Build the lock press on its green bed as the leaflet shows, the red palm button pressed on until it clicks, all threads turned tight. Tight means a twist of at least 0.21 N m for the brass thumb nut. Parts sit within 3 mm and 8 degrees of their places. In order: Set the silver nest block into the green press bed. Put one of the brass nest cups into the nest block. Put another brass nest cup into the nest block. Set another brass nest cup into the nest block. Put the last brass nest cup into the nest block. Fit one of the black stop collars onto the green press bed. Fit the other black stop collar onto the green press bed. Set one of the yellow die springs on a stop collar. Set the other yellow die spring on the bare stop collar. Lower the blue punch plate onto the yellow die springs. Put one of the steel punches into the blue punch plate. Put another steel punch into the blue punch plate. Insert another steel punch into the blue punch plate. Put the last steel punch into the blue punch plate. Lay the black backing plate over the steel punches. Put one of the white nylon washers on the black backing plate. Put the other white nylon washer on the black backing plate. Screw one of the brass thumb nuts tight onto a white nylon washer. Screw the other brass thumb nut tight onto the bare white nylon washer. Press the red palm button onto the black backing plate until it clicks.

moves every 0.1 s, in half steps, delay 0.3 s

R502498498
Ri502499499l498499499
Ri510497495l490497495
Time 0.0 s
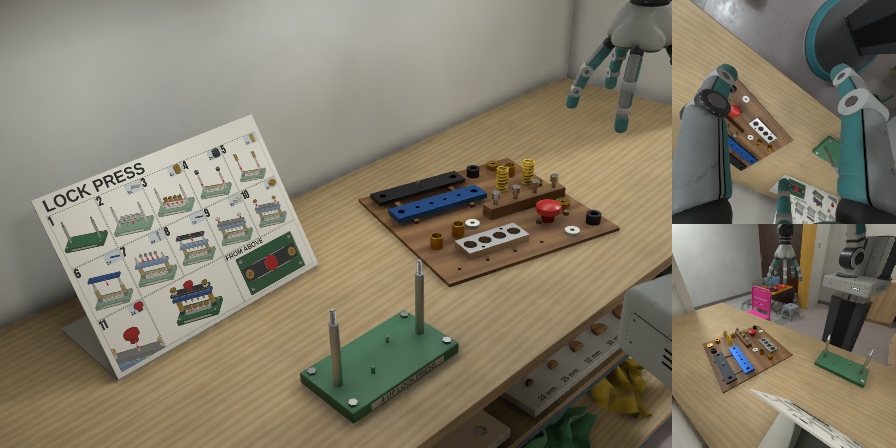C531 R603613520500600500408500461158t500410647i585472647m553573647r447573647l415472647e618505429

Ri519494489l481494489
Ri518494489l482494489
Ri516495489l484495489
Ri512496491l488496491
hold
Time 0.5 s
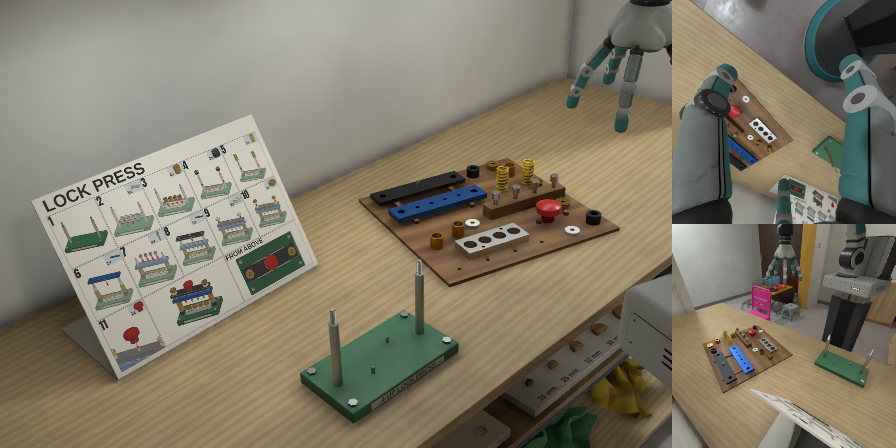C531 R603613520500600500408500461158t500410647i601467638m553573647r447573647l399467638e618505429

hold
hold
B503498500
B509493500
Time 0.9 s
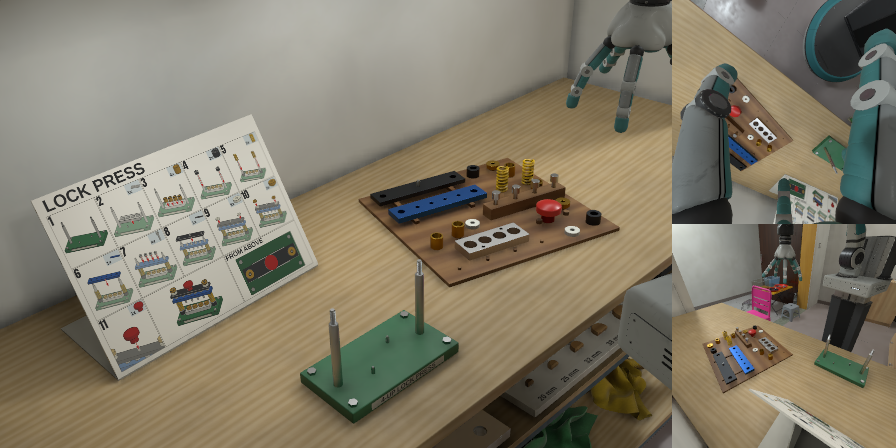C531 R603613520500600500408500461158t500410647i613463629m553573647r447573647l387463629e618505429

B519485500
B528478500
B536471500
B543466500
B548463500
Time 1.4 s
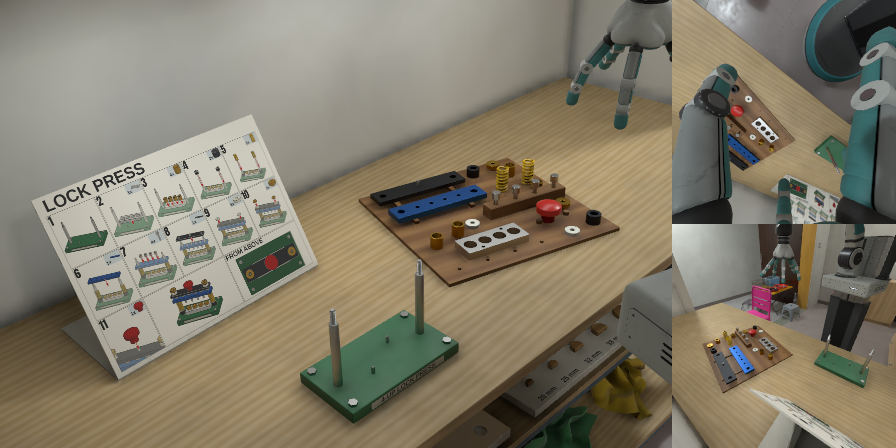C531 R605613525500600500408500461158t500410647i613463629m553573647r447573647l387463629e620505438

B550461500
B551460500
B550460500
B548463500
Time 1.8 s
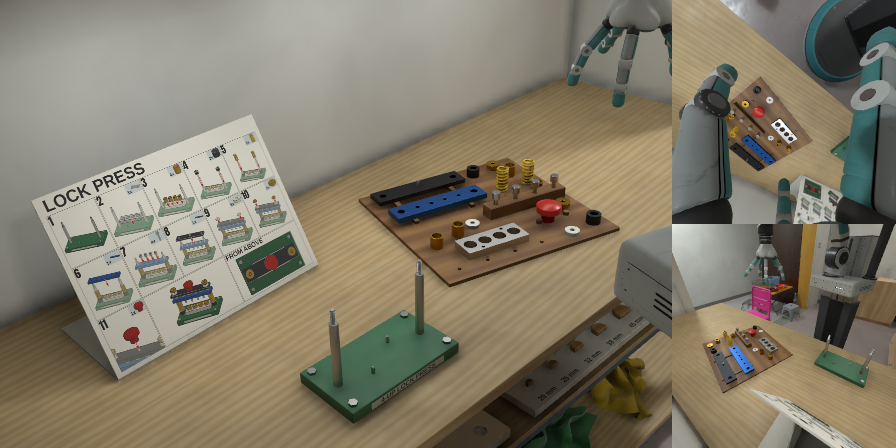C531 R612613549500600500408500461158t500410647i613463629m553573647r447573647l387463629e627505462

B543466500
B537471500
B530477500
B521484500
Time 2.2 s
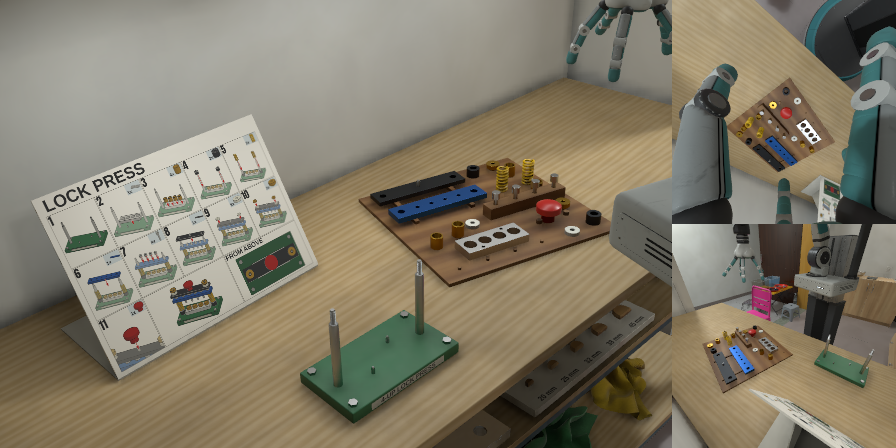C531 R619613575500600500408500461158t500410647i613463629m553573647r447573647l387463629e634505487

B512491500
hold
hold
hold
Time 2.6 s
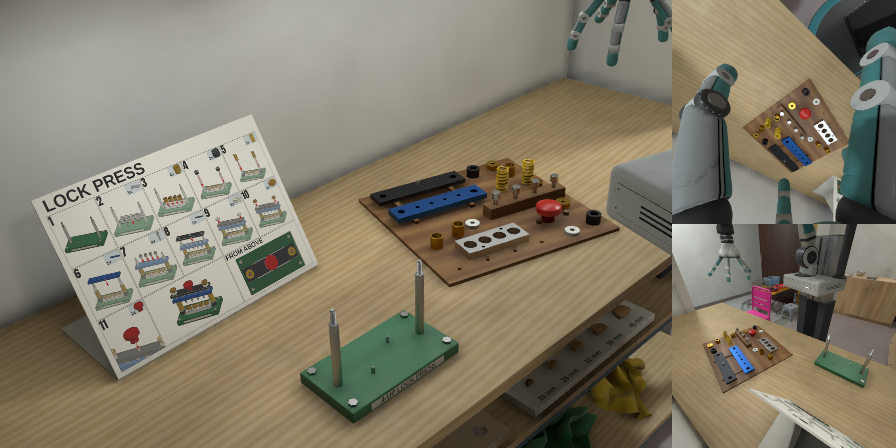C531 R623613589500600500408500461158t500410647i613463629m553573647r447573647l387463629e637505499

hold
hold
hold
hold
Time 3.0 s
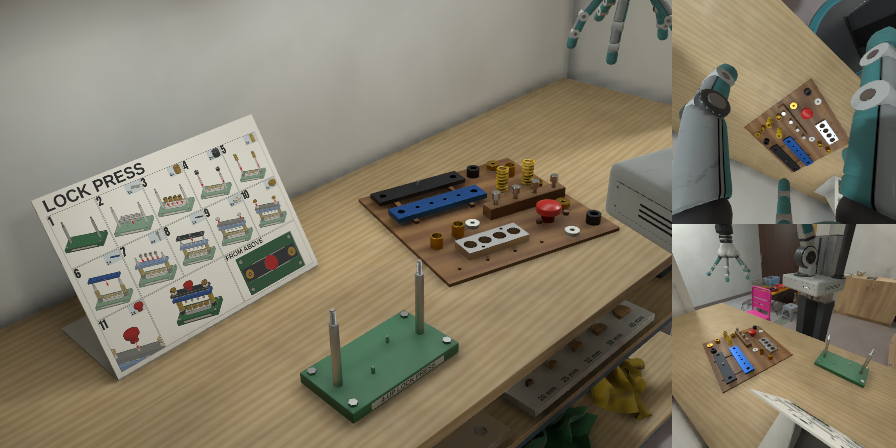C531 R622613589500600500408500461158t500410647i613463629m553573647r447573647l387463629e637505499

hold
R493478493500506500500t500503500m498498500r502498500
R479464486500516500500t500507500m496495500r504495500
R452482470500536500500t500509500m495492500r505492500
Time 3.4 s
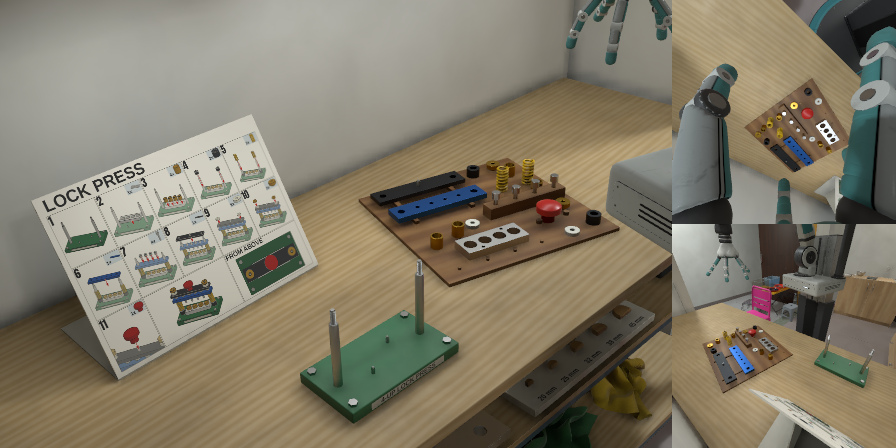C531 R622613590500600500408500461158t500410647i613463629m553573647r447573647l387463629e637505499

R430514456500554500500t500510500m494492500r506492500
R420538451500560500500t500509500m494492500r506492500
R422552453500558502500t500507500m494492500r506492500
R426560455500556502500t500505500m494491500r506491500
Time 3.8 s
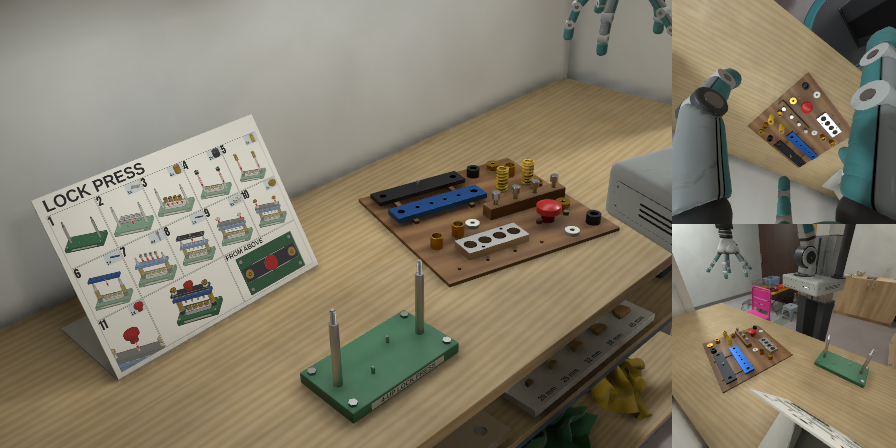C531 R615610585500600500402500479147t500418647i613463629m548566647r452566647l387463629e636504495

R429560458500554502500t500505500m494491500r506491500
R431560458500552502500t500506500m494491500r506491500
R435562460500550500500t500507500m493491500r507491500
R439562463500548500500t500508500m493491500r507491500
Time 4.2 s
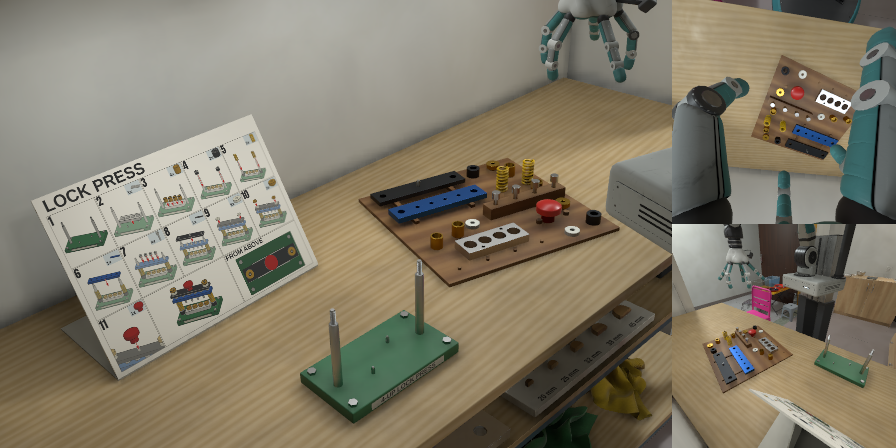C531 R596623575500600500404500526121t500428647i613463629m540554647r460554647l387463629e631505497

R443562465500544502500t500508500m493491500r507491500
R449560467500542502500t500508500m493491500r507491500
R453560468500540502500t500508500m493491500r507491500
R454560470500536502500t500508500m494491500r506491500
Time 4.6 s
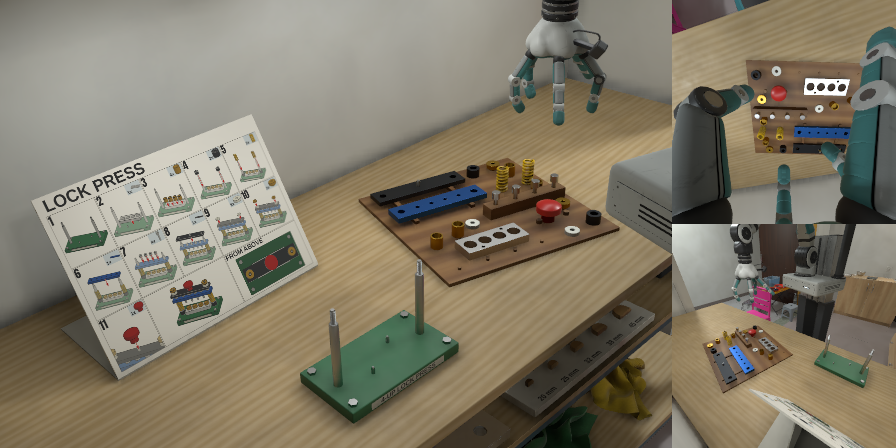C531 R584635568501600500417501555101t500436647i613463629m533545647r467545647l387463629e624508502

R458560472500532502500t500509500m497495500r503495500
R462560477502530502500t500510500m498496500r502496500
R468558479502526502500t500511500
R471558481500522502500t500504499m497496499r503496499
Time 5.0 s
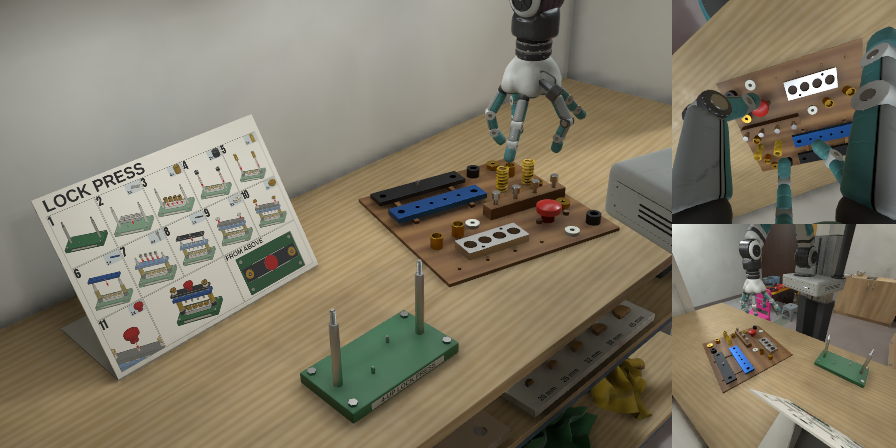C531 R573648561501600500435501576077t500447647i613463629m525535647r475535647l387463629e615512507

R475558484500520500500t500512496i497501502m492490496r508490496l503501502
R481556486500516500500t500503500i500501500m500501500r500501500l500501500
R487554489500512502500t500505499i499500501m499498499r501498499l501500501
R491554493500508502500t500498502i502499498m504505502r496505502l498499498
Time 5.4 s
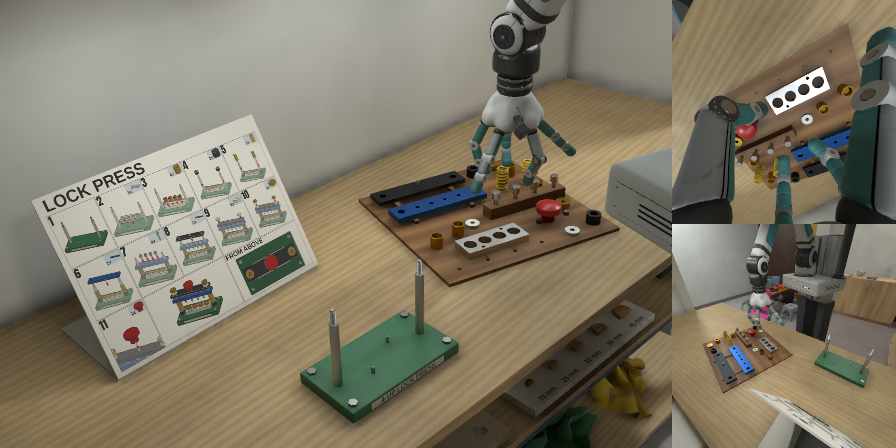C531 R565663557500600500452500588060t500458646i612463630m521529646r479529646l388463630e606518513

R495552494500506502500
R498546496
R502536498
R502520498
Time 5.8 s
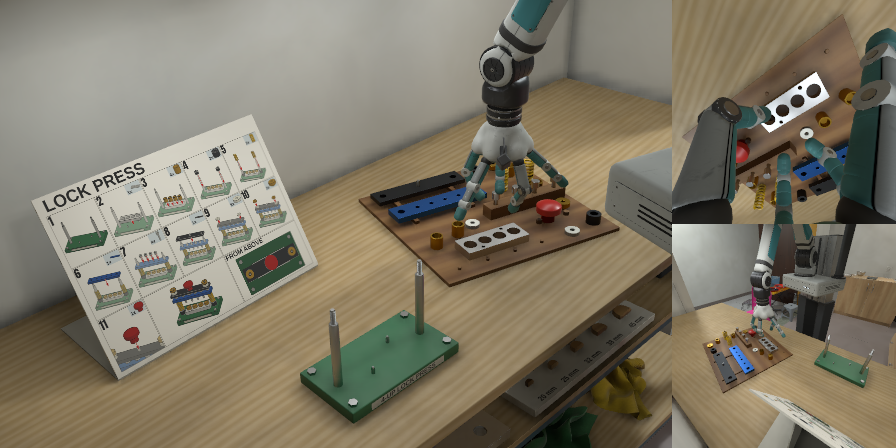C531 R562674555500600500458500591059t500461646i612463630m522530646r478530646l388463630e599525518

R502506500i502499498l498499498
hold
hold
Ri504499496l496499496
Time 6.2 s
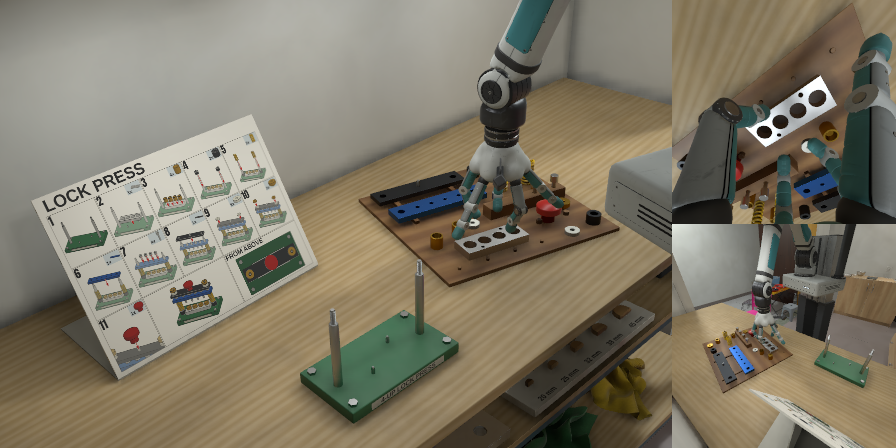C531 R562681555500600500459500591063t500460647i609464632m523532647r477532647l391464632e596528520

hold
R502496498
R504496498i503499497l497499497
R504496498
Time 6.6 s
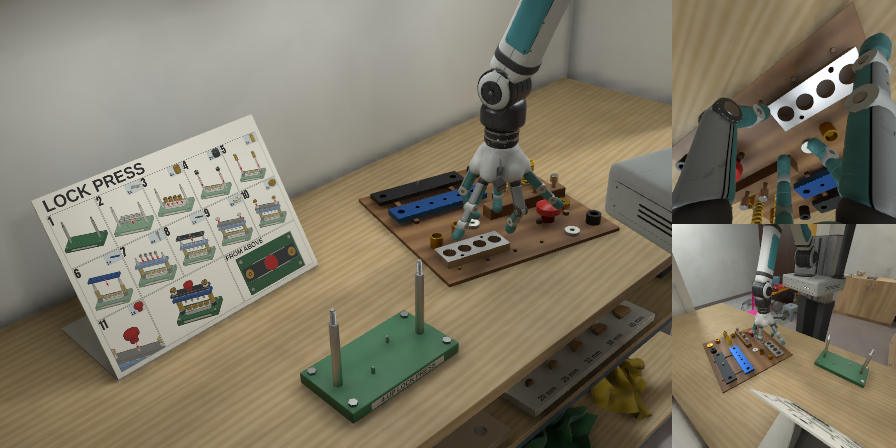C531 R562681555500600500459500591063t500460647i610464632m523532647r477532647l390464632e596528520

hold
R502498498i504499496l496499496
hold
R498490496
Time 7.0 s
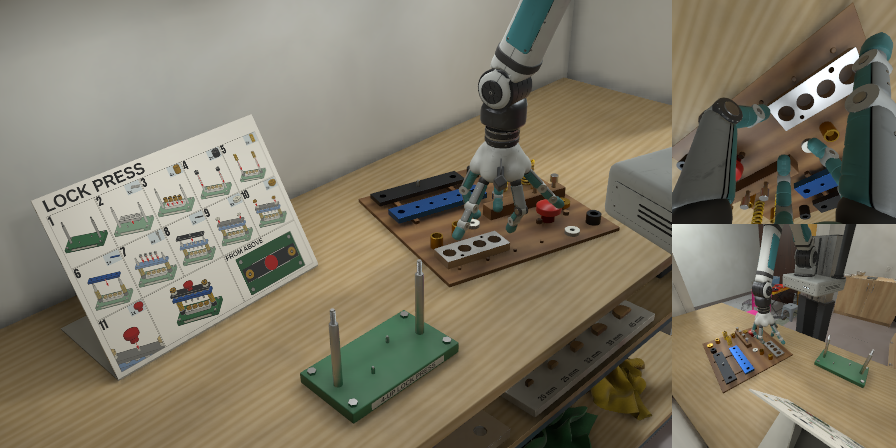C531 R562680555500600500459500591063t500460647i610464631m523532647r477532647l390464632e597528520

R491474493l498499498
R473472482502502502500
R451482468504502502500l497499497
R445504465504502502500
R456528474502502504500
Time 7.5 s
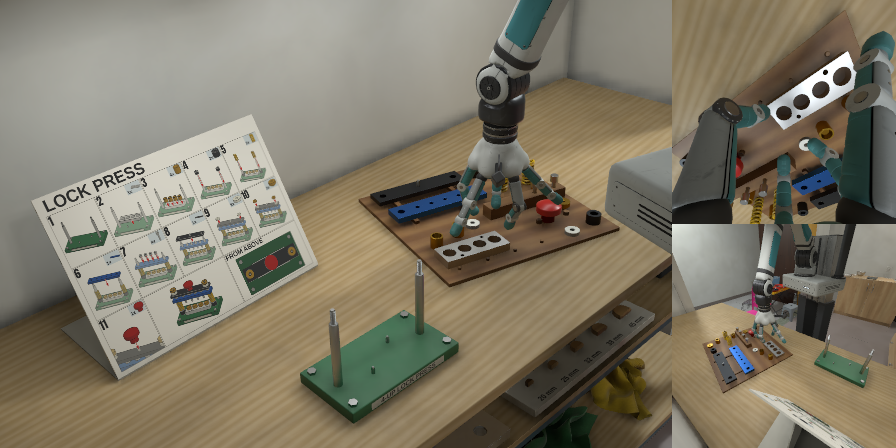C531 R559677553499600501460499591063t500460647i611464631m523532647r477532647l389464631e597526517

R477540486
R493538493
R500526498
hold
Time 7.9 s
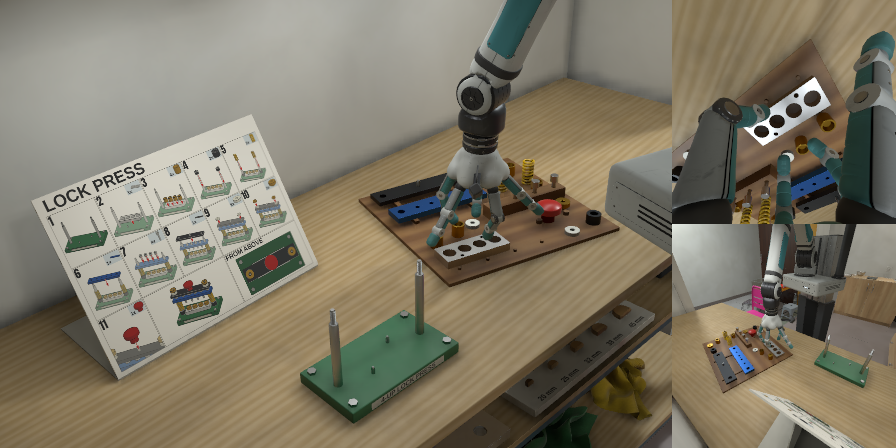C531 R549681548498600502461497592063t500460647i611464631m523532647r477532647l389464631e590530516

hold
hold
R511482491
R519464484
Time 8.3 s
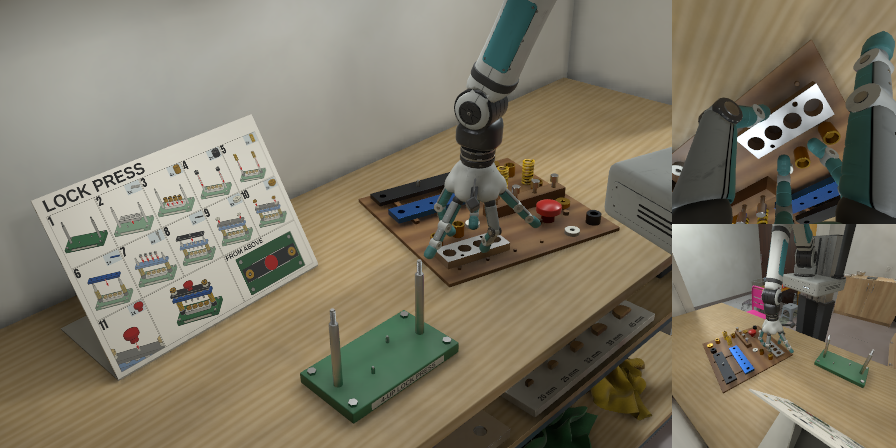C531 R549685548497600502461497592063t500460647i611464631m523532647r477532647l389464631e589532517

R522444482
R517438485
R498466504
R478506520
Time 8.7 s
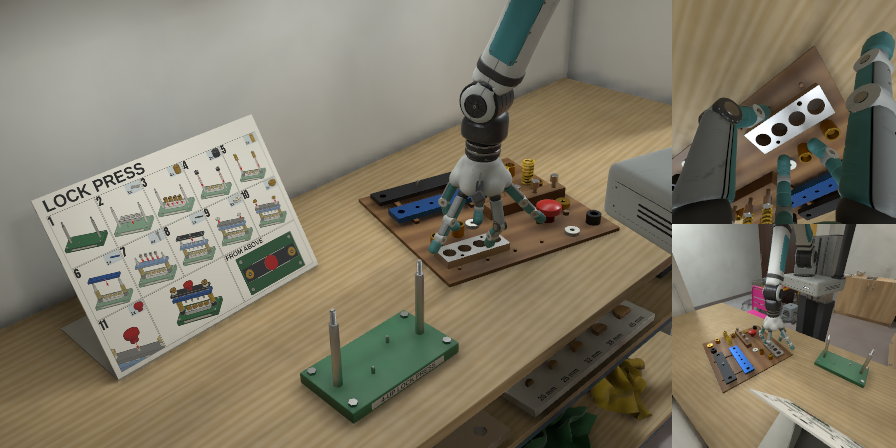C531 R552678545497600502461497592063t500460647i611464631m523532647r477532647l389464631e593526513

R480534520
R493544509
R502542500
R502534498
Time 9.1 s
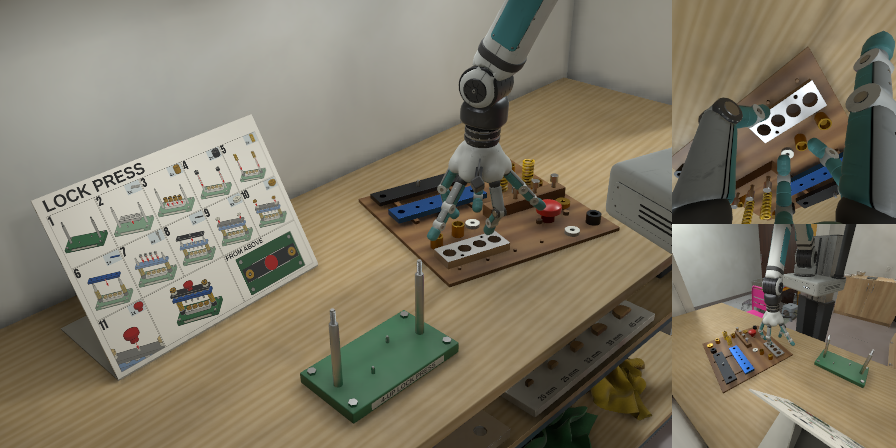C531 R549677548497600502461497592063t500460647i611464631m523532647r477532647l389464631e592527514

R502518498
hold
hold
R511482491
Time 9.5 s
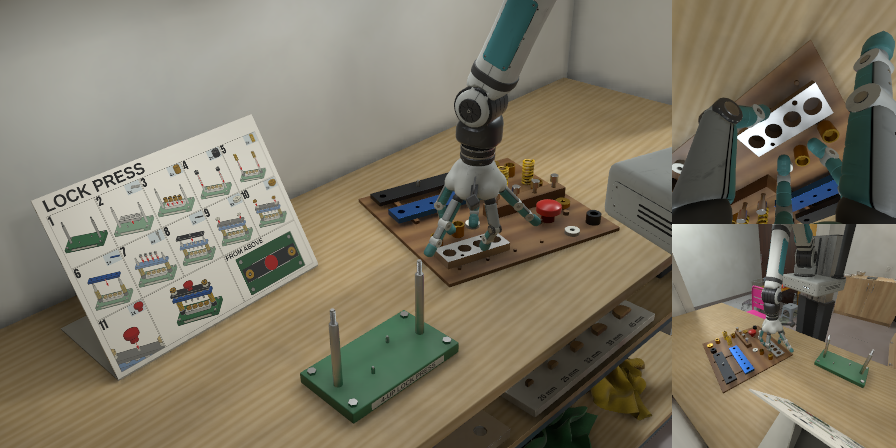C531 R549685548497600502461497592063t500460647i611464631m523532647r477532647l389464631e589532517

R519464484
R524444482
R519440486
R498466504
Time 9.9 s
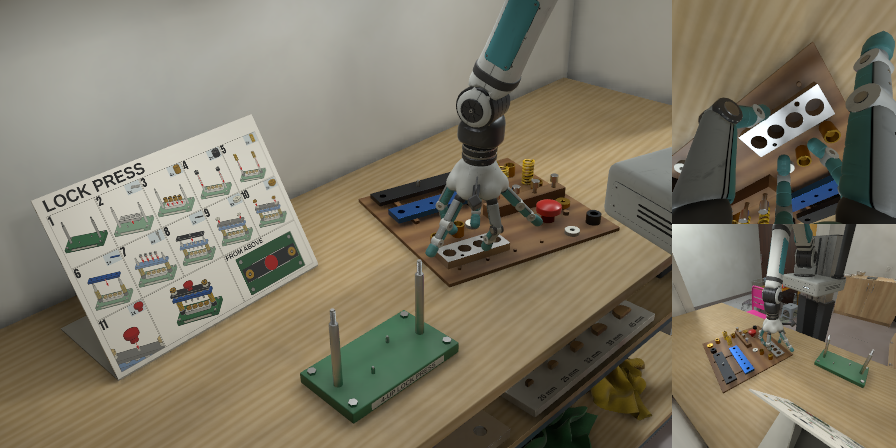C531 R551681546497600502461497592063t500460647i611464631m523532647r477532647l389464631e591529515

R478504520
R478534520
R491544507
R502542500
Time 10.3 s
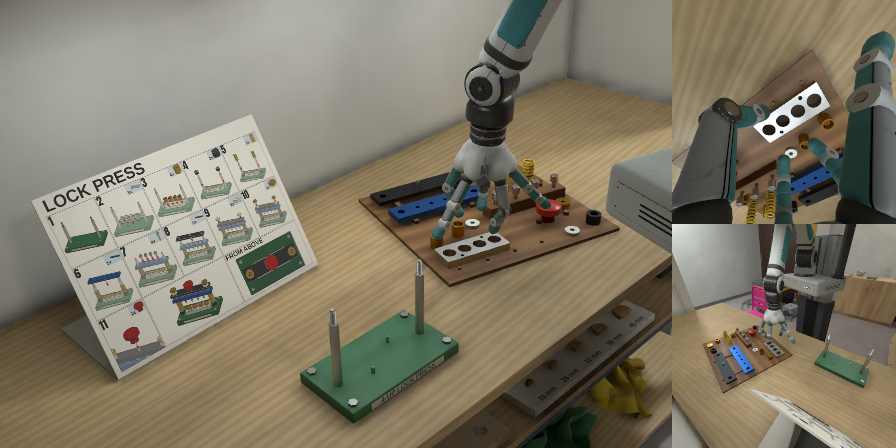C531 R550675547497600502461497592063t500460647i611464631m523532647r477532647l389464631e594525513

R502534498
R502520498
hold
hold
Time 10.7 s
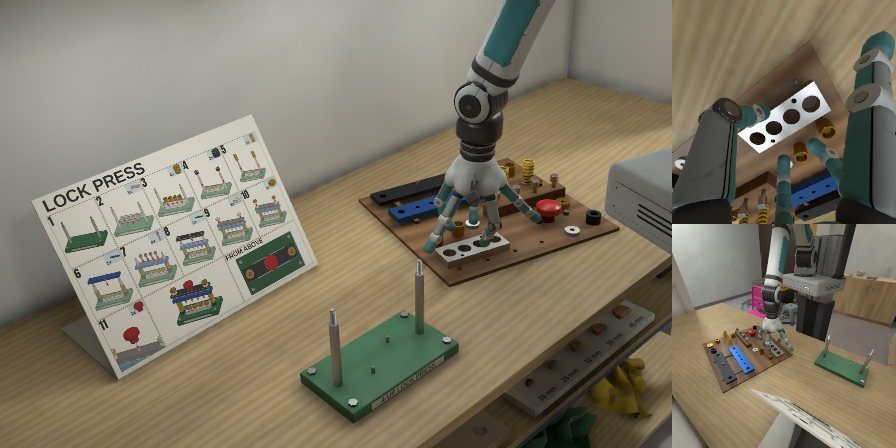C531 R549684548497600502461497592063t500460647i611464631m523532647r477532647l389464631e589532517

hold
R502512496
R503524494502502500500t500502500i502499498m498498500r502498500l498500498
R503526494t500506500m496495500r504495500
R500518498
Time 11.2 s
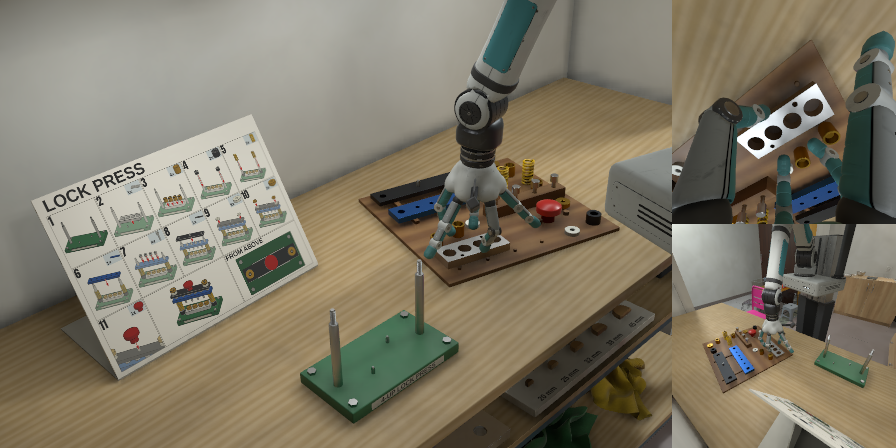C531 R549686548497600502461497592063t500460647i611464631m523532647r477532647l389464631e588533517

R502510498t500506500m500499500r500499500l498499498
Rt500501499m500499499r501498499
Rt500509496i500501500m496493497r505492497l499499499
R502500500t500516493i497501502m491486494r510486494l502501502
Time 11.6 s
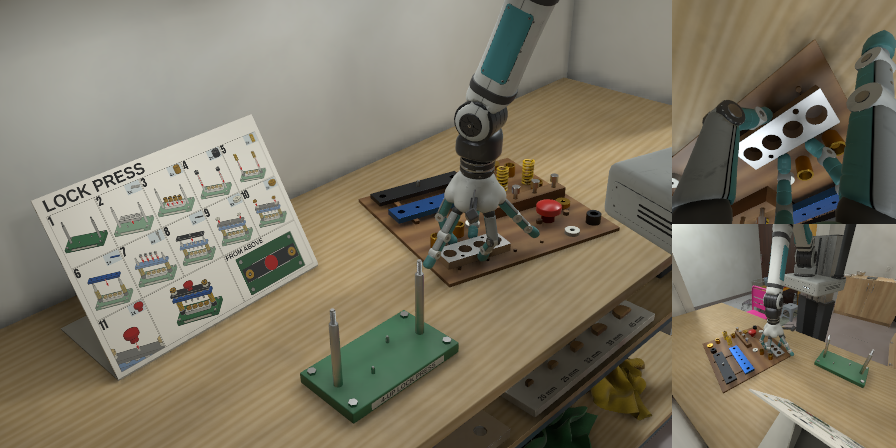C531 R549690547497600503462496592054t500465647i611464631m520529647r480529647l390464632e586536518

R502494500t500522490i495502505m488482492r512482492l506502505
R502474500i494502505r510484492l508503506
R502452498t500522490i495501504m492484493r508484493l507502505
R495424488i496501503r507484493l506502505
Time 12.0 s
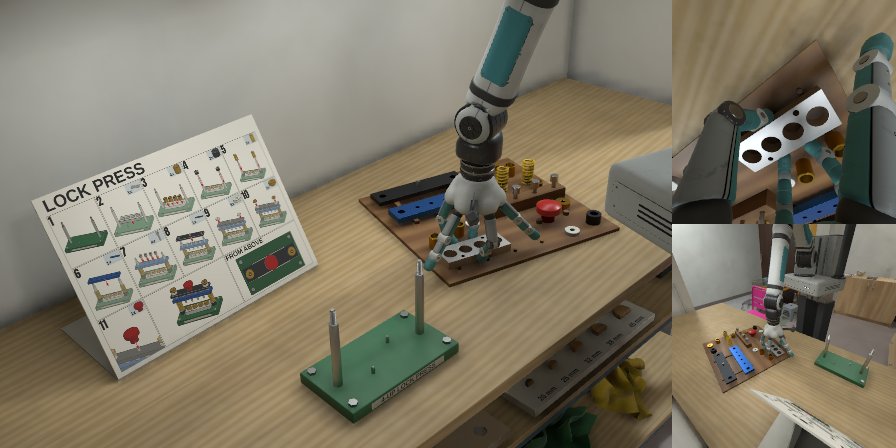C531 R549691547497600503461496592050t500467646i607465634m518527646r482527646l390464632e586536518

R488408475500498500500i497501502m494484493r506484493l506502504
R475408460500494500500i498501502l506502504
R467418445498492500500
R458430432498492500500m495483493l504501502
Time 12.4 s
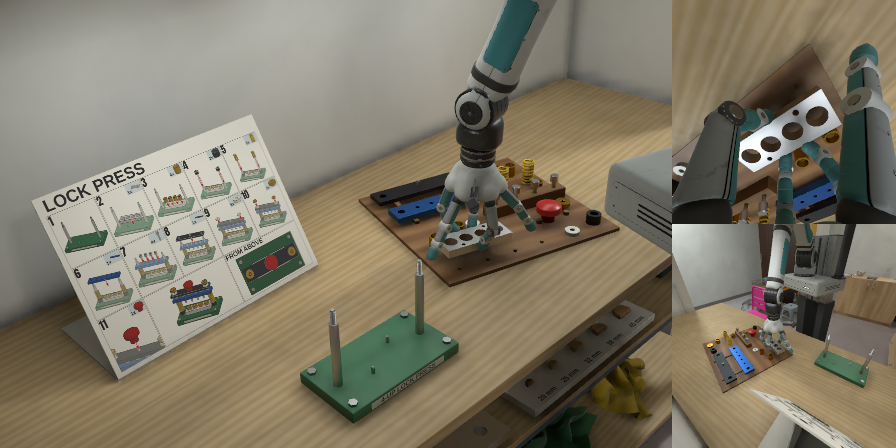C531 R547676545497600503461496592048t500467646i601467639m516527646r483527646l399467639e592526512

R454442426500492500500
R453452422500490500500i499500501r505483493l504501502
R451458417500490500500m495483493l504501502
R449464415500490500500
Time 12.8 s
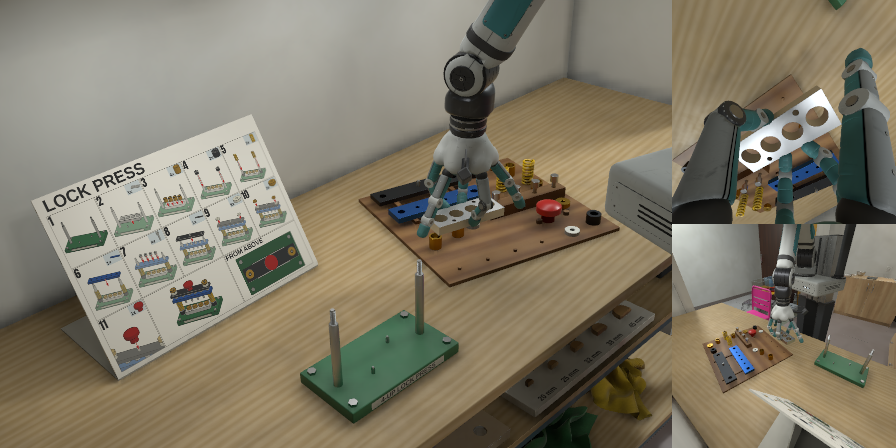C531 R539662531497600503456496590048t500466646i600468640m517527646r483527646l405469643e596518500

R447468415500490500500i500500499m496483493r504483493l503501501
R447472415498490500500
R447474413498490502500
R447474413498490502500
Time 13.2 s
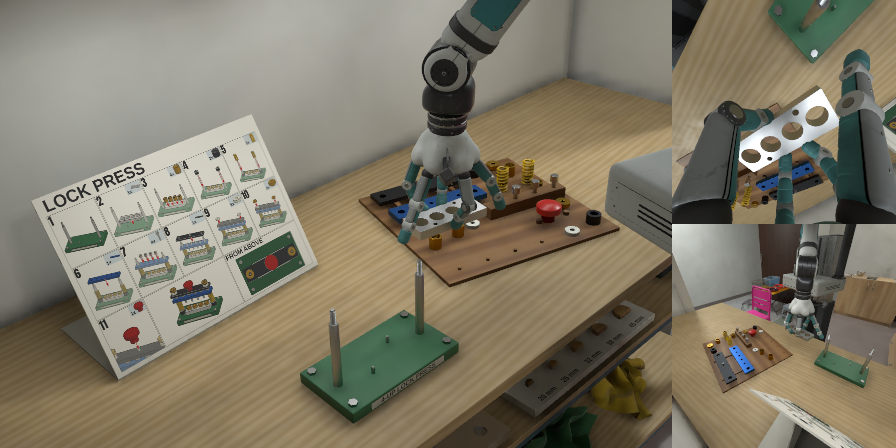C531 R529655516497600503450496586048t500466646i598468641m517526646r483526646l409470644e595516490

R447474413500488500500
R447476415500488500500m497482493r503482493l501500501
R447482417500490502500
R454502426498492502500
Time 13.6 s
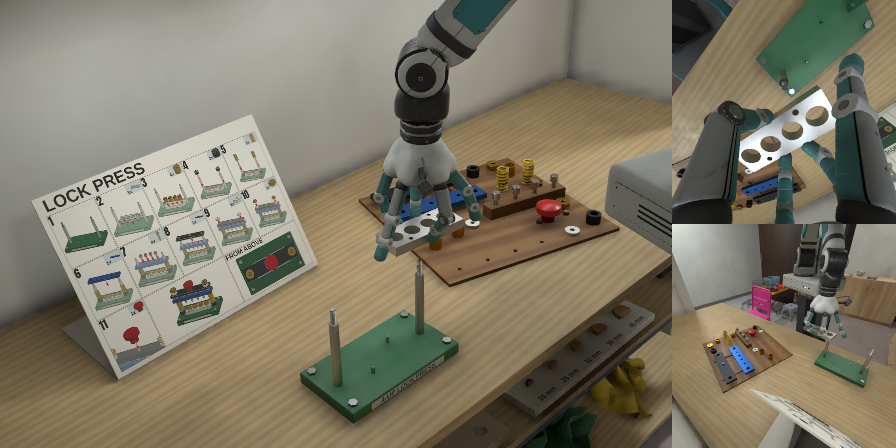C531 R517650497497600502443496582048t500466646i595469643m517526646r483526646l410471645e592517483

R461524436498492500500
R476544456500494500500
R486552475m498482493r502482493
R495554490
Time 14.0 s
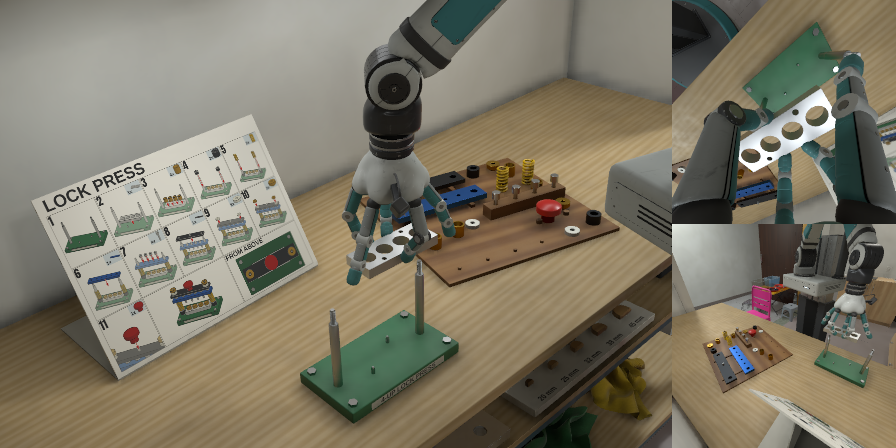C531 R506649480497600502438496578048t500466646i595469643m517526646r483526646l411471645e585522476

R498550496
R502548498
R502546500
R504546500m499482493r501482493
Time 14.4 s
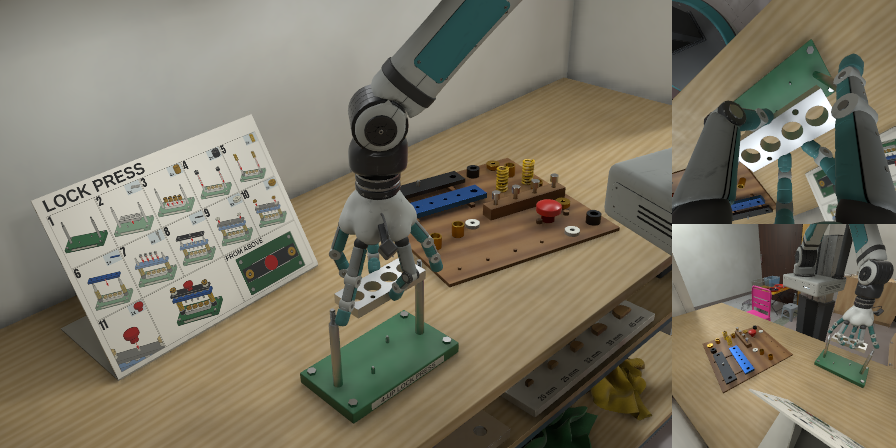C531 R502660475497600503436496577048t500466646i595469643m517526646r483526646l411471646e578528475

R502544500
R502544500
R502544500
R504542500t500523489m500482494r500482494
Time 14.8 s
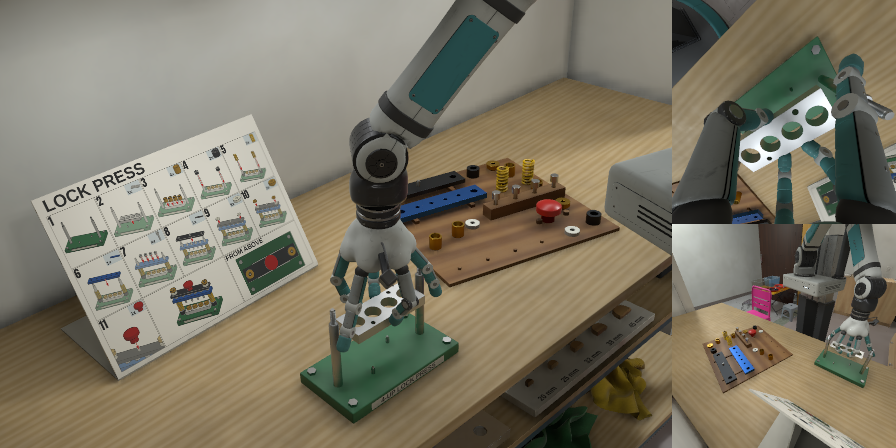C531 R502671475497600502436496577048t500466646i595469643m517526645r483526646l411471646e573533475

R502534500
R502518500
R502504500
hold
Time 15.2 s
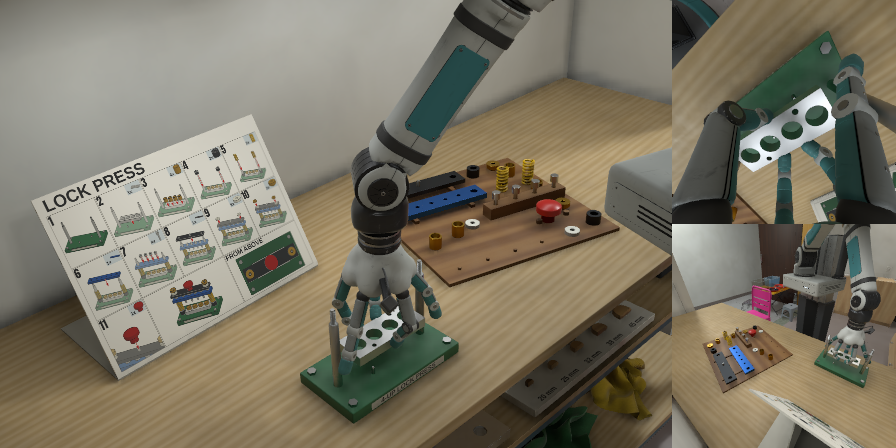C531 R502681475497600502436496577048t500466646i595469643m517526645r482525646l411471646e569539475

hold
Rm501482494r499483494
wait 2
R498502500496498498500
R496508502494498497500
R496512502m502482494r498483494
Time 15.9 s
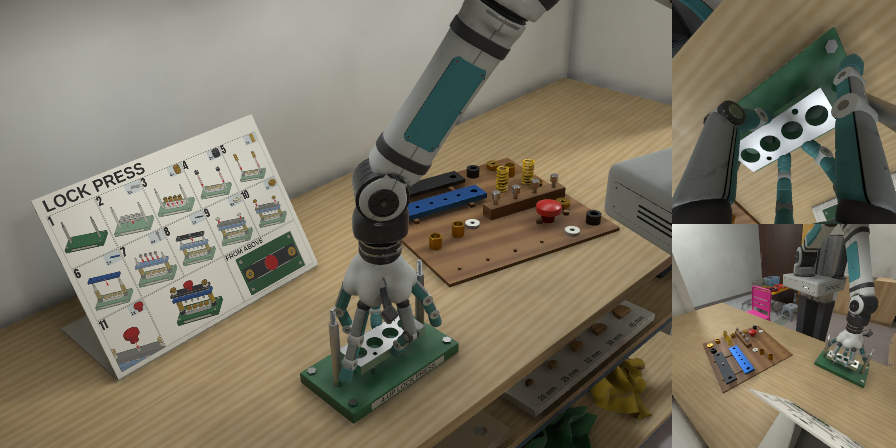C531 R502682475497600502436496577048t500465646i595469643m518525645r482525646l411471646e568540475

R502512502
R502514500
R502514500500500500500
R502512500r497483495
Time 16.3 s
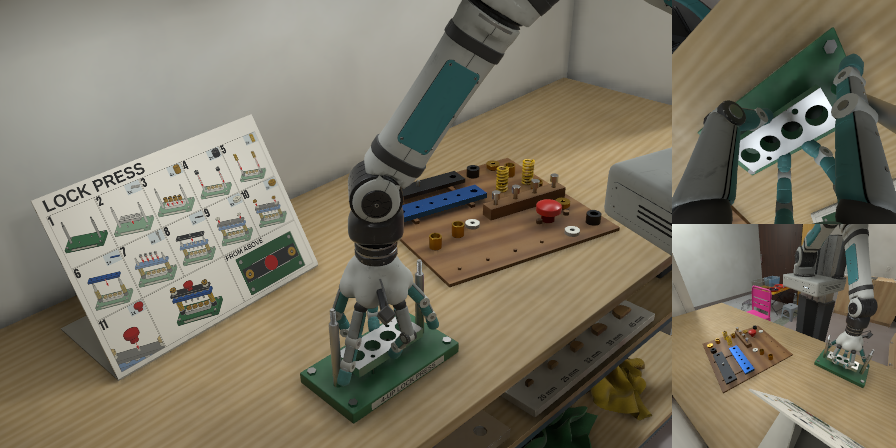C531 R501685475498600500435499576048t500465647i595469643m518525645r482525646l411471646e566542476

hold
hold
hold
Rt500519492i504499498m498489497r501489497
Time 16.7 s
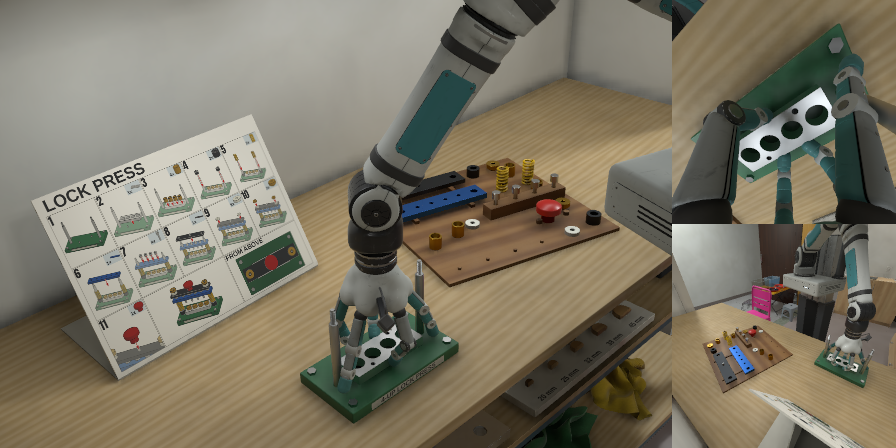C531 R501688475498600500435499576048t500465647i595469643m518525645r482525646l411471646e565544476

Rt500507498i501500499m501495499r499496499
Rt500499500i499500500m501500500r499500500
Rm501500500r499500500
Rt500499500i500500501m501500500r499500500
R504496500i502500499m501500500r499500500
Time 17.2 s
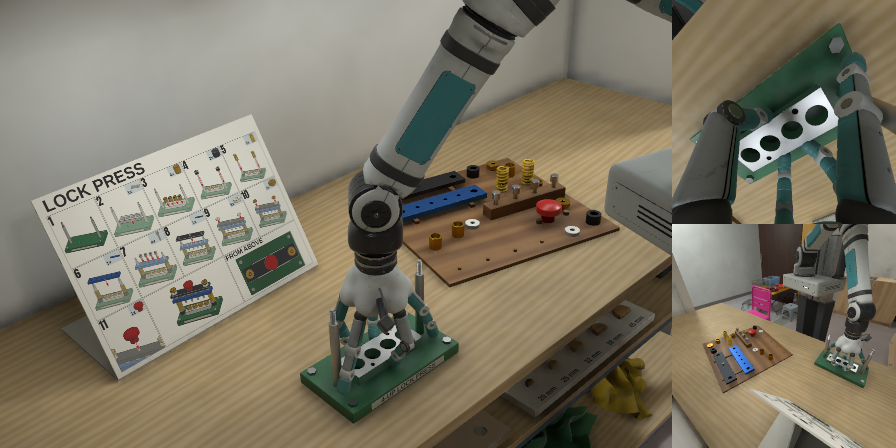C531 R501688475498600500435499576049t500464647i596469643m518526646r482526646l411471646e565544476

R504476500t500498500i504499498m503503500r497503500l496499498
R502452500m503503500r497503500
R502422502t500499499l496499498
R506404505t500503499i514495488m500499500r500499500l478493485
R509396511t500507500m497495501r503495501
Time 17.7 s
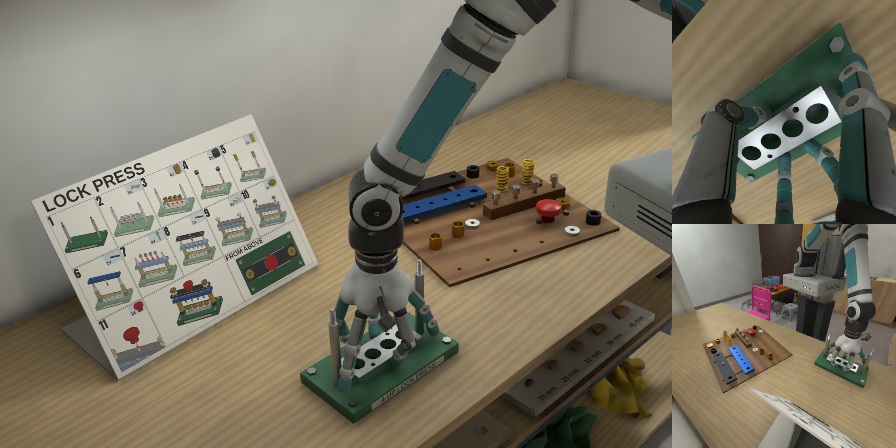C531 R502684476498600500435499576055t500461647i598468641m520528646r480528646l410470645e568541476

R514398519t500510500i512496490m495492500r505492500
R523404532t500511500m494492500r504495500
R532418547500498498500t500505500m497496500r503496500
R542448566t500502500m499499500r501499500
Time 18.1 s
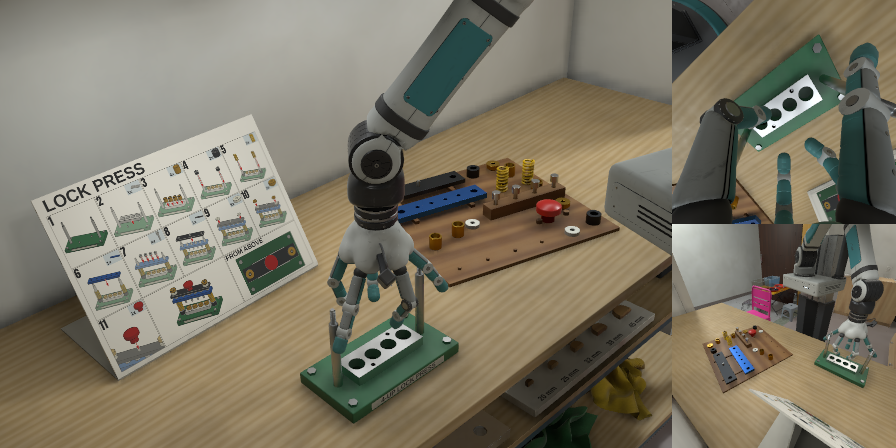C531 R503665477498600500435499576051t500466647i607465635m520527647r480527647l391464632e578528477

R551478579t500505498i500500499m497496498r504495498l501501501
R553506585502500498500t500501500i500500499m499499500r501499500l499500500
R551524585502498498500t500503499i500500499m498498499r502498499l500500501
R549532587502496496500t500508497i497501503m496494497r504494497l504501504
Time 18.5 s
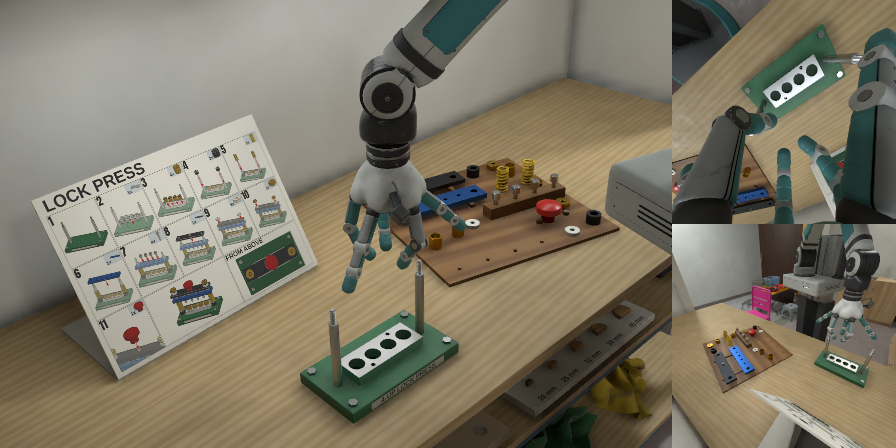C531 R510650489498600500435499576038t500473646i612463630m516521647r484522647l388463629e588520482

R545532588503494494500t500501500i501500500m500499500r500499500l501500500
R540532590503492492500t500503499i500500501m498497499r502497499l502501501
R536532591505490492500t500495502i502500498m503504502r498503502l498499498
R532530593505490490500t500496502m502503502l497499498
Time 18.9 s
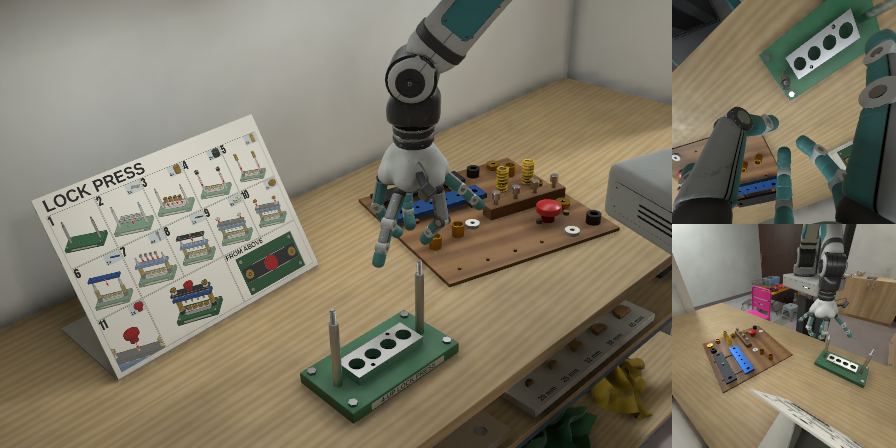C531 R522656510501600501433500574025t500480644i611464631m512517644r488517644l390464631e589520490

R526530595505488488500i501500499
R522532592505486488500i504499496
R521534586505486488500i504498496
R519536578505488490500
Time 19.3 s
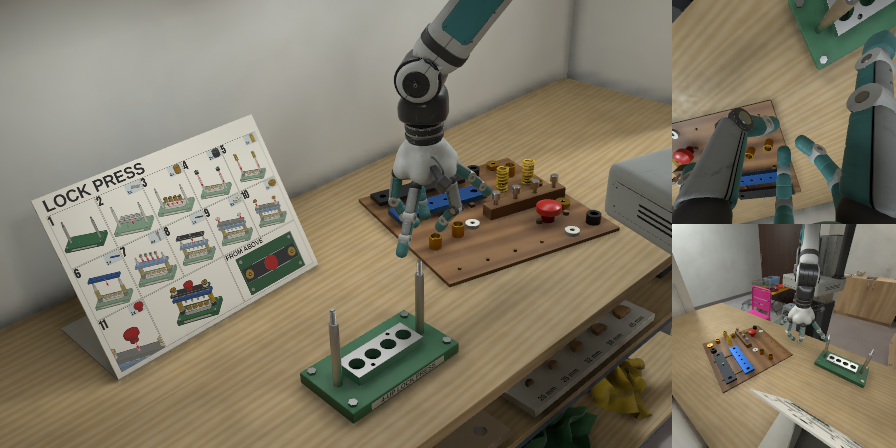C531 R528663527507600503428503569032t500476646i610465632m514519646r486519646l387463629e586525500

R518538568503490490500
R513542553503492492500i501500499
R511546539503494494500i501500499
R506544521
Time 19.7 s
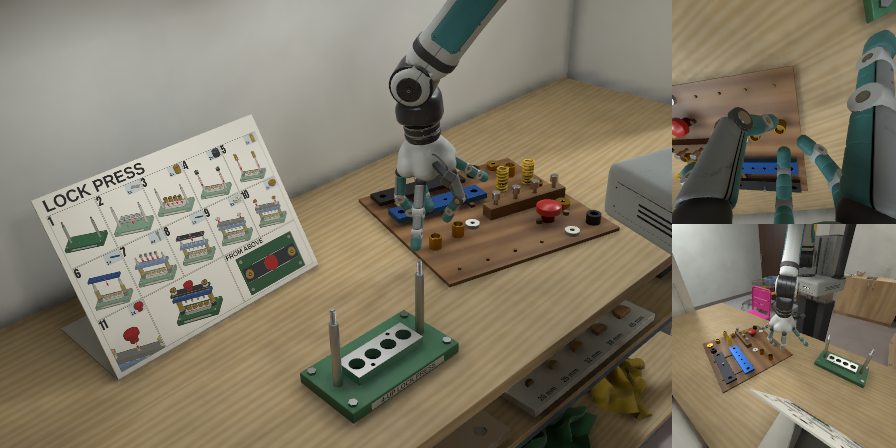C531 R532671546514599506422507562034t500475647i612463630m515520647r486520646l388463630e582534510

R503536506
R502520500
hold
hold
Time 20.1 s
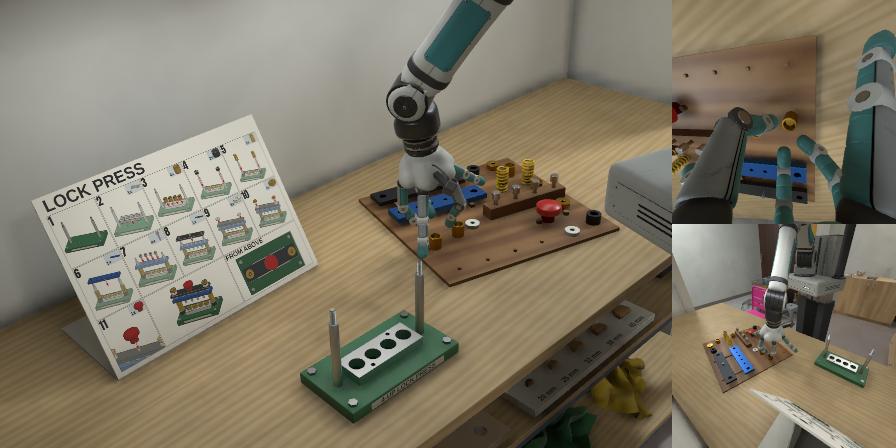C531 R533681553518598507420510559034t500475647i611464631m515520647r486520646l388463630e578541514

hold
R500510498
R498524498t500502500m499498500r501499500
R500526498t500505500m497496500r503496500
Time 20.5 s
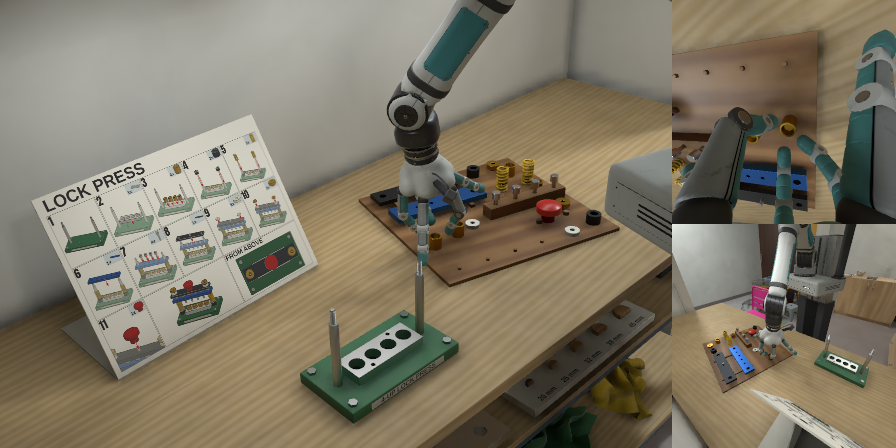C531 R533682553518598508420510559034t500475647i611464631m515520647r486520646l388463630e578542514

R502518498t500505500m497496500
R502508498t500505500m496495500r503496500
Rt500505500m496495500r503496500
Rt500505500m496495500r503496500
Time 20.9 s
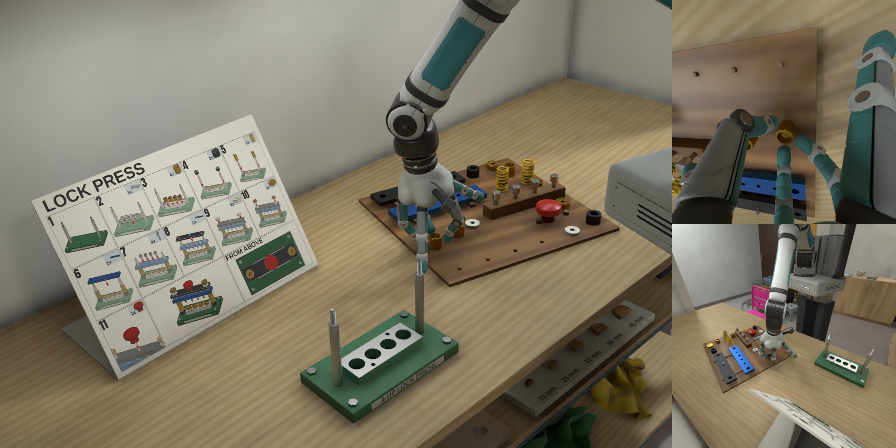C531 R533687553518598508420510559026t500479647i611464631m513517647r488517647l388463630e576545515

Rt500502499m499498499r501499499
R502494498t500504497i501500499m497496497r503497497l501500500
R502474498t500508495i498501502m495494495r505494496l503501503
R501450494500498500500i494502505r505494496l506502505
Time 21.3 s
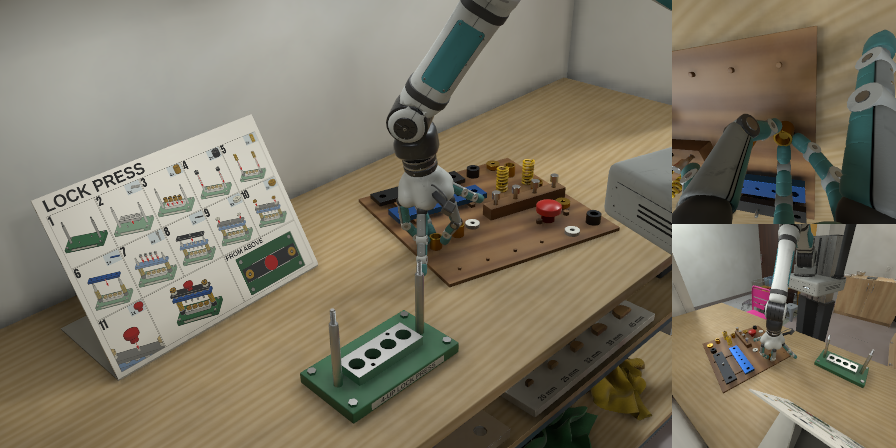C531 R533688553518598508420510559021t500482647i611464631m511514648r489515647l388463630e576545515

R497422484500496500500t500507497i493502506r504495497l506502505
R495406469500494500500t500506497i493502506m496495497l506502505
R488404453500490502500i494502505m496496497l506502505
R483414438500486500500i496501503
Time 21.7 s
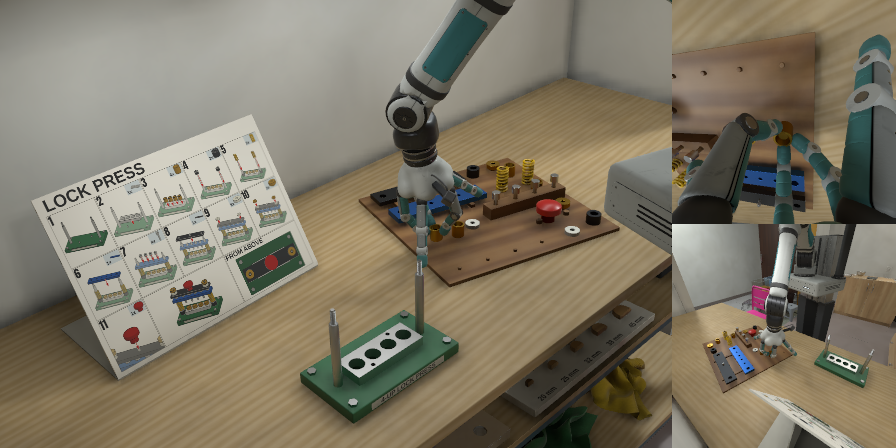C531 R532678551518598508419510558019t500483646i606466635m510513647r489515646l394465635e579539512

R481426424500482500500r504496498l502501502
R477438414500480500500t500505498m497496498
R476450408498478500500
R474460403498478500500r504496497
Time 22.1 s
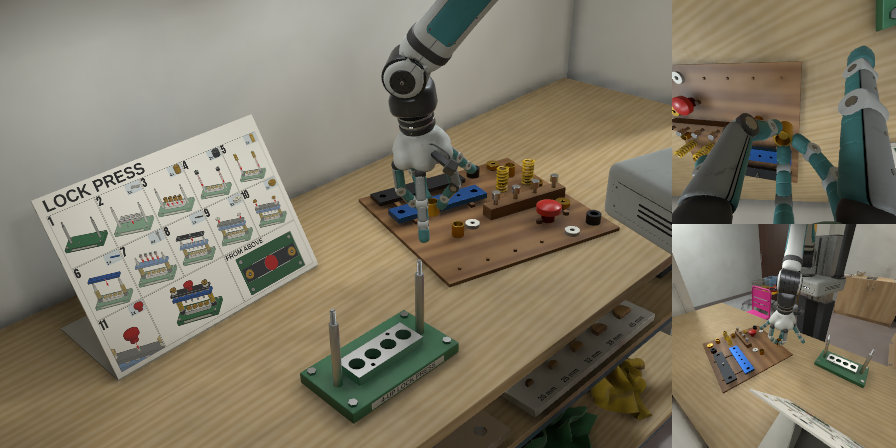C531 R528659537516598510413509548019t500483646i601467639m510514647r489515647l399467640e585527502

R472468401500478500500i501500499l498499498
R473472399500476500500
R473476397500476500500
R473476397498476500500
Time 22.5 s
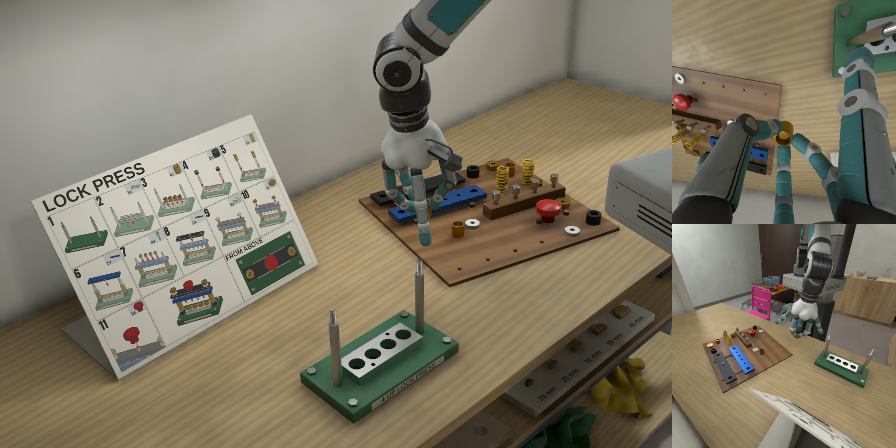C531 R522651519514598513407509535019t500483647i601467640m510514647r489515647l401468641e587522490

R475482399498478500500
R474490405500478500500
R479514420500482500500
R483536438500486500500
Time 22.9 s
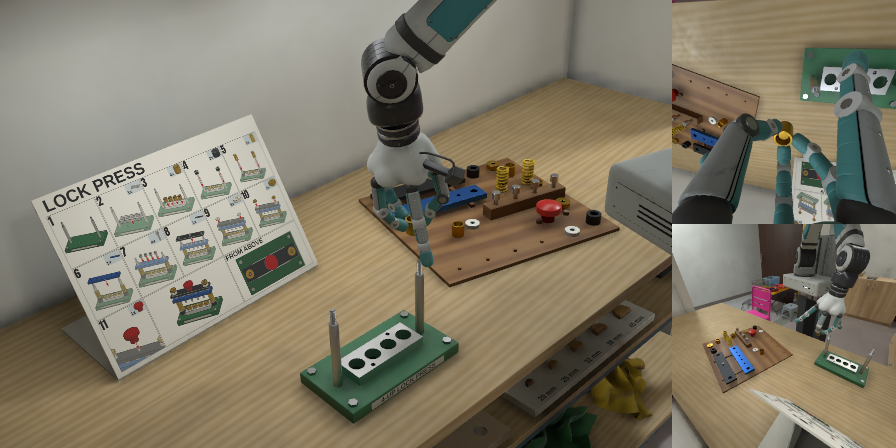C531 R516647497512598515402509518019t500483647i598468641m510514647r489515646l403468642e587520481

R491552463500490500500
R496554480
R501552492498498500500
R502550498
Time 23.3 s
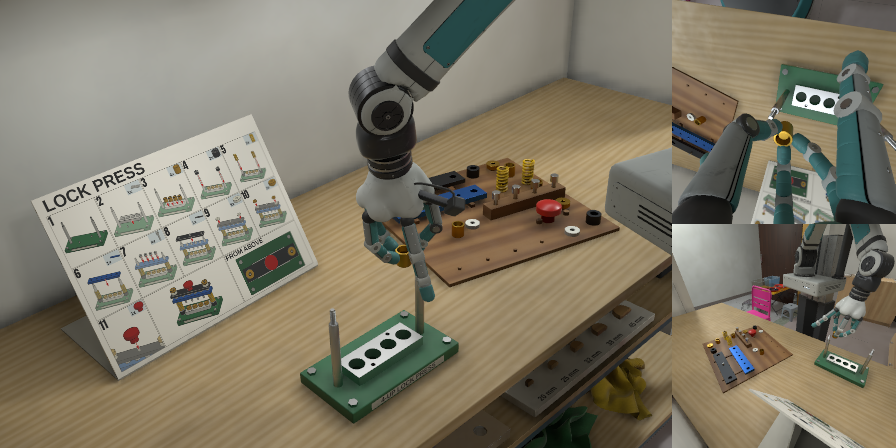C531 R512654483511598517401510507019t500483647i598468641m510514647r489515646l403468642e582524474

R502548500
R502548500
R502546500
R502546500
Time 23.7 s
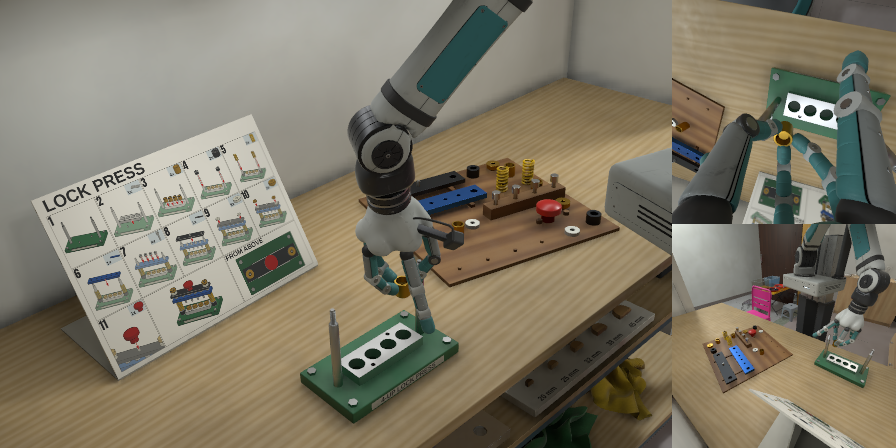C531 R512665482511598516401510506019t500483647i598468641m510514647r489515646l403468642e576530474

R502542500
R502536500
R502520500
R504506500
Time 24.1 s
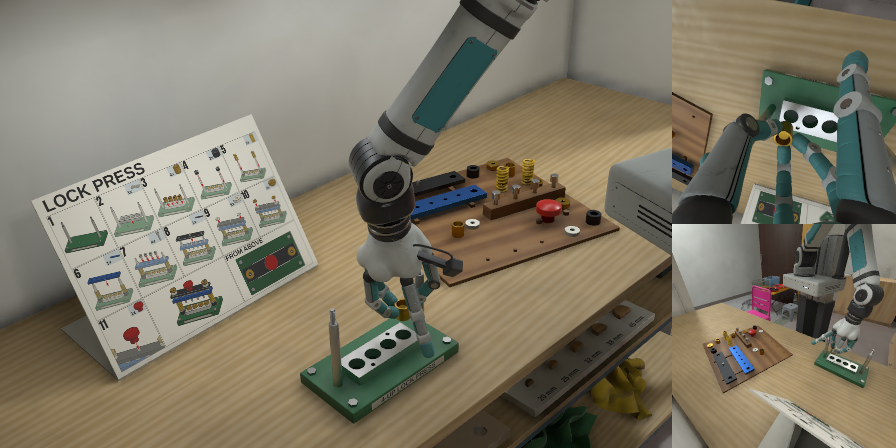C531 R512675482511598516401510506019t500483647i598468641m510514647r489515646l403468642e571536474

hold
hold
hold
hold
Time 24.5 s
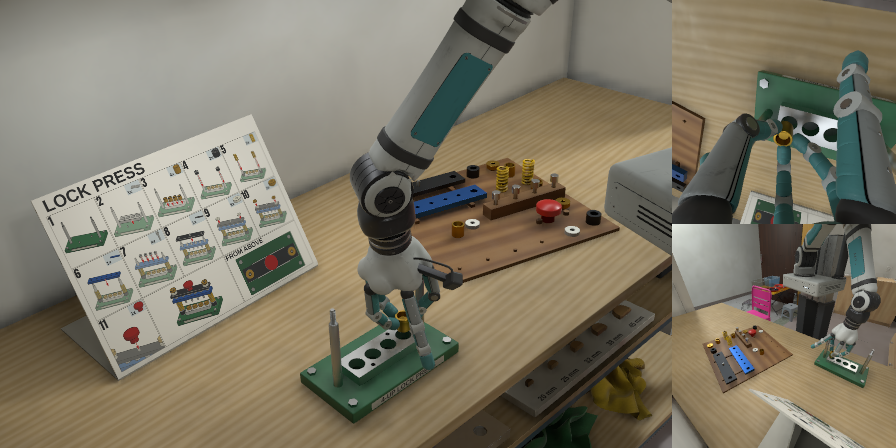C531 R512678482511598516401510506019t500483647i598468641m510514647r489515646l403468642e570538474

hold
R500504496498500502500
R499512492m496497497r504497498
R501514494
R502510498
R504506502
R504504504
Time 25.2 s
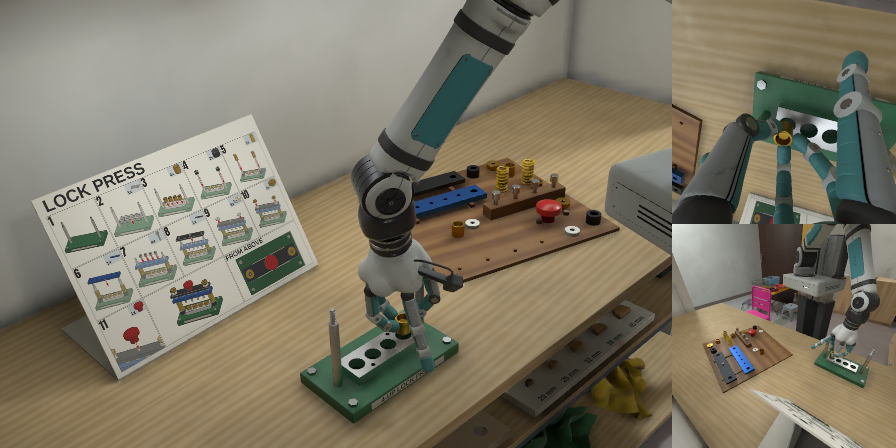C531 R511680481510598515401509506019t500483647i598468641m510514647r489515646l403468642e569539474

R502508502
R502510500
hold
R502500500
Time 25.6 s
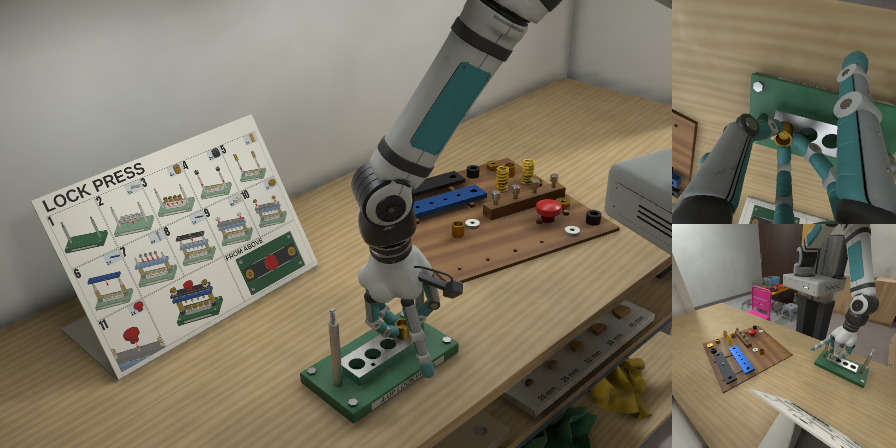C531 R511682482510598515401509506019t500483647i598468641m510514646r489515647l403468642e568540474

hold
hold
Rt500502499i502499499m498498499r502498499l497499498
Rt500501500i501500500m500500501r500499500l499500500
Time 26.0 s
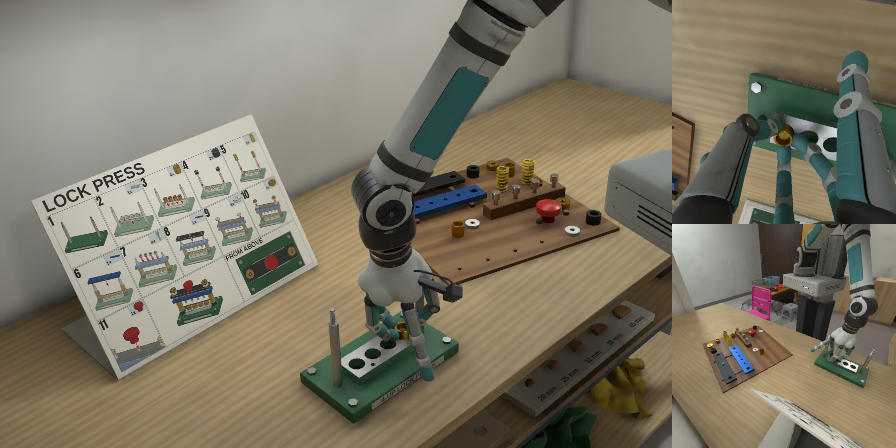C531 R511684482510598515401509506019t500483647i598468641m510514646r489515647l403468642e568541474

Rt500499500m500501500r500501500
Rm501501500r500501500
Rt500499499r500501499
R502496500t500498500i502499499m501502500r499501500
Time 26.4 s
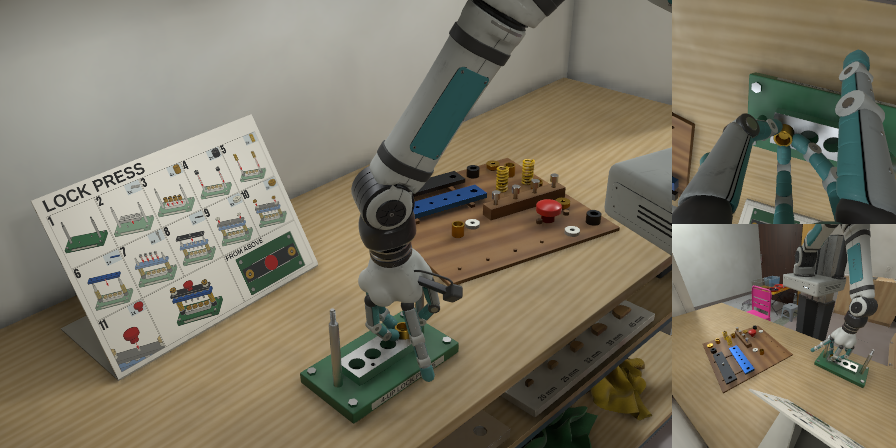C531 R511683482510598515401509506020t500482647i598468641m510514647r488515647l403468642e568541474

R502476500t500495500i503499498m503504500r498503500l499499499
R504450500t500496500i506498495l494498496
R508422501i510497492l490497492
R514404505498500502500i510496492l491497493
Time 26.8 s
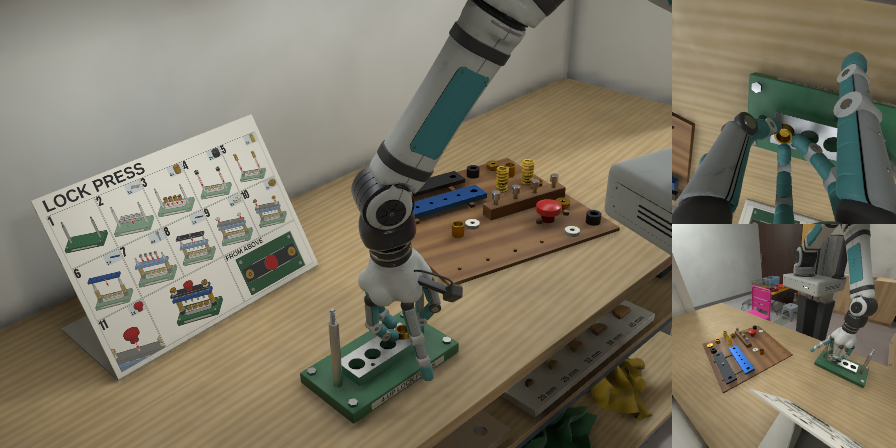C531 R511682482510598515401509506025t500480647i598468641m512516646r488517647l403468642e568540474

R521396510t500498500i509497492m502502500r499501500
R533400517500502502500i506498495r499501500
R550412526500502504500i503499497m501501500l496499497
R567428536497500506500l496499497
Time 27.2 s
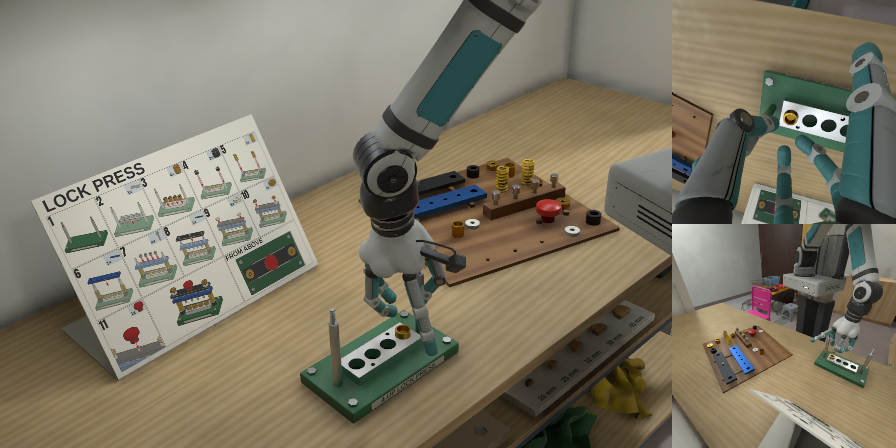C531 R513666482509599514401508506030t500477646i608465634m513519646r486519647l396466637e579527475

R583454543497500506500i503499497l496499497
R590480548497502508500i503499497l496499496
R592500554495502508500l496499496
R587512560495502508500l496499496
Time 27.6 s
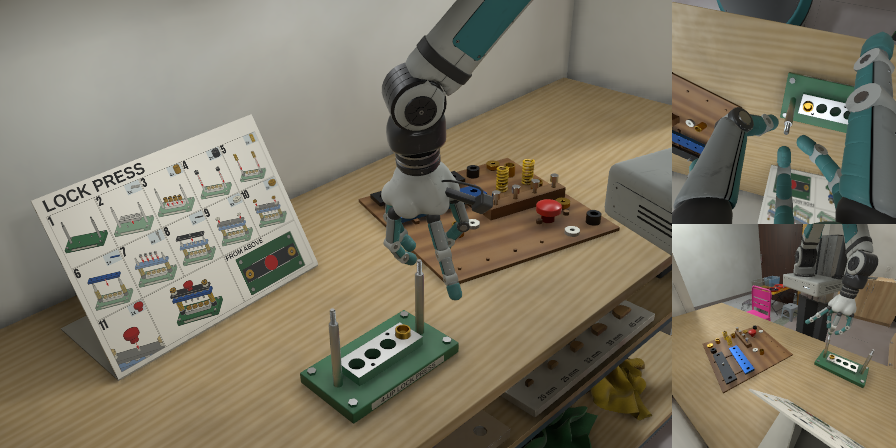C531 R527648490505599513400504506033t500475646i610464631m515520646r486520647l392465634e596514478

R578518569497502508500l497499497
R567520578497502510500
R550518589497502510500
R536518597497502510500
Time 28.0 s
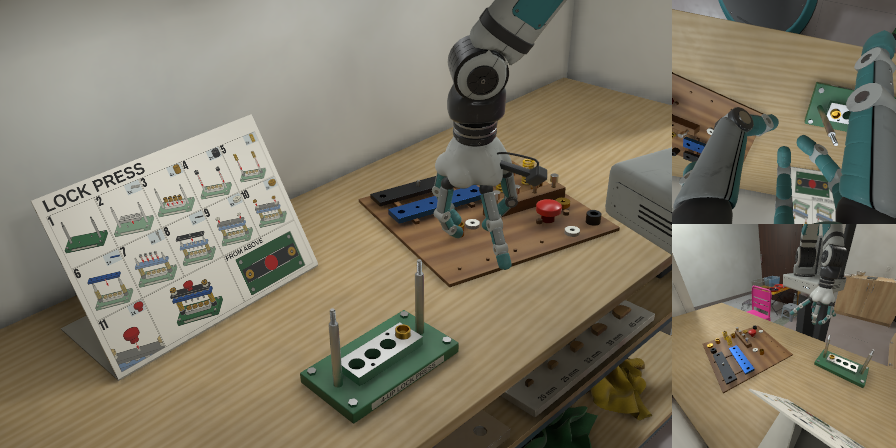C531 R543650501499600510400498508033t500475647i611464631m515520646r486520647l389464630e609508483

R517518604497502508500
R503518605497502508500
R489516603497502508500
R483516599497500508500
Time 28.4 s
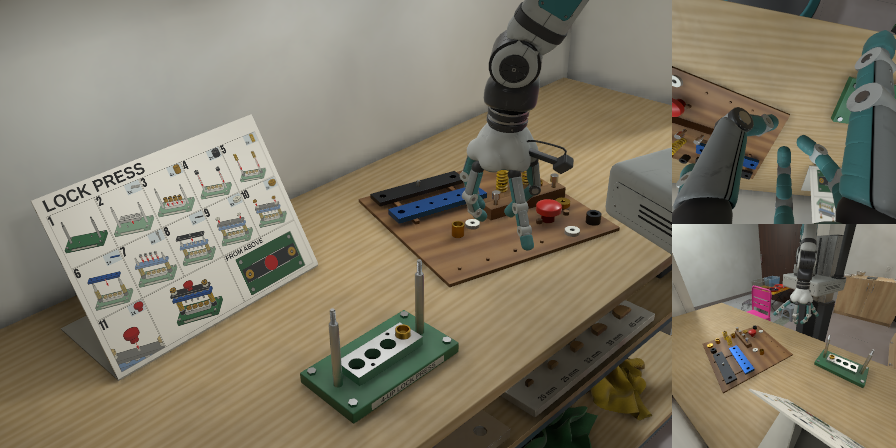C531 R552654520492599507401491509033t500475647i611464631m515520646r486520647l388464629e610509491

R480522593497500508500
R483528585499502508500
R486536573499502506500
R487542561499500506500
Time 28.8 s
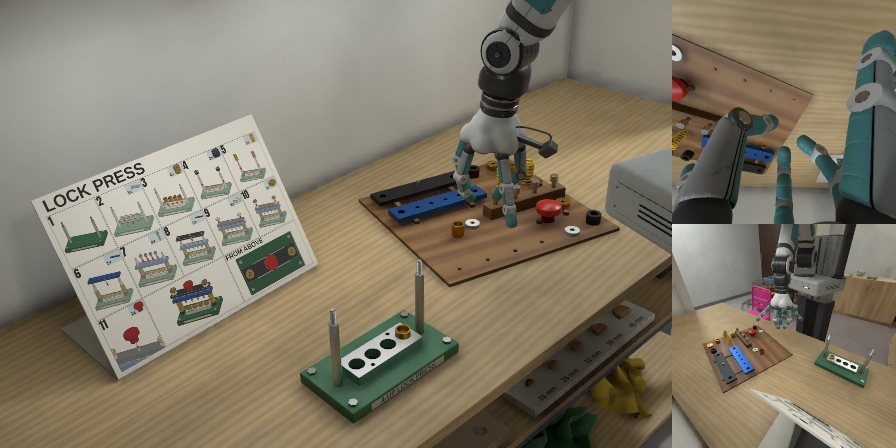C531 R550658542486599504401486510033t500475647i611464631m515520646r486520647l388464629e605515504

R490550549500500504500
R493552538500502504500
R496552524
R501552512
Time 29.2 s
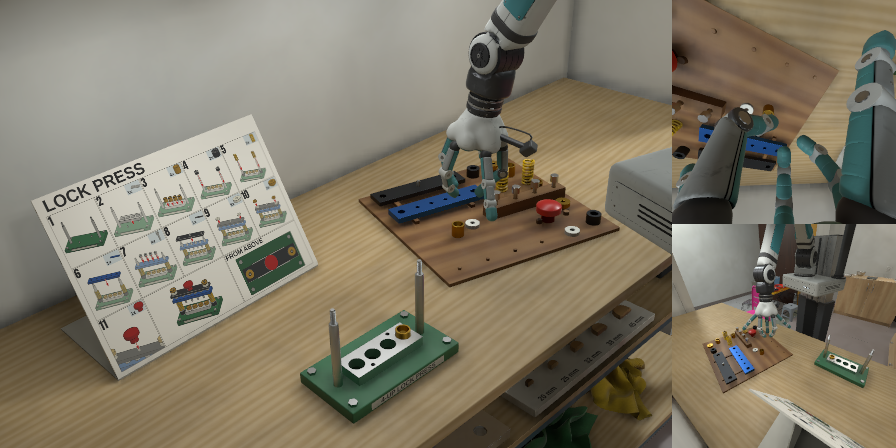C531 R546667557482598503402482511033t500475647i611464631m515520646r486520647l388464629e599523516

R501546506
R502538502
R502520500
hold
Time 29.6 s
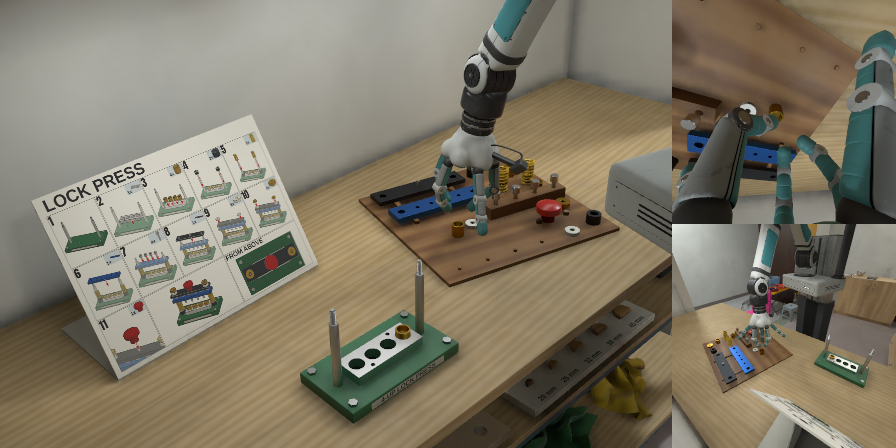C531 R545678562481598502403481512033t500475647i611464631m515520646r486520647l388464629e594531522

hold
R502498498
hold
hold
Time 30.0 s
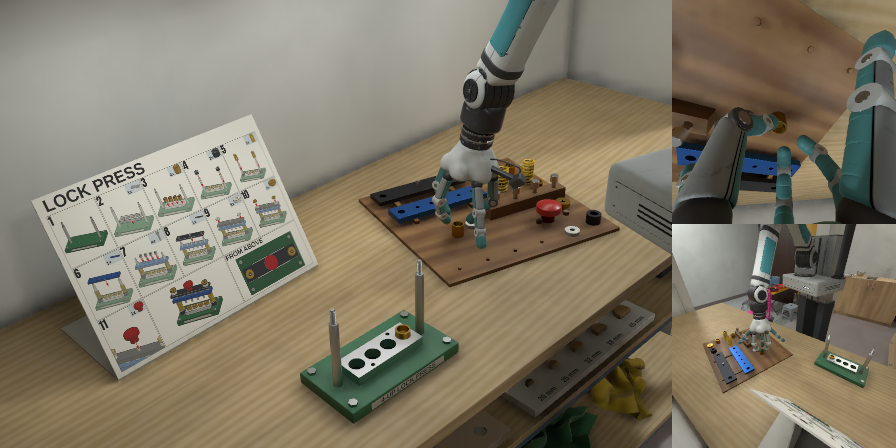C531 R545682562481598503403481512033t500475647i611464631m515520646r486520647l388464629e593533524

R502498498
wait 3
R504512504
R505524508t500502500m499499500r501498500
R503526508t500505500m497496500r503495500
R502518502
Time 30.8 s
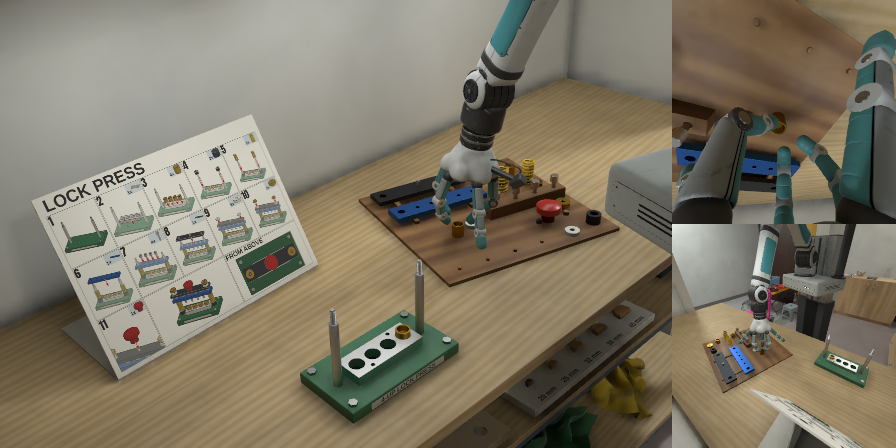C531 R545683562481598503403481512033t500475647i611464631m515520646r486520647l388464629e593534524

R502508498t500505500m497496500r504495500
Rt500499500m497496500r504495499
Rt500499500m497496500r504495499
Rm497496500r501499499
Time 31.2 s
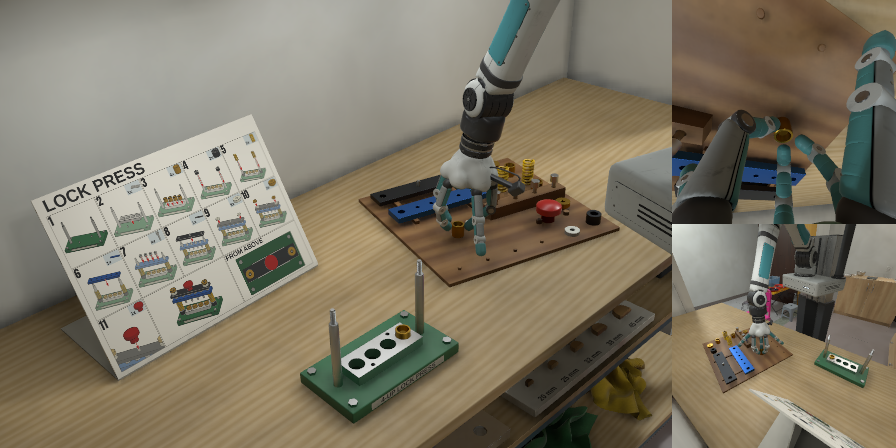C531 R545688563481598503403481512025t500480647i611464631m512517647r488516647l388464629e591537526

R502496498t500505498i501500499m498498498r502498498l501500501
R499478492500498500500t500508497i498501502m497497497r503496497l504501503
R494458481500494500500i495502504l506502505
R480446458500490500500t500505498i494502505l506502505
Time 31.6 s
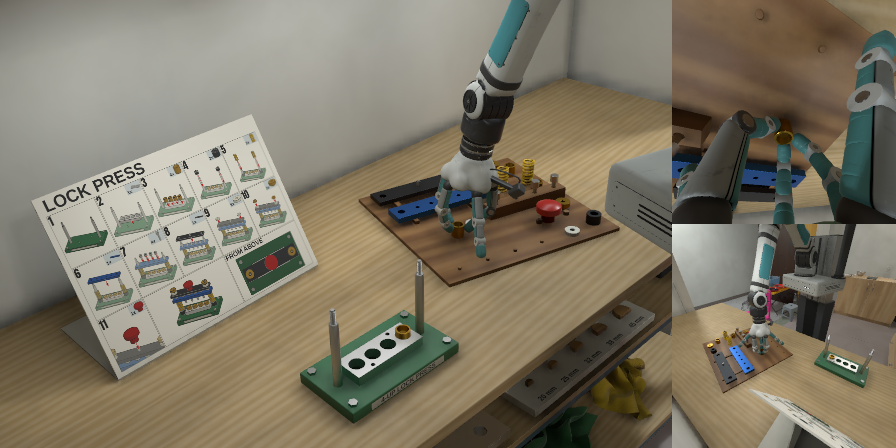C531 R545688563481598503403481512021t500479647i611464631m511514648r490513647l388464629e591537526

R468444433500484500500t500504498l505502504
R459452418500480500500i498500501l506502504
R455460414500480500500t500505498r504496498l506502504
R453466412500480498500i500500499l505502504
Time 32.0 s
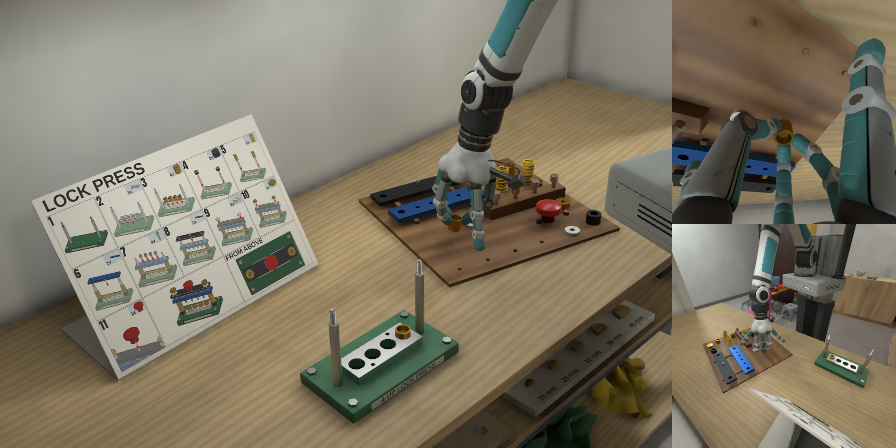C531 R542680557481598502402481506019t500482646i604467637m510514646r490513646l393465634e593530518

R456468410500478498500i502500499l504501503
R456470410498478500500l505501503
R454472410498480500500l506502503
R454474410498478500500
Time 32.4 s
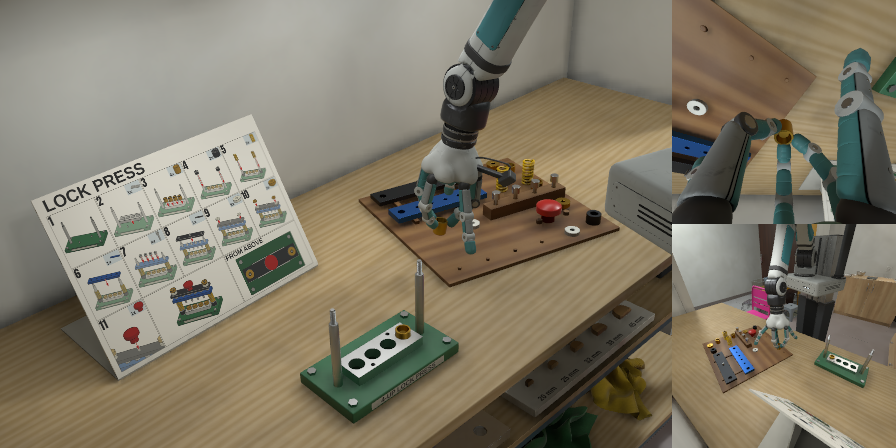C531 R532672538482598499402482491019t500482646i598468641m510514646r491513647l399468638e590525507

R454474410500478502500
R454476410500478502500
R454476410498478500500m497497498l501500501
R455478412498478500500
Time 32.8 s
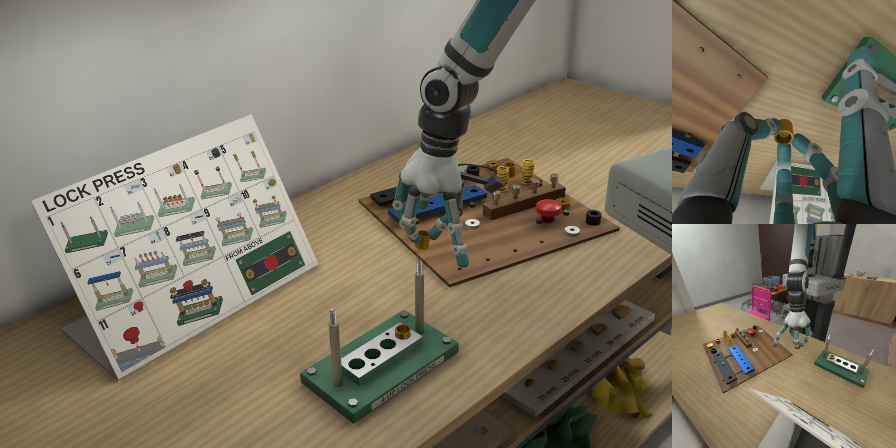C531 R521666519483598496405483476019t500482646i601467639m510514646r491513647l405469641e588522496

R457480412498480502500
R457486414498480502500
R459490418500480502500
R461496422500482502500
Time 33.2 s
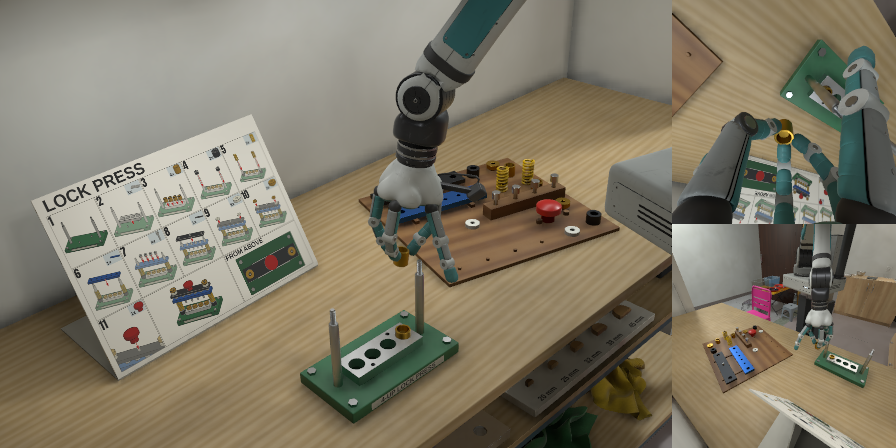C531 R510661497484598493410482459019t500482646i602467639m510514646r491513647l406469642e585522488

R462502426498484502500
R466514433498484500500
R469522439500484500500
R476532450500488502500
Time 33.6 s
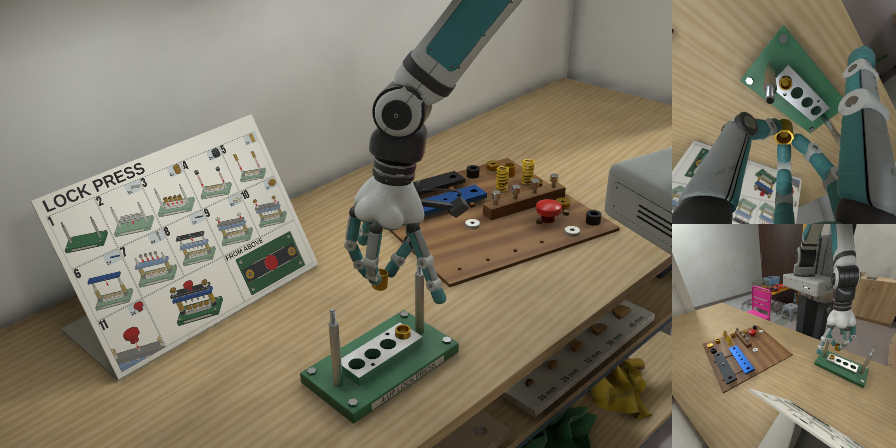C531 R502661482484598491416482449019t500482646i602467639m510514646r491513647l406469642e581525481

R481540460498490502500
R488546473498494502500
R493548483500496502500m496498498
R499544494
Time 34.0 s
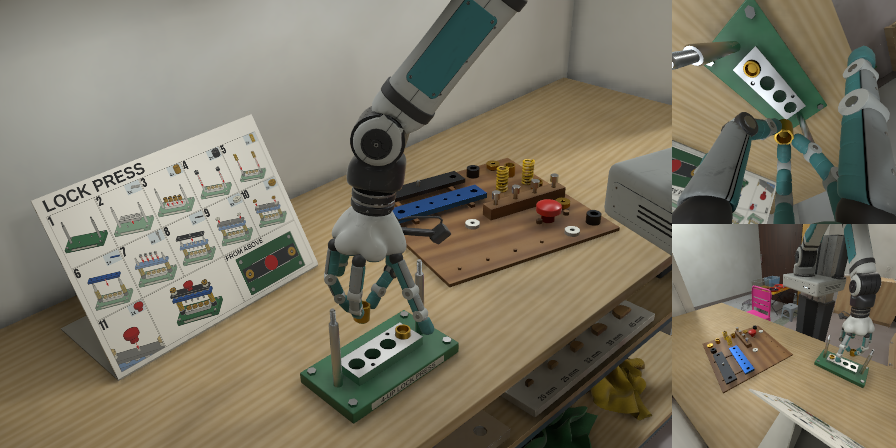C531 R495667470485598489422482441019t500482646i602467639m510514646r491513647l406469643e574532476

R502536498
R502520500
hold
hold
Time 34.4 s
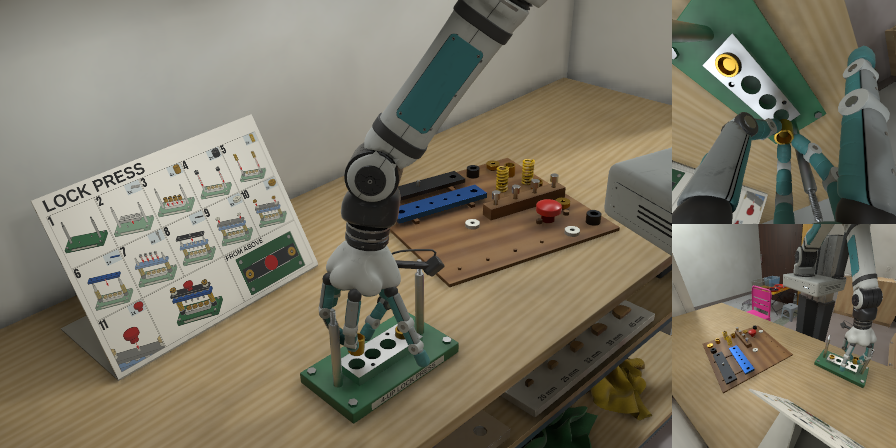C531 R493677467485598489423481438019t500482646i602467639m510514646r491513647l406469643e569538475

hold
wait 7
R502502502502500496500
R502506502506500495500
R502510500
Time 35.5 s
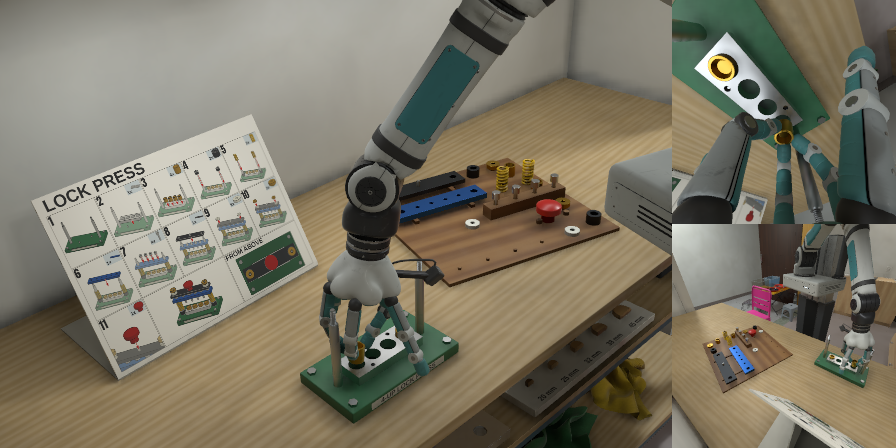C531 R493679467485598489423481439019t500482646i602467639m510514646r491513647l406469643e569539475

R502508498502500498500
R502506498
R500504498
R500506498
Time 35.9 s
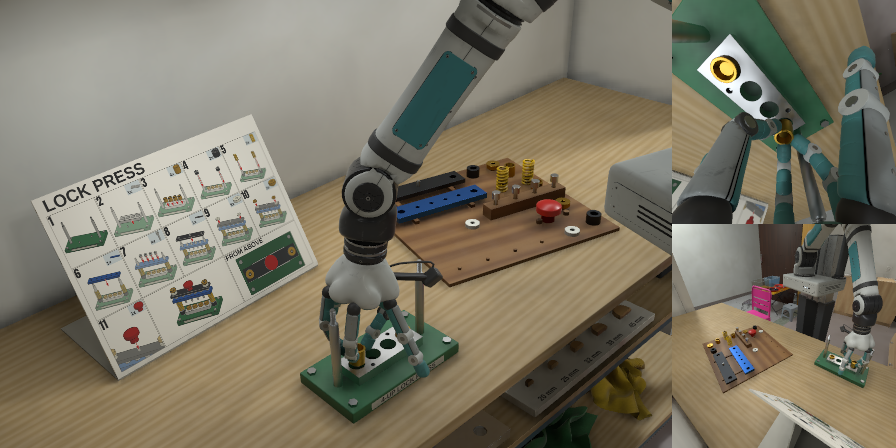C531 R493681467488599491423485438019t500482646i602467639m510514646r491513647l406469643e567541474

R502506498r505496497
hold
R502500500
hold
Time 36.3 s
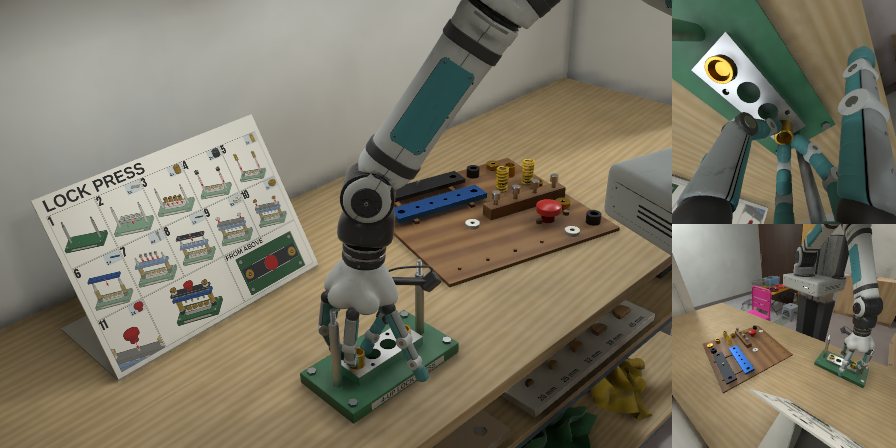C531 R493683467488599491423486438019t500482646i602467639m510514646r491513647l406469643e567542474

hold
Rt500503498m498498499r503497498
Rt500501499m499499499r501499499
Rt500499500m500501500r500501500
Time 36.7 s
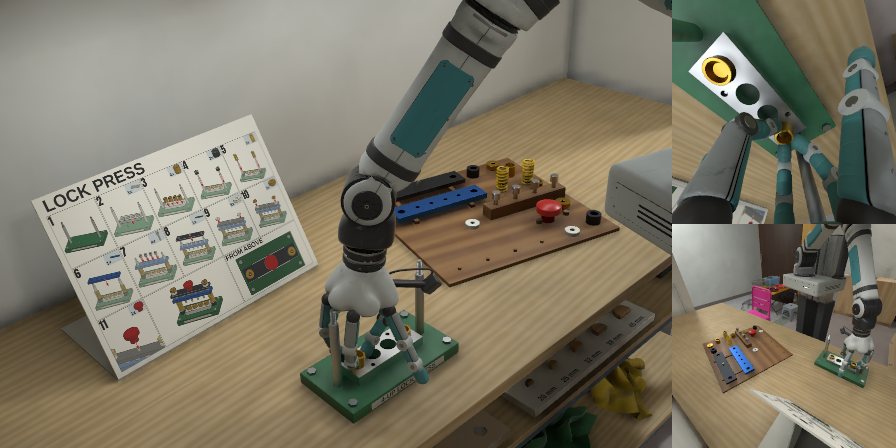C531 R493683467488599491423485438019t500482646i602467639m510515646r491513647l406469643e567542474

Rm500501500
Rt500499500m500501500r499501500
R502494500t500498500i502499498m501502500r498502500l497499498
R502476500t500496500i506498495m503503500r496505500l490497494
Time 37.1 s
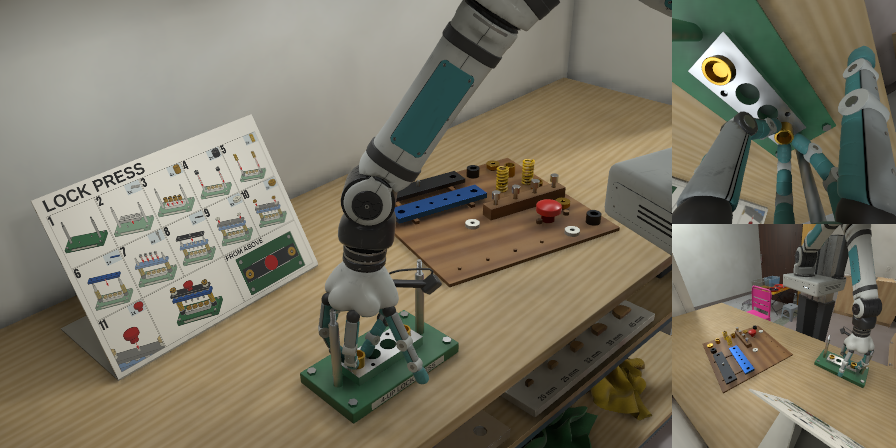C531 R493683467488599491423485438021t500481646i602467639m511515647r490514647l406469643e567542474

R504452504t500499500i505498496m501501500r498502500l486495491
R513426517t500497500m503503500r497504500l487496491
R523416536i509497492r497503500l491497493
R537434561502500498500t500497500l494498495
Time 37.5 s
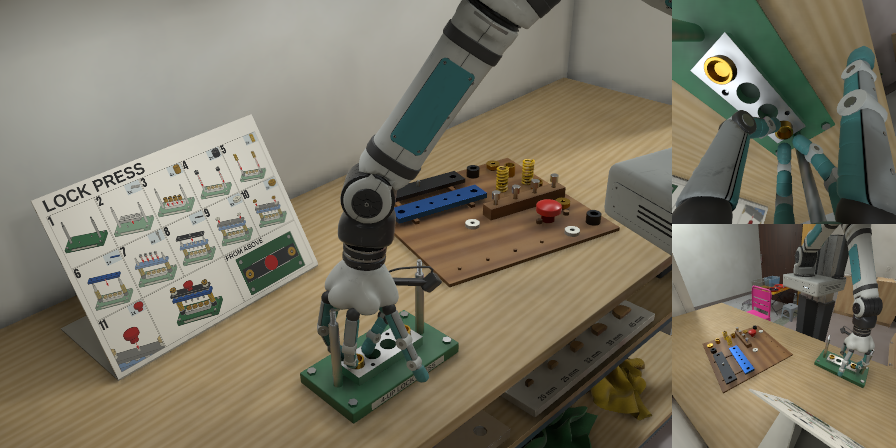C531 R493680467488599491423485438026t500478646i602467638m512517647r488517647l401468639e569539474

R547462580i506498494
R552484591502500498500i504499496m501501500
R554492595502500498500i503499498
R556496595502500496500i502499498
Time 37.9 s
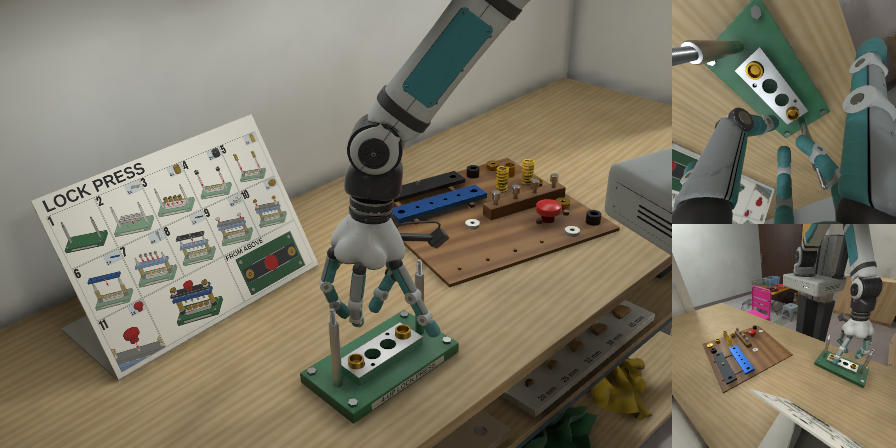C531 R499665477488599492423486438033t500475646i608465633m514519647r486520647l388464630e578528480

R556498593i504499496
R554498593502500498500i503499497
R554498593502500498500
R556498593502500496500
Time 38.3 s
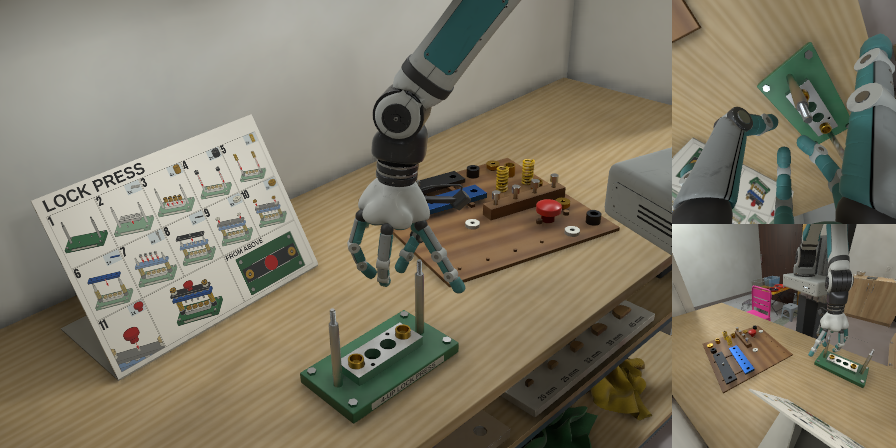C531 R510664497490599493423488438034t500475646i610464632m515520647r485520647l388463630e583525489

R554496593
R554496593502500496500
R554498591
R554498593504502498500
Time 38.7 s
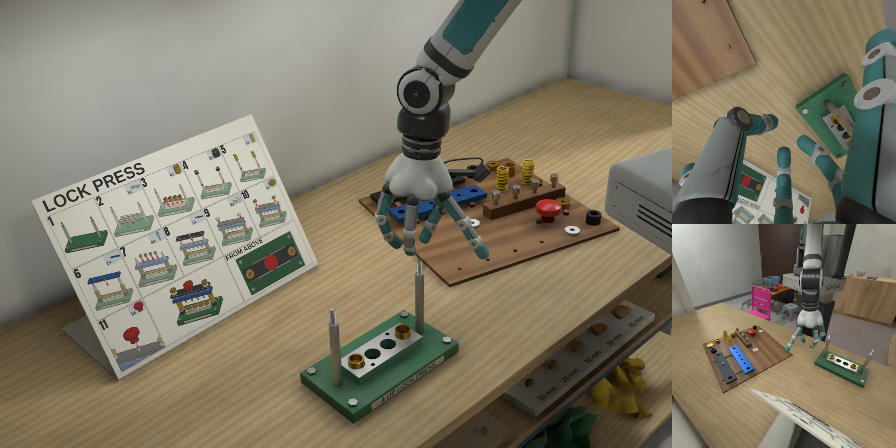C531 R522664517491599494422489438034t500475646i612464629m515520647r485520647l388463630e588523498

R556498593504502498500
R556496593502500496500
R554496591
R554498591502500498500
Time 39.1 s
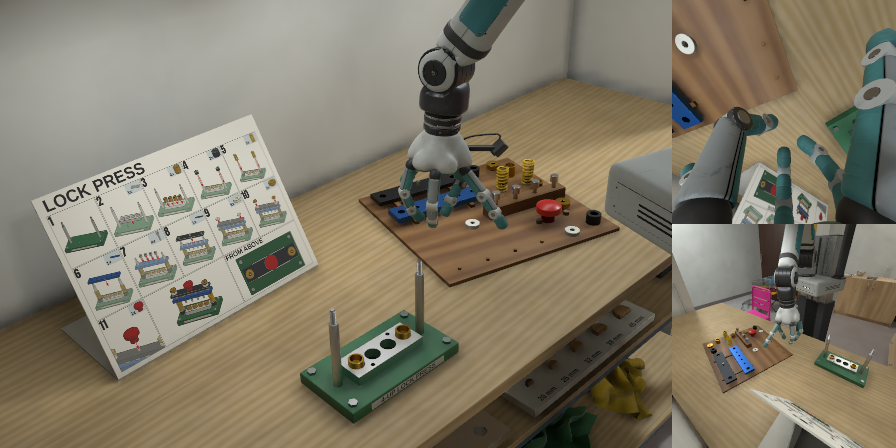C531 R533664538493600495422491438034t500475646i612464629m515520647r485520647l388463630e593523507

R556498593504500498500
R554496593
R554498591502502496500
R552500589
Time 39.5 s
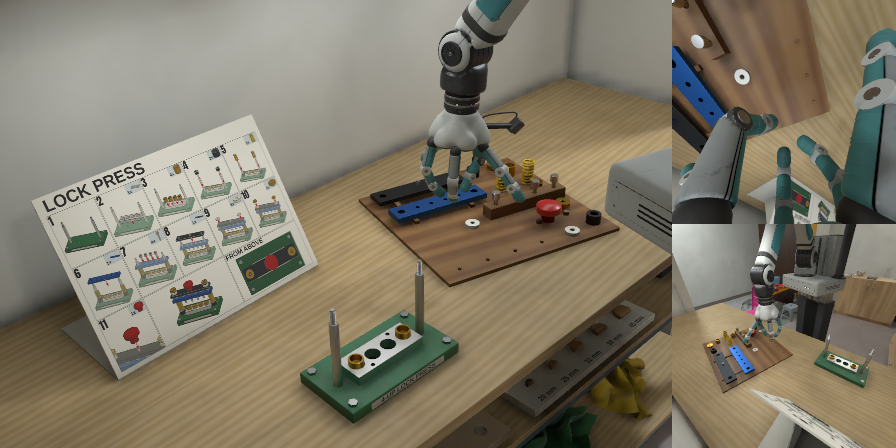C531 R545664558494600496422493438034t500475646i612464629m515520647r485520647l388463630e598524516

R551500587502500498500
R551500585504500498500
R549502583
R547506578502500498500
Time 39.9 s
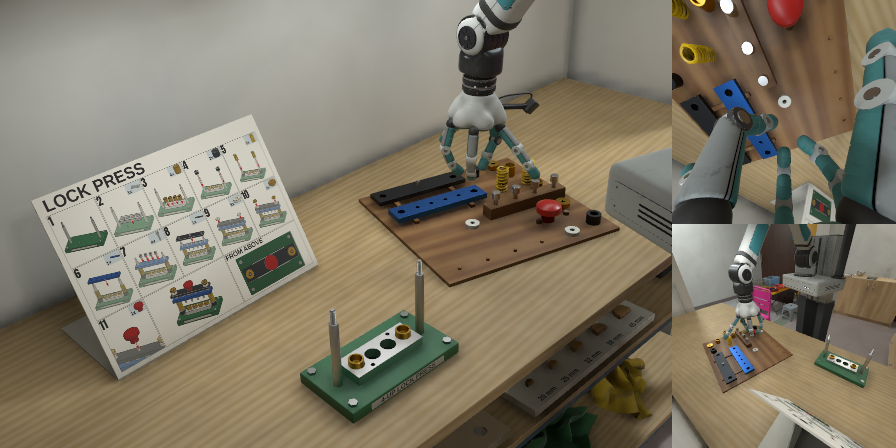C531 R557664580496600497422495438034t500475646i612464629m515520647r485520647l388463630e603528525

R546508576502500498500
R544508574502500498500
R544510570502500498500
R540514568502500498500
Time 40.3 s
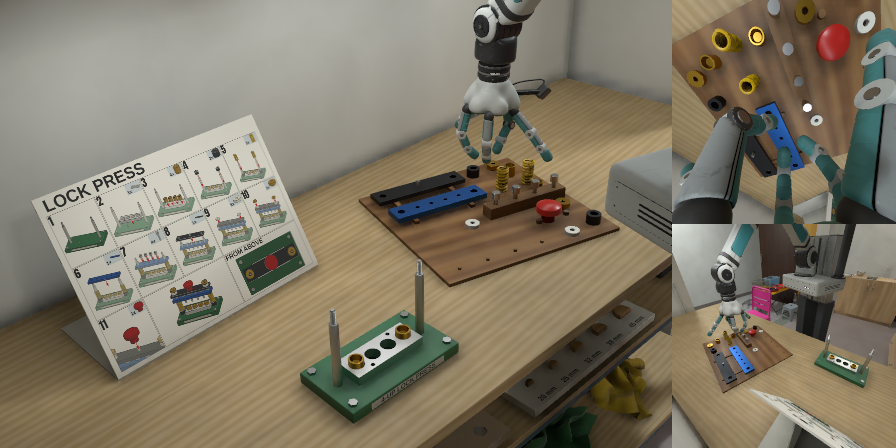C531 R566665595497600498422497438034t500475646i612464629m515520647r485520647l388463630e607533534

R539518564502500498500
R535524557
R532528551502500498500
R527536540
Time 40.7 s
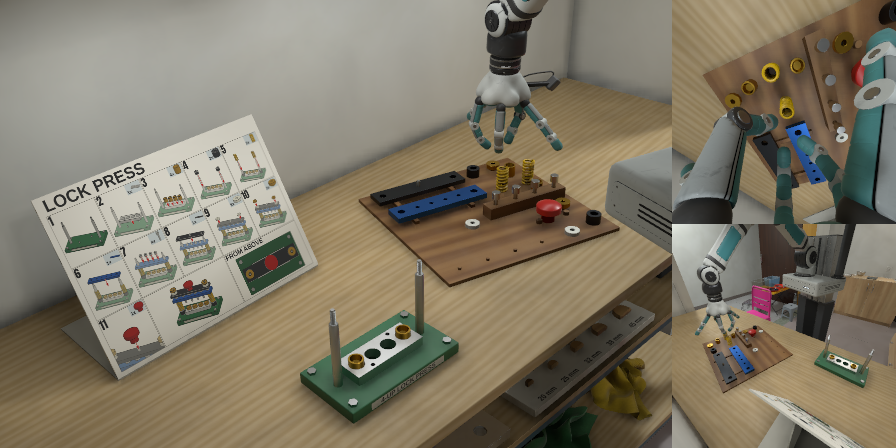C531 R574668610499600499422498438034t500475646i612464629m515520647r485520647l388463630e610540542

R519540532
R511542517
R505538506
R504522500
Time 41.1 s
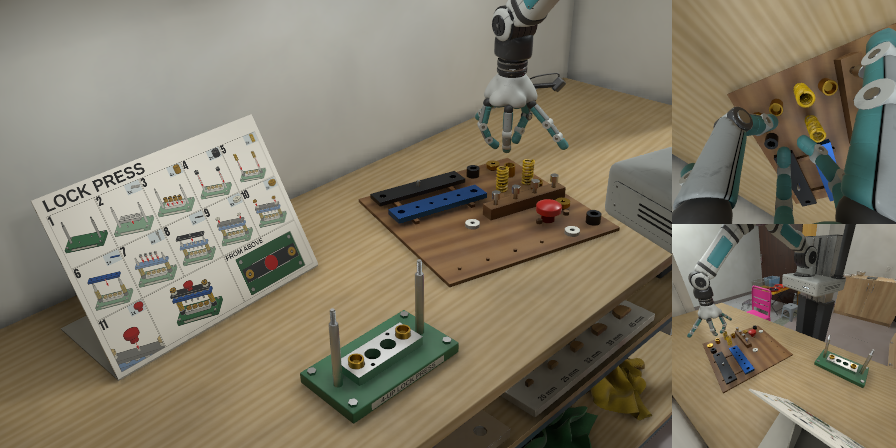C531 R581676621500600499422499438034t500475646i612464629m515520647r485520647l388463630e611549548

hold
hold
hold
hold
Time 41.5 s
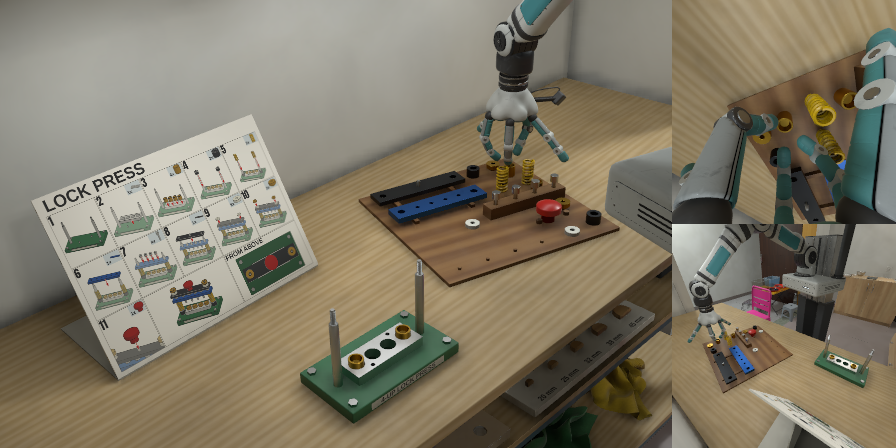C531 R581682622500600500422500438034t500475646i612464629m515520647r485520647l388463630e611553550

R502512498
R504526496t500501500m499499500r501498500
R504528496t500505500m497496500r503496500
R502518500r503496500
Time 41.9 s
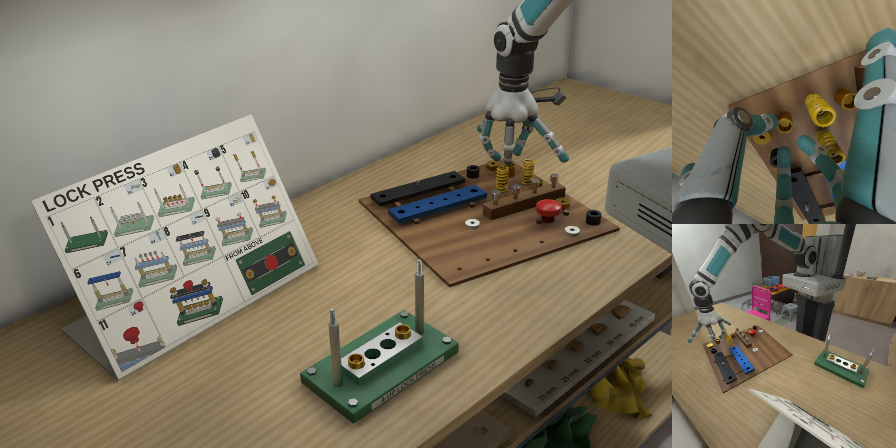C531 R581682622500600500422500438034t500475646i612464629m515520647r485520647l388463630e611553550

R502508500t500505500m497496500r503495500
R502502498t500505500m497496500r504495500
Rt500505500m497496500r504495500
Rt500505500m497496500r504495500
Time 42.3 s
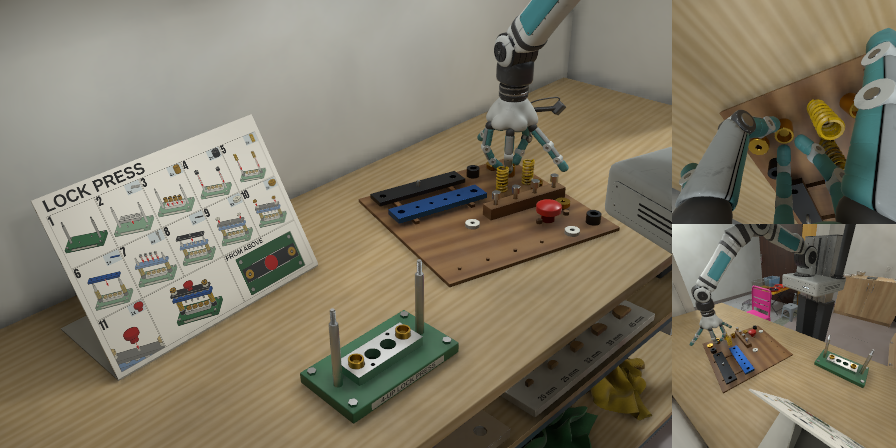C531 R582687622500600500422500438024t500480646i612464629m512516647r488516647l388463630e610556552

Rt500502498m498498498r502497498
R502486498t500506496i497501503m496495496r504495496l502501501
R500462496500502500500t500510493i494502505m494492494r506492493l505502505
R495434488t500511494l506502505
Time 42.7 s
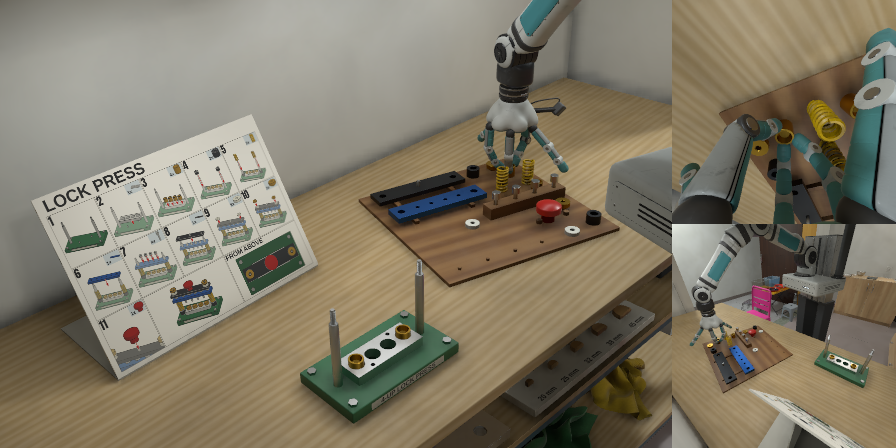C531 R582687622500600500422500438019t500482647i612464629m511515648r490513648l388463630e610556552

R486412471500504500500i494502505l506502505
R478406452500508500500i494502505l506502505
R469414437500512500500i494502505l506502505
R462430424500512500500i494502504l506502504
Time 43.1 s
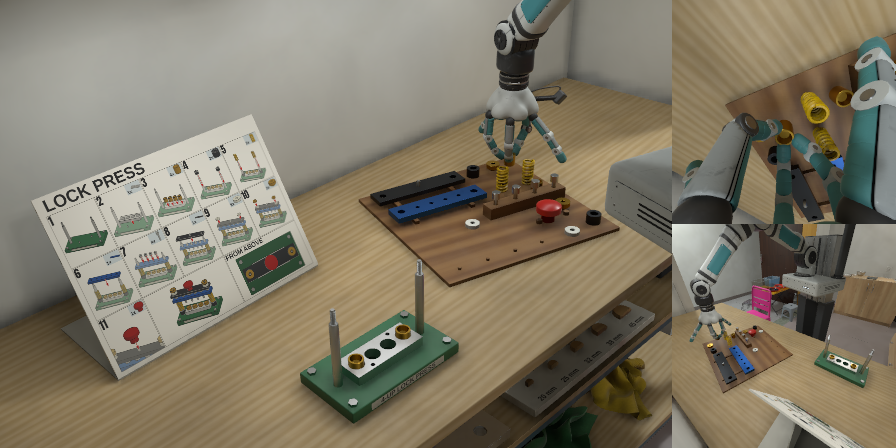C531 R580675619500600500420500439018t500483646i607466634m510514646r490513646l394465635e611547547

R457442416498514500500i494502504l505502504
R456452410498516500500i494502504l503501502
R456458408498516500500i494502504l503501502
R454466406500514500500r506493496l501500500
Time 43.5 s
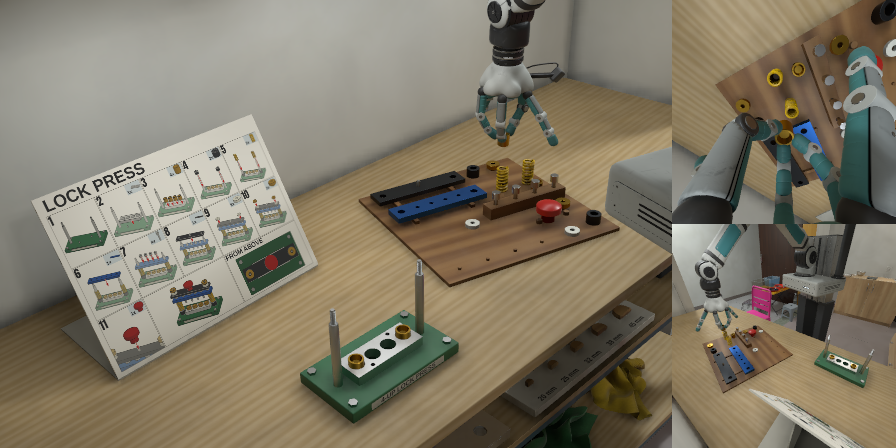C531 R572660604500600501415500447018t500483646i599468640m510514646r490513646l400468640e609532534

R452472405500516500500
R452476403498516500500
R452480403498516500500
R452484402498516502500
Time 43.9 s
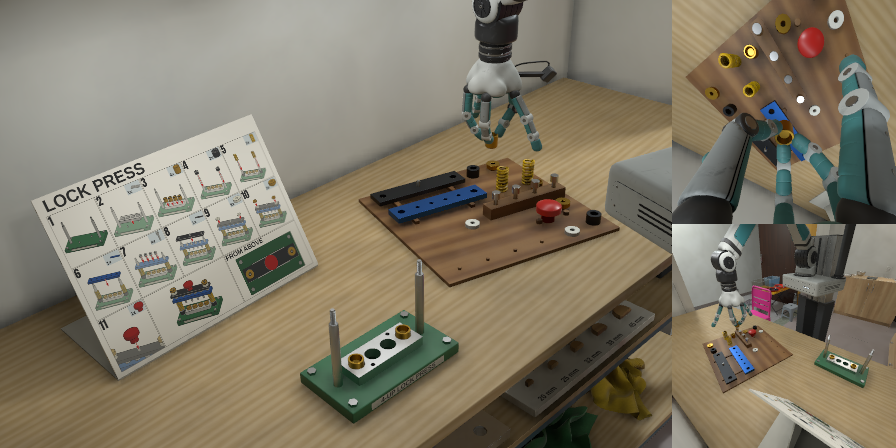C531 R562653584500600501409501458018t500483646i594470644m510514646r490513647l405469643e607523522

R452486402500516502500
R452488402500516500500
R452488403498516500500
R452490403498516502500
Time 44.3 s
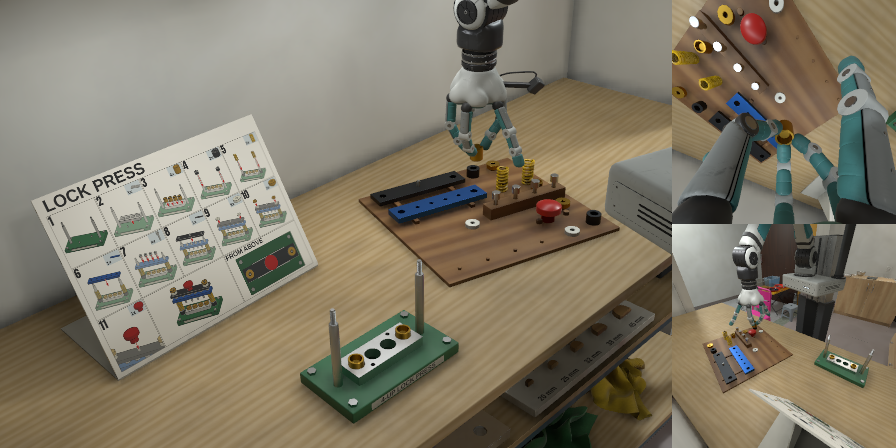C531 R551650563500600501405500469018t500483646i593470644m510514646r490513647l406469644e605518511

R452492402498516502500
R452492402500516500500
R452490402500516500500
R452490402498516502500
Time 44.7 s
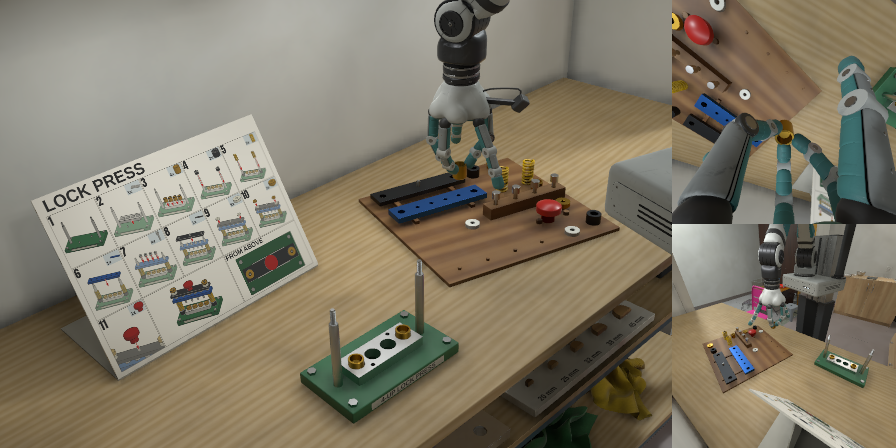C531 R540648542500600500402500481018t500483646i593470644m510514646r490513647l406469644e602515501

R452492402498516502500
R452494403498516500500
R454498406500516500500
R454502410500516502500
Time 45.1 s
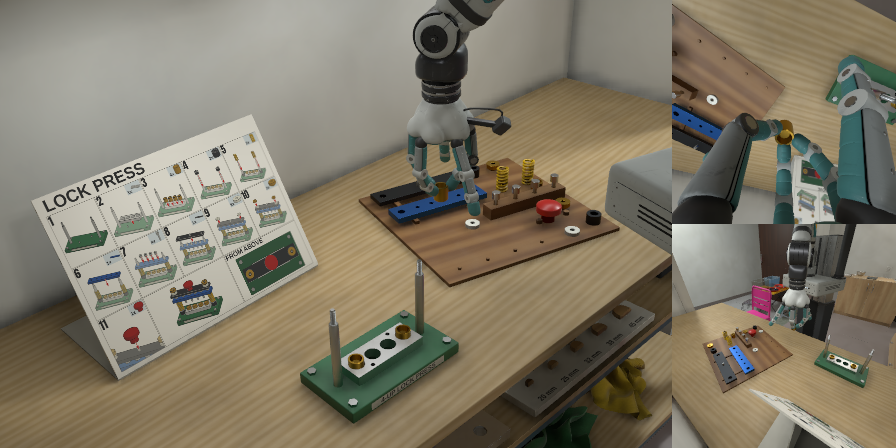C531 R529646521500600501400500493018t500483646i593470644m510514646r490513647l406469644e599515493

R457506414498514502500
R461514418498514500500
R463520422500514500500
R466528429500512502500
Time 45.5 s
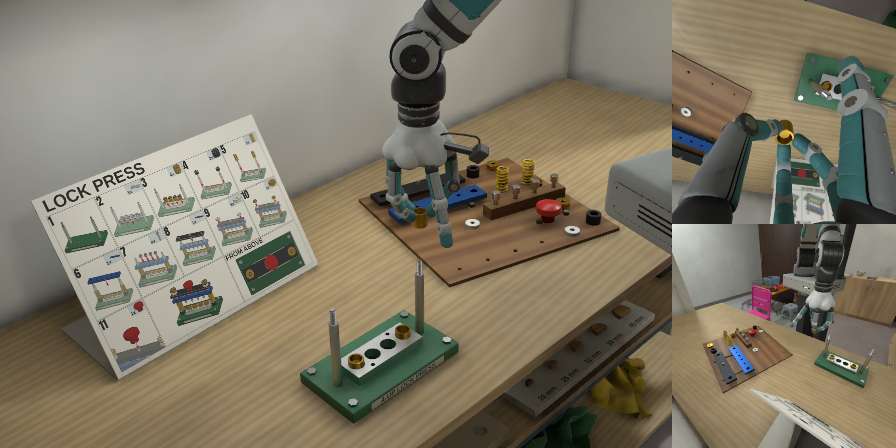C531 R518647502500600501400500504018t500483646i593470644m510514646r490513647l406469644e593517486

R469536437498510502500
R474542448498508502500
R480548456500508502500
R485552465500506500500i501500499m493493495r505492495
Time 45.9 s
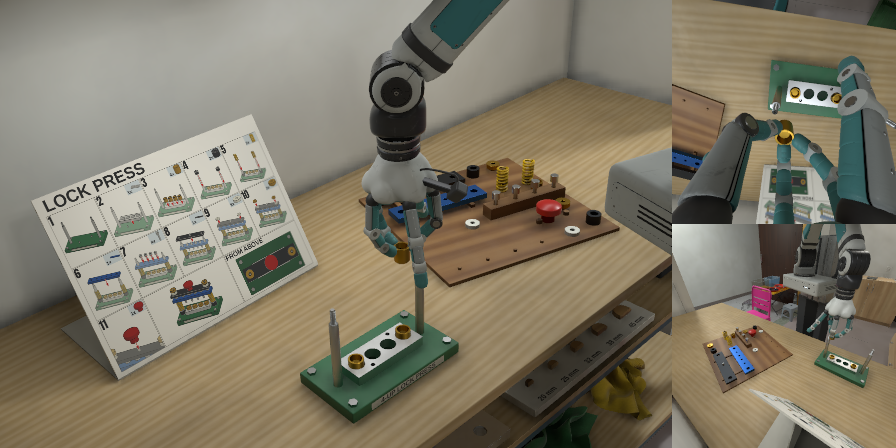C531 R510655485500600500401500514018t500483646i593470644m510514646r490513647l406469644e585522480

R488556473500504500500
R491554483
R497552490500502502500i498500501r506492495
R501548494
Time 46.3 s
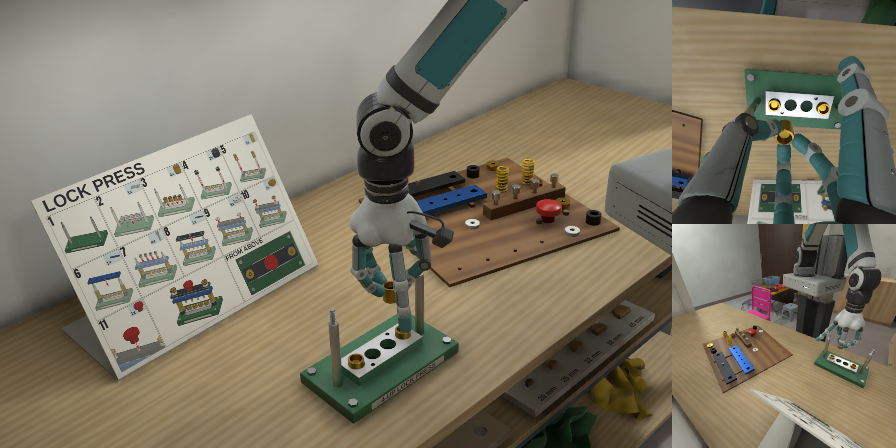C531 R506665479501600501402501518018t500483646i594470643m510514646r490513647l406469644e577529477

R502544498
R502532500
hold
hold
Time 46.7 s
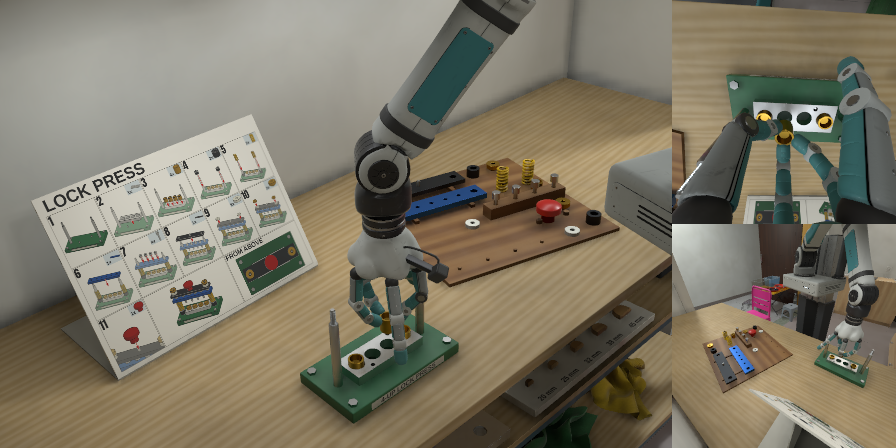C531 R506676477500600501402500519018t500483646i592470644m510514646r490513647l406469644e572535476

hold
hold
hold
hold
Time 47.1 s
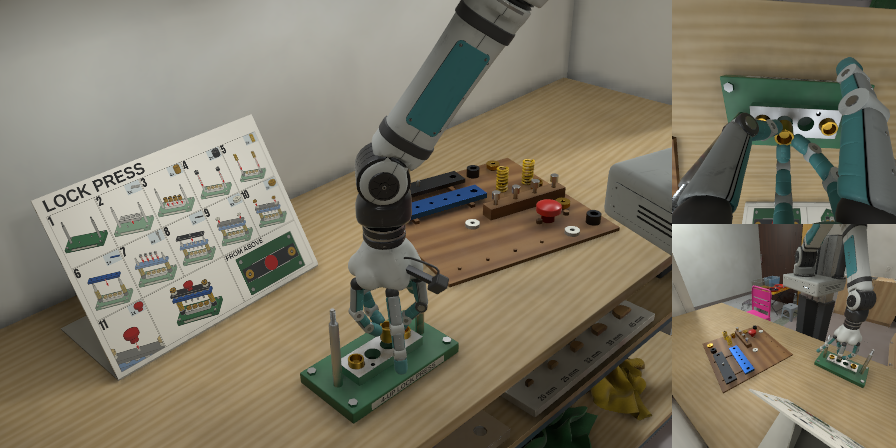C531 R505678477500600501402500519018t500483646i592470644m510514646r490513647l406469644e571536476

hold
R502510498t500509495i499500500m495492495r507493495
R502520498
R502526500
R500522500i498501501
R504514500
hold
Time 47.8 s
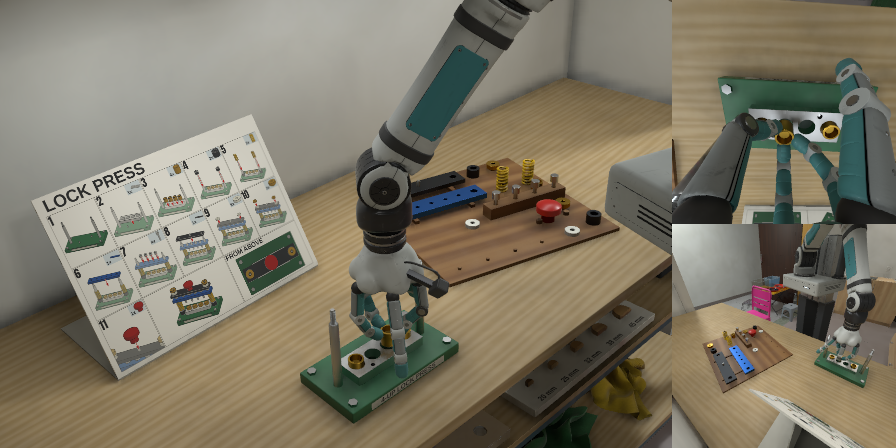C531 R505681477500600501402500519018t500483646i591470645m510514646r490513647l406469644e569539476

hold
hold
R502498498t500507496m495495496r504494496l496499497
Rt500502499m498498499r501498499l498500499
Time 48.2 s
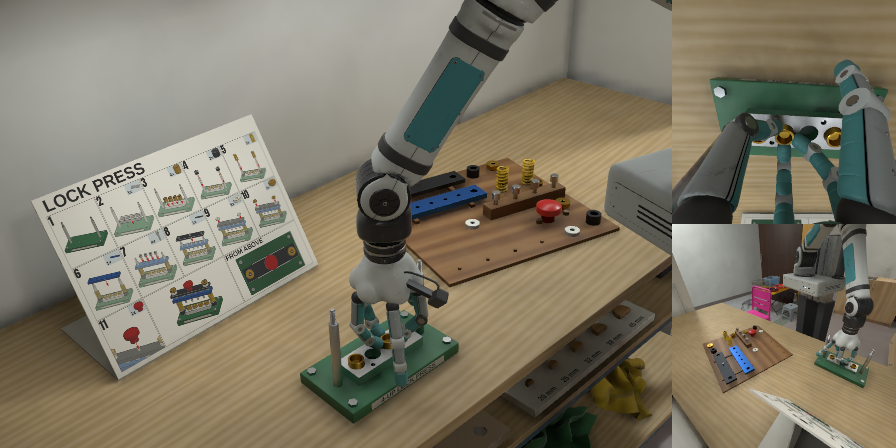C531 R506684477500600501402500519018t500483646i589471645m511514646r491513647l406469644e568540476

Rt500499500m501500500r500501500l499500500
R502498500m501500500r500501500
Rm501501500r500501500
R502494500t500499500
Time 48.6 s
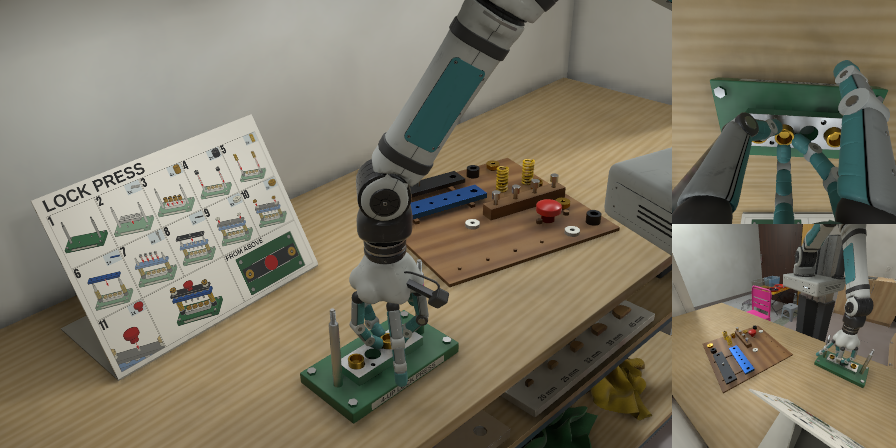C531 R506684477500600501402500519019t500482646i589471645m511514646r490513647l406470644e568540476

R502474500t500497500i506498497m501503500r497504500l496498497
R504450500t500499500m500501500r498502500
R508422505t500496500i511497494m502504500r497505500l492497494
R513404511t500496500i513496492r497504500l489497492
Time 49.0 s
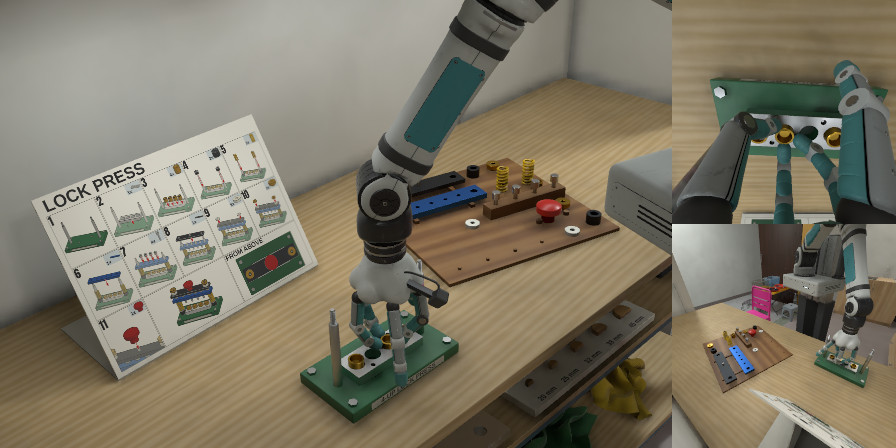C531 R505682477500600501402500519023t500480646i590471645m512516647r489515647l405469643e569539476

R524398520498498500500i512496491m502503500l489497491
R536404529i509497493l491497492
R549418542500496498500l494498494
R560434553500494498500l496498496
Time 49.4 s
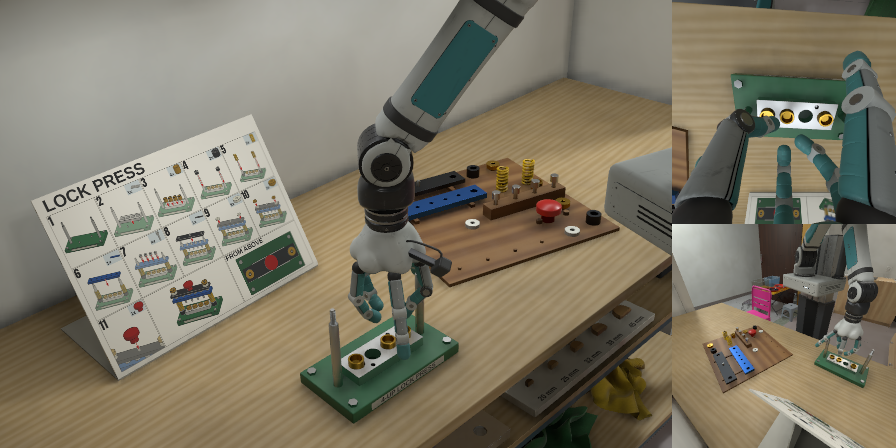C531 R507666479499600500402499519031t500476646i603467638m514519646r486519647l396466637e579527477

R571454562500494500500i504498496
R576470569500494500500l499500500
R578488571502494498500l499500500
R580500571502494498500i504499496
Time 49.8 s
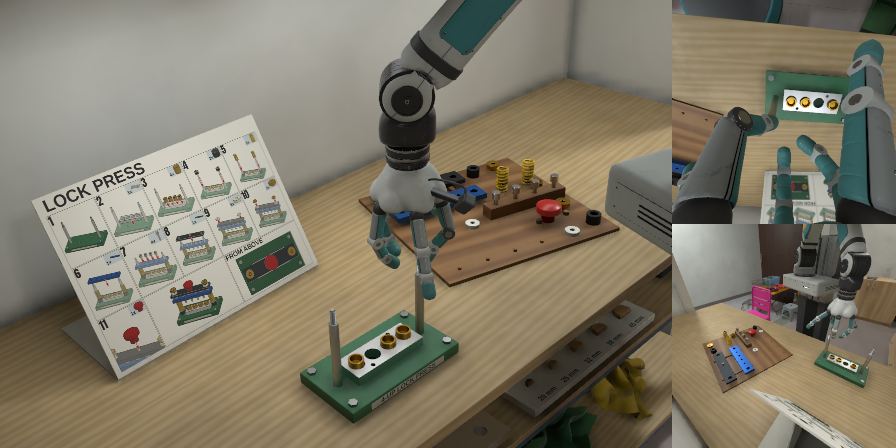C531 R520649490499600499401500515034t500475646i606465635m515520647r485520647l388463630e594516482

R580508571500494500500
R578510573500494500500
R574512577500494498500
R571514578502494498500
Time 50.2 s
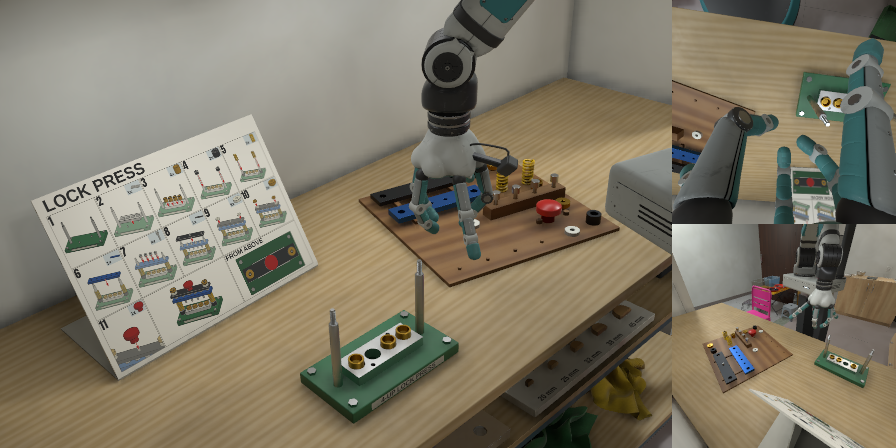C531 R535648504500600500401500511034t500475646i606465635m515520647r485520647l387463629e604511487

R569514580502494500500
R567512582502494500500
R565512586502494500500
R561512588500494498500
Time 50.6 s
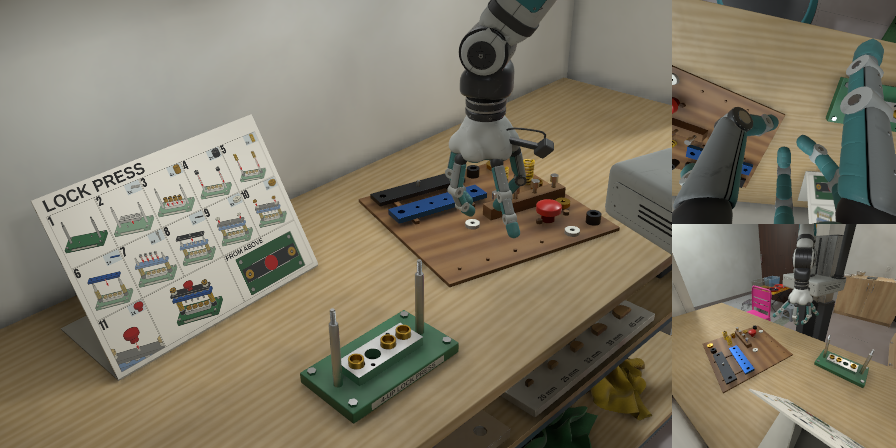C531 R550652520500600500400500506034t500475646i606465635m515520647r485520647l387463629e609510493

R558512589500494498500
R554512591502494500500
R550512593502494500500
R548512595502494498500
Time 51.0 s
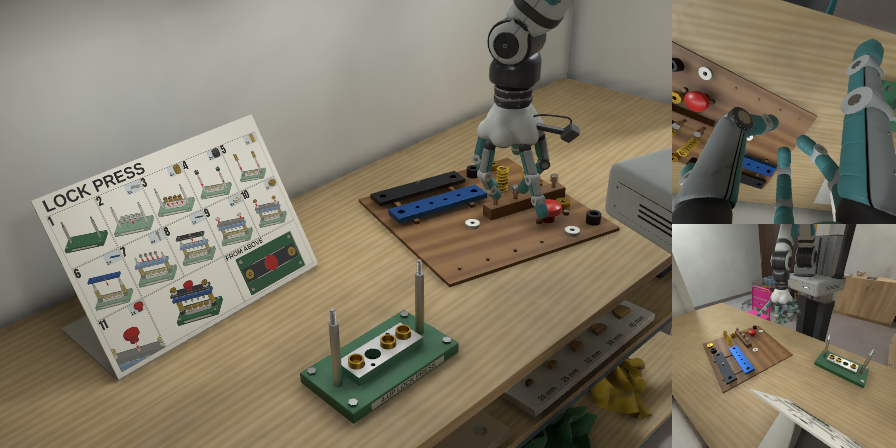C531 R563654539500600499400500502034t500475646i606465635m515520647r485520647l387463629e612511501

R546512596502494498500
R542512596502494500500
R540514594502494500500
R538516590
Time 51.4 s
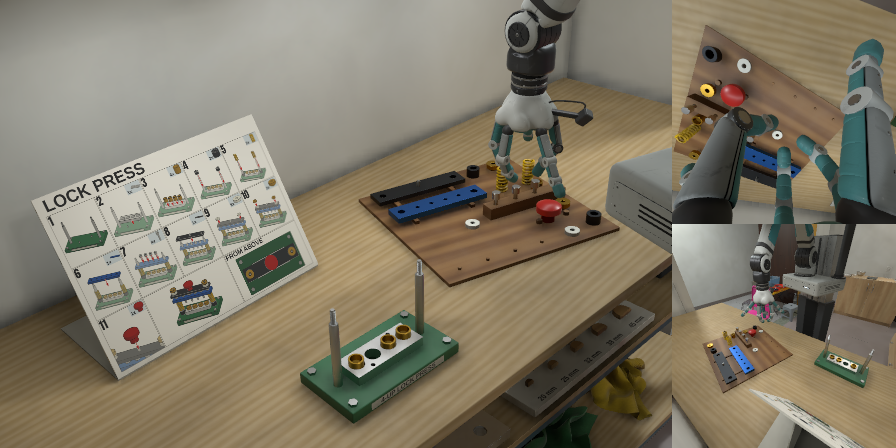C531 R574657559500600499400500497034t500475646i606465635m515520647r485520647l387463629e613515512

R537520586502496500500
R533522581502494500500
R532526575
R530532567500496500500
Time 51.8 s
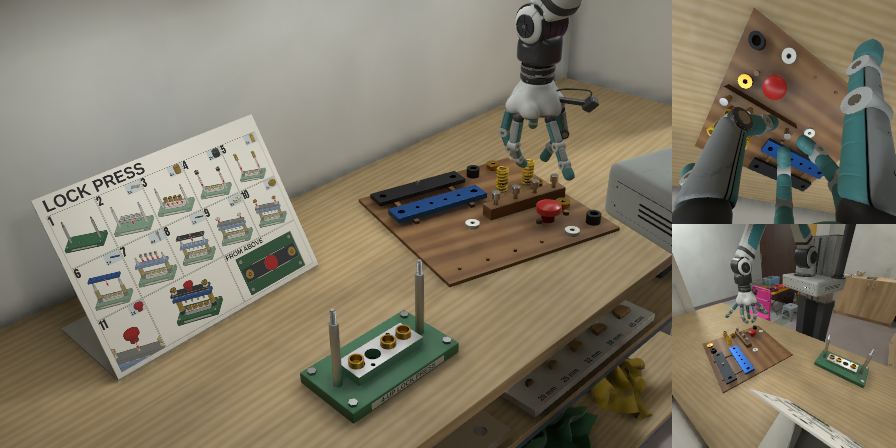C531 R583662581500600500400500493034t500475646i606465635m515520647r485520647l387463629e615521524

R525538556500496500500
R522542548
R517546536502498500500
R512548523
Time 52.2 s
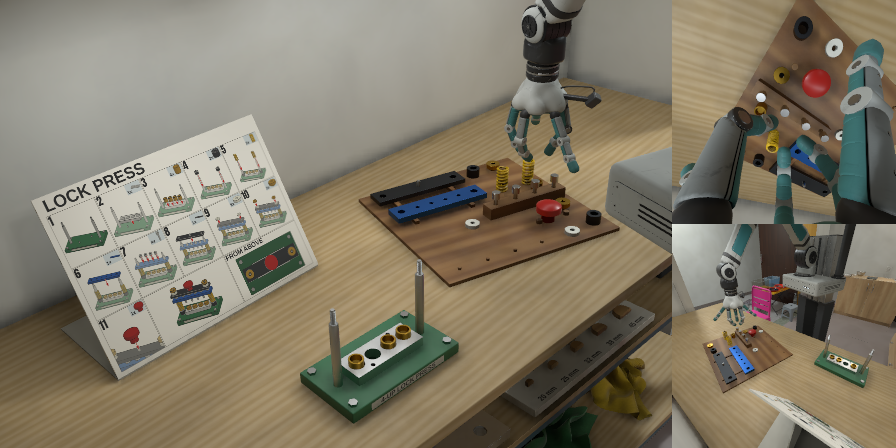C531 R588668594500600499401500489034t500475646i606465635m515520647r485520647l387463629e616529534

R507544513
R504538504
R500522498
hold
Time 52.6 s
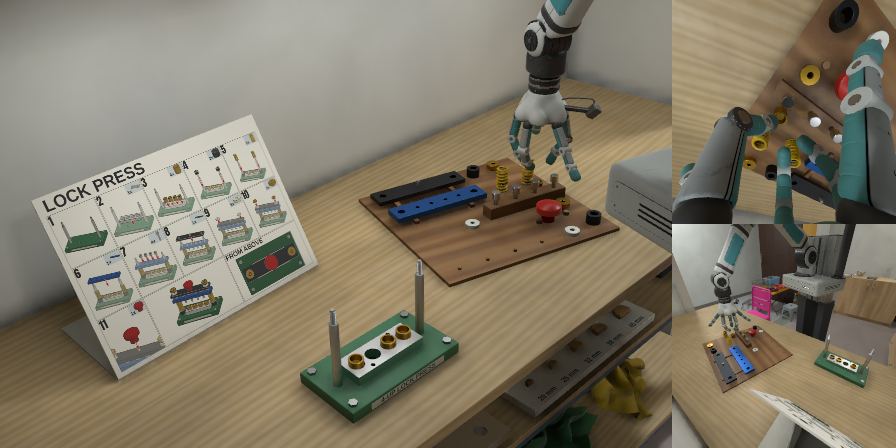C531 R591678601500600499401500488034t500475646i606465635m515520647r485520647l387463629e615537542

hold
hold
R504512498
R504524498t500501500i507498494m499499500r501498500
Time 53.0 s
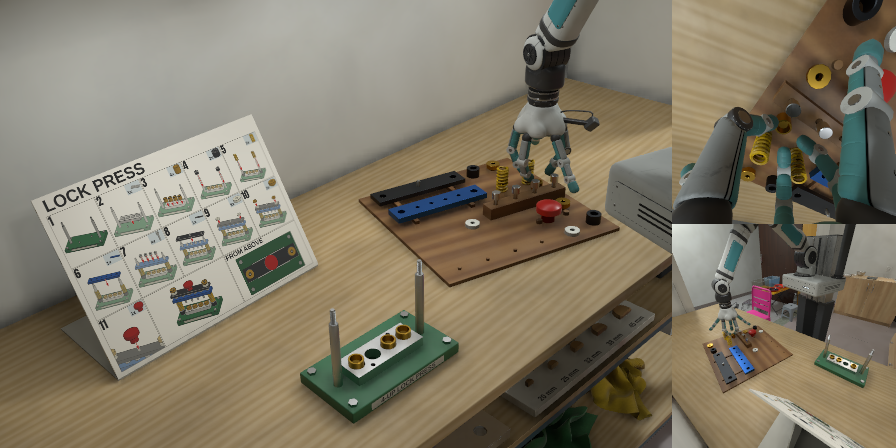C531 R591682602500600500401500488034t500475646i606465635m515520647r485520647l387463629e614539543

R504526498t500504500m497496500r503496500
R502518500r503496500
Rt500504501m497496500r503495500
Rt500504501m497496500r503495500
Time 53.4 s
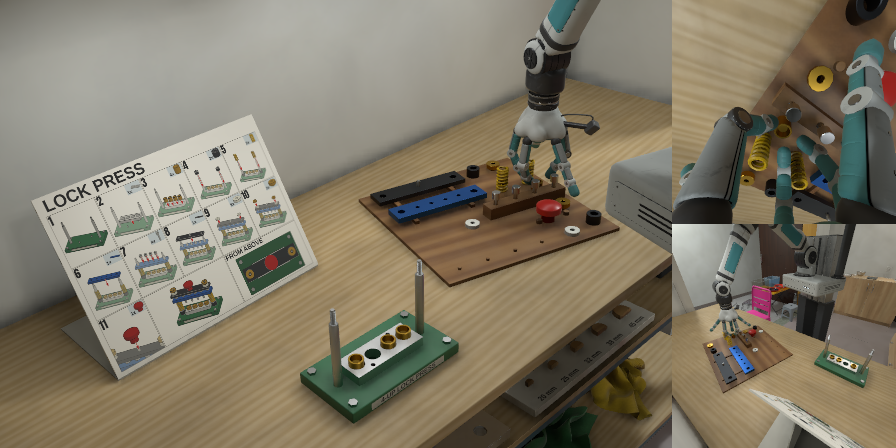C531 R592686602500600500401500488032t500476646i608465633m514519647r486520647l387463629e614542545

Rt500505500m497496500r504495500
Rt500506500m497496500r504495500
R502496498t500503499m499498499r502498499
R500476496t500507496i499500501m496495496r504495496l501500501
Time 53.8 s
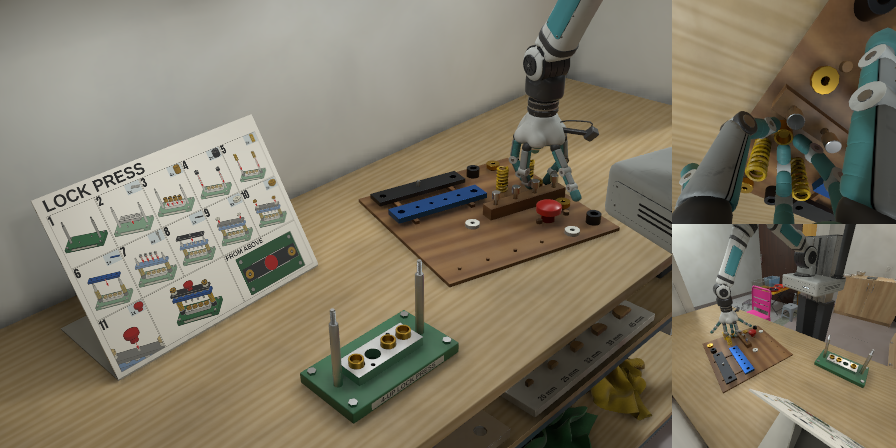C531 R592687602500600500401500488021t500481647i613463629m511515647r489514647l387463629e614543545

R497450492t500511493i495502504m494492494r506492493l505502504
R486424479t500512493i492502507m493492494r507491494l507502506
R475412460i494502505m494492495l506502505
R463418443i494502505l506502505
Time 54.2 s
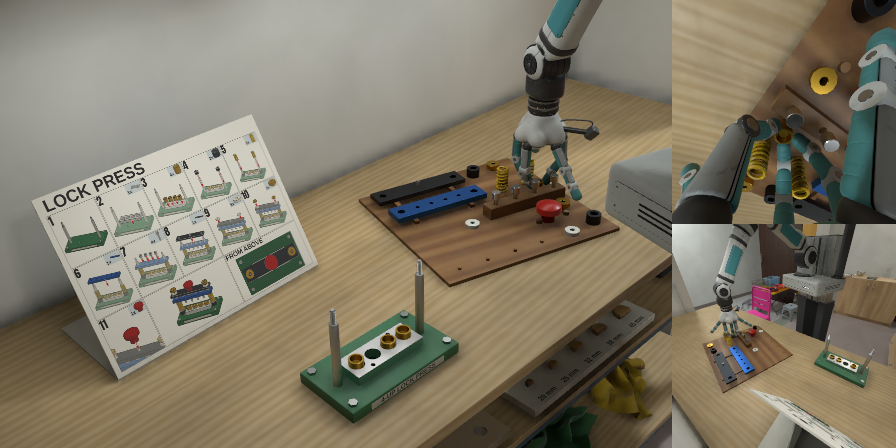C531 R591684601500600500401500488018t500482647i612463630m510514647r490513647l388464630e614539543

R452432430i494502505l506502505
R447450421i496501503l506502504
R443462417l505502504
R441472413
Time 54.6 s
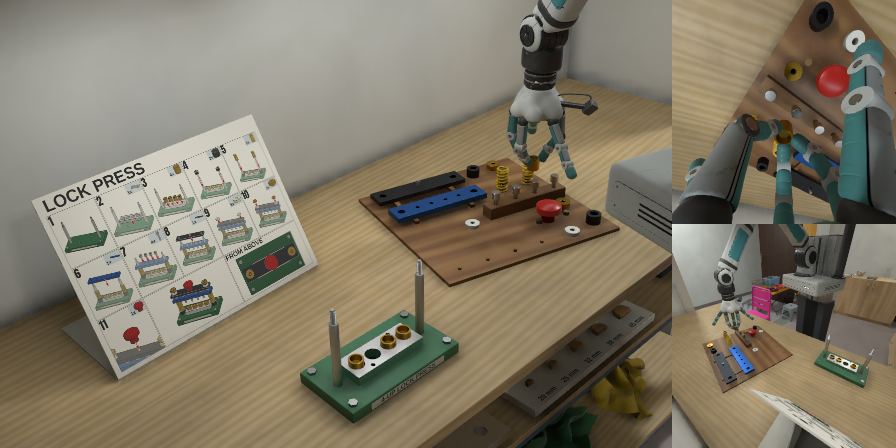C531 R585668592500600500401500488017t500483647i603467638m510514647r490513647l396466637e613526530

R440478410l503501502
R440484410500500500500l500500499
R440486410500502500500
R440486410498504500500l501500501
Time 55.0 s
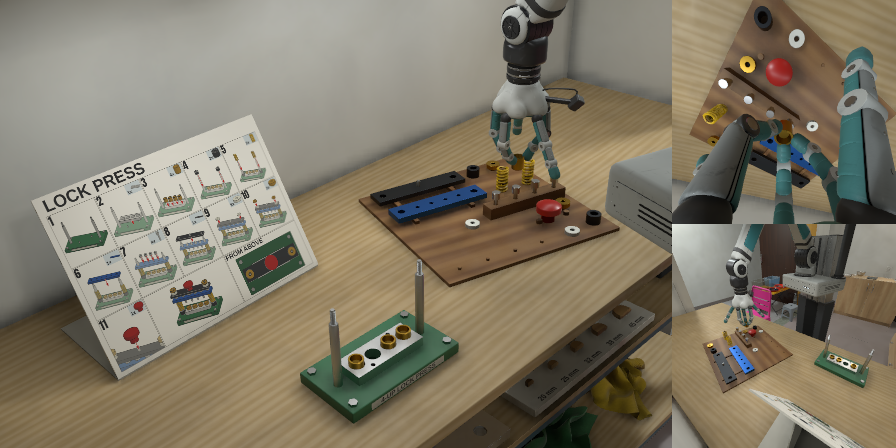C531 R572660574500600500401500488017t500483647i600467640m510514647r490513647l401468641e610519518

R440486410498506502500l506502503
R440488410500510502500l506502503
R440488410500512500500l501500501
R440486410498514500500r507492494l503501501
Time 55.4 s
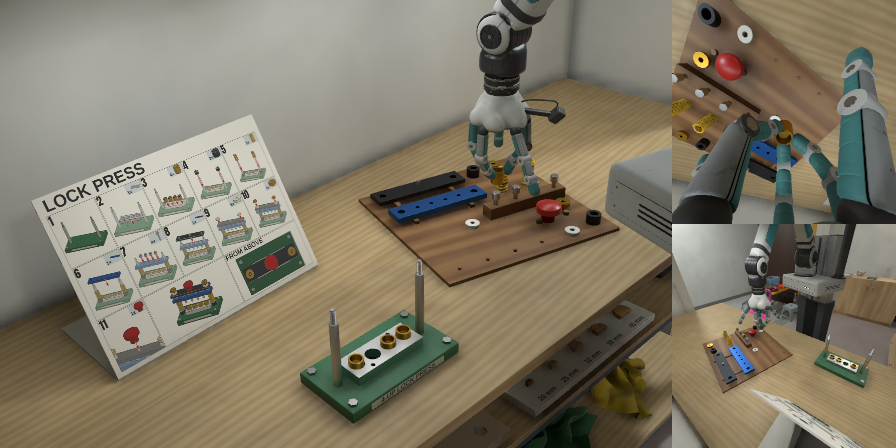C531 R558658555501600500400501490017t500483647i600467640m510514647r490513647l401468641e605516508

R439486412498516502500l502501501
R440486410500520502500t500510494l500500499
R440486410500522502500m493493495l501500500
R440486410498526502500l502501501
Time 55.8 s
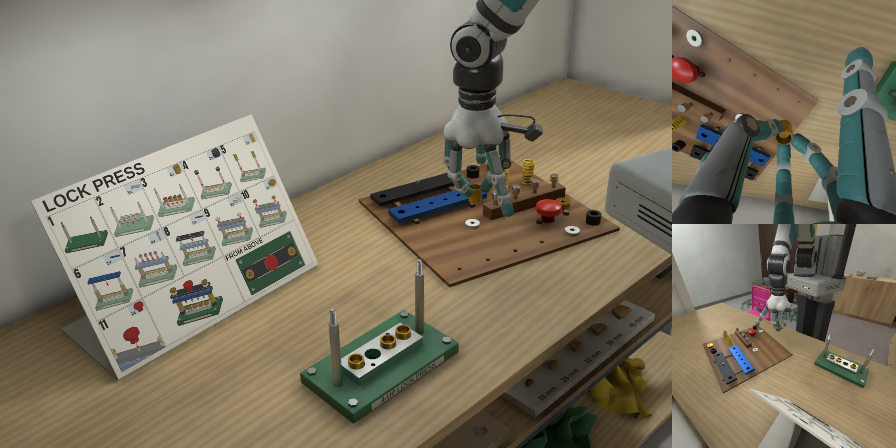C531 R545655536501600501400501500017t500483647i600467640m510513647r490513647l407470644e601515499

R440488410498528502500
R440488410498530500500
R440488410500532500500
R440486410500534502500
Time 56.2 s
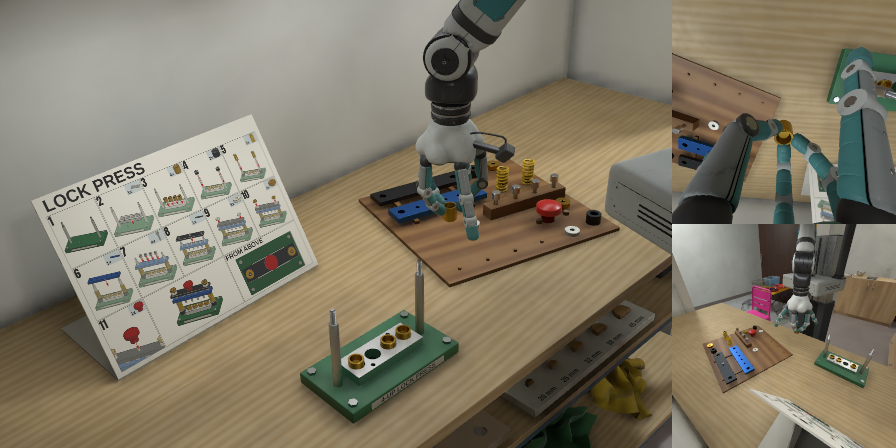C531 R531653517500600501402500518017t500483646i600467640m510514647r490513647l409471644e596516491

R440486410498534502500
R442486411498536502500
R441488413500536500500
R443496415500534500500
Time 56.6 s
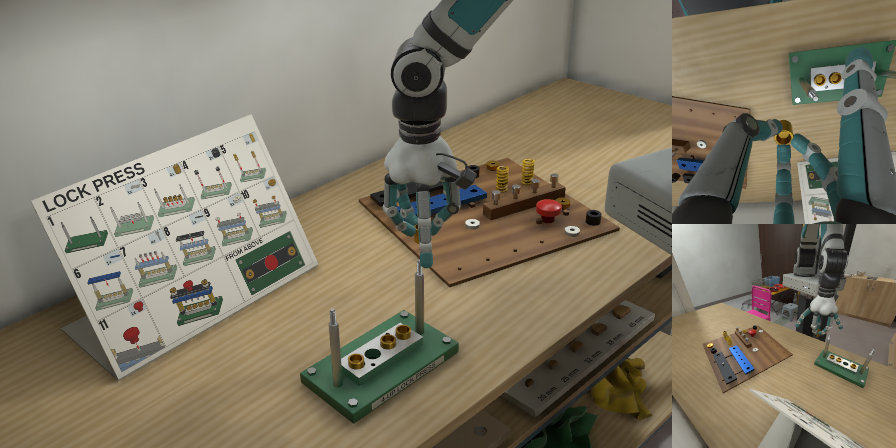C531 R517650497500600501409500540017t500483646i600467640m510514647r490513647l410471645e590518483

R447510421498530502500
R461532442498522502500
R477550466500514502500
R489558485500508502500
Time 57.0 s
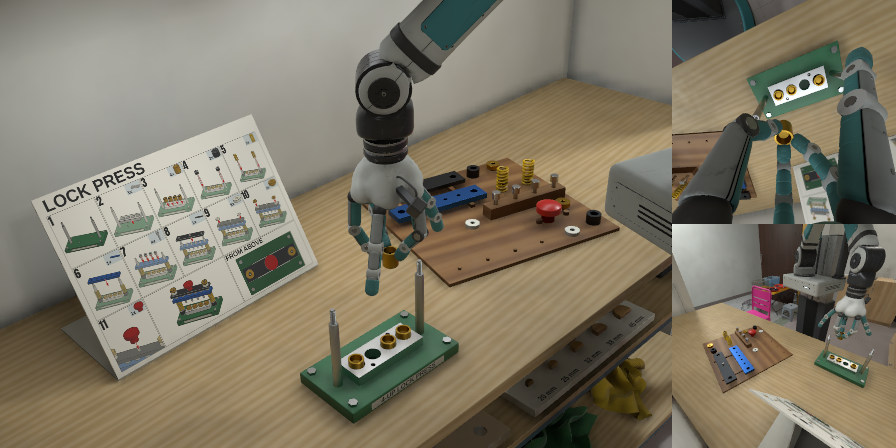C531 R504650479501600501422500562017t500483646i600467640m510514647r490513647l410471645e583524476

R499556494
R502552498
R502548500
R502546500
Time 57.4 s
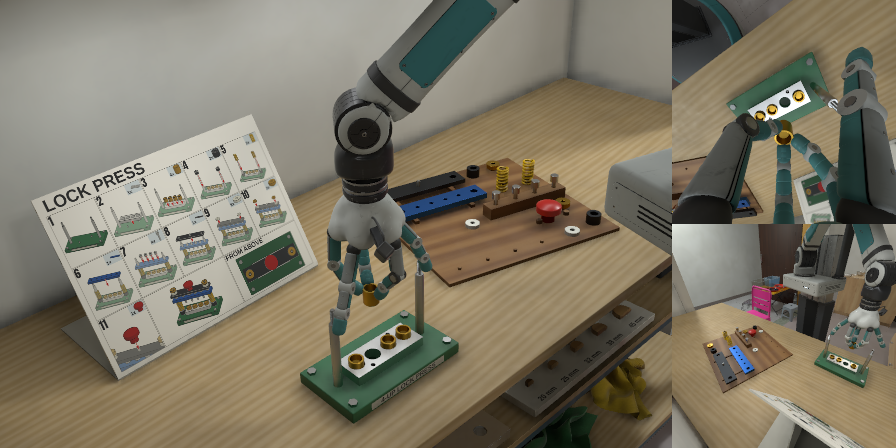C531 R499662472500600500428500570017t500483646i600467640m510514647r490513647l410471645e575531474

R502546500
R504544500
R502538500
R502522500
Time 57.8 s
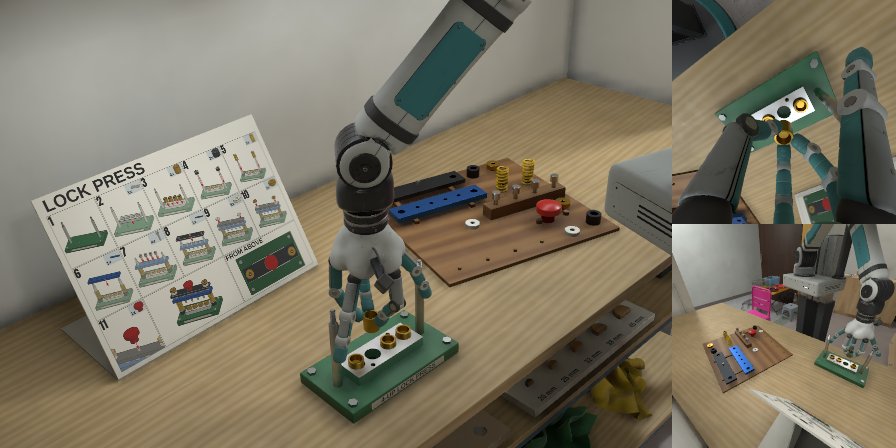C531 R499673472500600500428500570017t500483646i600467640m510514647r490513647l410471645e571536474

hold
hold
hold
Rt500510495m494492494l501500500
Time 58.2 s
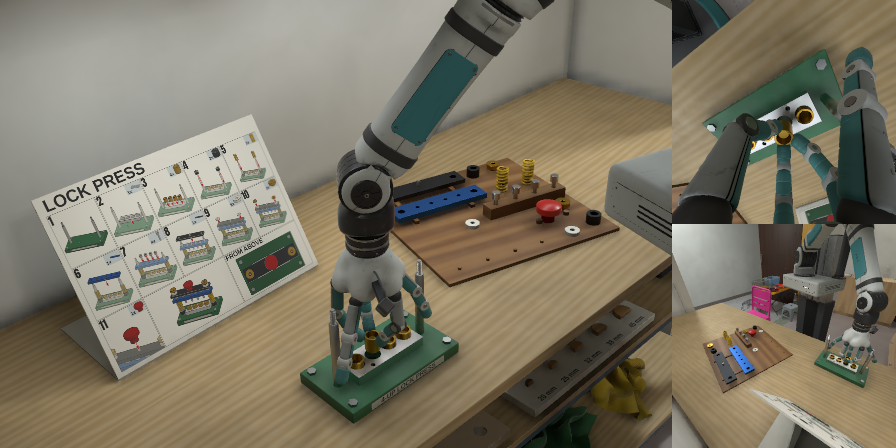C531 R499679472500600500428500570017t500483646i600467640m510514647r490513647l410471645e568540474

hold
hold
R502508500
R502520500
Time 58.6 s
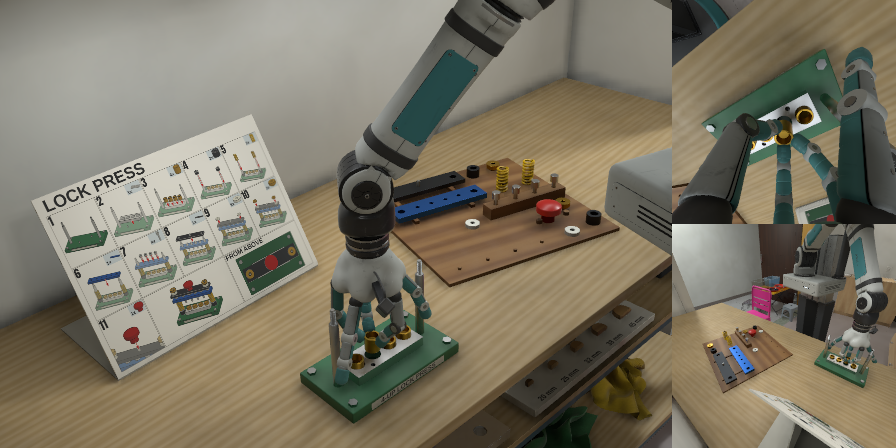C531 R499678472500600500428500570017t500483646i600467640m510513646r490513647l411471645e568540474

R502526498
R502522498
R502512500
hold
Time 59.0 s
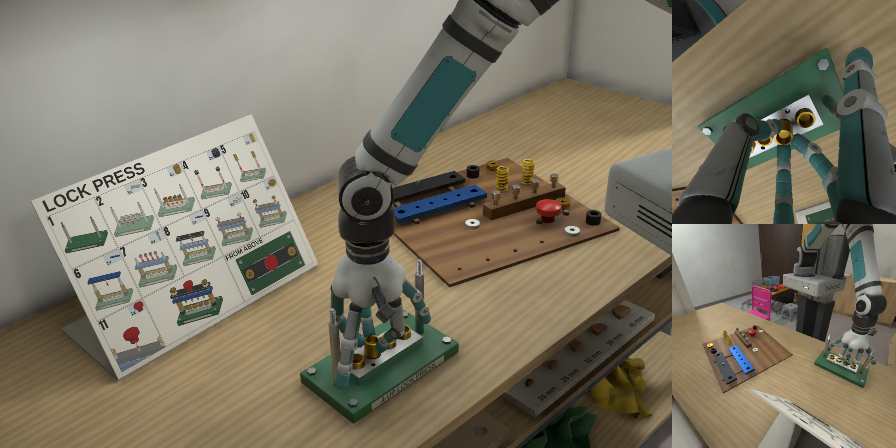C531 R499683472500600500428500570017t500483647i600467640m510513646r490513646l411471645e567542474

hold
hold
Rt500505498m497496498r503496498
Rt500501500m500499500r500499500
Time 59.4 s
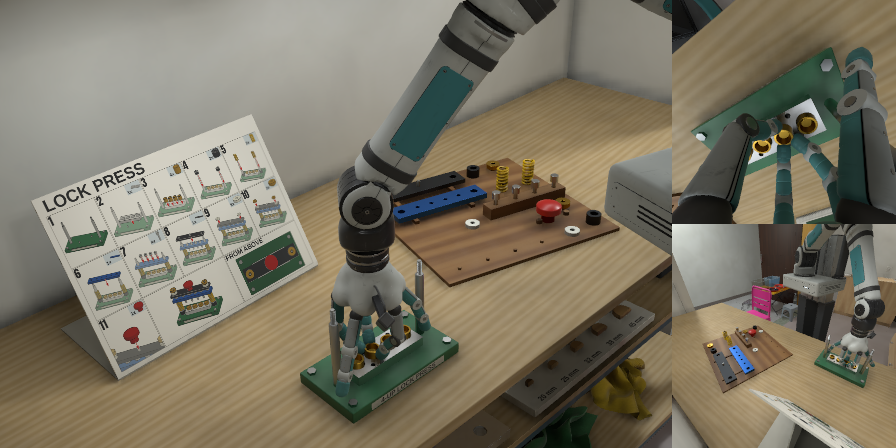C531 R499684472500600500428500570017t500483647i600467640m510513646r490513646l411471645e566543474

Rt500499500m500501500r500501500
hold
Rt500499499m500501499r500501499
R502494498m501501499r499501499
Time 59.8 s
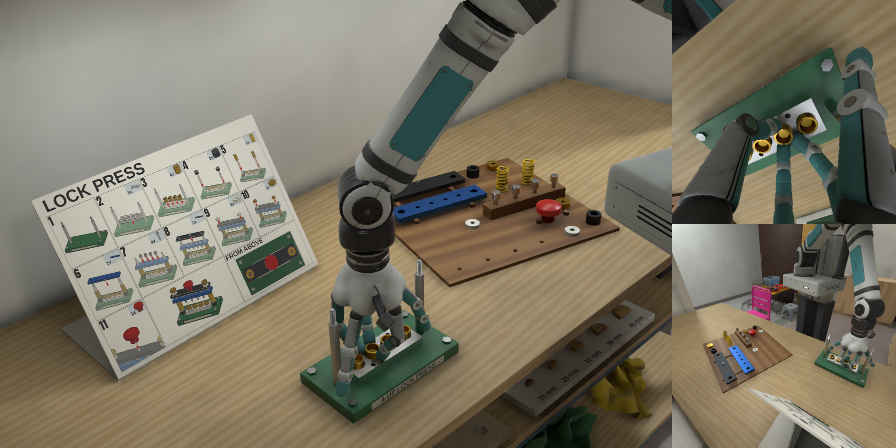C531 R499684472500600500428500570020t500481647i600467640m511514647r489514647l411471645e566543474

R502474498t500496499m503504499r497504499
R502450500t500499500m501501500r499501500
R504420502t500496500i505499496m503504501r497504501l491497495
R508400503t500495500i508497493m503505501r496505500l487496492
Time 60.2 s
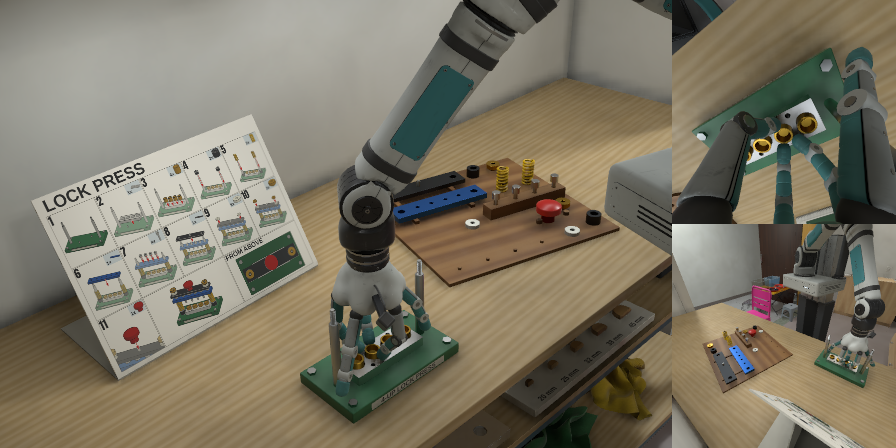C531 R499682472500600500428500570023t500480646i600467640m512516645r489515646l411471645e567542474

R521394510i508498494r497505500l487496492
R534400519l488496492
R556416529500500498500l491497494
R573434538i504499497l493497495
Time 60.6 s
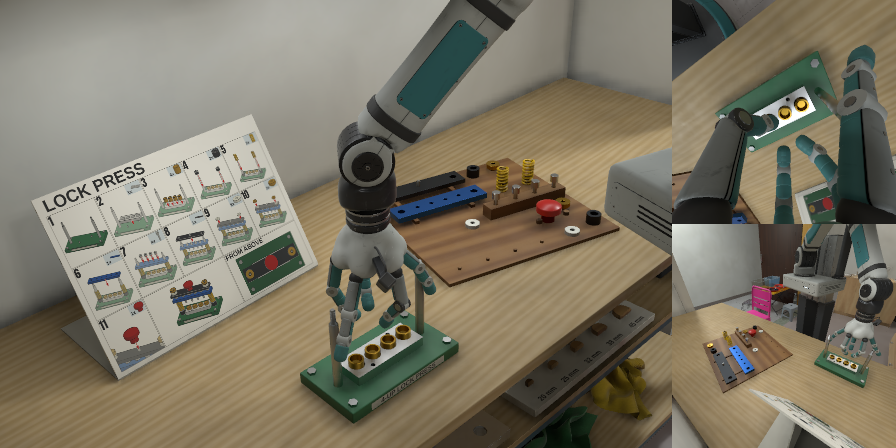C531 R501663473499600500428499570035t500474646i603466637m515520646r485520646l400468639e576530474

R586458548i504499496l494498495
R594476550i504498496
R596492552i504498496l497499497
R596504552
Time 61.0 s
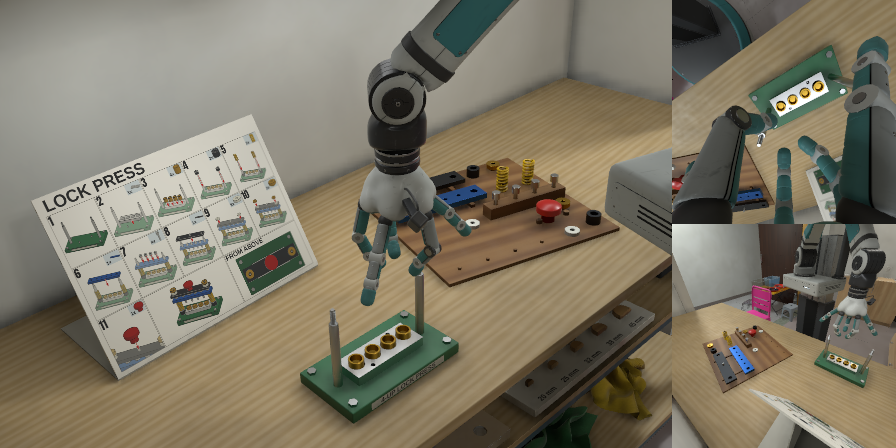C531 R518648482500600500428500570037t500473646i609465632m515522646r485522646l389464631e591517478

R596512552
R594516552500498500500
R594518554
R591518558
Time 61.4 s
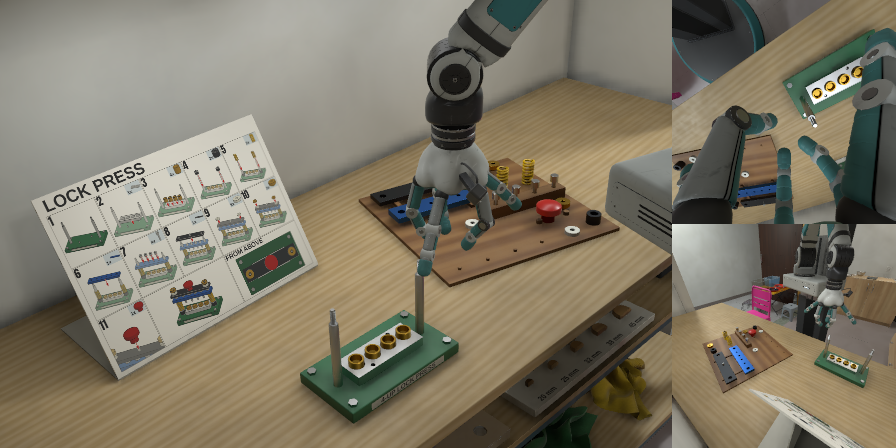C531 R536649492500600500428500569037t500473646i612463629m515522646r484522646l387463629e603511481

R589518562
R587520564
R587520566
R584520568
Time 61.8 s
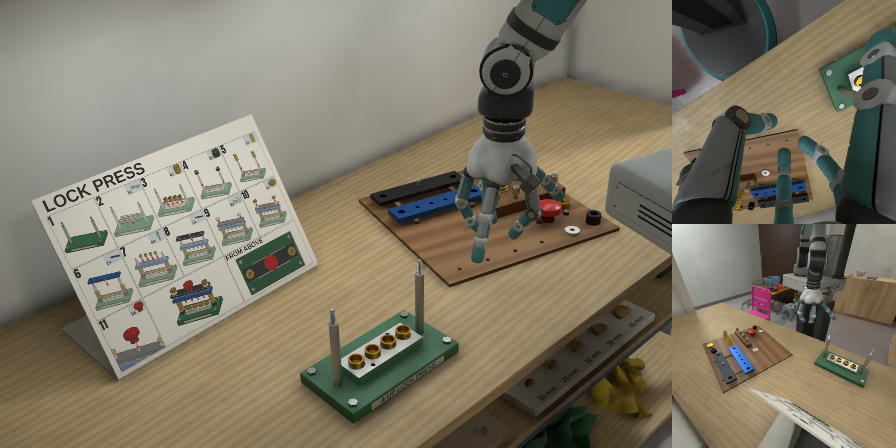C531 R555653504499600499427500569037t500473646i613463629m515522646r484522646l387463629e611508486

R580520571502498498500
R578520575
R575520579
R571520580
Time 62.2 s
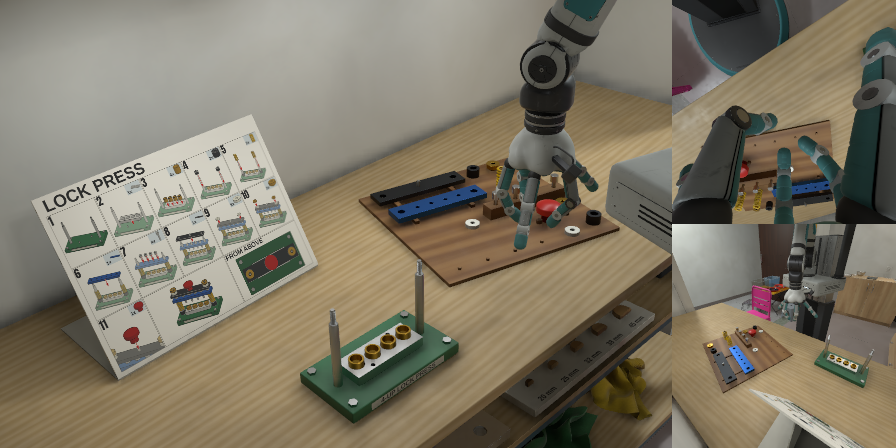C531 R574659520500600500427500568037t500473646i613463629m515522646r484522646l387463629e616507491

R567520584
R565520586
R563522586
R559524581
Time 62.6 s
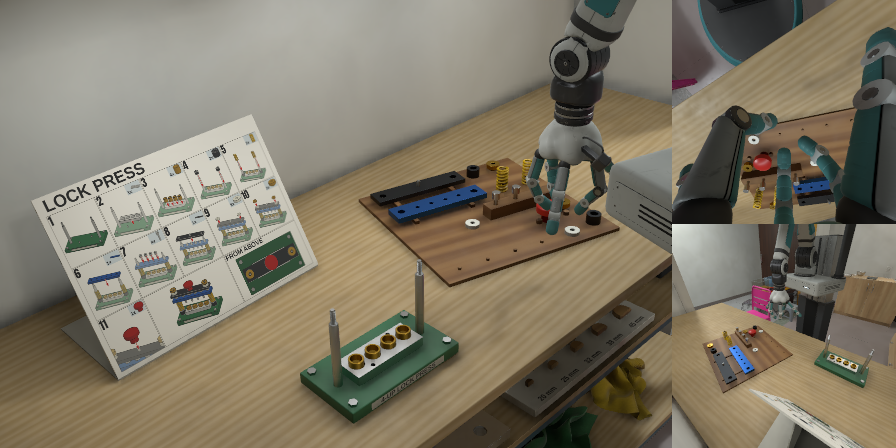C531 R588662535500600500427500568037t500473646i613463629m515522646r484522646l387463629e618509501

R556526577
R552526573502498500500
R546530566
R541534560
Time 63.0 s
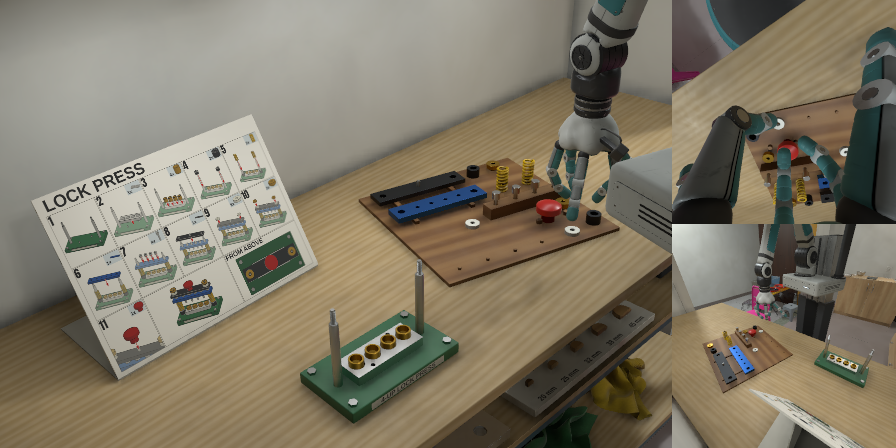C531 R600668552500600500427500568037t500473646i613463629m515522646r484522646l387463629e621513514

R534540547
R527542536
R516542519
R509538507
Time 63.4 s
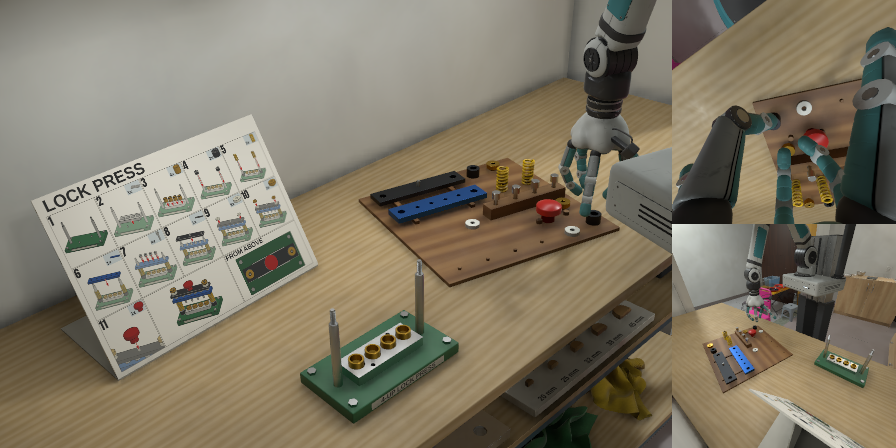C531 R610677566500600500426500568037t500473646i613463629m515522646r484522646l387463629e623520526

R504522500
hold
R500498498
hold
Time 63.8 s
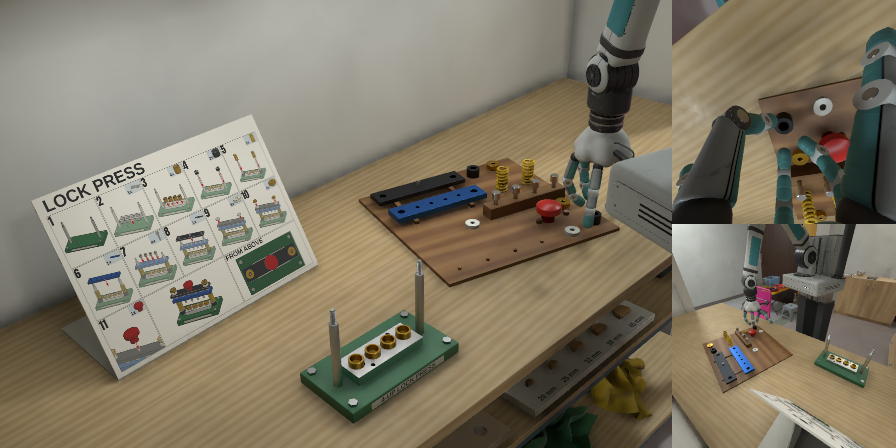C531 R611683568500600500426500568037t500473646i613463629m515522646r484522646l387463629e623526533

hold
hold
R502512500
R502526500t500501500m500499500r501499500
R502528500t500504500m498496500r502496500
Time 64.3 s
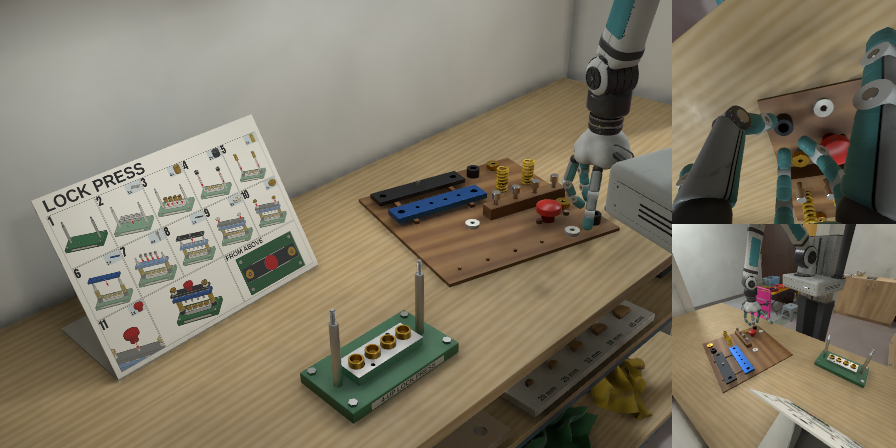C531 R611683568500600500426500568037t500473646i613463629m515522646r484522646l387463629e622526533

R500518500
R502508500500500500500t500504500m497496500r503496500
Rt500504500m497496500r503496500
Rt500504500m497496500r503496500
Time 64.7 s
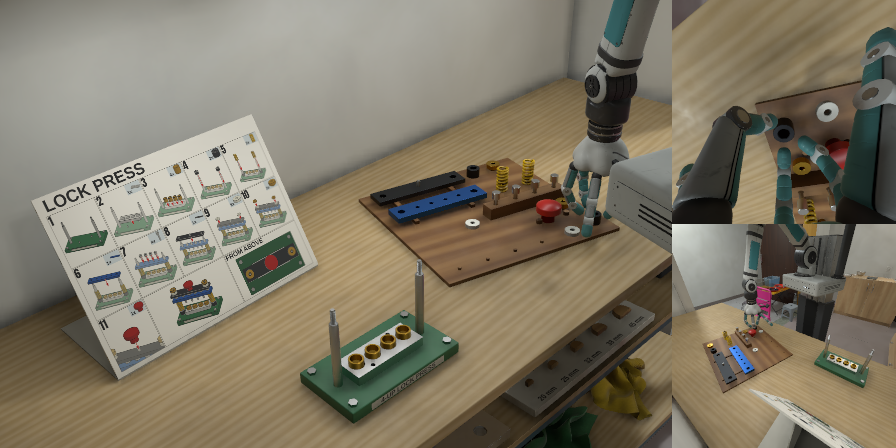C531 R611688568500600500426500568032t500476646i613463629m514519646r486519647l387463629e621529537

Rt500505500m497496500r503496500
R500496498t500501499m499499499r501499499
R497476494t500505497i498501502m497497497r503496497l502501502
R487452487t500509494i494502505m495493495r505493495l506502505
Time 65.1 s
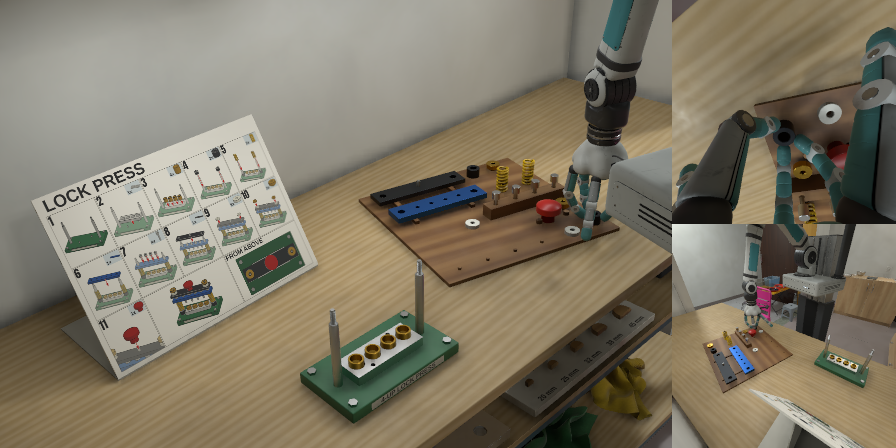C531 R611689569500600500426500568025t500479647i613463629m512516647r488516647l387463629e621530537

R468434471t500511494m494492495r506492495
R450428451t500510495i494502505l506502505
R437430440i494502505l506502505
R429440438i494502505l506502505
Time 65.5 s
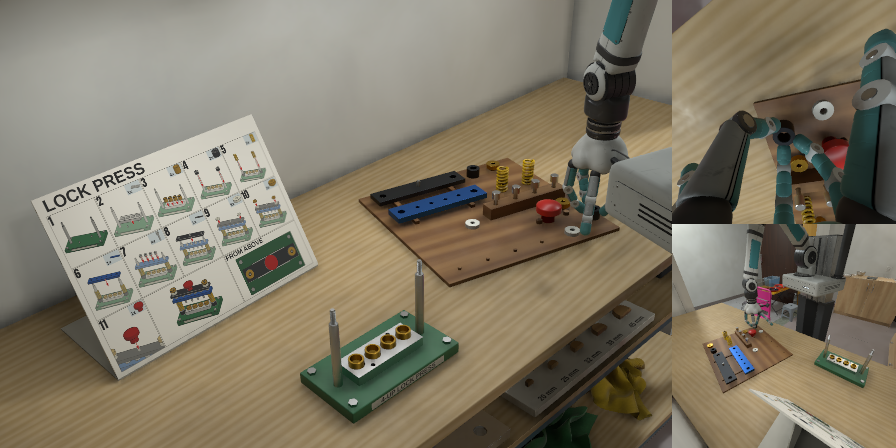C531 R608680566500600500426500568022t500481646i608465633m512515646r489515646l392465633e621523529

R427448435i494502504l506502504
R426452433498498500500i494502504l506502504
R424456431i494502504l507502504
R424458429i493502504l507502504
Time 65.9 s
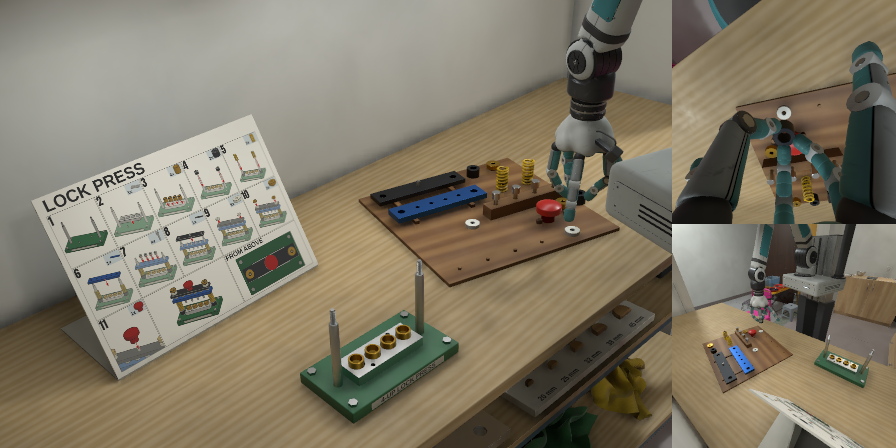C531 R593667553500600501426500568022t500481646i602467638m512515646r489515646l398467638e617514513

R424460429l507502504
R422462431l507502503
R420464431i497501502
R420464429
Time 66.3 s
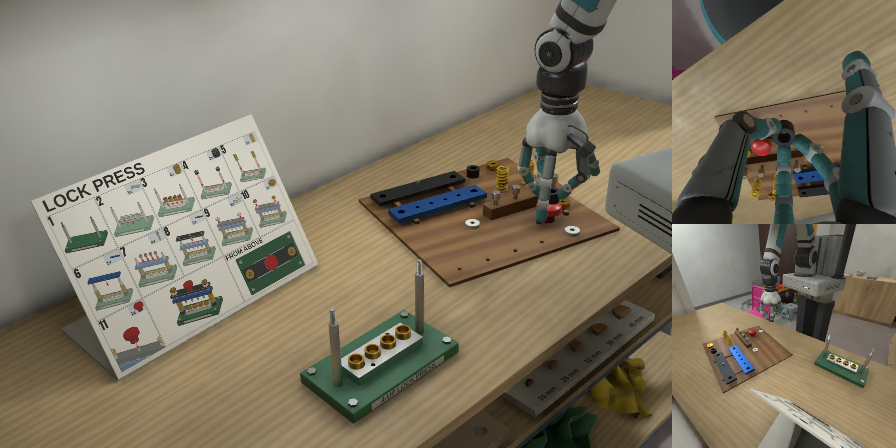C531 R578659540501600500426500567022t500481646i595469643m512515646r489515646l405469642e615509500

R422466429
R422466431
R422468431i501500499
R422468433
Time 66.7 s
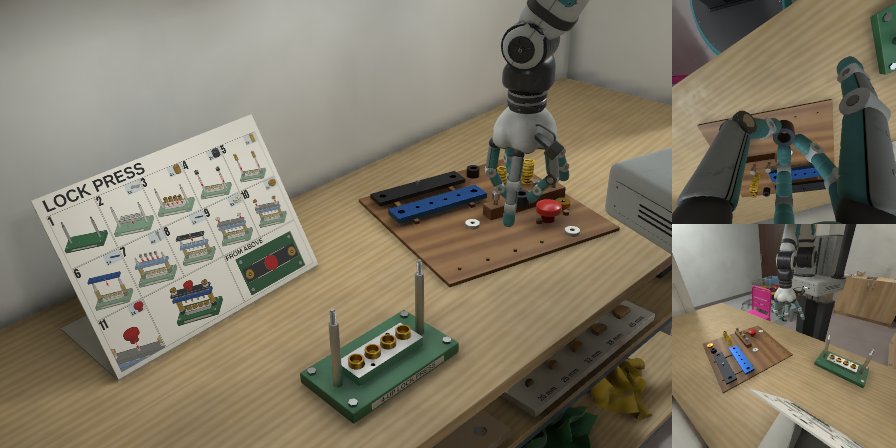C531 R561652525501600501426500567022t500481646i592470645m512515646r489515646l411471645e613508491

R425472435
R429476436i498501500r505492496l500500501
R433482438500498502500
R435484442
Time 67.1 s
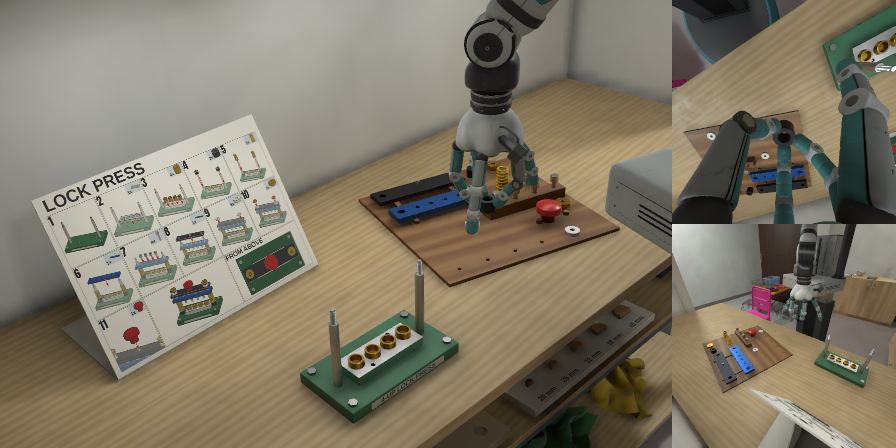C531 R544645510501600500426500567022t500481646i592470644m512515646r489515646l411471645e609509486

R439492444
R442498449
R452514456
R463526465
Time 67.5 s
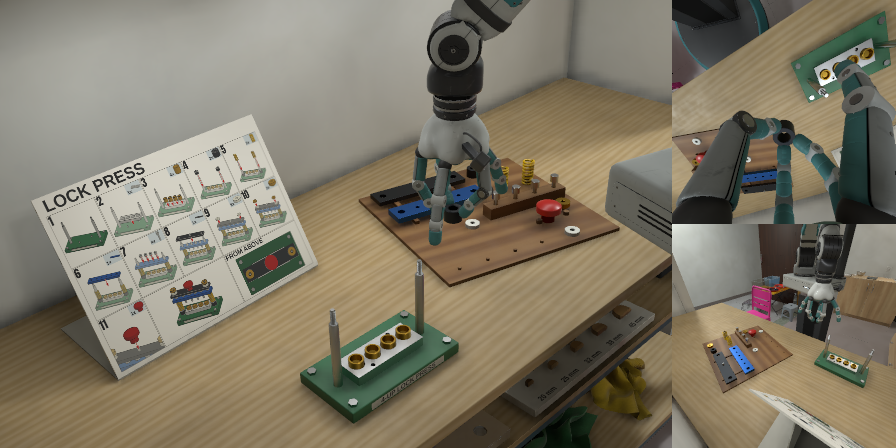C531 R529642497500600501425500566022t500481646i589471644m512515646r489515646l411471645e602511482

R478534480
R493536491
R502522498
R504506500
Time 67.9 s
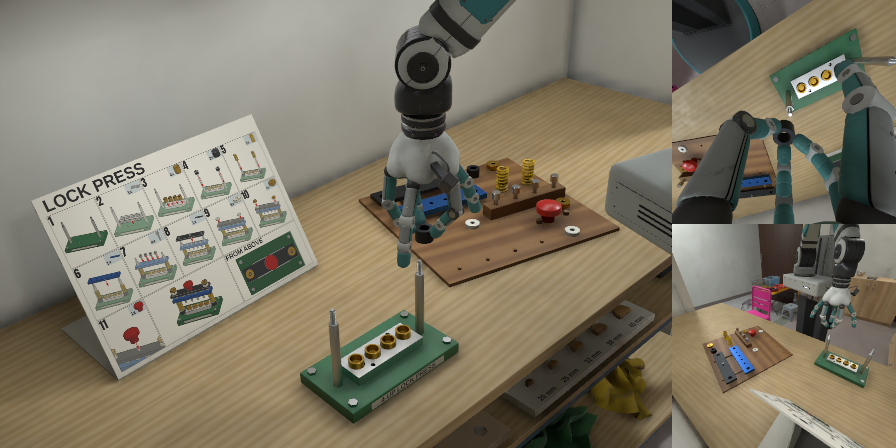C531 R519646488500600501425500566022t500481646i589471644m512515646r489515646l411471646e594516480

hold
hold
hold
hold
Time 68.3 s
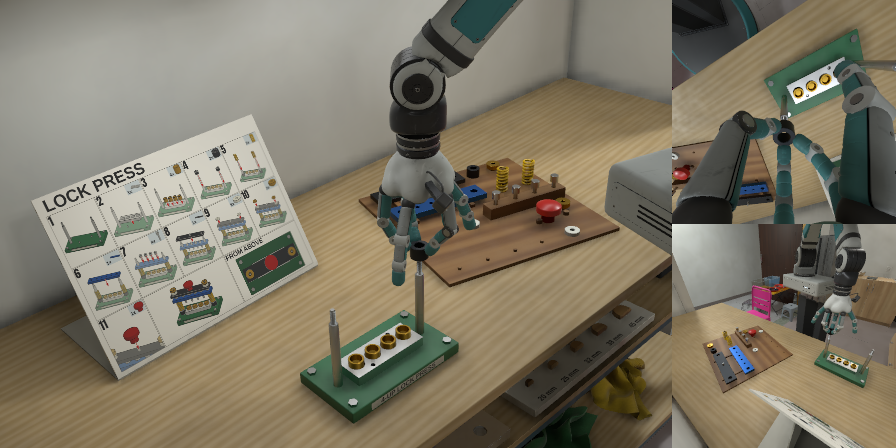C531 R519650488500600500425500566022t500481646i589471644m512515646r489515646l411471646e592517481

hold
R502502500
R502510498502500498500
R502526498
R502538500
R502536500
R502526500
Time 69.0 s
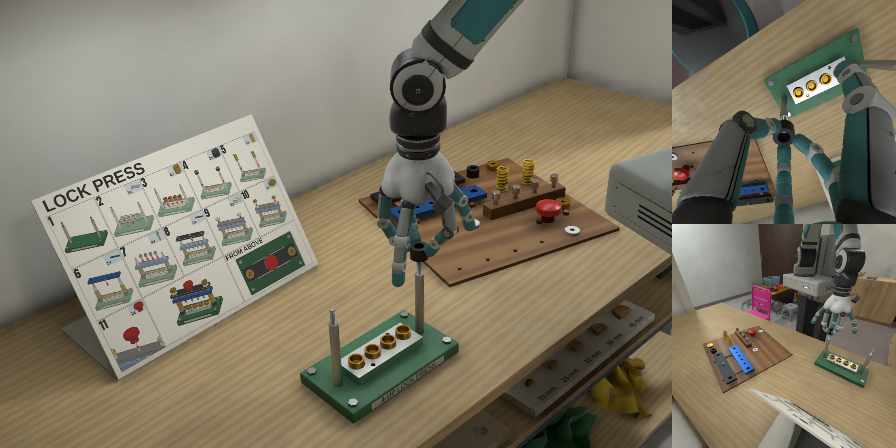C531 R519652488501600501425500566022t500481646i589471644m512515646r489515646l411471646e590518480

R504514500
R504504500
hold
hold
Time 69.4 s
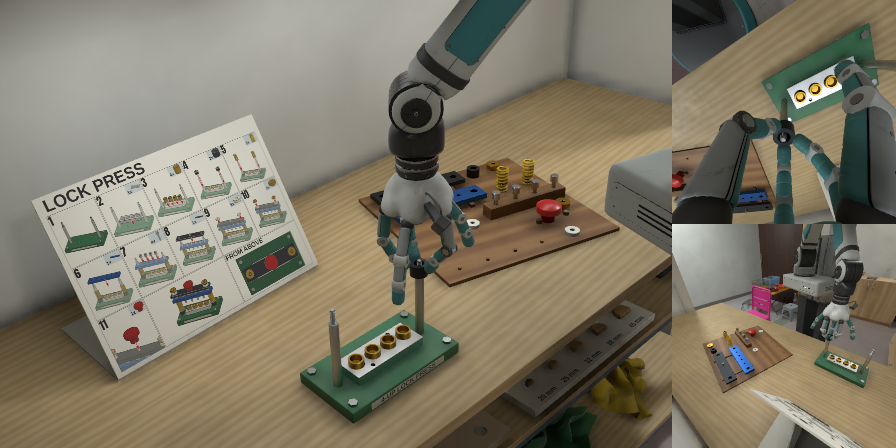C531 R518659488501600501425500566022t500481646i589471644m512515646r489515646l411471646e586521481

R502512500
R502530500
R502548500
R502556498
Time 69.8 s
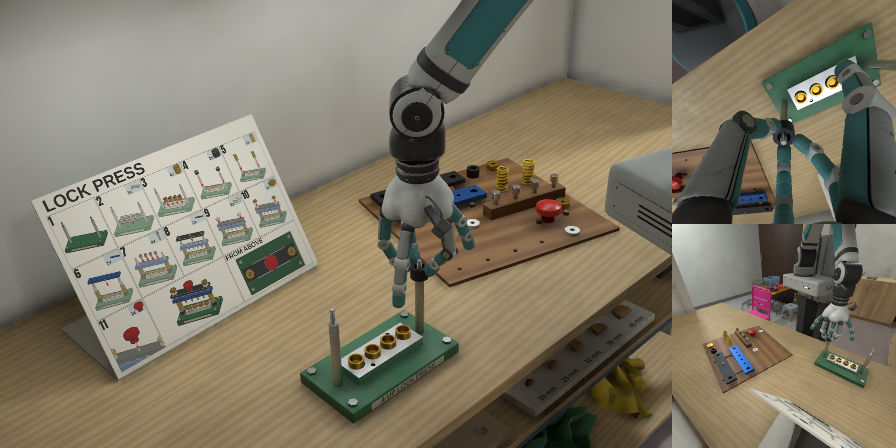C531 R519660488501600501425500566022t500481646i589471644m512515646r489515646l411471646e586521481

R502560498
R502558500t500509496i500500501m494493496r505491495
R502548500
R502534498t500507497m496495497r504494496
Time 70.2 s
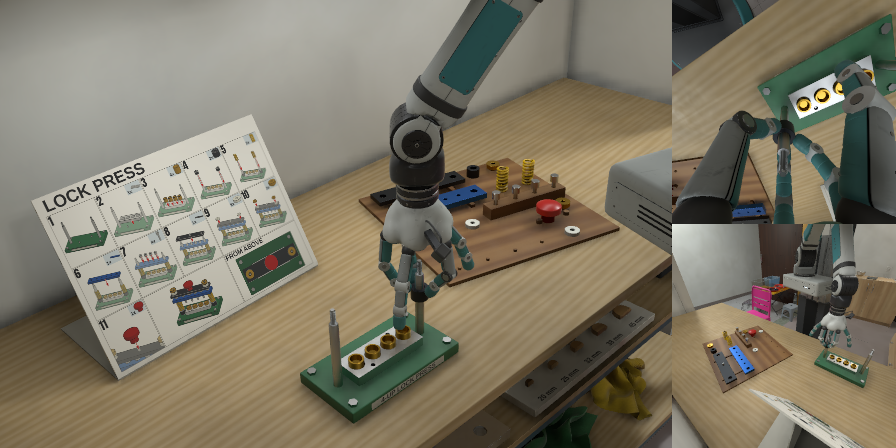C531 R519672488501600501425500566022t500481646i589471644m511515646r489515646l411471646e579528482

R502516498t500503499i499500500m499498499r502498499
Rt500500499m501500500r500501500
Rt500500499i500500499m501501500
Rt500499499r500501500
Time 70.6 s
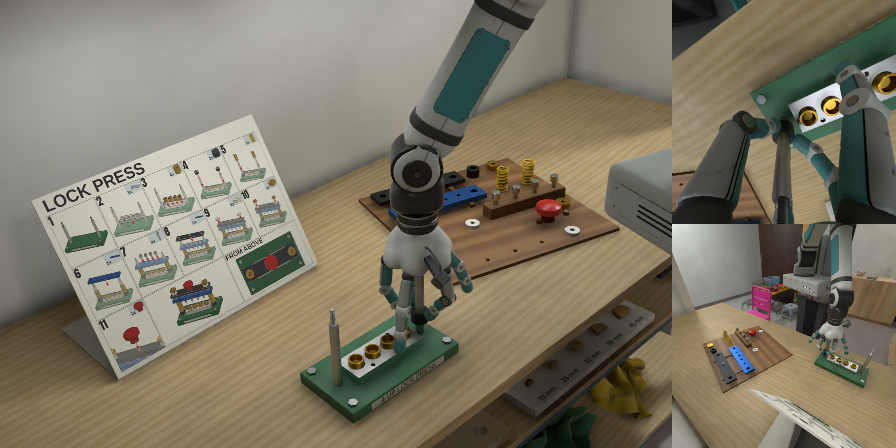C531 R518680488501600501425500566023t500480646i589471645m511515646r488515646l411471646e574532482

Rm501501500r500501500
Rt500496500i507498497m502503500r497504500l493498496
Rt500497501i512496494l487496492
Ri517495490m502503500l484495490
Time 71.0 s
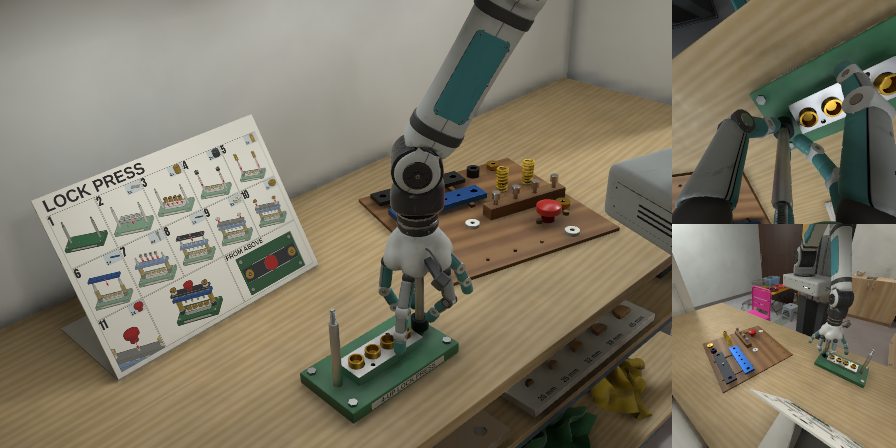C531 R518680488501600501425500566025t500479646i589471644m512516646r488516647l411471646e574532482

R504488500t500499501l487496491
R504464500i511496491l490497492
R502436500t500497500i507497494m501502500r499502500l492497493
R500408500i505498495
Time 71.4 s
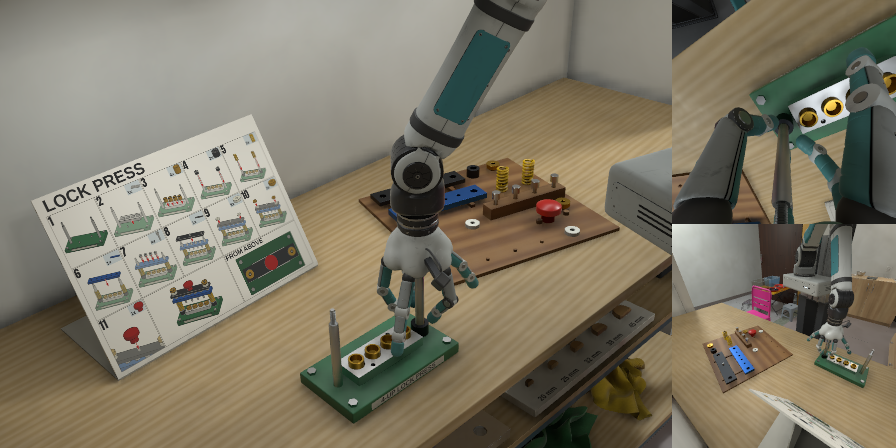C531 R519680488501600501425500566033t500476647i605466636m515519646r485520647l396466636e575532482

R504394504t500498500i503499497
R507390515l498500499
R513404535
R523426564500504500500
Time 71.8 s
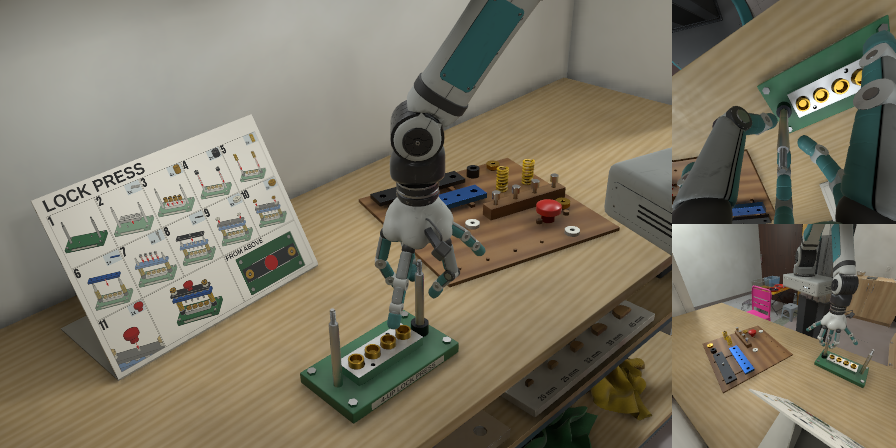C531 R519662488500600501425500566037t500473647i611463630m516521646r484522647l389463630e585522481

R530450589500506500500
R533472601500506498500
R535490603500506498500
R535502605502506500500
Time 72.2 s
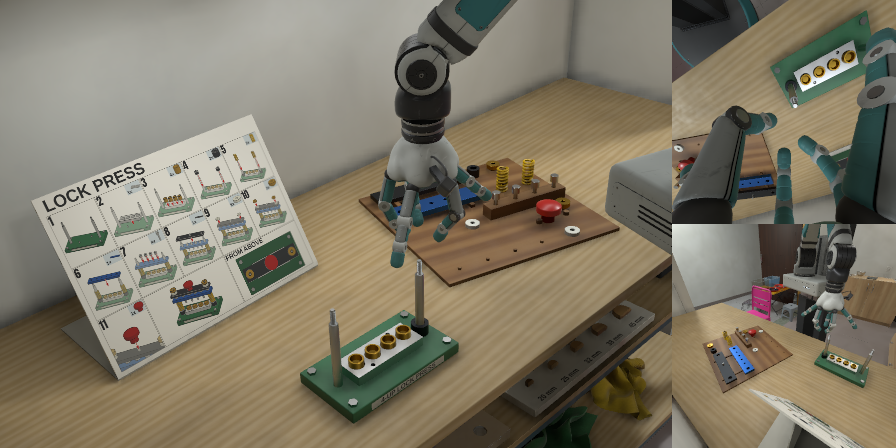C531 R523646501500600501427499568038t500473647i612463629m516521646r484522647l387464629e597514485

R535508605502506500500
R535514603500506500500
R535518601500506500500
R535522601502506500500
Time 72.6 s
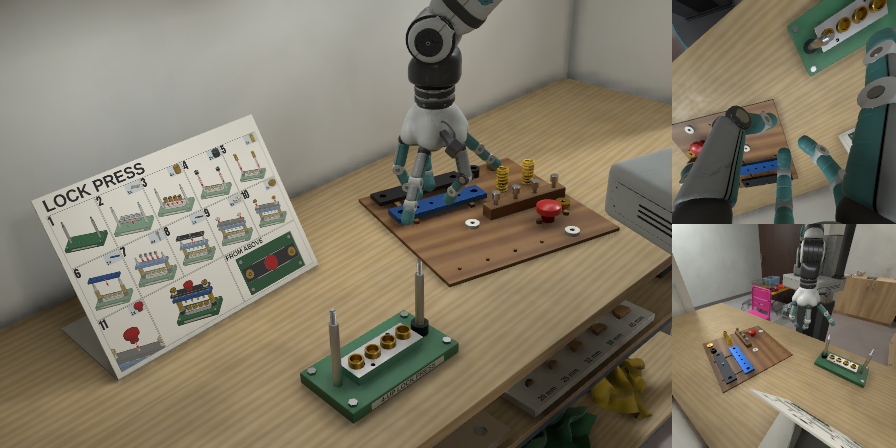C531 R530646523501600501430500571038t500473647i612463629m516521646r484522647l387464629e599514493

R533522601502506500500
R535526601502506500500
R535526601502506500500
R536528599500506500500
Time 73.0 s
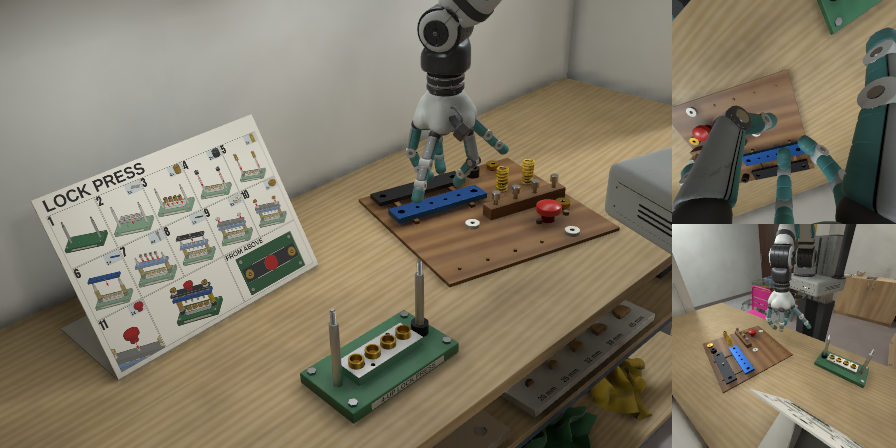C531 R537650545501600500433500574038t500473647i612463629m516521646r484522647l387464629e599518504

R536528599500506500500
R534528599502506500500
R533526601502506500500
R533526601502506500500
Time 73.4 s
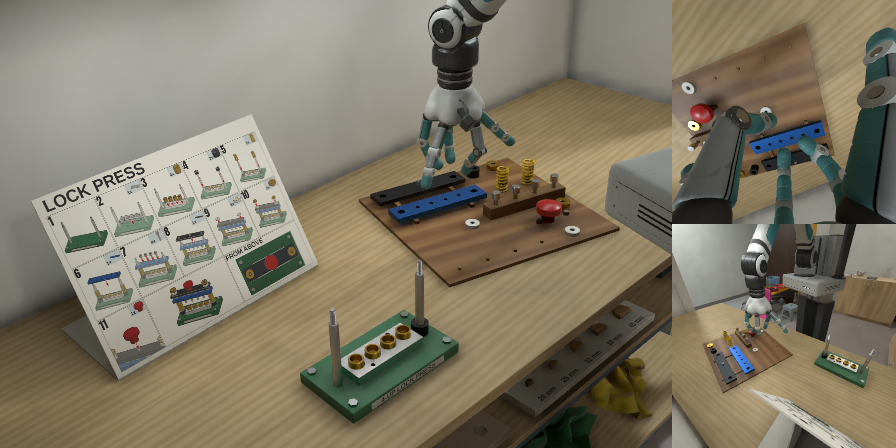C531 R544657567501600500436501577038t500473647i612463629m516521646r484522647l387464629e598524516

R536528599502506502500
R536528599500506502500
R536528599500506500500
R534528597502506500500
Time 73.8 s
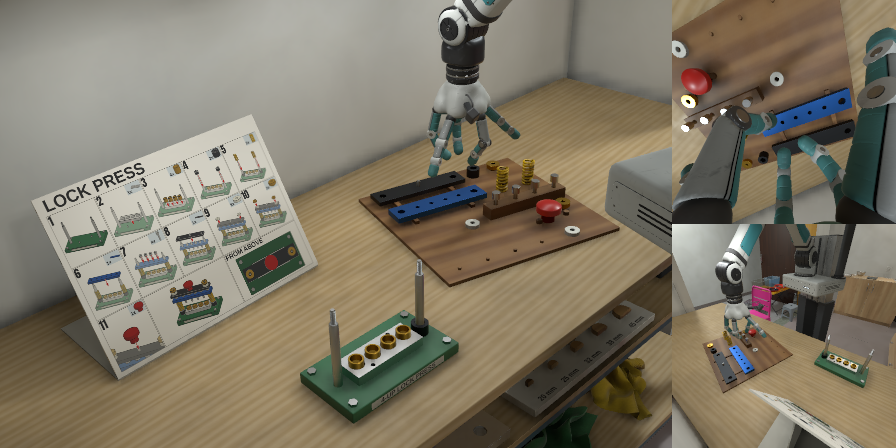C531 R551663589500600500440500580038t500473647i612463629m516521646r484522647l387464629e599533529

R532530593502506500500
R529532585502506500500
R526538573502504500500
R521544558502504500500
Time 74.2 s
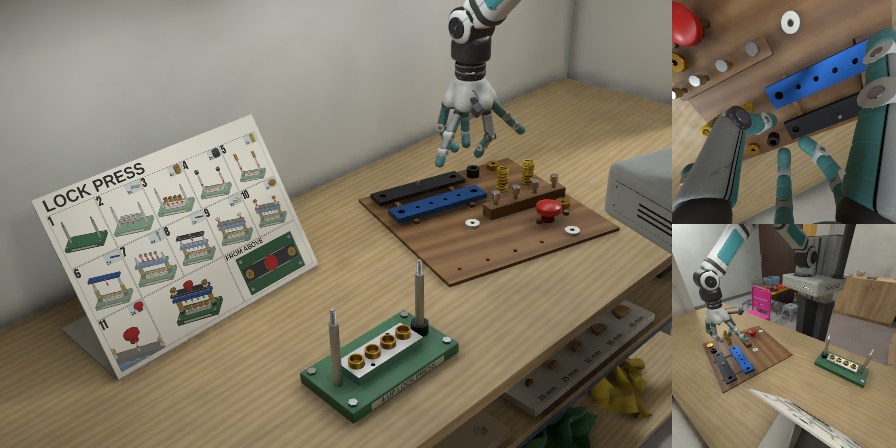C531 R559671613500600499444501583038t500473647i612463629m516521646r484522647l387464629e601546541

R515546539
R508542519
R504532504
R502514500
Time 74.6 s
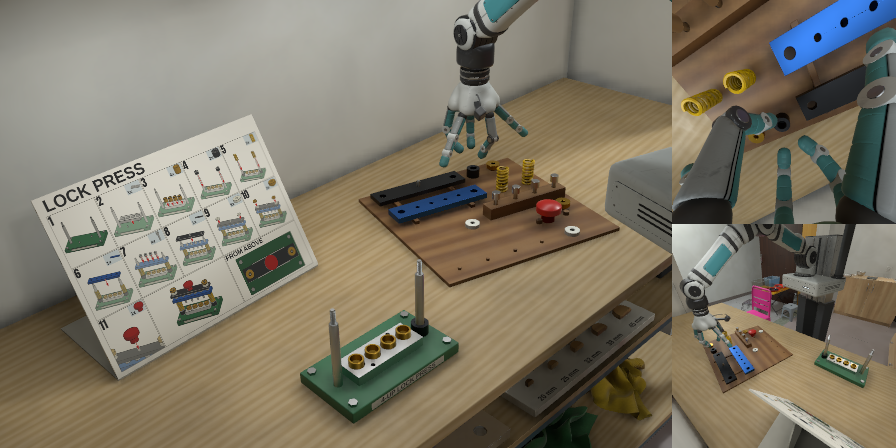C531 R562679623501600500446501584038t500473647i612463629m516521646r484522647l387464629e602559549

hold
hold
R502498498
hold
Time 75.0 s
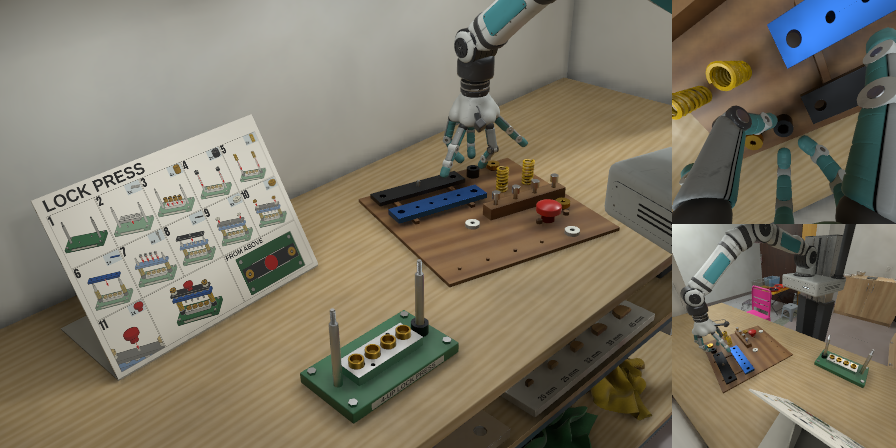C531 R562684624500600500446500584038t500473647i612463629m516521646r484522647l387464629e601562550

R502500498
R504510498
R504522500t500502500r501498500
R504524500t500505500m497497500r503496500
R502518498t500505500r503496500
R502508498t500505500m497496500r503495500
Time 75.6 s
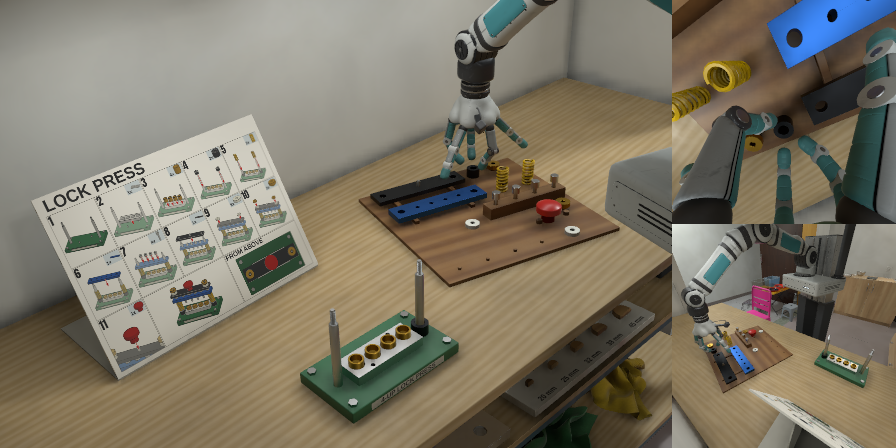C531 R562686624500600500446500584037t500473647i612463629m516521646r484522647l387464629e601564551

Rt500505500m498496500r503495500
Rt500505500m498496500r503495500
Rt500501499m497496500r501499499
R502496498t500503498m499499499r502497498
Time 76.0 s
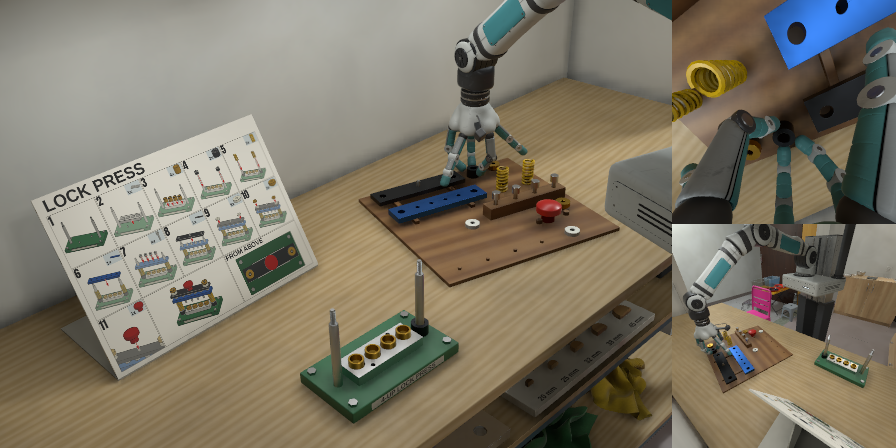C531 R562689624500600500446500584026t500479647i612463629m513518646r488517647l387464629e601566551

R501478494t500507496i499501502m497496497r504494496l501500501
R495456486t500510495i496502504m496495496r505493496l505501504
R483440462t500509496i494502505l507502506
R473436437i494502505l506502505
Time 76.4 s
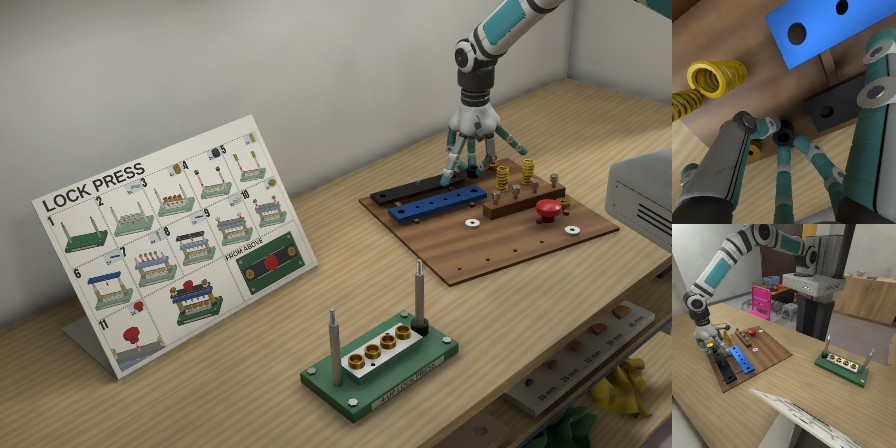C531 R562688624500600500446500584024t500480647i613463629m512516647r488516647l388464630e601565551

R467438421t500509496i494502505m496494497r506492496l506502505
R463446412t500511495i494502505m496493496r506491495l506502505
R462454410i494502504m495493496l506502504
R460460410i494502504l505502503
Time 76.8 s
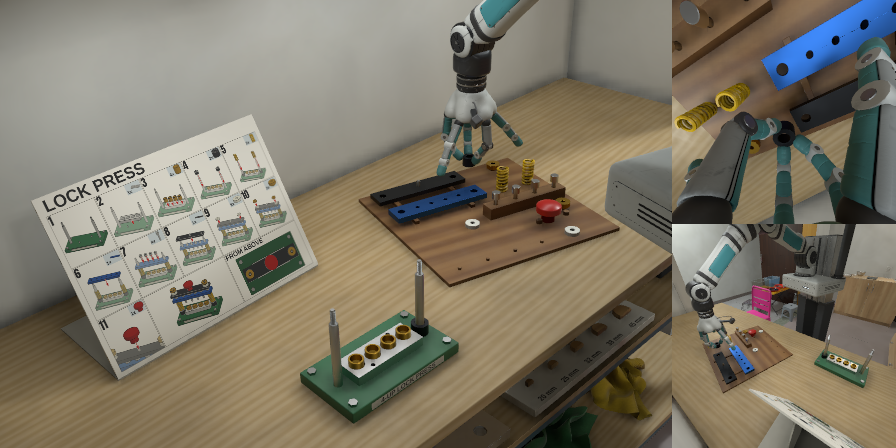C531 R557675612500600501446499584023t500481646i606466635m511516646r489516647l395466636e599550543

R460464408i493502504l503501502
R460466406i493502504l505502503
R460466406i493502504m495492496l506502503
R460468406498498500500i493502504l504501502
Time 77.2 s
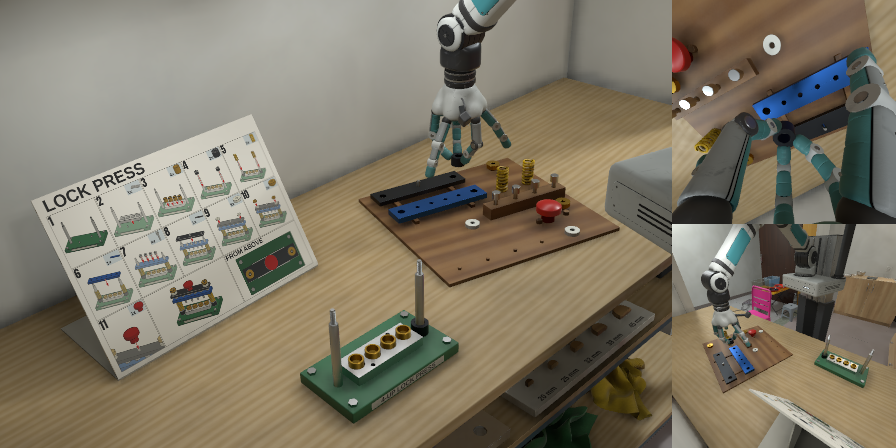C531 R548667593500600501446500584022t500481647i599468640m511516646r489515647l401468640e596538531

R460470406l504501502
R458472406l504501502
R458474404
R460474404
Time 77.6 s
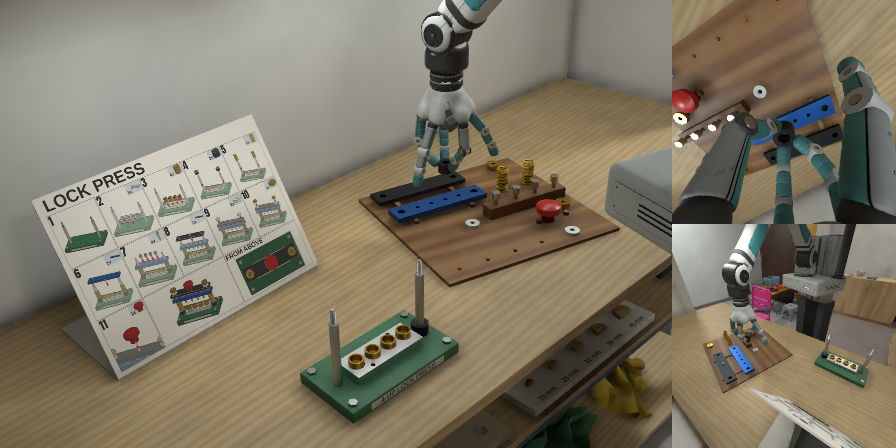C531 R539660573501600500445500584022t500481647i591470645m511516646r489515647l406470643e594530520

R460474406
R458474406
R458474404500498502500
R458474404
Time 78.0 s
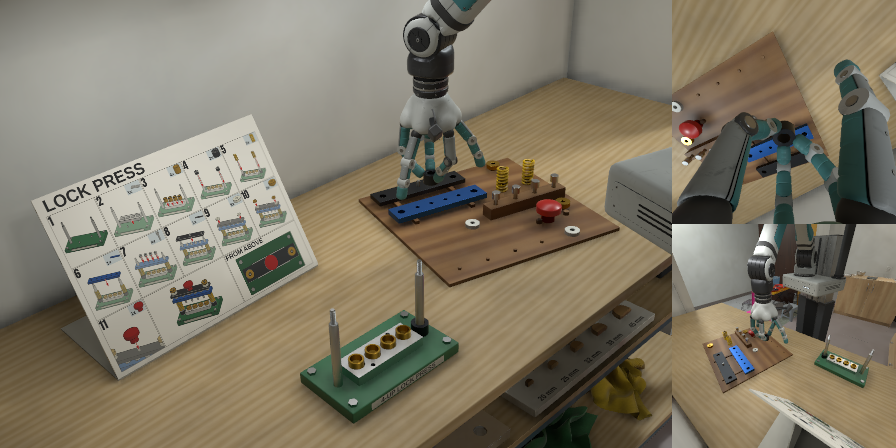C531 R529655553501600500445500584022t500481647i589471645m511516646r489515647l410471645e592525509

R460474404
R460476406
R458474406
R458474406
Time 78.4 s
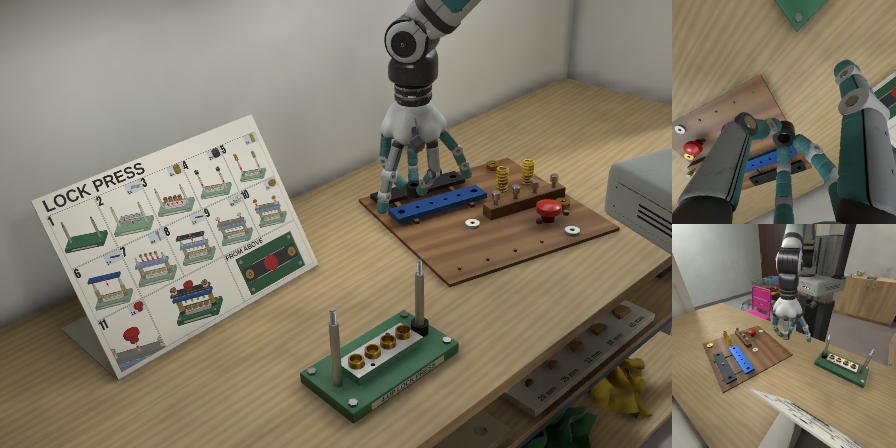C531 R519650530500600501445499583022t500481647i589471645m511516646r489515647l410471645e590522499

R460476408498498500500
R462478410
R461480412
R463482413
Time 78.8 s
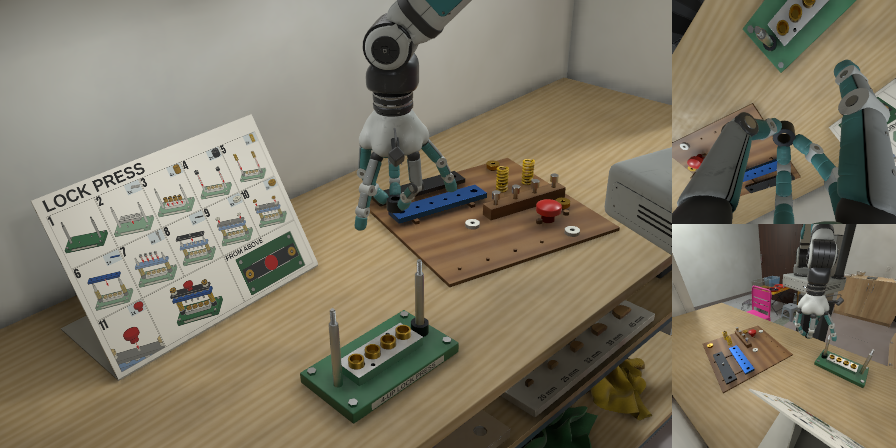C531 R510645512500600501444500583022t500481647i589471645m511516646r489515647l410471645e588521490

R463484414
R465486417
R467488421
R467490423
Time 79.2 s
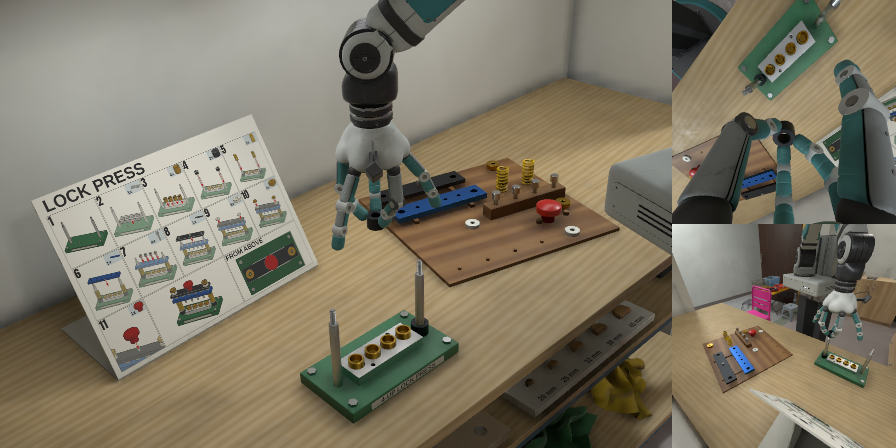C531 R501642492500600500444500583022t500481647i589471645m511516646r489515647l410471645e585522483

R468494427
R470498429
R472504433500498500500
R473510437
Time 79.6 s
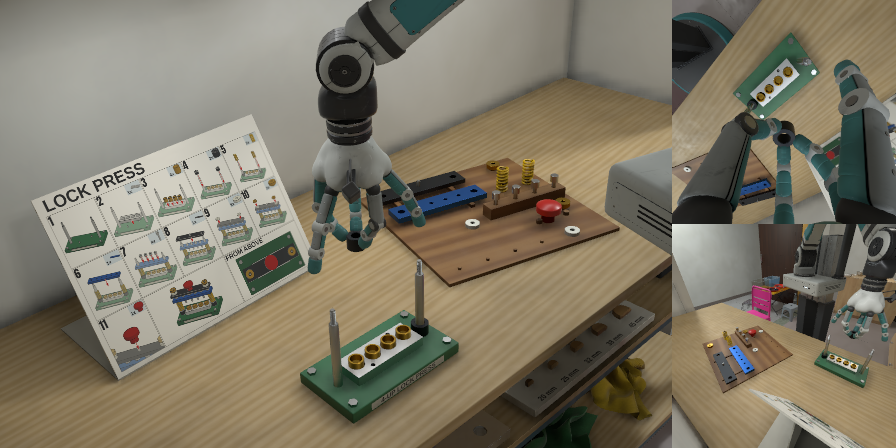C531 R494640477500600500444500583022t500481647i589471645m511516646r489515647l410471645e581525476

R478520448
R484530458
R492536475
R497536490
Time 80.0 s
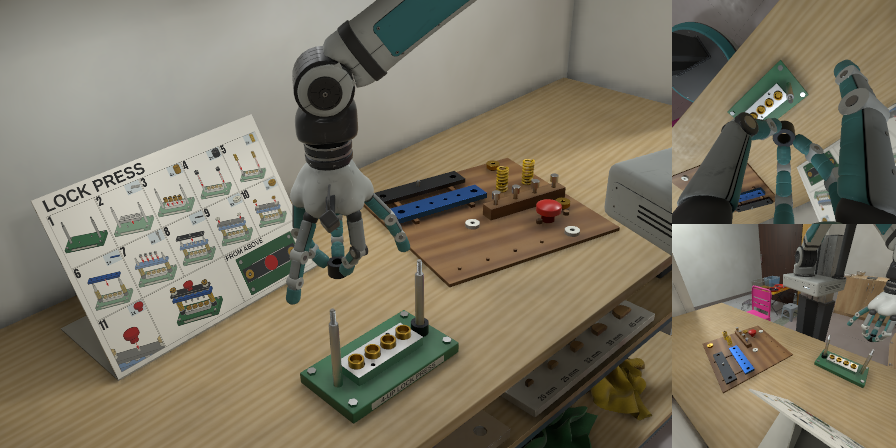C531 R488643464501600501443500582022t500481647i589471645m511516646r489515647l410471645e576530471

R502522500
hold
hold
R502498500
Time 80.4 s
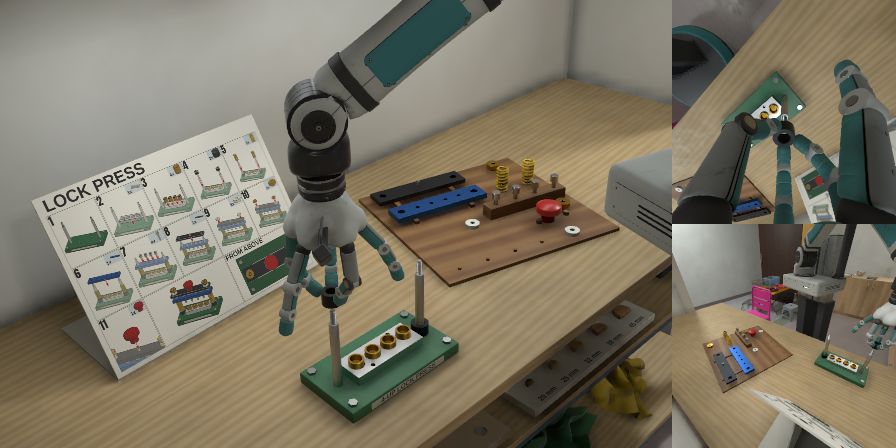C531 R486650461501600500443500582022t500481647i589471645m511516646r489515647l410471645e573534469

hold
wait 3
R502502500502500498500
R500510500502500496500
R500524500502500496500
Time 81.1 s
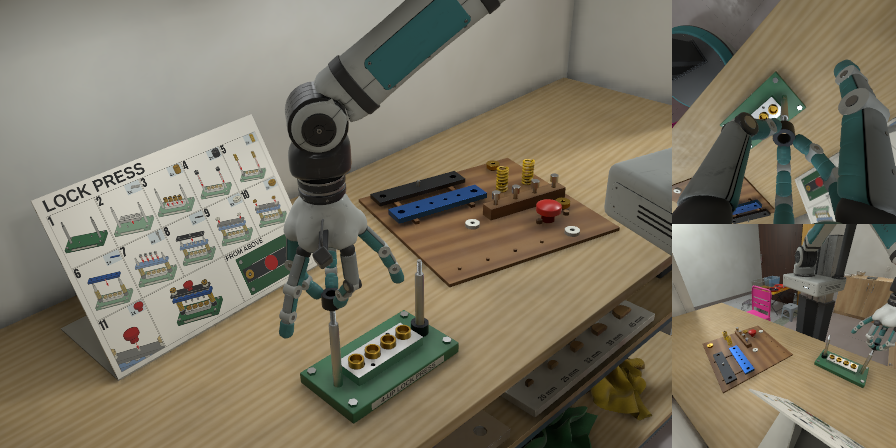C531 R486650461501600500443500582022t500481647i589471645m511516646r489515647l410471645e573534469

R502536500
R504536500
R504528500
R502512500
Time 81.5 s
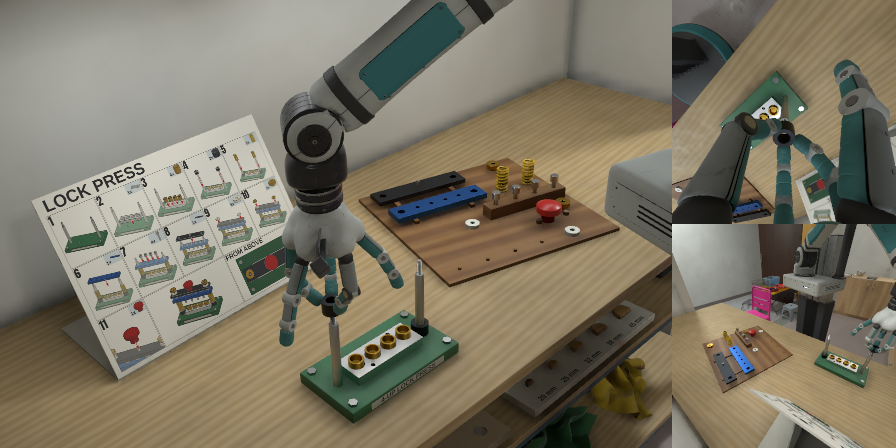C531 R486656461503600502443500582022t500481647i589471645m511516646r489515647l410471645e570538468

hold
R502498500
hold
hold
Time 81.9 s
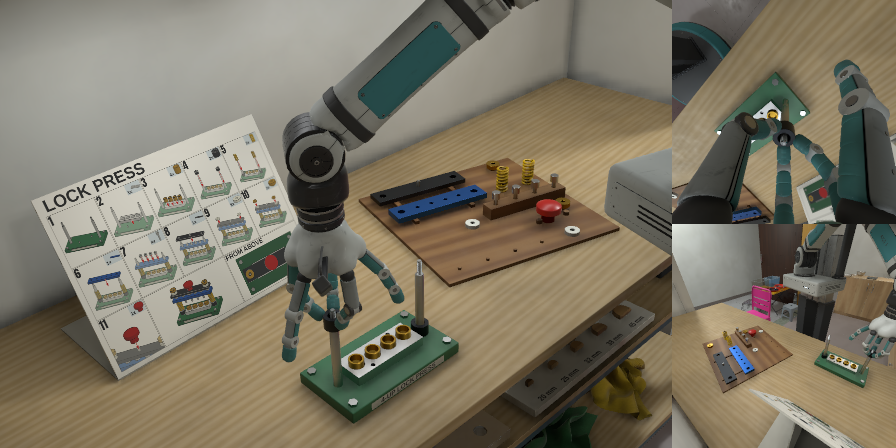C531 R486659461503600502443500582022t500481647i589471645m511516646r489515647l410471645e569539468

hold
R502512500
R502530500
R502548500
R502556500
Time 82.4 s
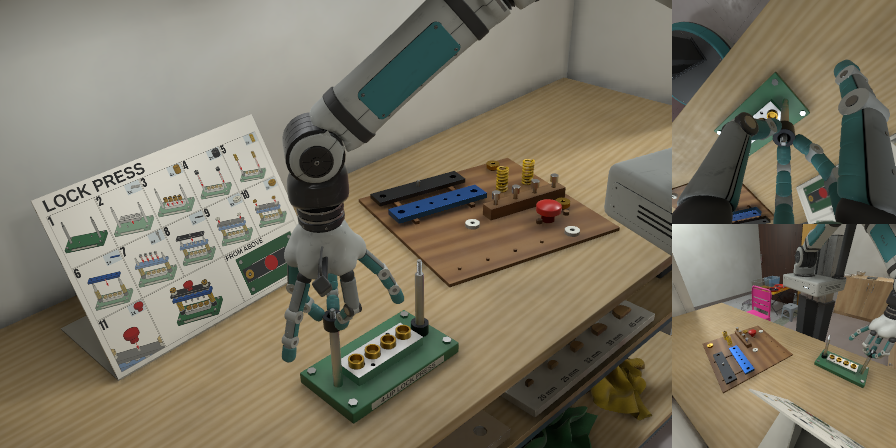C531 R486662461503600502443500582022t500481647i589471645m511516646r489515647l410471645e568540468

R502560500
R502558500
R504548500t499509495m497493496r505493496l501500500
R504534500t499506497m498496498r503496498
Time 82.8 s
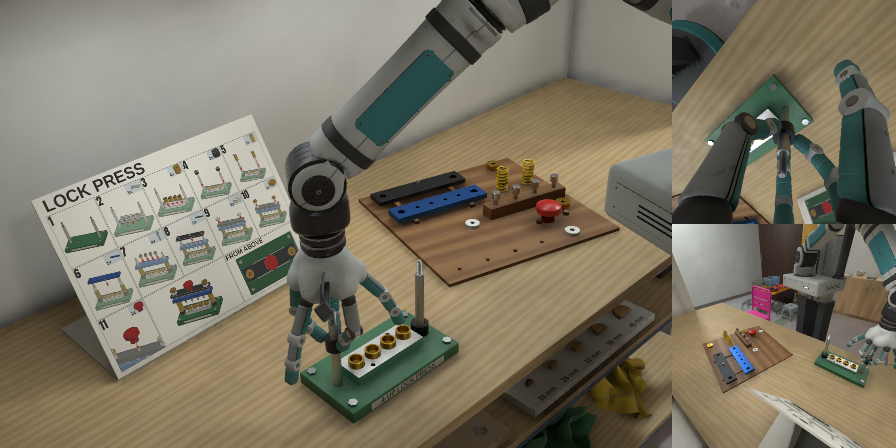C531 R486672461503600502443500582022t500481647i589471645m511516646r488515647l410471645e564546468

R502516500t500502499m499499499r501498499
Rt500499500m500501500r499500500l499500500
hold
Rr500501500
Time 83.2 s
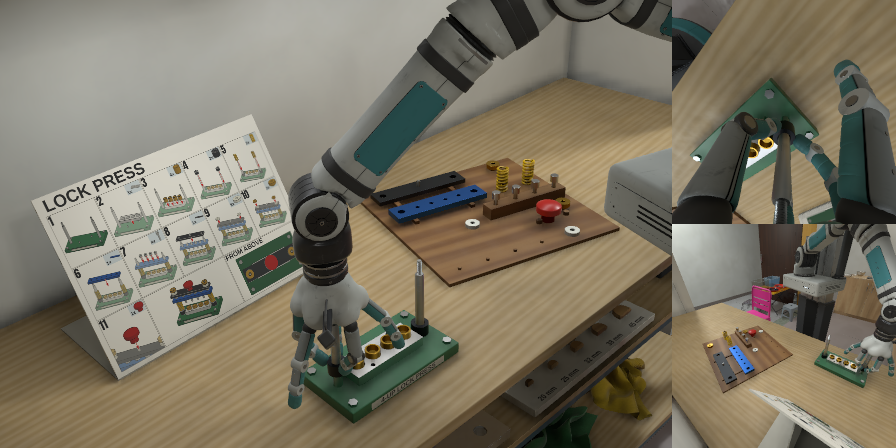C531 R486681461503600502443500582024t500480647i589471645m512516646r488516647l411471645e562551468

Rt500500499m501501500r500501500
Rt500497500i508498496m502503500r498503500l493498496
Rt500495500i513496492m503504500r497504499l487496492
Ri513496492m502502500l484495489
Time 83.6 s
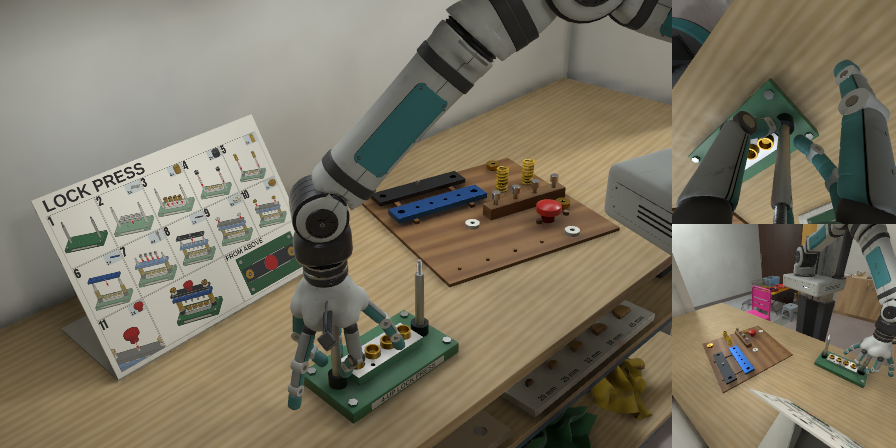C531 R486680461503600502443500582025t500480647i589471645m512517646r488516647l410471645e562551468

Ri513496491r499502500l487496491
R502488500i511496491l490497492
R502466500i509497493l493498494
R502438500m501501500
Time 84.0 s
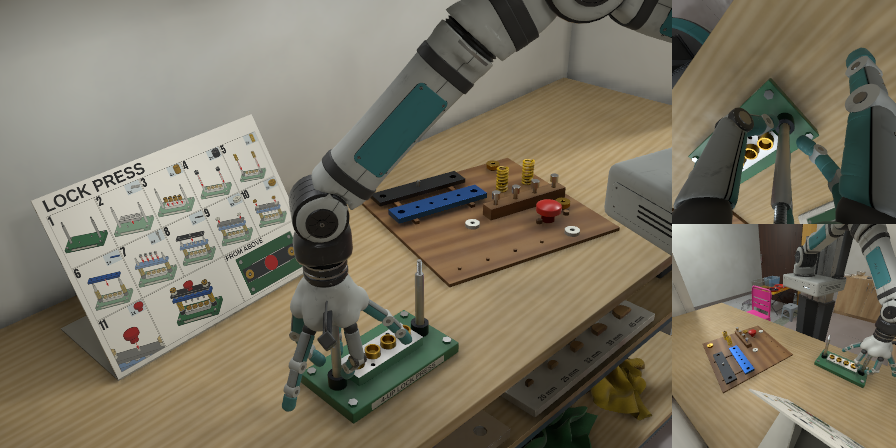C531 R486680461503600502443500582034t500475647i603467637m514520646r485520646l395466635e562551468

R504412500i503499497l497499498
R504396502
R507392509
R516402523
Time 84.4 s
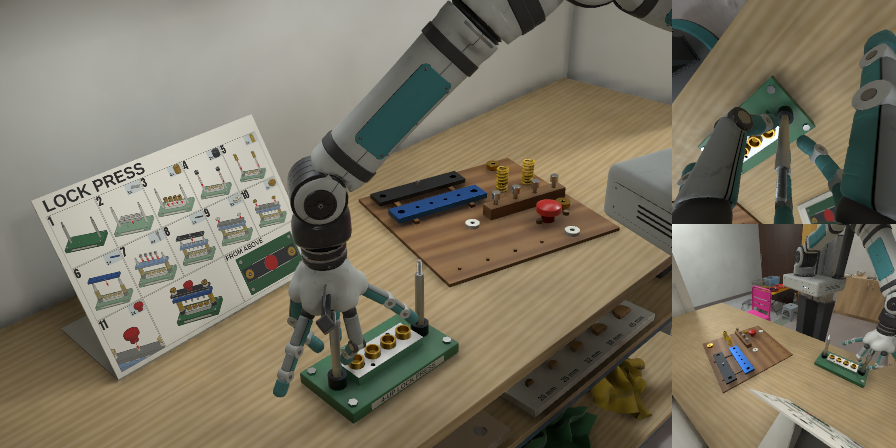C531 R486669461502600502443500582034t500475647i612464630m515520646r485520647l388464630e566544468

R528418547
R542444568
R551476581500498500500
R557498587
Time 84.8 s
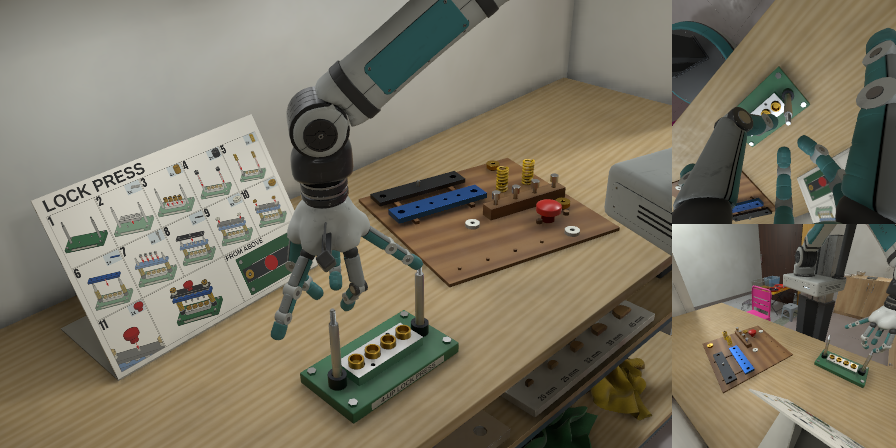C531 R490647468502600502443500582035t500475647i612463629m515521646r485520647l387464629e575532471

R556508591
R556510591500500500500
R558512591
R558512589
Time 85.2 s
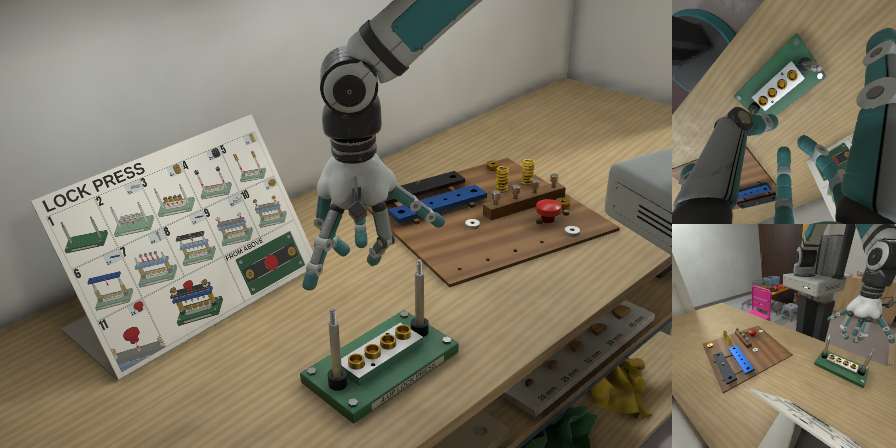C531 R500646484502600501442500582035t500475647i612463629m515521646r485520647l387464629e582524479

R558512589
R556510589500498500500
R556510589
R556510591
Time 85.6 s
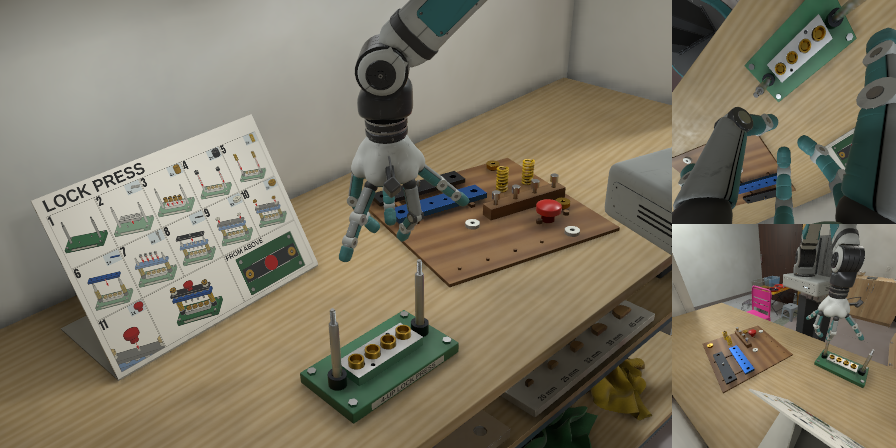C531 R512649504502600501442500582035t500475647i612463629m515521646r485520647l387464629e588521487

R558510591
R558510589
R556510589
R556510589
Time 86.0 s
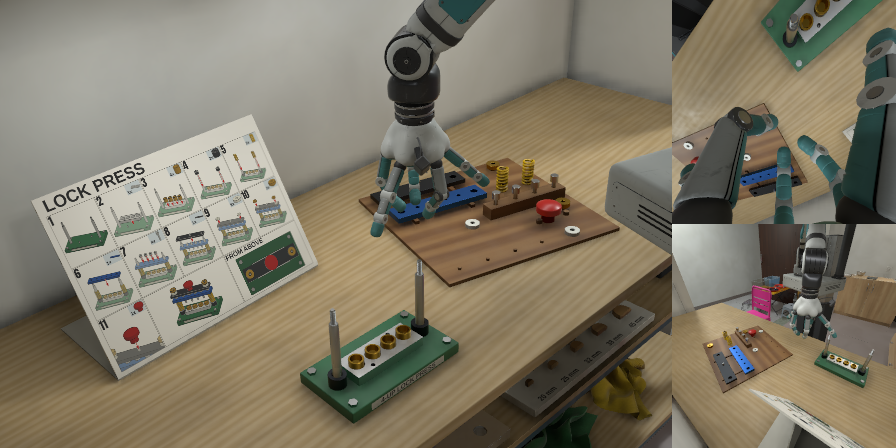C531 R524652523502600500442501581035t500475647i612463629m515521646r485520647l387464629e592519495

R558510589500500502500
R558510589500498502500
R556510589
R556510589
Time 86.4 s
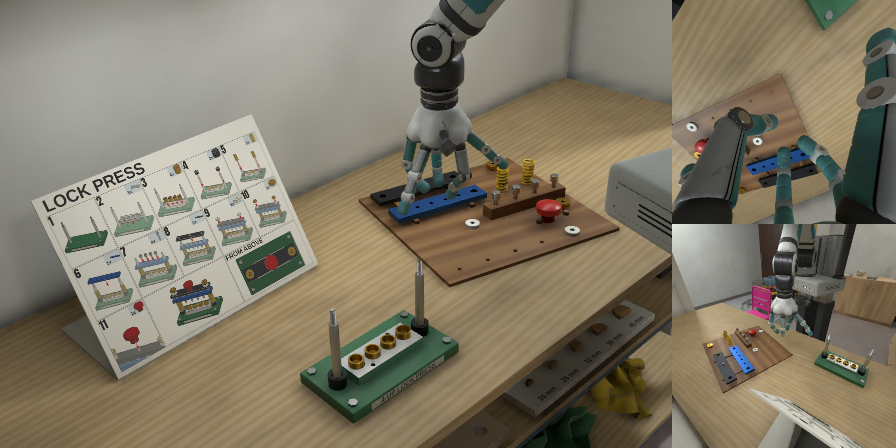C531 R536655543501600500441500581035t500475647i612463629m515521646r485520647l387464629e596519504

R556510589
R556512589
R556510589
R559510587
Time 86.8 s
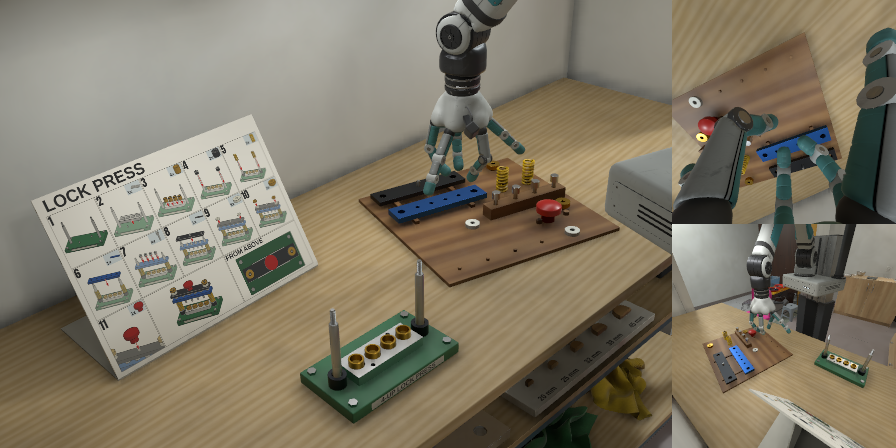C531 R548657562501600500441501581035t500475647i612463629m515521646r485520647l387464629e600522514

R557510587502498500500
R555512587
R553514583
R550520577500500500500
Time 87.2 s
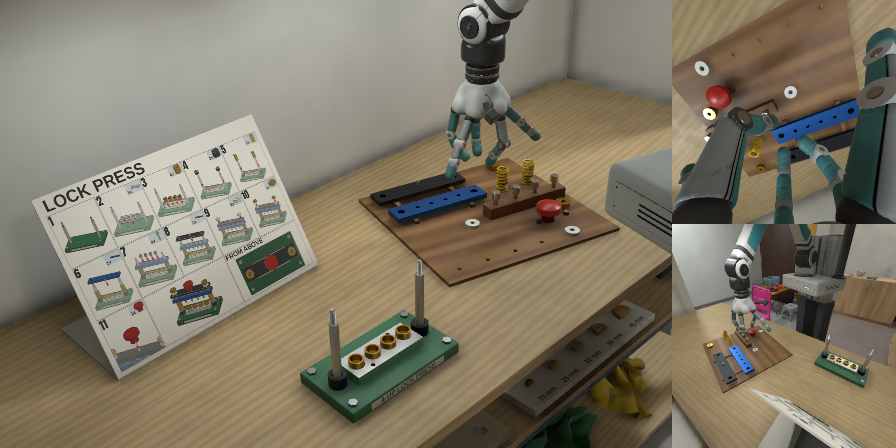C531 R560660581501600500440500580035t500475647i612463629m515521646r485520647l387464629e604526524

R544526568
R537532557
R530538545502500502500
R521542530
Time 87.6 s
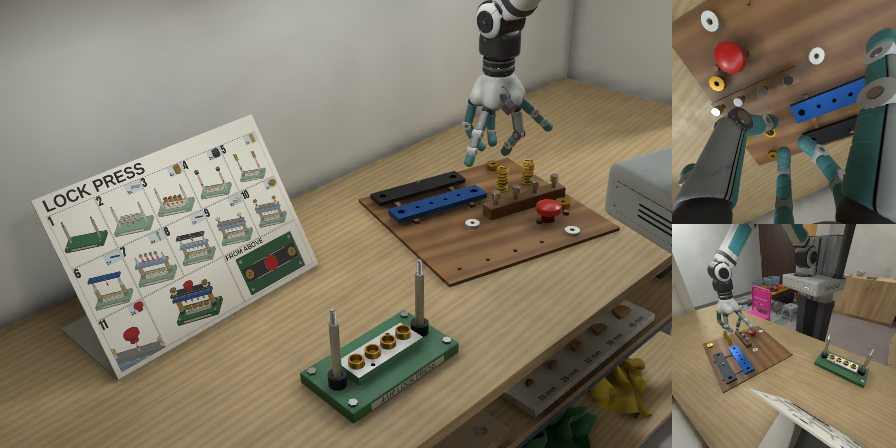C531 R570665598500600499440501580035t500475647i612463629m515521646r485520647l387464629e607533534

R511540513
R506530503
R502514500
hold
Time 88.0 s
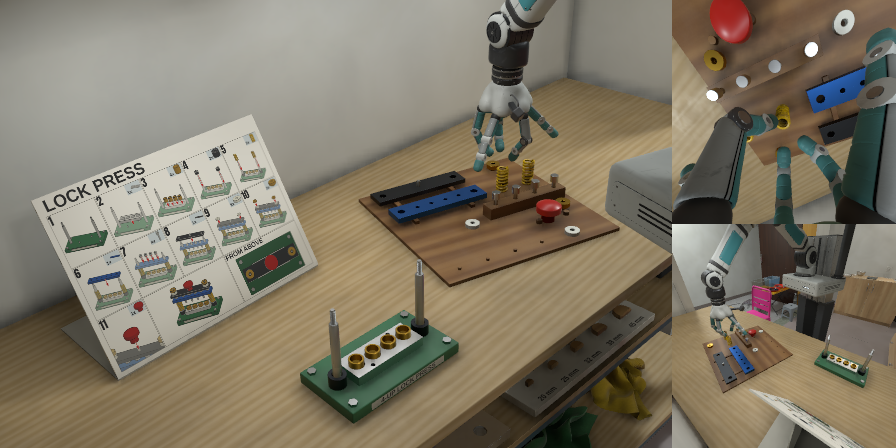C531 R574674605500600500440500580035t500475647i612463629m515521646r485520647l387464629e608540540

R502498498
hold
hold
R502514498
R502528498t500502500m499499500r501498500
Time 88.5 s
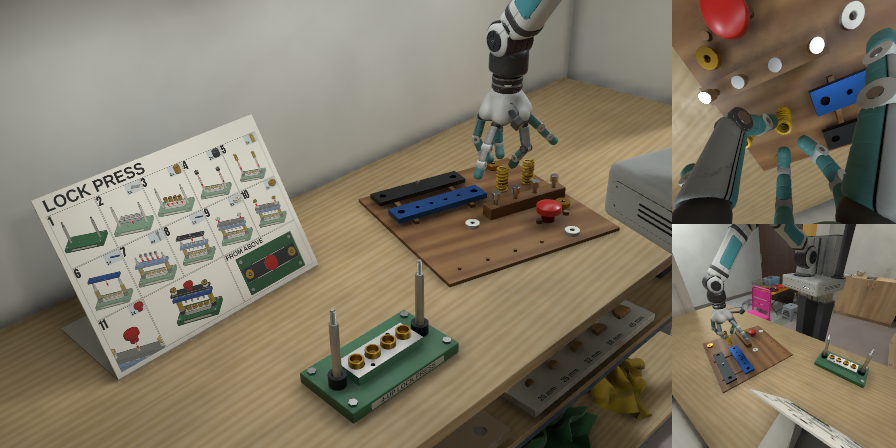C531 R574676605500600500440500580035t500475647i612463629m515521646r485520647l387464629e607541541

R502530498t500505500m497497500r503496500
R502520500t500505500r503496500
R504510498t500505500m497496500r503495500
R504502498t500505500m498496500r504495500
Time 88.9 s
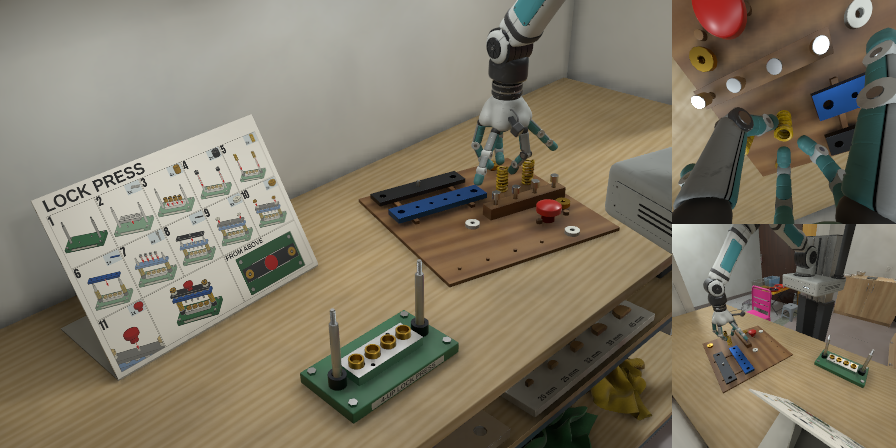C531 R574680605500600500440500580032t500477647i612463629m514520646r486519647l387464629e607544543

Rt500505500m498496500r504495500
Rt500499500m497496500r501499499
R502494498t500504498m498498499r502496498
R502474498t500508495i497501503m496496496r504493495l502500502
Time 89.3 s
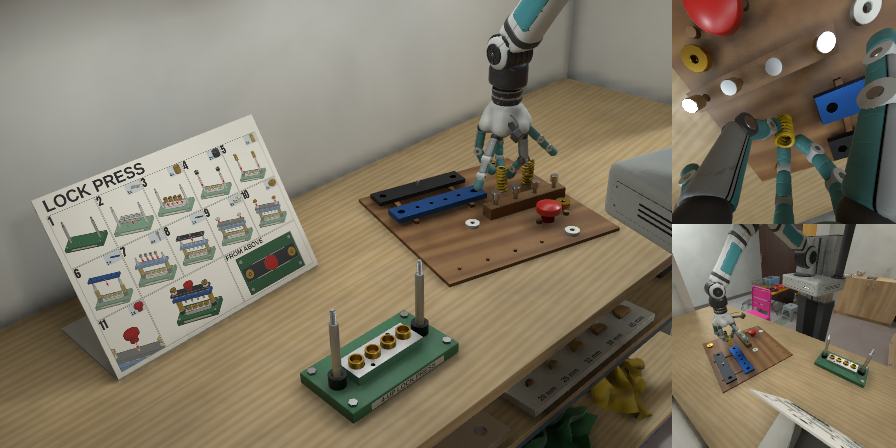C531 R574682605500600500440500580022t500482647i612463629m512516647r489515648l387464629e606544543

R500448498t500512494i495502505m495494496r506492495l506502505
R497420490t500509496i494502505m496495497r505493496l507502506
R492404477t500509496i494502505l508503507
R482408454t500510495i494502505m495494496r505492495l505502504
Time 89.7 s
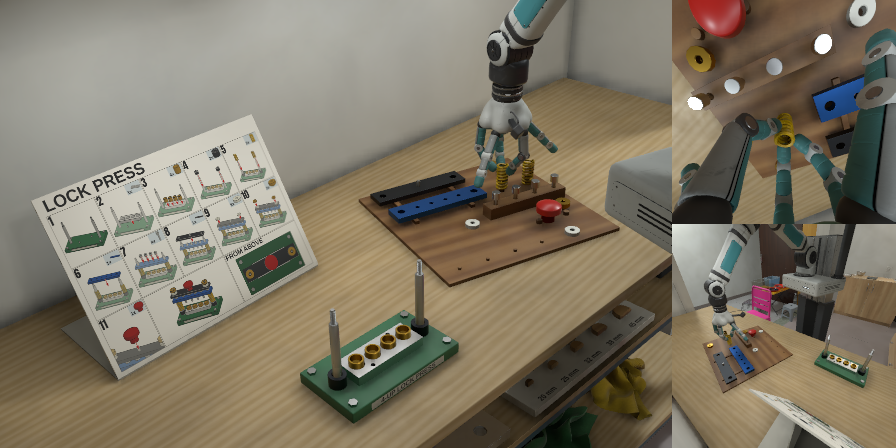C531 R574677605500600500440500580020t500482647i610464631m511515646r490514647l389464631e607541541

R472422435t500511494i494502505m495493495r506491494l503501502
R465436421i494502504
R461444414i494502504l502500501
R460452408498498500500i494502504r505491495l504501502
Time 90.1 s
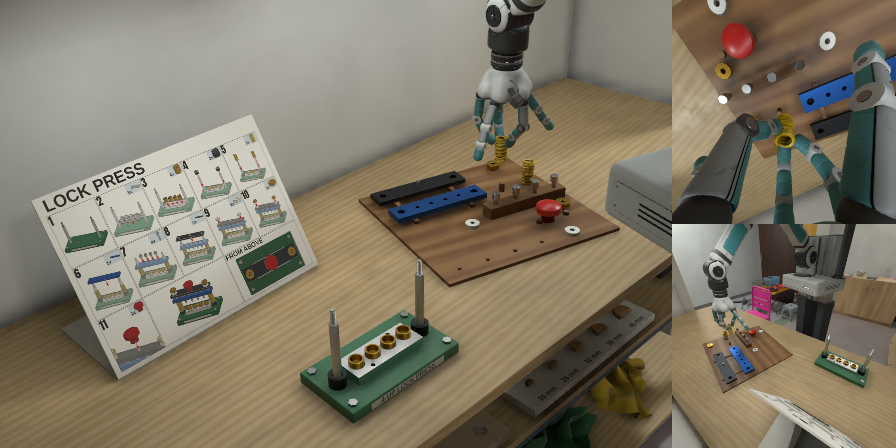C531 R570658596500600501440499580020t500483647i603467637m511515646r490514647l399467639e609528530

R460458406i493502504m494493496l504501503
R458464406l504502503
R458466406
R458470404i497501501l499500499
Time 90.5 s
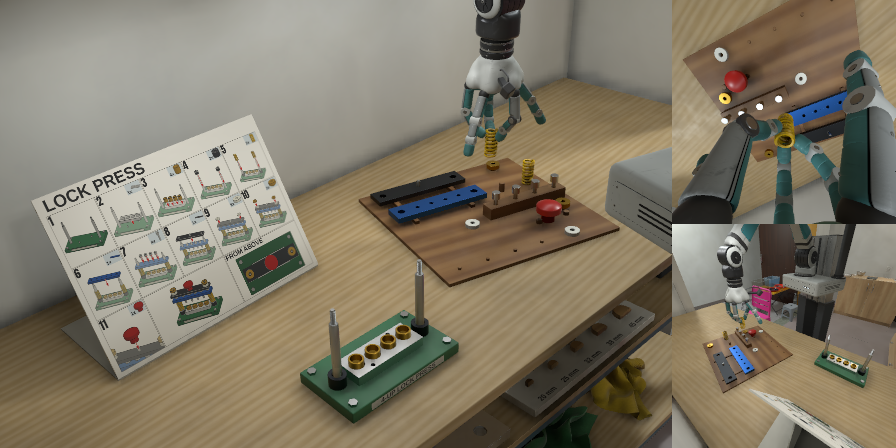C531 R561648577500600500439500579020t500483647i596469642m511515646r490514647l402468641e609519516

R458472402
R458474402i497501501l499499499
R456474404500498500500l502500501
R456476404
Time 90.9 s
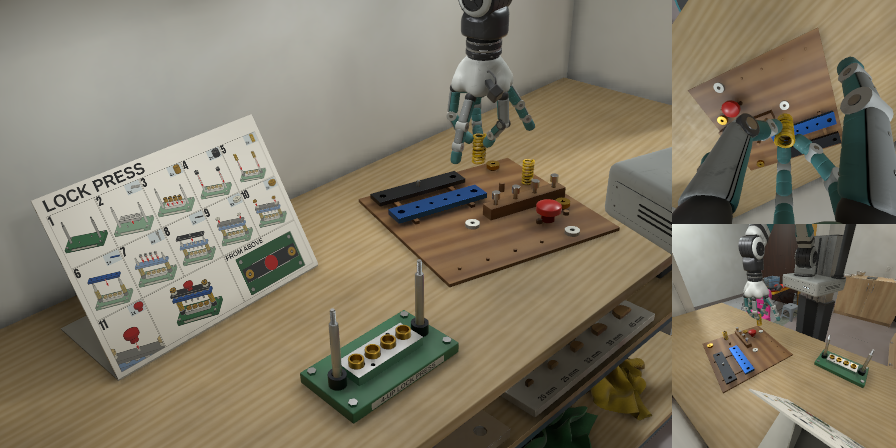C531 R551642557500600500439500579020t500483647i591470644m511515646r490514647l403469642e609513504

R458478406
R460480408
R462482410t500511494l502501501
R461484412
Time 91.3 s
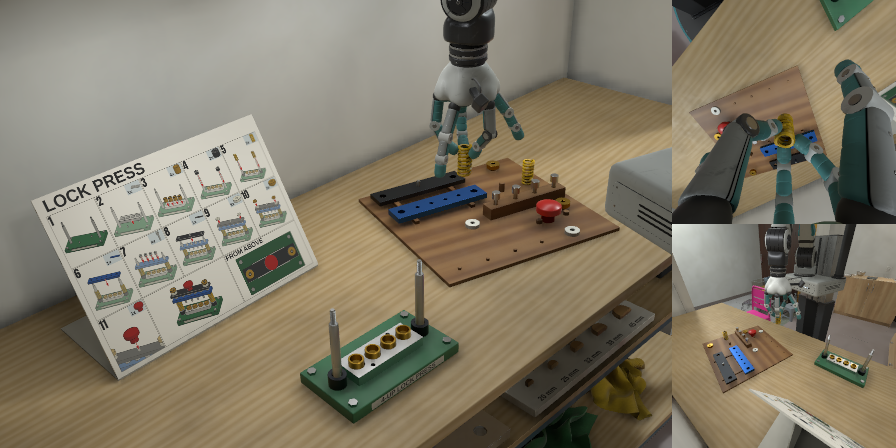C531 R540637534500600501439500579020t500483647i589471645m511515646r490514647l405469643e609510495

R463486414
R465488417l502501501
R465490421498498502500
R466494425
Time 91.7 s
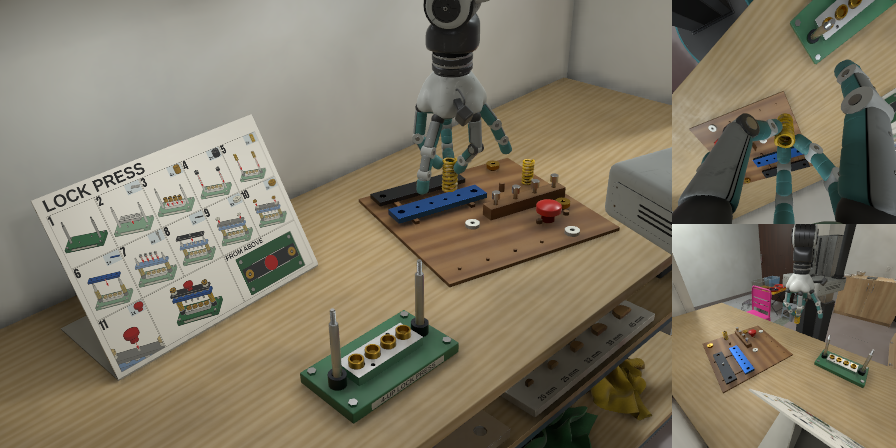C531 R533634518500600501439500579020t500483647i589471645m511515646r490514647l407470644e608509488

R468498427
R470504429
R471510435
R477522446
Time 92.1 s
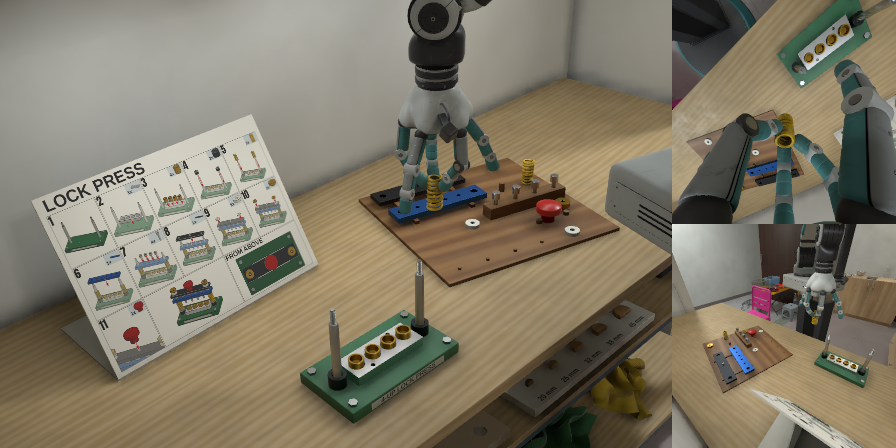C531 R524633499500600500438500578020t500483647i589471645m511515646r490514647l408470644e605510483

R484532458
R490536475
R499536490
R502522498
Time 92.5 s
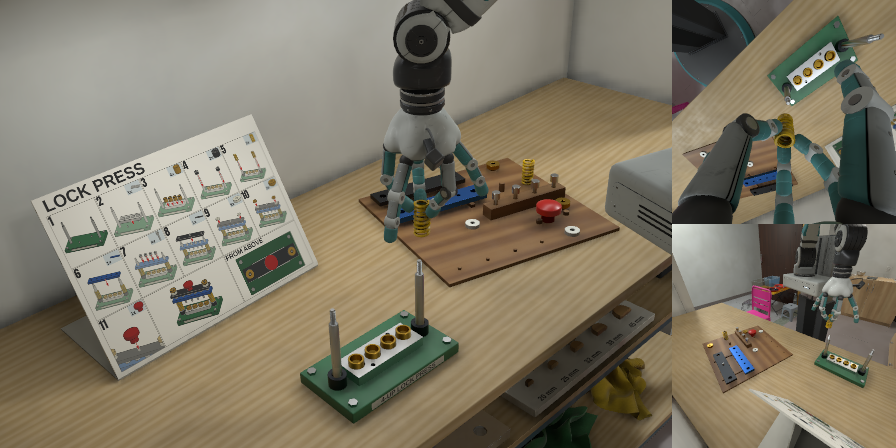C531 R519638489500600500438500578020t500483647i589471645m511515646r490514647l408470644e600512480

hold
hold
hold
hold
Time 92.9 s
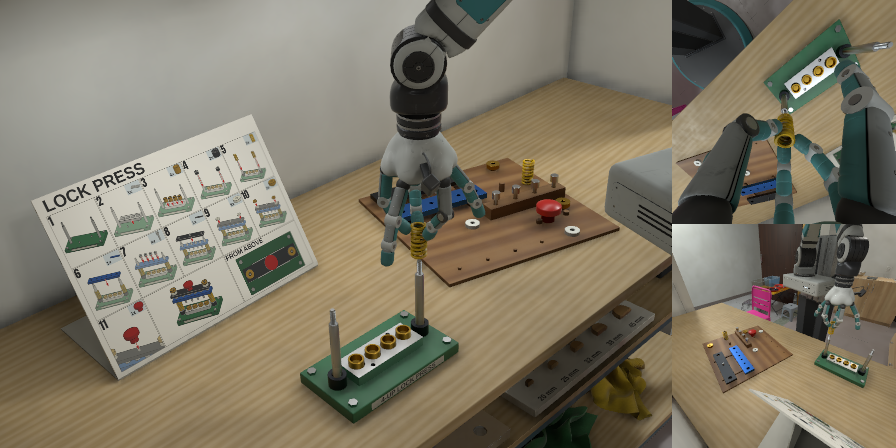C531 R519643488500600500438500578020t500483647i589471645m511515646r490514647l408470644e596514480

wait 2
R502502500500500498500
R502510498
R500526498502500498500
R502538500r504491496l501500500
R502536500
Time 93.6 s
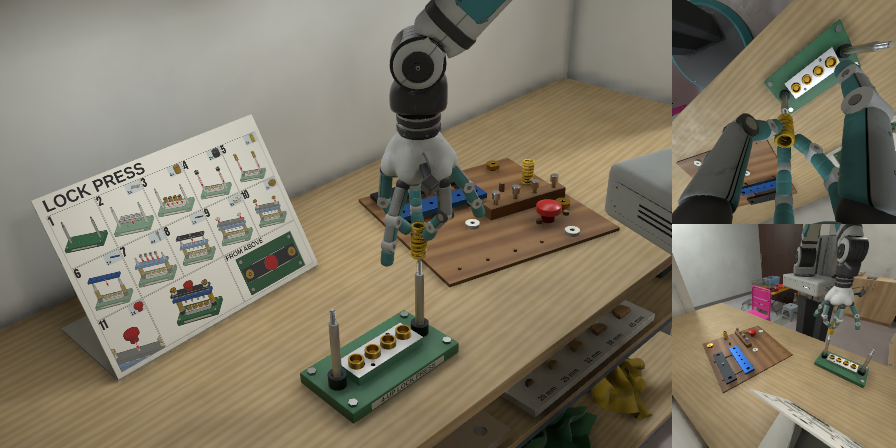C531 R519644488501600500438500578020t500483647i589471645m511515646r490514647l408470644e595515480

R504528500r504490495l502500500
R504514500t500508496m497495497r503493496l502501501
Rr504493496
hold
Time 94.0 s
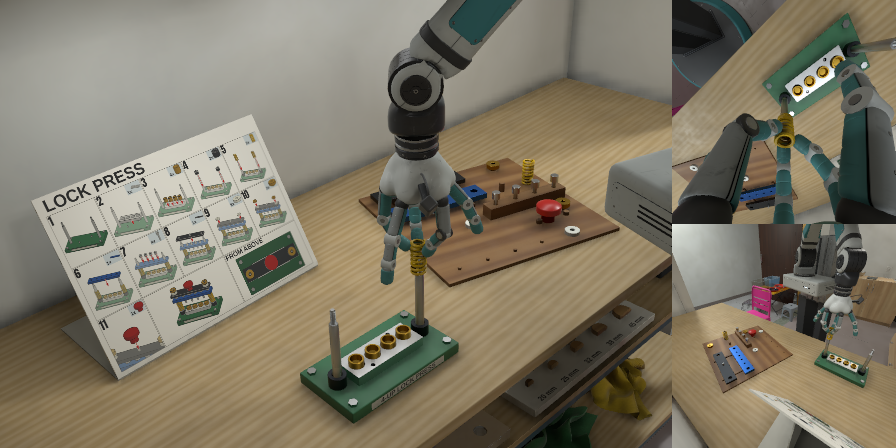C531 R519652488501600501438500579020t500483646i589471645m511515646r489514647l410471644e591518480

hold
R502514500
R502532500
R502548500
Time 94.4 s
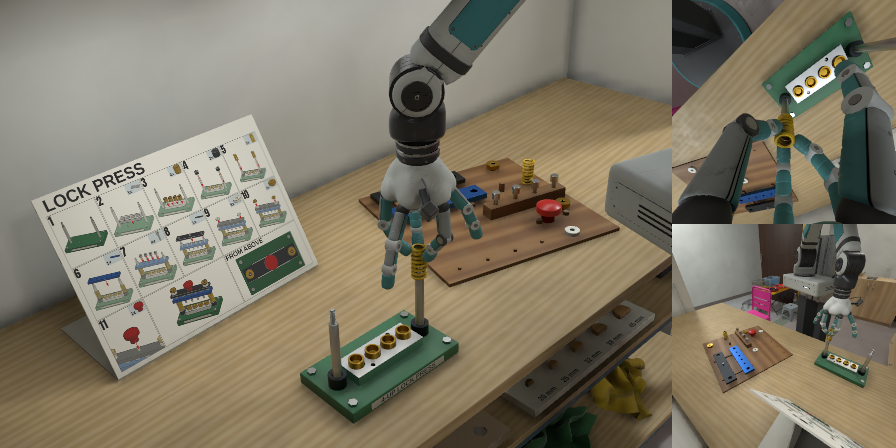C531 R519653488501600501438500578020t500483647i589471645m511516646r489514647l411471645e591518481

R502556500
R502560500
R502558500
R502548500t500510495m496494497r505492496
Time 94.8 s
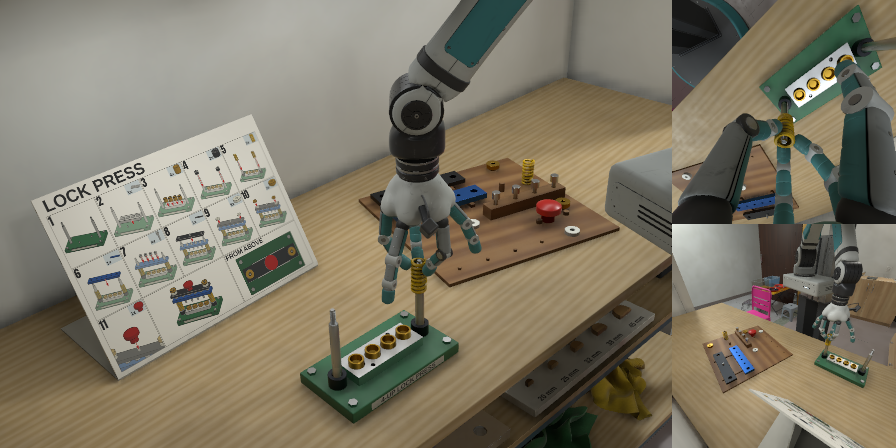C531 R519662488501600501438500578020t500483647i589471645m511516646r489514647l411471645e585522481

R502534498t500508496m496495497r504493496
R502518498t500503499m499498499r501498499
Rt500499500m500501500r499500500
Rr499501500
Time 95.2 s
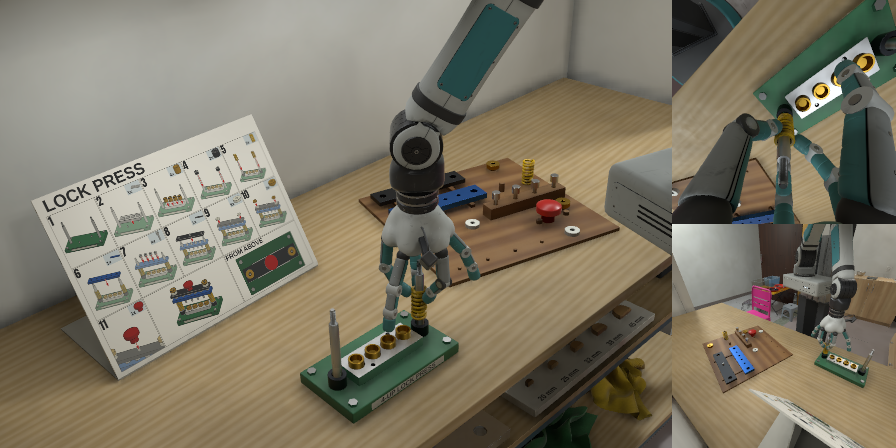C531 R519673488501600501438500579020t500483647i589471645m511516646r489514647l411471645e578528482

Rt500499500m501501500
Rr499501500
Rt500497500m502502500r498502500
Rt500496500m502503500r498503500
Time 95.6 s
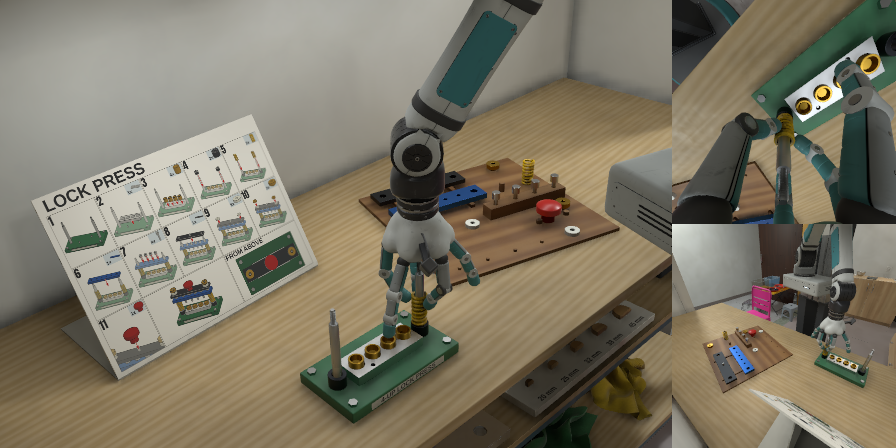C531 R519674488501600501438500578024t500481647i589471645m511517646r488516647l411471645e578529482

Ri505498497l494498497
Ri512496493m501501500r499502499l487496492
R502488500i513496492l487496492
R504468502i516495490m500499500l487496491
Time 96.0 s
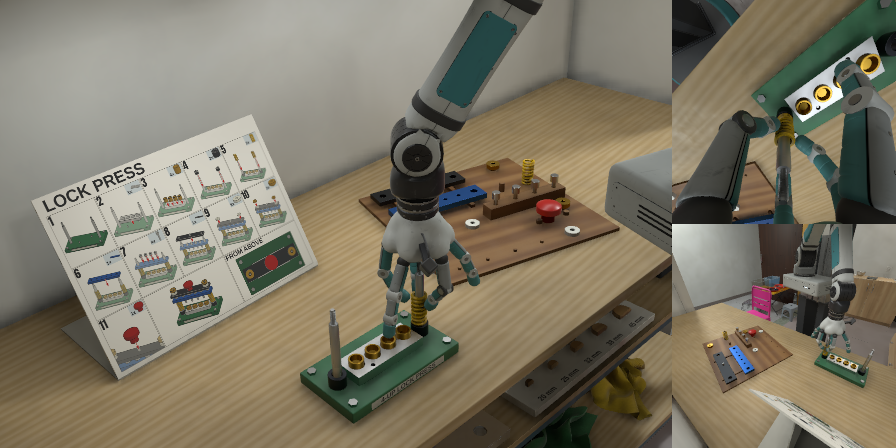C531 R519674488501600501438500578030t500477647i592470643m514520646r486518647l408470644e578529482

R509444511t500498499i512496491m501501500r499502500l490496492
R518424528i508497493l492497494
R530418547t500498500i503499497l494498496
R540432568l496499497
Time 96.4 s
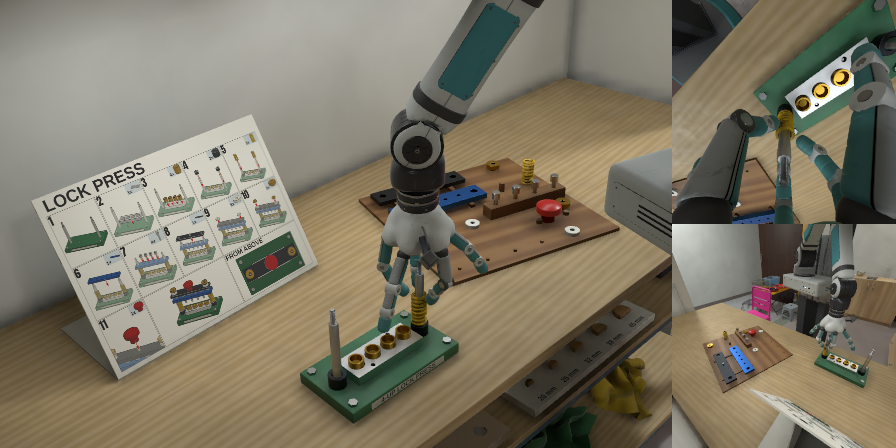C531 R519668489501600501438500578032t500477647i609465633m514519646r486519646l395466635e582525482

R547450580l497499498
R551468589
R554478591500502500500i504499496
R556488593
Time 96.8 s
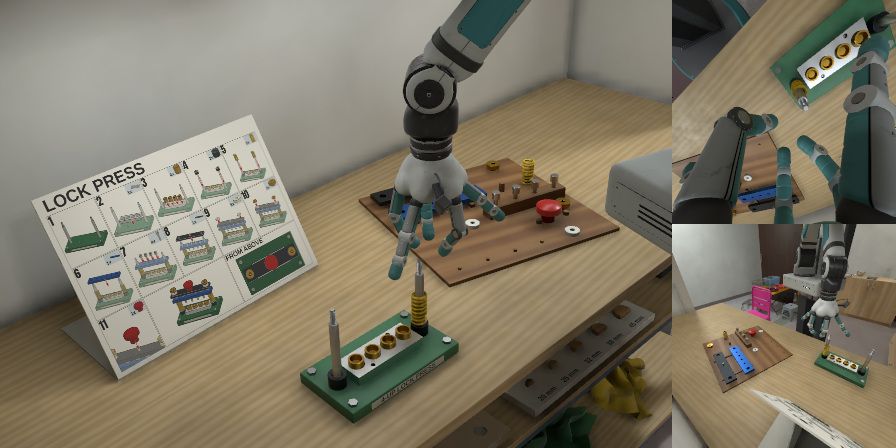C531 R527654502501600501438500578035t500475647i609464633m515520646r485520647l388464630e594516486

R554494593i503499497
R554498593l498499498
R554502593
R554506593500502500500
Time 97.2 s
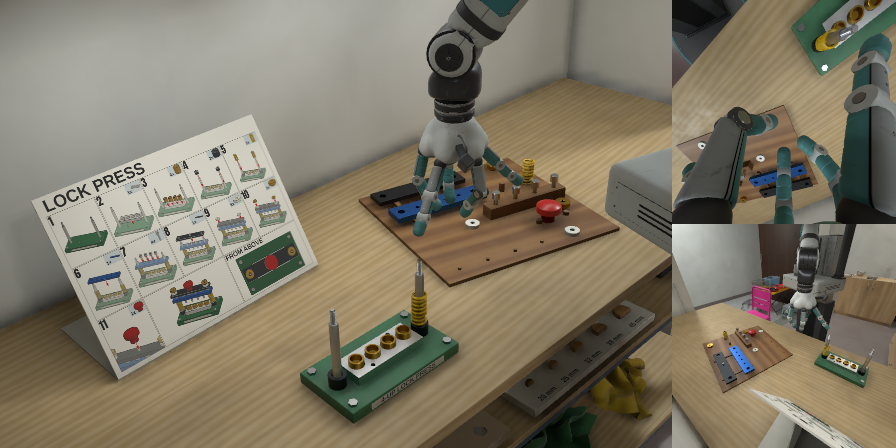C531 R538651522500600500439500579035t500475647i609464632m515520646r485520647l389464631e601513494

R554508593l500500499
R554510593
R556512591
R556514591502502498500
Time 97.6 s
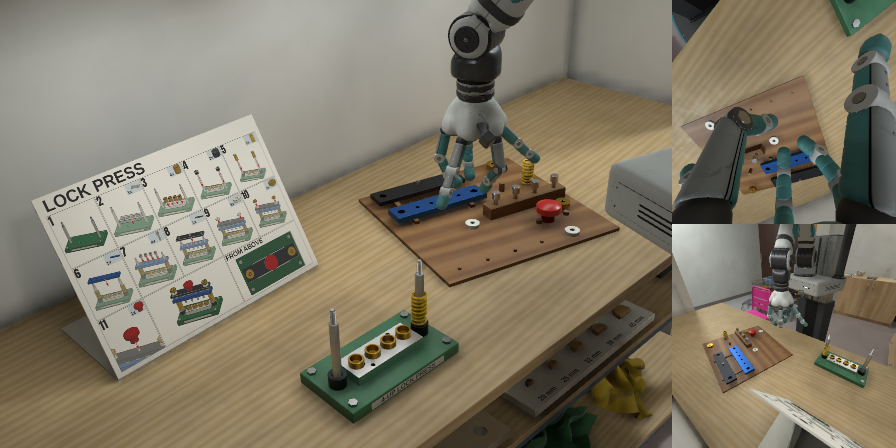C531 R549652542500600499439501579035t500475647i609464632m515520646r485521647l387463629e605514502

R554512593l500500501
R554514591502502500500
R554512591l500500501
R554512591
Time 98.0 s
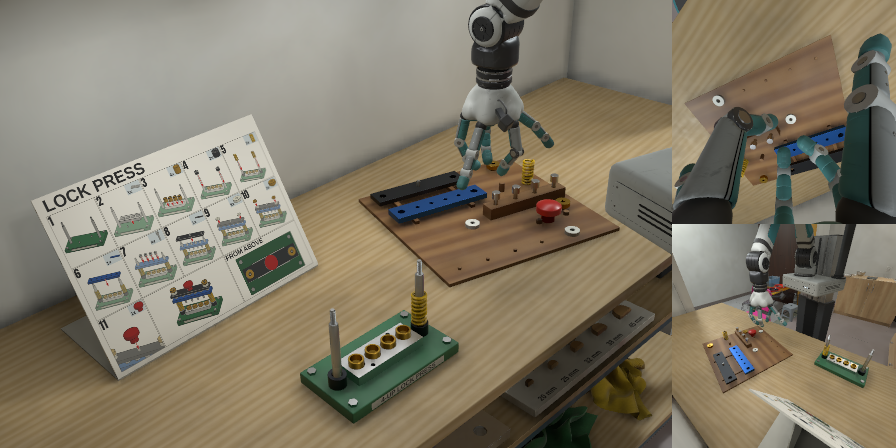C531 R562656565501600500440501580035t500475647i609464632m515520646r485521647l387463629e607517512

R554514591
R554514591502502500500l499500499
R552514589
R549516583
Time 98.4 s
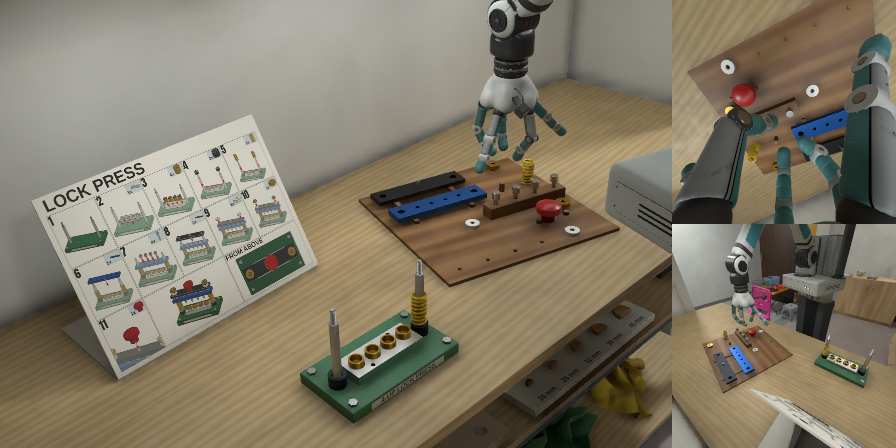C531 R572658582500600500440500580035t500475647i609464632m515520646r485521647l388464630e610522523

R546522576
R542526570
R537532559500502500500
R530538547
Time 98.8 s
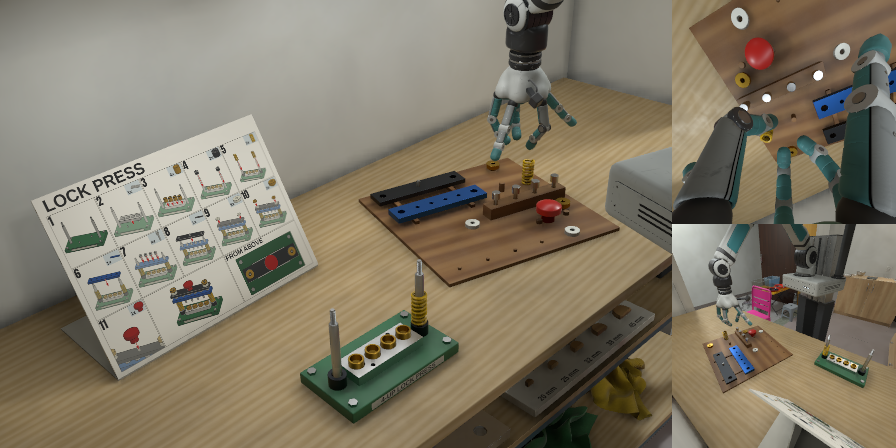C531 R583663602500600500441500581035t500475647i609464632m515520646r485521647l389464631e614529534

R521544532
R511542517
R504532504
R502516498
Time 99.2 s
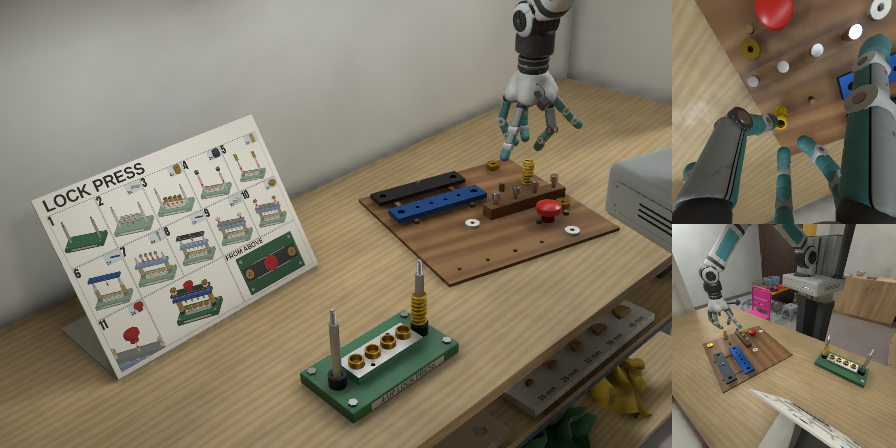C531 R589671611500600499442501581035t500475647i609464632m515520646r485521647l389464631e615538542

hold
hold
hold
R502514500
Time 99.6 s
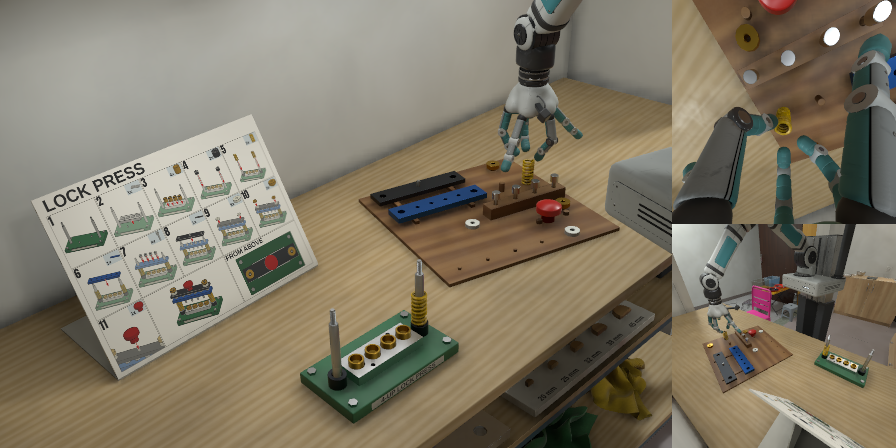C531 R589676612500600500442500581035t500475647i609464632m515520646r485521647l389464631e615541544

R502528500t500502500i504499497m499499500r501499500
R502530498t500505500m497496500r503496500
R502520498t500505500
R502510498t500505500m497496500r503496500
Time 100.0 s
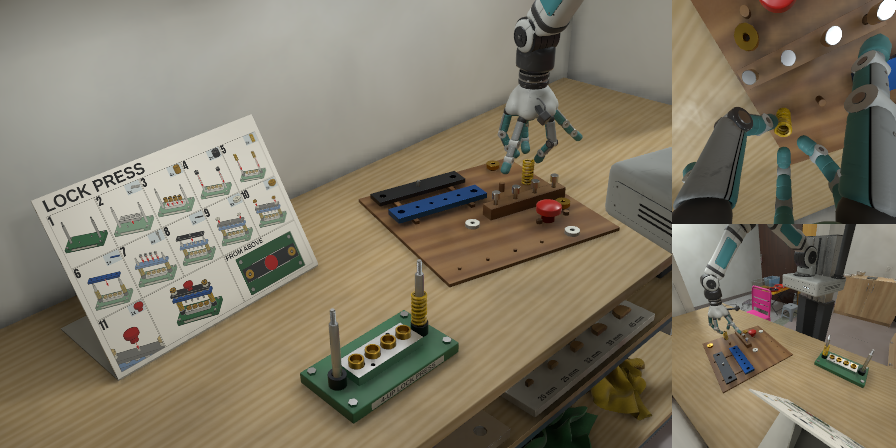C531 R589679612500600500442500581034t500475647i610464632m515520646r485520647l389464631e614543546

Rt500505500m497496500r503496500
Rt500506500m497496500r503496500
Rt500500499m497496500r501499500
R502494498t500504497i499500501m498497498r503497497l499500499
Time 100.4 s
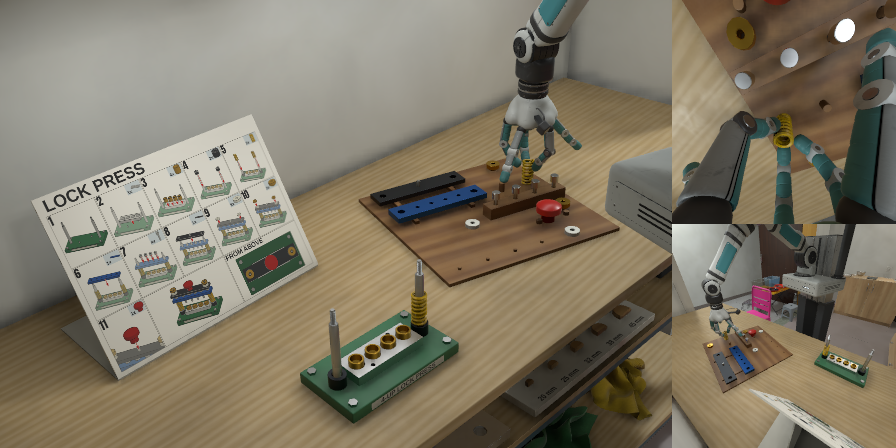C531 R589682612500600500442500581023t500481647i613464629m511516647r488516647l389464631e614545547

R502476498t500509495i495502505m496495496r505494496l501500501
R502450498t500513493i494502505m495493494r506491494l505501504
R497422492t500512494i494502505l507502506
R490406481i494502505l507502506
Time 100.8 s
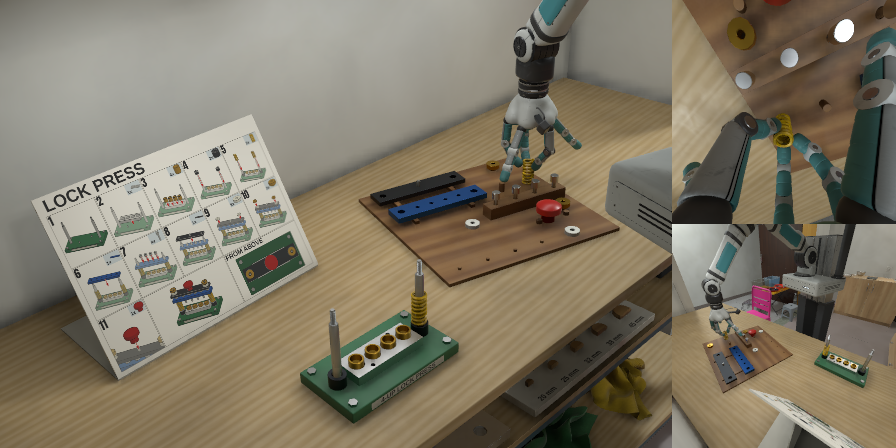C531 R589680612500600500442500581021t500482647i612464630m511514647r489515647l390464632e614543546

R475408460t500510495i494502505l506502505
R463422441500500500500i494502505
R452438428i494502504l503501502
R449450419i497501502
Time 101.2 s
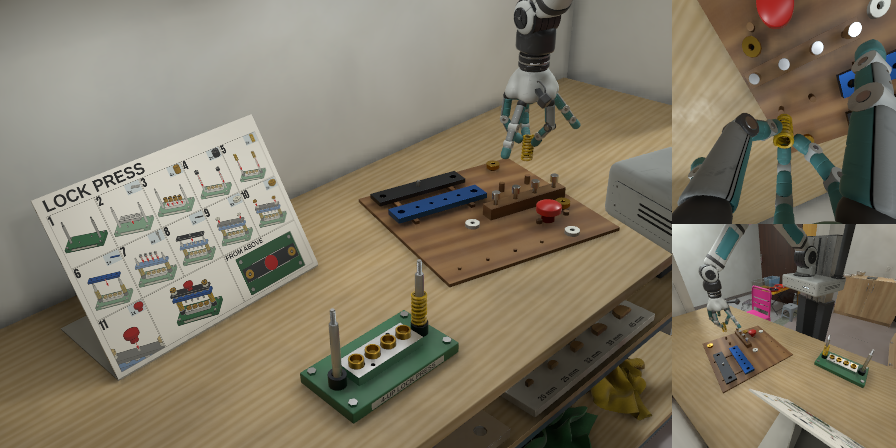C531 R586662608500600500442500581020t500483646i604466637m511514646r489515646l397466638e615532537

R447458415
R445464415i497501502
R445468415
R443472413
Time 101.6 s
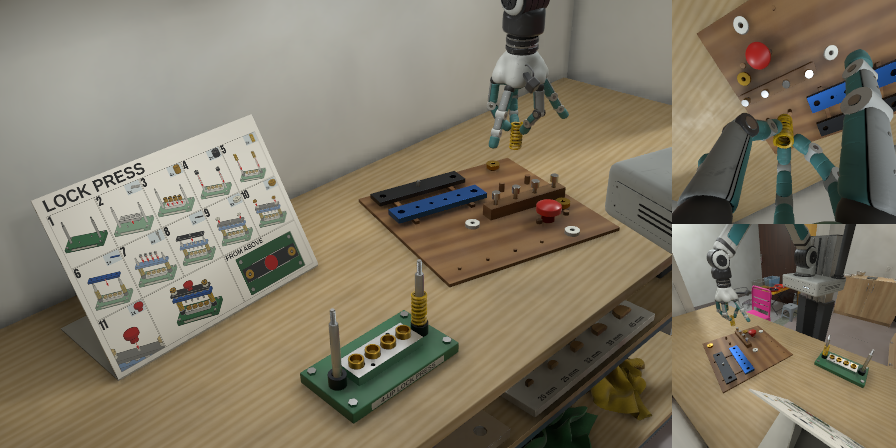C531 R575651591500600501442500581020t500483646i599468640m511514646r489515646l403468642e613522524

R443476413
R443478413
R444480411
R444480411
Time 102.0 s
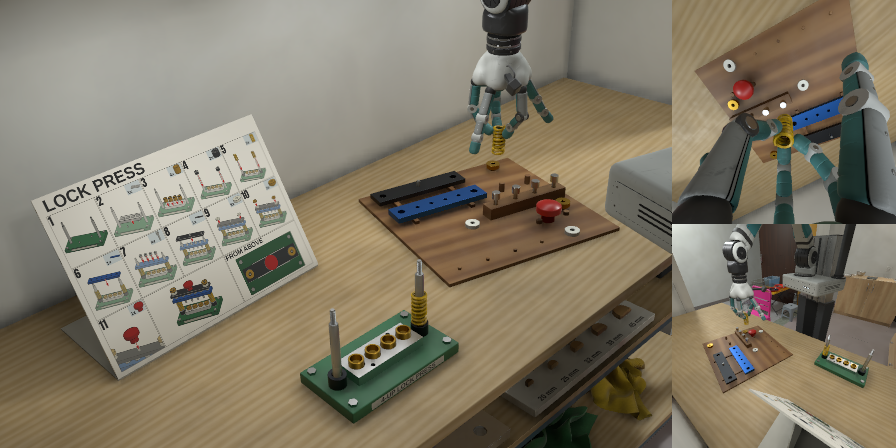C531 R562646573500600501442500581020t500483646i596469642m511514646r489515646l403468642e611516513

R444482411
R443482413
R444482411
R444482411500502502500
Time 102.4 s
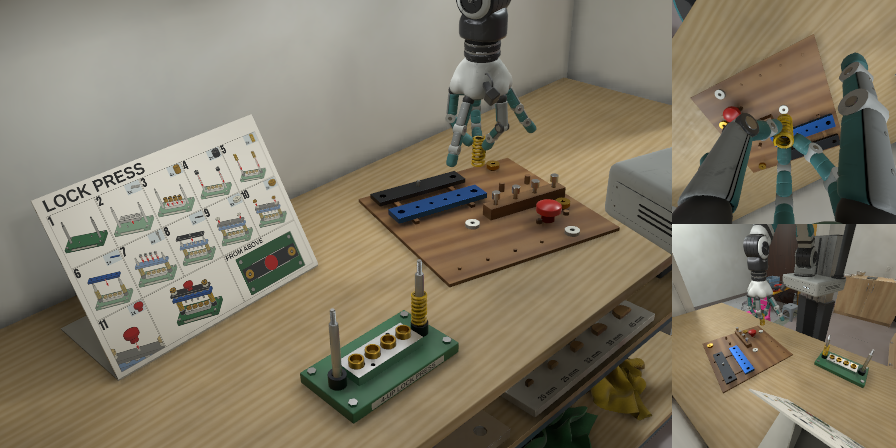C531 R548641551500600501442500581020t500483646i596469642m511514646r489515646l403468642e609513503

R444482411m494494496r504491495
R443482413
R441480413498500500500
R444482411
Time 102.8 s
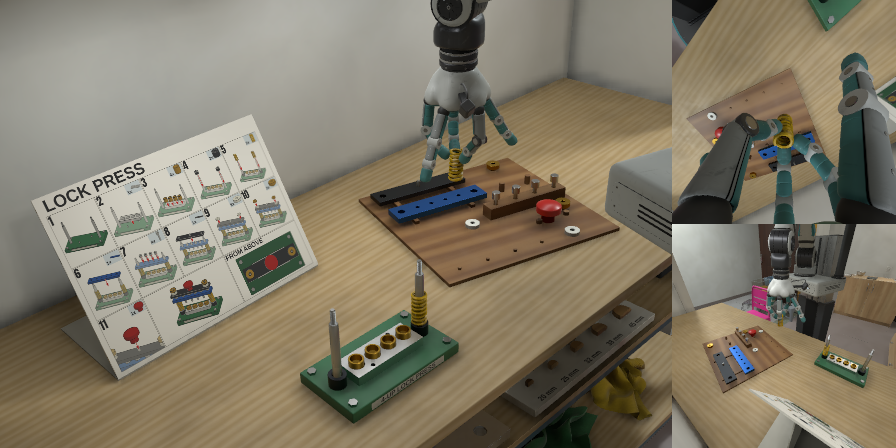C531 R535638532500600501443499582020t500483646i596469642m510514646r489515646l403468642e606512495

R444482411
R445484413
R445484415
R445484417
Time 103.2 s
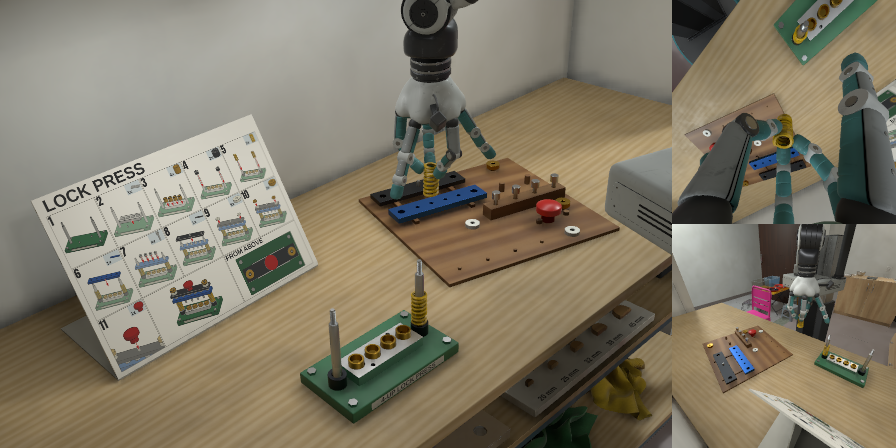C531 R524635516501600501443500582020t500483646i596469642m510515646r489515646l403468642e602512489

R447486419
R449490421
R452492424
R452492426
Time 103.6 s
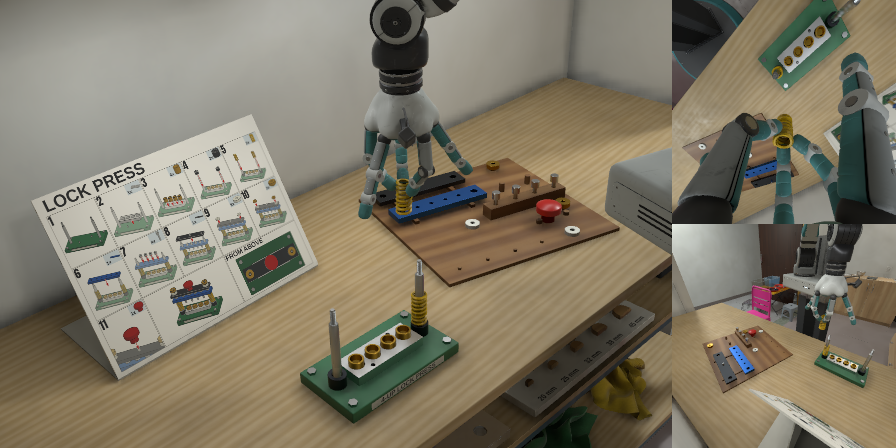C531 R510632496501600501443500582020t500483646i596469642m510515646r489515646l403468642e596515483

R454496428
R456498430
R458502432
R459506436
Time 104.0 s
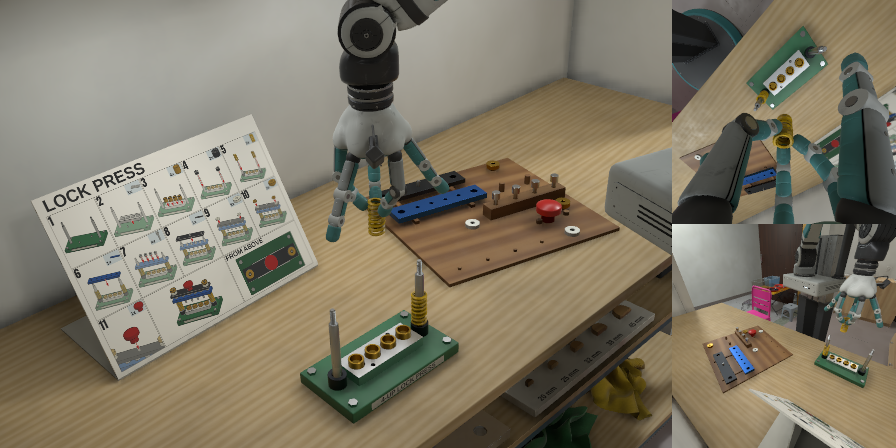C531 R501631482501600501443500582020t500483646i596469642m510515646r489515646l403468642e590518478

R463512441
R466518447
R472526455
R479534466500502502500m496493496r506492495
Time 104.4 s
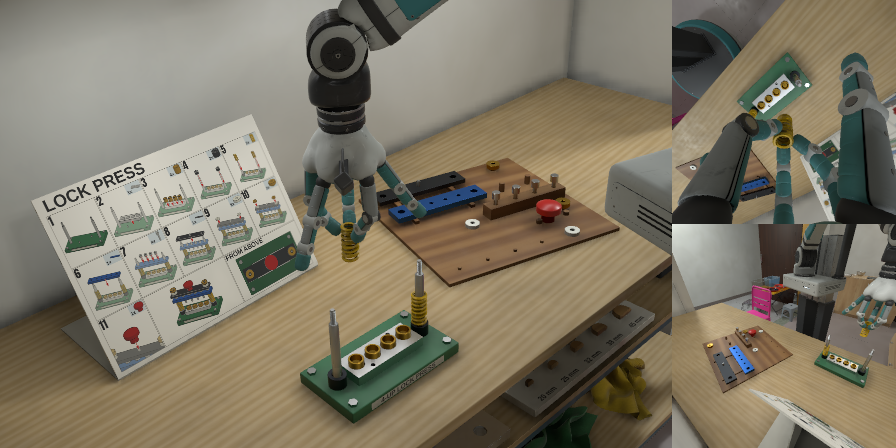C531 R490634467501600501443500582020t500483646i596469642m510515646r489515646l403468642e582524473

R490538481
R497536494
R502522500
hold
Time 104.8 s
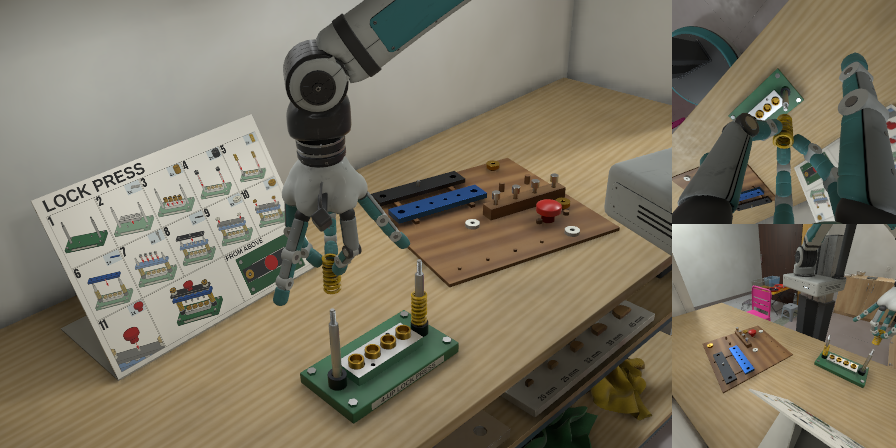C531 R486640461500600501443500582020t500483646i596469642m510514646r489515646l403468642e577530469

hold
hold
hold
hold
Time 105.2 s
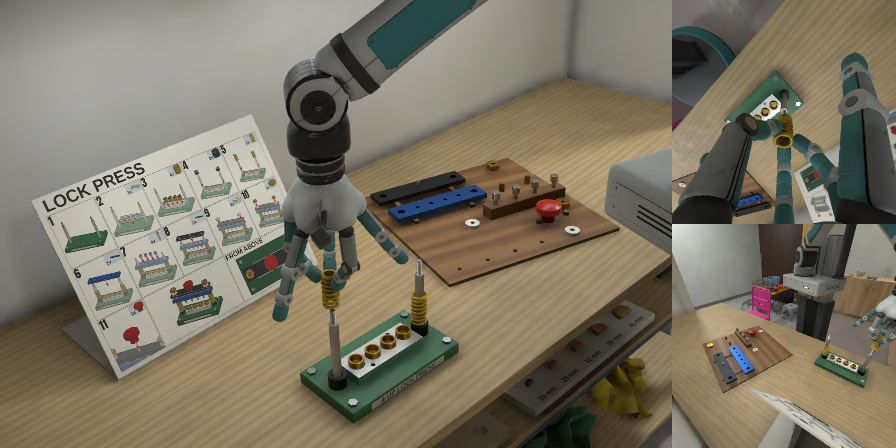C531 R486643461500600500443500582020t500483646i596469642m511514646r489515646l403468642e576531469

hold
R502502502494500497500
R500508502492500495500
R500524502494500497500t500511494m495494496r505491495
R502536500
R504536500
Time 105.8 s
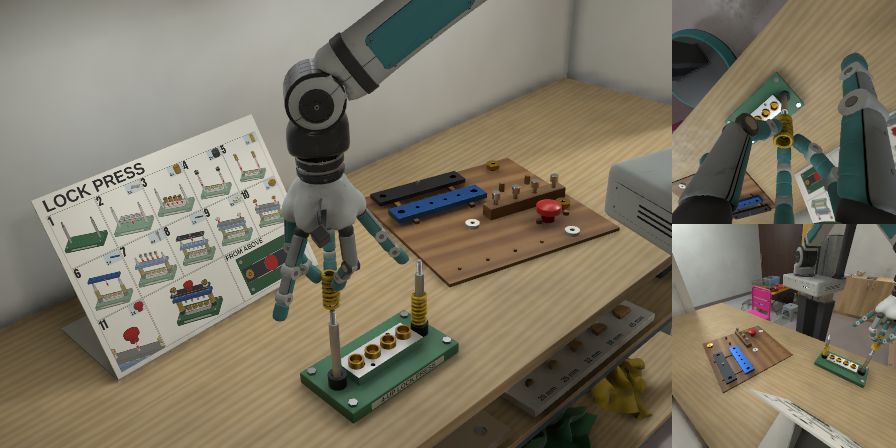C531 R486644461502600497443503582020t500483646i596469642m511514646r489515646l403468642e574532470

R502526500
R502514500
hold
hold
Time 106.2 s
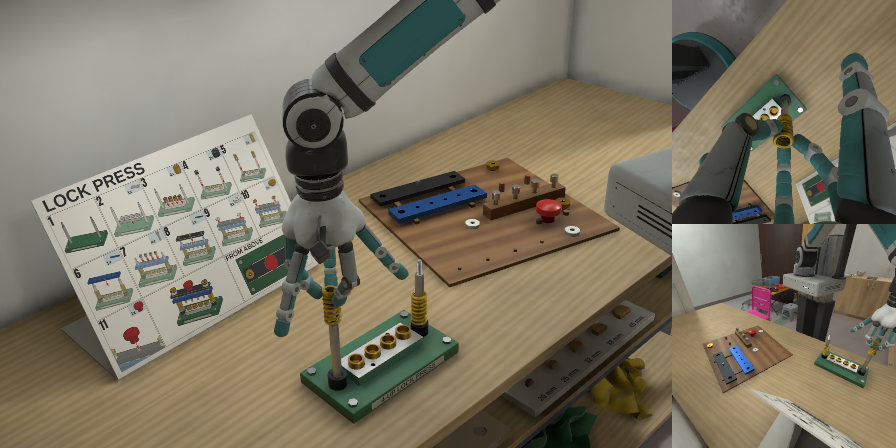C531 R486652461502600496443504582020t500483646i596469642m510514646r489515646l403468642e572535470

R502512500
R502530500
R502548500
R502558500
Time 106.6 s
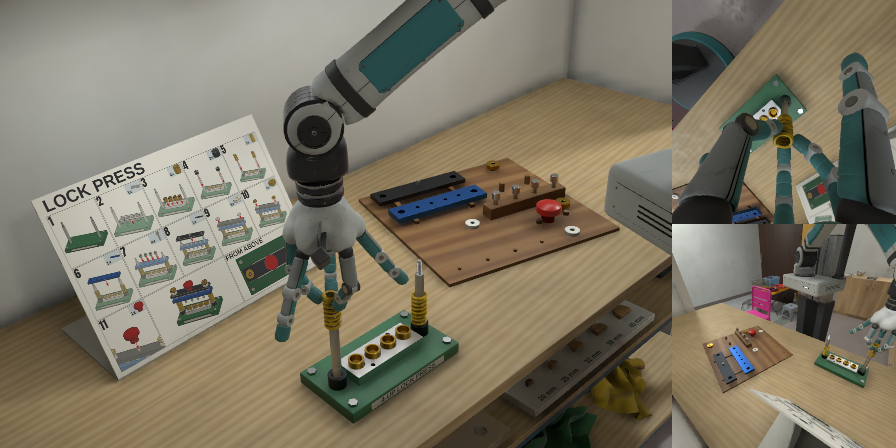C531 R486653461502600496443504582020t500483646i596469642m510514646r489515646l403468642e571536470

R504562500
R504558500
R502548500
R502536500t500508496m496496498r504493497l498500499
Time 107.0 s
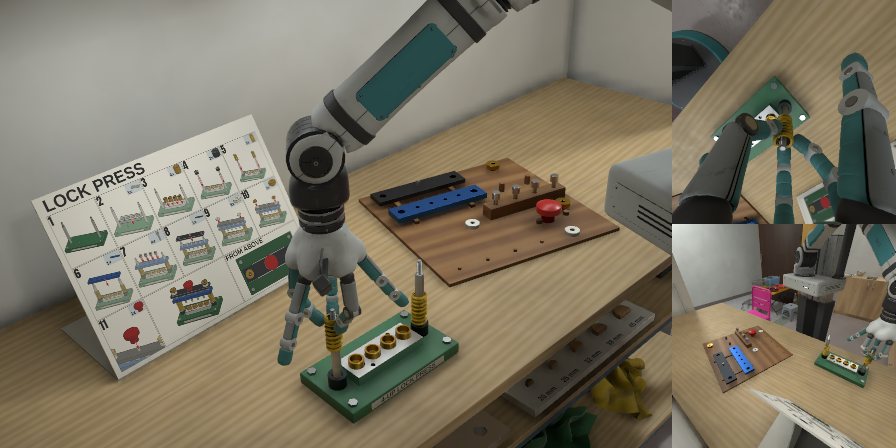C531 R486665461502600496443504582020t500483646i596469642m510514646r489515646l403468642e567542470

R502518500t500503499m499499499r501498499l499500500
Rt500499500m501500500r500501500
hold
Rm500501500r500500499l501500500
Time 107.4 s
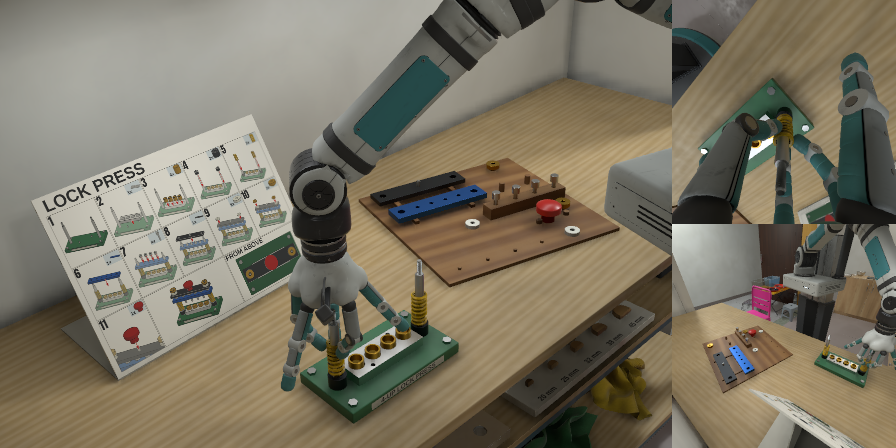C531 R486674461502600496443504582021t500482647i596469642m511515646r489515647l402468641e564547470

Rt500499499m500501499r499501499l501500501
Rt500497500i501500499m502503500r498502500l499499499
Rt500496500
R504492500t500498500m501501500l499500500
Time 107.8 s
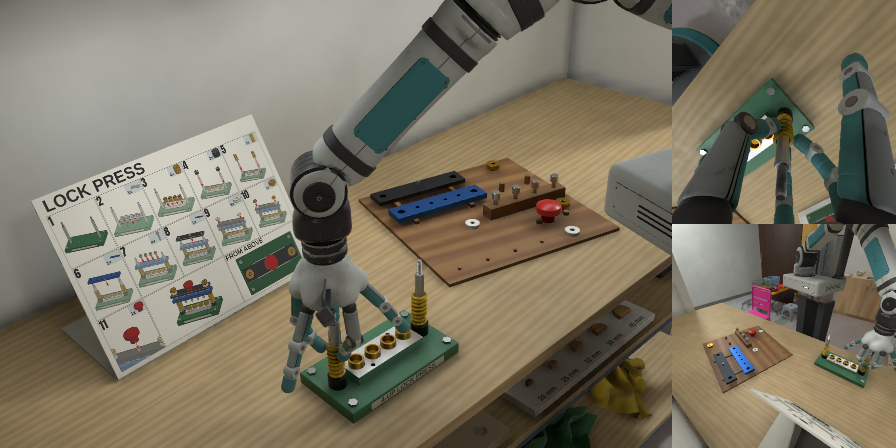C531 R486674461502600496443504582024t500480646i596469642m511516646r488517646l403468642e564546470

R504474502t500499500i506498496m500501500l495499497
R507450507i511496492m500501500r499501500l490497493
R520430524i512496491
R532424545500502500500t500498500i510496492m502502500r498502500
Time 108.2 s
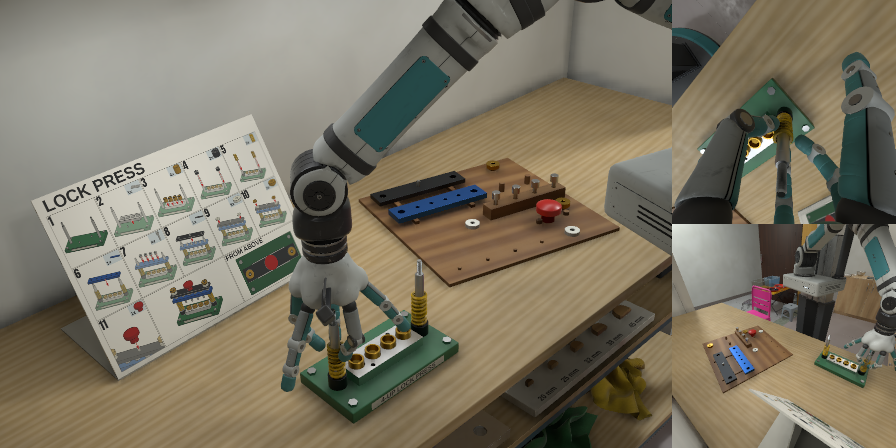C531 R486672461502600496443504582029t500477647i598469641m513518646r487518646l401468640e565545470

R544436566t500494500i506498494m504505500r497505500l496499496
R551454579502504500500t500491500m506507500r495507500
R557472585t500489500i501500498m506509501r494509500l496499497
R559482587502504498500t500491500i504499496m506508501r494508500
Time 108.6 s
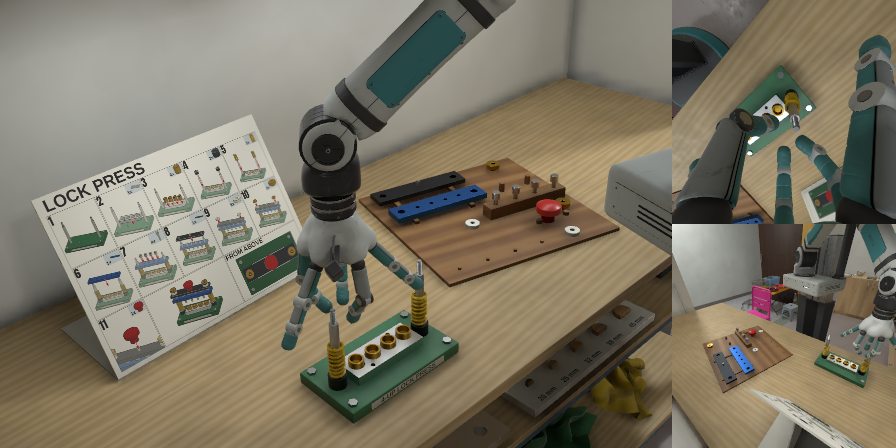C531 R492657470501600496444504583034t500475647i611464631m514520646r485520646l393465635e573533474

R559490587500504498500i504499496
R558494589500504500500l496499497
R556496591502504500500l496499496
R554498591502506500500l496499496
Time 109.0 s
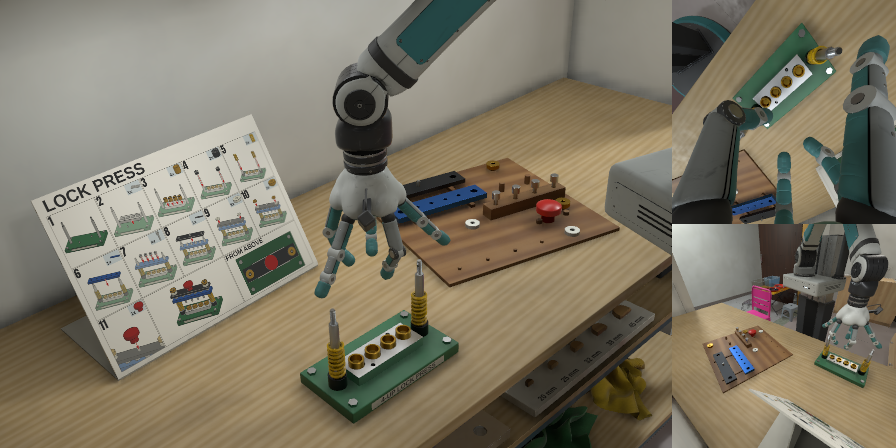C531 R504653488501600497446503584056t500464647i609465633m521529647r479529646l392465634e581525482

R552498591l497499497
R550498593502504500500
R546496596502504500500
R544498596502504498500
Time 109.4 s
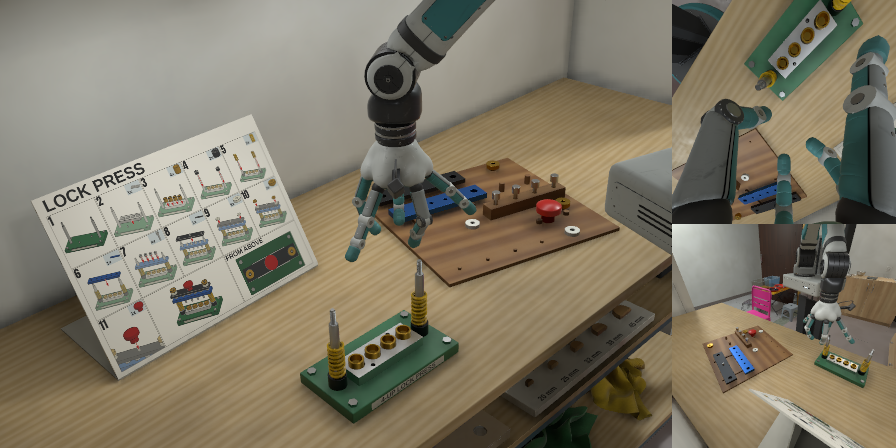C531 R515653508501600497449503586059t500463647i608465633m522530647r478530646l388464630e588521490

R540498598502504498500
R536498599502504500500
R534498599502506500500
R532498599
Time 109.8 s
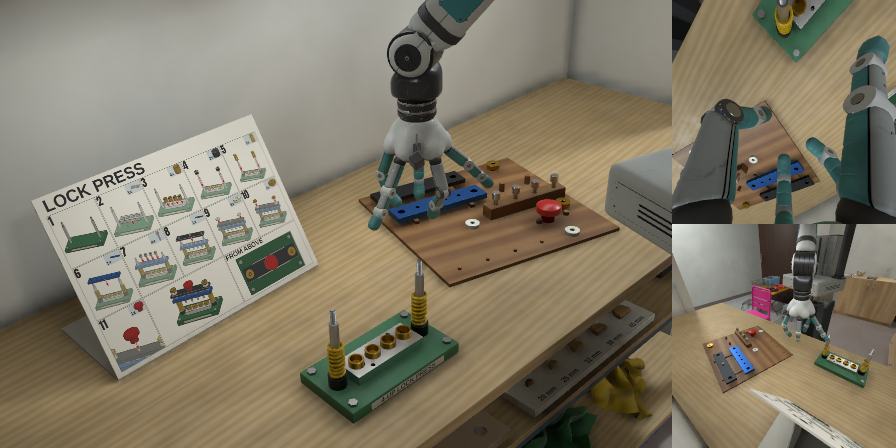C531 R524653529501600498452502587059t500463647i608465633m522530647r478530646l387464629e592521499

R527496601502504500500
R525498601504504500500
R524502598504504500500
R522508594502504500500
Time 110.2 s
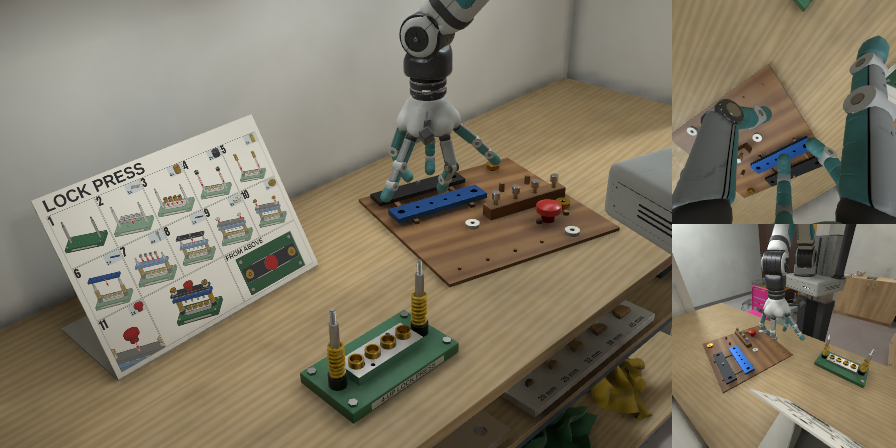C531 R531653554501600498455502589059t500463647i608465633m522530647r478530646l387464629e594523508

R520516590
R519526582502504502500
R516534572
R515542562502502500500
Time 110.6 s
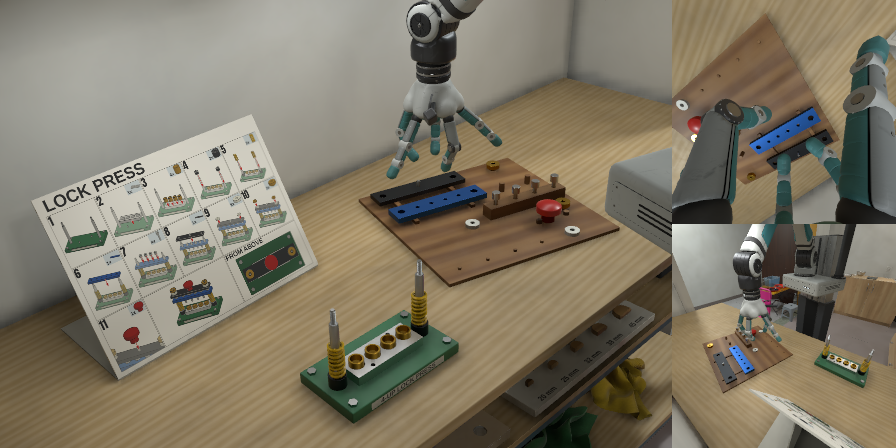C531 R535655571501600499457501590059t500463647i608465633m522530647r478530646l387464629e594529518

R512548549502502500500
R511552537
R508554527
R506554519
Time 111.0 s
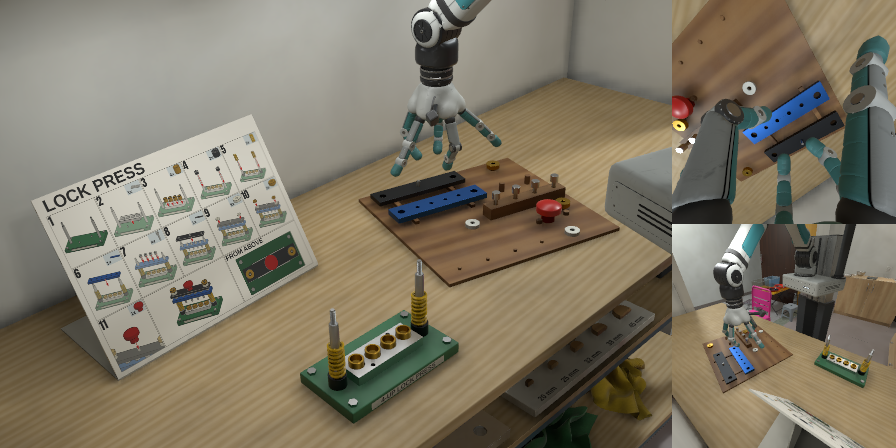C531 R538666586500600500459501591059t500463647i608465633m522530647r478530646l387464629e592538527

R505552510
R503550506
R504544502
R504536500500502500500
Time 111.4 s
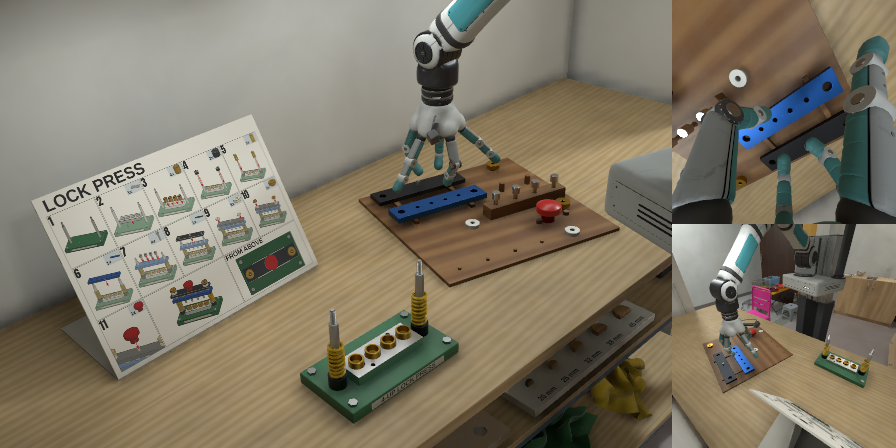C531 R538676590500600500459500591059t500463647i608465633m522530647r478530646l387464629e590546533

R502518500
hold
hold
hold
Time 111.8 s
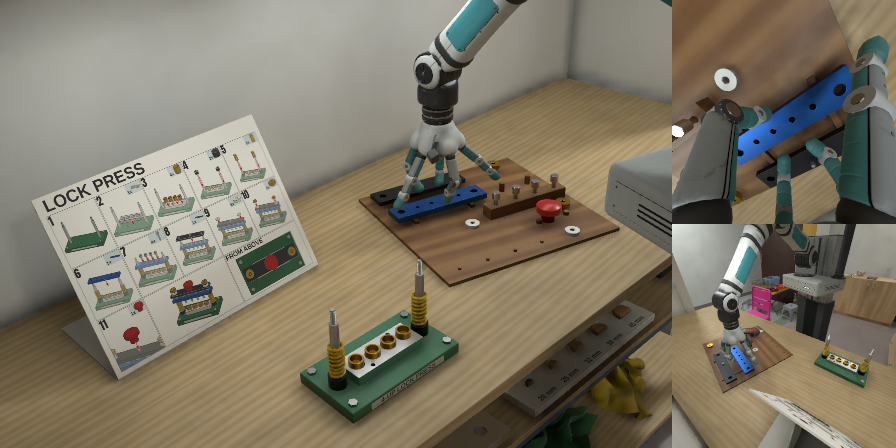C531 R538684591500600500460500592059t500463647i608465633m522530647r478530646l387464629e588551535

R502498498
hold
R502498496
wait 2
R502500500
R504512500
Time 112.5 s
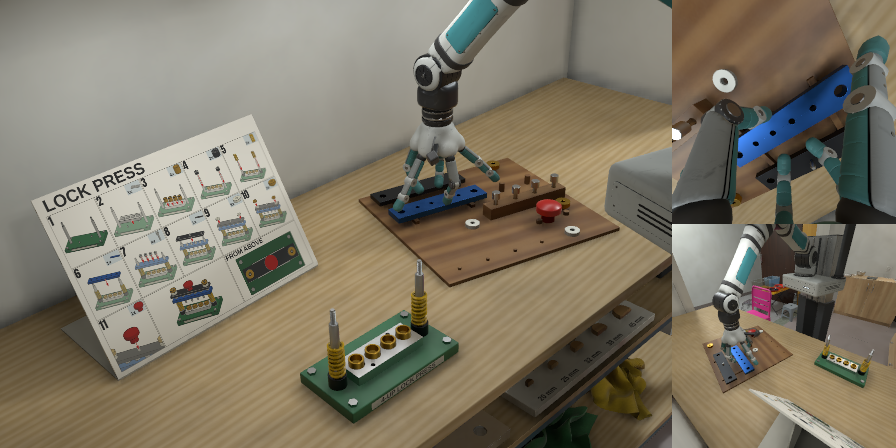C531 R538684590500600500460500592059t500463647i608465633m522530647r478530646l387464629e588551535

R504524498t500502500m498498499r501499500
R502524498t500505500m496495499r502496500
R502518498m497496500
R502510498t500505500m497496500r502497500
Rt500505500m498496500r503497500
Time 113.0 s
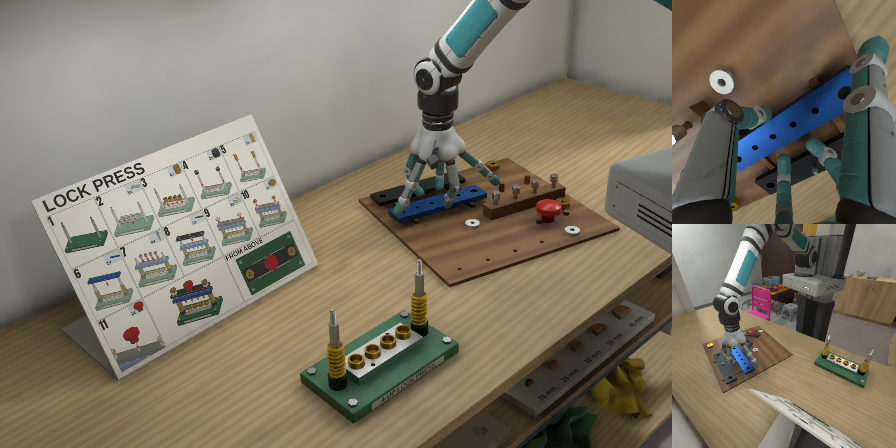C531 R539688590500600500460500591057t500464647i608465633m521529647r478530646l387464629e587554536

Rt500501500m497496500r503497500
Rm501500500r501499500
R502494498t500511495i503499497m495492496r504494497l502500502
R501478492t500521490i500499500m490485492r509487493l506502505
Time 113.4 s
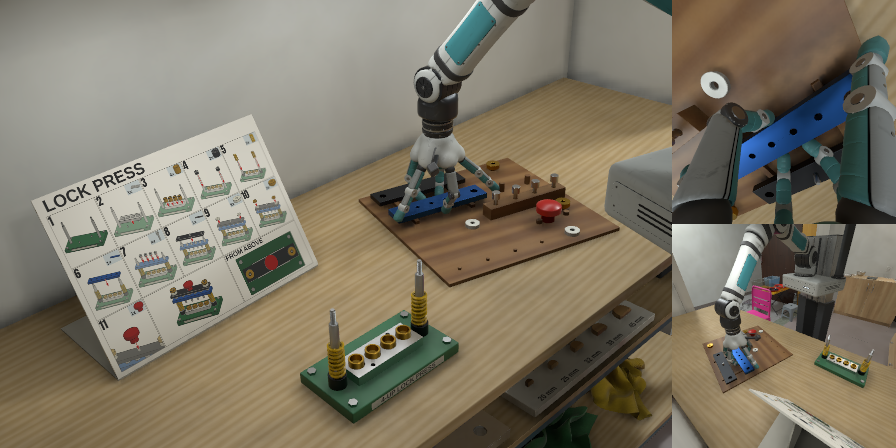C531 R539690590500600500460500592048t500469647i608465633m518526647r481526647l387464629e587555536

R498456482502498500500t500528485i497501502m486480488r513481489
R488438457502496500500t500526486i495501504r511481490l506502505
R480432432500494500500t500526486i495502504m489479489l506502505
R477436418500494500500i494502505m492479490r508481491l506502505
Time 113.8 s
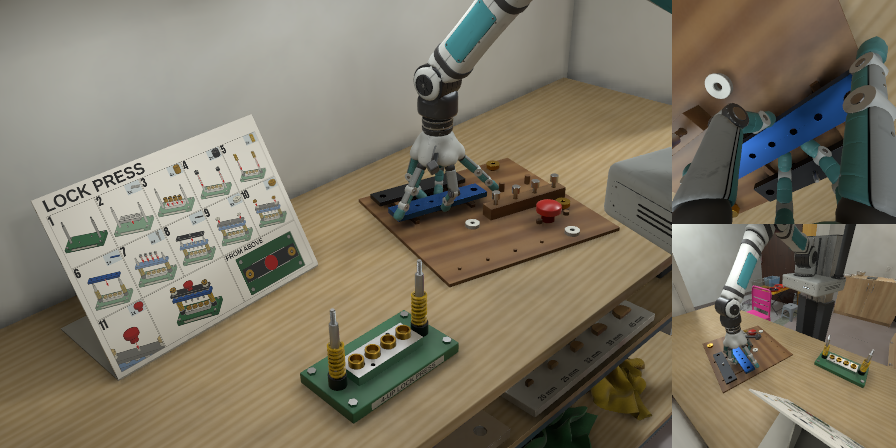C531 R538686589500600500459500591043t500471646i607465634m516525646r484525645l392465633e587551534

R475444414500494500500r507481491l506502504
R474450409498494500500i497501502m493479490l506502504
R474452409498494500500r506481491l506502504
R474454407498494500500m493478490l507502504
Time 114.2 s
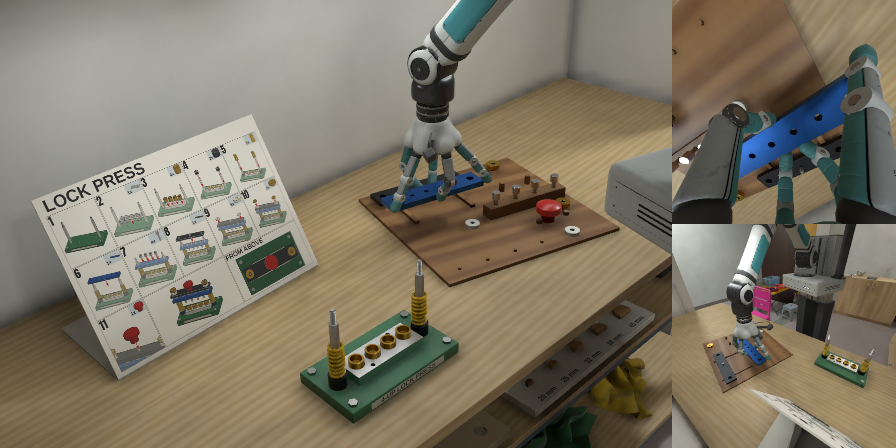C531 R533673572500600501455499590041t500471646i601467639m514525646r485525645l398467639e587538523

R474456407498494500500
R472458405500494500500m494478490r506480491
R472460405500494500500m494477489r505480491l504502502
R472460405498492500500
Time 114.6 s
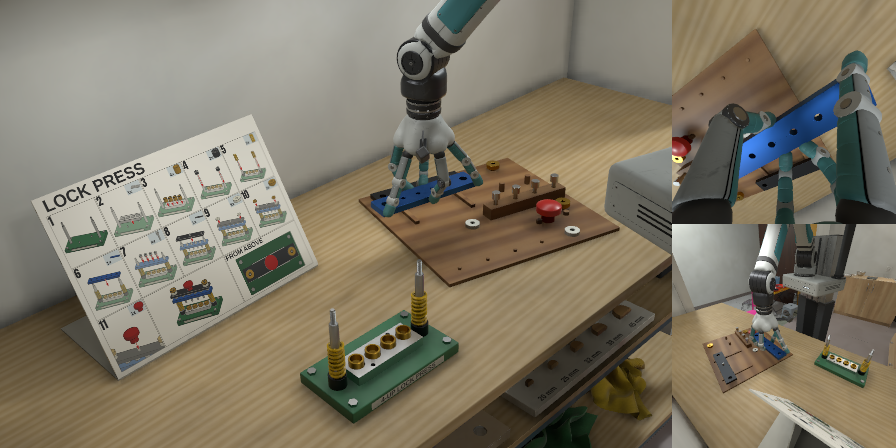C531 R527664553500600500451500587042t500471646i597468642m514524646r485525645l405469642e587530512

R472462407498492500500
R474464407500494500500m495477489r504479491l504502502
R474464407500494502500
R474466409498494502500
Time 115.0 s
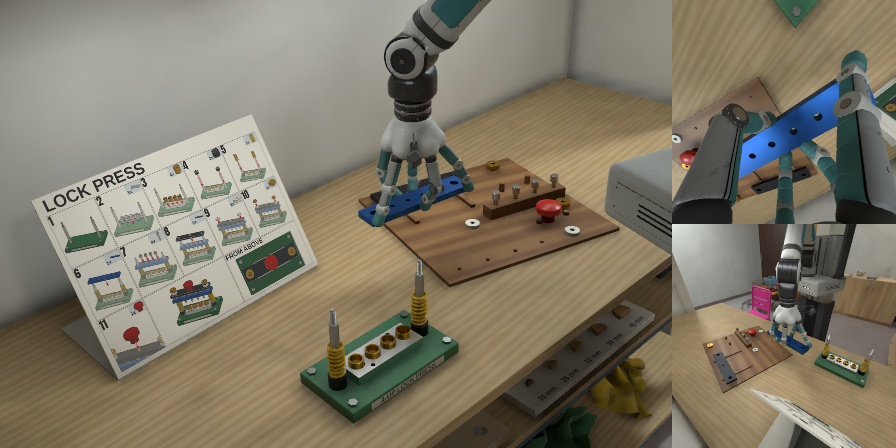C531 R520656533501600500447500585042t500471646i597468642m515524646r485524645l407469643e588524501

R476468412498494500500
R475470414498494500500
R475474416500494500500m496477489r503479491
R477478418500494500500
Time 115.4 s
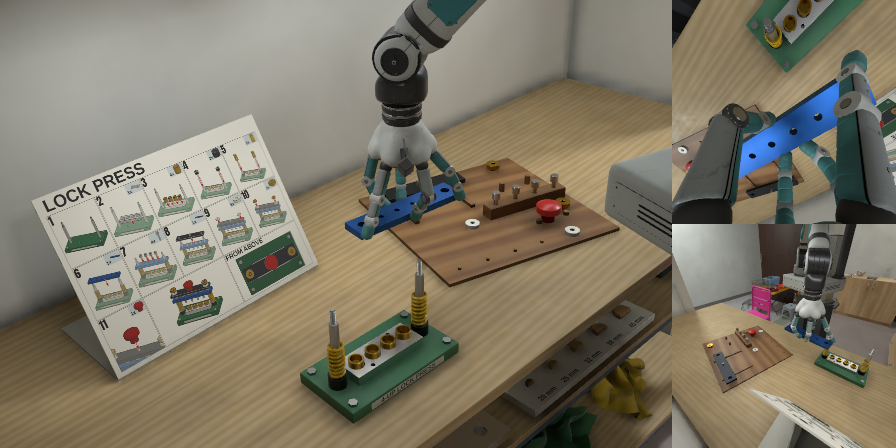C531 R514650513500600500443500582042t500471646i597467642m515524646r485524645l409469644e589521491

R477478420498494500500
R479482424498494500500m497477489r502479491
R480488426
R480496430500496502500
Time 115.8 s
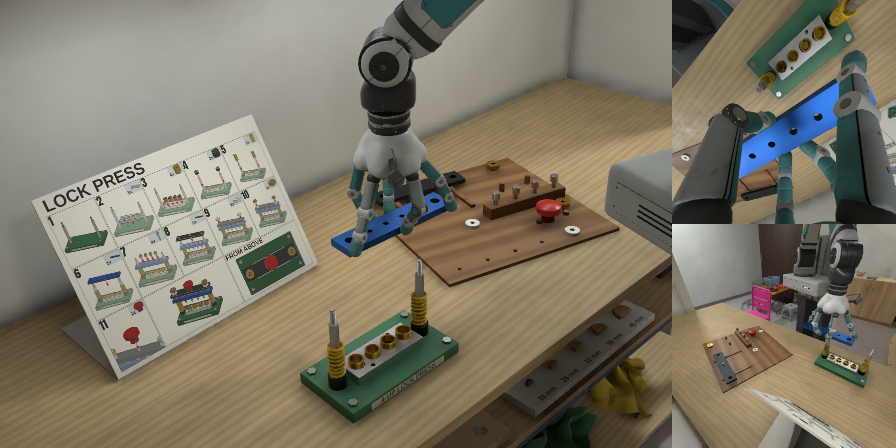C531 R508645496501600500440500580042t500471646i597467642m515524646r485524645l409469644e588520484

R481504436500494502500
R487518447m498477490r501479492
R490528459498496500500
R494534477
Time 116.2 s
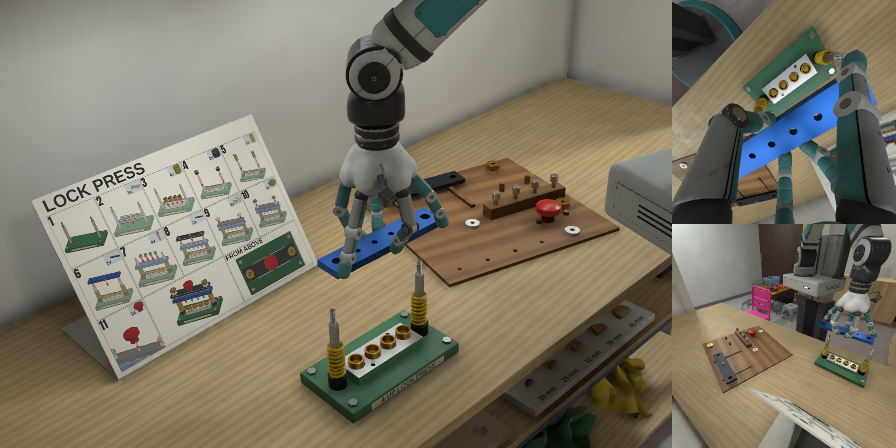C531 R504645481500600500437500578042t500470646i597467642m515524646r484524645l409469644e586521478

R501534492
R502518498m499477490r500479492
R502504500
hold
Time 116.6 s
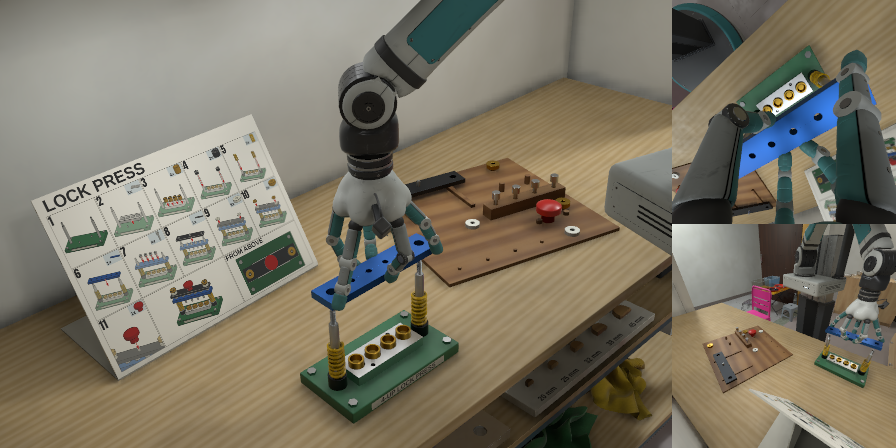C531 R502652475501600500436501576042t500470646i597467642m515524646r484524645l409469644e581525475

hold
hold
Rm500476490r499479492
hold
R504496502
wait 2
Rm501476490r498479492
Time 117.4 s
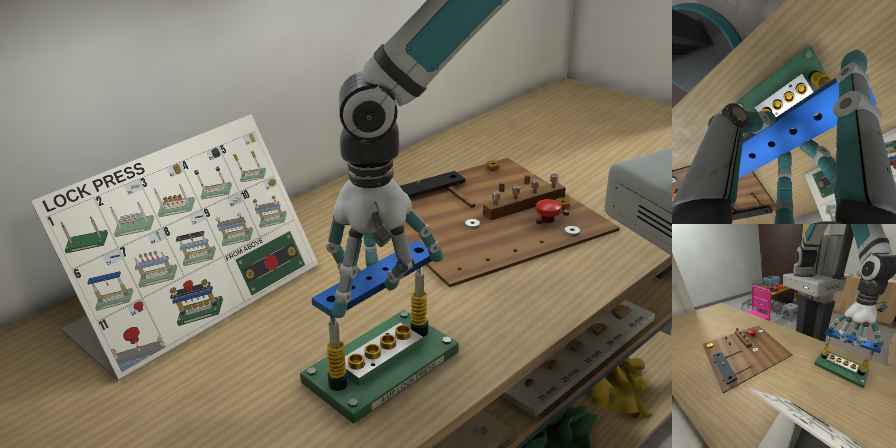C531 R502653475500600500436501576042t500470646i597467642m516524646r484524645l409469644e581525476

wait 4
Rt500527485r497479492
hold
hold
R502500498502502500500
R500506496m502476490r496479492
R500522496502502500500
R502534500
R502536500
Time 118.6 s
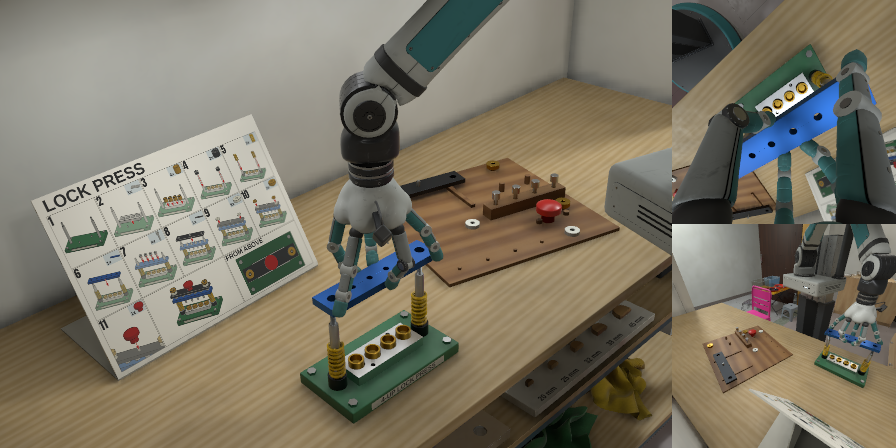C531 R502654475500600500436500577042t500470646i597467642m516523646r484524645l409469644e580526475

R502526500
R504512500
hold
Rm503476490r495479492
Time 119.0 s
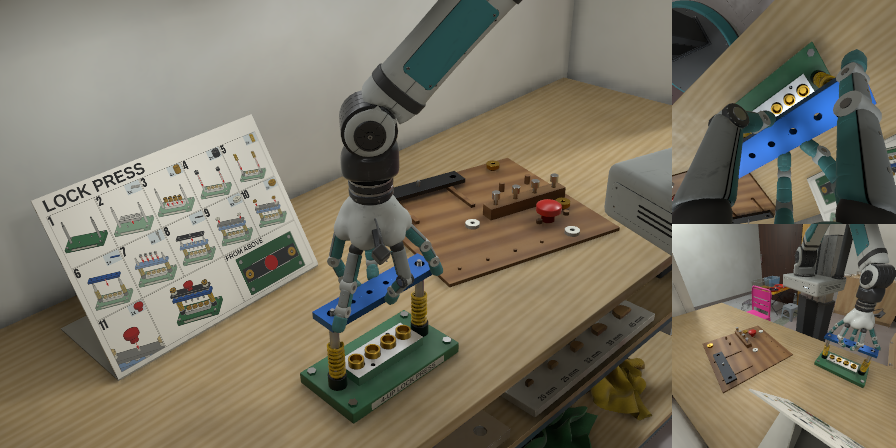C531 R502661475501600501437500577042t500470646i597467642m516523646r483524645l409468644e577529475

hold
R502498500
R502512500
R502528500
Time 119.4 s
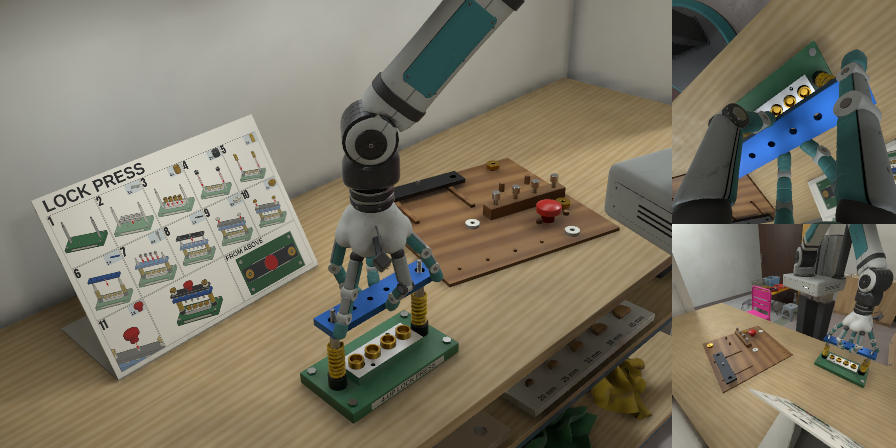C531 R502662475500600501437499577042t500470646i597467641m516523646r483524645l409469644e577530475

R502534498
R502530498t500521490m500482493r499485495
R502516500t500507497i501500500m500494498r500495499l500501500
Rt500499500m501500500r499500500l499500500
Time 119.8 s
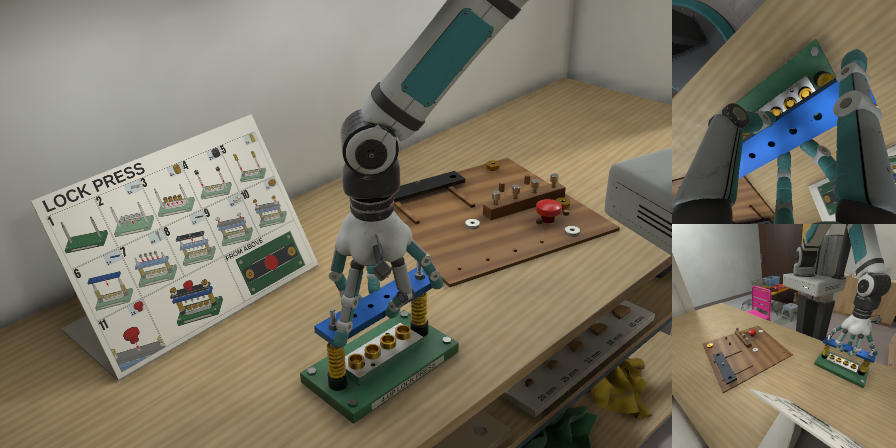C531 R502668475501600501437500577042t500470646i597467641m516523646r483524645l409469644e574532475

Rm501500500r499500500l499500500
Ri499501501m501500500r498500500
Rt500500499i500501500m501500500r498500500
Rt500498500i499501501m503502500r497501500l499500499
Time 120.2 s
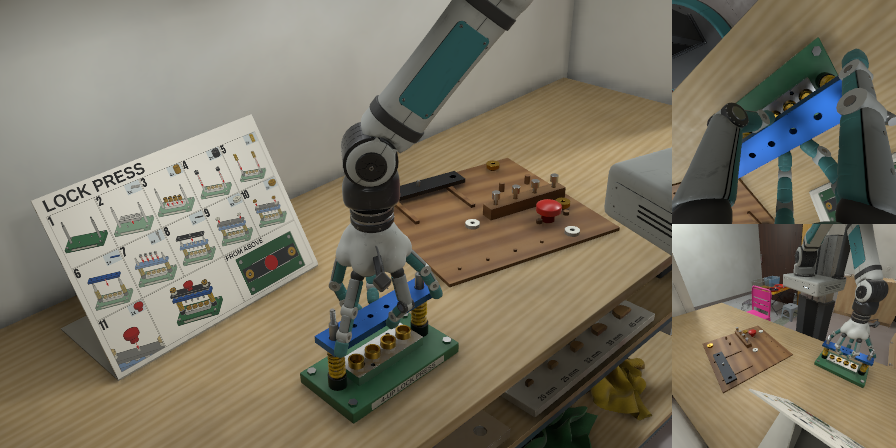C531 R502670475500600501437500577046t500468647i598466641m517525646r483526646l408468644e573534475

Rt500498500i501500500
Rt500498500r498501499
Rt500499500i503500498
R502494500r500500499
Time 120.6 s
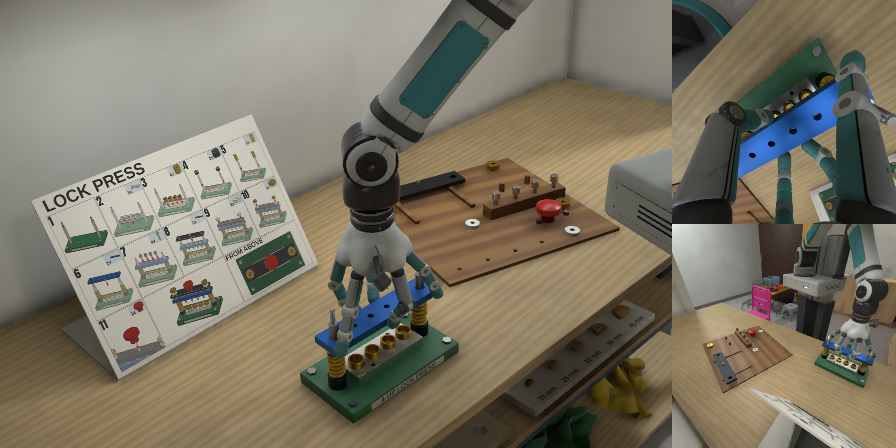C531 R502670475500600501437500577051t500466647i597467642m519527646r480527646l408468643e573534475

R504474500i503500498r501500500
R506448503
R513424515i507498495r500500501l494499497
R523412530t500502500i516496487m499499500r499501501l480495486
R538422551t500505500m497496500r501498501
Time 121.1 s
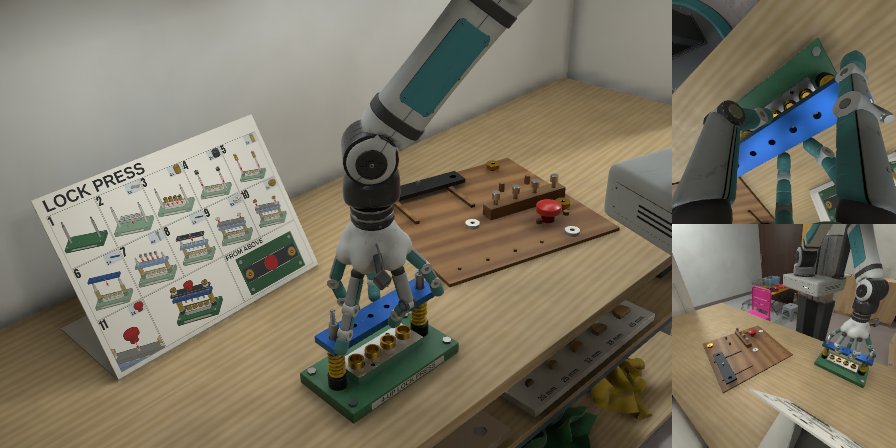C531 R502666475500600501437499577052t500465646i597468642m519527646r481527645l408468643e576531475

R548444568t500508500m495493500r504495500
R555468581500502500500t500510500m494491500r506492500
R561486586t500505500m498496500r506491500
R563502586500502498500t500505500m497496500r502496500
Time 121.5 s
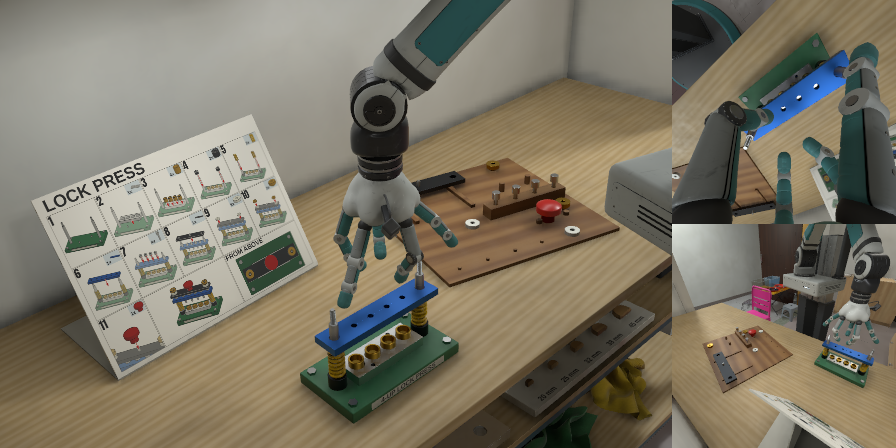C531 R508650483500600501437499577048t500469646i607465635m518525646r481527646l391464632e587520479

R561510586500502498500t500501500m500499500
R559514585t500507497i504499497m496495498r503496498l501501501
R561514588502502500500t500501500i505498496m499499500r501499500l499500500
R561514588502502500500t500503499m498497499r502498499l500501500
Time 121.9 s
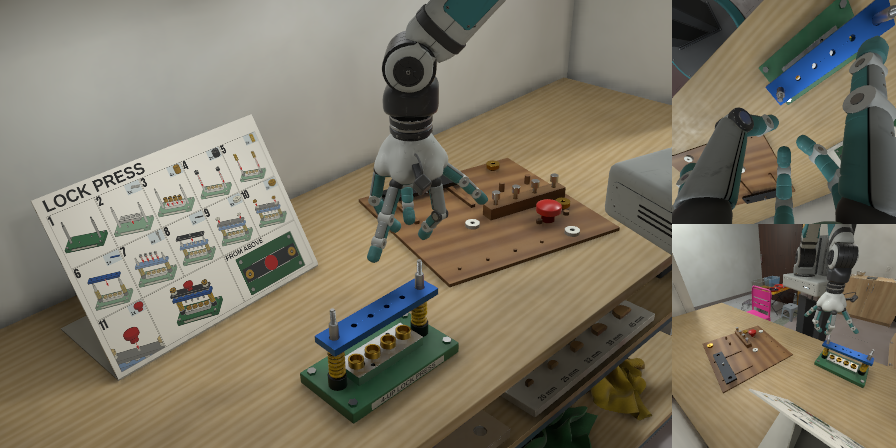C531 R520648501500600500438500578031t500477647i608465633m514519647r486519646l388463629e594516487

R559514587500502500500t500508496i499500501m495494496r504494496l504502504
R557514587500502500500t500499500i501500499m500499500r500500501l499500500
R556514589t500496502i502499498m502502502
R554514589502502500500
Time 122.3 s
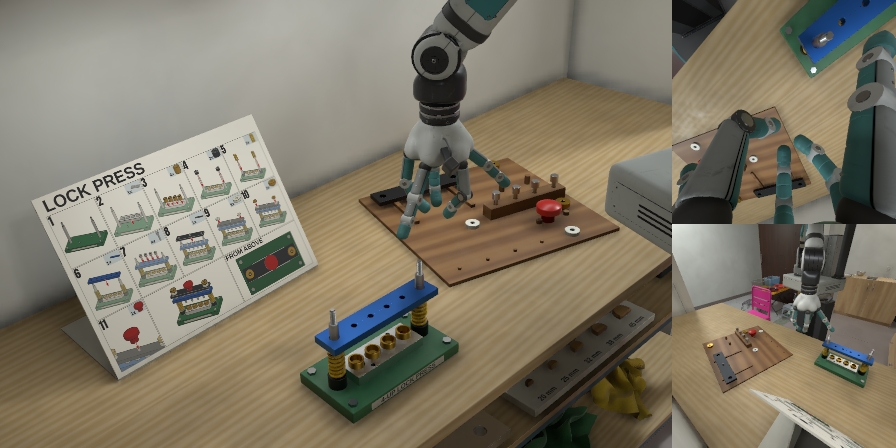C531 R534652523500600500439500579022t500482644i611464631m511515645r488516645l389464630e598515494

R552514589502504500500
R552516589i501500499
R552516591m500501500
R550516589500502500500
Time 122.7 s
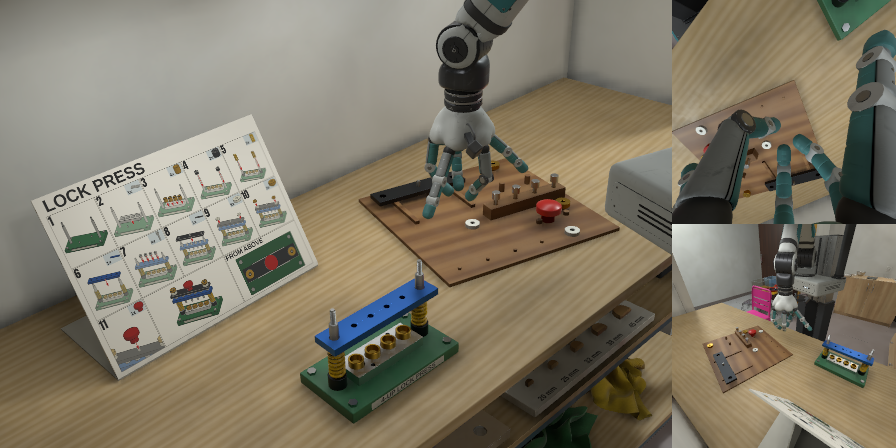C531 R544655539500600500440500580026t500479646i612463630m512516647r488517647l387464629e601516503

R549516587
R547518580502502498500
R544522574
R538528566502502500500
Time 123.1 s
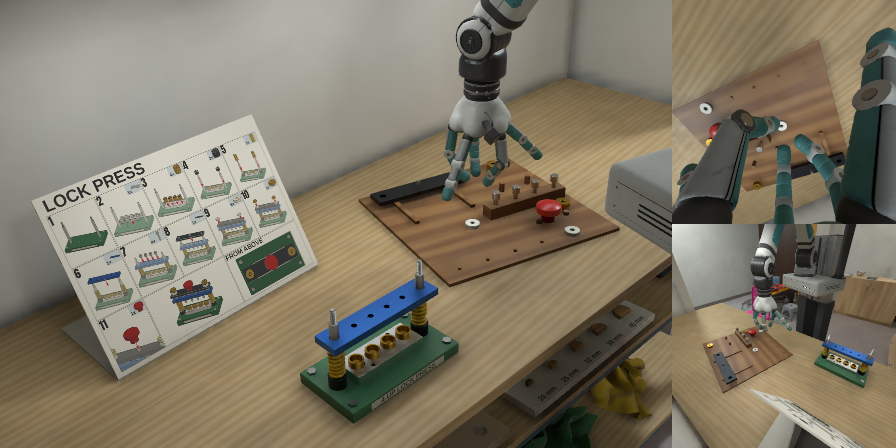C531 R554659559500600499441500581027t500478646i613463629m512517647r487517647l387464629e603520514

R533534557
R526540546
R519544532
R513542515
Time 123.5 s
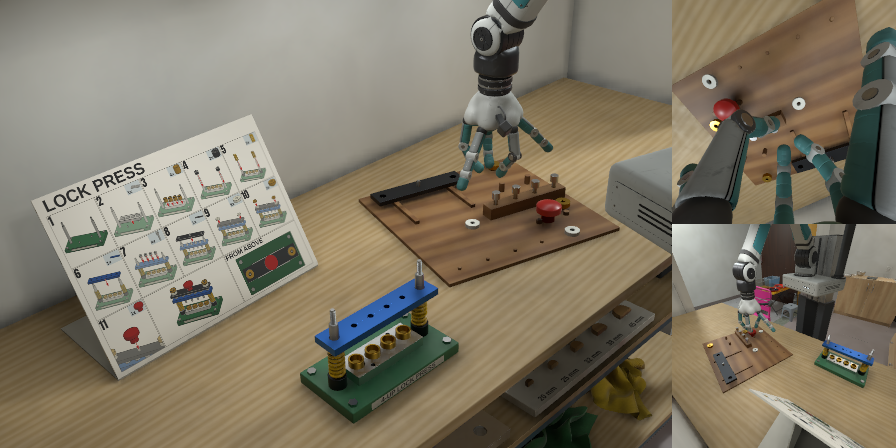C531 R563665574500600500442500582027t500478646i613463629m512517647r487517647l387464629e604525523

R506534505
R502520500
hold
hold
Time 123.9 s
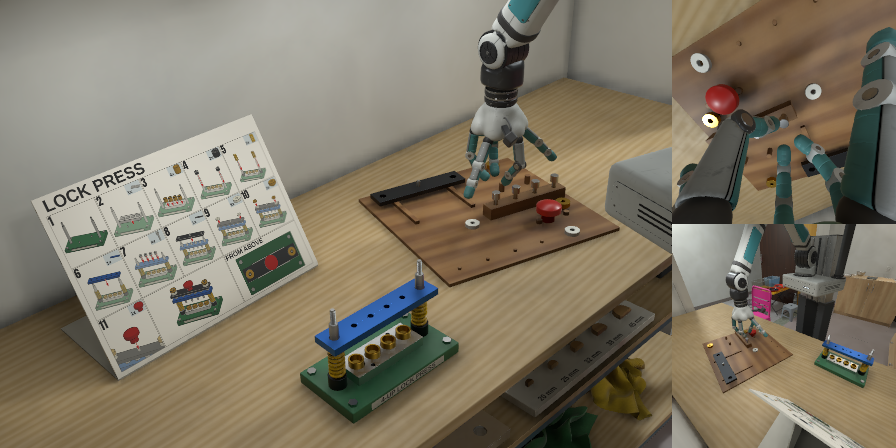C531 R566674581500600500442500582027t500478646i613463629m512517647r487517647l387464629e603531529

hold
hold
R502512498
R502524498t500502500m499498500r501499500
R502526500t500505500m497496500r503496500
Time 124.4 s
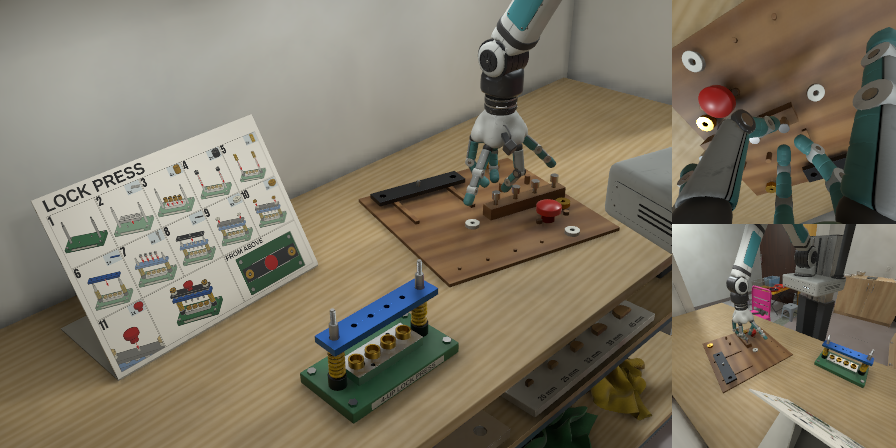C531 R566676581500600501442500582027t500478646i613463629m512517647r487517647l387464629e602532530

R502518500500502500500m497495500
R504510498t500505500m497495500r503496500
Rt500505500m497495500r503496500
Rt500505500m496495500r503496500
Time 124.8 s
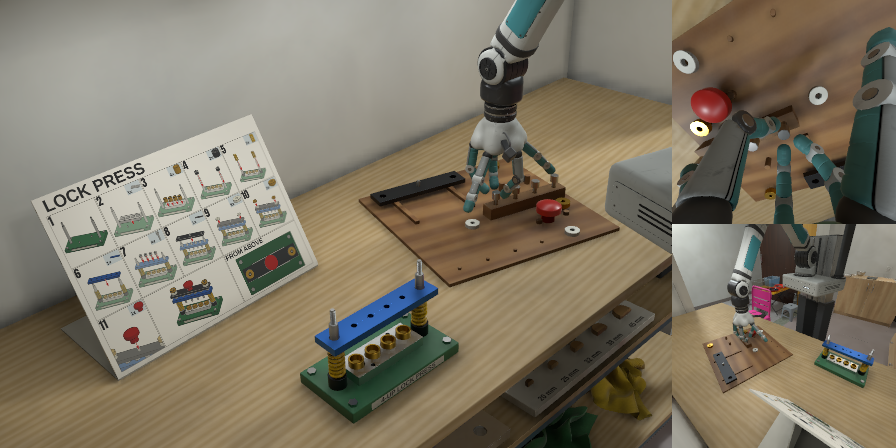C531 R566681581500600500443500582020t500482647i613463629m510515647r489515647l387464629e601535532

Rt500503500m496495499r504495499
R502494500t500503498m498497498r502497498
R502476500t500507495i496501503m496494495r504495496l504501503
R500452498t500512493i494502505m494492494r506493494l506502505
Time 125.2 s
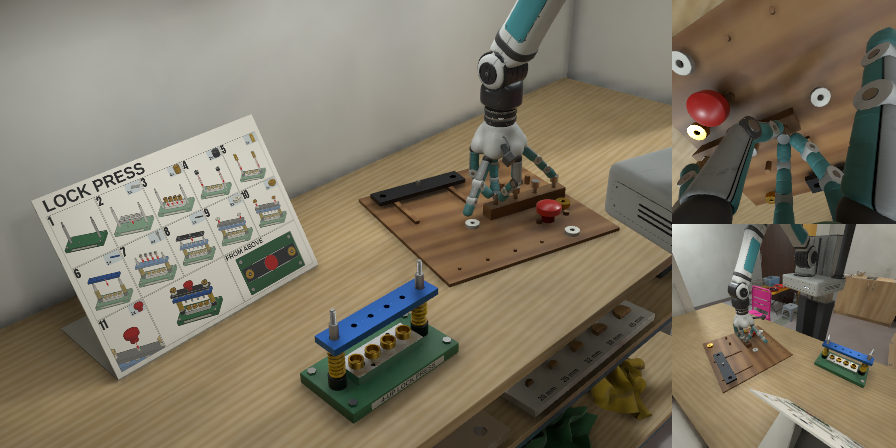C531 R566681580500600500443500582013t500485647i613463629m508511648r491512648l387464629e601535532

R499422492i494502505m494492494r506492494l506502505
R493404483i494502505l506502505
R487400469i494502505l506502505
R476410452i494502504l506502504
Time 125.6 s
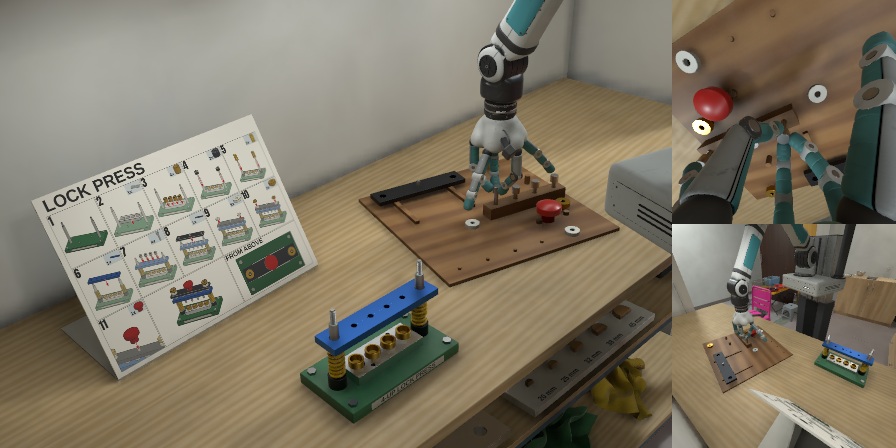C531 R566675580500600501443500582011t500486646i609465633m508510647r492511647l391465633e603530528

R467424437i494502504l506502504
R462434426498498500500i494502504l507502504
R459446420i493502504l507502504
R455456414i493502504l507502504
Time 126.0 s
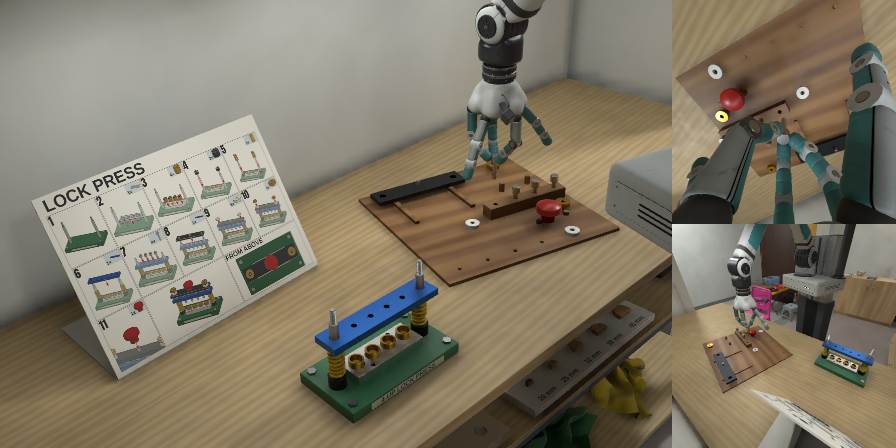C531 R562655573500600501443499582011t500486646i601467638m508510647r492511646l399467638e608519515

R454466410i493502504l506502503
R452472409i494502503l506502503
R452478407
R452480407
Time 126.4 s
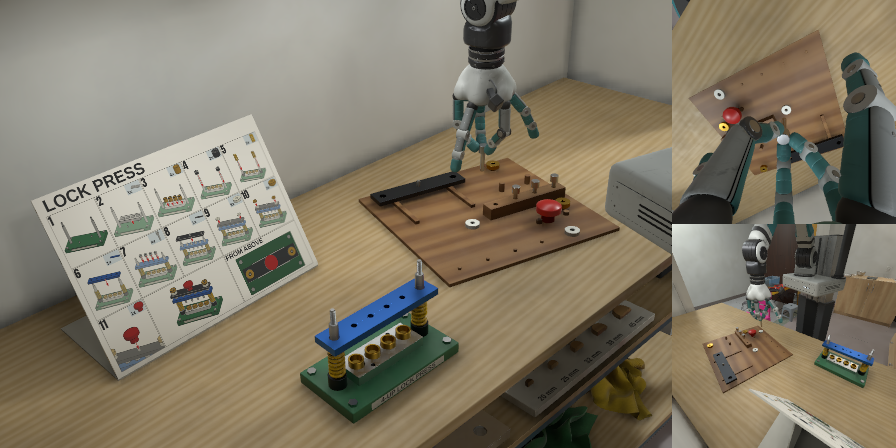C531 R551644553500600501442500582011t500486646i593470643m508510647r492511646l407470643e609513503

R452484407500498500500
R452488407
R452490407
R454490410
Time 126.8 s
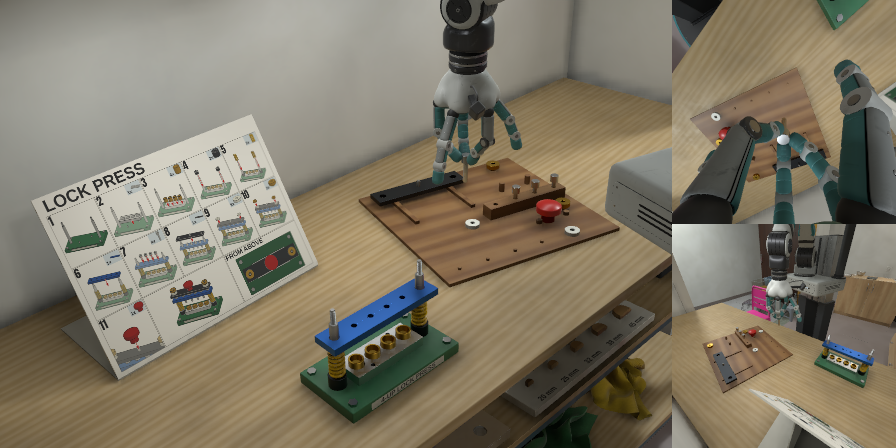C531 R540640533501600501442500581011t500486646i589471645m508510647r492511646l411471645e607511494

R453492412
R455496414
R457500418
R459502422
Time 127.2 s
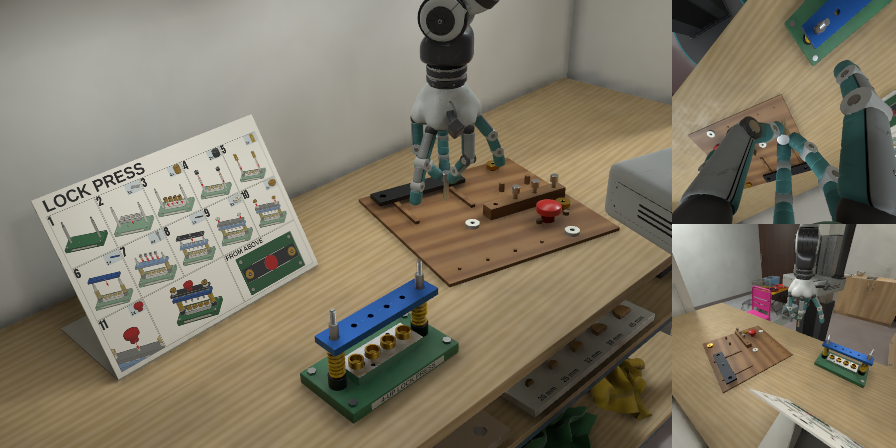C531 R530638516501600501442500581011t500486646i589471645m508510647r492511646l411471645e604511488

R462506426
R464510431
R468518435
R471524443500498502500
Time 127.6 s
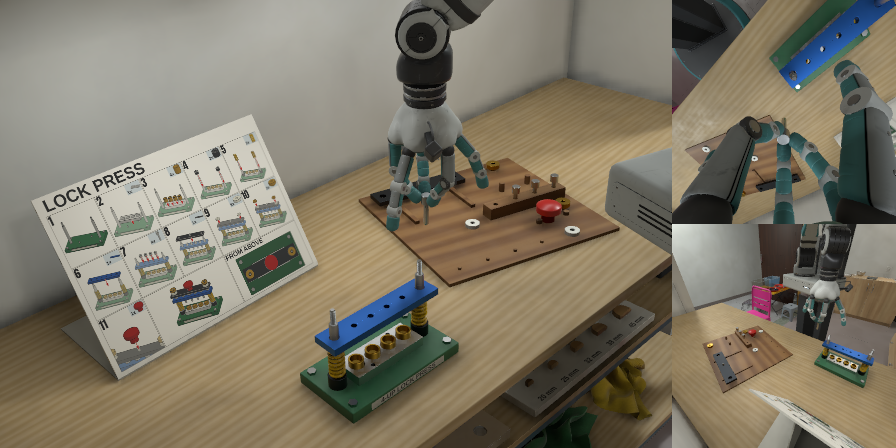C531 R520639499501600501442500581011t500486646i589471645m508510647r492511646l411471645e598513483

R478532456
R485540467
R492542481
R499536494498500500500
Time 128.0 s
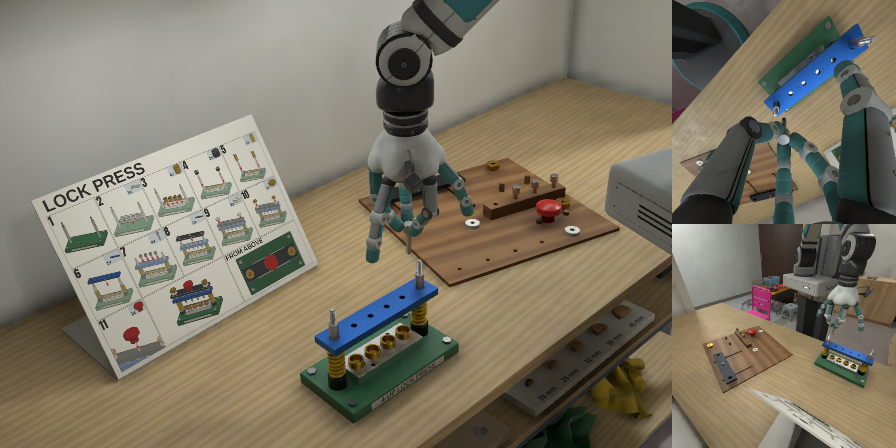C531 R513643485500600501441499581011t500486646i589471645m508510647r492511646l411471645e592517479

R502520500
hold
hold
hold
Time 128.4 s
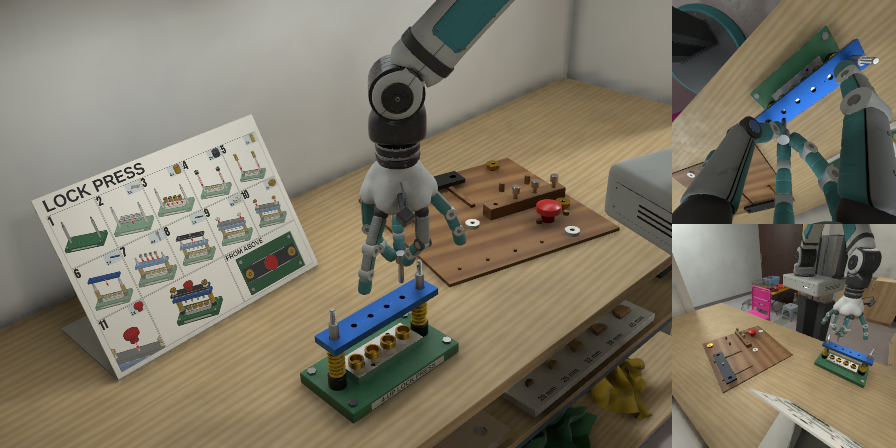C531 R511652482501600500441500581011t500486646i589471645m508510647r492511646l411471645e587521478

hold
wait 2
R504514498
R504526498
R502528500
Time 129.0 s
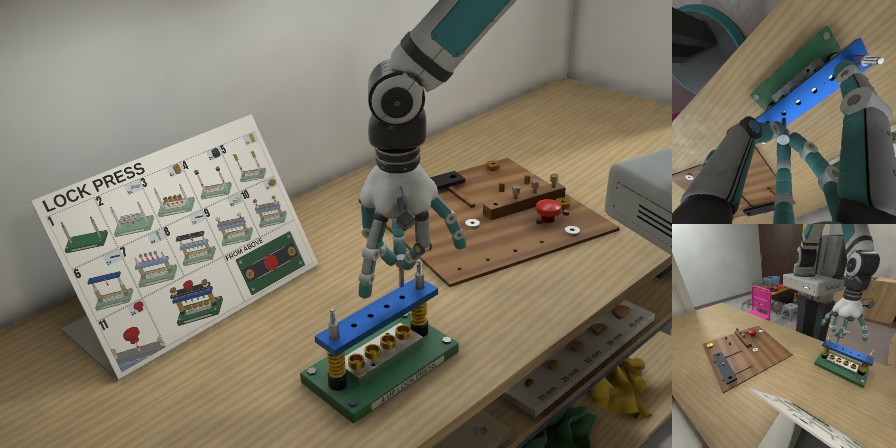C531 R511652482501600500441500581011t500486646i589471645m508510647r492511646l411471645e587521478

R502520500
R502510500
hold
hold
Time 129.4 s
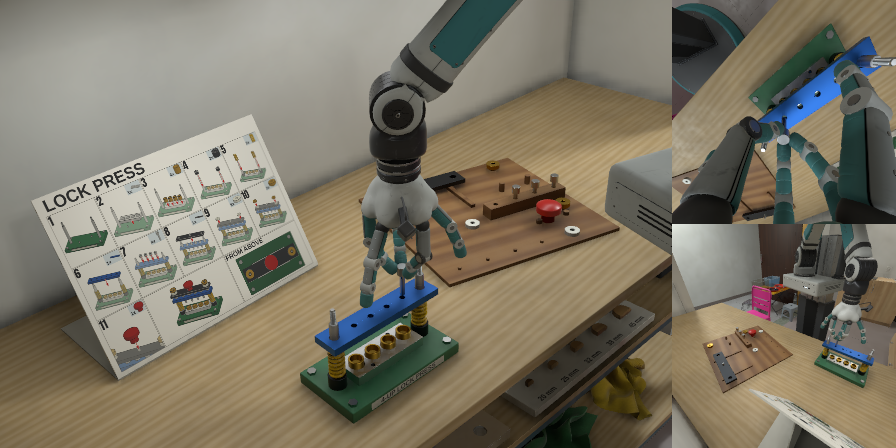C531 R511658482501600500441500581011t500486646i589471645m508510647r492511646l411471645e584523478

hold
R502514500
R502530500
R502536500
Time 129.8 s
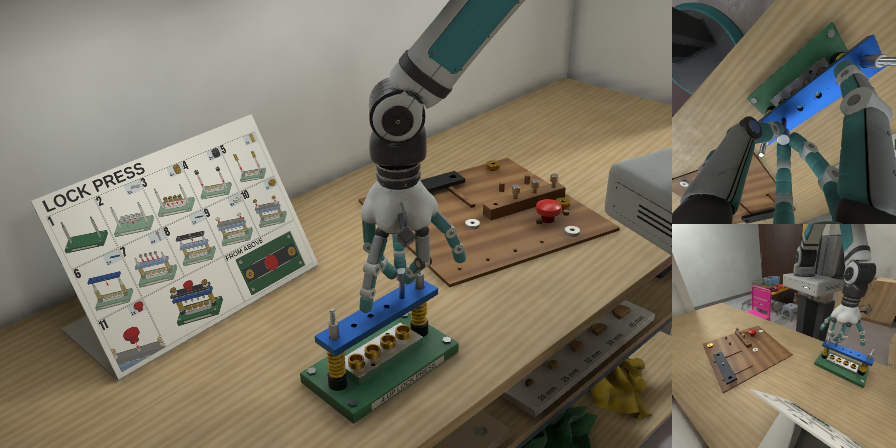C531 R511658482501600500441500581011t500486646i589471645m508510647r492511646l411471645e584523478

R502532498498500500500t500508495m496494496r504495496
R504518498t500503499m499498499r501498499
Rt500499500m500501500r499500500
hold
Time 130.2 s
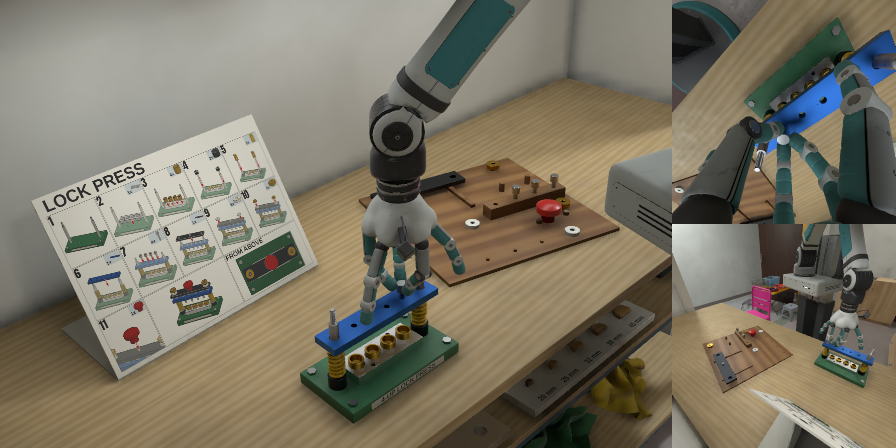C531 R511665482501600500441501581011t500486646i589471645m508510647r492511646l411471645e580527479

R502498500t500499500m500501500r500501500
Rm501501500r500501500
Rt500497499m502502499r499503499
hold
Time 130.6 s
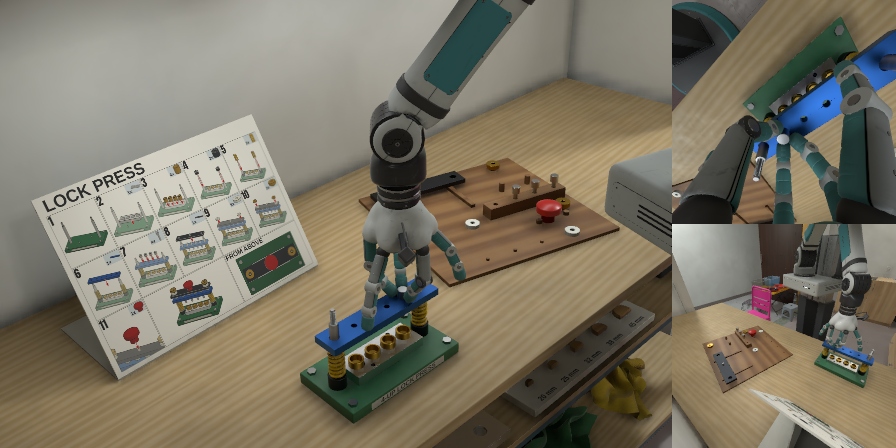C531 R512666482501600499441501581014t500484647i589471645m508512647r490512647l411471645e579527479

Rt500498500i504499498m502502500r499502500l496499498
R502488500i513496493l486495492
R504466502i513496492l484495491
R511444513t500497500i513496492m502503500r498502500l487496492
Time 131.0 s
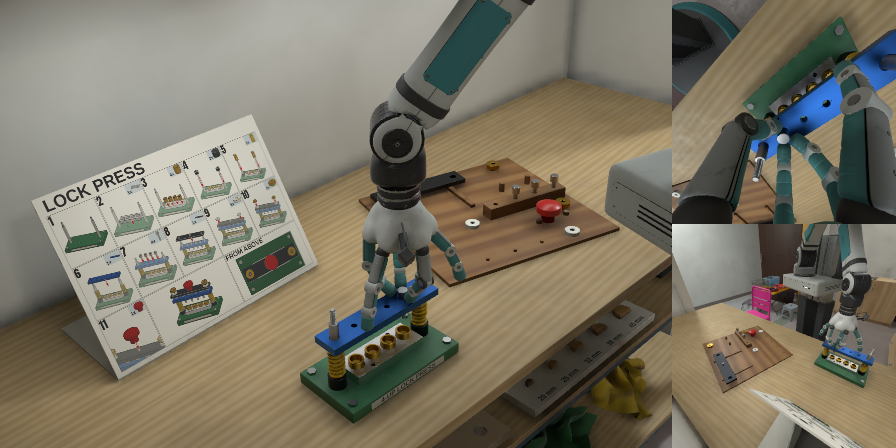C531 R512666482501600499441501581020t500482646i591470644m510514646r490515646l409471644e579527479

R525430536i512496491m502503500r498502500l489496491
R539432560i510497492l492497493
R552448577
R557468585i504499497l497499497
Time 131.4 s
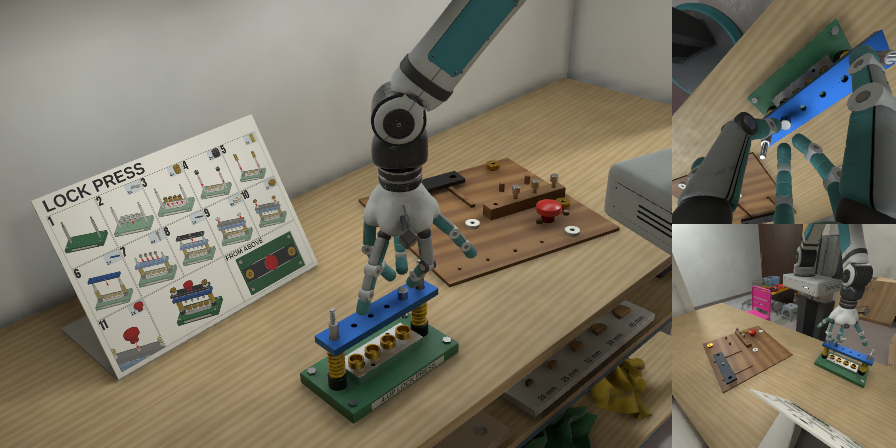C531 R514656485501600499441501581024t500480647i606466635m512516647r488516646l394466635e586521480

R558482589
R560492592l499500499
R560498594502502500500
R560504592
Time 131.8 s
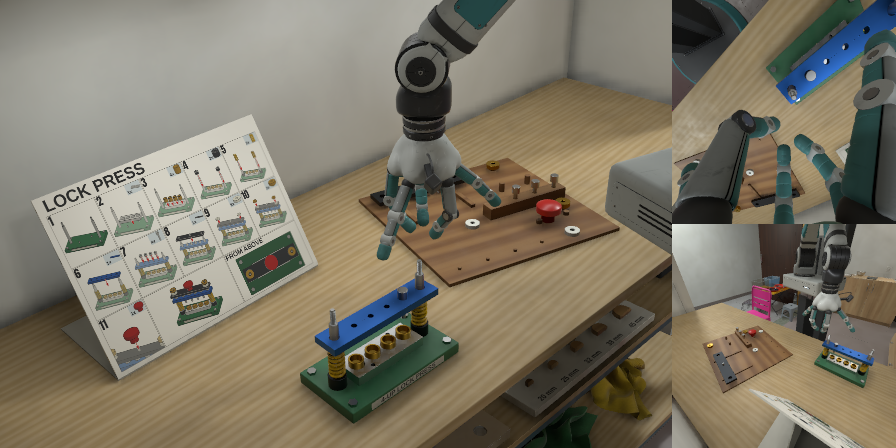C531 R525648503500600499441501581026t500479647i613464629m513517647r487517647l388464630e596515486

R560506592
R560510592
R560512590
R559512587
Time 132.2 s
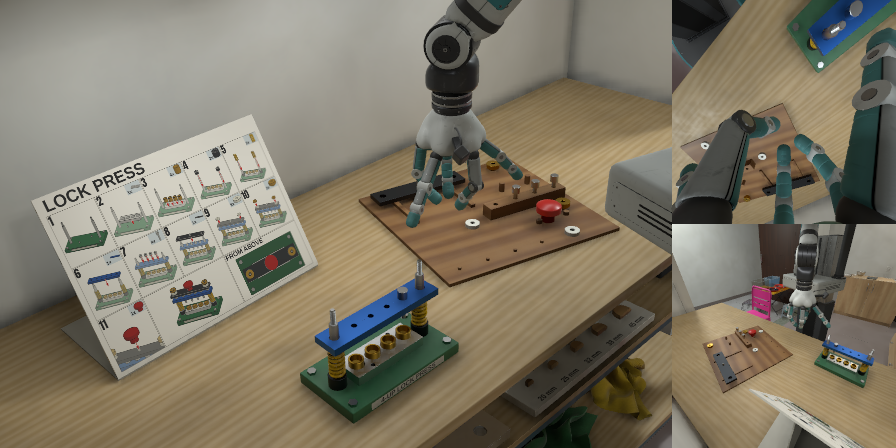C531 R539649525500600499442501581026t500479647i613464629m513517647r487517647l388464629e602513494

R557512585
R553514583
R553514581502502500500
R552516577
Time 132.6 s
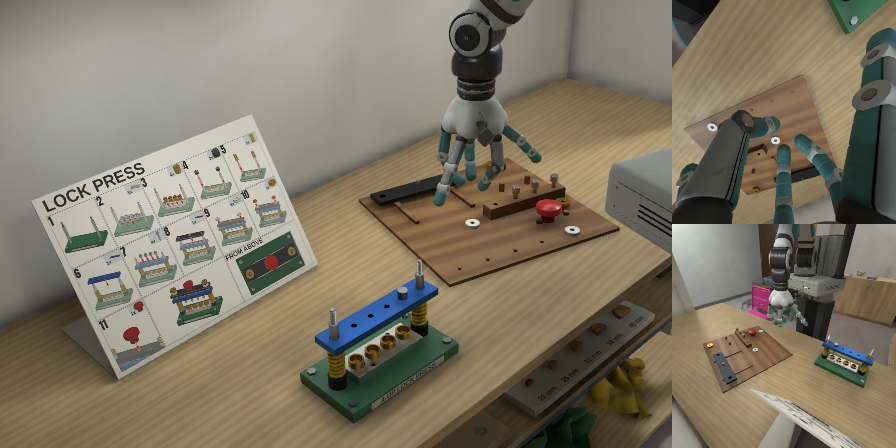C531 R550652542500600499442501581027t500479647i613464629m513517647r487517647l388464629e605514502

R550516575
R548518572
R546520568
R545522564
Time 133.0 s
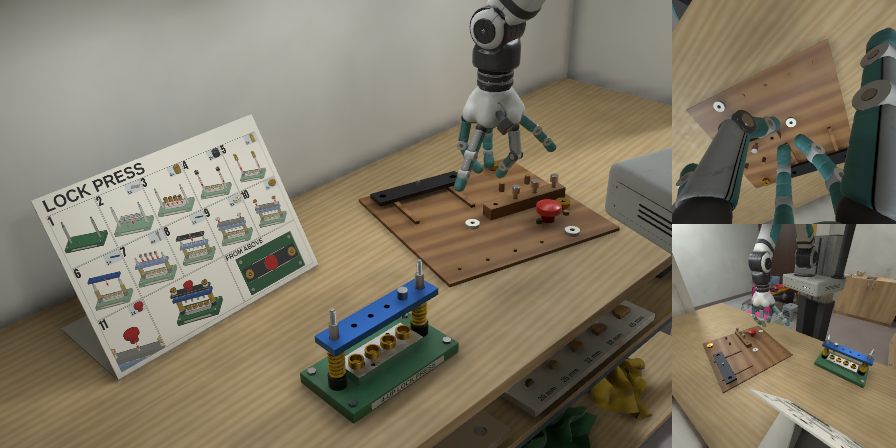C531 R560656559500600499442500582027t500479647i613464629m513517647r487517647l388464629e607517511

R543524562
R539528558
R536532551
R530536545502502500500
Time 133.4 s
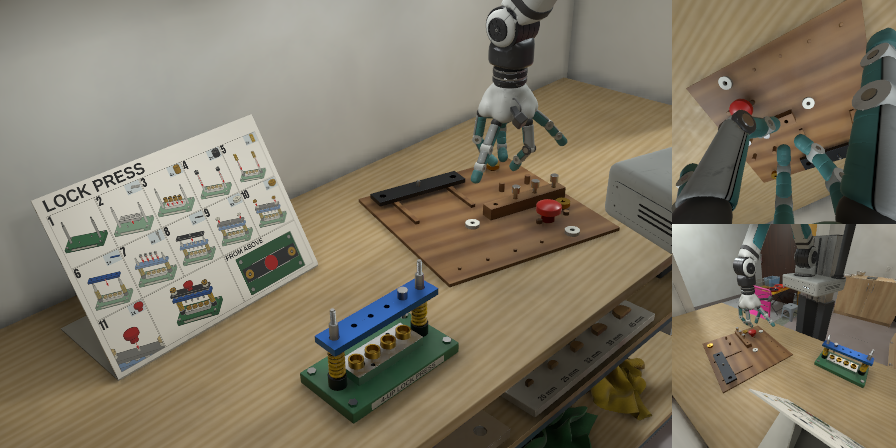C531 R570661574500600500442500582027t500479647i613464629m513517647r487517647l388464629e609521520

R525542536
R520544524
R511542511
R506534503
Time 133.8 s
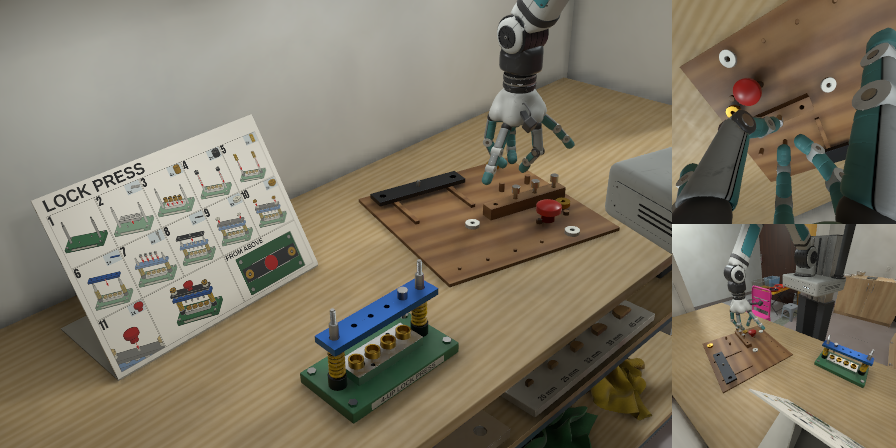C531 R576670584500600500443500582027t500479647i613464629m513517647r487517647l388464629e609527529

R502516500
hold
hold
R502498498
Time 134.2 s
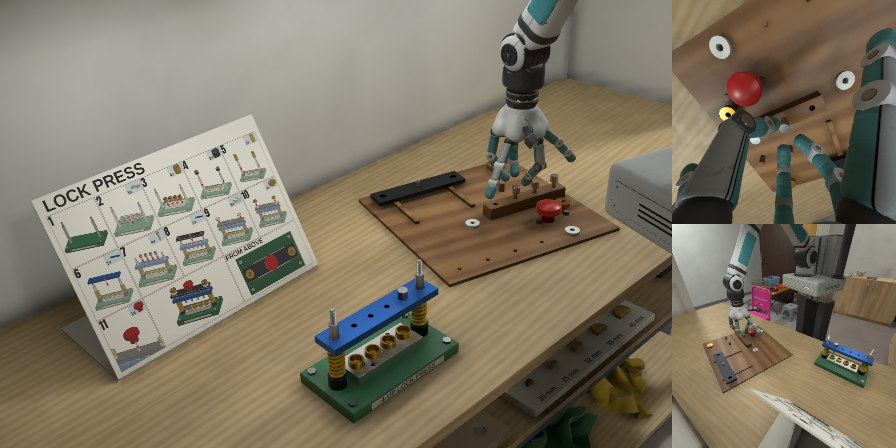C531 R577676585500600500443500582027t500479647i613464629m513517647r487517647l388464629e608531533

hold
hold
R502498498
hold
R502498498
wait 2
R502512500
R502526500t500502500m499499500r501499500
R502528500t500505500m497496500r503496500
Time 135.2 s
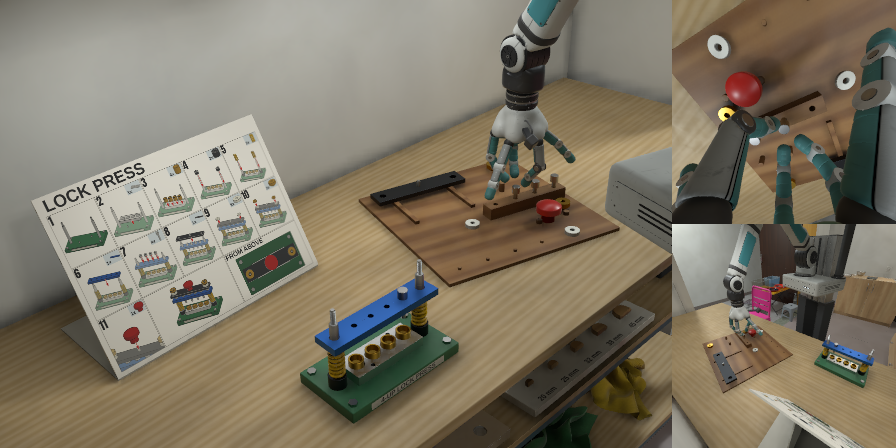C531 R577676585500600500443500582027t500479647i613464629m513517647r487517647l388464629e608531533

R502518498
R502508498t500505500m497496500r503496500
Rt500505500m496495500r503496500
Rt500505500r503496500
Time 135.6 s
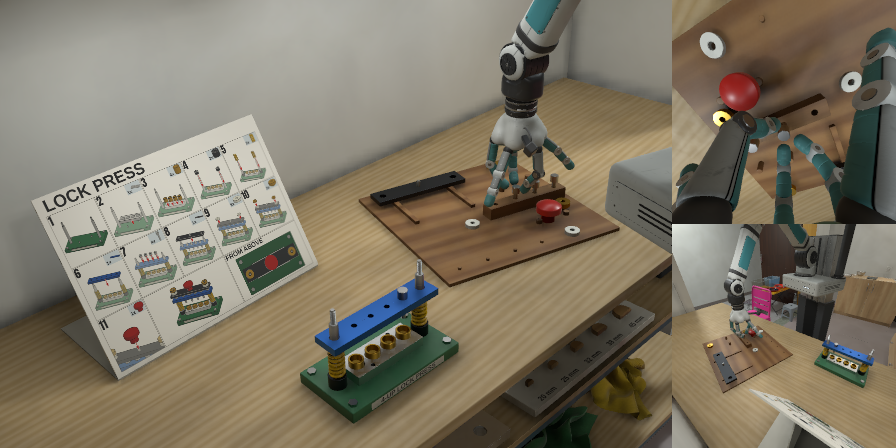C531 R577681585500600500443500582021t500482647i613464629m511515647r489515647l388464629e606535535

Rt500501500m496495500
R504494498t500503498m498497498r502497498
R504474498t500508495i497501503m496494495r505494495l503501503
R502448498t500513492i494502505m494492493r507492493l505502505
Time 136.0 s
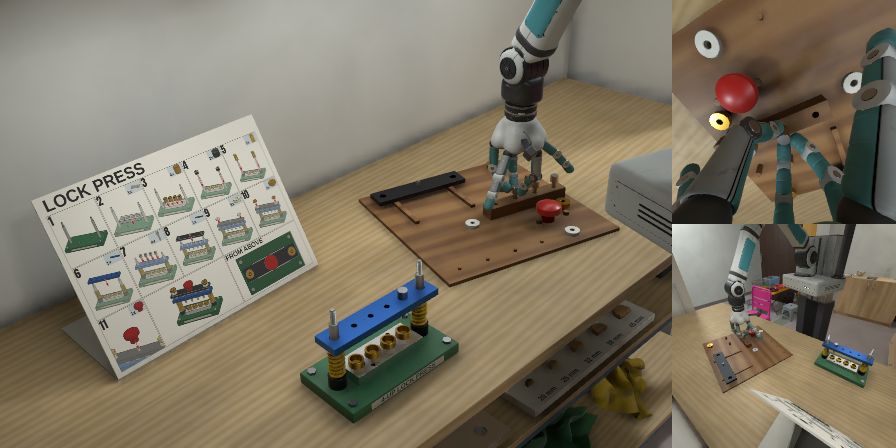C531 R577682585500600500443500582013t500486647i613464629m509512648r491512648l388464629e606535535

R497420492t500512493i494502505r506492494l506502505
R490402481t500511494i494502505l506502505
R479400464i494502505l506502505
R468410449500498500500i494502505l506502505
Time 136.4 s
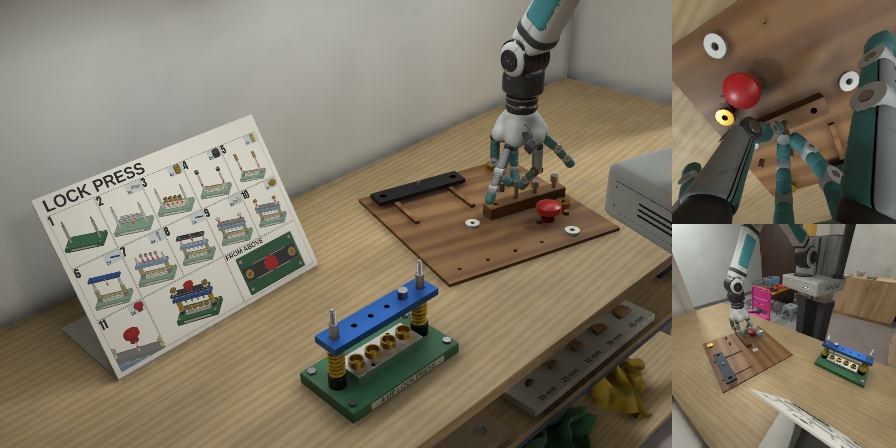C531 R577674585500600500443500582011t500487646i609465633m508511647r492511646l391465632e609529530

R458426432i494502504l506502504
R453438422l506502504
R449450417498498500500i497501502l506502504
R445460413i495501503l507502504
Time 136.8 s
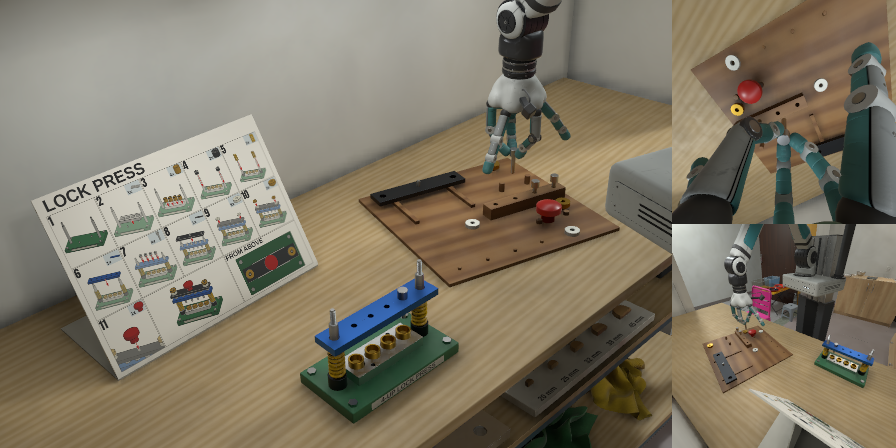C531 R570653574500600501442499582011t500487646i601467639m508511647r492511646l399467639e612517516

R444470411
R444474409500498502500
R444480409i498501501l503501501
R444484407498498500500
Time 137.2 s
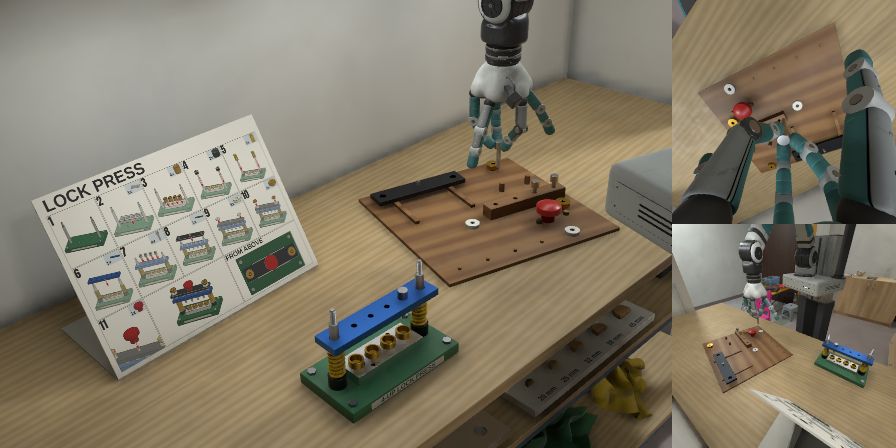C531 R558644556500600501442500581011t500487646i596469642m508511647r492511646l406470643e611512504

R442488407498498500500i498501501l503501501
R442490409
R444492409
R446492411498498502500
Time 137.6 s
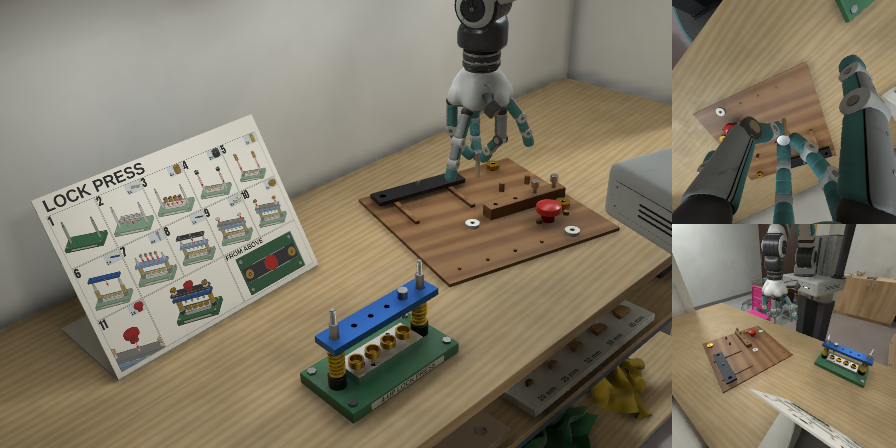C531 R545641536501600501440500580011t500487646i594470643m508511647r492511646l410471644e609510495

R445494413
R447496415i498500501
R449498419500498500500
R451498421
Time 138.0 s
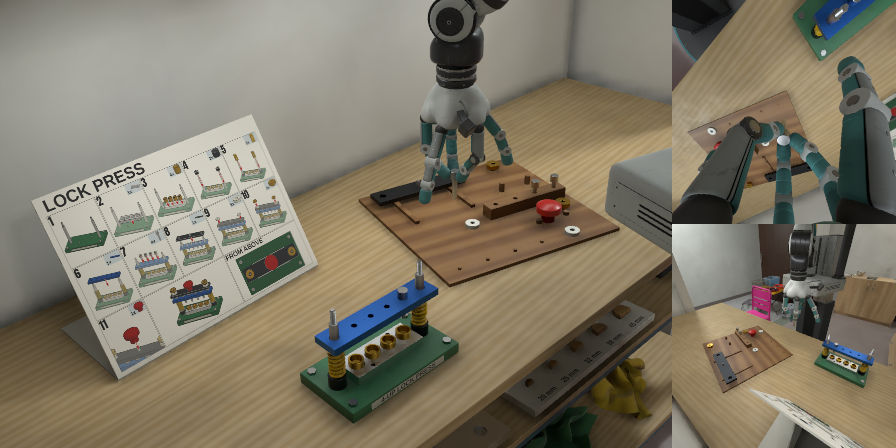C531 R534640520500600501440500580011t500487646i593470644m508511647r492511646l411471645e605511489

R452502424
R454504426498498502500
R456506430
R458506432
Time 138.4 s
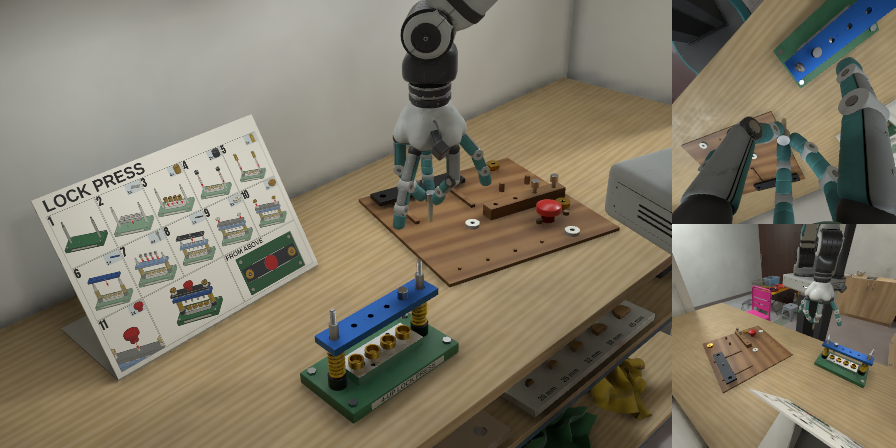C531 R522640502501600501439500579011t500487646i591470645m508511647r492511646l411471645e599513484

R461512436
R465518441500498500500
R470526451
R477532460
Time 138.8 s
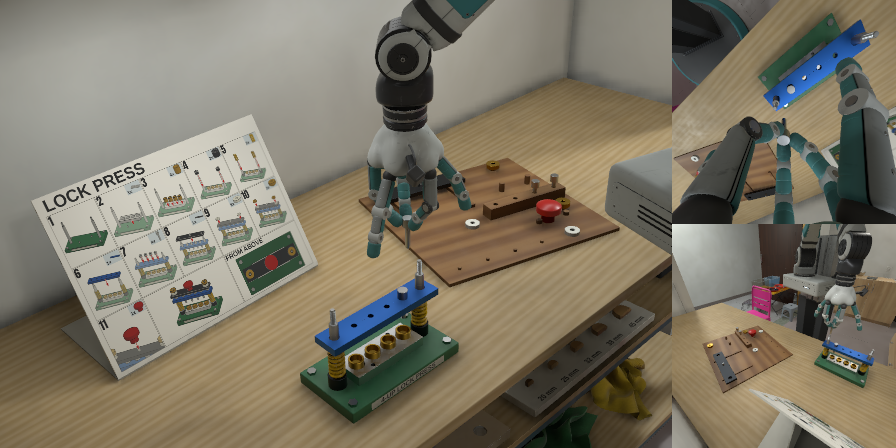C531 R512642487500600500438500579011t500487646i591470645m508511647r492511646l411471645e592517479

R488538477
R497536490
R500522498
hold
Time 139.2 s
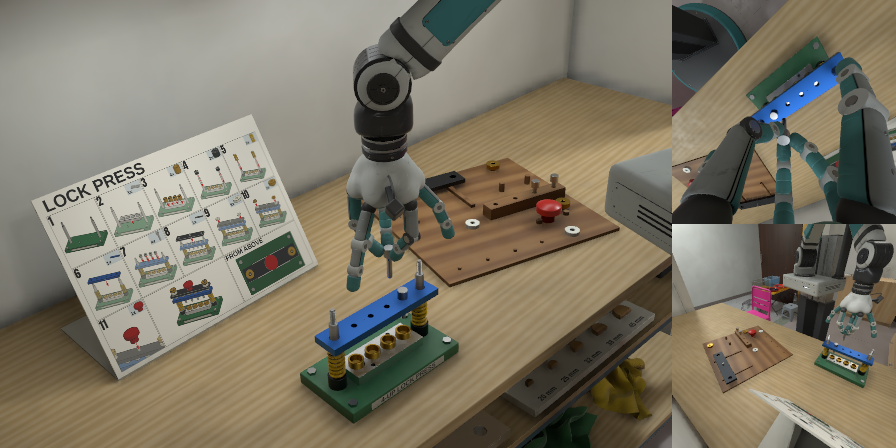C531 R506648477501600501438500578011t500487646i591470645m508511647r492511646l411471645e585522476

R502498500500500502500
hold
hold
hold
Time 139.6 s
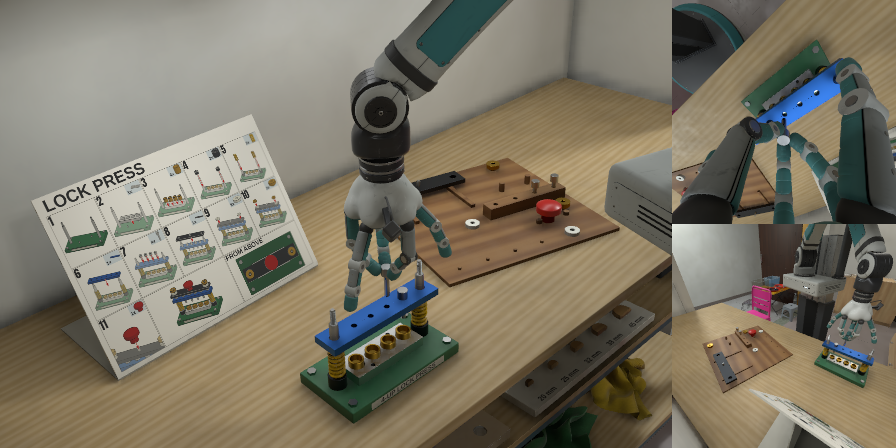C531 R506652477500600500438500578011t500487646i591470645m508511647r492511646l411471645e583523476

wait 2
R502512502
R500526502498500500500
R500528500
R502520500m495492495r505493496
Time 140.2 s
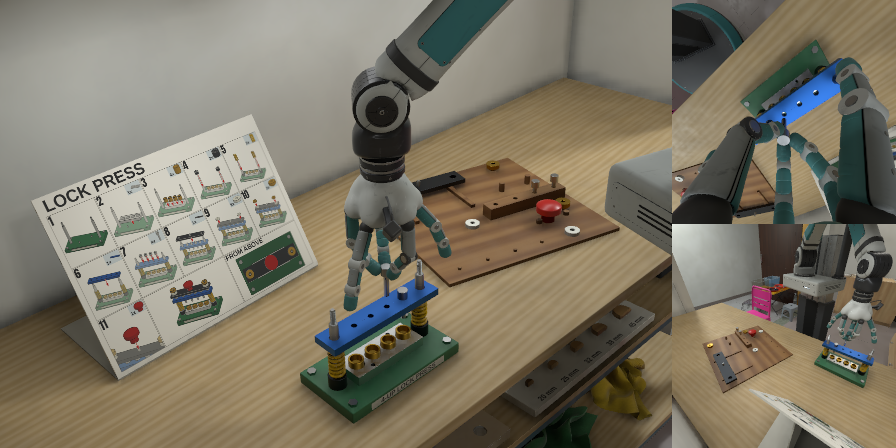C531 R505653477500600500438500578011t500487646i591470645m508511647r492511646l411471645e583524476

R504508500500500502500
R504502500
hold
hold
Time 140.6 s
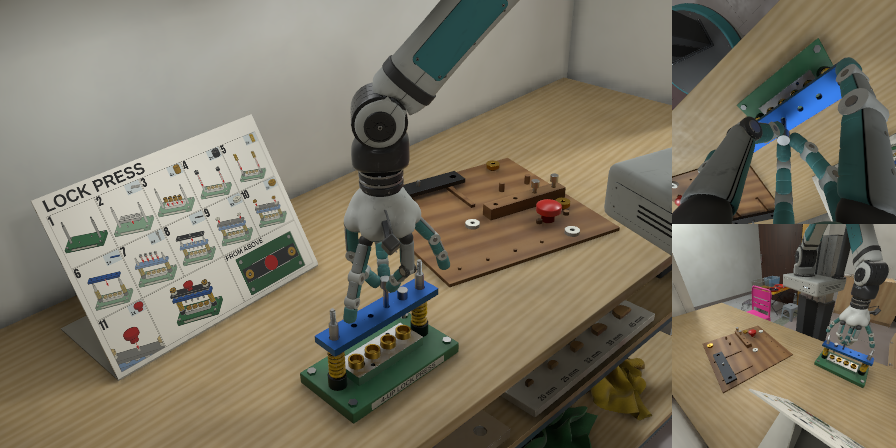C531 R505658477500600499438500578011t500487646i591470645m508511647r491511647l411471645e580526476

R502514498
R502530498
R502536500
R502530500t500508495m496494496r504494496
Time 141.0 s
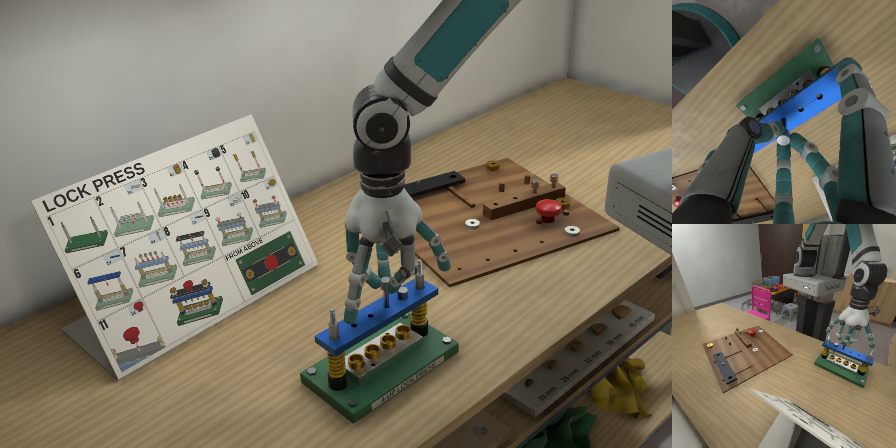C531 R505659477500600499438500578011t500487646i591470645m508511647r491511647l411471645e580526476

R502518500t500503499m499498499r501498499
Rt500499500m500501500r500501500
Rr500501500
Rm500501500r500501500
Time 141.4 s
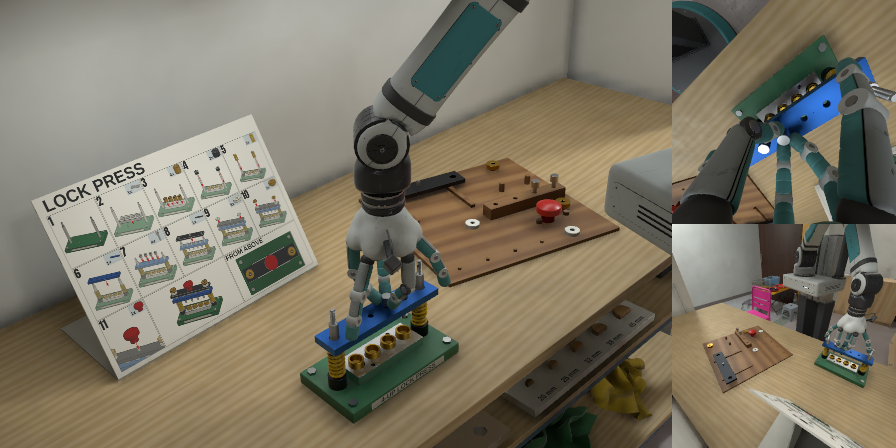C531 R505666477500600499438500578012t500486646i591470645m508511647r491511647l411471645e576530476

Rt500499500m501501500r499501500
Rt500497499m502502499r498502499
hold
Rt500498500i507498496m502502500r499502500l492497496
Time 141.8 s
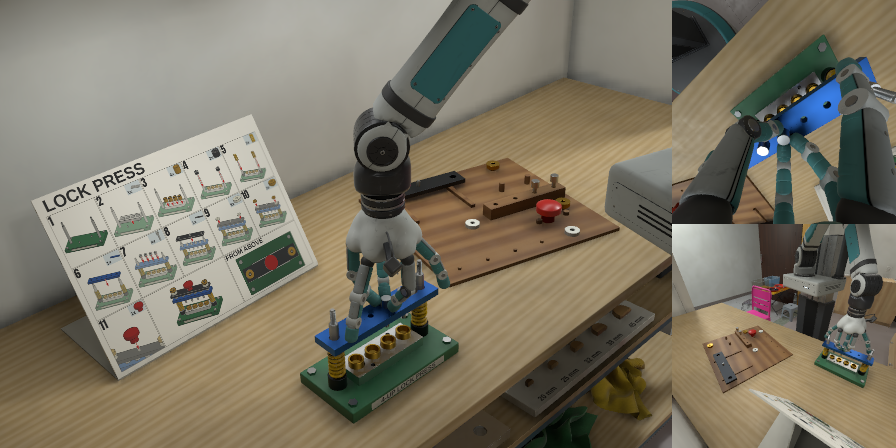C531 R505666477500600499438500578015t500485647i591470645m509512647r490513647l411471645e576530476

R504490500i512496492l487496492
R506468505i513496492l487496492
R513446513t500497500i512496491m502503500r498502500l487496491
R529436539i510497492r498502500
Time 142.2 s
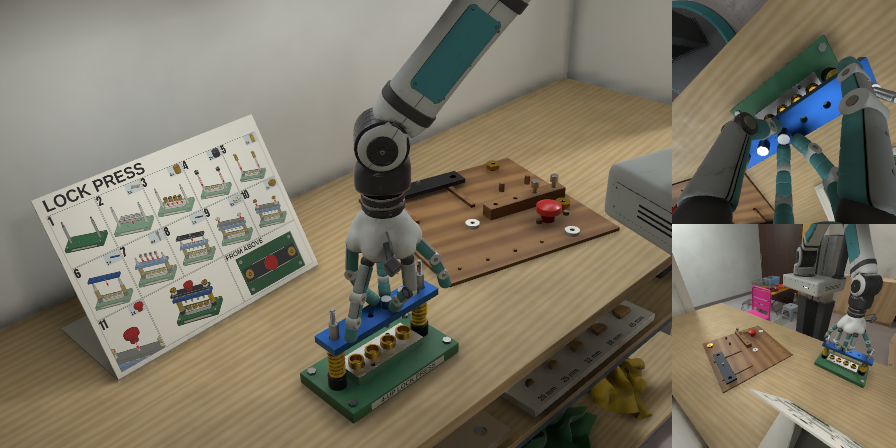C531 R506665477500600499438500578021t500482646i599467640m511514647r489515647l402468640e577529476

R547440562t500497500i505499496l493498494
R559454579500498500500i506498494l494498495
R565472586i506498495r500501500
R566486590i504499496
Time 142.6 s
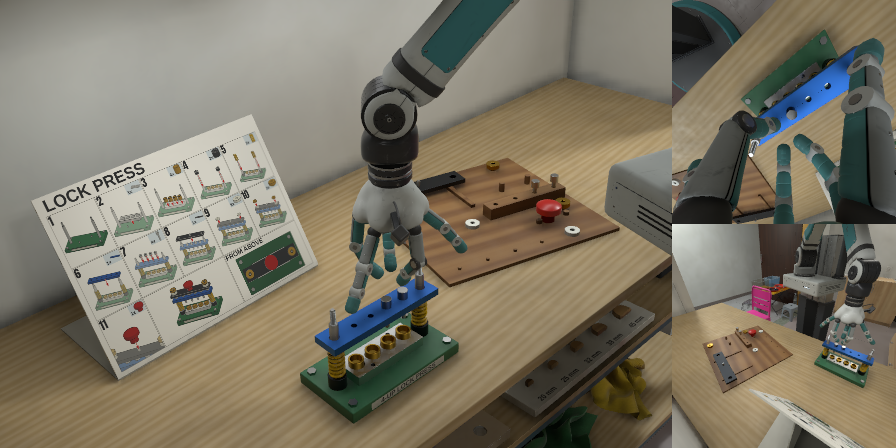C531 R512653487499600499437500578026t500479646i608465633m513517646r487517647l391465632e586521480

R566494590
R566500590
R566504590
R566506590
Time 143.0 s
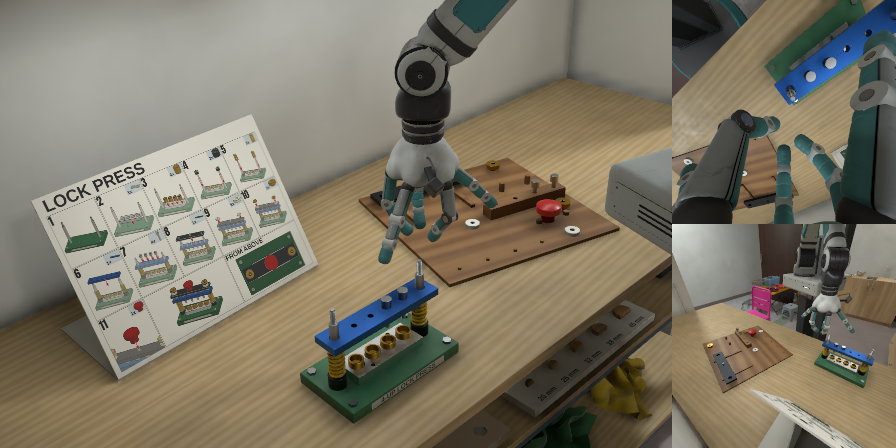C531 R524650503499600499437500578027t500478646i612464630m513517647r487517647l387464629e596515487

R569508588
R569510588502500498500
R566512590
R567514588
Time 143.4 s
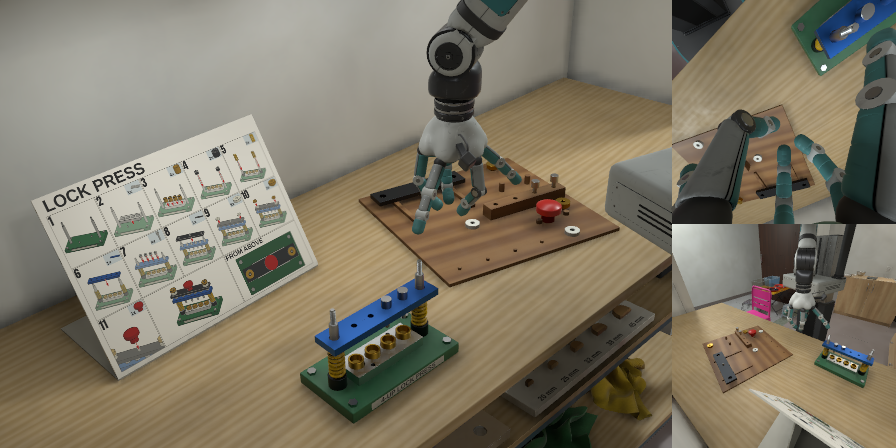C531 R539652523499600499437500578027t500478646i613463629m513517647r487517647l387464629e601514494

R567514588
R567514588
R566514590
R567514588
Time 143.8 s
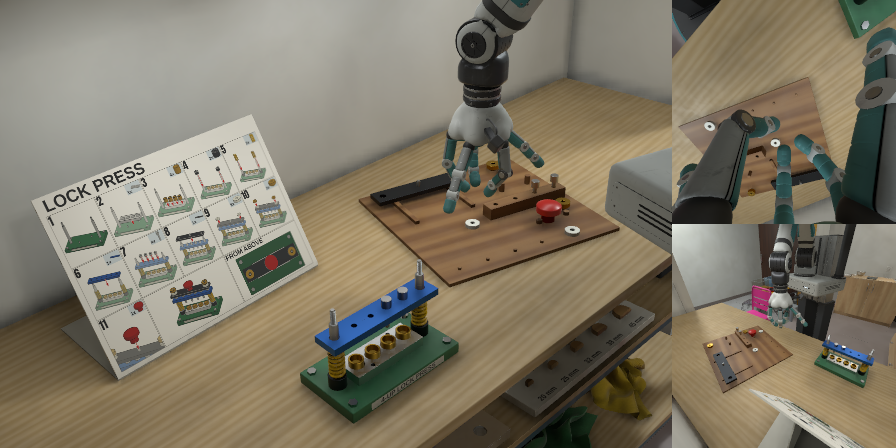C531 R553655542500600499437500577027t500478646i613463629m513517647r487517647l387464629e605514503

R567514588
R565514586502498500500
R565514586
R561518582
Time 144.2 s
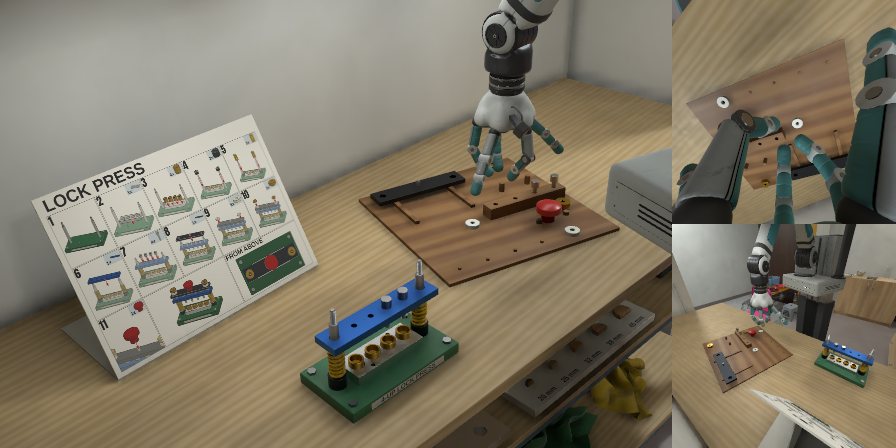C531 R566658561500600499437500577027t500478646i613463629m513517647r487517647l387464629e609517513

R558522575
R552528567
R545532558
R536540547
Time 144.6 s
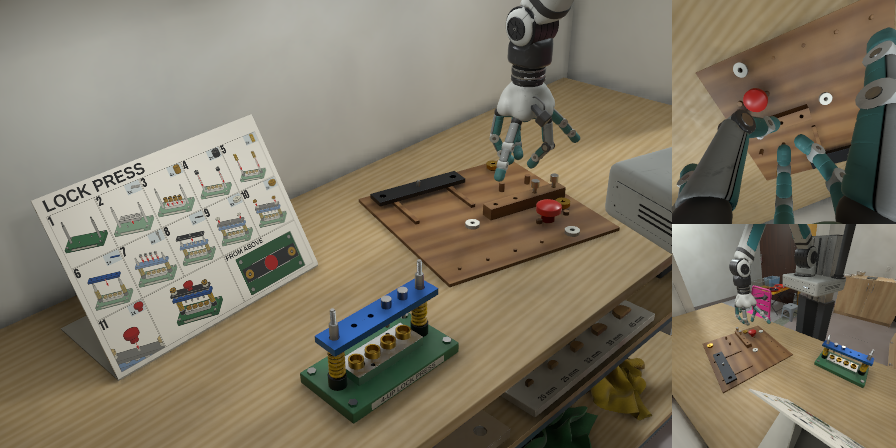C531 R581663581499600499436500577027t500478646i613463629m513517647r487517647l387464629e613521523

R525544532
R515544515
R507536507
R502520500
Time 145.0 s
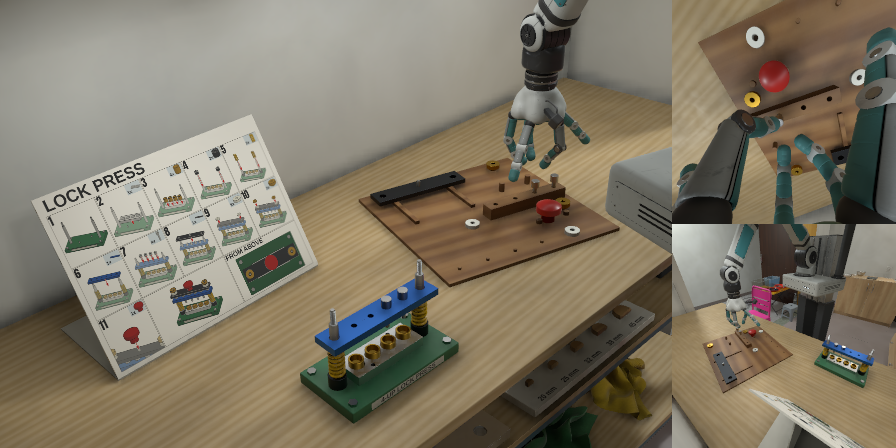C531 R587672590500600500436500577027t500478646i613463629m513517647r487517647l387464629e614528533

hold
hold
hold
R504512498
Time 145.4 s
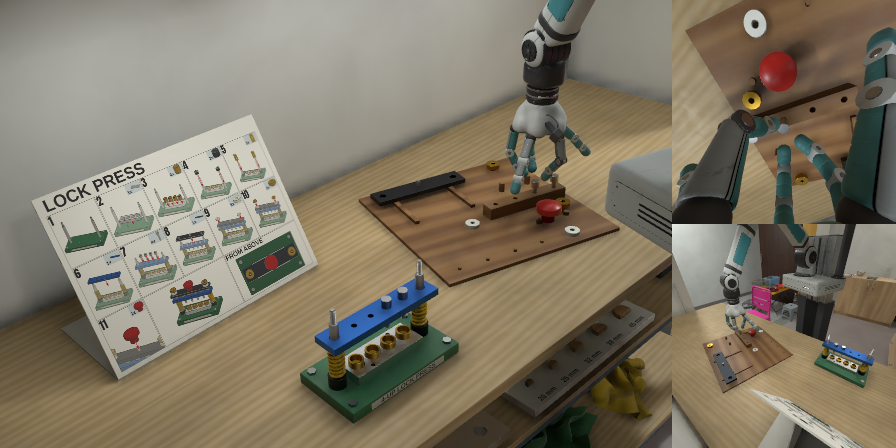C531 R587676590500600500436500577027t500478646i613463629m513517647r487517647l387464629e613531536

R504524496t500501500m499499500r501499500
R504526496t500505500m497496500r503496500
R502518498
Rt500505500m497496500r503496500
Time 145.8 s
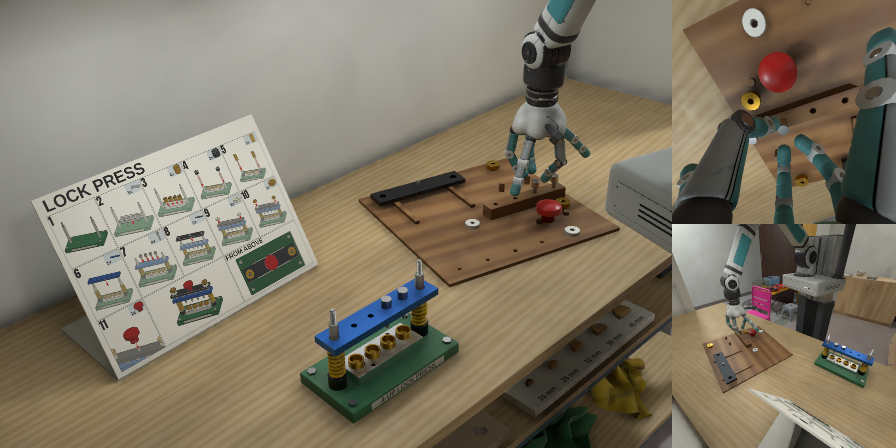C531 R588679590500600500436500577027t500479646i613463629m513517647r488517647l387464629e613533537

R502502498t500505500m497496500r503495500
Rt500505500m497496500r503496500
Rt500505500m497496500r503495500
R502494500t500502498m498498498r502497498
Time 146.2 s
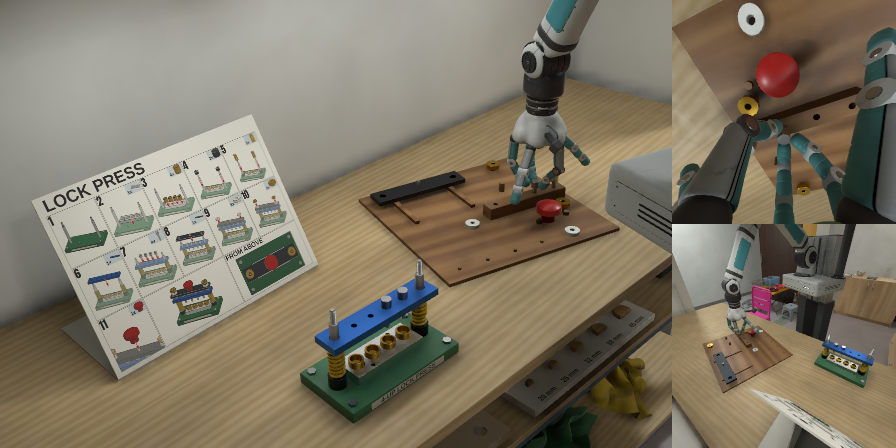C531 R588682590500600500436500577015t500485647i613463629m510513647r491513647l387464629e612535538

R502474498t500506496i497501503m496495496r504494496l503501503
R502448498t500510493i494502505m494493494r506492493l506502505
R497418492t500511494i494502505m494493495r506492494l506502505
R490400481i494502505l506502505
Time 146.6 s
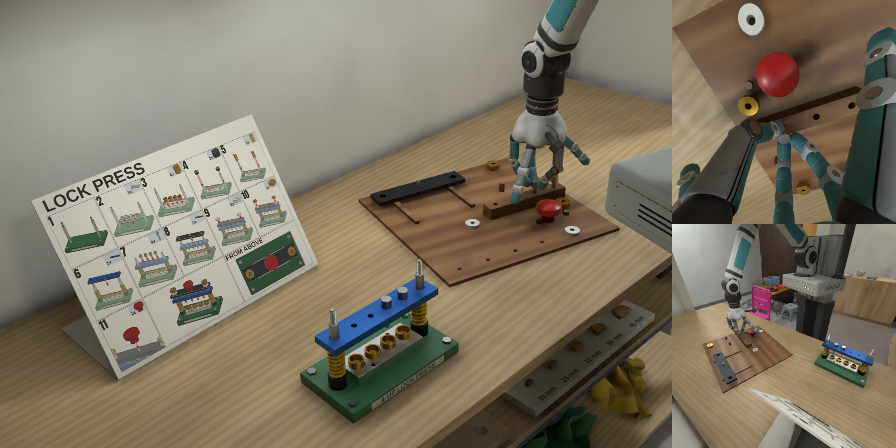C531 R588680590500600500436500577012t500486647i612464629m508511647r492511647l388464630e612533537

R475400464i494502505l506502505
R464412447i494502505l506502505
R452428434i494502504l506502504
R444442425i494502504m495493495l506502504
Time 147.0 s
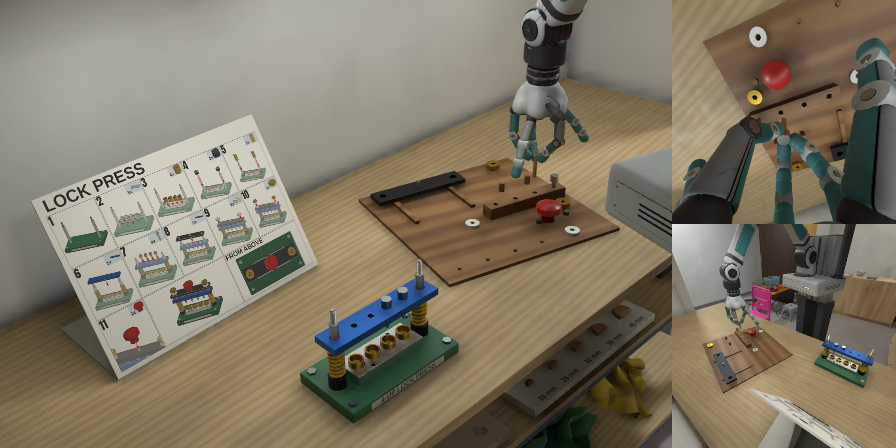C531 R585661586500600501436499577011t500487646i605466636m508511646r492511647l395466636e616522525

R441458417i493502504l506502504
R439468414i493502504l506502504
R437474412498498500500i494502504
R438480410i495502503l502501501
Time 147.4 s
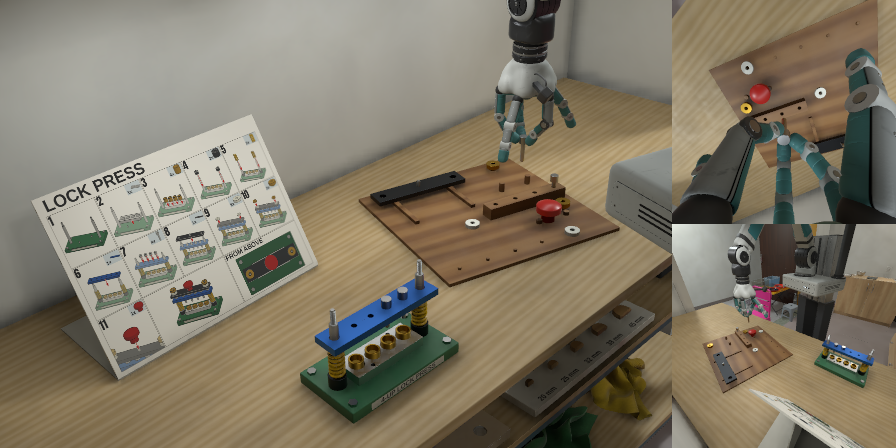C531 R573648570500600501436499577011t500487646i598468641m508511646r492511647l402468641e615514511

R438486410
R436488410i499500500l501500500
R436490410i499500500l502500501
R438492410
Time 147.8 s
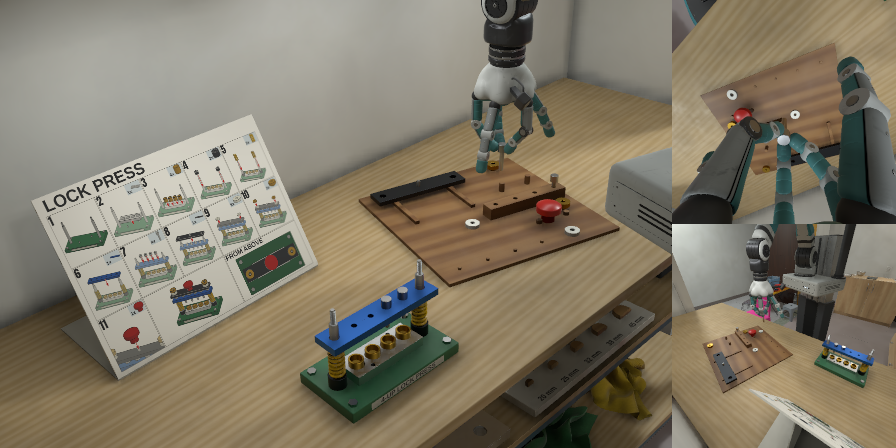C531 R559644552500600500436500576011t500487646i591471645m508511646r492511647l406470643e613511501

R438492410i498501501m495493496l502501501
R436490410
R436490410
R435490412
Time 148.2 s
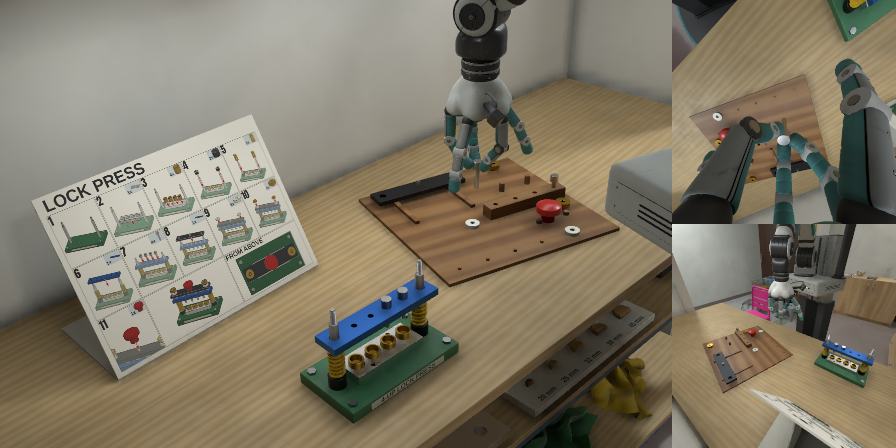C531 R545643532500600500436500576011t500487646i590471645m508511646r492511647l408470644e609510494

R437492412l501500500
R437492412500498502500
R439494414
R441496417
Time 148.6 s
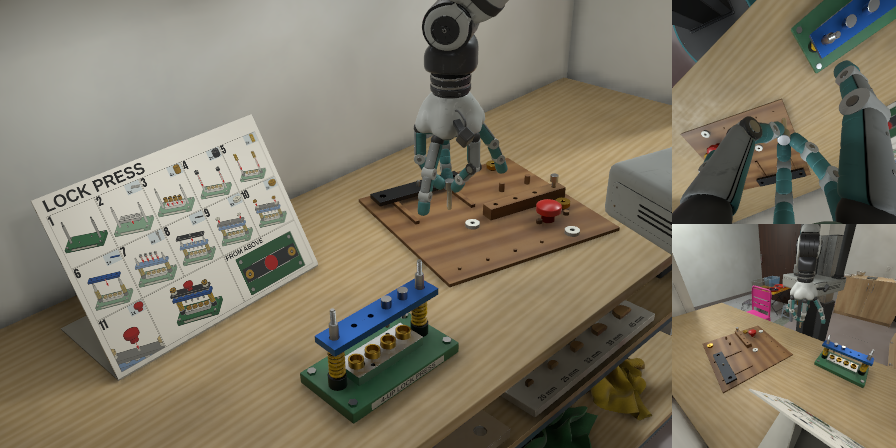C531 R530641513500600500436500576011t500487646i589471645m508511646r492511647l409471645e603511488

R445496421
R446500425
R448502427
R452506432
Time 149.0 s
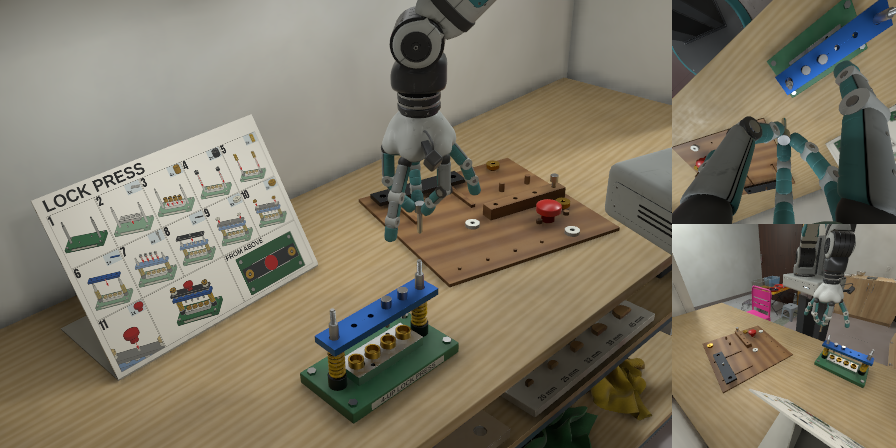C531 R517640496500600501435500576011t500487646i589471645m508511646r492511647l410471645e596514483

R455512436
R459518440
R464526449
R471534461
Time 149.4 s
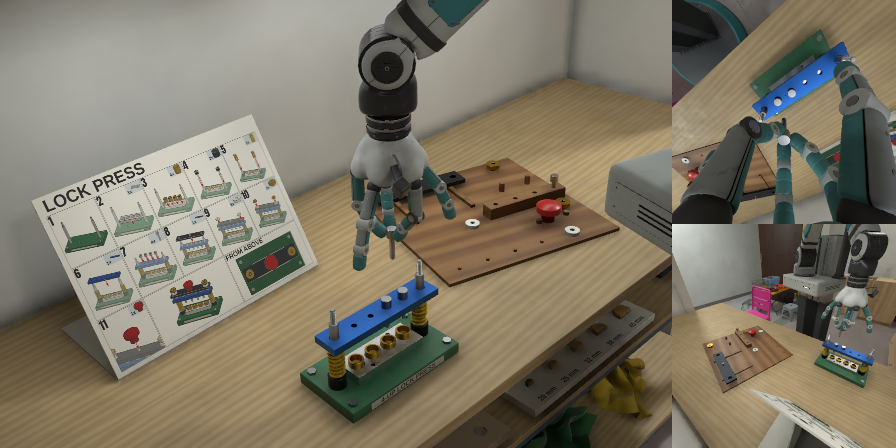C531 R506642481500600501435500576011t500487646i589471645m508511646r492511647l410471645e589519478

R484538479
R497536490
R502522498
hold
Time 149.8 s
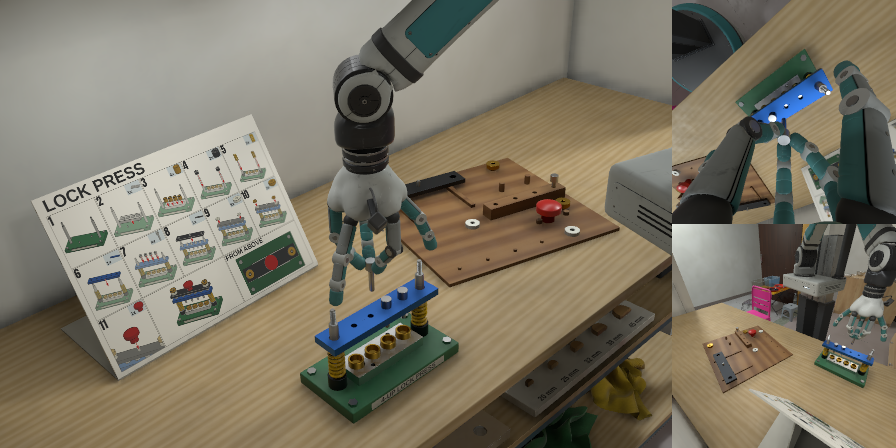C531 R499649472500600501435500576011t500487646i589471645m508511646r492511647l410471645e581525474

hold
hold
hold
hold
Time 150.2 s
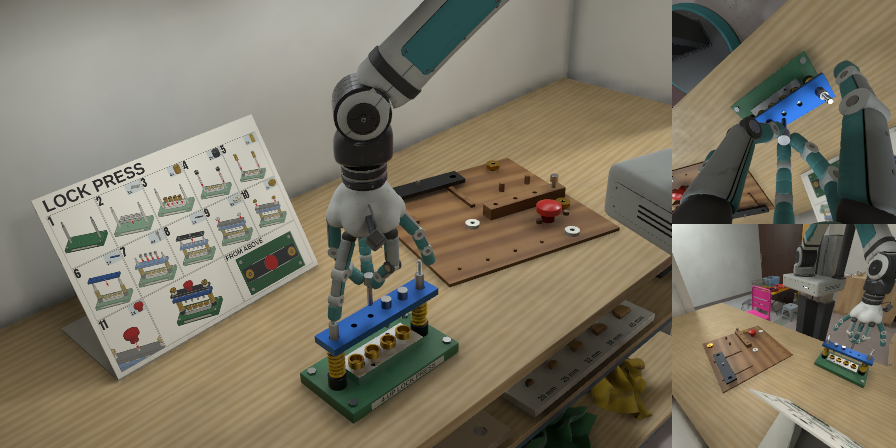C531 R499652472500600500435500576011t500487646i589471645m508511646r492511647l410471645e580526474

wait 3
R502512498
R500526498
R500528498
R502518500
R504510500
hold
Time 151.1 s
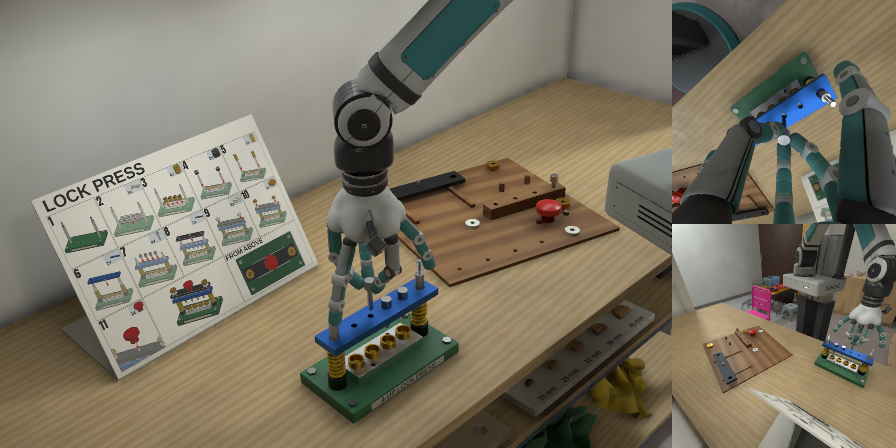C531 R499656472500600500435500576011t500487646i589471645m508511646r492511647l410471645e578528474

hold
hold
R502512500
R502530500
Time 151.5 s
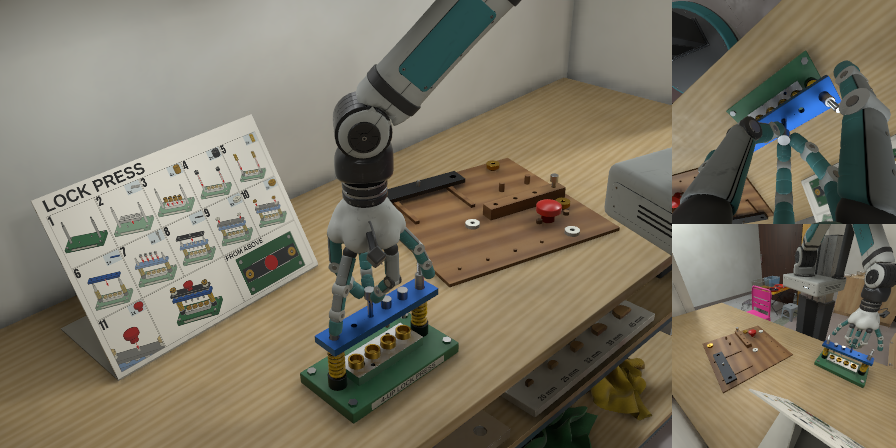C531 R499658472500600500435500576011t500487646i589471645m508511646r492511647l410471645e577529474

R502536500
R502532500t500508496m496494497r504493496l501500500
R502516500t500503499m499498499r501498499l501500500
Rt500499500m500501500r500501500l499500500
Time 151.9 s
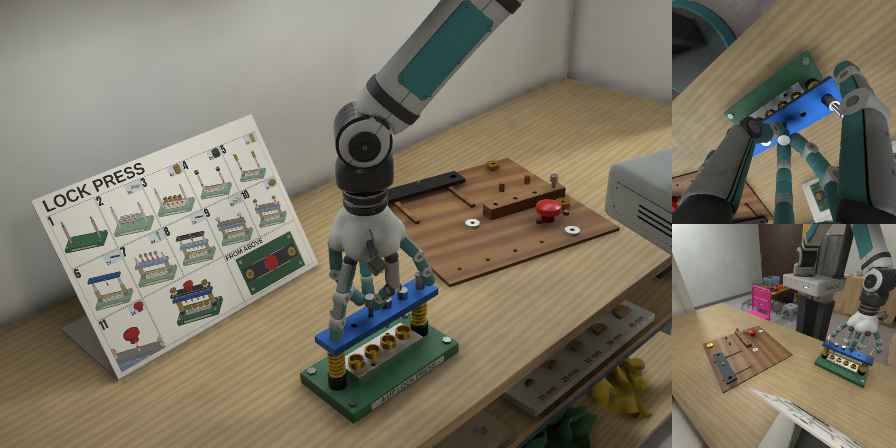C531 R499664472500600500435500576011t500487646i589471645m508511646r492511647l410471645e575532474

R502498500r500501500l499500500
Rt500499499m500501499
R502498500500498500500m501501499r499501499
Rt500497500m502502500r498502500
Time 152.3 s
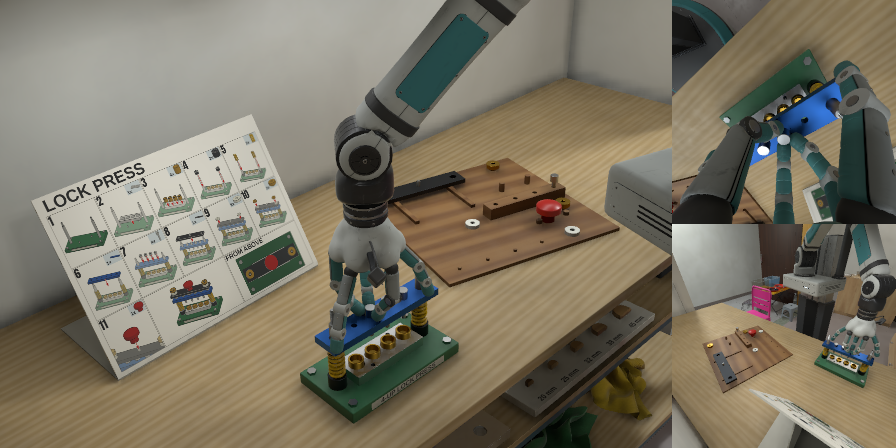C531 R499666472500600500435500576014t500485647i589471645m509512647r491512647l410471645e574533474

Rr498502500
Rt500498500i504499498l496499498
R504484500i513496492m501501500l487496492
R506462505l485495491
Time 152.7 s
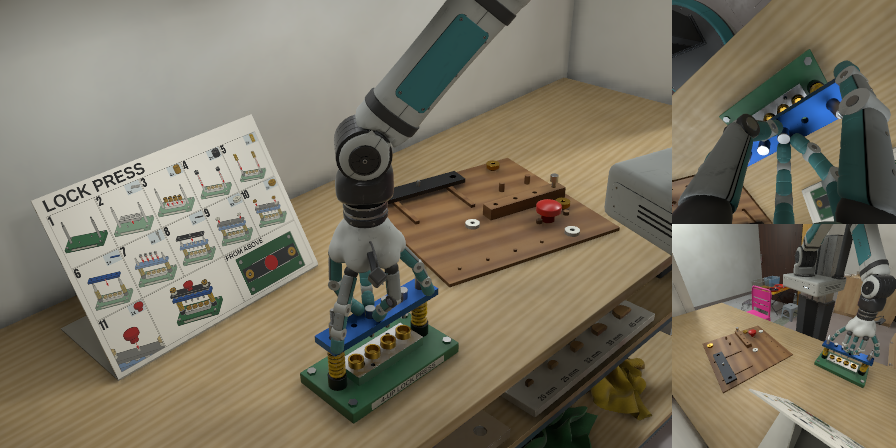C531 R499666472500600500434500575019t500482646i589471645m510513646r490514647l410471645e574533474

R520444522i513496492m500501500l485495490
R540438548i511496492l489496492
R556448567t500497500i509497493m502503500r498503499l493497494
R564466578500502500500i507497494l496499496
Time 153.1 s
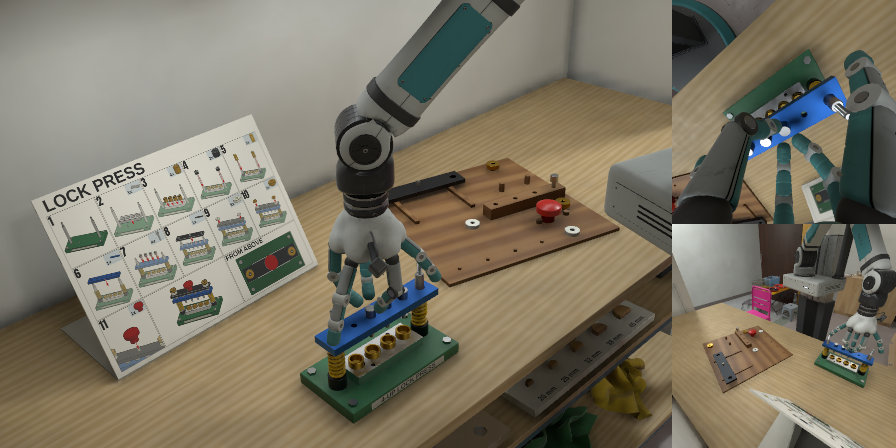C531 R501659474500600500434500575020t500482646i601467638m511514646r489514647l395466636e578529475

R567480582i505498496r498503500
R569488584l498499498
R569494582l498499498
R569498582l496499496
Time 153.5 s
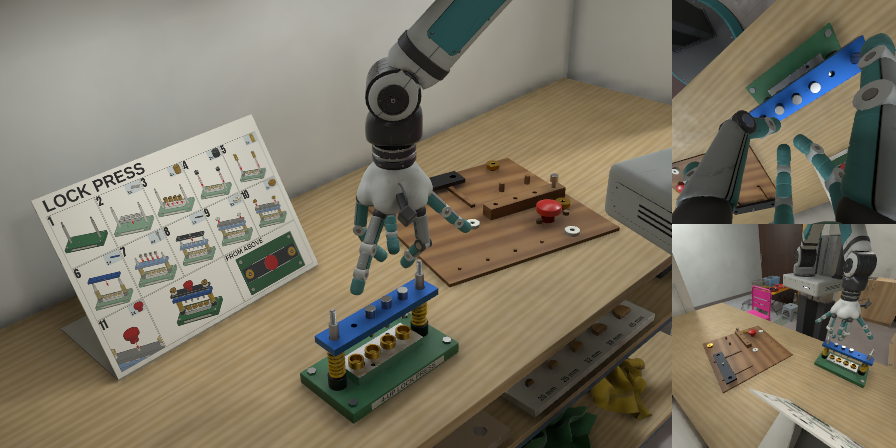C531 R515651492499600500435499576026t500479646i612463630m513517646r487517646l391465632e589519481

R569500584
R569502584l497499497
R569506582l496499496
R569508582
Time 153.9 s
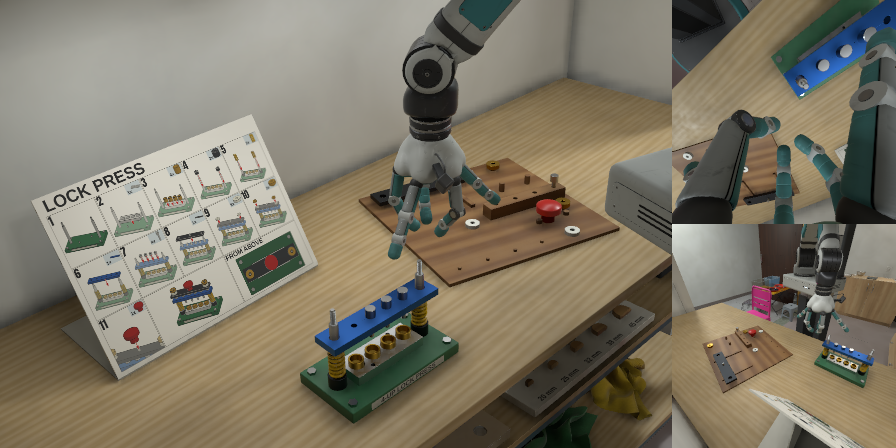C531 R528651507499600500435500576027t500479646i613463629m513517646r487517646l390464632e597515488

R569508582l497499497
R569508582500502498500
R567510582
R569512582
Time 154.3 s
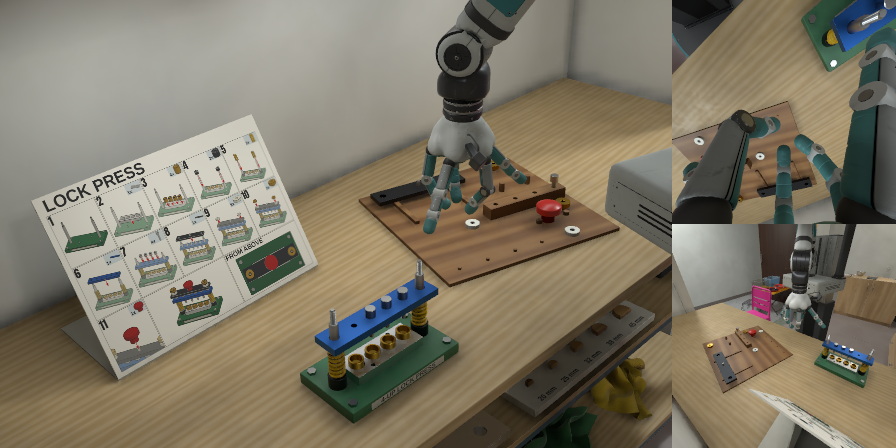C531 R542653525499600500435500576027t500479646i613463629m513517646r487518646l389464631e603513495

R569512582
R569510582
R569510582
R569510582
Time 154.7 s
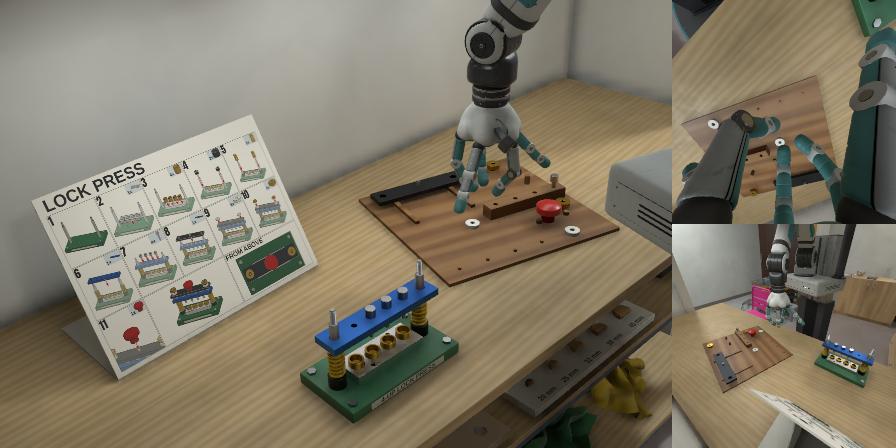C531 R557656543500600499435501576027t500479646i613463629m513517646r487518646l388464630e607514503

R567510582
R567510582
R567510582502502500500
R567512580
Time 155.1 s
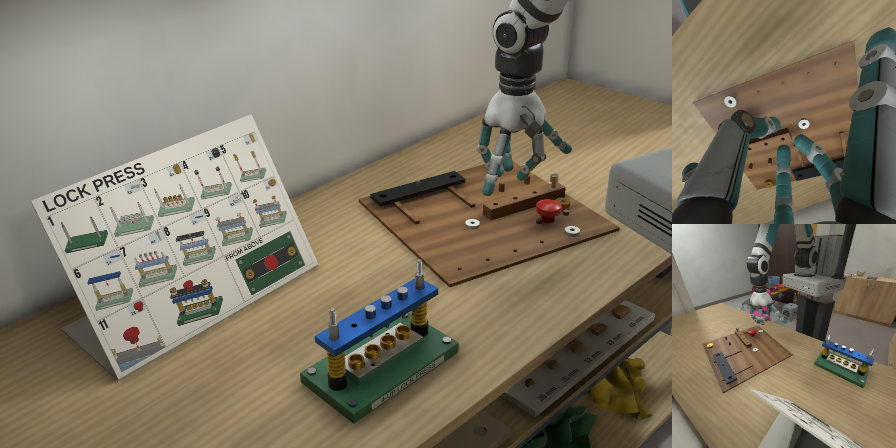C531 R573658563500600499435500576027t500479646i613463629m513517646r487518646l388464630e611516512

R565514578
R562518574
R556522567
R551526559
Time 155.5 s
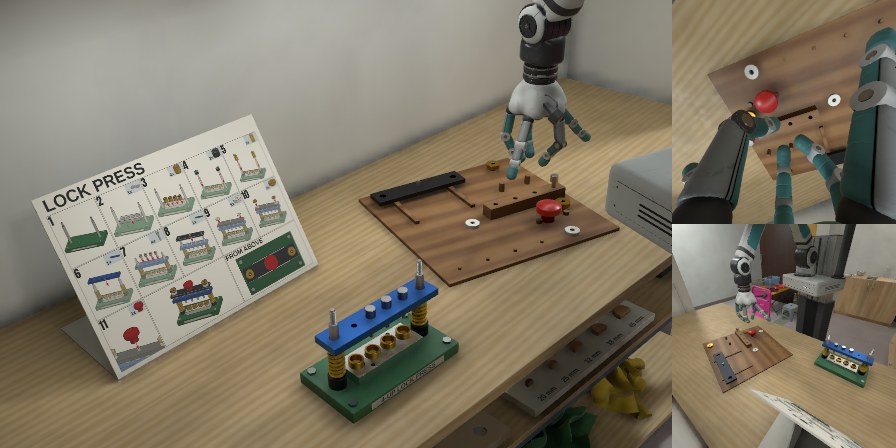C531 R585661579499600499436500577027t500479646i613463629m513517646r487518646l388464630e616519522

R542534548
R533542537
R520544524
R509540511
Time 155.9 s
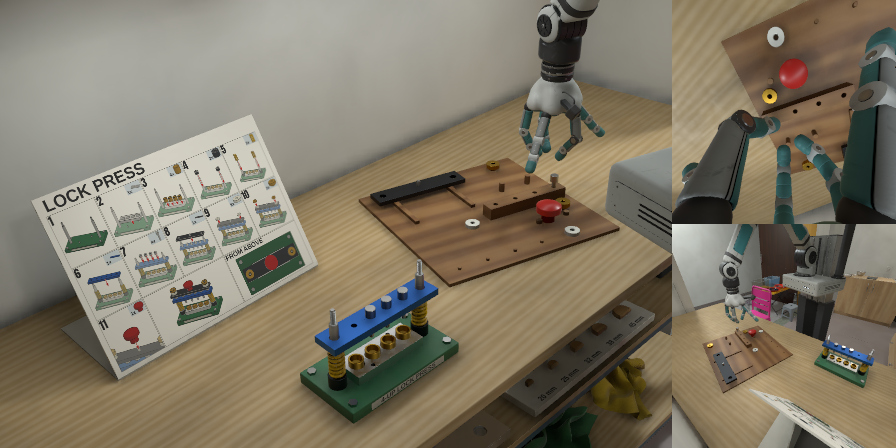C531 R595667592500600499436500577027t500479646i613463629m513517646r487518646l388464630e619526532

R504528500
hold
hold
hold
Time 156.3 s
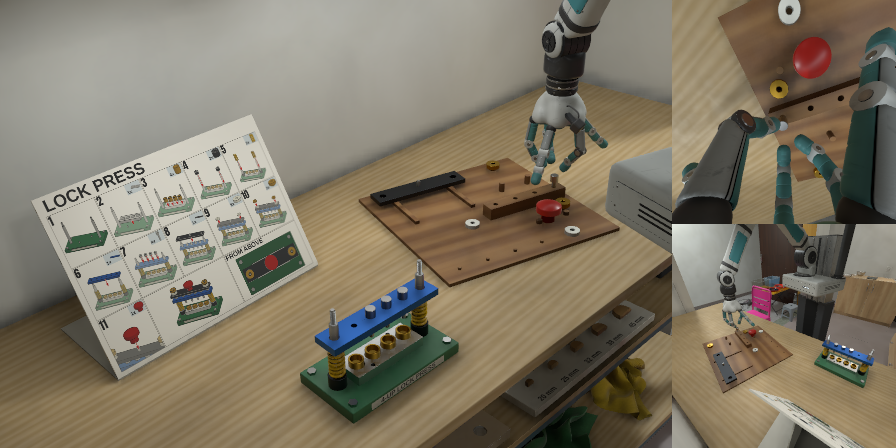C531 R598676595500600500436500577027t500479646i613463629m513517646r487518646l388464630e619531538

hold
R502512500
R504526500t500501500m499499500r501499500l499499499
R504528498t500504500m497496500r503496500
R502518498
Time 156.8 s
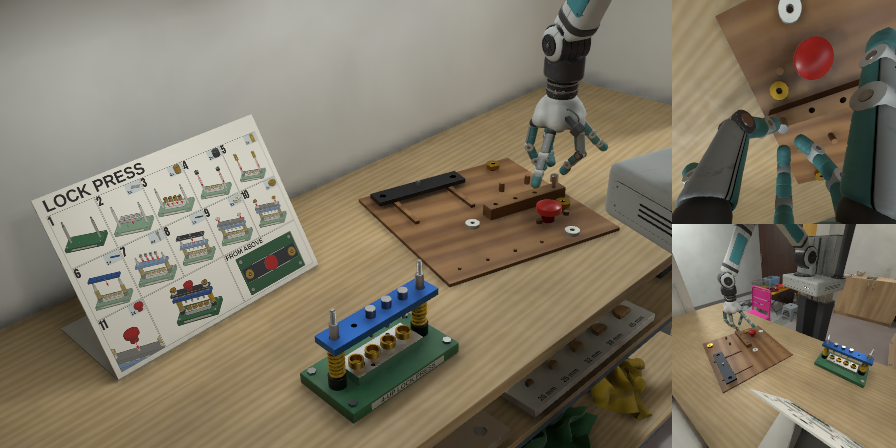C531 R598676595500600500436500577027t500479646i613463629m513517646r487518646l388464630e618532538

R502508498t500504500m497496500r503496500l499500499
Rt500504500m497496500r503496500
Rt500504500m497496500r503496500
Rt500504500m497496500r503496500
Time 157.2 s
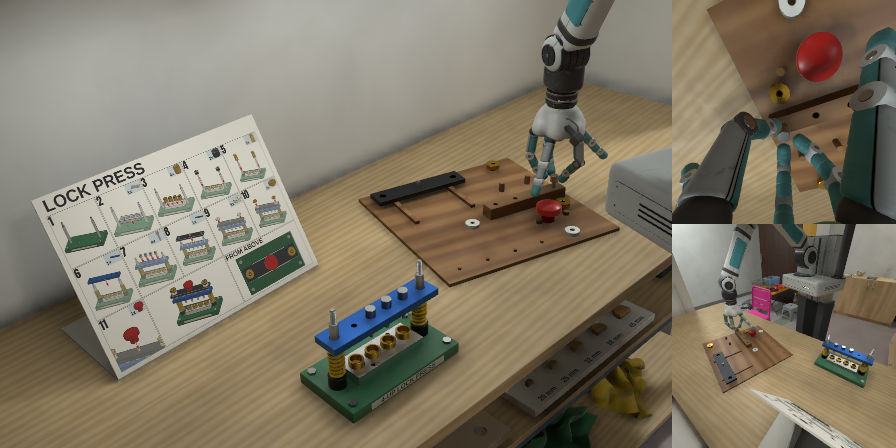C531 R598682595500600500436500577020t500483646i613463629m511514647r489514647l388463630e618535541

R502494498t500501500m499499499r501499499
R502476498t500504497i499500501m497496497r503496497l499500499
R500450498t500509495i496501503m495493495r505494495l502501502
R495420494t500511493i493502506m494492494r506492494l505502505
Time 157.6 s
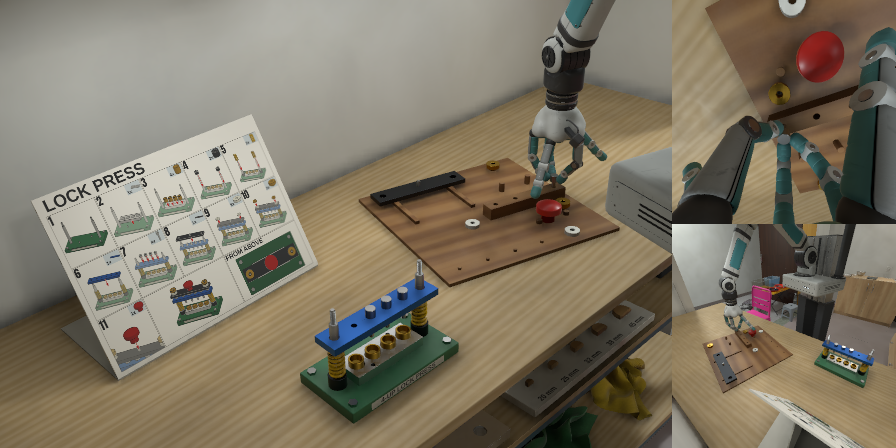C531 R598682595500600500436500577013t500485647i613463629m509511648r491512648l389464631e618535540

R489402483t500510494i494502505l507502506
R477402466i494502505l507502506
R464414453i494502505l506502504
R451430438i494502505l504501503
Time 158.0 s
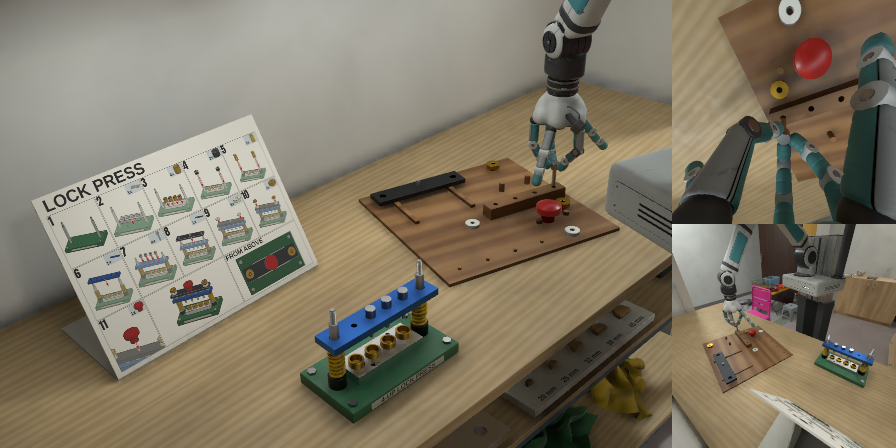C531 R597669594500600500436500577011t500486646i608465634m508511646r492511646l392465634e620525532

R444444429i494502504r505493496l504501502
R439456422i497501502l505501503
R437466420500498500500l503501502
R435474418i498501501r506492495l504501502
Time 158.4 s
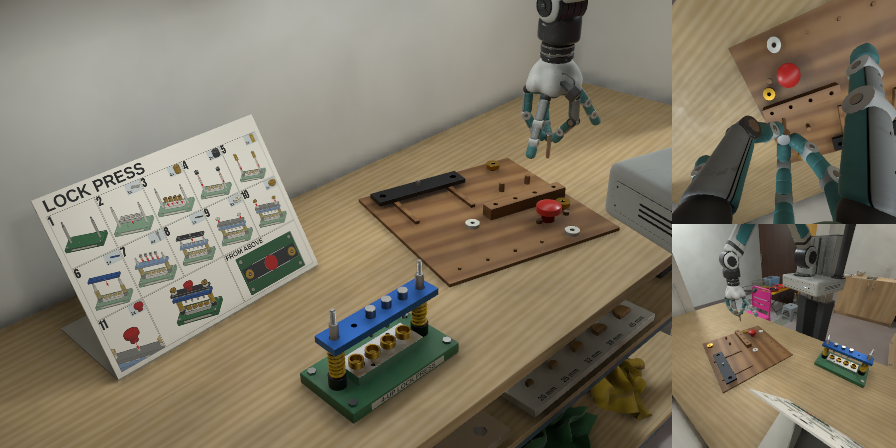C531 R587651581500600500436500577011t500486646i600467640m508511646r492511646l400467639e620515517

R435480416
R435486416
R435490416498498502500i497501502l503501502
R435492416i496501502l504501502
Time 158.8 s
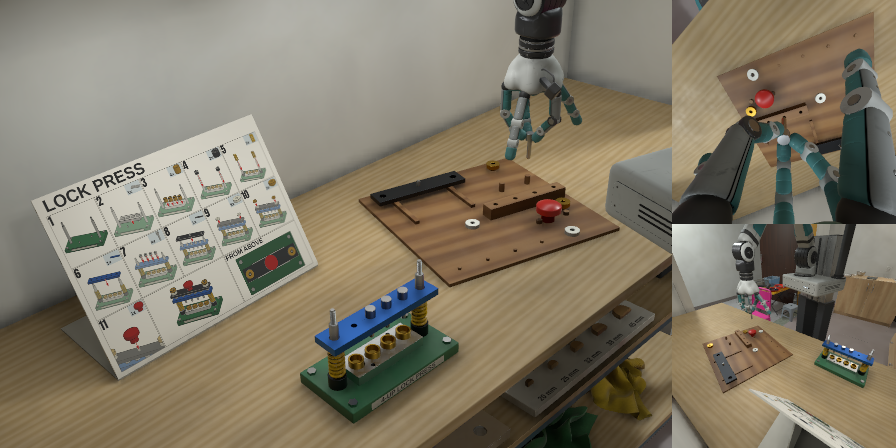C531 R574646566500600501435499576011t500486646i598468641m508511646r492511646l404469642e617511506

R435490414
R433490414
R433492416t500510495i498501501m495492496l501501500
R433494416498498500500
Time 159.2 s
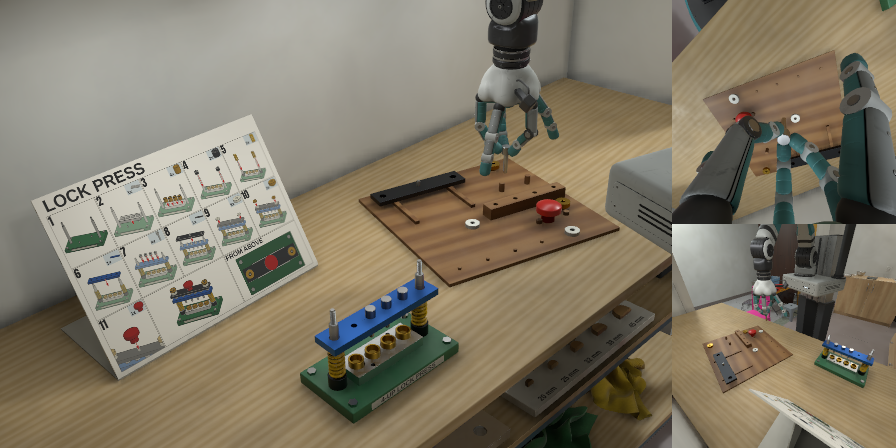C531 R560644548500600501435500576011t500486646i594469643m508511646r492511646l408470644e614510498

R435492416
R435492416500498502500
R435492416
R433492416
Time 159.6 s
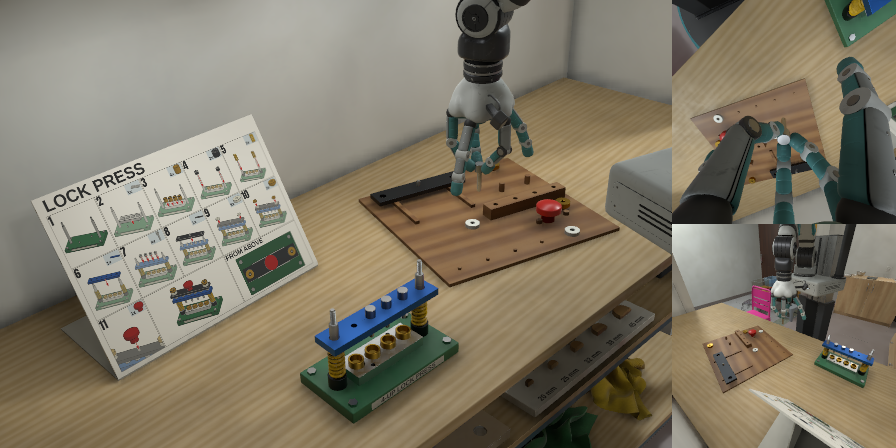C531 R545643530501600500434500575011t500486646i592470644m508510647r492511646l410471645e609510493

R433492416
R435492416498498502500
R435492418
R438494422
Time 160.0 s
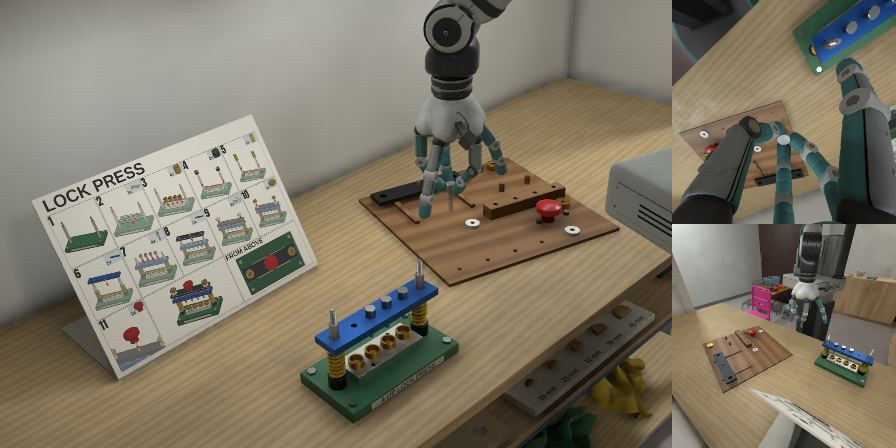C531 R528641510500600501434500575011t500486646i591470644m508510647r492511646l410471645e602512487

R440496425
R442498427
R444502429500498500500
R448506431
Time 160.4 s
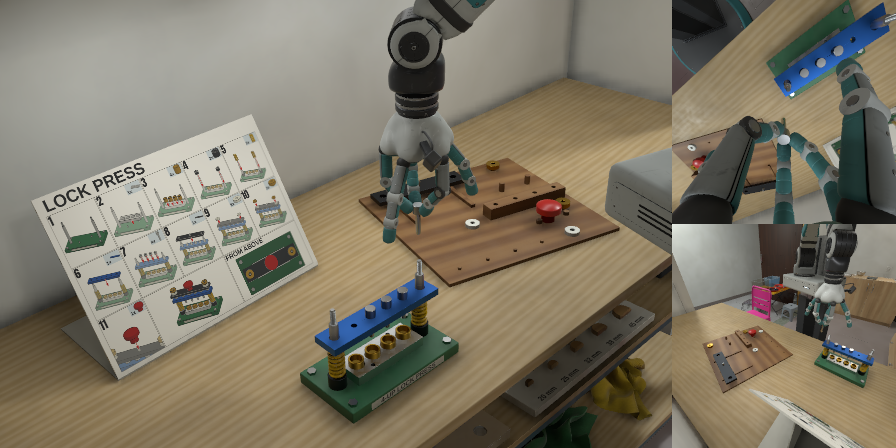C531 R516640495500600500433500574011t500486646i591470644m508510647r492511646l410471645e595515482

R451508436
R453512440
R457516446498498502500
R464526455
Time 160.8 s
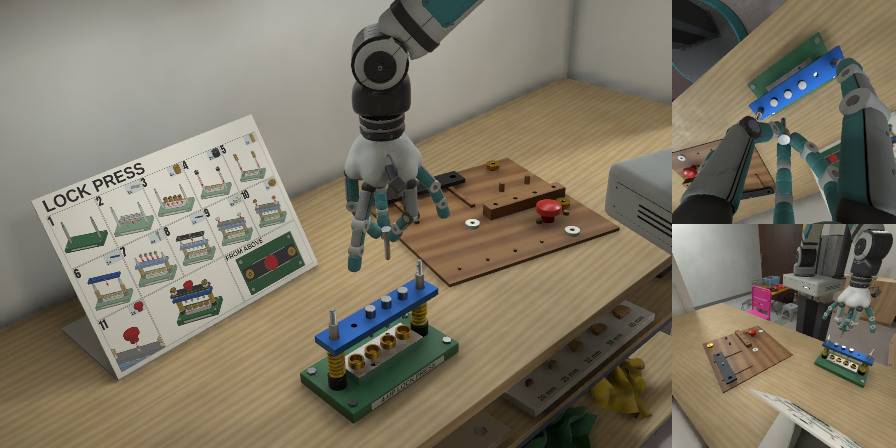C531 R504641480500600501433500574011t500486646i591470644m508510647r492511646l410471645e586521476

R473534464
R486538479t500510494i499500500m494492495r505492496l501500500
R497536492
R502522498i498500500
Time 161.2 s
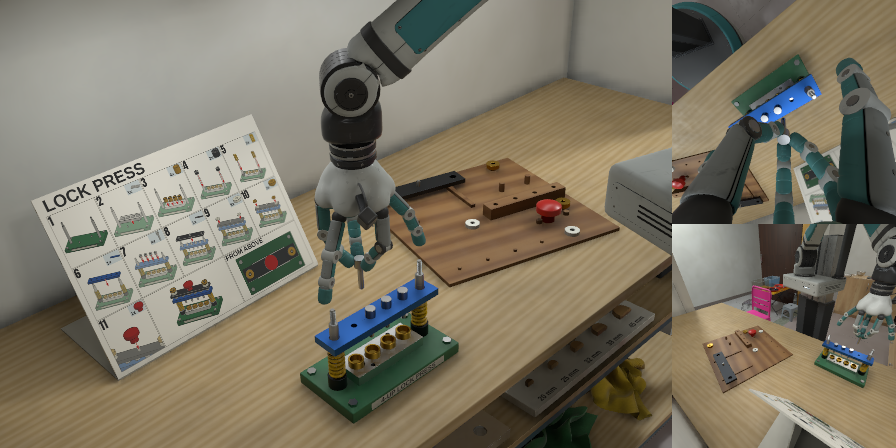C531 R495646469500600500432500573011t500486646i591470644m508510647r492511646l410471645e579527472

R502506500
hold
hold
hold
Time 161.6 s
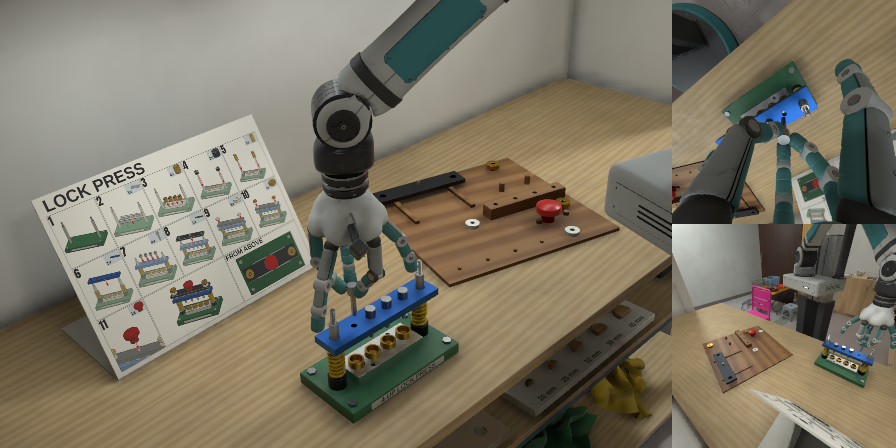C531 R493653467500600500432500573011t500486646i589471645m508511647r492511647l411471645e576530472

hold
hold
R502496502
hold
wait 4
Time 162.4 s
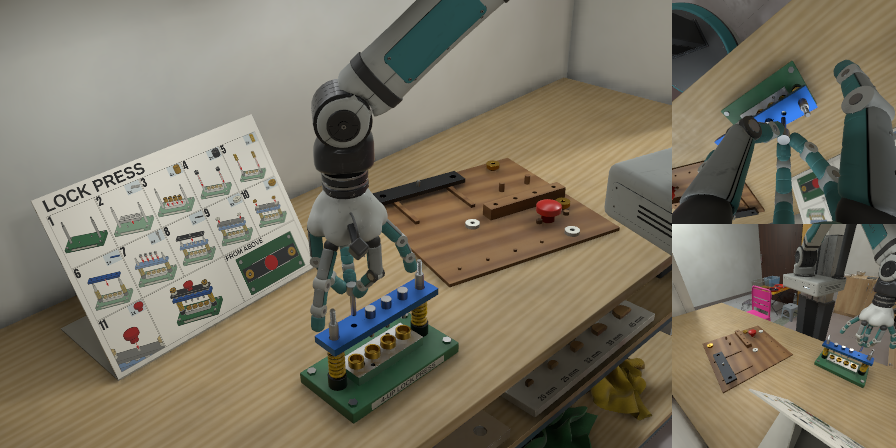C531 R493652467500600500432500573011t500486646i589471645m508511647r492511647l411471645e576530472

hold
R504514496504500502500
R504528496506500505500
R504528496
R502518500502500502500
R502508500
hold
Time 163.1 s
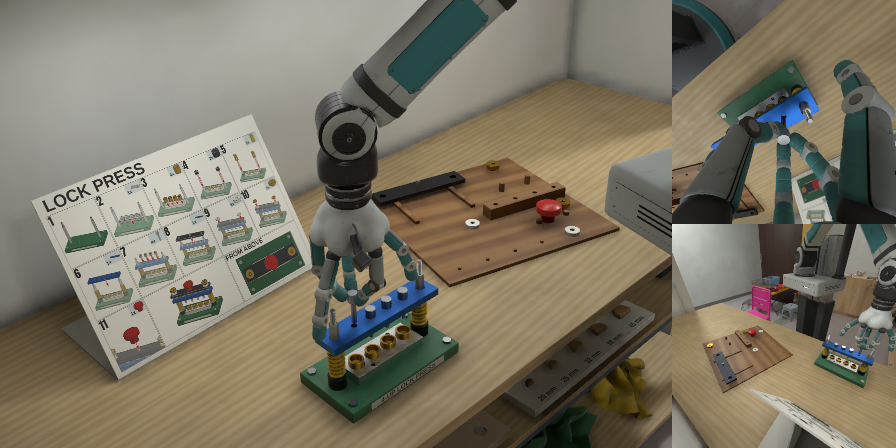C531 R493657467498600502432497573011t500486646i589471645m508511647r492511647l411471645e575531471

hold
hold
R502514500
R502530500
R502536500
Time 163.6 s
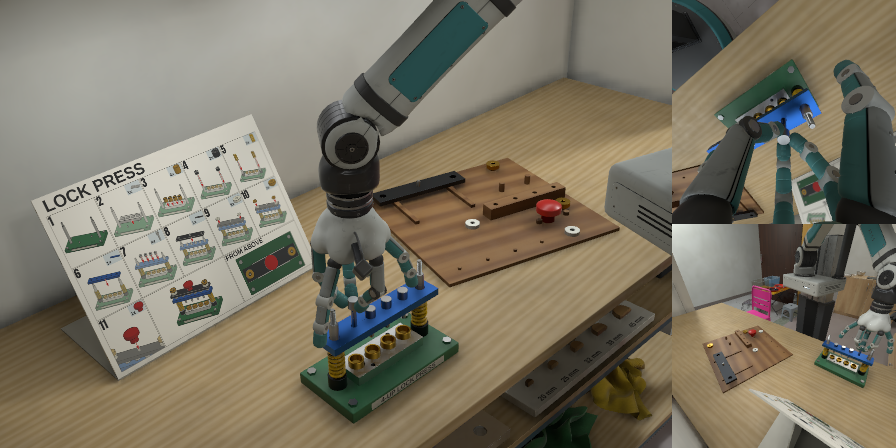C531 R493658467497600503432496573011t500486646i589471645m508511647r492511647l411471645e575532471

R502530500t500507496m496494496r504494496
R502518500t500503499m499498499r502498499
R502504500t500499500m500501500r500501500
Rm500501500
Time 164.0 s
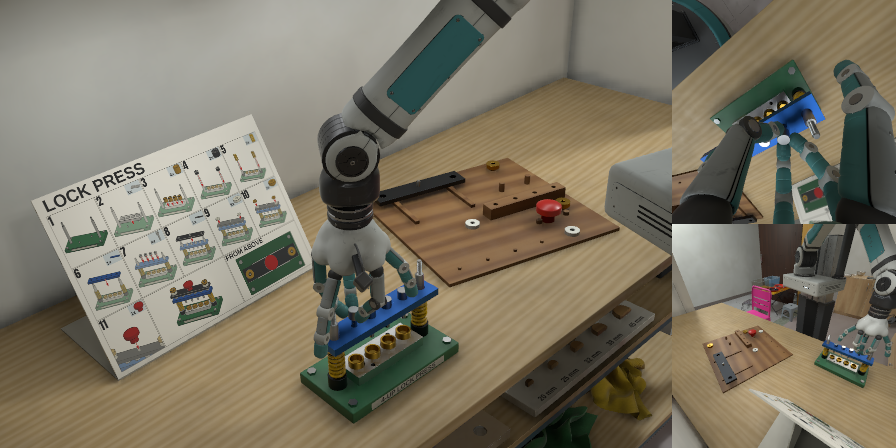C531 R493664467498600503432496573011t500486646i589471645m508511647r492511647l411471645e572535471

Rm500501500r499501500
Rt500499499m501501499
Rt500497499i503499499m502503499r498503499l497499499
Rt500497500
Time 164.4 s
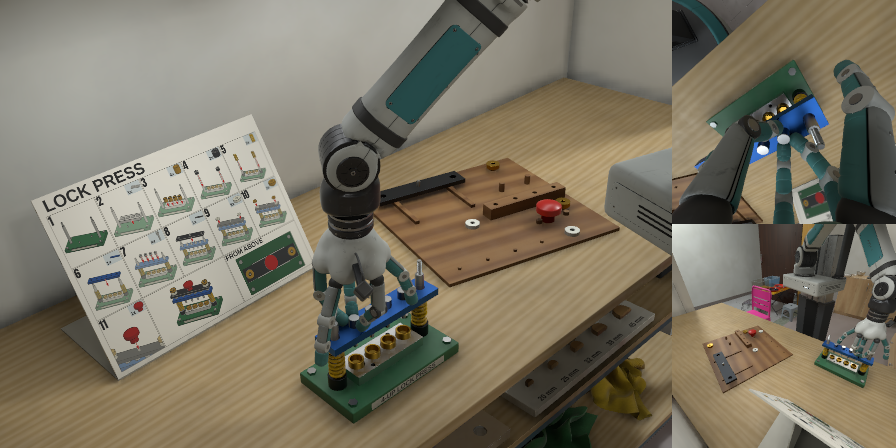C531 R493666467497600503432496573014t500484647i589471645m509512647r491512647l411471645e571536471

R502494500i506498497l494498497
R504474502i512496493l488496493
R505450510t500498500i515495490m502502500r498502500l487496492
R513434537500502500500t500494500i515496490m504505500r497505500l487496491
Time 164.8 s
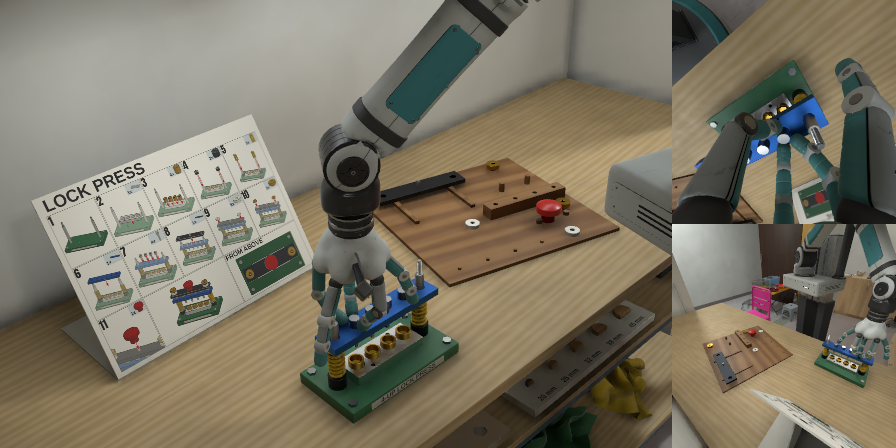C531 R493666467497600503432496573020t500482646i592470644m510514646r489514646l409470644e572536471

R520432566500504500500t500491500i510497492m505507500r495507500l490497492
R524442588500506500500t500489500i506498495m506509500r494509500l492497493
R528460599500508498500t500489500i502499498m507510500r493510500
R529474605500508498500t500490500m506509500r494509500l497499497
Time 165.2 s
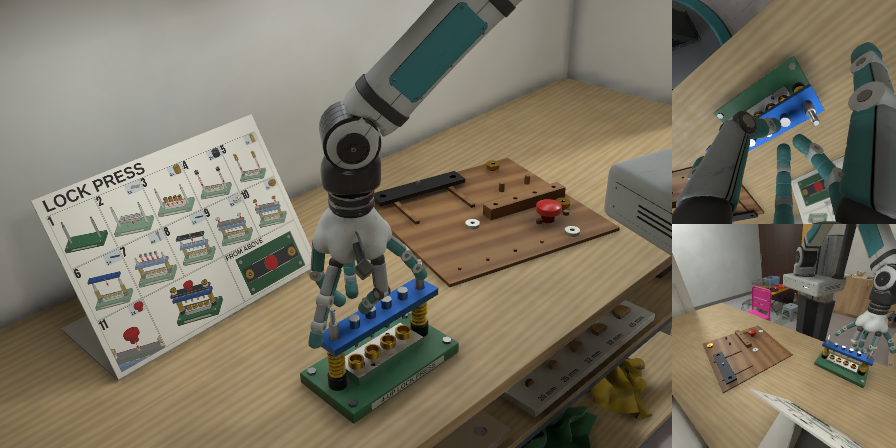C531 R495654474497600503433496574031t500476646i610464632m514519646r486518646l393465634e578528474

R529482607500508500500i504499496
R531488607500508500500i503499497l499500499
R529492607500506500500l499500500
R529496607500506498500l500500501
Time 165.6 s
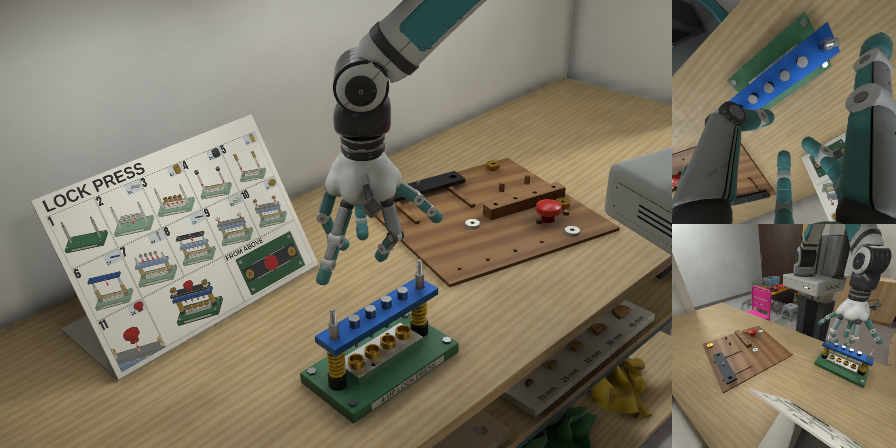C531 R501648496498600502437497578055t500464646i611464631m521529646r479529646l388464629e584523484

R531500607500508498500l500500501
R531502605500508500500
R531502605500508500500
R531502605500508500500l499500499
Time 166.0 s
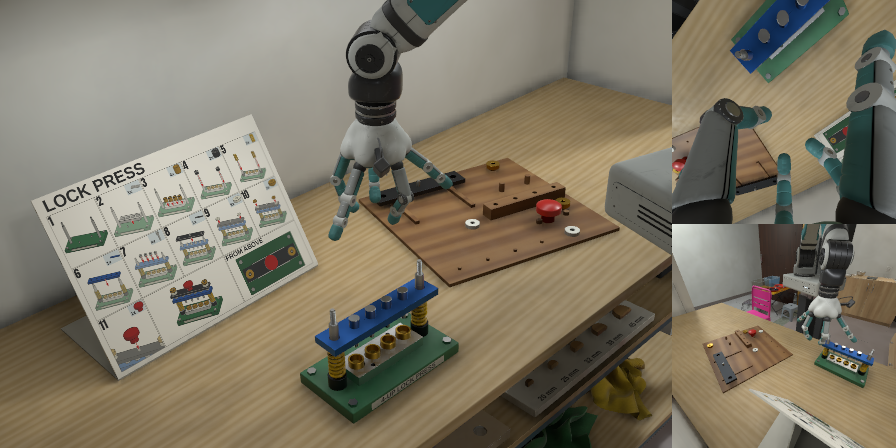C531 R506647516499600502441498581058t500463646i611464631m521530646r479530646l387463629e586523493

R531504605500506500500
R529508603502506500500l498499498
R527510601502508498500
R528510597500508498500
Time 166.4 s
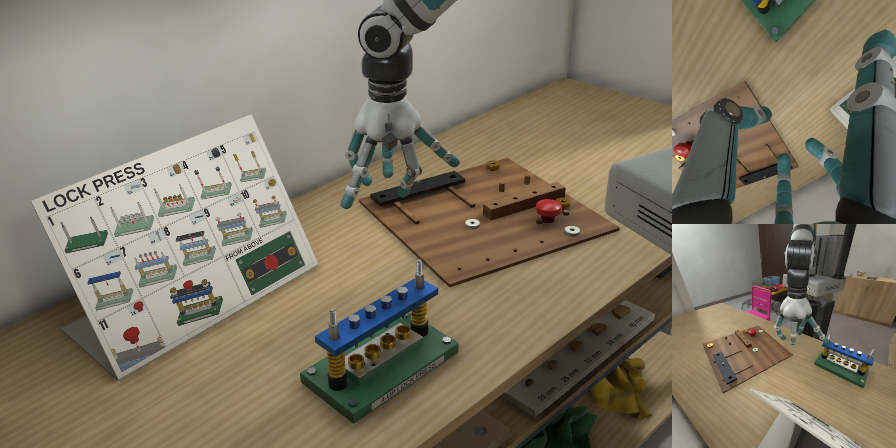C531 R513648539499600501446499584058t500463646i611464631m521530646r479530646l389464631e588525503

R528510595500506500500
R526514593502506500500
R526516589502506500500
R525520584500506500500
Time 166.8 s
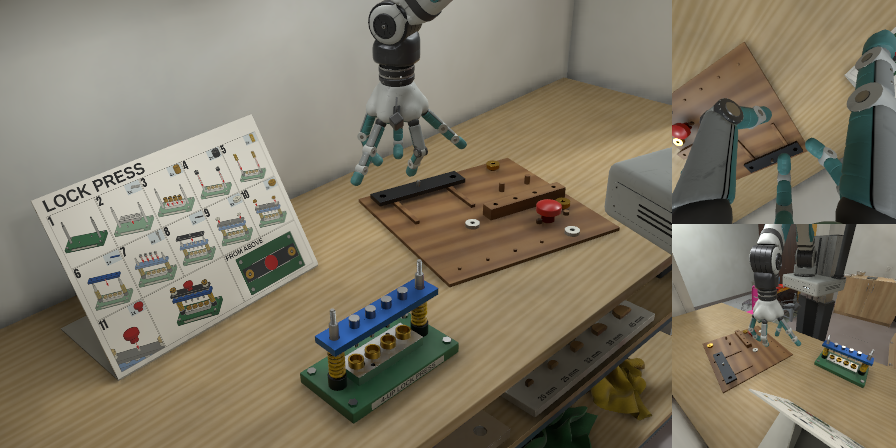C531 R519651563500600500450499587058t500463646i611464630m521530646r479530646l387463629e588530514

R525522582500506500500
R523526576500506500500
R522528572
R520532568502504500500
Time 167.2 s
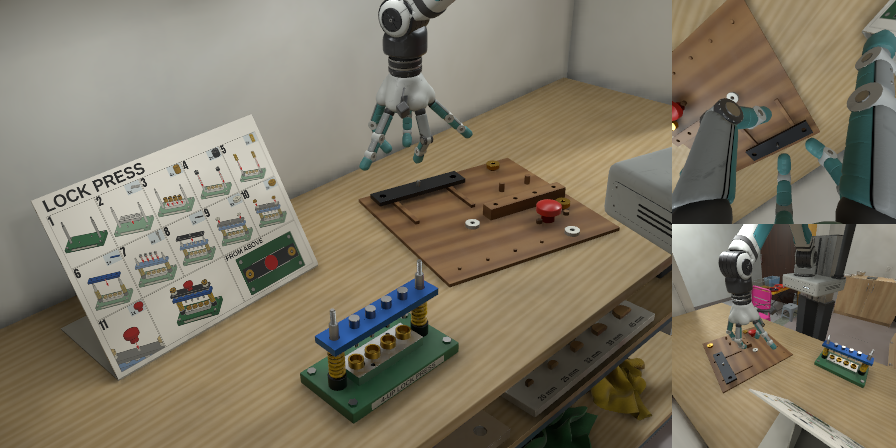C531 R523655580500600500454500589058t500463646i611464630m521530646r479530646l387463629e588538524

R519536564502504500500
R517540556500504500500
R516544550500504500500
R513548539
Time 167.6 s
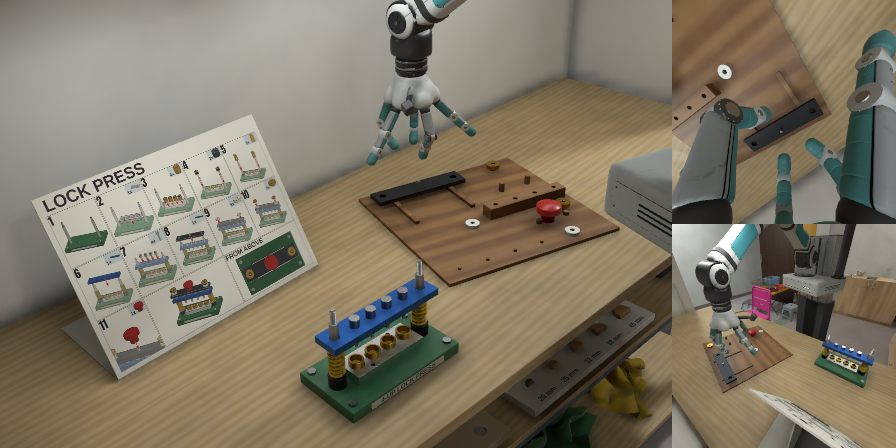C531 R528663597500600500457500590058t500463646i611464630m521530646r479530646l387463629e588548533

R511550531502502500500
R508552521
R507550515
R505546506
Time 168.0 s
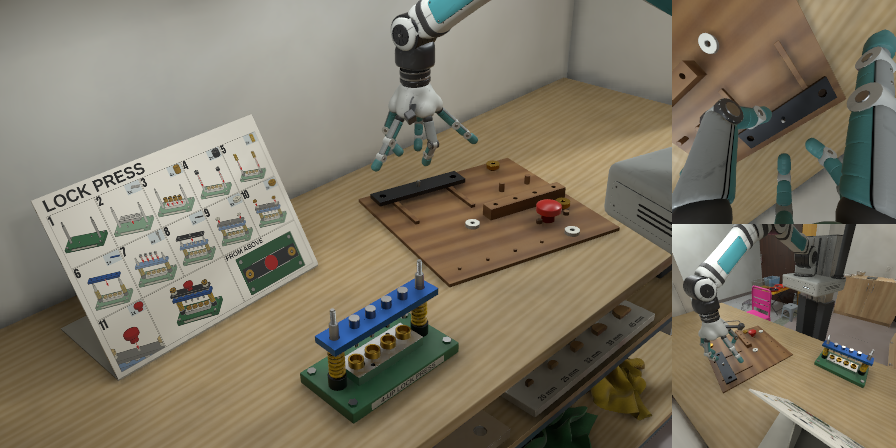C531 R530672606501600500459501591058t500463646i611464630m521530646r479530646l387463629e587559539

R504538502
R502522498
hold
hold
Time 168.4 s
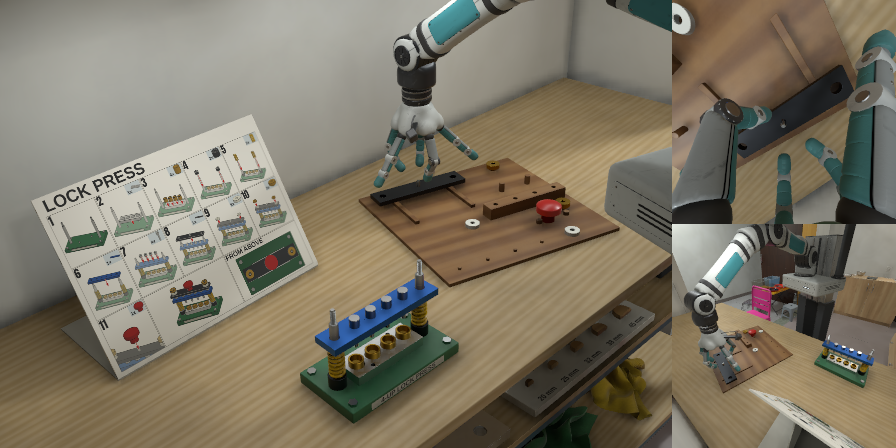C531 R531683609501600500459500591058t500463646i611464630m521530646r479530646l387463629e586567541

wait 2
R502498500
R502506500
R502518500
R502524498500502502500t500502500m499498500r501498500
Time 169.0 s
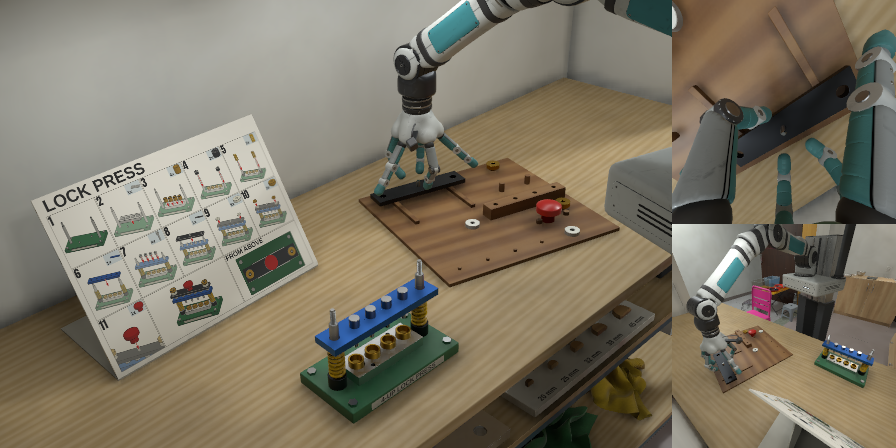C531 R531685609500600500459500591058t500463646i611464630m521530646r479530646l387463629e586568542

R502522498t500504500m498497500r502496500
R502514498
Rt500504500m498497500r502497500
Rt500504500m498497500r503497500
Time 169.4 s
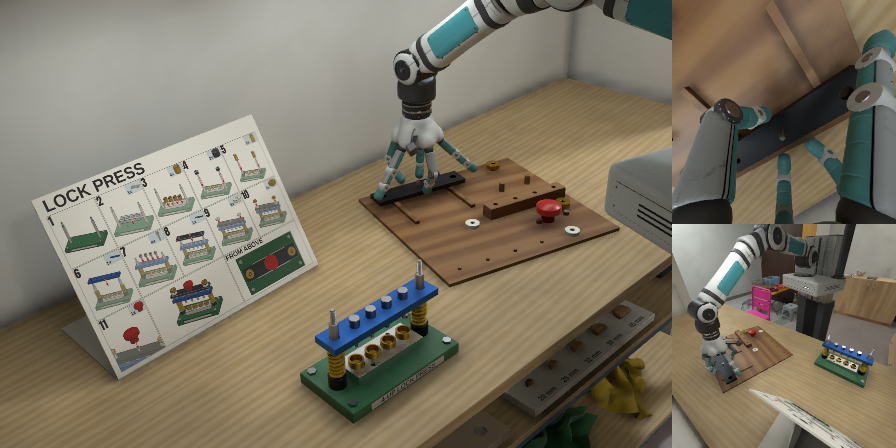C531 R531689609500600500460500592056t500464646i611464630m521529646r479529646l387463629e586571542

Rm498497500r503497500
Rt500499500m498497500r500501500
Rt500504499i501500499m498497499r502496499l501500500
R502494498t500515494i499501501m493490495r507489495l503501503
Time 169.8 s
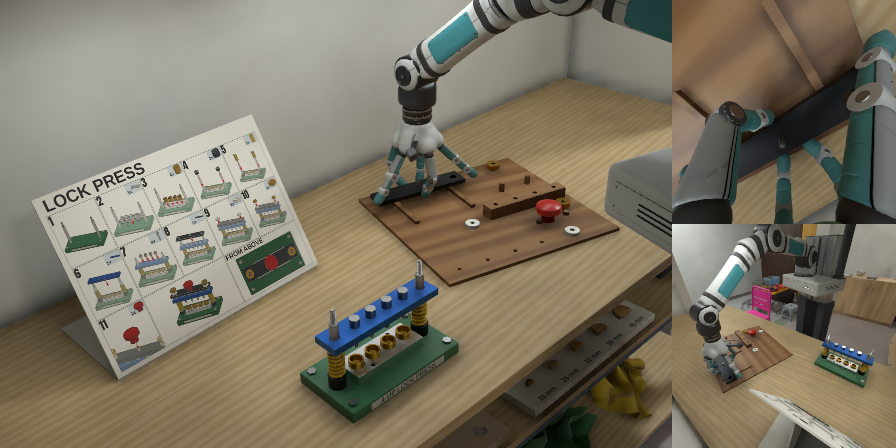C531 R531690609500600500460500592047t500468647i611464630m518526646r482526647l387463629e585571542

R501476490t500525488i496502504m489484491r512482490l506502505
R498456478500498500500t500526486i494502505m488482489r513481489l506502505
R492434453500496500500t500526486i494502505m490481490r511480489l507502505
R486424427500496500500i494502505m491481490l506502505
R482430410500494500500t500526486i495501504r509480490l506502504
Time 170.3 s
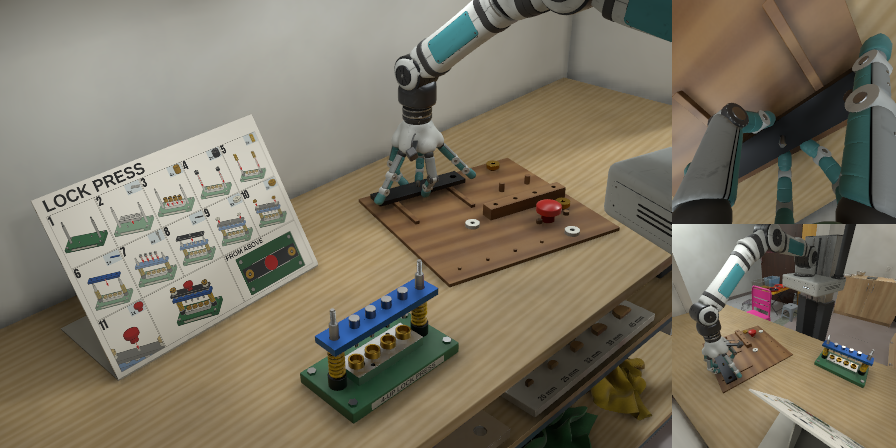C531 R530688607500600500460500592042t500470646i608465634m515524645r485524646l392465634e585567541

R482440406500494500500m492481491r508480490l506502504
R482450404500494500500
R482450404500494500500m493480491l505502503
R483454400498494500500
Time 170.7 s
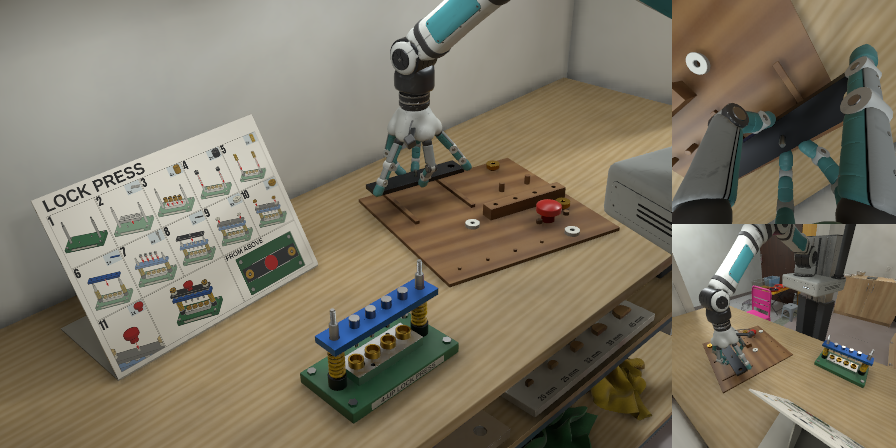C531 R526674589500600501456499590041t500470646i601467639m514524645r486524645l401467640e585550531

R481456400498494500500m493480490r507479490l505502503
R481458400498494500500
R481458400498494500500
R481460398498494500500i500501500m494479490r506478490l503502501
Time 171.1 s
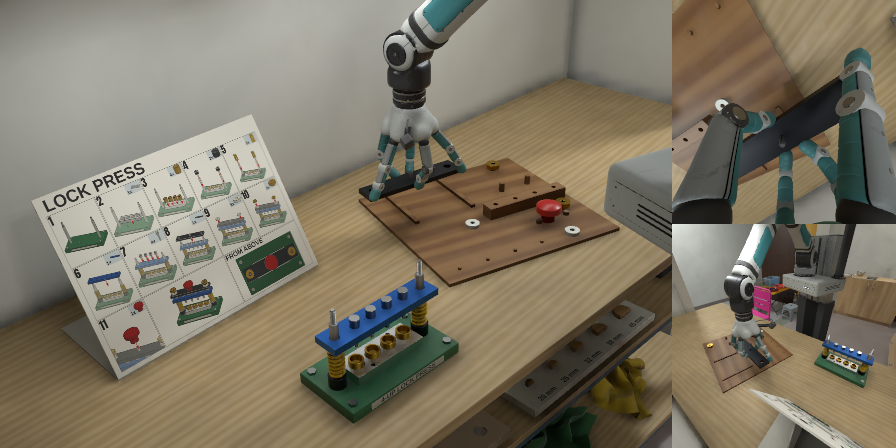C531 R523666571500600501452499588041t500470646i599467640m515524646r486524646l404468642e585537519

R481460398500494500500
R483460400500494500500
R483462400498494500500r505478489l504502502
R483466400498494500500
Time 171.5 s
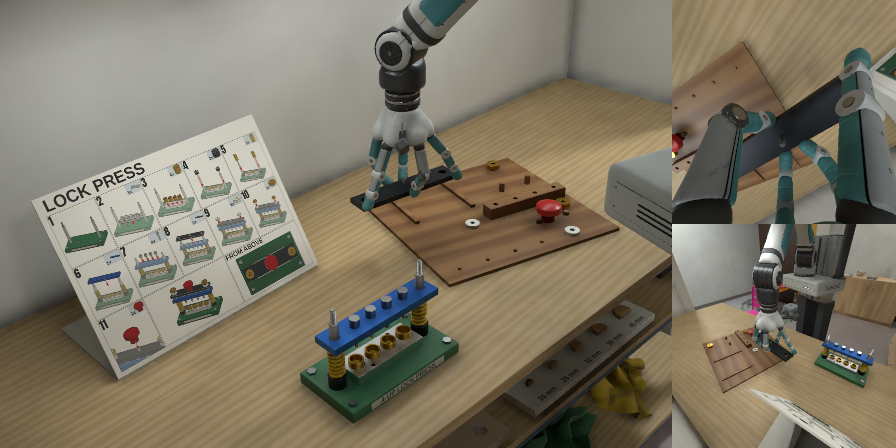C531 R518659549500600500448500586041t500470646i599467641m515524646r486524646l407469643e585529507

R480466402500494500500
R482468404500494500500t500527485m495478490r504478490
R484468408498494500500
R484472410498496500500
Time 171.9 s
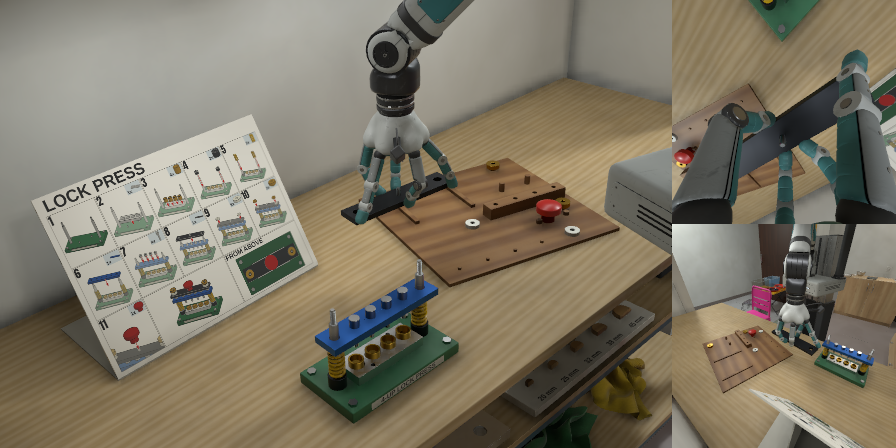C531 R513652528500600501445499583041t500470646i597467641m515524646r486524646l408469643e587524496

R484474412498496502500
R483478414500494502500
R485480416500494500500m496478490r503477490
R485484418500496500500
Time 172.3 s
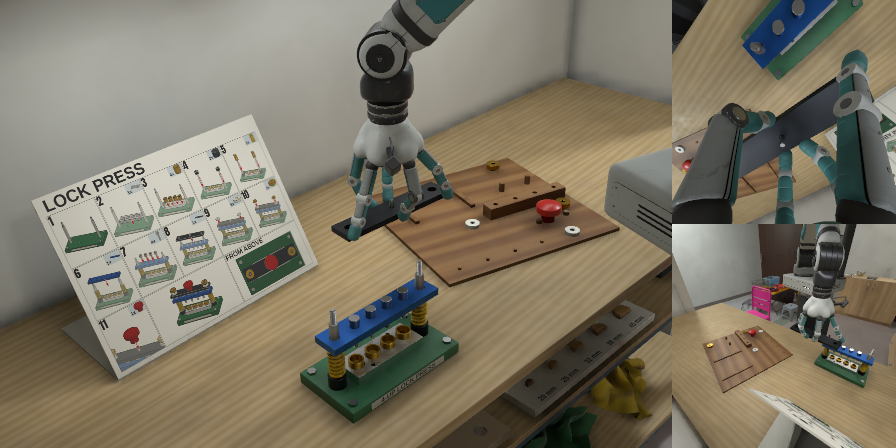C531 R509647508500600501442500581041t500470646i597467641m515523646r485524646l409469644e588521488

R487488423498496500500
R488494427498496500500
R488502433500496500500
R491516443500496502500m497478490r502477490
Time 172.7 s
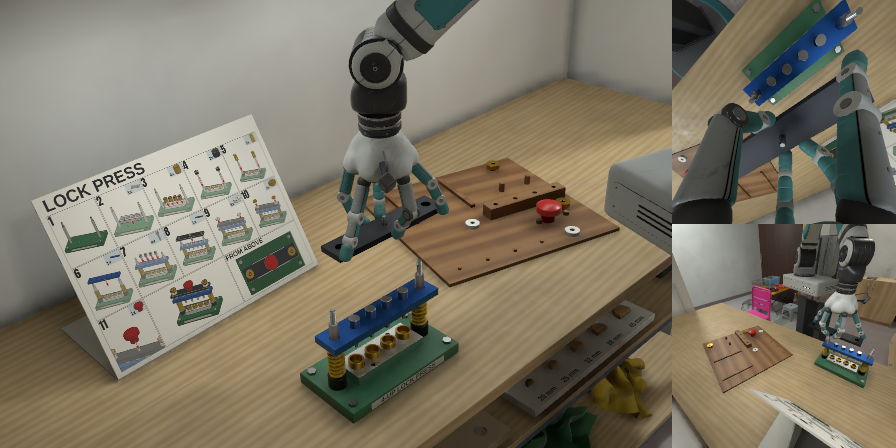C531 R505644491500600501439499579041t500470646i597467641m515523646r485524646l409469644e587521481

R494528455498496502500
R498532474
R499530490
R502518500500500500500
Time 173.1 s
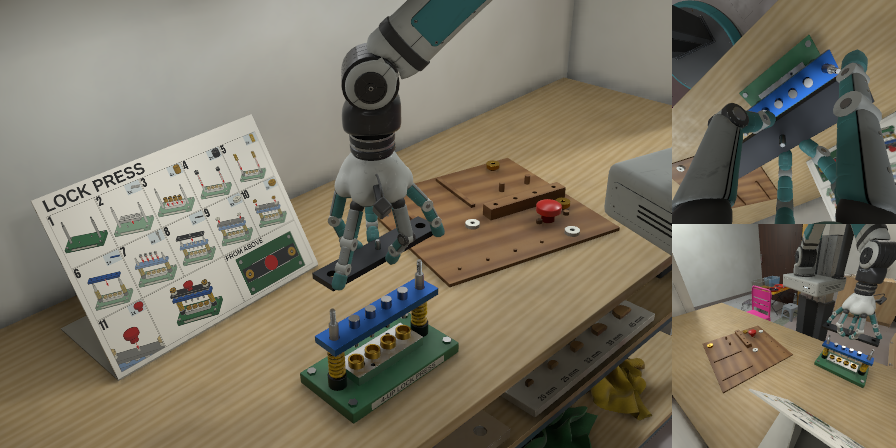C531 R502647477499600501436499577041t500470646i597467641m516523646r485524646l409469644e584523476

Rm498478490r501477490
hold
hold
hold
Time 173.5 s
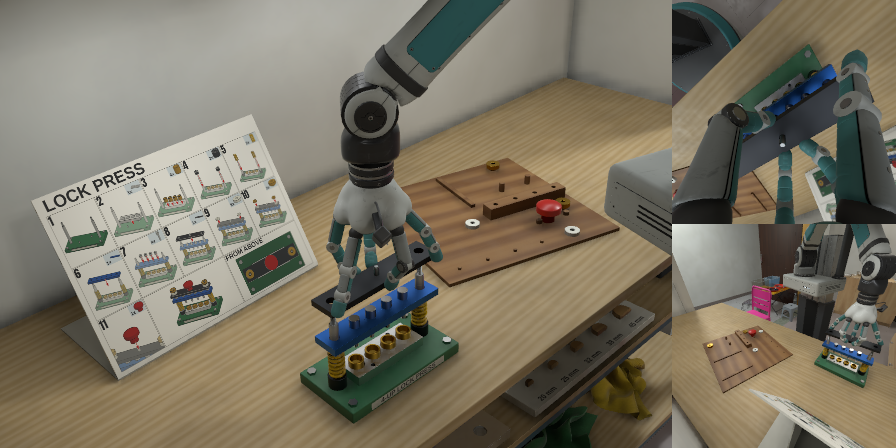C531 R502654475500600500436500577041t500470646i597467641m516523646r485524646l409469644e581525475

Rm499478490r500477490
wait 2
R502496498502500504500
R502500498503500508500
R502512498m500478491r499477491
R502524500
R504530500
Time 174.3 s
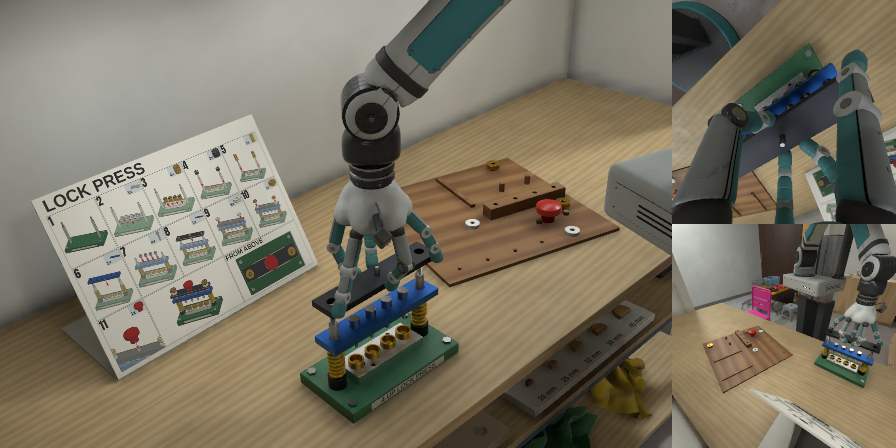C531 R502654475497600501436497577042t500470646i597467641m516523646r485523646l409468644e581525475

R502524500
R504518500
R502512498
R502506498
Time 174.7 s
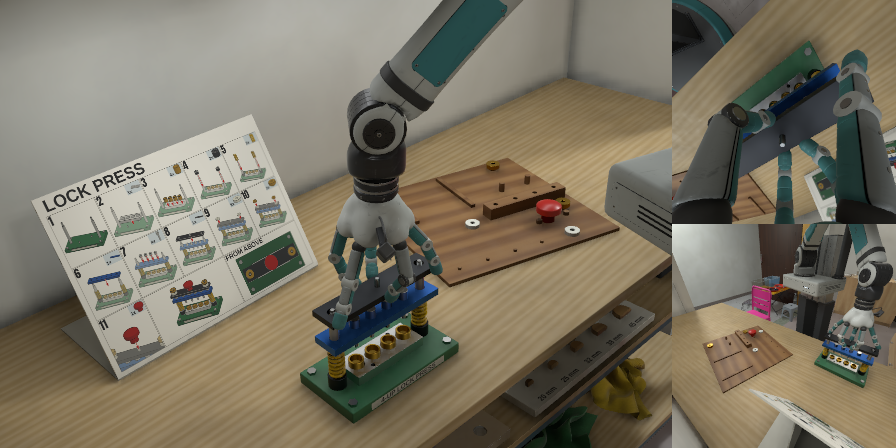C531 R502660475496600502436496577042t500470646i597467641m516523646r485523646l409468644e578528475

Rm501478491r498477491
hold
R502494500
R502498500t500521490i504499497m497484494r502483494
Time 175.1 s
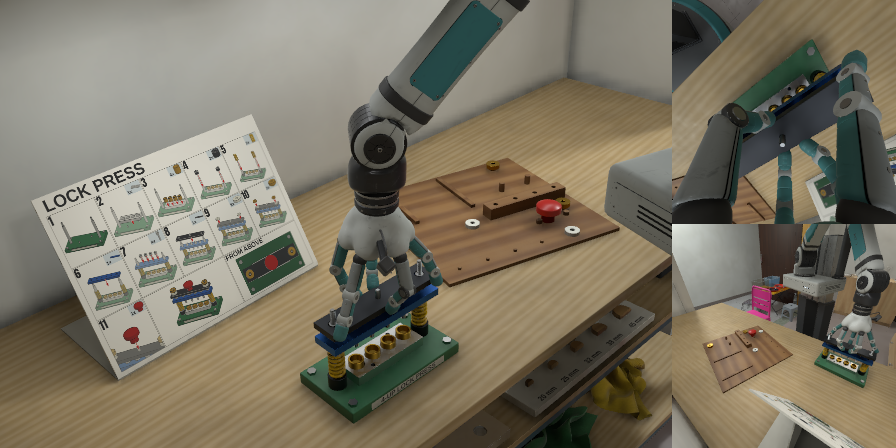C531 R502663475496600502436496577042t500470646i597467642m516523646r484523646l409468644e577529475

Rt500507497i501500500m500494498r500494498l500501500
Rt500499500m501500500r499500500l501500500
Rm501500500r499500500l500501500
Ri501500499m501500500r499500500l500501500
Rt500500499i502500499m501500500r499500500
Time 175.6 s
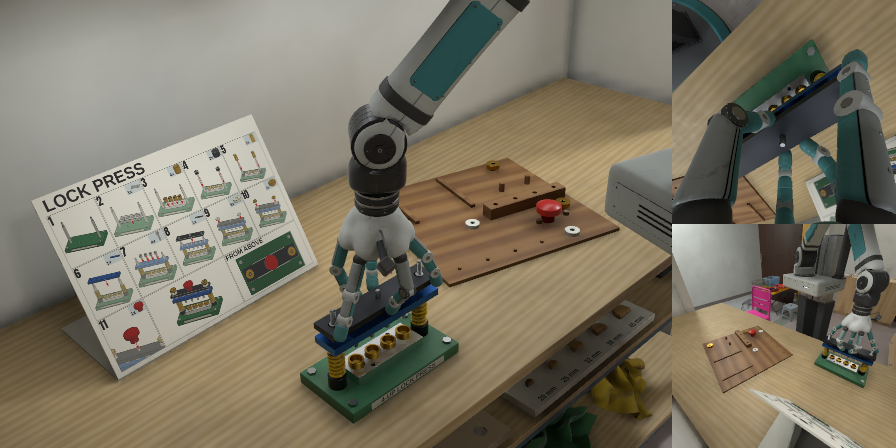C531 R502664475496600502436496577044t500468646i598467641m516524646r485524646l409468644e577529475

R502494500t500498500i503500498m503502500r497502500l499500500
R504474502t500497500i500501500l498500500
R507450507t500499500i511497491m500498500r498499500l478496486
R520434528500502500500i514496488m498496500r499499500
R536432551
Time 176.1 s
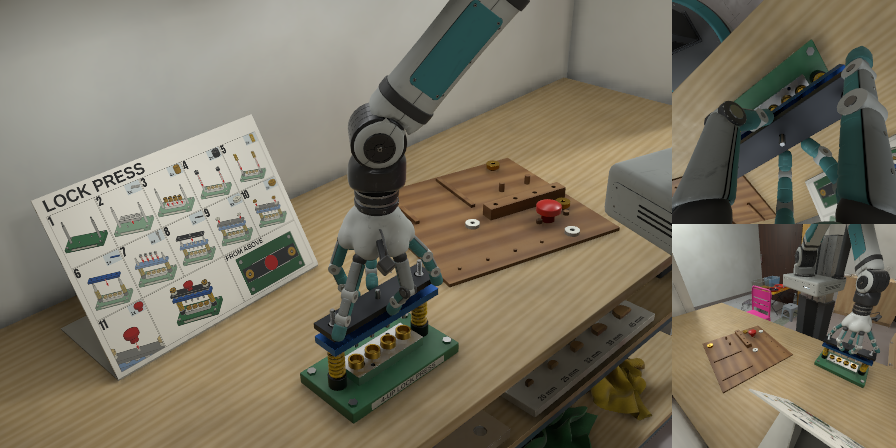C531 R502660475496600502436496577050t500465646i597468642m519526646r482527647l407467643e578528475

R548454574500504500500m499499500l494498495
R555482587500504498500t500510497i504499496m496494497r506492497l501500500
R556508591500504498500t500501500i505499495m499499500r501499500l500500499
R556520591500504498500t500502501m499499501r502498501
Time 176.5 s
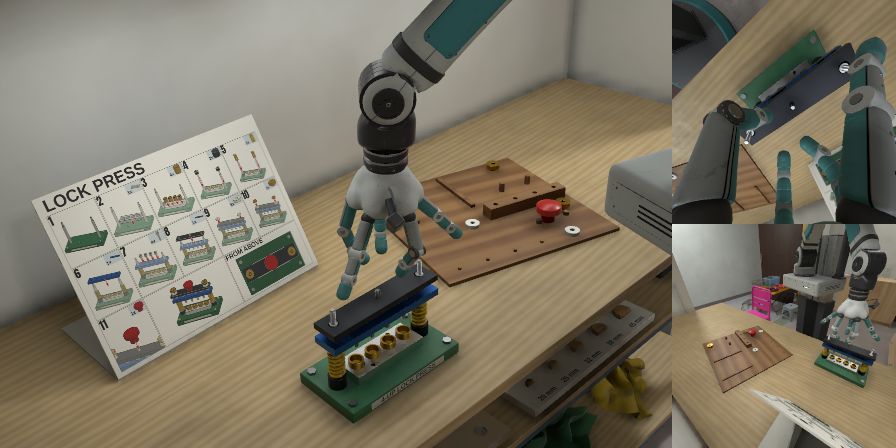C531 R508649485496600502437496578047t500465646i608465634m517523646r481526647l387464630e588520479

R556524591500504498500t500501502r501499502
R556526591500504498500
R556528591500504498500t500503500m499499500r501499500
R554528591t500511496i503499497m494492496r506492496l498499498
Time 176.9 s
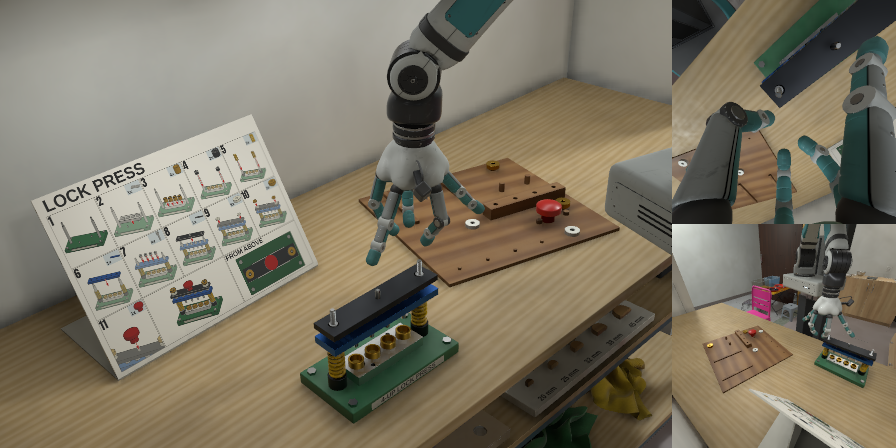C531 R521653507497600501440498580040t500470647i608465633m515521647r484522647l391465633e592518487

R552526593500504500500t500502500i504498496m500500499r500500499l496499496
R550526593500504500500m501502500r499501500
R550528593500504498500m503504502l496499496
R548528595502504498500
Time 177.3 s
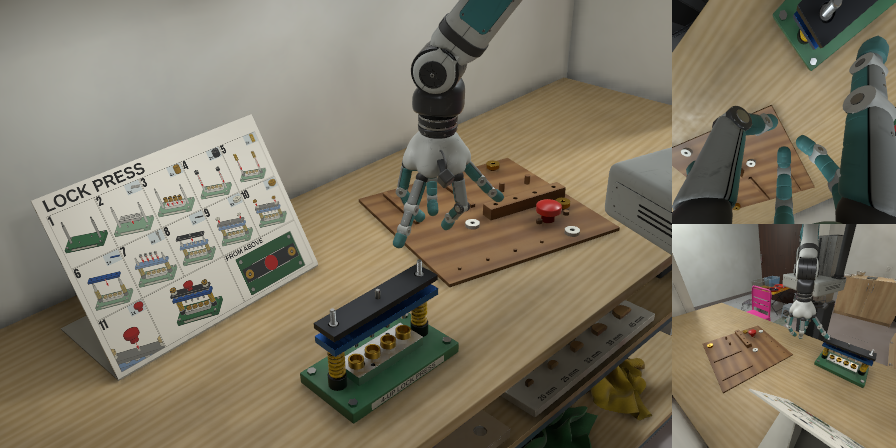C531 R531659525498600500442498581028t500477645i608465633m512517645r487518645l392465633e593519497

R546526594502504498500i504499496
R546526592500504498500
R545530588
R539532582502504500500
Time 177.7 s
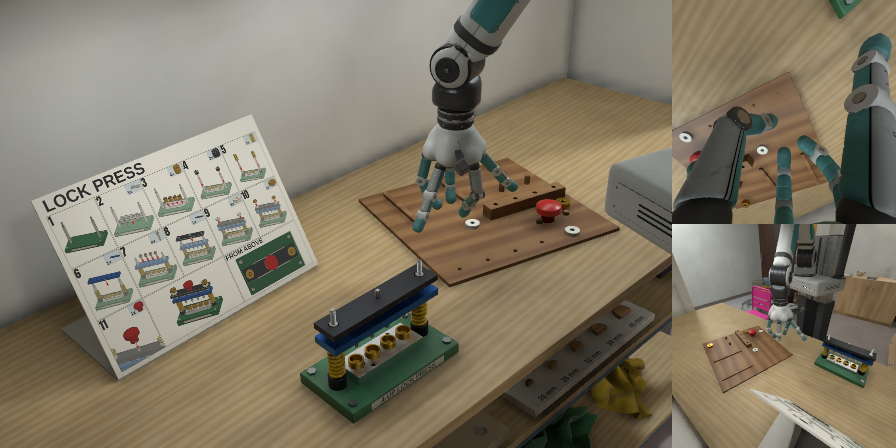C531 R542666547499600500444499583036t500474647i609464632m515521647r485521646l392465633e594523508

R536536573
R533538563
R524544550500502498500
R517548536
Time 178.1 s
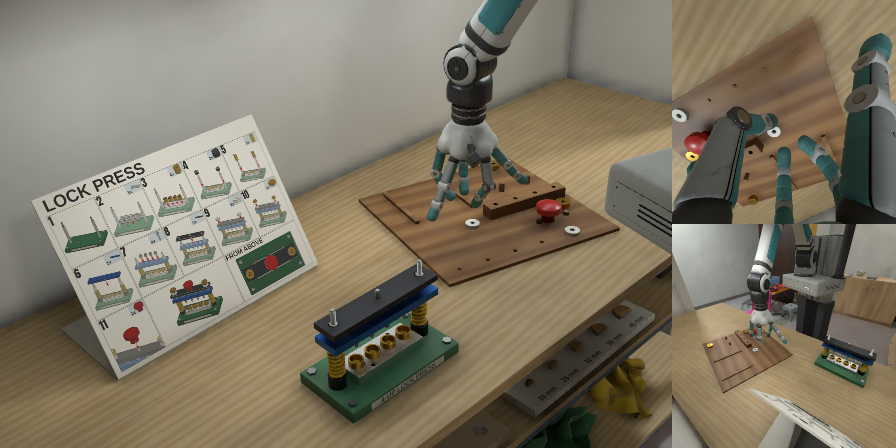C531 R549673563499600500446500584036t500474647i610464632m515521647r485521646l392465633e595529520

R510546519
R507538507
R504520500
R502506498
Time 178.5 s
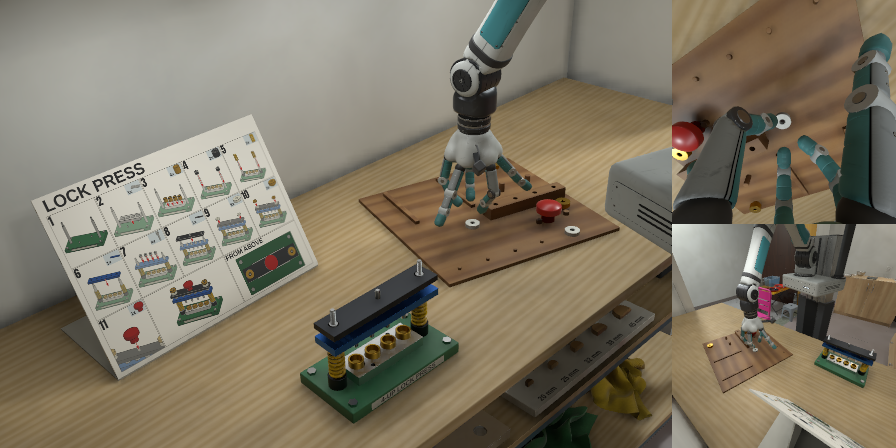C531 R553684571500600500447501585036t500474647i610464632m515521647r485521646l392465633e593537528

hold
R502498498
R502500500
R502510500
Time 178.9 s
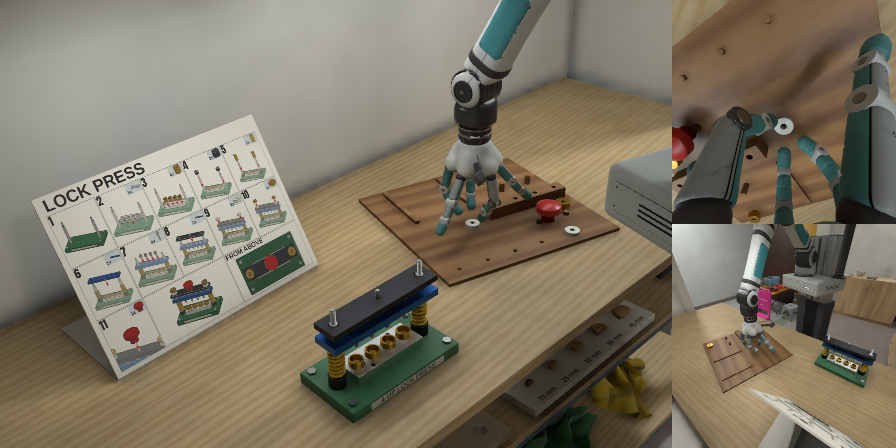C531 R553686571500600500447500585036t500474647i610464632m515521647r485521646l392465633e592539529

R502522498
R502524498
R502520498
hold
R502500500
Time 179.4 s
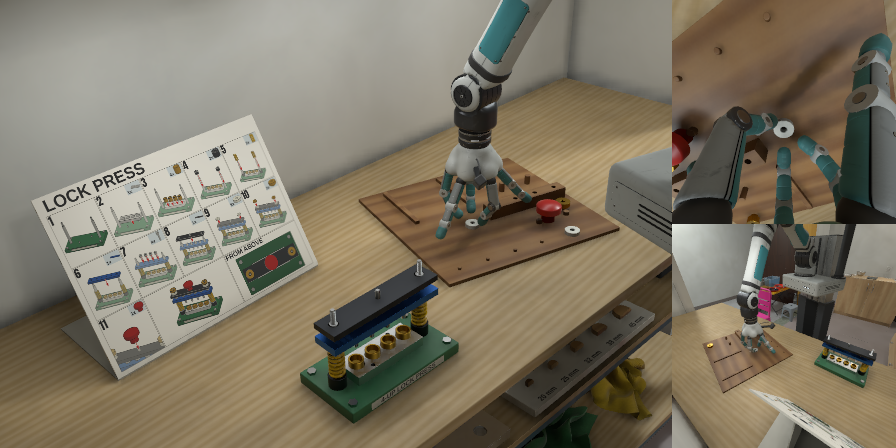C531 R553689571500600500447500585036t500474647i610464632m515521647r485521646l392465633e591542530

hold
Rt500504500i503499497m498497500r502498500l496498496
Rt500505500m497496500r503496500
Rt500505500
Rt500505500m497496500r503496500
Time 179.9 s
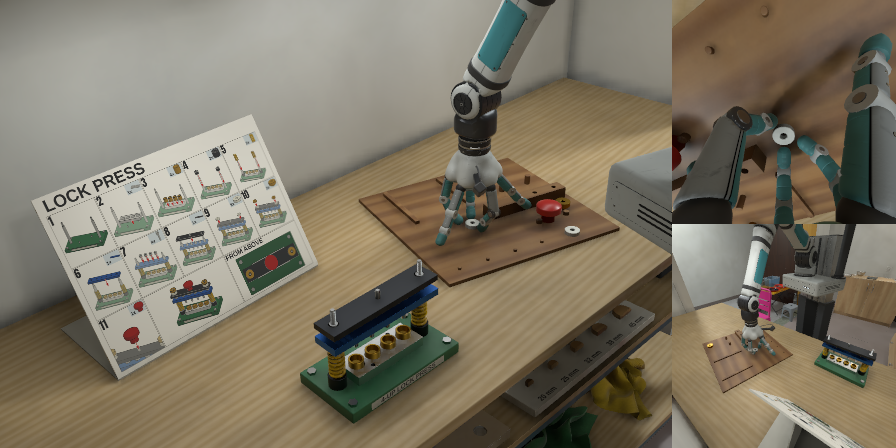C531 R553691571500600500447500585036t500474647i610464632m515521647r485521646l392465633e590543531

Rt500505500m497496500r503496500
Rt500501500m497496500r501498500
Rt500503498m499498498r501498498
Rt500504497i500500499m498498498r502497498l500500499
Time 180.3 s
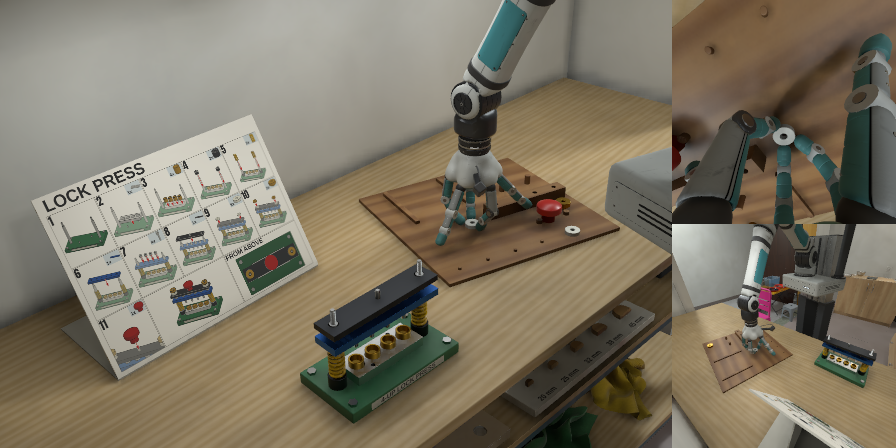C531 R553691571500600500447500585025t500480647i610464632m512517647r488517647l390464632e590543531

Ri499500501m499499498r502498498l501501501
Ri499500501l501501501
Rt500503499
Ri499500500m498498499l500500499
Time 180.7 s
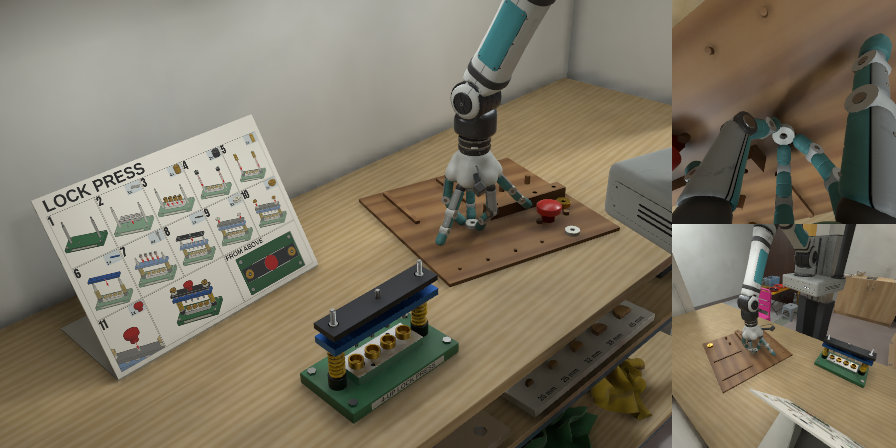C531 R553691571500600500447500585024t500480647i608465633m512516646r488516646l392465633e590543531

hold
R502488496
R499466492i496502503
R492444477
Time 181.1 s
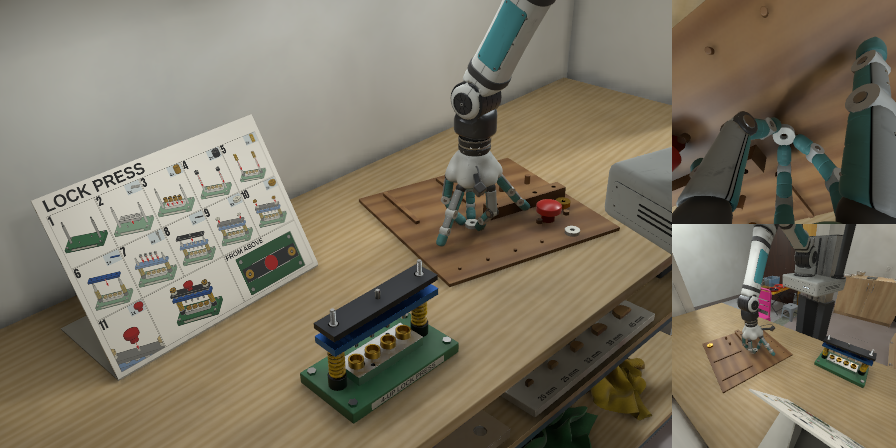C531 R553691571500600500447500585024t500480647i606465635m512516646r488517646l397467637e590543531

R484430454
R477426436
R472432425
R469440419
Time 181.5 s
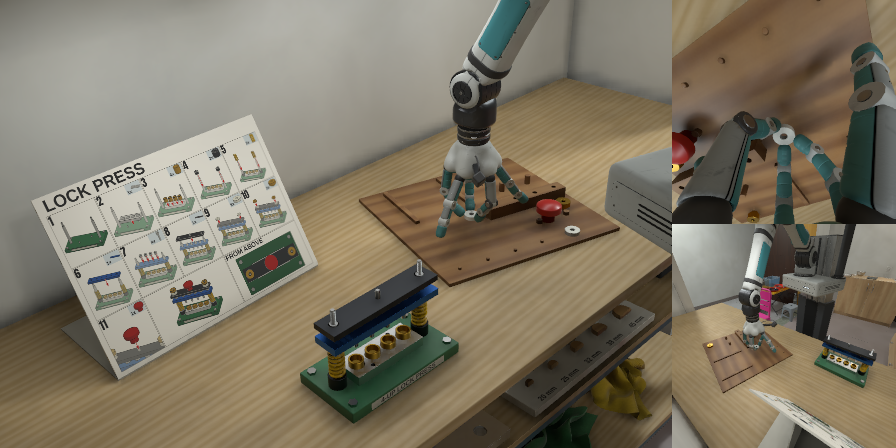C531 R551681566500600500447500585024t500480647i603467637m512516646r488517646l398467638e592535525

R467444417
R467446415
R467450413
R467452413500498502500
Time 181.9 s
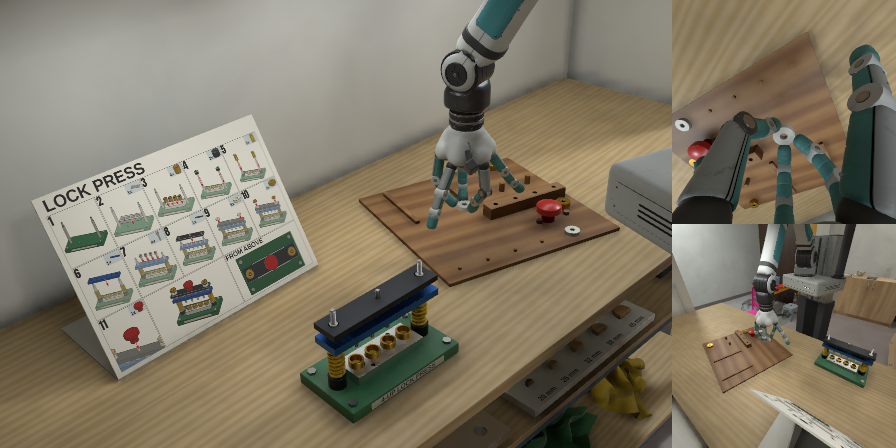C531 R544668550500600501447500585024t500480647i602467638m512516646r488517646l398467638e594525511

R465454413
R466456411
R465456413
R467458413
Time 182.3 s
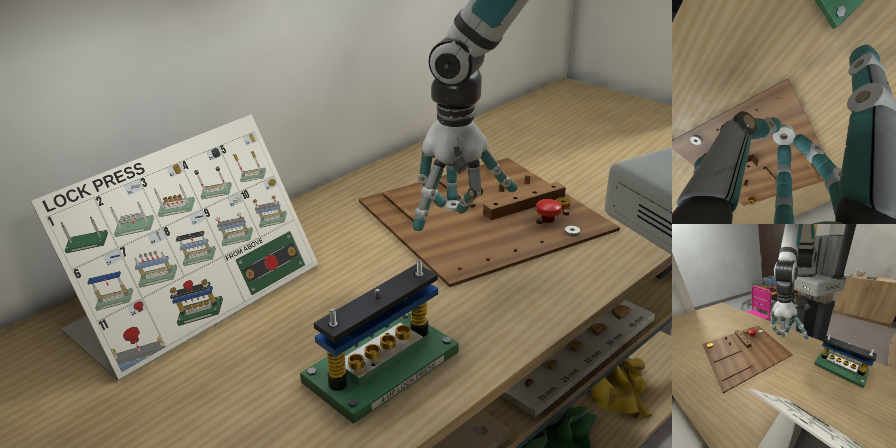C531 R537658531500600501446499584024t500480647i602467638m512516646r488517646l398467638e596518499

R467462415498498500500
R469466417
R469472421
R470478425
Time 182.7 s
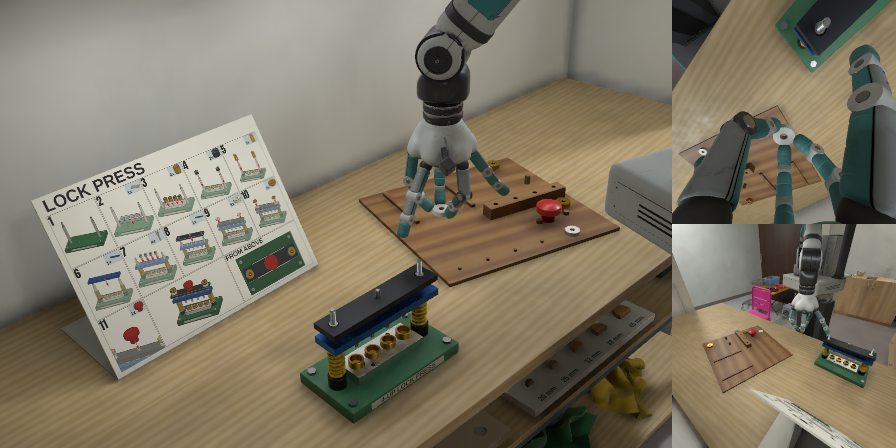C531 R528649510500600501446499584024t500480647i602467638m512516646r488517646l398467638e598515490

R472484427
R475498436r500497499l496498497
R481516446
R487530465
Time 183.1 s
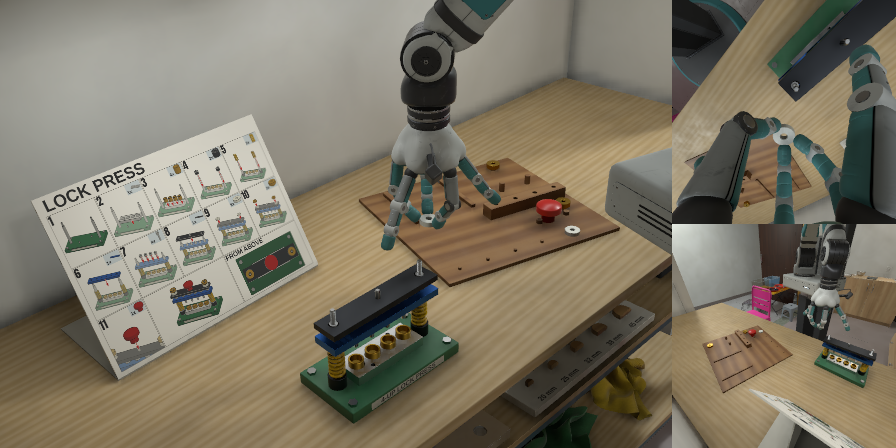C531 R522645496500600501446500584024t500480647i602467638m512516646r488517646l398467638e597514483

R495536484
R500528496r502499499
R504512500
Rt500499501i511496491m501501501r500502501l493498494
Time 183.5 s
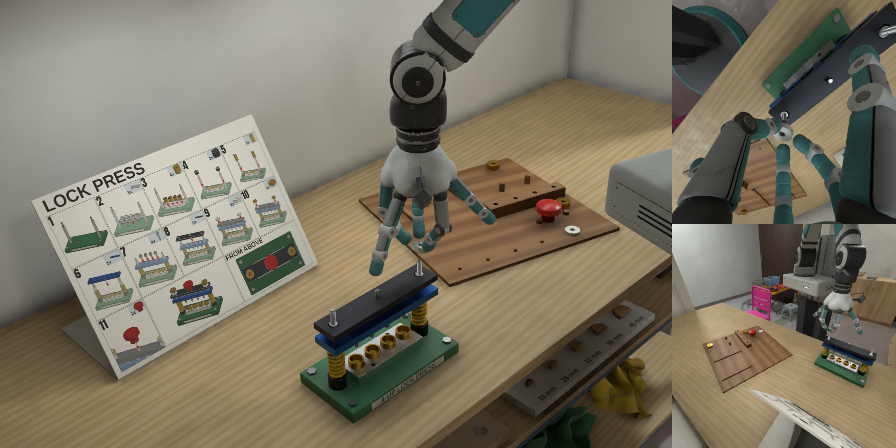C531 R519651488500600500445500584020t500483646i602467638m511515646r488514645l394465635e592517481

Rt500503501m499498501r501499501
hold
Rt500505500i503499497m498497500r502497500
Rt500505500m497496500r503497500
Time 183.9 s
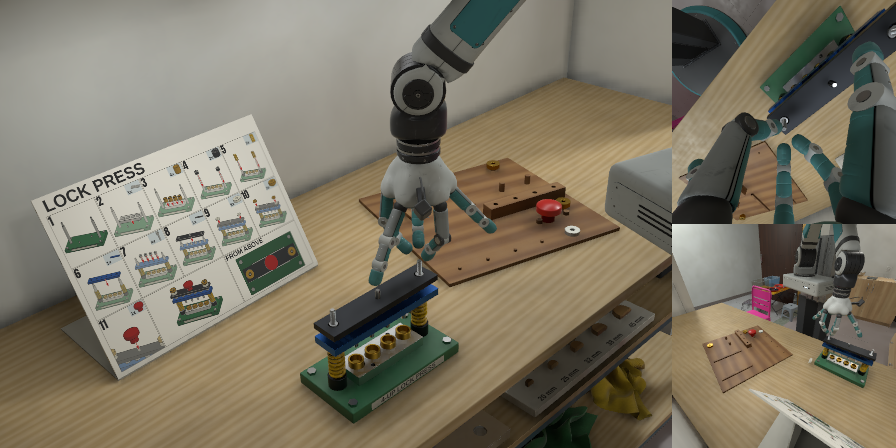C531 R519652488500600500445500584019t500484647i611464631m510514646r489515646l389464631e591517481

Rt500505500m497496500r503497500
Rt500505500m497496500r503497500
Rt500505500m497496500r502496500
Rt500505500m497496500r503496500
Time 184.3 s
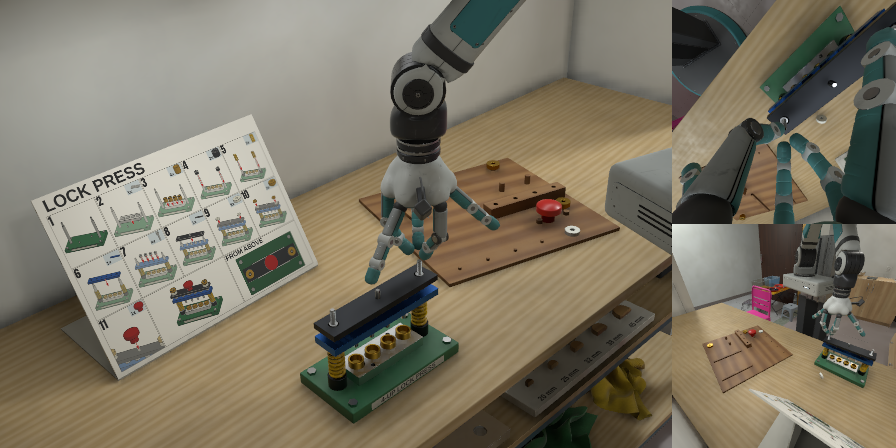C531 R519652488500600500445500584010t500489647i613463629m508511647r492512646l388464630e591517481

Rm496495501r503496500
Rm495494502r504496500
Rr505494502
Rt500504498i499500501m495496497r505495499
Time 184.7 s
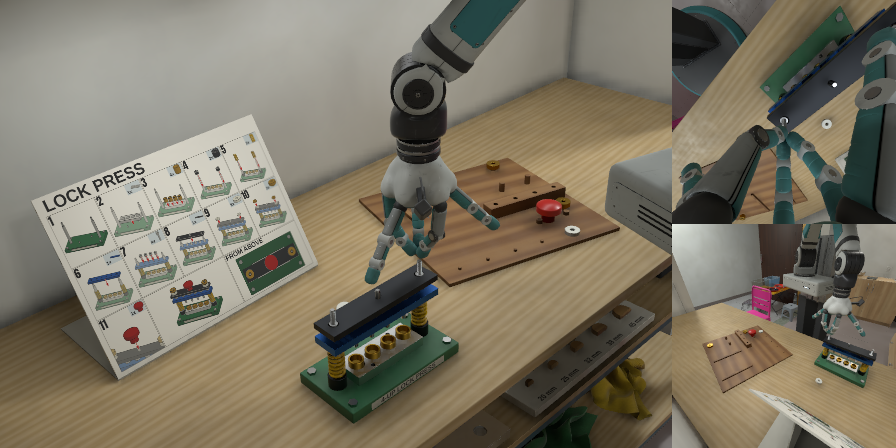C531 R519652488500600500445500584002t500494647i613463629m506507648r493509647l388464630e591517481

R495488506500498500500t500501498m497498497r503498498
R485470513500492500500t500492500m504509501r496508500
R463476529500484500500t500488498i501500500m507513498r493512497
R438502549500474500500t500481500m509515497r494510496
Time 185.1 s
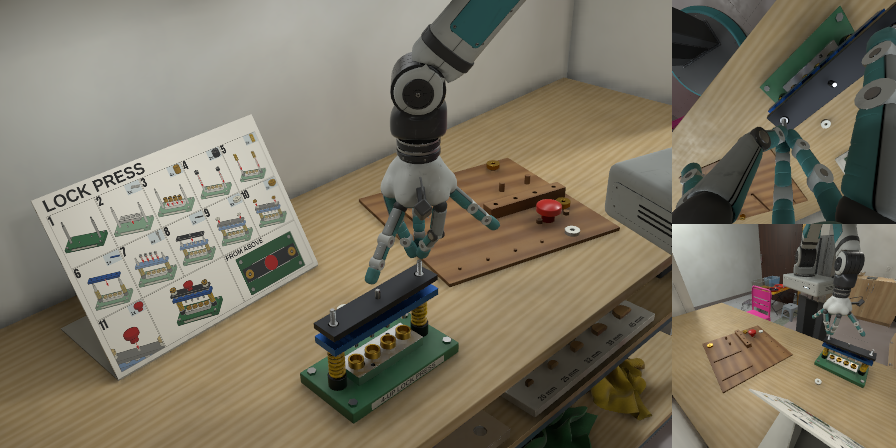C531 R518651489500600500444500583000t500494647i612463630m506506649r493507650l388464630e591517481

R425530560500468500500t500486500r494510497
R423544560500468500500
R435552553500472500500m502503500
R446560543502478502500
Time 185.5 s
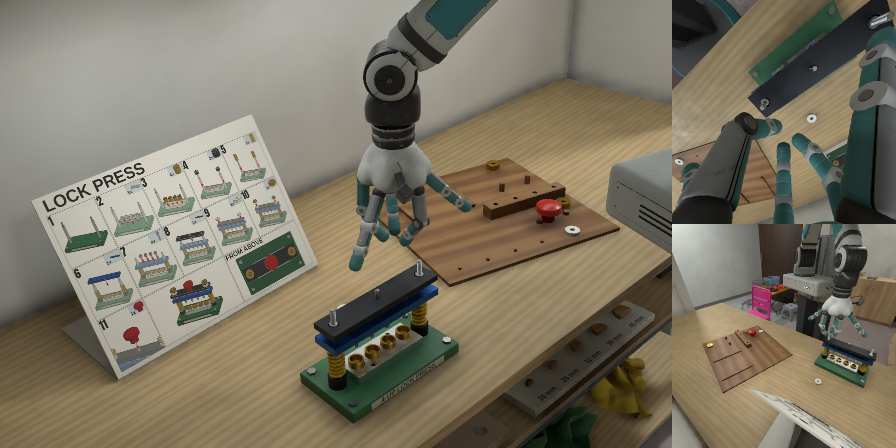C531 R506651497500600500431500573029t500477646i612463630m513518646r488516646l388464630e584523485

R459564533502484502500
R470566521500486502500
R481566516500490502500
R487564513502494502500
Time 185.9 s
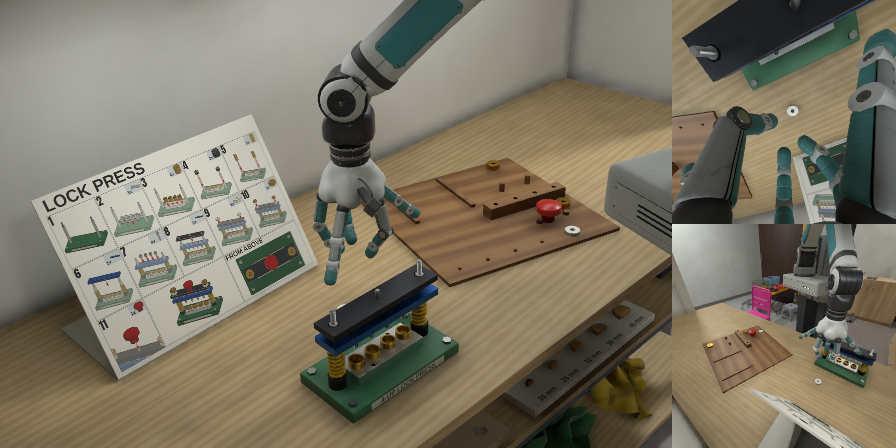C531 R494664507501600500420501560036t500474647i612464630m515521646r485521646l388464630e571537490

R493560507502496502500
R498556502
R498550502
R500542500
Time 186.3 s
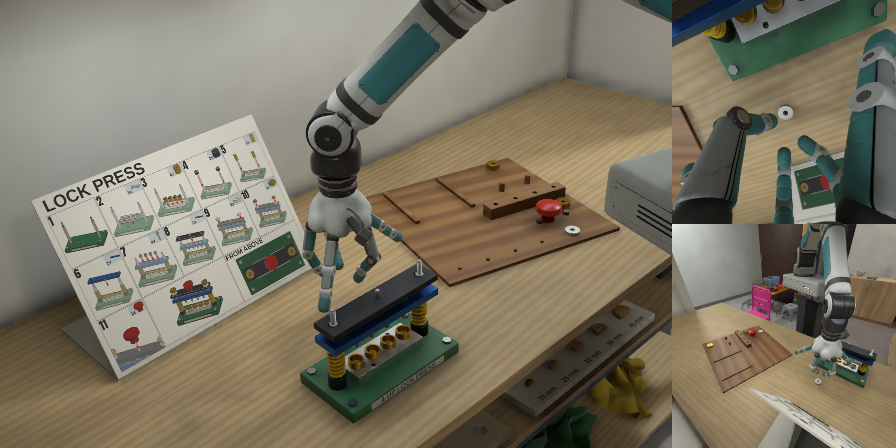C531 R490678510500600500417500555036t500474647i612464630m515521646r485521646l388464630e565548493

R502528500
R504512498
hold
hold
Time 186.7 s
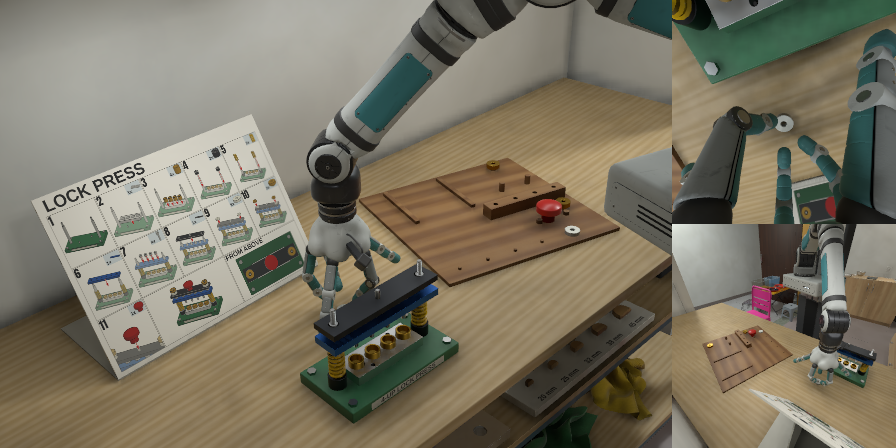C531 R489688510500600500417500555036t500474647i612464630m515521646r485521646l388464630e562555494

hold
hold
R502510498
R502522498
R502526498
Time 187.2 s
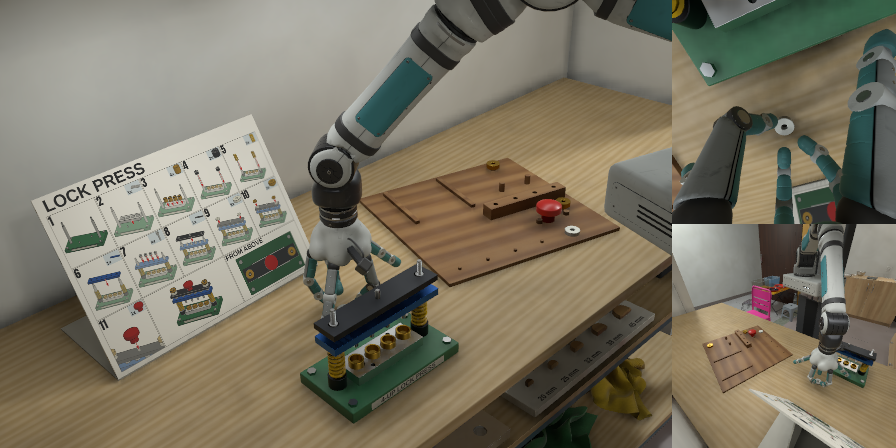C531 R489688510500600500417500555036t500474647i612464630m515521646r485521646l388464630e562555494

R502518500500498500500
R502508500
R504502500500500500500
hold
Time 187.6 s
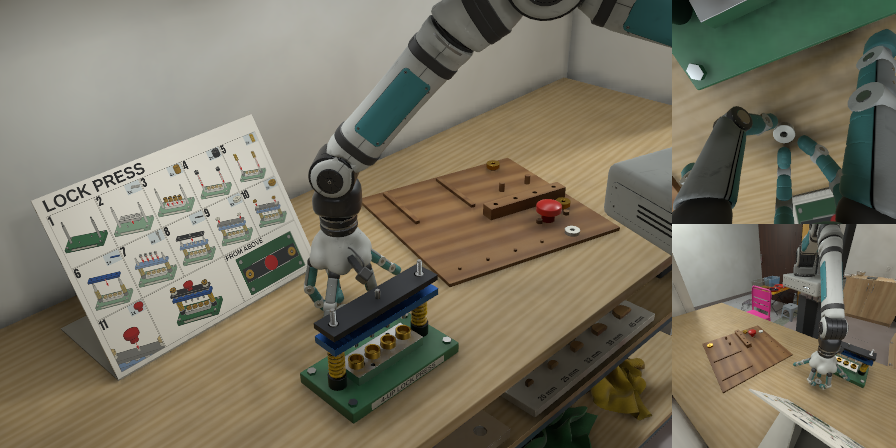C531 R489693510500600500416500555036t500474647i612464630m515521646r485521646l388464630e560558494

Rt500502500m499499500r500499500
Rt500505500m497497500r502496500
hold
Rt500505500m497496500r503496500
Rt500505500m497496500r503496500
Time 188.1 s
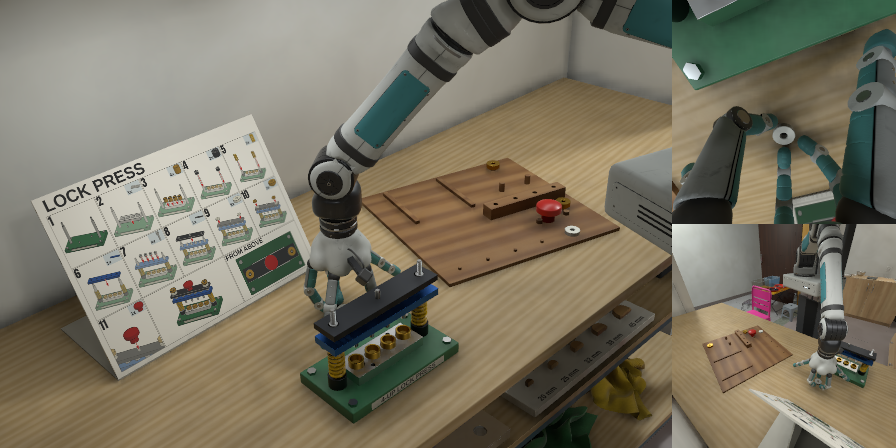C531 R489693510500600500416500555034t500475647i612464630m515520646r485520646l388464630e560558494

Rt500505500
Rt500501500m501500500r503496500
Rt500502499i501500499m499498499r501498499
Rt500503498i498501501m498497498r502498498l502501502
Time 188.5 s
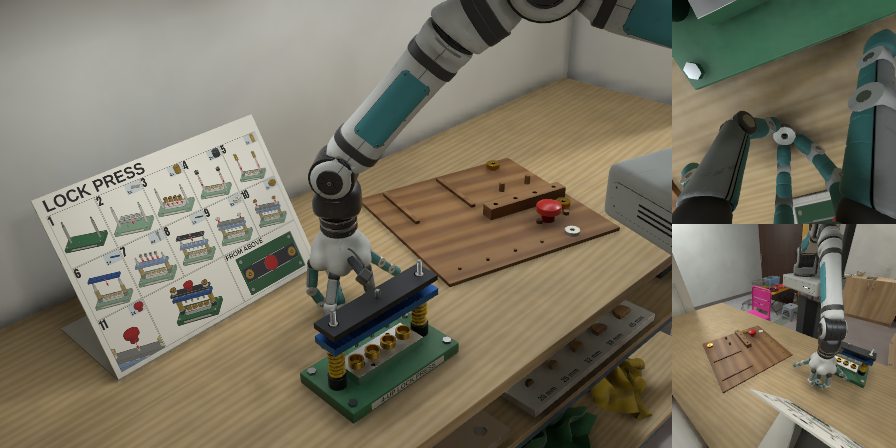C531 R489693510500600500416500555024t500480647i612464630m512517647r488516647l388464630e560558494

R504502498t500505498i497501503m497496498l503501503
Ri497501502m497497499r502498499l504501504
Ri499500501
hold
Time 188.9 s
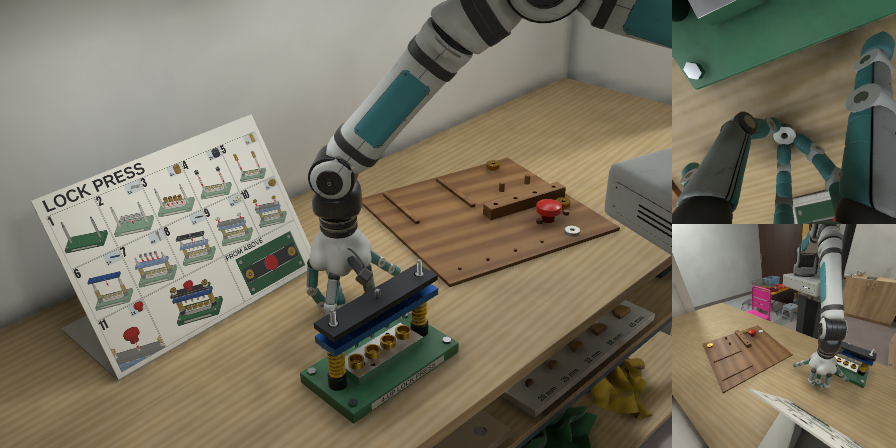C531 R489693510500600500416500555023t500481647i608465633m512516646r489516646l389464631e560558494

R504498498l502501501
R504478498
R504452498r502497498l503501502
R506418495l504501503
R513400491
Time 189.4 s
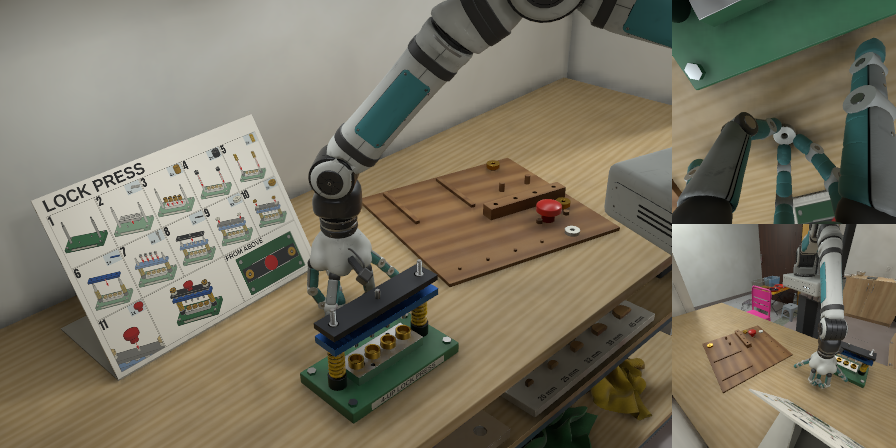C531 R490691510500600500416500555023t500481647i607465635m512517647r489516647l394466635e561557494

R519392486
R528394480
R538400473500498500500
R547408464
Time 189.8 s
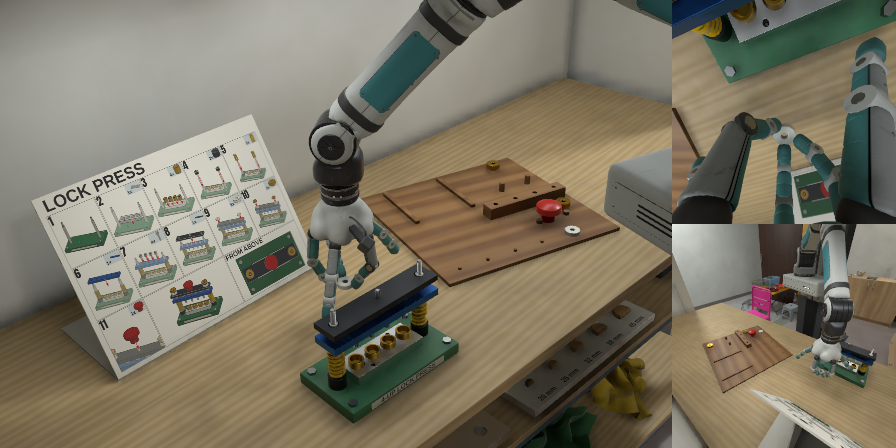C531 R492670508500600500416500555023t500481647i607465634m512517647r489516646l398467638e568543492

R558420455500498498500
R567432450500498498500
R571446448
R571462448498498500500
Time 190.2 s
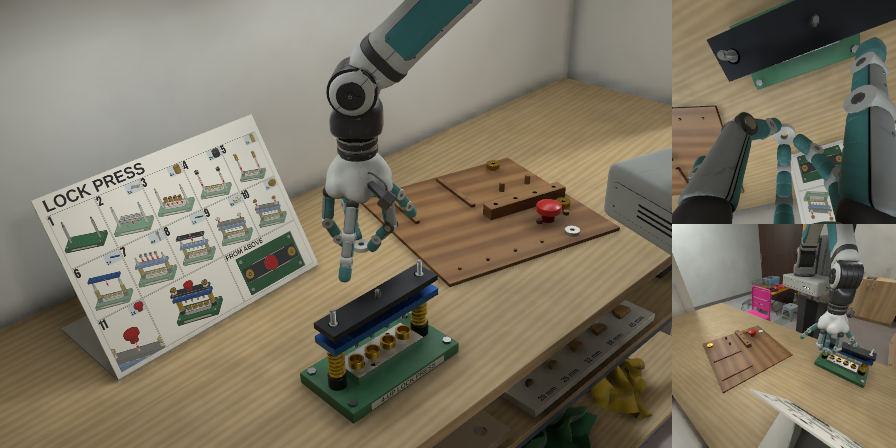C531 R503652500500600501415499553023t500481647i607465634m512517647r489516646l398467638e580527487

R562488455
R549514464500498498500
R528530480500498498500
R511536493
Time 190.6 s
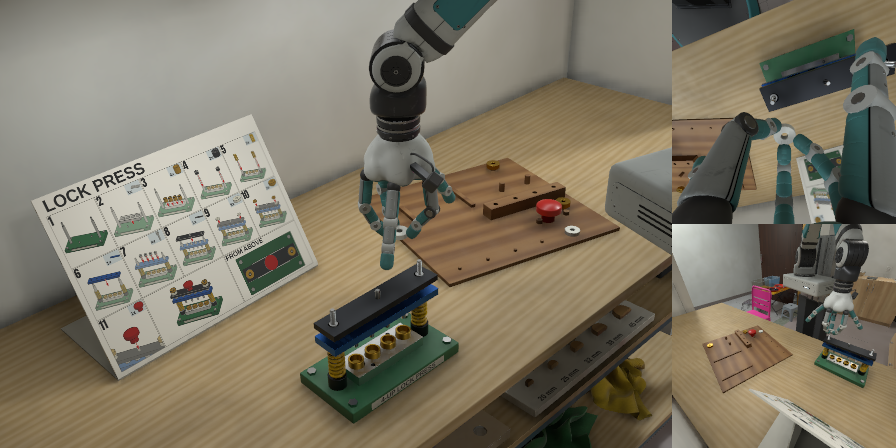C531 R516646490499600500415499552023t500481647i607465634m512517647r489516646l398467638e593516481

R504524500
hold
hold
hold
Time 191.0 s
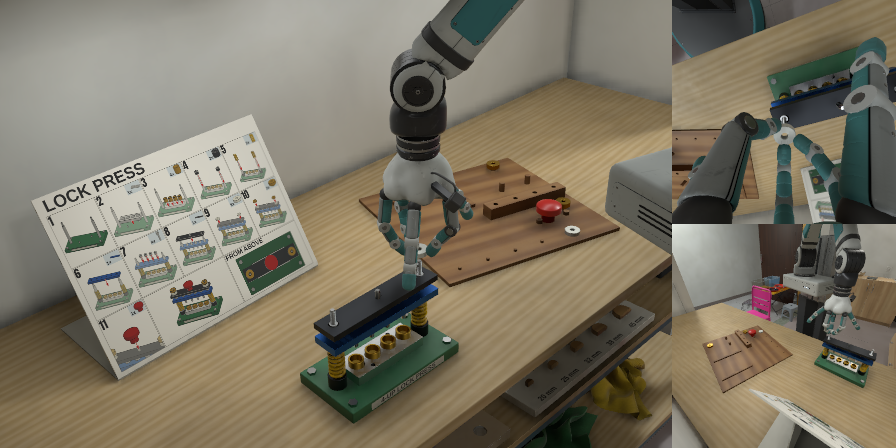C531 R519652488500600500414500552023t500481647i607465634m512517647r489516646l398467638e591518481

hold
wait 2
R502508498i499500500m497496497r501497499
R504518498
R504522500
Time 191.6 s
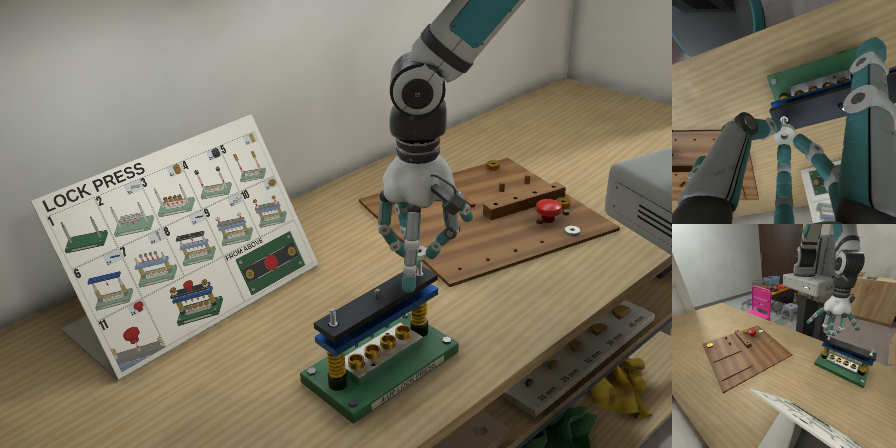C531 R519652488500600500414500552023t500481647i607465634m512517647r489516646l398467638e591518481

R502520500i496502503m498497499
R502522500
R502524500
R502516500
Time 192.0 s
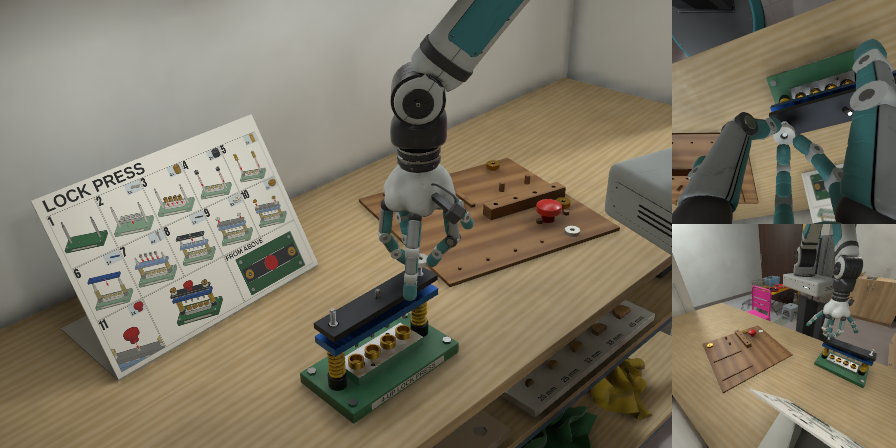C531 R519656488500600500414500552023t500481647i605466635m511516646r488515647l398467638e588519481

hold
hold
hold
Rt500502499m499498499r501499499
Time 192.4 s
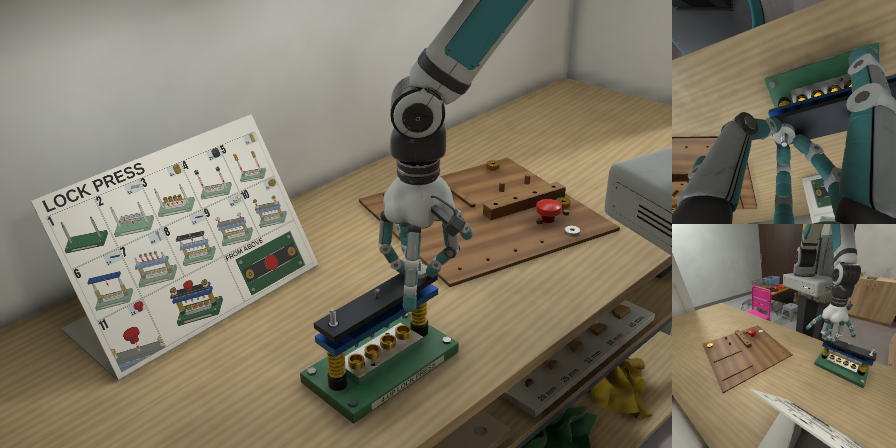C531 R519660488500600500414500552023t500481647i602467638m511516647r488515647l398467638e586521481

Rt500500499m499500500r500499500
Rt500499500m500501500r500501500
Rm501501500r499501500
Rt500499500m501501500r499501500
R502494500t500499500m501501500r499501500
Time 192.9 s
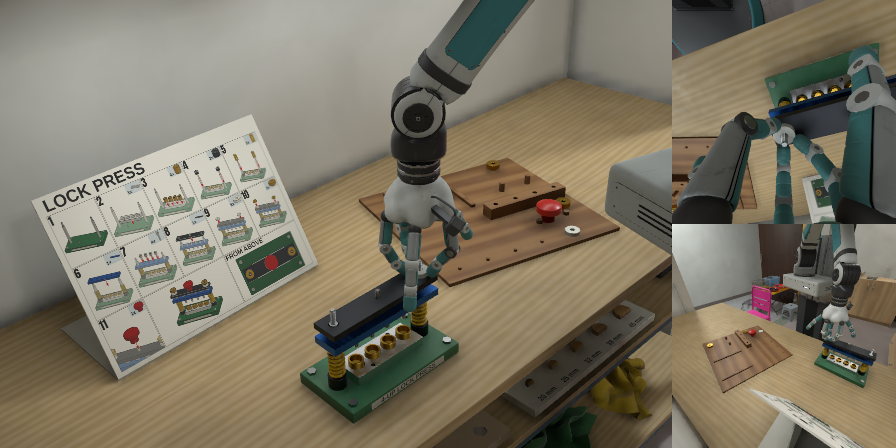C531 R519660488500600500414500552024t500480647i602467638m511517647r488516647l398467638e586521481

R504474500t500496500m503503500r498503500
R508454505500502500500i505498496m502502500l495499496
R524436520500504500500i508497494l492498494
R545432538500508500500i509497493r500501500l492497493
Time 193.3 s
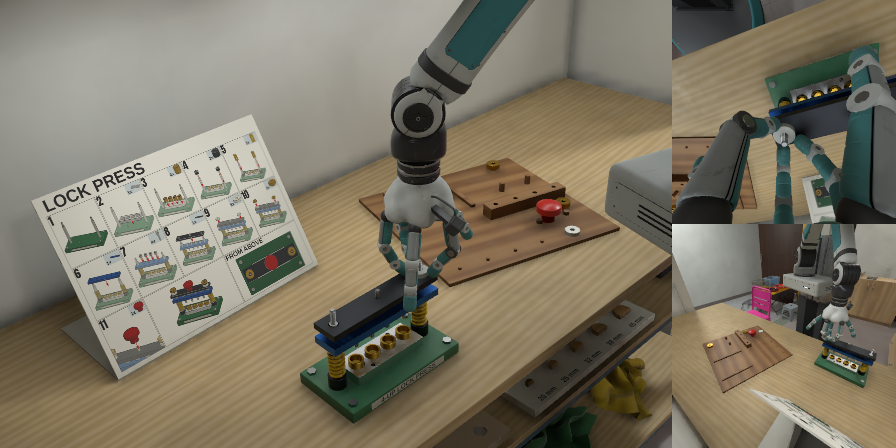C531 R519658488500600500414500552028t500478647i602467638m513519647r487517647l398467638e588520481

R565452556500510500500t500498500i506498495m501501500r499502500l494498495
R576478567500512500500i503499497l496499497
R578498569500514500500i502499498
R578510569500514500500l499500499
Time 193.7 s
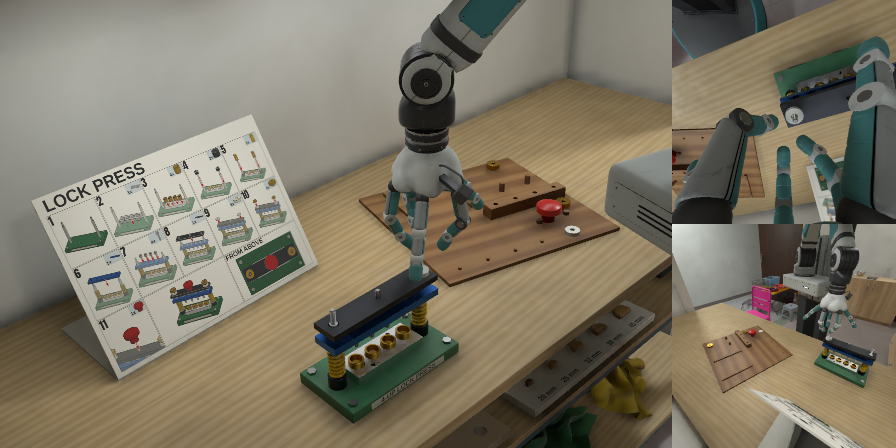C531 R525647494500600500417500555033t500475647i610464632m514520647r485519647l391464632e600512483

R578518569500514498500
R578522569502514498500
R578528569502512500500
R578530567502512500500
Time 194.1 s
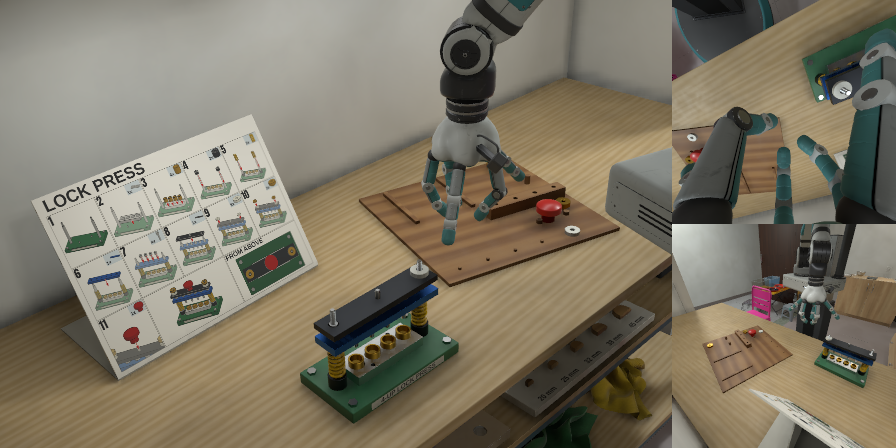C531 R544648511500600499423500564036t500474647i613463629m515521647r484521647l388464630e608509488

R577532565500514498500
R575532565500512498500
R571534562502512500500
R571534560502512500500
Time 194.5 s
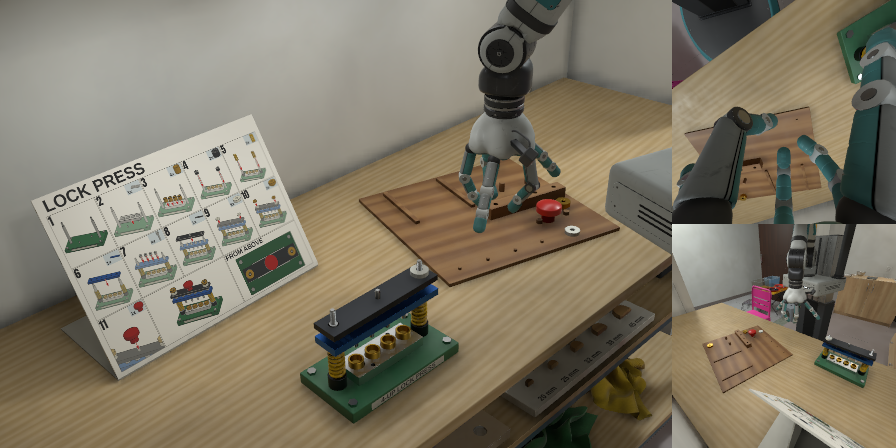C531 R560654525500600500430500571036t500474647i613463629m515521647r484521647l387464629e611509494

R567534558502512500500
R565534556502510498500
R562534554502510498500
R560534551500510500500
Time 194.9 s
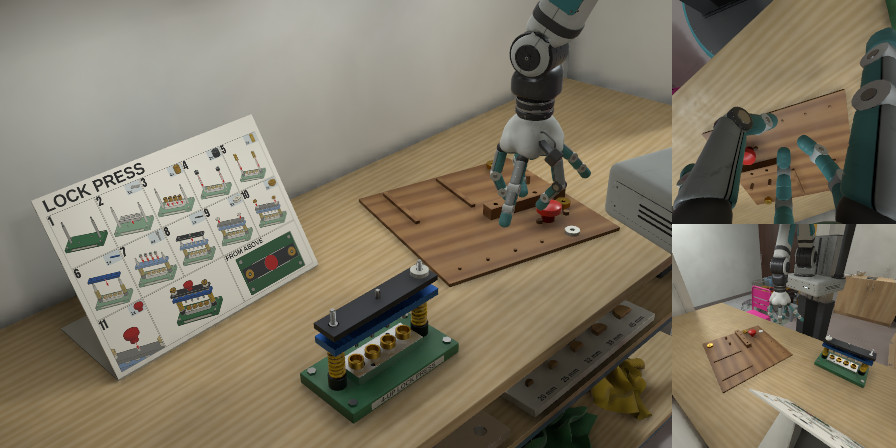C531 R573661537500600500436500576036t500474647i613463629m515521647r484521647l387464629e612511503

R556536547500510500500
R552536545502508500500
R547538542502508500500
R545538536502508498500
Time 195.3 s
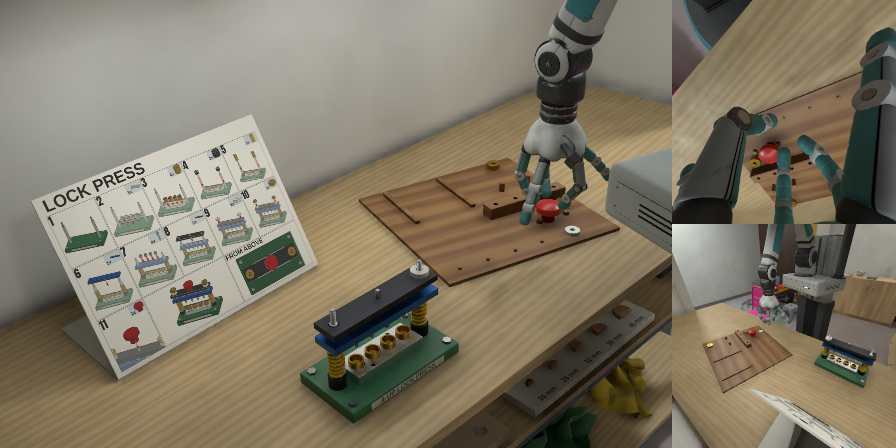C531 R586669548500600499442500581036t500474647i613463629m515521647r484521647l387464629e613515514

R538540529500506498500
R530542525500504500500
R519542514
R510536505502502500500
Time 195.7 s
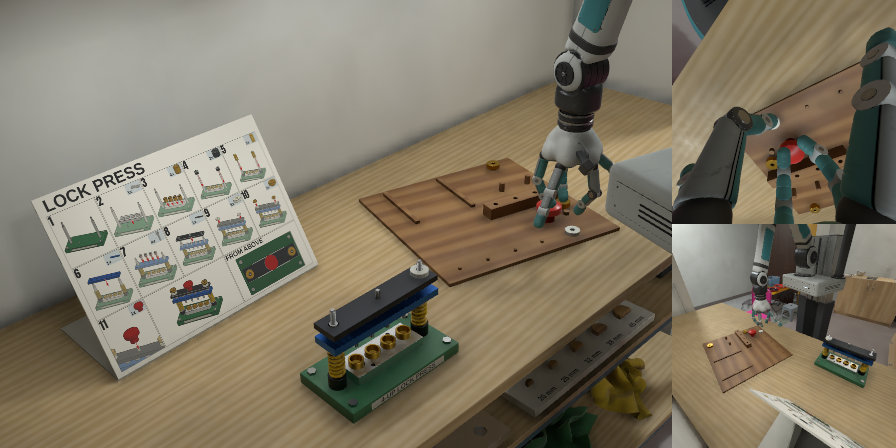C531 R595677557500600500446500584036t500474647i613463629m515521647r484521647l387464629e614521524

R504522500
R502506498
hold
hold
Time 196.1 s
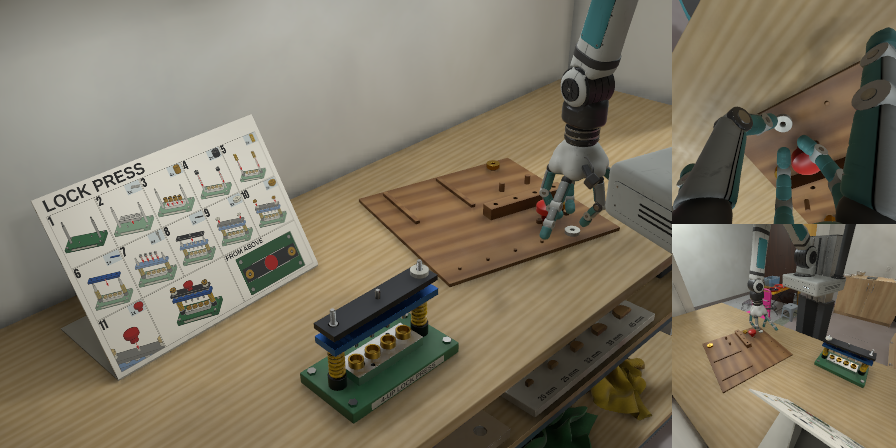C531 R598686560500600500448500585036t500474647i613463629m515521647r484521647l387464629e613527531

R502512498
R502526498
R502528498
R502518498
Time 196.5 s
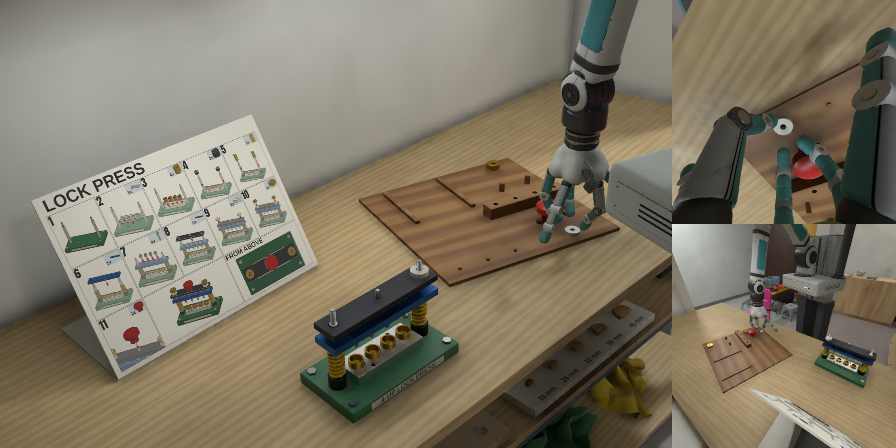C531 R598686560500600500448500585036t500474647i613463629m515521647r484521647l387464629e613528531

R502508498
hold
hold
Rt500502500m499498500r502498500
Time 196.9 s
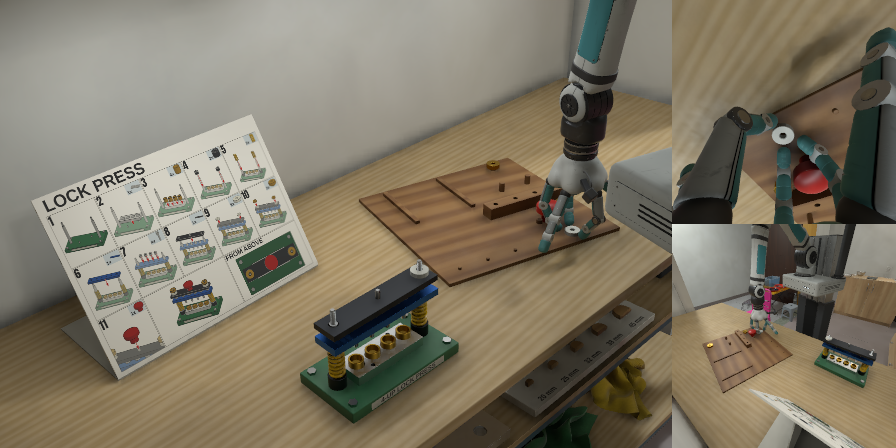C531 R598691560500600500448500585036t500474647i613463629m515521647r484521647l387464629e611531534

Rt500505500m497495500r503496500
Rt500505500r503496500
Rt500505500m497496500r503496500
Rt500505500m497496500r503496500
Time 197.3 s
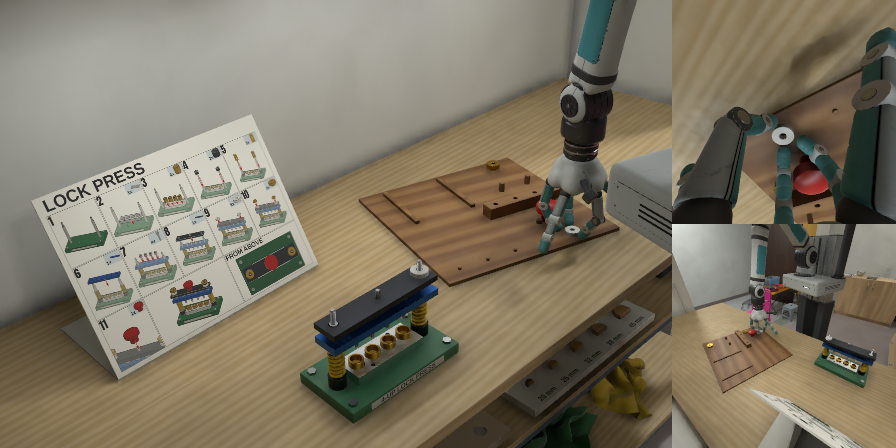C531 R598691560500600500448500585032t500476647i613463629m514519647r486519647l387464629e611531534

Rt500505500m497496500r503496500
Rt500502499m499498499r501498499
Rt500503498i497501503m498497498r502497498l504501504
Ri496502504l505501505
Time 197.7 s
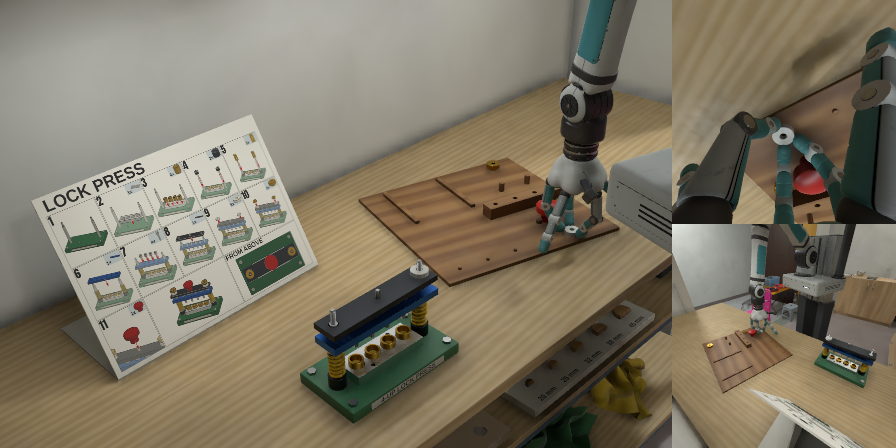C531 R598691560500600500448500585023t500480648i613463629m511515648r488516648l387464629e611531534

Rt500503498i496502504m498498498l506502505
Ri497501503l503501503
hold
Ri498500501r502498499l503501502
R502498496l502500501
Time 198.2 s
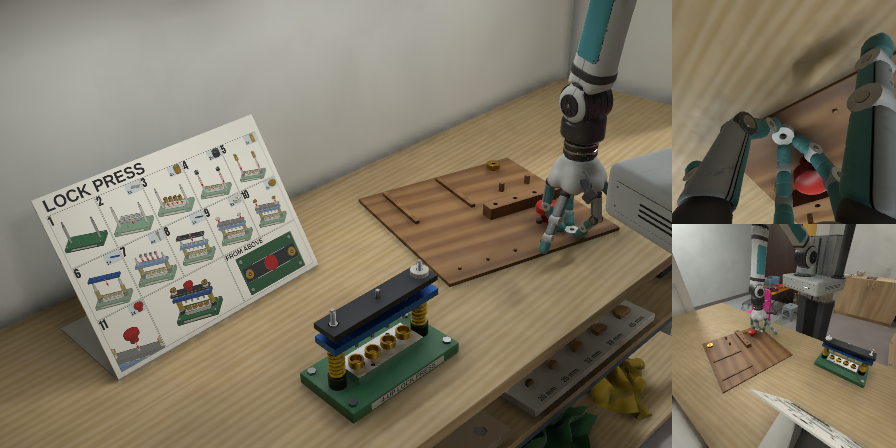C531 R598691560500600500448500585023t500480647i609465633m511515647r488516647l393465634e611531534

R497480492i498500501l502500501
R487458485i496501503l503501502
R467440467i496502503
R448436449500498500500m499498499
R435440440
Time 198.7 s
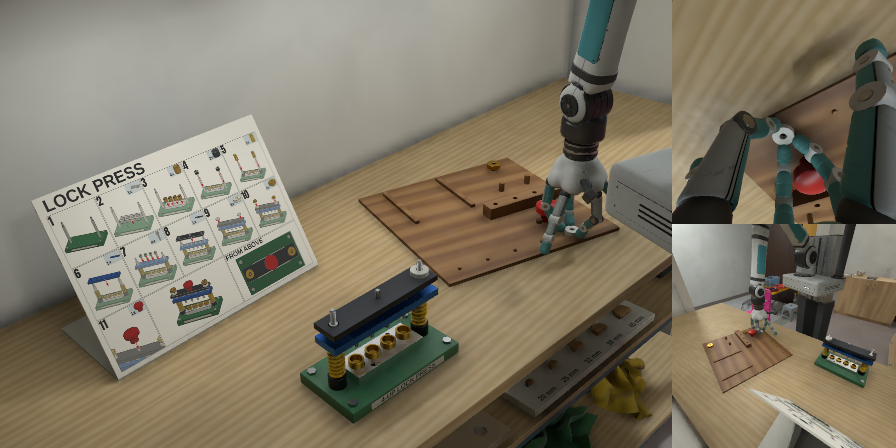C531 R597689559500600500448500585023t500480646i606465635m511515646r488516647l395466636e612527530

R429446436i499500501
R427452433
R428456431498498502500
R426460431
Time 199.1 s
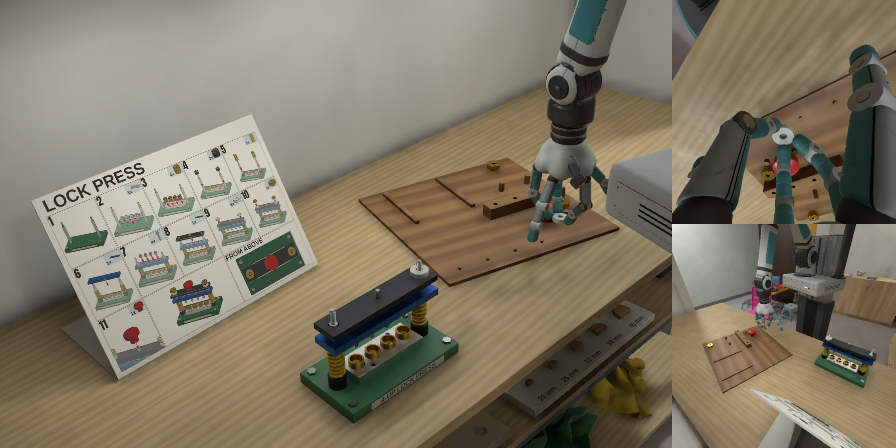C531 R586676548500600501447499585023t500480646i602467638m511515646r488516647l398467638e609518515

R426462431
R424462431
R424462431500498500500
R424466431
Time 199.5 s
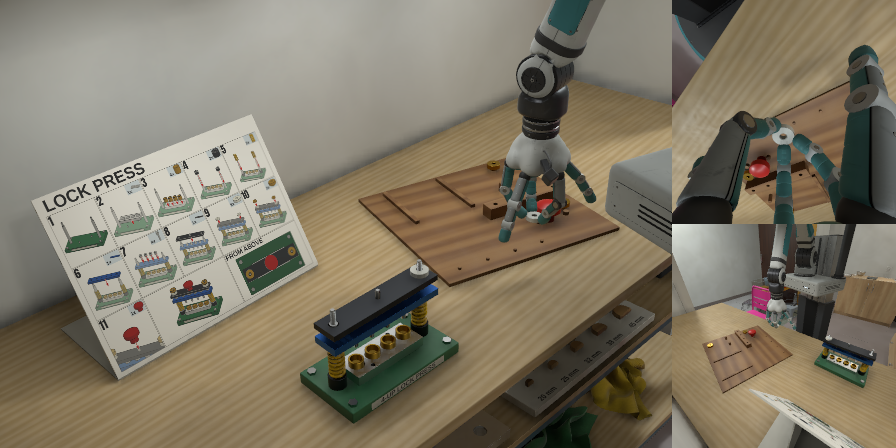C531 R569667534500600501447500585023t500480646i602467638m511515646r488516647l398467638e606514502

R422466431
R422466431
R424468431498498502500
R424470429
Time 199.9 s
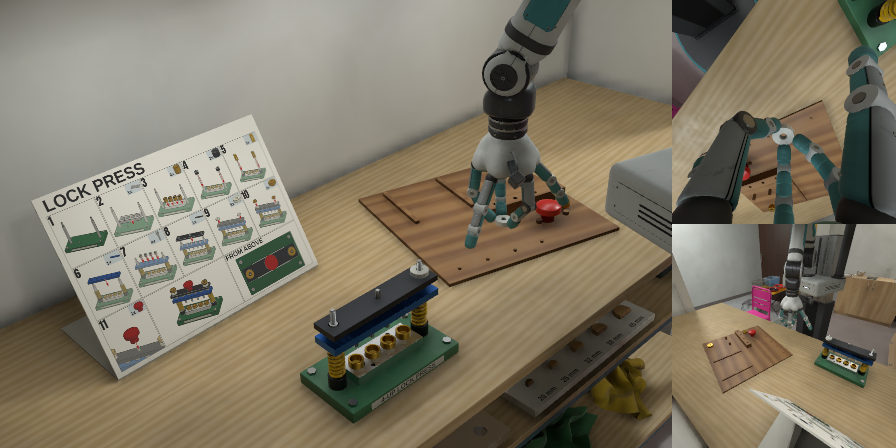C531 R550659517501600501446500584023t500480646i602467638m511515646r488516647l398467638e603512493

R424468431
R426470431
R427472433
R429474436500498502500
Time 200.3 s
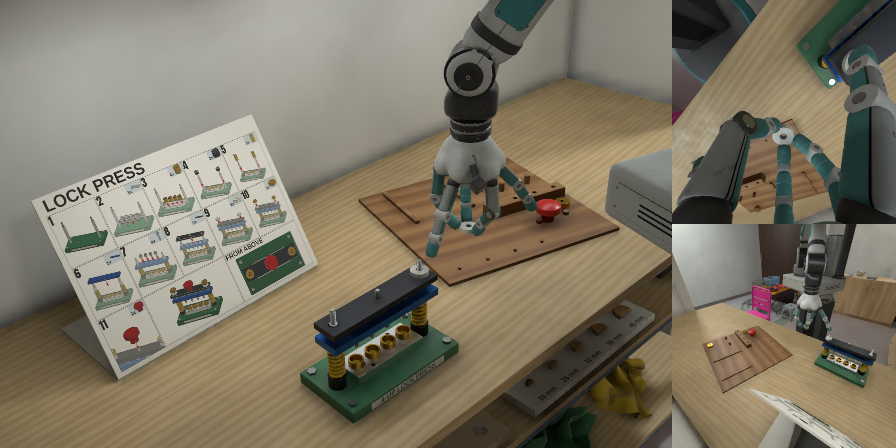C531 R536653504501600501445500584023t500480646i602467638m511515646r488516647l398467638e599513486

R429474436
R431478438498498500500
R433480440
R437484442
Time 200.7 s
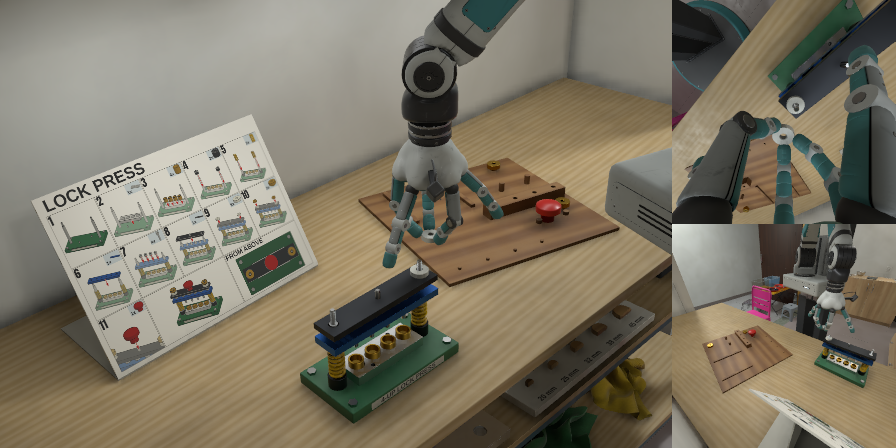C531 R519647490500600501445499583023t500480646i602467638m511515646r488516647l398467638e594516480

R439486442
R441490445500498502500
R442494447r502497498
R446500451
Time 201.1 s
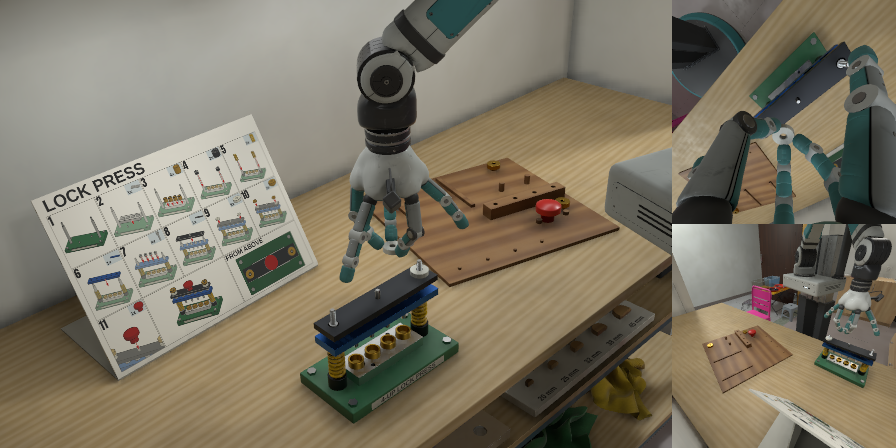C531 R503643475501600500444500583023t500480646i602467638m511515646r488516647l398467638e586521476

R450508455
R459522462
R468532471
R483538483
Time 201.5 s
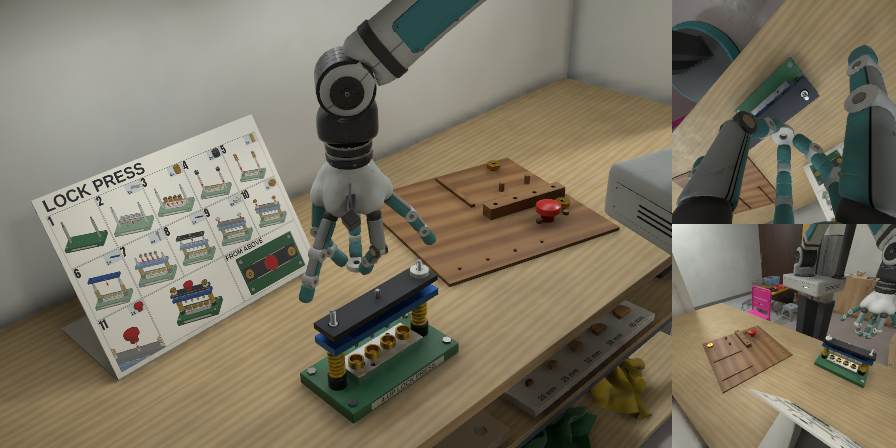C531 R492643466500600500443500582023t500480646i602467638m512515646r488516647l398467638e578528471

R495536494
R502522500
hold
hold
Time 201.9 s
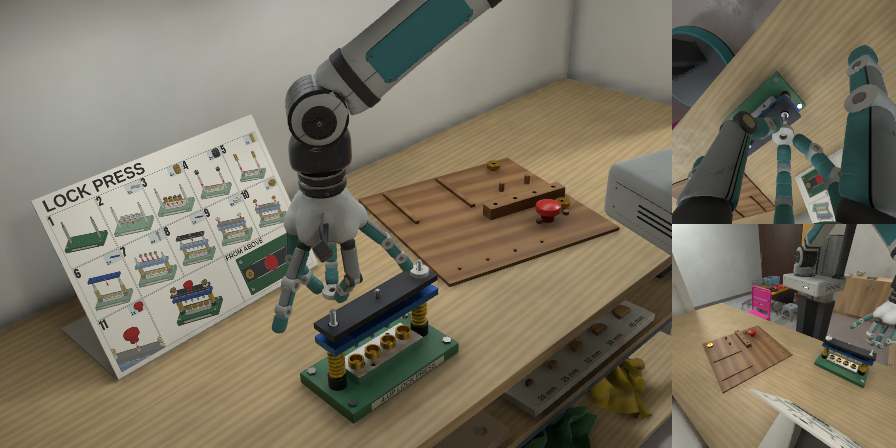C531 R486651461501600500443500582023t500480646i602467638m512515646r488516646l398467638e573534469

hold
hold
hold
hold
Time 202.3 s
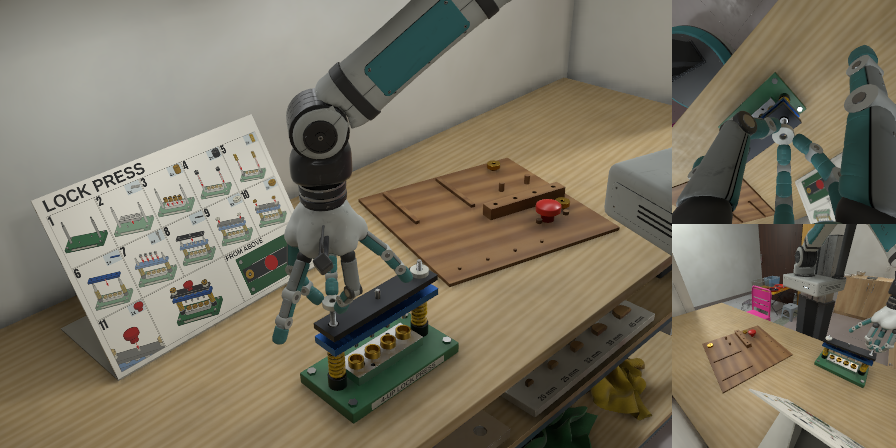C531 R486652461500600500443500582023t500480646i602467638m512515646r488516646l398467638e572535469

R502510500
R500524500
R500536500
R502536500
R504522500
R502506500
hold
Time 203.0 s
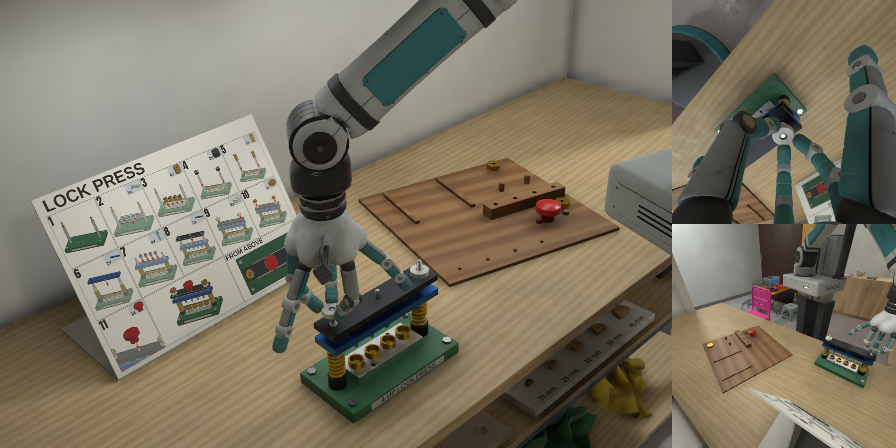C531 R486658461500600500443500582023t500480646i602467638m512515646r488516646l398467638e570538469

hold
R502498500500498500500t500502499m498499499r501498499
Rt500501500m499500500r500499500
Rt500499500m501500500r500501500
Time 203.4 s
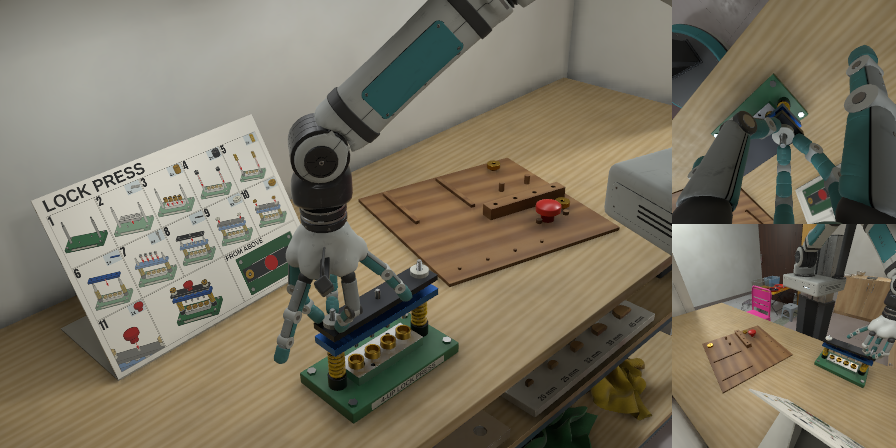C531 R486660461500600500443500582023t500480646i602467638m512515646r488516646l398467638e569539469

Rm501501500r500501500
Rt500499500r500501500
R502494500t500499500m501501500r499501500
R502478500t500497500m502503500r498502500
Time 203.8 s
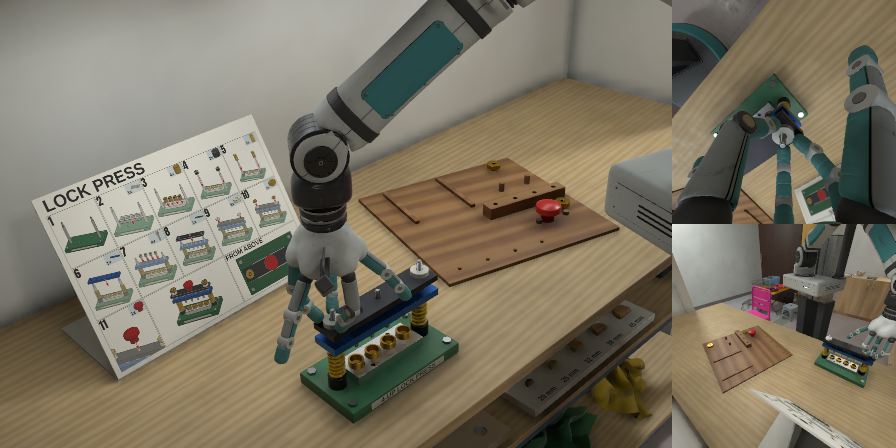C531 R486660461500600500443500582025t500479647i602467638m512516647r488517647l398467638e569539469

R504464500i503499498r498502500l498499498
R504470500i507498495l494498495
Ri508497493r499501500l492497494
Ri507498494m500501500l493498495
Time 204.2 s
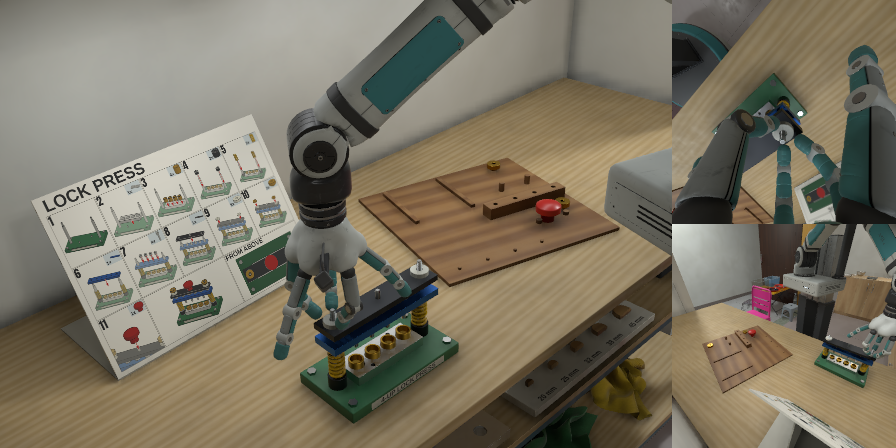C531 R486657461500600500443500582030t500476647i602467638m514518646r486518647l398467638e571537469

Rm500501500r500501500l495499496
Rt500499500i503499497
Rt500490503i498501502m506508503r494508503l503501502
Rt500469506i489504508m518525506r482525506l510503507
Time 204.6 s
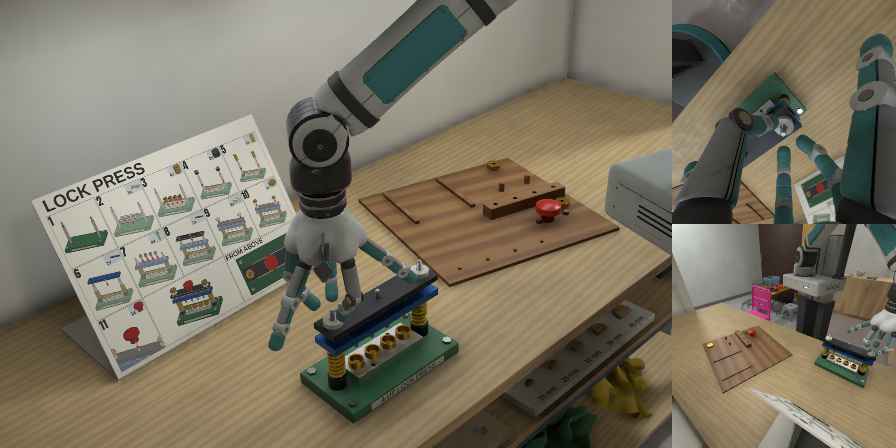C531 R486655461500600500443500582032t500476647i611464631m514519647r486519647l389464631e571536469

Rt500450503i480507513m530542503r470542503l518506511
Rt500450498i477507513m532544497r468544497l519506510
Rt500464494i484505509m523531494r477531494
hold
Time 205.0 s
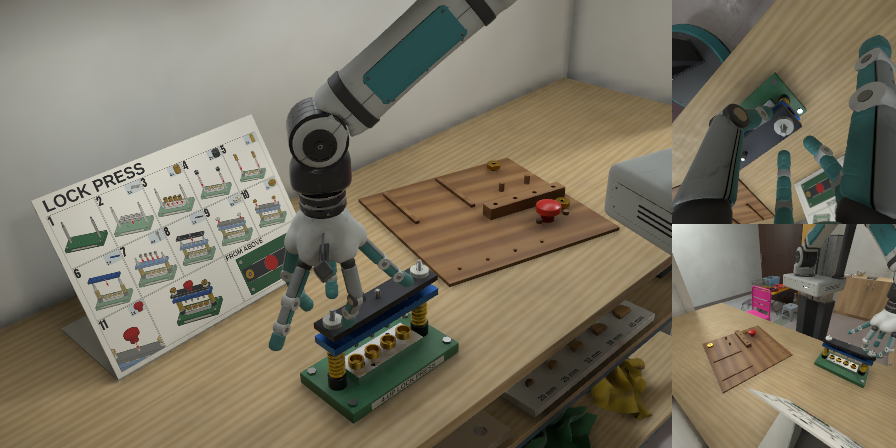C531 R486655461500600500443500582088t500446653i602467638m530541653r470542653l400468640e571536469

hold
Rl501500501
hold
R505488506t500508500i496501500m498498500r502498500l505501501
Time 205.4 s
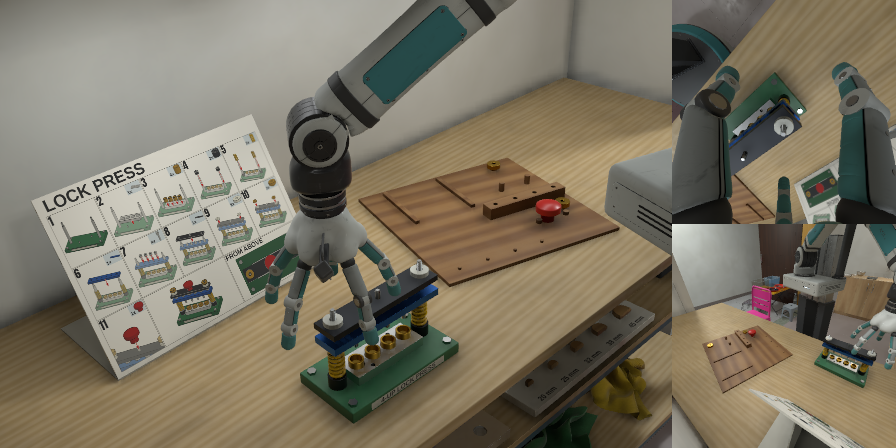C531 R486655461500600500443500582158t500411647i586472647m552572647r448572647l414472646e571536469

R511470517500496500500t500512500i493502500m496495500r504495500l508503500
R522458542500488500500t500511500i491503500m494493500r506493500l510503500
R538462570500478500500t500508499i491503499m494492499r506492499l510503499
R550474591500472500500t500506499i490503499m494492499r506492499l510503499
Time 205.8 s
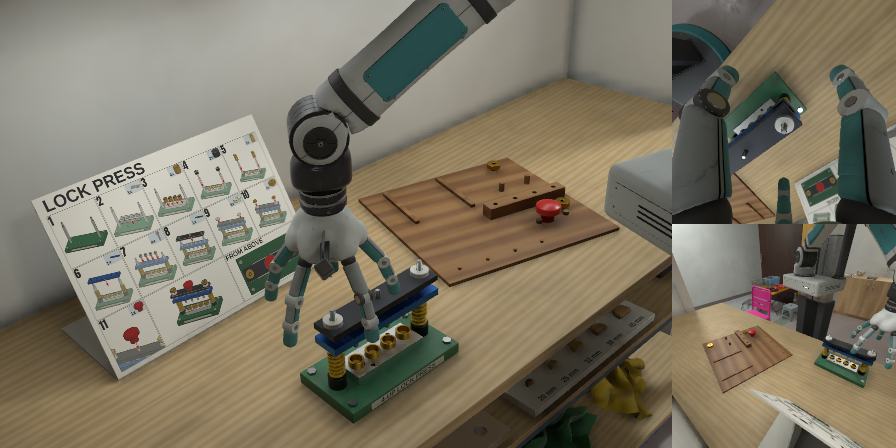C531 R487651463500600500441500581150t500420647i580474647m550568647r450568647l421474647e573534470

R552486597500470500500t500505500i490503500m494491500r505492500l510503500
R552494599500470500500t500505500i490503500m494491500r506492500l510503500
R552500599500470500500t500505500i490503500m494491500r506491500l510504500
R554504599500470500500t500506500i489504500m493491500r506491500l511504500
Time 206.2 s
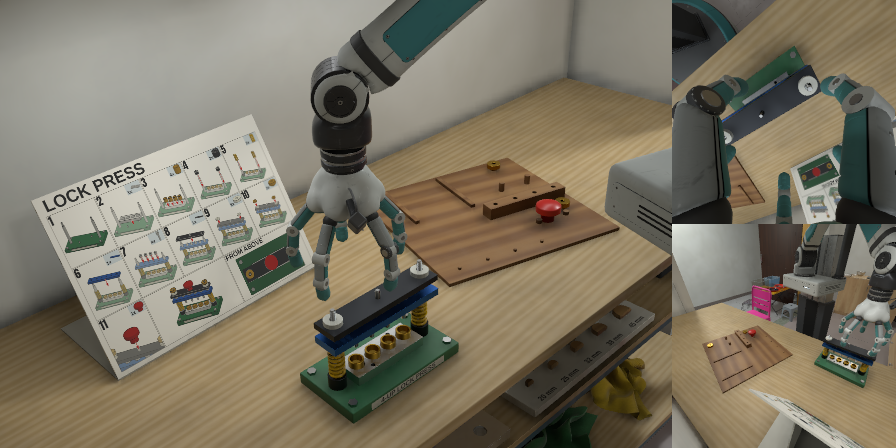C531 R496647480500600500428500569130t500427646i569477647m543559646r457559647l432477646e580526477

R554508597502470498500t500507500i489504500m493491500r506491500l511504500
R554508597502470498500t500508500i489504500m493490500r507491500l511504500
R552508597500470500500t500508500i489504500m493490500r507491500l511503500
R552508597500470500500t500508500i489504500m493490500r507491500l511503500
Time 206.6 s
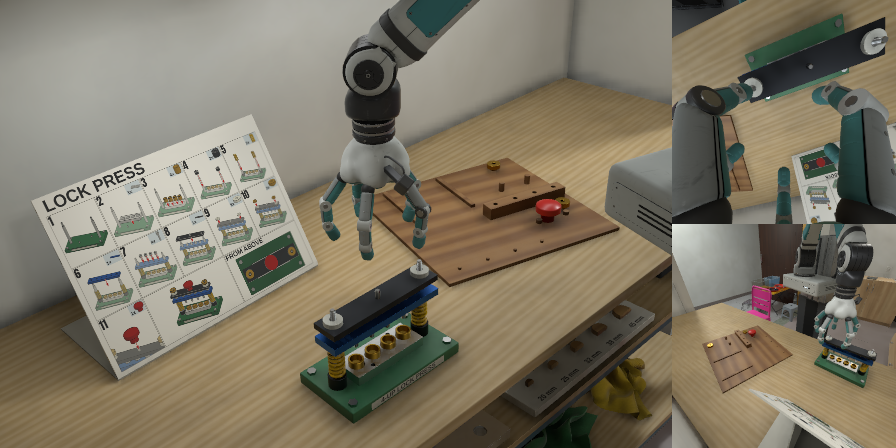C531 R507648501500600500414500551108t500434647i557482647m535548647r464549647l444482647e586522486

R554510597502470500500t500508500i489503500m493491500r507491500l511504500
R554510597502470500500t500510500i488503500m493491500r507490500l511504500
R554508597502470500500t500510500i488503500m493490500r507490500l512504500
R552508597502470500500t500511500i488504500m493490500r507490500l512504500
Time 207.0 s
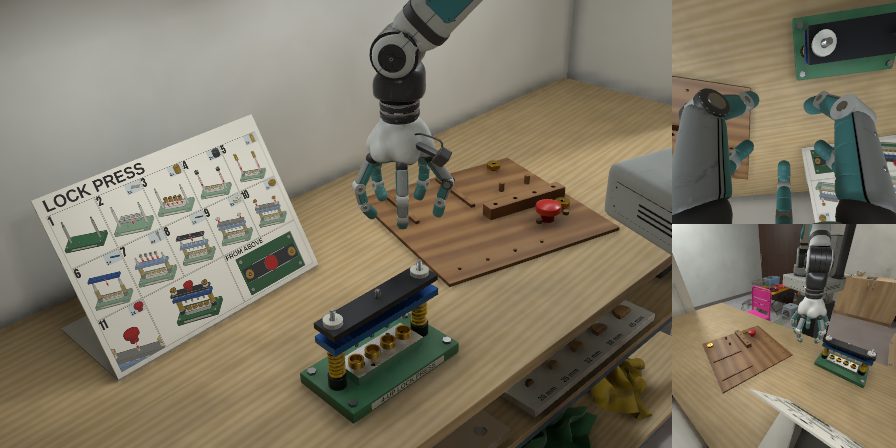C531 R519651525500600500404500528080t500446647i542486647m526536647r473537647l458487647e590521495

R552510597500470500500t500511500i490504500m494491500r507490500l510503500
R552510595500470498500t500511500i495502500m497496500r504495500l505501500
R552508597502470498500t500511500i496501500m498497500r503496500l503501500
R552508597502468500500t500511500
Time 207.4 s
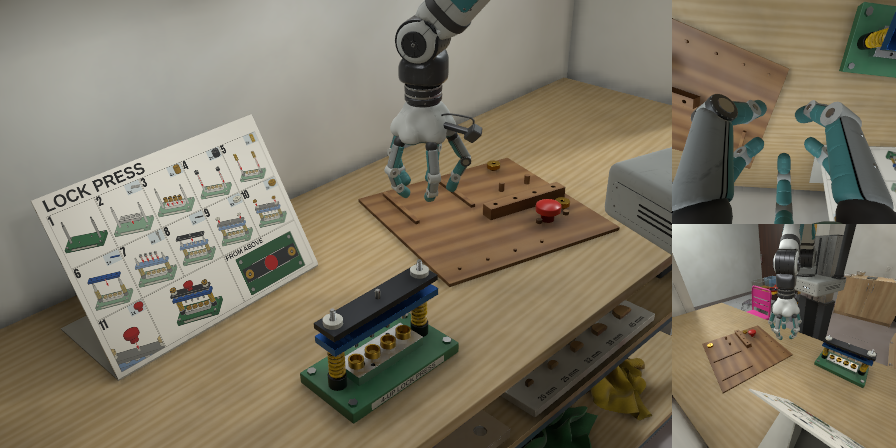C531 R528653543500600499400500509056t500458647i531490647m519526647r480527647l470490647e593521504

R554510595502470500500t500502499i494502498m496494498r504494498l506502498
R554508595502470500500t500501500i499500500m499499500r501499500l501500500
R552510595500470500500t500502500
R550510595500470500500t500504499i498501499m499498499r501498499l502501499
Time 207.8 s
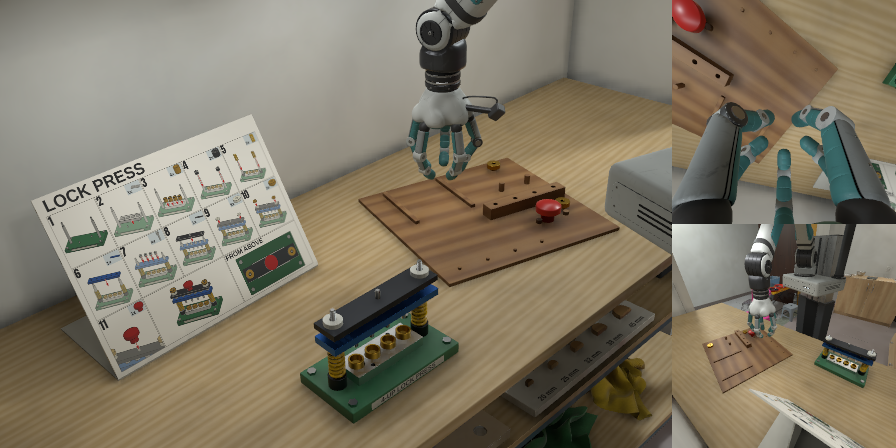C531 R539655564500600500401500486041t500470646i526491647m516522647r484523647l474491647e597524514

R550512593502472500500t500501500i501500500m501501500r499501500l499500500
R549510589502472500500i501500500r500500499l499500500
R547512584502474500500t500501501r499502501
R545514582502474500500r499501500
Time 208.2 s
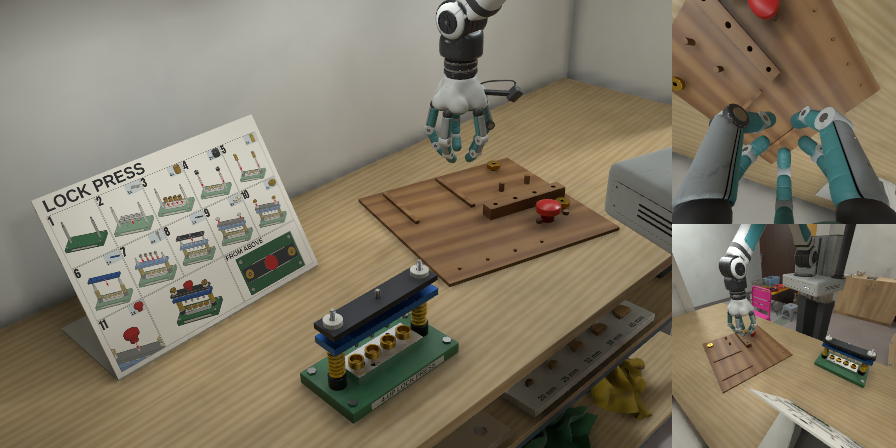C531 R550658584500600500406500465038t500471646i525492646m515521646r485521646l475492646e600529525

R545516582502474500500
R543516578500476500500
R542518574500478500500
R538520572502478500500
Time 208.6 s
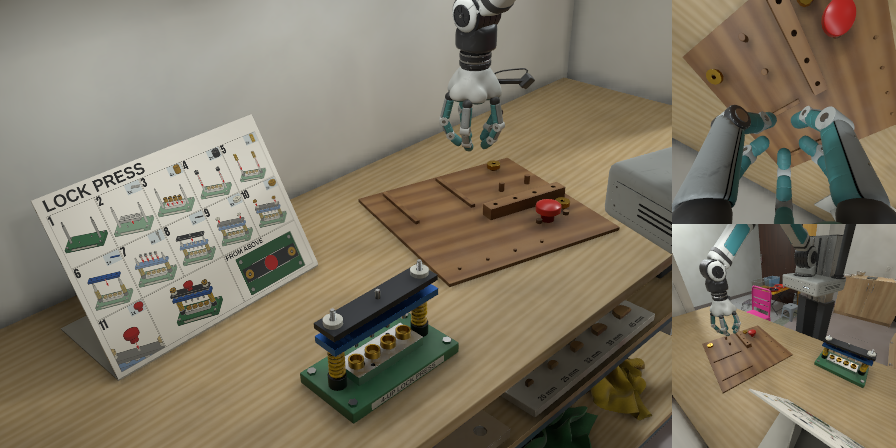C531 R559661603500600500415500447040t500472647i526491646m516522646r484522646l474492646e603536535

R538522568502478500500
R535524561502480500500
R533528557502482500500
R528534551502486500500
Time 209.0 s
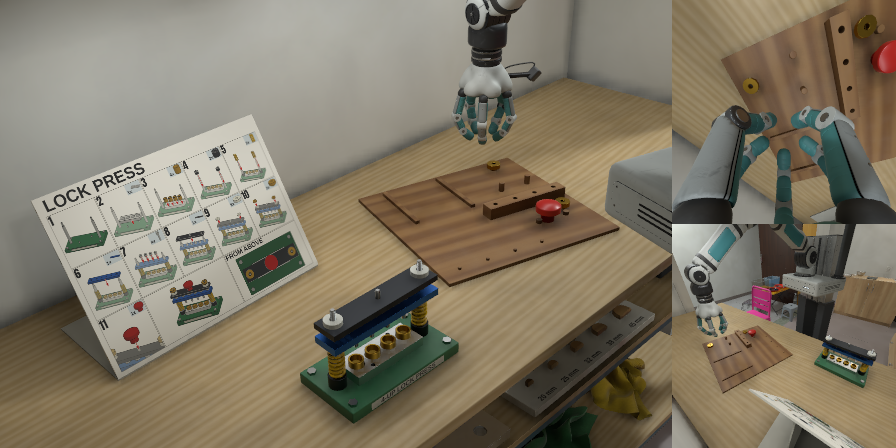C531 R567666618500600500425500434040t500472647i526491646m516522646r483523646l474492646e606545544

R525540540500488500500
R516542525500492500500
R509540513502496500500
R504530504
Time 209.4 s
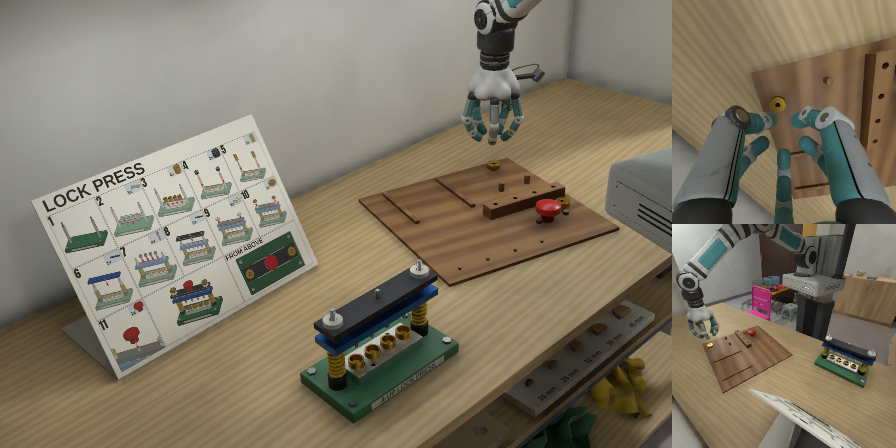C531 R574675630500600499434500425040t500472647i526491646m516522646r483523646l474492646e608556550

hold
R502502498
hold
hold
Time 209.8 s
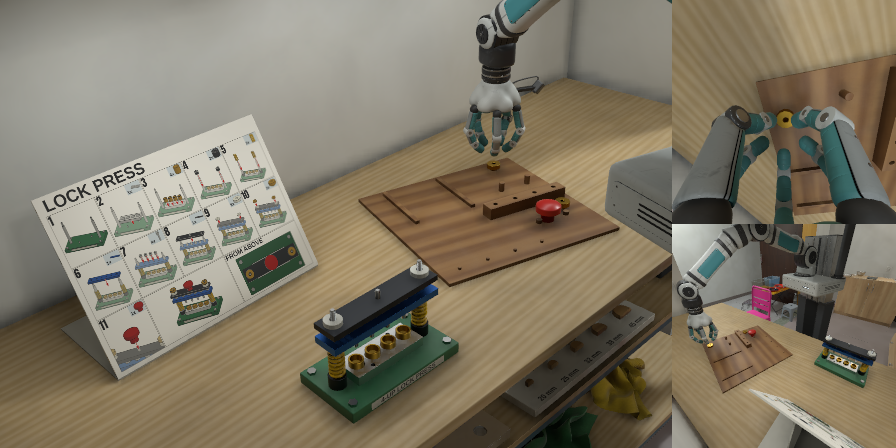C531 R574680631500600500435500424040t500472647i526491646m516522646r483523646l474492646e608561553

hold
R502512498
R502526498
R504536496
R504534498t500502500i499500500m499499500r501499500l501500500
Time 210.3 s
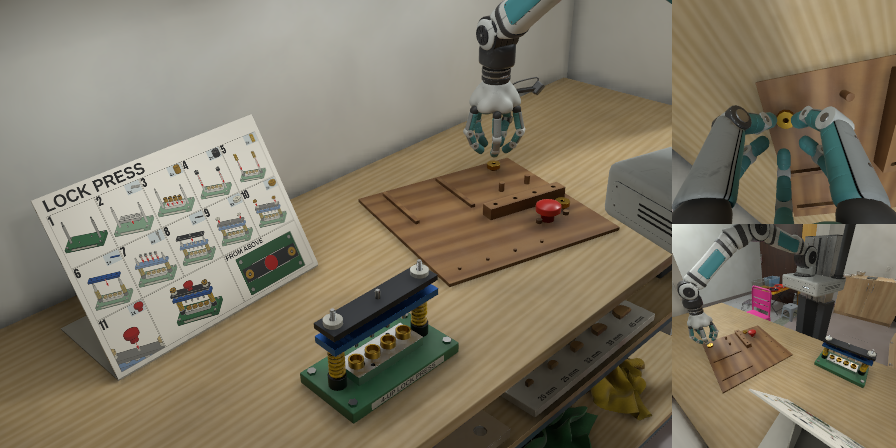C531 R574682631500600500435500424040t500472647i526491646m516522646r483523646l474492646e608562553

R504530498t500505500i496501500m497497500r503497500l504501500
R502520498t500505500
R502510498t500505500i496502500m497496500r503496500l504501500
Rt500505500i496502500m498496500r502496500l504501500
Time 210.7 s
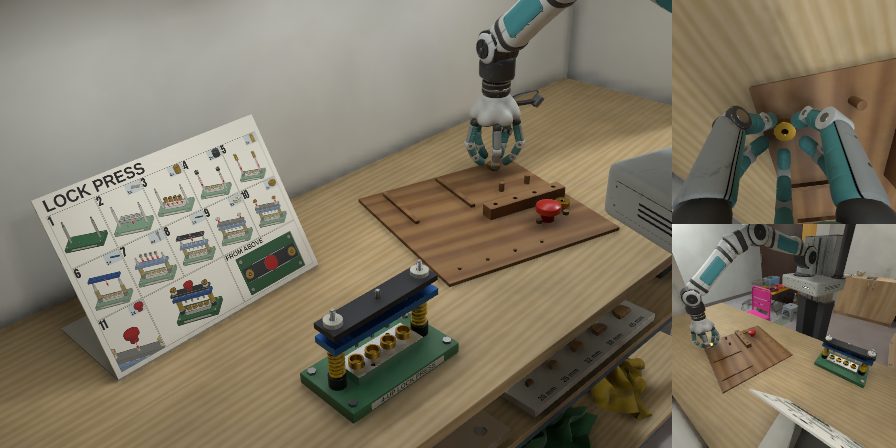C531 R575689631500600500435500424037t500474647i525492646m516522646r484522646l475492646e607567554

Rt500506500i496502500m498496500r502496500l504501500
Rt500500499i495501500m501500500r503496500l504502500
Rt500499499i500499500r501500500l504502500
Rt500504499i498500499m498497499r501499499l501500500
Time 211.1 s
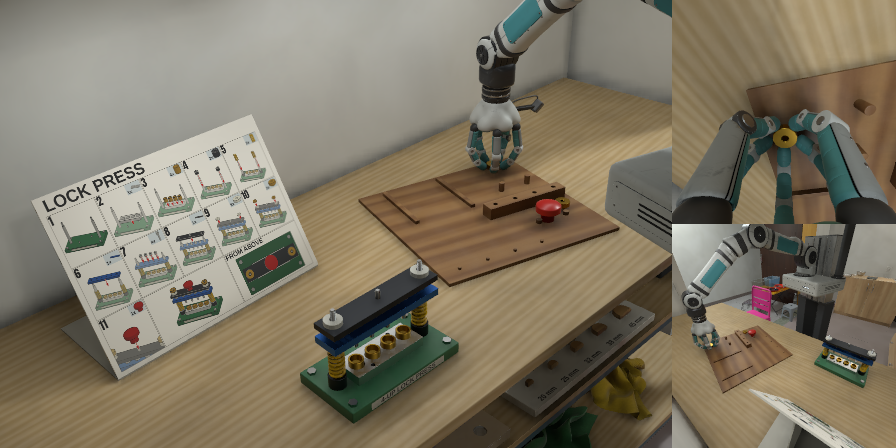C531 R575690631500600500435501424028t500480647i521493647m513519647r487518647l480493646e607568555

Rt500509497i492503495m494492496r504494496l506502496
R502500496t500511496i487504494m492489494r507490494l510503494
Rr507490494l511503494
Ri489503495m493489494l510503495
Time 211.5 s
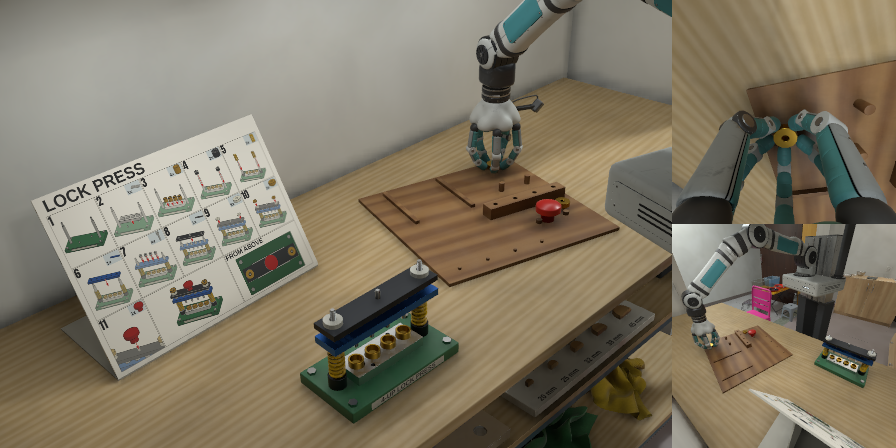C531 R575690631500600500435501424026t500480647i520493647m513519647r488517647l481494647e607568555

hold
hold
R501476492500498500500
R496452482500494500500
R485432461500484502500
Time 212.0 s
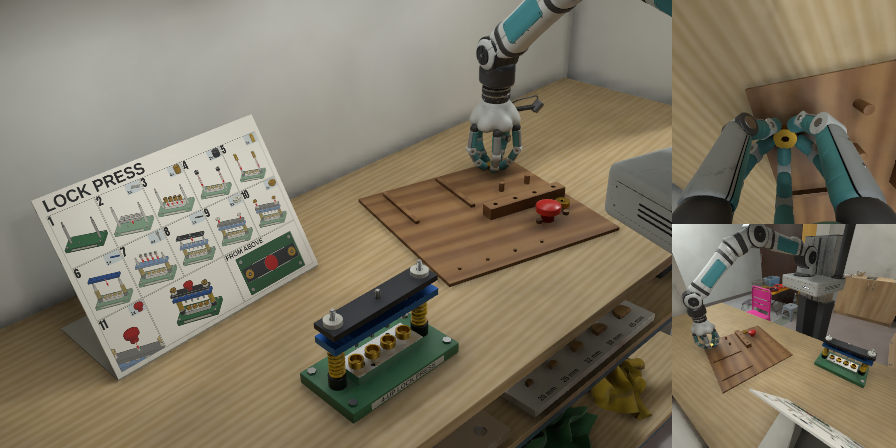C531 R575691631500600500435501424025t500481647i519493646m513518647r488517646l481495646e607568554

R477430436500474500500t500510495i489504494m492488493r508489494l511503494
R471434419500468500500t500512494i487505493m491487492r508488493l513503493
R468442411498466500500t500513493i486505492m490486491r509487492l514504492
R466450409498464500500
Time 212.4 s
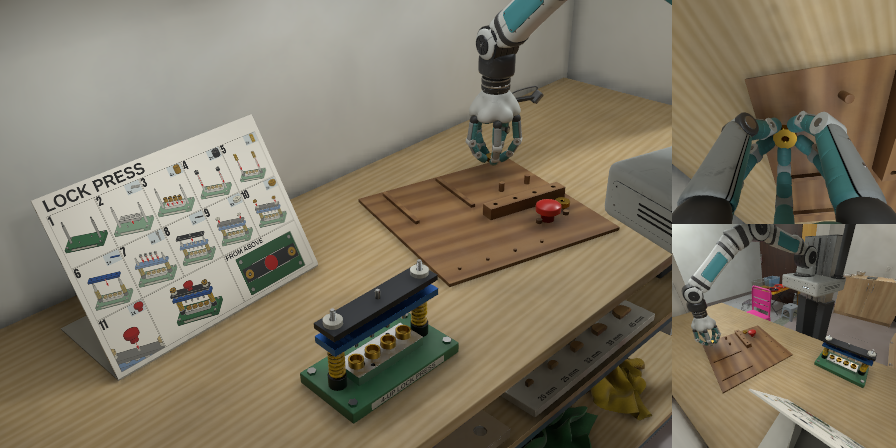C531 R572681625500600500441500419025t500481647i519493646m513518647r488517646l481495646e606554549

R466454407498464500500
R466458405498464500500l514503493
R466460405500462500500
R466464405500462500500
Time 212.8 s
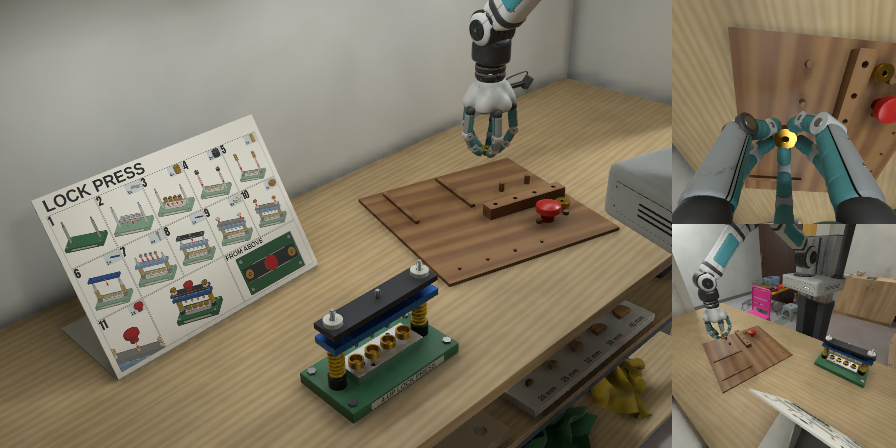C531 R565669606500600500464501407025t500481647i519494646m512518646r488517646l482495646e604538537

R466466405498464500500
R466468405498464500500
R466468407498462500500
R466470405498462502500
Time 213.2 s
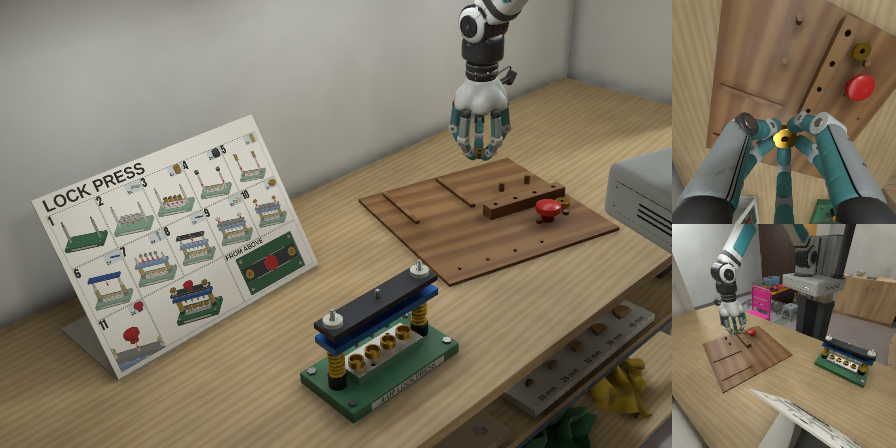C531 R556660583500600501494501400025t500481647i519494646m512518646r488517646l482495646e602528524

R466470405498464502500
R466470405500464500500
R466472405500464500500
R468474407498464500500
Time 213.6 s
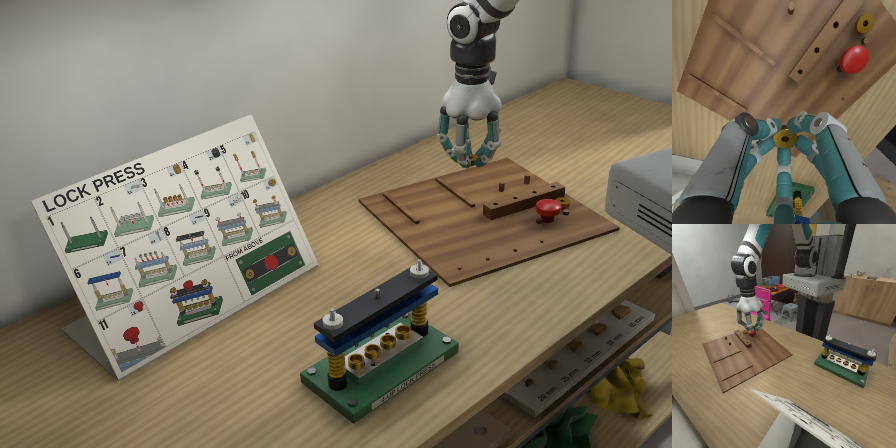C531 R549655565500600500518500402025t500481647i519494646m512518646r488517646l482495646e602520513

R468472409498464500500
R468474409500464500500
R468476411500466500500
R469478413498466502500t499513493i487505493m491485491l513503493
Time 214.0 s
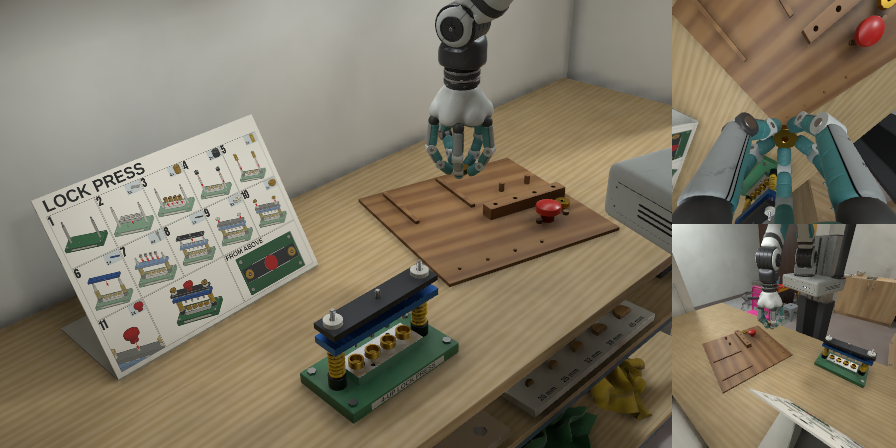C531 R540649543500600501547500412025t500481647i519494646m512518646r488517646l482495646e602516502

R471480415498466502500
R473482419498468500500
R471484421498470500500
R471486423500470500500
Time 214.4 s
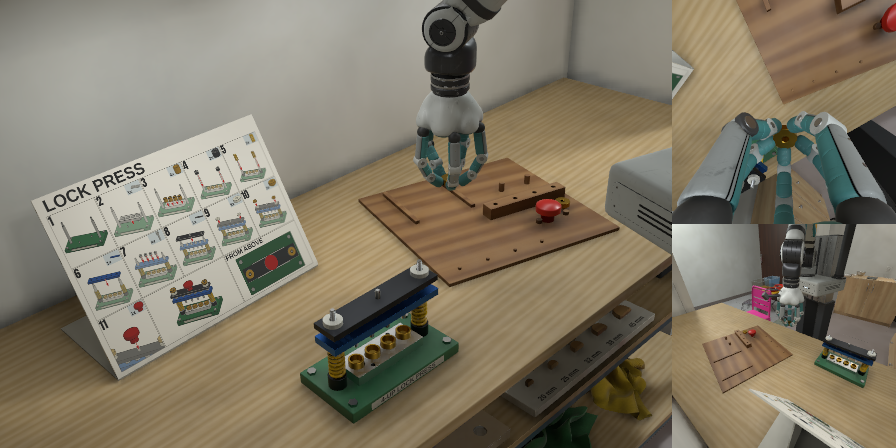C531 R533644524500600501568501427025t500481647i519494646m512518646r488517646l482495646e602513493

R474490425500472500500
R476492428498472502500
R476496432498472502500
R477502436500474500500
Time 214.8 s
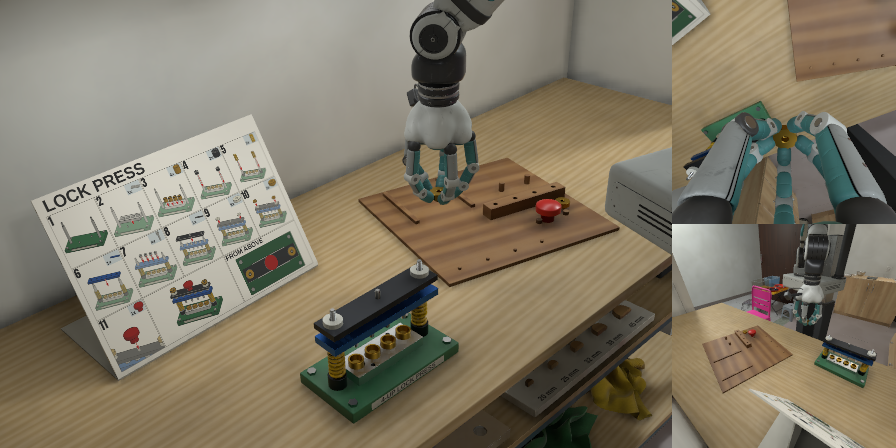C531 R527642510500600501581500441025t500481647i519494646m512518646r488517646l482495646e601512487

R479510440500478500500
R482522448498480500500t499514493l513503494
R488532459498484500500
R492538475500490502500
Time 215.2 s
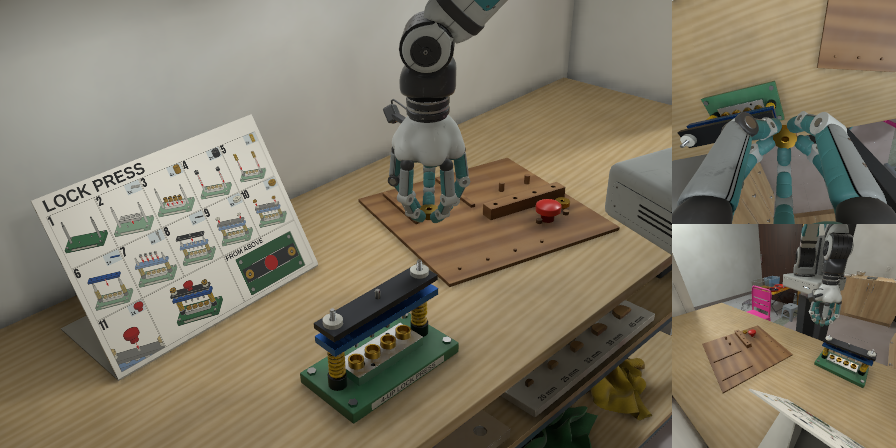C531 R522642495500600501591500458025t500481647i519494646m512518646r488517646l482495646e598514482

R499536490t499514493i487505494r510487492
R502522498t499514492
hold
hold
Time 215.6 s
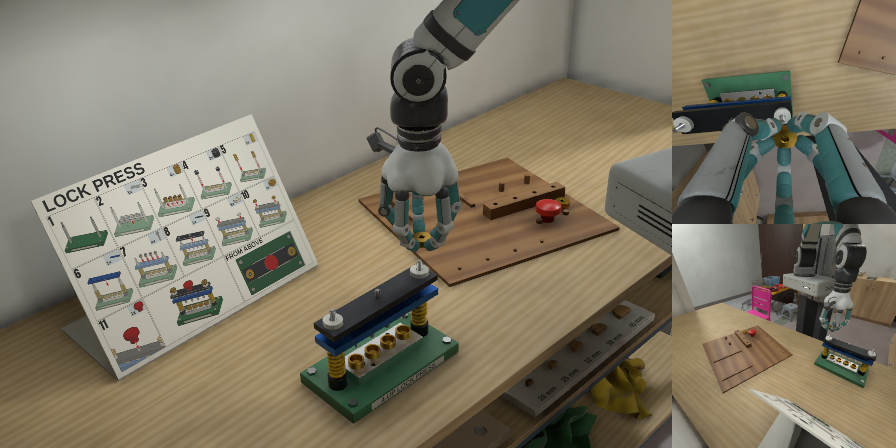C531 R519650488500600501595500468025t500482647i519494646m512518646r488517646l482495646e592517480

Rt499514492r509487492
Rt499514492
Rt499514492
Rt499514493l512503494
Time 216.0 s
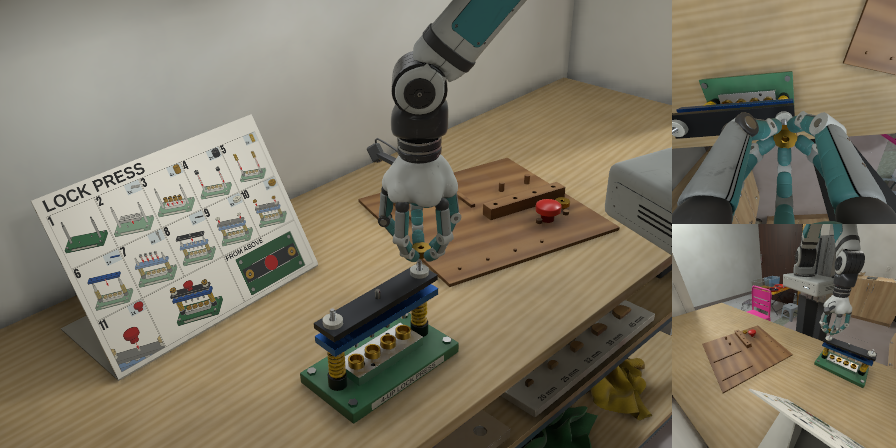C531 R519652488500600500595500467025t500482647i519494647m512518646r488517646l482495646e592517481

Rt499514493
Rt499514493
Rt499514492i487506493
Rt499514492
Rt499514492
Rt499514492i487505493
R500502500t499514492
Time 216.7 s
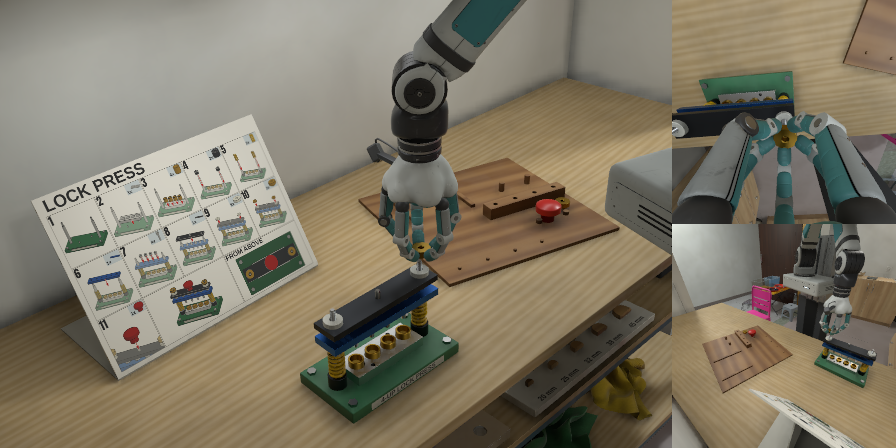C531 R519652488500600500595500467025t500482647i519494647m512518646r488517646l482495646e592517481

R498506502t499514492
R498510502t499514493
R500514502t499514493
R502512500t499514492
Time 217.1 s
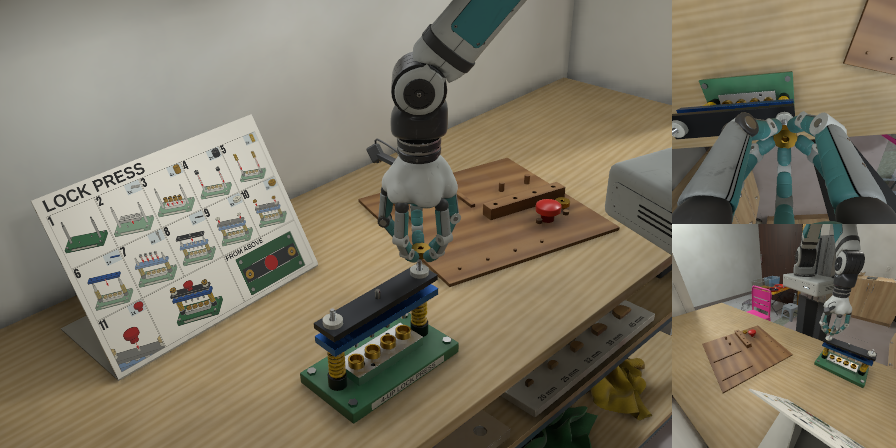C531 R518653488500600500595500467025t500482647i519494647m512518647r488517646l482495646e591518481

R502504500498500500500t499514492
Rt499514492
R502498500500500500500t499514492
Rt499514492
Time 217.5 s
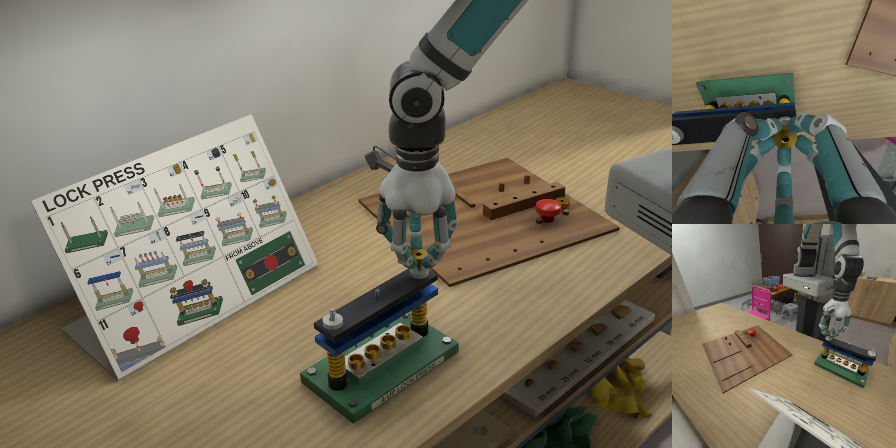C531 R518655488500600499595500467025t500482647i519494647m512518647r488517646l482495646e589519481

Rt499513492
R502502500t499513492
R502508500t499514493
R502508500500524500500t499514493
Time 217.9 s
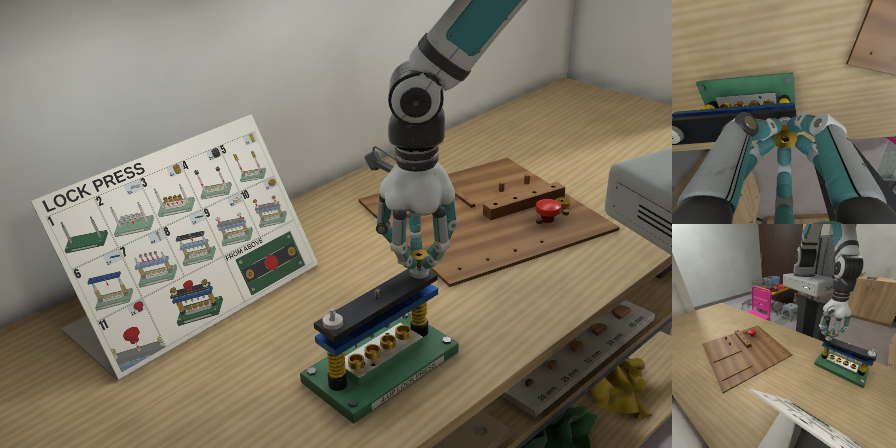C531 R518655488500600500595500467025t500482646i519494647m512518647r488517646l482495646e589519481

R502504500500566500500t499513493
R502498502500596500500t499513493
R504498502500606500500t499513493m490485491
R504498502500608500500t499513493
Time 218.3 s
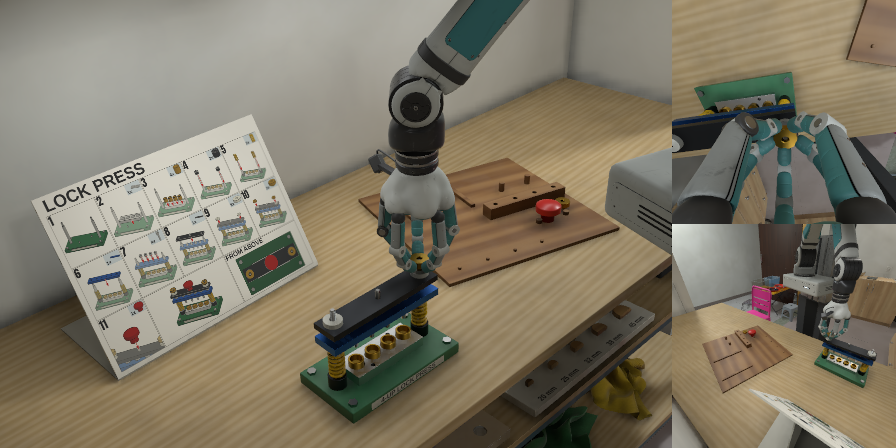C531 R518657488500600500585500448025t500482646i519494647m512518647r489517646l481495646e588520481

R504498500502608500500t499513493i488506493
R506498501500608500500t499513493r508487492
R506498501500608500500t499513493
R506498501500608498500t499513493
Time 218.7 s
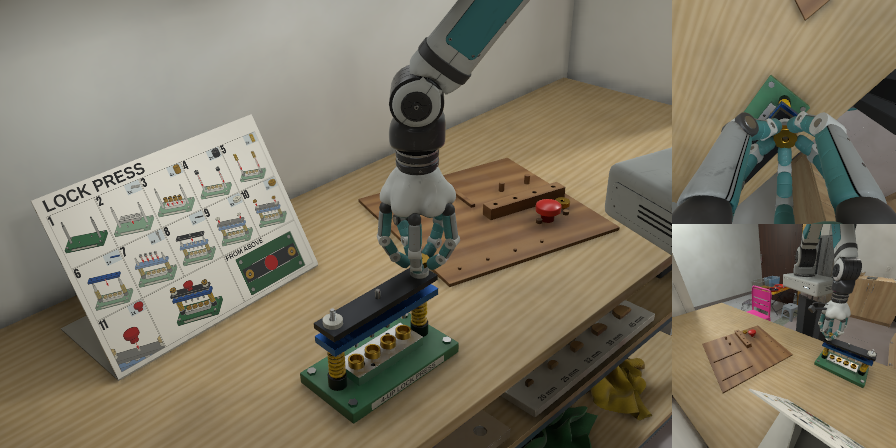C531 R518657488500600500523500403025t500482646i519494647m512518647r489517646l481495646e588520481

R504498498500608498500t499513493i488505494r509487492
R504498498500608500500t499513493
R504498498500608500500t499513493
R504498496500608500500t499513493
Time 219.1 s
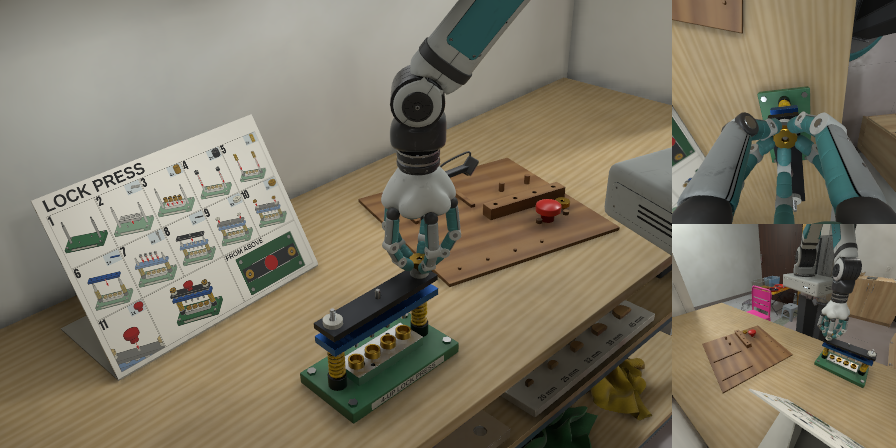C531 R519657488500600500439500421025t500482646i519494646m512518647r488517646l481495646e588519481

R504498496500610500500t499513493
R504498496500608500500t499513493
R504498496500608500500t499513493
R502498496500608500500t499513493
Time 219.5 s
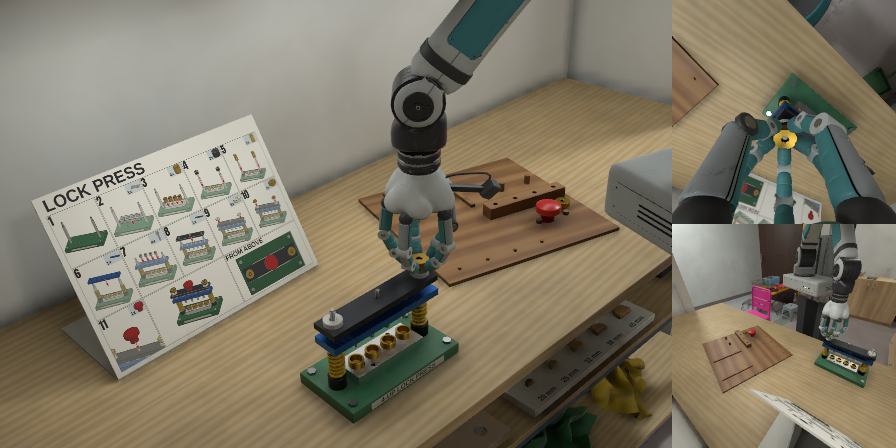C531 R519657488500600500402500479025t500482646i519494647m512518647r488517646l481495646e589519481

R502498496500608500500t499513493
R502498496500608500500t499513493
R500498496500608500500t499513493
R500498496500608500500t499513493
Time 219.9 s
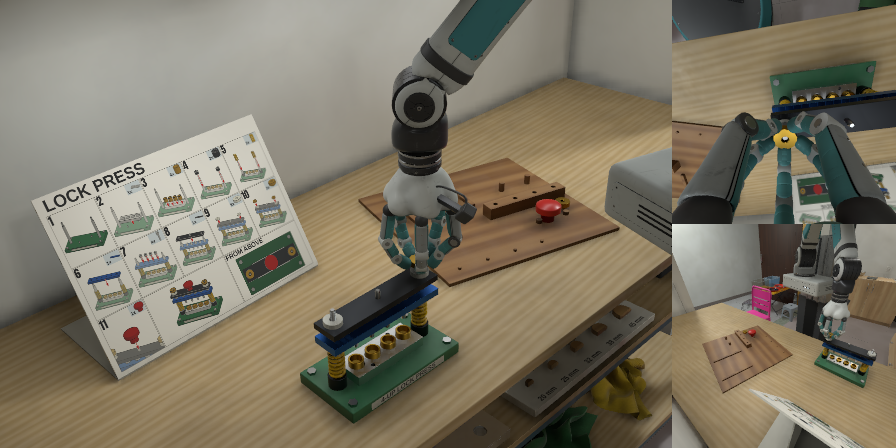C531 R519657488500600500416500555025t500482646i519494647m512518647r488517646l481495646e589519481

R500498498500608500500t499513493
R500498498500608500500t499513493
R498498498500608500500t499513493
R498498498500608500500t498513493m490484490
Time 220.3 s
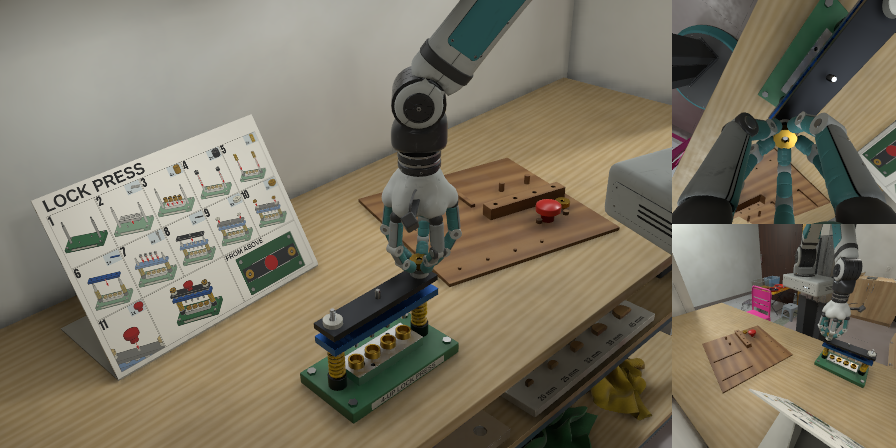C531 R519657488500600500481500598025t500482646i519494647m512518647r488517646l481495646e588519481

R500496500500610500500t498513493i489505494
R500498500502610500500t498513493
R500498500502608500500t498513493r510486491
R500496500500608500500t498513493r509486492
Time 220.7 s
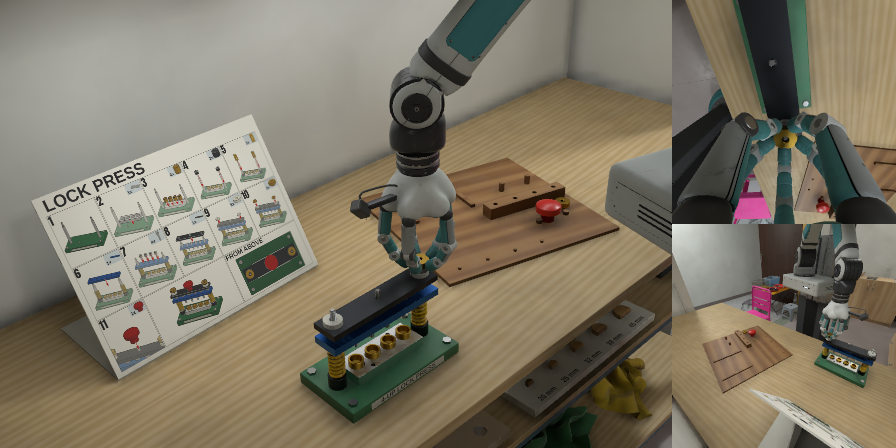C531 R518657488501600500565500576025t500482646i519494647m512518647r488517646l481495646e588520481

R500498502500598502500t499509496i492504496m493489494r506490495l509501496
R500498502500560502500t500503499i497501499m498497499r502497499l503500499
R502498500500512500500t500499500i501500500m500501500r500501500l499500500
R502500498500454500500
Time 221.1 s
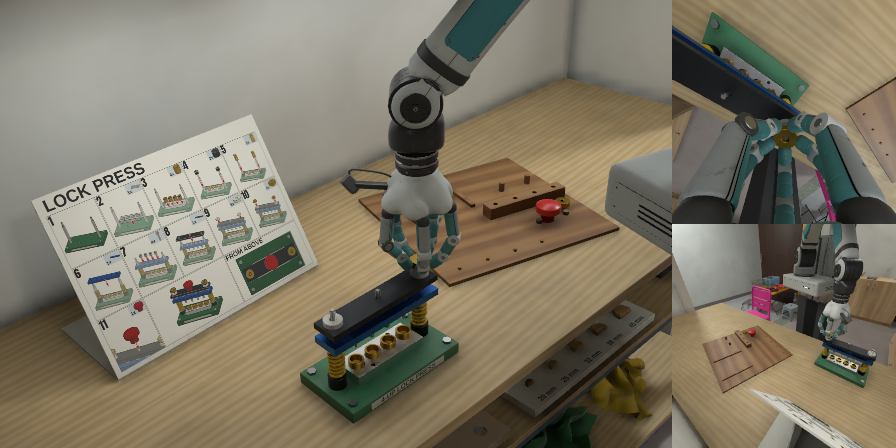C531 R518657488500600500598500519025t500482646i519494647m512518647r488517647l481495646e588520481

R502500498500412500500t500499499m500500499r500500499
R502500498500394500500i501499499m501500499r500500499l499500499
R504498498500392500500t500497500i503498500m502502500r499502500l497499500
R504498498500392502500t500493500i505498500m505504500r497505499l494497500
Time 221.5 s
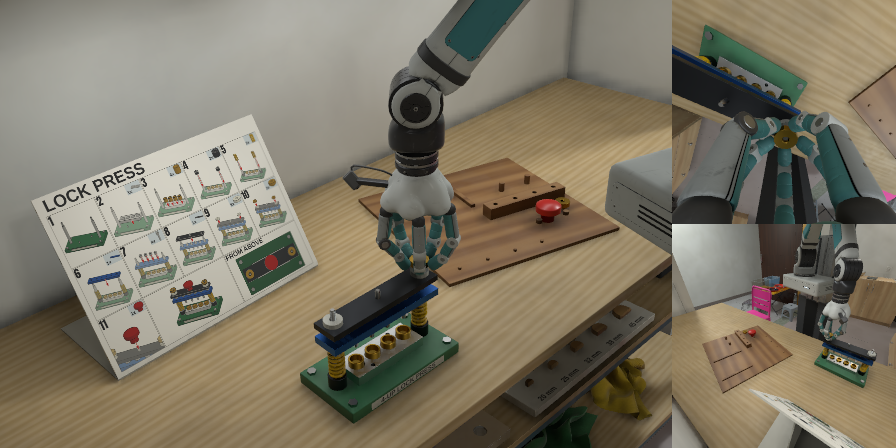C531 R518657488500600500591500542029t500480647i521494647m513521647r487519647l480495647e588520481

R504498498500392502500r496505499
R504498500500392500500t500496500m502501500r498502500
R504498500500392500500m500499500l499499500
R504498500500392500500m499498500r501498500
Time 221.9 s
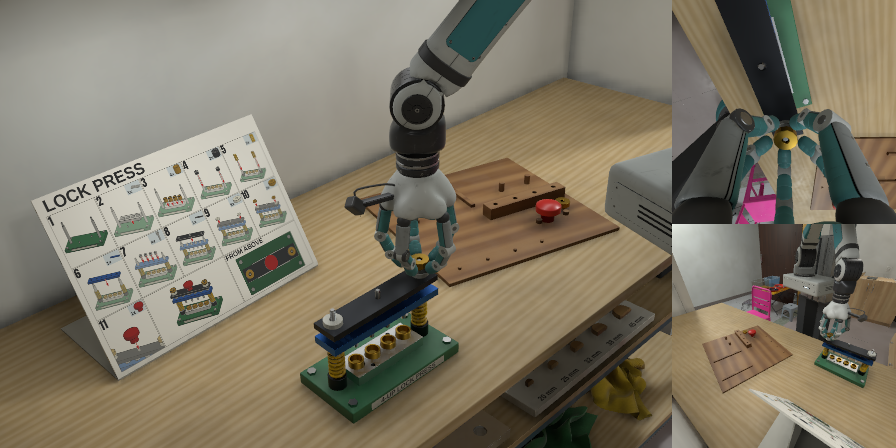C531 R518657487500600500533500594039t500475646i525492647m517524647r484523646l476493646e588520481

R506498501500392500500
R504498500500392500500
R504498502500392500500
R504498502500392500500
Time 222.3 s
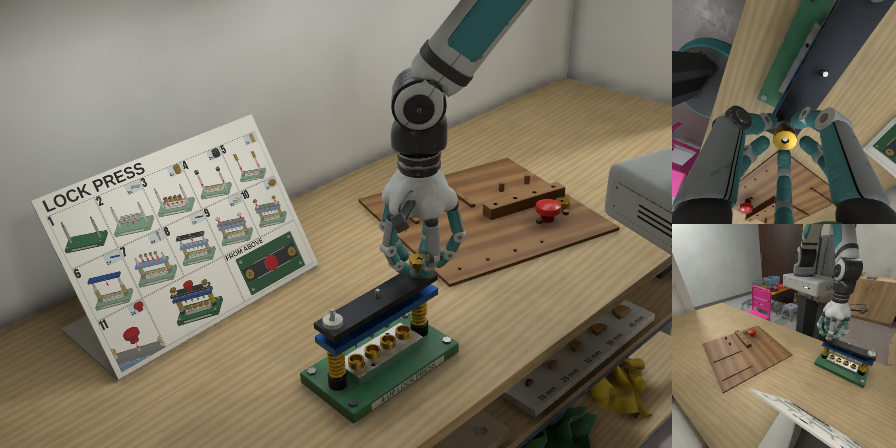C531 R519657487500600500447500585038t500473646i526492647m516522647r484522646l474492646e588519481

R504498502500392500500
R502498502500392500500
R502500502500392500500
R502500500500392500500
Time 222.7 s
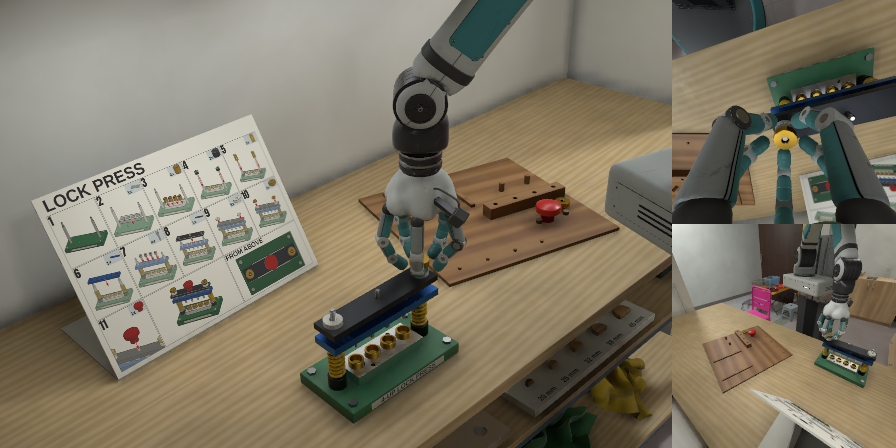C531 R519657488500600500405500531038t500473646i526492647m516522647r484522646l474492646e589519481

R502498500500392500500
R500498502500392500500
R500498502500392500500
R500498500500392500500
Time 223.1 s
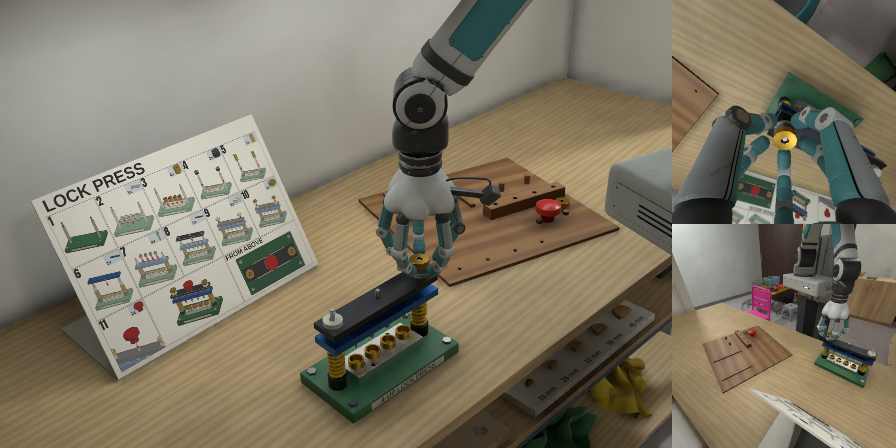C531 R519657488500600500416500445038t500473646i526492647m516522647r484522646l474492646e589519481

R500498500500392500500
R502498500500392500500
R502498500500392500500
R500498500500392500500
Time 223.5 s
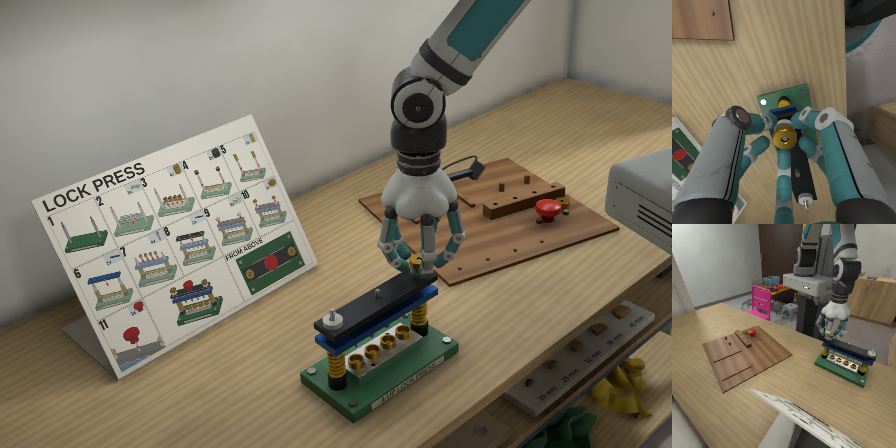C531 R519657488500600500471500404038t500473646i526492647m516522647r484522646l474492646e588520481

R500498498500392500500
R500498498500392500500i499500500m499499500
R500498498500392500500t500504500i495501500m497496500r502497500l504501500
R500498498500392500500
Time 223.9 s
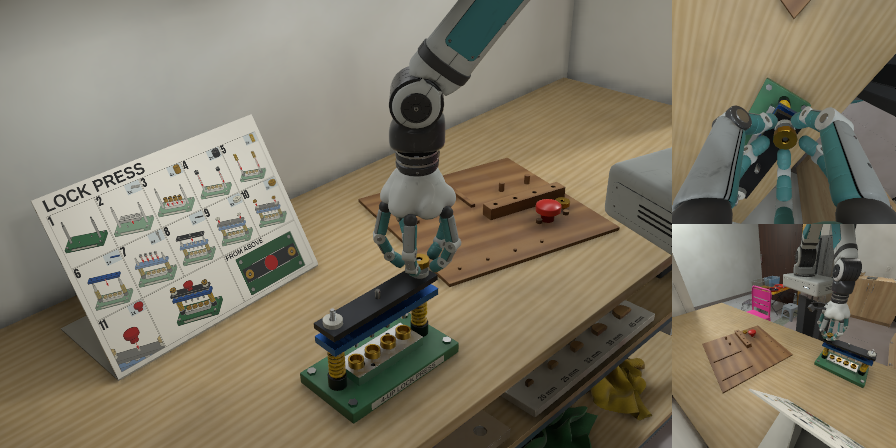C531 R518657488500600500548500412038t500473646i526492647m516522647r484522646l474492646e588520481

R502498498498422502500t500505500i495502500m497496500r502497500l504501500
R502498500498466502500t500505500i495502500m499499500r502497500l505502500
Rt500504500i495502499r502497500
R502498500t500505500i499500499m500499499r503496500l505502500
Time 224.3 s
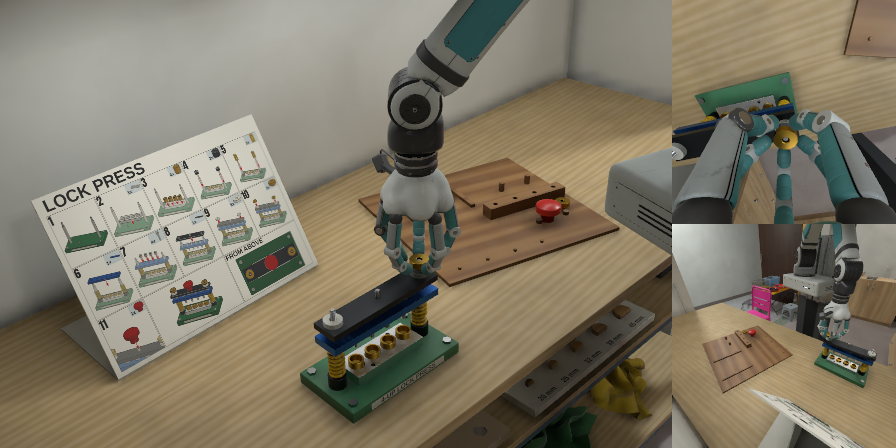C531 R518657488500600500594500466031t500477646i522493647m514520647r486519646l478493646e588520481

R502498500500502500500t500505500r500501500l501500500
R502498500502532500500t500503498i493502497m496493497r503496497l505501497
R504500500502574500500t500506496i487504494m492488494r507490494l511503494
R504498500500600500500t500509494i483506491m489485491r510485491l515505491
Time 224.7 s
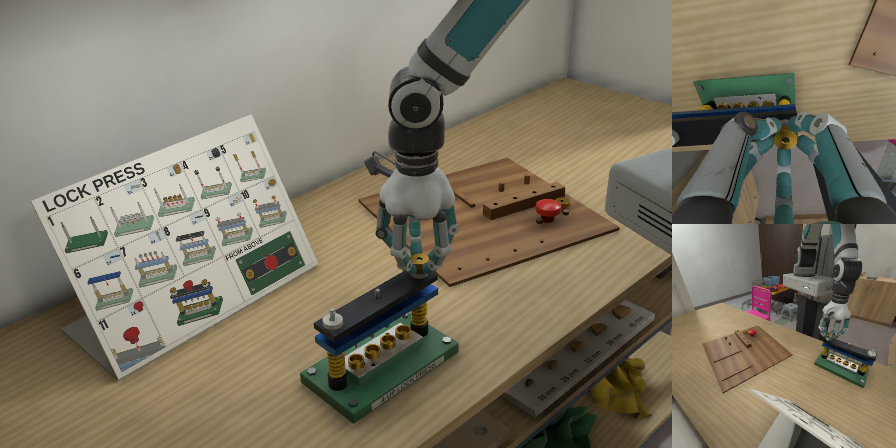C531 R518657488500600499595500468028t500481647i521494647m514520647r487519647l481494647e588520481

R504498502500608500500r508486492l514505492
R504498500500610500500i485507492m489488492
R504496500500608500500
R504496500500608500500i486508492
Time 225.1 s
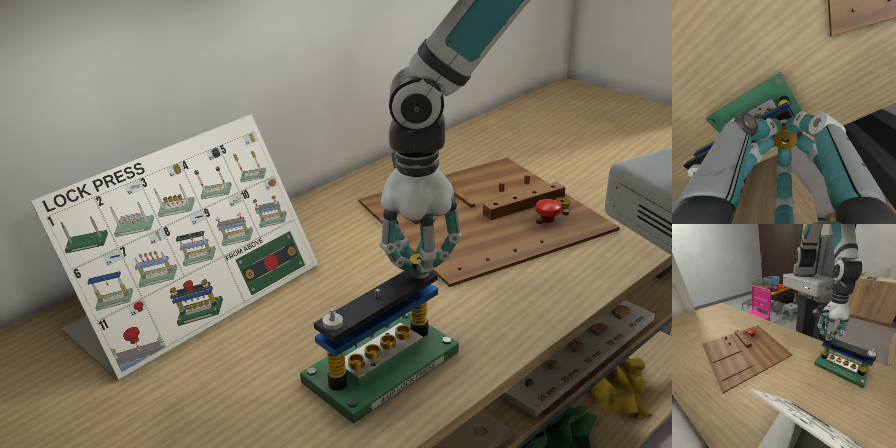C531 R518657488500600500556500417025t500482646i518493646m514518647r488518646l482494646e588520481

R504498498500608500500
R504498498500608500500
R504496498500608500500
R504496498500608500500
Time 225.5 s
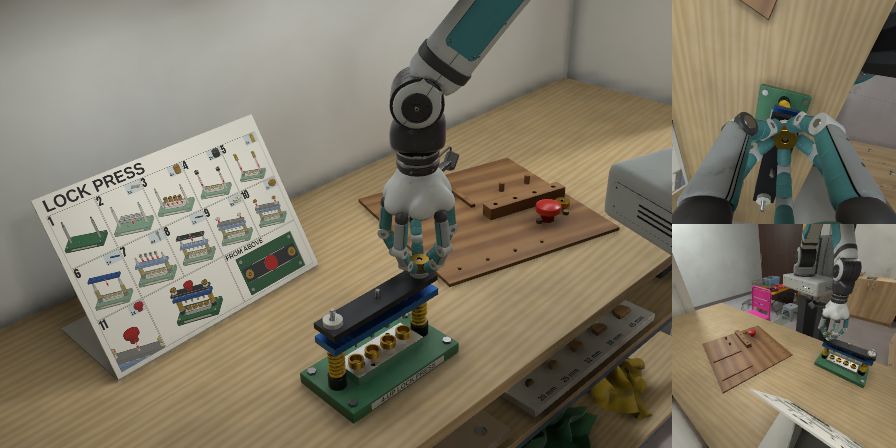C531 R519657489500600500471500404025t500482646i518494646m513518647r487517646l482493646e588520481

R504496498500608500500
R504496498500610500500l513507492
R502496496502610500500
R502496496502608500500
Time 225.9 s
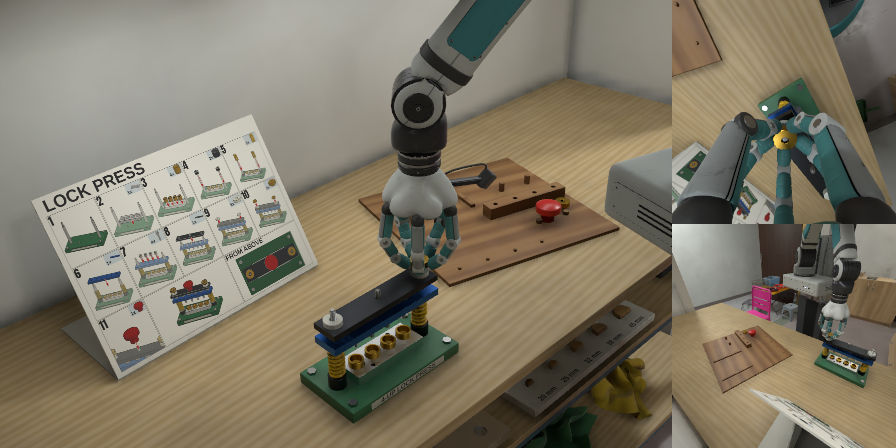C531 R519657488500600500416500445025t500482646i518494646m513518647r487517646l482493646e588519481

R502496496500608500500
R502496498500608500500
R502496498500608500500
R500496498500608500500
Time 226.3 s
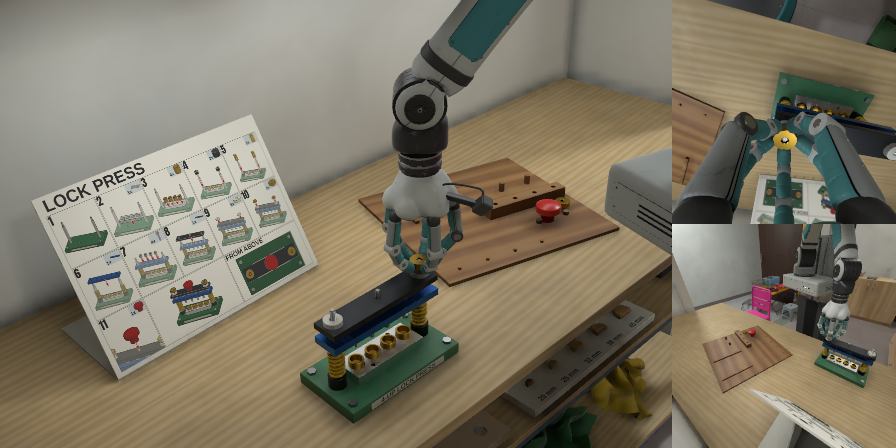C531 R519657488500600500402500522025t500482646i518494646m513518647r487518646l482494646e588519481

R500496498500608500500
R500496498500608500500
R500496498500610500500
R500496498500610500500
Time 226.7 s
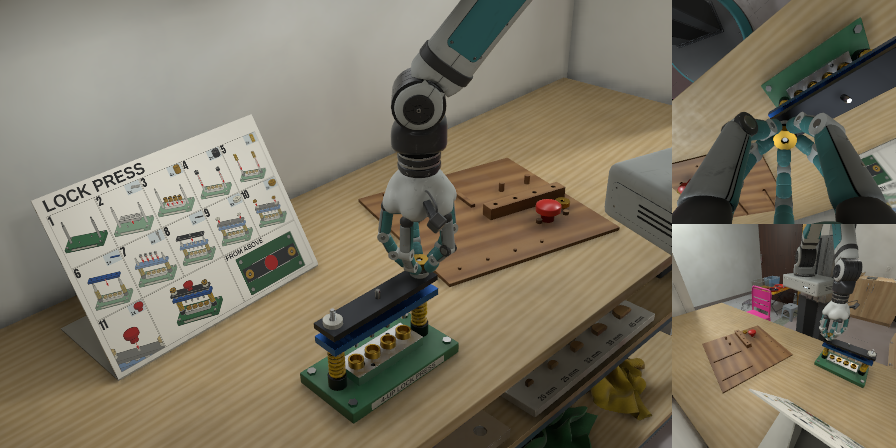C531 R519657487500600500447500585025t500482646i518494646m513518647r487518646l482494646e588520481

R500496500502608500500
R500496500502608500500i487508493l514507492
R500496500500608500500
R502496500500608500500
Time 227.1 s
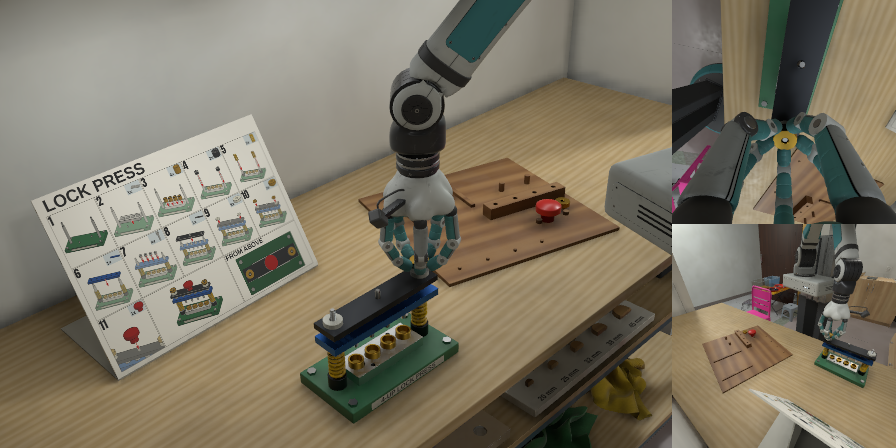C531 R518657487501600500525500597025t500482646i518494646m513518647r487518646l482494646e588520481

R502496500500608500500
R502496500500608500500
R502496500500592500500t500505497i492505495m493492495r505491495l508505495
R502498500502552500500t500501499i498501499m499499499r501498499l501501499
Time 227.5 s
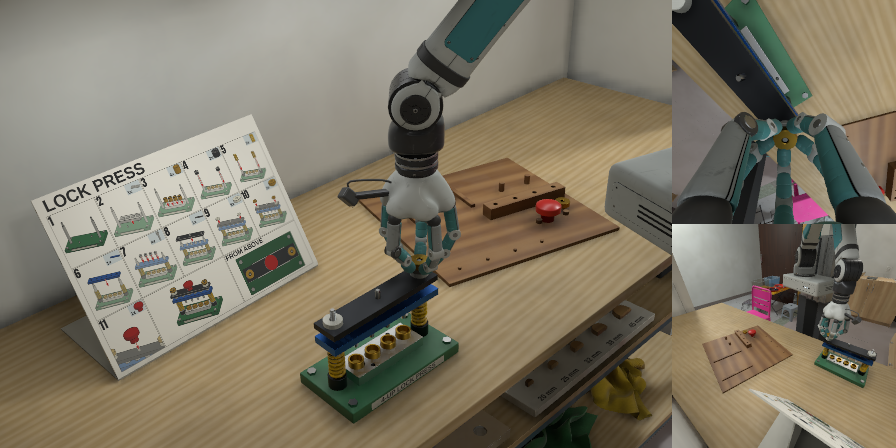C531 R518657488501600500586500550025t500482646i518494647m513518647r487518646l482494646e588520481

R502498498502500500500t500499500i501500500m500501500r499500500l499500500
R502498498500444500500r499500500
R504498498498408500500t500499500i501500500m500500499r500501500l499500500
R504498498498394500500t500499500m501500500r500501500
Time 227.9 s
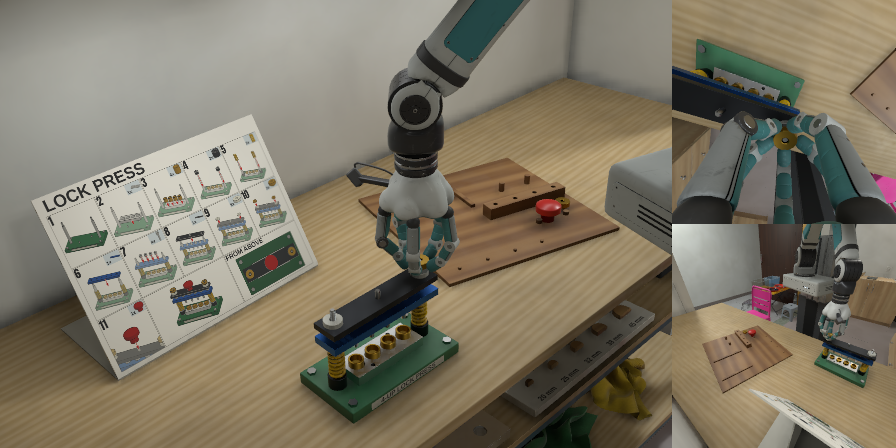C531 R518657488500600500599500514028t500481646i519494647m514520647r486519647l481493646e587520481

R504498498500392502500t500496500i503498500m503503500r499504500l496499500
R504498498500392502500t500494500i505497500m504504500r497504500l495498500
R504498498500392500500m503502500
R504498498500392500500t500496501i503499500m501500500r499501500
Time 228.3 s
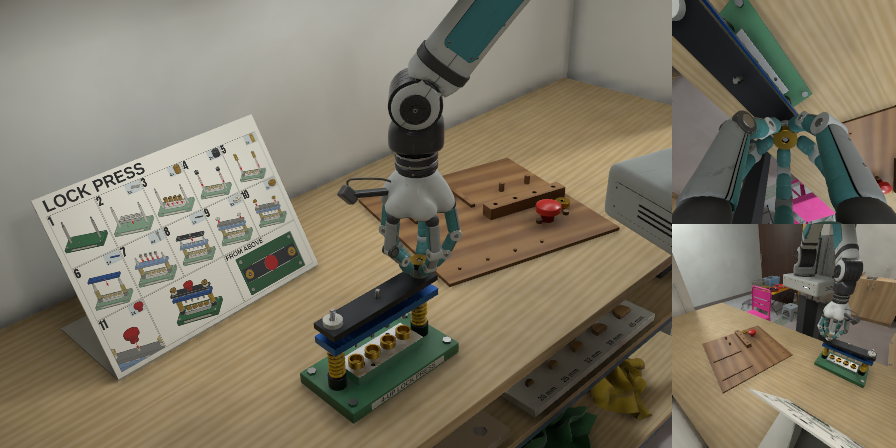C531 R518657488500600500565500576031t500479646i521494647m514521647r485520647l479493646e588520481

R504500500500392500500m499499500
R506498501500392500500m499499500r501499500
R504498500500392500500l499500500
R504498500498392500500
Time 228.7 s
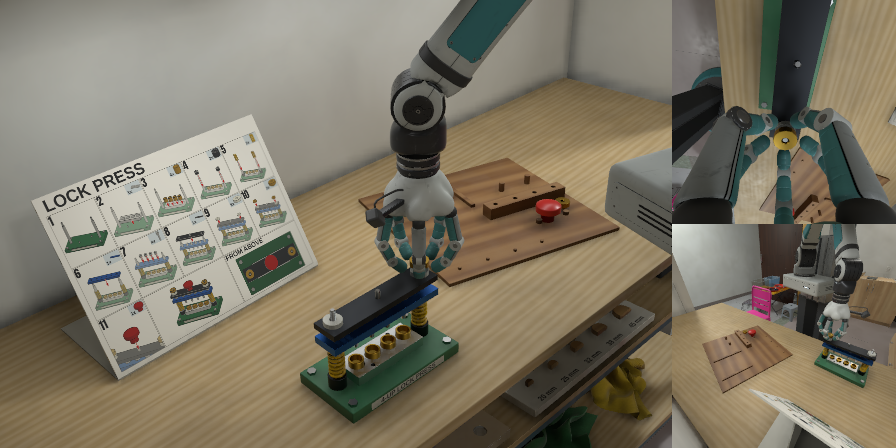C531 R519657487500600500491500600039t500474647i525492647m517523647r483523647l475491646e588520481

R504498502498392500500
R504498502500392500500
R502498502500392500500
R502498502500392500500
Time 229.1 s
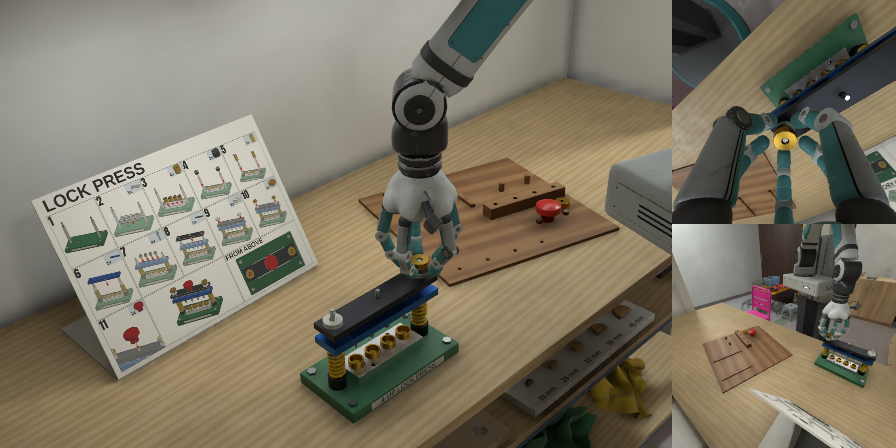C531 R519657488500600499422500563038t500473647i525492647m516522647r484522647l474491646e588520481

R502498502500392500500
R502498500500392500500
R502498500500392500500
R502498502500392500500
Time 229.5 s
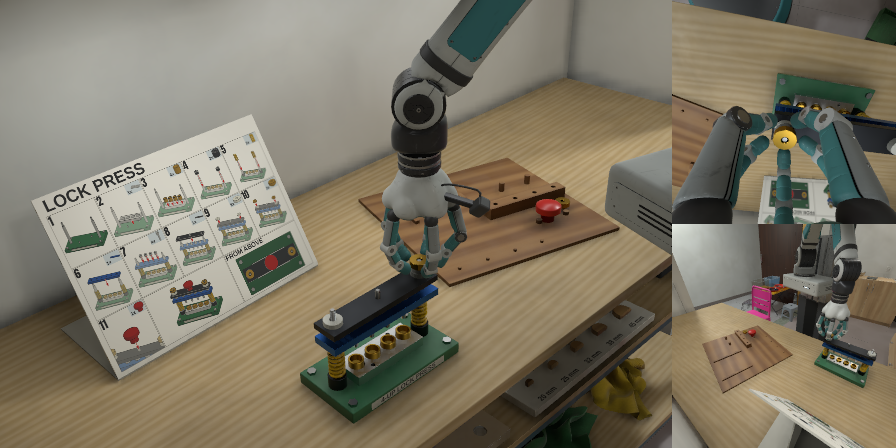C531 R519657488500600500401500489038t500473647i525492647m516522647r484522647l474491646e588520481

R502498502500392500500
R500498502500392500500
R500498500500392500500
R500498500498392500500
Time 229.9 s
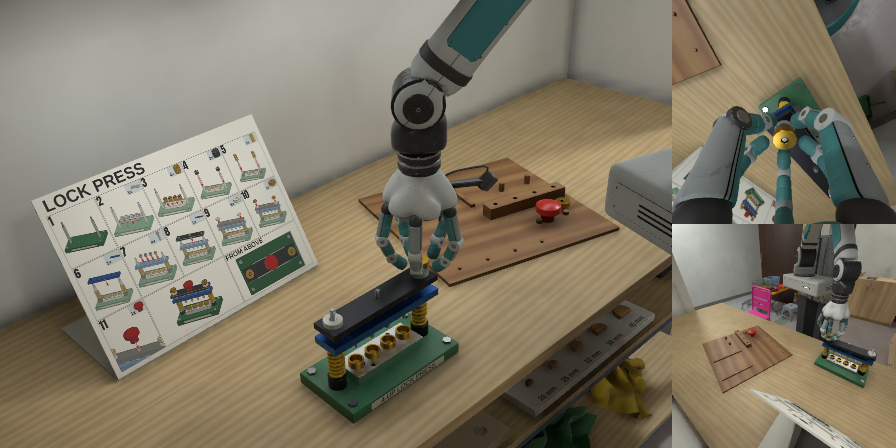C531 R519657488501600500439500421038t500473647i525492647m516522647r484522647l474491646e588520481

R500498500498392500500
R500498500500392502500
R500498498500392502500
R502498496500392500500t500502500i497501500m499498500r501498500l501501500
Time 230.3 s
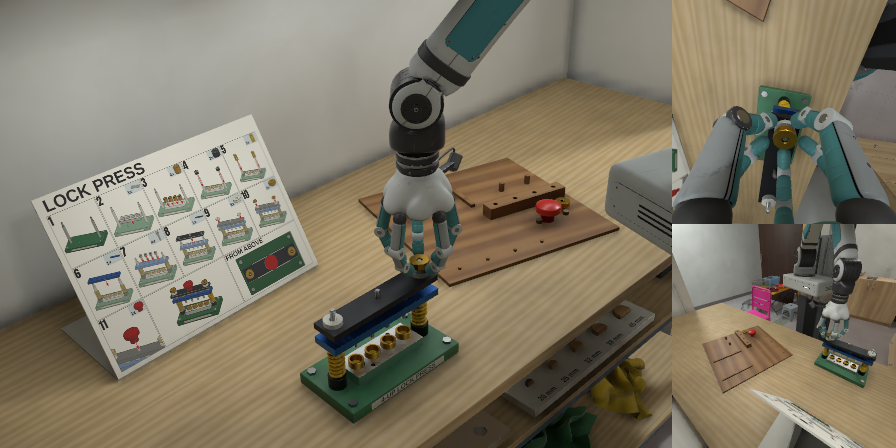C531 R518657489501600500514500401038t500473647i525492647m516522647r484522647l474491646e588520481

R502498498500392500500t500506500i494502500m497496500r503496500l504502500
R500498498500398500500m497496500r503496500
R500498498500432500500t500506500i494502500m497496500r503496500l505501500
Rt500506500i494502500m499499500r503495500l505501500
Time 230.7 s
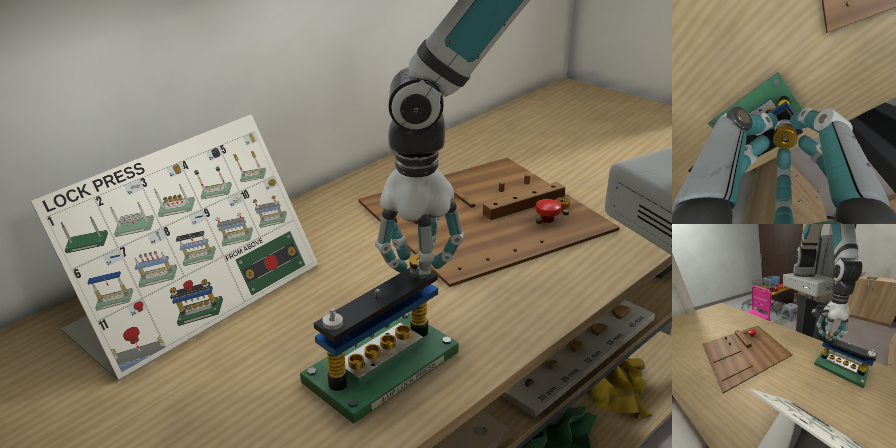C531 R518657488500600500580500441035t500475647i523492647m515521647r485521647l475492647e588520481

R502498500t500506500i498500499m500499499r504495500l505501500
R502500500500500502500t500500499r501500499l505502500
Rt500503498i495501498m499497499r503497498l501501499
Rt500507496i489503495m495492496r506492495l506502496
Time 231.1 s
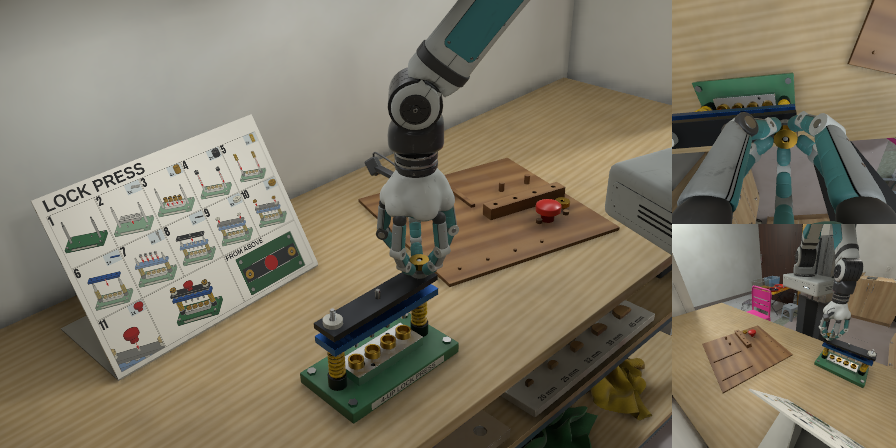C531 R518657488500600500594500467028t500481648i520494648m514520647r487518648l481494647e588520481

R502498500500504500500t500512495i484505493m491487494r509487493l511504494
R502498500500540500500t500514494i481506490m490485491r511484490l515505492
R504498502500582500500t500513494
R504498502500602500500r511484490l514504492
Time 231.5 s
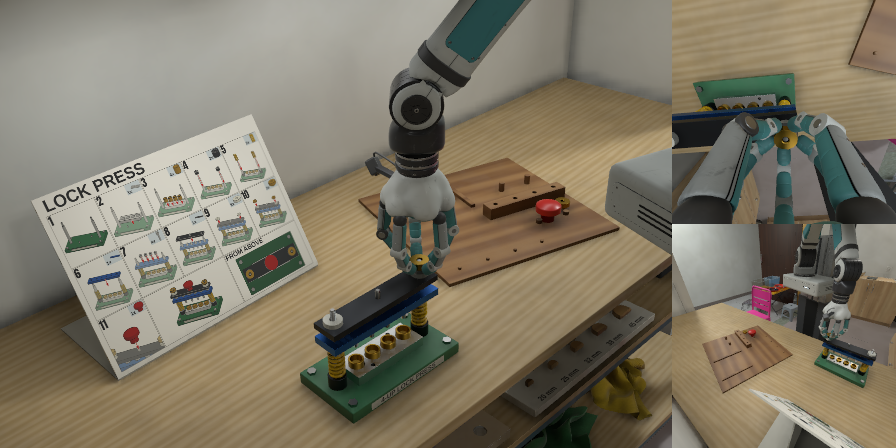C531 R518657488500600500594500466026t500482647i519494647m513519647r487517647l481494646e588520481

R504498500500606500500
R504498500500608500500m490486492
R504498500500608500500
R506498499500608500500
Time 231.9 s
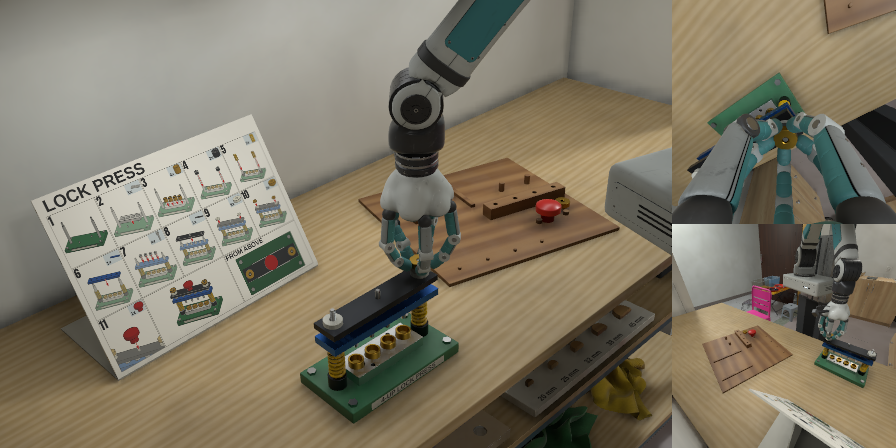C531 R518657488500600500553500415025t500483647i518494647m513518647r488517647l482494646e588520481

R506498499500608500500i483507490m489487491
R504498498500608500500
R504498498500608500500
R504498498500608500500
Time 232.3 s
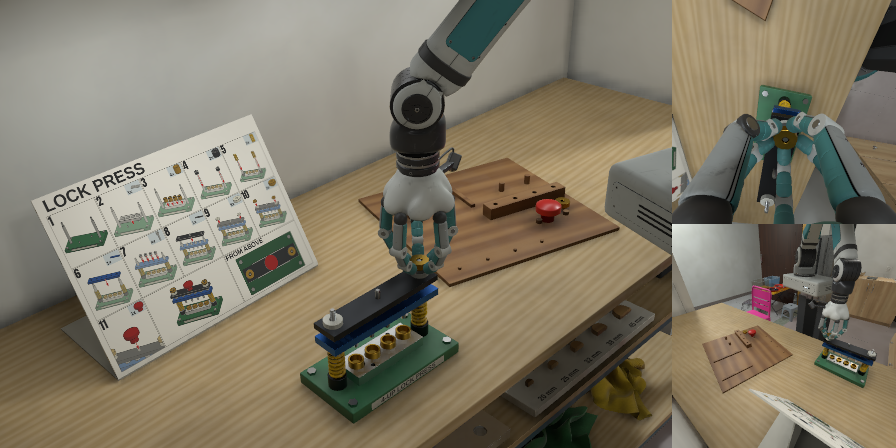C531 R519657489500600500476500403025t500483647i518494647m513518647r487517647l482494646e588520481

R504498496500608500500
R504498496500608500500
R502498496500608500500i484507491m490486492
R502498496500608500500
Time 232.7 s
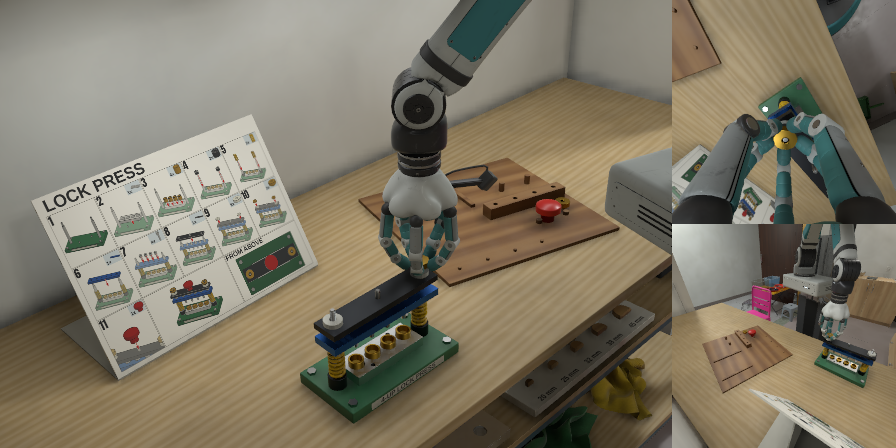C531 R519657488500600500414500449025t500483647i518494647m512519647r487517647l482494646e588520481

R502496496500608500500
R502496496500608500500
R500498498500608500500
R500498498500608500500
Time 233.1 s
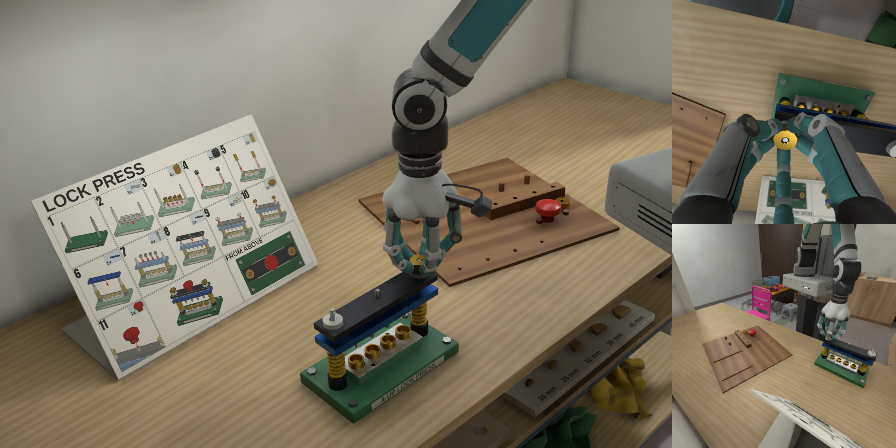C531 R519657488500600500406500535025t500483647i518495647m512519647r487517647l482494646e588520481

R500496498500608500500
R500496498500608500500
R500498498502608500500
R500496498502608500500
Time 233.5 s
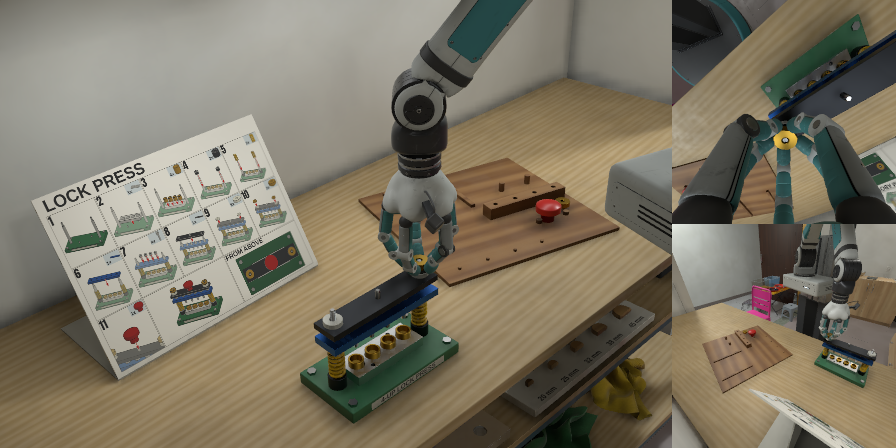C531 R519657487500600500451501587025t500483647i518495647m512519647r487517647l482494646e588520481

R500496500500608500500r511484490l514506491
R500496500500608500500
R500496500500608500500
R500496502500608500500
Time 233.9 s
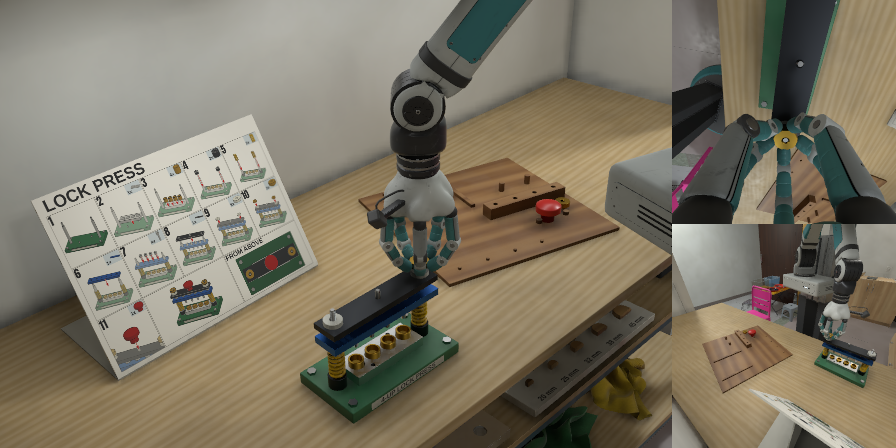C531 R519657487500600500527500596025t500483647i518495647m512519647r487517647l482494646e588520481

R502496502500608500500
R502496502502608500500
R502498500502584500500t500506497i492504496m495493496r506492496l507503497
R502498500500542500500t500501500i499500500m500500501r501500500l501500500
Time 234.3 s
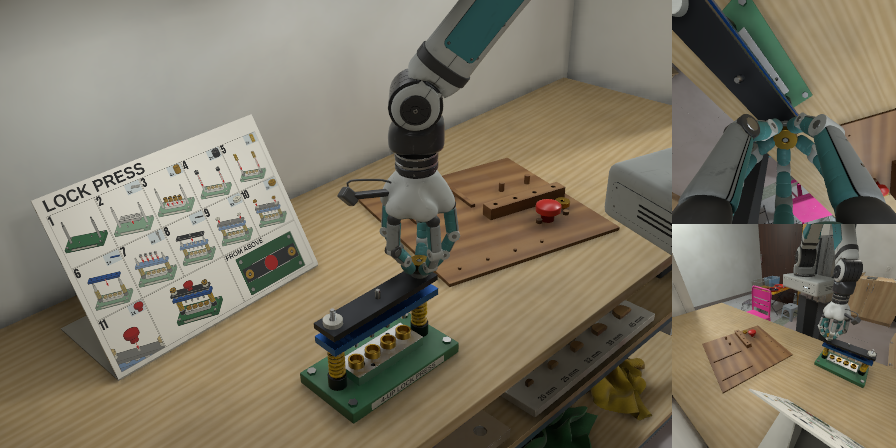C531 R518657488500600500592500539025t500483647i518495647m512519647r487517647l482494646e587520481

R502498498500488500500t500499500i501500500m500501500r499500500l499500500
R504500498500436500500r499500500
R504500498500404500500t500499499i500500499m500500499r500500499l499500499
R504500498498392500500i500499499m501500499r500501499
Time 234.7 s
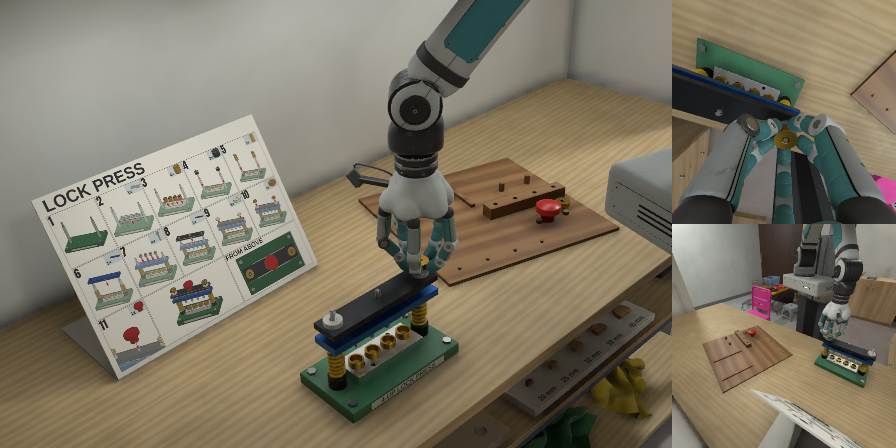C531 R518657488500600500598500517028t500482648i520494648m513521648r486519648l480494647e587520481

R504498498498390500500t500495500i504498499m503503500r498504499l495498500
R504498498500392502500t500491499i507497499m505505499r497506499l492497500
R504498498500392502500t500493500m504504500r498504500l494498501
R504498498500392500500i503498500m502501500r500501500l497499501
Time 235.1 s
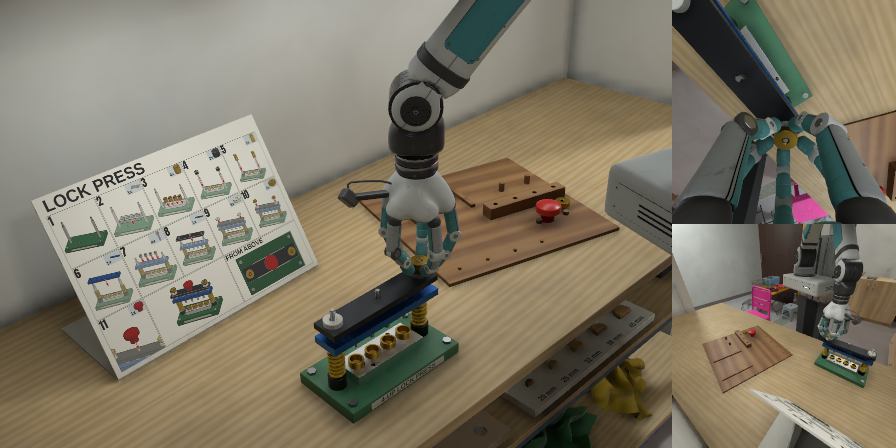C531 R518658487501600500560500580031t500479647i521494647m514521647r485520647l479493646e587520481

R504498500500392500500m500498500r501499500l500500501
R504498500500392500500i499500500m499497500l501500500
R504498502500392500500
R504498502500392500500m499499500
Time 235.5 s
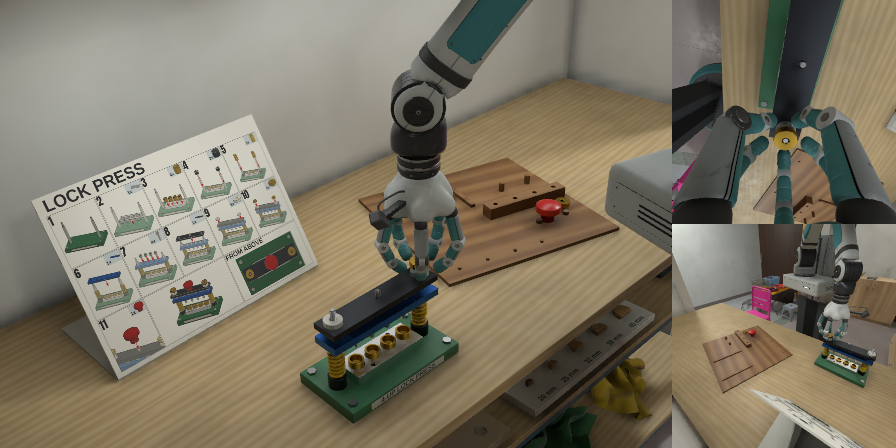C531 R519658487500600500475500597041t500472647i527491647m517524647r484523647l473491647e588520481

R504498502498392500500
R504498500498392500500
R502498502500392500500
R502498502500392500500
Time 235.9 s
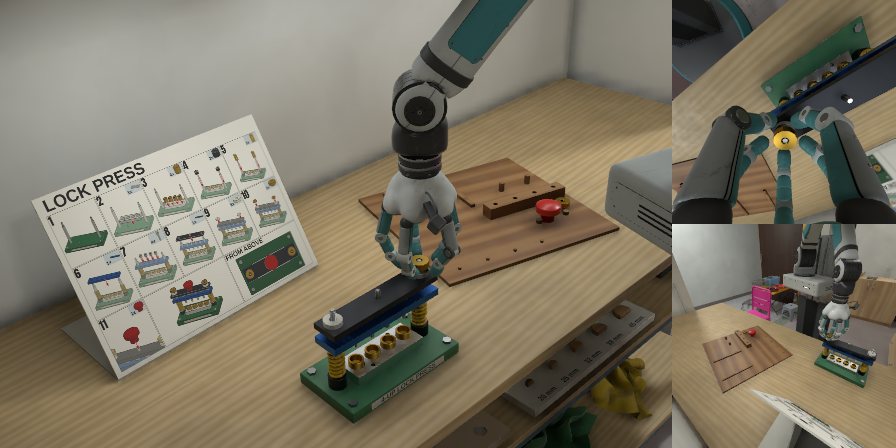C531 R519658488500600500419500559039t500472647i526492646m516522647r484522647l474491647e588520481

R502498502500392500500
R502498500500392500500
R502498500500392500500
R502498502500392500500
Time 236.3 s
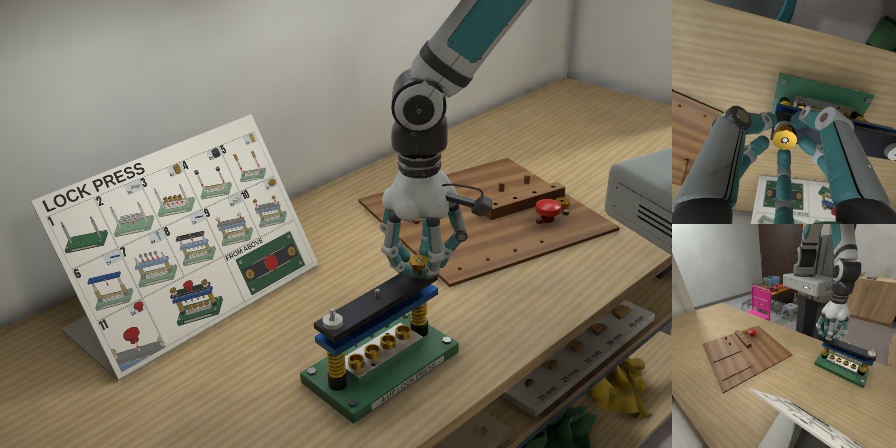C531 R519658488500600500401500483039t500472647i526492646m516522647r484522647l474491647e588520481

R500498502500392502500
R500498500500392502500
R500498500500392500500
R500498500500392500500
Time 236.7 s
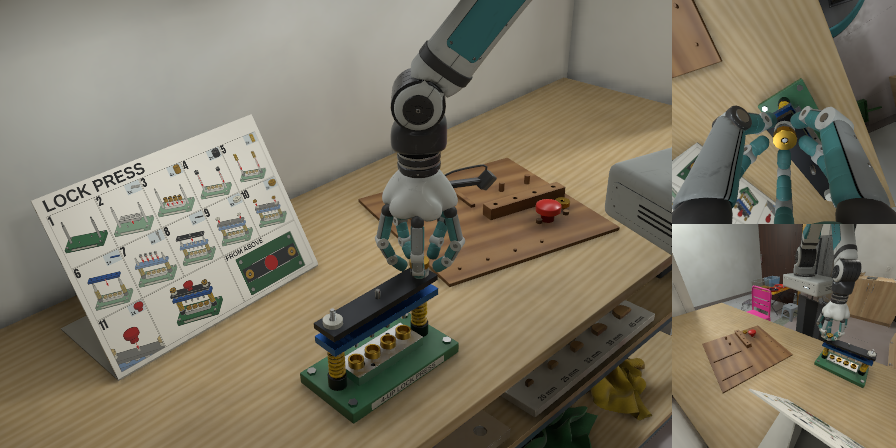C531 R519658488500600500443500418039t500472647i526492646m516522647r484522647l474491647e588520481

R500498500500392500500
R502498500500392500500
R500498498500392500500
R500498498500392500500t500503500i498501500m498498500r502498500l502501500
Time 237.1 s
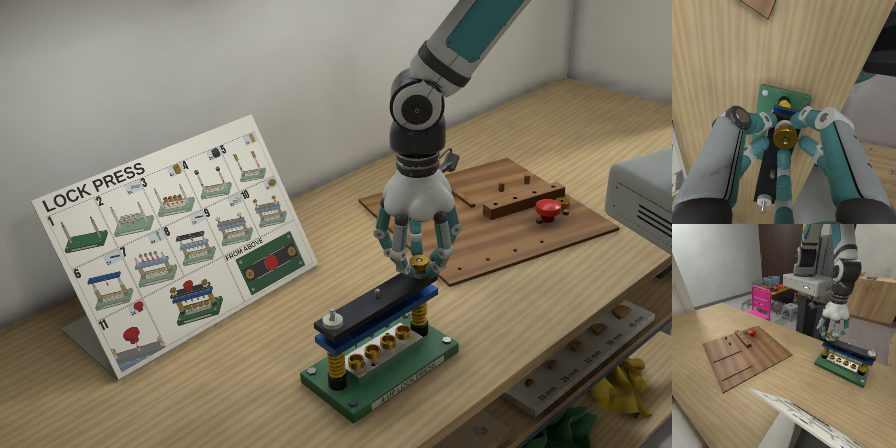C531 R518658489500600500519500402039t500472647i526492646m516522647r484522647l474491647e588520481

R502498498500392500500t500506500i496501500m497496500r503496500l505502500
R502498498500402500500i496501500m497496500r503495500
R502498498500440500500t500506500i496501500m497495500r503495500l505502500
R502498498500478500500t500506500i495502500m500499500r503495500l505502500
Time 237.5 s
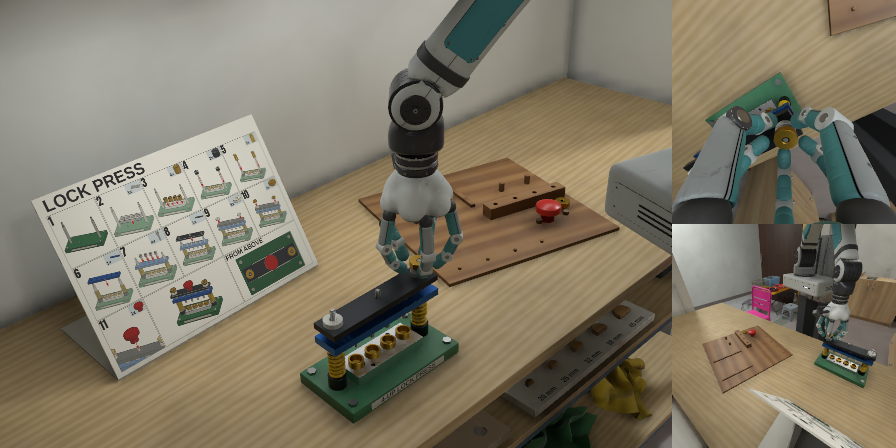C531 R518658488500600500584500445035t500475647i524492646m515521647r485521647l476492647e587520481

Rt500506499m500499499r501500499l505501499
Rt500501499i498501500l506502500
Rt500504498i496501498m496494498r504495497l504501498
Rt500508496i490503495m493489495r508489495l509503495
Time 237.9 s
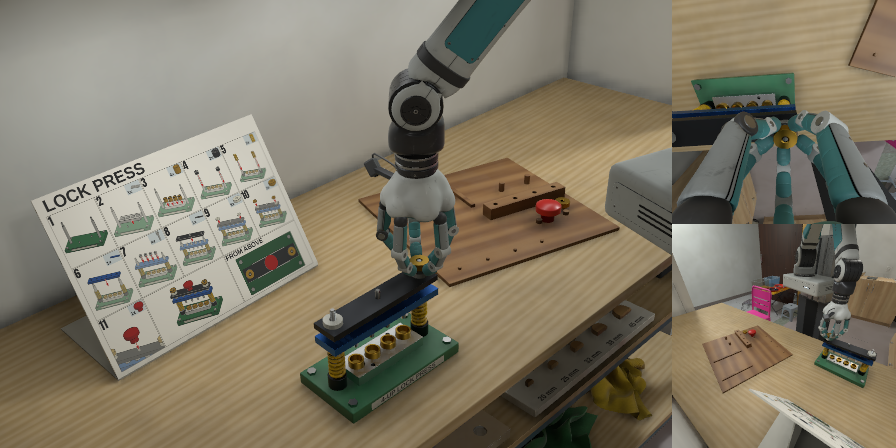C531 R518657488500600500595500470028t500481648i520494647m514520647r487518647l481494647e587520481

Rt500512494i485504492m489485492r511485492l514504491
R504498502t500513494i484505491m489485491r511485491l515505491
hold
R502498502t500512494i486505492m490487492
Rl515504491
hold
R502498502500528500500
R502498502500570500500
R504498502500598502500
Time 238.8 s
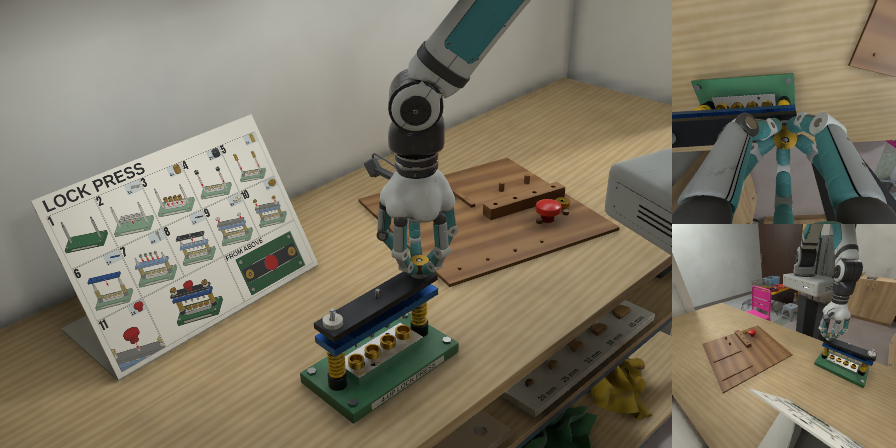C531 R518658488501600500595500469025t500482647i519494646m513518647r487516647l482495646e587520481

R504498502500608502500
R504498502500610500500
R504498502500610498500
R506498503500608500500
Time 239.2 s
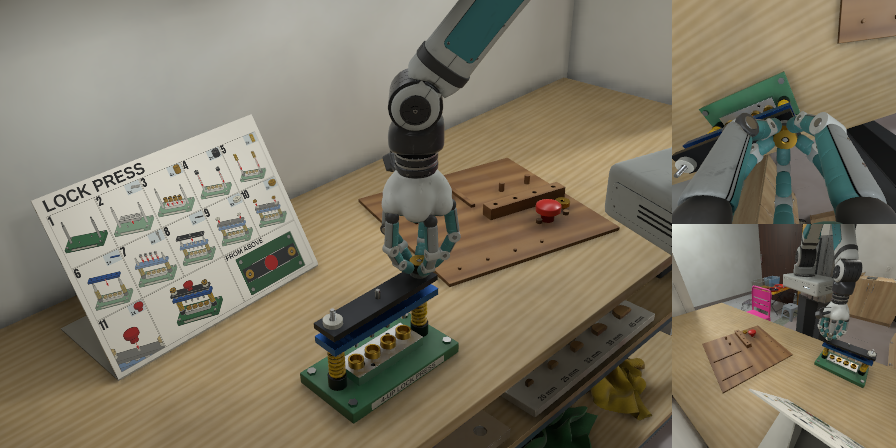C531 R518658488500600500559500419025t500482647i519493646m513518647r487516647l481495646e588520481

R506498501502608500500
R506498501502608500500
R506498501500608500500
R506498501500608500500
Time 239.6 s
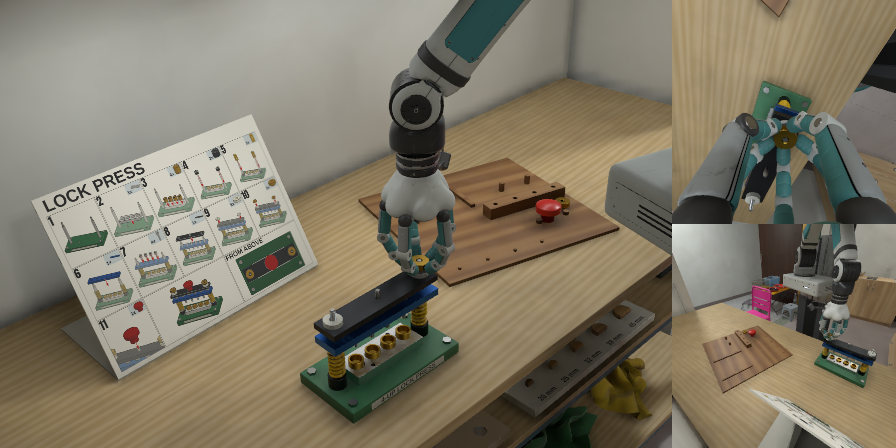C531 R519658489500600500493500400025t500482647i519494646m513518647r487517647l481495646e588520481

R506498499500608498500i487506492m489487491l516503492
R506498499500608498500
R504498498500608500500
R504498496500608500500
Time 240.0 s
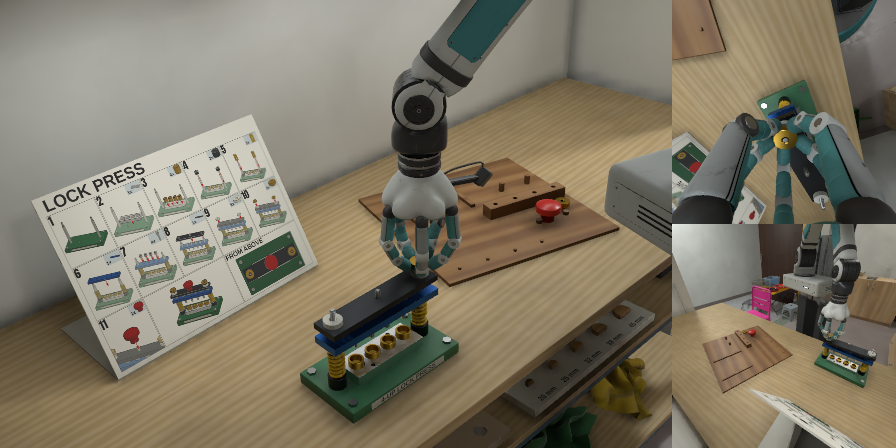C531 R519658488500600500424500435025t500482647i519494646m513518647r487517647l482495646e588520481

R504498496500608500500
R504498496500608500500
R502496496500608500500
R502496496500608500500
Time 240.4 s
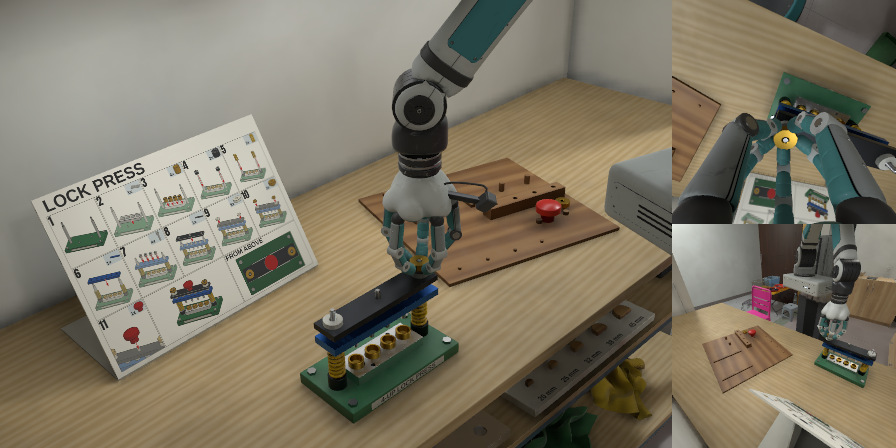C531 R519658488500600500400500509025t500482647i519494646m513518647r487516647l482494646e588520481

R502498498500608500500
R500496498500608500500
R500496498500608500500
R500496498500608500500
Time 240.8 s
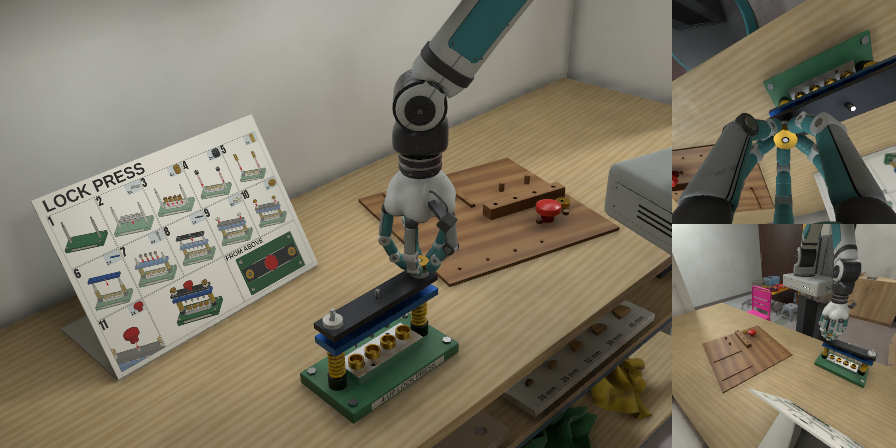C531 R519658488500600500437500577025t500482647i519494646m513518647r487516647l482494646e588520481

R500496500500610500500i486504492r511486491l515504492
R500496500500610500500
R500496500500608500500
R500496500500608500500
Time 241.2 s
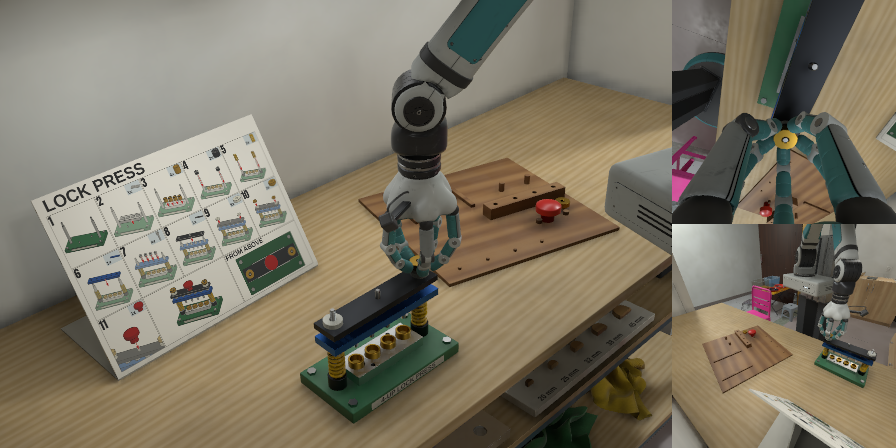C531 R519658488500600500511500599025t500482647i519494646m513518647r487516647l482494646e588520481

R500496502500608500500
R500496502502608500500
R502496502502596500500t500508496i491504496m493491495r507491495l510503495
R502498502500556502500t500502499i498501499m498498499r502498499l503501499
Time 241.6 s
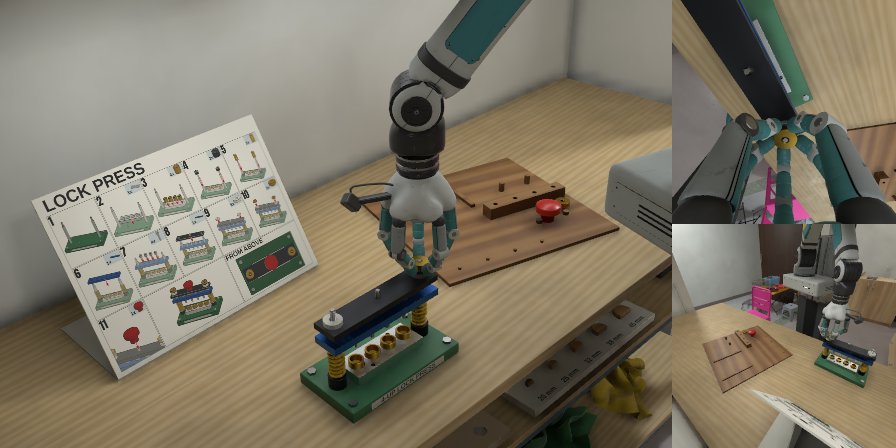C531 R518658488501600500579500561025t500482647i519493646m513518647r487517647l482495647e587520481

R502498500500506502500t500499500i501500500m500501500r500501500l500499500
R502498500500450500500m500501500l500499500
R502500498500412500500t500499500i501500500m501500500r500500499l500500499
R504500498500396500500m501500499r500500499l499500499
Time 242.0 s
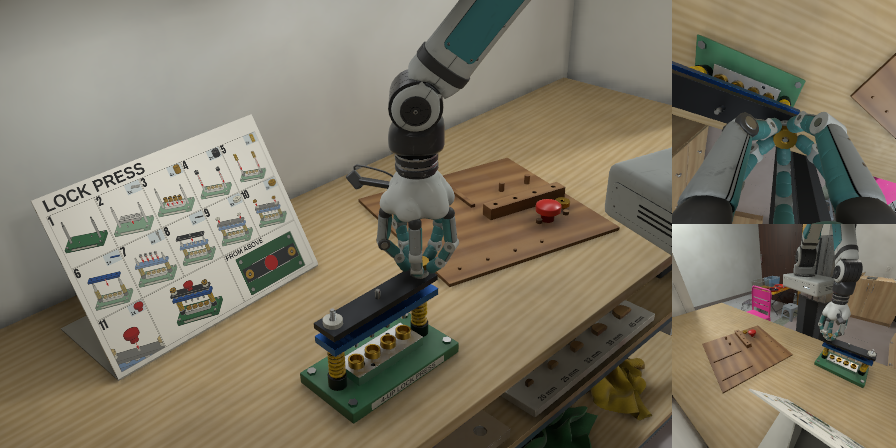C531 R518658488500600500599500514027t500481647i520493647m513519647r486518648l480494647e587520481

R504498498500394500500t500496499i503498499m503503499r499503499l496500499
R504498498500394500500t500493499i506498500m505505499r498506499l493499499
R504498498500394500500i506498500m503504500r498505499l494498500
R506498499500394500500m501501500r499502500l497498500
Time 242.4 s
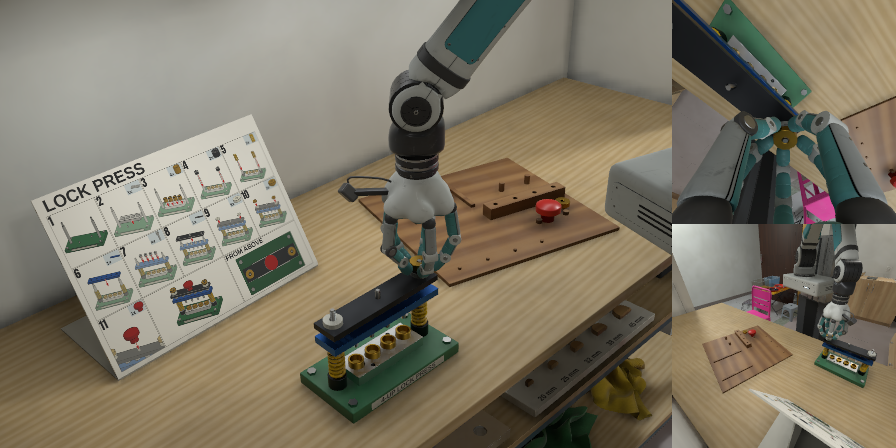C531 R518658488500600500573500568030t500479647i521493646m514520647r485518647l480493647e587520481

R504498500498394500500i501500500m499499500
R504498500498394500500m499498500
R504498500500394500500
R504498500500394502500
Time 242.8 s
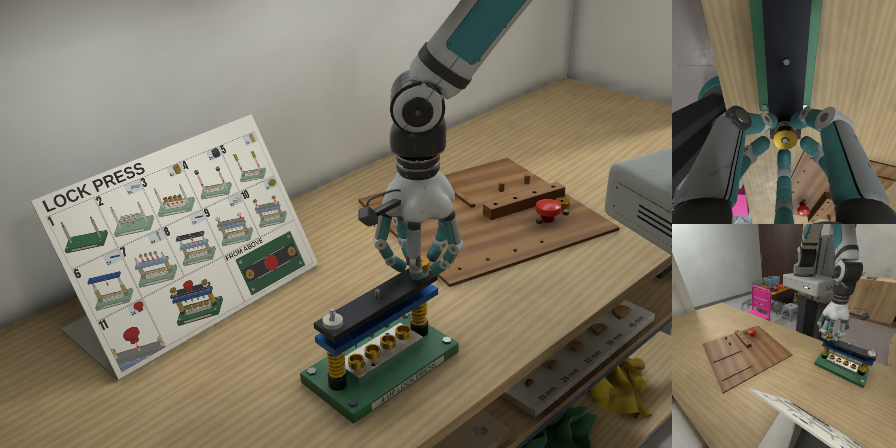C531 R519658487500600500494500600040t500473646i527491646m517523646r484523647l474492646e588520481

R504498502500394500500
R504498502500394500500
R502498502500394500500
R502498502498394500500
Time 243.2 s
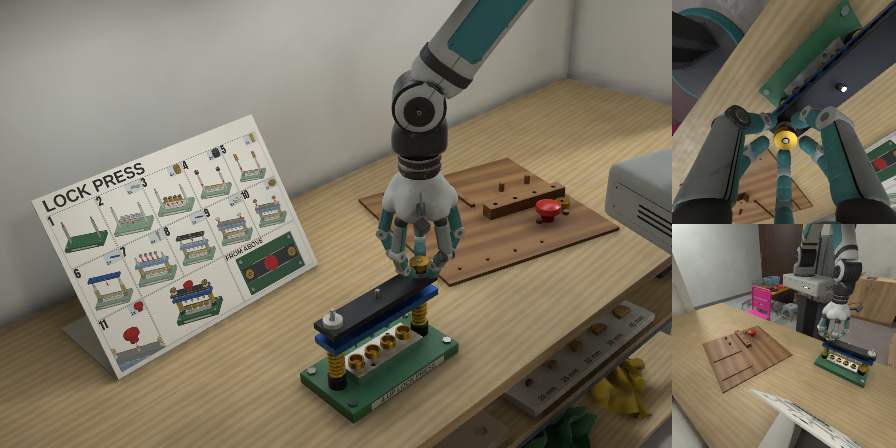C531 R519658488500600500433500574039t500473646i526491646m516522646r484523647l474491646e588520481

R502498502500394500500
R502498502500394500500
R502498500500394500500
R502498500500394500500
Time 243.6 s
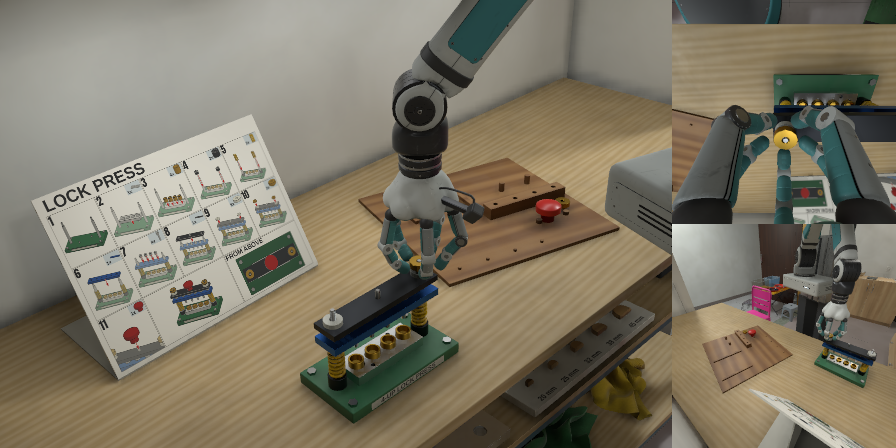C531 R519658488500600500400500495039t500473646i526491646m516522646r484523647l474491646e588520481

R502498500500394500500
R500498502500394500500
R500498502500396500500
R500500500498396500500t500501500i499500500m499499500r501498500l501501500
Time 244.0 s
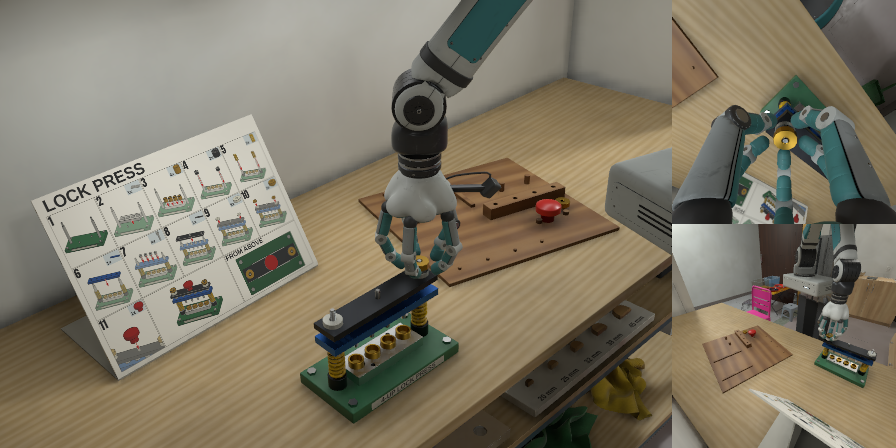C531 R519658488500600500433500426039t500473646i526491646m516522646r484523647l474491646e588520481

R500498500498394500500t500504500i496501500m497497500r503496500l504501500
R500498500500400500500m497496500r503496500
R502498500500436502500t500504500i496501500m497496500r503496500l504501500
Rt500504500i496501500m497496500r503496500l504502500
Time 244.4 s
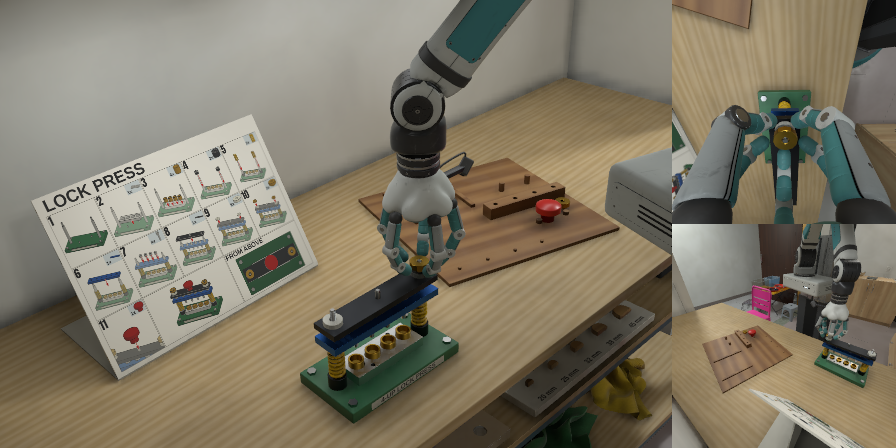C531 R519658489501600500504500400036t500474646i525492646m515521646r485521647l475492646e587520482

Rt500504501i496501501m501500500r501500500l504502501
Rt500504500i496502500m501501499r500500499l504502500
Rt500505500i495502500l505501500
R504500500500522500500t500502499i498501499m499499499r502498499l502500499
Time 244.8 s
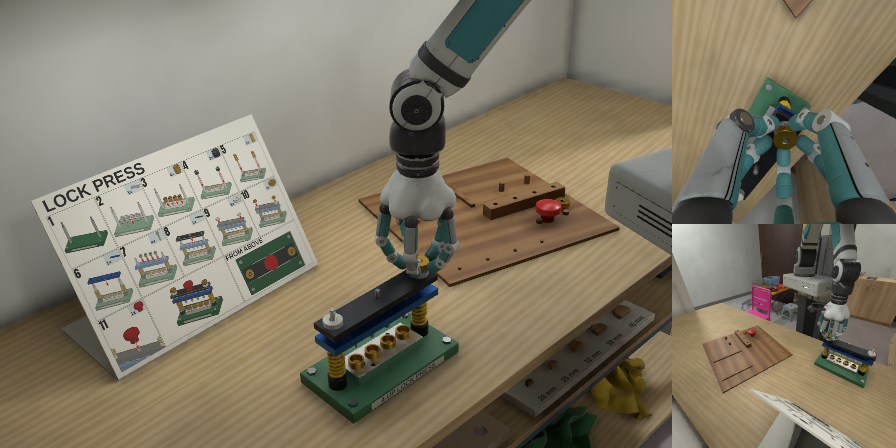C531 R519658489500600499531500405029t500479646i521493646m513519647r486518648l479493646e588520481

R504498498500564500500t500505497i492502496m495493497r507492496l508502496
R504498498500594500500t500509495i486504492m491487493r511486492l515504491
R504498498500602500500t500514492i480507488m488483490r513482488l521506487
R506498499500602500500m488485490l520506488
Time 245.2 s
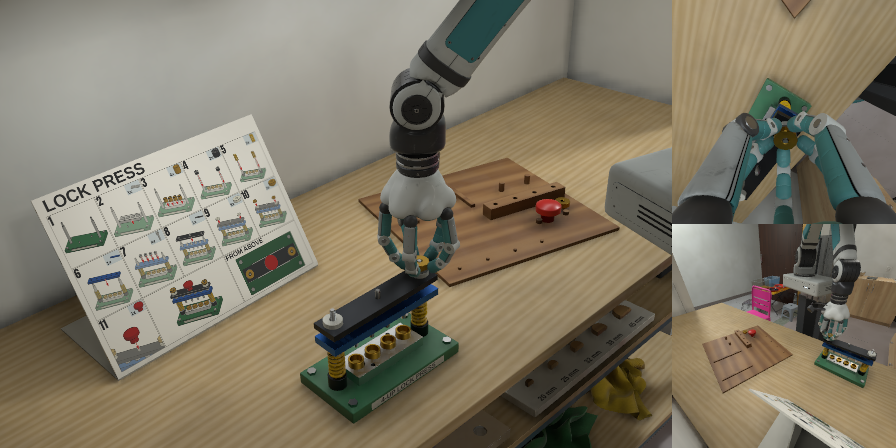C531 R519658489500600500511500401027t500482647i519494647m514519646r486519647l481494647e588520482

R506498499500604500500
R504496498500604498500
R504496498500604498500t500512493r513484489
R504498498500604500500
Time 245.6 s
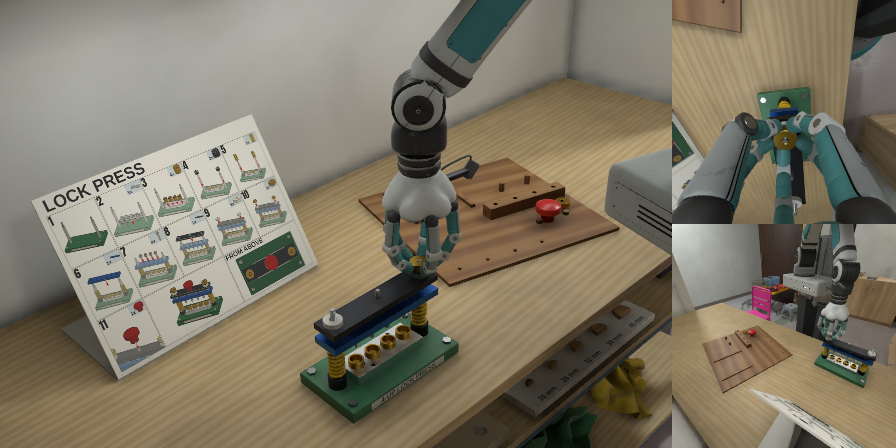C531 R519658489500600500440500420025t500483646i518493646m513517646r486517646l482494646e588520481

R504496498502604500500
R502496498502604500500
R502496498500604500500
R502496498500604500500
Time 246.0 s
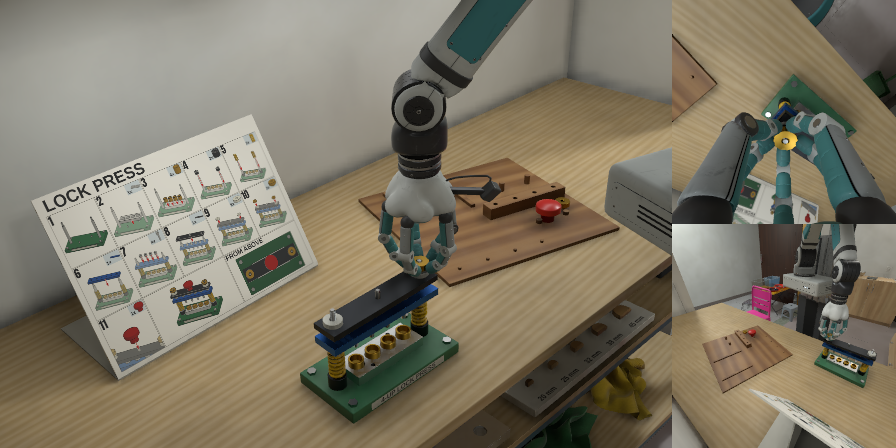C531 R519658488500600500401500484025t500483646i518493646m513518646r487517646l482495646e588520481

R502496498500604500500
R500496498500604500500m486486490r511483489l519504489
R500496498500604500500t500508496i487506492m489491494r507487493l514501493
R500496498500592500500i487508492m487493494r506486493
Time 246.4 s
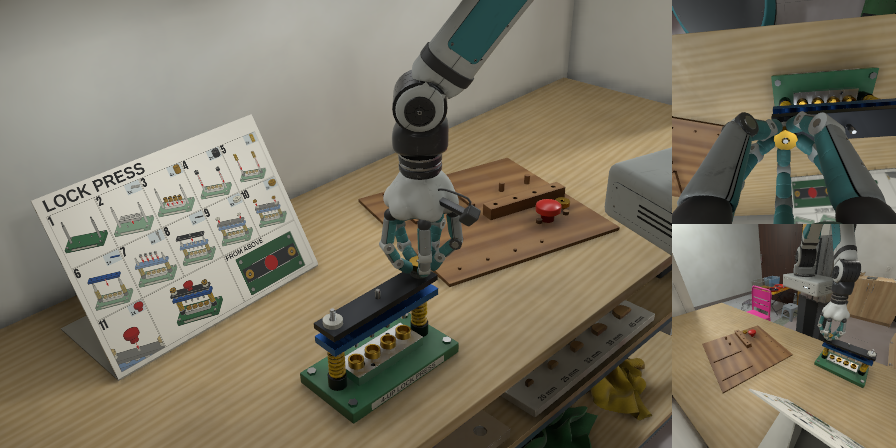C531 R519658488500600500413500549025t500483646i518493646m514517646r487518646l482495646e588520481

R500496500500572500500t500509495i486509491m486491492r506484492l517500491
R502496500500556500500t500511494i485511490m483491491r506482490l520500489
R502496500500550500500t500512494i484513489m481490490r506480489l522500488
R502496500502550500500r505478489
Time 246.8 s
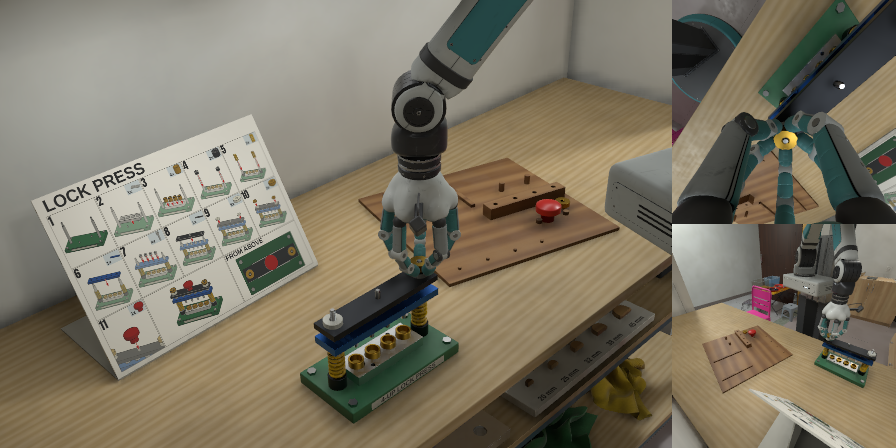C531 R519658487500600500465500593025t500483646i517491646m516516646r489519646l481497646e588520481

R502496500502550500500i486514490m480491490r504478489
R502496500500550500500i487515490m479492490
R502496502500550500500m478493490r503476489
R502498502500552500500
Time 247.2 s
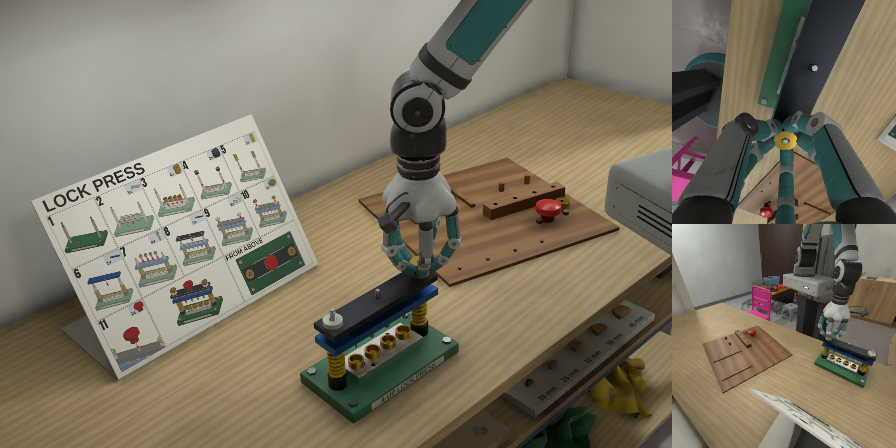C531 R519658487500600500500500600025t500483646i515491646m517514646r490520646l482494646e587520481

R502498500500552502500i488518490r501475488l521500488
R502498502500552502500i489519490m480490488r507479488l522498488
R502498502500552500500i490521490m479490488l522495488
R504498504500540500500t500509495i491520491r515487490l518501490
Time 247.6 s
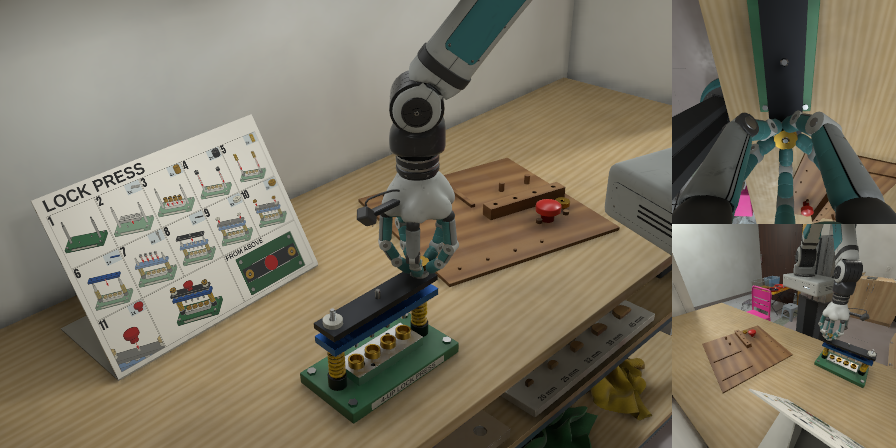C531 R518658487501600500535500594025t500483646i514489645m514517646r486516647l482497646e587520481

R508498505500520500500i491517491m477489487r519493491l514506491
Ri489512492r521494491l512508492
R508498505500504498500t500507496r521496492
hold
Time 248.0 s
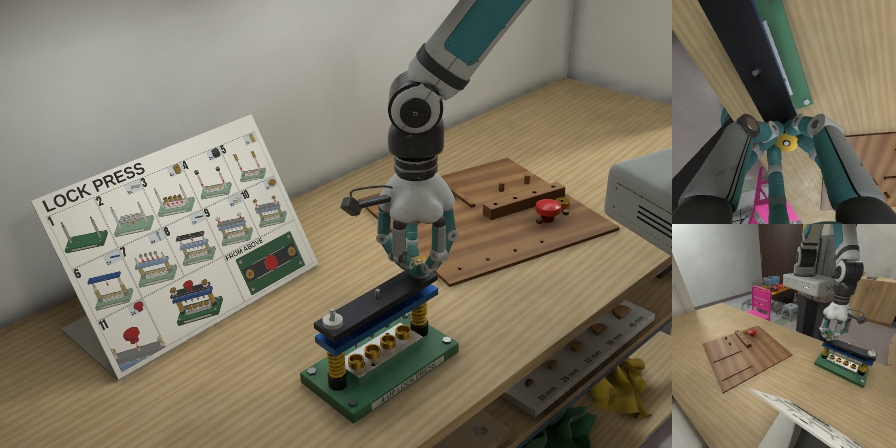C531 R518658487499600500562501579023t500486645i515494645m516516646r480507644l488490644e587520481

Ri488511492r523496492l512508493
Rt500503498i494505496m490492494r511496496l506504496
Rt500499500i500501500m500499500r500499500l501500500
Ri501500500m500501500r500500499l500499500
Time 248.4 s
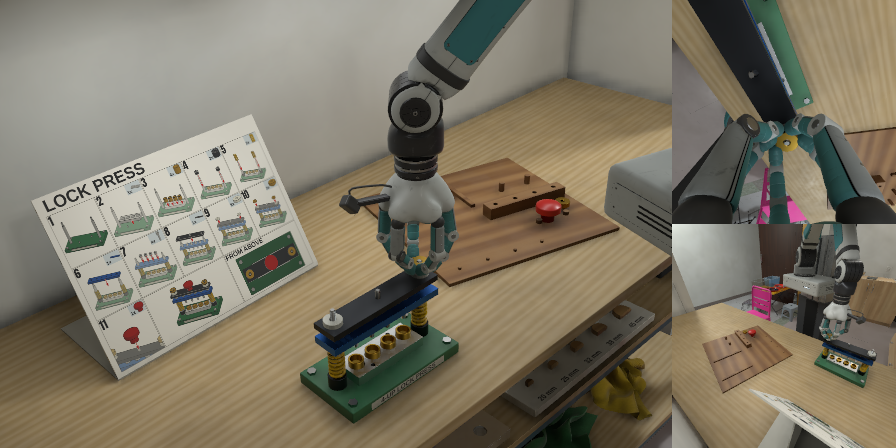C531 R518658487500600500563500578023t500486645i515494645m517516646r480509645l488490644e587520481

Rm499502500r500501500l499500500
Rt500500499i501502499m499502500r500502500
R506500503500498500500i501502499m500502500l499502499
R506492503t500496499i505502499m502505500r498505500l495501499
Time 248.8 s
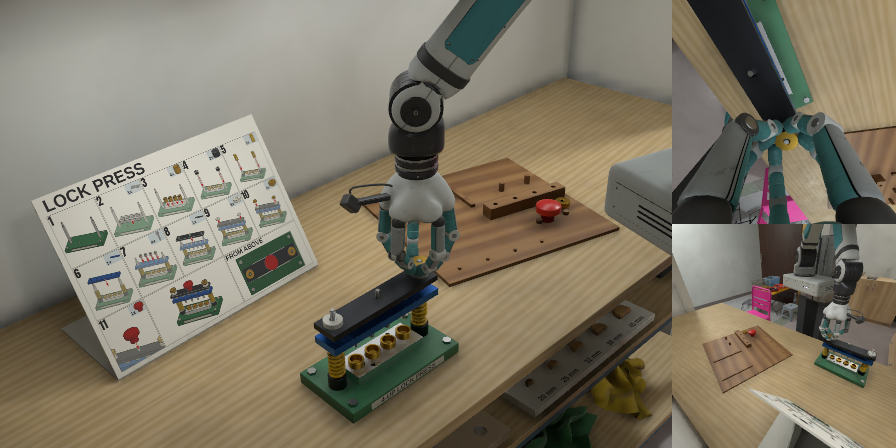C531 R518658487500600500563500577027t500483646i516491646m519516646r479508645l486488645e587520481

R504478502t500493500i507502500m501506500r501509501l492502500
R504466502t500492500i507502500m499504500r503509501l490502501
R502466500t500495501i504500501m498502500r505506501l493502502
R502474498m498500500r504503501l497502502
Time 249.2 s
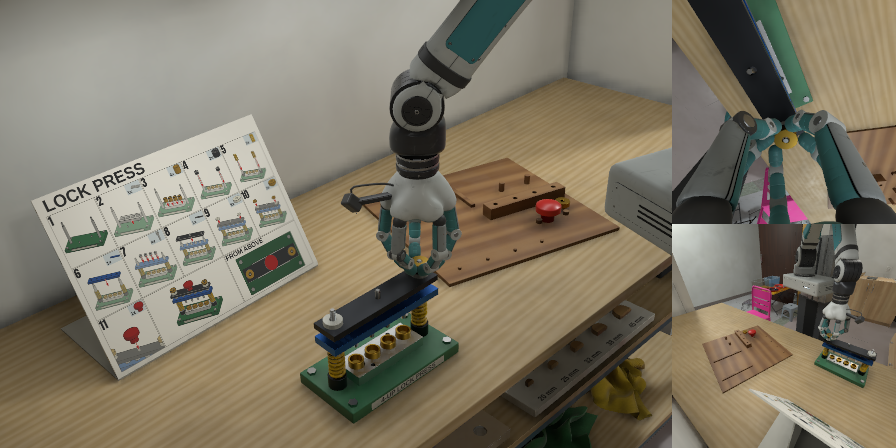C531 R518657488500600500563500578032t500480645i520492645m519519646r478512645l483489644e589519481

Rt500500501i500499501m498499500r503502501
hold
Rm498499500
hold
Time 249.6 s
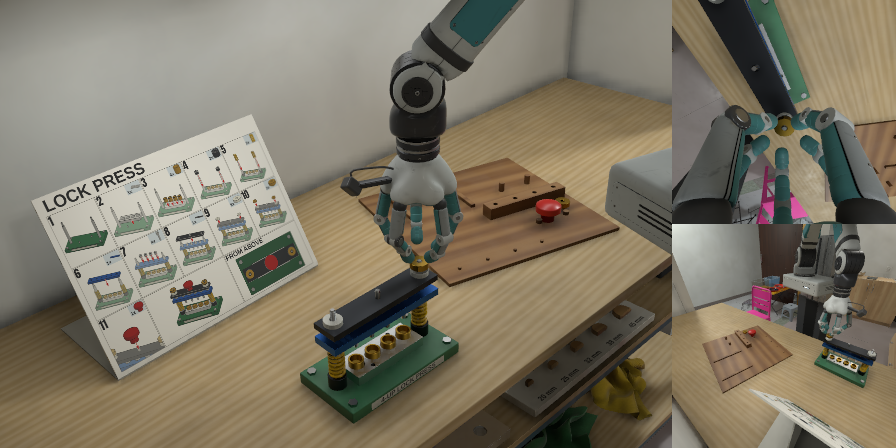C531 R518651488500600500563500578038t500473646i525493646m517522646r483520646l475491646e592517481

R502498500t500497501i504498502m501502501r498503501l495499502
Rt500482505i519494505m511514505r489515505l477493506
Rt500460505i558481501m524532505r476533505l441481500
Rt500447501i577475485m530541501r471541501l424475485
Rt500456495i565479478m527538495r473538495l437479478
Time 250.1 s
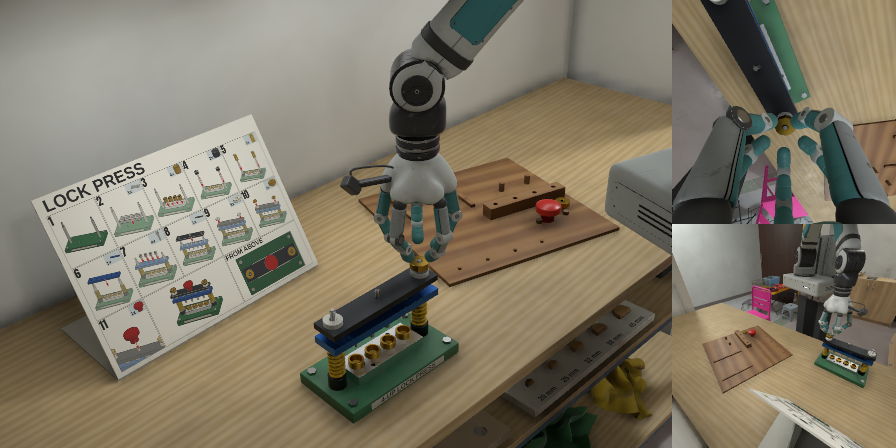C531 R518651488500600500563500578040t500472647i527491648m516523647r484522647l473491648e592517481

Rt500474494m517524494
Ri516495488l486496489
Rl495498495
Rl497499497
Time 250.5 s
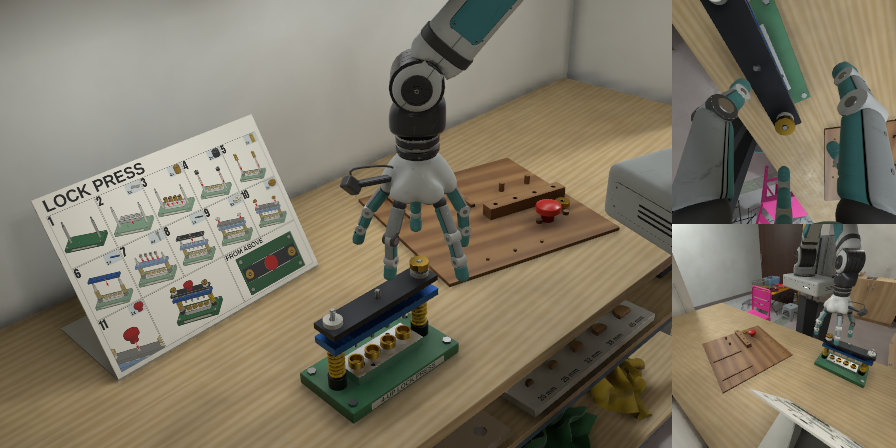C531 R518651488500600500563500578148t500416649i603467637m548565649r452566650l396466637e592517481

Rl497499497
R504496500t500505500m499499500r501499500
R511480509500502500500t500509500m497496500r503496500
R522464524500504500500t500511500m495493500r505493500
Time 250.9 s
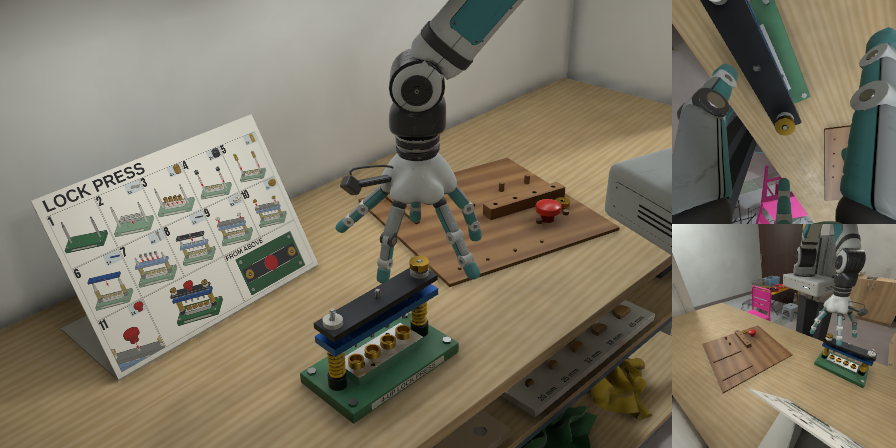C531 R518651488500600500563500578158t500410647i613463629m553572647r448572647l390464632e592517481

R542464548500510500500t500510500m494492500r506492500
R560474569500514500500t500508500m494492500r506492500
R569488580500516500500t500506500m494492500r506492500
R571498582502516500500t500504500m494491500r506491500
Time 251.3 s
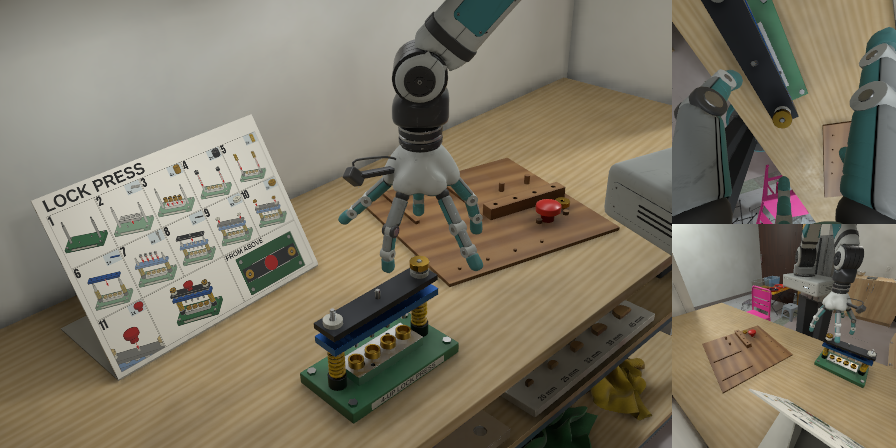C531 R521646491500600500564500577147t500420647i613463629m548567647r452567647l389464631e597514482

R571506582502516498500t500505500m493491500r506491500
R571510580500516498500t500506500m493491500r506491500
R571514580500516500500t500507500m493491500r506491500
R571516580502516500500t500507500m493491500r507491500
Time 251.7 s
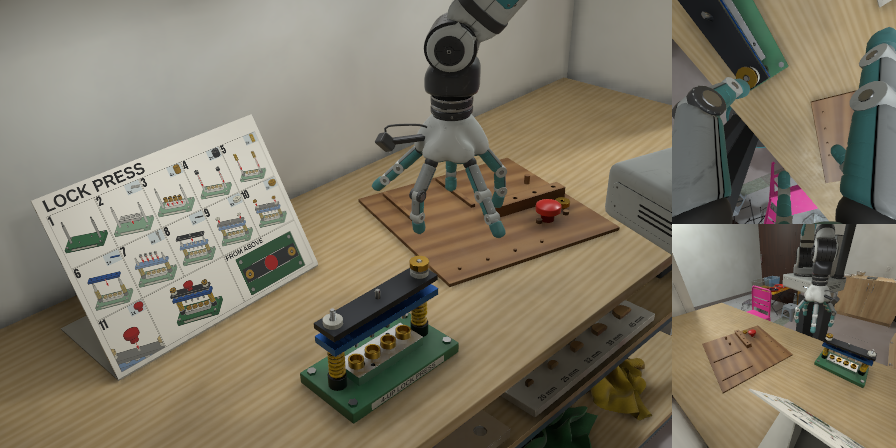C531 R538645510500600500574500567122t500429647i613463629m540555647r460555647l389464631e606510487

R571516580502514498500t500508500m493491500r507491500
R569518580502514498500t500508500m493491500r507491500
R569520580502516500500t500508500m493490500r507491500
R569520578500516500500t500508500m493490500r507491500
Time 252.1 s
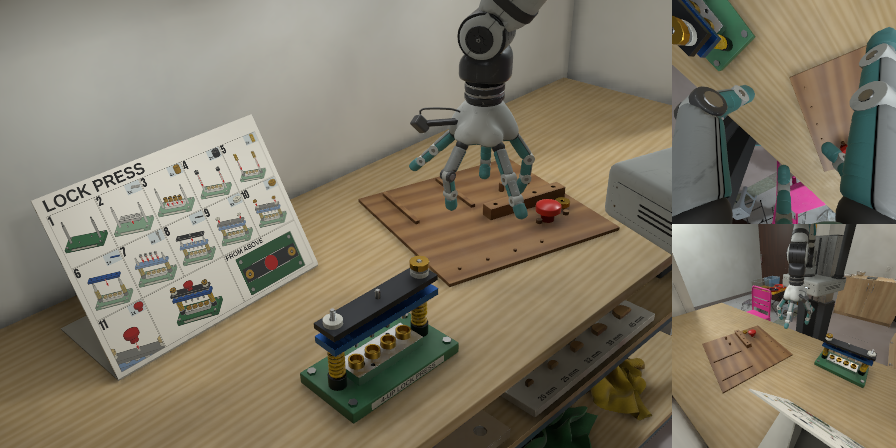C531 R551648526500600499581500559101t500437647i613463629m533546647r467546647l389464631e611509494

R568520576500516500500t500509500m493490500r507490500
R566520576502514498500t500510500m493490500r507490500
R564522572502514498500t500511500m493490500r507490500
R562524570502514500500t500511500m497495500r504495500
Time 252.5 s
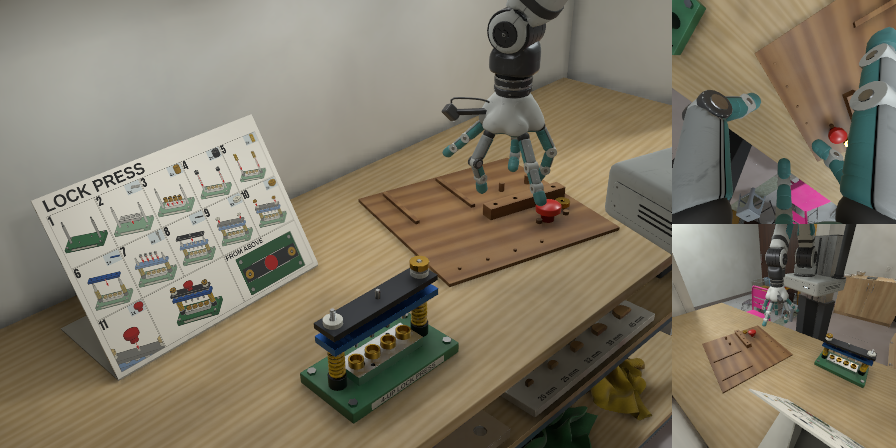C531 R565652543500600499587501550076t500447647i613463629m525534647r475535647l389464631e613511502

R560524567502512500500t500511499m497495499r504495499
R557524565502512500500t500511499
R555526561502512498500t500503499m499499499r501498499
R553528559500512498500t500503499i499500501m497496499r503496499l499500499
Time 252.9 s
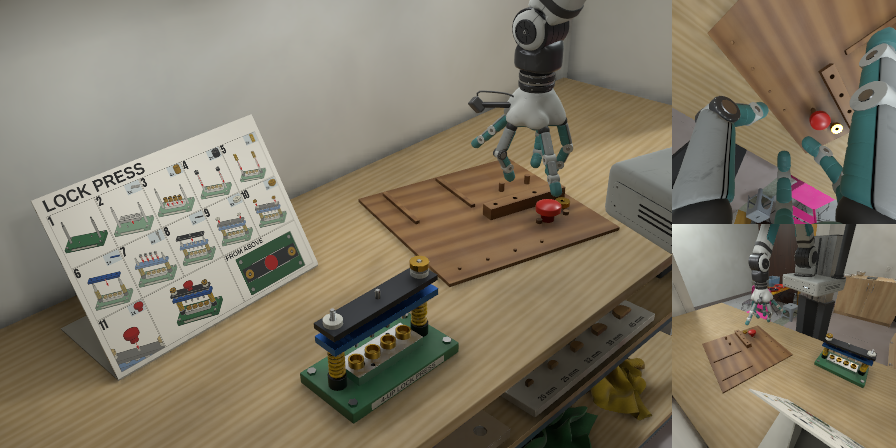C531 R580658560500600499592501539050t500462647i613463629m518525647r482525647l389464631e615514511

R549528554500512500500t500500501i499500500m499500500r500499500l498499498
R548530552502510500500t500503501
R544534548502508500500t500503501i501500499m501501501l498499498
R539538541502508500500t500502499m500499500r501499500
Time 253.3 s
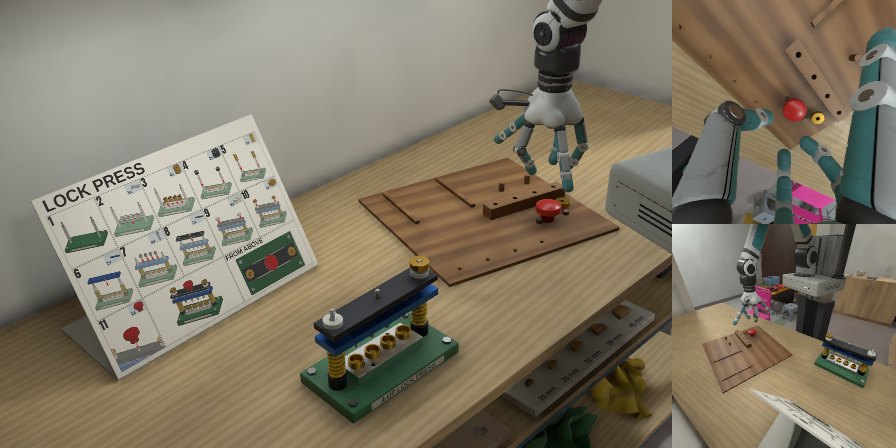C531 R590664572500600499595500532042t500467646i613463629m516522646r484522646l389464631e617518521

R531540533502508500500t500507497i502500498m497495498r504495498l501501501
R524544524t500501500i503499497m500499500r501500500l499500499
R515544513500502500500t500504499i502499498m498497499r502498499l500501500
R506538505t500499501m502503501r498503501l497499497
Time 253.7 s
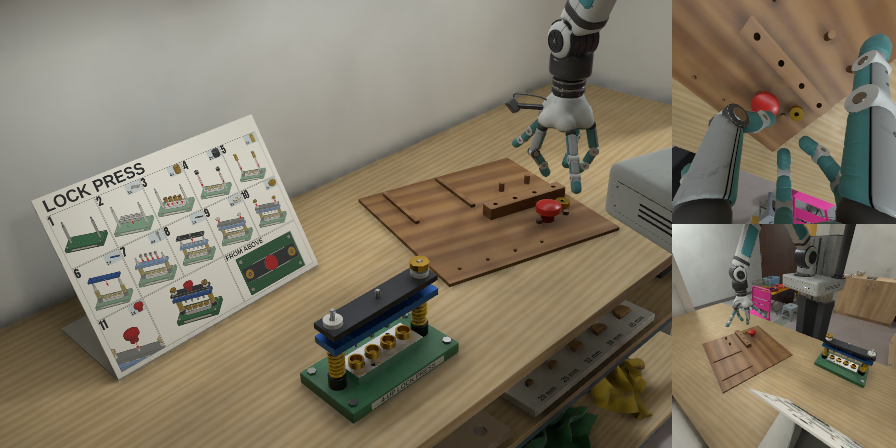C531 R598672582500600500597500526040t500470646i610464632m516522646r484522646l388463630e619525531

R502520500t500499501i504499496
hold
R502498498
hold
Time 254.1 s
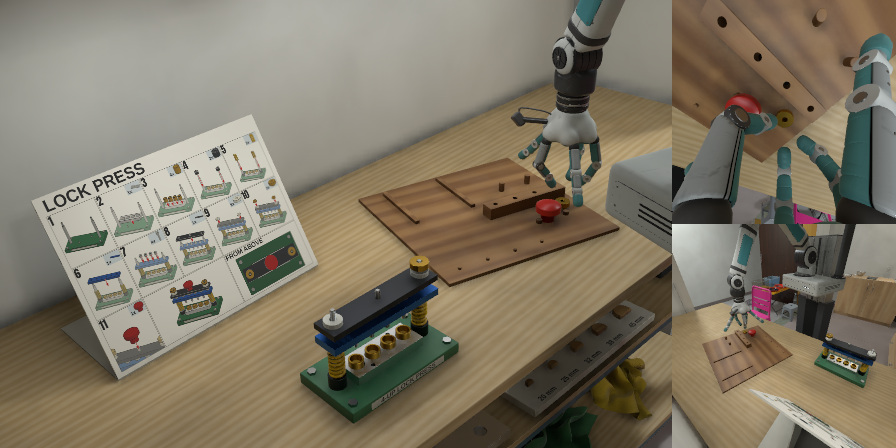C531 R600681584500600499597500524036t500473646i610464632m515521646r485521646l390465632e618530536

R502502498i502499498
R502512500
R500526500i504498496
R500534500i503499497
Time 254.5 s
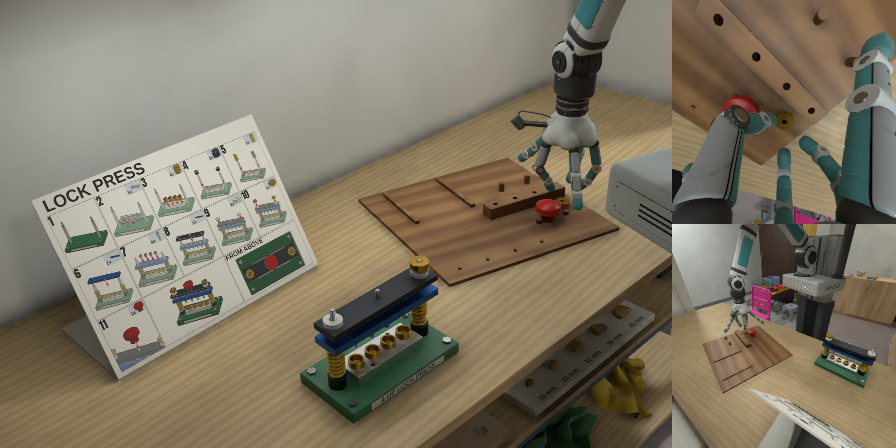C531 R600681584500600500597500524040t500472647i610465632m516522646r484522646l389464631e618530536

R500536500t500502500i502499498m499499500r500499500l499499499
R502528498t500505500m497496500r502496500
R502520498t500505500
R502508500t500505500m497496500r503496500l499500499
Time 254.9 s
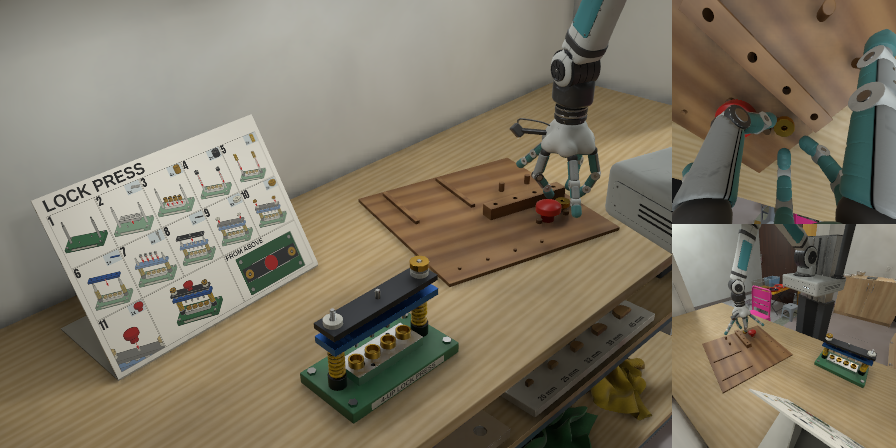C531 R600687585500600499597500524040t500472647i613463629m516522646r484522646l389464631e617535540

R502502498t500505500m497496500r503496500
Rt500505500m497496500r503496500
Rt500503500m499498500r502498500
Rt500504498i499501501m498497498r502498498l499500499
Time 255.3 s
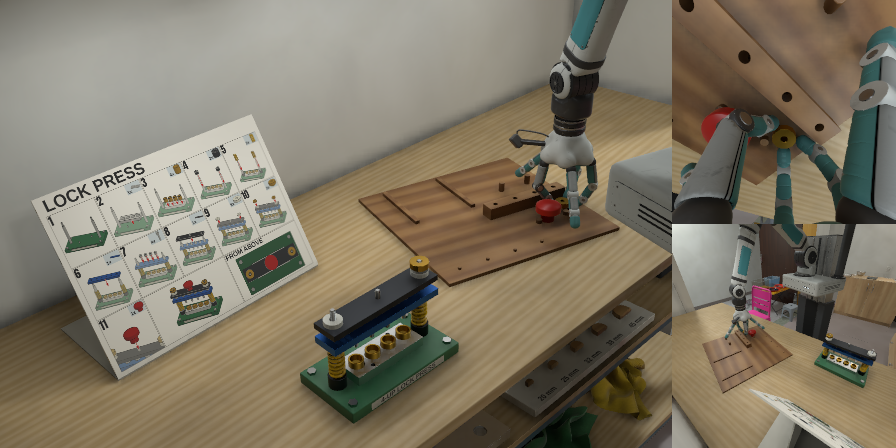C531 R600691585500600500597500524029t500478647i613463629m513519647r486518647l388463630e616537542

Rt500508495i496501503m496494496r504495496l502501501
R500488498t500511494i493502506m494492495r506492495l505502504
R498464496500496500500i494502505l506502505
R491438487500482500500i494502505l505501503
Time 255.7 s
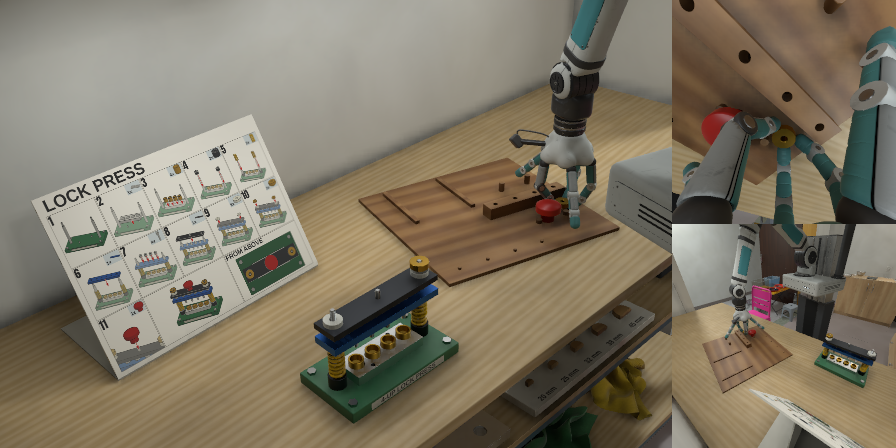C531 R600691584500600500597500524026t500480647i612464630m513517647r487517647l390464631e616537542

R476418472502464500500i494502505l502501502
R463416459500444500500i494502504l501500501
R454428448500430500500i494502504
R451444444498424500500i494502504
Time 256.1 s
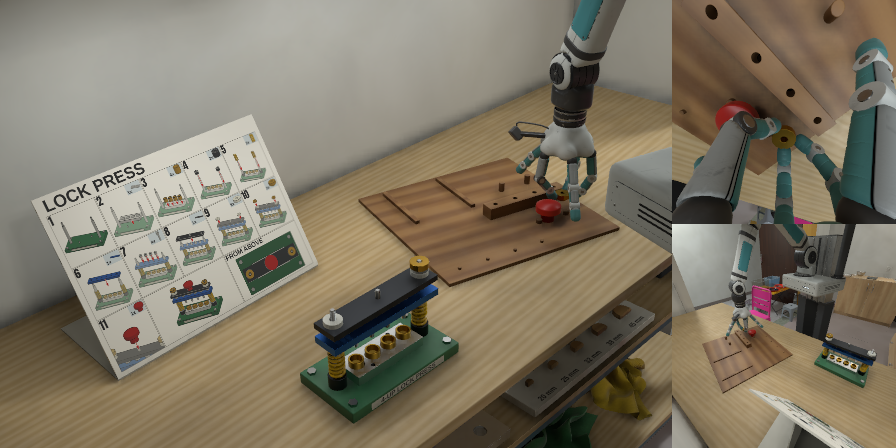C531 R598679582500600500593500537025t500480646i604466637m512517646r488517646l400468640e617528534

R449454441498424500500i493502504
R451462444498424500500
R451466444500422500500
R451470444500422500500i496502502m494493495r505493496
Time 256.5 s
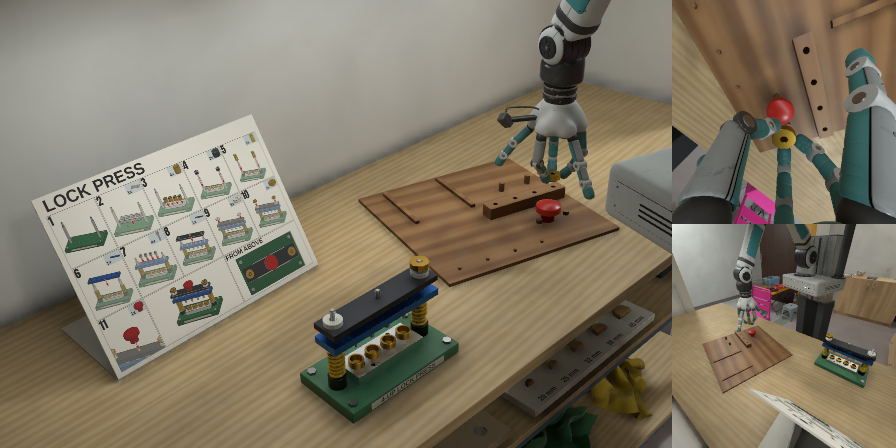C531 R588668572500600500566500575025t500480646i598468641m512517646r488517646l400468640e615519521

R451474444498422502500
R451478444498424502500i496501502
R451480444498424500500
R451482442498422500500
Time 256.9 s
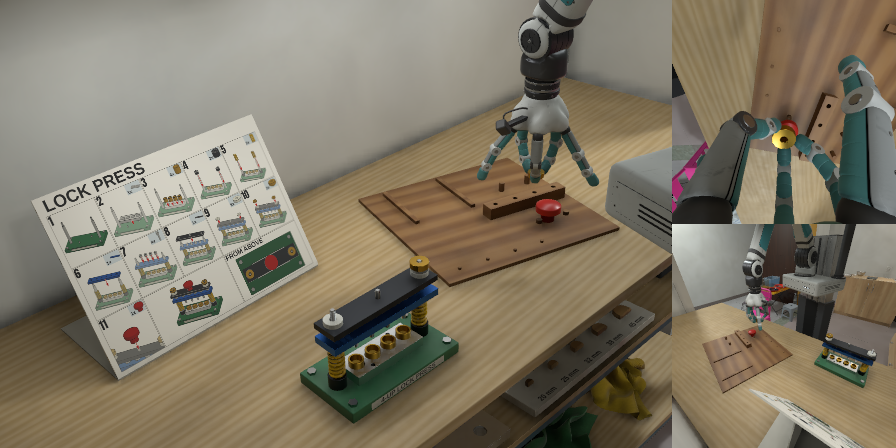C531 R576660558501600500507500600025t500480646i592470644m512517646r488517646l401468640e612515511

R451482442500422502500
R451482444500422502500
R453484444498422500500
R451484444498424500500
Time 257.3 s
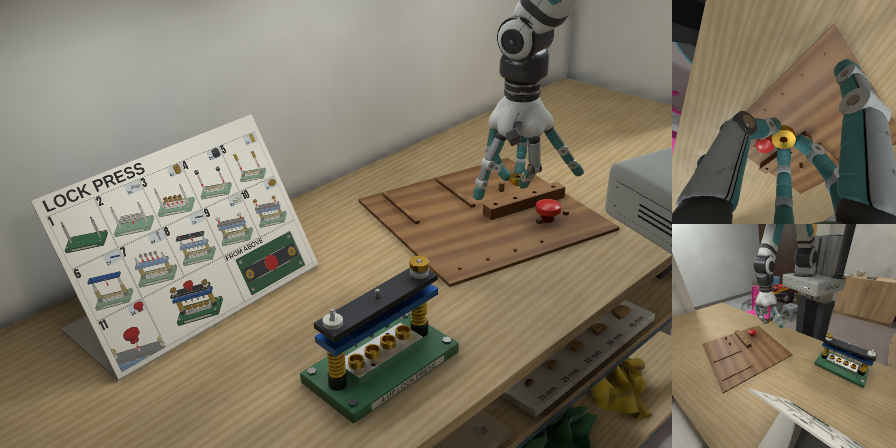C531 R566657547501600500458500591025t500480646i589471645m512517646r488517646l401468640e610513504

R451484444498424502500
R451482444500422502500
R451484444500422500500
R451484442498422500500
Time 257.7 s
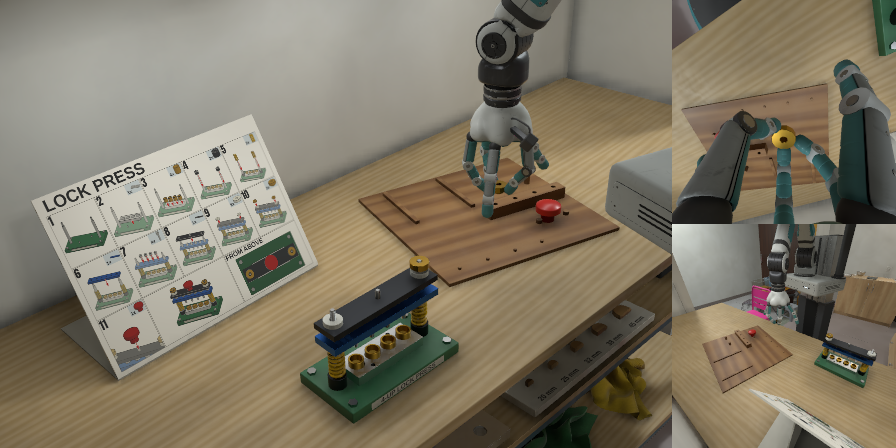C531 R555654535501600500415501553025t500480646i589471645m512517646r488517646l401468640e607512498

R451484442498424500500
R451484444498424502500
R451484444500422502500
R451484444500422502500
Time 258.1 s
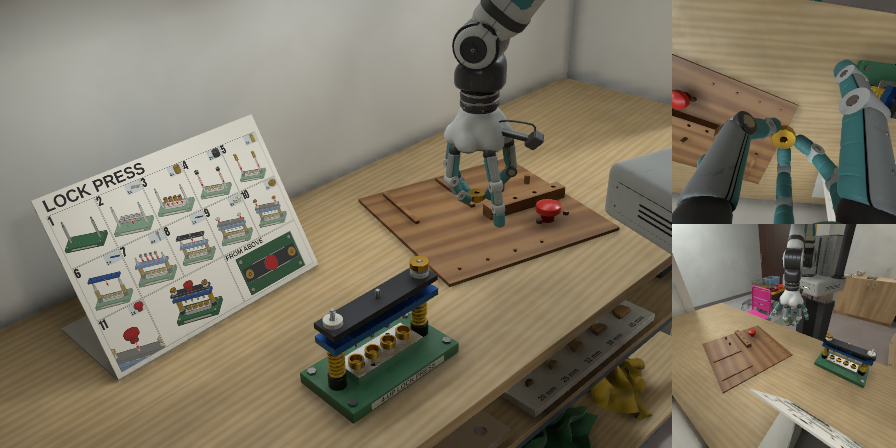C531 R544651523501600500400501498025t500480646i589471645m512517646r488517646l401468640e604512493

R451482444498422500500
R451482444498422500500
R451484444500424500500m495494497r504492496
R451484444500424502500
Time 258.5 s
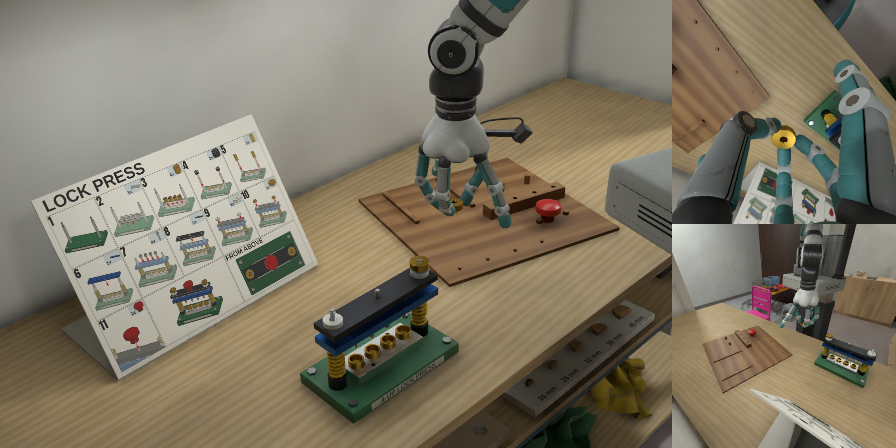C531 R533648511500600500417500444025t500480646i589471645m512517646r488517646l401468640e600513488

R451484444498422502500
R453484444498422500500
R451484444500422500500
R451484444500424502500
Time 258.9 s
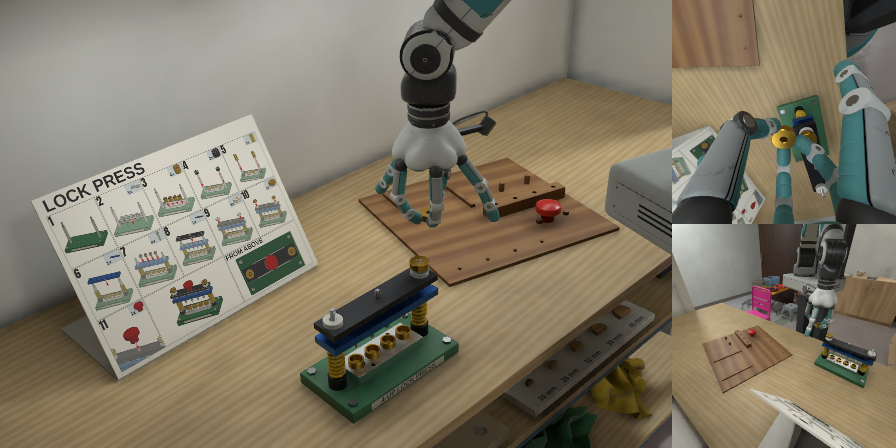C531 R521645499500600500461500408025t500480646i589471645m512517646r487517646l401468640e596515484

R451484444498424502500
R453486444498424500500
R455488446500426500500
R454490450500430502500
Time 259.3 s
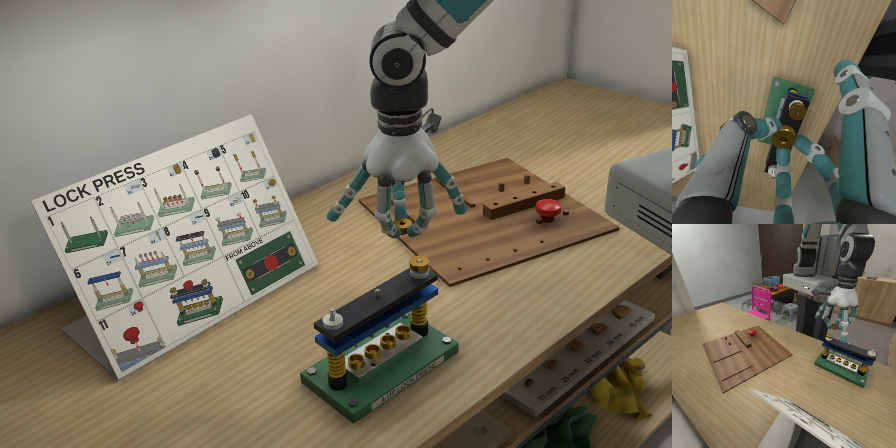C531 R510642487500600500518500402025t500480646i589471645m512517646r487516646l401468640e591518479

R458492452498432502500
R460498452498434500500m495493496r506493496
R462502455500438500500
R462508457500442502500
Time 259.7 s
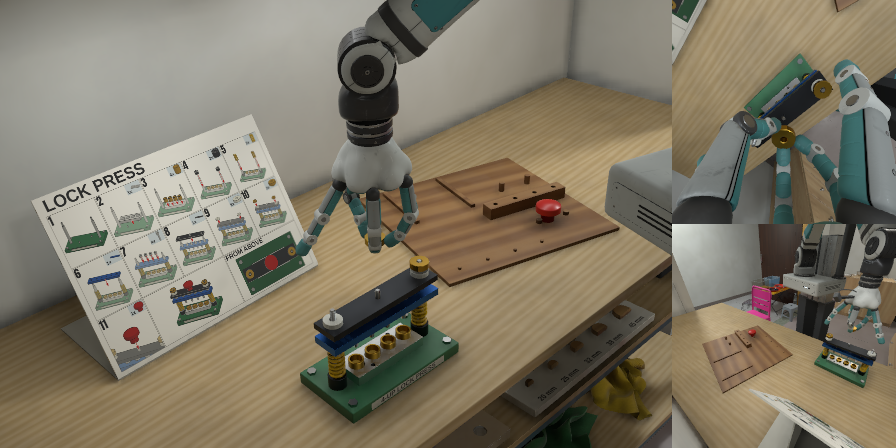C531 R500640476500600500566500425025t500480646i589471645m512517646r487516646l401468640e585522475

R465512459500444502500
R471524465500452500500
R476536472498460500500
R484542481498474502500
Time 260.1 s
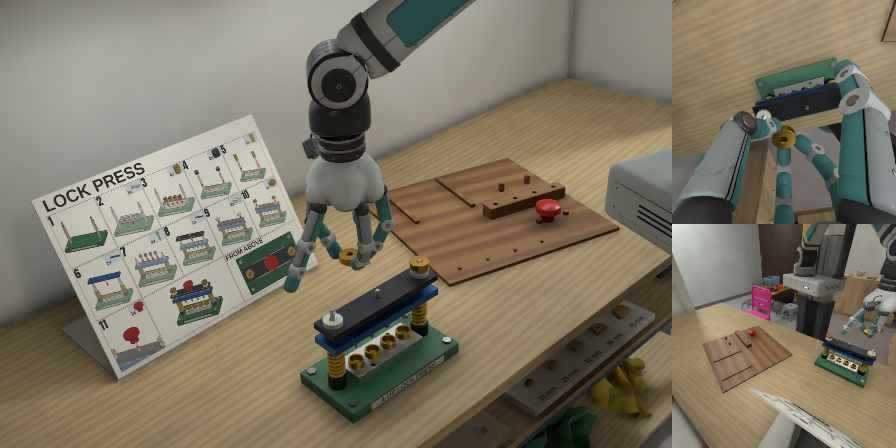C531 R491641466500600500592500461025t500480646i589471645m512517646r488517646l401468640e579528471

R493540491500488502500
R502530498
R504514500
hold
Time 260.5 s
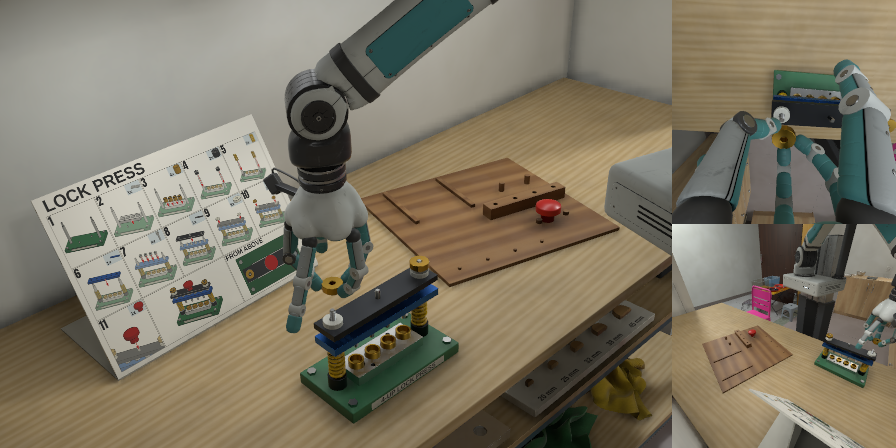C531 R486649461500600500599500486025t500480646i589471645m512517646r488517646l401468640e573534469

hold
hold
hold
hold
hold
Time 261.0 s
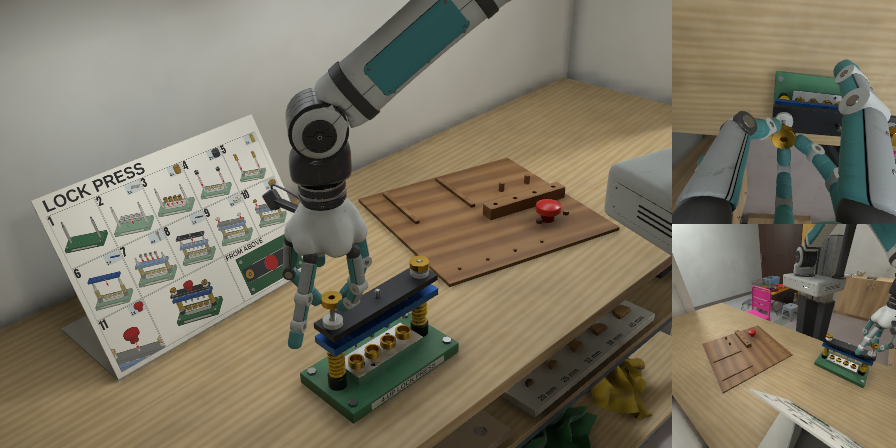C531 R486652461500600500599500486025t500480646i589471645m512517646r488517646l401468640e572535469

hold
R502502502
R500506504
R500510502
R502512500
R504508500
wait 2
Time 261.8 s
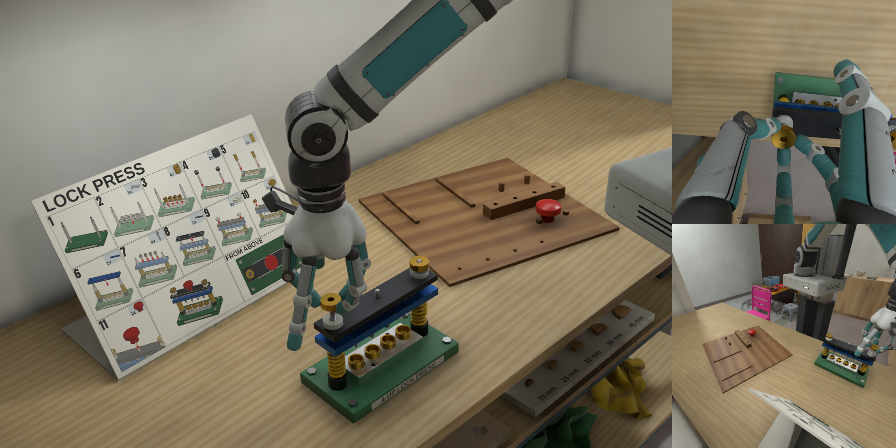C531 R486654461500600500599500486025t500480646i589471645m512517646r488517646l401468640e571536469

R502498500
hold
R502504500
R502510498t500507496m496495497r504494497
R502508498t500502499m499498499r501498499l499500500
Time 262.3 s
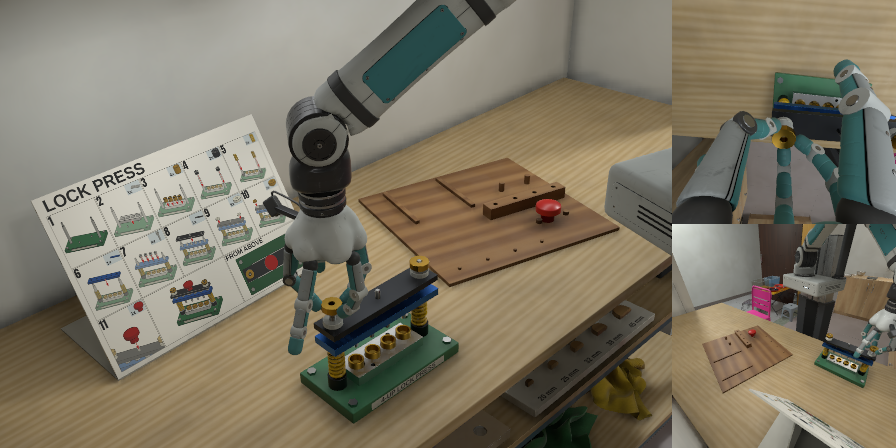C531 R486655461500600500599500486025t500481646i589471645m512517646r488517646l401468640e571536469

Rt500499500m500501500r500501500
hold
Rt500499500m500501500r499501500
Rt500499500m500501500l501500501
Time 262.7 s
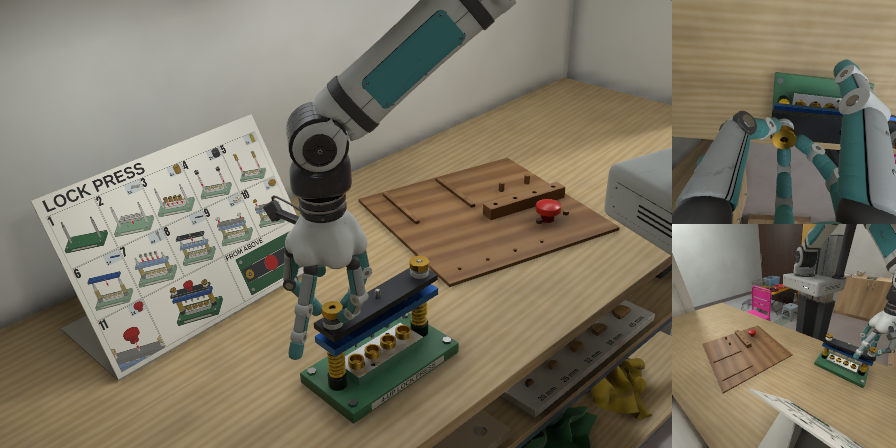C531 R486657461500600500599500486027t500480646i589471645m513518647r487518647l401468640e571537469

Rt500497500m502502500r498502500
Rt500497500m502503500r498502500l501500501
Rm502502500
R502496500t500498500i511497494m501501500l493498495
R502484500i515495491l494498496
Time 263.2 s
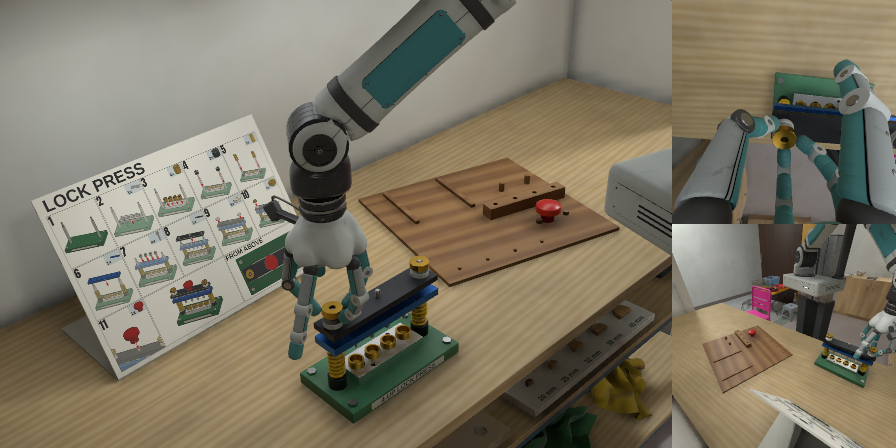C531 R486657461500600500599500486033t500477647i589471645m514520647r486520647l401468641e570537469

R502470500i515495491l490497492
R502464500t500499500i512496491l492498493
R504468500i509497492
R502480500i504499496l495498496
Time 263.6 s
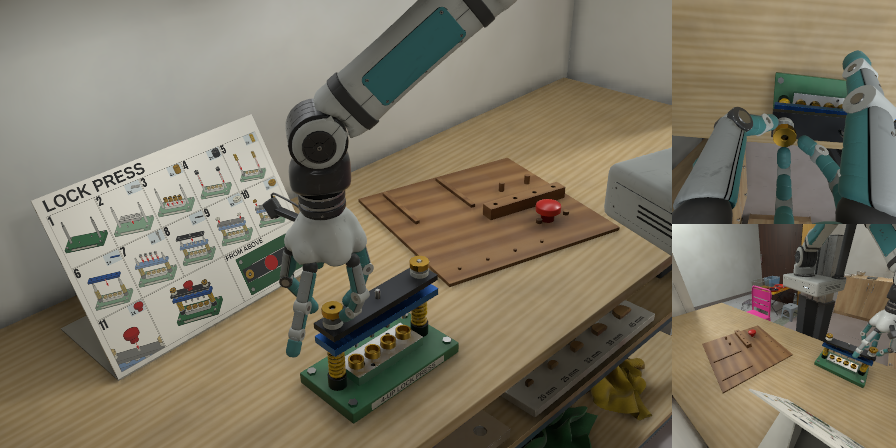C531 R486654461500600500599500486035t500475647i602466638m515521647r485521647l395466636e572536469

hold
Ri504499496
hold
Ri506498494r500501500
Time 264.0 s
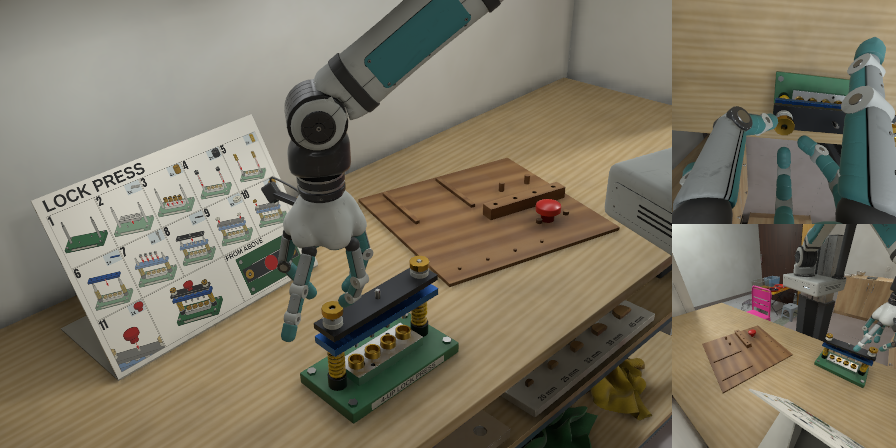C531 R486650461500600500599500486036t500474647i606465635m515521647r485521647l387463629e573534469

Rt500491503i503499498m506507503r495508503l502501502
Rt500471506i494502504m518524506r482524506l511504508
Rt500454504i484506510m530541503r470541503l520507513
Rt500449498i479507512m531543497r469543497l522507513
Rt500465495m522530494r478530494l516505508
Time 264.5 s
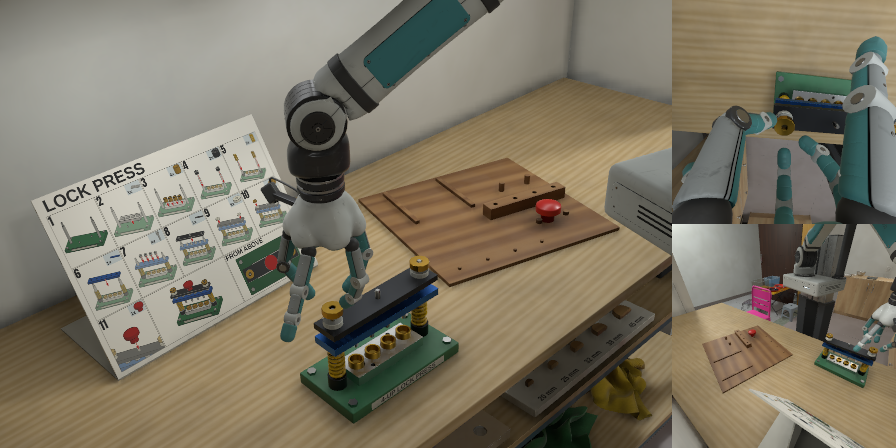C531 R486650461500600500599500486056t500463650i607465635m521529650r479529650l392465633e573534469

Rt500480494
Rm504506497
hold
Rt500499500
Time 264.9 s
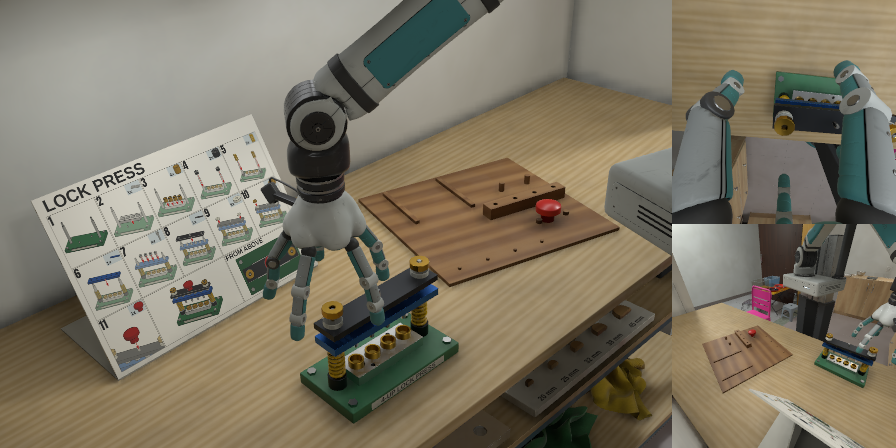C531 R486650461500600500599500486158t500413648i587472646m551570648r449571648l413472646e573534469

Rt500509500i496501500m498498500r502498499l504501500
Rt500513500i493502500m496495500r504495499l508502500
Rt500512500i491503500m495492500r505493500l510503500
Rt500508500i490503500m494492500r506492500l510503500
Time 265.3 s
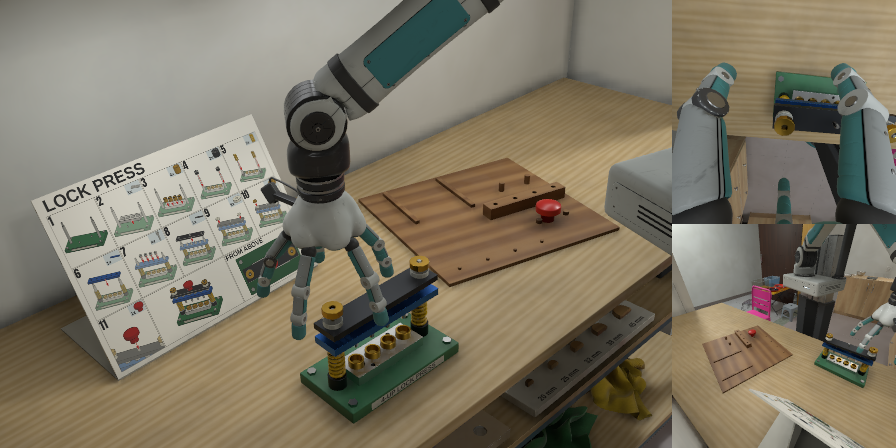C531 R486650461500600500599500486158t500411647i585473647m552572647r448571647l416473646e573534469

Rt500506500i490503500m494491500r506492500l510503500
Rt500505500i490503500m494491500r506491500l510504500
Rt500505500i490503500m494491500r506491500l510504500
Rt500505500i490503500m493491500r507491500l511504500
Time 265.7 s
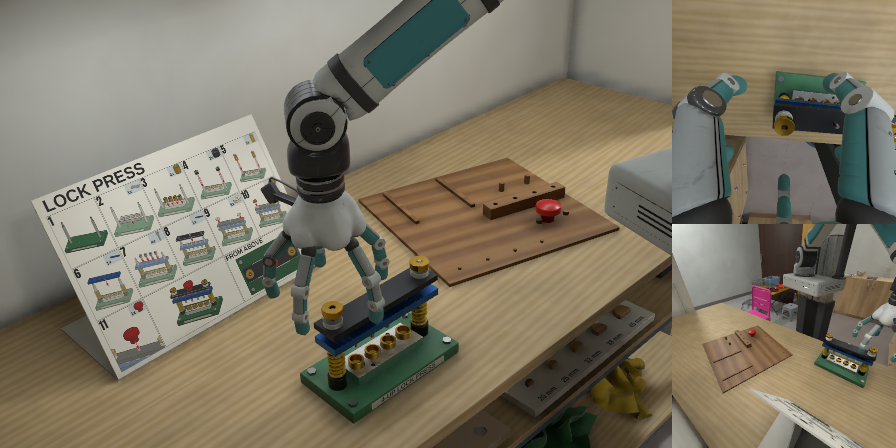C531 R486650461500600500599500486133t500426647i571477647m544560647r456561647l430477647e573534469

Rt500506500i490504500m493491500r507491500l511503500
Rt500507500i490504500m493491500r507491500l511503500
Rt500508500i489504500m493491500r507490500l511503500
Rt500508500i489503500m493491500r507490500l511504500
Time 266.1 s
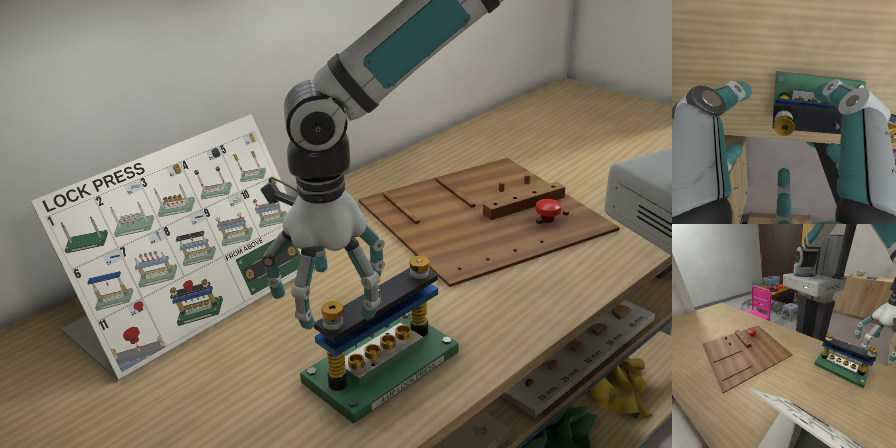C531 R486650461500600500599500486114t500432647i561480647m537551647r463551647l441481646e573534469

Rt500508500i489503500m493490500r507490500l511504500
Rt500508500i489503500m493490500r507490500l511504500
Rt500509500i489504500m493490500r507490500l511504500
Rt500510500i488504500m493490500r507491500l511504500
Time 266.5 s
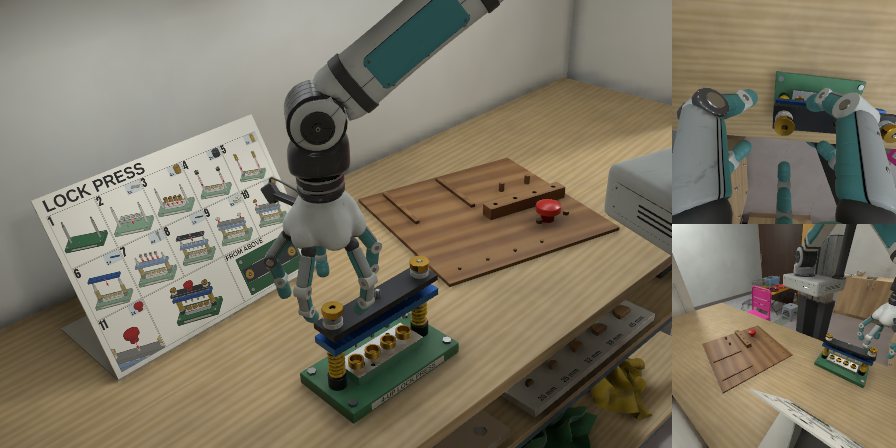C531 R486650461500600500599500486086t500443647i547485647m528539647r472538647l455485647e573534469

Rt500511500i488504500m493490500r507491500l511504500
Rt500511500i488504500m495494500r506491500l510503500
Rt500511500i494502500m497495500r503495500l505501500
Rt500511500i495501500m497496500r502496500l504501500
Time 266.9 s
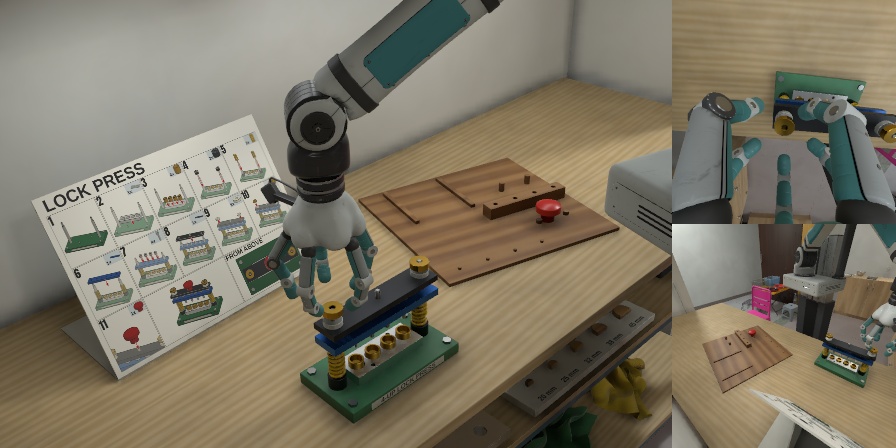C531 R486650461500600500599500486062t500454647i535489647m521529647r479529647l467489647e573534469

Rt500511500
Rt500503499i494502498m496495498r504495498l506502498
Rt500501500i499501500m500499500r501500500l501500500
Rt500502500i501500500
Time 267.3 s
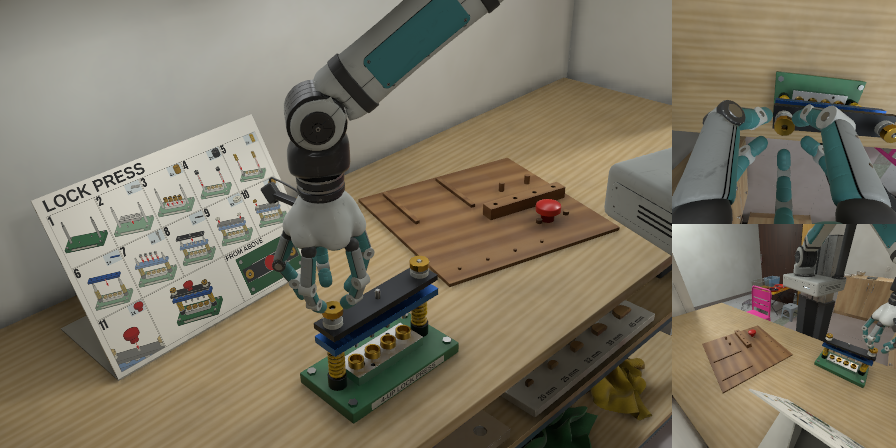C531 R486650461500600500599500486044t500468647i527491647m517523647r483523647l473491647e573534469

R504502500t500505498i497501498m498497498r502497498l504501498
R504508500t500501500i501500500m500501500r499501500l499500500
R504514500t500501500
R502516500t500500501
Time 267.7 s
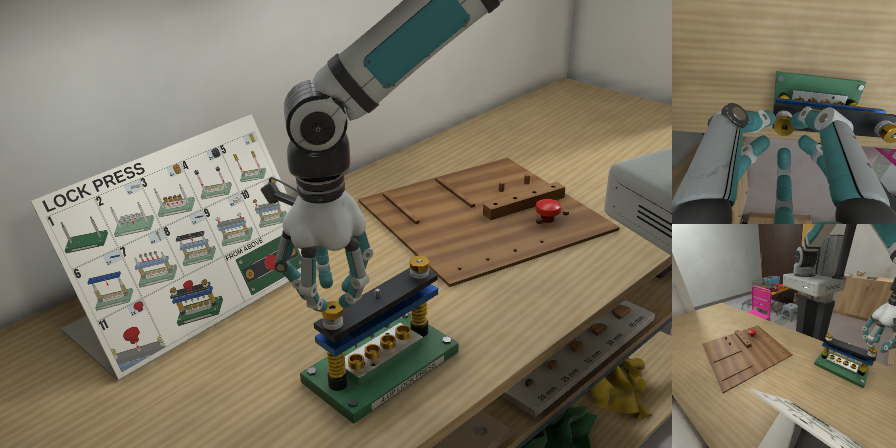C531 R486650461500600500599500486039t500471646i525492646m516521646r484522646l475492646e573534469

R502514498
R502512498
R502512500t500503500i497501500m498497500r502498500l502501500
R502512500t500505500i495501500m497496500r503496500l504501500
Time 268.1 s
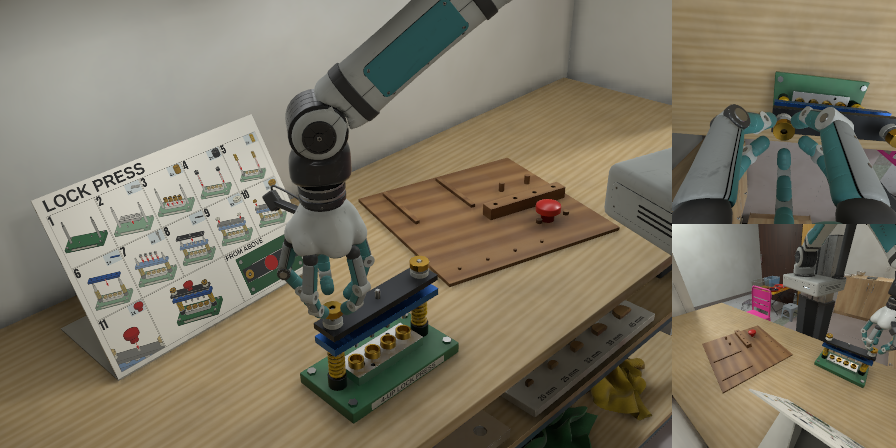C531 R486654461500600500599500486039t500472646i526492647m516522647r484523646l474492646e572536469

R502510500m497496500
Rt500505500i495501500m497496500r503496500l504501500
Rt500505500i495502500m497496500r503496500l504501500
Rt500505500i495502500m500499500r503496500l504501500
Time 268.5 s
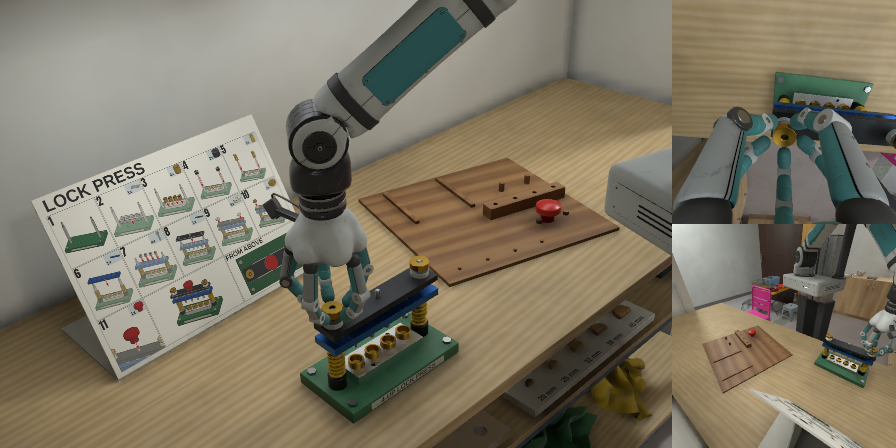C531 R486656461500600500599500486032t500476646i522493647m514519647r486520646l477492646e571537469

Rt500499500i500500499r501498500l504501500
R502498500500522500500t500502499i496502498m497496498r502497499l502501499
R504498500500564500500t500507497i490504495m493490495r506492495l508503496
R502498500500596500500t500509496i487505494m491489494r507490494l510503495
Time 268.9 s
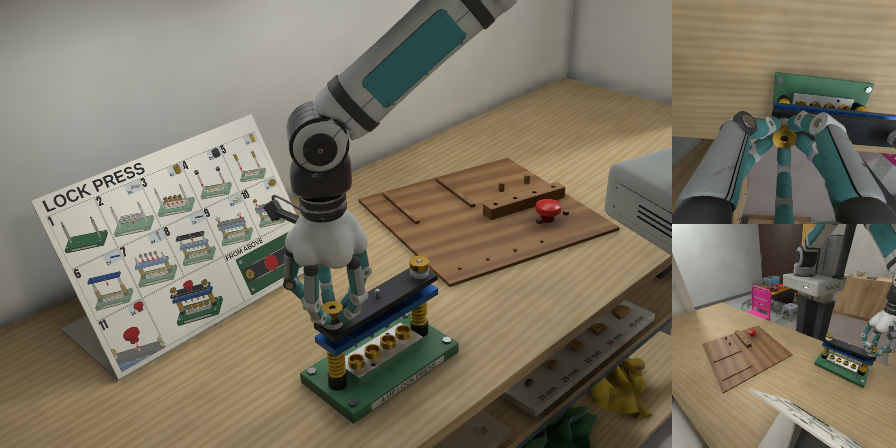C531 R486656461500600500599500485028t500479647i521493647m513518647r487518647l480493647e571537469

R502498500500608500500t500509496m492489494r507490494l511503495
R502498500500608500500t500510495i485506492m491488492r508488492l513503493
R502498500500608500500t500511494i484507491m490487491r509487491l514504492
R502498500500608500500
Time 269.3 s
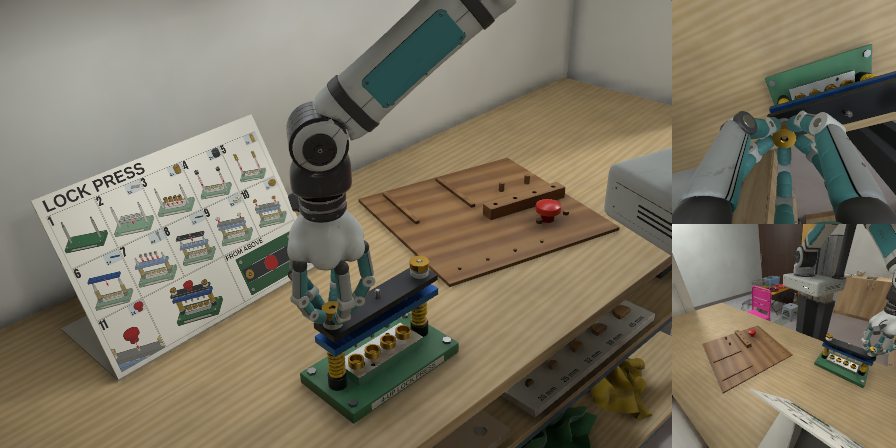C531 R486657461501600500574499432025t500480647i519493647m512517647r488517647l481494646e571537469

R502496500502608500500r508487492
R502496498502608500500
R502496498500608500500
R502496500500608502500
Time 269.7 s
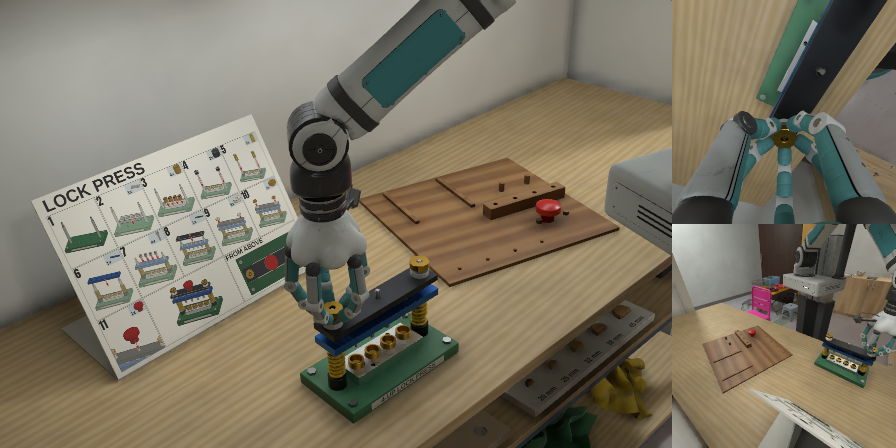C531 R486657461501600500504500400024t500481646i519493647m512517647r489517646l481494646e571537469

R502496500500608500500
R502496498500608500500
R502496500500608500500
R502496500500608500500
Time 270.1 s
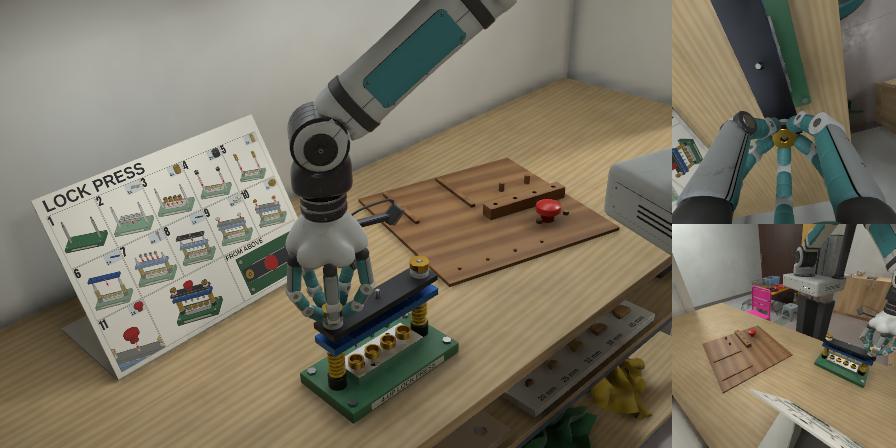C531 R486657461500600500431500427024t500480646i519493647m512517646r488516646l481493646e571537469

R502496500500608500500
R502496500502608500500
R502496500502608500500
R502496500500608500500i485508491m491487492
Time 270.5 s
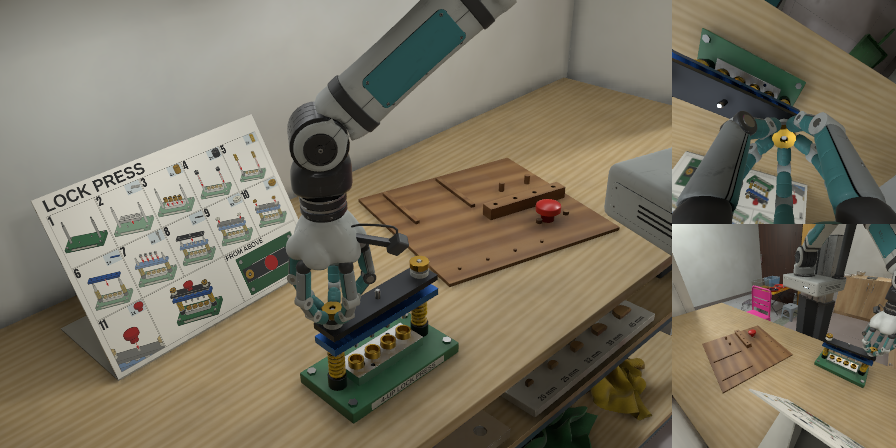C531 R486657461500600500400500508024t500480646i519493647m512517646r488516646l481493646e571537469

R502496500500608500500
R502496500500608500500
R502496500500608500500
R502496500500608500500
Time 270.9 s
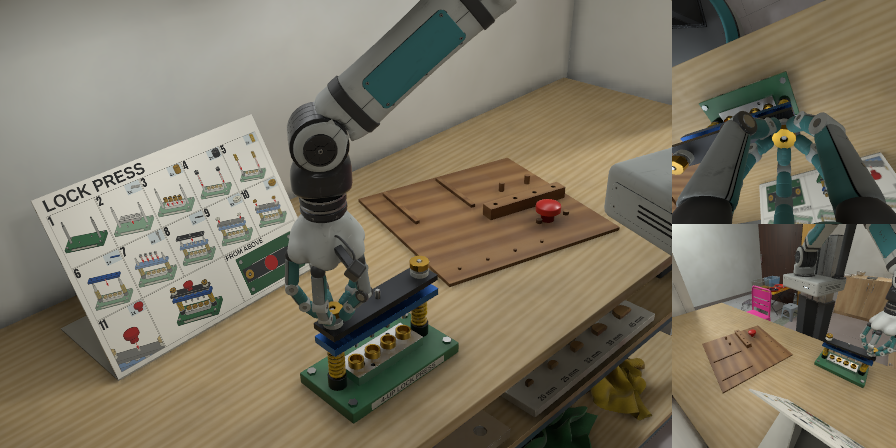C531 R486657461501600500429501570024t500480646i519493647m512517646r488516646l481493646e571537469

R502496500502608500500
R502496500502608500500
R502496500500608500500
R502496500500608500500
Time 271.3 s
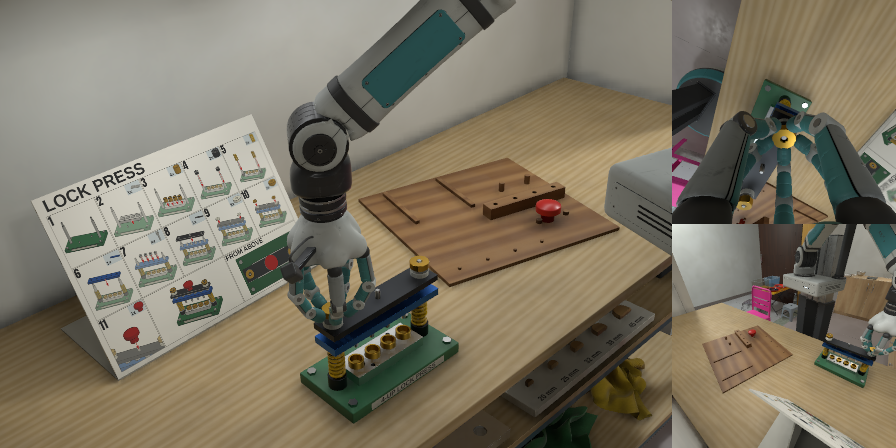C531 R486657461501600500500500600024t500480646i519493647m512517646r488516646l481493646e571537469

R502496500502608500500
R502496500502606500500
R502496500500598500500t500507496i490506494m494490495r506491494l510503494
R502496500500560500500t500502499i497502499m498497499r502497499l503501499
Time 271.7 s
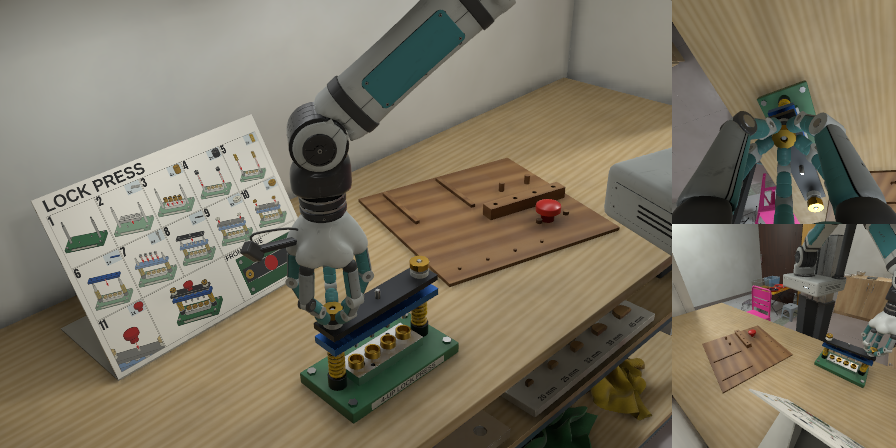C531 R486657461501600500571500570024t500481646i519493647m511517646r488516646l481493646e570537469

R502498500500512500500t500499500i500499500m500500499r499500500l499500500
R502498500500454502500i501500500m500500499
R502498500500412502500t500499500m500500499r500500499
R502498500500394500500t500499500i501500500m501500500r500501500l499500500
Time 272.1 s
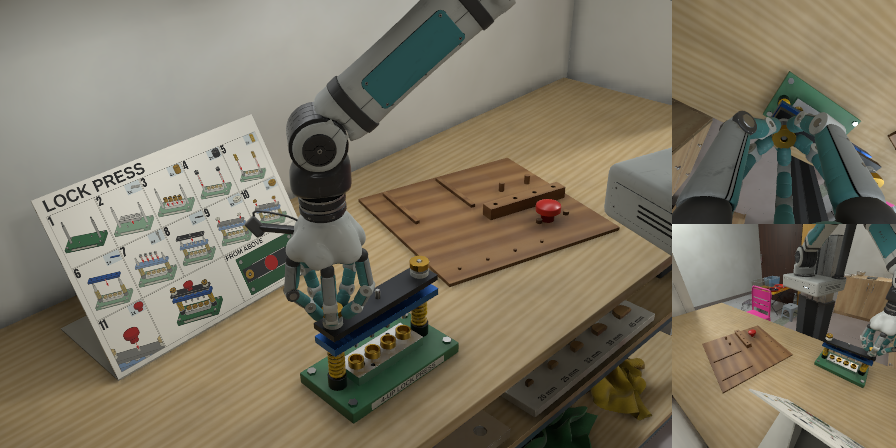C531 R486657461501600500593500537027t500479647i520493647m512518647r487518647l479493647e570537469

R504498500500392500500t500497500i503499500m502502500r499503500l497499500
R504498500500392500500t500495500i506498500m504504500r498505500l494498500
R502498500500392500500i505498500m503503500r498504500
R502498500500392500500r499502500l498500500
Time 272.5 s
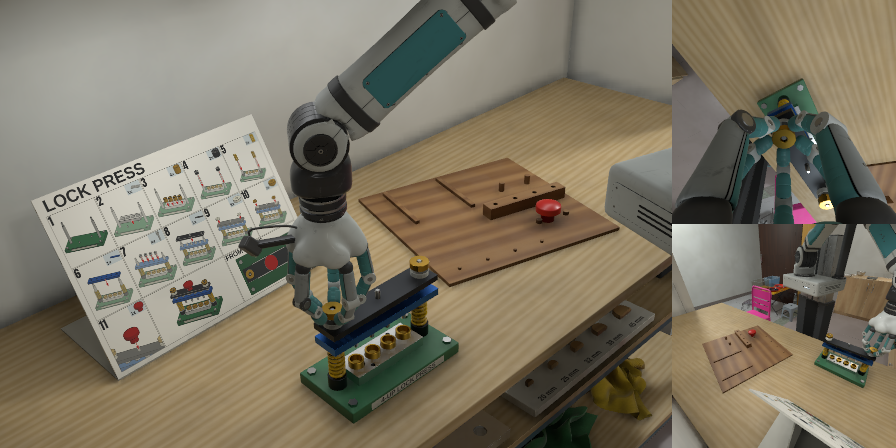C531 R486657461500600500550500586030t500478647i521493647m513519647r486519647l478493647e571537469

R502500500500392500500
R502498500500392500500
R502498500498392500500
R504498500498392500500
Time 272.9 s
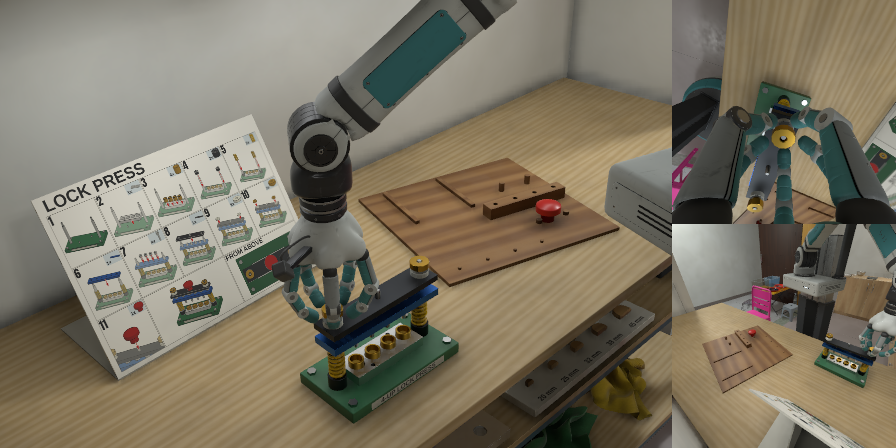C531 R486657461500600500473500596038t500473647i526491647m516522647r484522647l474492646e571537469

R504498500500392500500
R502498500500392500500
R502498500500392500500
R502498500500392500500
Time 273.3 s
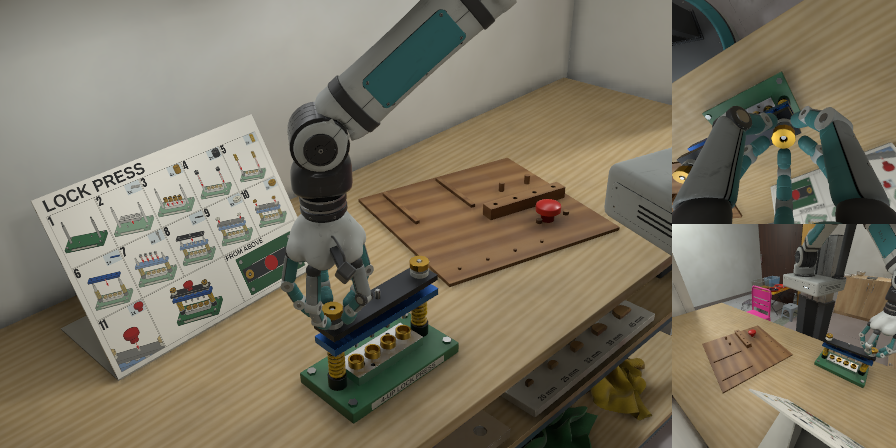C531 R486657461500600500408500539038t500473647i526491647m516522647r484522647l474492646e571537469

R502498500500392500500
R502498500500392500500
R502498500500392500500
R502498500500392500500
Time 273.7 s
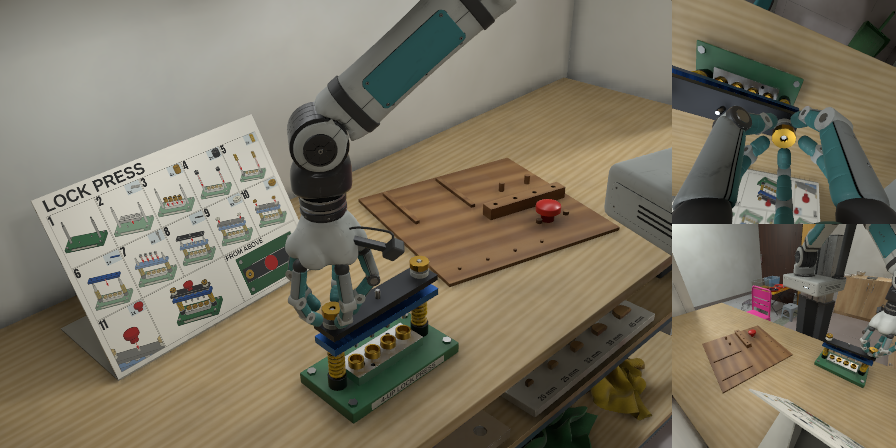C531 R486657461500600500404500471038t500473647i526491647m516522647r484522647l474492646e571537469

R502498498500392500500
R502498498498392500500
R502498500498392500500
R502498502500392502500
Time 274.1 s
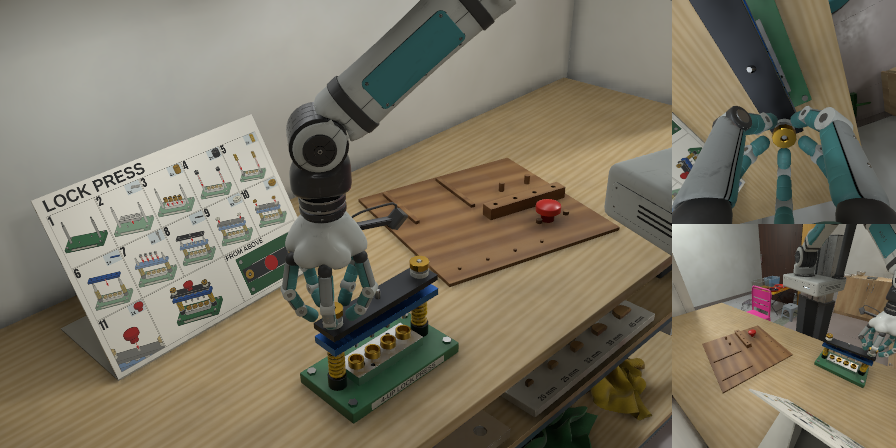C531 R486657461501600500454500411038t500473647i526491647m516522647r484522647l474492646e570537469

R502498500500392502500
R504496500500392500500
R504498500500392500500
R502498500500392500500t500501500i498501500m499499500r501498500l501500500
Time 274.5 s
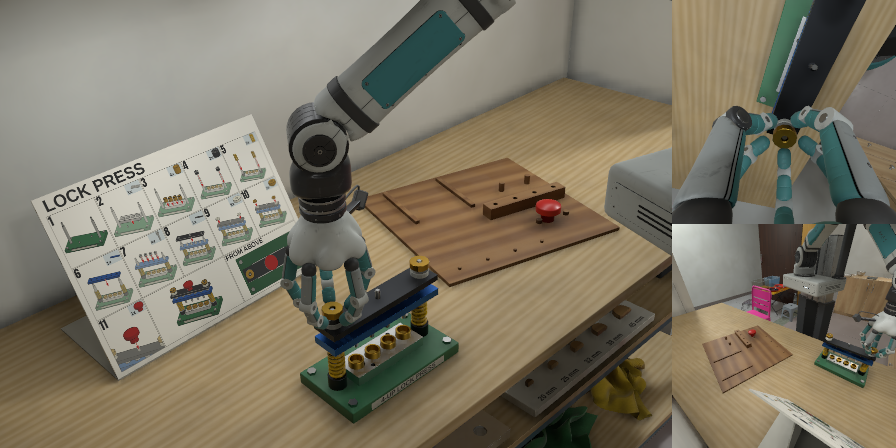C531 R486657461500600500531500405038t500473647i526491647m516522647r484522647l474492646e571537469

R502498500500392500500t500505500i495502500m497496500r503496500l504501500
R502498500498392500500i494502500r503495500
R502498500498422500500t500505500i494502499m497495500r503495500l505501500
R502498500500466502500t500505500i494502499m497495500r503495500l505501500
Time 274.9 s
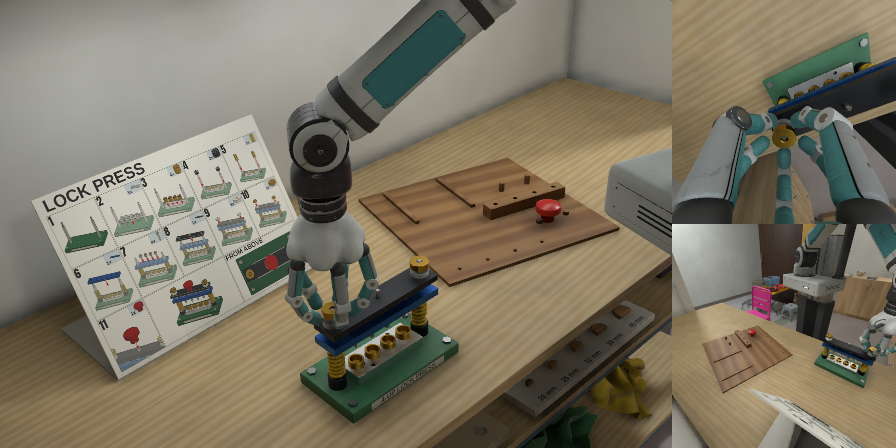C531 R486657461501600500590500456035t500475647i524492647m515521647r485521647l475492646e570537469

Rt500505500i499501500m497495500r501499500l505502500
Rt500501500i498501499m499498499r502498499l501501500
R502500500500502500500t500505497i491503495m495493495r506492495l506502496
R502500500500532500500t500509495i485504492m492488492r510487492l512504493
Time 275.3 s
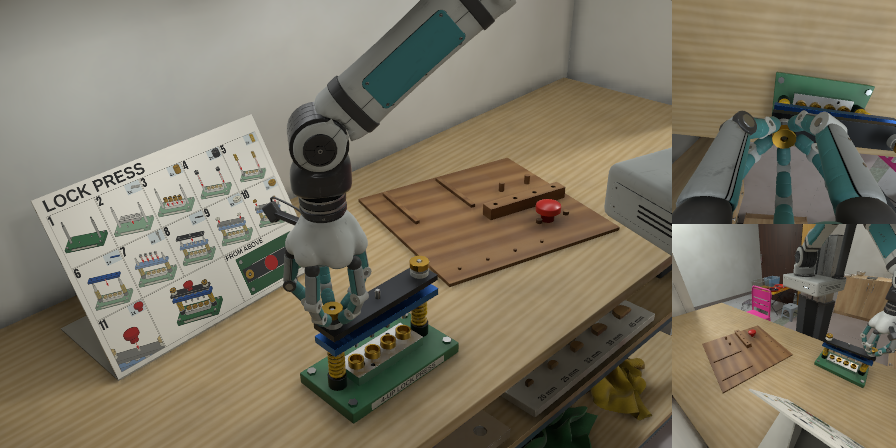C531 R486657461500600500599500489026t500480647i521494648m512518648r487517648l480493647e571537469

R502498500500574500500t500511494i483505491m490485491r511485491l515505492
R502496500500600500500m490486491
R502496500500608500500i485506492r509486491l513504493
R502496500500610500500
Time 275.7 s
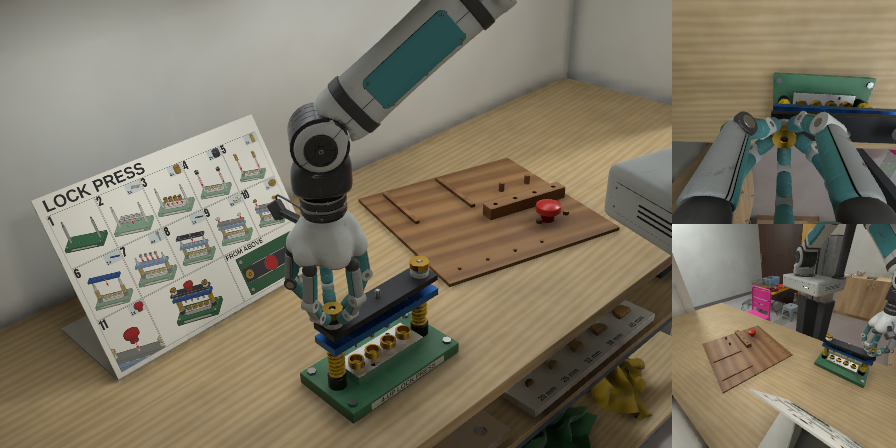C531 R486657461500600500593500465024t500480647i519493647m512516647r488517647l481494646e571537469

R502496500500608500500
R502496500500608500500
R502496500500608500500
R502496500500608500500i485507491
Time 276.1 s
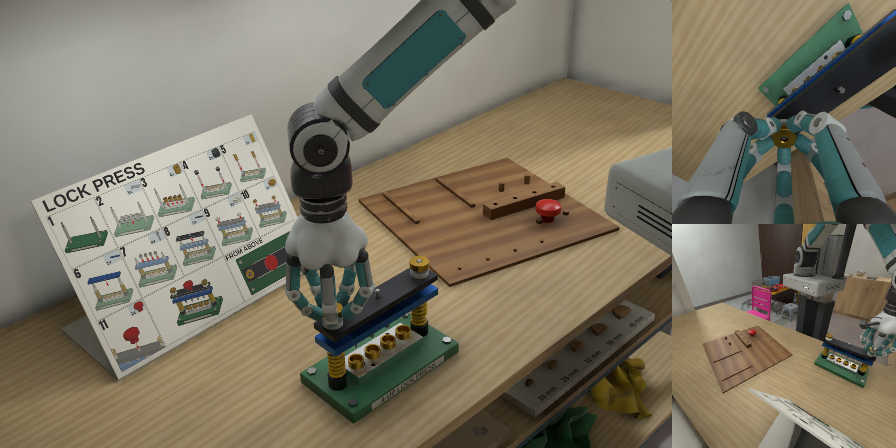C531 R486657461500600500540500408024t500480647i519493647m512516647r488516647l481493646e571537469

R502496498502608500500
R502496498502610500500
R502496500500610500500
R502496500500608500500
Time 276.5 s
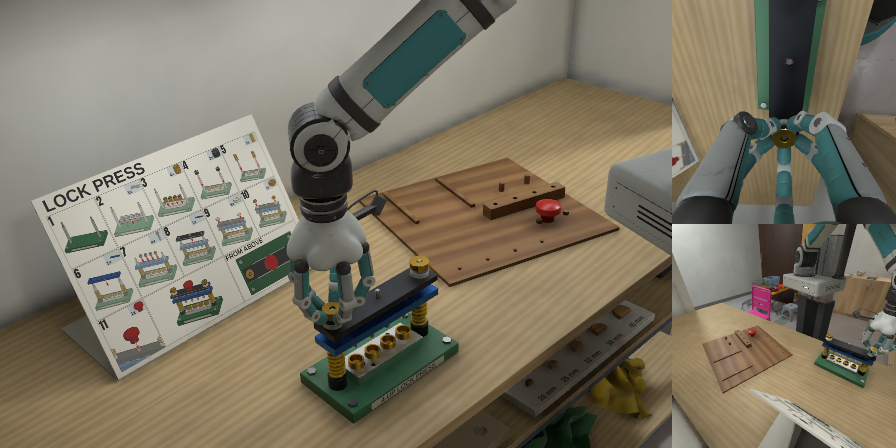C531 R486657461500600500463500407024t500480647i519493647m512516647r488516647l481493646e571537469

R502496500500608500500
R502496500500608500500
R502496500500608500500t500511494i485508492m490487492r508486492
R502496500500608500500
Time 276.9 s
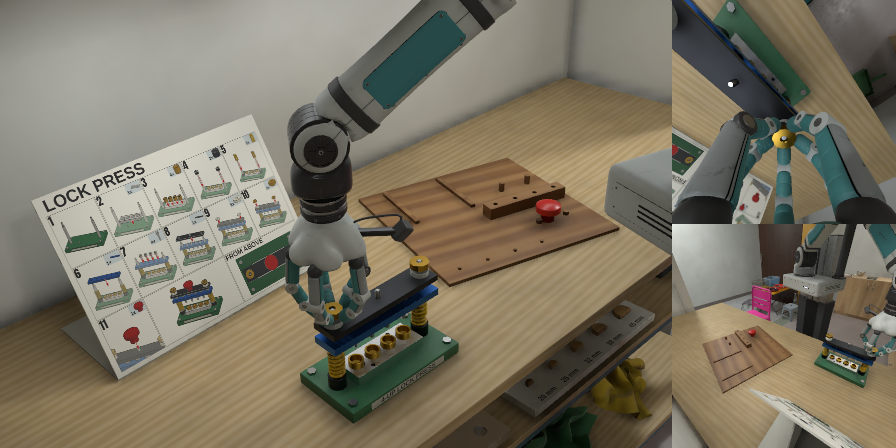C531 R486657461500600500407500462024t500480647i519493647m512516647r488516647l481493646e571537469

R502496500500608500500
R502496500500608500500
R502496500500608500500
R502496500502610500500
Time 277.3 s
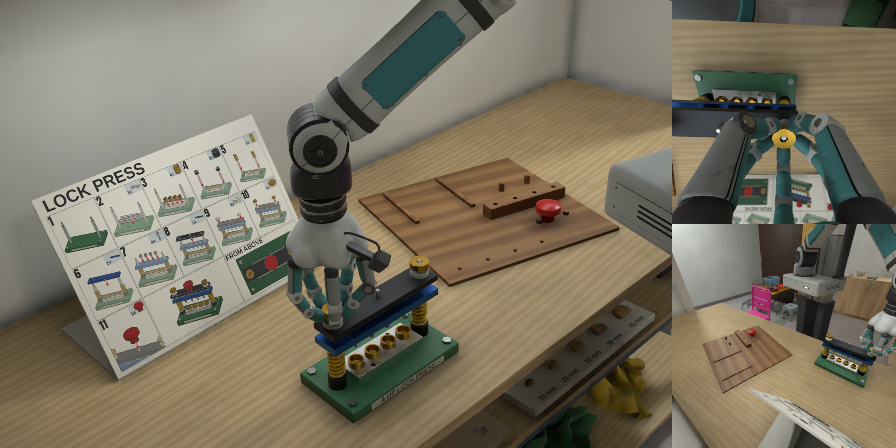C531 R486657461501600500408501540024t500480647i519494647m511516647r488516647l481493646e570537469

R502496500502610500500
R502496500500608500500
R502496500500608502500
R502496500500608502500m492486491r510486491l513506492
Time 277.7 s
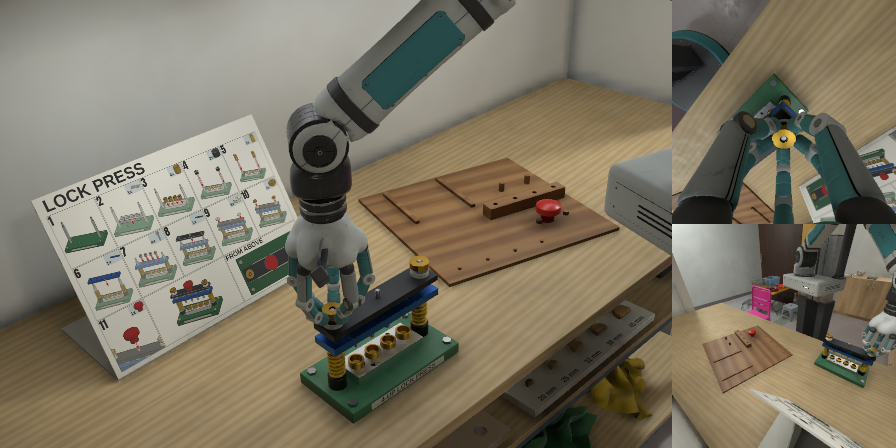C531 R486657461501600500465500594024t500480646i519494647m511517647r487516647l481493646e570537469

R502496500500608500500
R502496500500608500500
R502496500500608500500
R502494500500608500500
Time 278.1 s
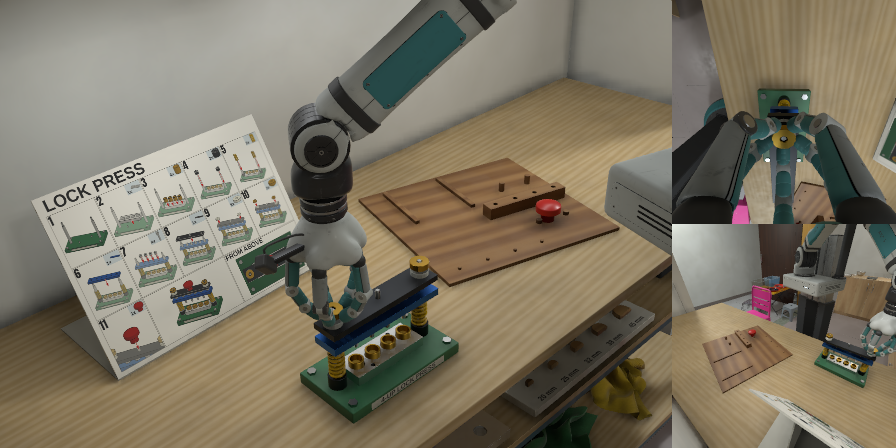C531 R486657461500600500542500591024t500480646i519494647m511516647r488516647l481493646e570537469

R502496500500592500500t500507497i491504495m495492495r506491495l508504496
R502496500500552500500t500501499i498501499m499499499r501498499l501501499
R502498500500500500500t500499500i501500500m500501500r499500500l499500500
R502498500500446500500l499499500
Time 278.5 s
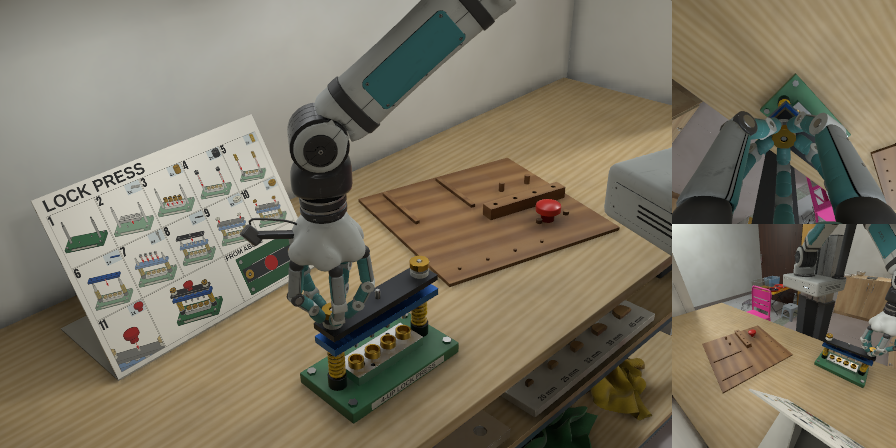C531 R486657461500600500593500538024t500480646i519494647m512517647r488516647l481493646e571537469

R504498500500408500500t500499500i501500500m500500499r500500499
R504498500500394500500t500499500m501500500r500501500l499500500
R502498500500392500500t500496500i504498500m503502500r499504500l497499500
R502498498500392500500t500494499i506497499m504504500r497506499l495499500
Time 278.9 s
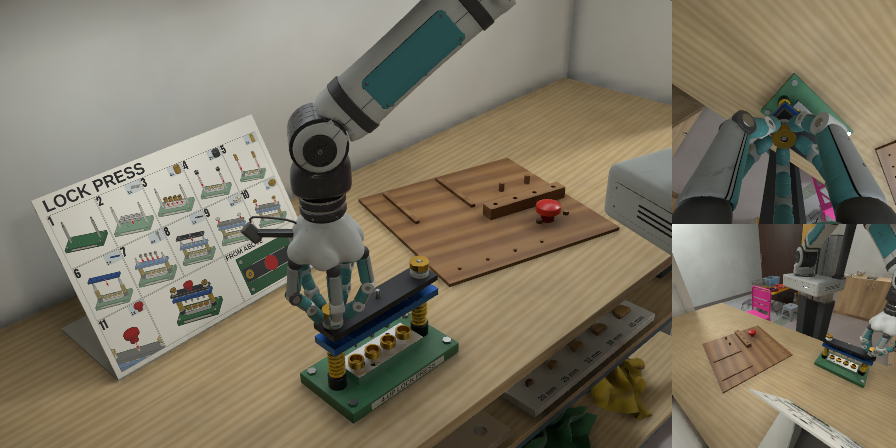C531 R486657461500600500578500563028t500478647i521494647m512519647r486517648l479492646e570537469

R502500498500392500500t500496500i505498499m503503500r498504499
R502498500498392500500i502499500
R502498502498392500500l499500500
R504498502500392502500
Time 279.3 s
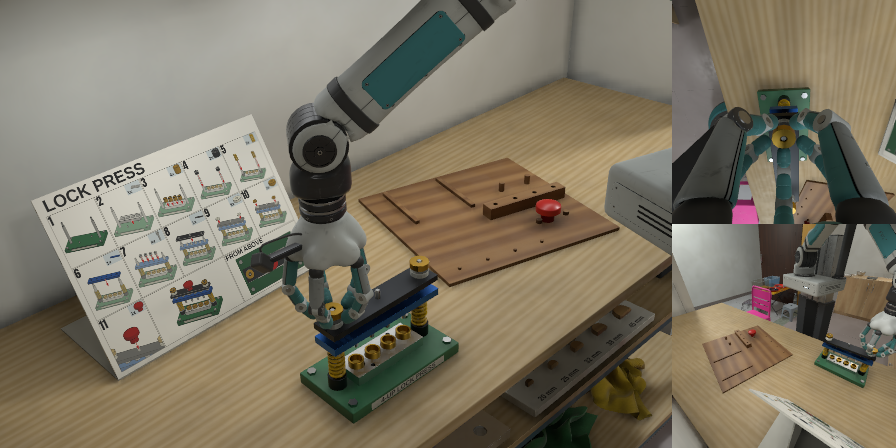C531 R486657461501600500510500600037t500473646i525492646m515521647r484522647l475492646e570537469

R504498500500392502500
R502498498500392500500
R502498500500392500500
R502498500500392500500
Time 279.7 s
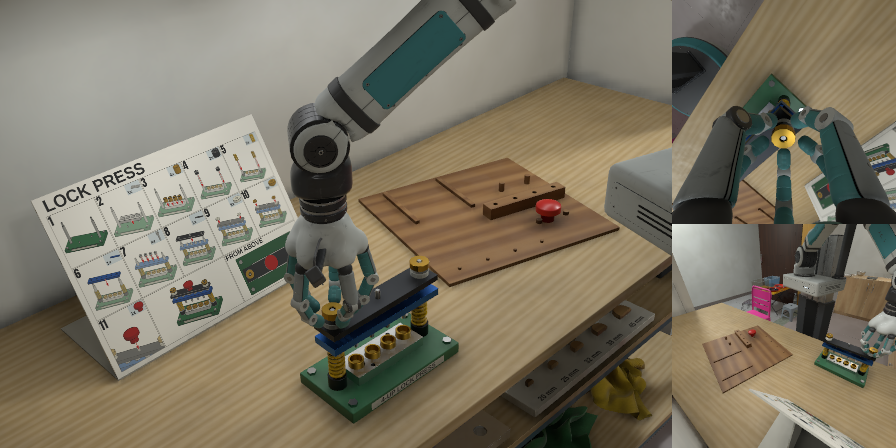C531 R486657461500600500428500570038t500473647i526491647m516522647r484522647l474491646e571537469

R502498500500392500500
R502498500500392500500
R502498500500392500500
R502498500500392500500
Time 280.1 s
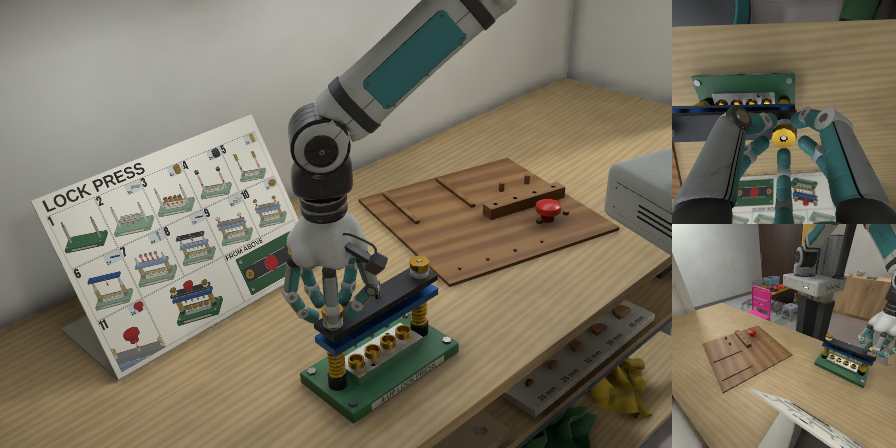C531 R486657461500600500400500507038t500473647i526491647m516522647r484522647l474491646e571537469

R502498500500392500500
R504498500500392500500
R504498500500392500500
R502498500500392500500
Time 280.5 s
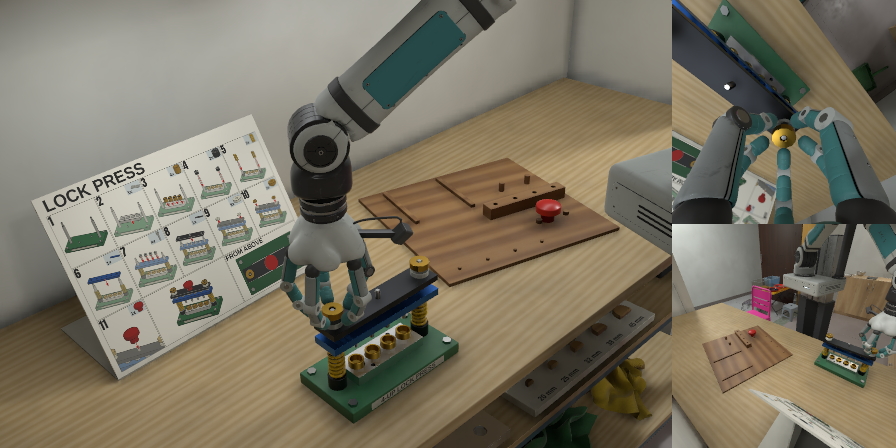C531 R486657461500600500432500427038t500473647i526491647m516522647r484522647l474491646e570537469

R502498500500392500500
R502498500500392500500
R502498500500392500500
R502498500500392500500
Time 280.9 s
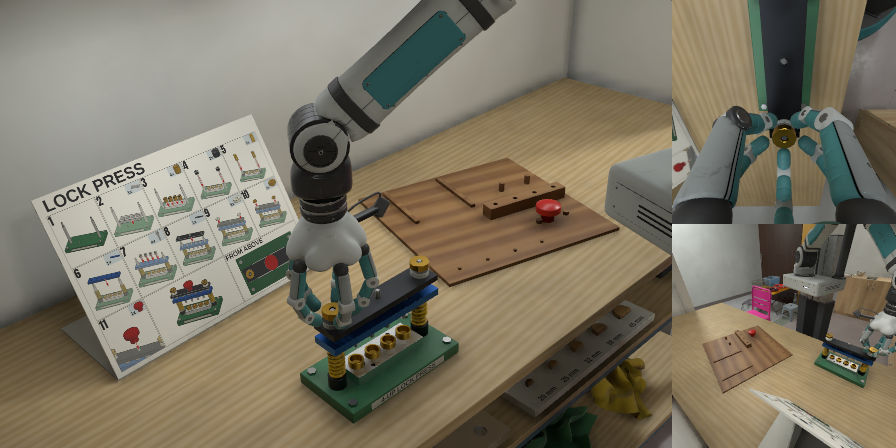C531 R486657461500600500495500400038t500473647i526491647m516522647r484522647l474491646e570537469

R502498498500392500500
R502498498498392500500t500502500i498501500m499498500r501499500l501501500
R502498500498392500500t500505500i495502500m497495500r503496500l504502500
R502498502500398502500t500505500i495502500
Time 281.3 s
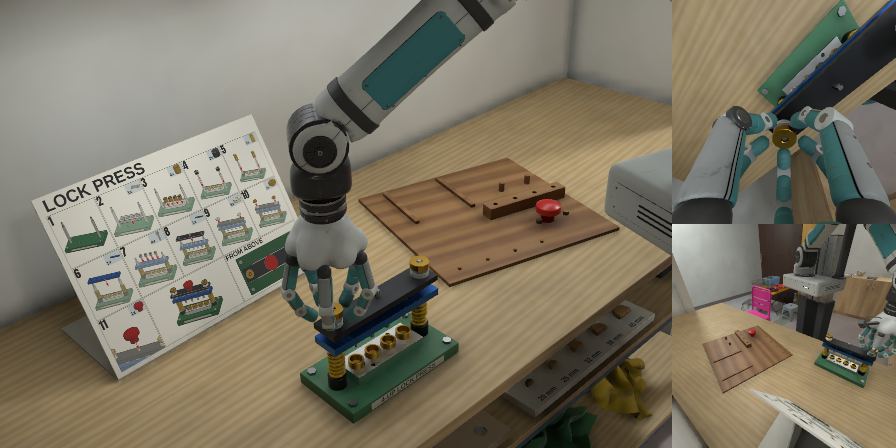C531 R486657461501600500568500427038t500473647i526491647m516522647r484522647l474491646e570537469

R502496500500432502500t500505500i495502500m497495500r503496500l505501500
Rt500505500i495502500m496495500r503496500l505501500
R502498500500496500500t500505500i499500500m499499499r503496500l505501500
Rt500500499i499500499r502498500l505502500
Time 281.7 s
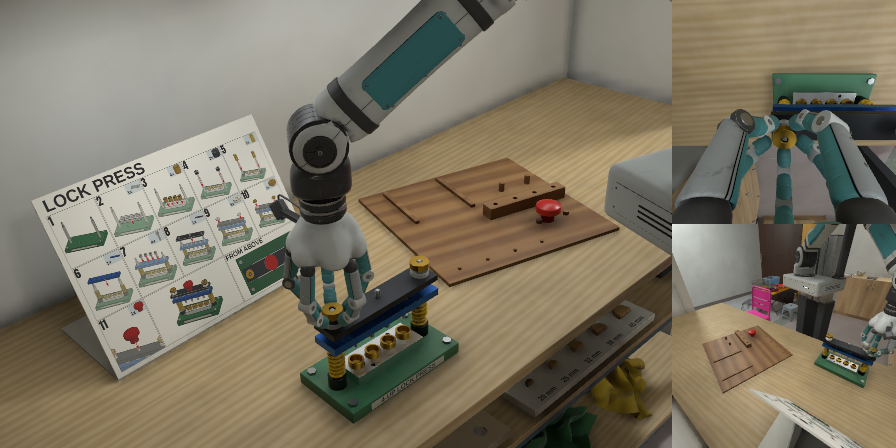C531 R486657461500600500599500487028t500479647i521493647m513518648r487518647l478493647e570537469

R502500500500506500500t500504497i493502496m495493496r503495497l505502497
R504500500500540500500t500508496i487504494m492488494r506491494l509503495
R504498500500580500500t500509496i487504494m491487493r507490494l510503494
R502498500500602500500t500509496i487505494l511503494
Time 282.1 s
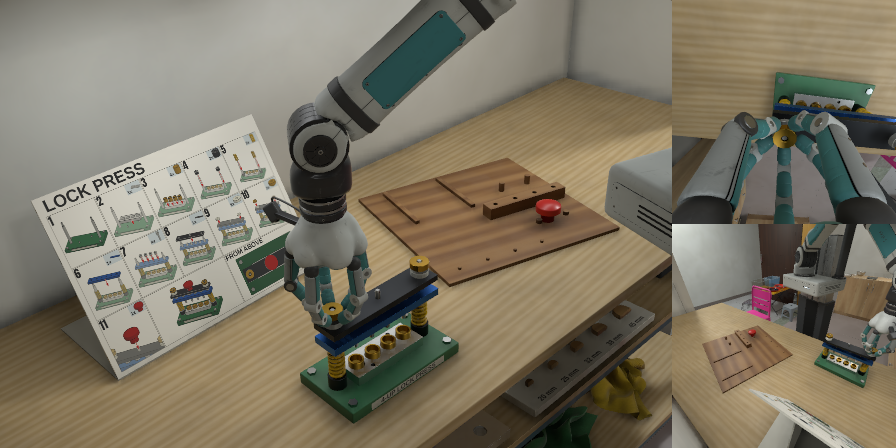C531 R486657461500600500599500486027t500480647i521493647m513518647r488517647l481494647e570537469

R502498500500608500500t500511495i486507493m491487492r507489493l512504493
R502498500500610500500t500512494i484507491m490485491r508487492l514504492
R502498500500608500500
R502496500500608500500
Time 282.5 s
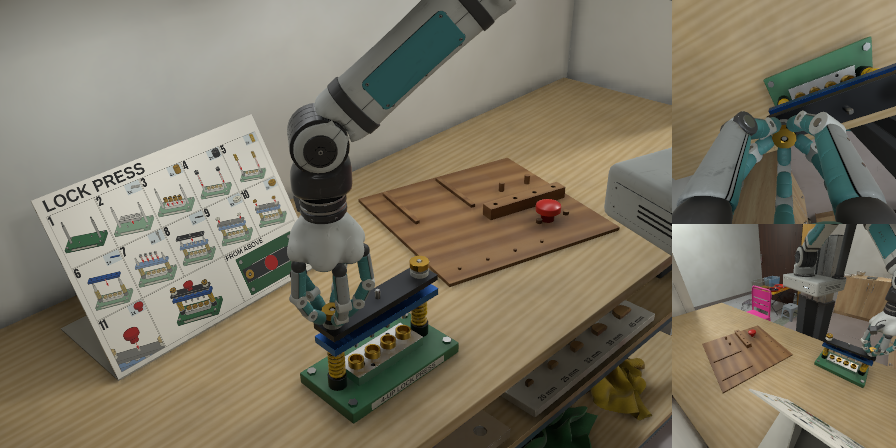C531 R486657461500600500569500427024t500480647i519493647m512517647r488517646l481494646e570537469

R502496498500608500500i485507491
R502496498502608500500
R502496498502608500500
R502496498500608500500
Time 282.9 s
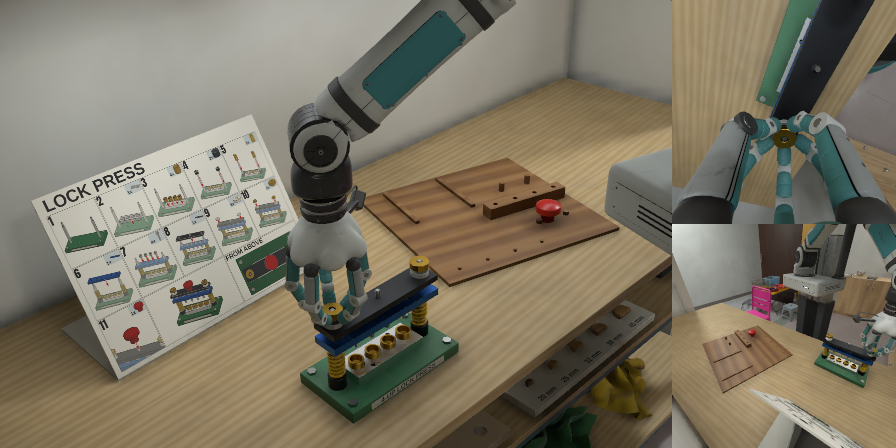C531 R486657461500600500496500400024t500481647i519493647m512516647r488516646l481494646e570537469

R502496500500608500500
R502496500500608500500
R502496500500608500500
R502496500500610502500
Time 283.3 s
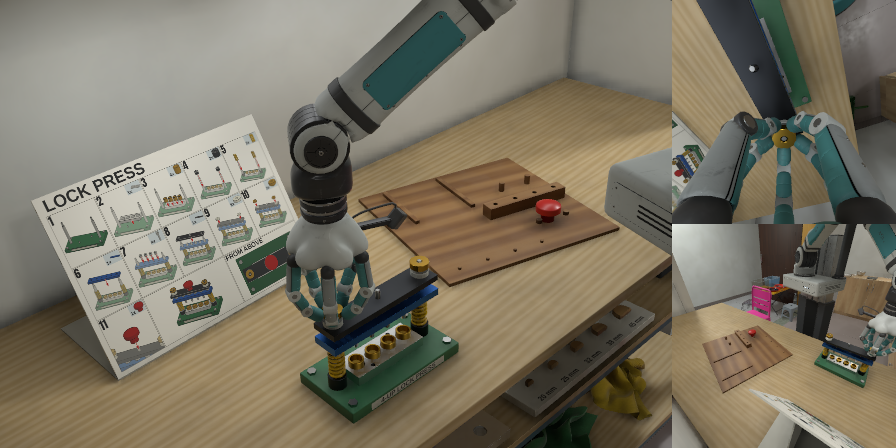C531 R486657461501600500426500433024t500481647i519493647m512516647r488516646l481493646e570537469

R500496500500610500500i485508492l514505492
R500496500500608500500
R502496500500608500500
R502496500502608500500
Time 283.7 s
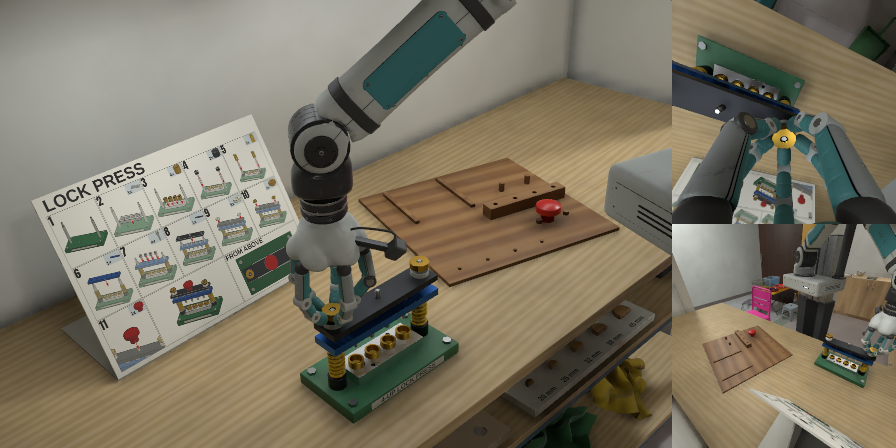C531 R486657461500600500400500506024t500481647i519493647m512516647r488516646l481493646e570537469

R500496500502608500500
R502496500500608500500
R502496500500608502500
R502496500500608500500
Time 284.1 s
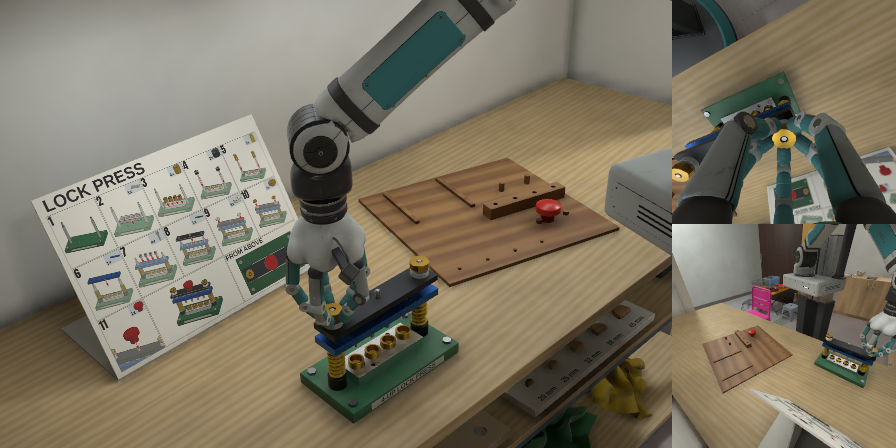C531 R486657461501600500442500582024t500481647i519494647m511517647r488516646l481493646e570537469

R502496500500608500500
R502496500500608500500
R502496500502608500500
R502496500502608500500
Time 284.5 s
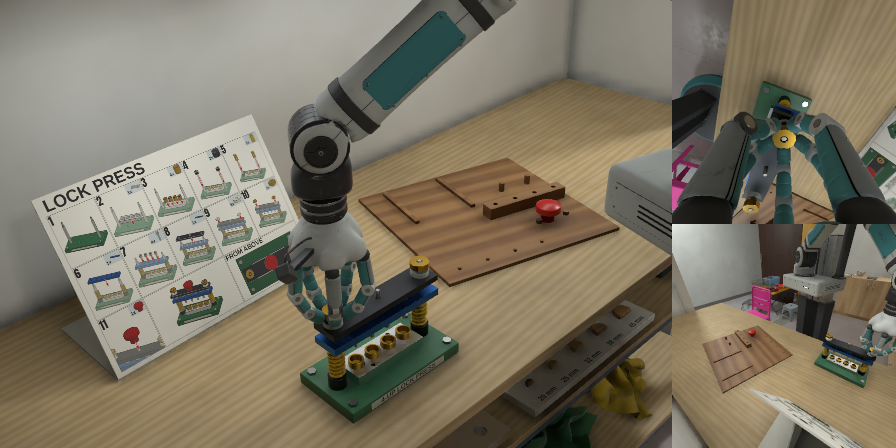C531 R486657461500600499508500600024t500481647i519494647m511517647r488516646l481493646e570537469

R502496500500608500500i486508491m492485491l514506491
R502496500500608500500
R502496500500586500500t500506497i492504496m496492496r505493496l507503496
R502496500500544500500t500499500i500500501m499500500r500499500l500500501
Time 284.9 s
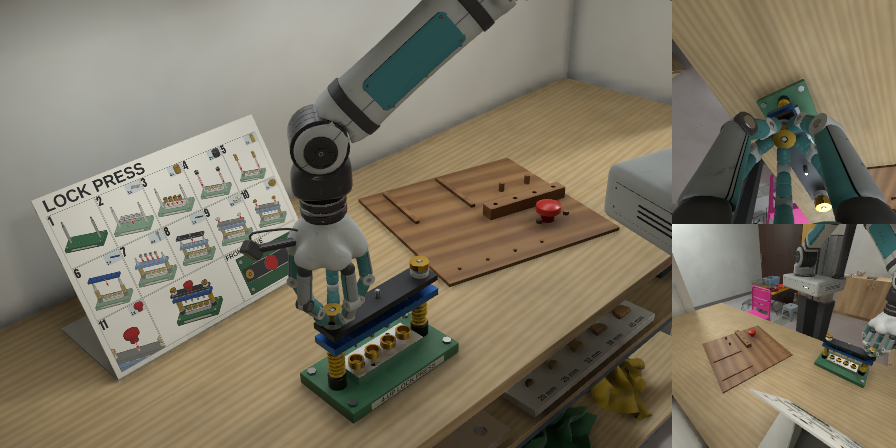C531 R486657461500600500577500564024t500481647i519494647m511517647r488516646l481494646e570537469

R502498500500488500500i501500500m500501500r499500500l500499500
R502498500500434500500t500499500r499500500l500499500
R502498500500402500500i501500499m501500499r500500499l500500499
R504498500500392500500t500499499r500501499l499500499
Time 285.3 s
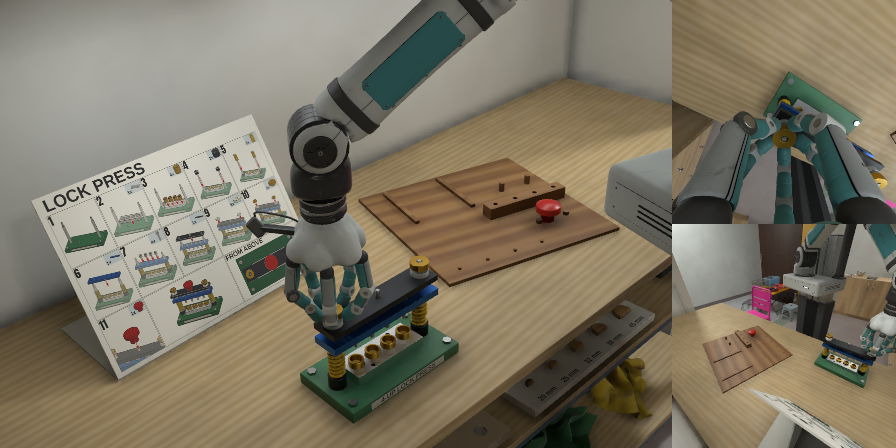C531 R486657461500600500593500536027t500479647i520493648m512518648r487518647l479493647e570537469

R504500500498392500500t500495499i505498500m504503499r498504499l495499499
R502500500498392500500t500494500i505498500m504504500r497506500l493499500
R502498500500392500500m503503500r498504501l495499501
R502498500500392500500r500501500l498500501
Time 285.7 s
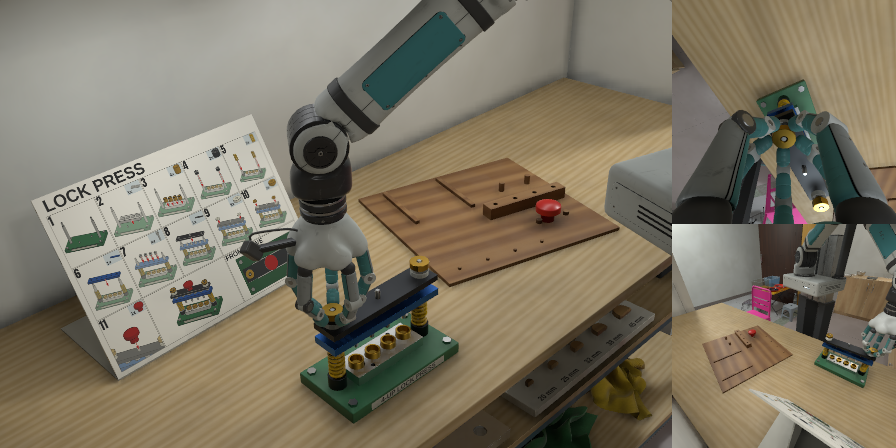C531 R486657461500600500544500590030t500477646i522493647m513519647r486519646l478492646e570537469

R504498500500392500500
R502498500498392500500
R502496500498392500500l501500500
R502498500500392500500
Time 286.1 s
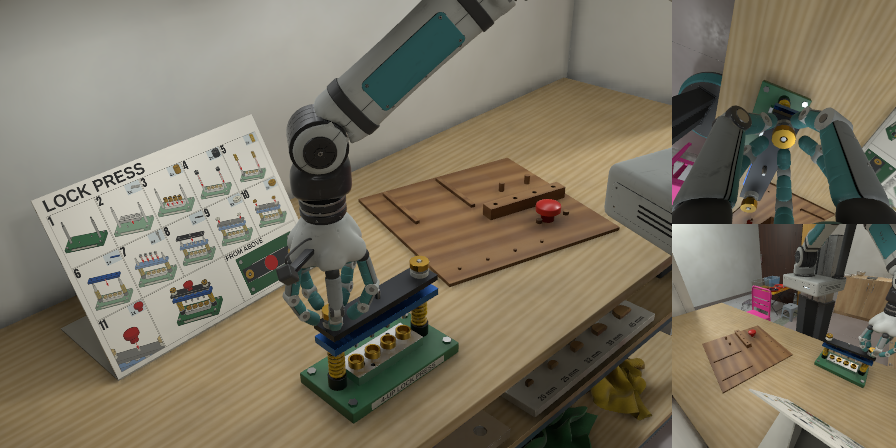C531 R486658461501600500467500594039t500473647i526492647m516522647r484522646l473491647e570537469

R502498500500392502500
R502498500500392500500
R504498500500392500500
R502498500500392500500
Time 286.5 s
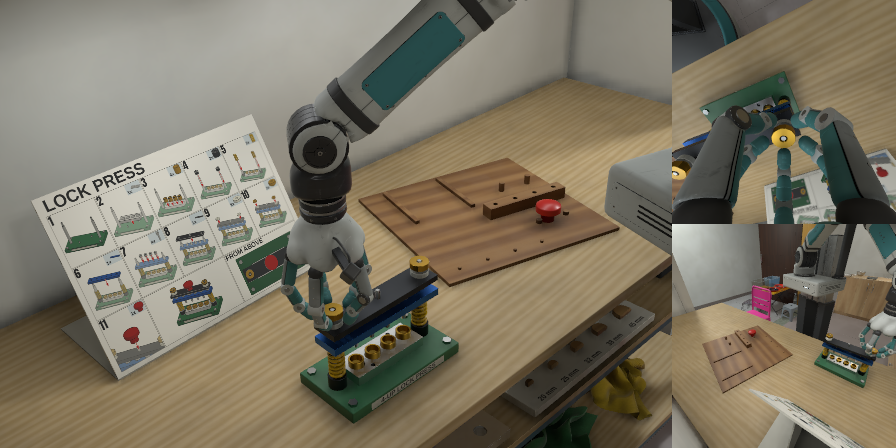C531 R486657461500600500409500542039t500473647i526492647m516522647r484522646l474491647e570537469

R502498500498392500500
R502498500500392500500
R502498500500392500500
R502498498500392500500
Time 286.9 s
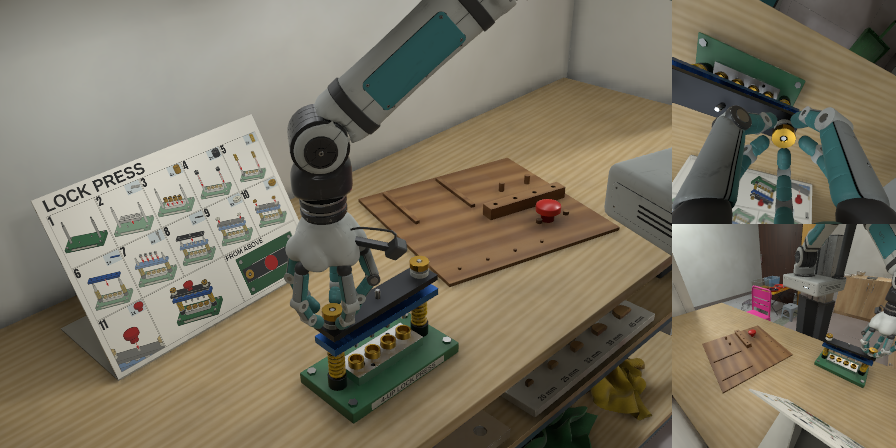C531 R486657461500600500407500464039t500473647i526492647m516522647r484522646l474491647e570537469

R502498500500392500500
R504498500500392500500
R504498500500392500500
R502498500498392500500
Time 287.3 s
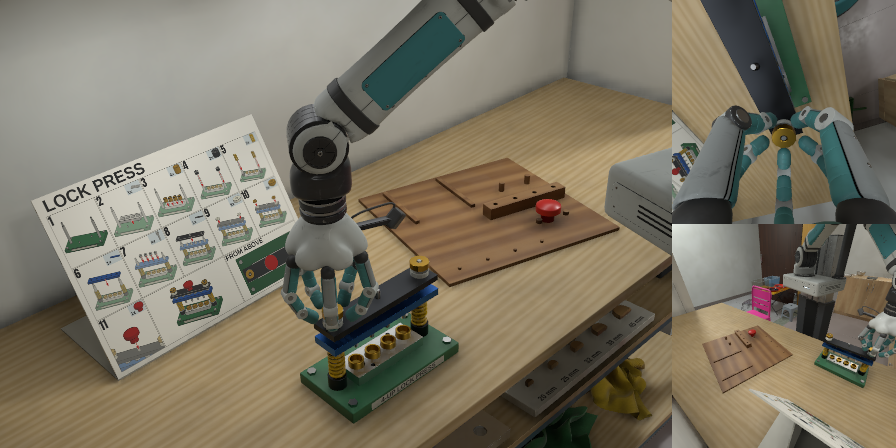C531 R486657461500600500460500408039t500473647i526492647m516522647r484522646l474491647e570537469

R502498500498392500500
R502498500500392502500
R502498500500392502500
R502498500500392500500t500503500i497501500m498497500r501499501l503501500
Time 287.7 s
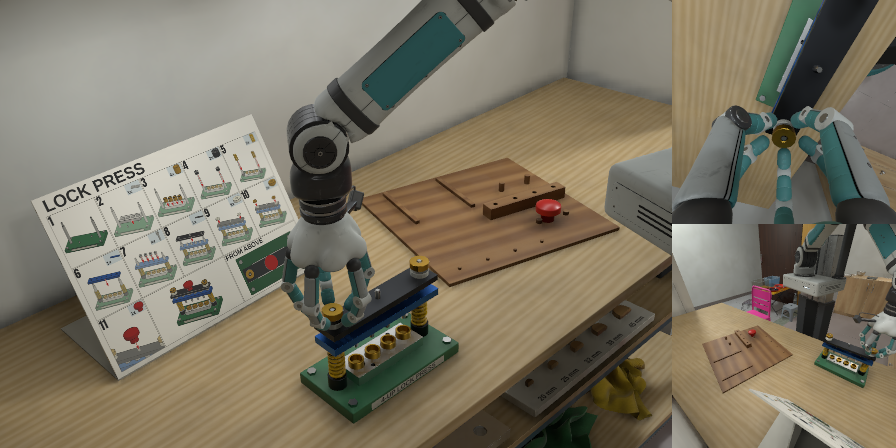C531 R486658461501600500538499407039t500473647i526492647m516522647r484522646l474491647e570537469

R502498500500392500500t500505500i494502500m497495500r502497501l505502500
R502498500500402500500t500505500m497495500r503496500l505502500
R502498500500440500500t500505500i494502500m497495500r504495500l505502500
R504498500500478500500t500505500i494502500m496495500r504495500l505502500
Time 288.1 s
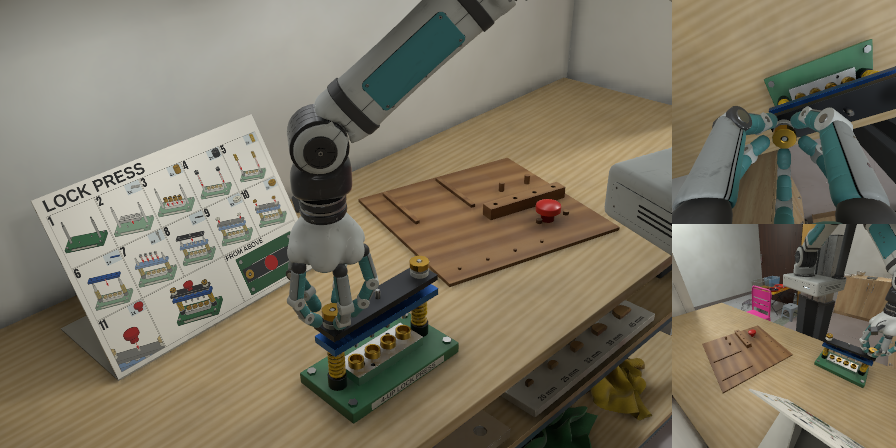C531 R486658461500600500593500462035t500475647i524492647m515520647r485521647l476492647e570537469

Rt500505500i499500500m499499500r503495500l503501500
R502498500t500503499i495501498m497496498r503496498l504502498
R502500500500512500500t500506496i489504494m494491494r506492494l510504494
R502500500500550500500t500510494i484505491m491486491r509488491l515505491
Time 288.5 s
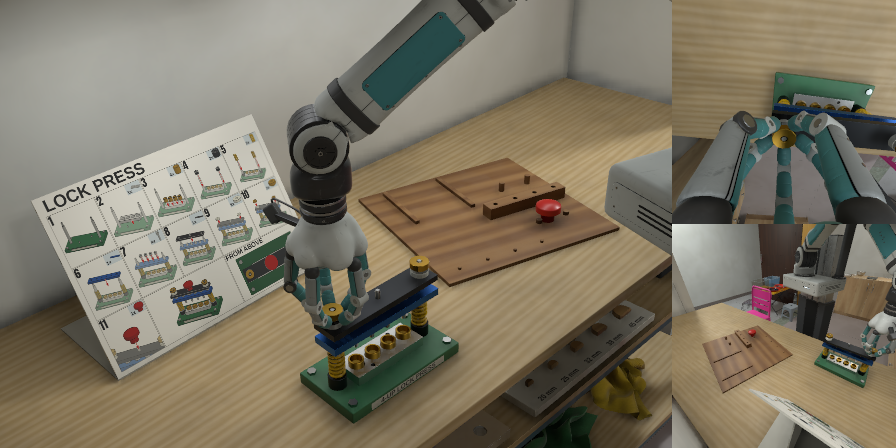C531 R486657461500600500599500488026t500480648i521493648m513518648r487517648l480493648e570537469

R502498500500586500500t500508496i487505493m492489494r507490494l511504494
R502496500500604500500t500508496i487505493m492490494r506490494l511504494
R502496500500608502500t500509495i485506492m491488492r507488493l514504493
R502496500500608502500t500511495i483507491m490486491r508486492l515505492
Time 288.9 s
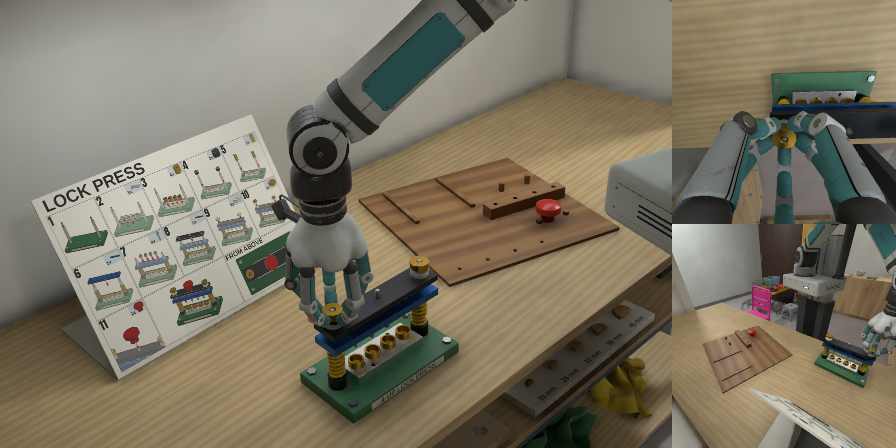C531 R486658461501600500590499456024t500480647i519493647m512516647r489517647l481494647e570537469

R502496500500608500500
R502496500500608500500
R502496498500610500500t500510494
R502496498500610500500
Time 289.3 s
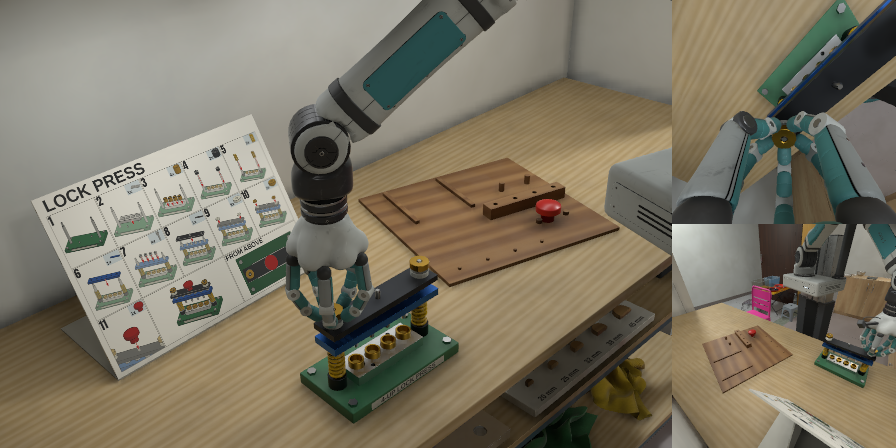C531 R486658461500600500532500405024t500480647i519493647m512516647r488517647l481494647e570537469

R502496500500608500500
R502496500500608500500
R502496500500608500500
R502496500500608500500
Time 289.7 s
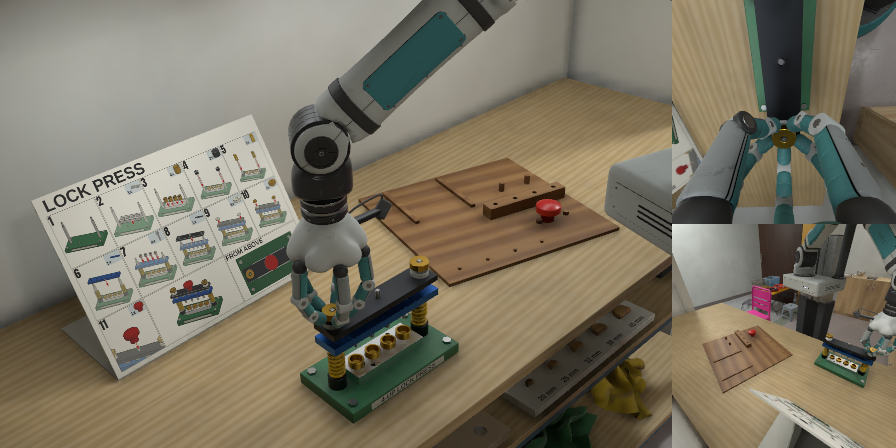C531 R486658461500600500454500411024t500480646i519493647m512516647r488516647l481493647e570537469

R502496500500608500500
R502496500500608500500
R502496500500608500500
R502496500500608500500i484508491
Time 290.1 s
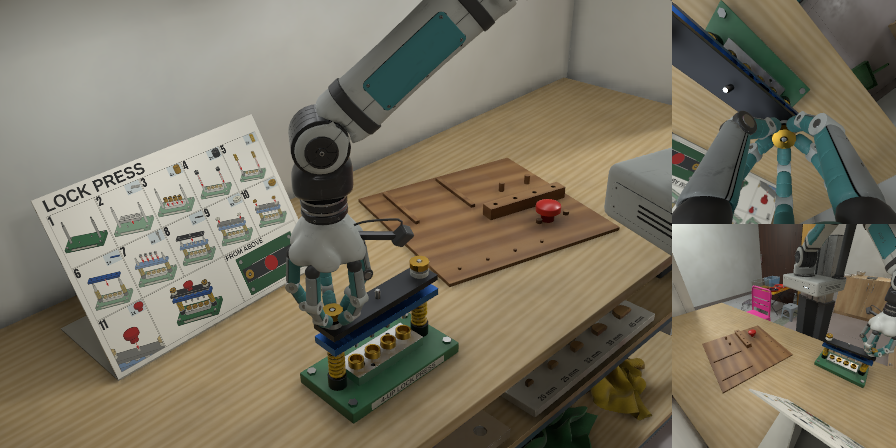C531 R486658461500600500404500470024t500480646i519493647m512516647r488516647l481493647e570537469

R502496500500608500500
R502496500500610500500
R502496500500610498500
R502496500500608498500
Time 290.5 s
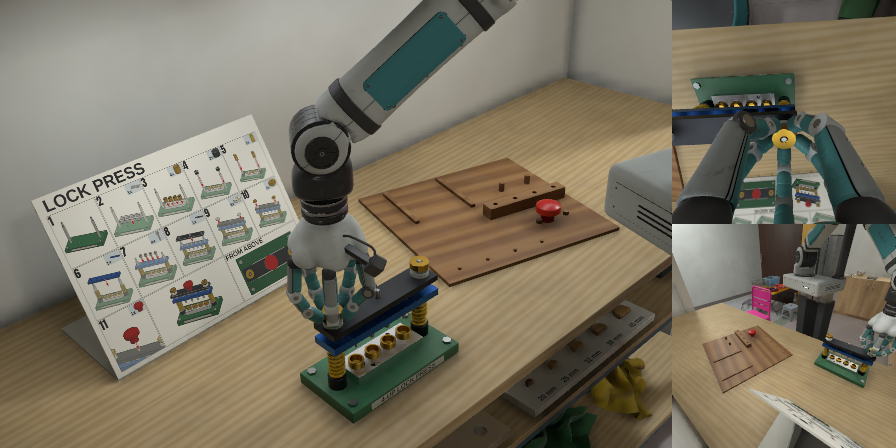C531 R486658461500600500412500547024t500480646i519494647m512516647r488516647l481493647e570537469

R502496500500608500500
R502496500502608500500
R502496500502608500500
R502496500500608500500
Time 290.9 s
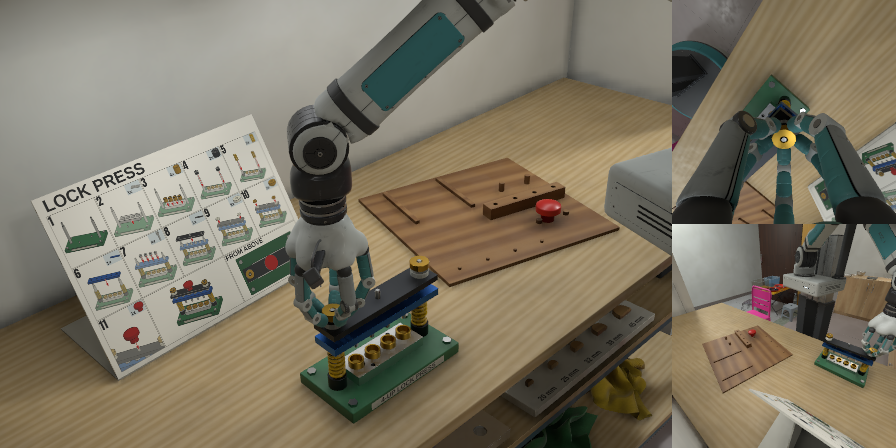C531 R486658461500600500473501596024t500480646i519494647m512516647r488516647l481493647e570537469

R502494500500608500500
R502494500500608500500
R502496500500608500500
R502494500500608500500t500509495i485506491m492487492r508487492l514505492
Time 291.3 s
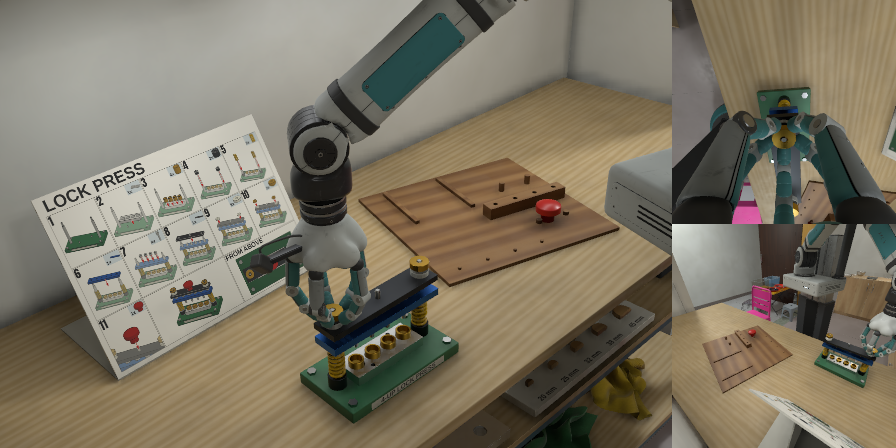C531 R486658461501600500558500581024t500480646i519494647m512516647r488516647l481493647e570537469

R502496500502578500500t500504498i493503497m496494497r504494497l506503497
Rt500499500i500501500m500501500r500501500l500500501
R502496500500476502500i501500500l499500500
R502498500498428500500m500501500r499500500
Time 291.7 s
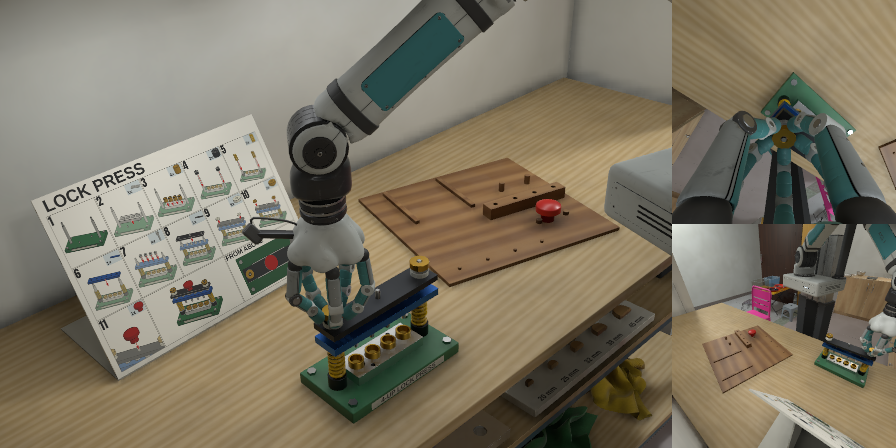C531 R486658461501600500594499533025t500480646i519494647m512516647r488517647l481493647e570538469

R504500500500402500500t500499500i501499499m501500499r500500499l500500499
R504500500500394500500t500498499i502499499m502500499r499501499l499500499
R502498500500394500500t500494499i506498499m504504499r497505499l494498499
R502498500500394500500t500495500i506498500r497504500
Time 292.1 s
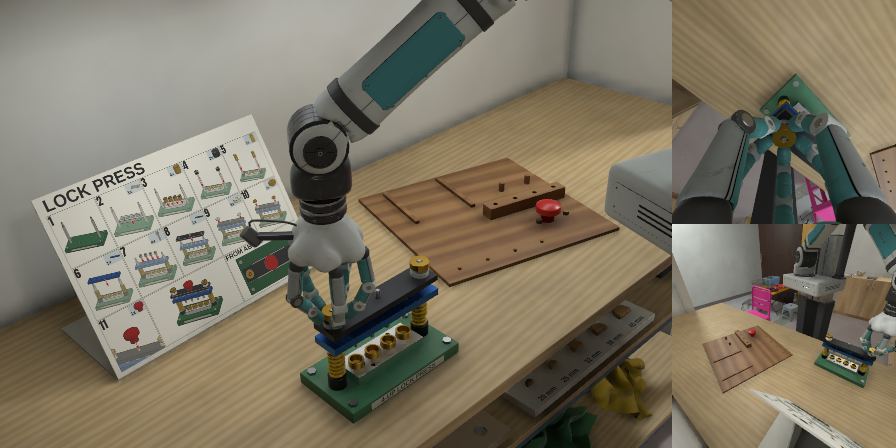C531 R486658461500600500574500568029t500478646i521494647m512519647r486518647l479493647e570537469

R502498500498394500500t500497501i504498500m502503500r498503500l496499500
R504498500498394500500i501499500
R502498500500394500500
R502498500500394500500
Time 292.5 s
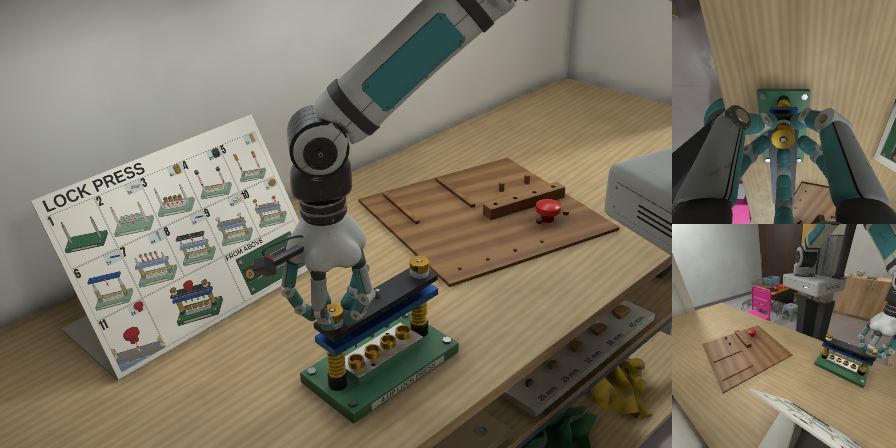C531 R486658461500600500495500600038t500473646i526492647m516522646r484522647l474491646e570537469

R502498498500394500500
R502498500500396500500
R502498500498396500500
R502498500498394500500
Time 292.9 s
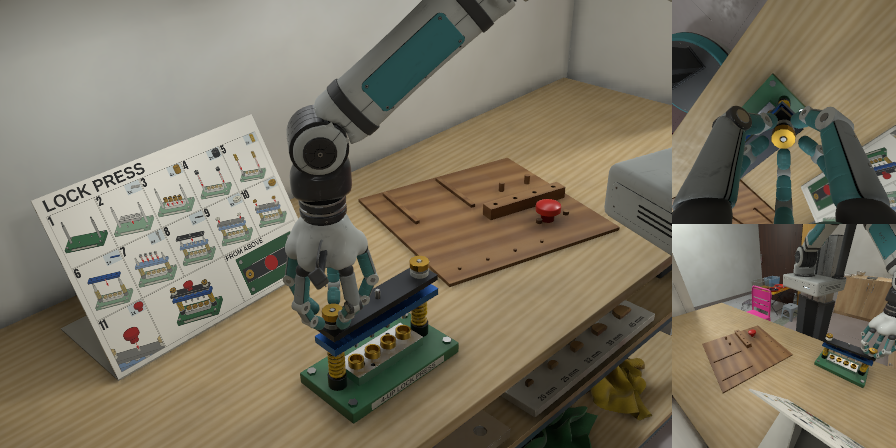C531 R486658461500600500433500574038t500473647i526491647m516522646r484522647l474491646e570538469

R502498500500394500500
R504498500500394502500
R504498500500394500500
R502498500500394500500
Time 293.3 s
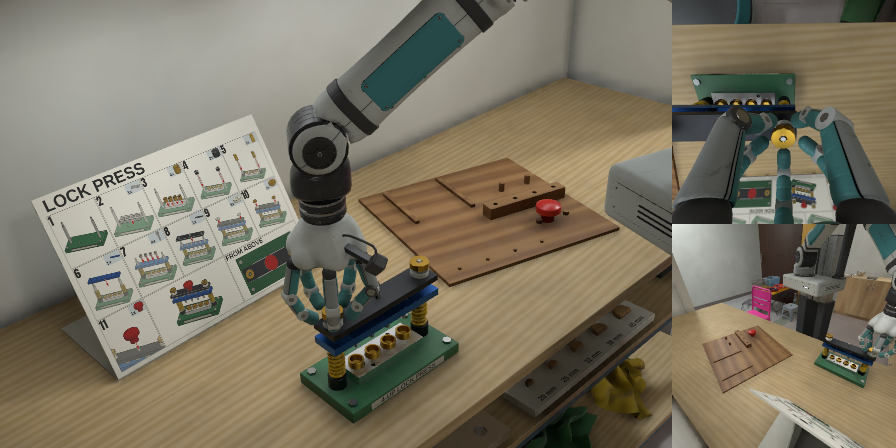C531 R486658461501600500400501506038t500473647i526491647m516522646r484522647l474491646e570538469

R502498500500394500500
R502498500500394500500
R502498500500394500500
R502498500500394500500
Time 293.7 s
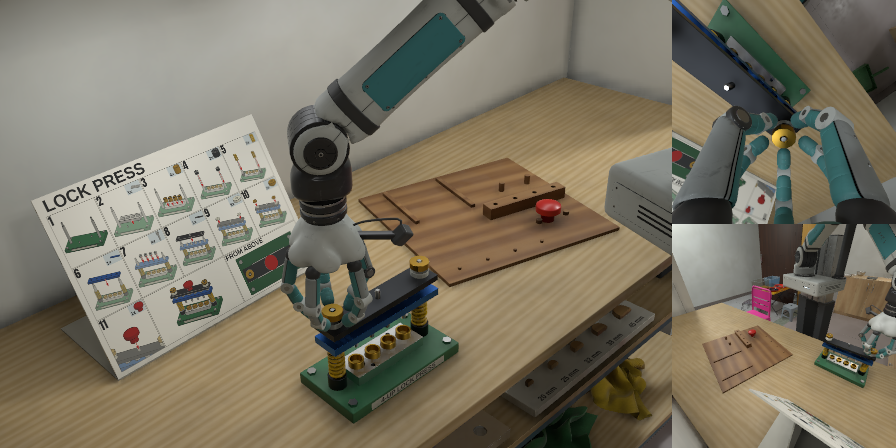C531 R486658461500600500432500427038t500473647i526491647m516522646r484522647l474491646e570537469

R502498500498394500500
R502498500498394500500t500504500i496501500m498497500r502497500l503501500
R502498500500396500500t500505500i495502500m497496500r503496500l504502500
R504498500500418502500t500505500l504502500
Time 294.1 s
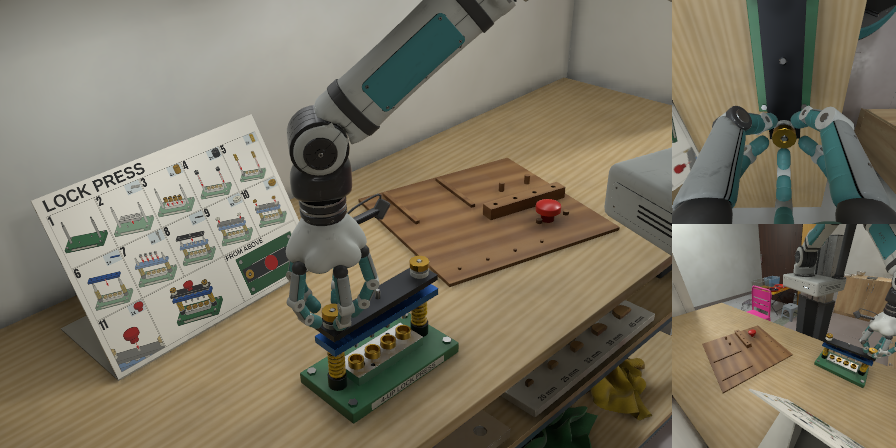C531 R486658461501600500494500400038t500473647i526491647m516522646r484522647l474491646e570538469

R504498498500458502500t500505500i495502500m497496500r503496500l505502500
R502496500t500505500i495502500m497496500r503496500l505501500
Rt500500499i495502500m497496500r503496500l505501500
R502498500t500502499i498501499m499498499r501498499l502500499
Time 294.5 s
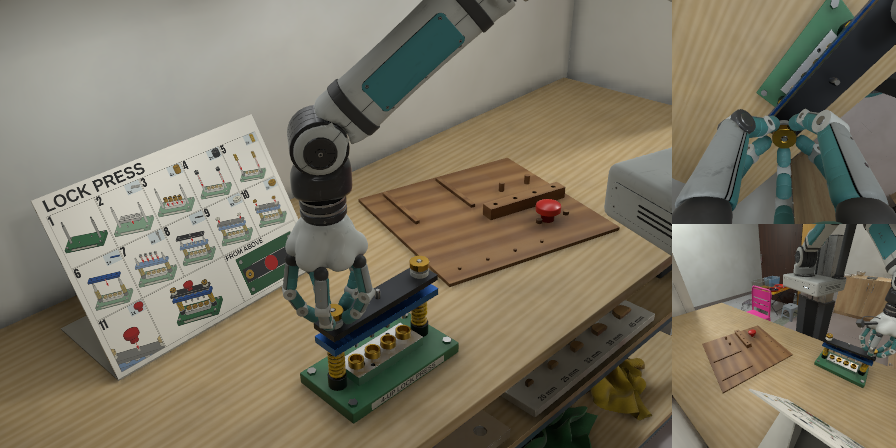C531 R486658461500600500548500412028t500478647i521493647m513518647r487518647l478493647e570537469

R502498500500524500500t500507496i491502495m495492495r505493495l508502496
R502500500500564500500t500513494i484505490m491486490r509488491l514505491
R502498500500592500500t500516492i480507488m488483488r512484489l519506489
R502496500500602500500t500514493i483507490m489485490r510486491l517504491
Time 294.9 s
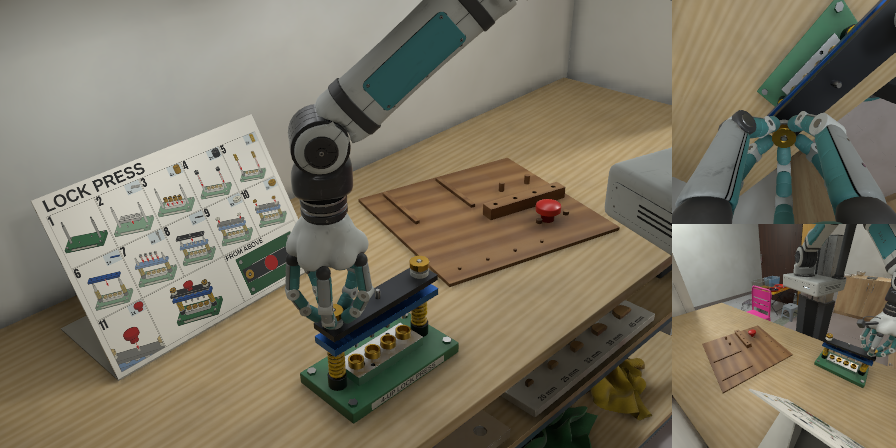C531 R486658461500600500543500410026t500479647i520493647m512517647r488517647l480494647e570537469

R502496500500604500500t500514493i481508489m488484489r510484490l518504490
R502496500500604500500l518503490
R502496500500604500500
R502496500500604500500
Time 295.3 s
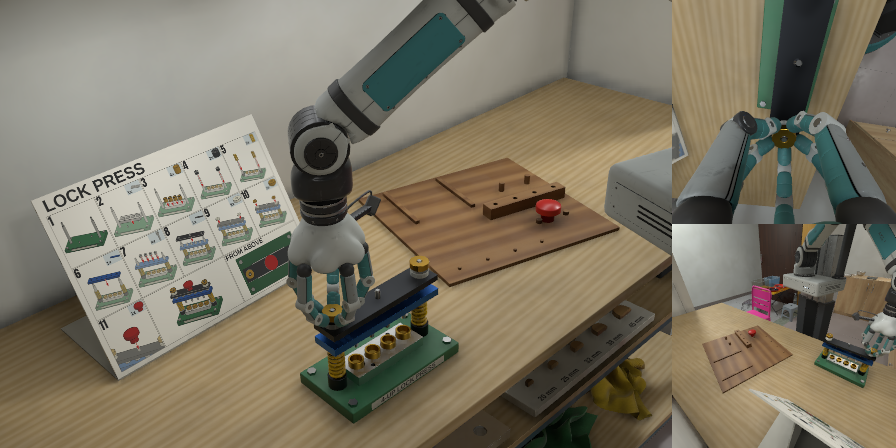C531 R486658461500600500473500404024t500480646i519493646m512516646r489516646l481495646e570537469

R502496500500604500500
R502496500500604500500
R502496500500604500500
R502496500500604500500
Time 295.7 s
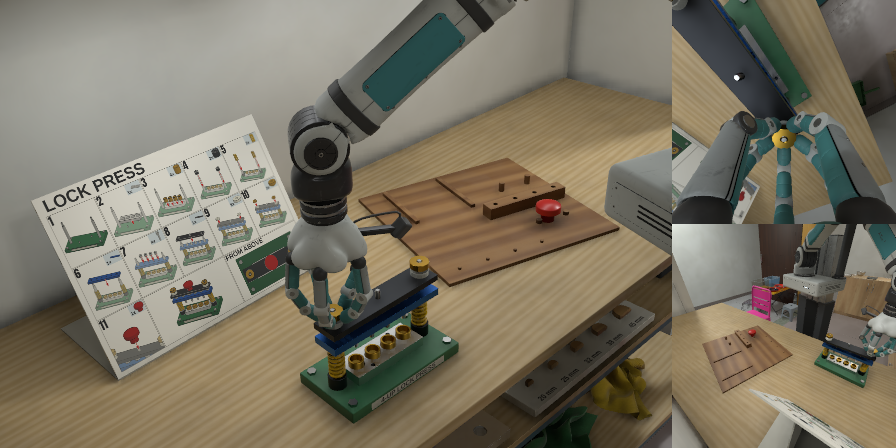C531 R486658461500600500414500449024t500480646i519493646m511516646r488516646l481495646e570537469

R502496500500604500500
R502496500502604500500
R502496500502604500500
R502496500500604500500t500512494i484508491m491486492r508487492l516502492
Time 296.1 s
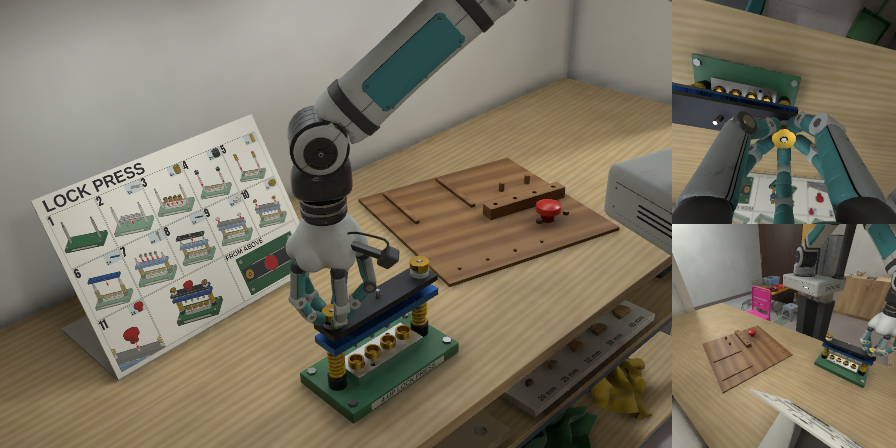C531 R486658461500600500403501523024t500480647i519493646m511516646r488516646l481495646e570537469

R502496500500592500500t500510495i487508492m492489493r506489493l513500493
R502496500500570500500t500512494i486509491m490488492r506486492l515500492
R502496500500554502500t500513493i484511489m487487490r506483491l517500491
R502496500500550502500t500514493i483513488m485486489r506481490l519501490
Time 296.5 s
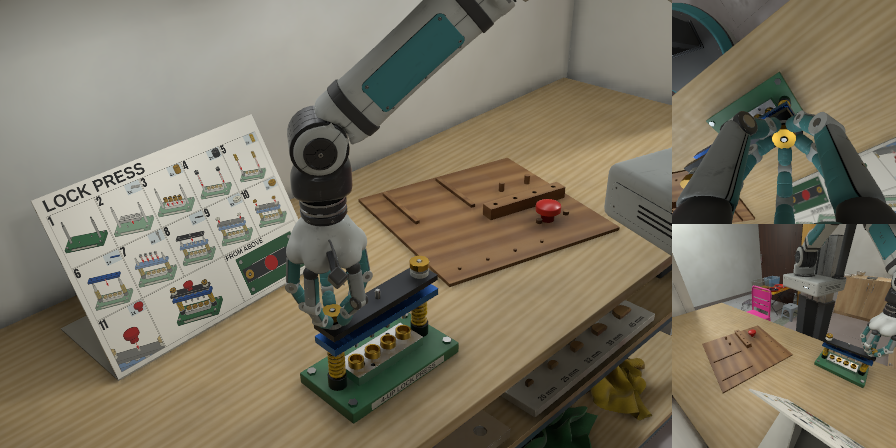C531 R486658461501600500443501582024t500480647i518492647m514515646r490517646l481495646e570538469

R502496500500550500500i483514488m484487489
R500496500500550500500r504479490l519500491
R502496500502550500500i484515488r503478489
R504496500502550500500i485514490m483490490r502477489l520498490
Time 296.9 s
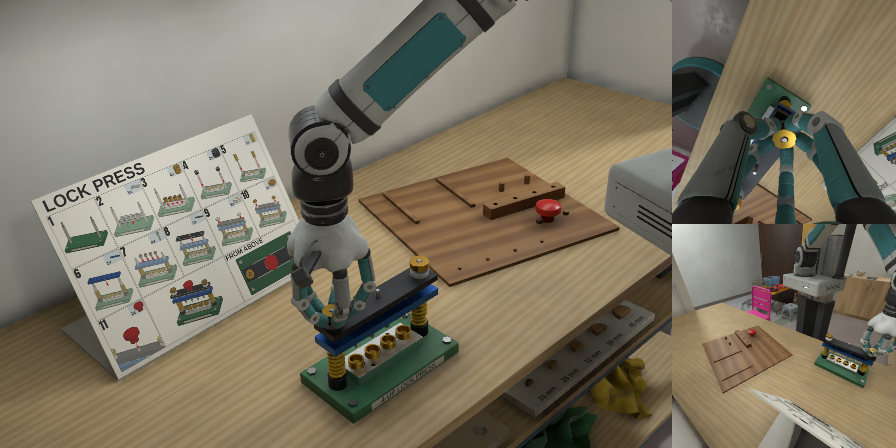C531 R486658461500600499481501598024t500481646i517491646m514514646r492519646l481495646e570537469

R504496500500550500500t500514492m483492490r501477489l522497489
R504496500500552500500i486513490m481493490r501476488l522495488
R504496500500552500500
R504498500500552500500i485514489m479494490l523493488
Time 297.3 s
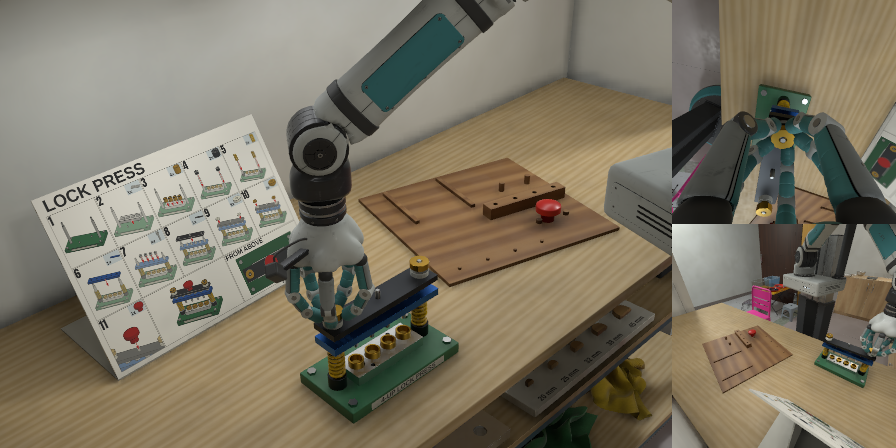C531 R486658461500600500512500599023t500481647i517493646m515512646r491518646l479497647e570537469

R504496500500540500500
R504496500500522500500i487515490m477496490l520501489
R506498501i487513491l518508490
Rt501512494i489507493l513515491
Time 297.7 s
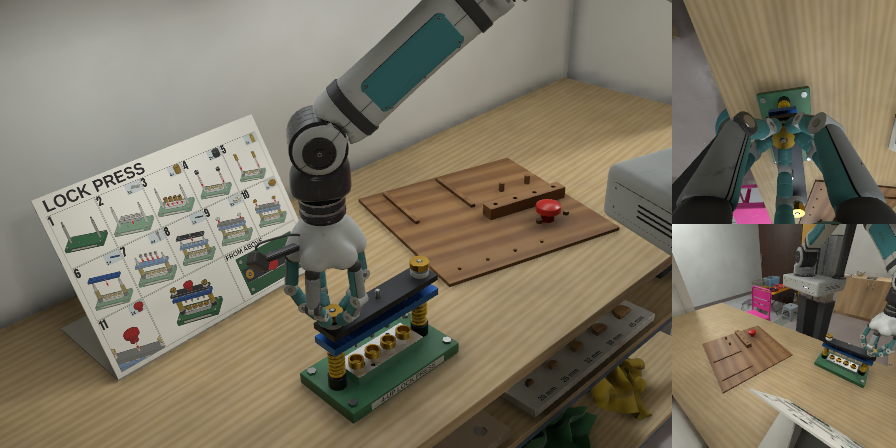C531 R485658461500600500545500589024t500481646i517497645m515511645r488519647l486485645e570538469

Rt501512494i489505494l513516491
R508498499500512500500t501512494i489504494r505475487l513517490
R510498499500530500500t501511494l512517491
R510498499500542500500t501511494i489504494l513518491
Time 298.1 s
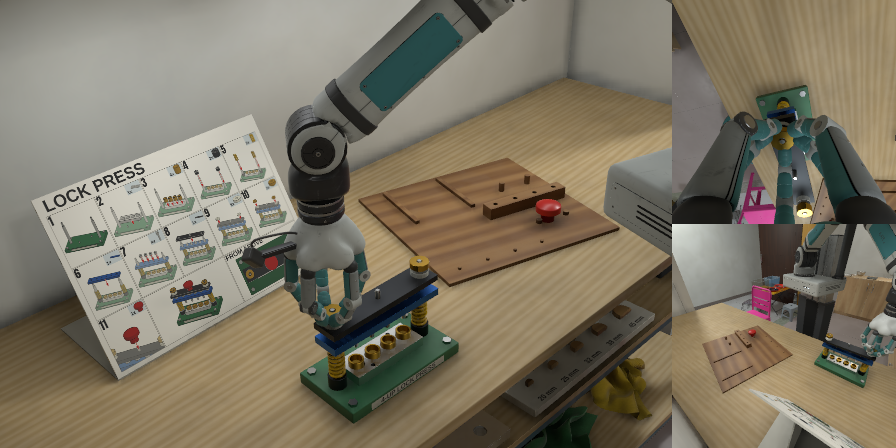C531 R485658461500600500546500589023t500482646i516498645m514512646r488519647l485486645e570538469

R508498499500546498500
R508498501500538498500t501511495m481490489r509477487l514517490
hold
Rt501510495r513477485l516515489
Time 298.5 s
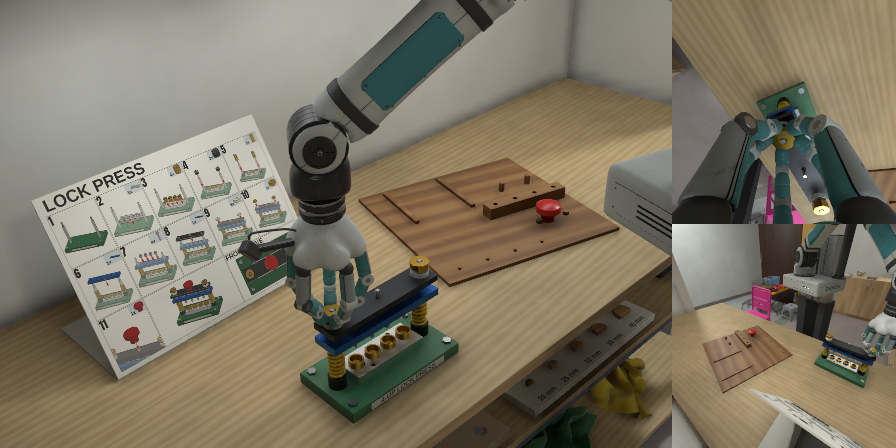C531 R485658461500600500567500574024t500483646i516495645m512516646r484517647l482490646e570537469

Rt501509495i489507493m479490488r519483486
Rt501509495r519485487
R508500501500512500500t501509495r519487488
R508500501500530498500
R508500503500542498500t501508495i488506492r520487487
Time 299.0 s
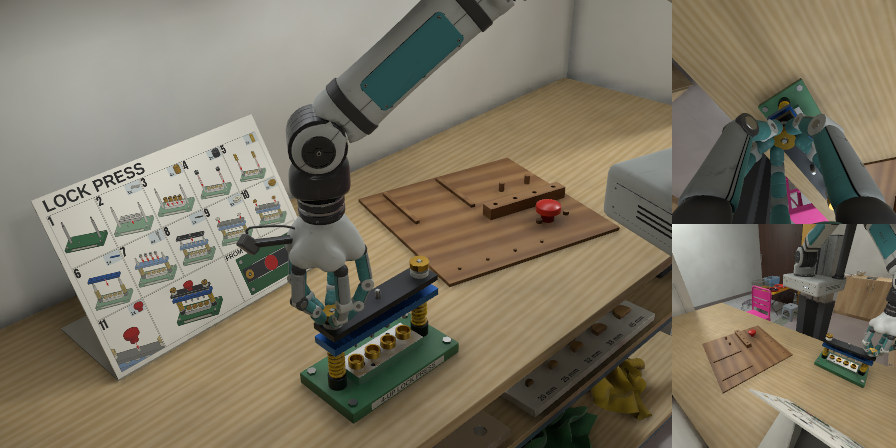C531 R485657460500600499573501568024t500483646i516494646m514516647r481512646l482492646e570537469

R508500503500546498500
R508500503500536500500i488509492m476490487r518485487l515510489
R506500503502520500500i488512492m479487487l515508490
Ri489514492
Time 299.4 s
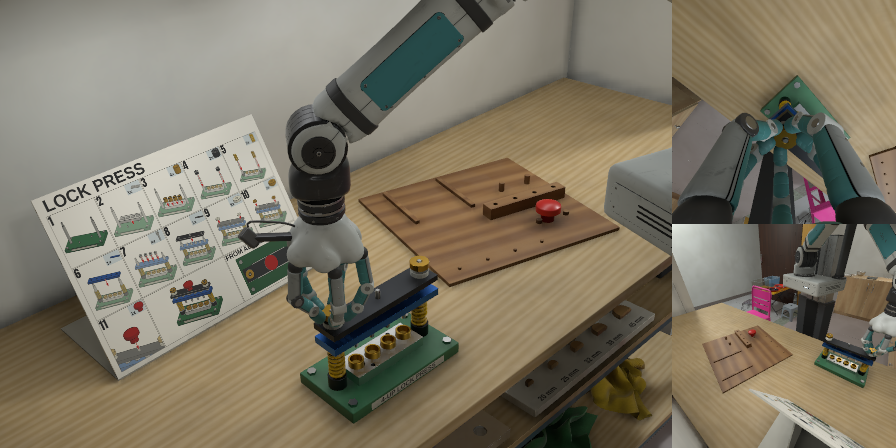C531 R485658460500600499588500547025t500482646i516490646m514517647r485515646l482496646e570537469

Rt500509496i490515492l516506491
hold
Rt500504498i494506497m490492495r508491495l508503496
Rt500500499i499500500m500499500r500499500l500501500
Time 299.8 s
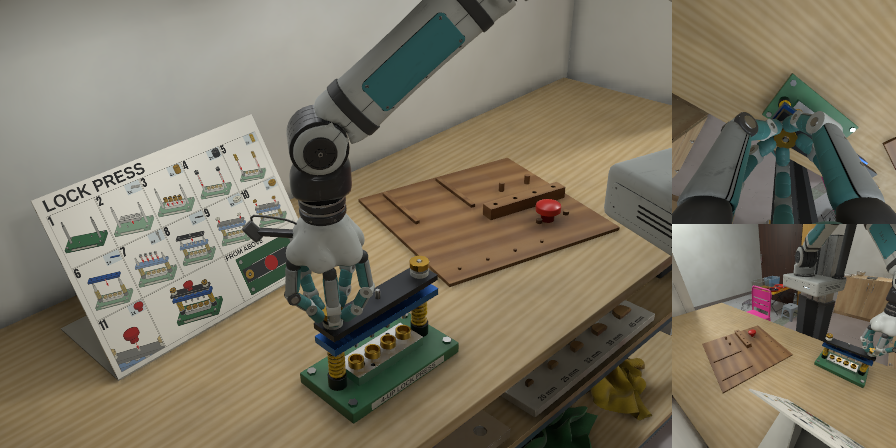C531 R485658460500600500592500539025t500482646i516490646m514517647r486516646l481496646e570537469

Rt500499500i501500500m500501500r500501500l499500500
hold
Rt500500499i501501499m499502499r500501499l500500499
Rt500499499i501501499m500502499l499500499
R504500502500476500500t500495500i506500500m502505500r497504500l496499500
R504498500500434500500t500493500i508502501m502504500r498505500l494497500
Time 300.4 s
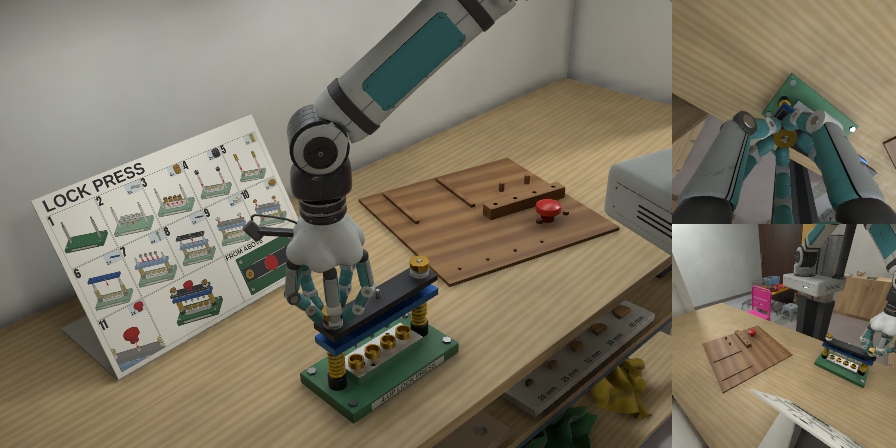C531 R486658461500600500592500539028t500480646i517488646m515518647r485518647l479496646e570537469

R504498500498404500500t500493500i508503501m501502500r499504500
R502498500498392500500t500497501i504503501l498497501
R502498500500392500500
R502498500500392500500r501500500
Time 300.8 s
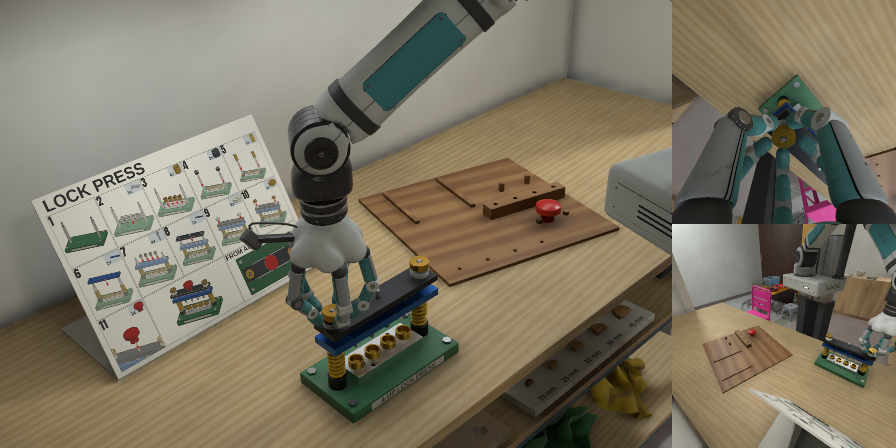C531 R486658461500600500569500572038t500473646i524490646m517522647r483522646l474493646e570537469

R502498500500390500500m499500500
R502498500500390500500
R502498500500392500500
R502498500498392500500
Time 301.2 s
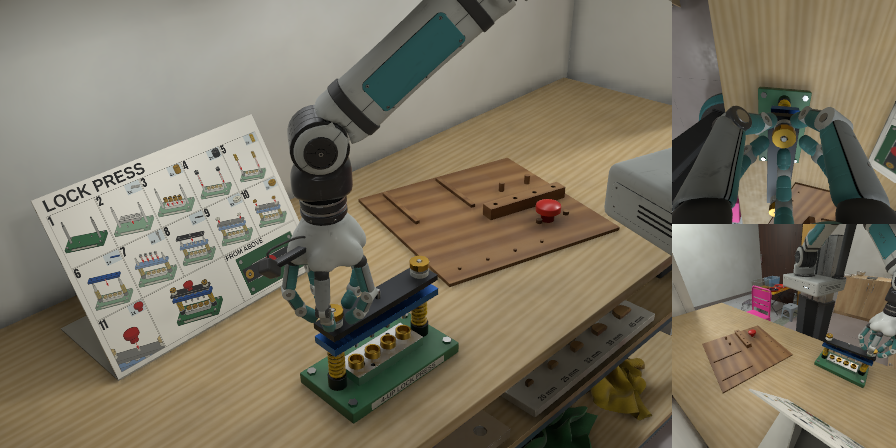C531 R486658461500600500496500600039t500473647i526491647m516522647r484522646l474492647e570537469

R502498500498392500500t500504500i497502500m498497500r501498501l504501500
R502498500500392500500t500506500i495502500m497496500r502496501l505502500
R502498500500416500500t500506500i495502500m497495500r503496500l505502500
R502498500500458500500t500506500i495502500m497495500r504495500l505502500
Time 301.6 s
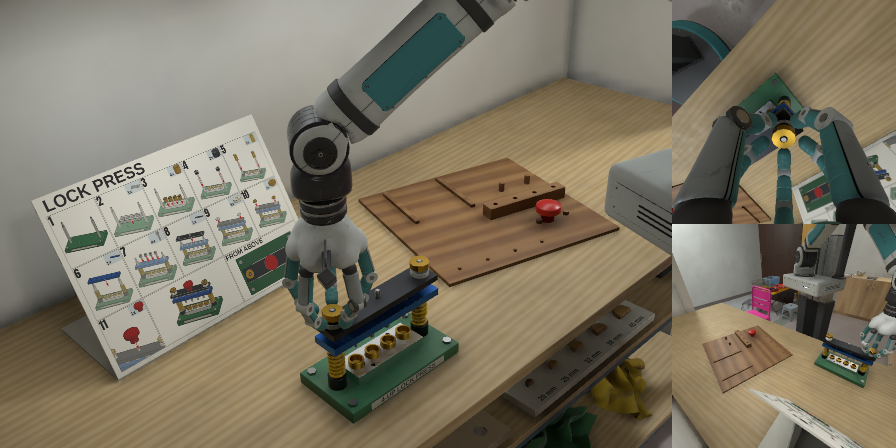C531 R486658461501600500426501567037t500474647i525492647m516522647r484522647l475492647e570537469

R502498500t500502500i495502500m497495500r504495500l505501500
Ri499500499m498497499r504495499l501500499
Rt500506497i494501497m496495497r503495497l506502497
Rt500512495i487504493m492489493r508490493l513505493
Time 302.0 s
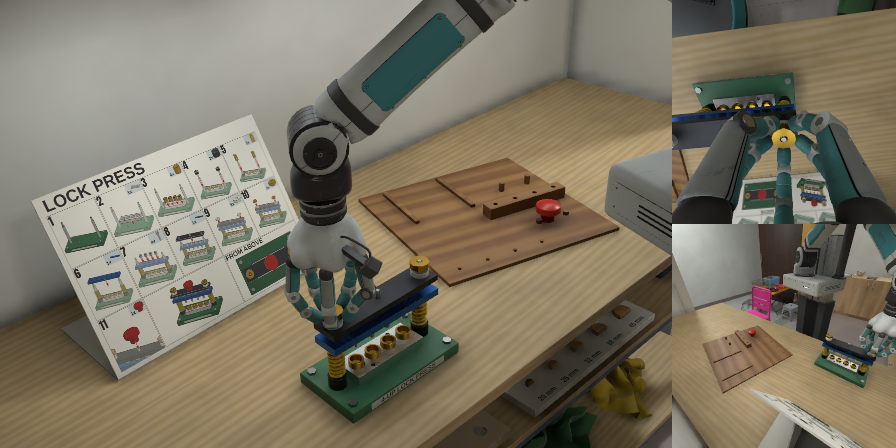C531 R486658461501600500406501534027t500479648i521494647m513517648r487518648l479493648e570538469

Rt500516491i480506489m488484489r511484488l520507489
R502498500500510502500t500516491i480506488m488484488r512483488l520507488
R502496500500528502500i481505489
R502496500500542500500t500515492r510483489l519506489
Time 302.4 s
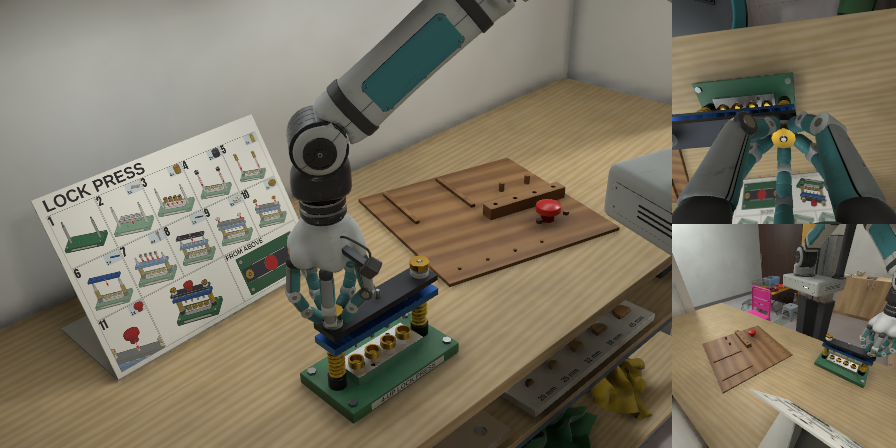C531 R486658461501600500406501534024t500480647i519494646m512516647r489517647l481494647e570538469

R502496500500548500500l519504489
R502496500500548500500i482508489m485486489r508481489l519502490
R502496500500548500500i483510490m484488489r507481489l520500490
R502496500500548500500i485512490m483489489r506480489l521497490
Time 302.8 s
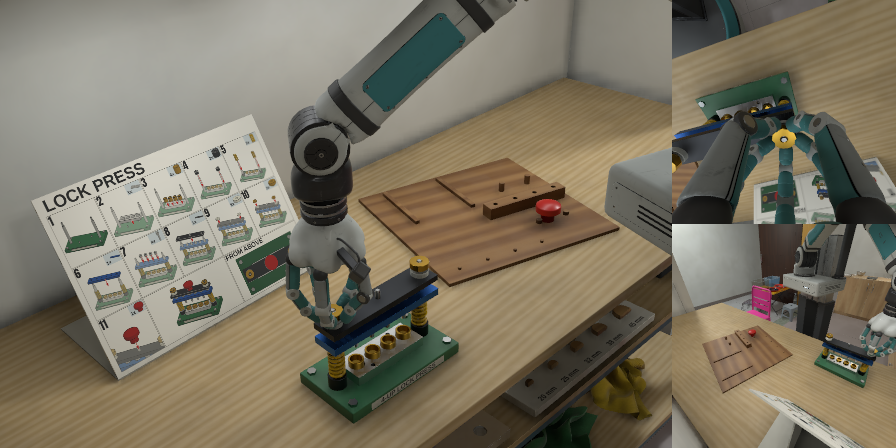C531 R486658461500600500418500557024t500480647i518491646m514513646r491518647l480497646e570537469

R502496500500548500500i486514490m481490489r504479489l522495489
R502496500500538500500i487516490m480492489l522492489
R502496500500520502500i487518490m478493489r503478488l522490489
Ri488519490m476494489r502478489l523488489
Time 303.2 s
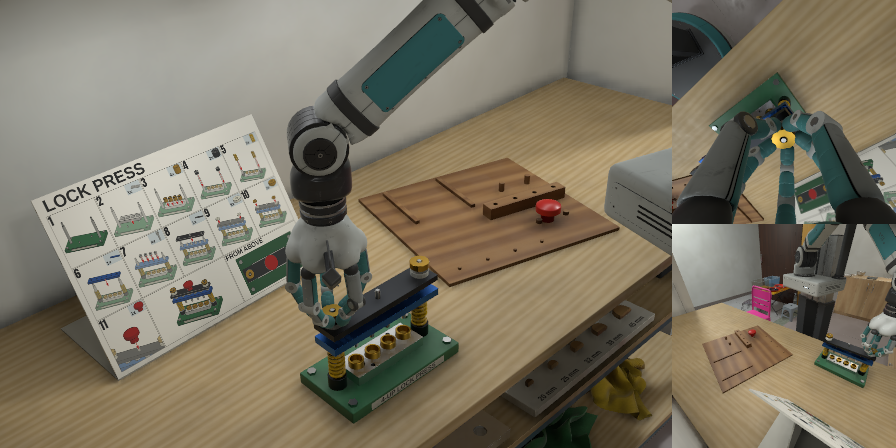C531 R486658461501600500442501582024t500480647i516489646m517511646r492518646l480500646e570538469

hold
Ri489520490m475495489r501476488
Rt500507497i494507496m489495495r504488495l508504496
Rt500499500i501495501m503499500r503499499l496508501
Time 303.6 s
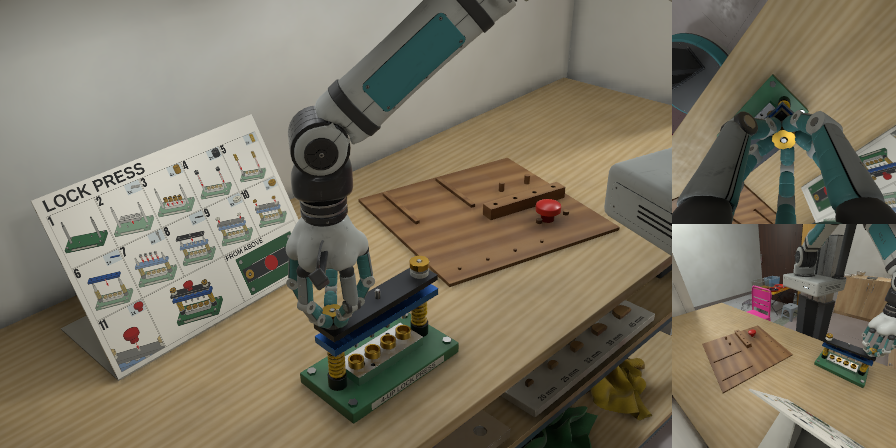C531 R486658460500600500449500586024t500481646i515491645m515512646r491520647l484487646e570537469

Rt500499500m505498500r502500499l494508502
Rt500499500i501495501m504499500r501500499
Rt500499499i500496500m503499499l497504500
Ri500496500m503499500r499500500l498503500
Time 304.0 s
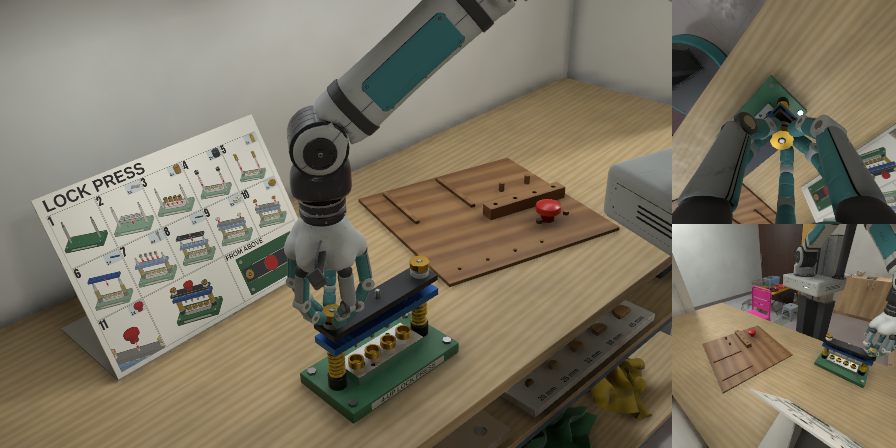C531 R486658460500600500450500586026t500479647i518495646m514515646r491521647l483485646e570537469

R504486502t500495500i503495500m505502500r496503500l494503500
R506462505t500495500i505496500m501505500r494502500l493503500
R519440518t500497500i504498500m500504500r496501500l495503500
R537432537t500496500i506500500m500507500r495502500l495500500
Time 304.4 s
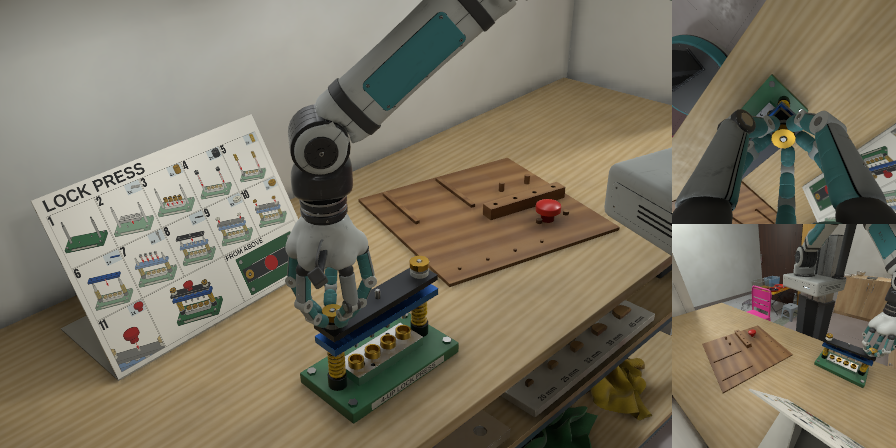C531 R486657461500600500450500586030t500477647i520490646m518514646r490521646l479490646e571537469

R557440559t500494500i508501500m502508501r494505500l494498500
R570460572t500491500i510500500m504510500r493507500l491497500
R575480579t500492500i509499500m504509500r494507500l492497500
R575494581
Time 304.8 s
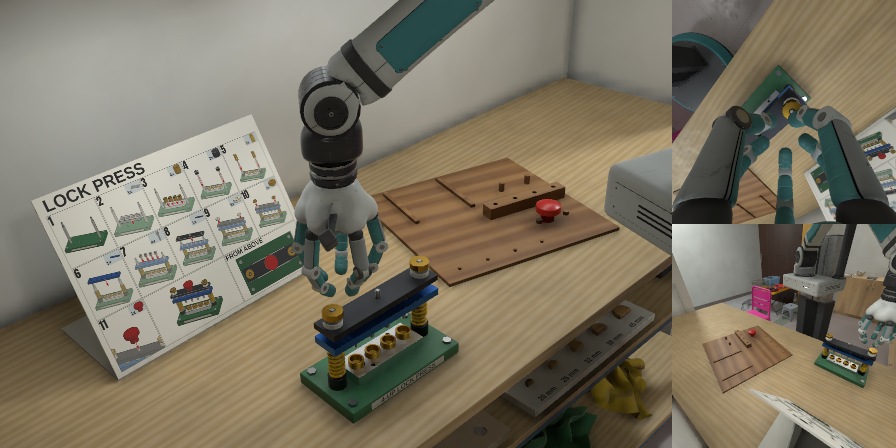C531 R493644468500600500450500586041t500471647i527489646m518521646r484524646l472491646e580527473

R575502583r498502500
R577508581500498498500t500499500
R577512581
R577514581
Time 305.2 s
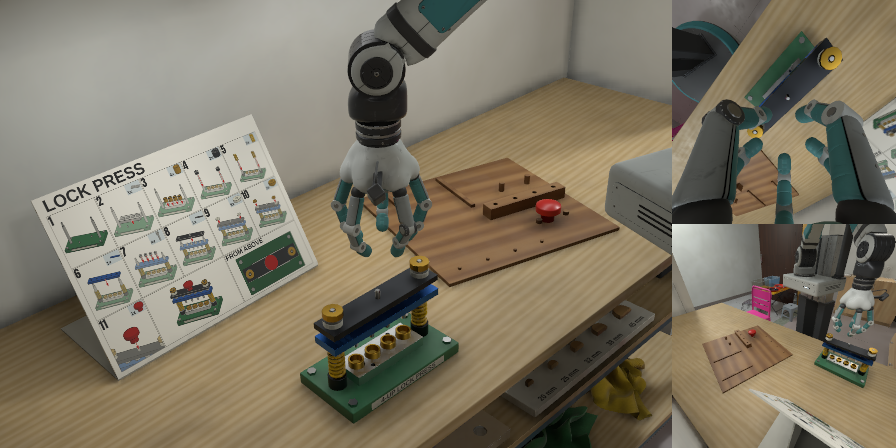C531 R509642485500600499450500586058t500463647i535488646m522530646r478530646l465488646e590518480

R575516581
R575518579
R575520579
R575520579502498500500
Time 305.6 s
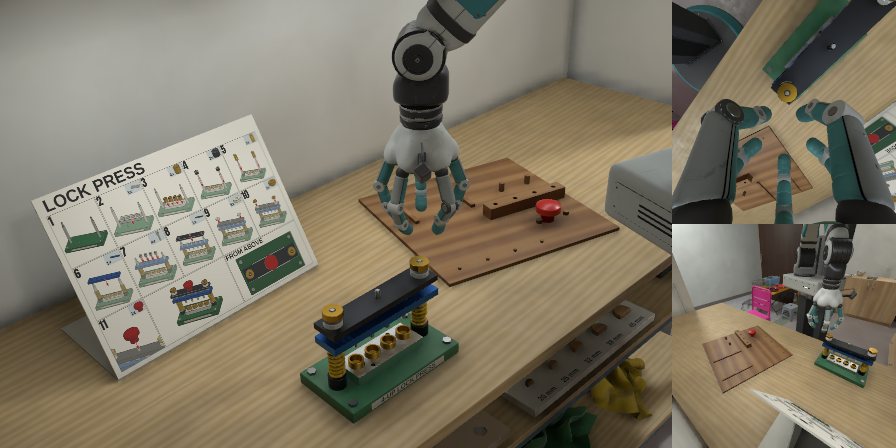C531 R525646503500600499449501586059t500463647i535488646m522530646r478530646l464488646e598514486

R575520579
R575518579
R575520579
R575520579
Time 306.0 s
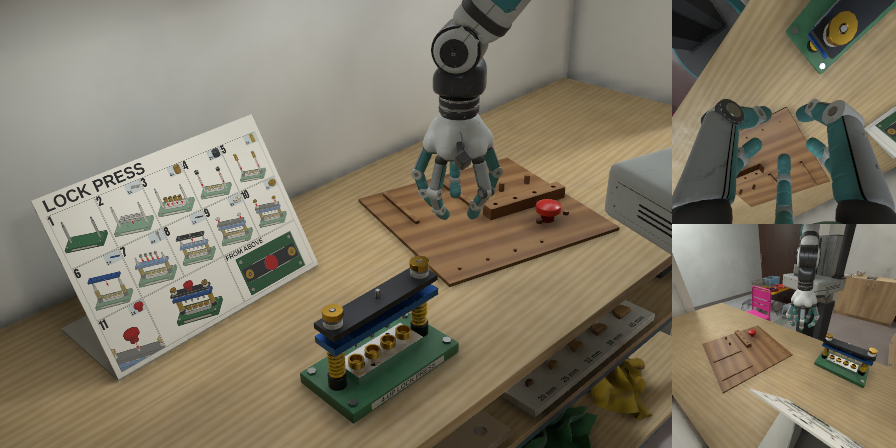C531 R541650520500600499448500585059t500463647i535488646m522530646r478530646l464488646e603512492

R575520579
R574520577
R570522572
R568522570
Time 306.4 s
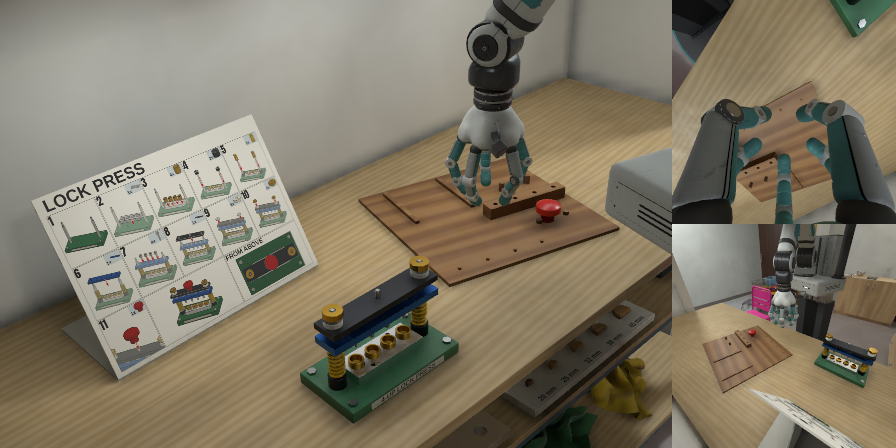C531 R558656539500600499448500585059t500463647i535488646m522530646r478530646l464488646e608512500

R566522568502498498500
R563524566
R559526561
R555528557
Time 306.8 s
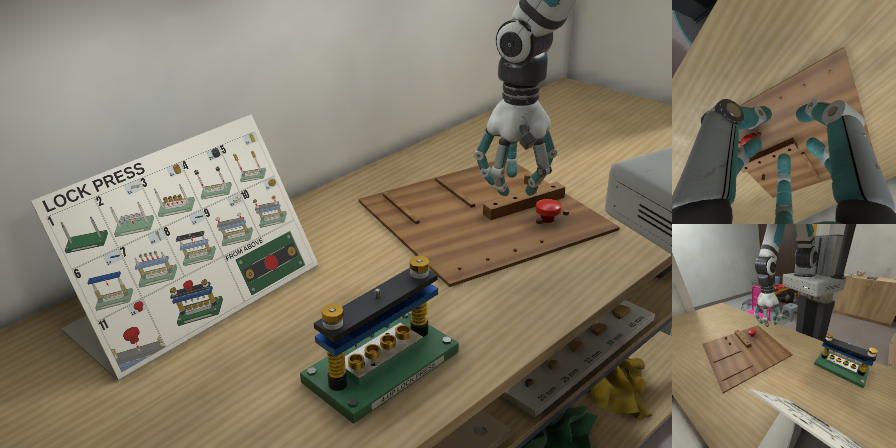C531 R571660553500600499447500585059t500463647i535488646m522530646r478530646l464488646e611514509

R552530553500500500500
R548532548
R543536542
R535542533
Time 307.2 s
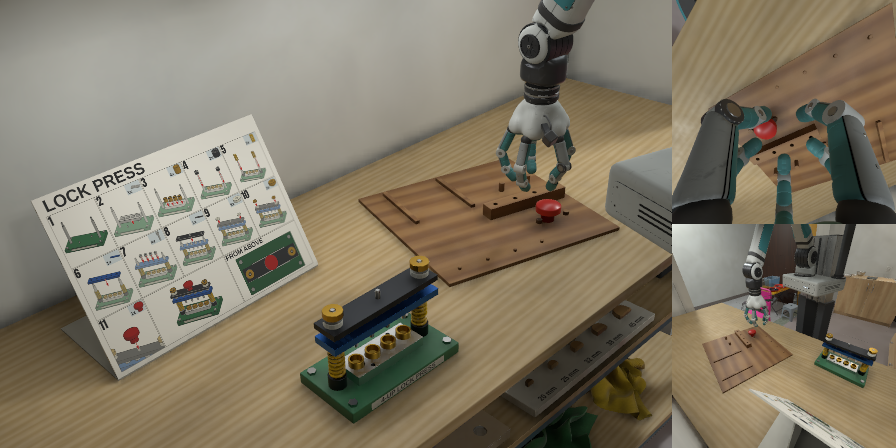C531 R582666565500600499447501585059t500463647i535488646m522530646r478530646l464488646e613519519

R524544522
R513542511
R506532503
R502514500
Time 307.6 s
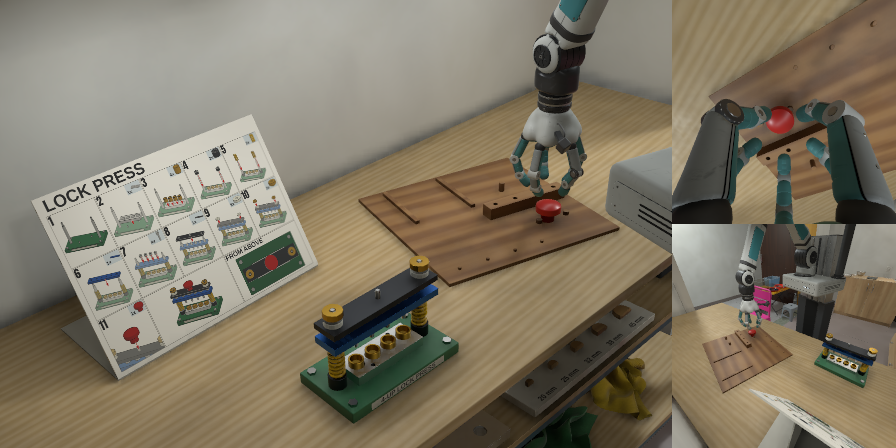C531 R590677573500600499447501585059t500463647i535488646m522530646r478530646l464488646e613525528

hold
hold
hold
hold
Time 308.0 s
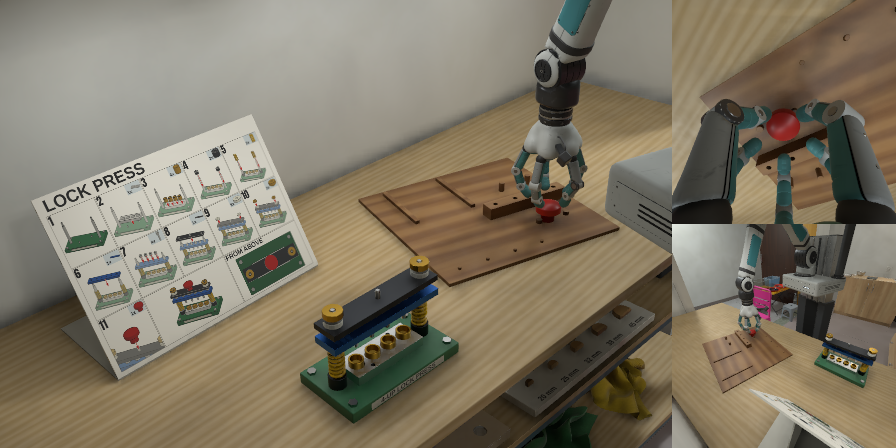C531 R590680573500600500447501585059t500463647i535488646m522530646r478530646l464488646e612527531

R502516498
R504532498t500502500i499501500m499499500r501499500l501501500
R504536498t500505500i496502500m497497500r503496500l504502500
R504526500t500505500
R502514498t500505500i496501500m497497500r503496500l504501500
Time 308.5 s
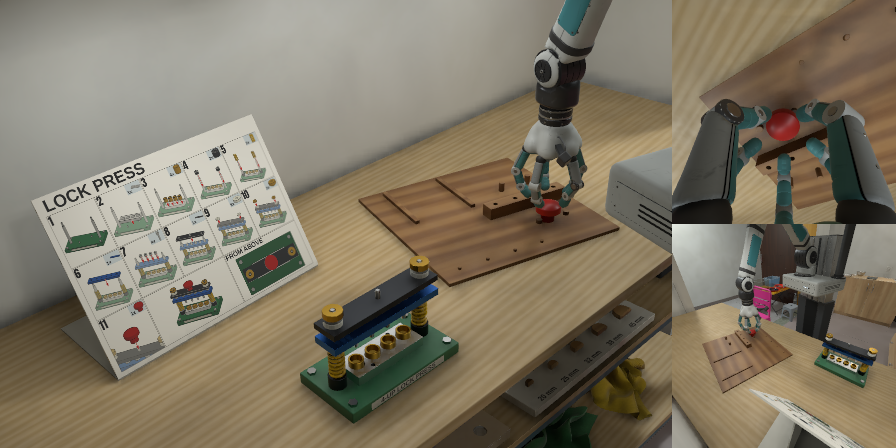C531 R590682573500600499447501585059t500463647i535488646m522530646r478530646l464488646e611530533

Rt500505500i496501500m498497500r503496500l504501500
Rt500505500i496501500m498496500r503496500l504501500
Rt500505500i496501500m498496500r503496500l504501500
R502494498t500500499i496501500m497496500r499500499l504501500
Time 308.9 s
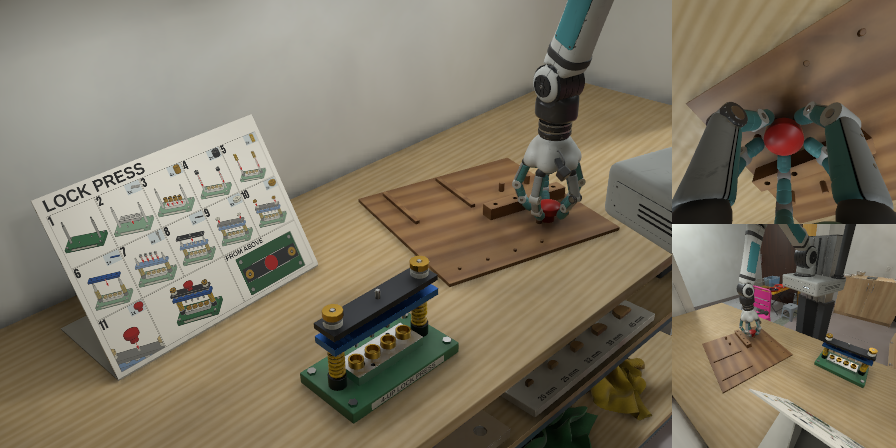C531 R590687573500600500447501585049t500469647i531490646m519527646r481526646l468490646e610532535

R497476494t500502499i499500500m499500500r501498499l501500500
R489456485t500514493i484506492m490486492r511484491l516505492
R471440465t500526487i469510481m481473481r521471481l531510481
R455434444500498500500t500533480i460513470m475465470r526464469l540513470
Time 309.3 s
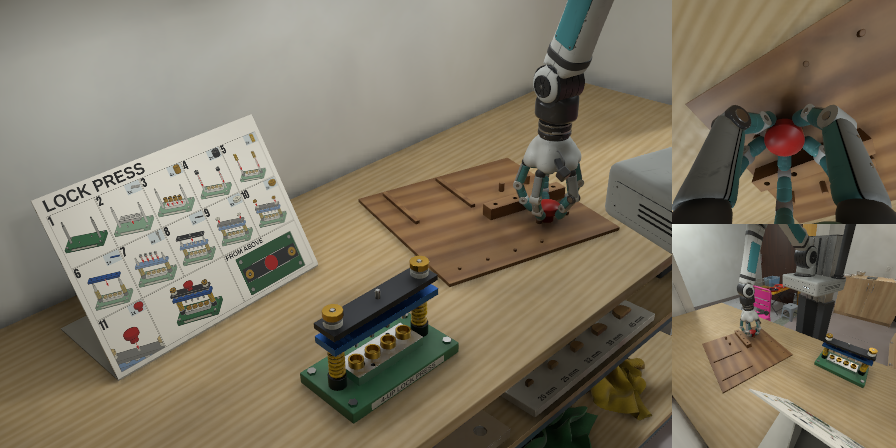C531 R590686573500600499447501585045t500470647i529490647m518525647r482525647l471491647e610531534

R444436433i461513471r525465470
R438446426
R436452424m475467471l538511472
R436456424500498502500
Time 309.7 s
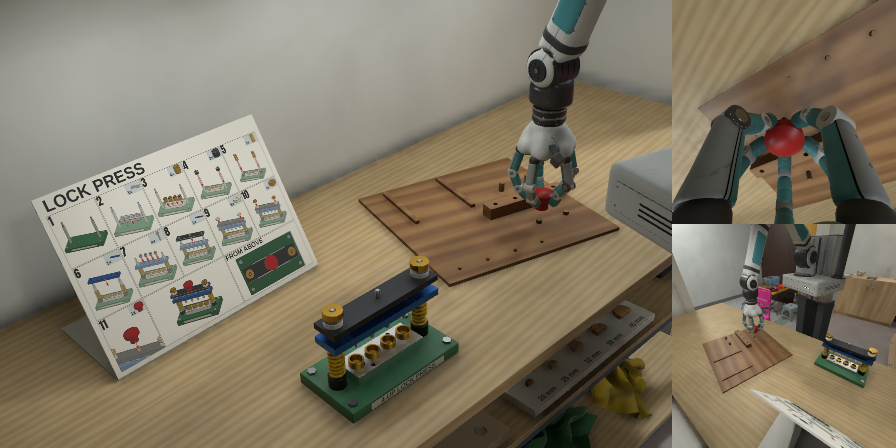C531 R581673562501600500447500585040t500473646i527491646m518523646r484524646l474492645e609521521

R434458424500498502500
R435462422
R433464422
R433466422498498500500
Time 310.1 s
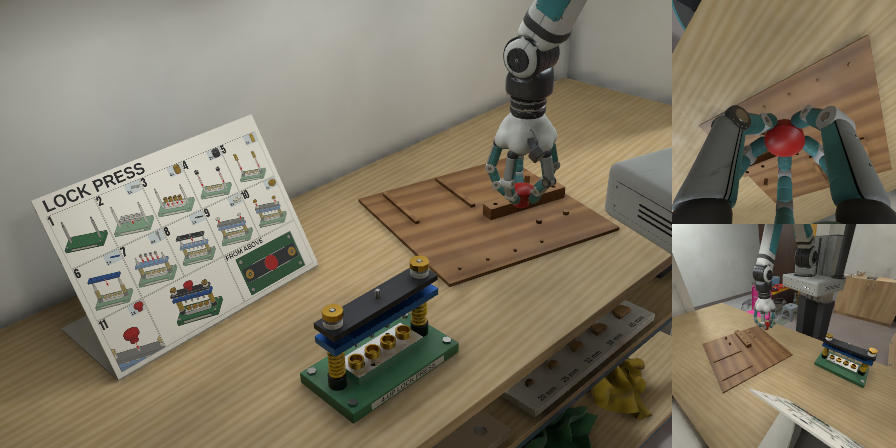C531 R568664548500600501446500584040t500473646i527491646m518523646r484524646l474492645e607515508

R433466422
R433466420
R433466420
R433468422500498502500
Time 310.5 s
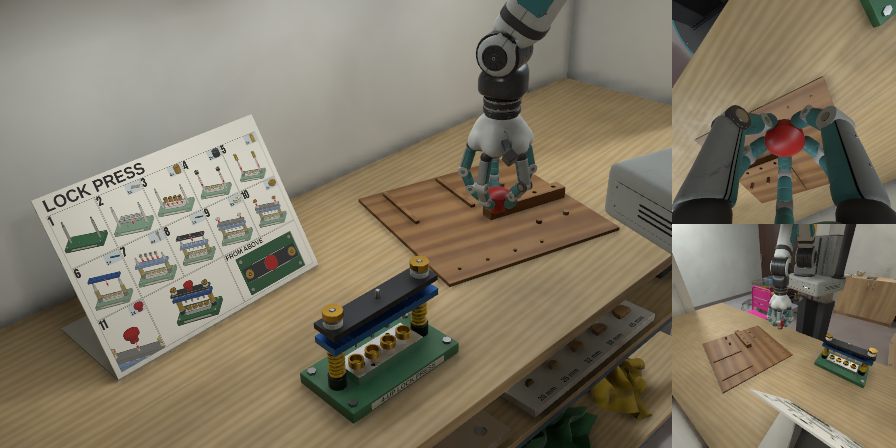C531 R553657532501600500445500584040t500473646i527491646m518523646r484524646l474492645e605513497

R433468422
R433468422
R435470422
R436474424
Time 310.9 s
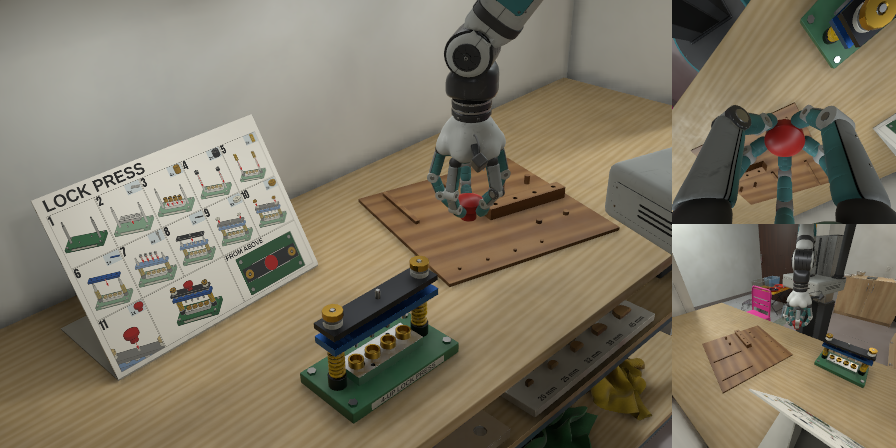C531 R538650515501600501444500583040t500473646i527491646m518523646r484524646l474492645e602512489

R438476426498498502500
R440478429
R444482433
R445488435t500531481i462514471m474467470r523464471l539510472
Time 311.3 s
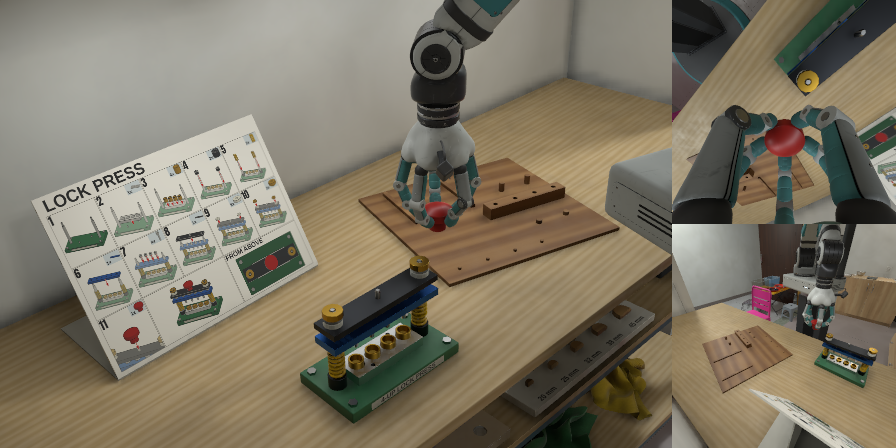C531 R524644498500600501444500583040t500473646i527491646m518523646r484524646l474492645e598514483

R449496439500498500500
R453502444
R458516452
R469528461
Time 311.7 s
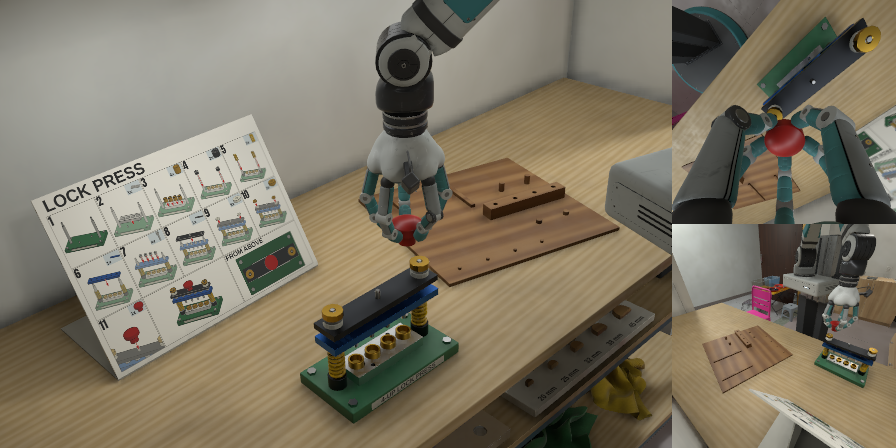C531 R510642482501600500443500582040t500473646i527492645m517523646r484523646l474492645e591517478

R484536479
R495534492
R502522500
R502506500
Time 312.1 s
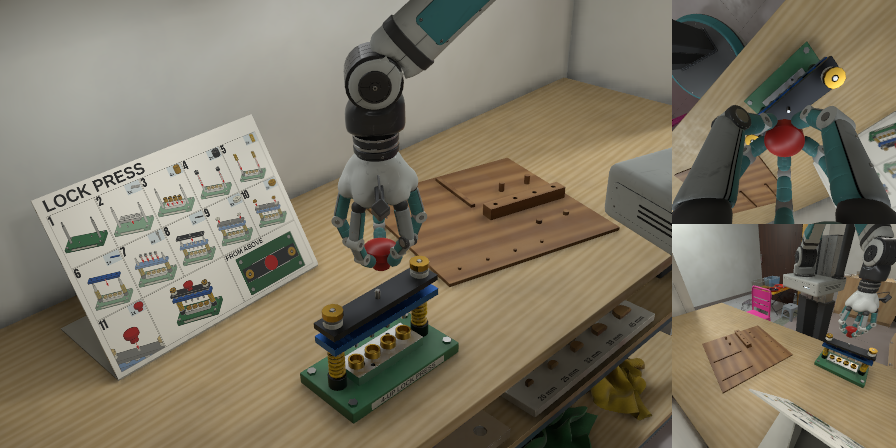C531 R503646474501600501443500582040t500473646i527492645m517523646r483523646l474492645e584523475

hold
hold
hold
hold
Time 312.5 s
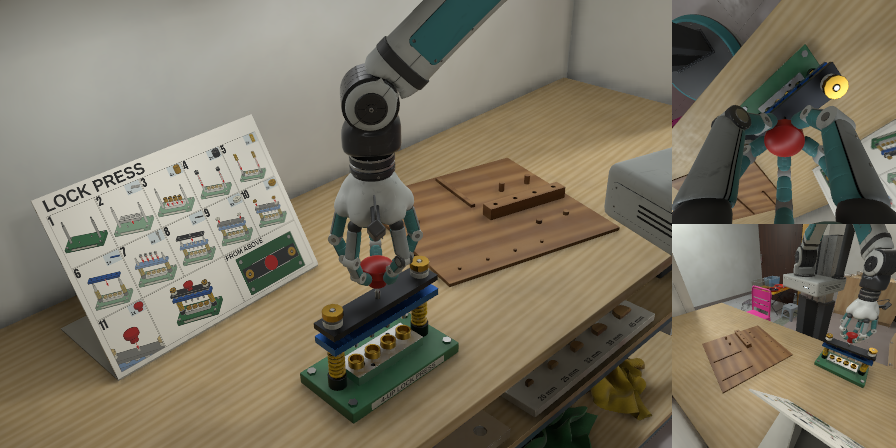C531 R502650474500600500443500582040t500473646i526492645m517523646r483523646l474492645e582524475

hold
R504508500
R504516500
R502518502
R502512502
R502506500
Rr524465471l538512472
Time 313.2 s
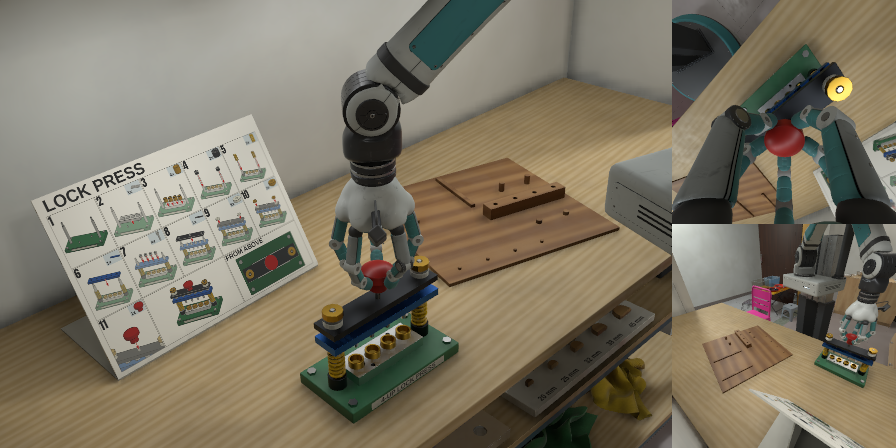C531 R502653474500600500443500582040t500473646i526492645m517523646r483523646l474492645e581525475

hold
hold
R502506500
R502516500
R502522500
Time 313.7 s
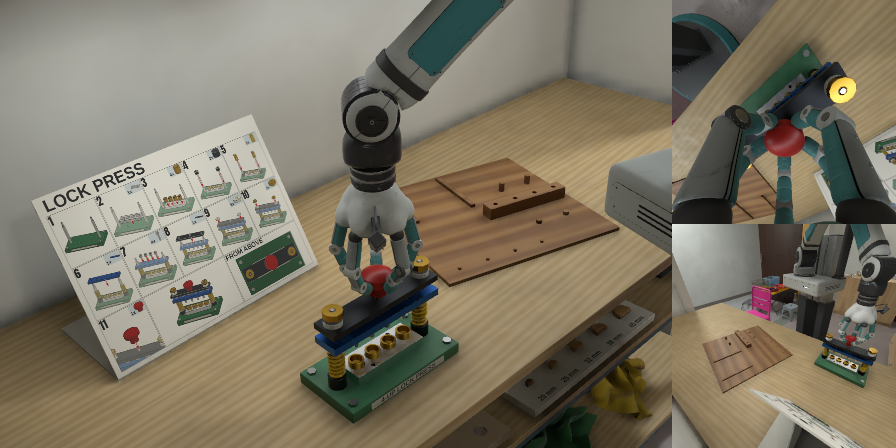C531 R502654474500600500443500582040t500473646i526492645m517523646r484524646l474492645e581526475

R502522500
R504530498
R504536500t500531480i462512472m476467471r525465470l539512471
R504536500
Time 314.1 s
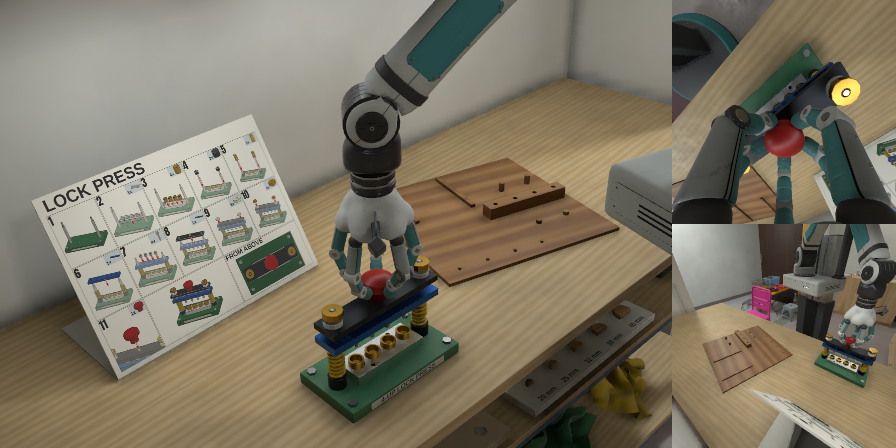C531 R502656474500600500443500582040t500473646i526492645m517523645r483523646l474492645e579527475

R504536500
hold
hold
R504524500
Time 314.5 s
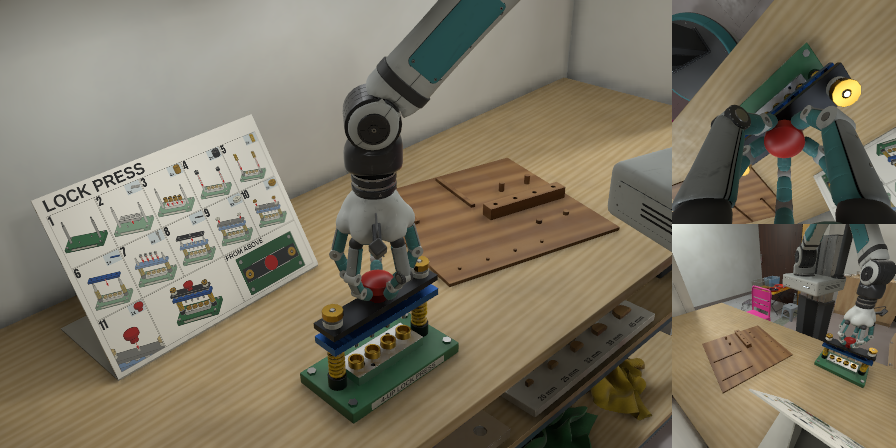C531 R502657474500600501443499582040t500473645i526492645m517523645r483524646l474492645e579527475

R504514500
R504504500
R504494500
R504494500
R504494500
hold
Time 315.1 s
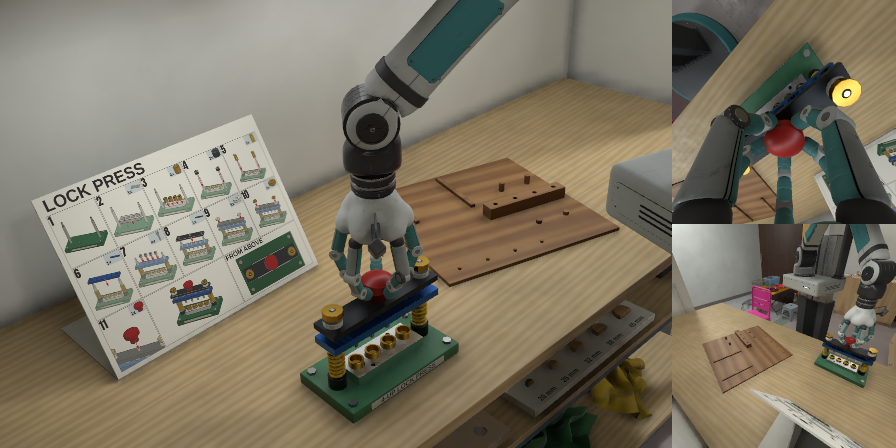C531 R502657474501600501443500582040t500473645i526492645m517523645r483524646l474492645e579527475

hold
R502494500t500517492i478507488m486481488r514480488l522507488
Rt500499500i499500500m500499500r500499500l501500500
Ri501500500m500501500r500501500l499500500
hold
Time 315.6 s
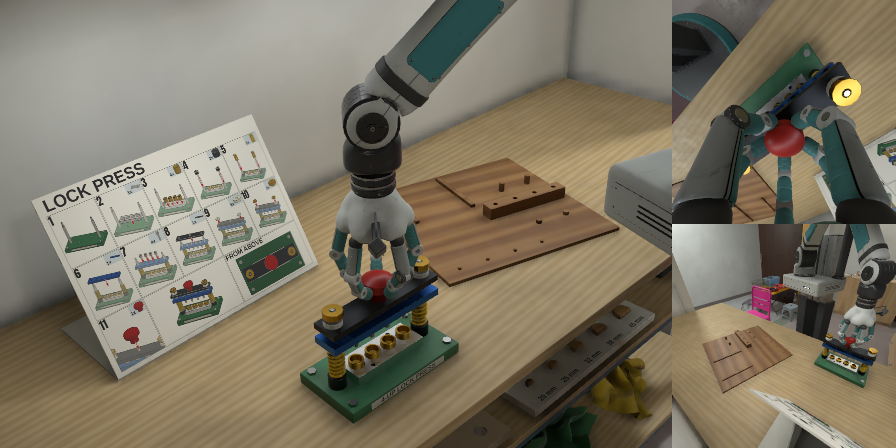C531 R502656474500600500443500582041t500473646i527491645m517524646r484524646l474492645e580527475

Rt500500499m500500499r500500499
Ri500500499l500500499
Rt500496499i504499499m502503499r498503499l496499499
R502494500t500497500i502499500m501502500r499501500l498499500
R502478500t500494501i505498501m503504501r497504501l495498501
R504456500t500492501i507497501m505506501r495506501l493497501
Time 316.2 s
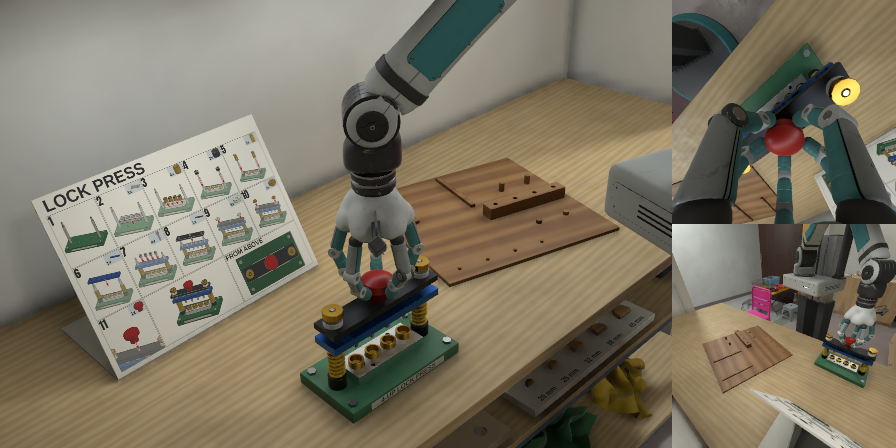C531 R502656474500600500443500582046t500470646i529491646m518526646r482526646l471491646e580526475

R508428499t500491501i509497501m506507501r494507501l491497501
R514408497t500493500m504505500
R524404498t500496500m502503500
R534410497r499501500l498499500
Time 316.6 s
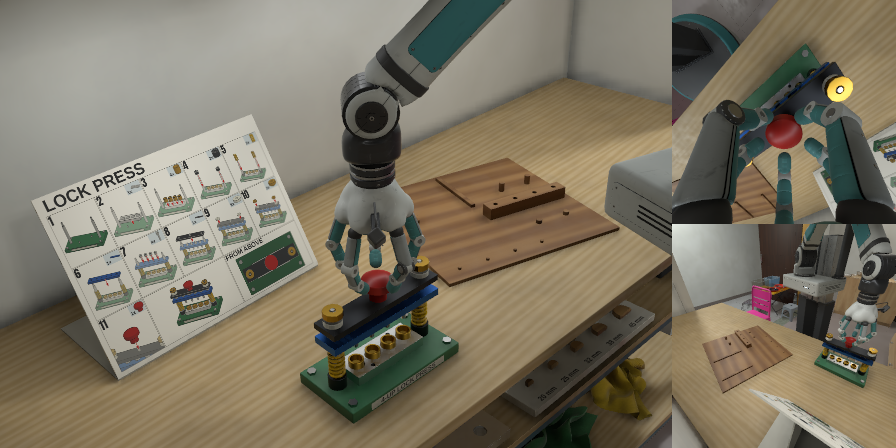C531 R503650474500600500443500582060t500462646i535488646m522531646r478531647l465489646e584522475

R532430497
R524452498
R514476499
hold
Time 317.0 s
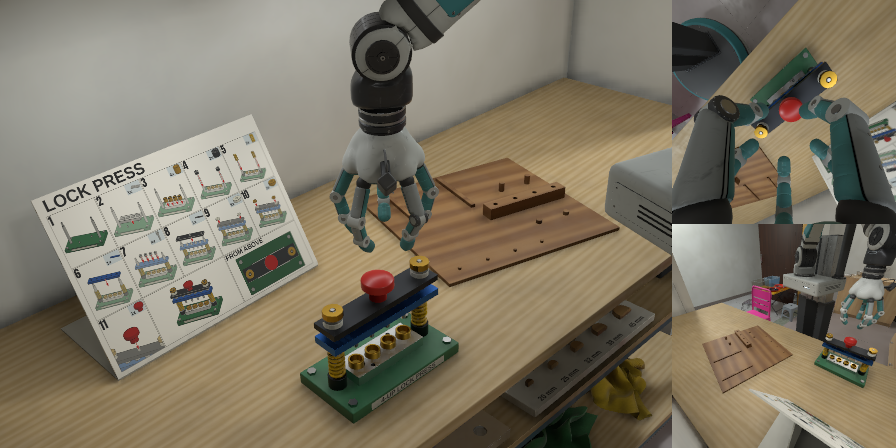C531 R508629474500600500443500582070t500457646i540487647m525535646r475534647l460487647e597514475

hold
hold
hold
hold
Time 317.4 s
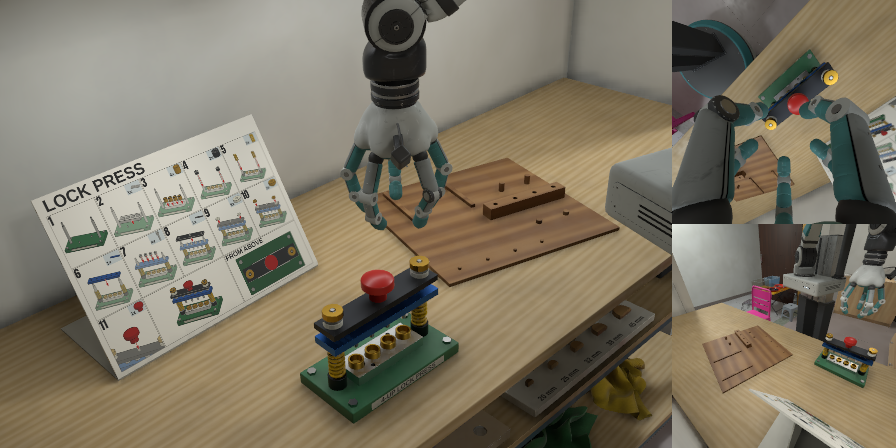C531 R510626473500600500443500582070t500457646i540487647m525535646r475534647l459487647e599513475

hold
hold
hold
hold
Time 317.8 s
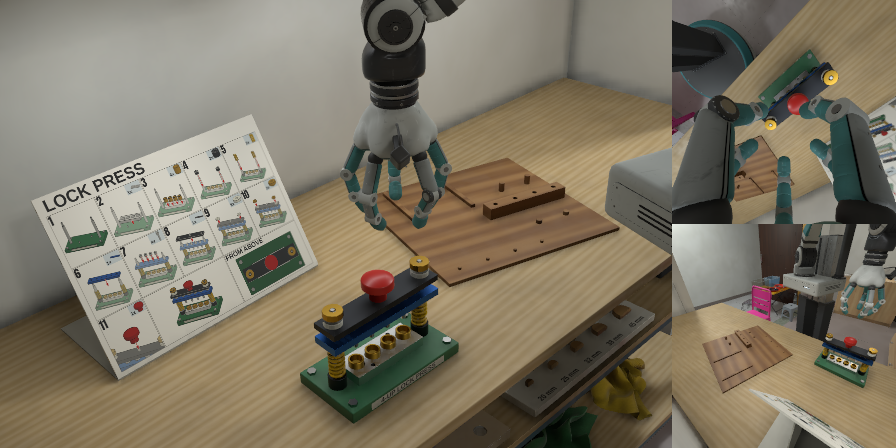C531 R510626473500600500443500582070t500457646i540487647m525535646r475534647l459487647e599513475

hold
hold
hold
hold
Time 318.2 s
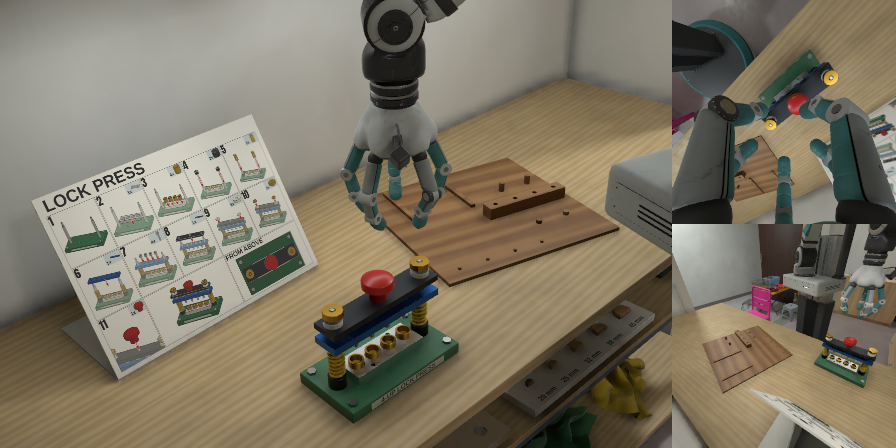C531 R510626473500600500443500582070t500457646i540487647m525535646r475534647l459487647e599513475

done
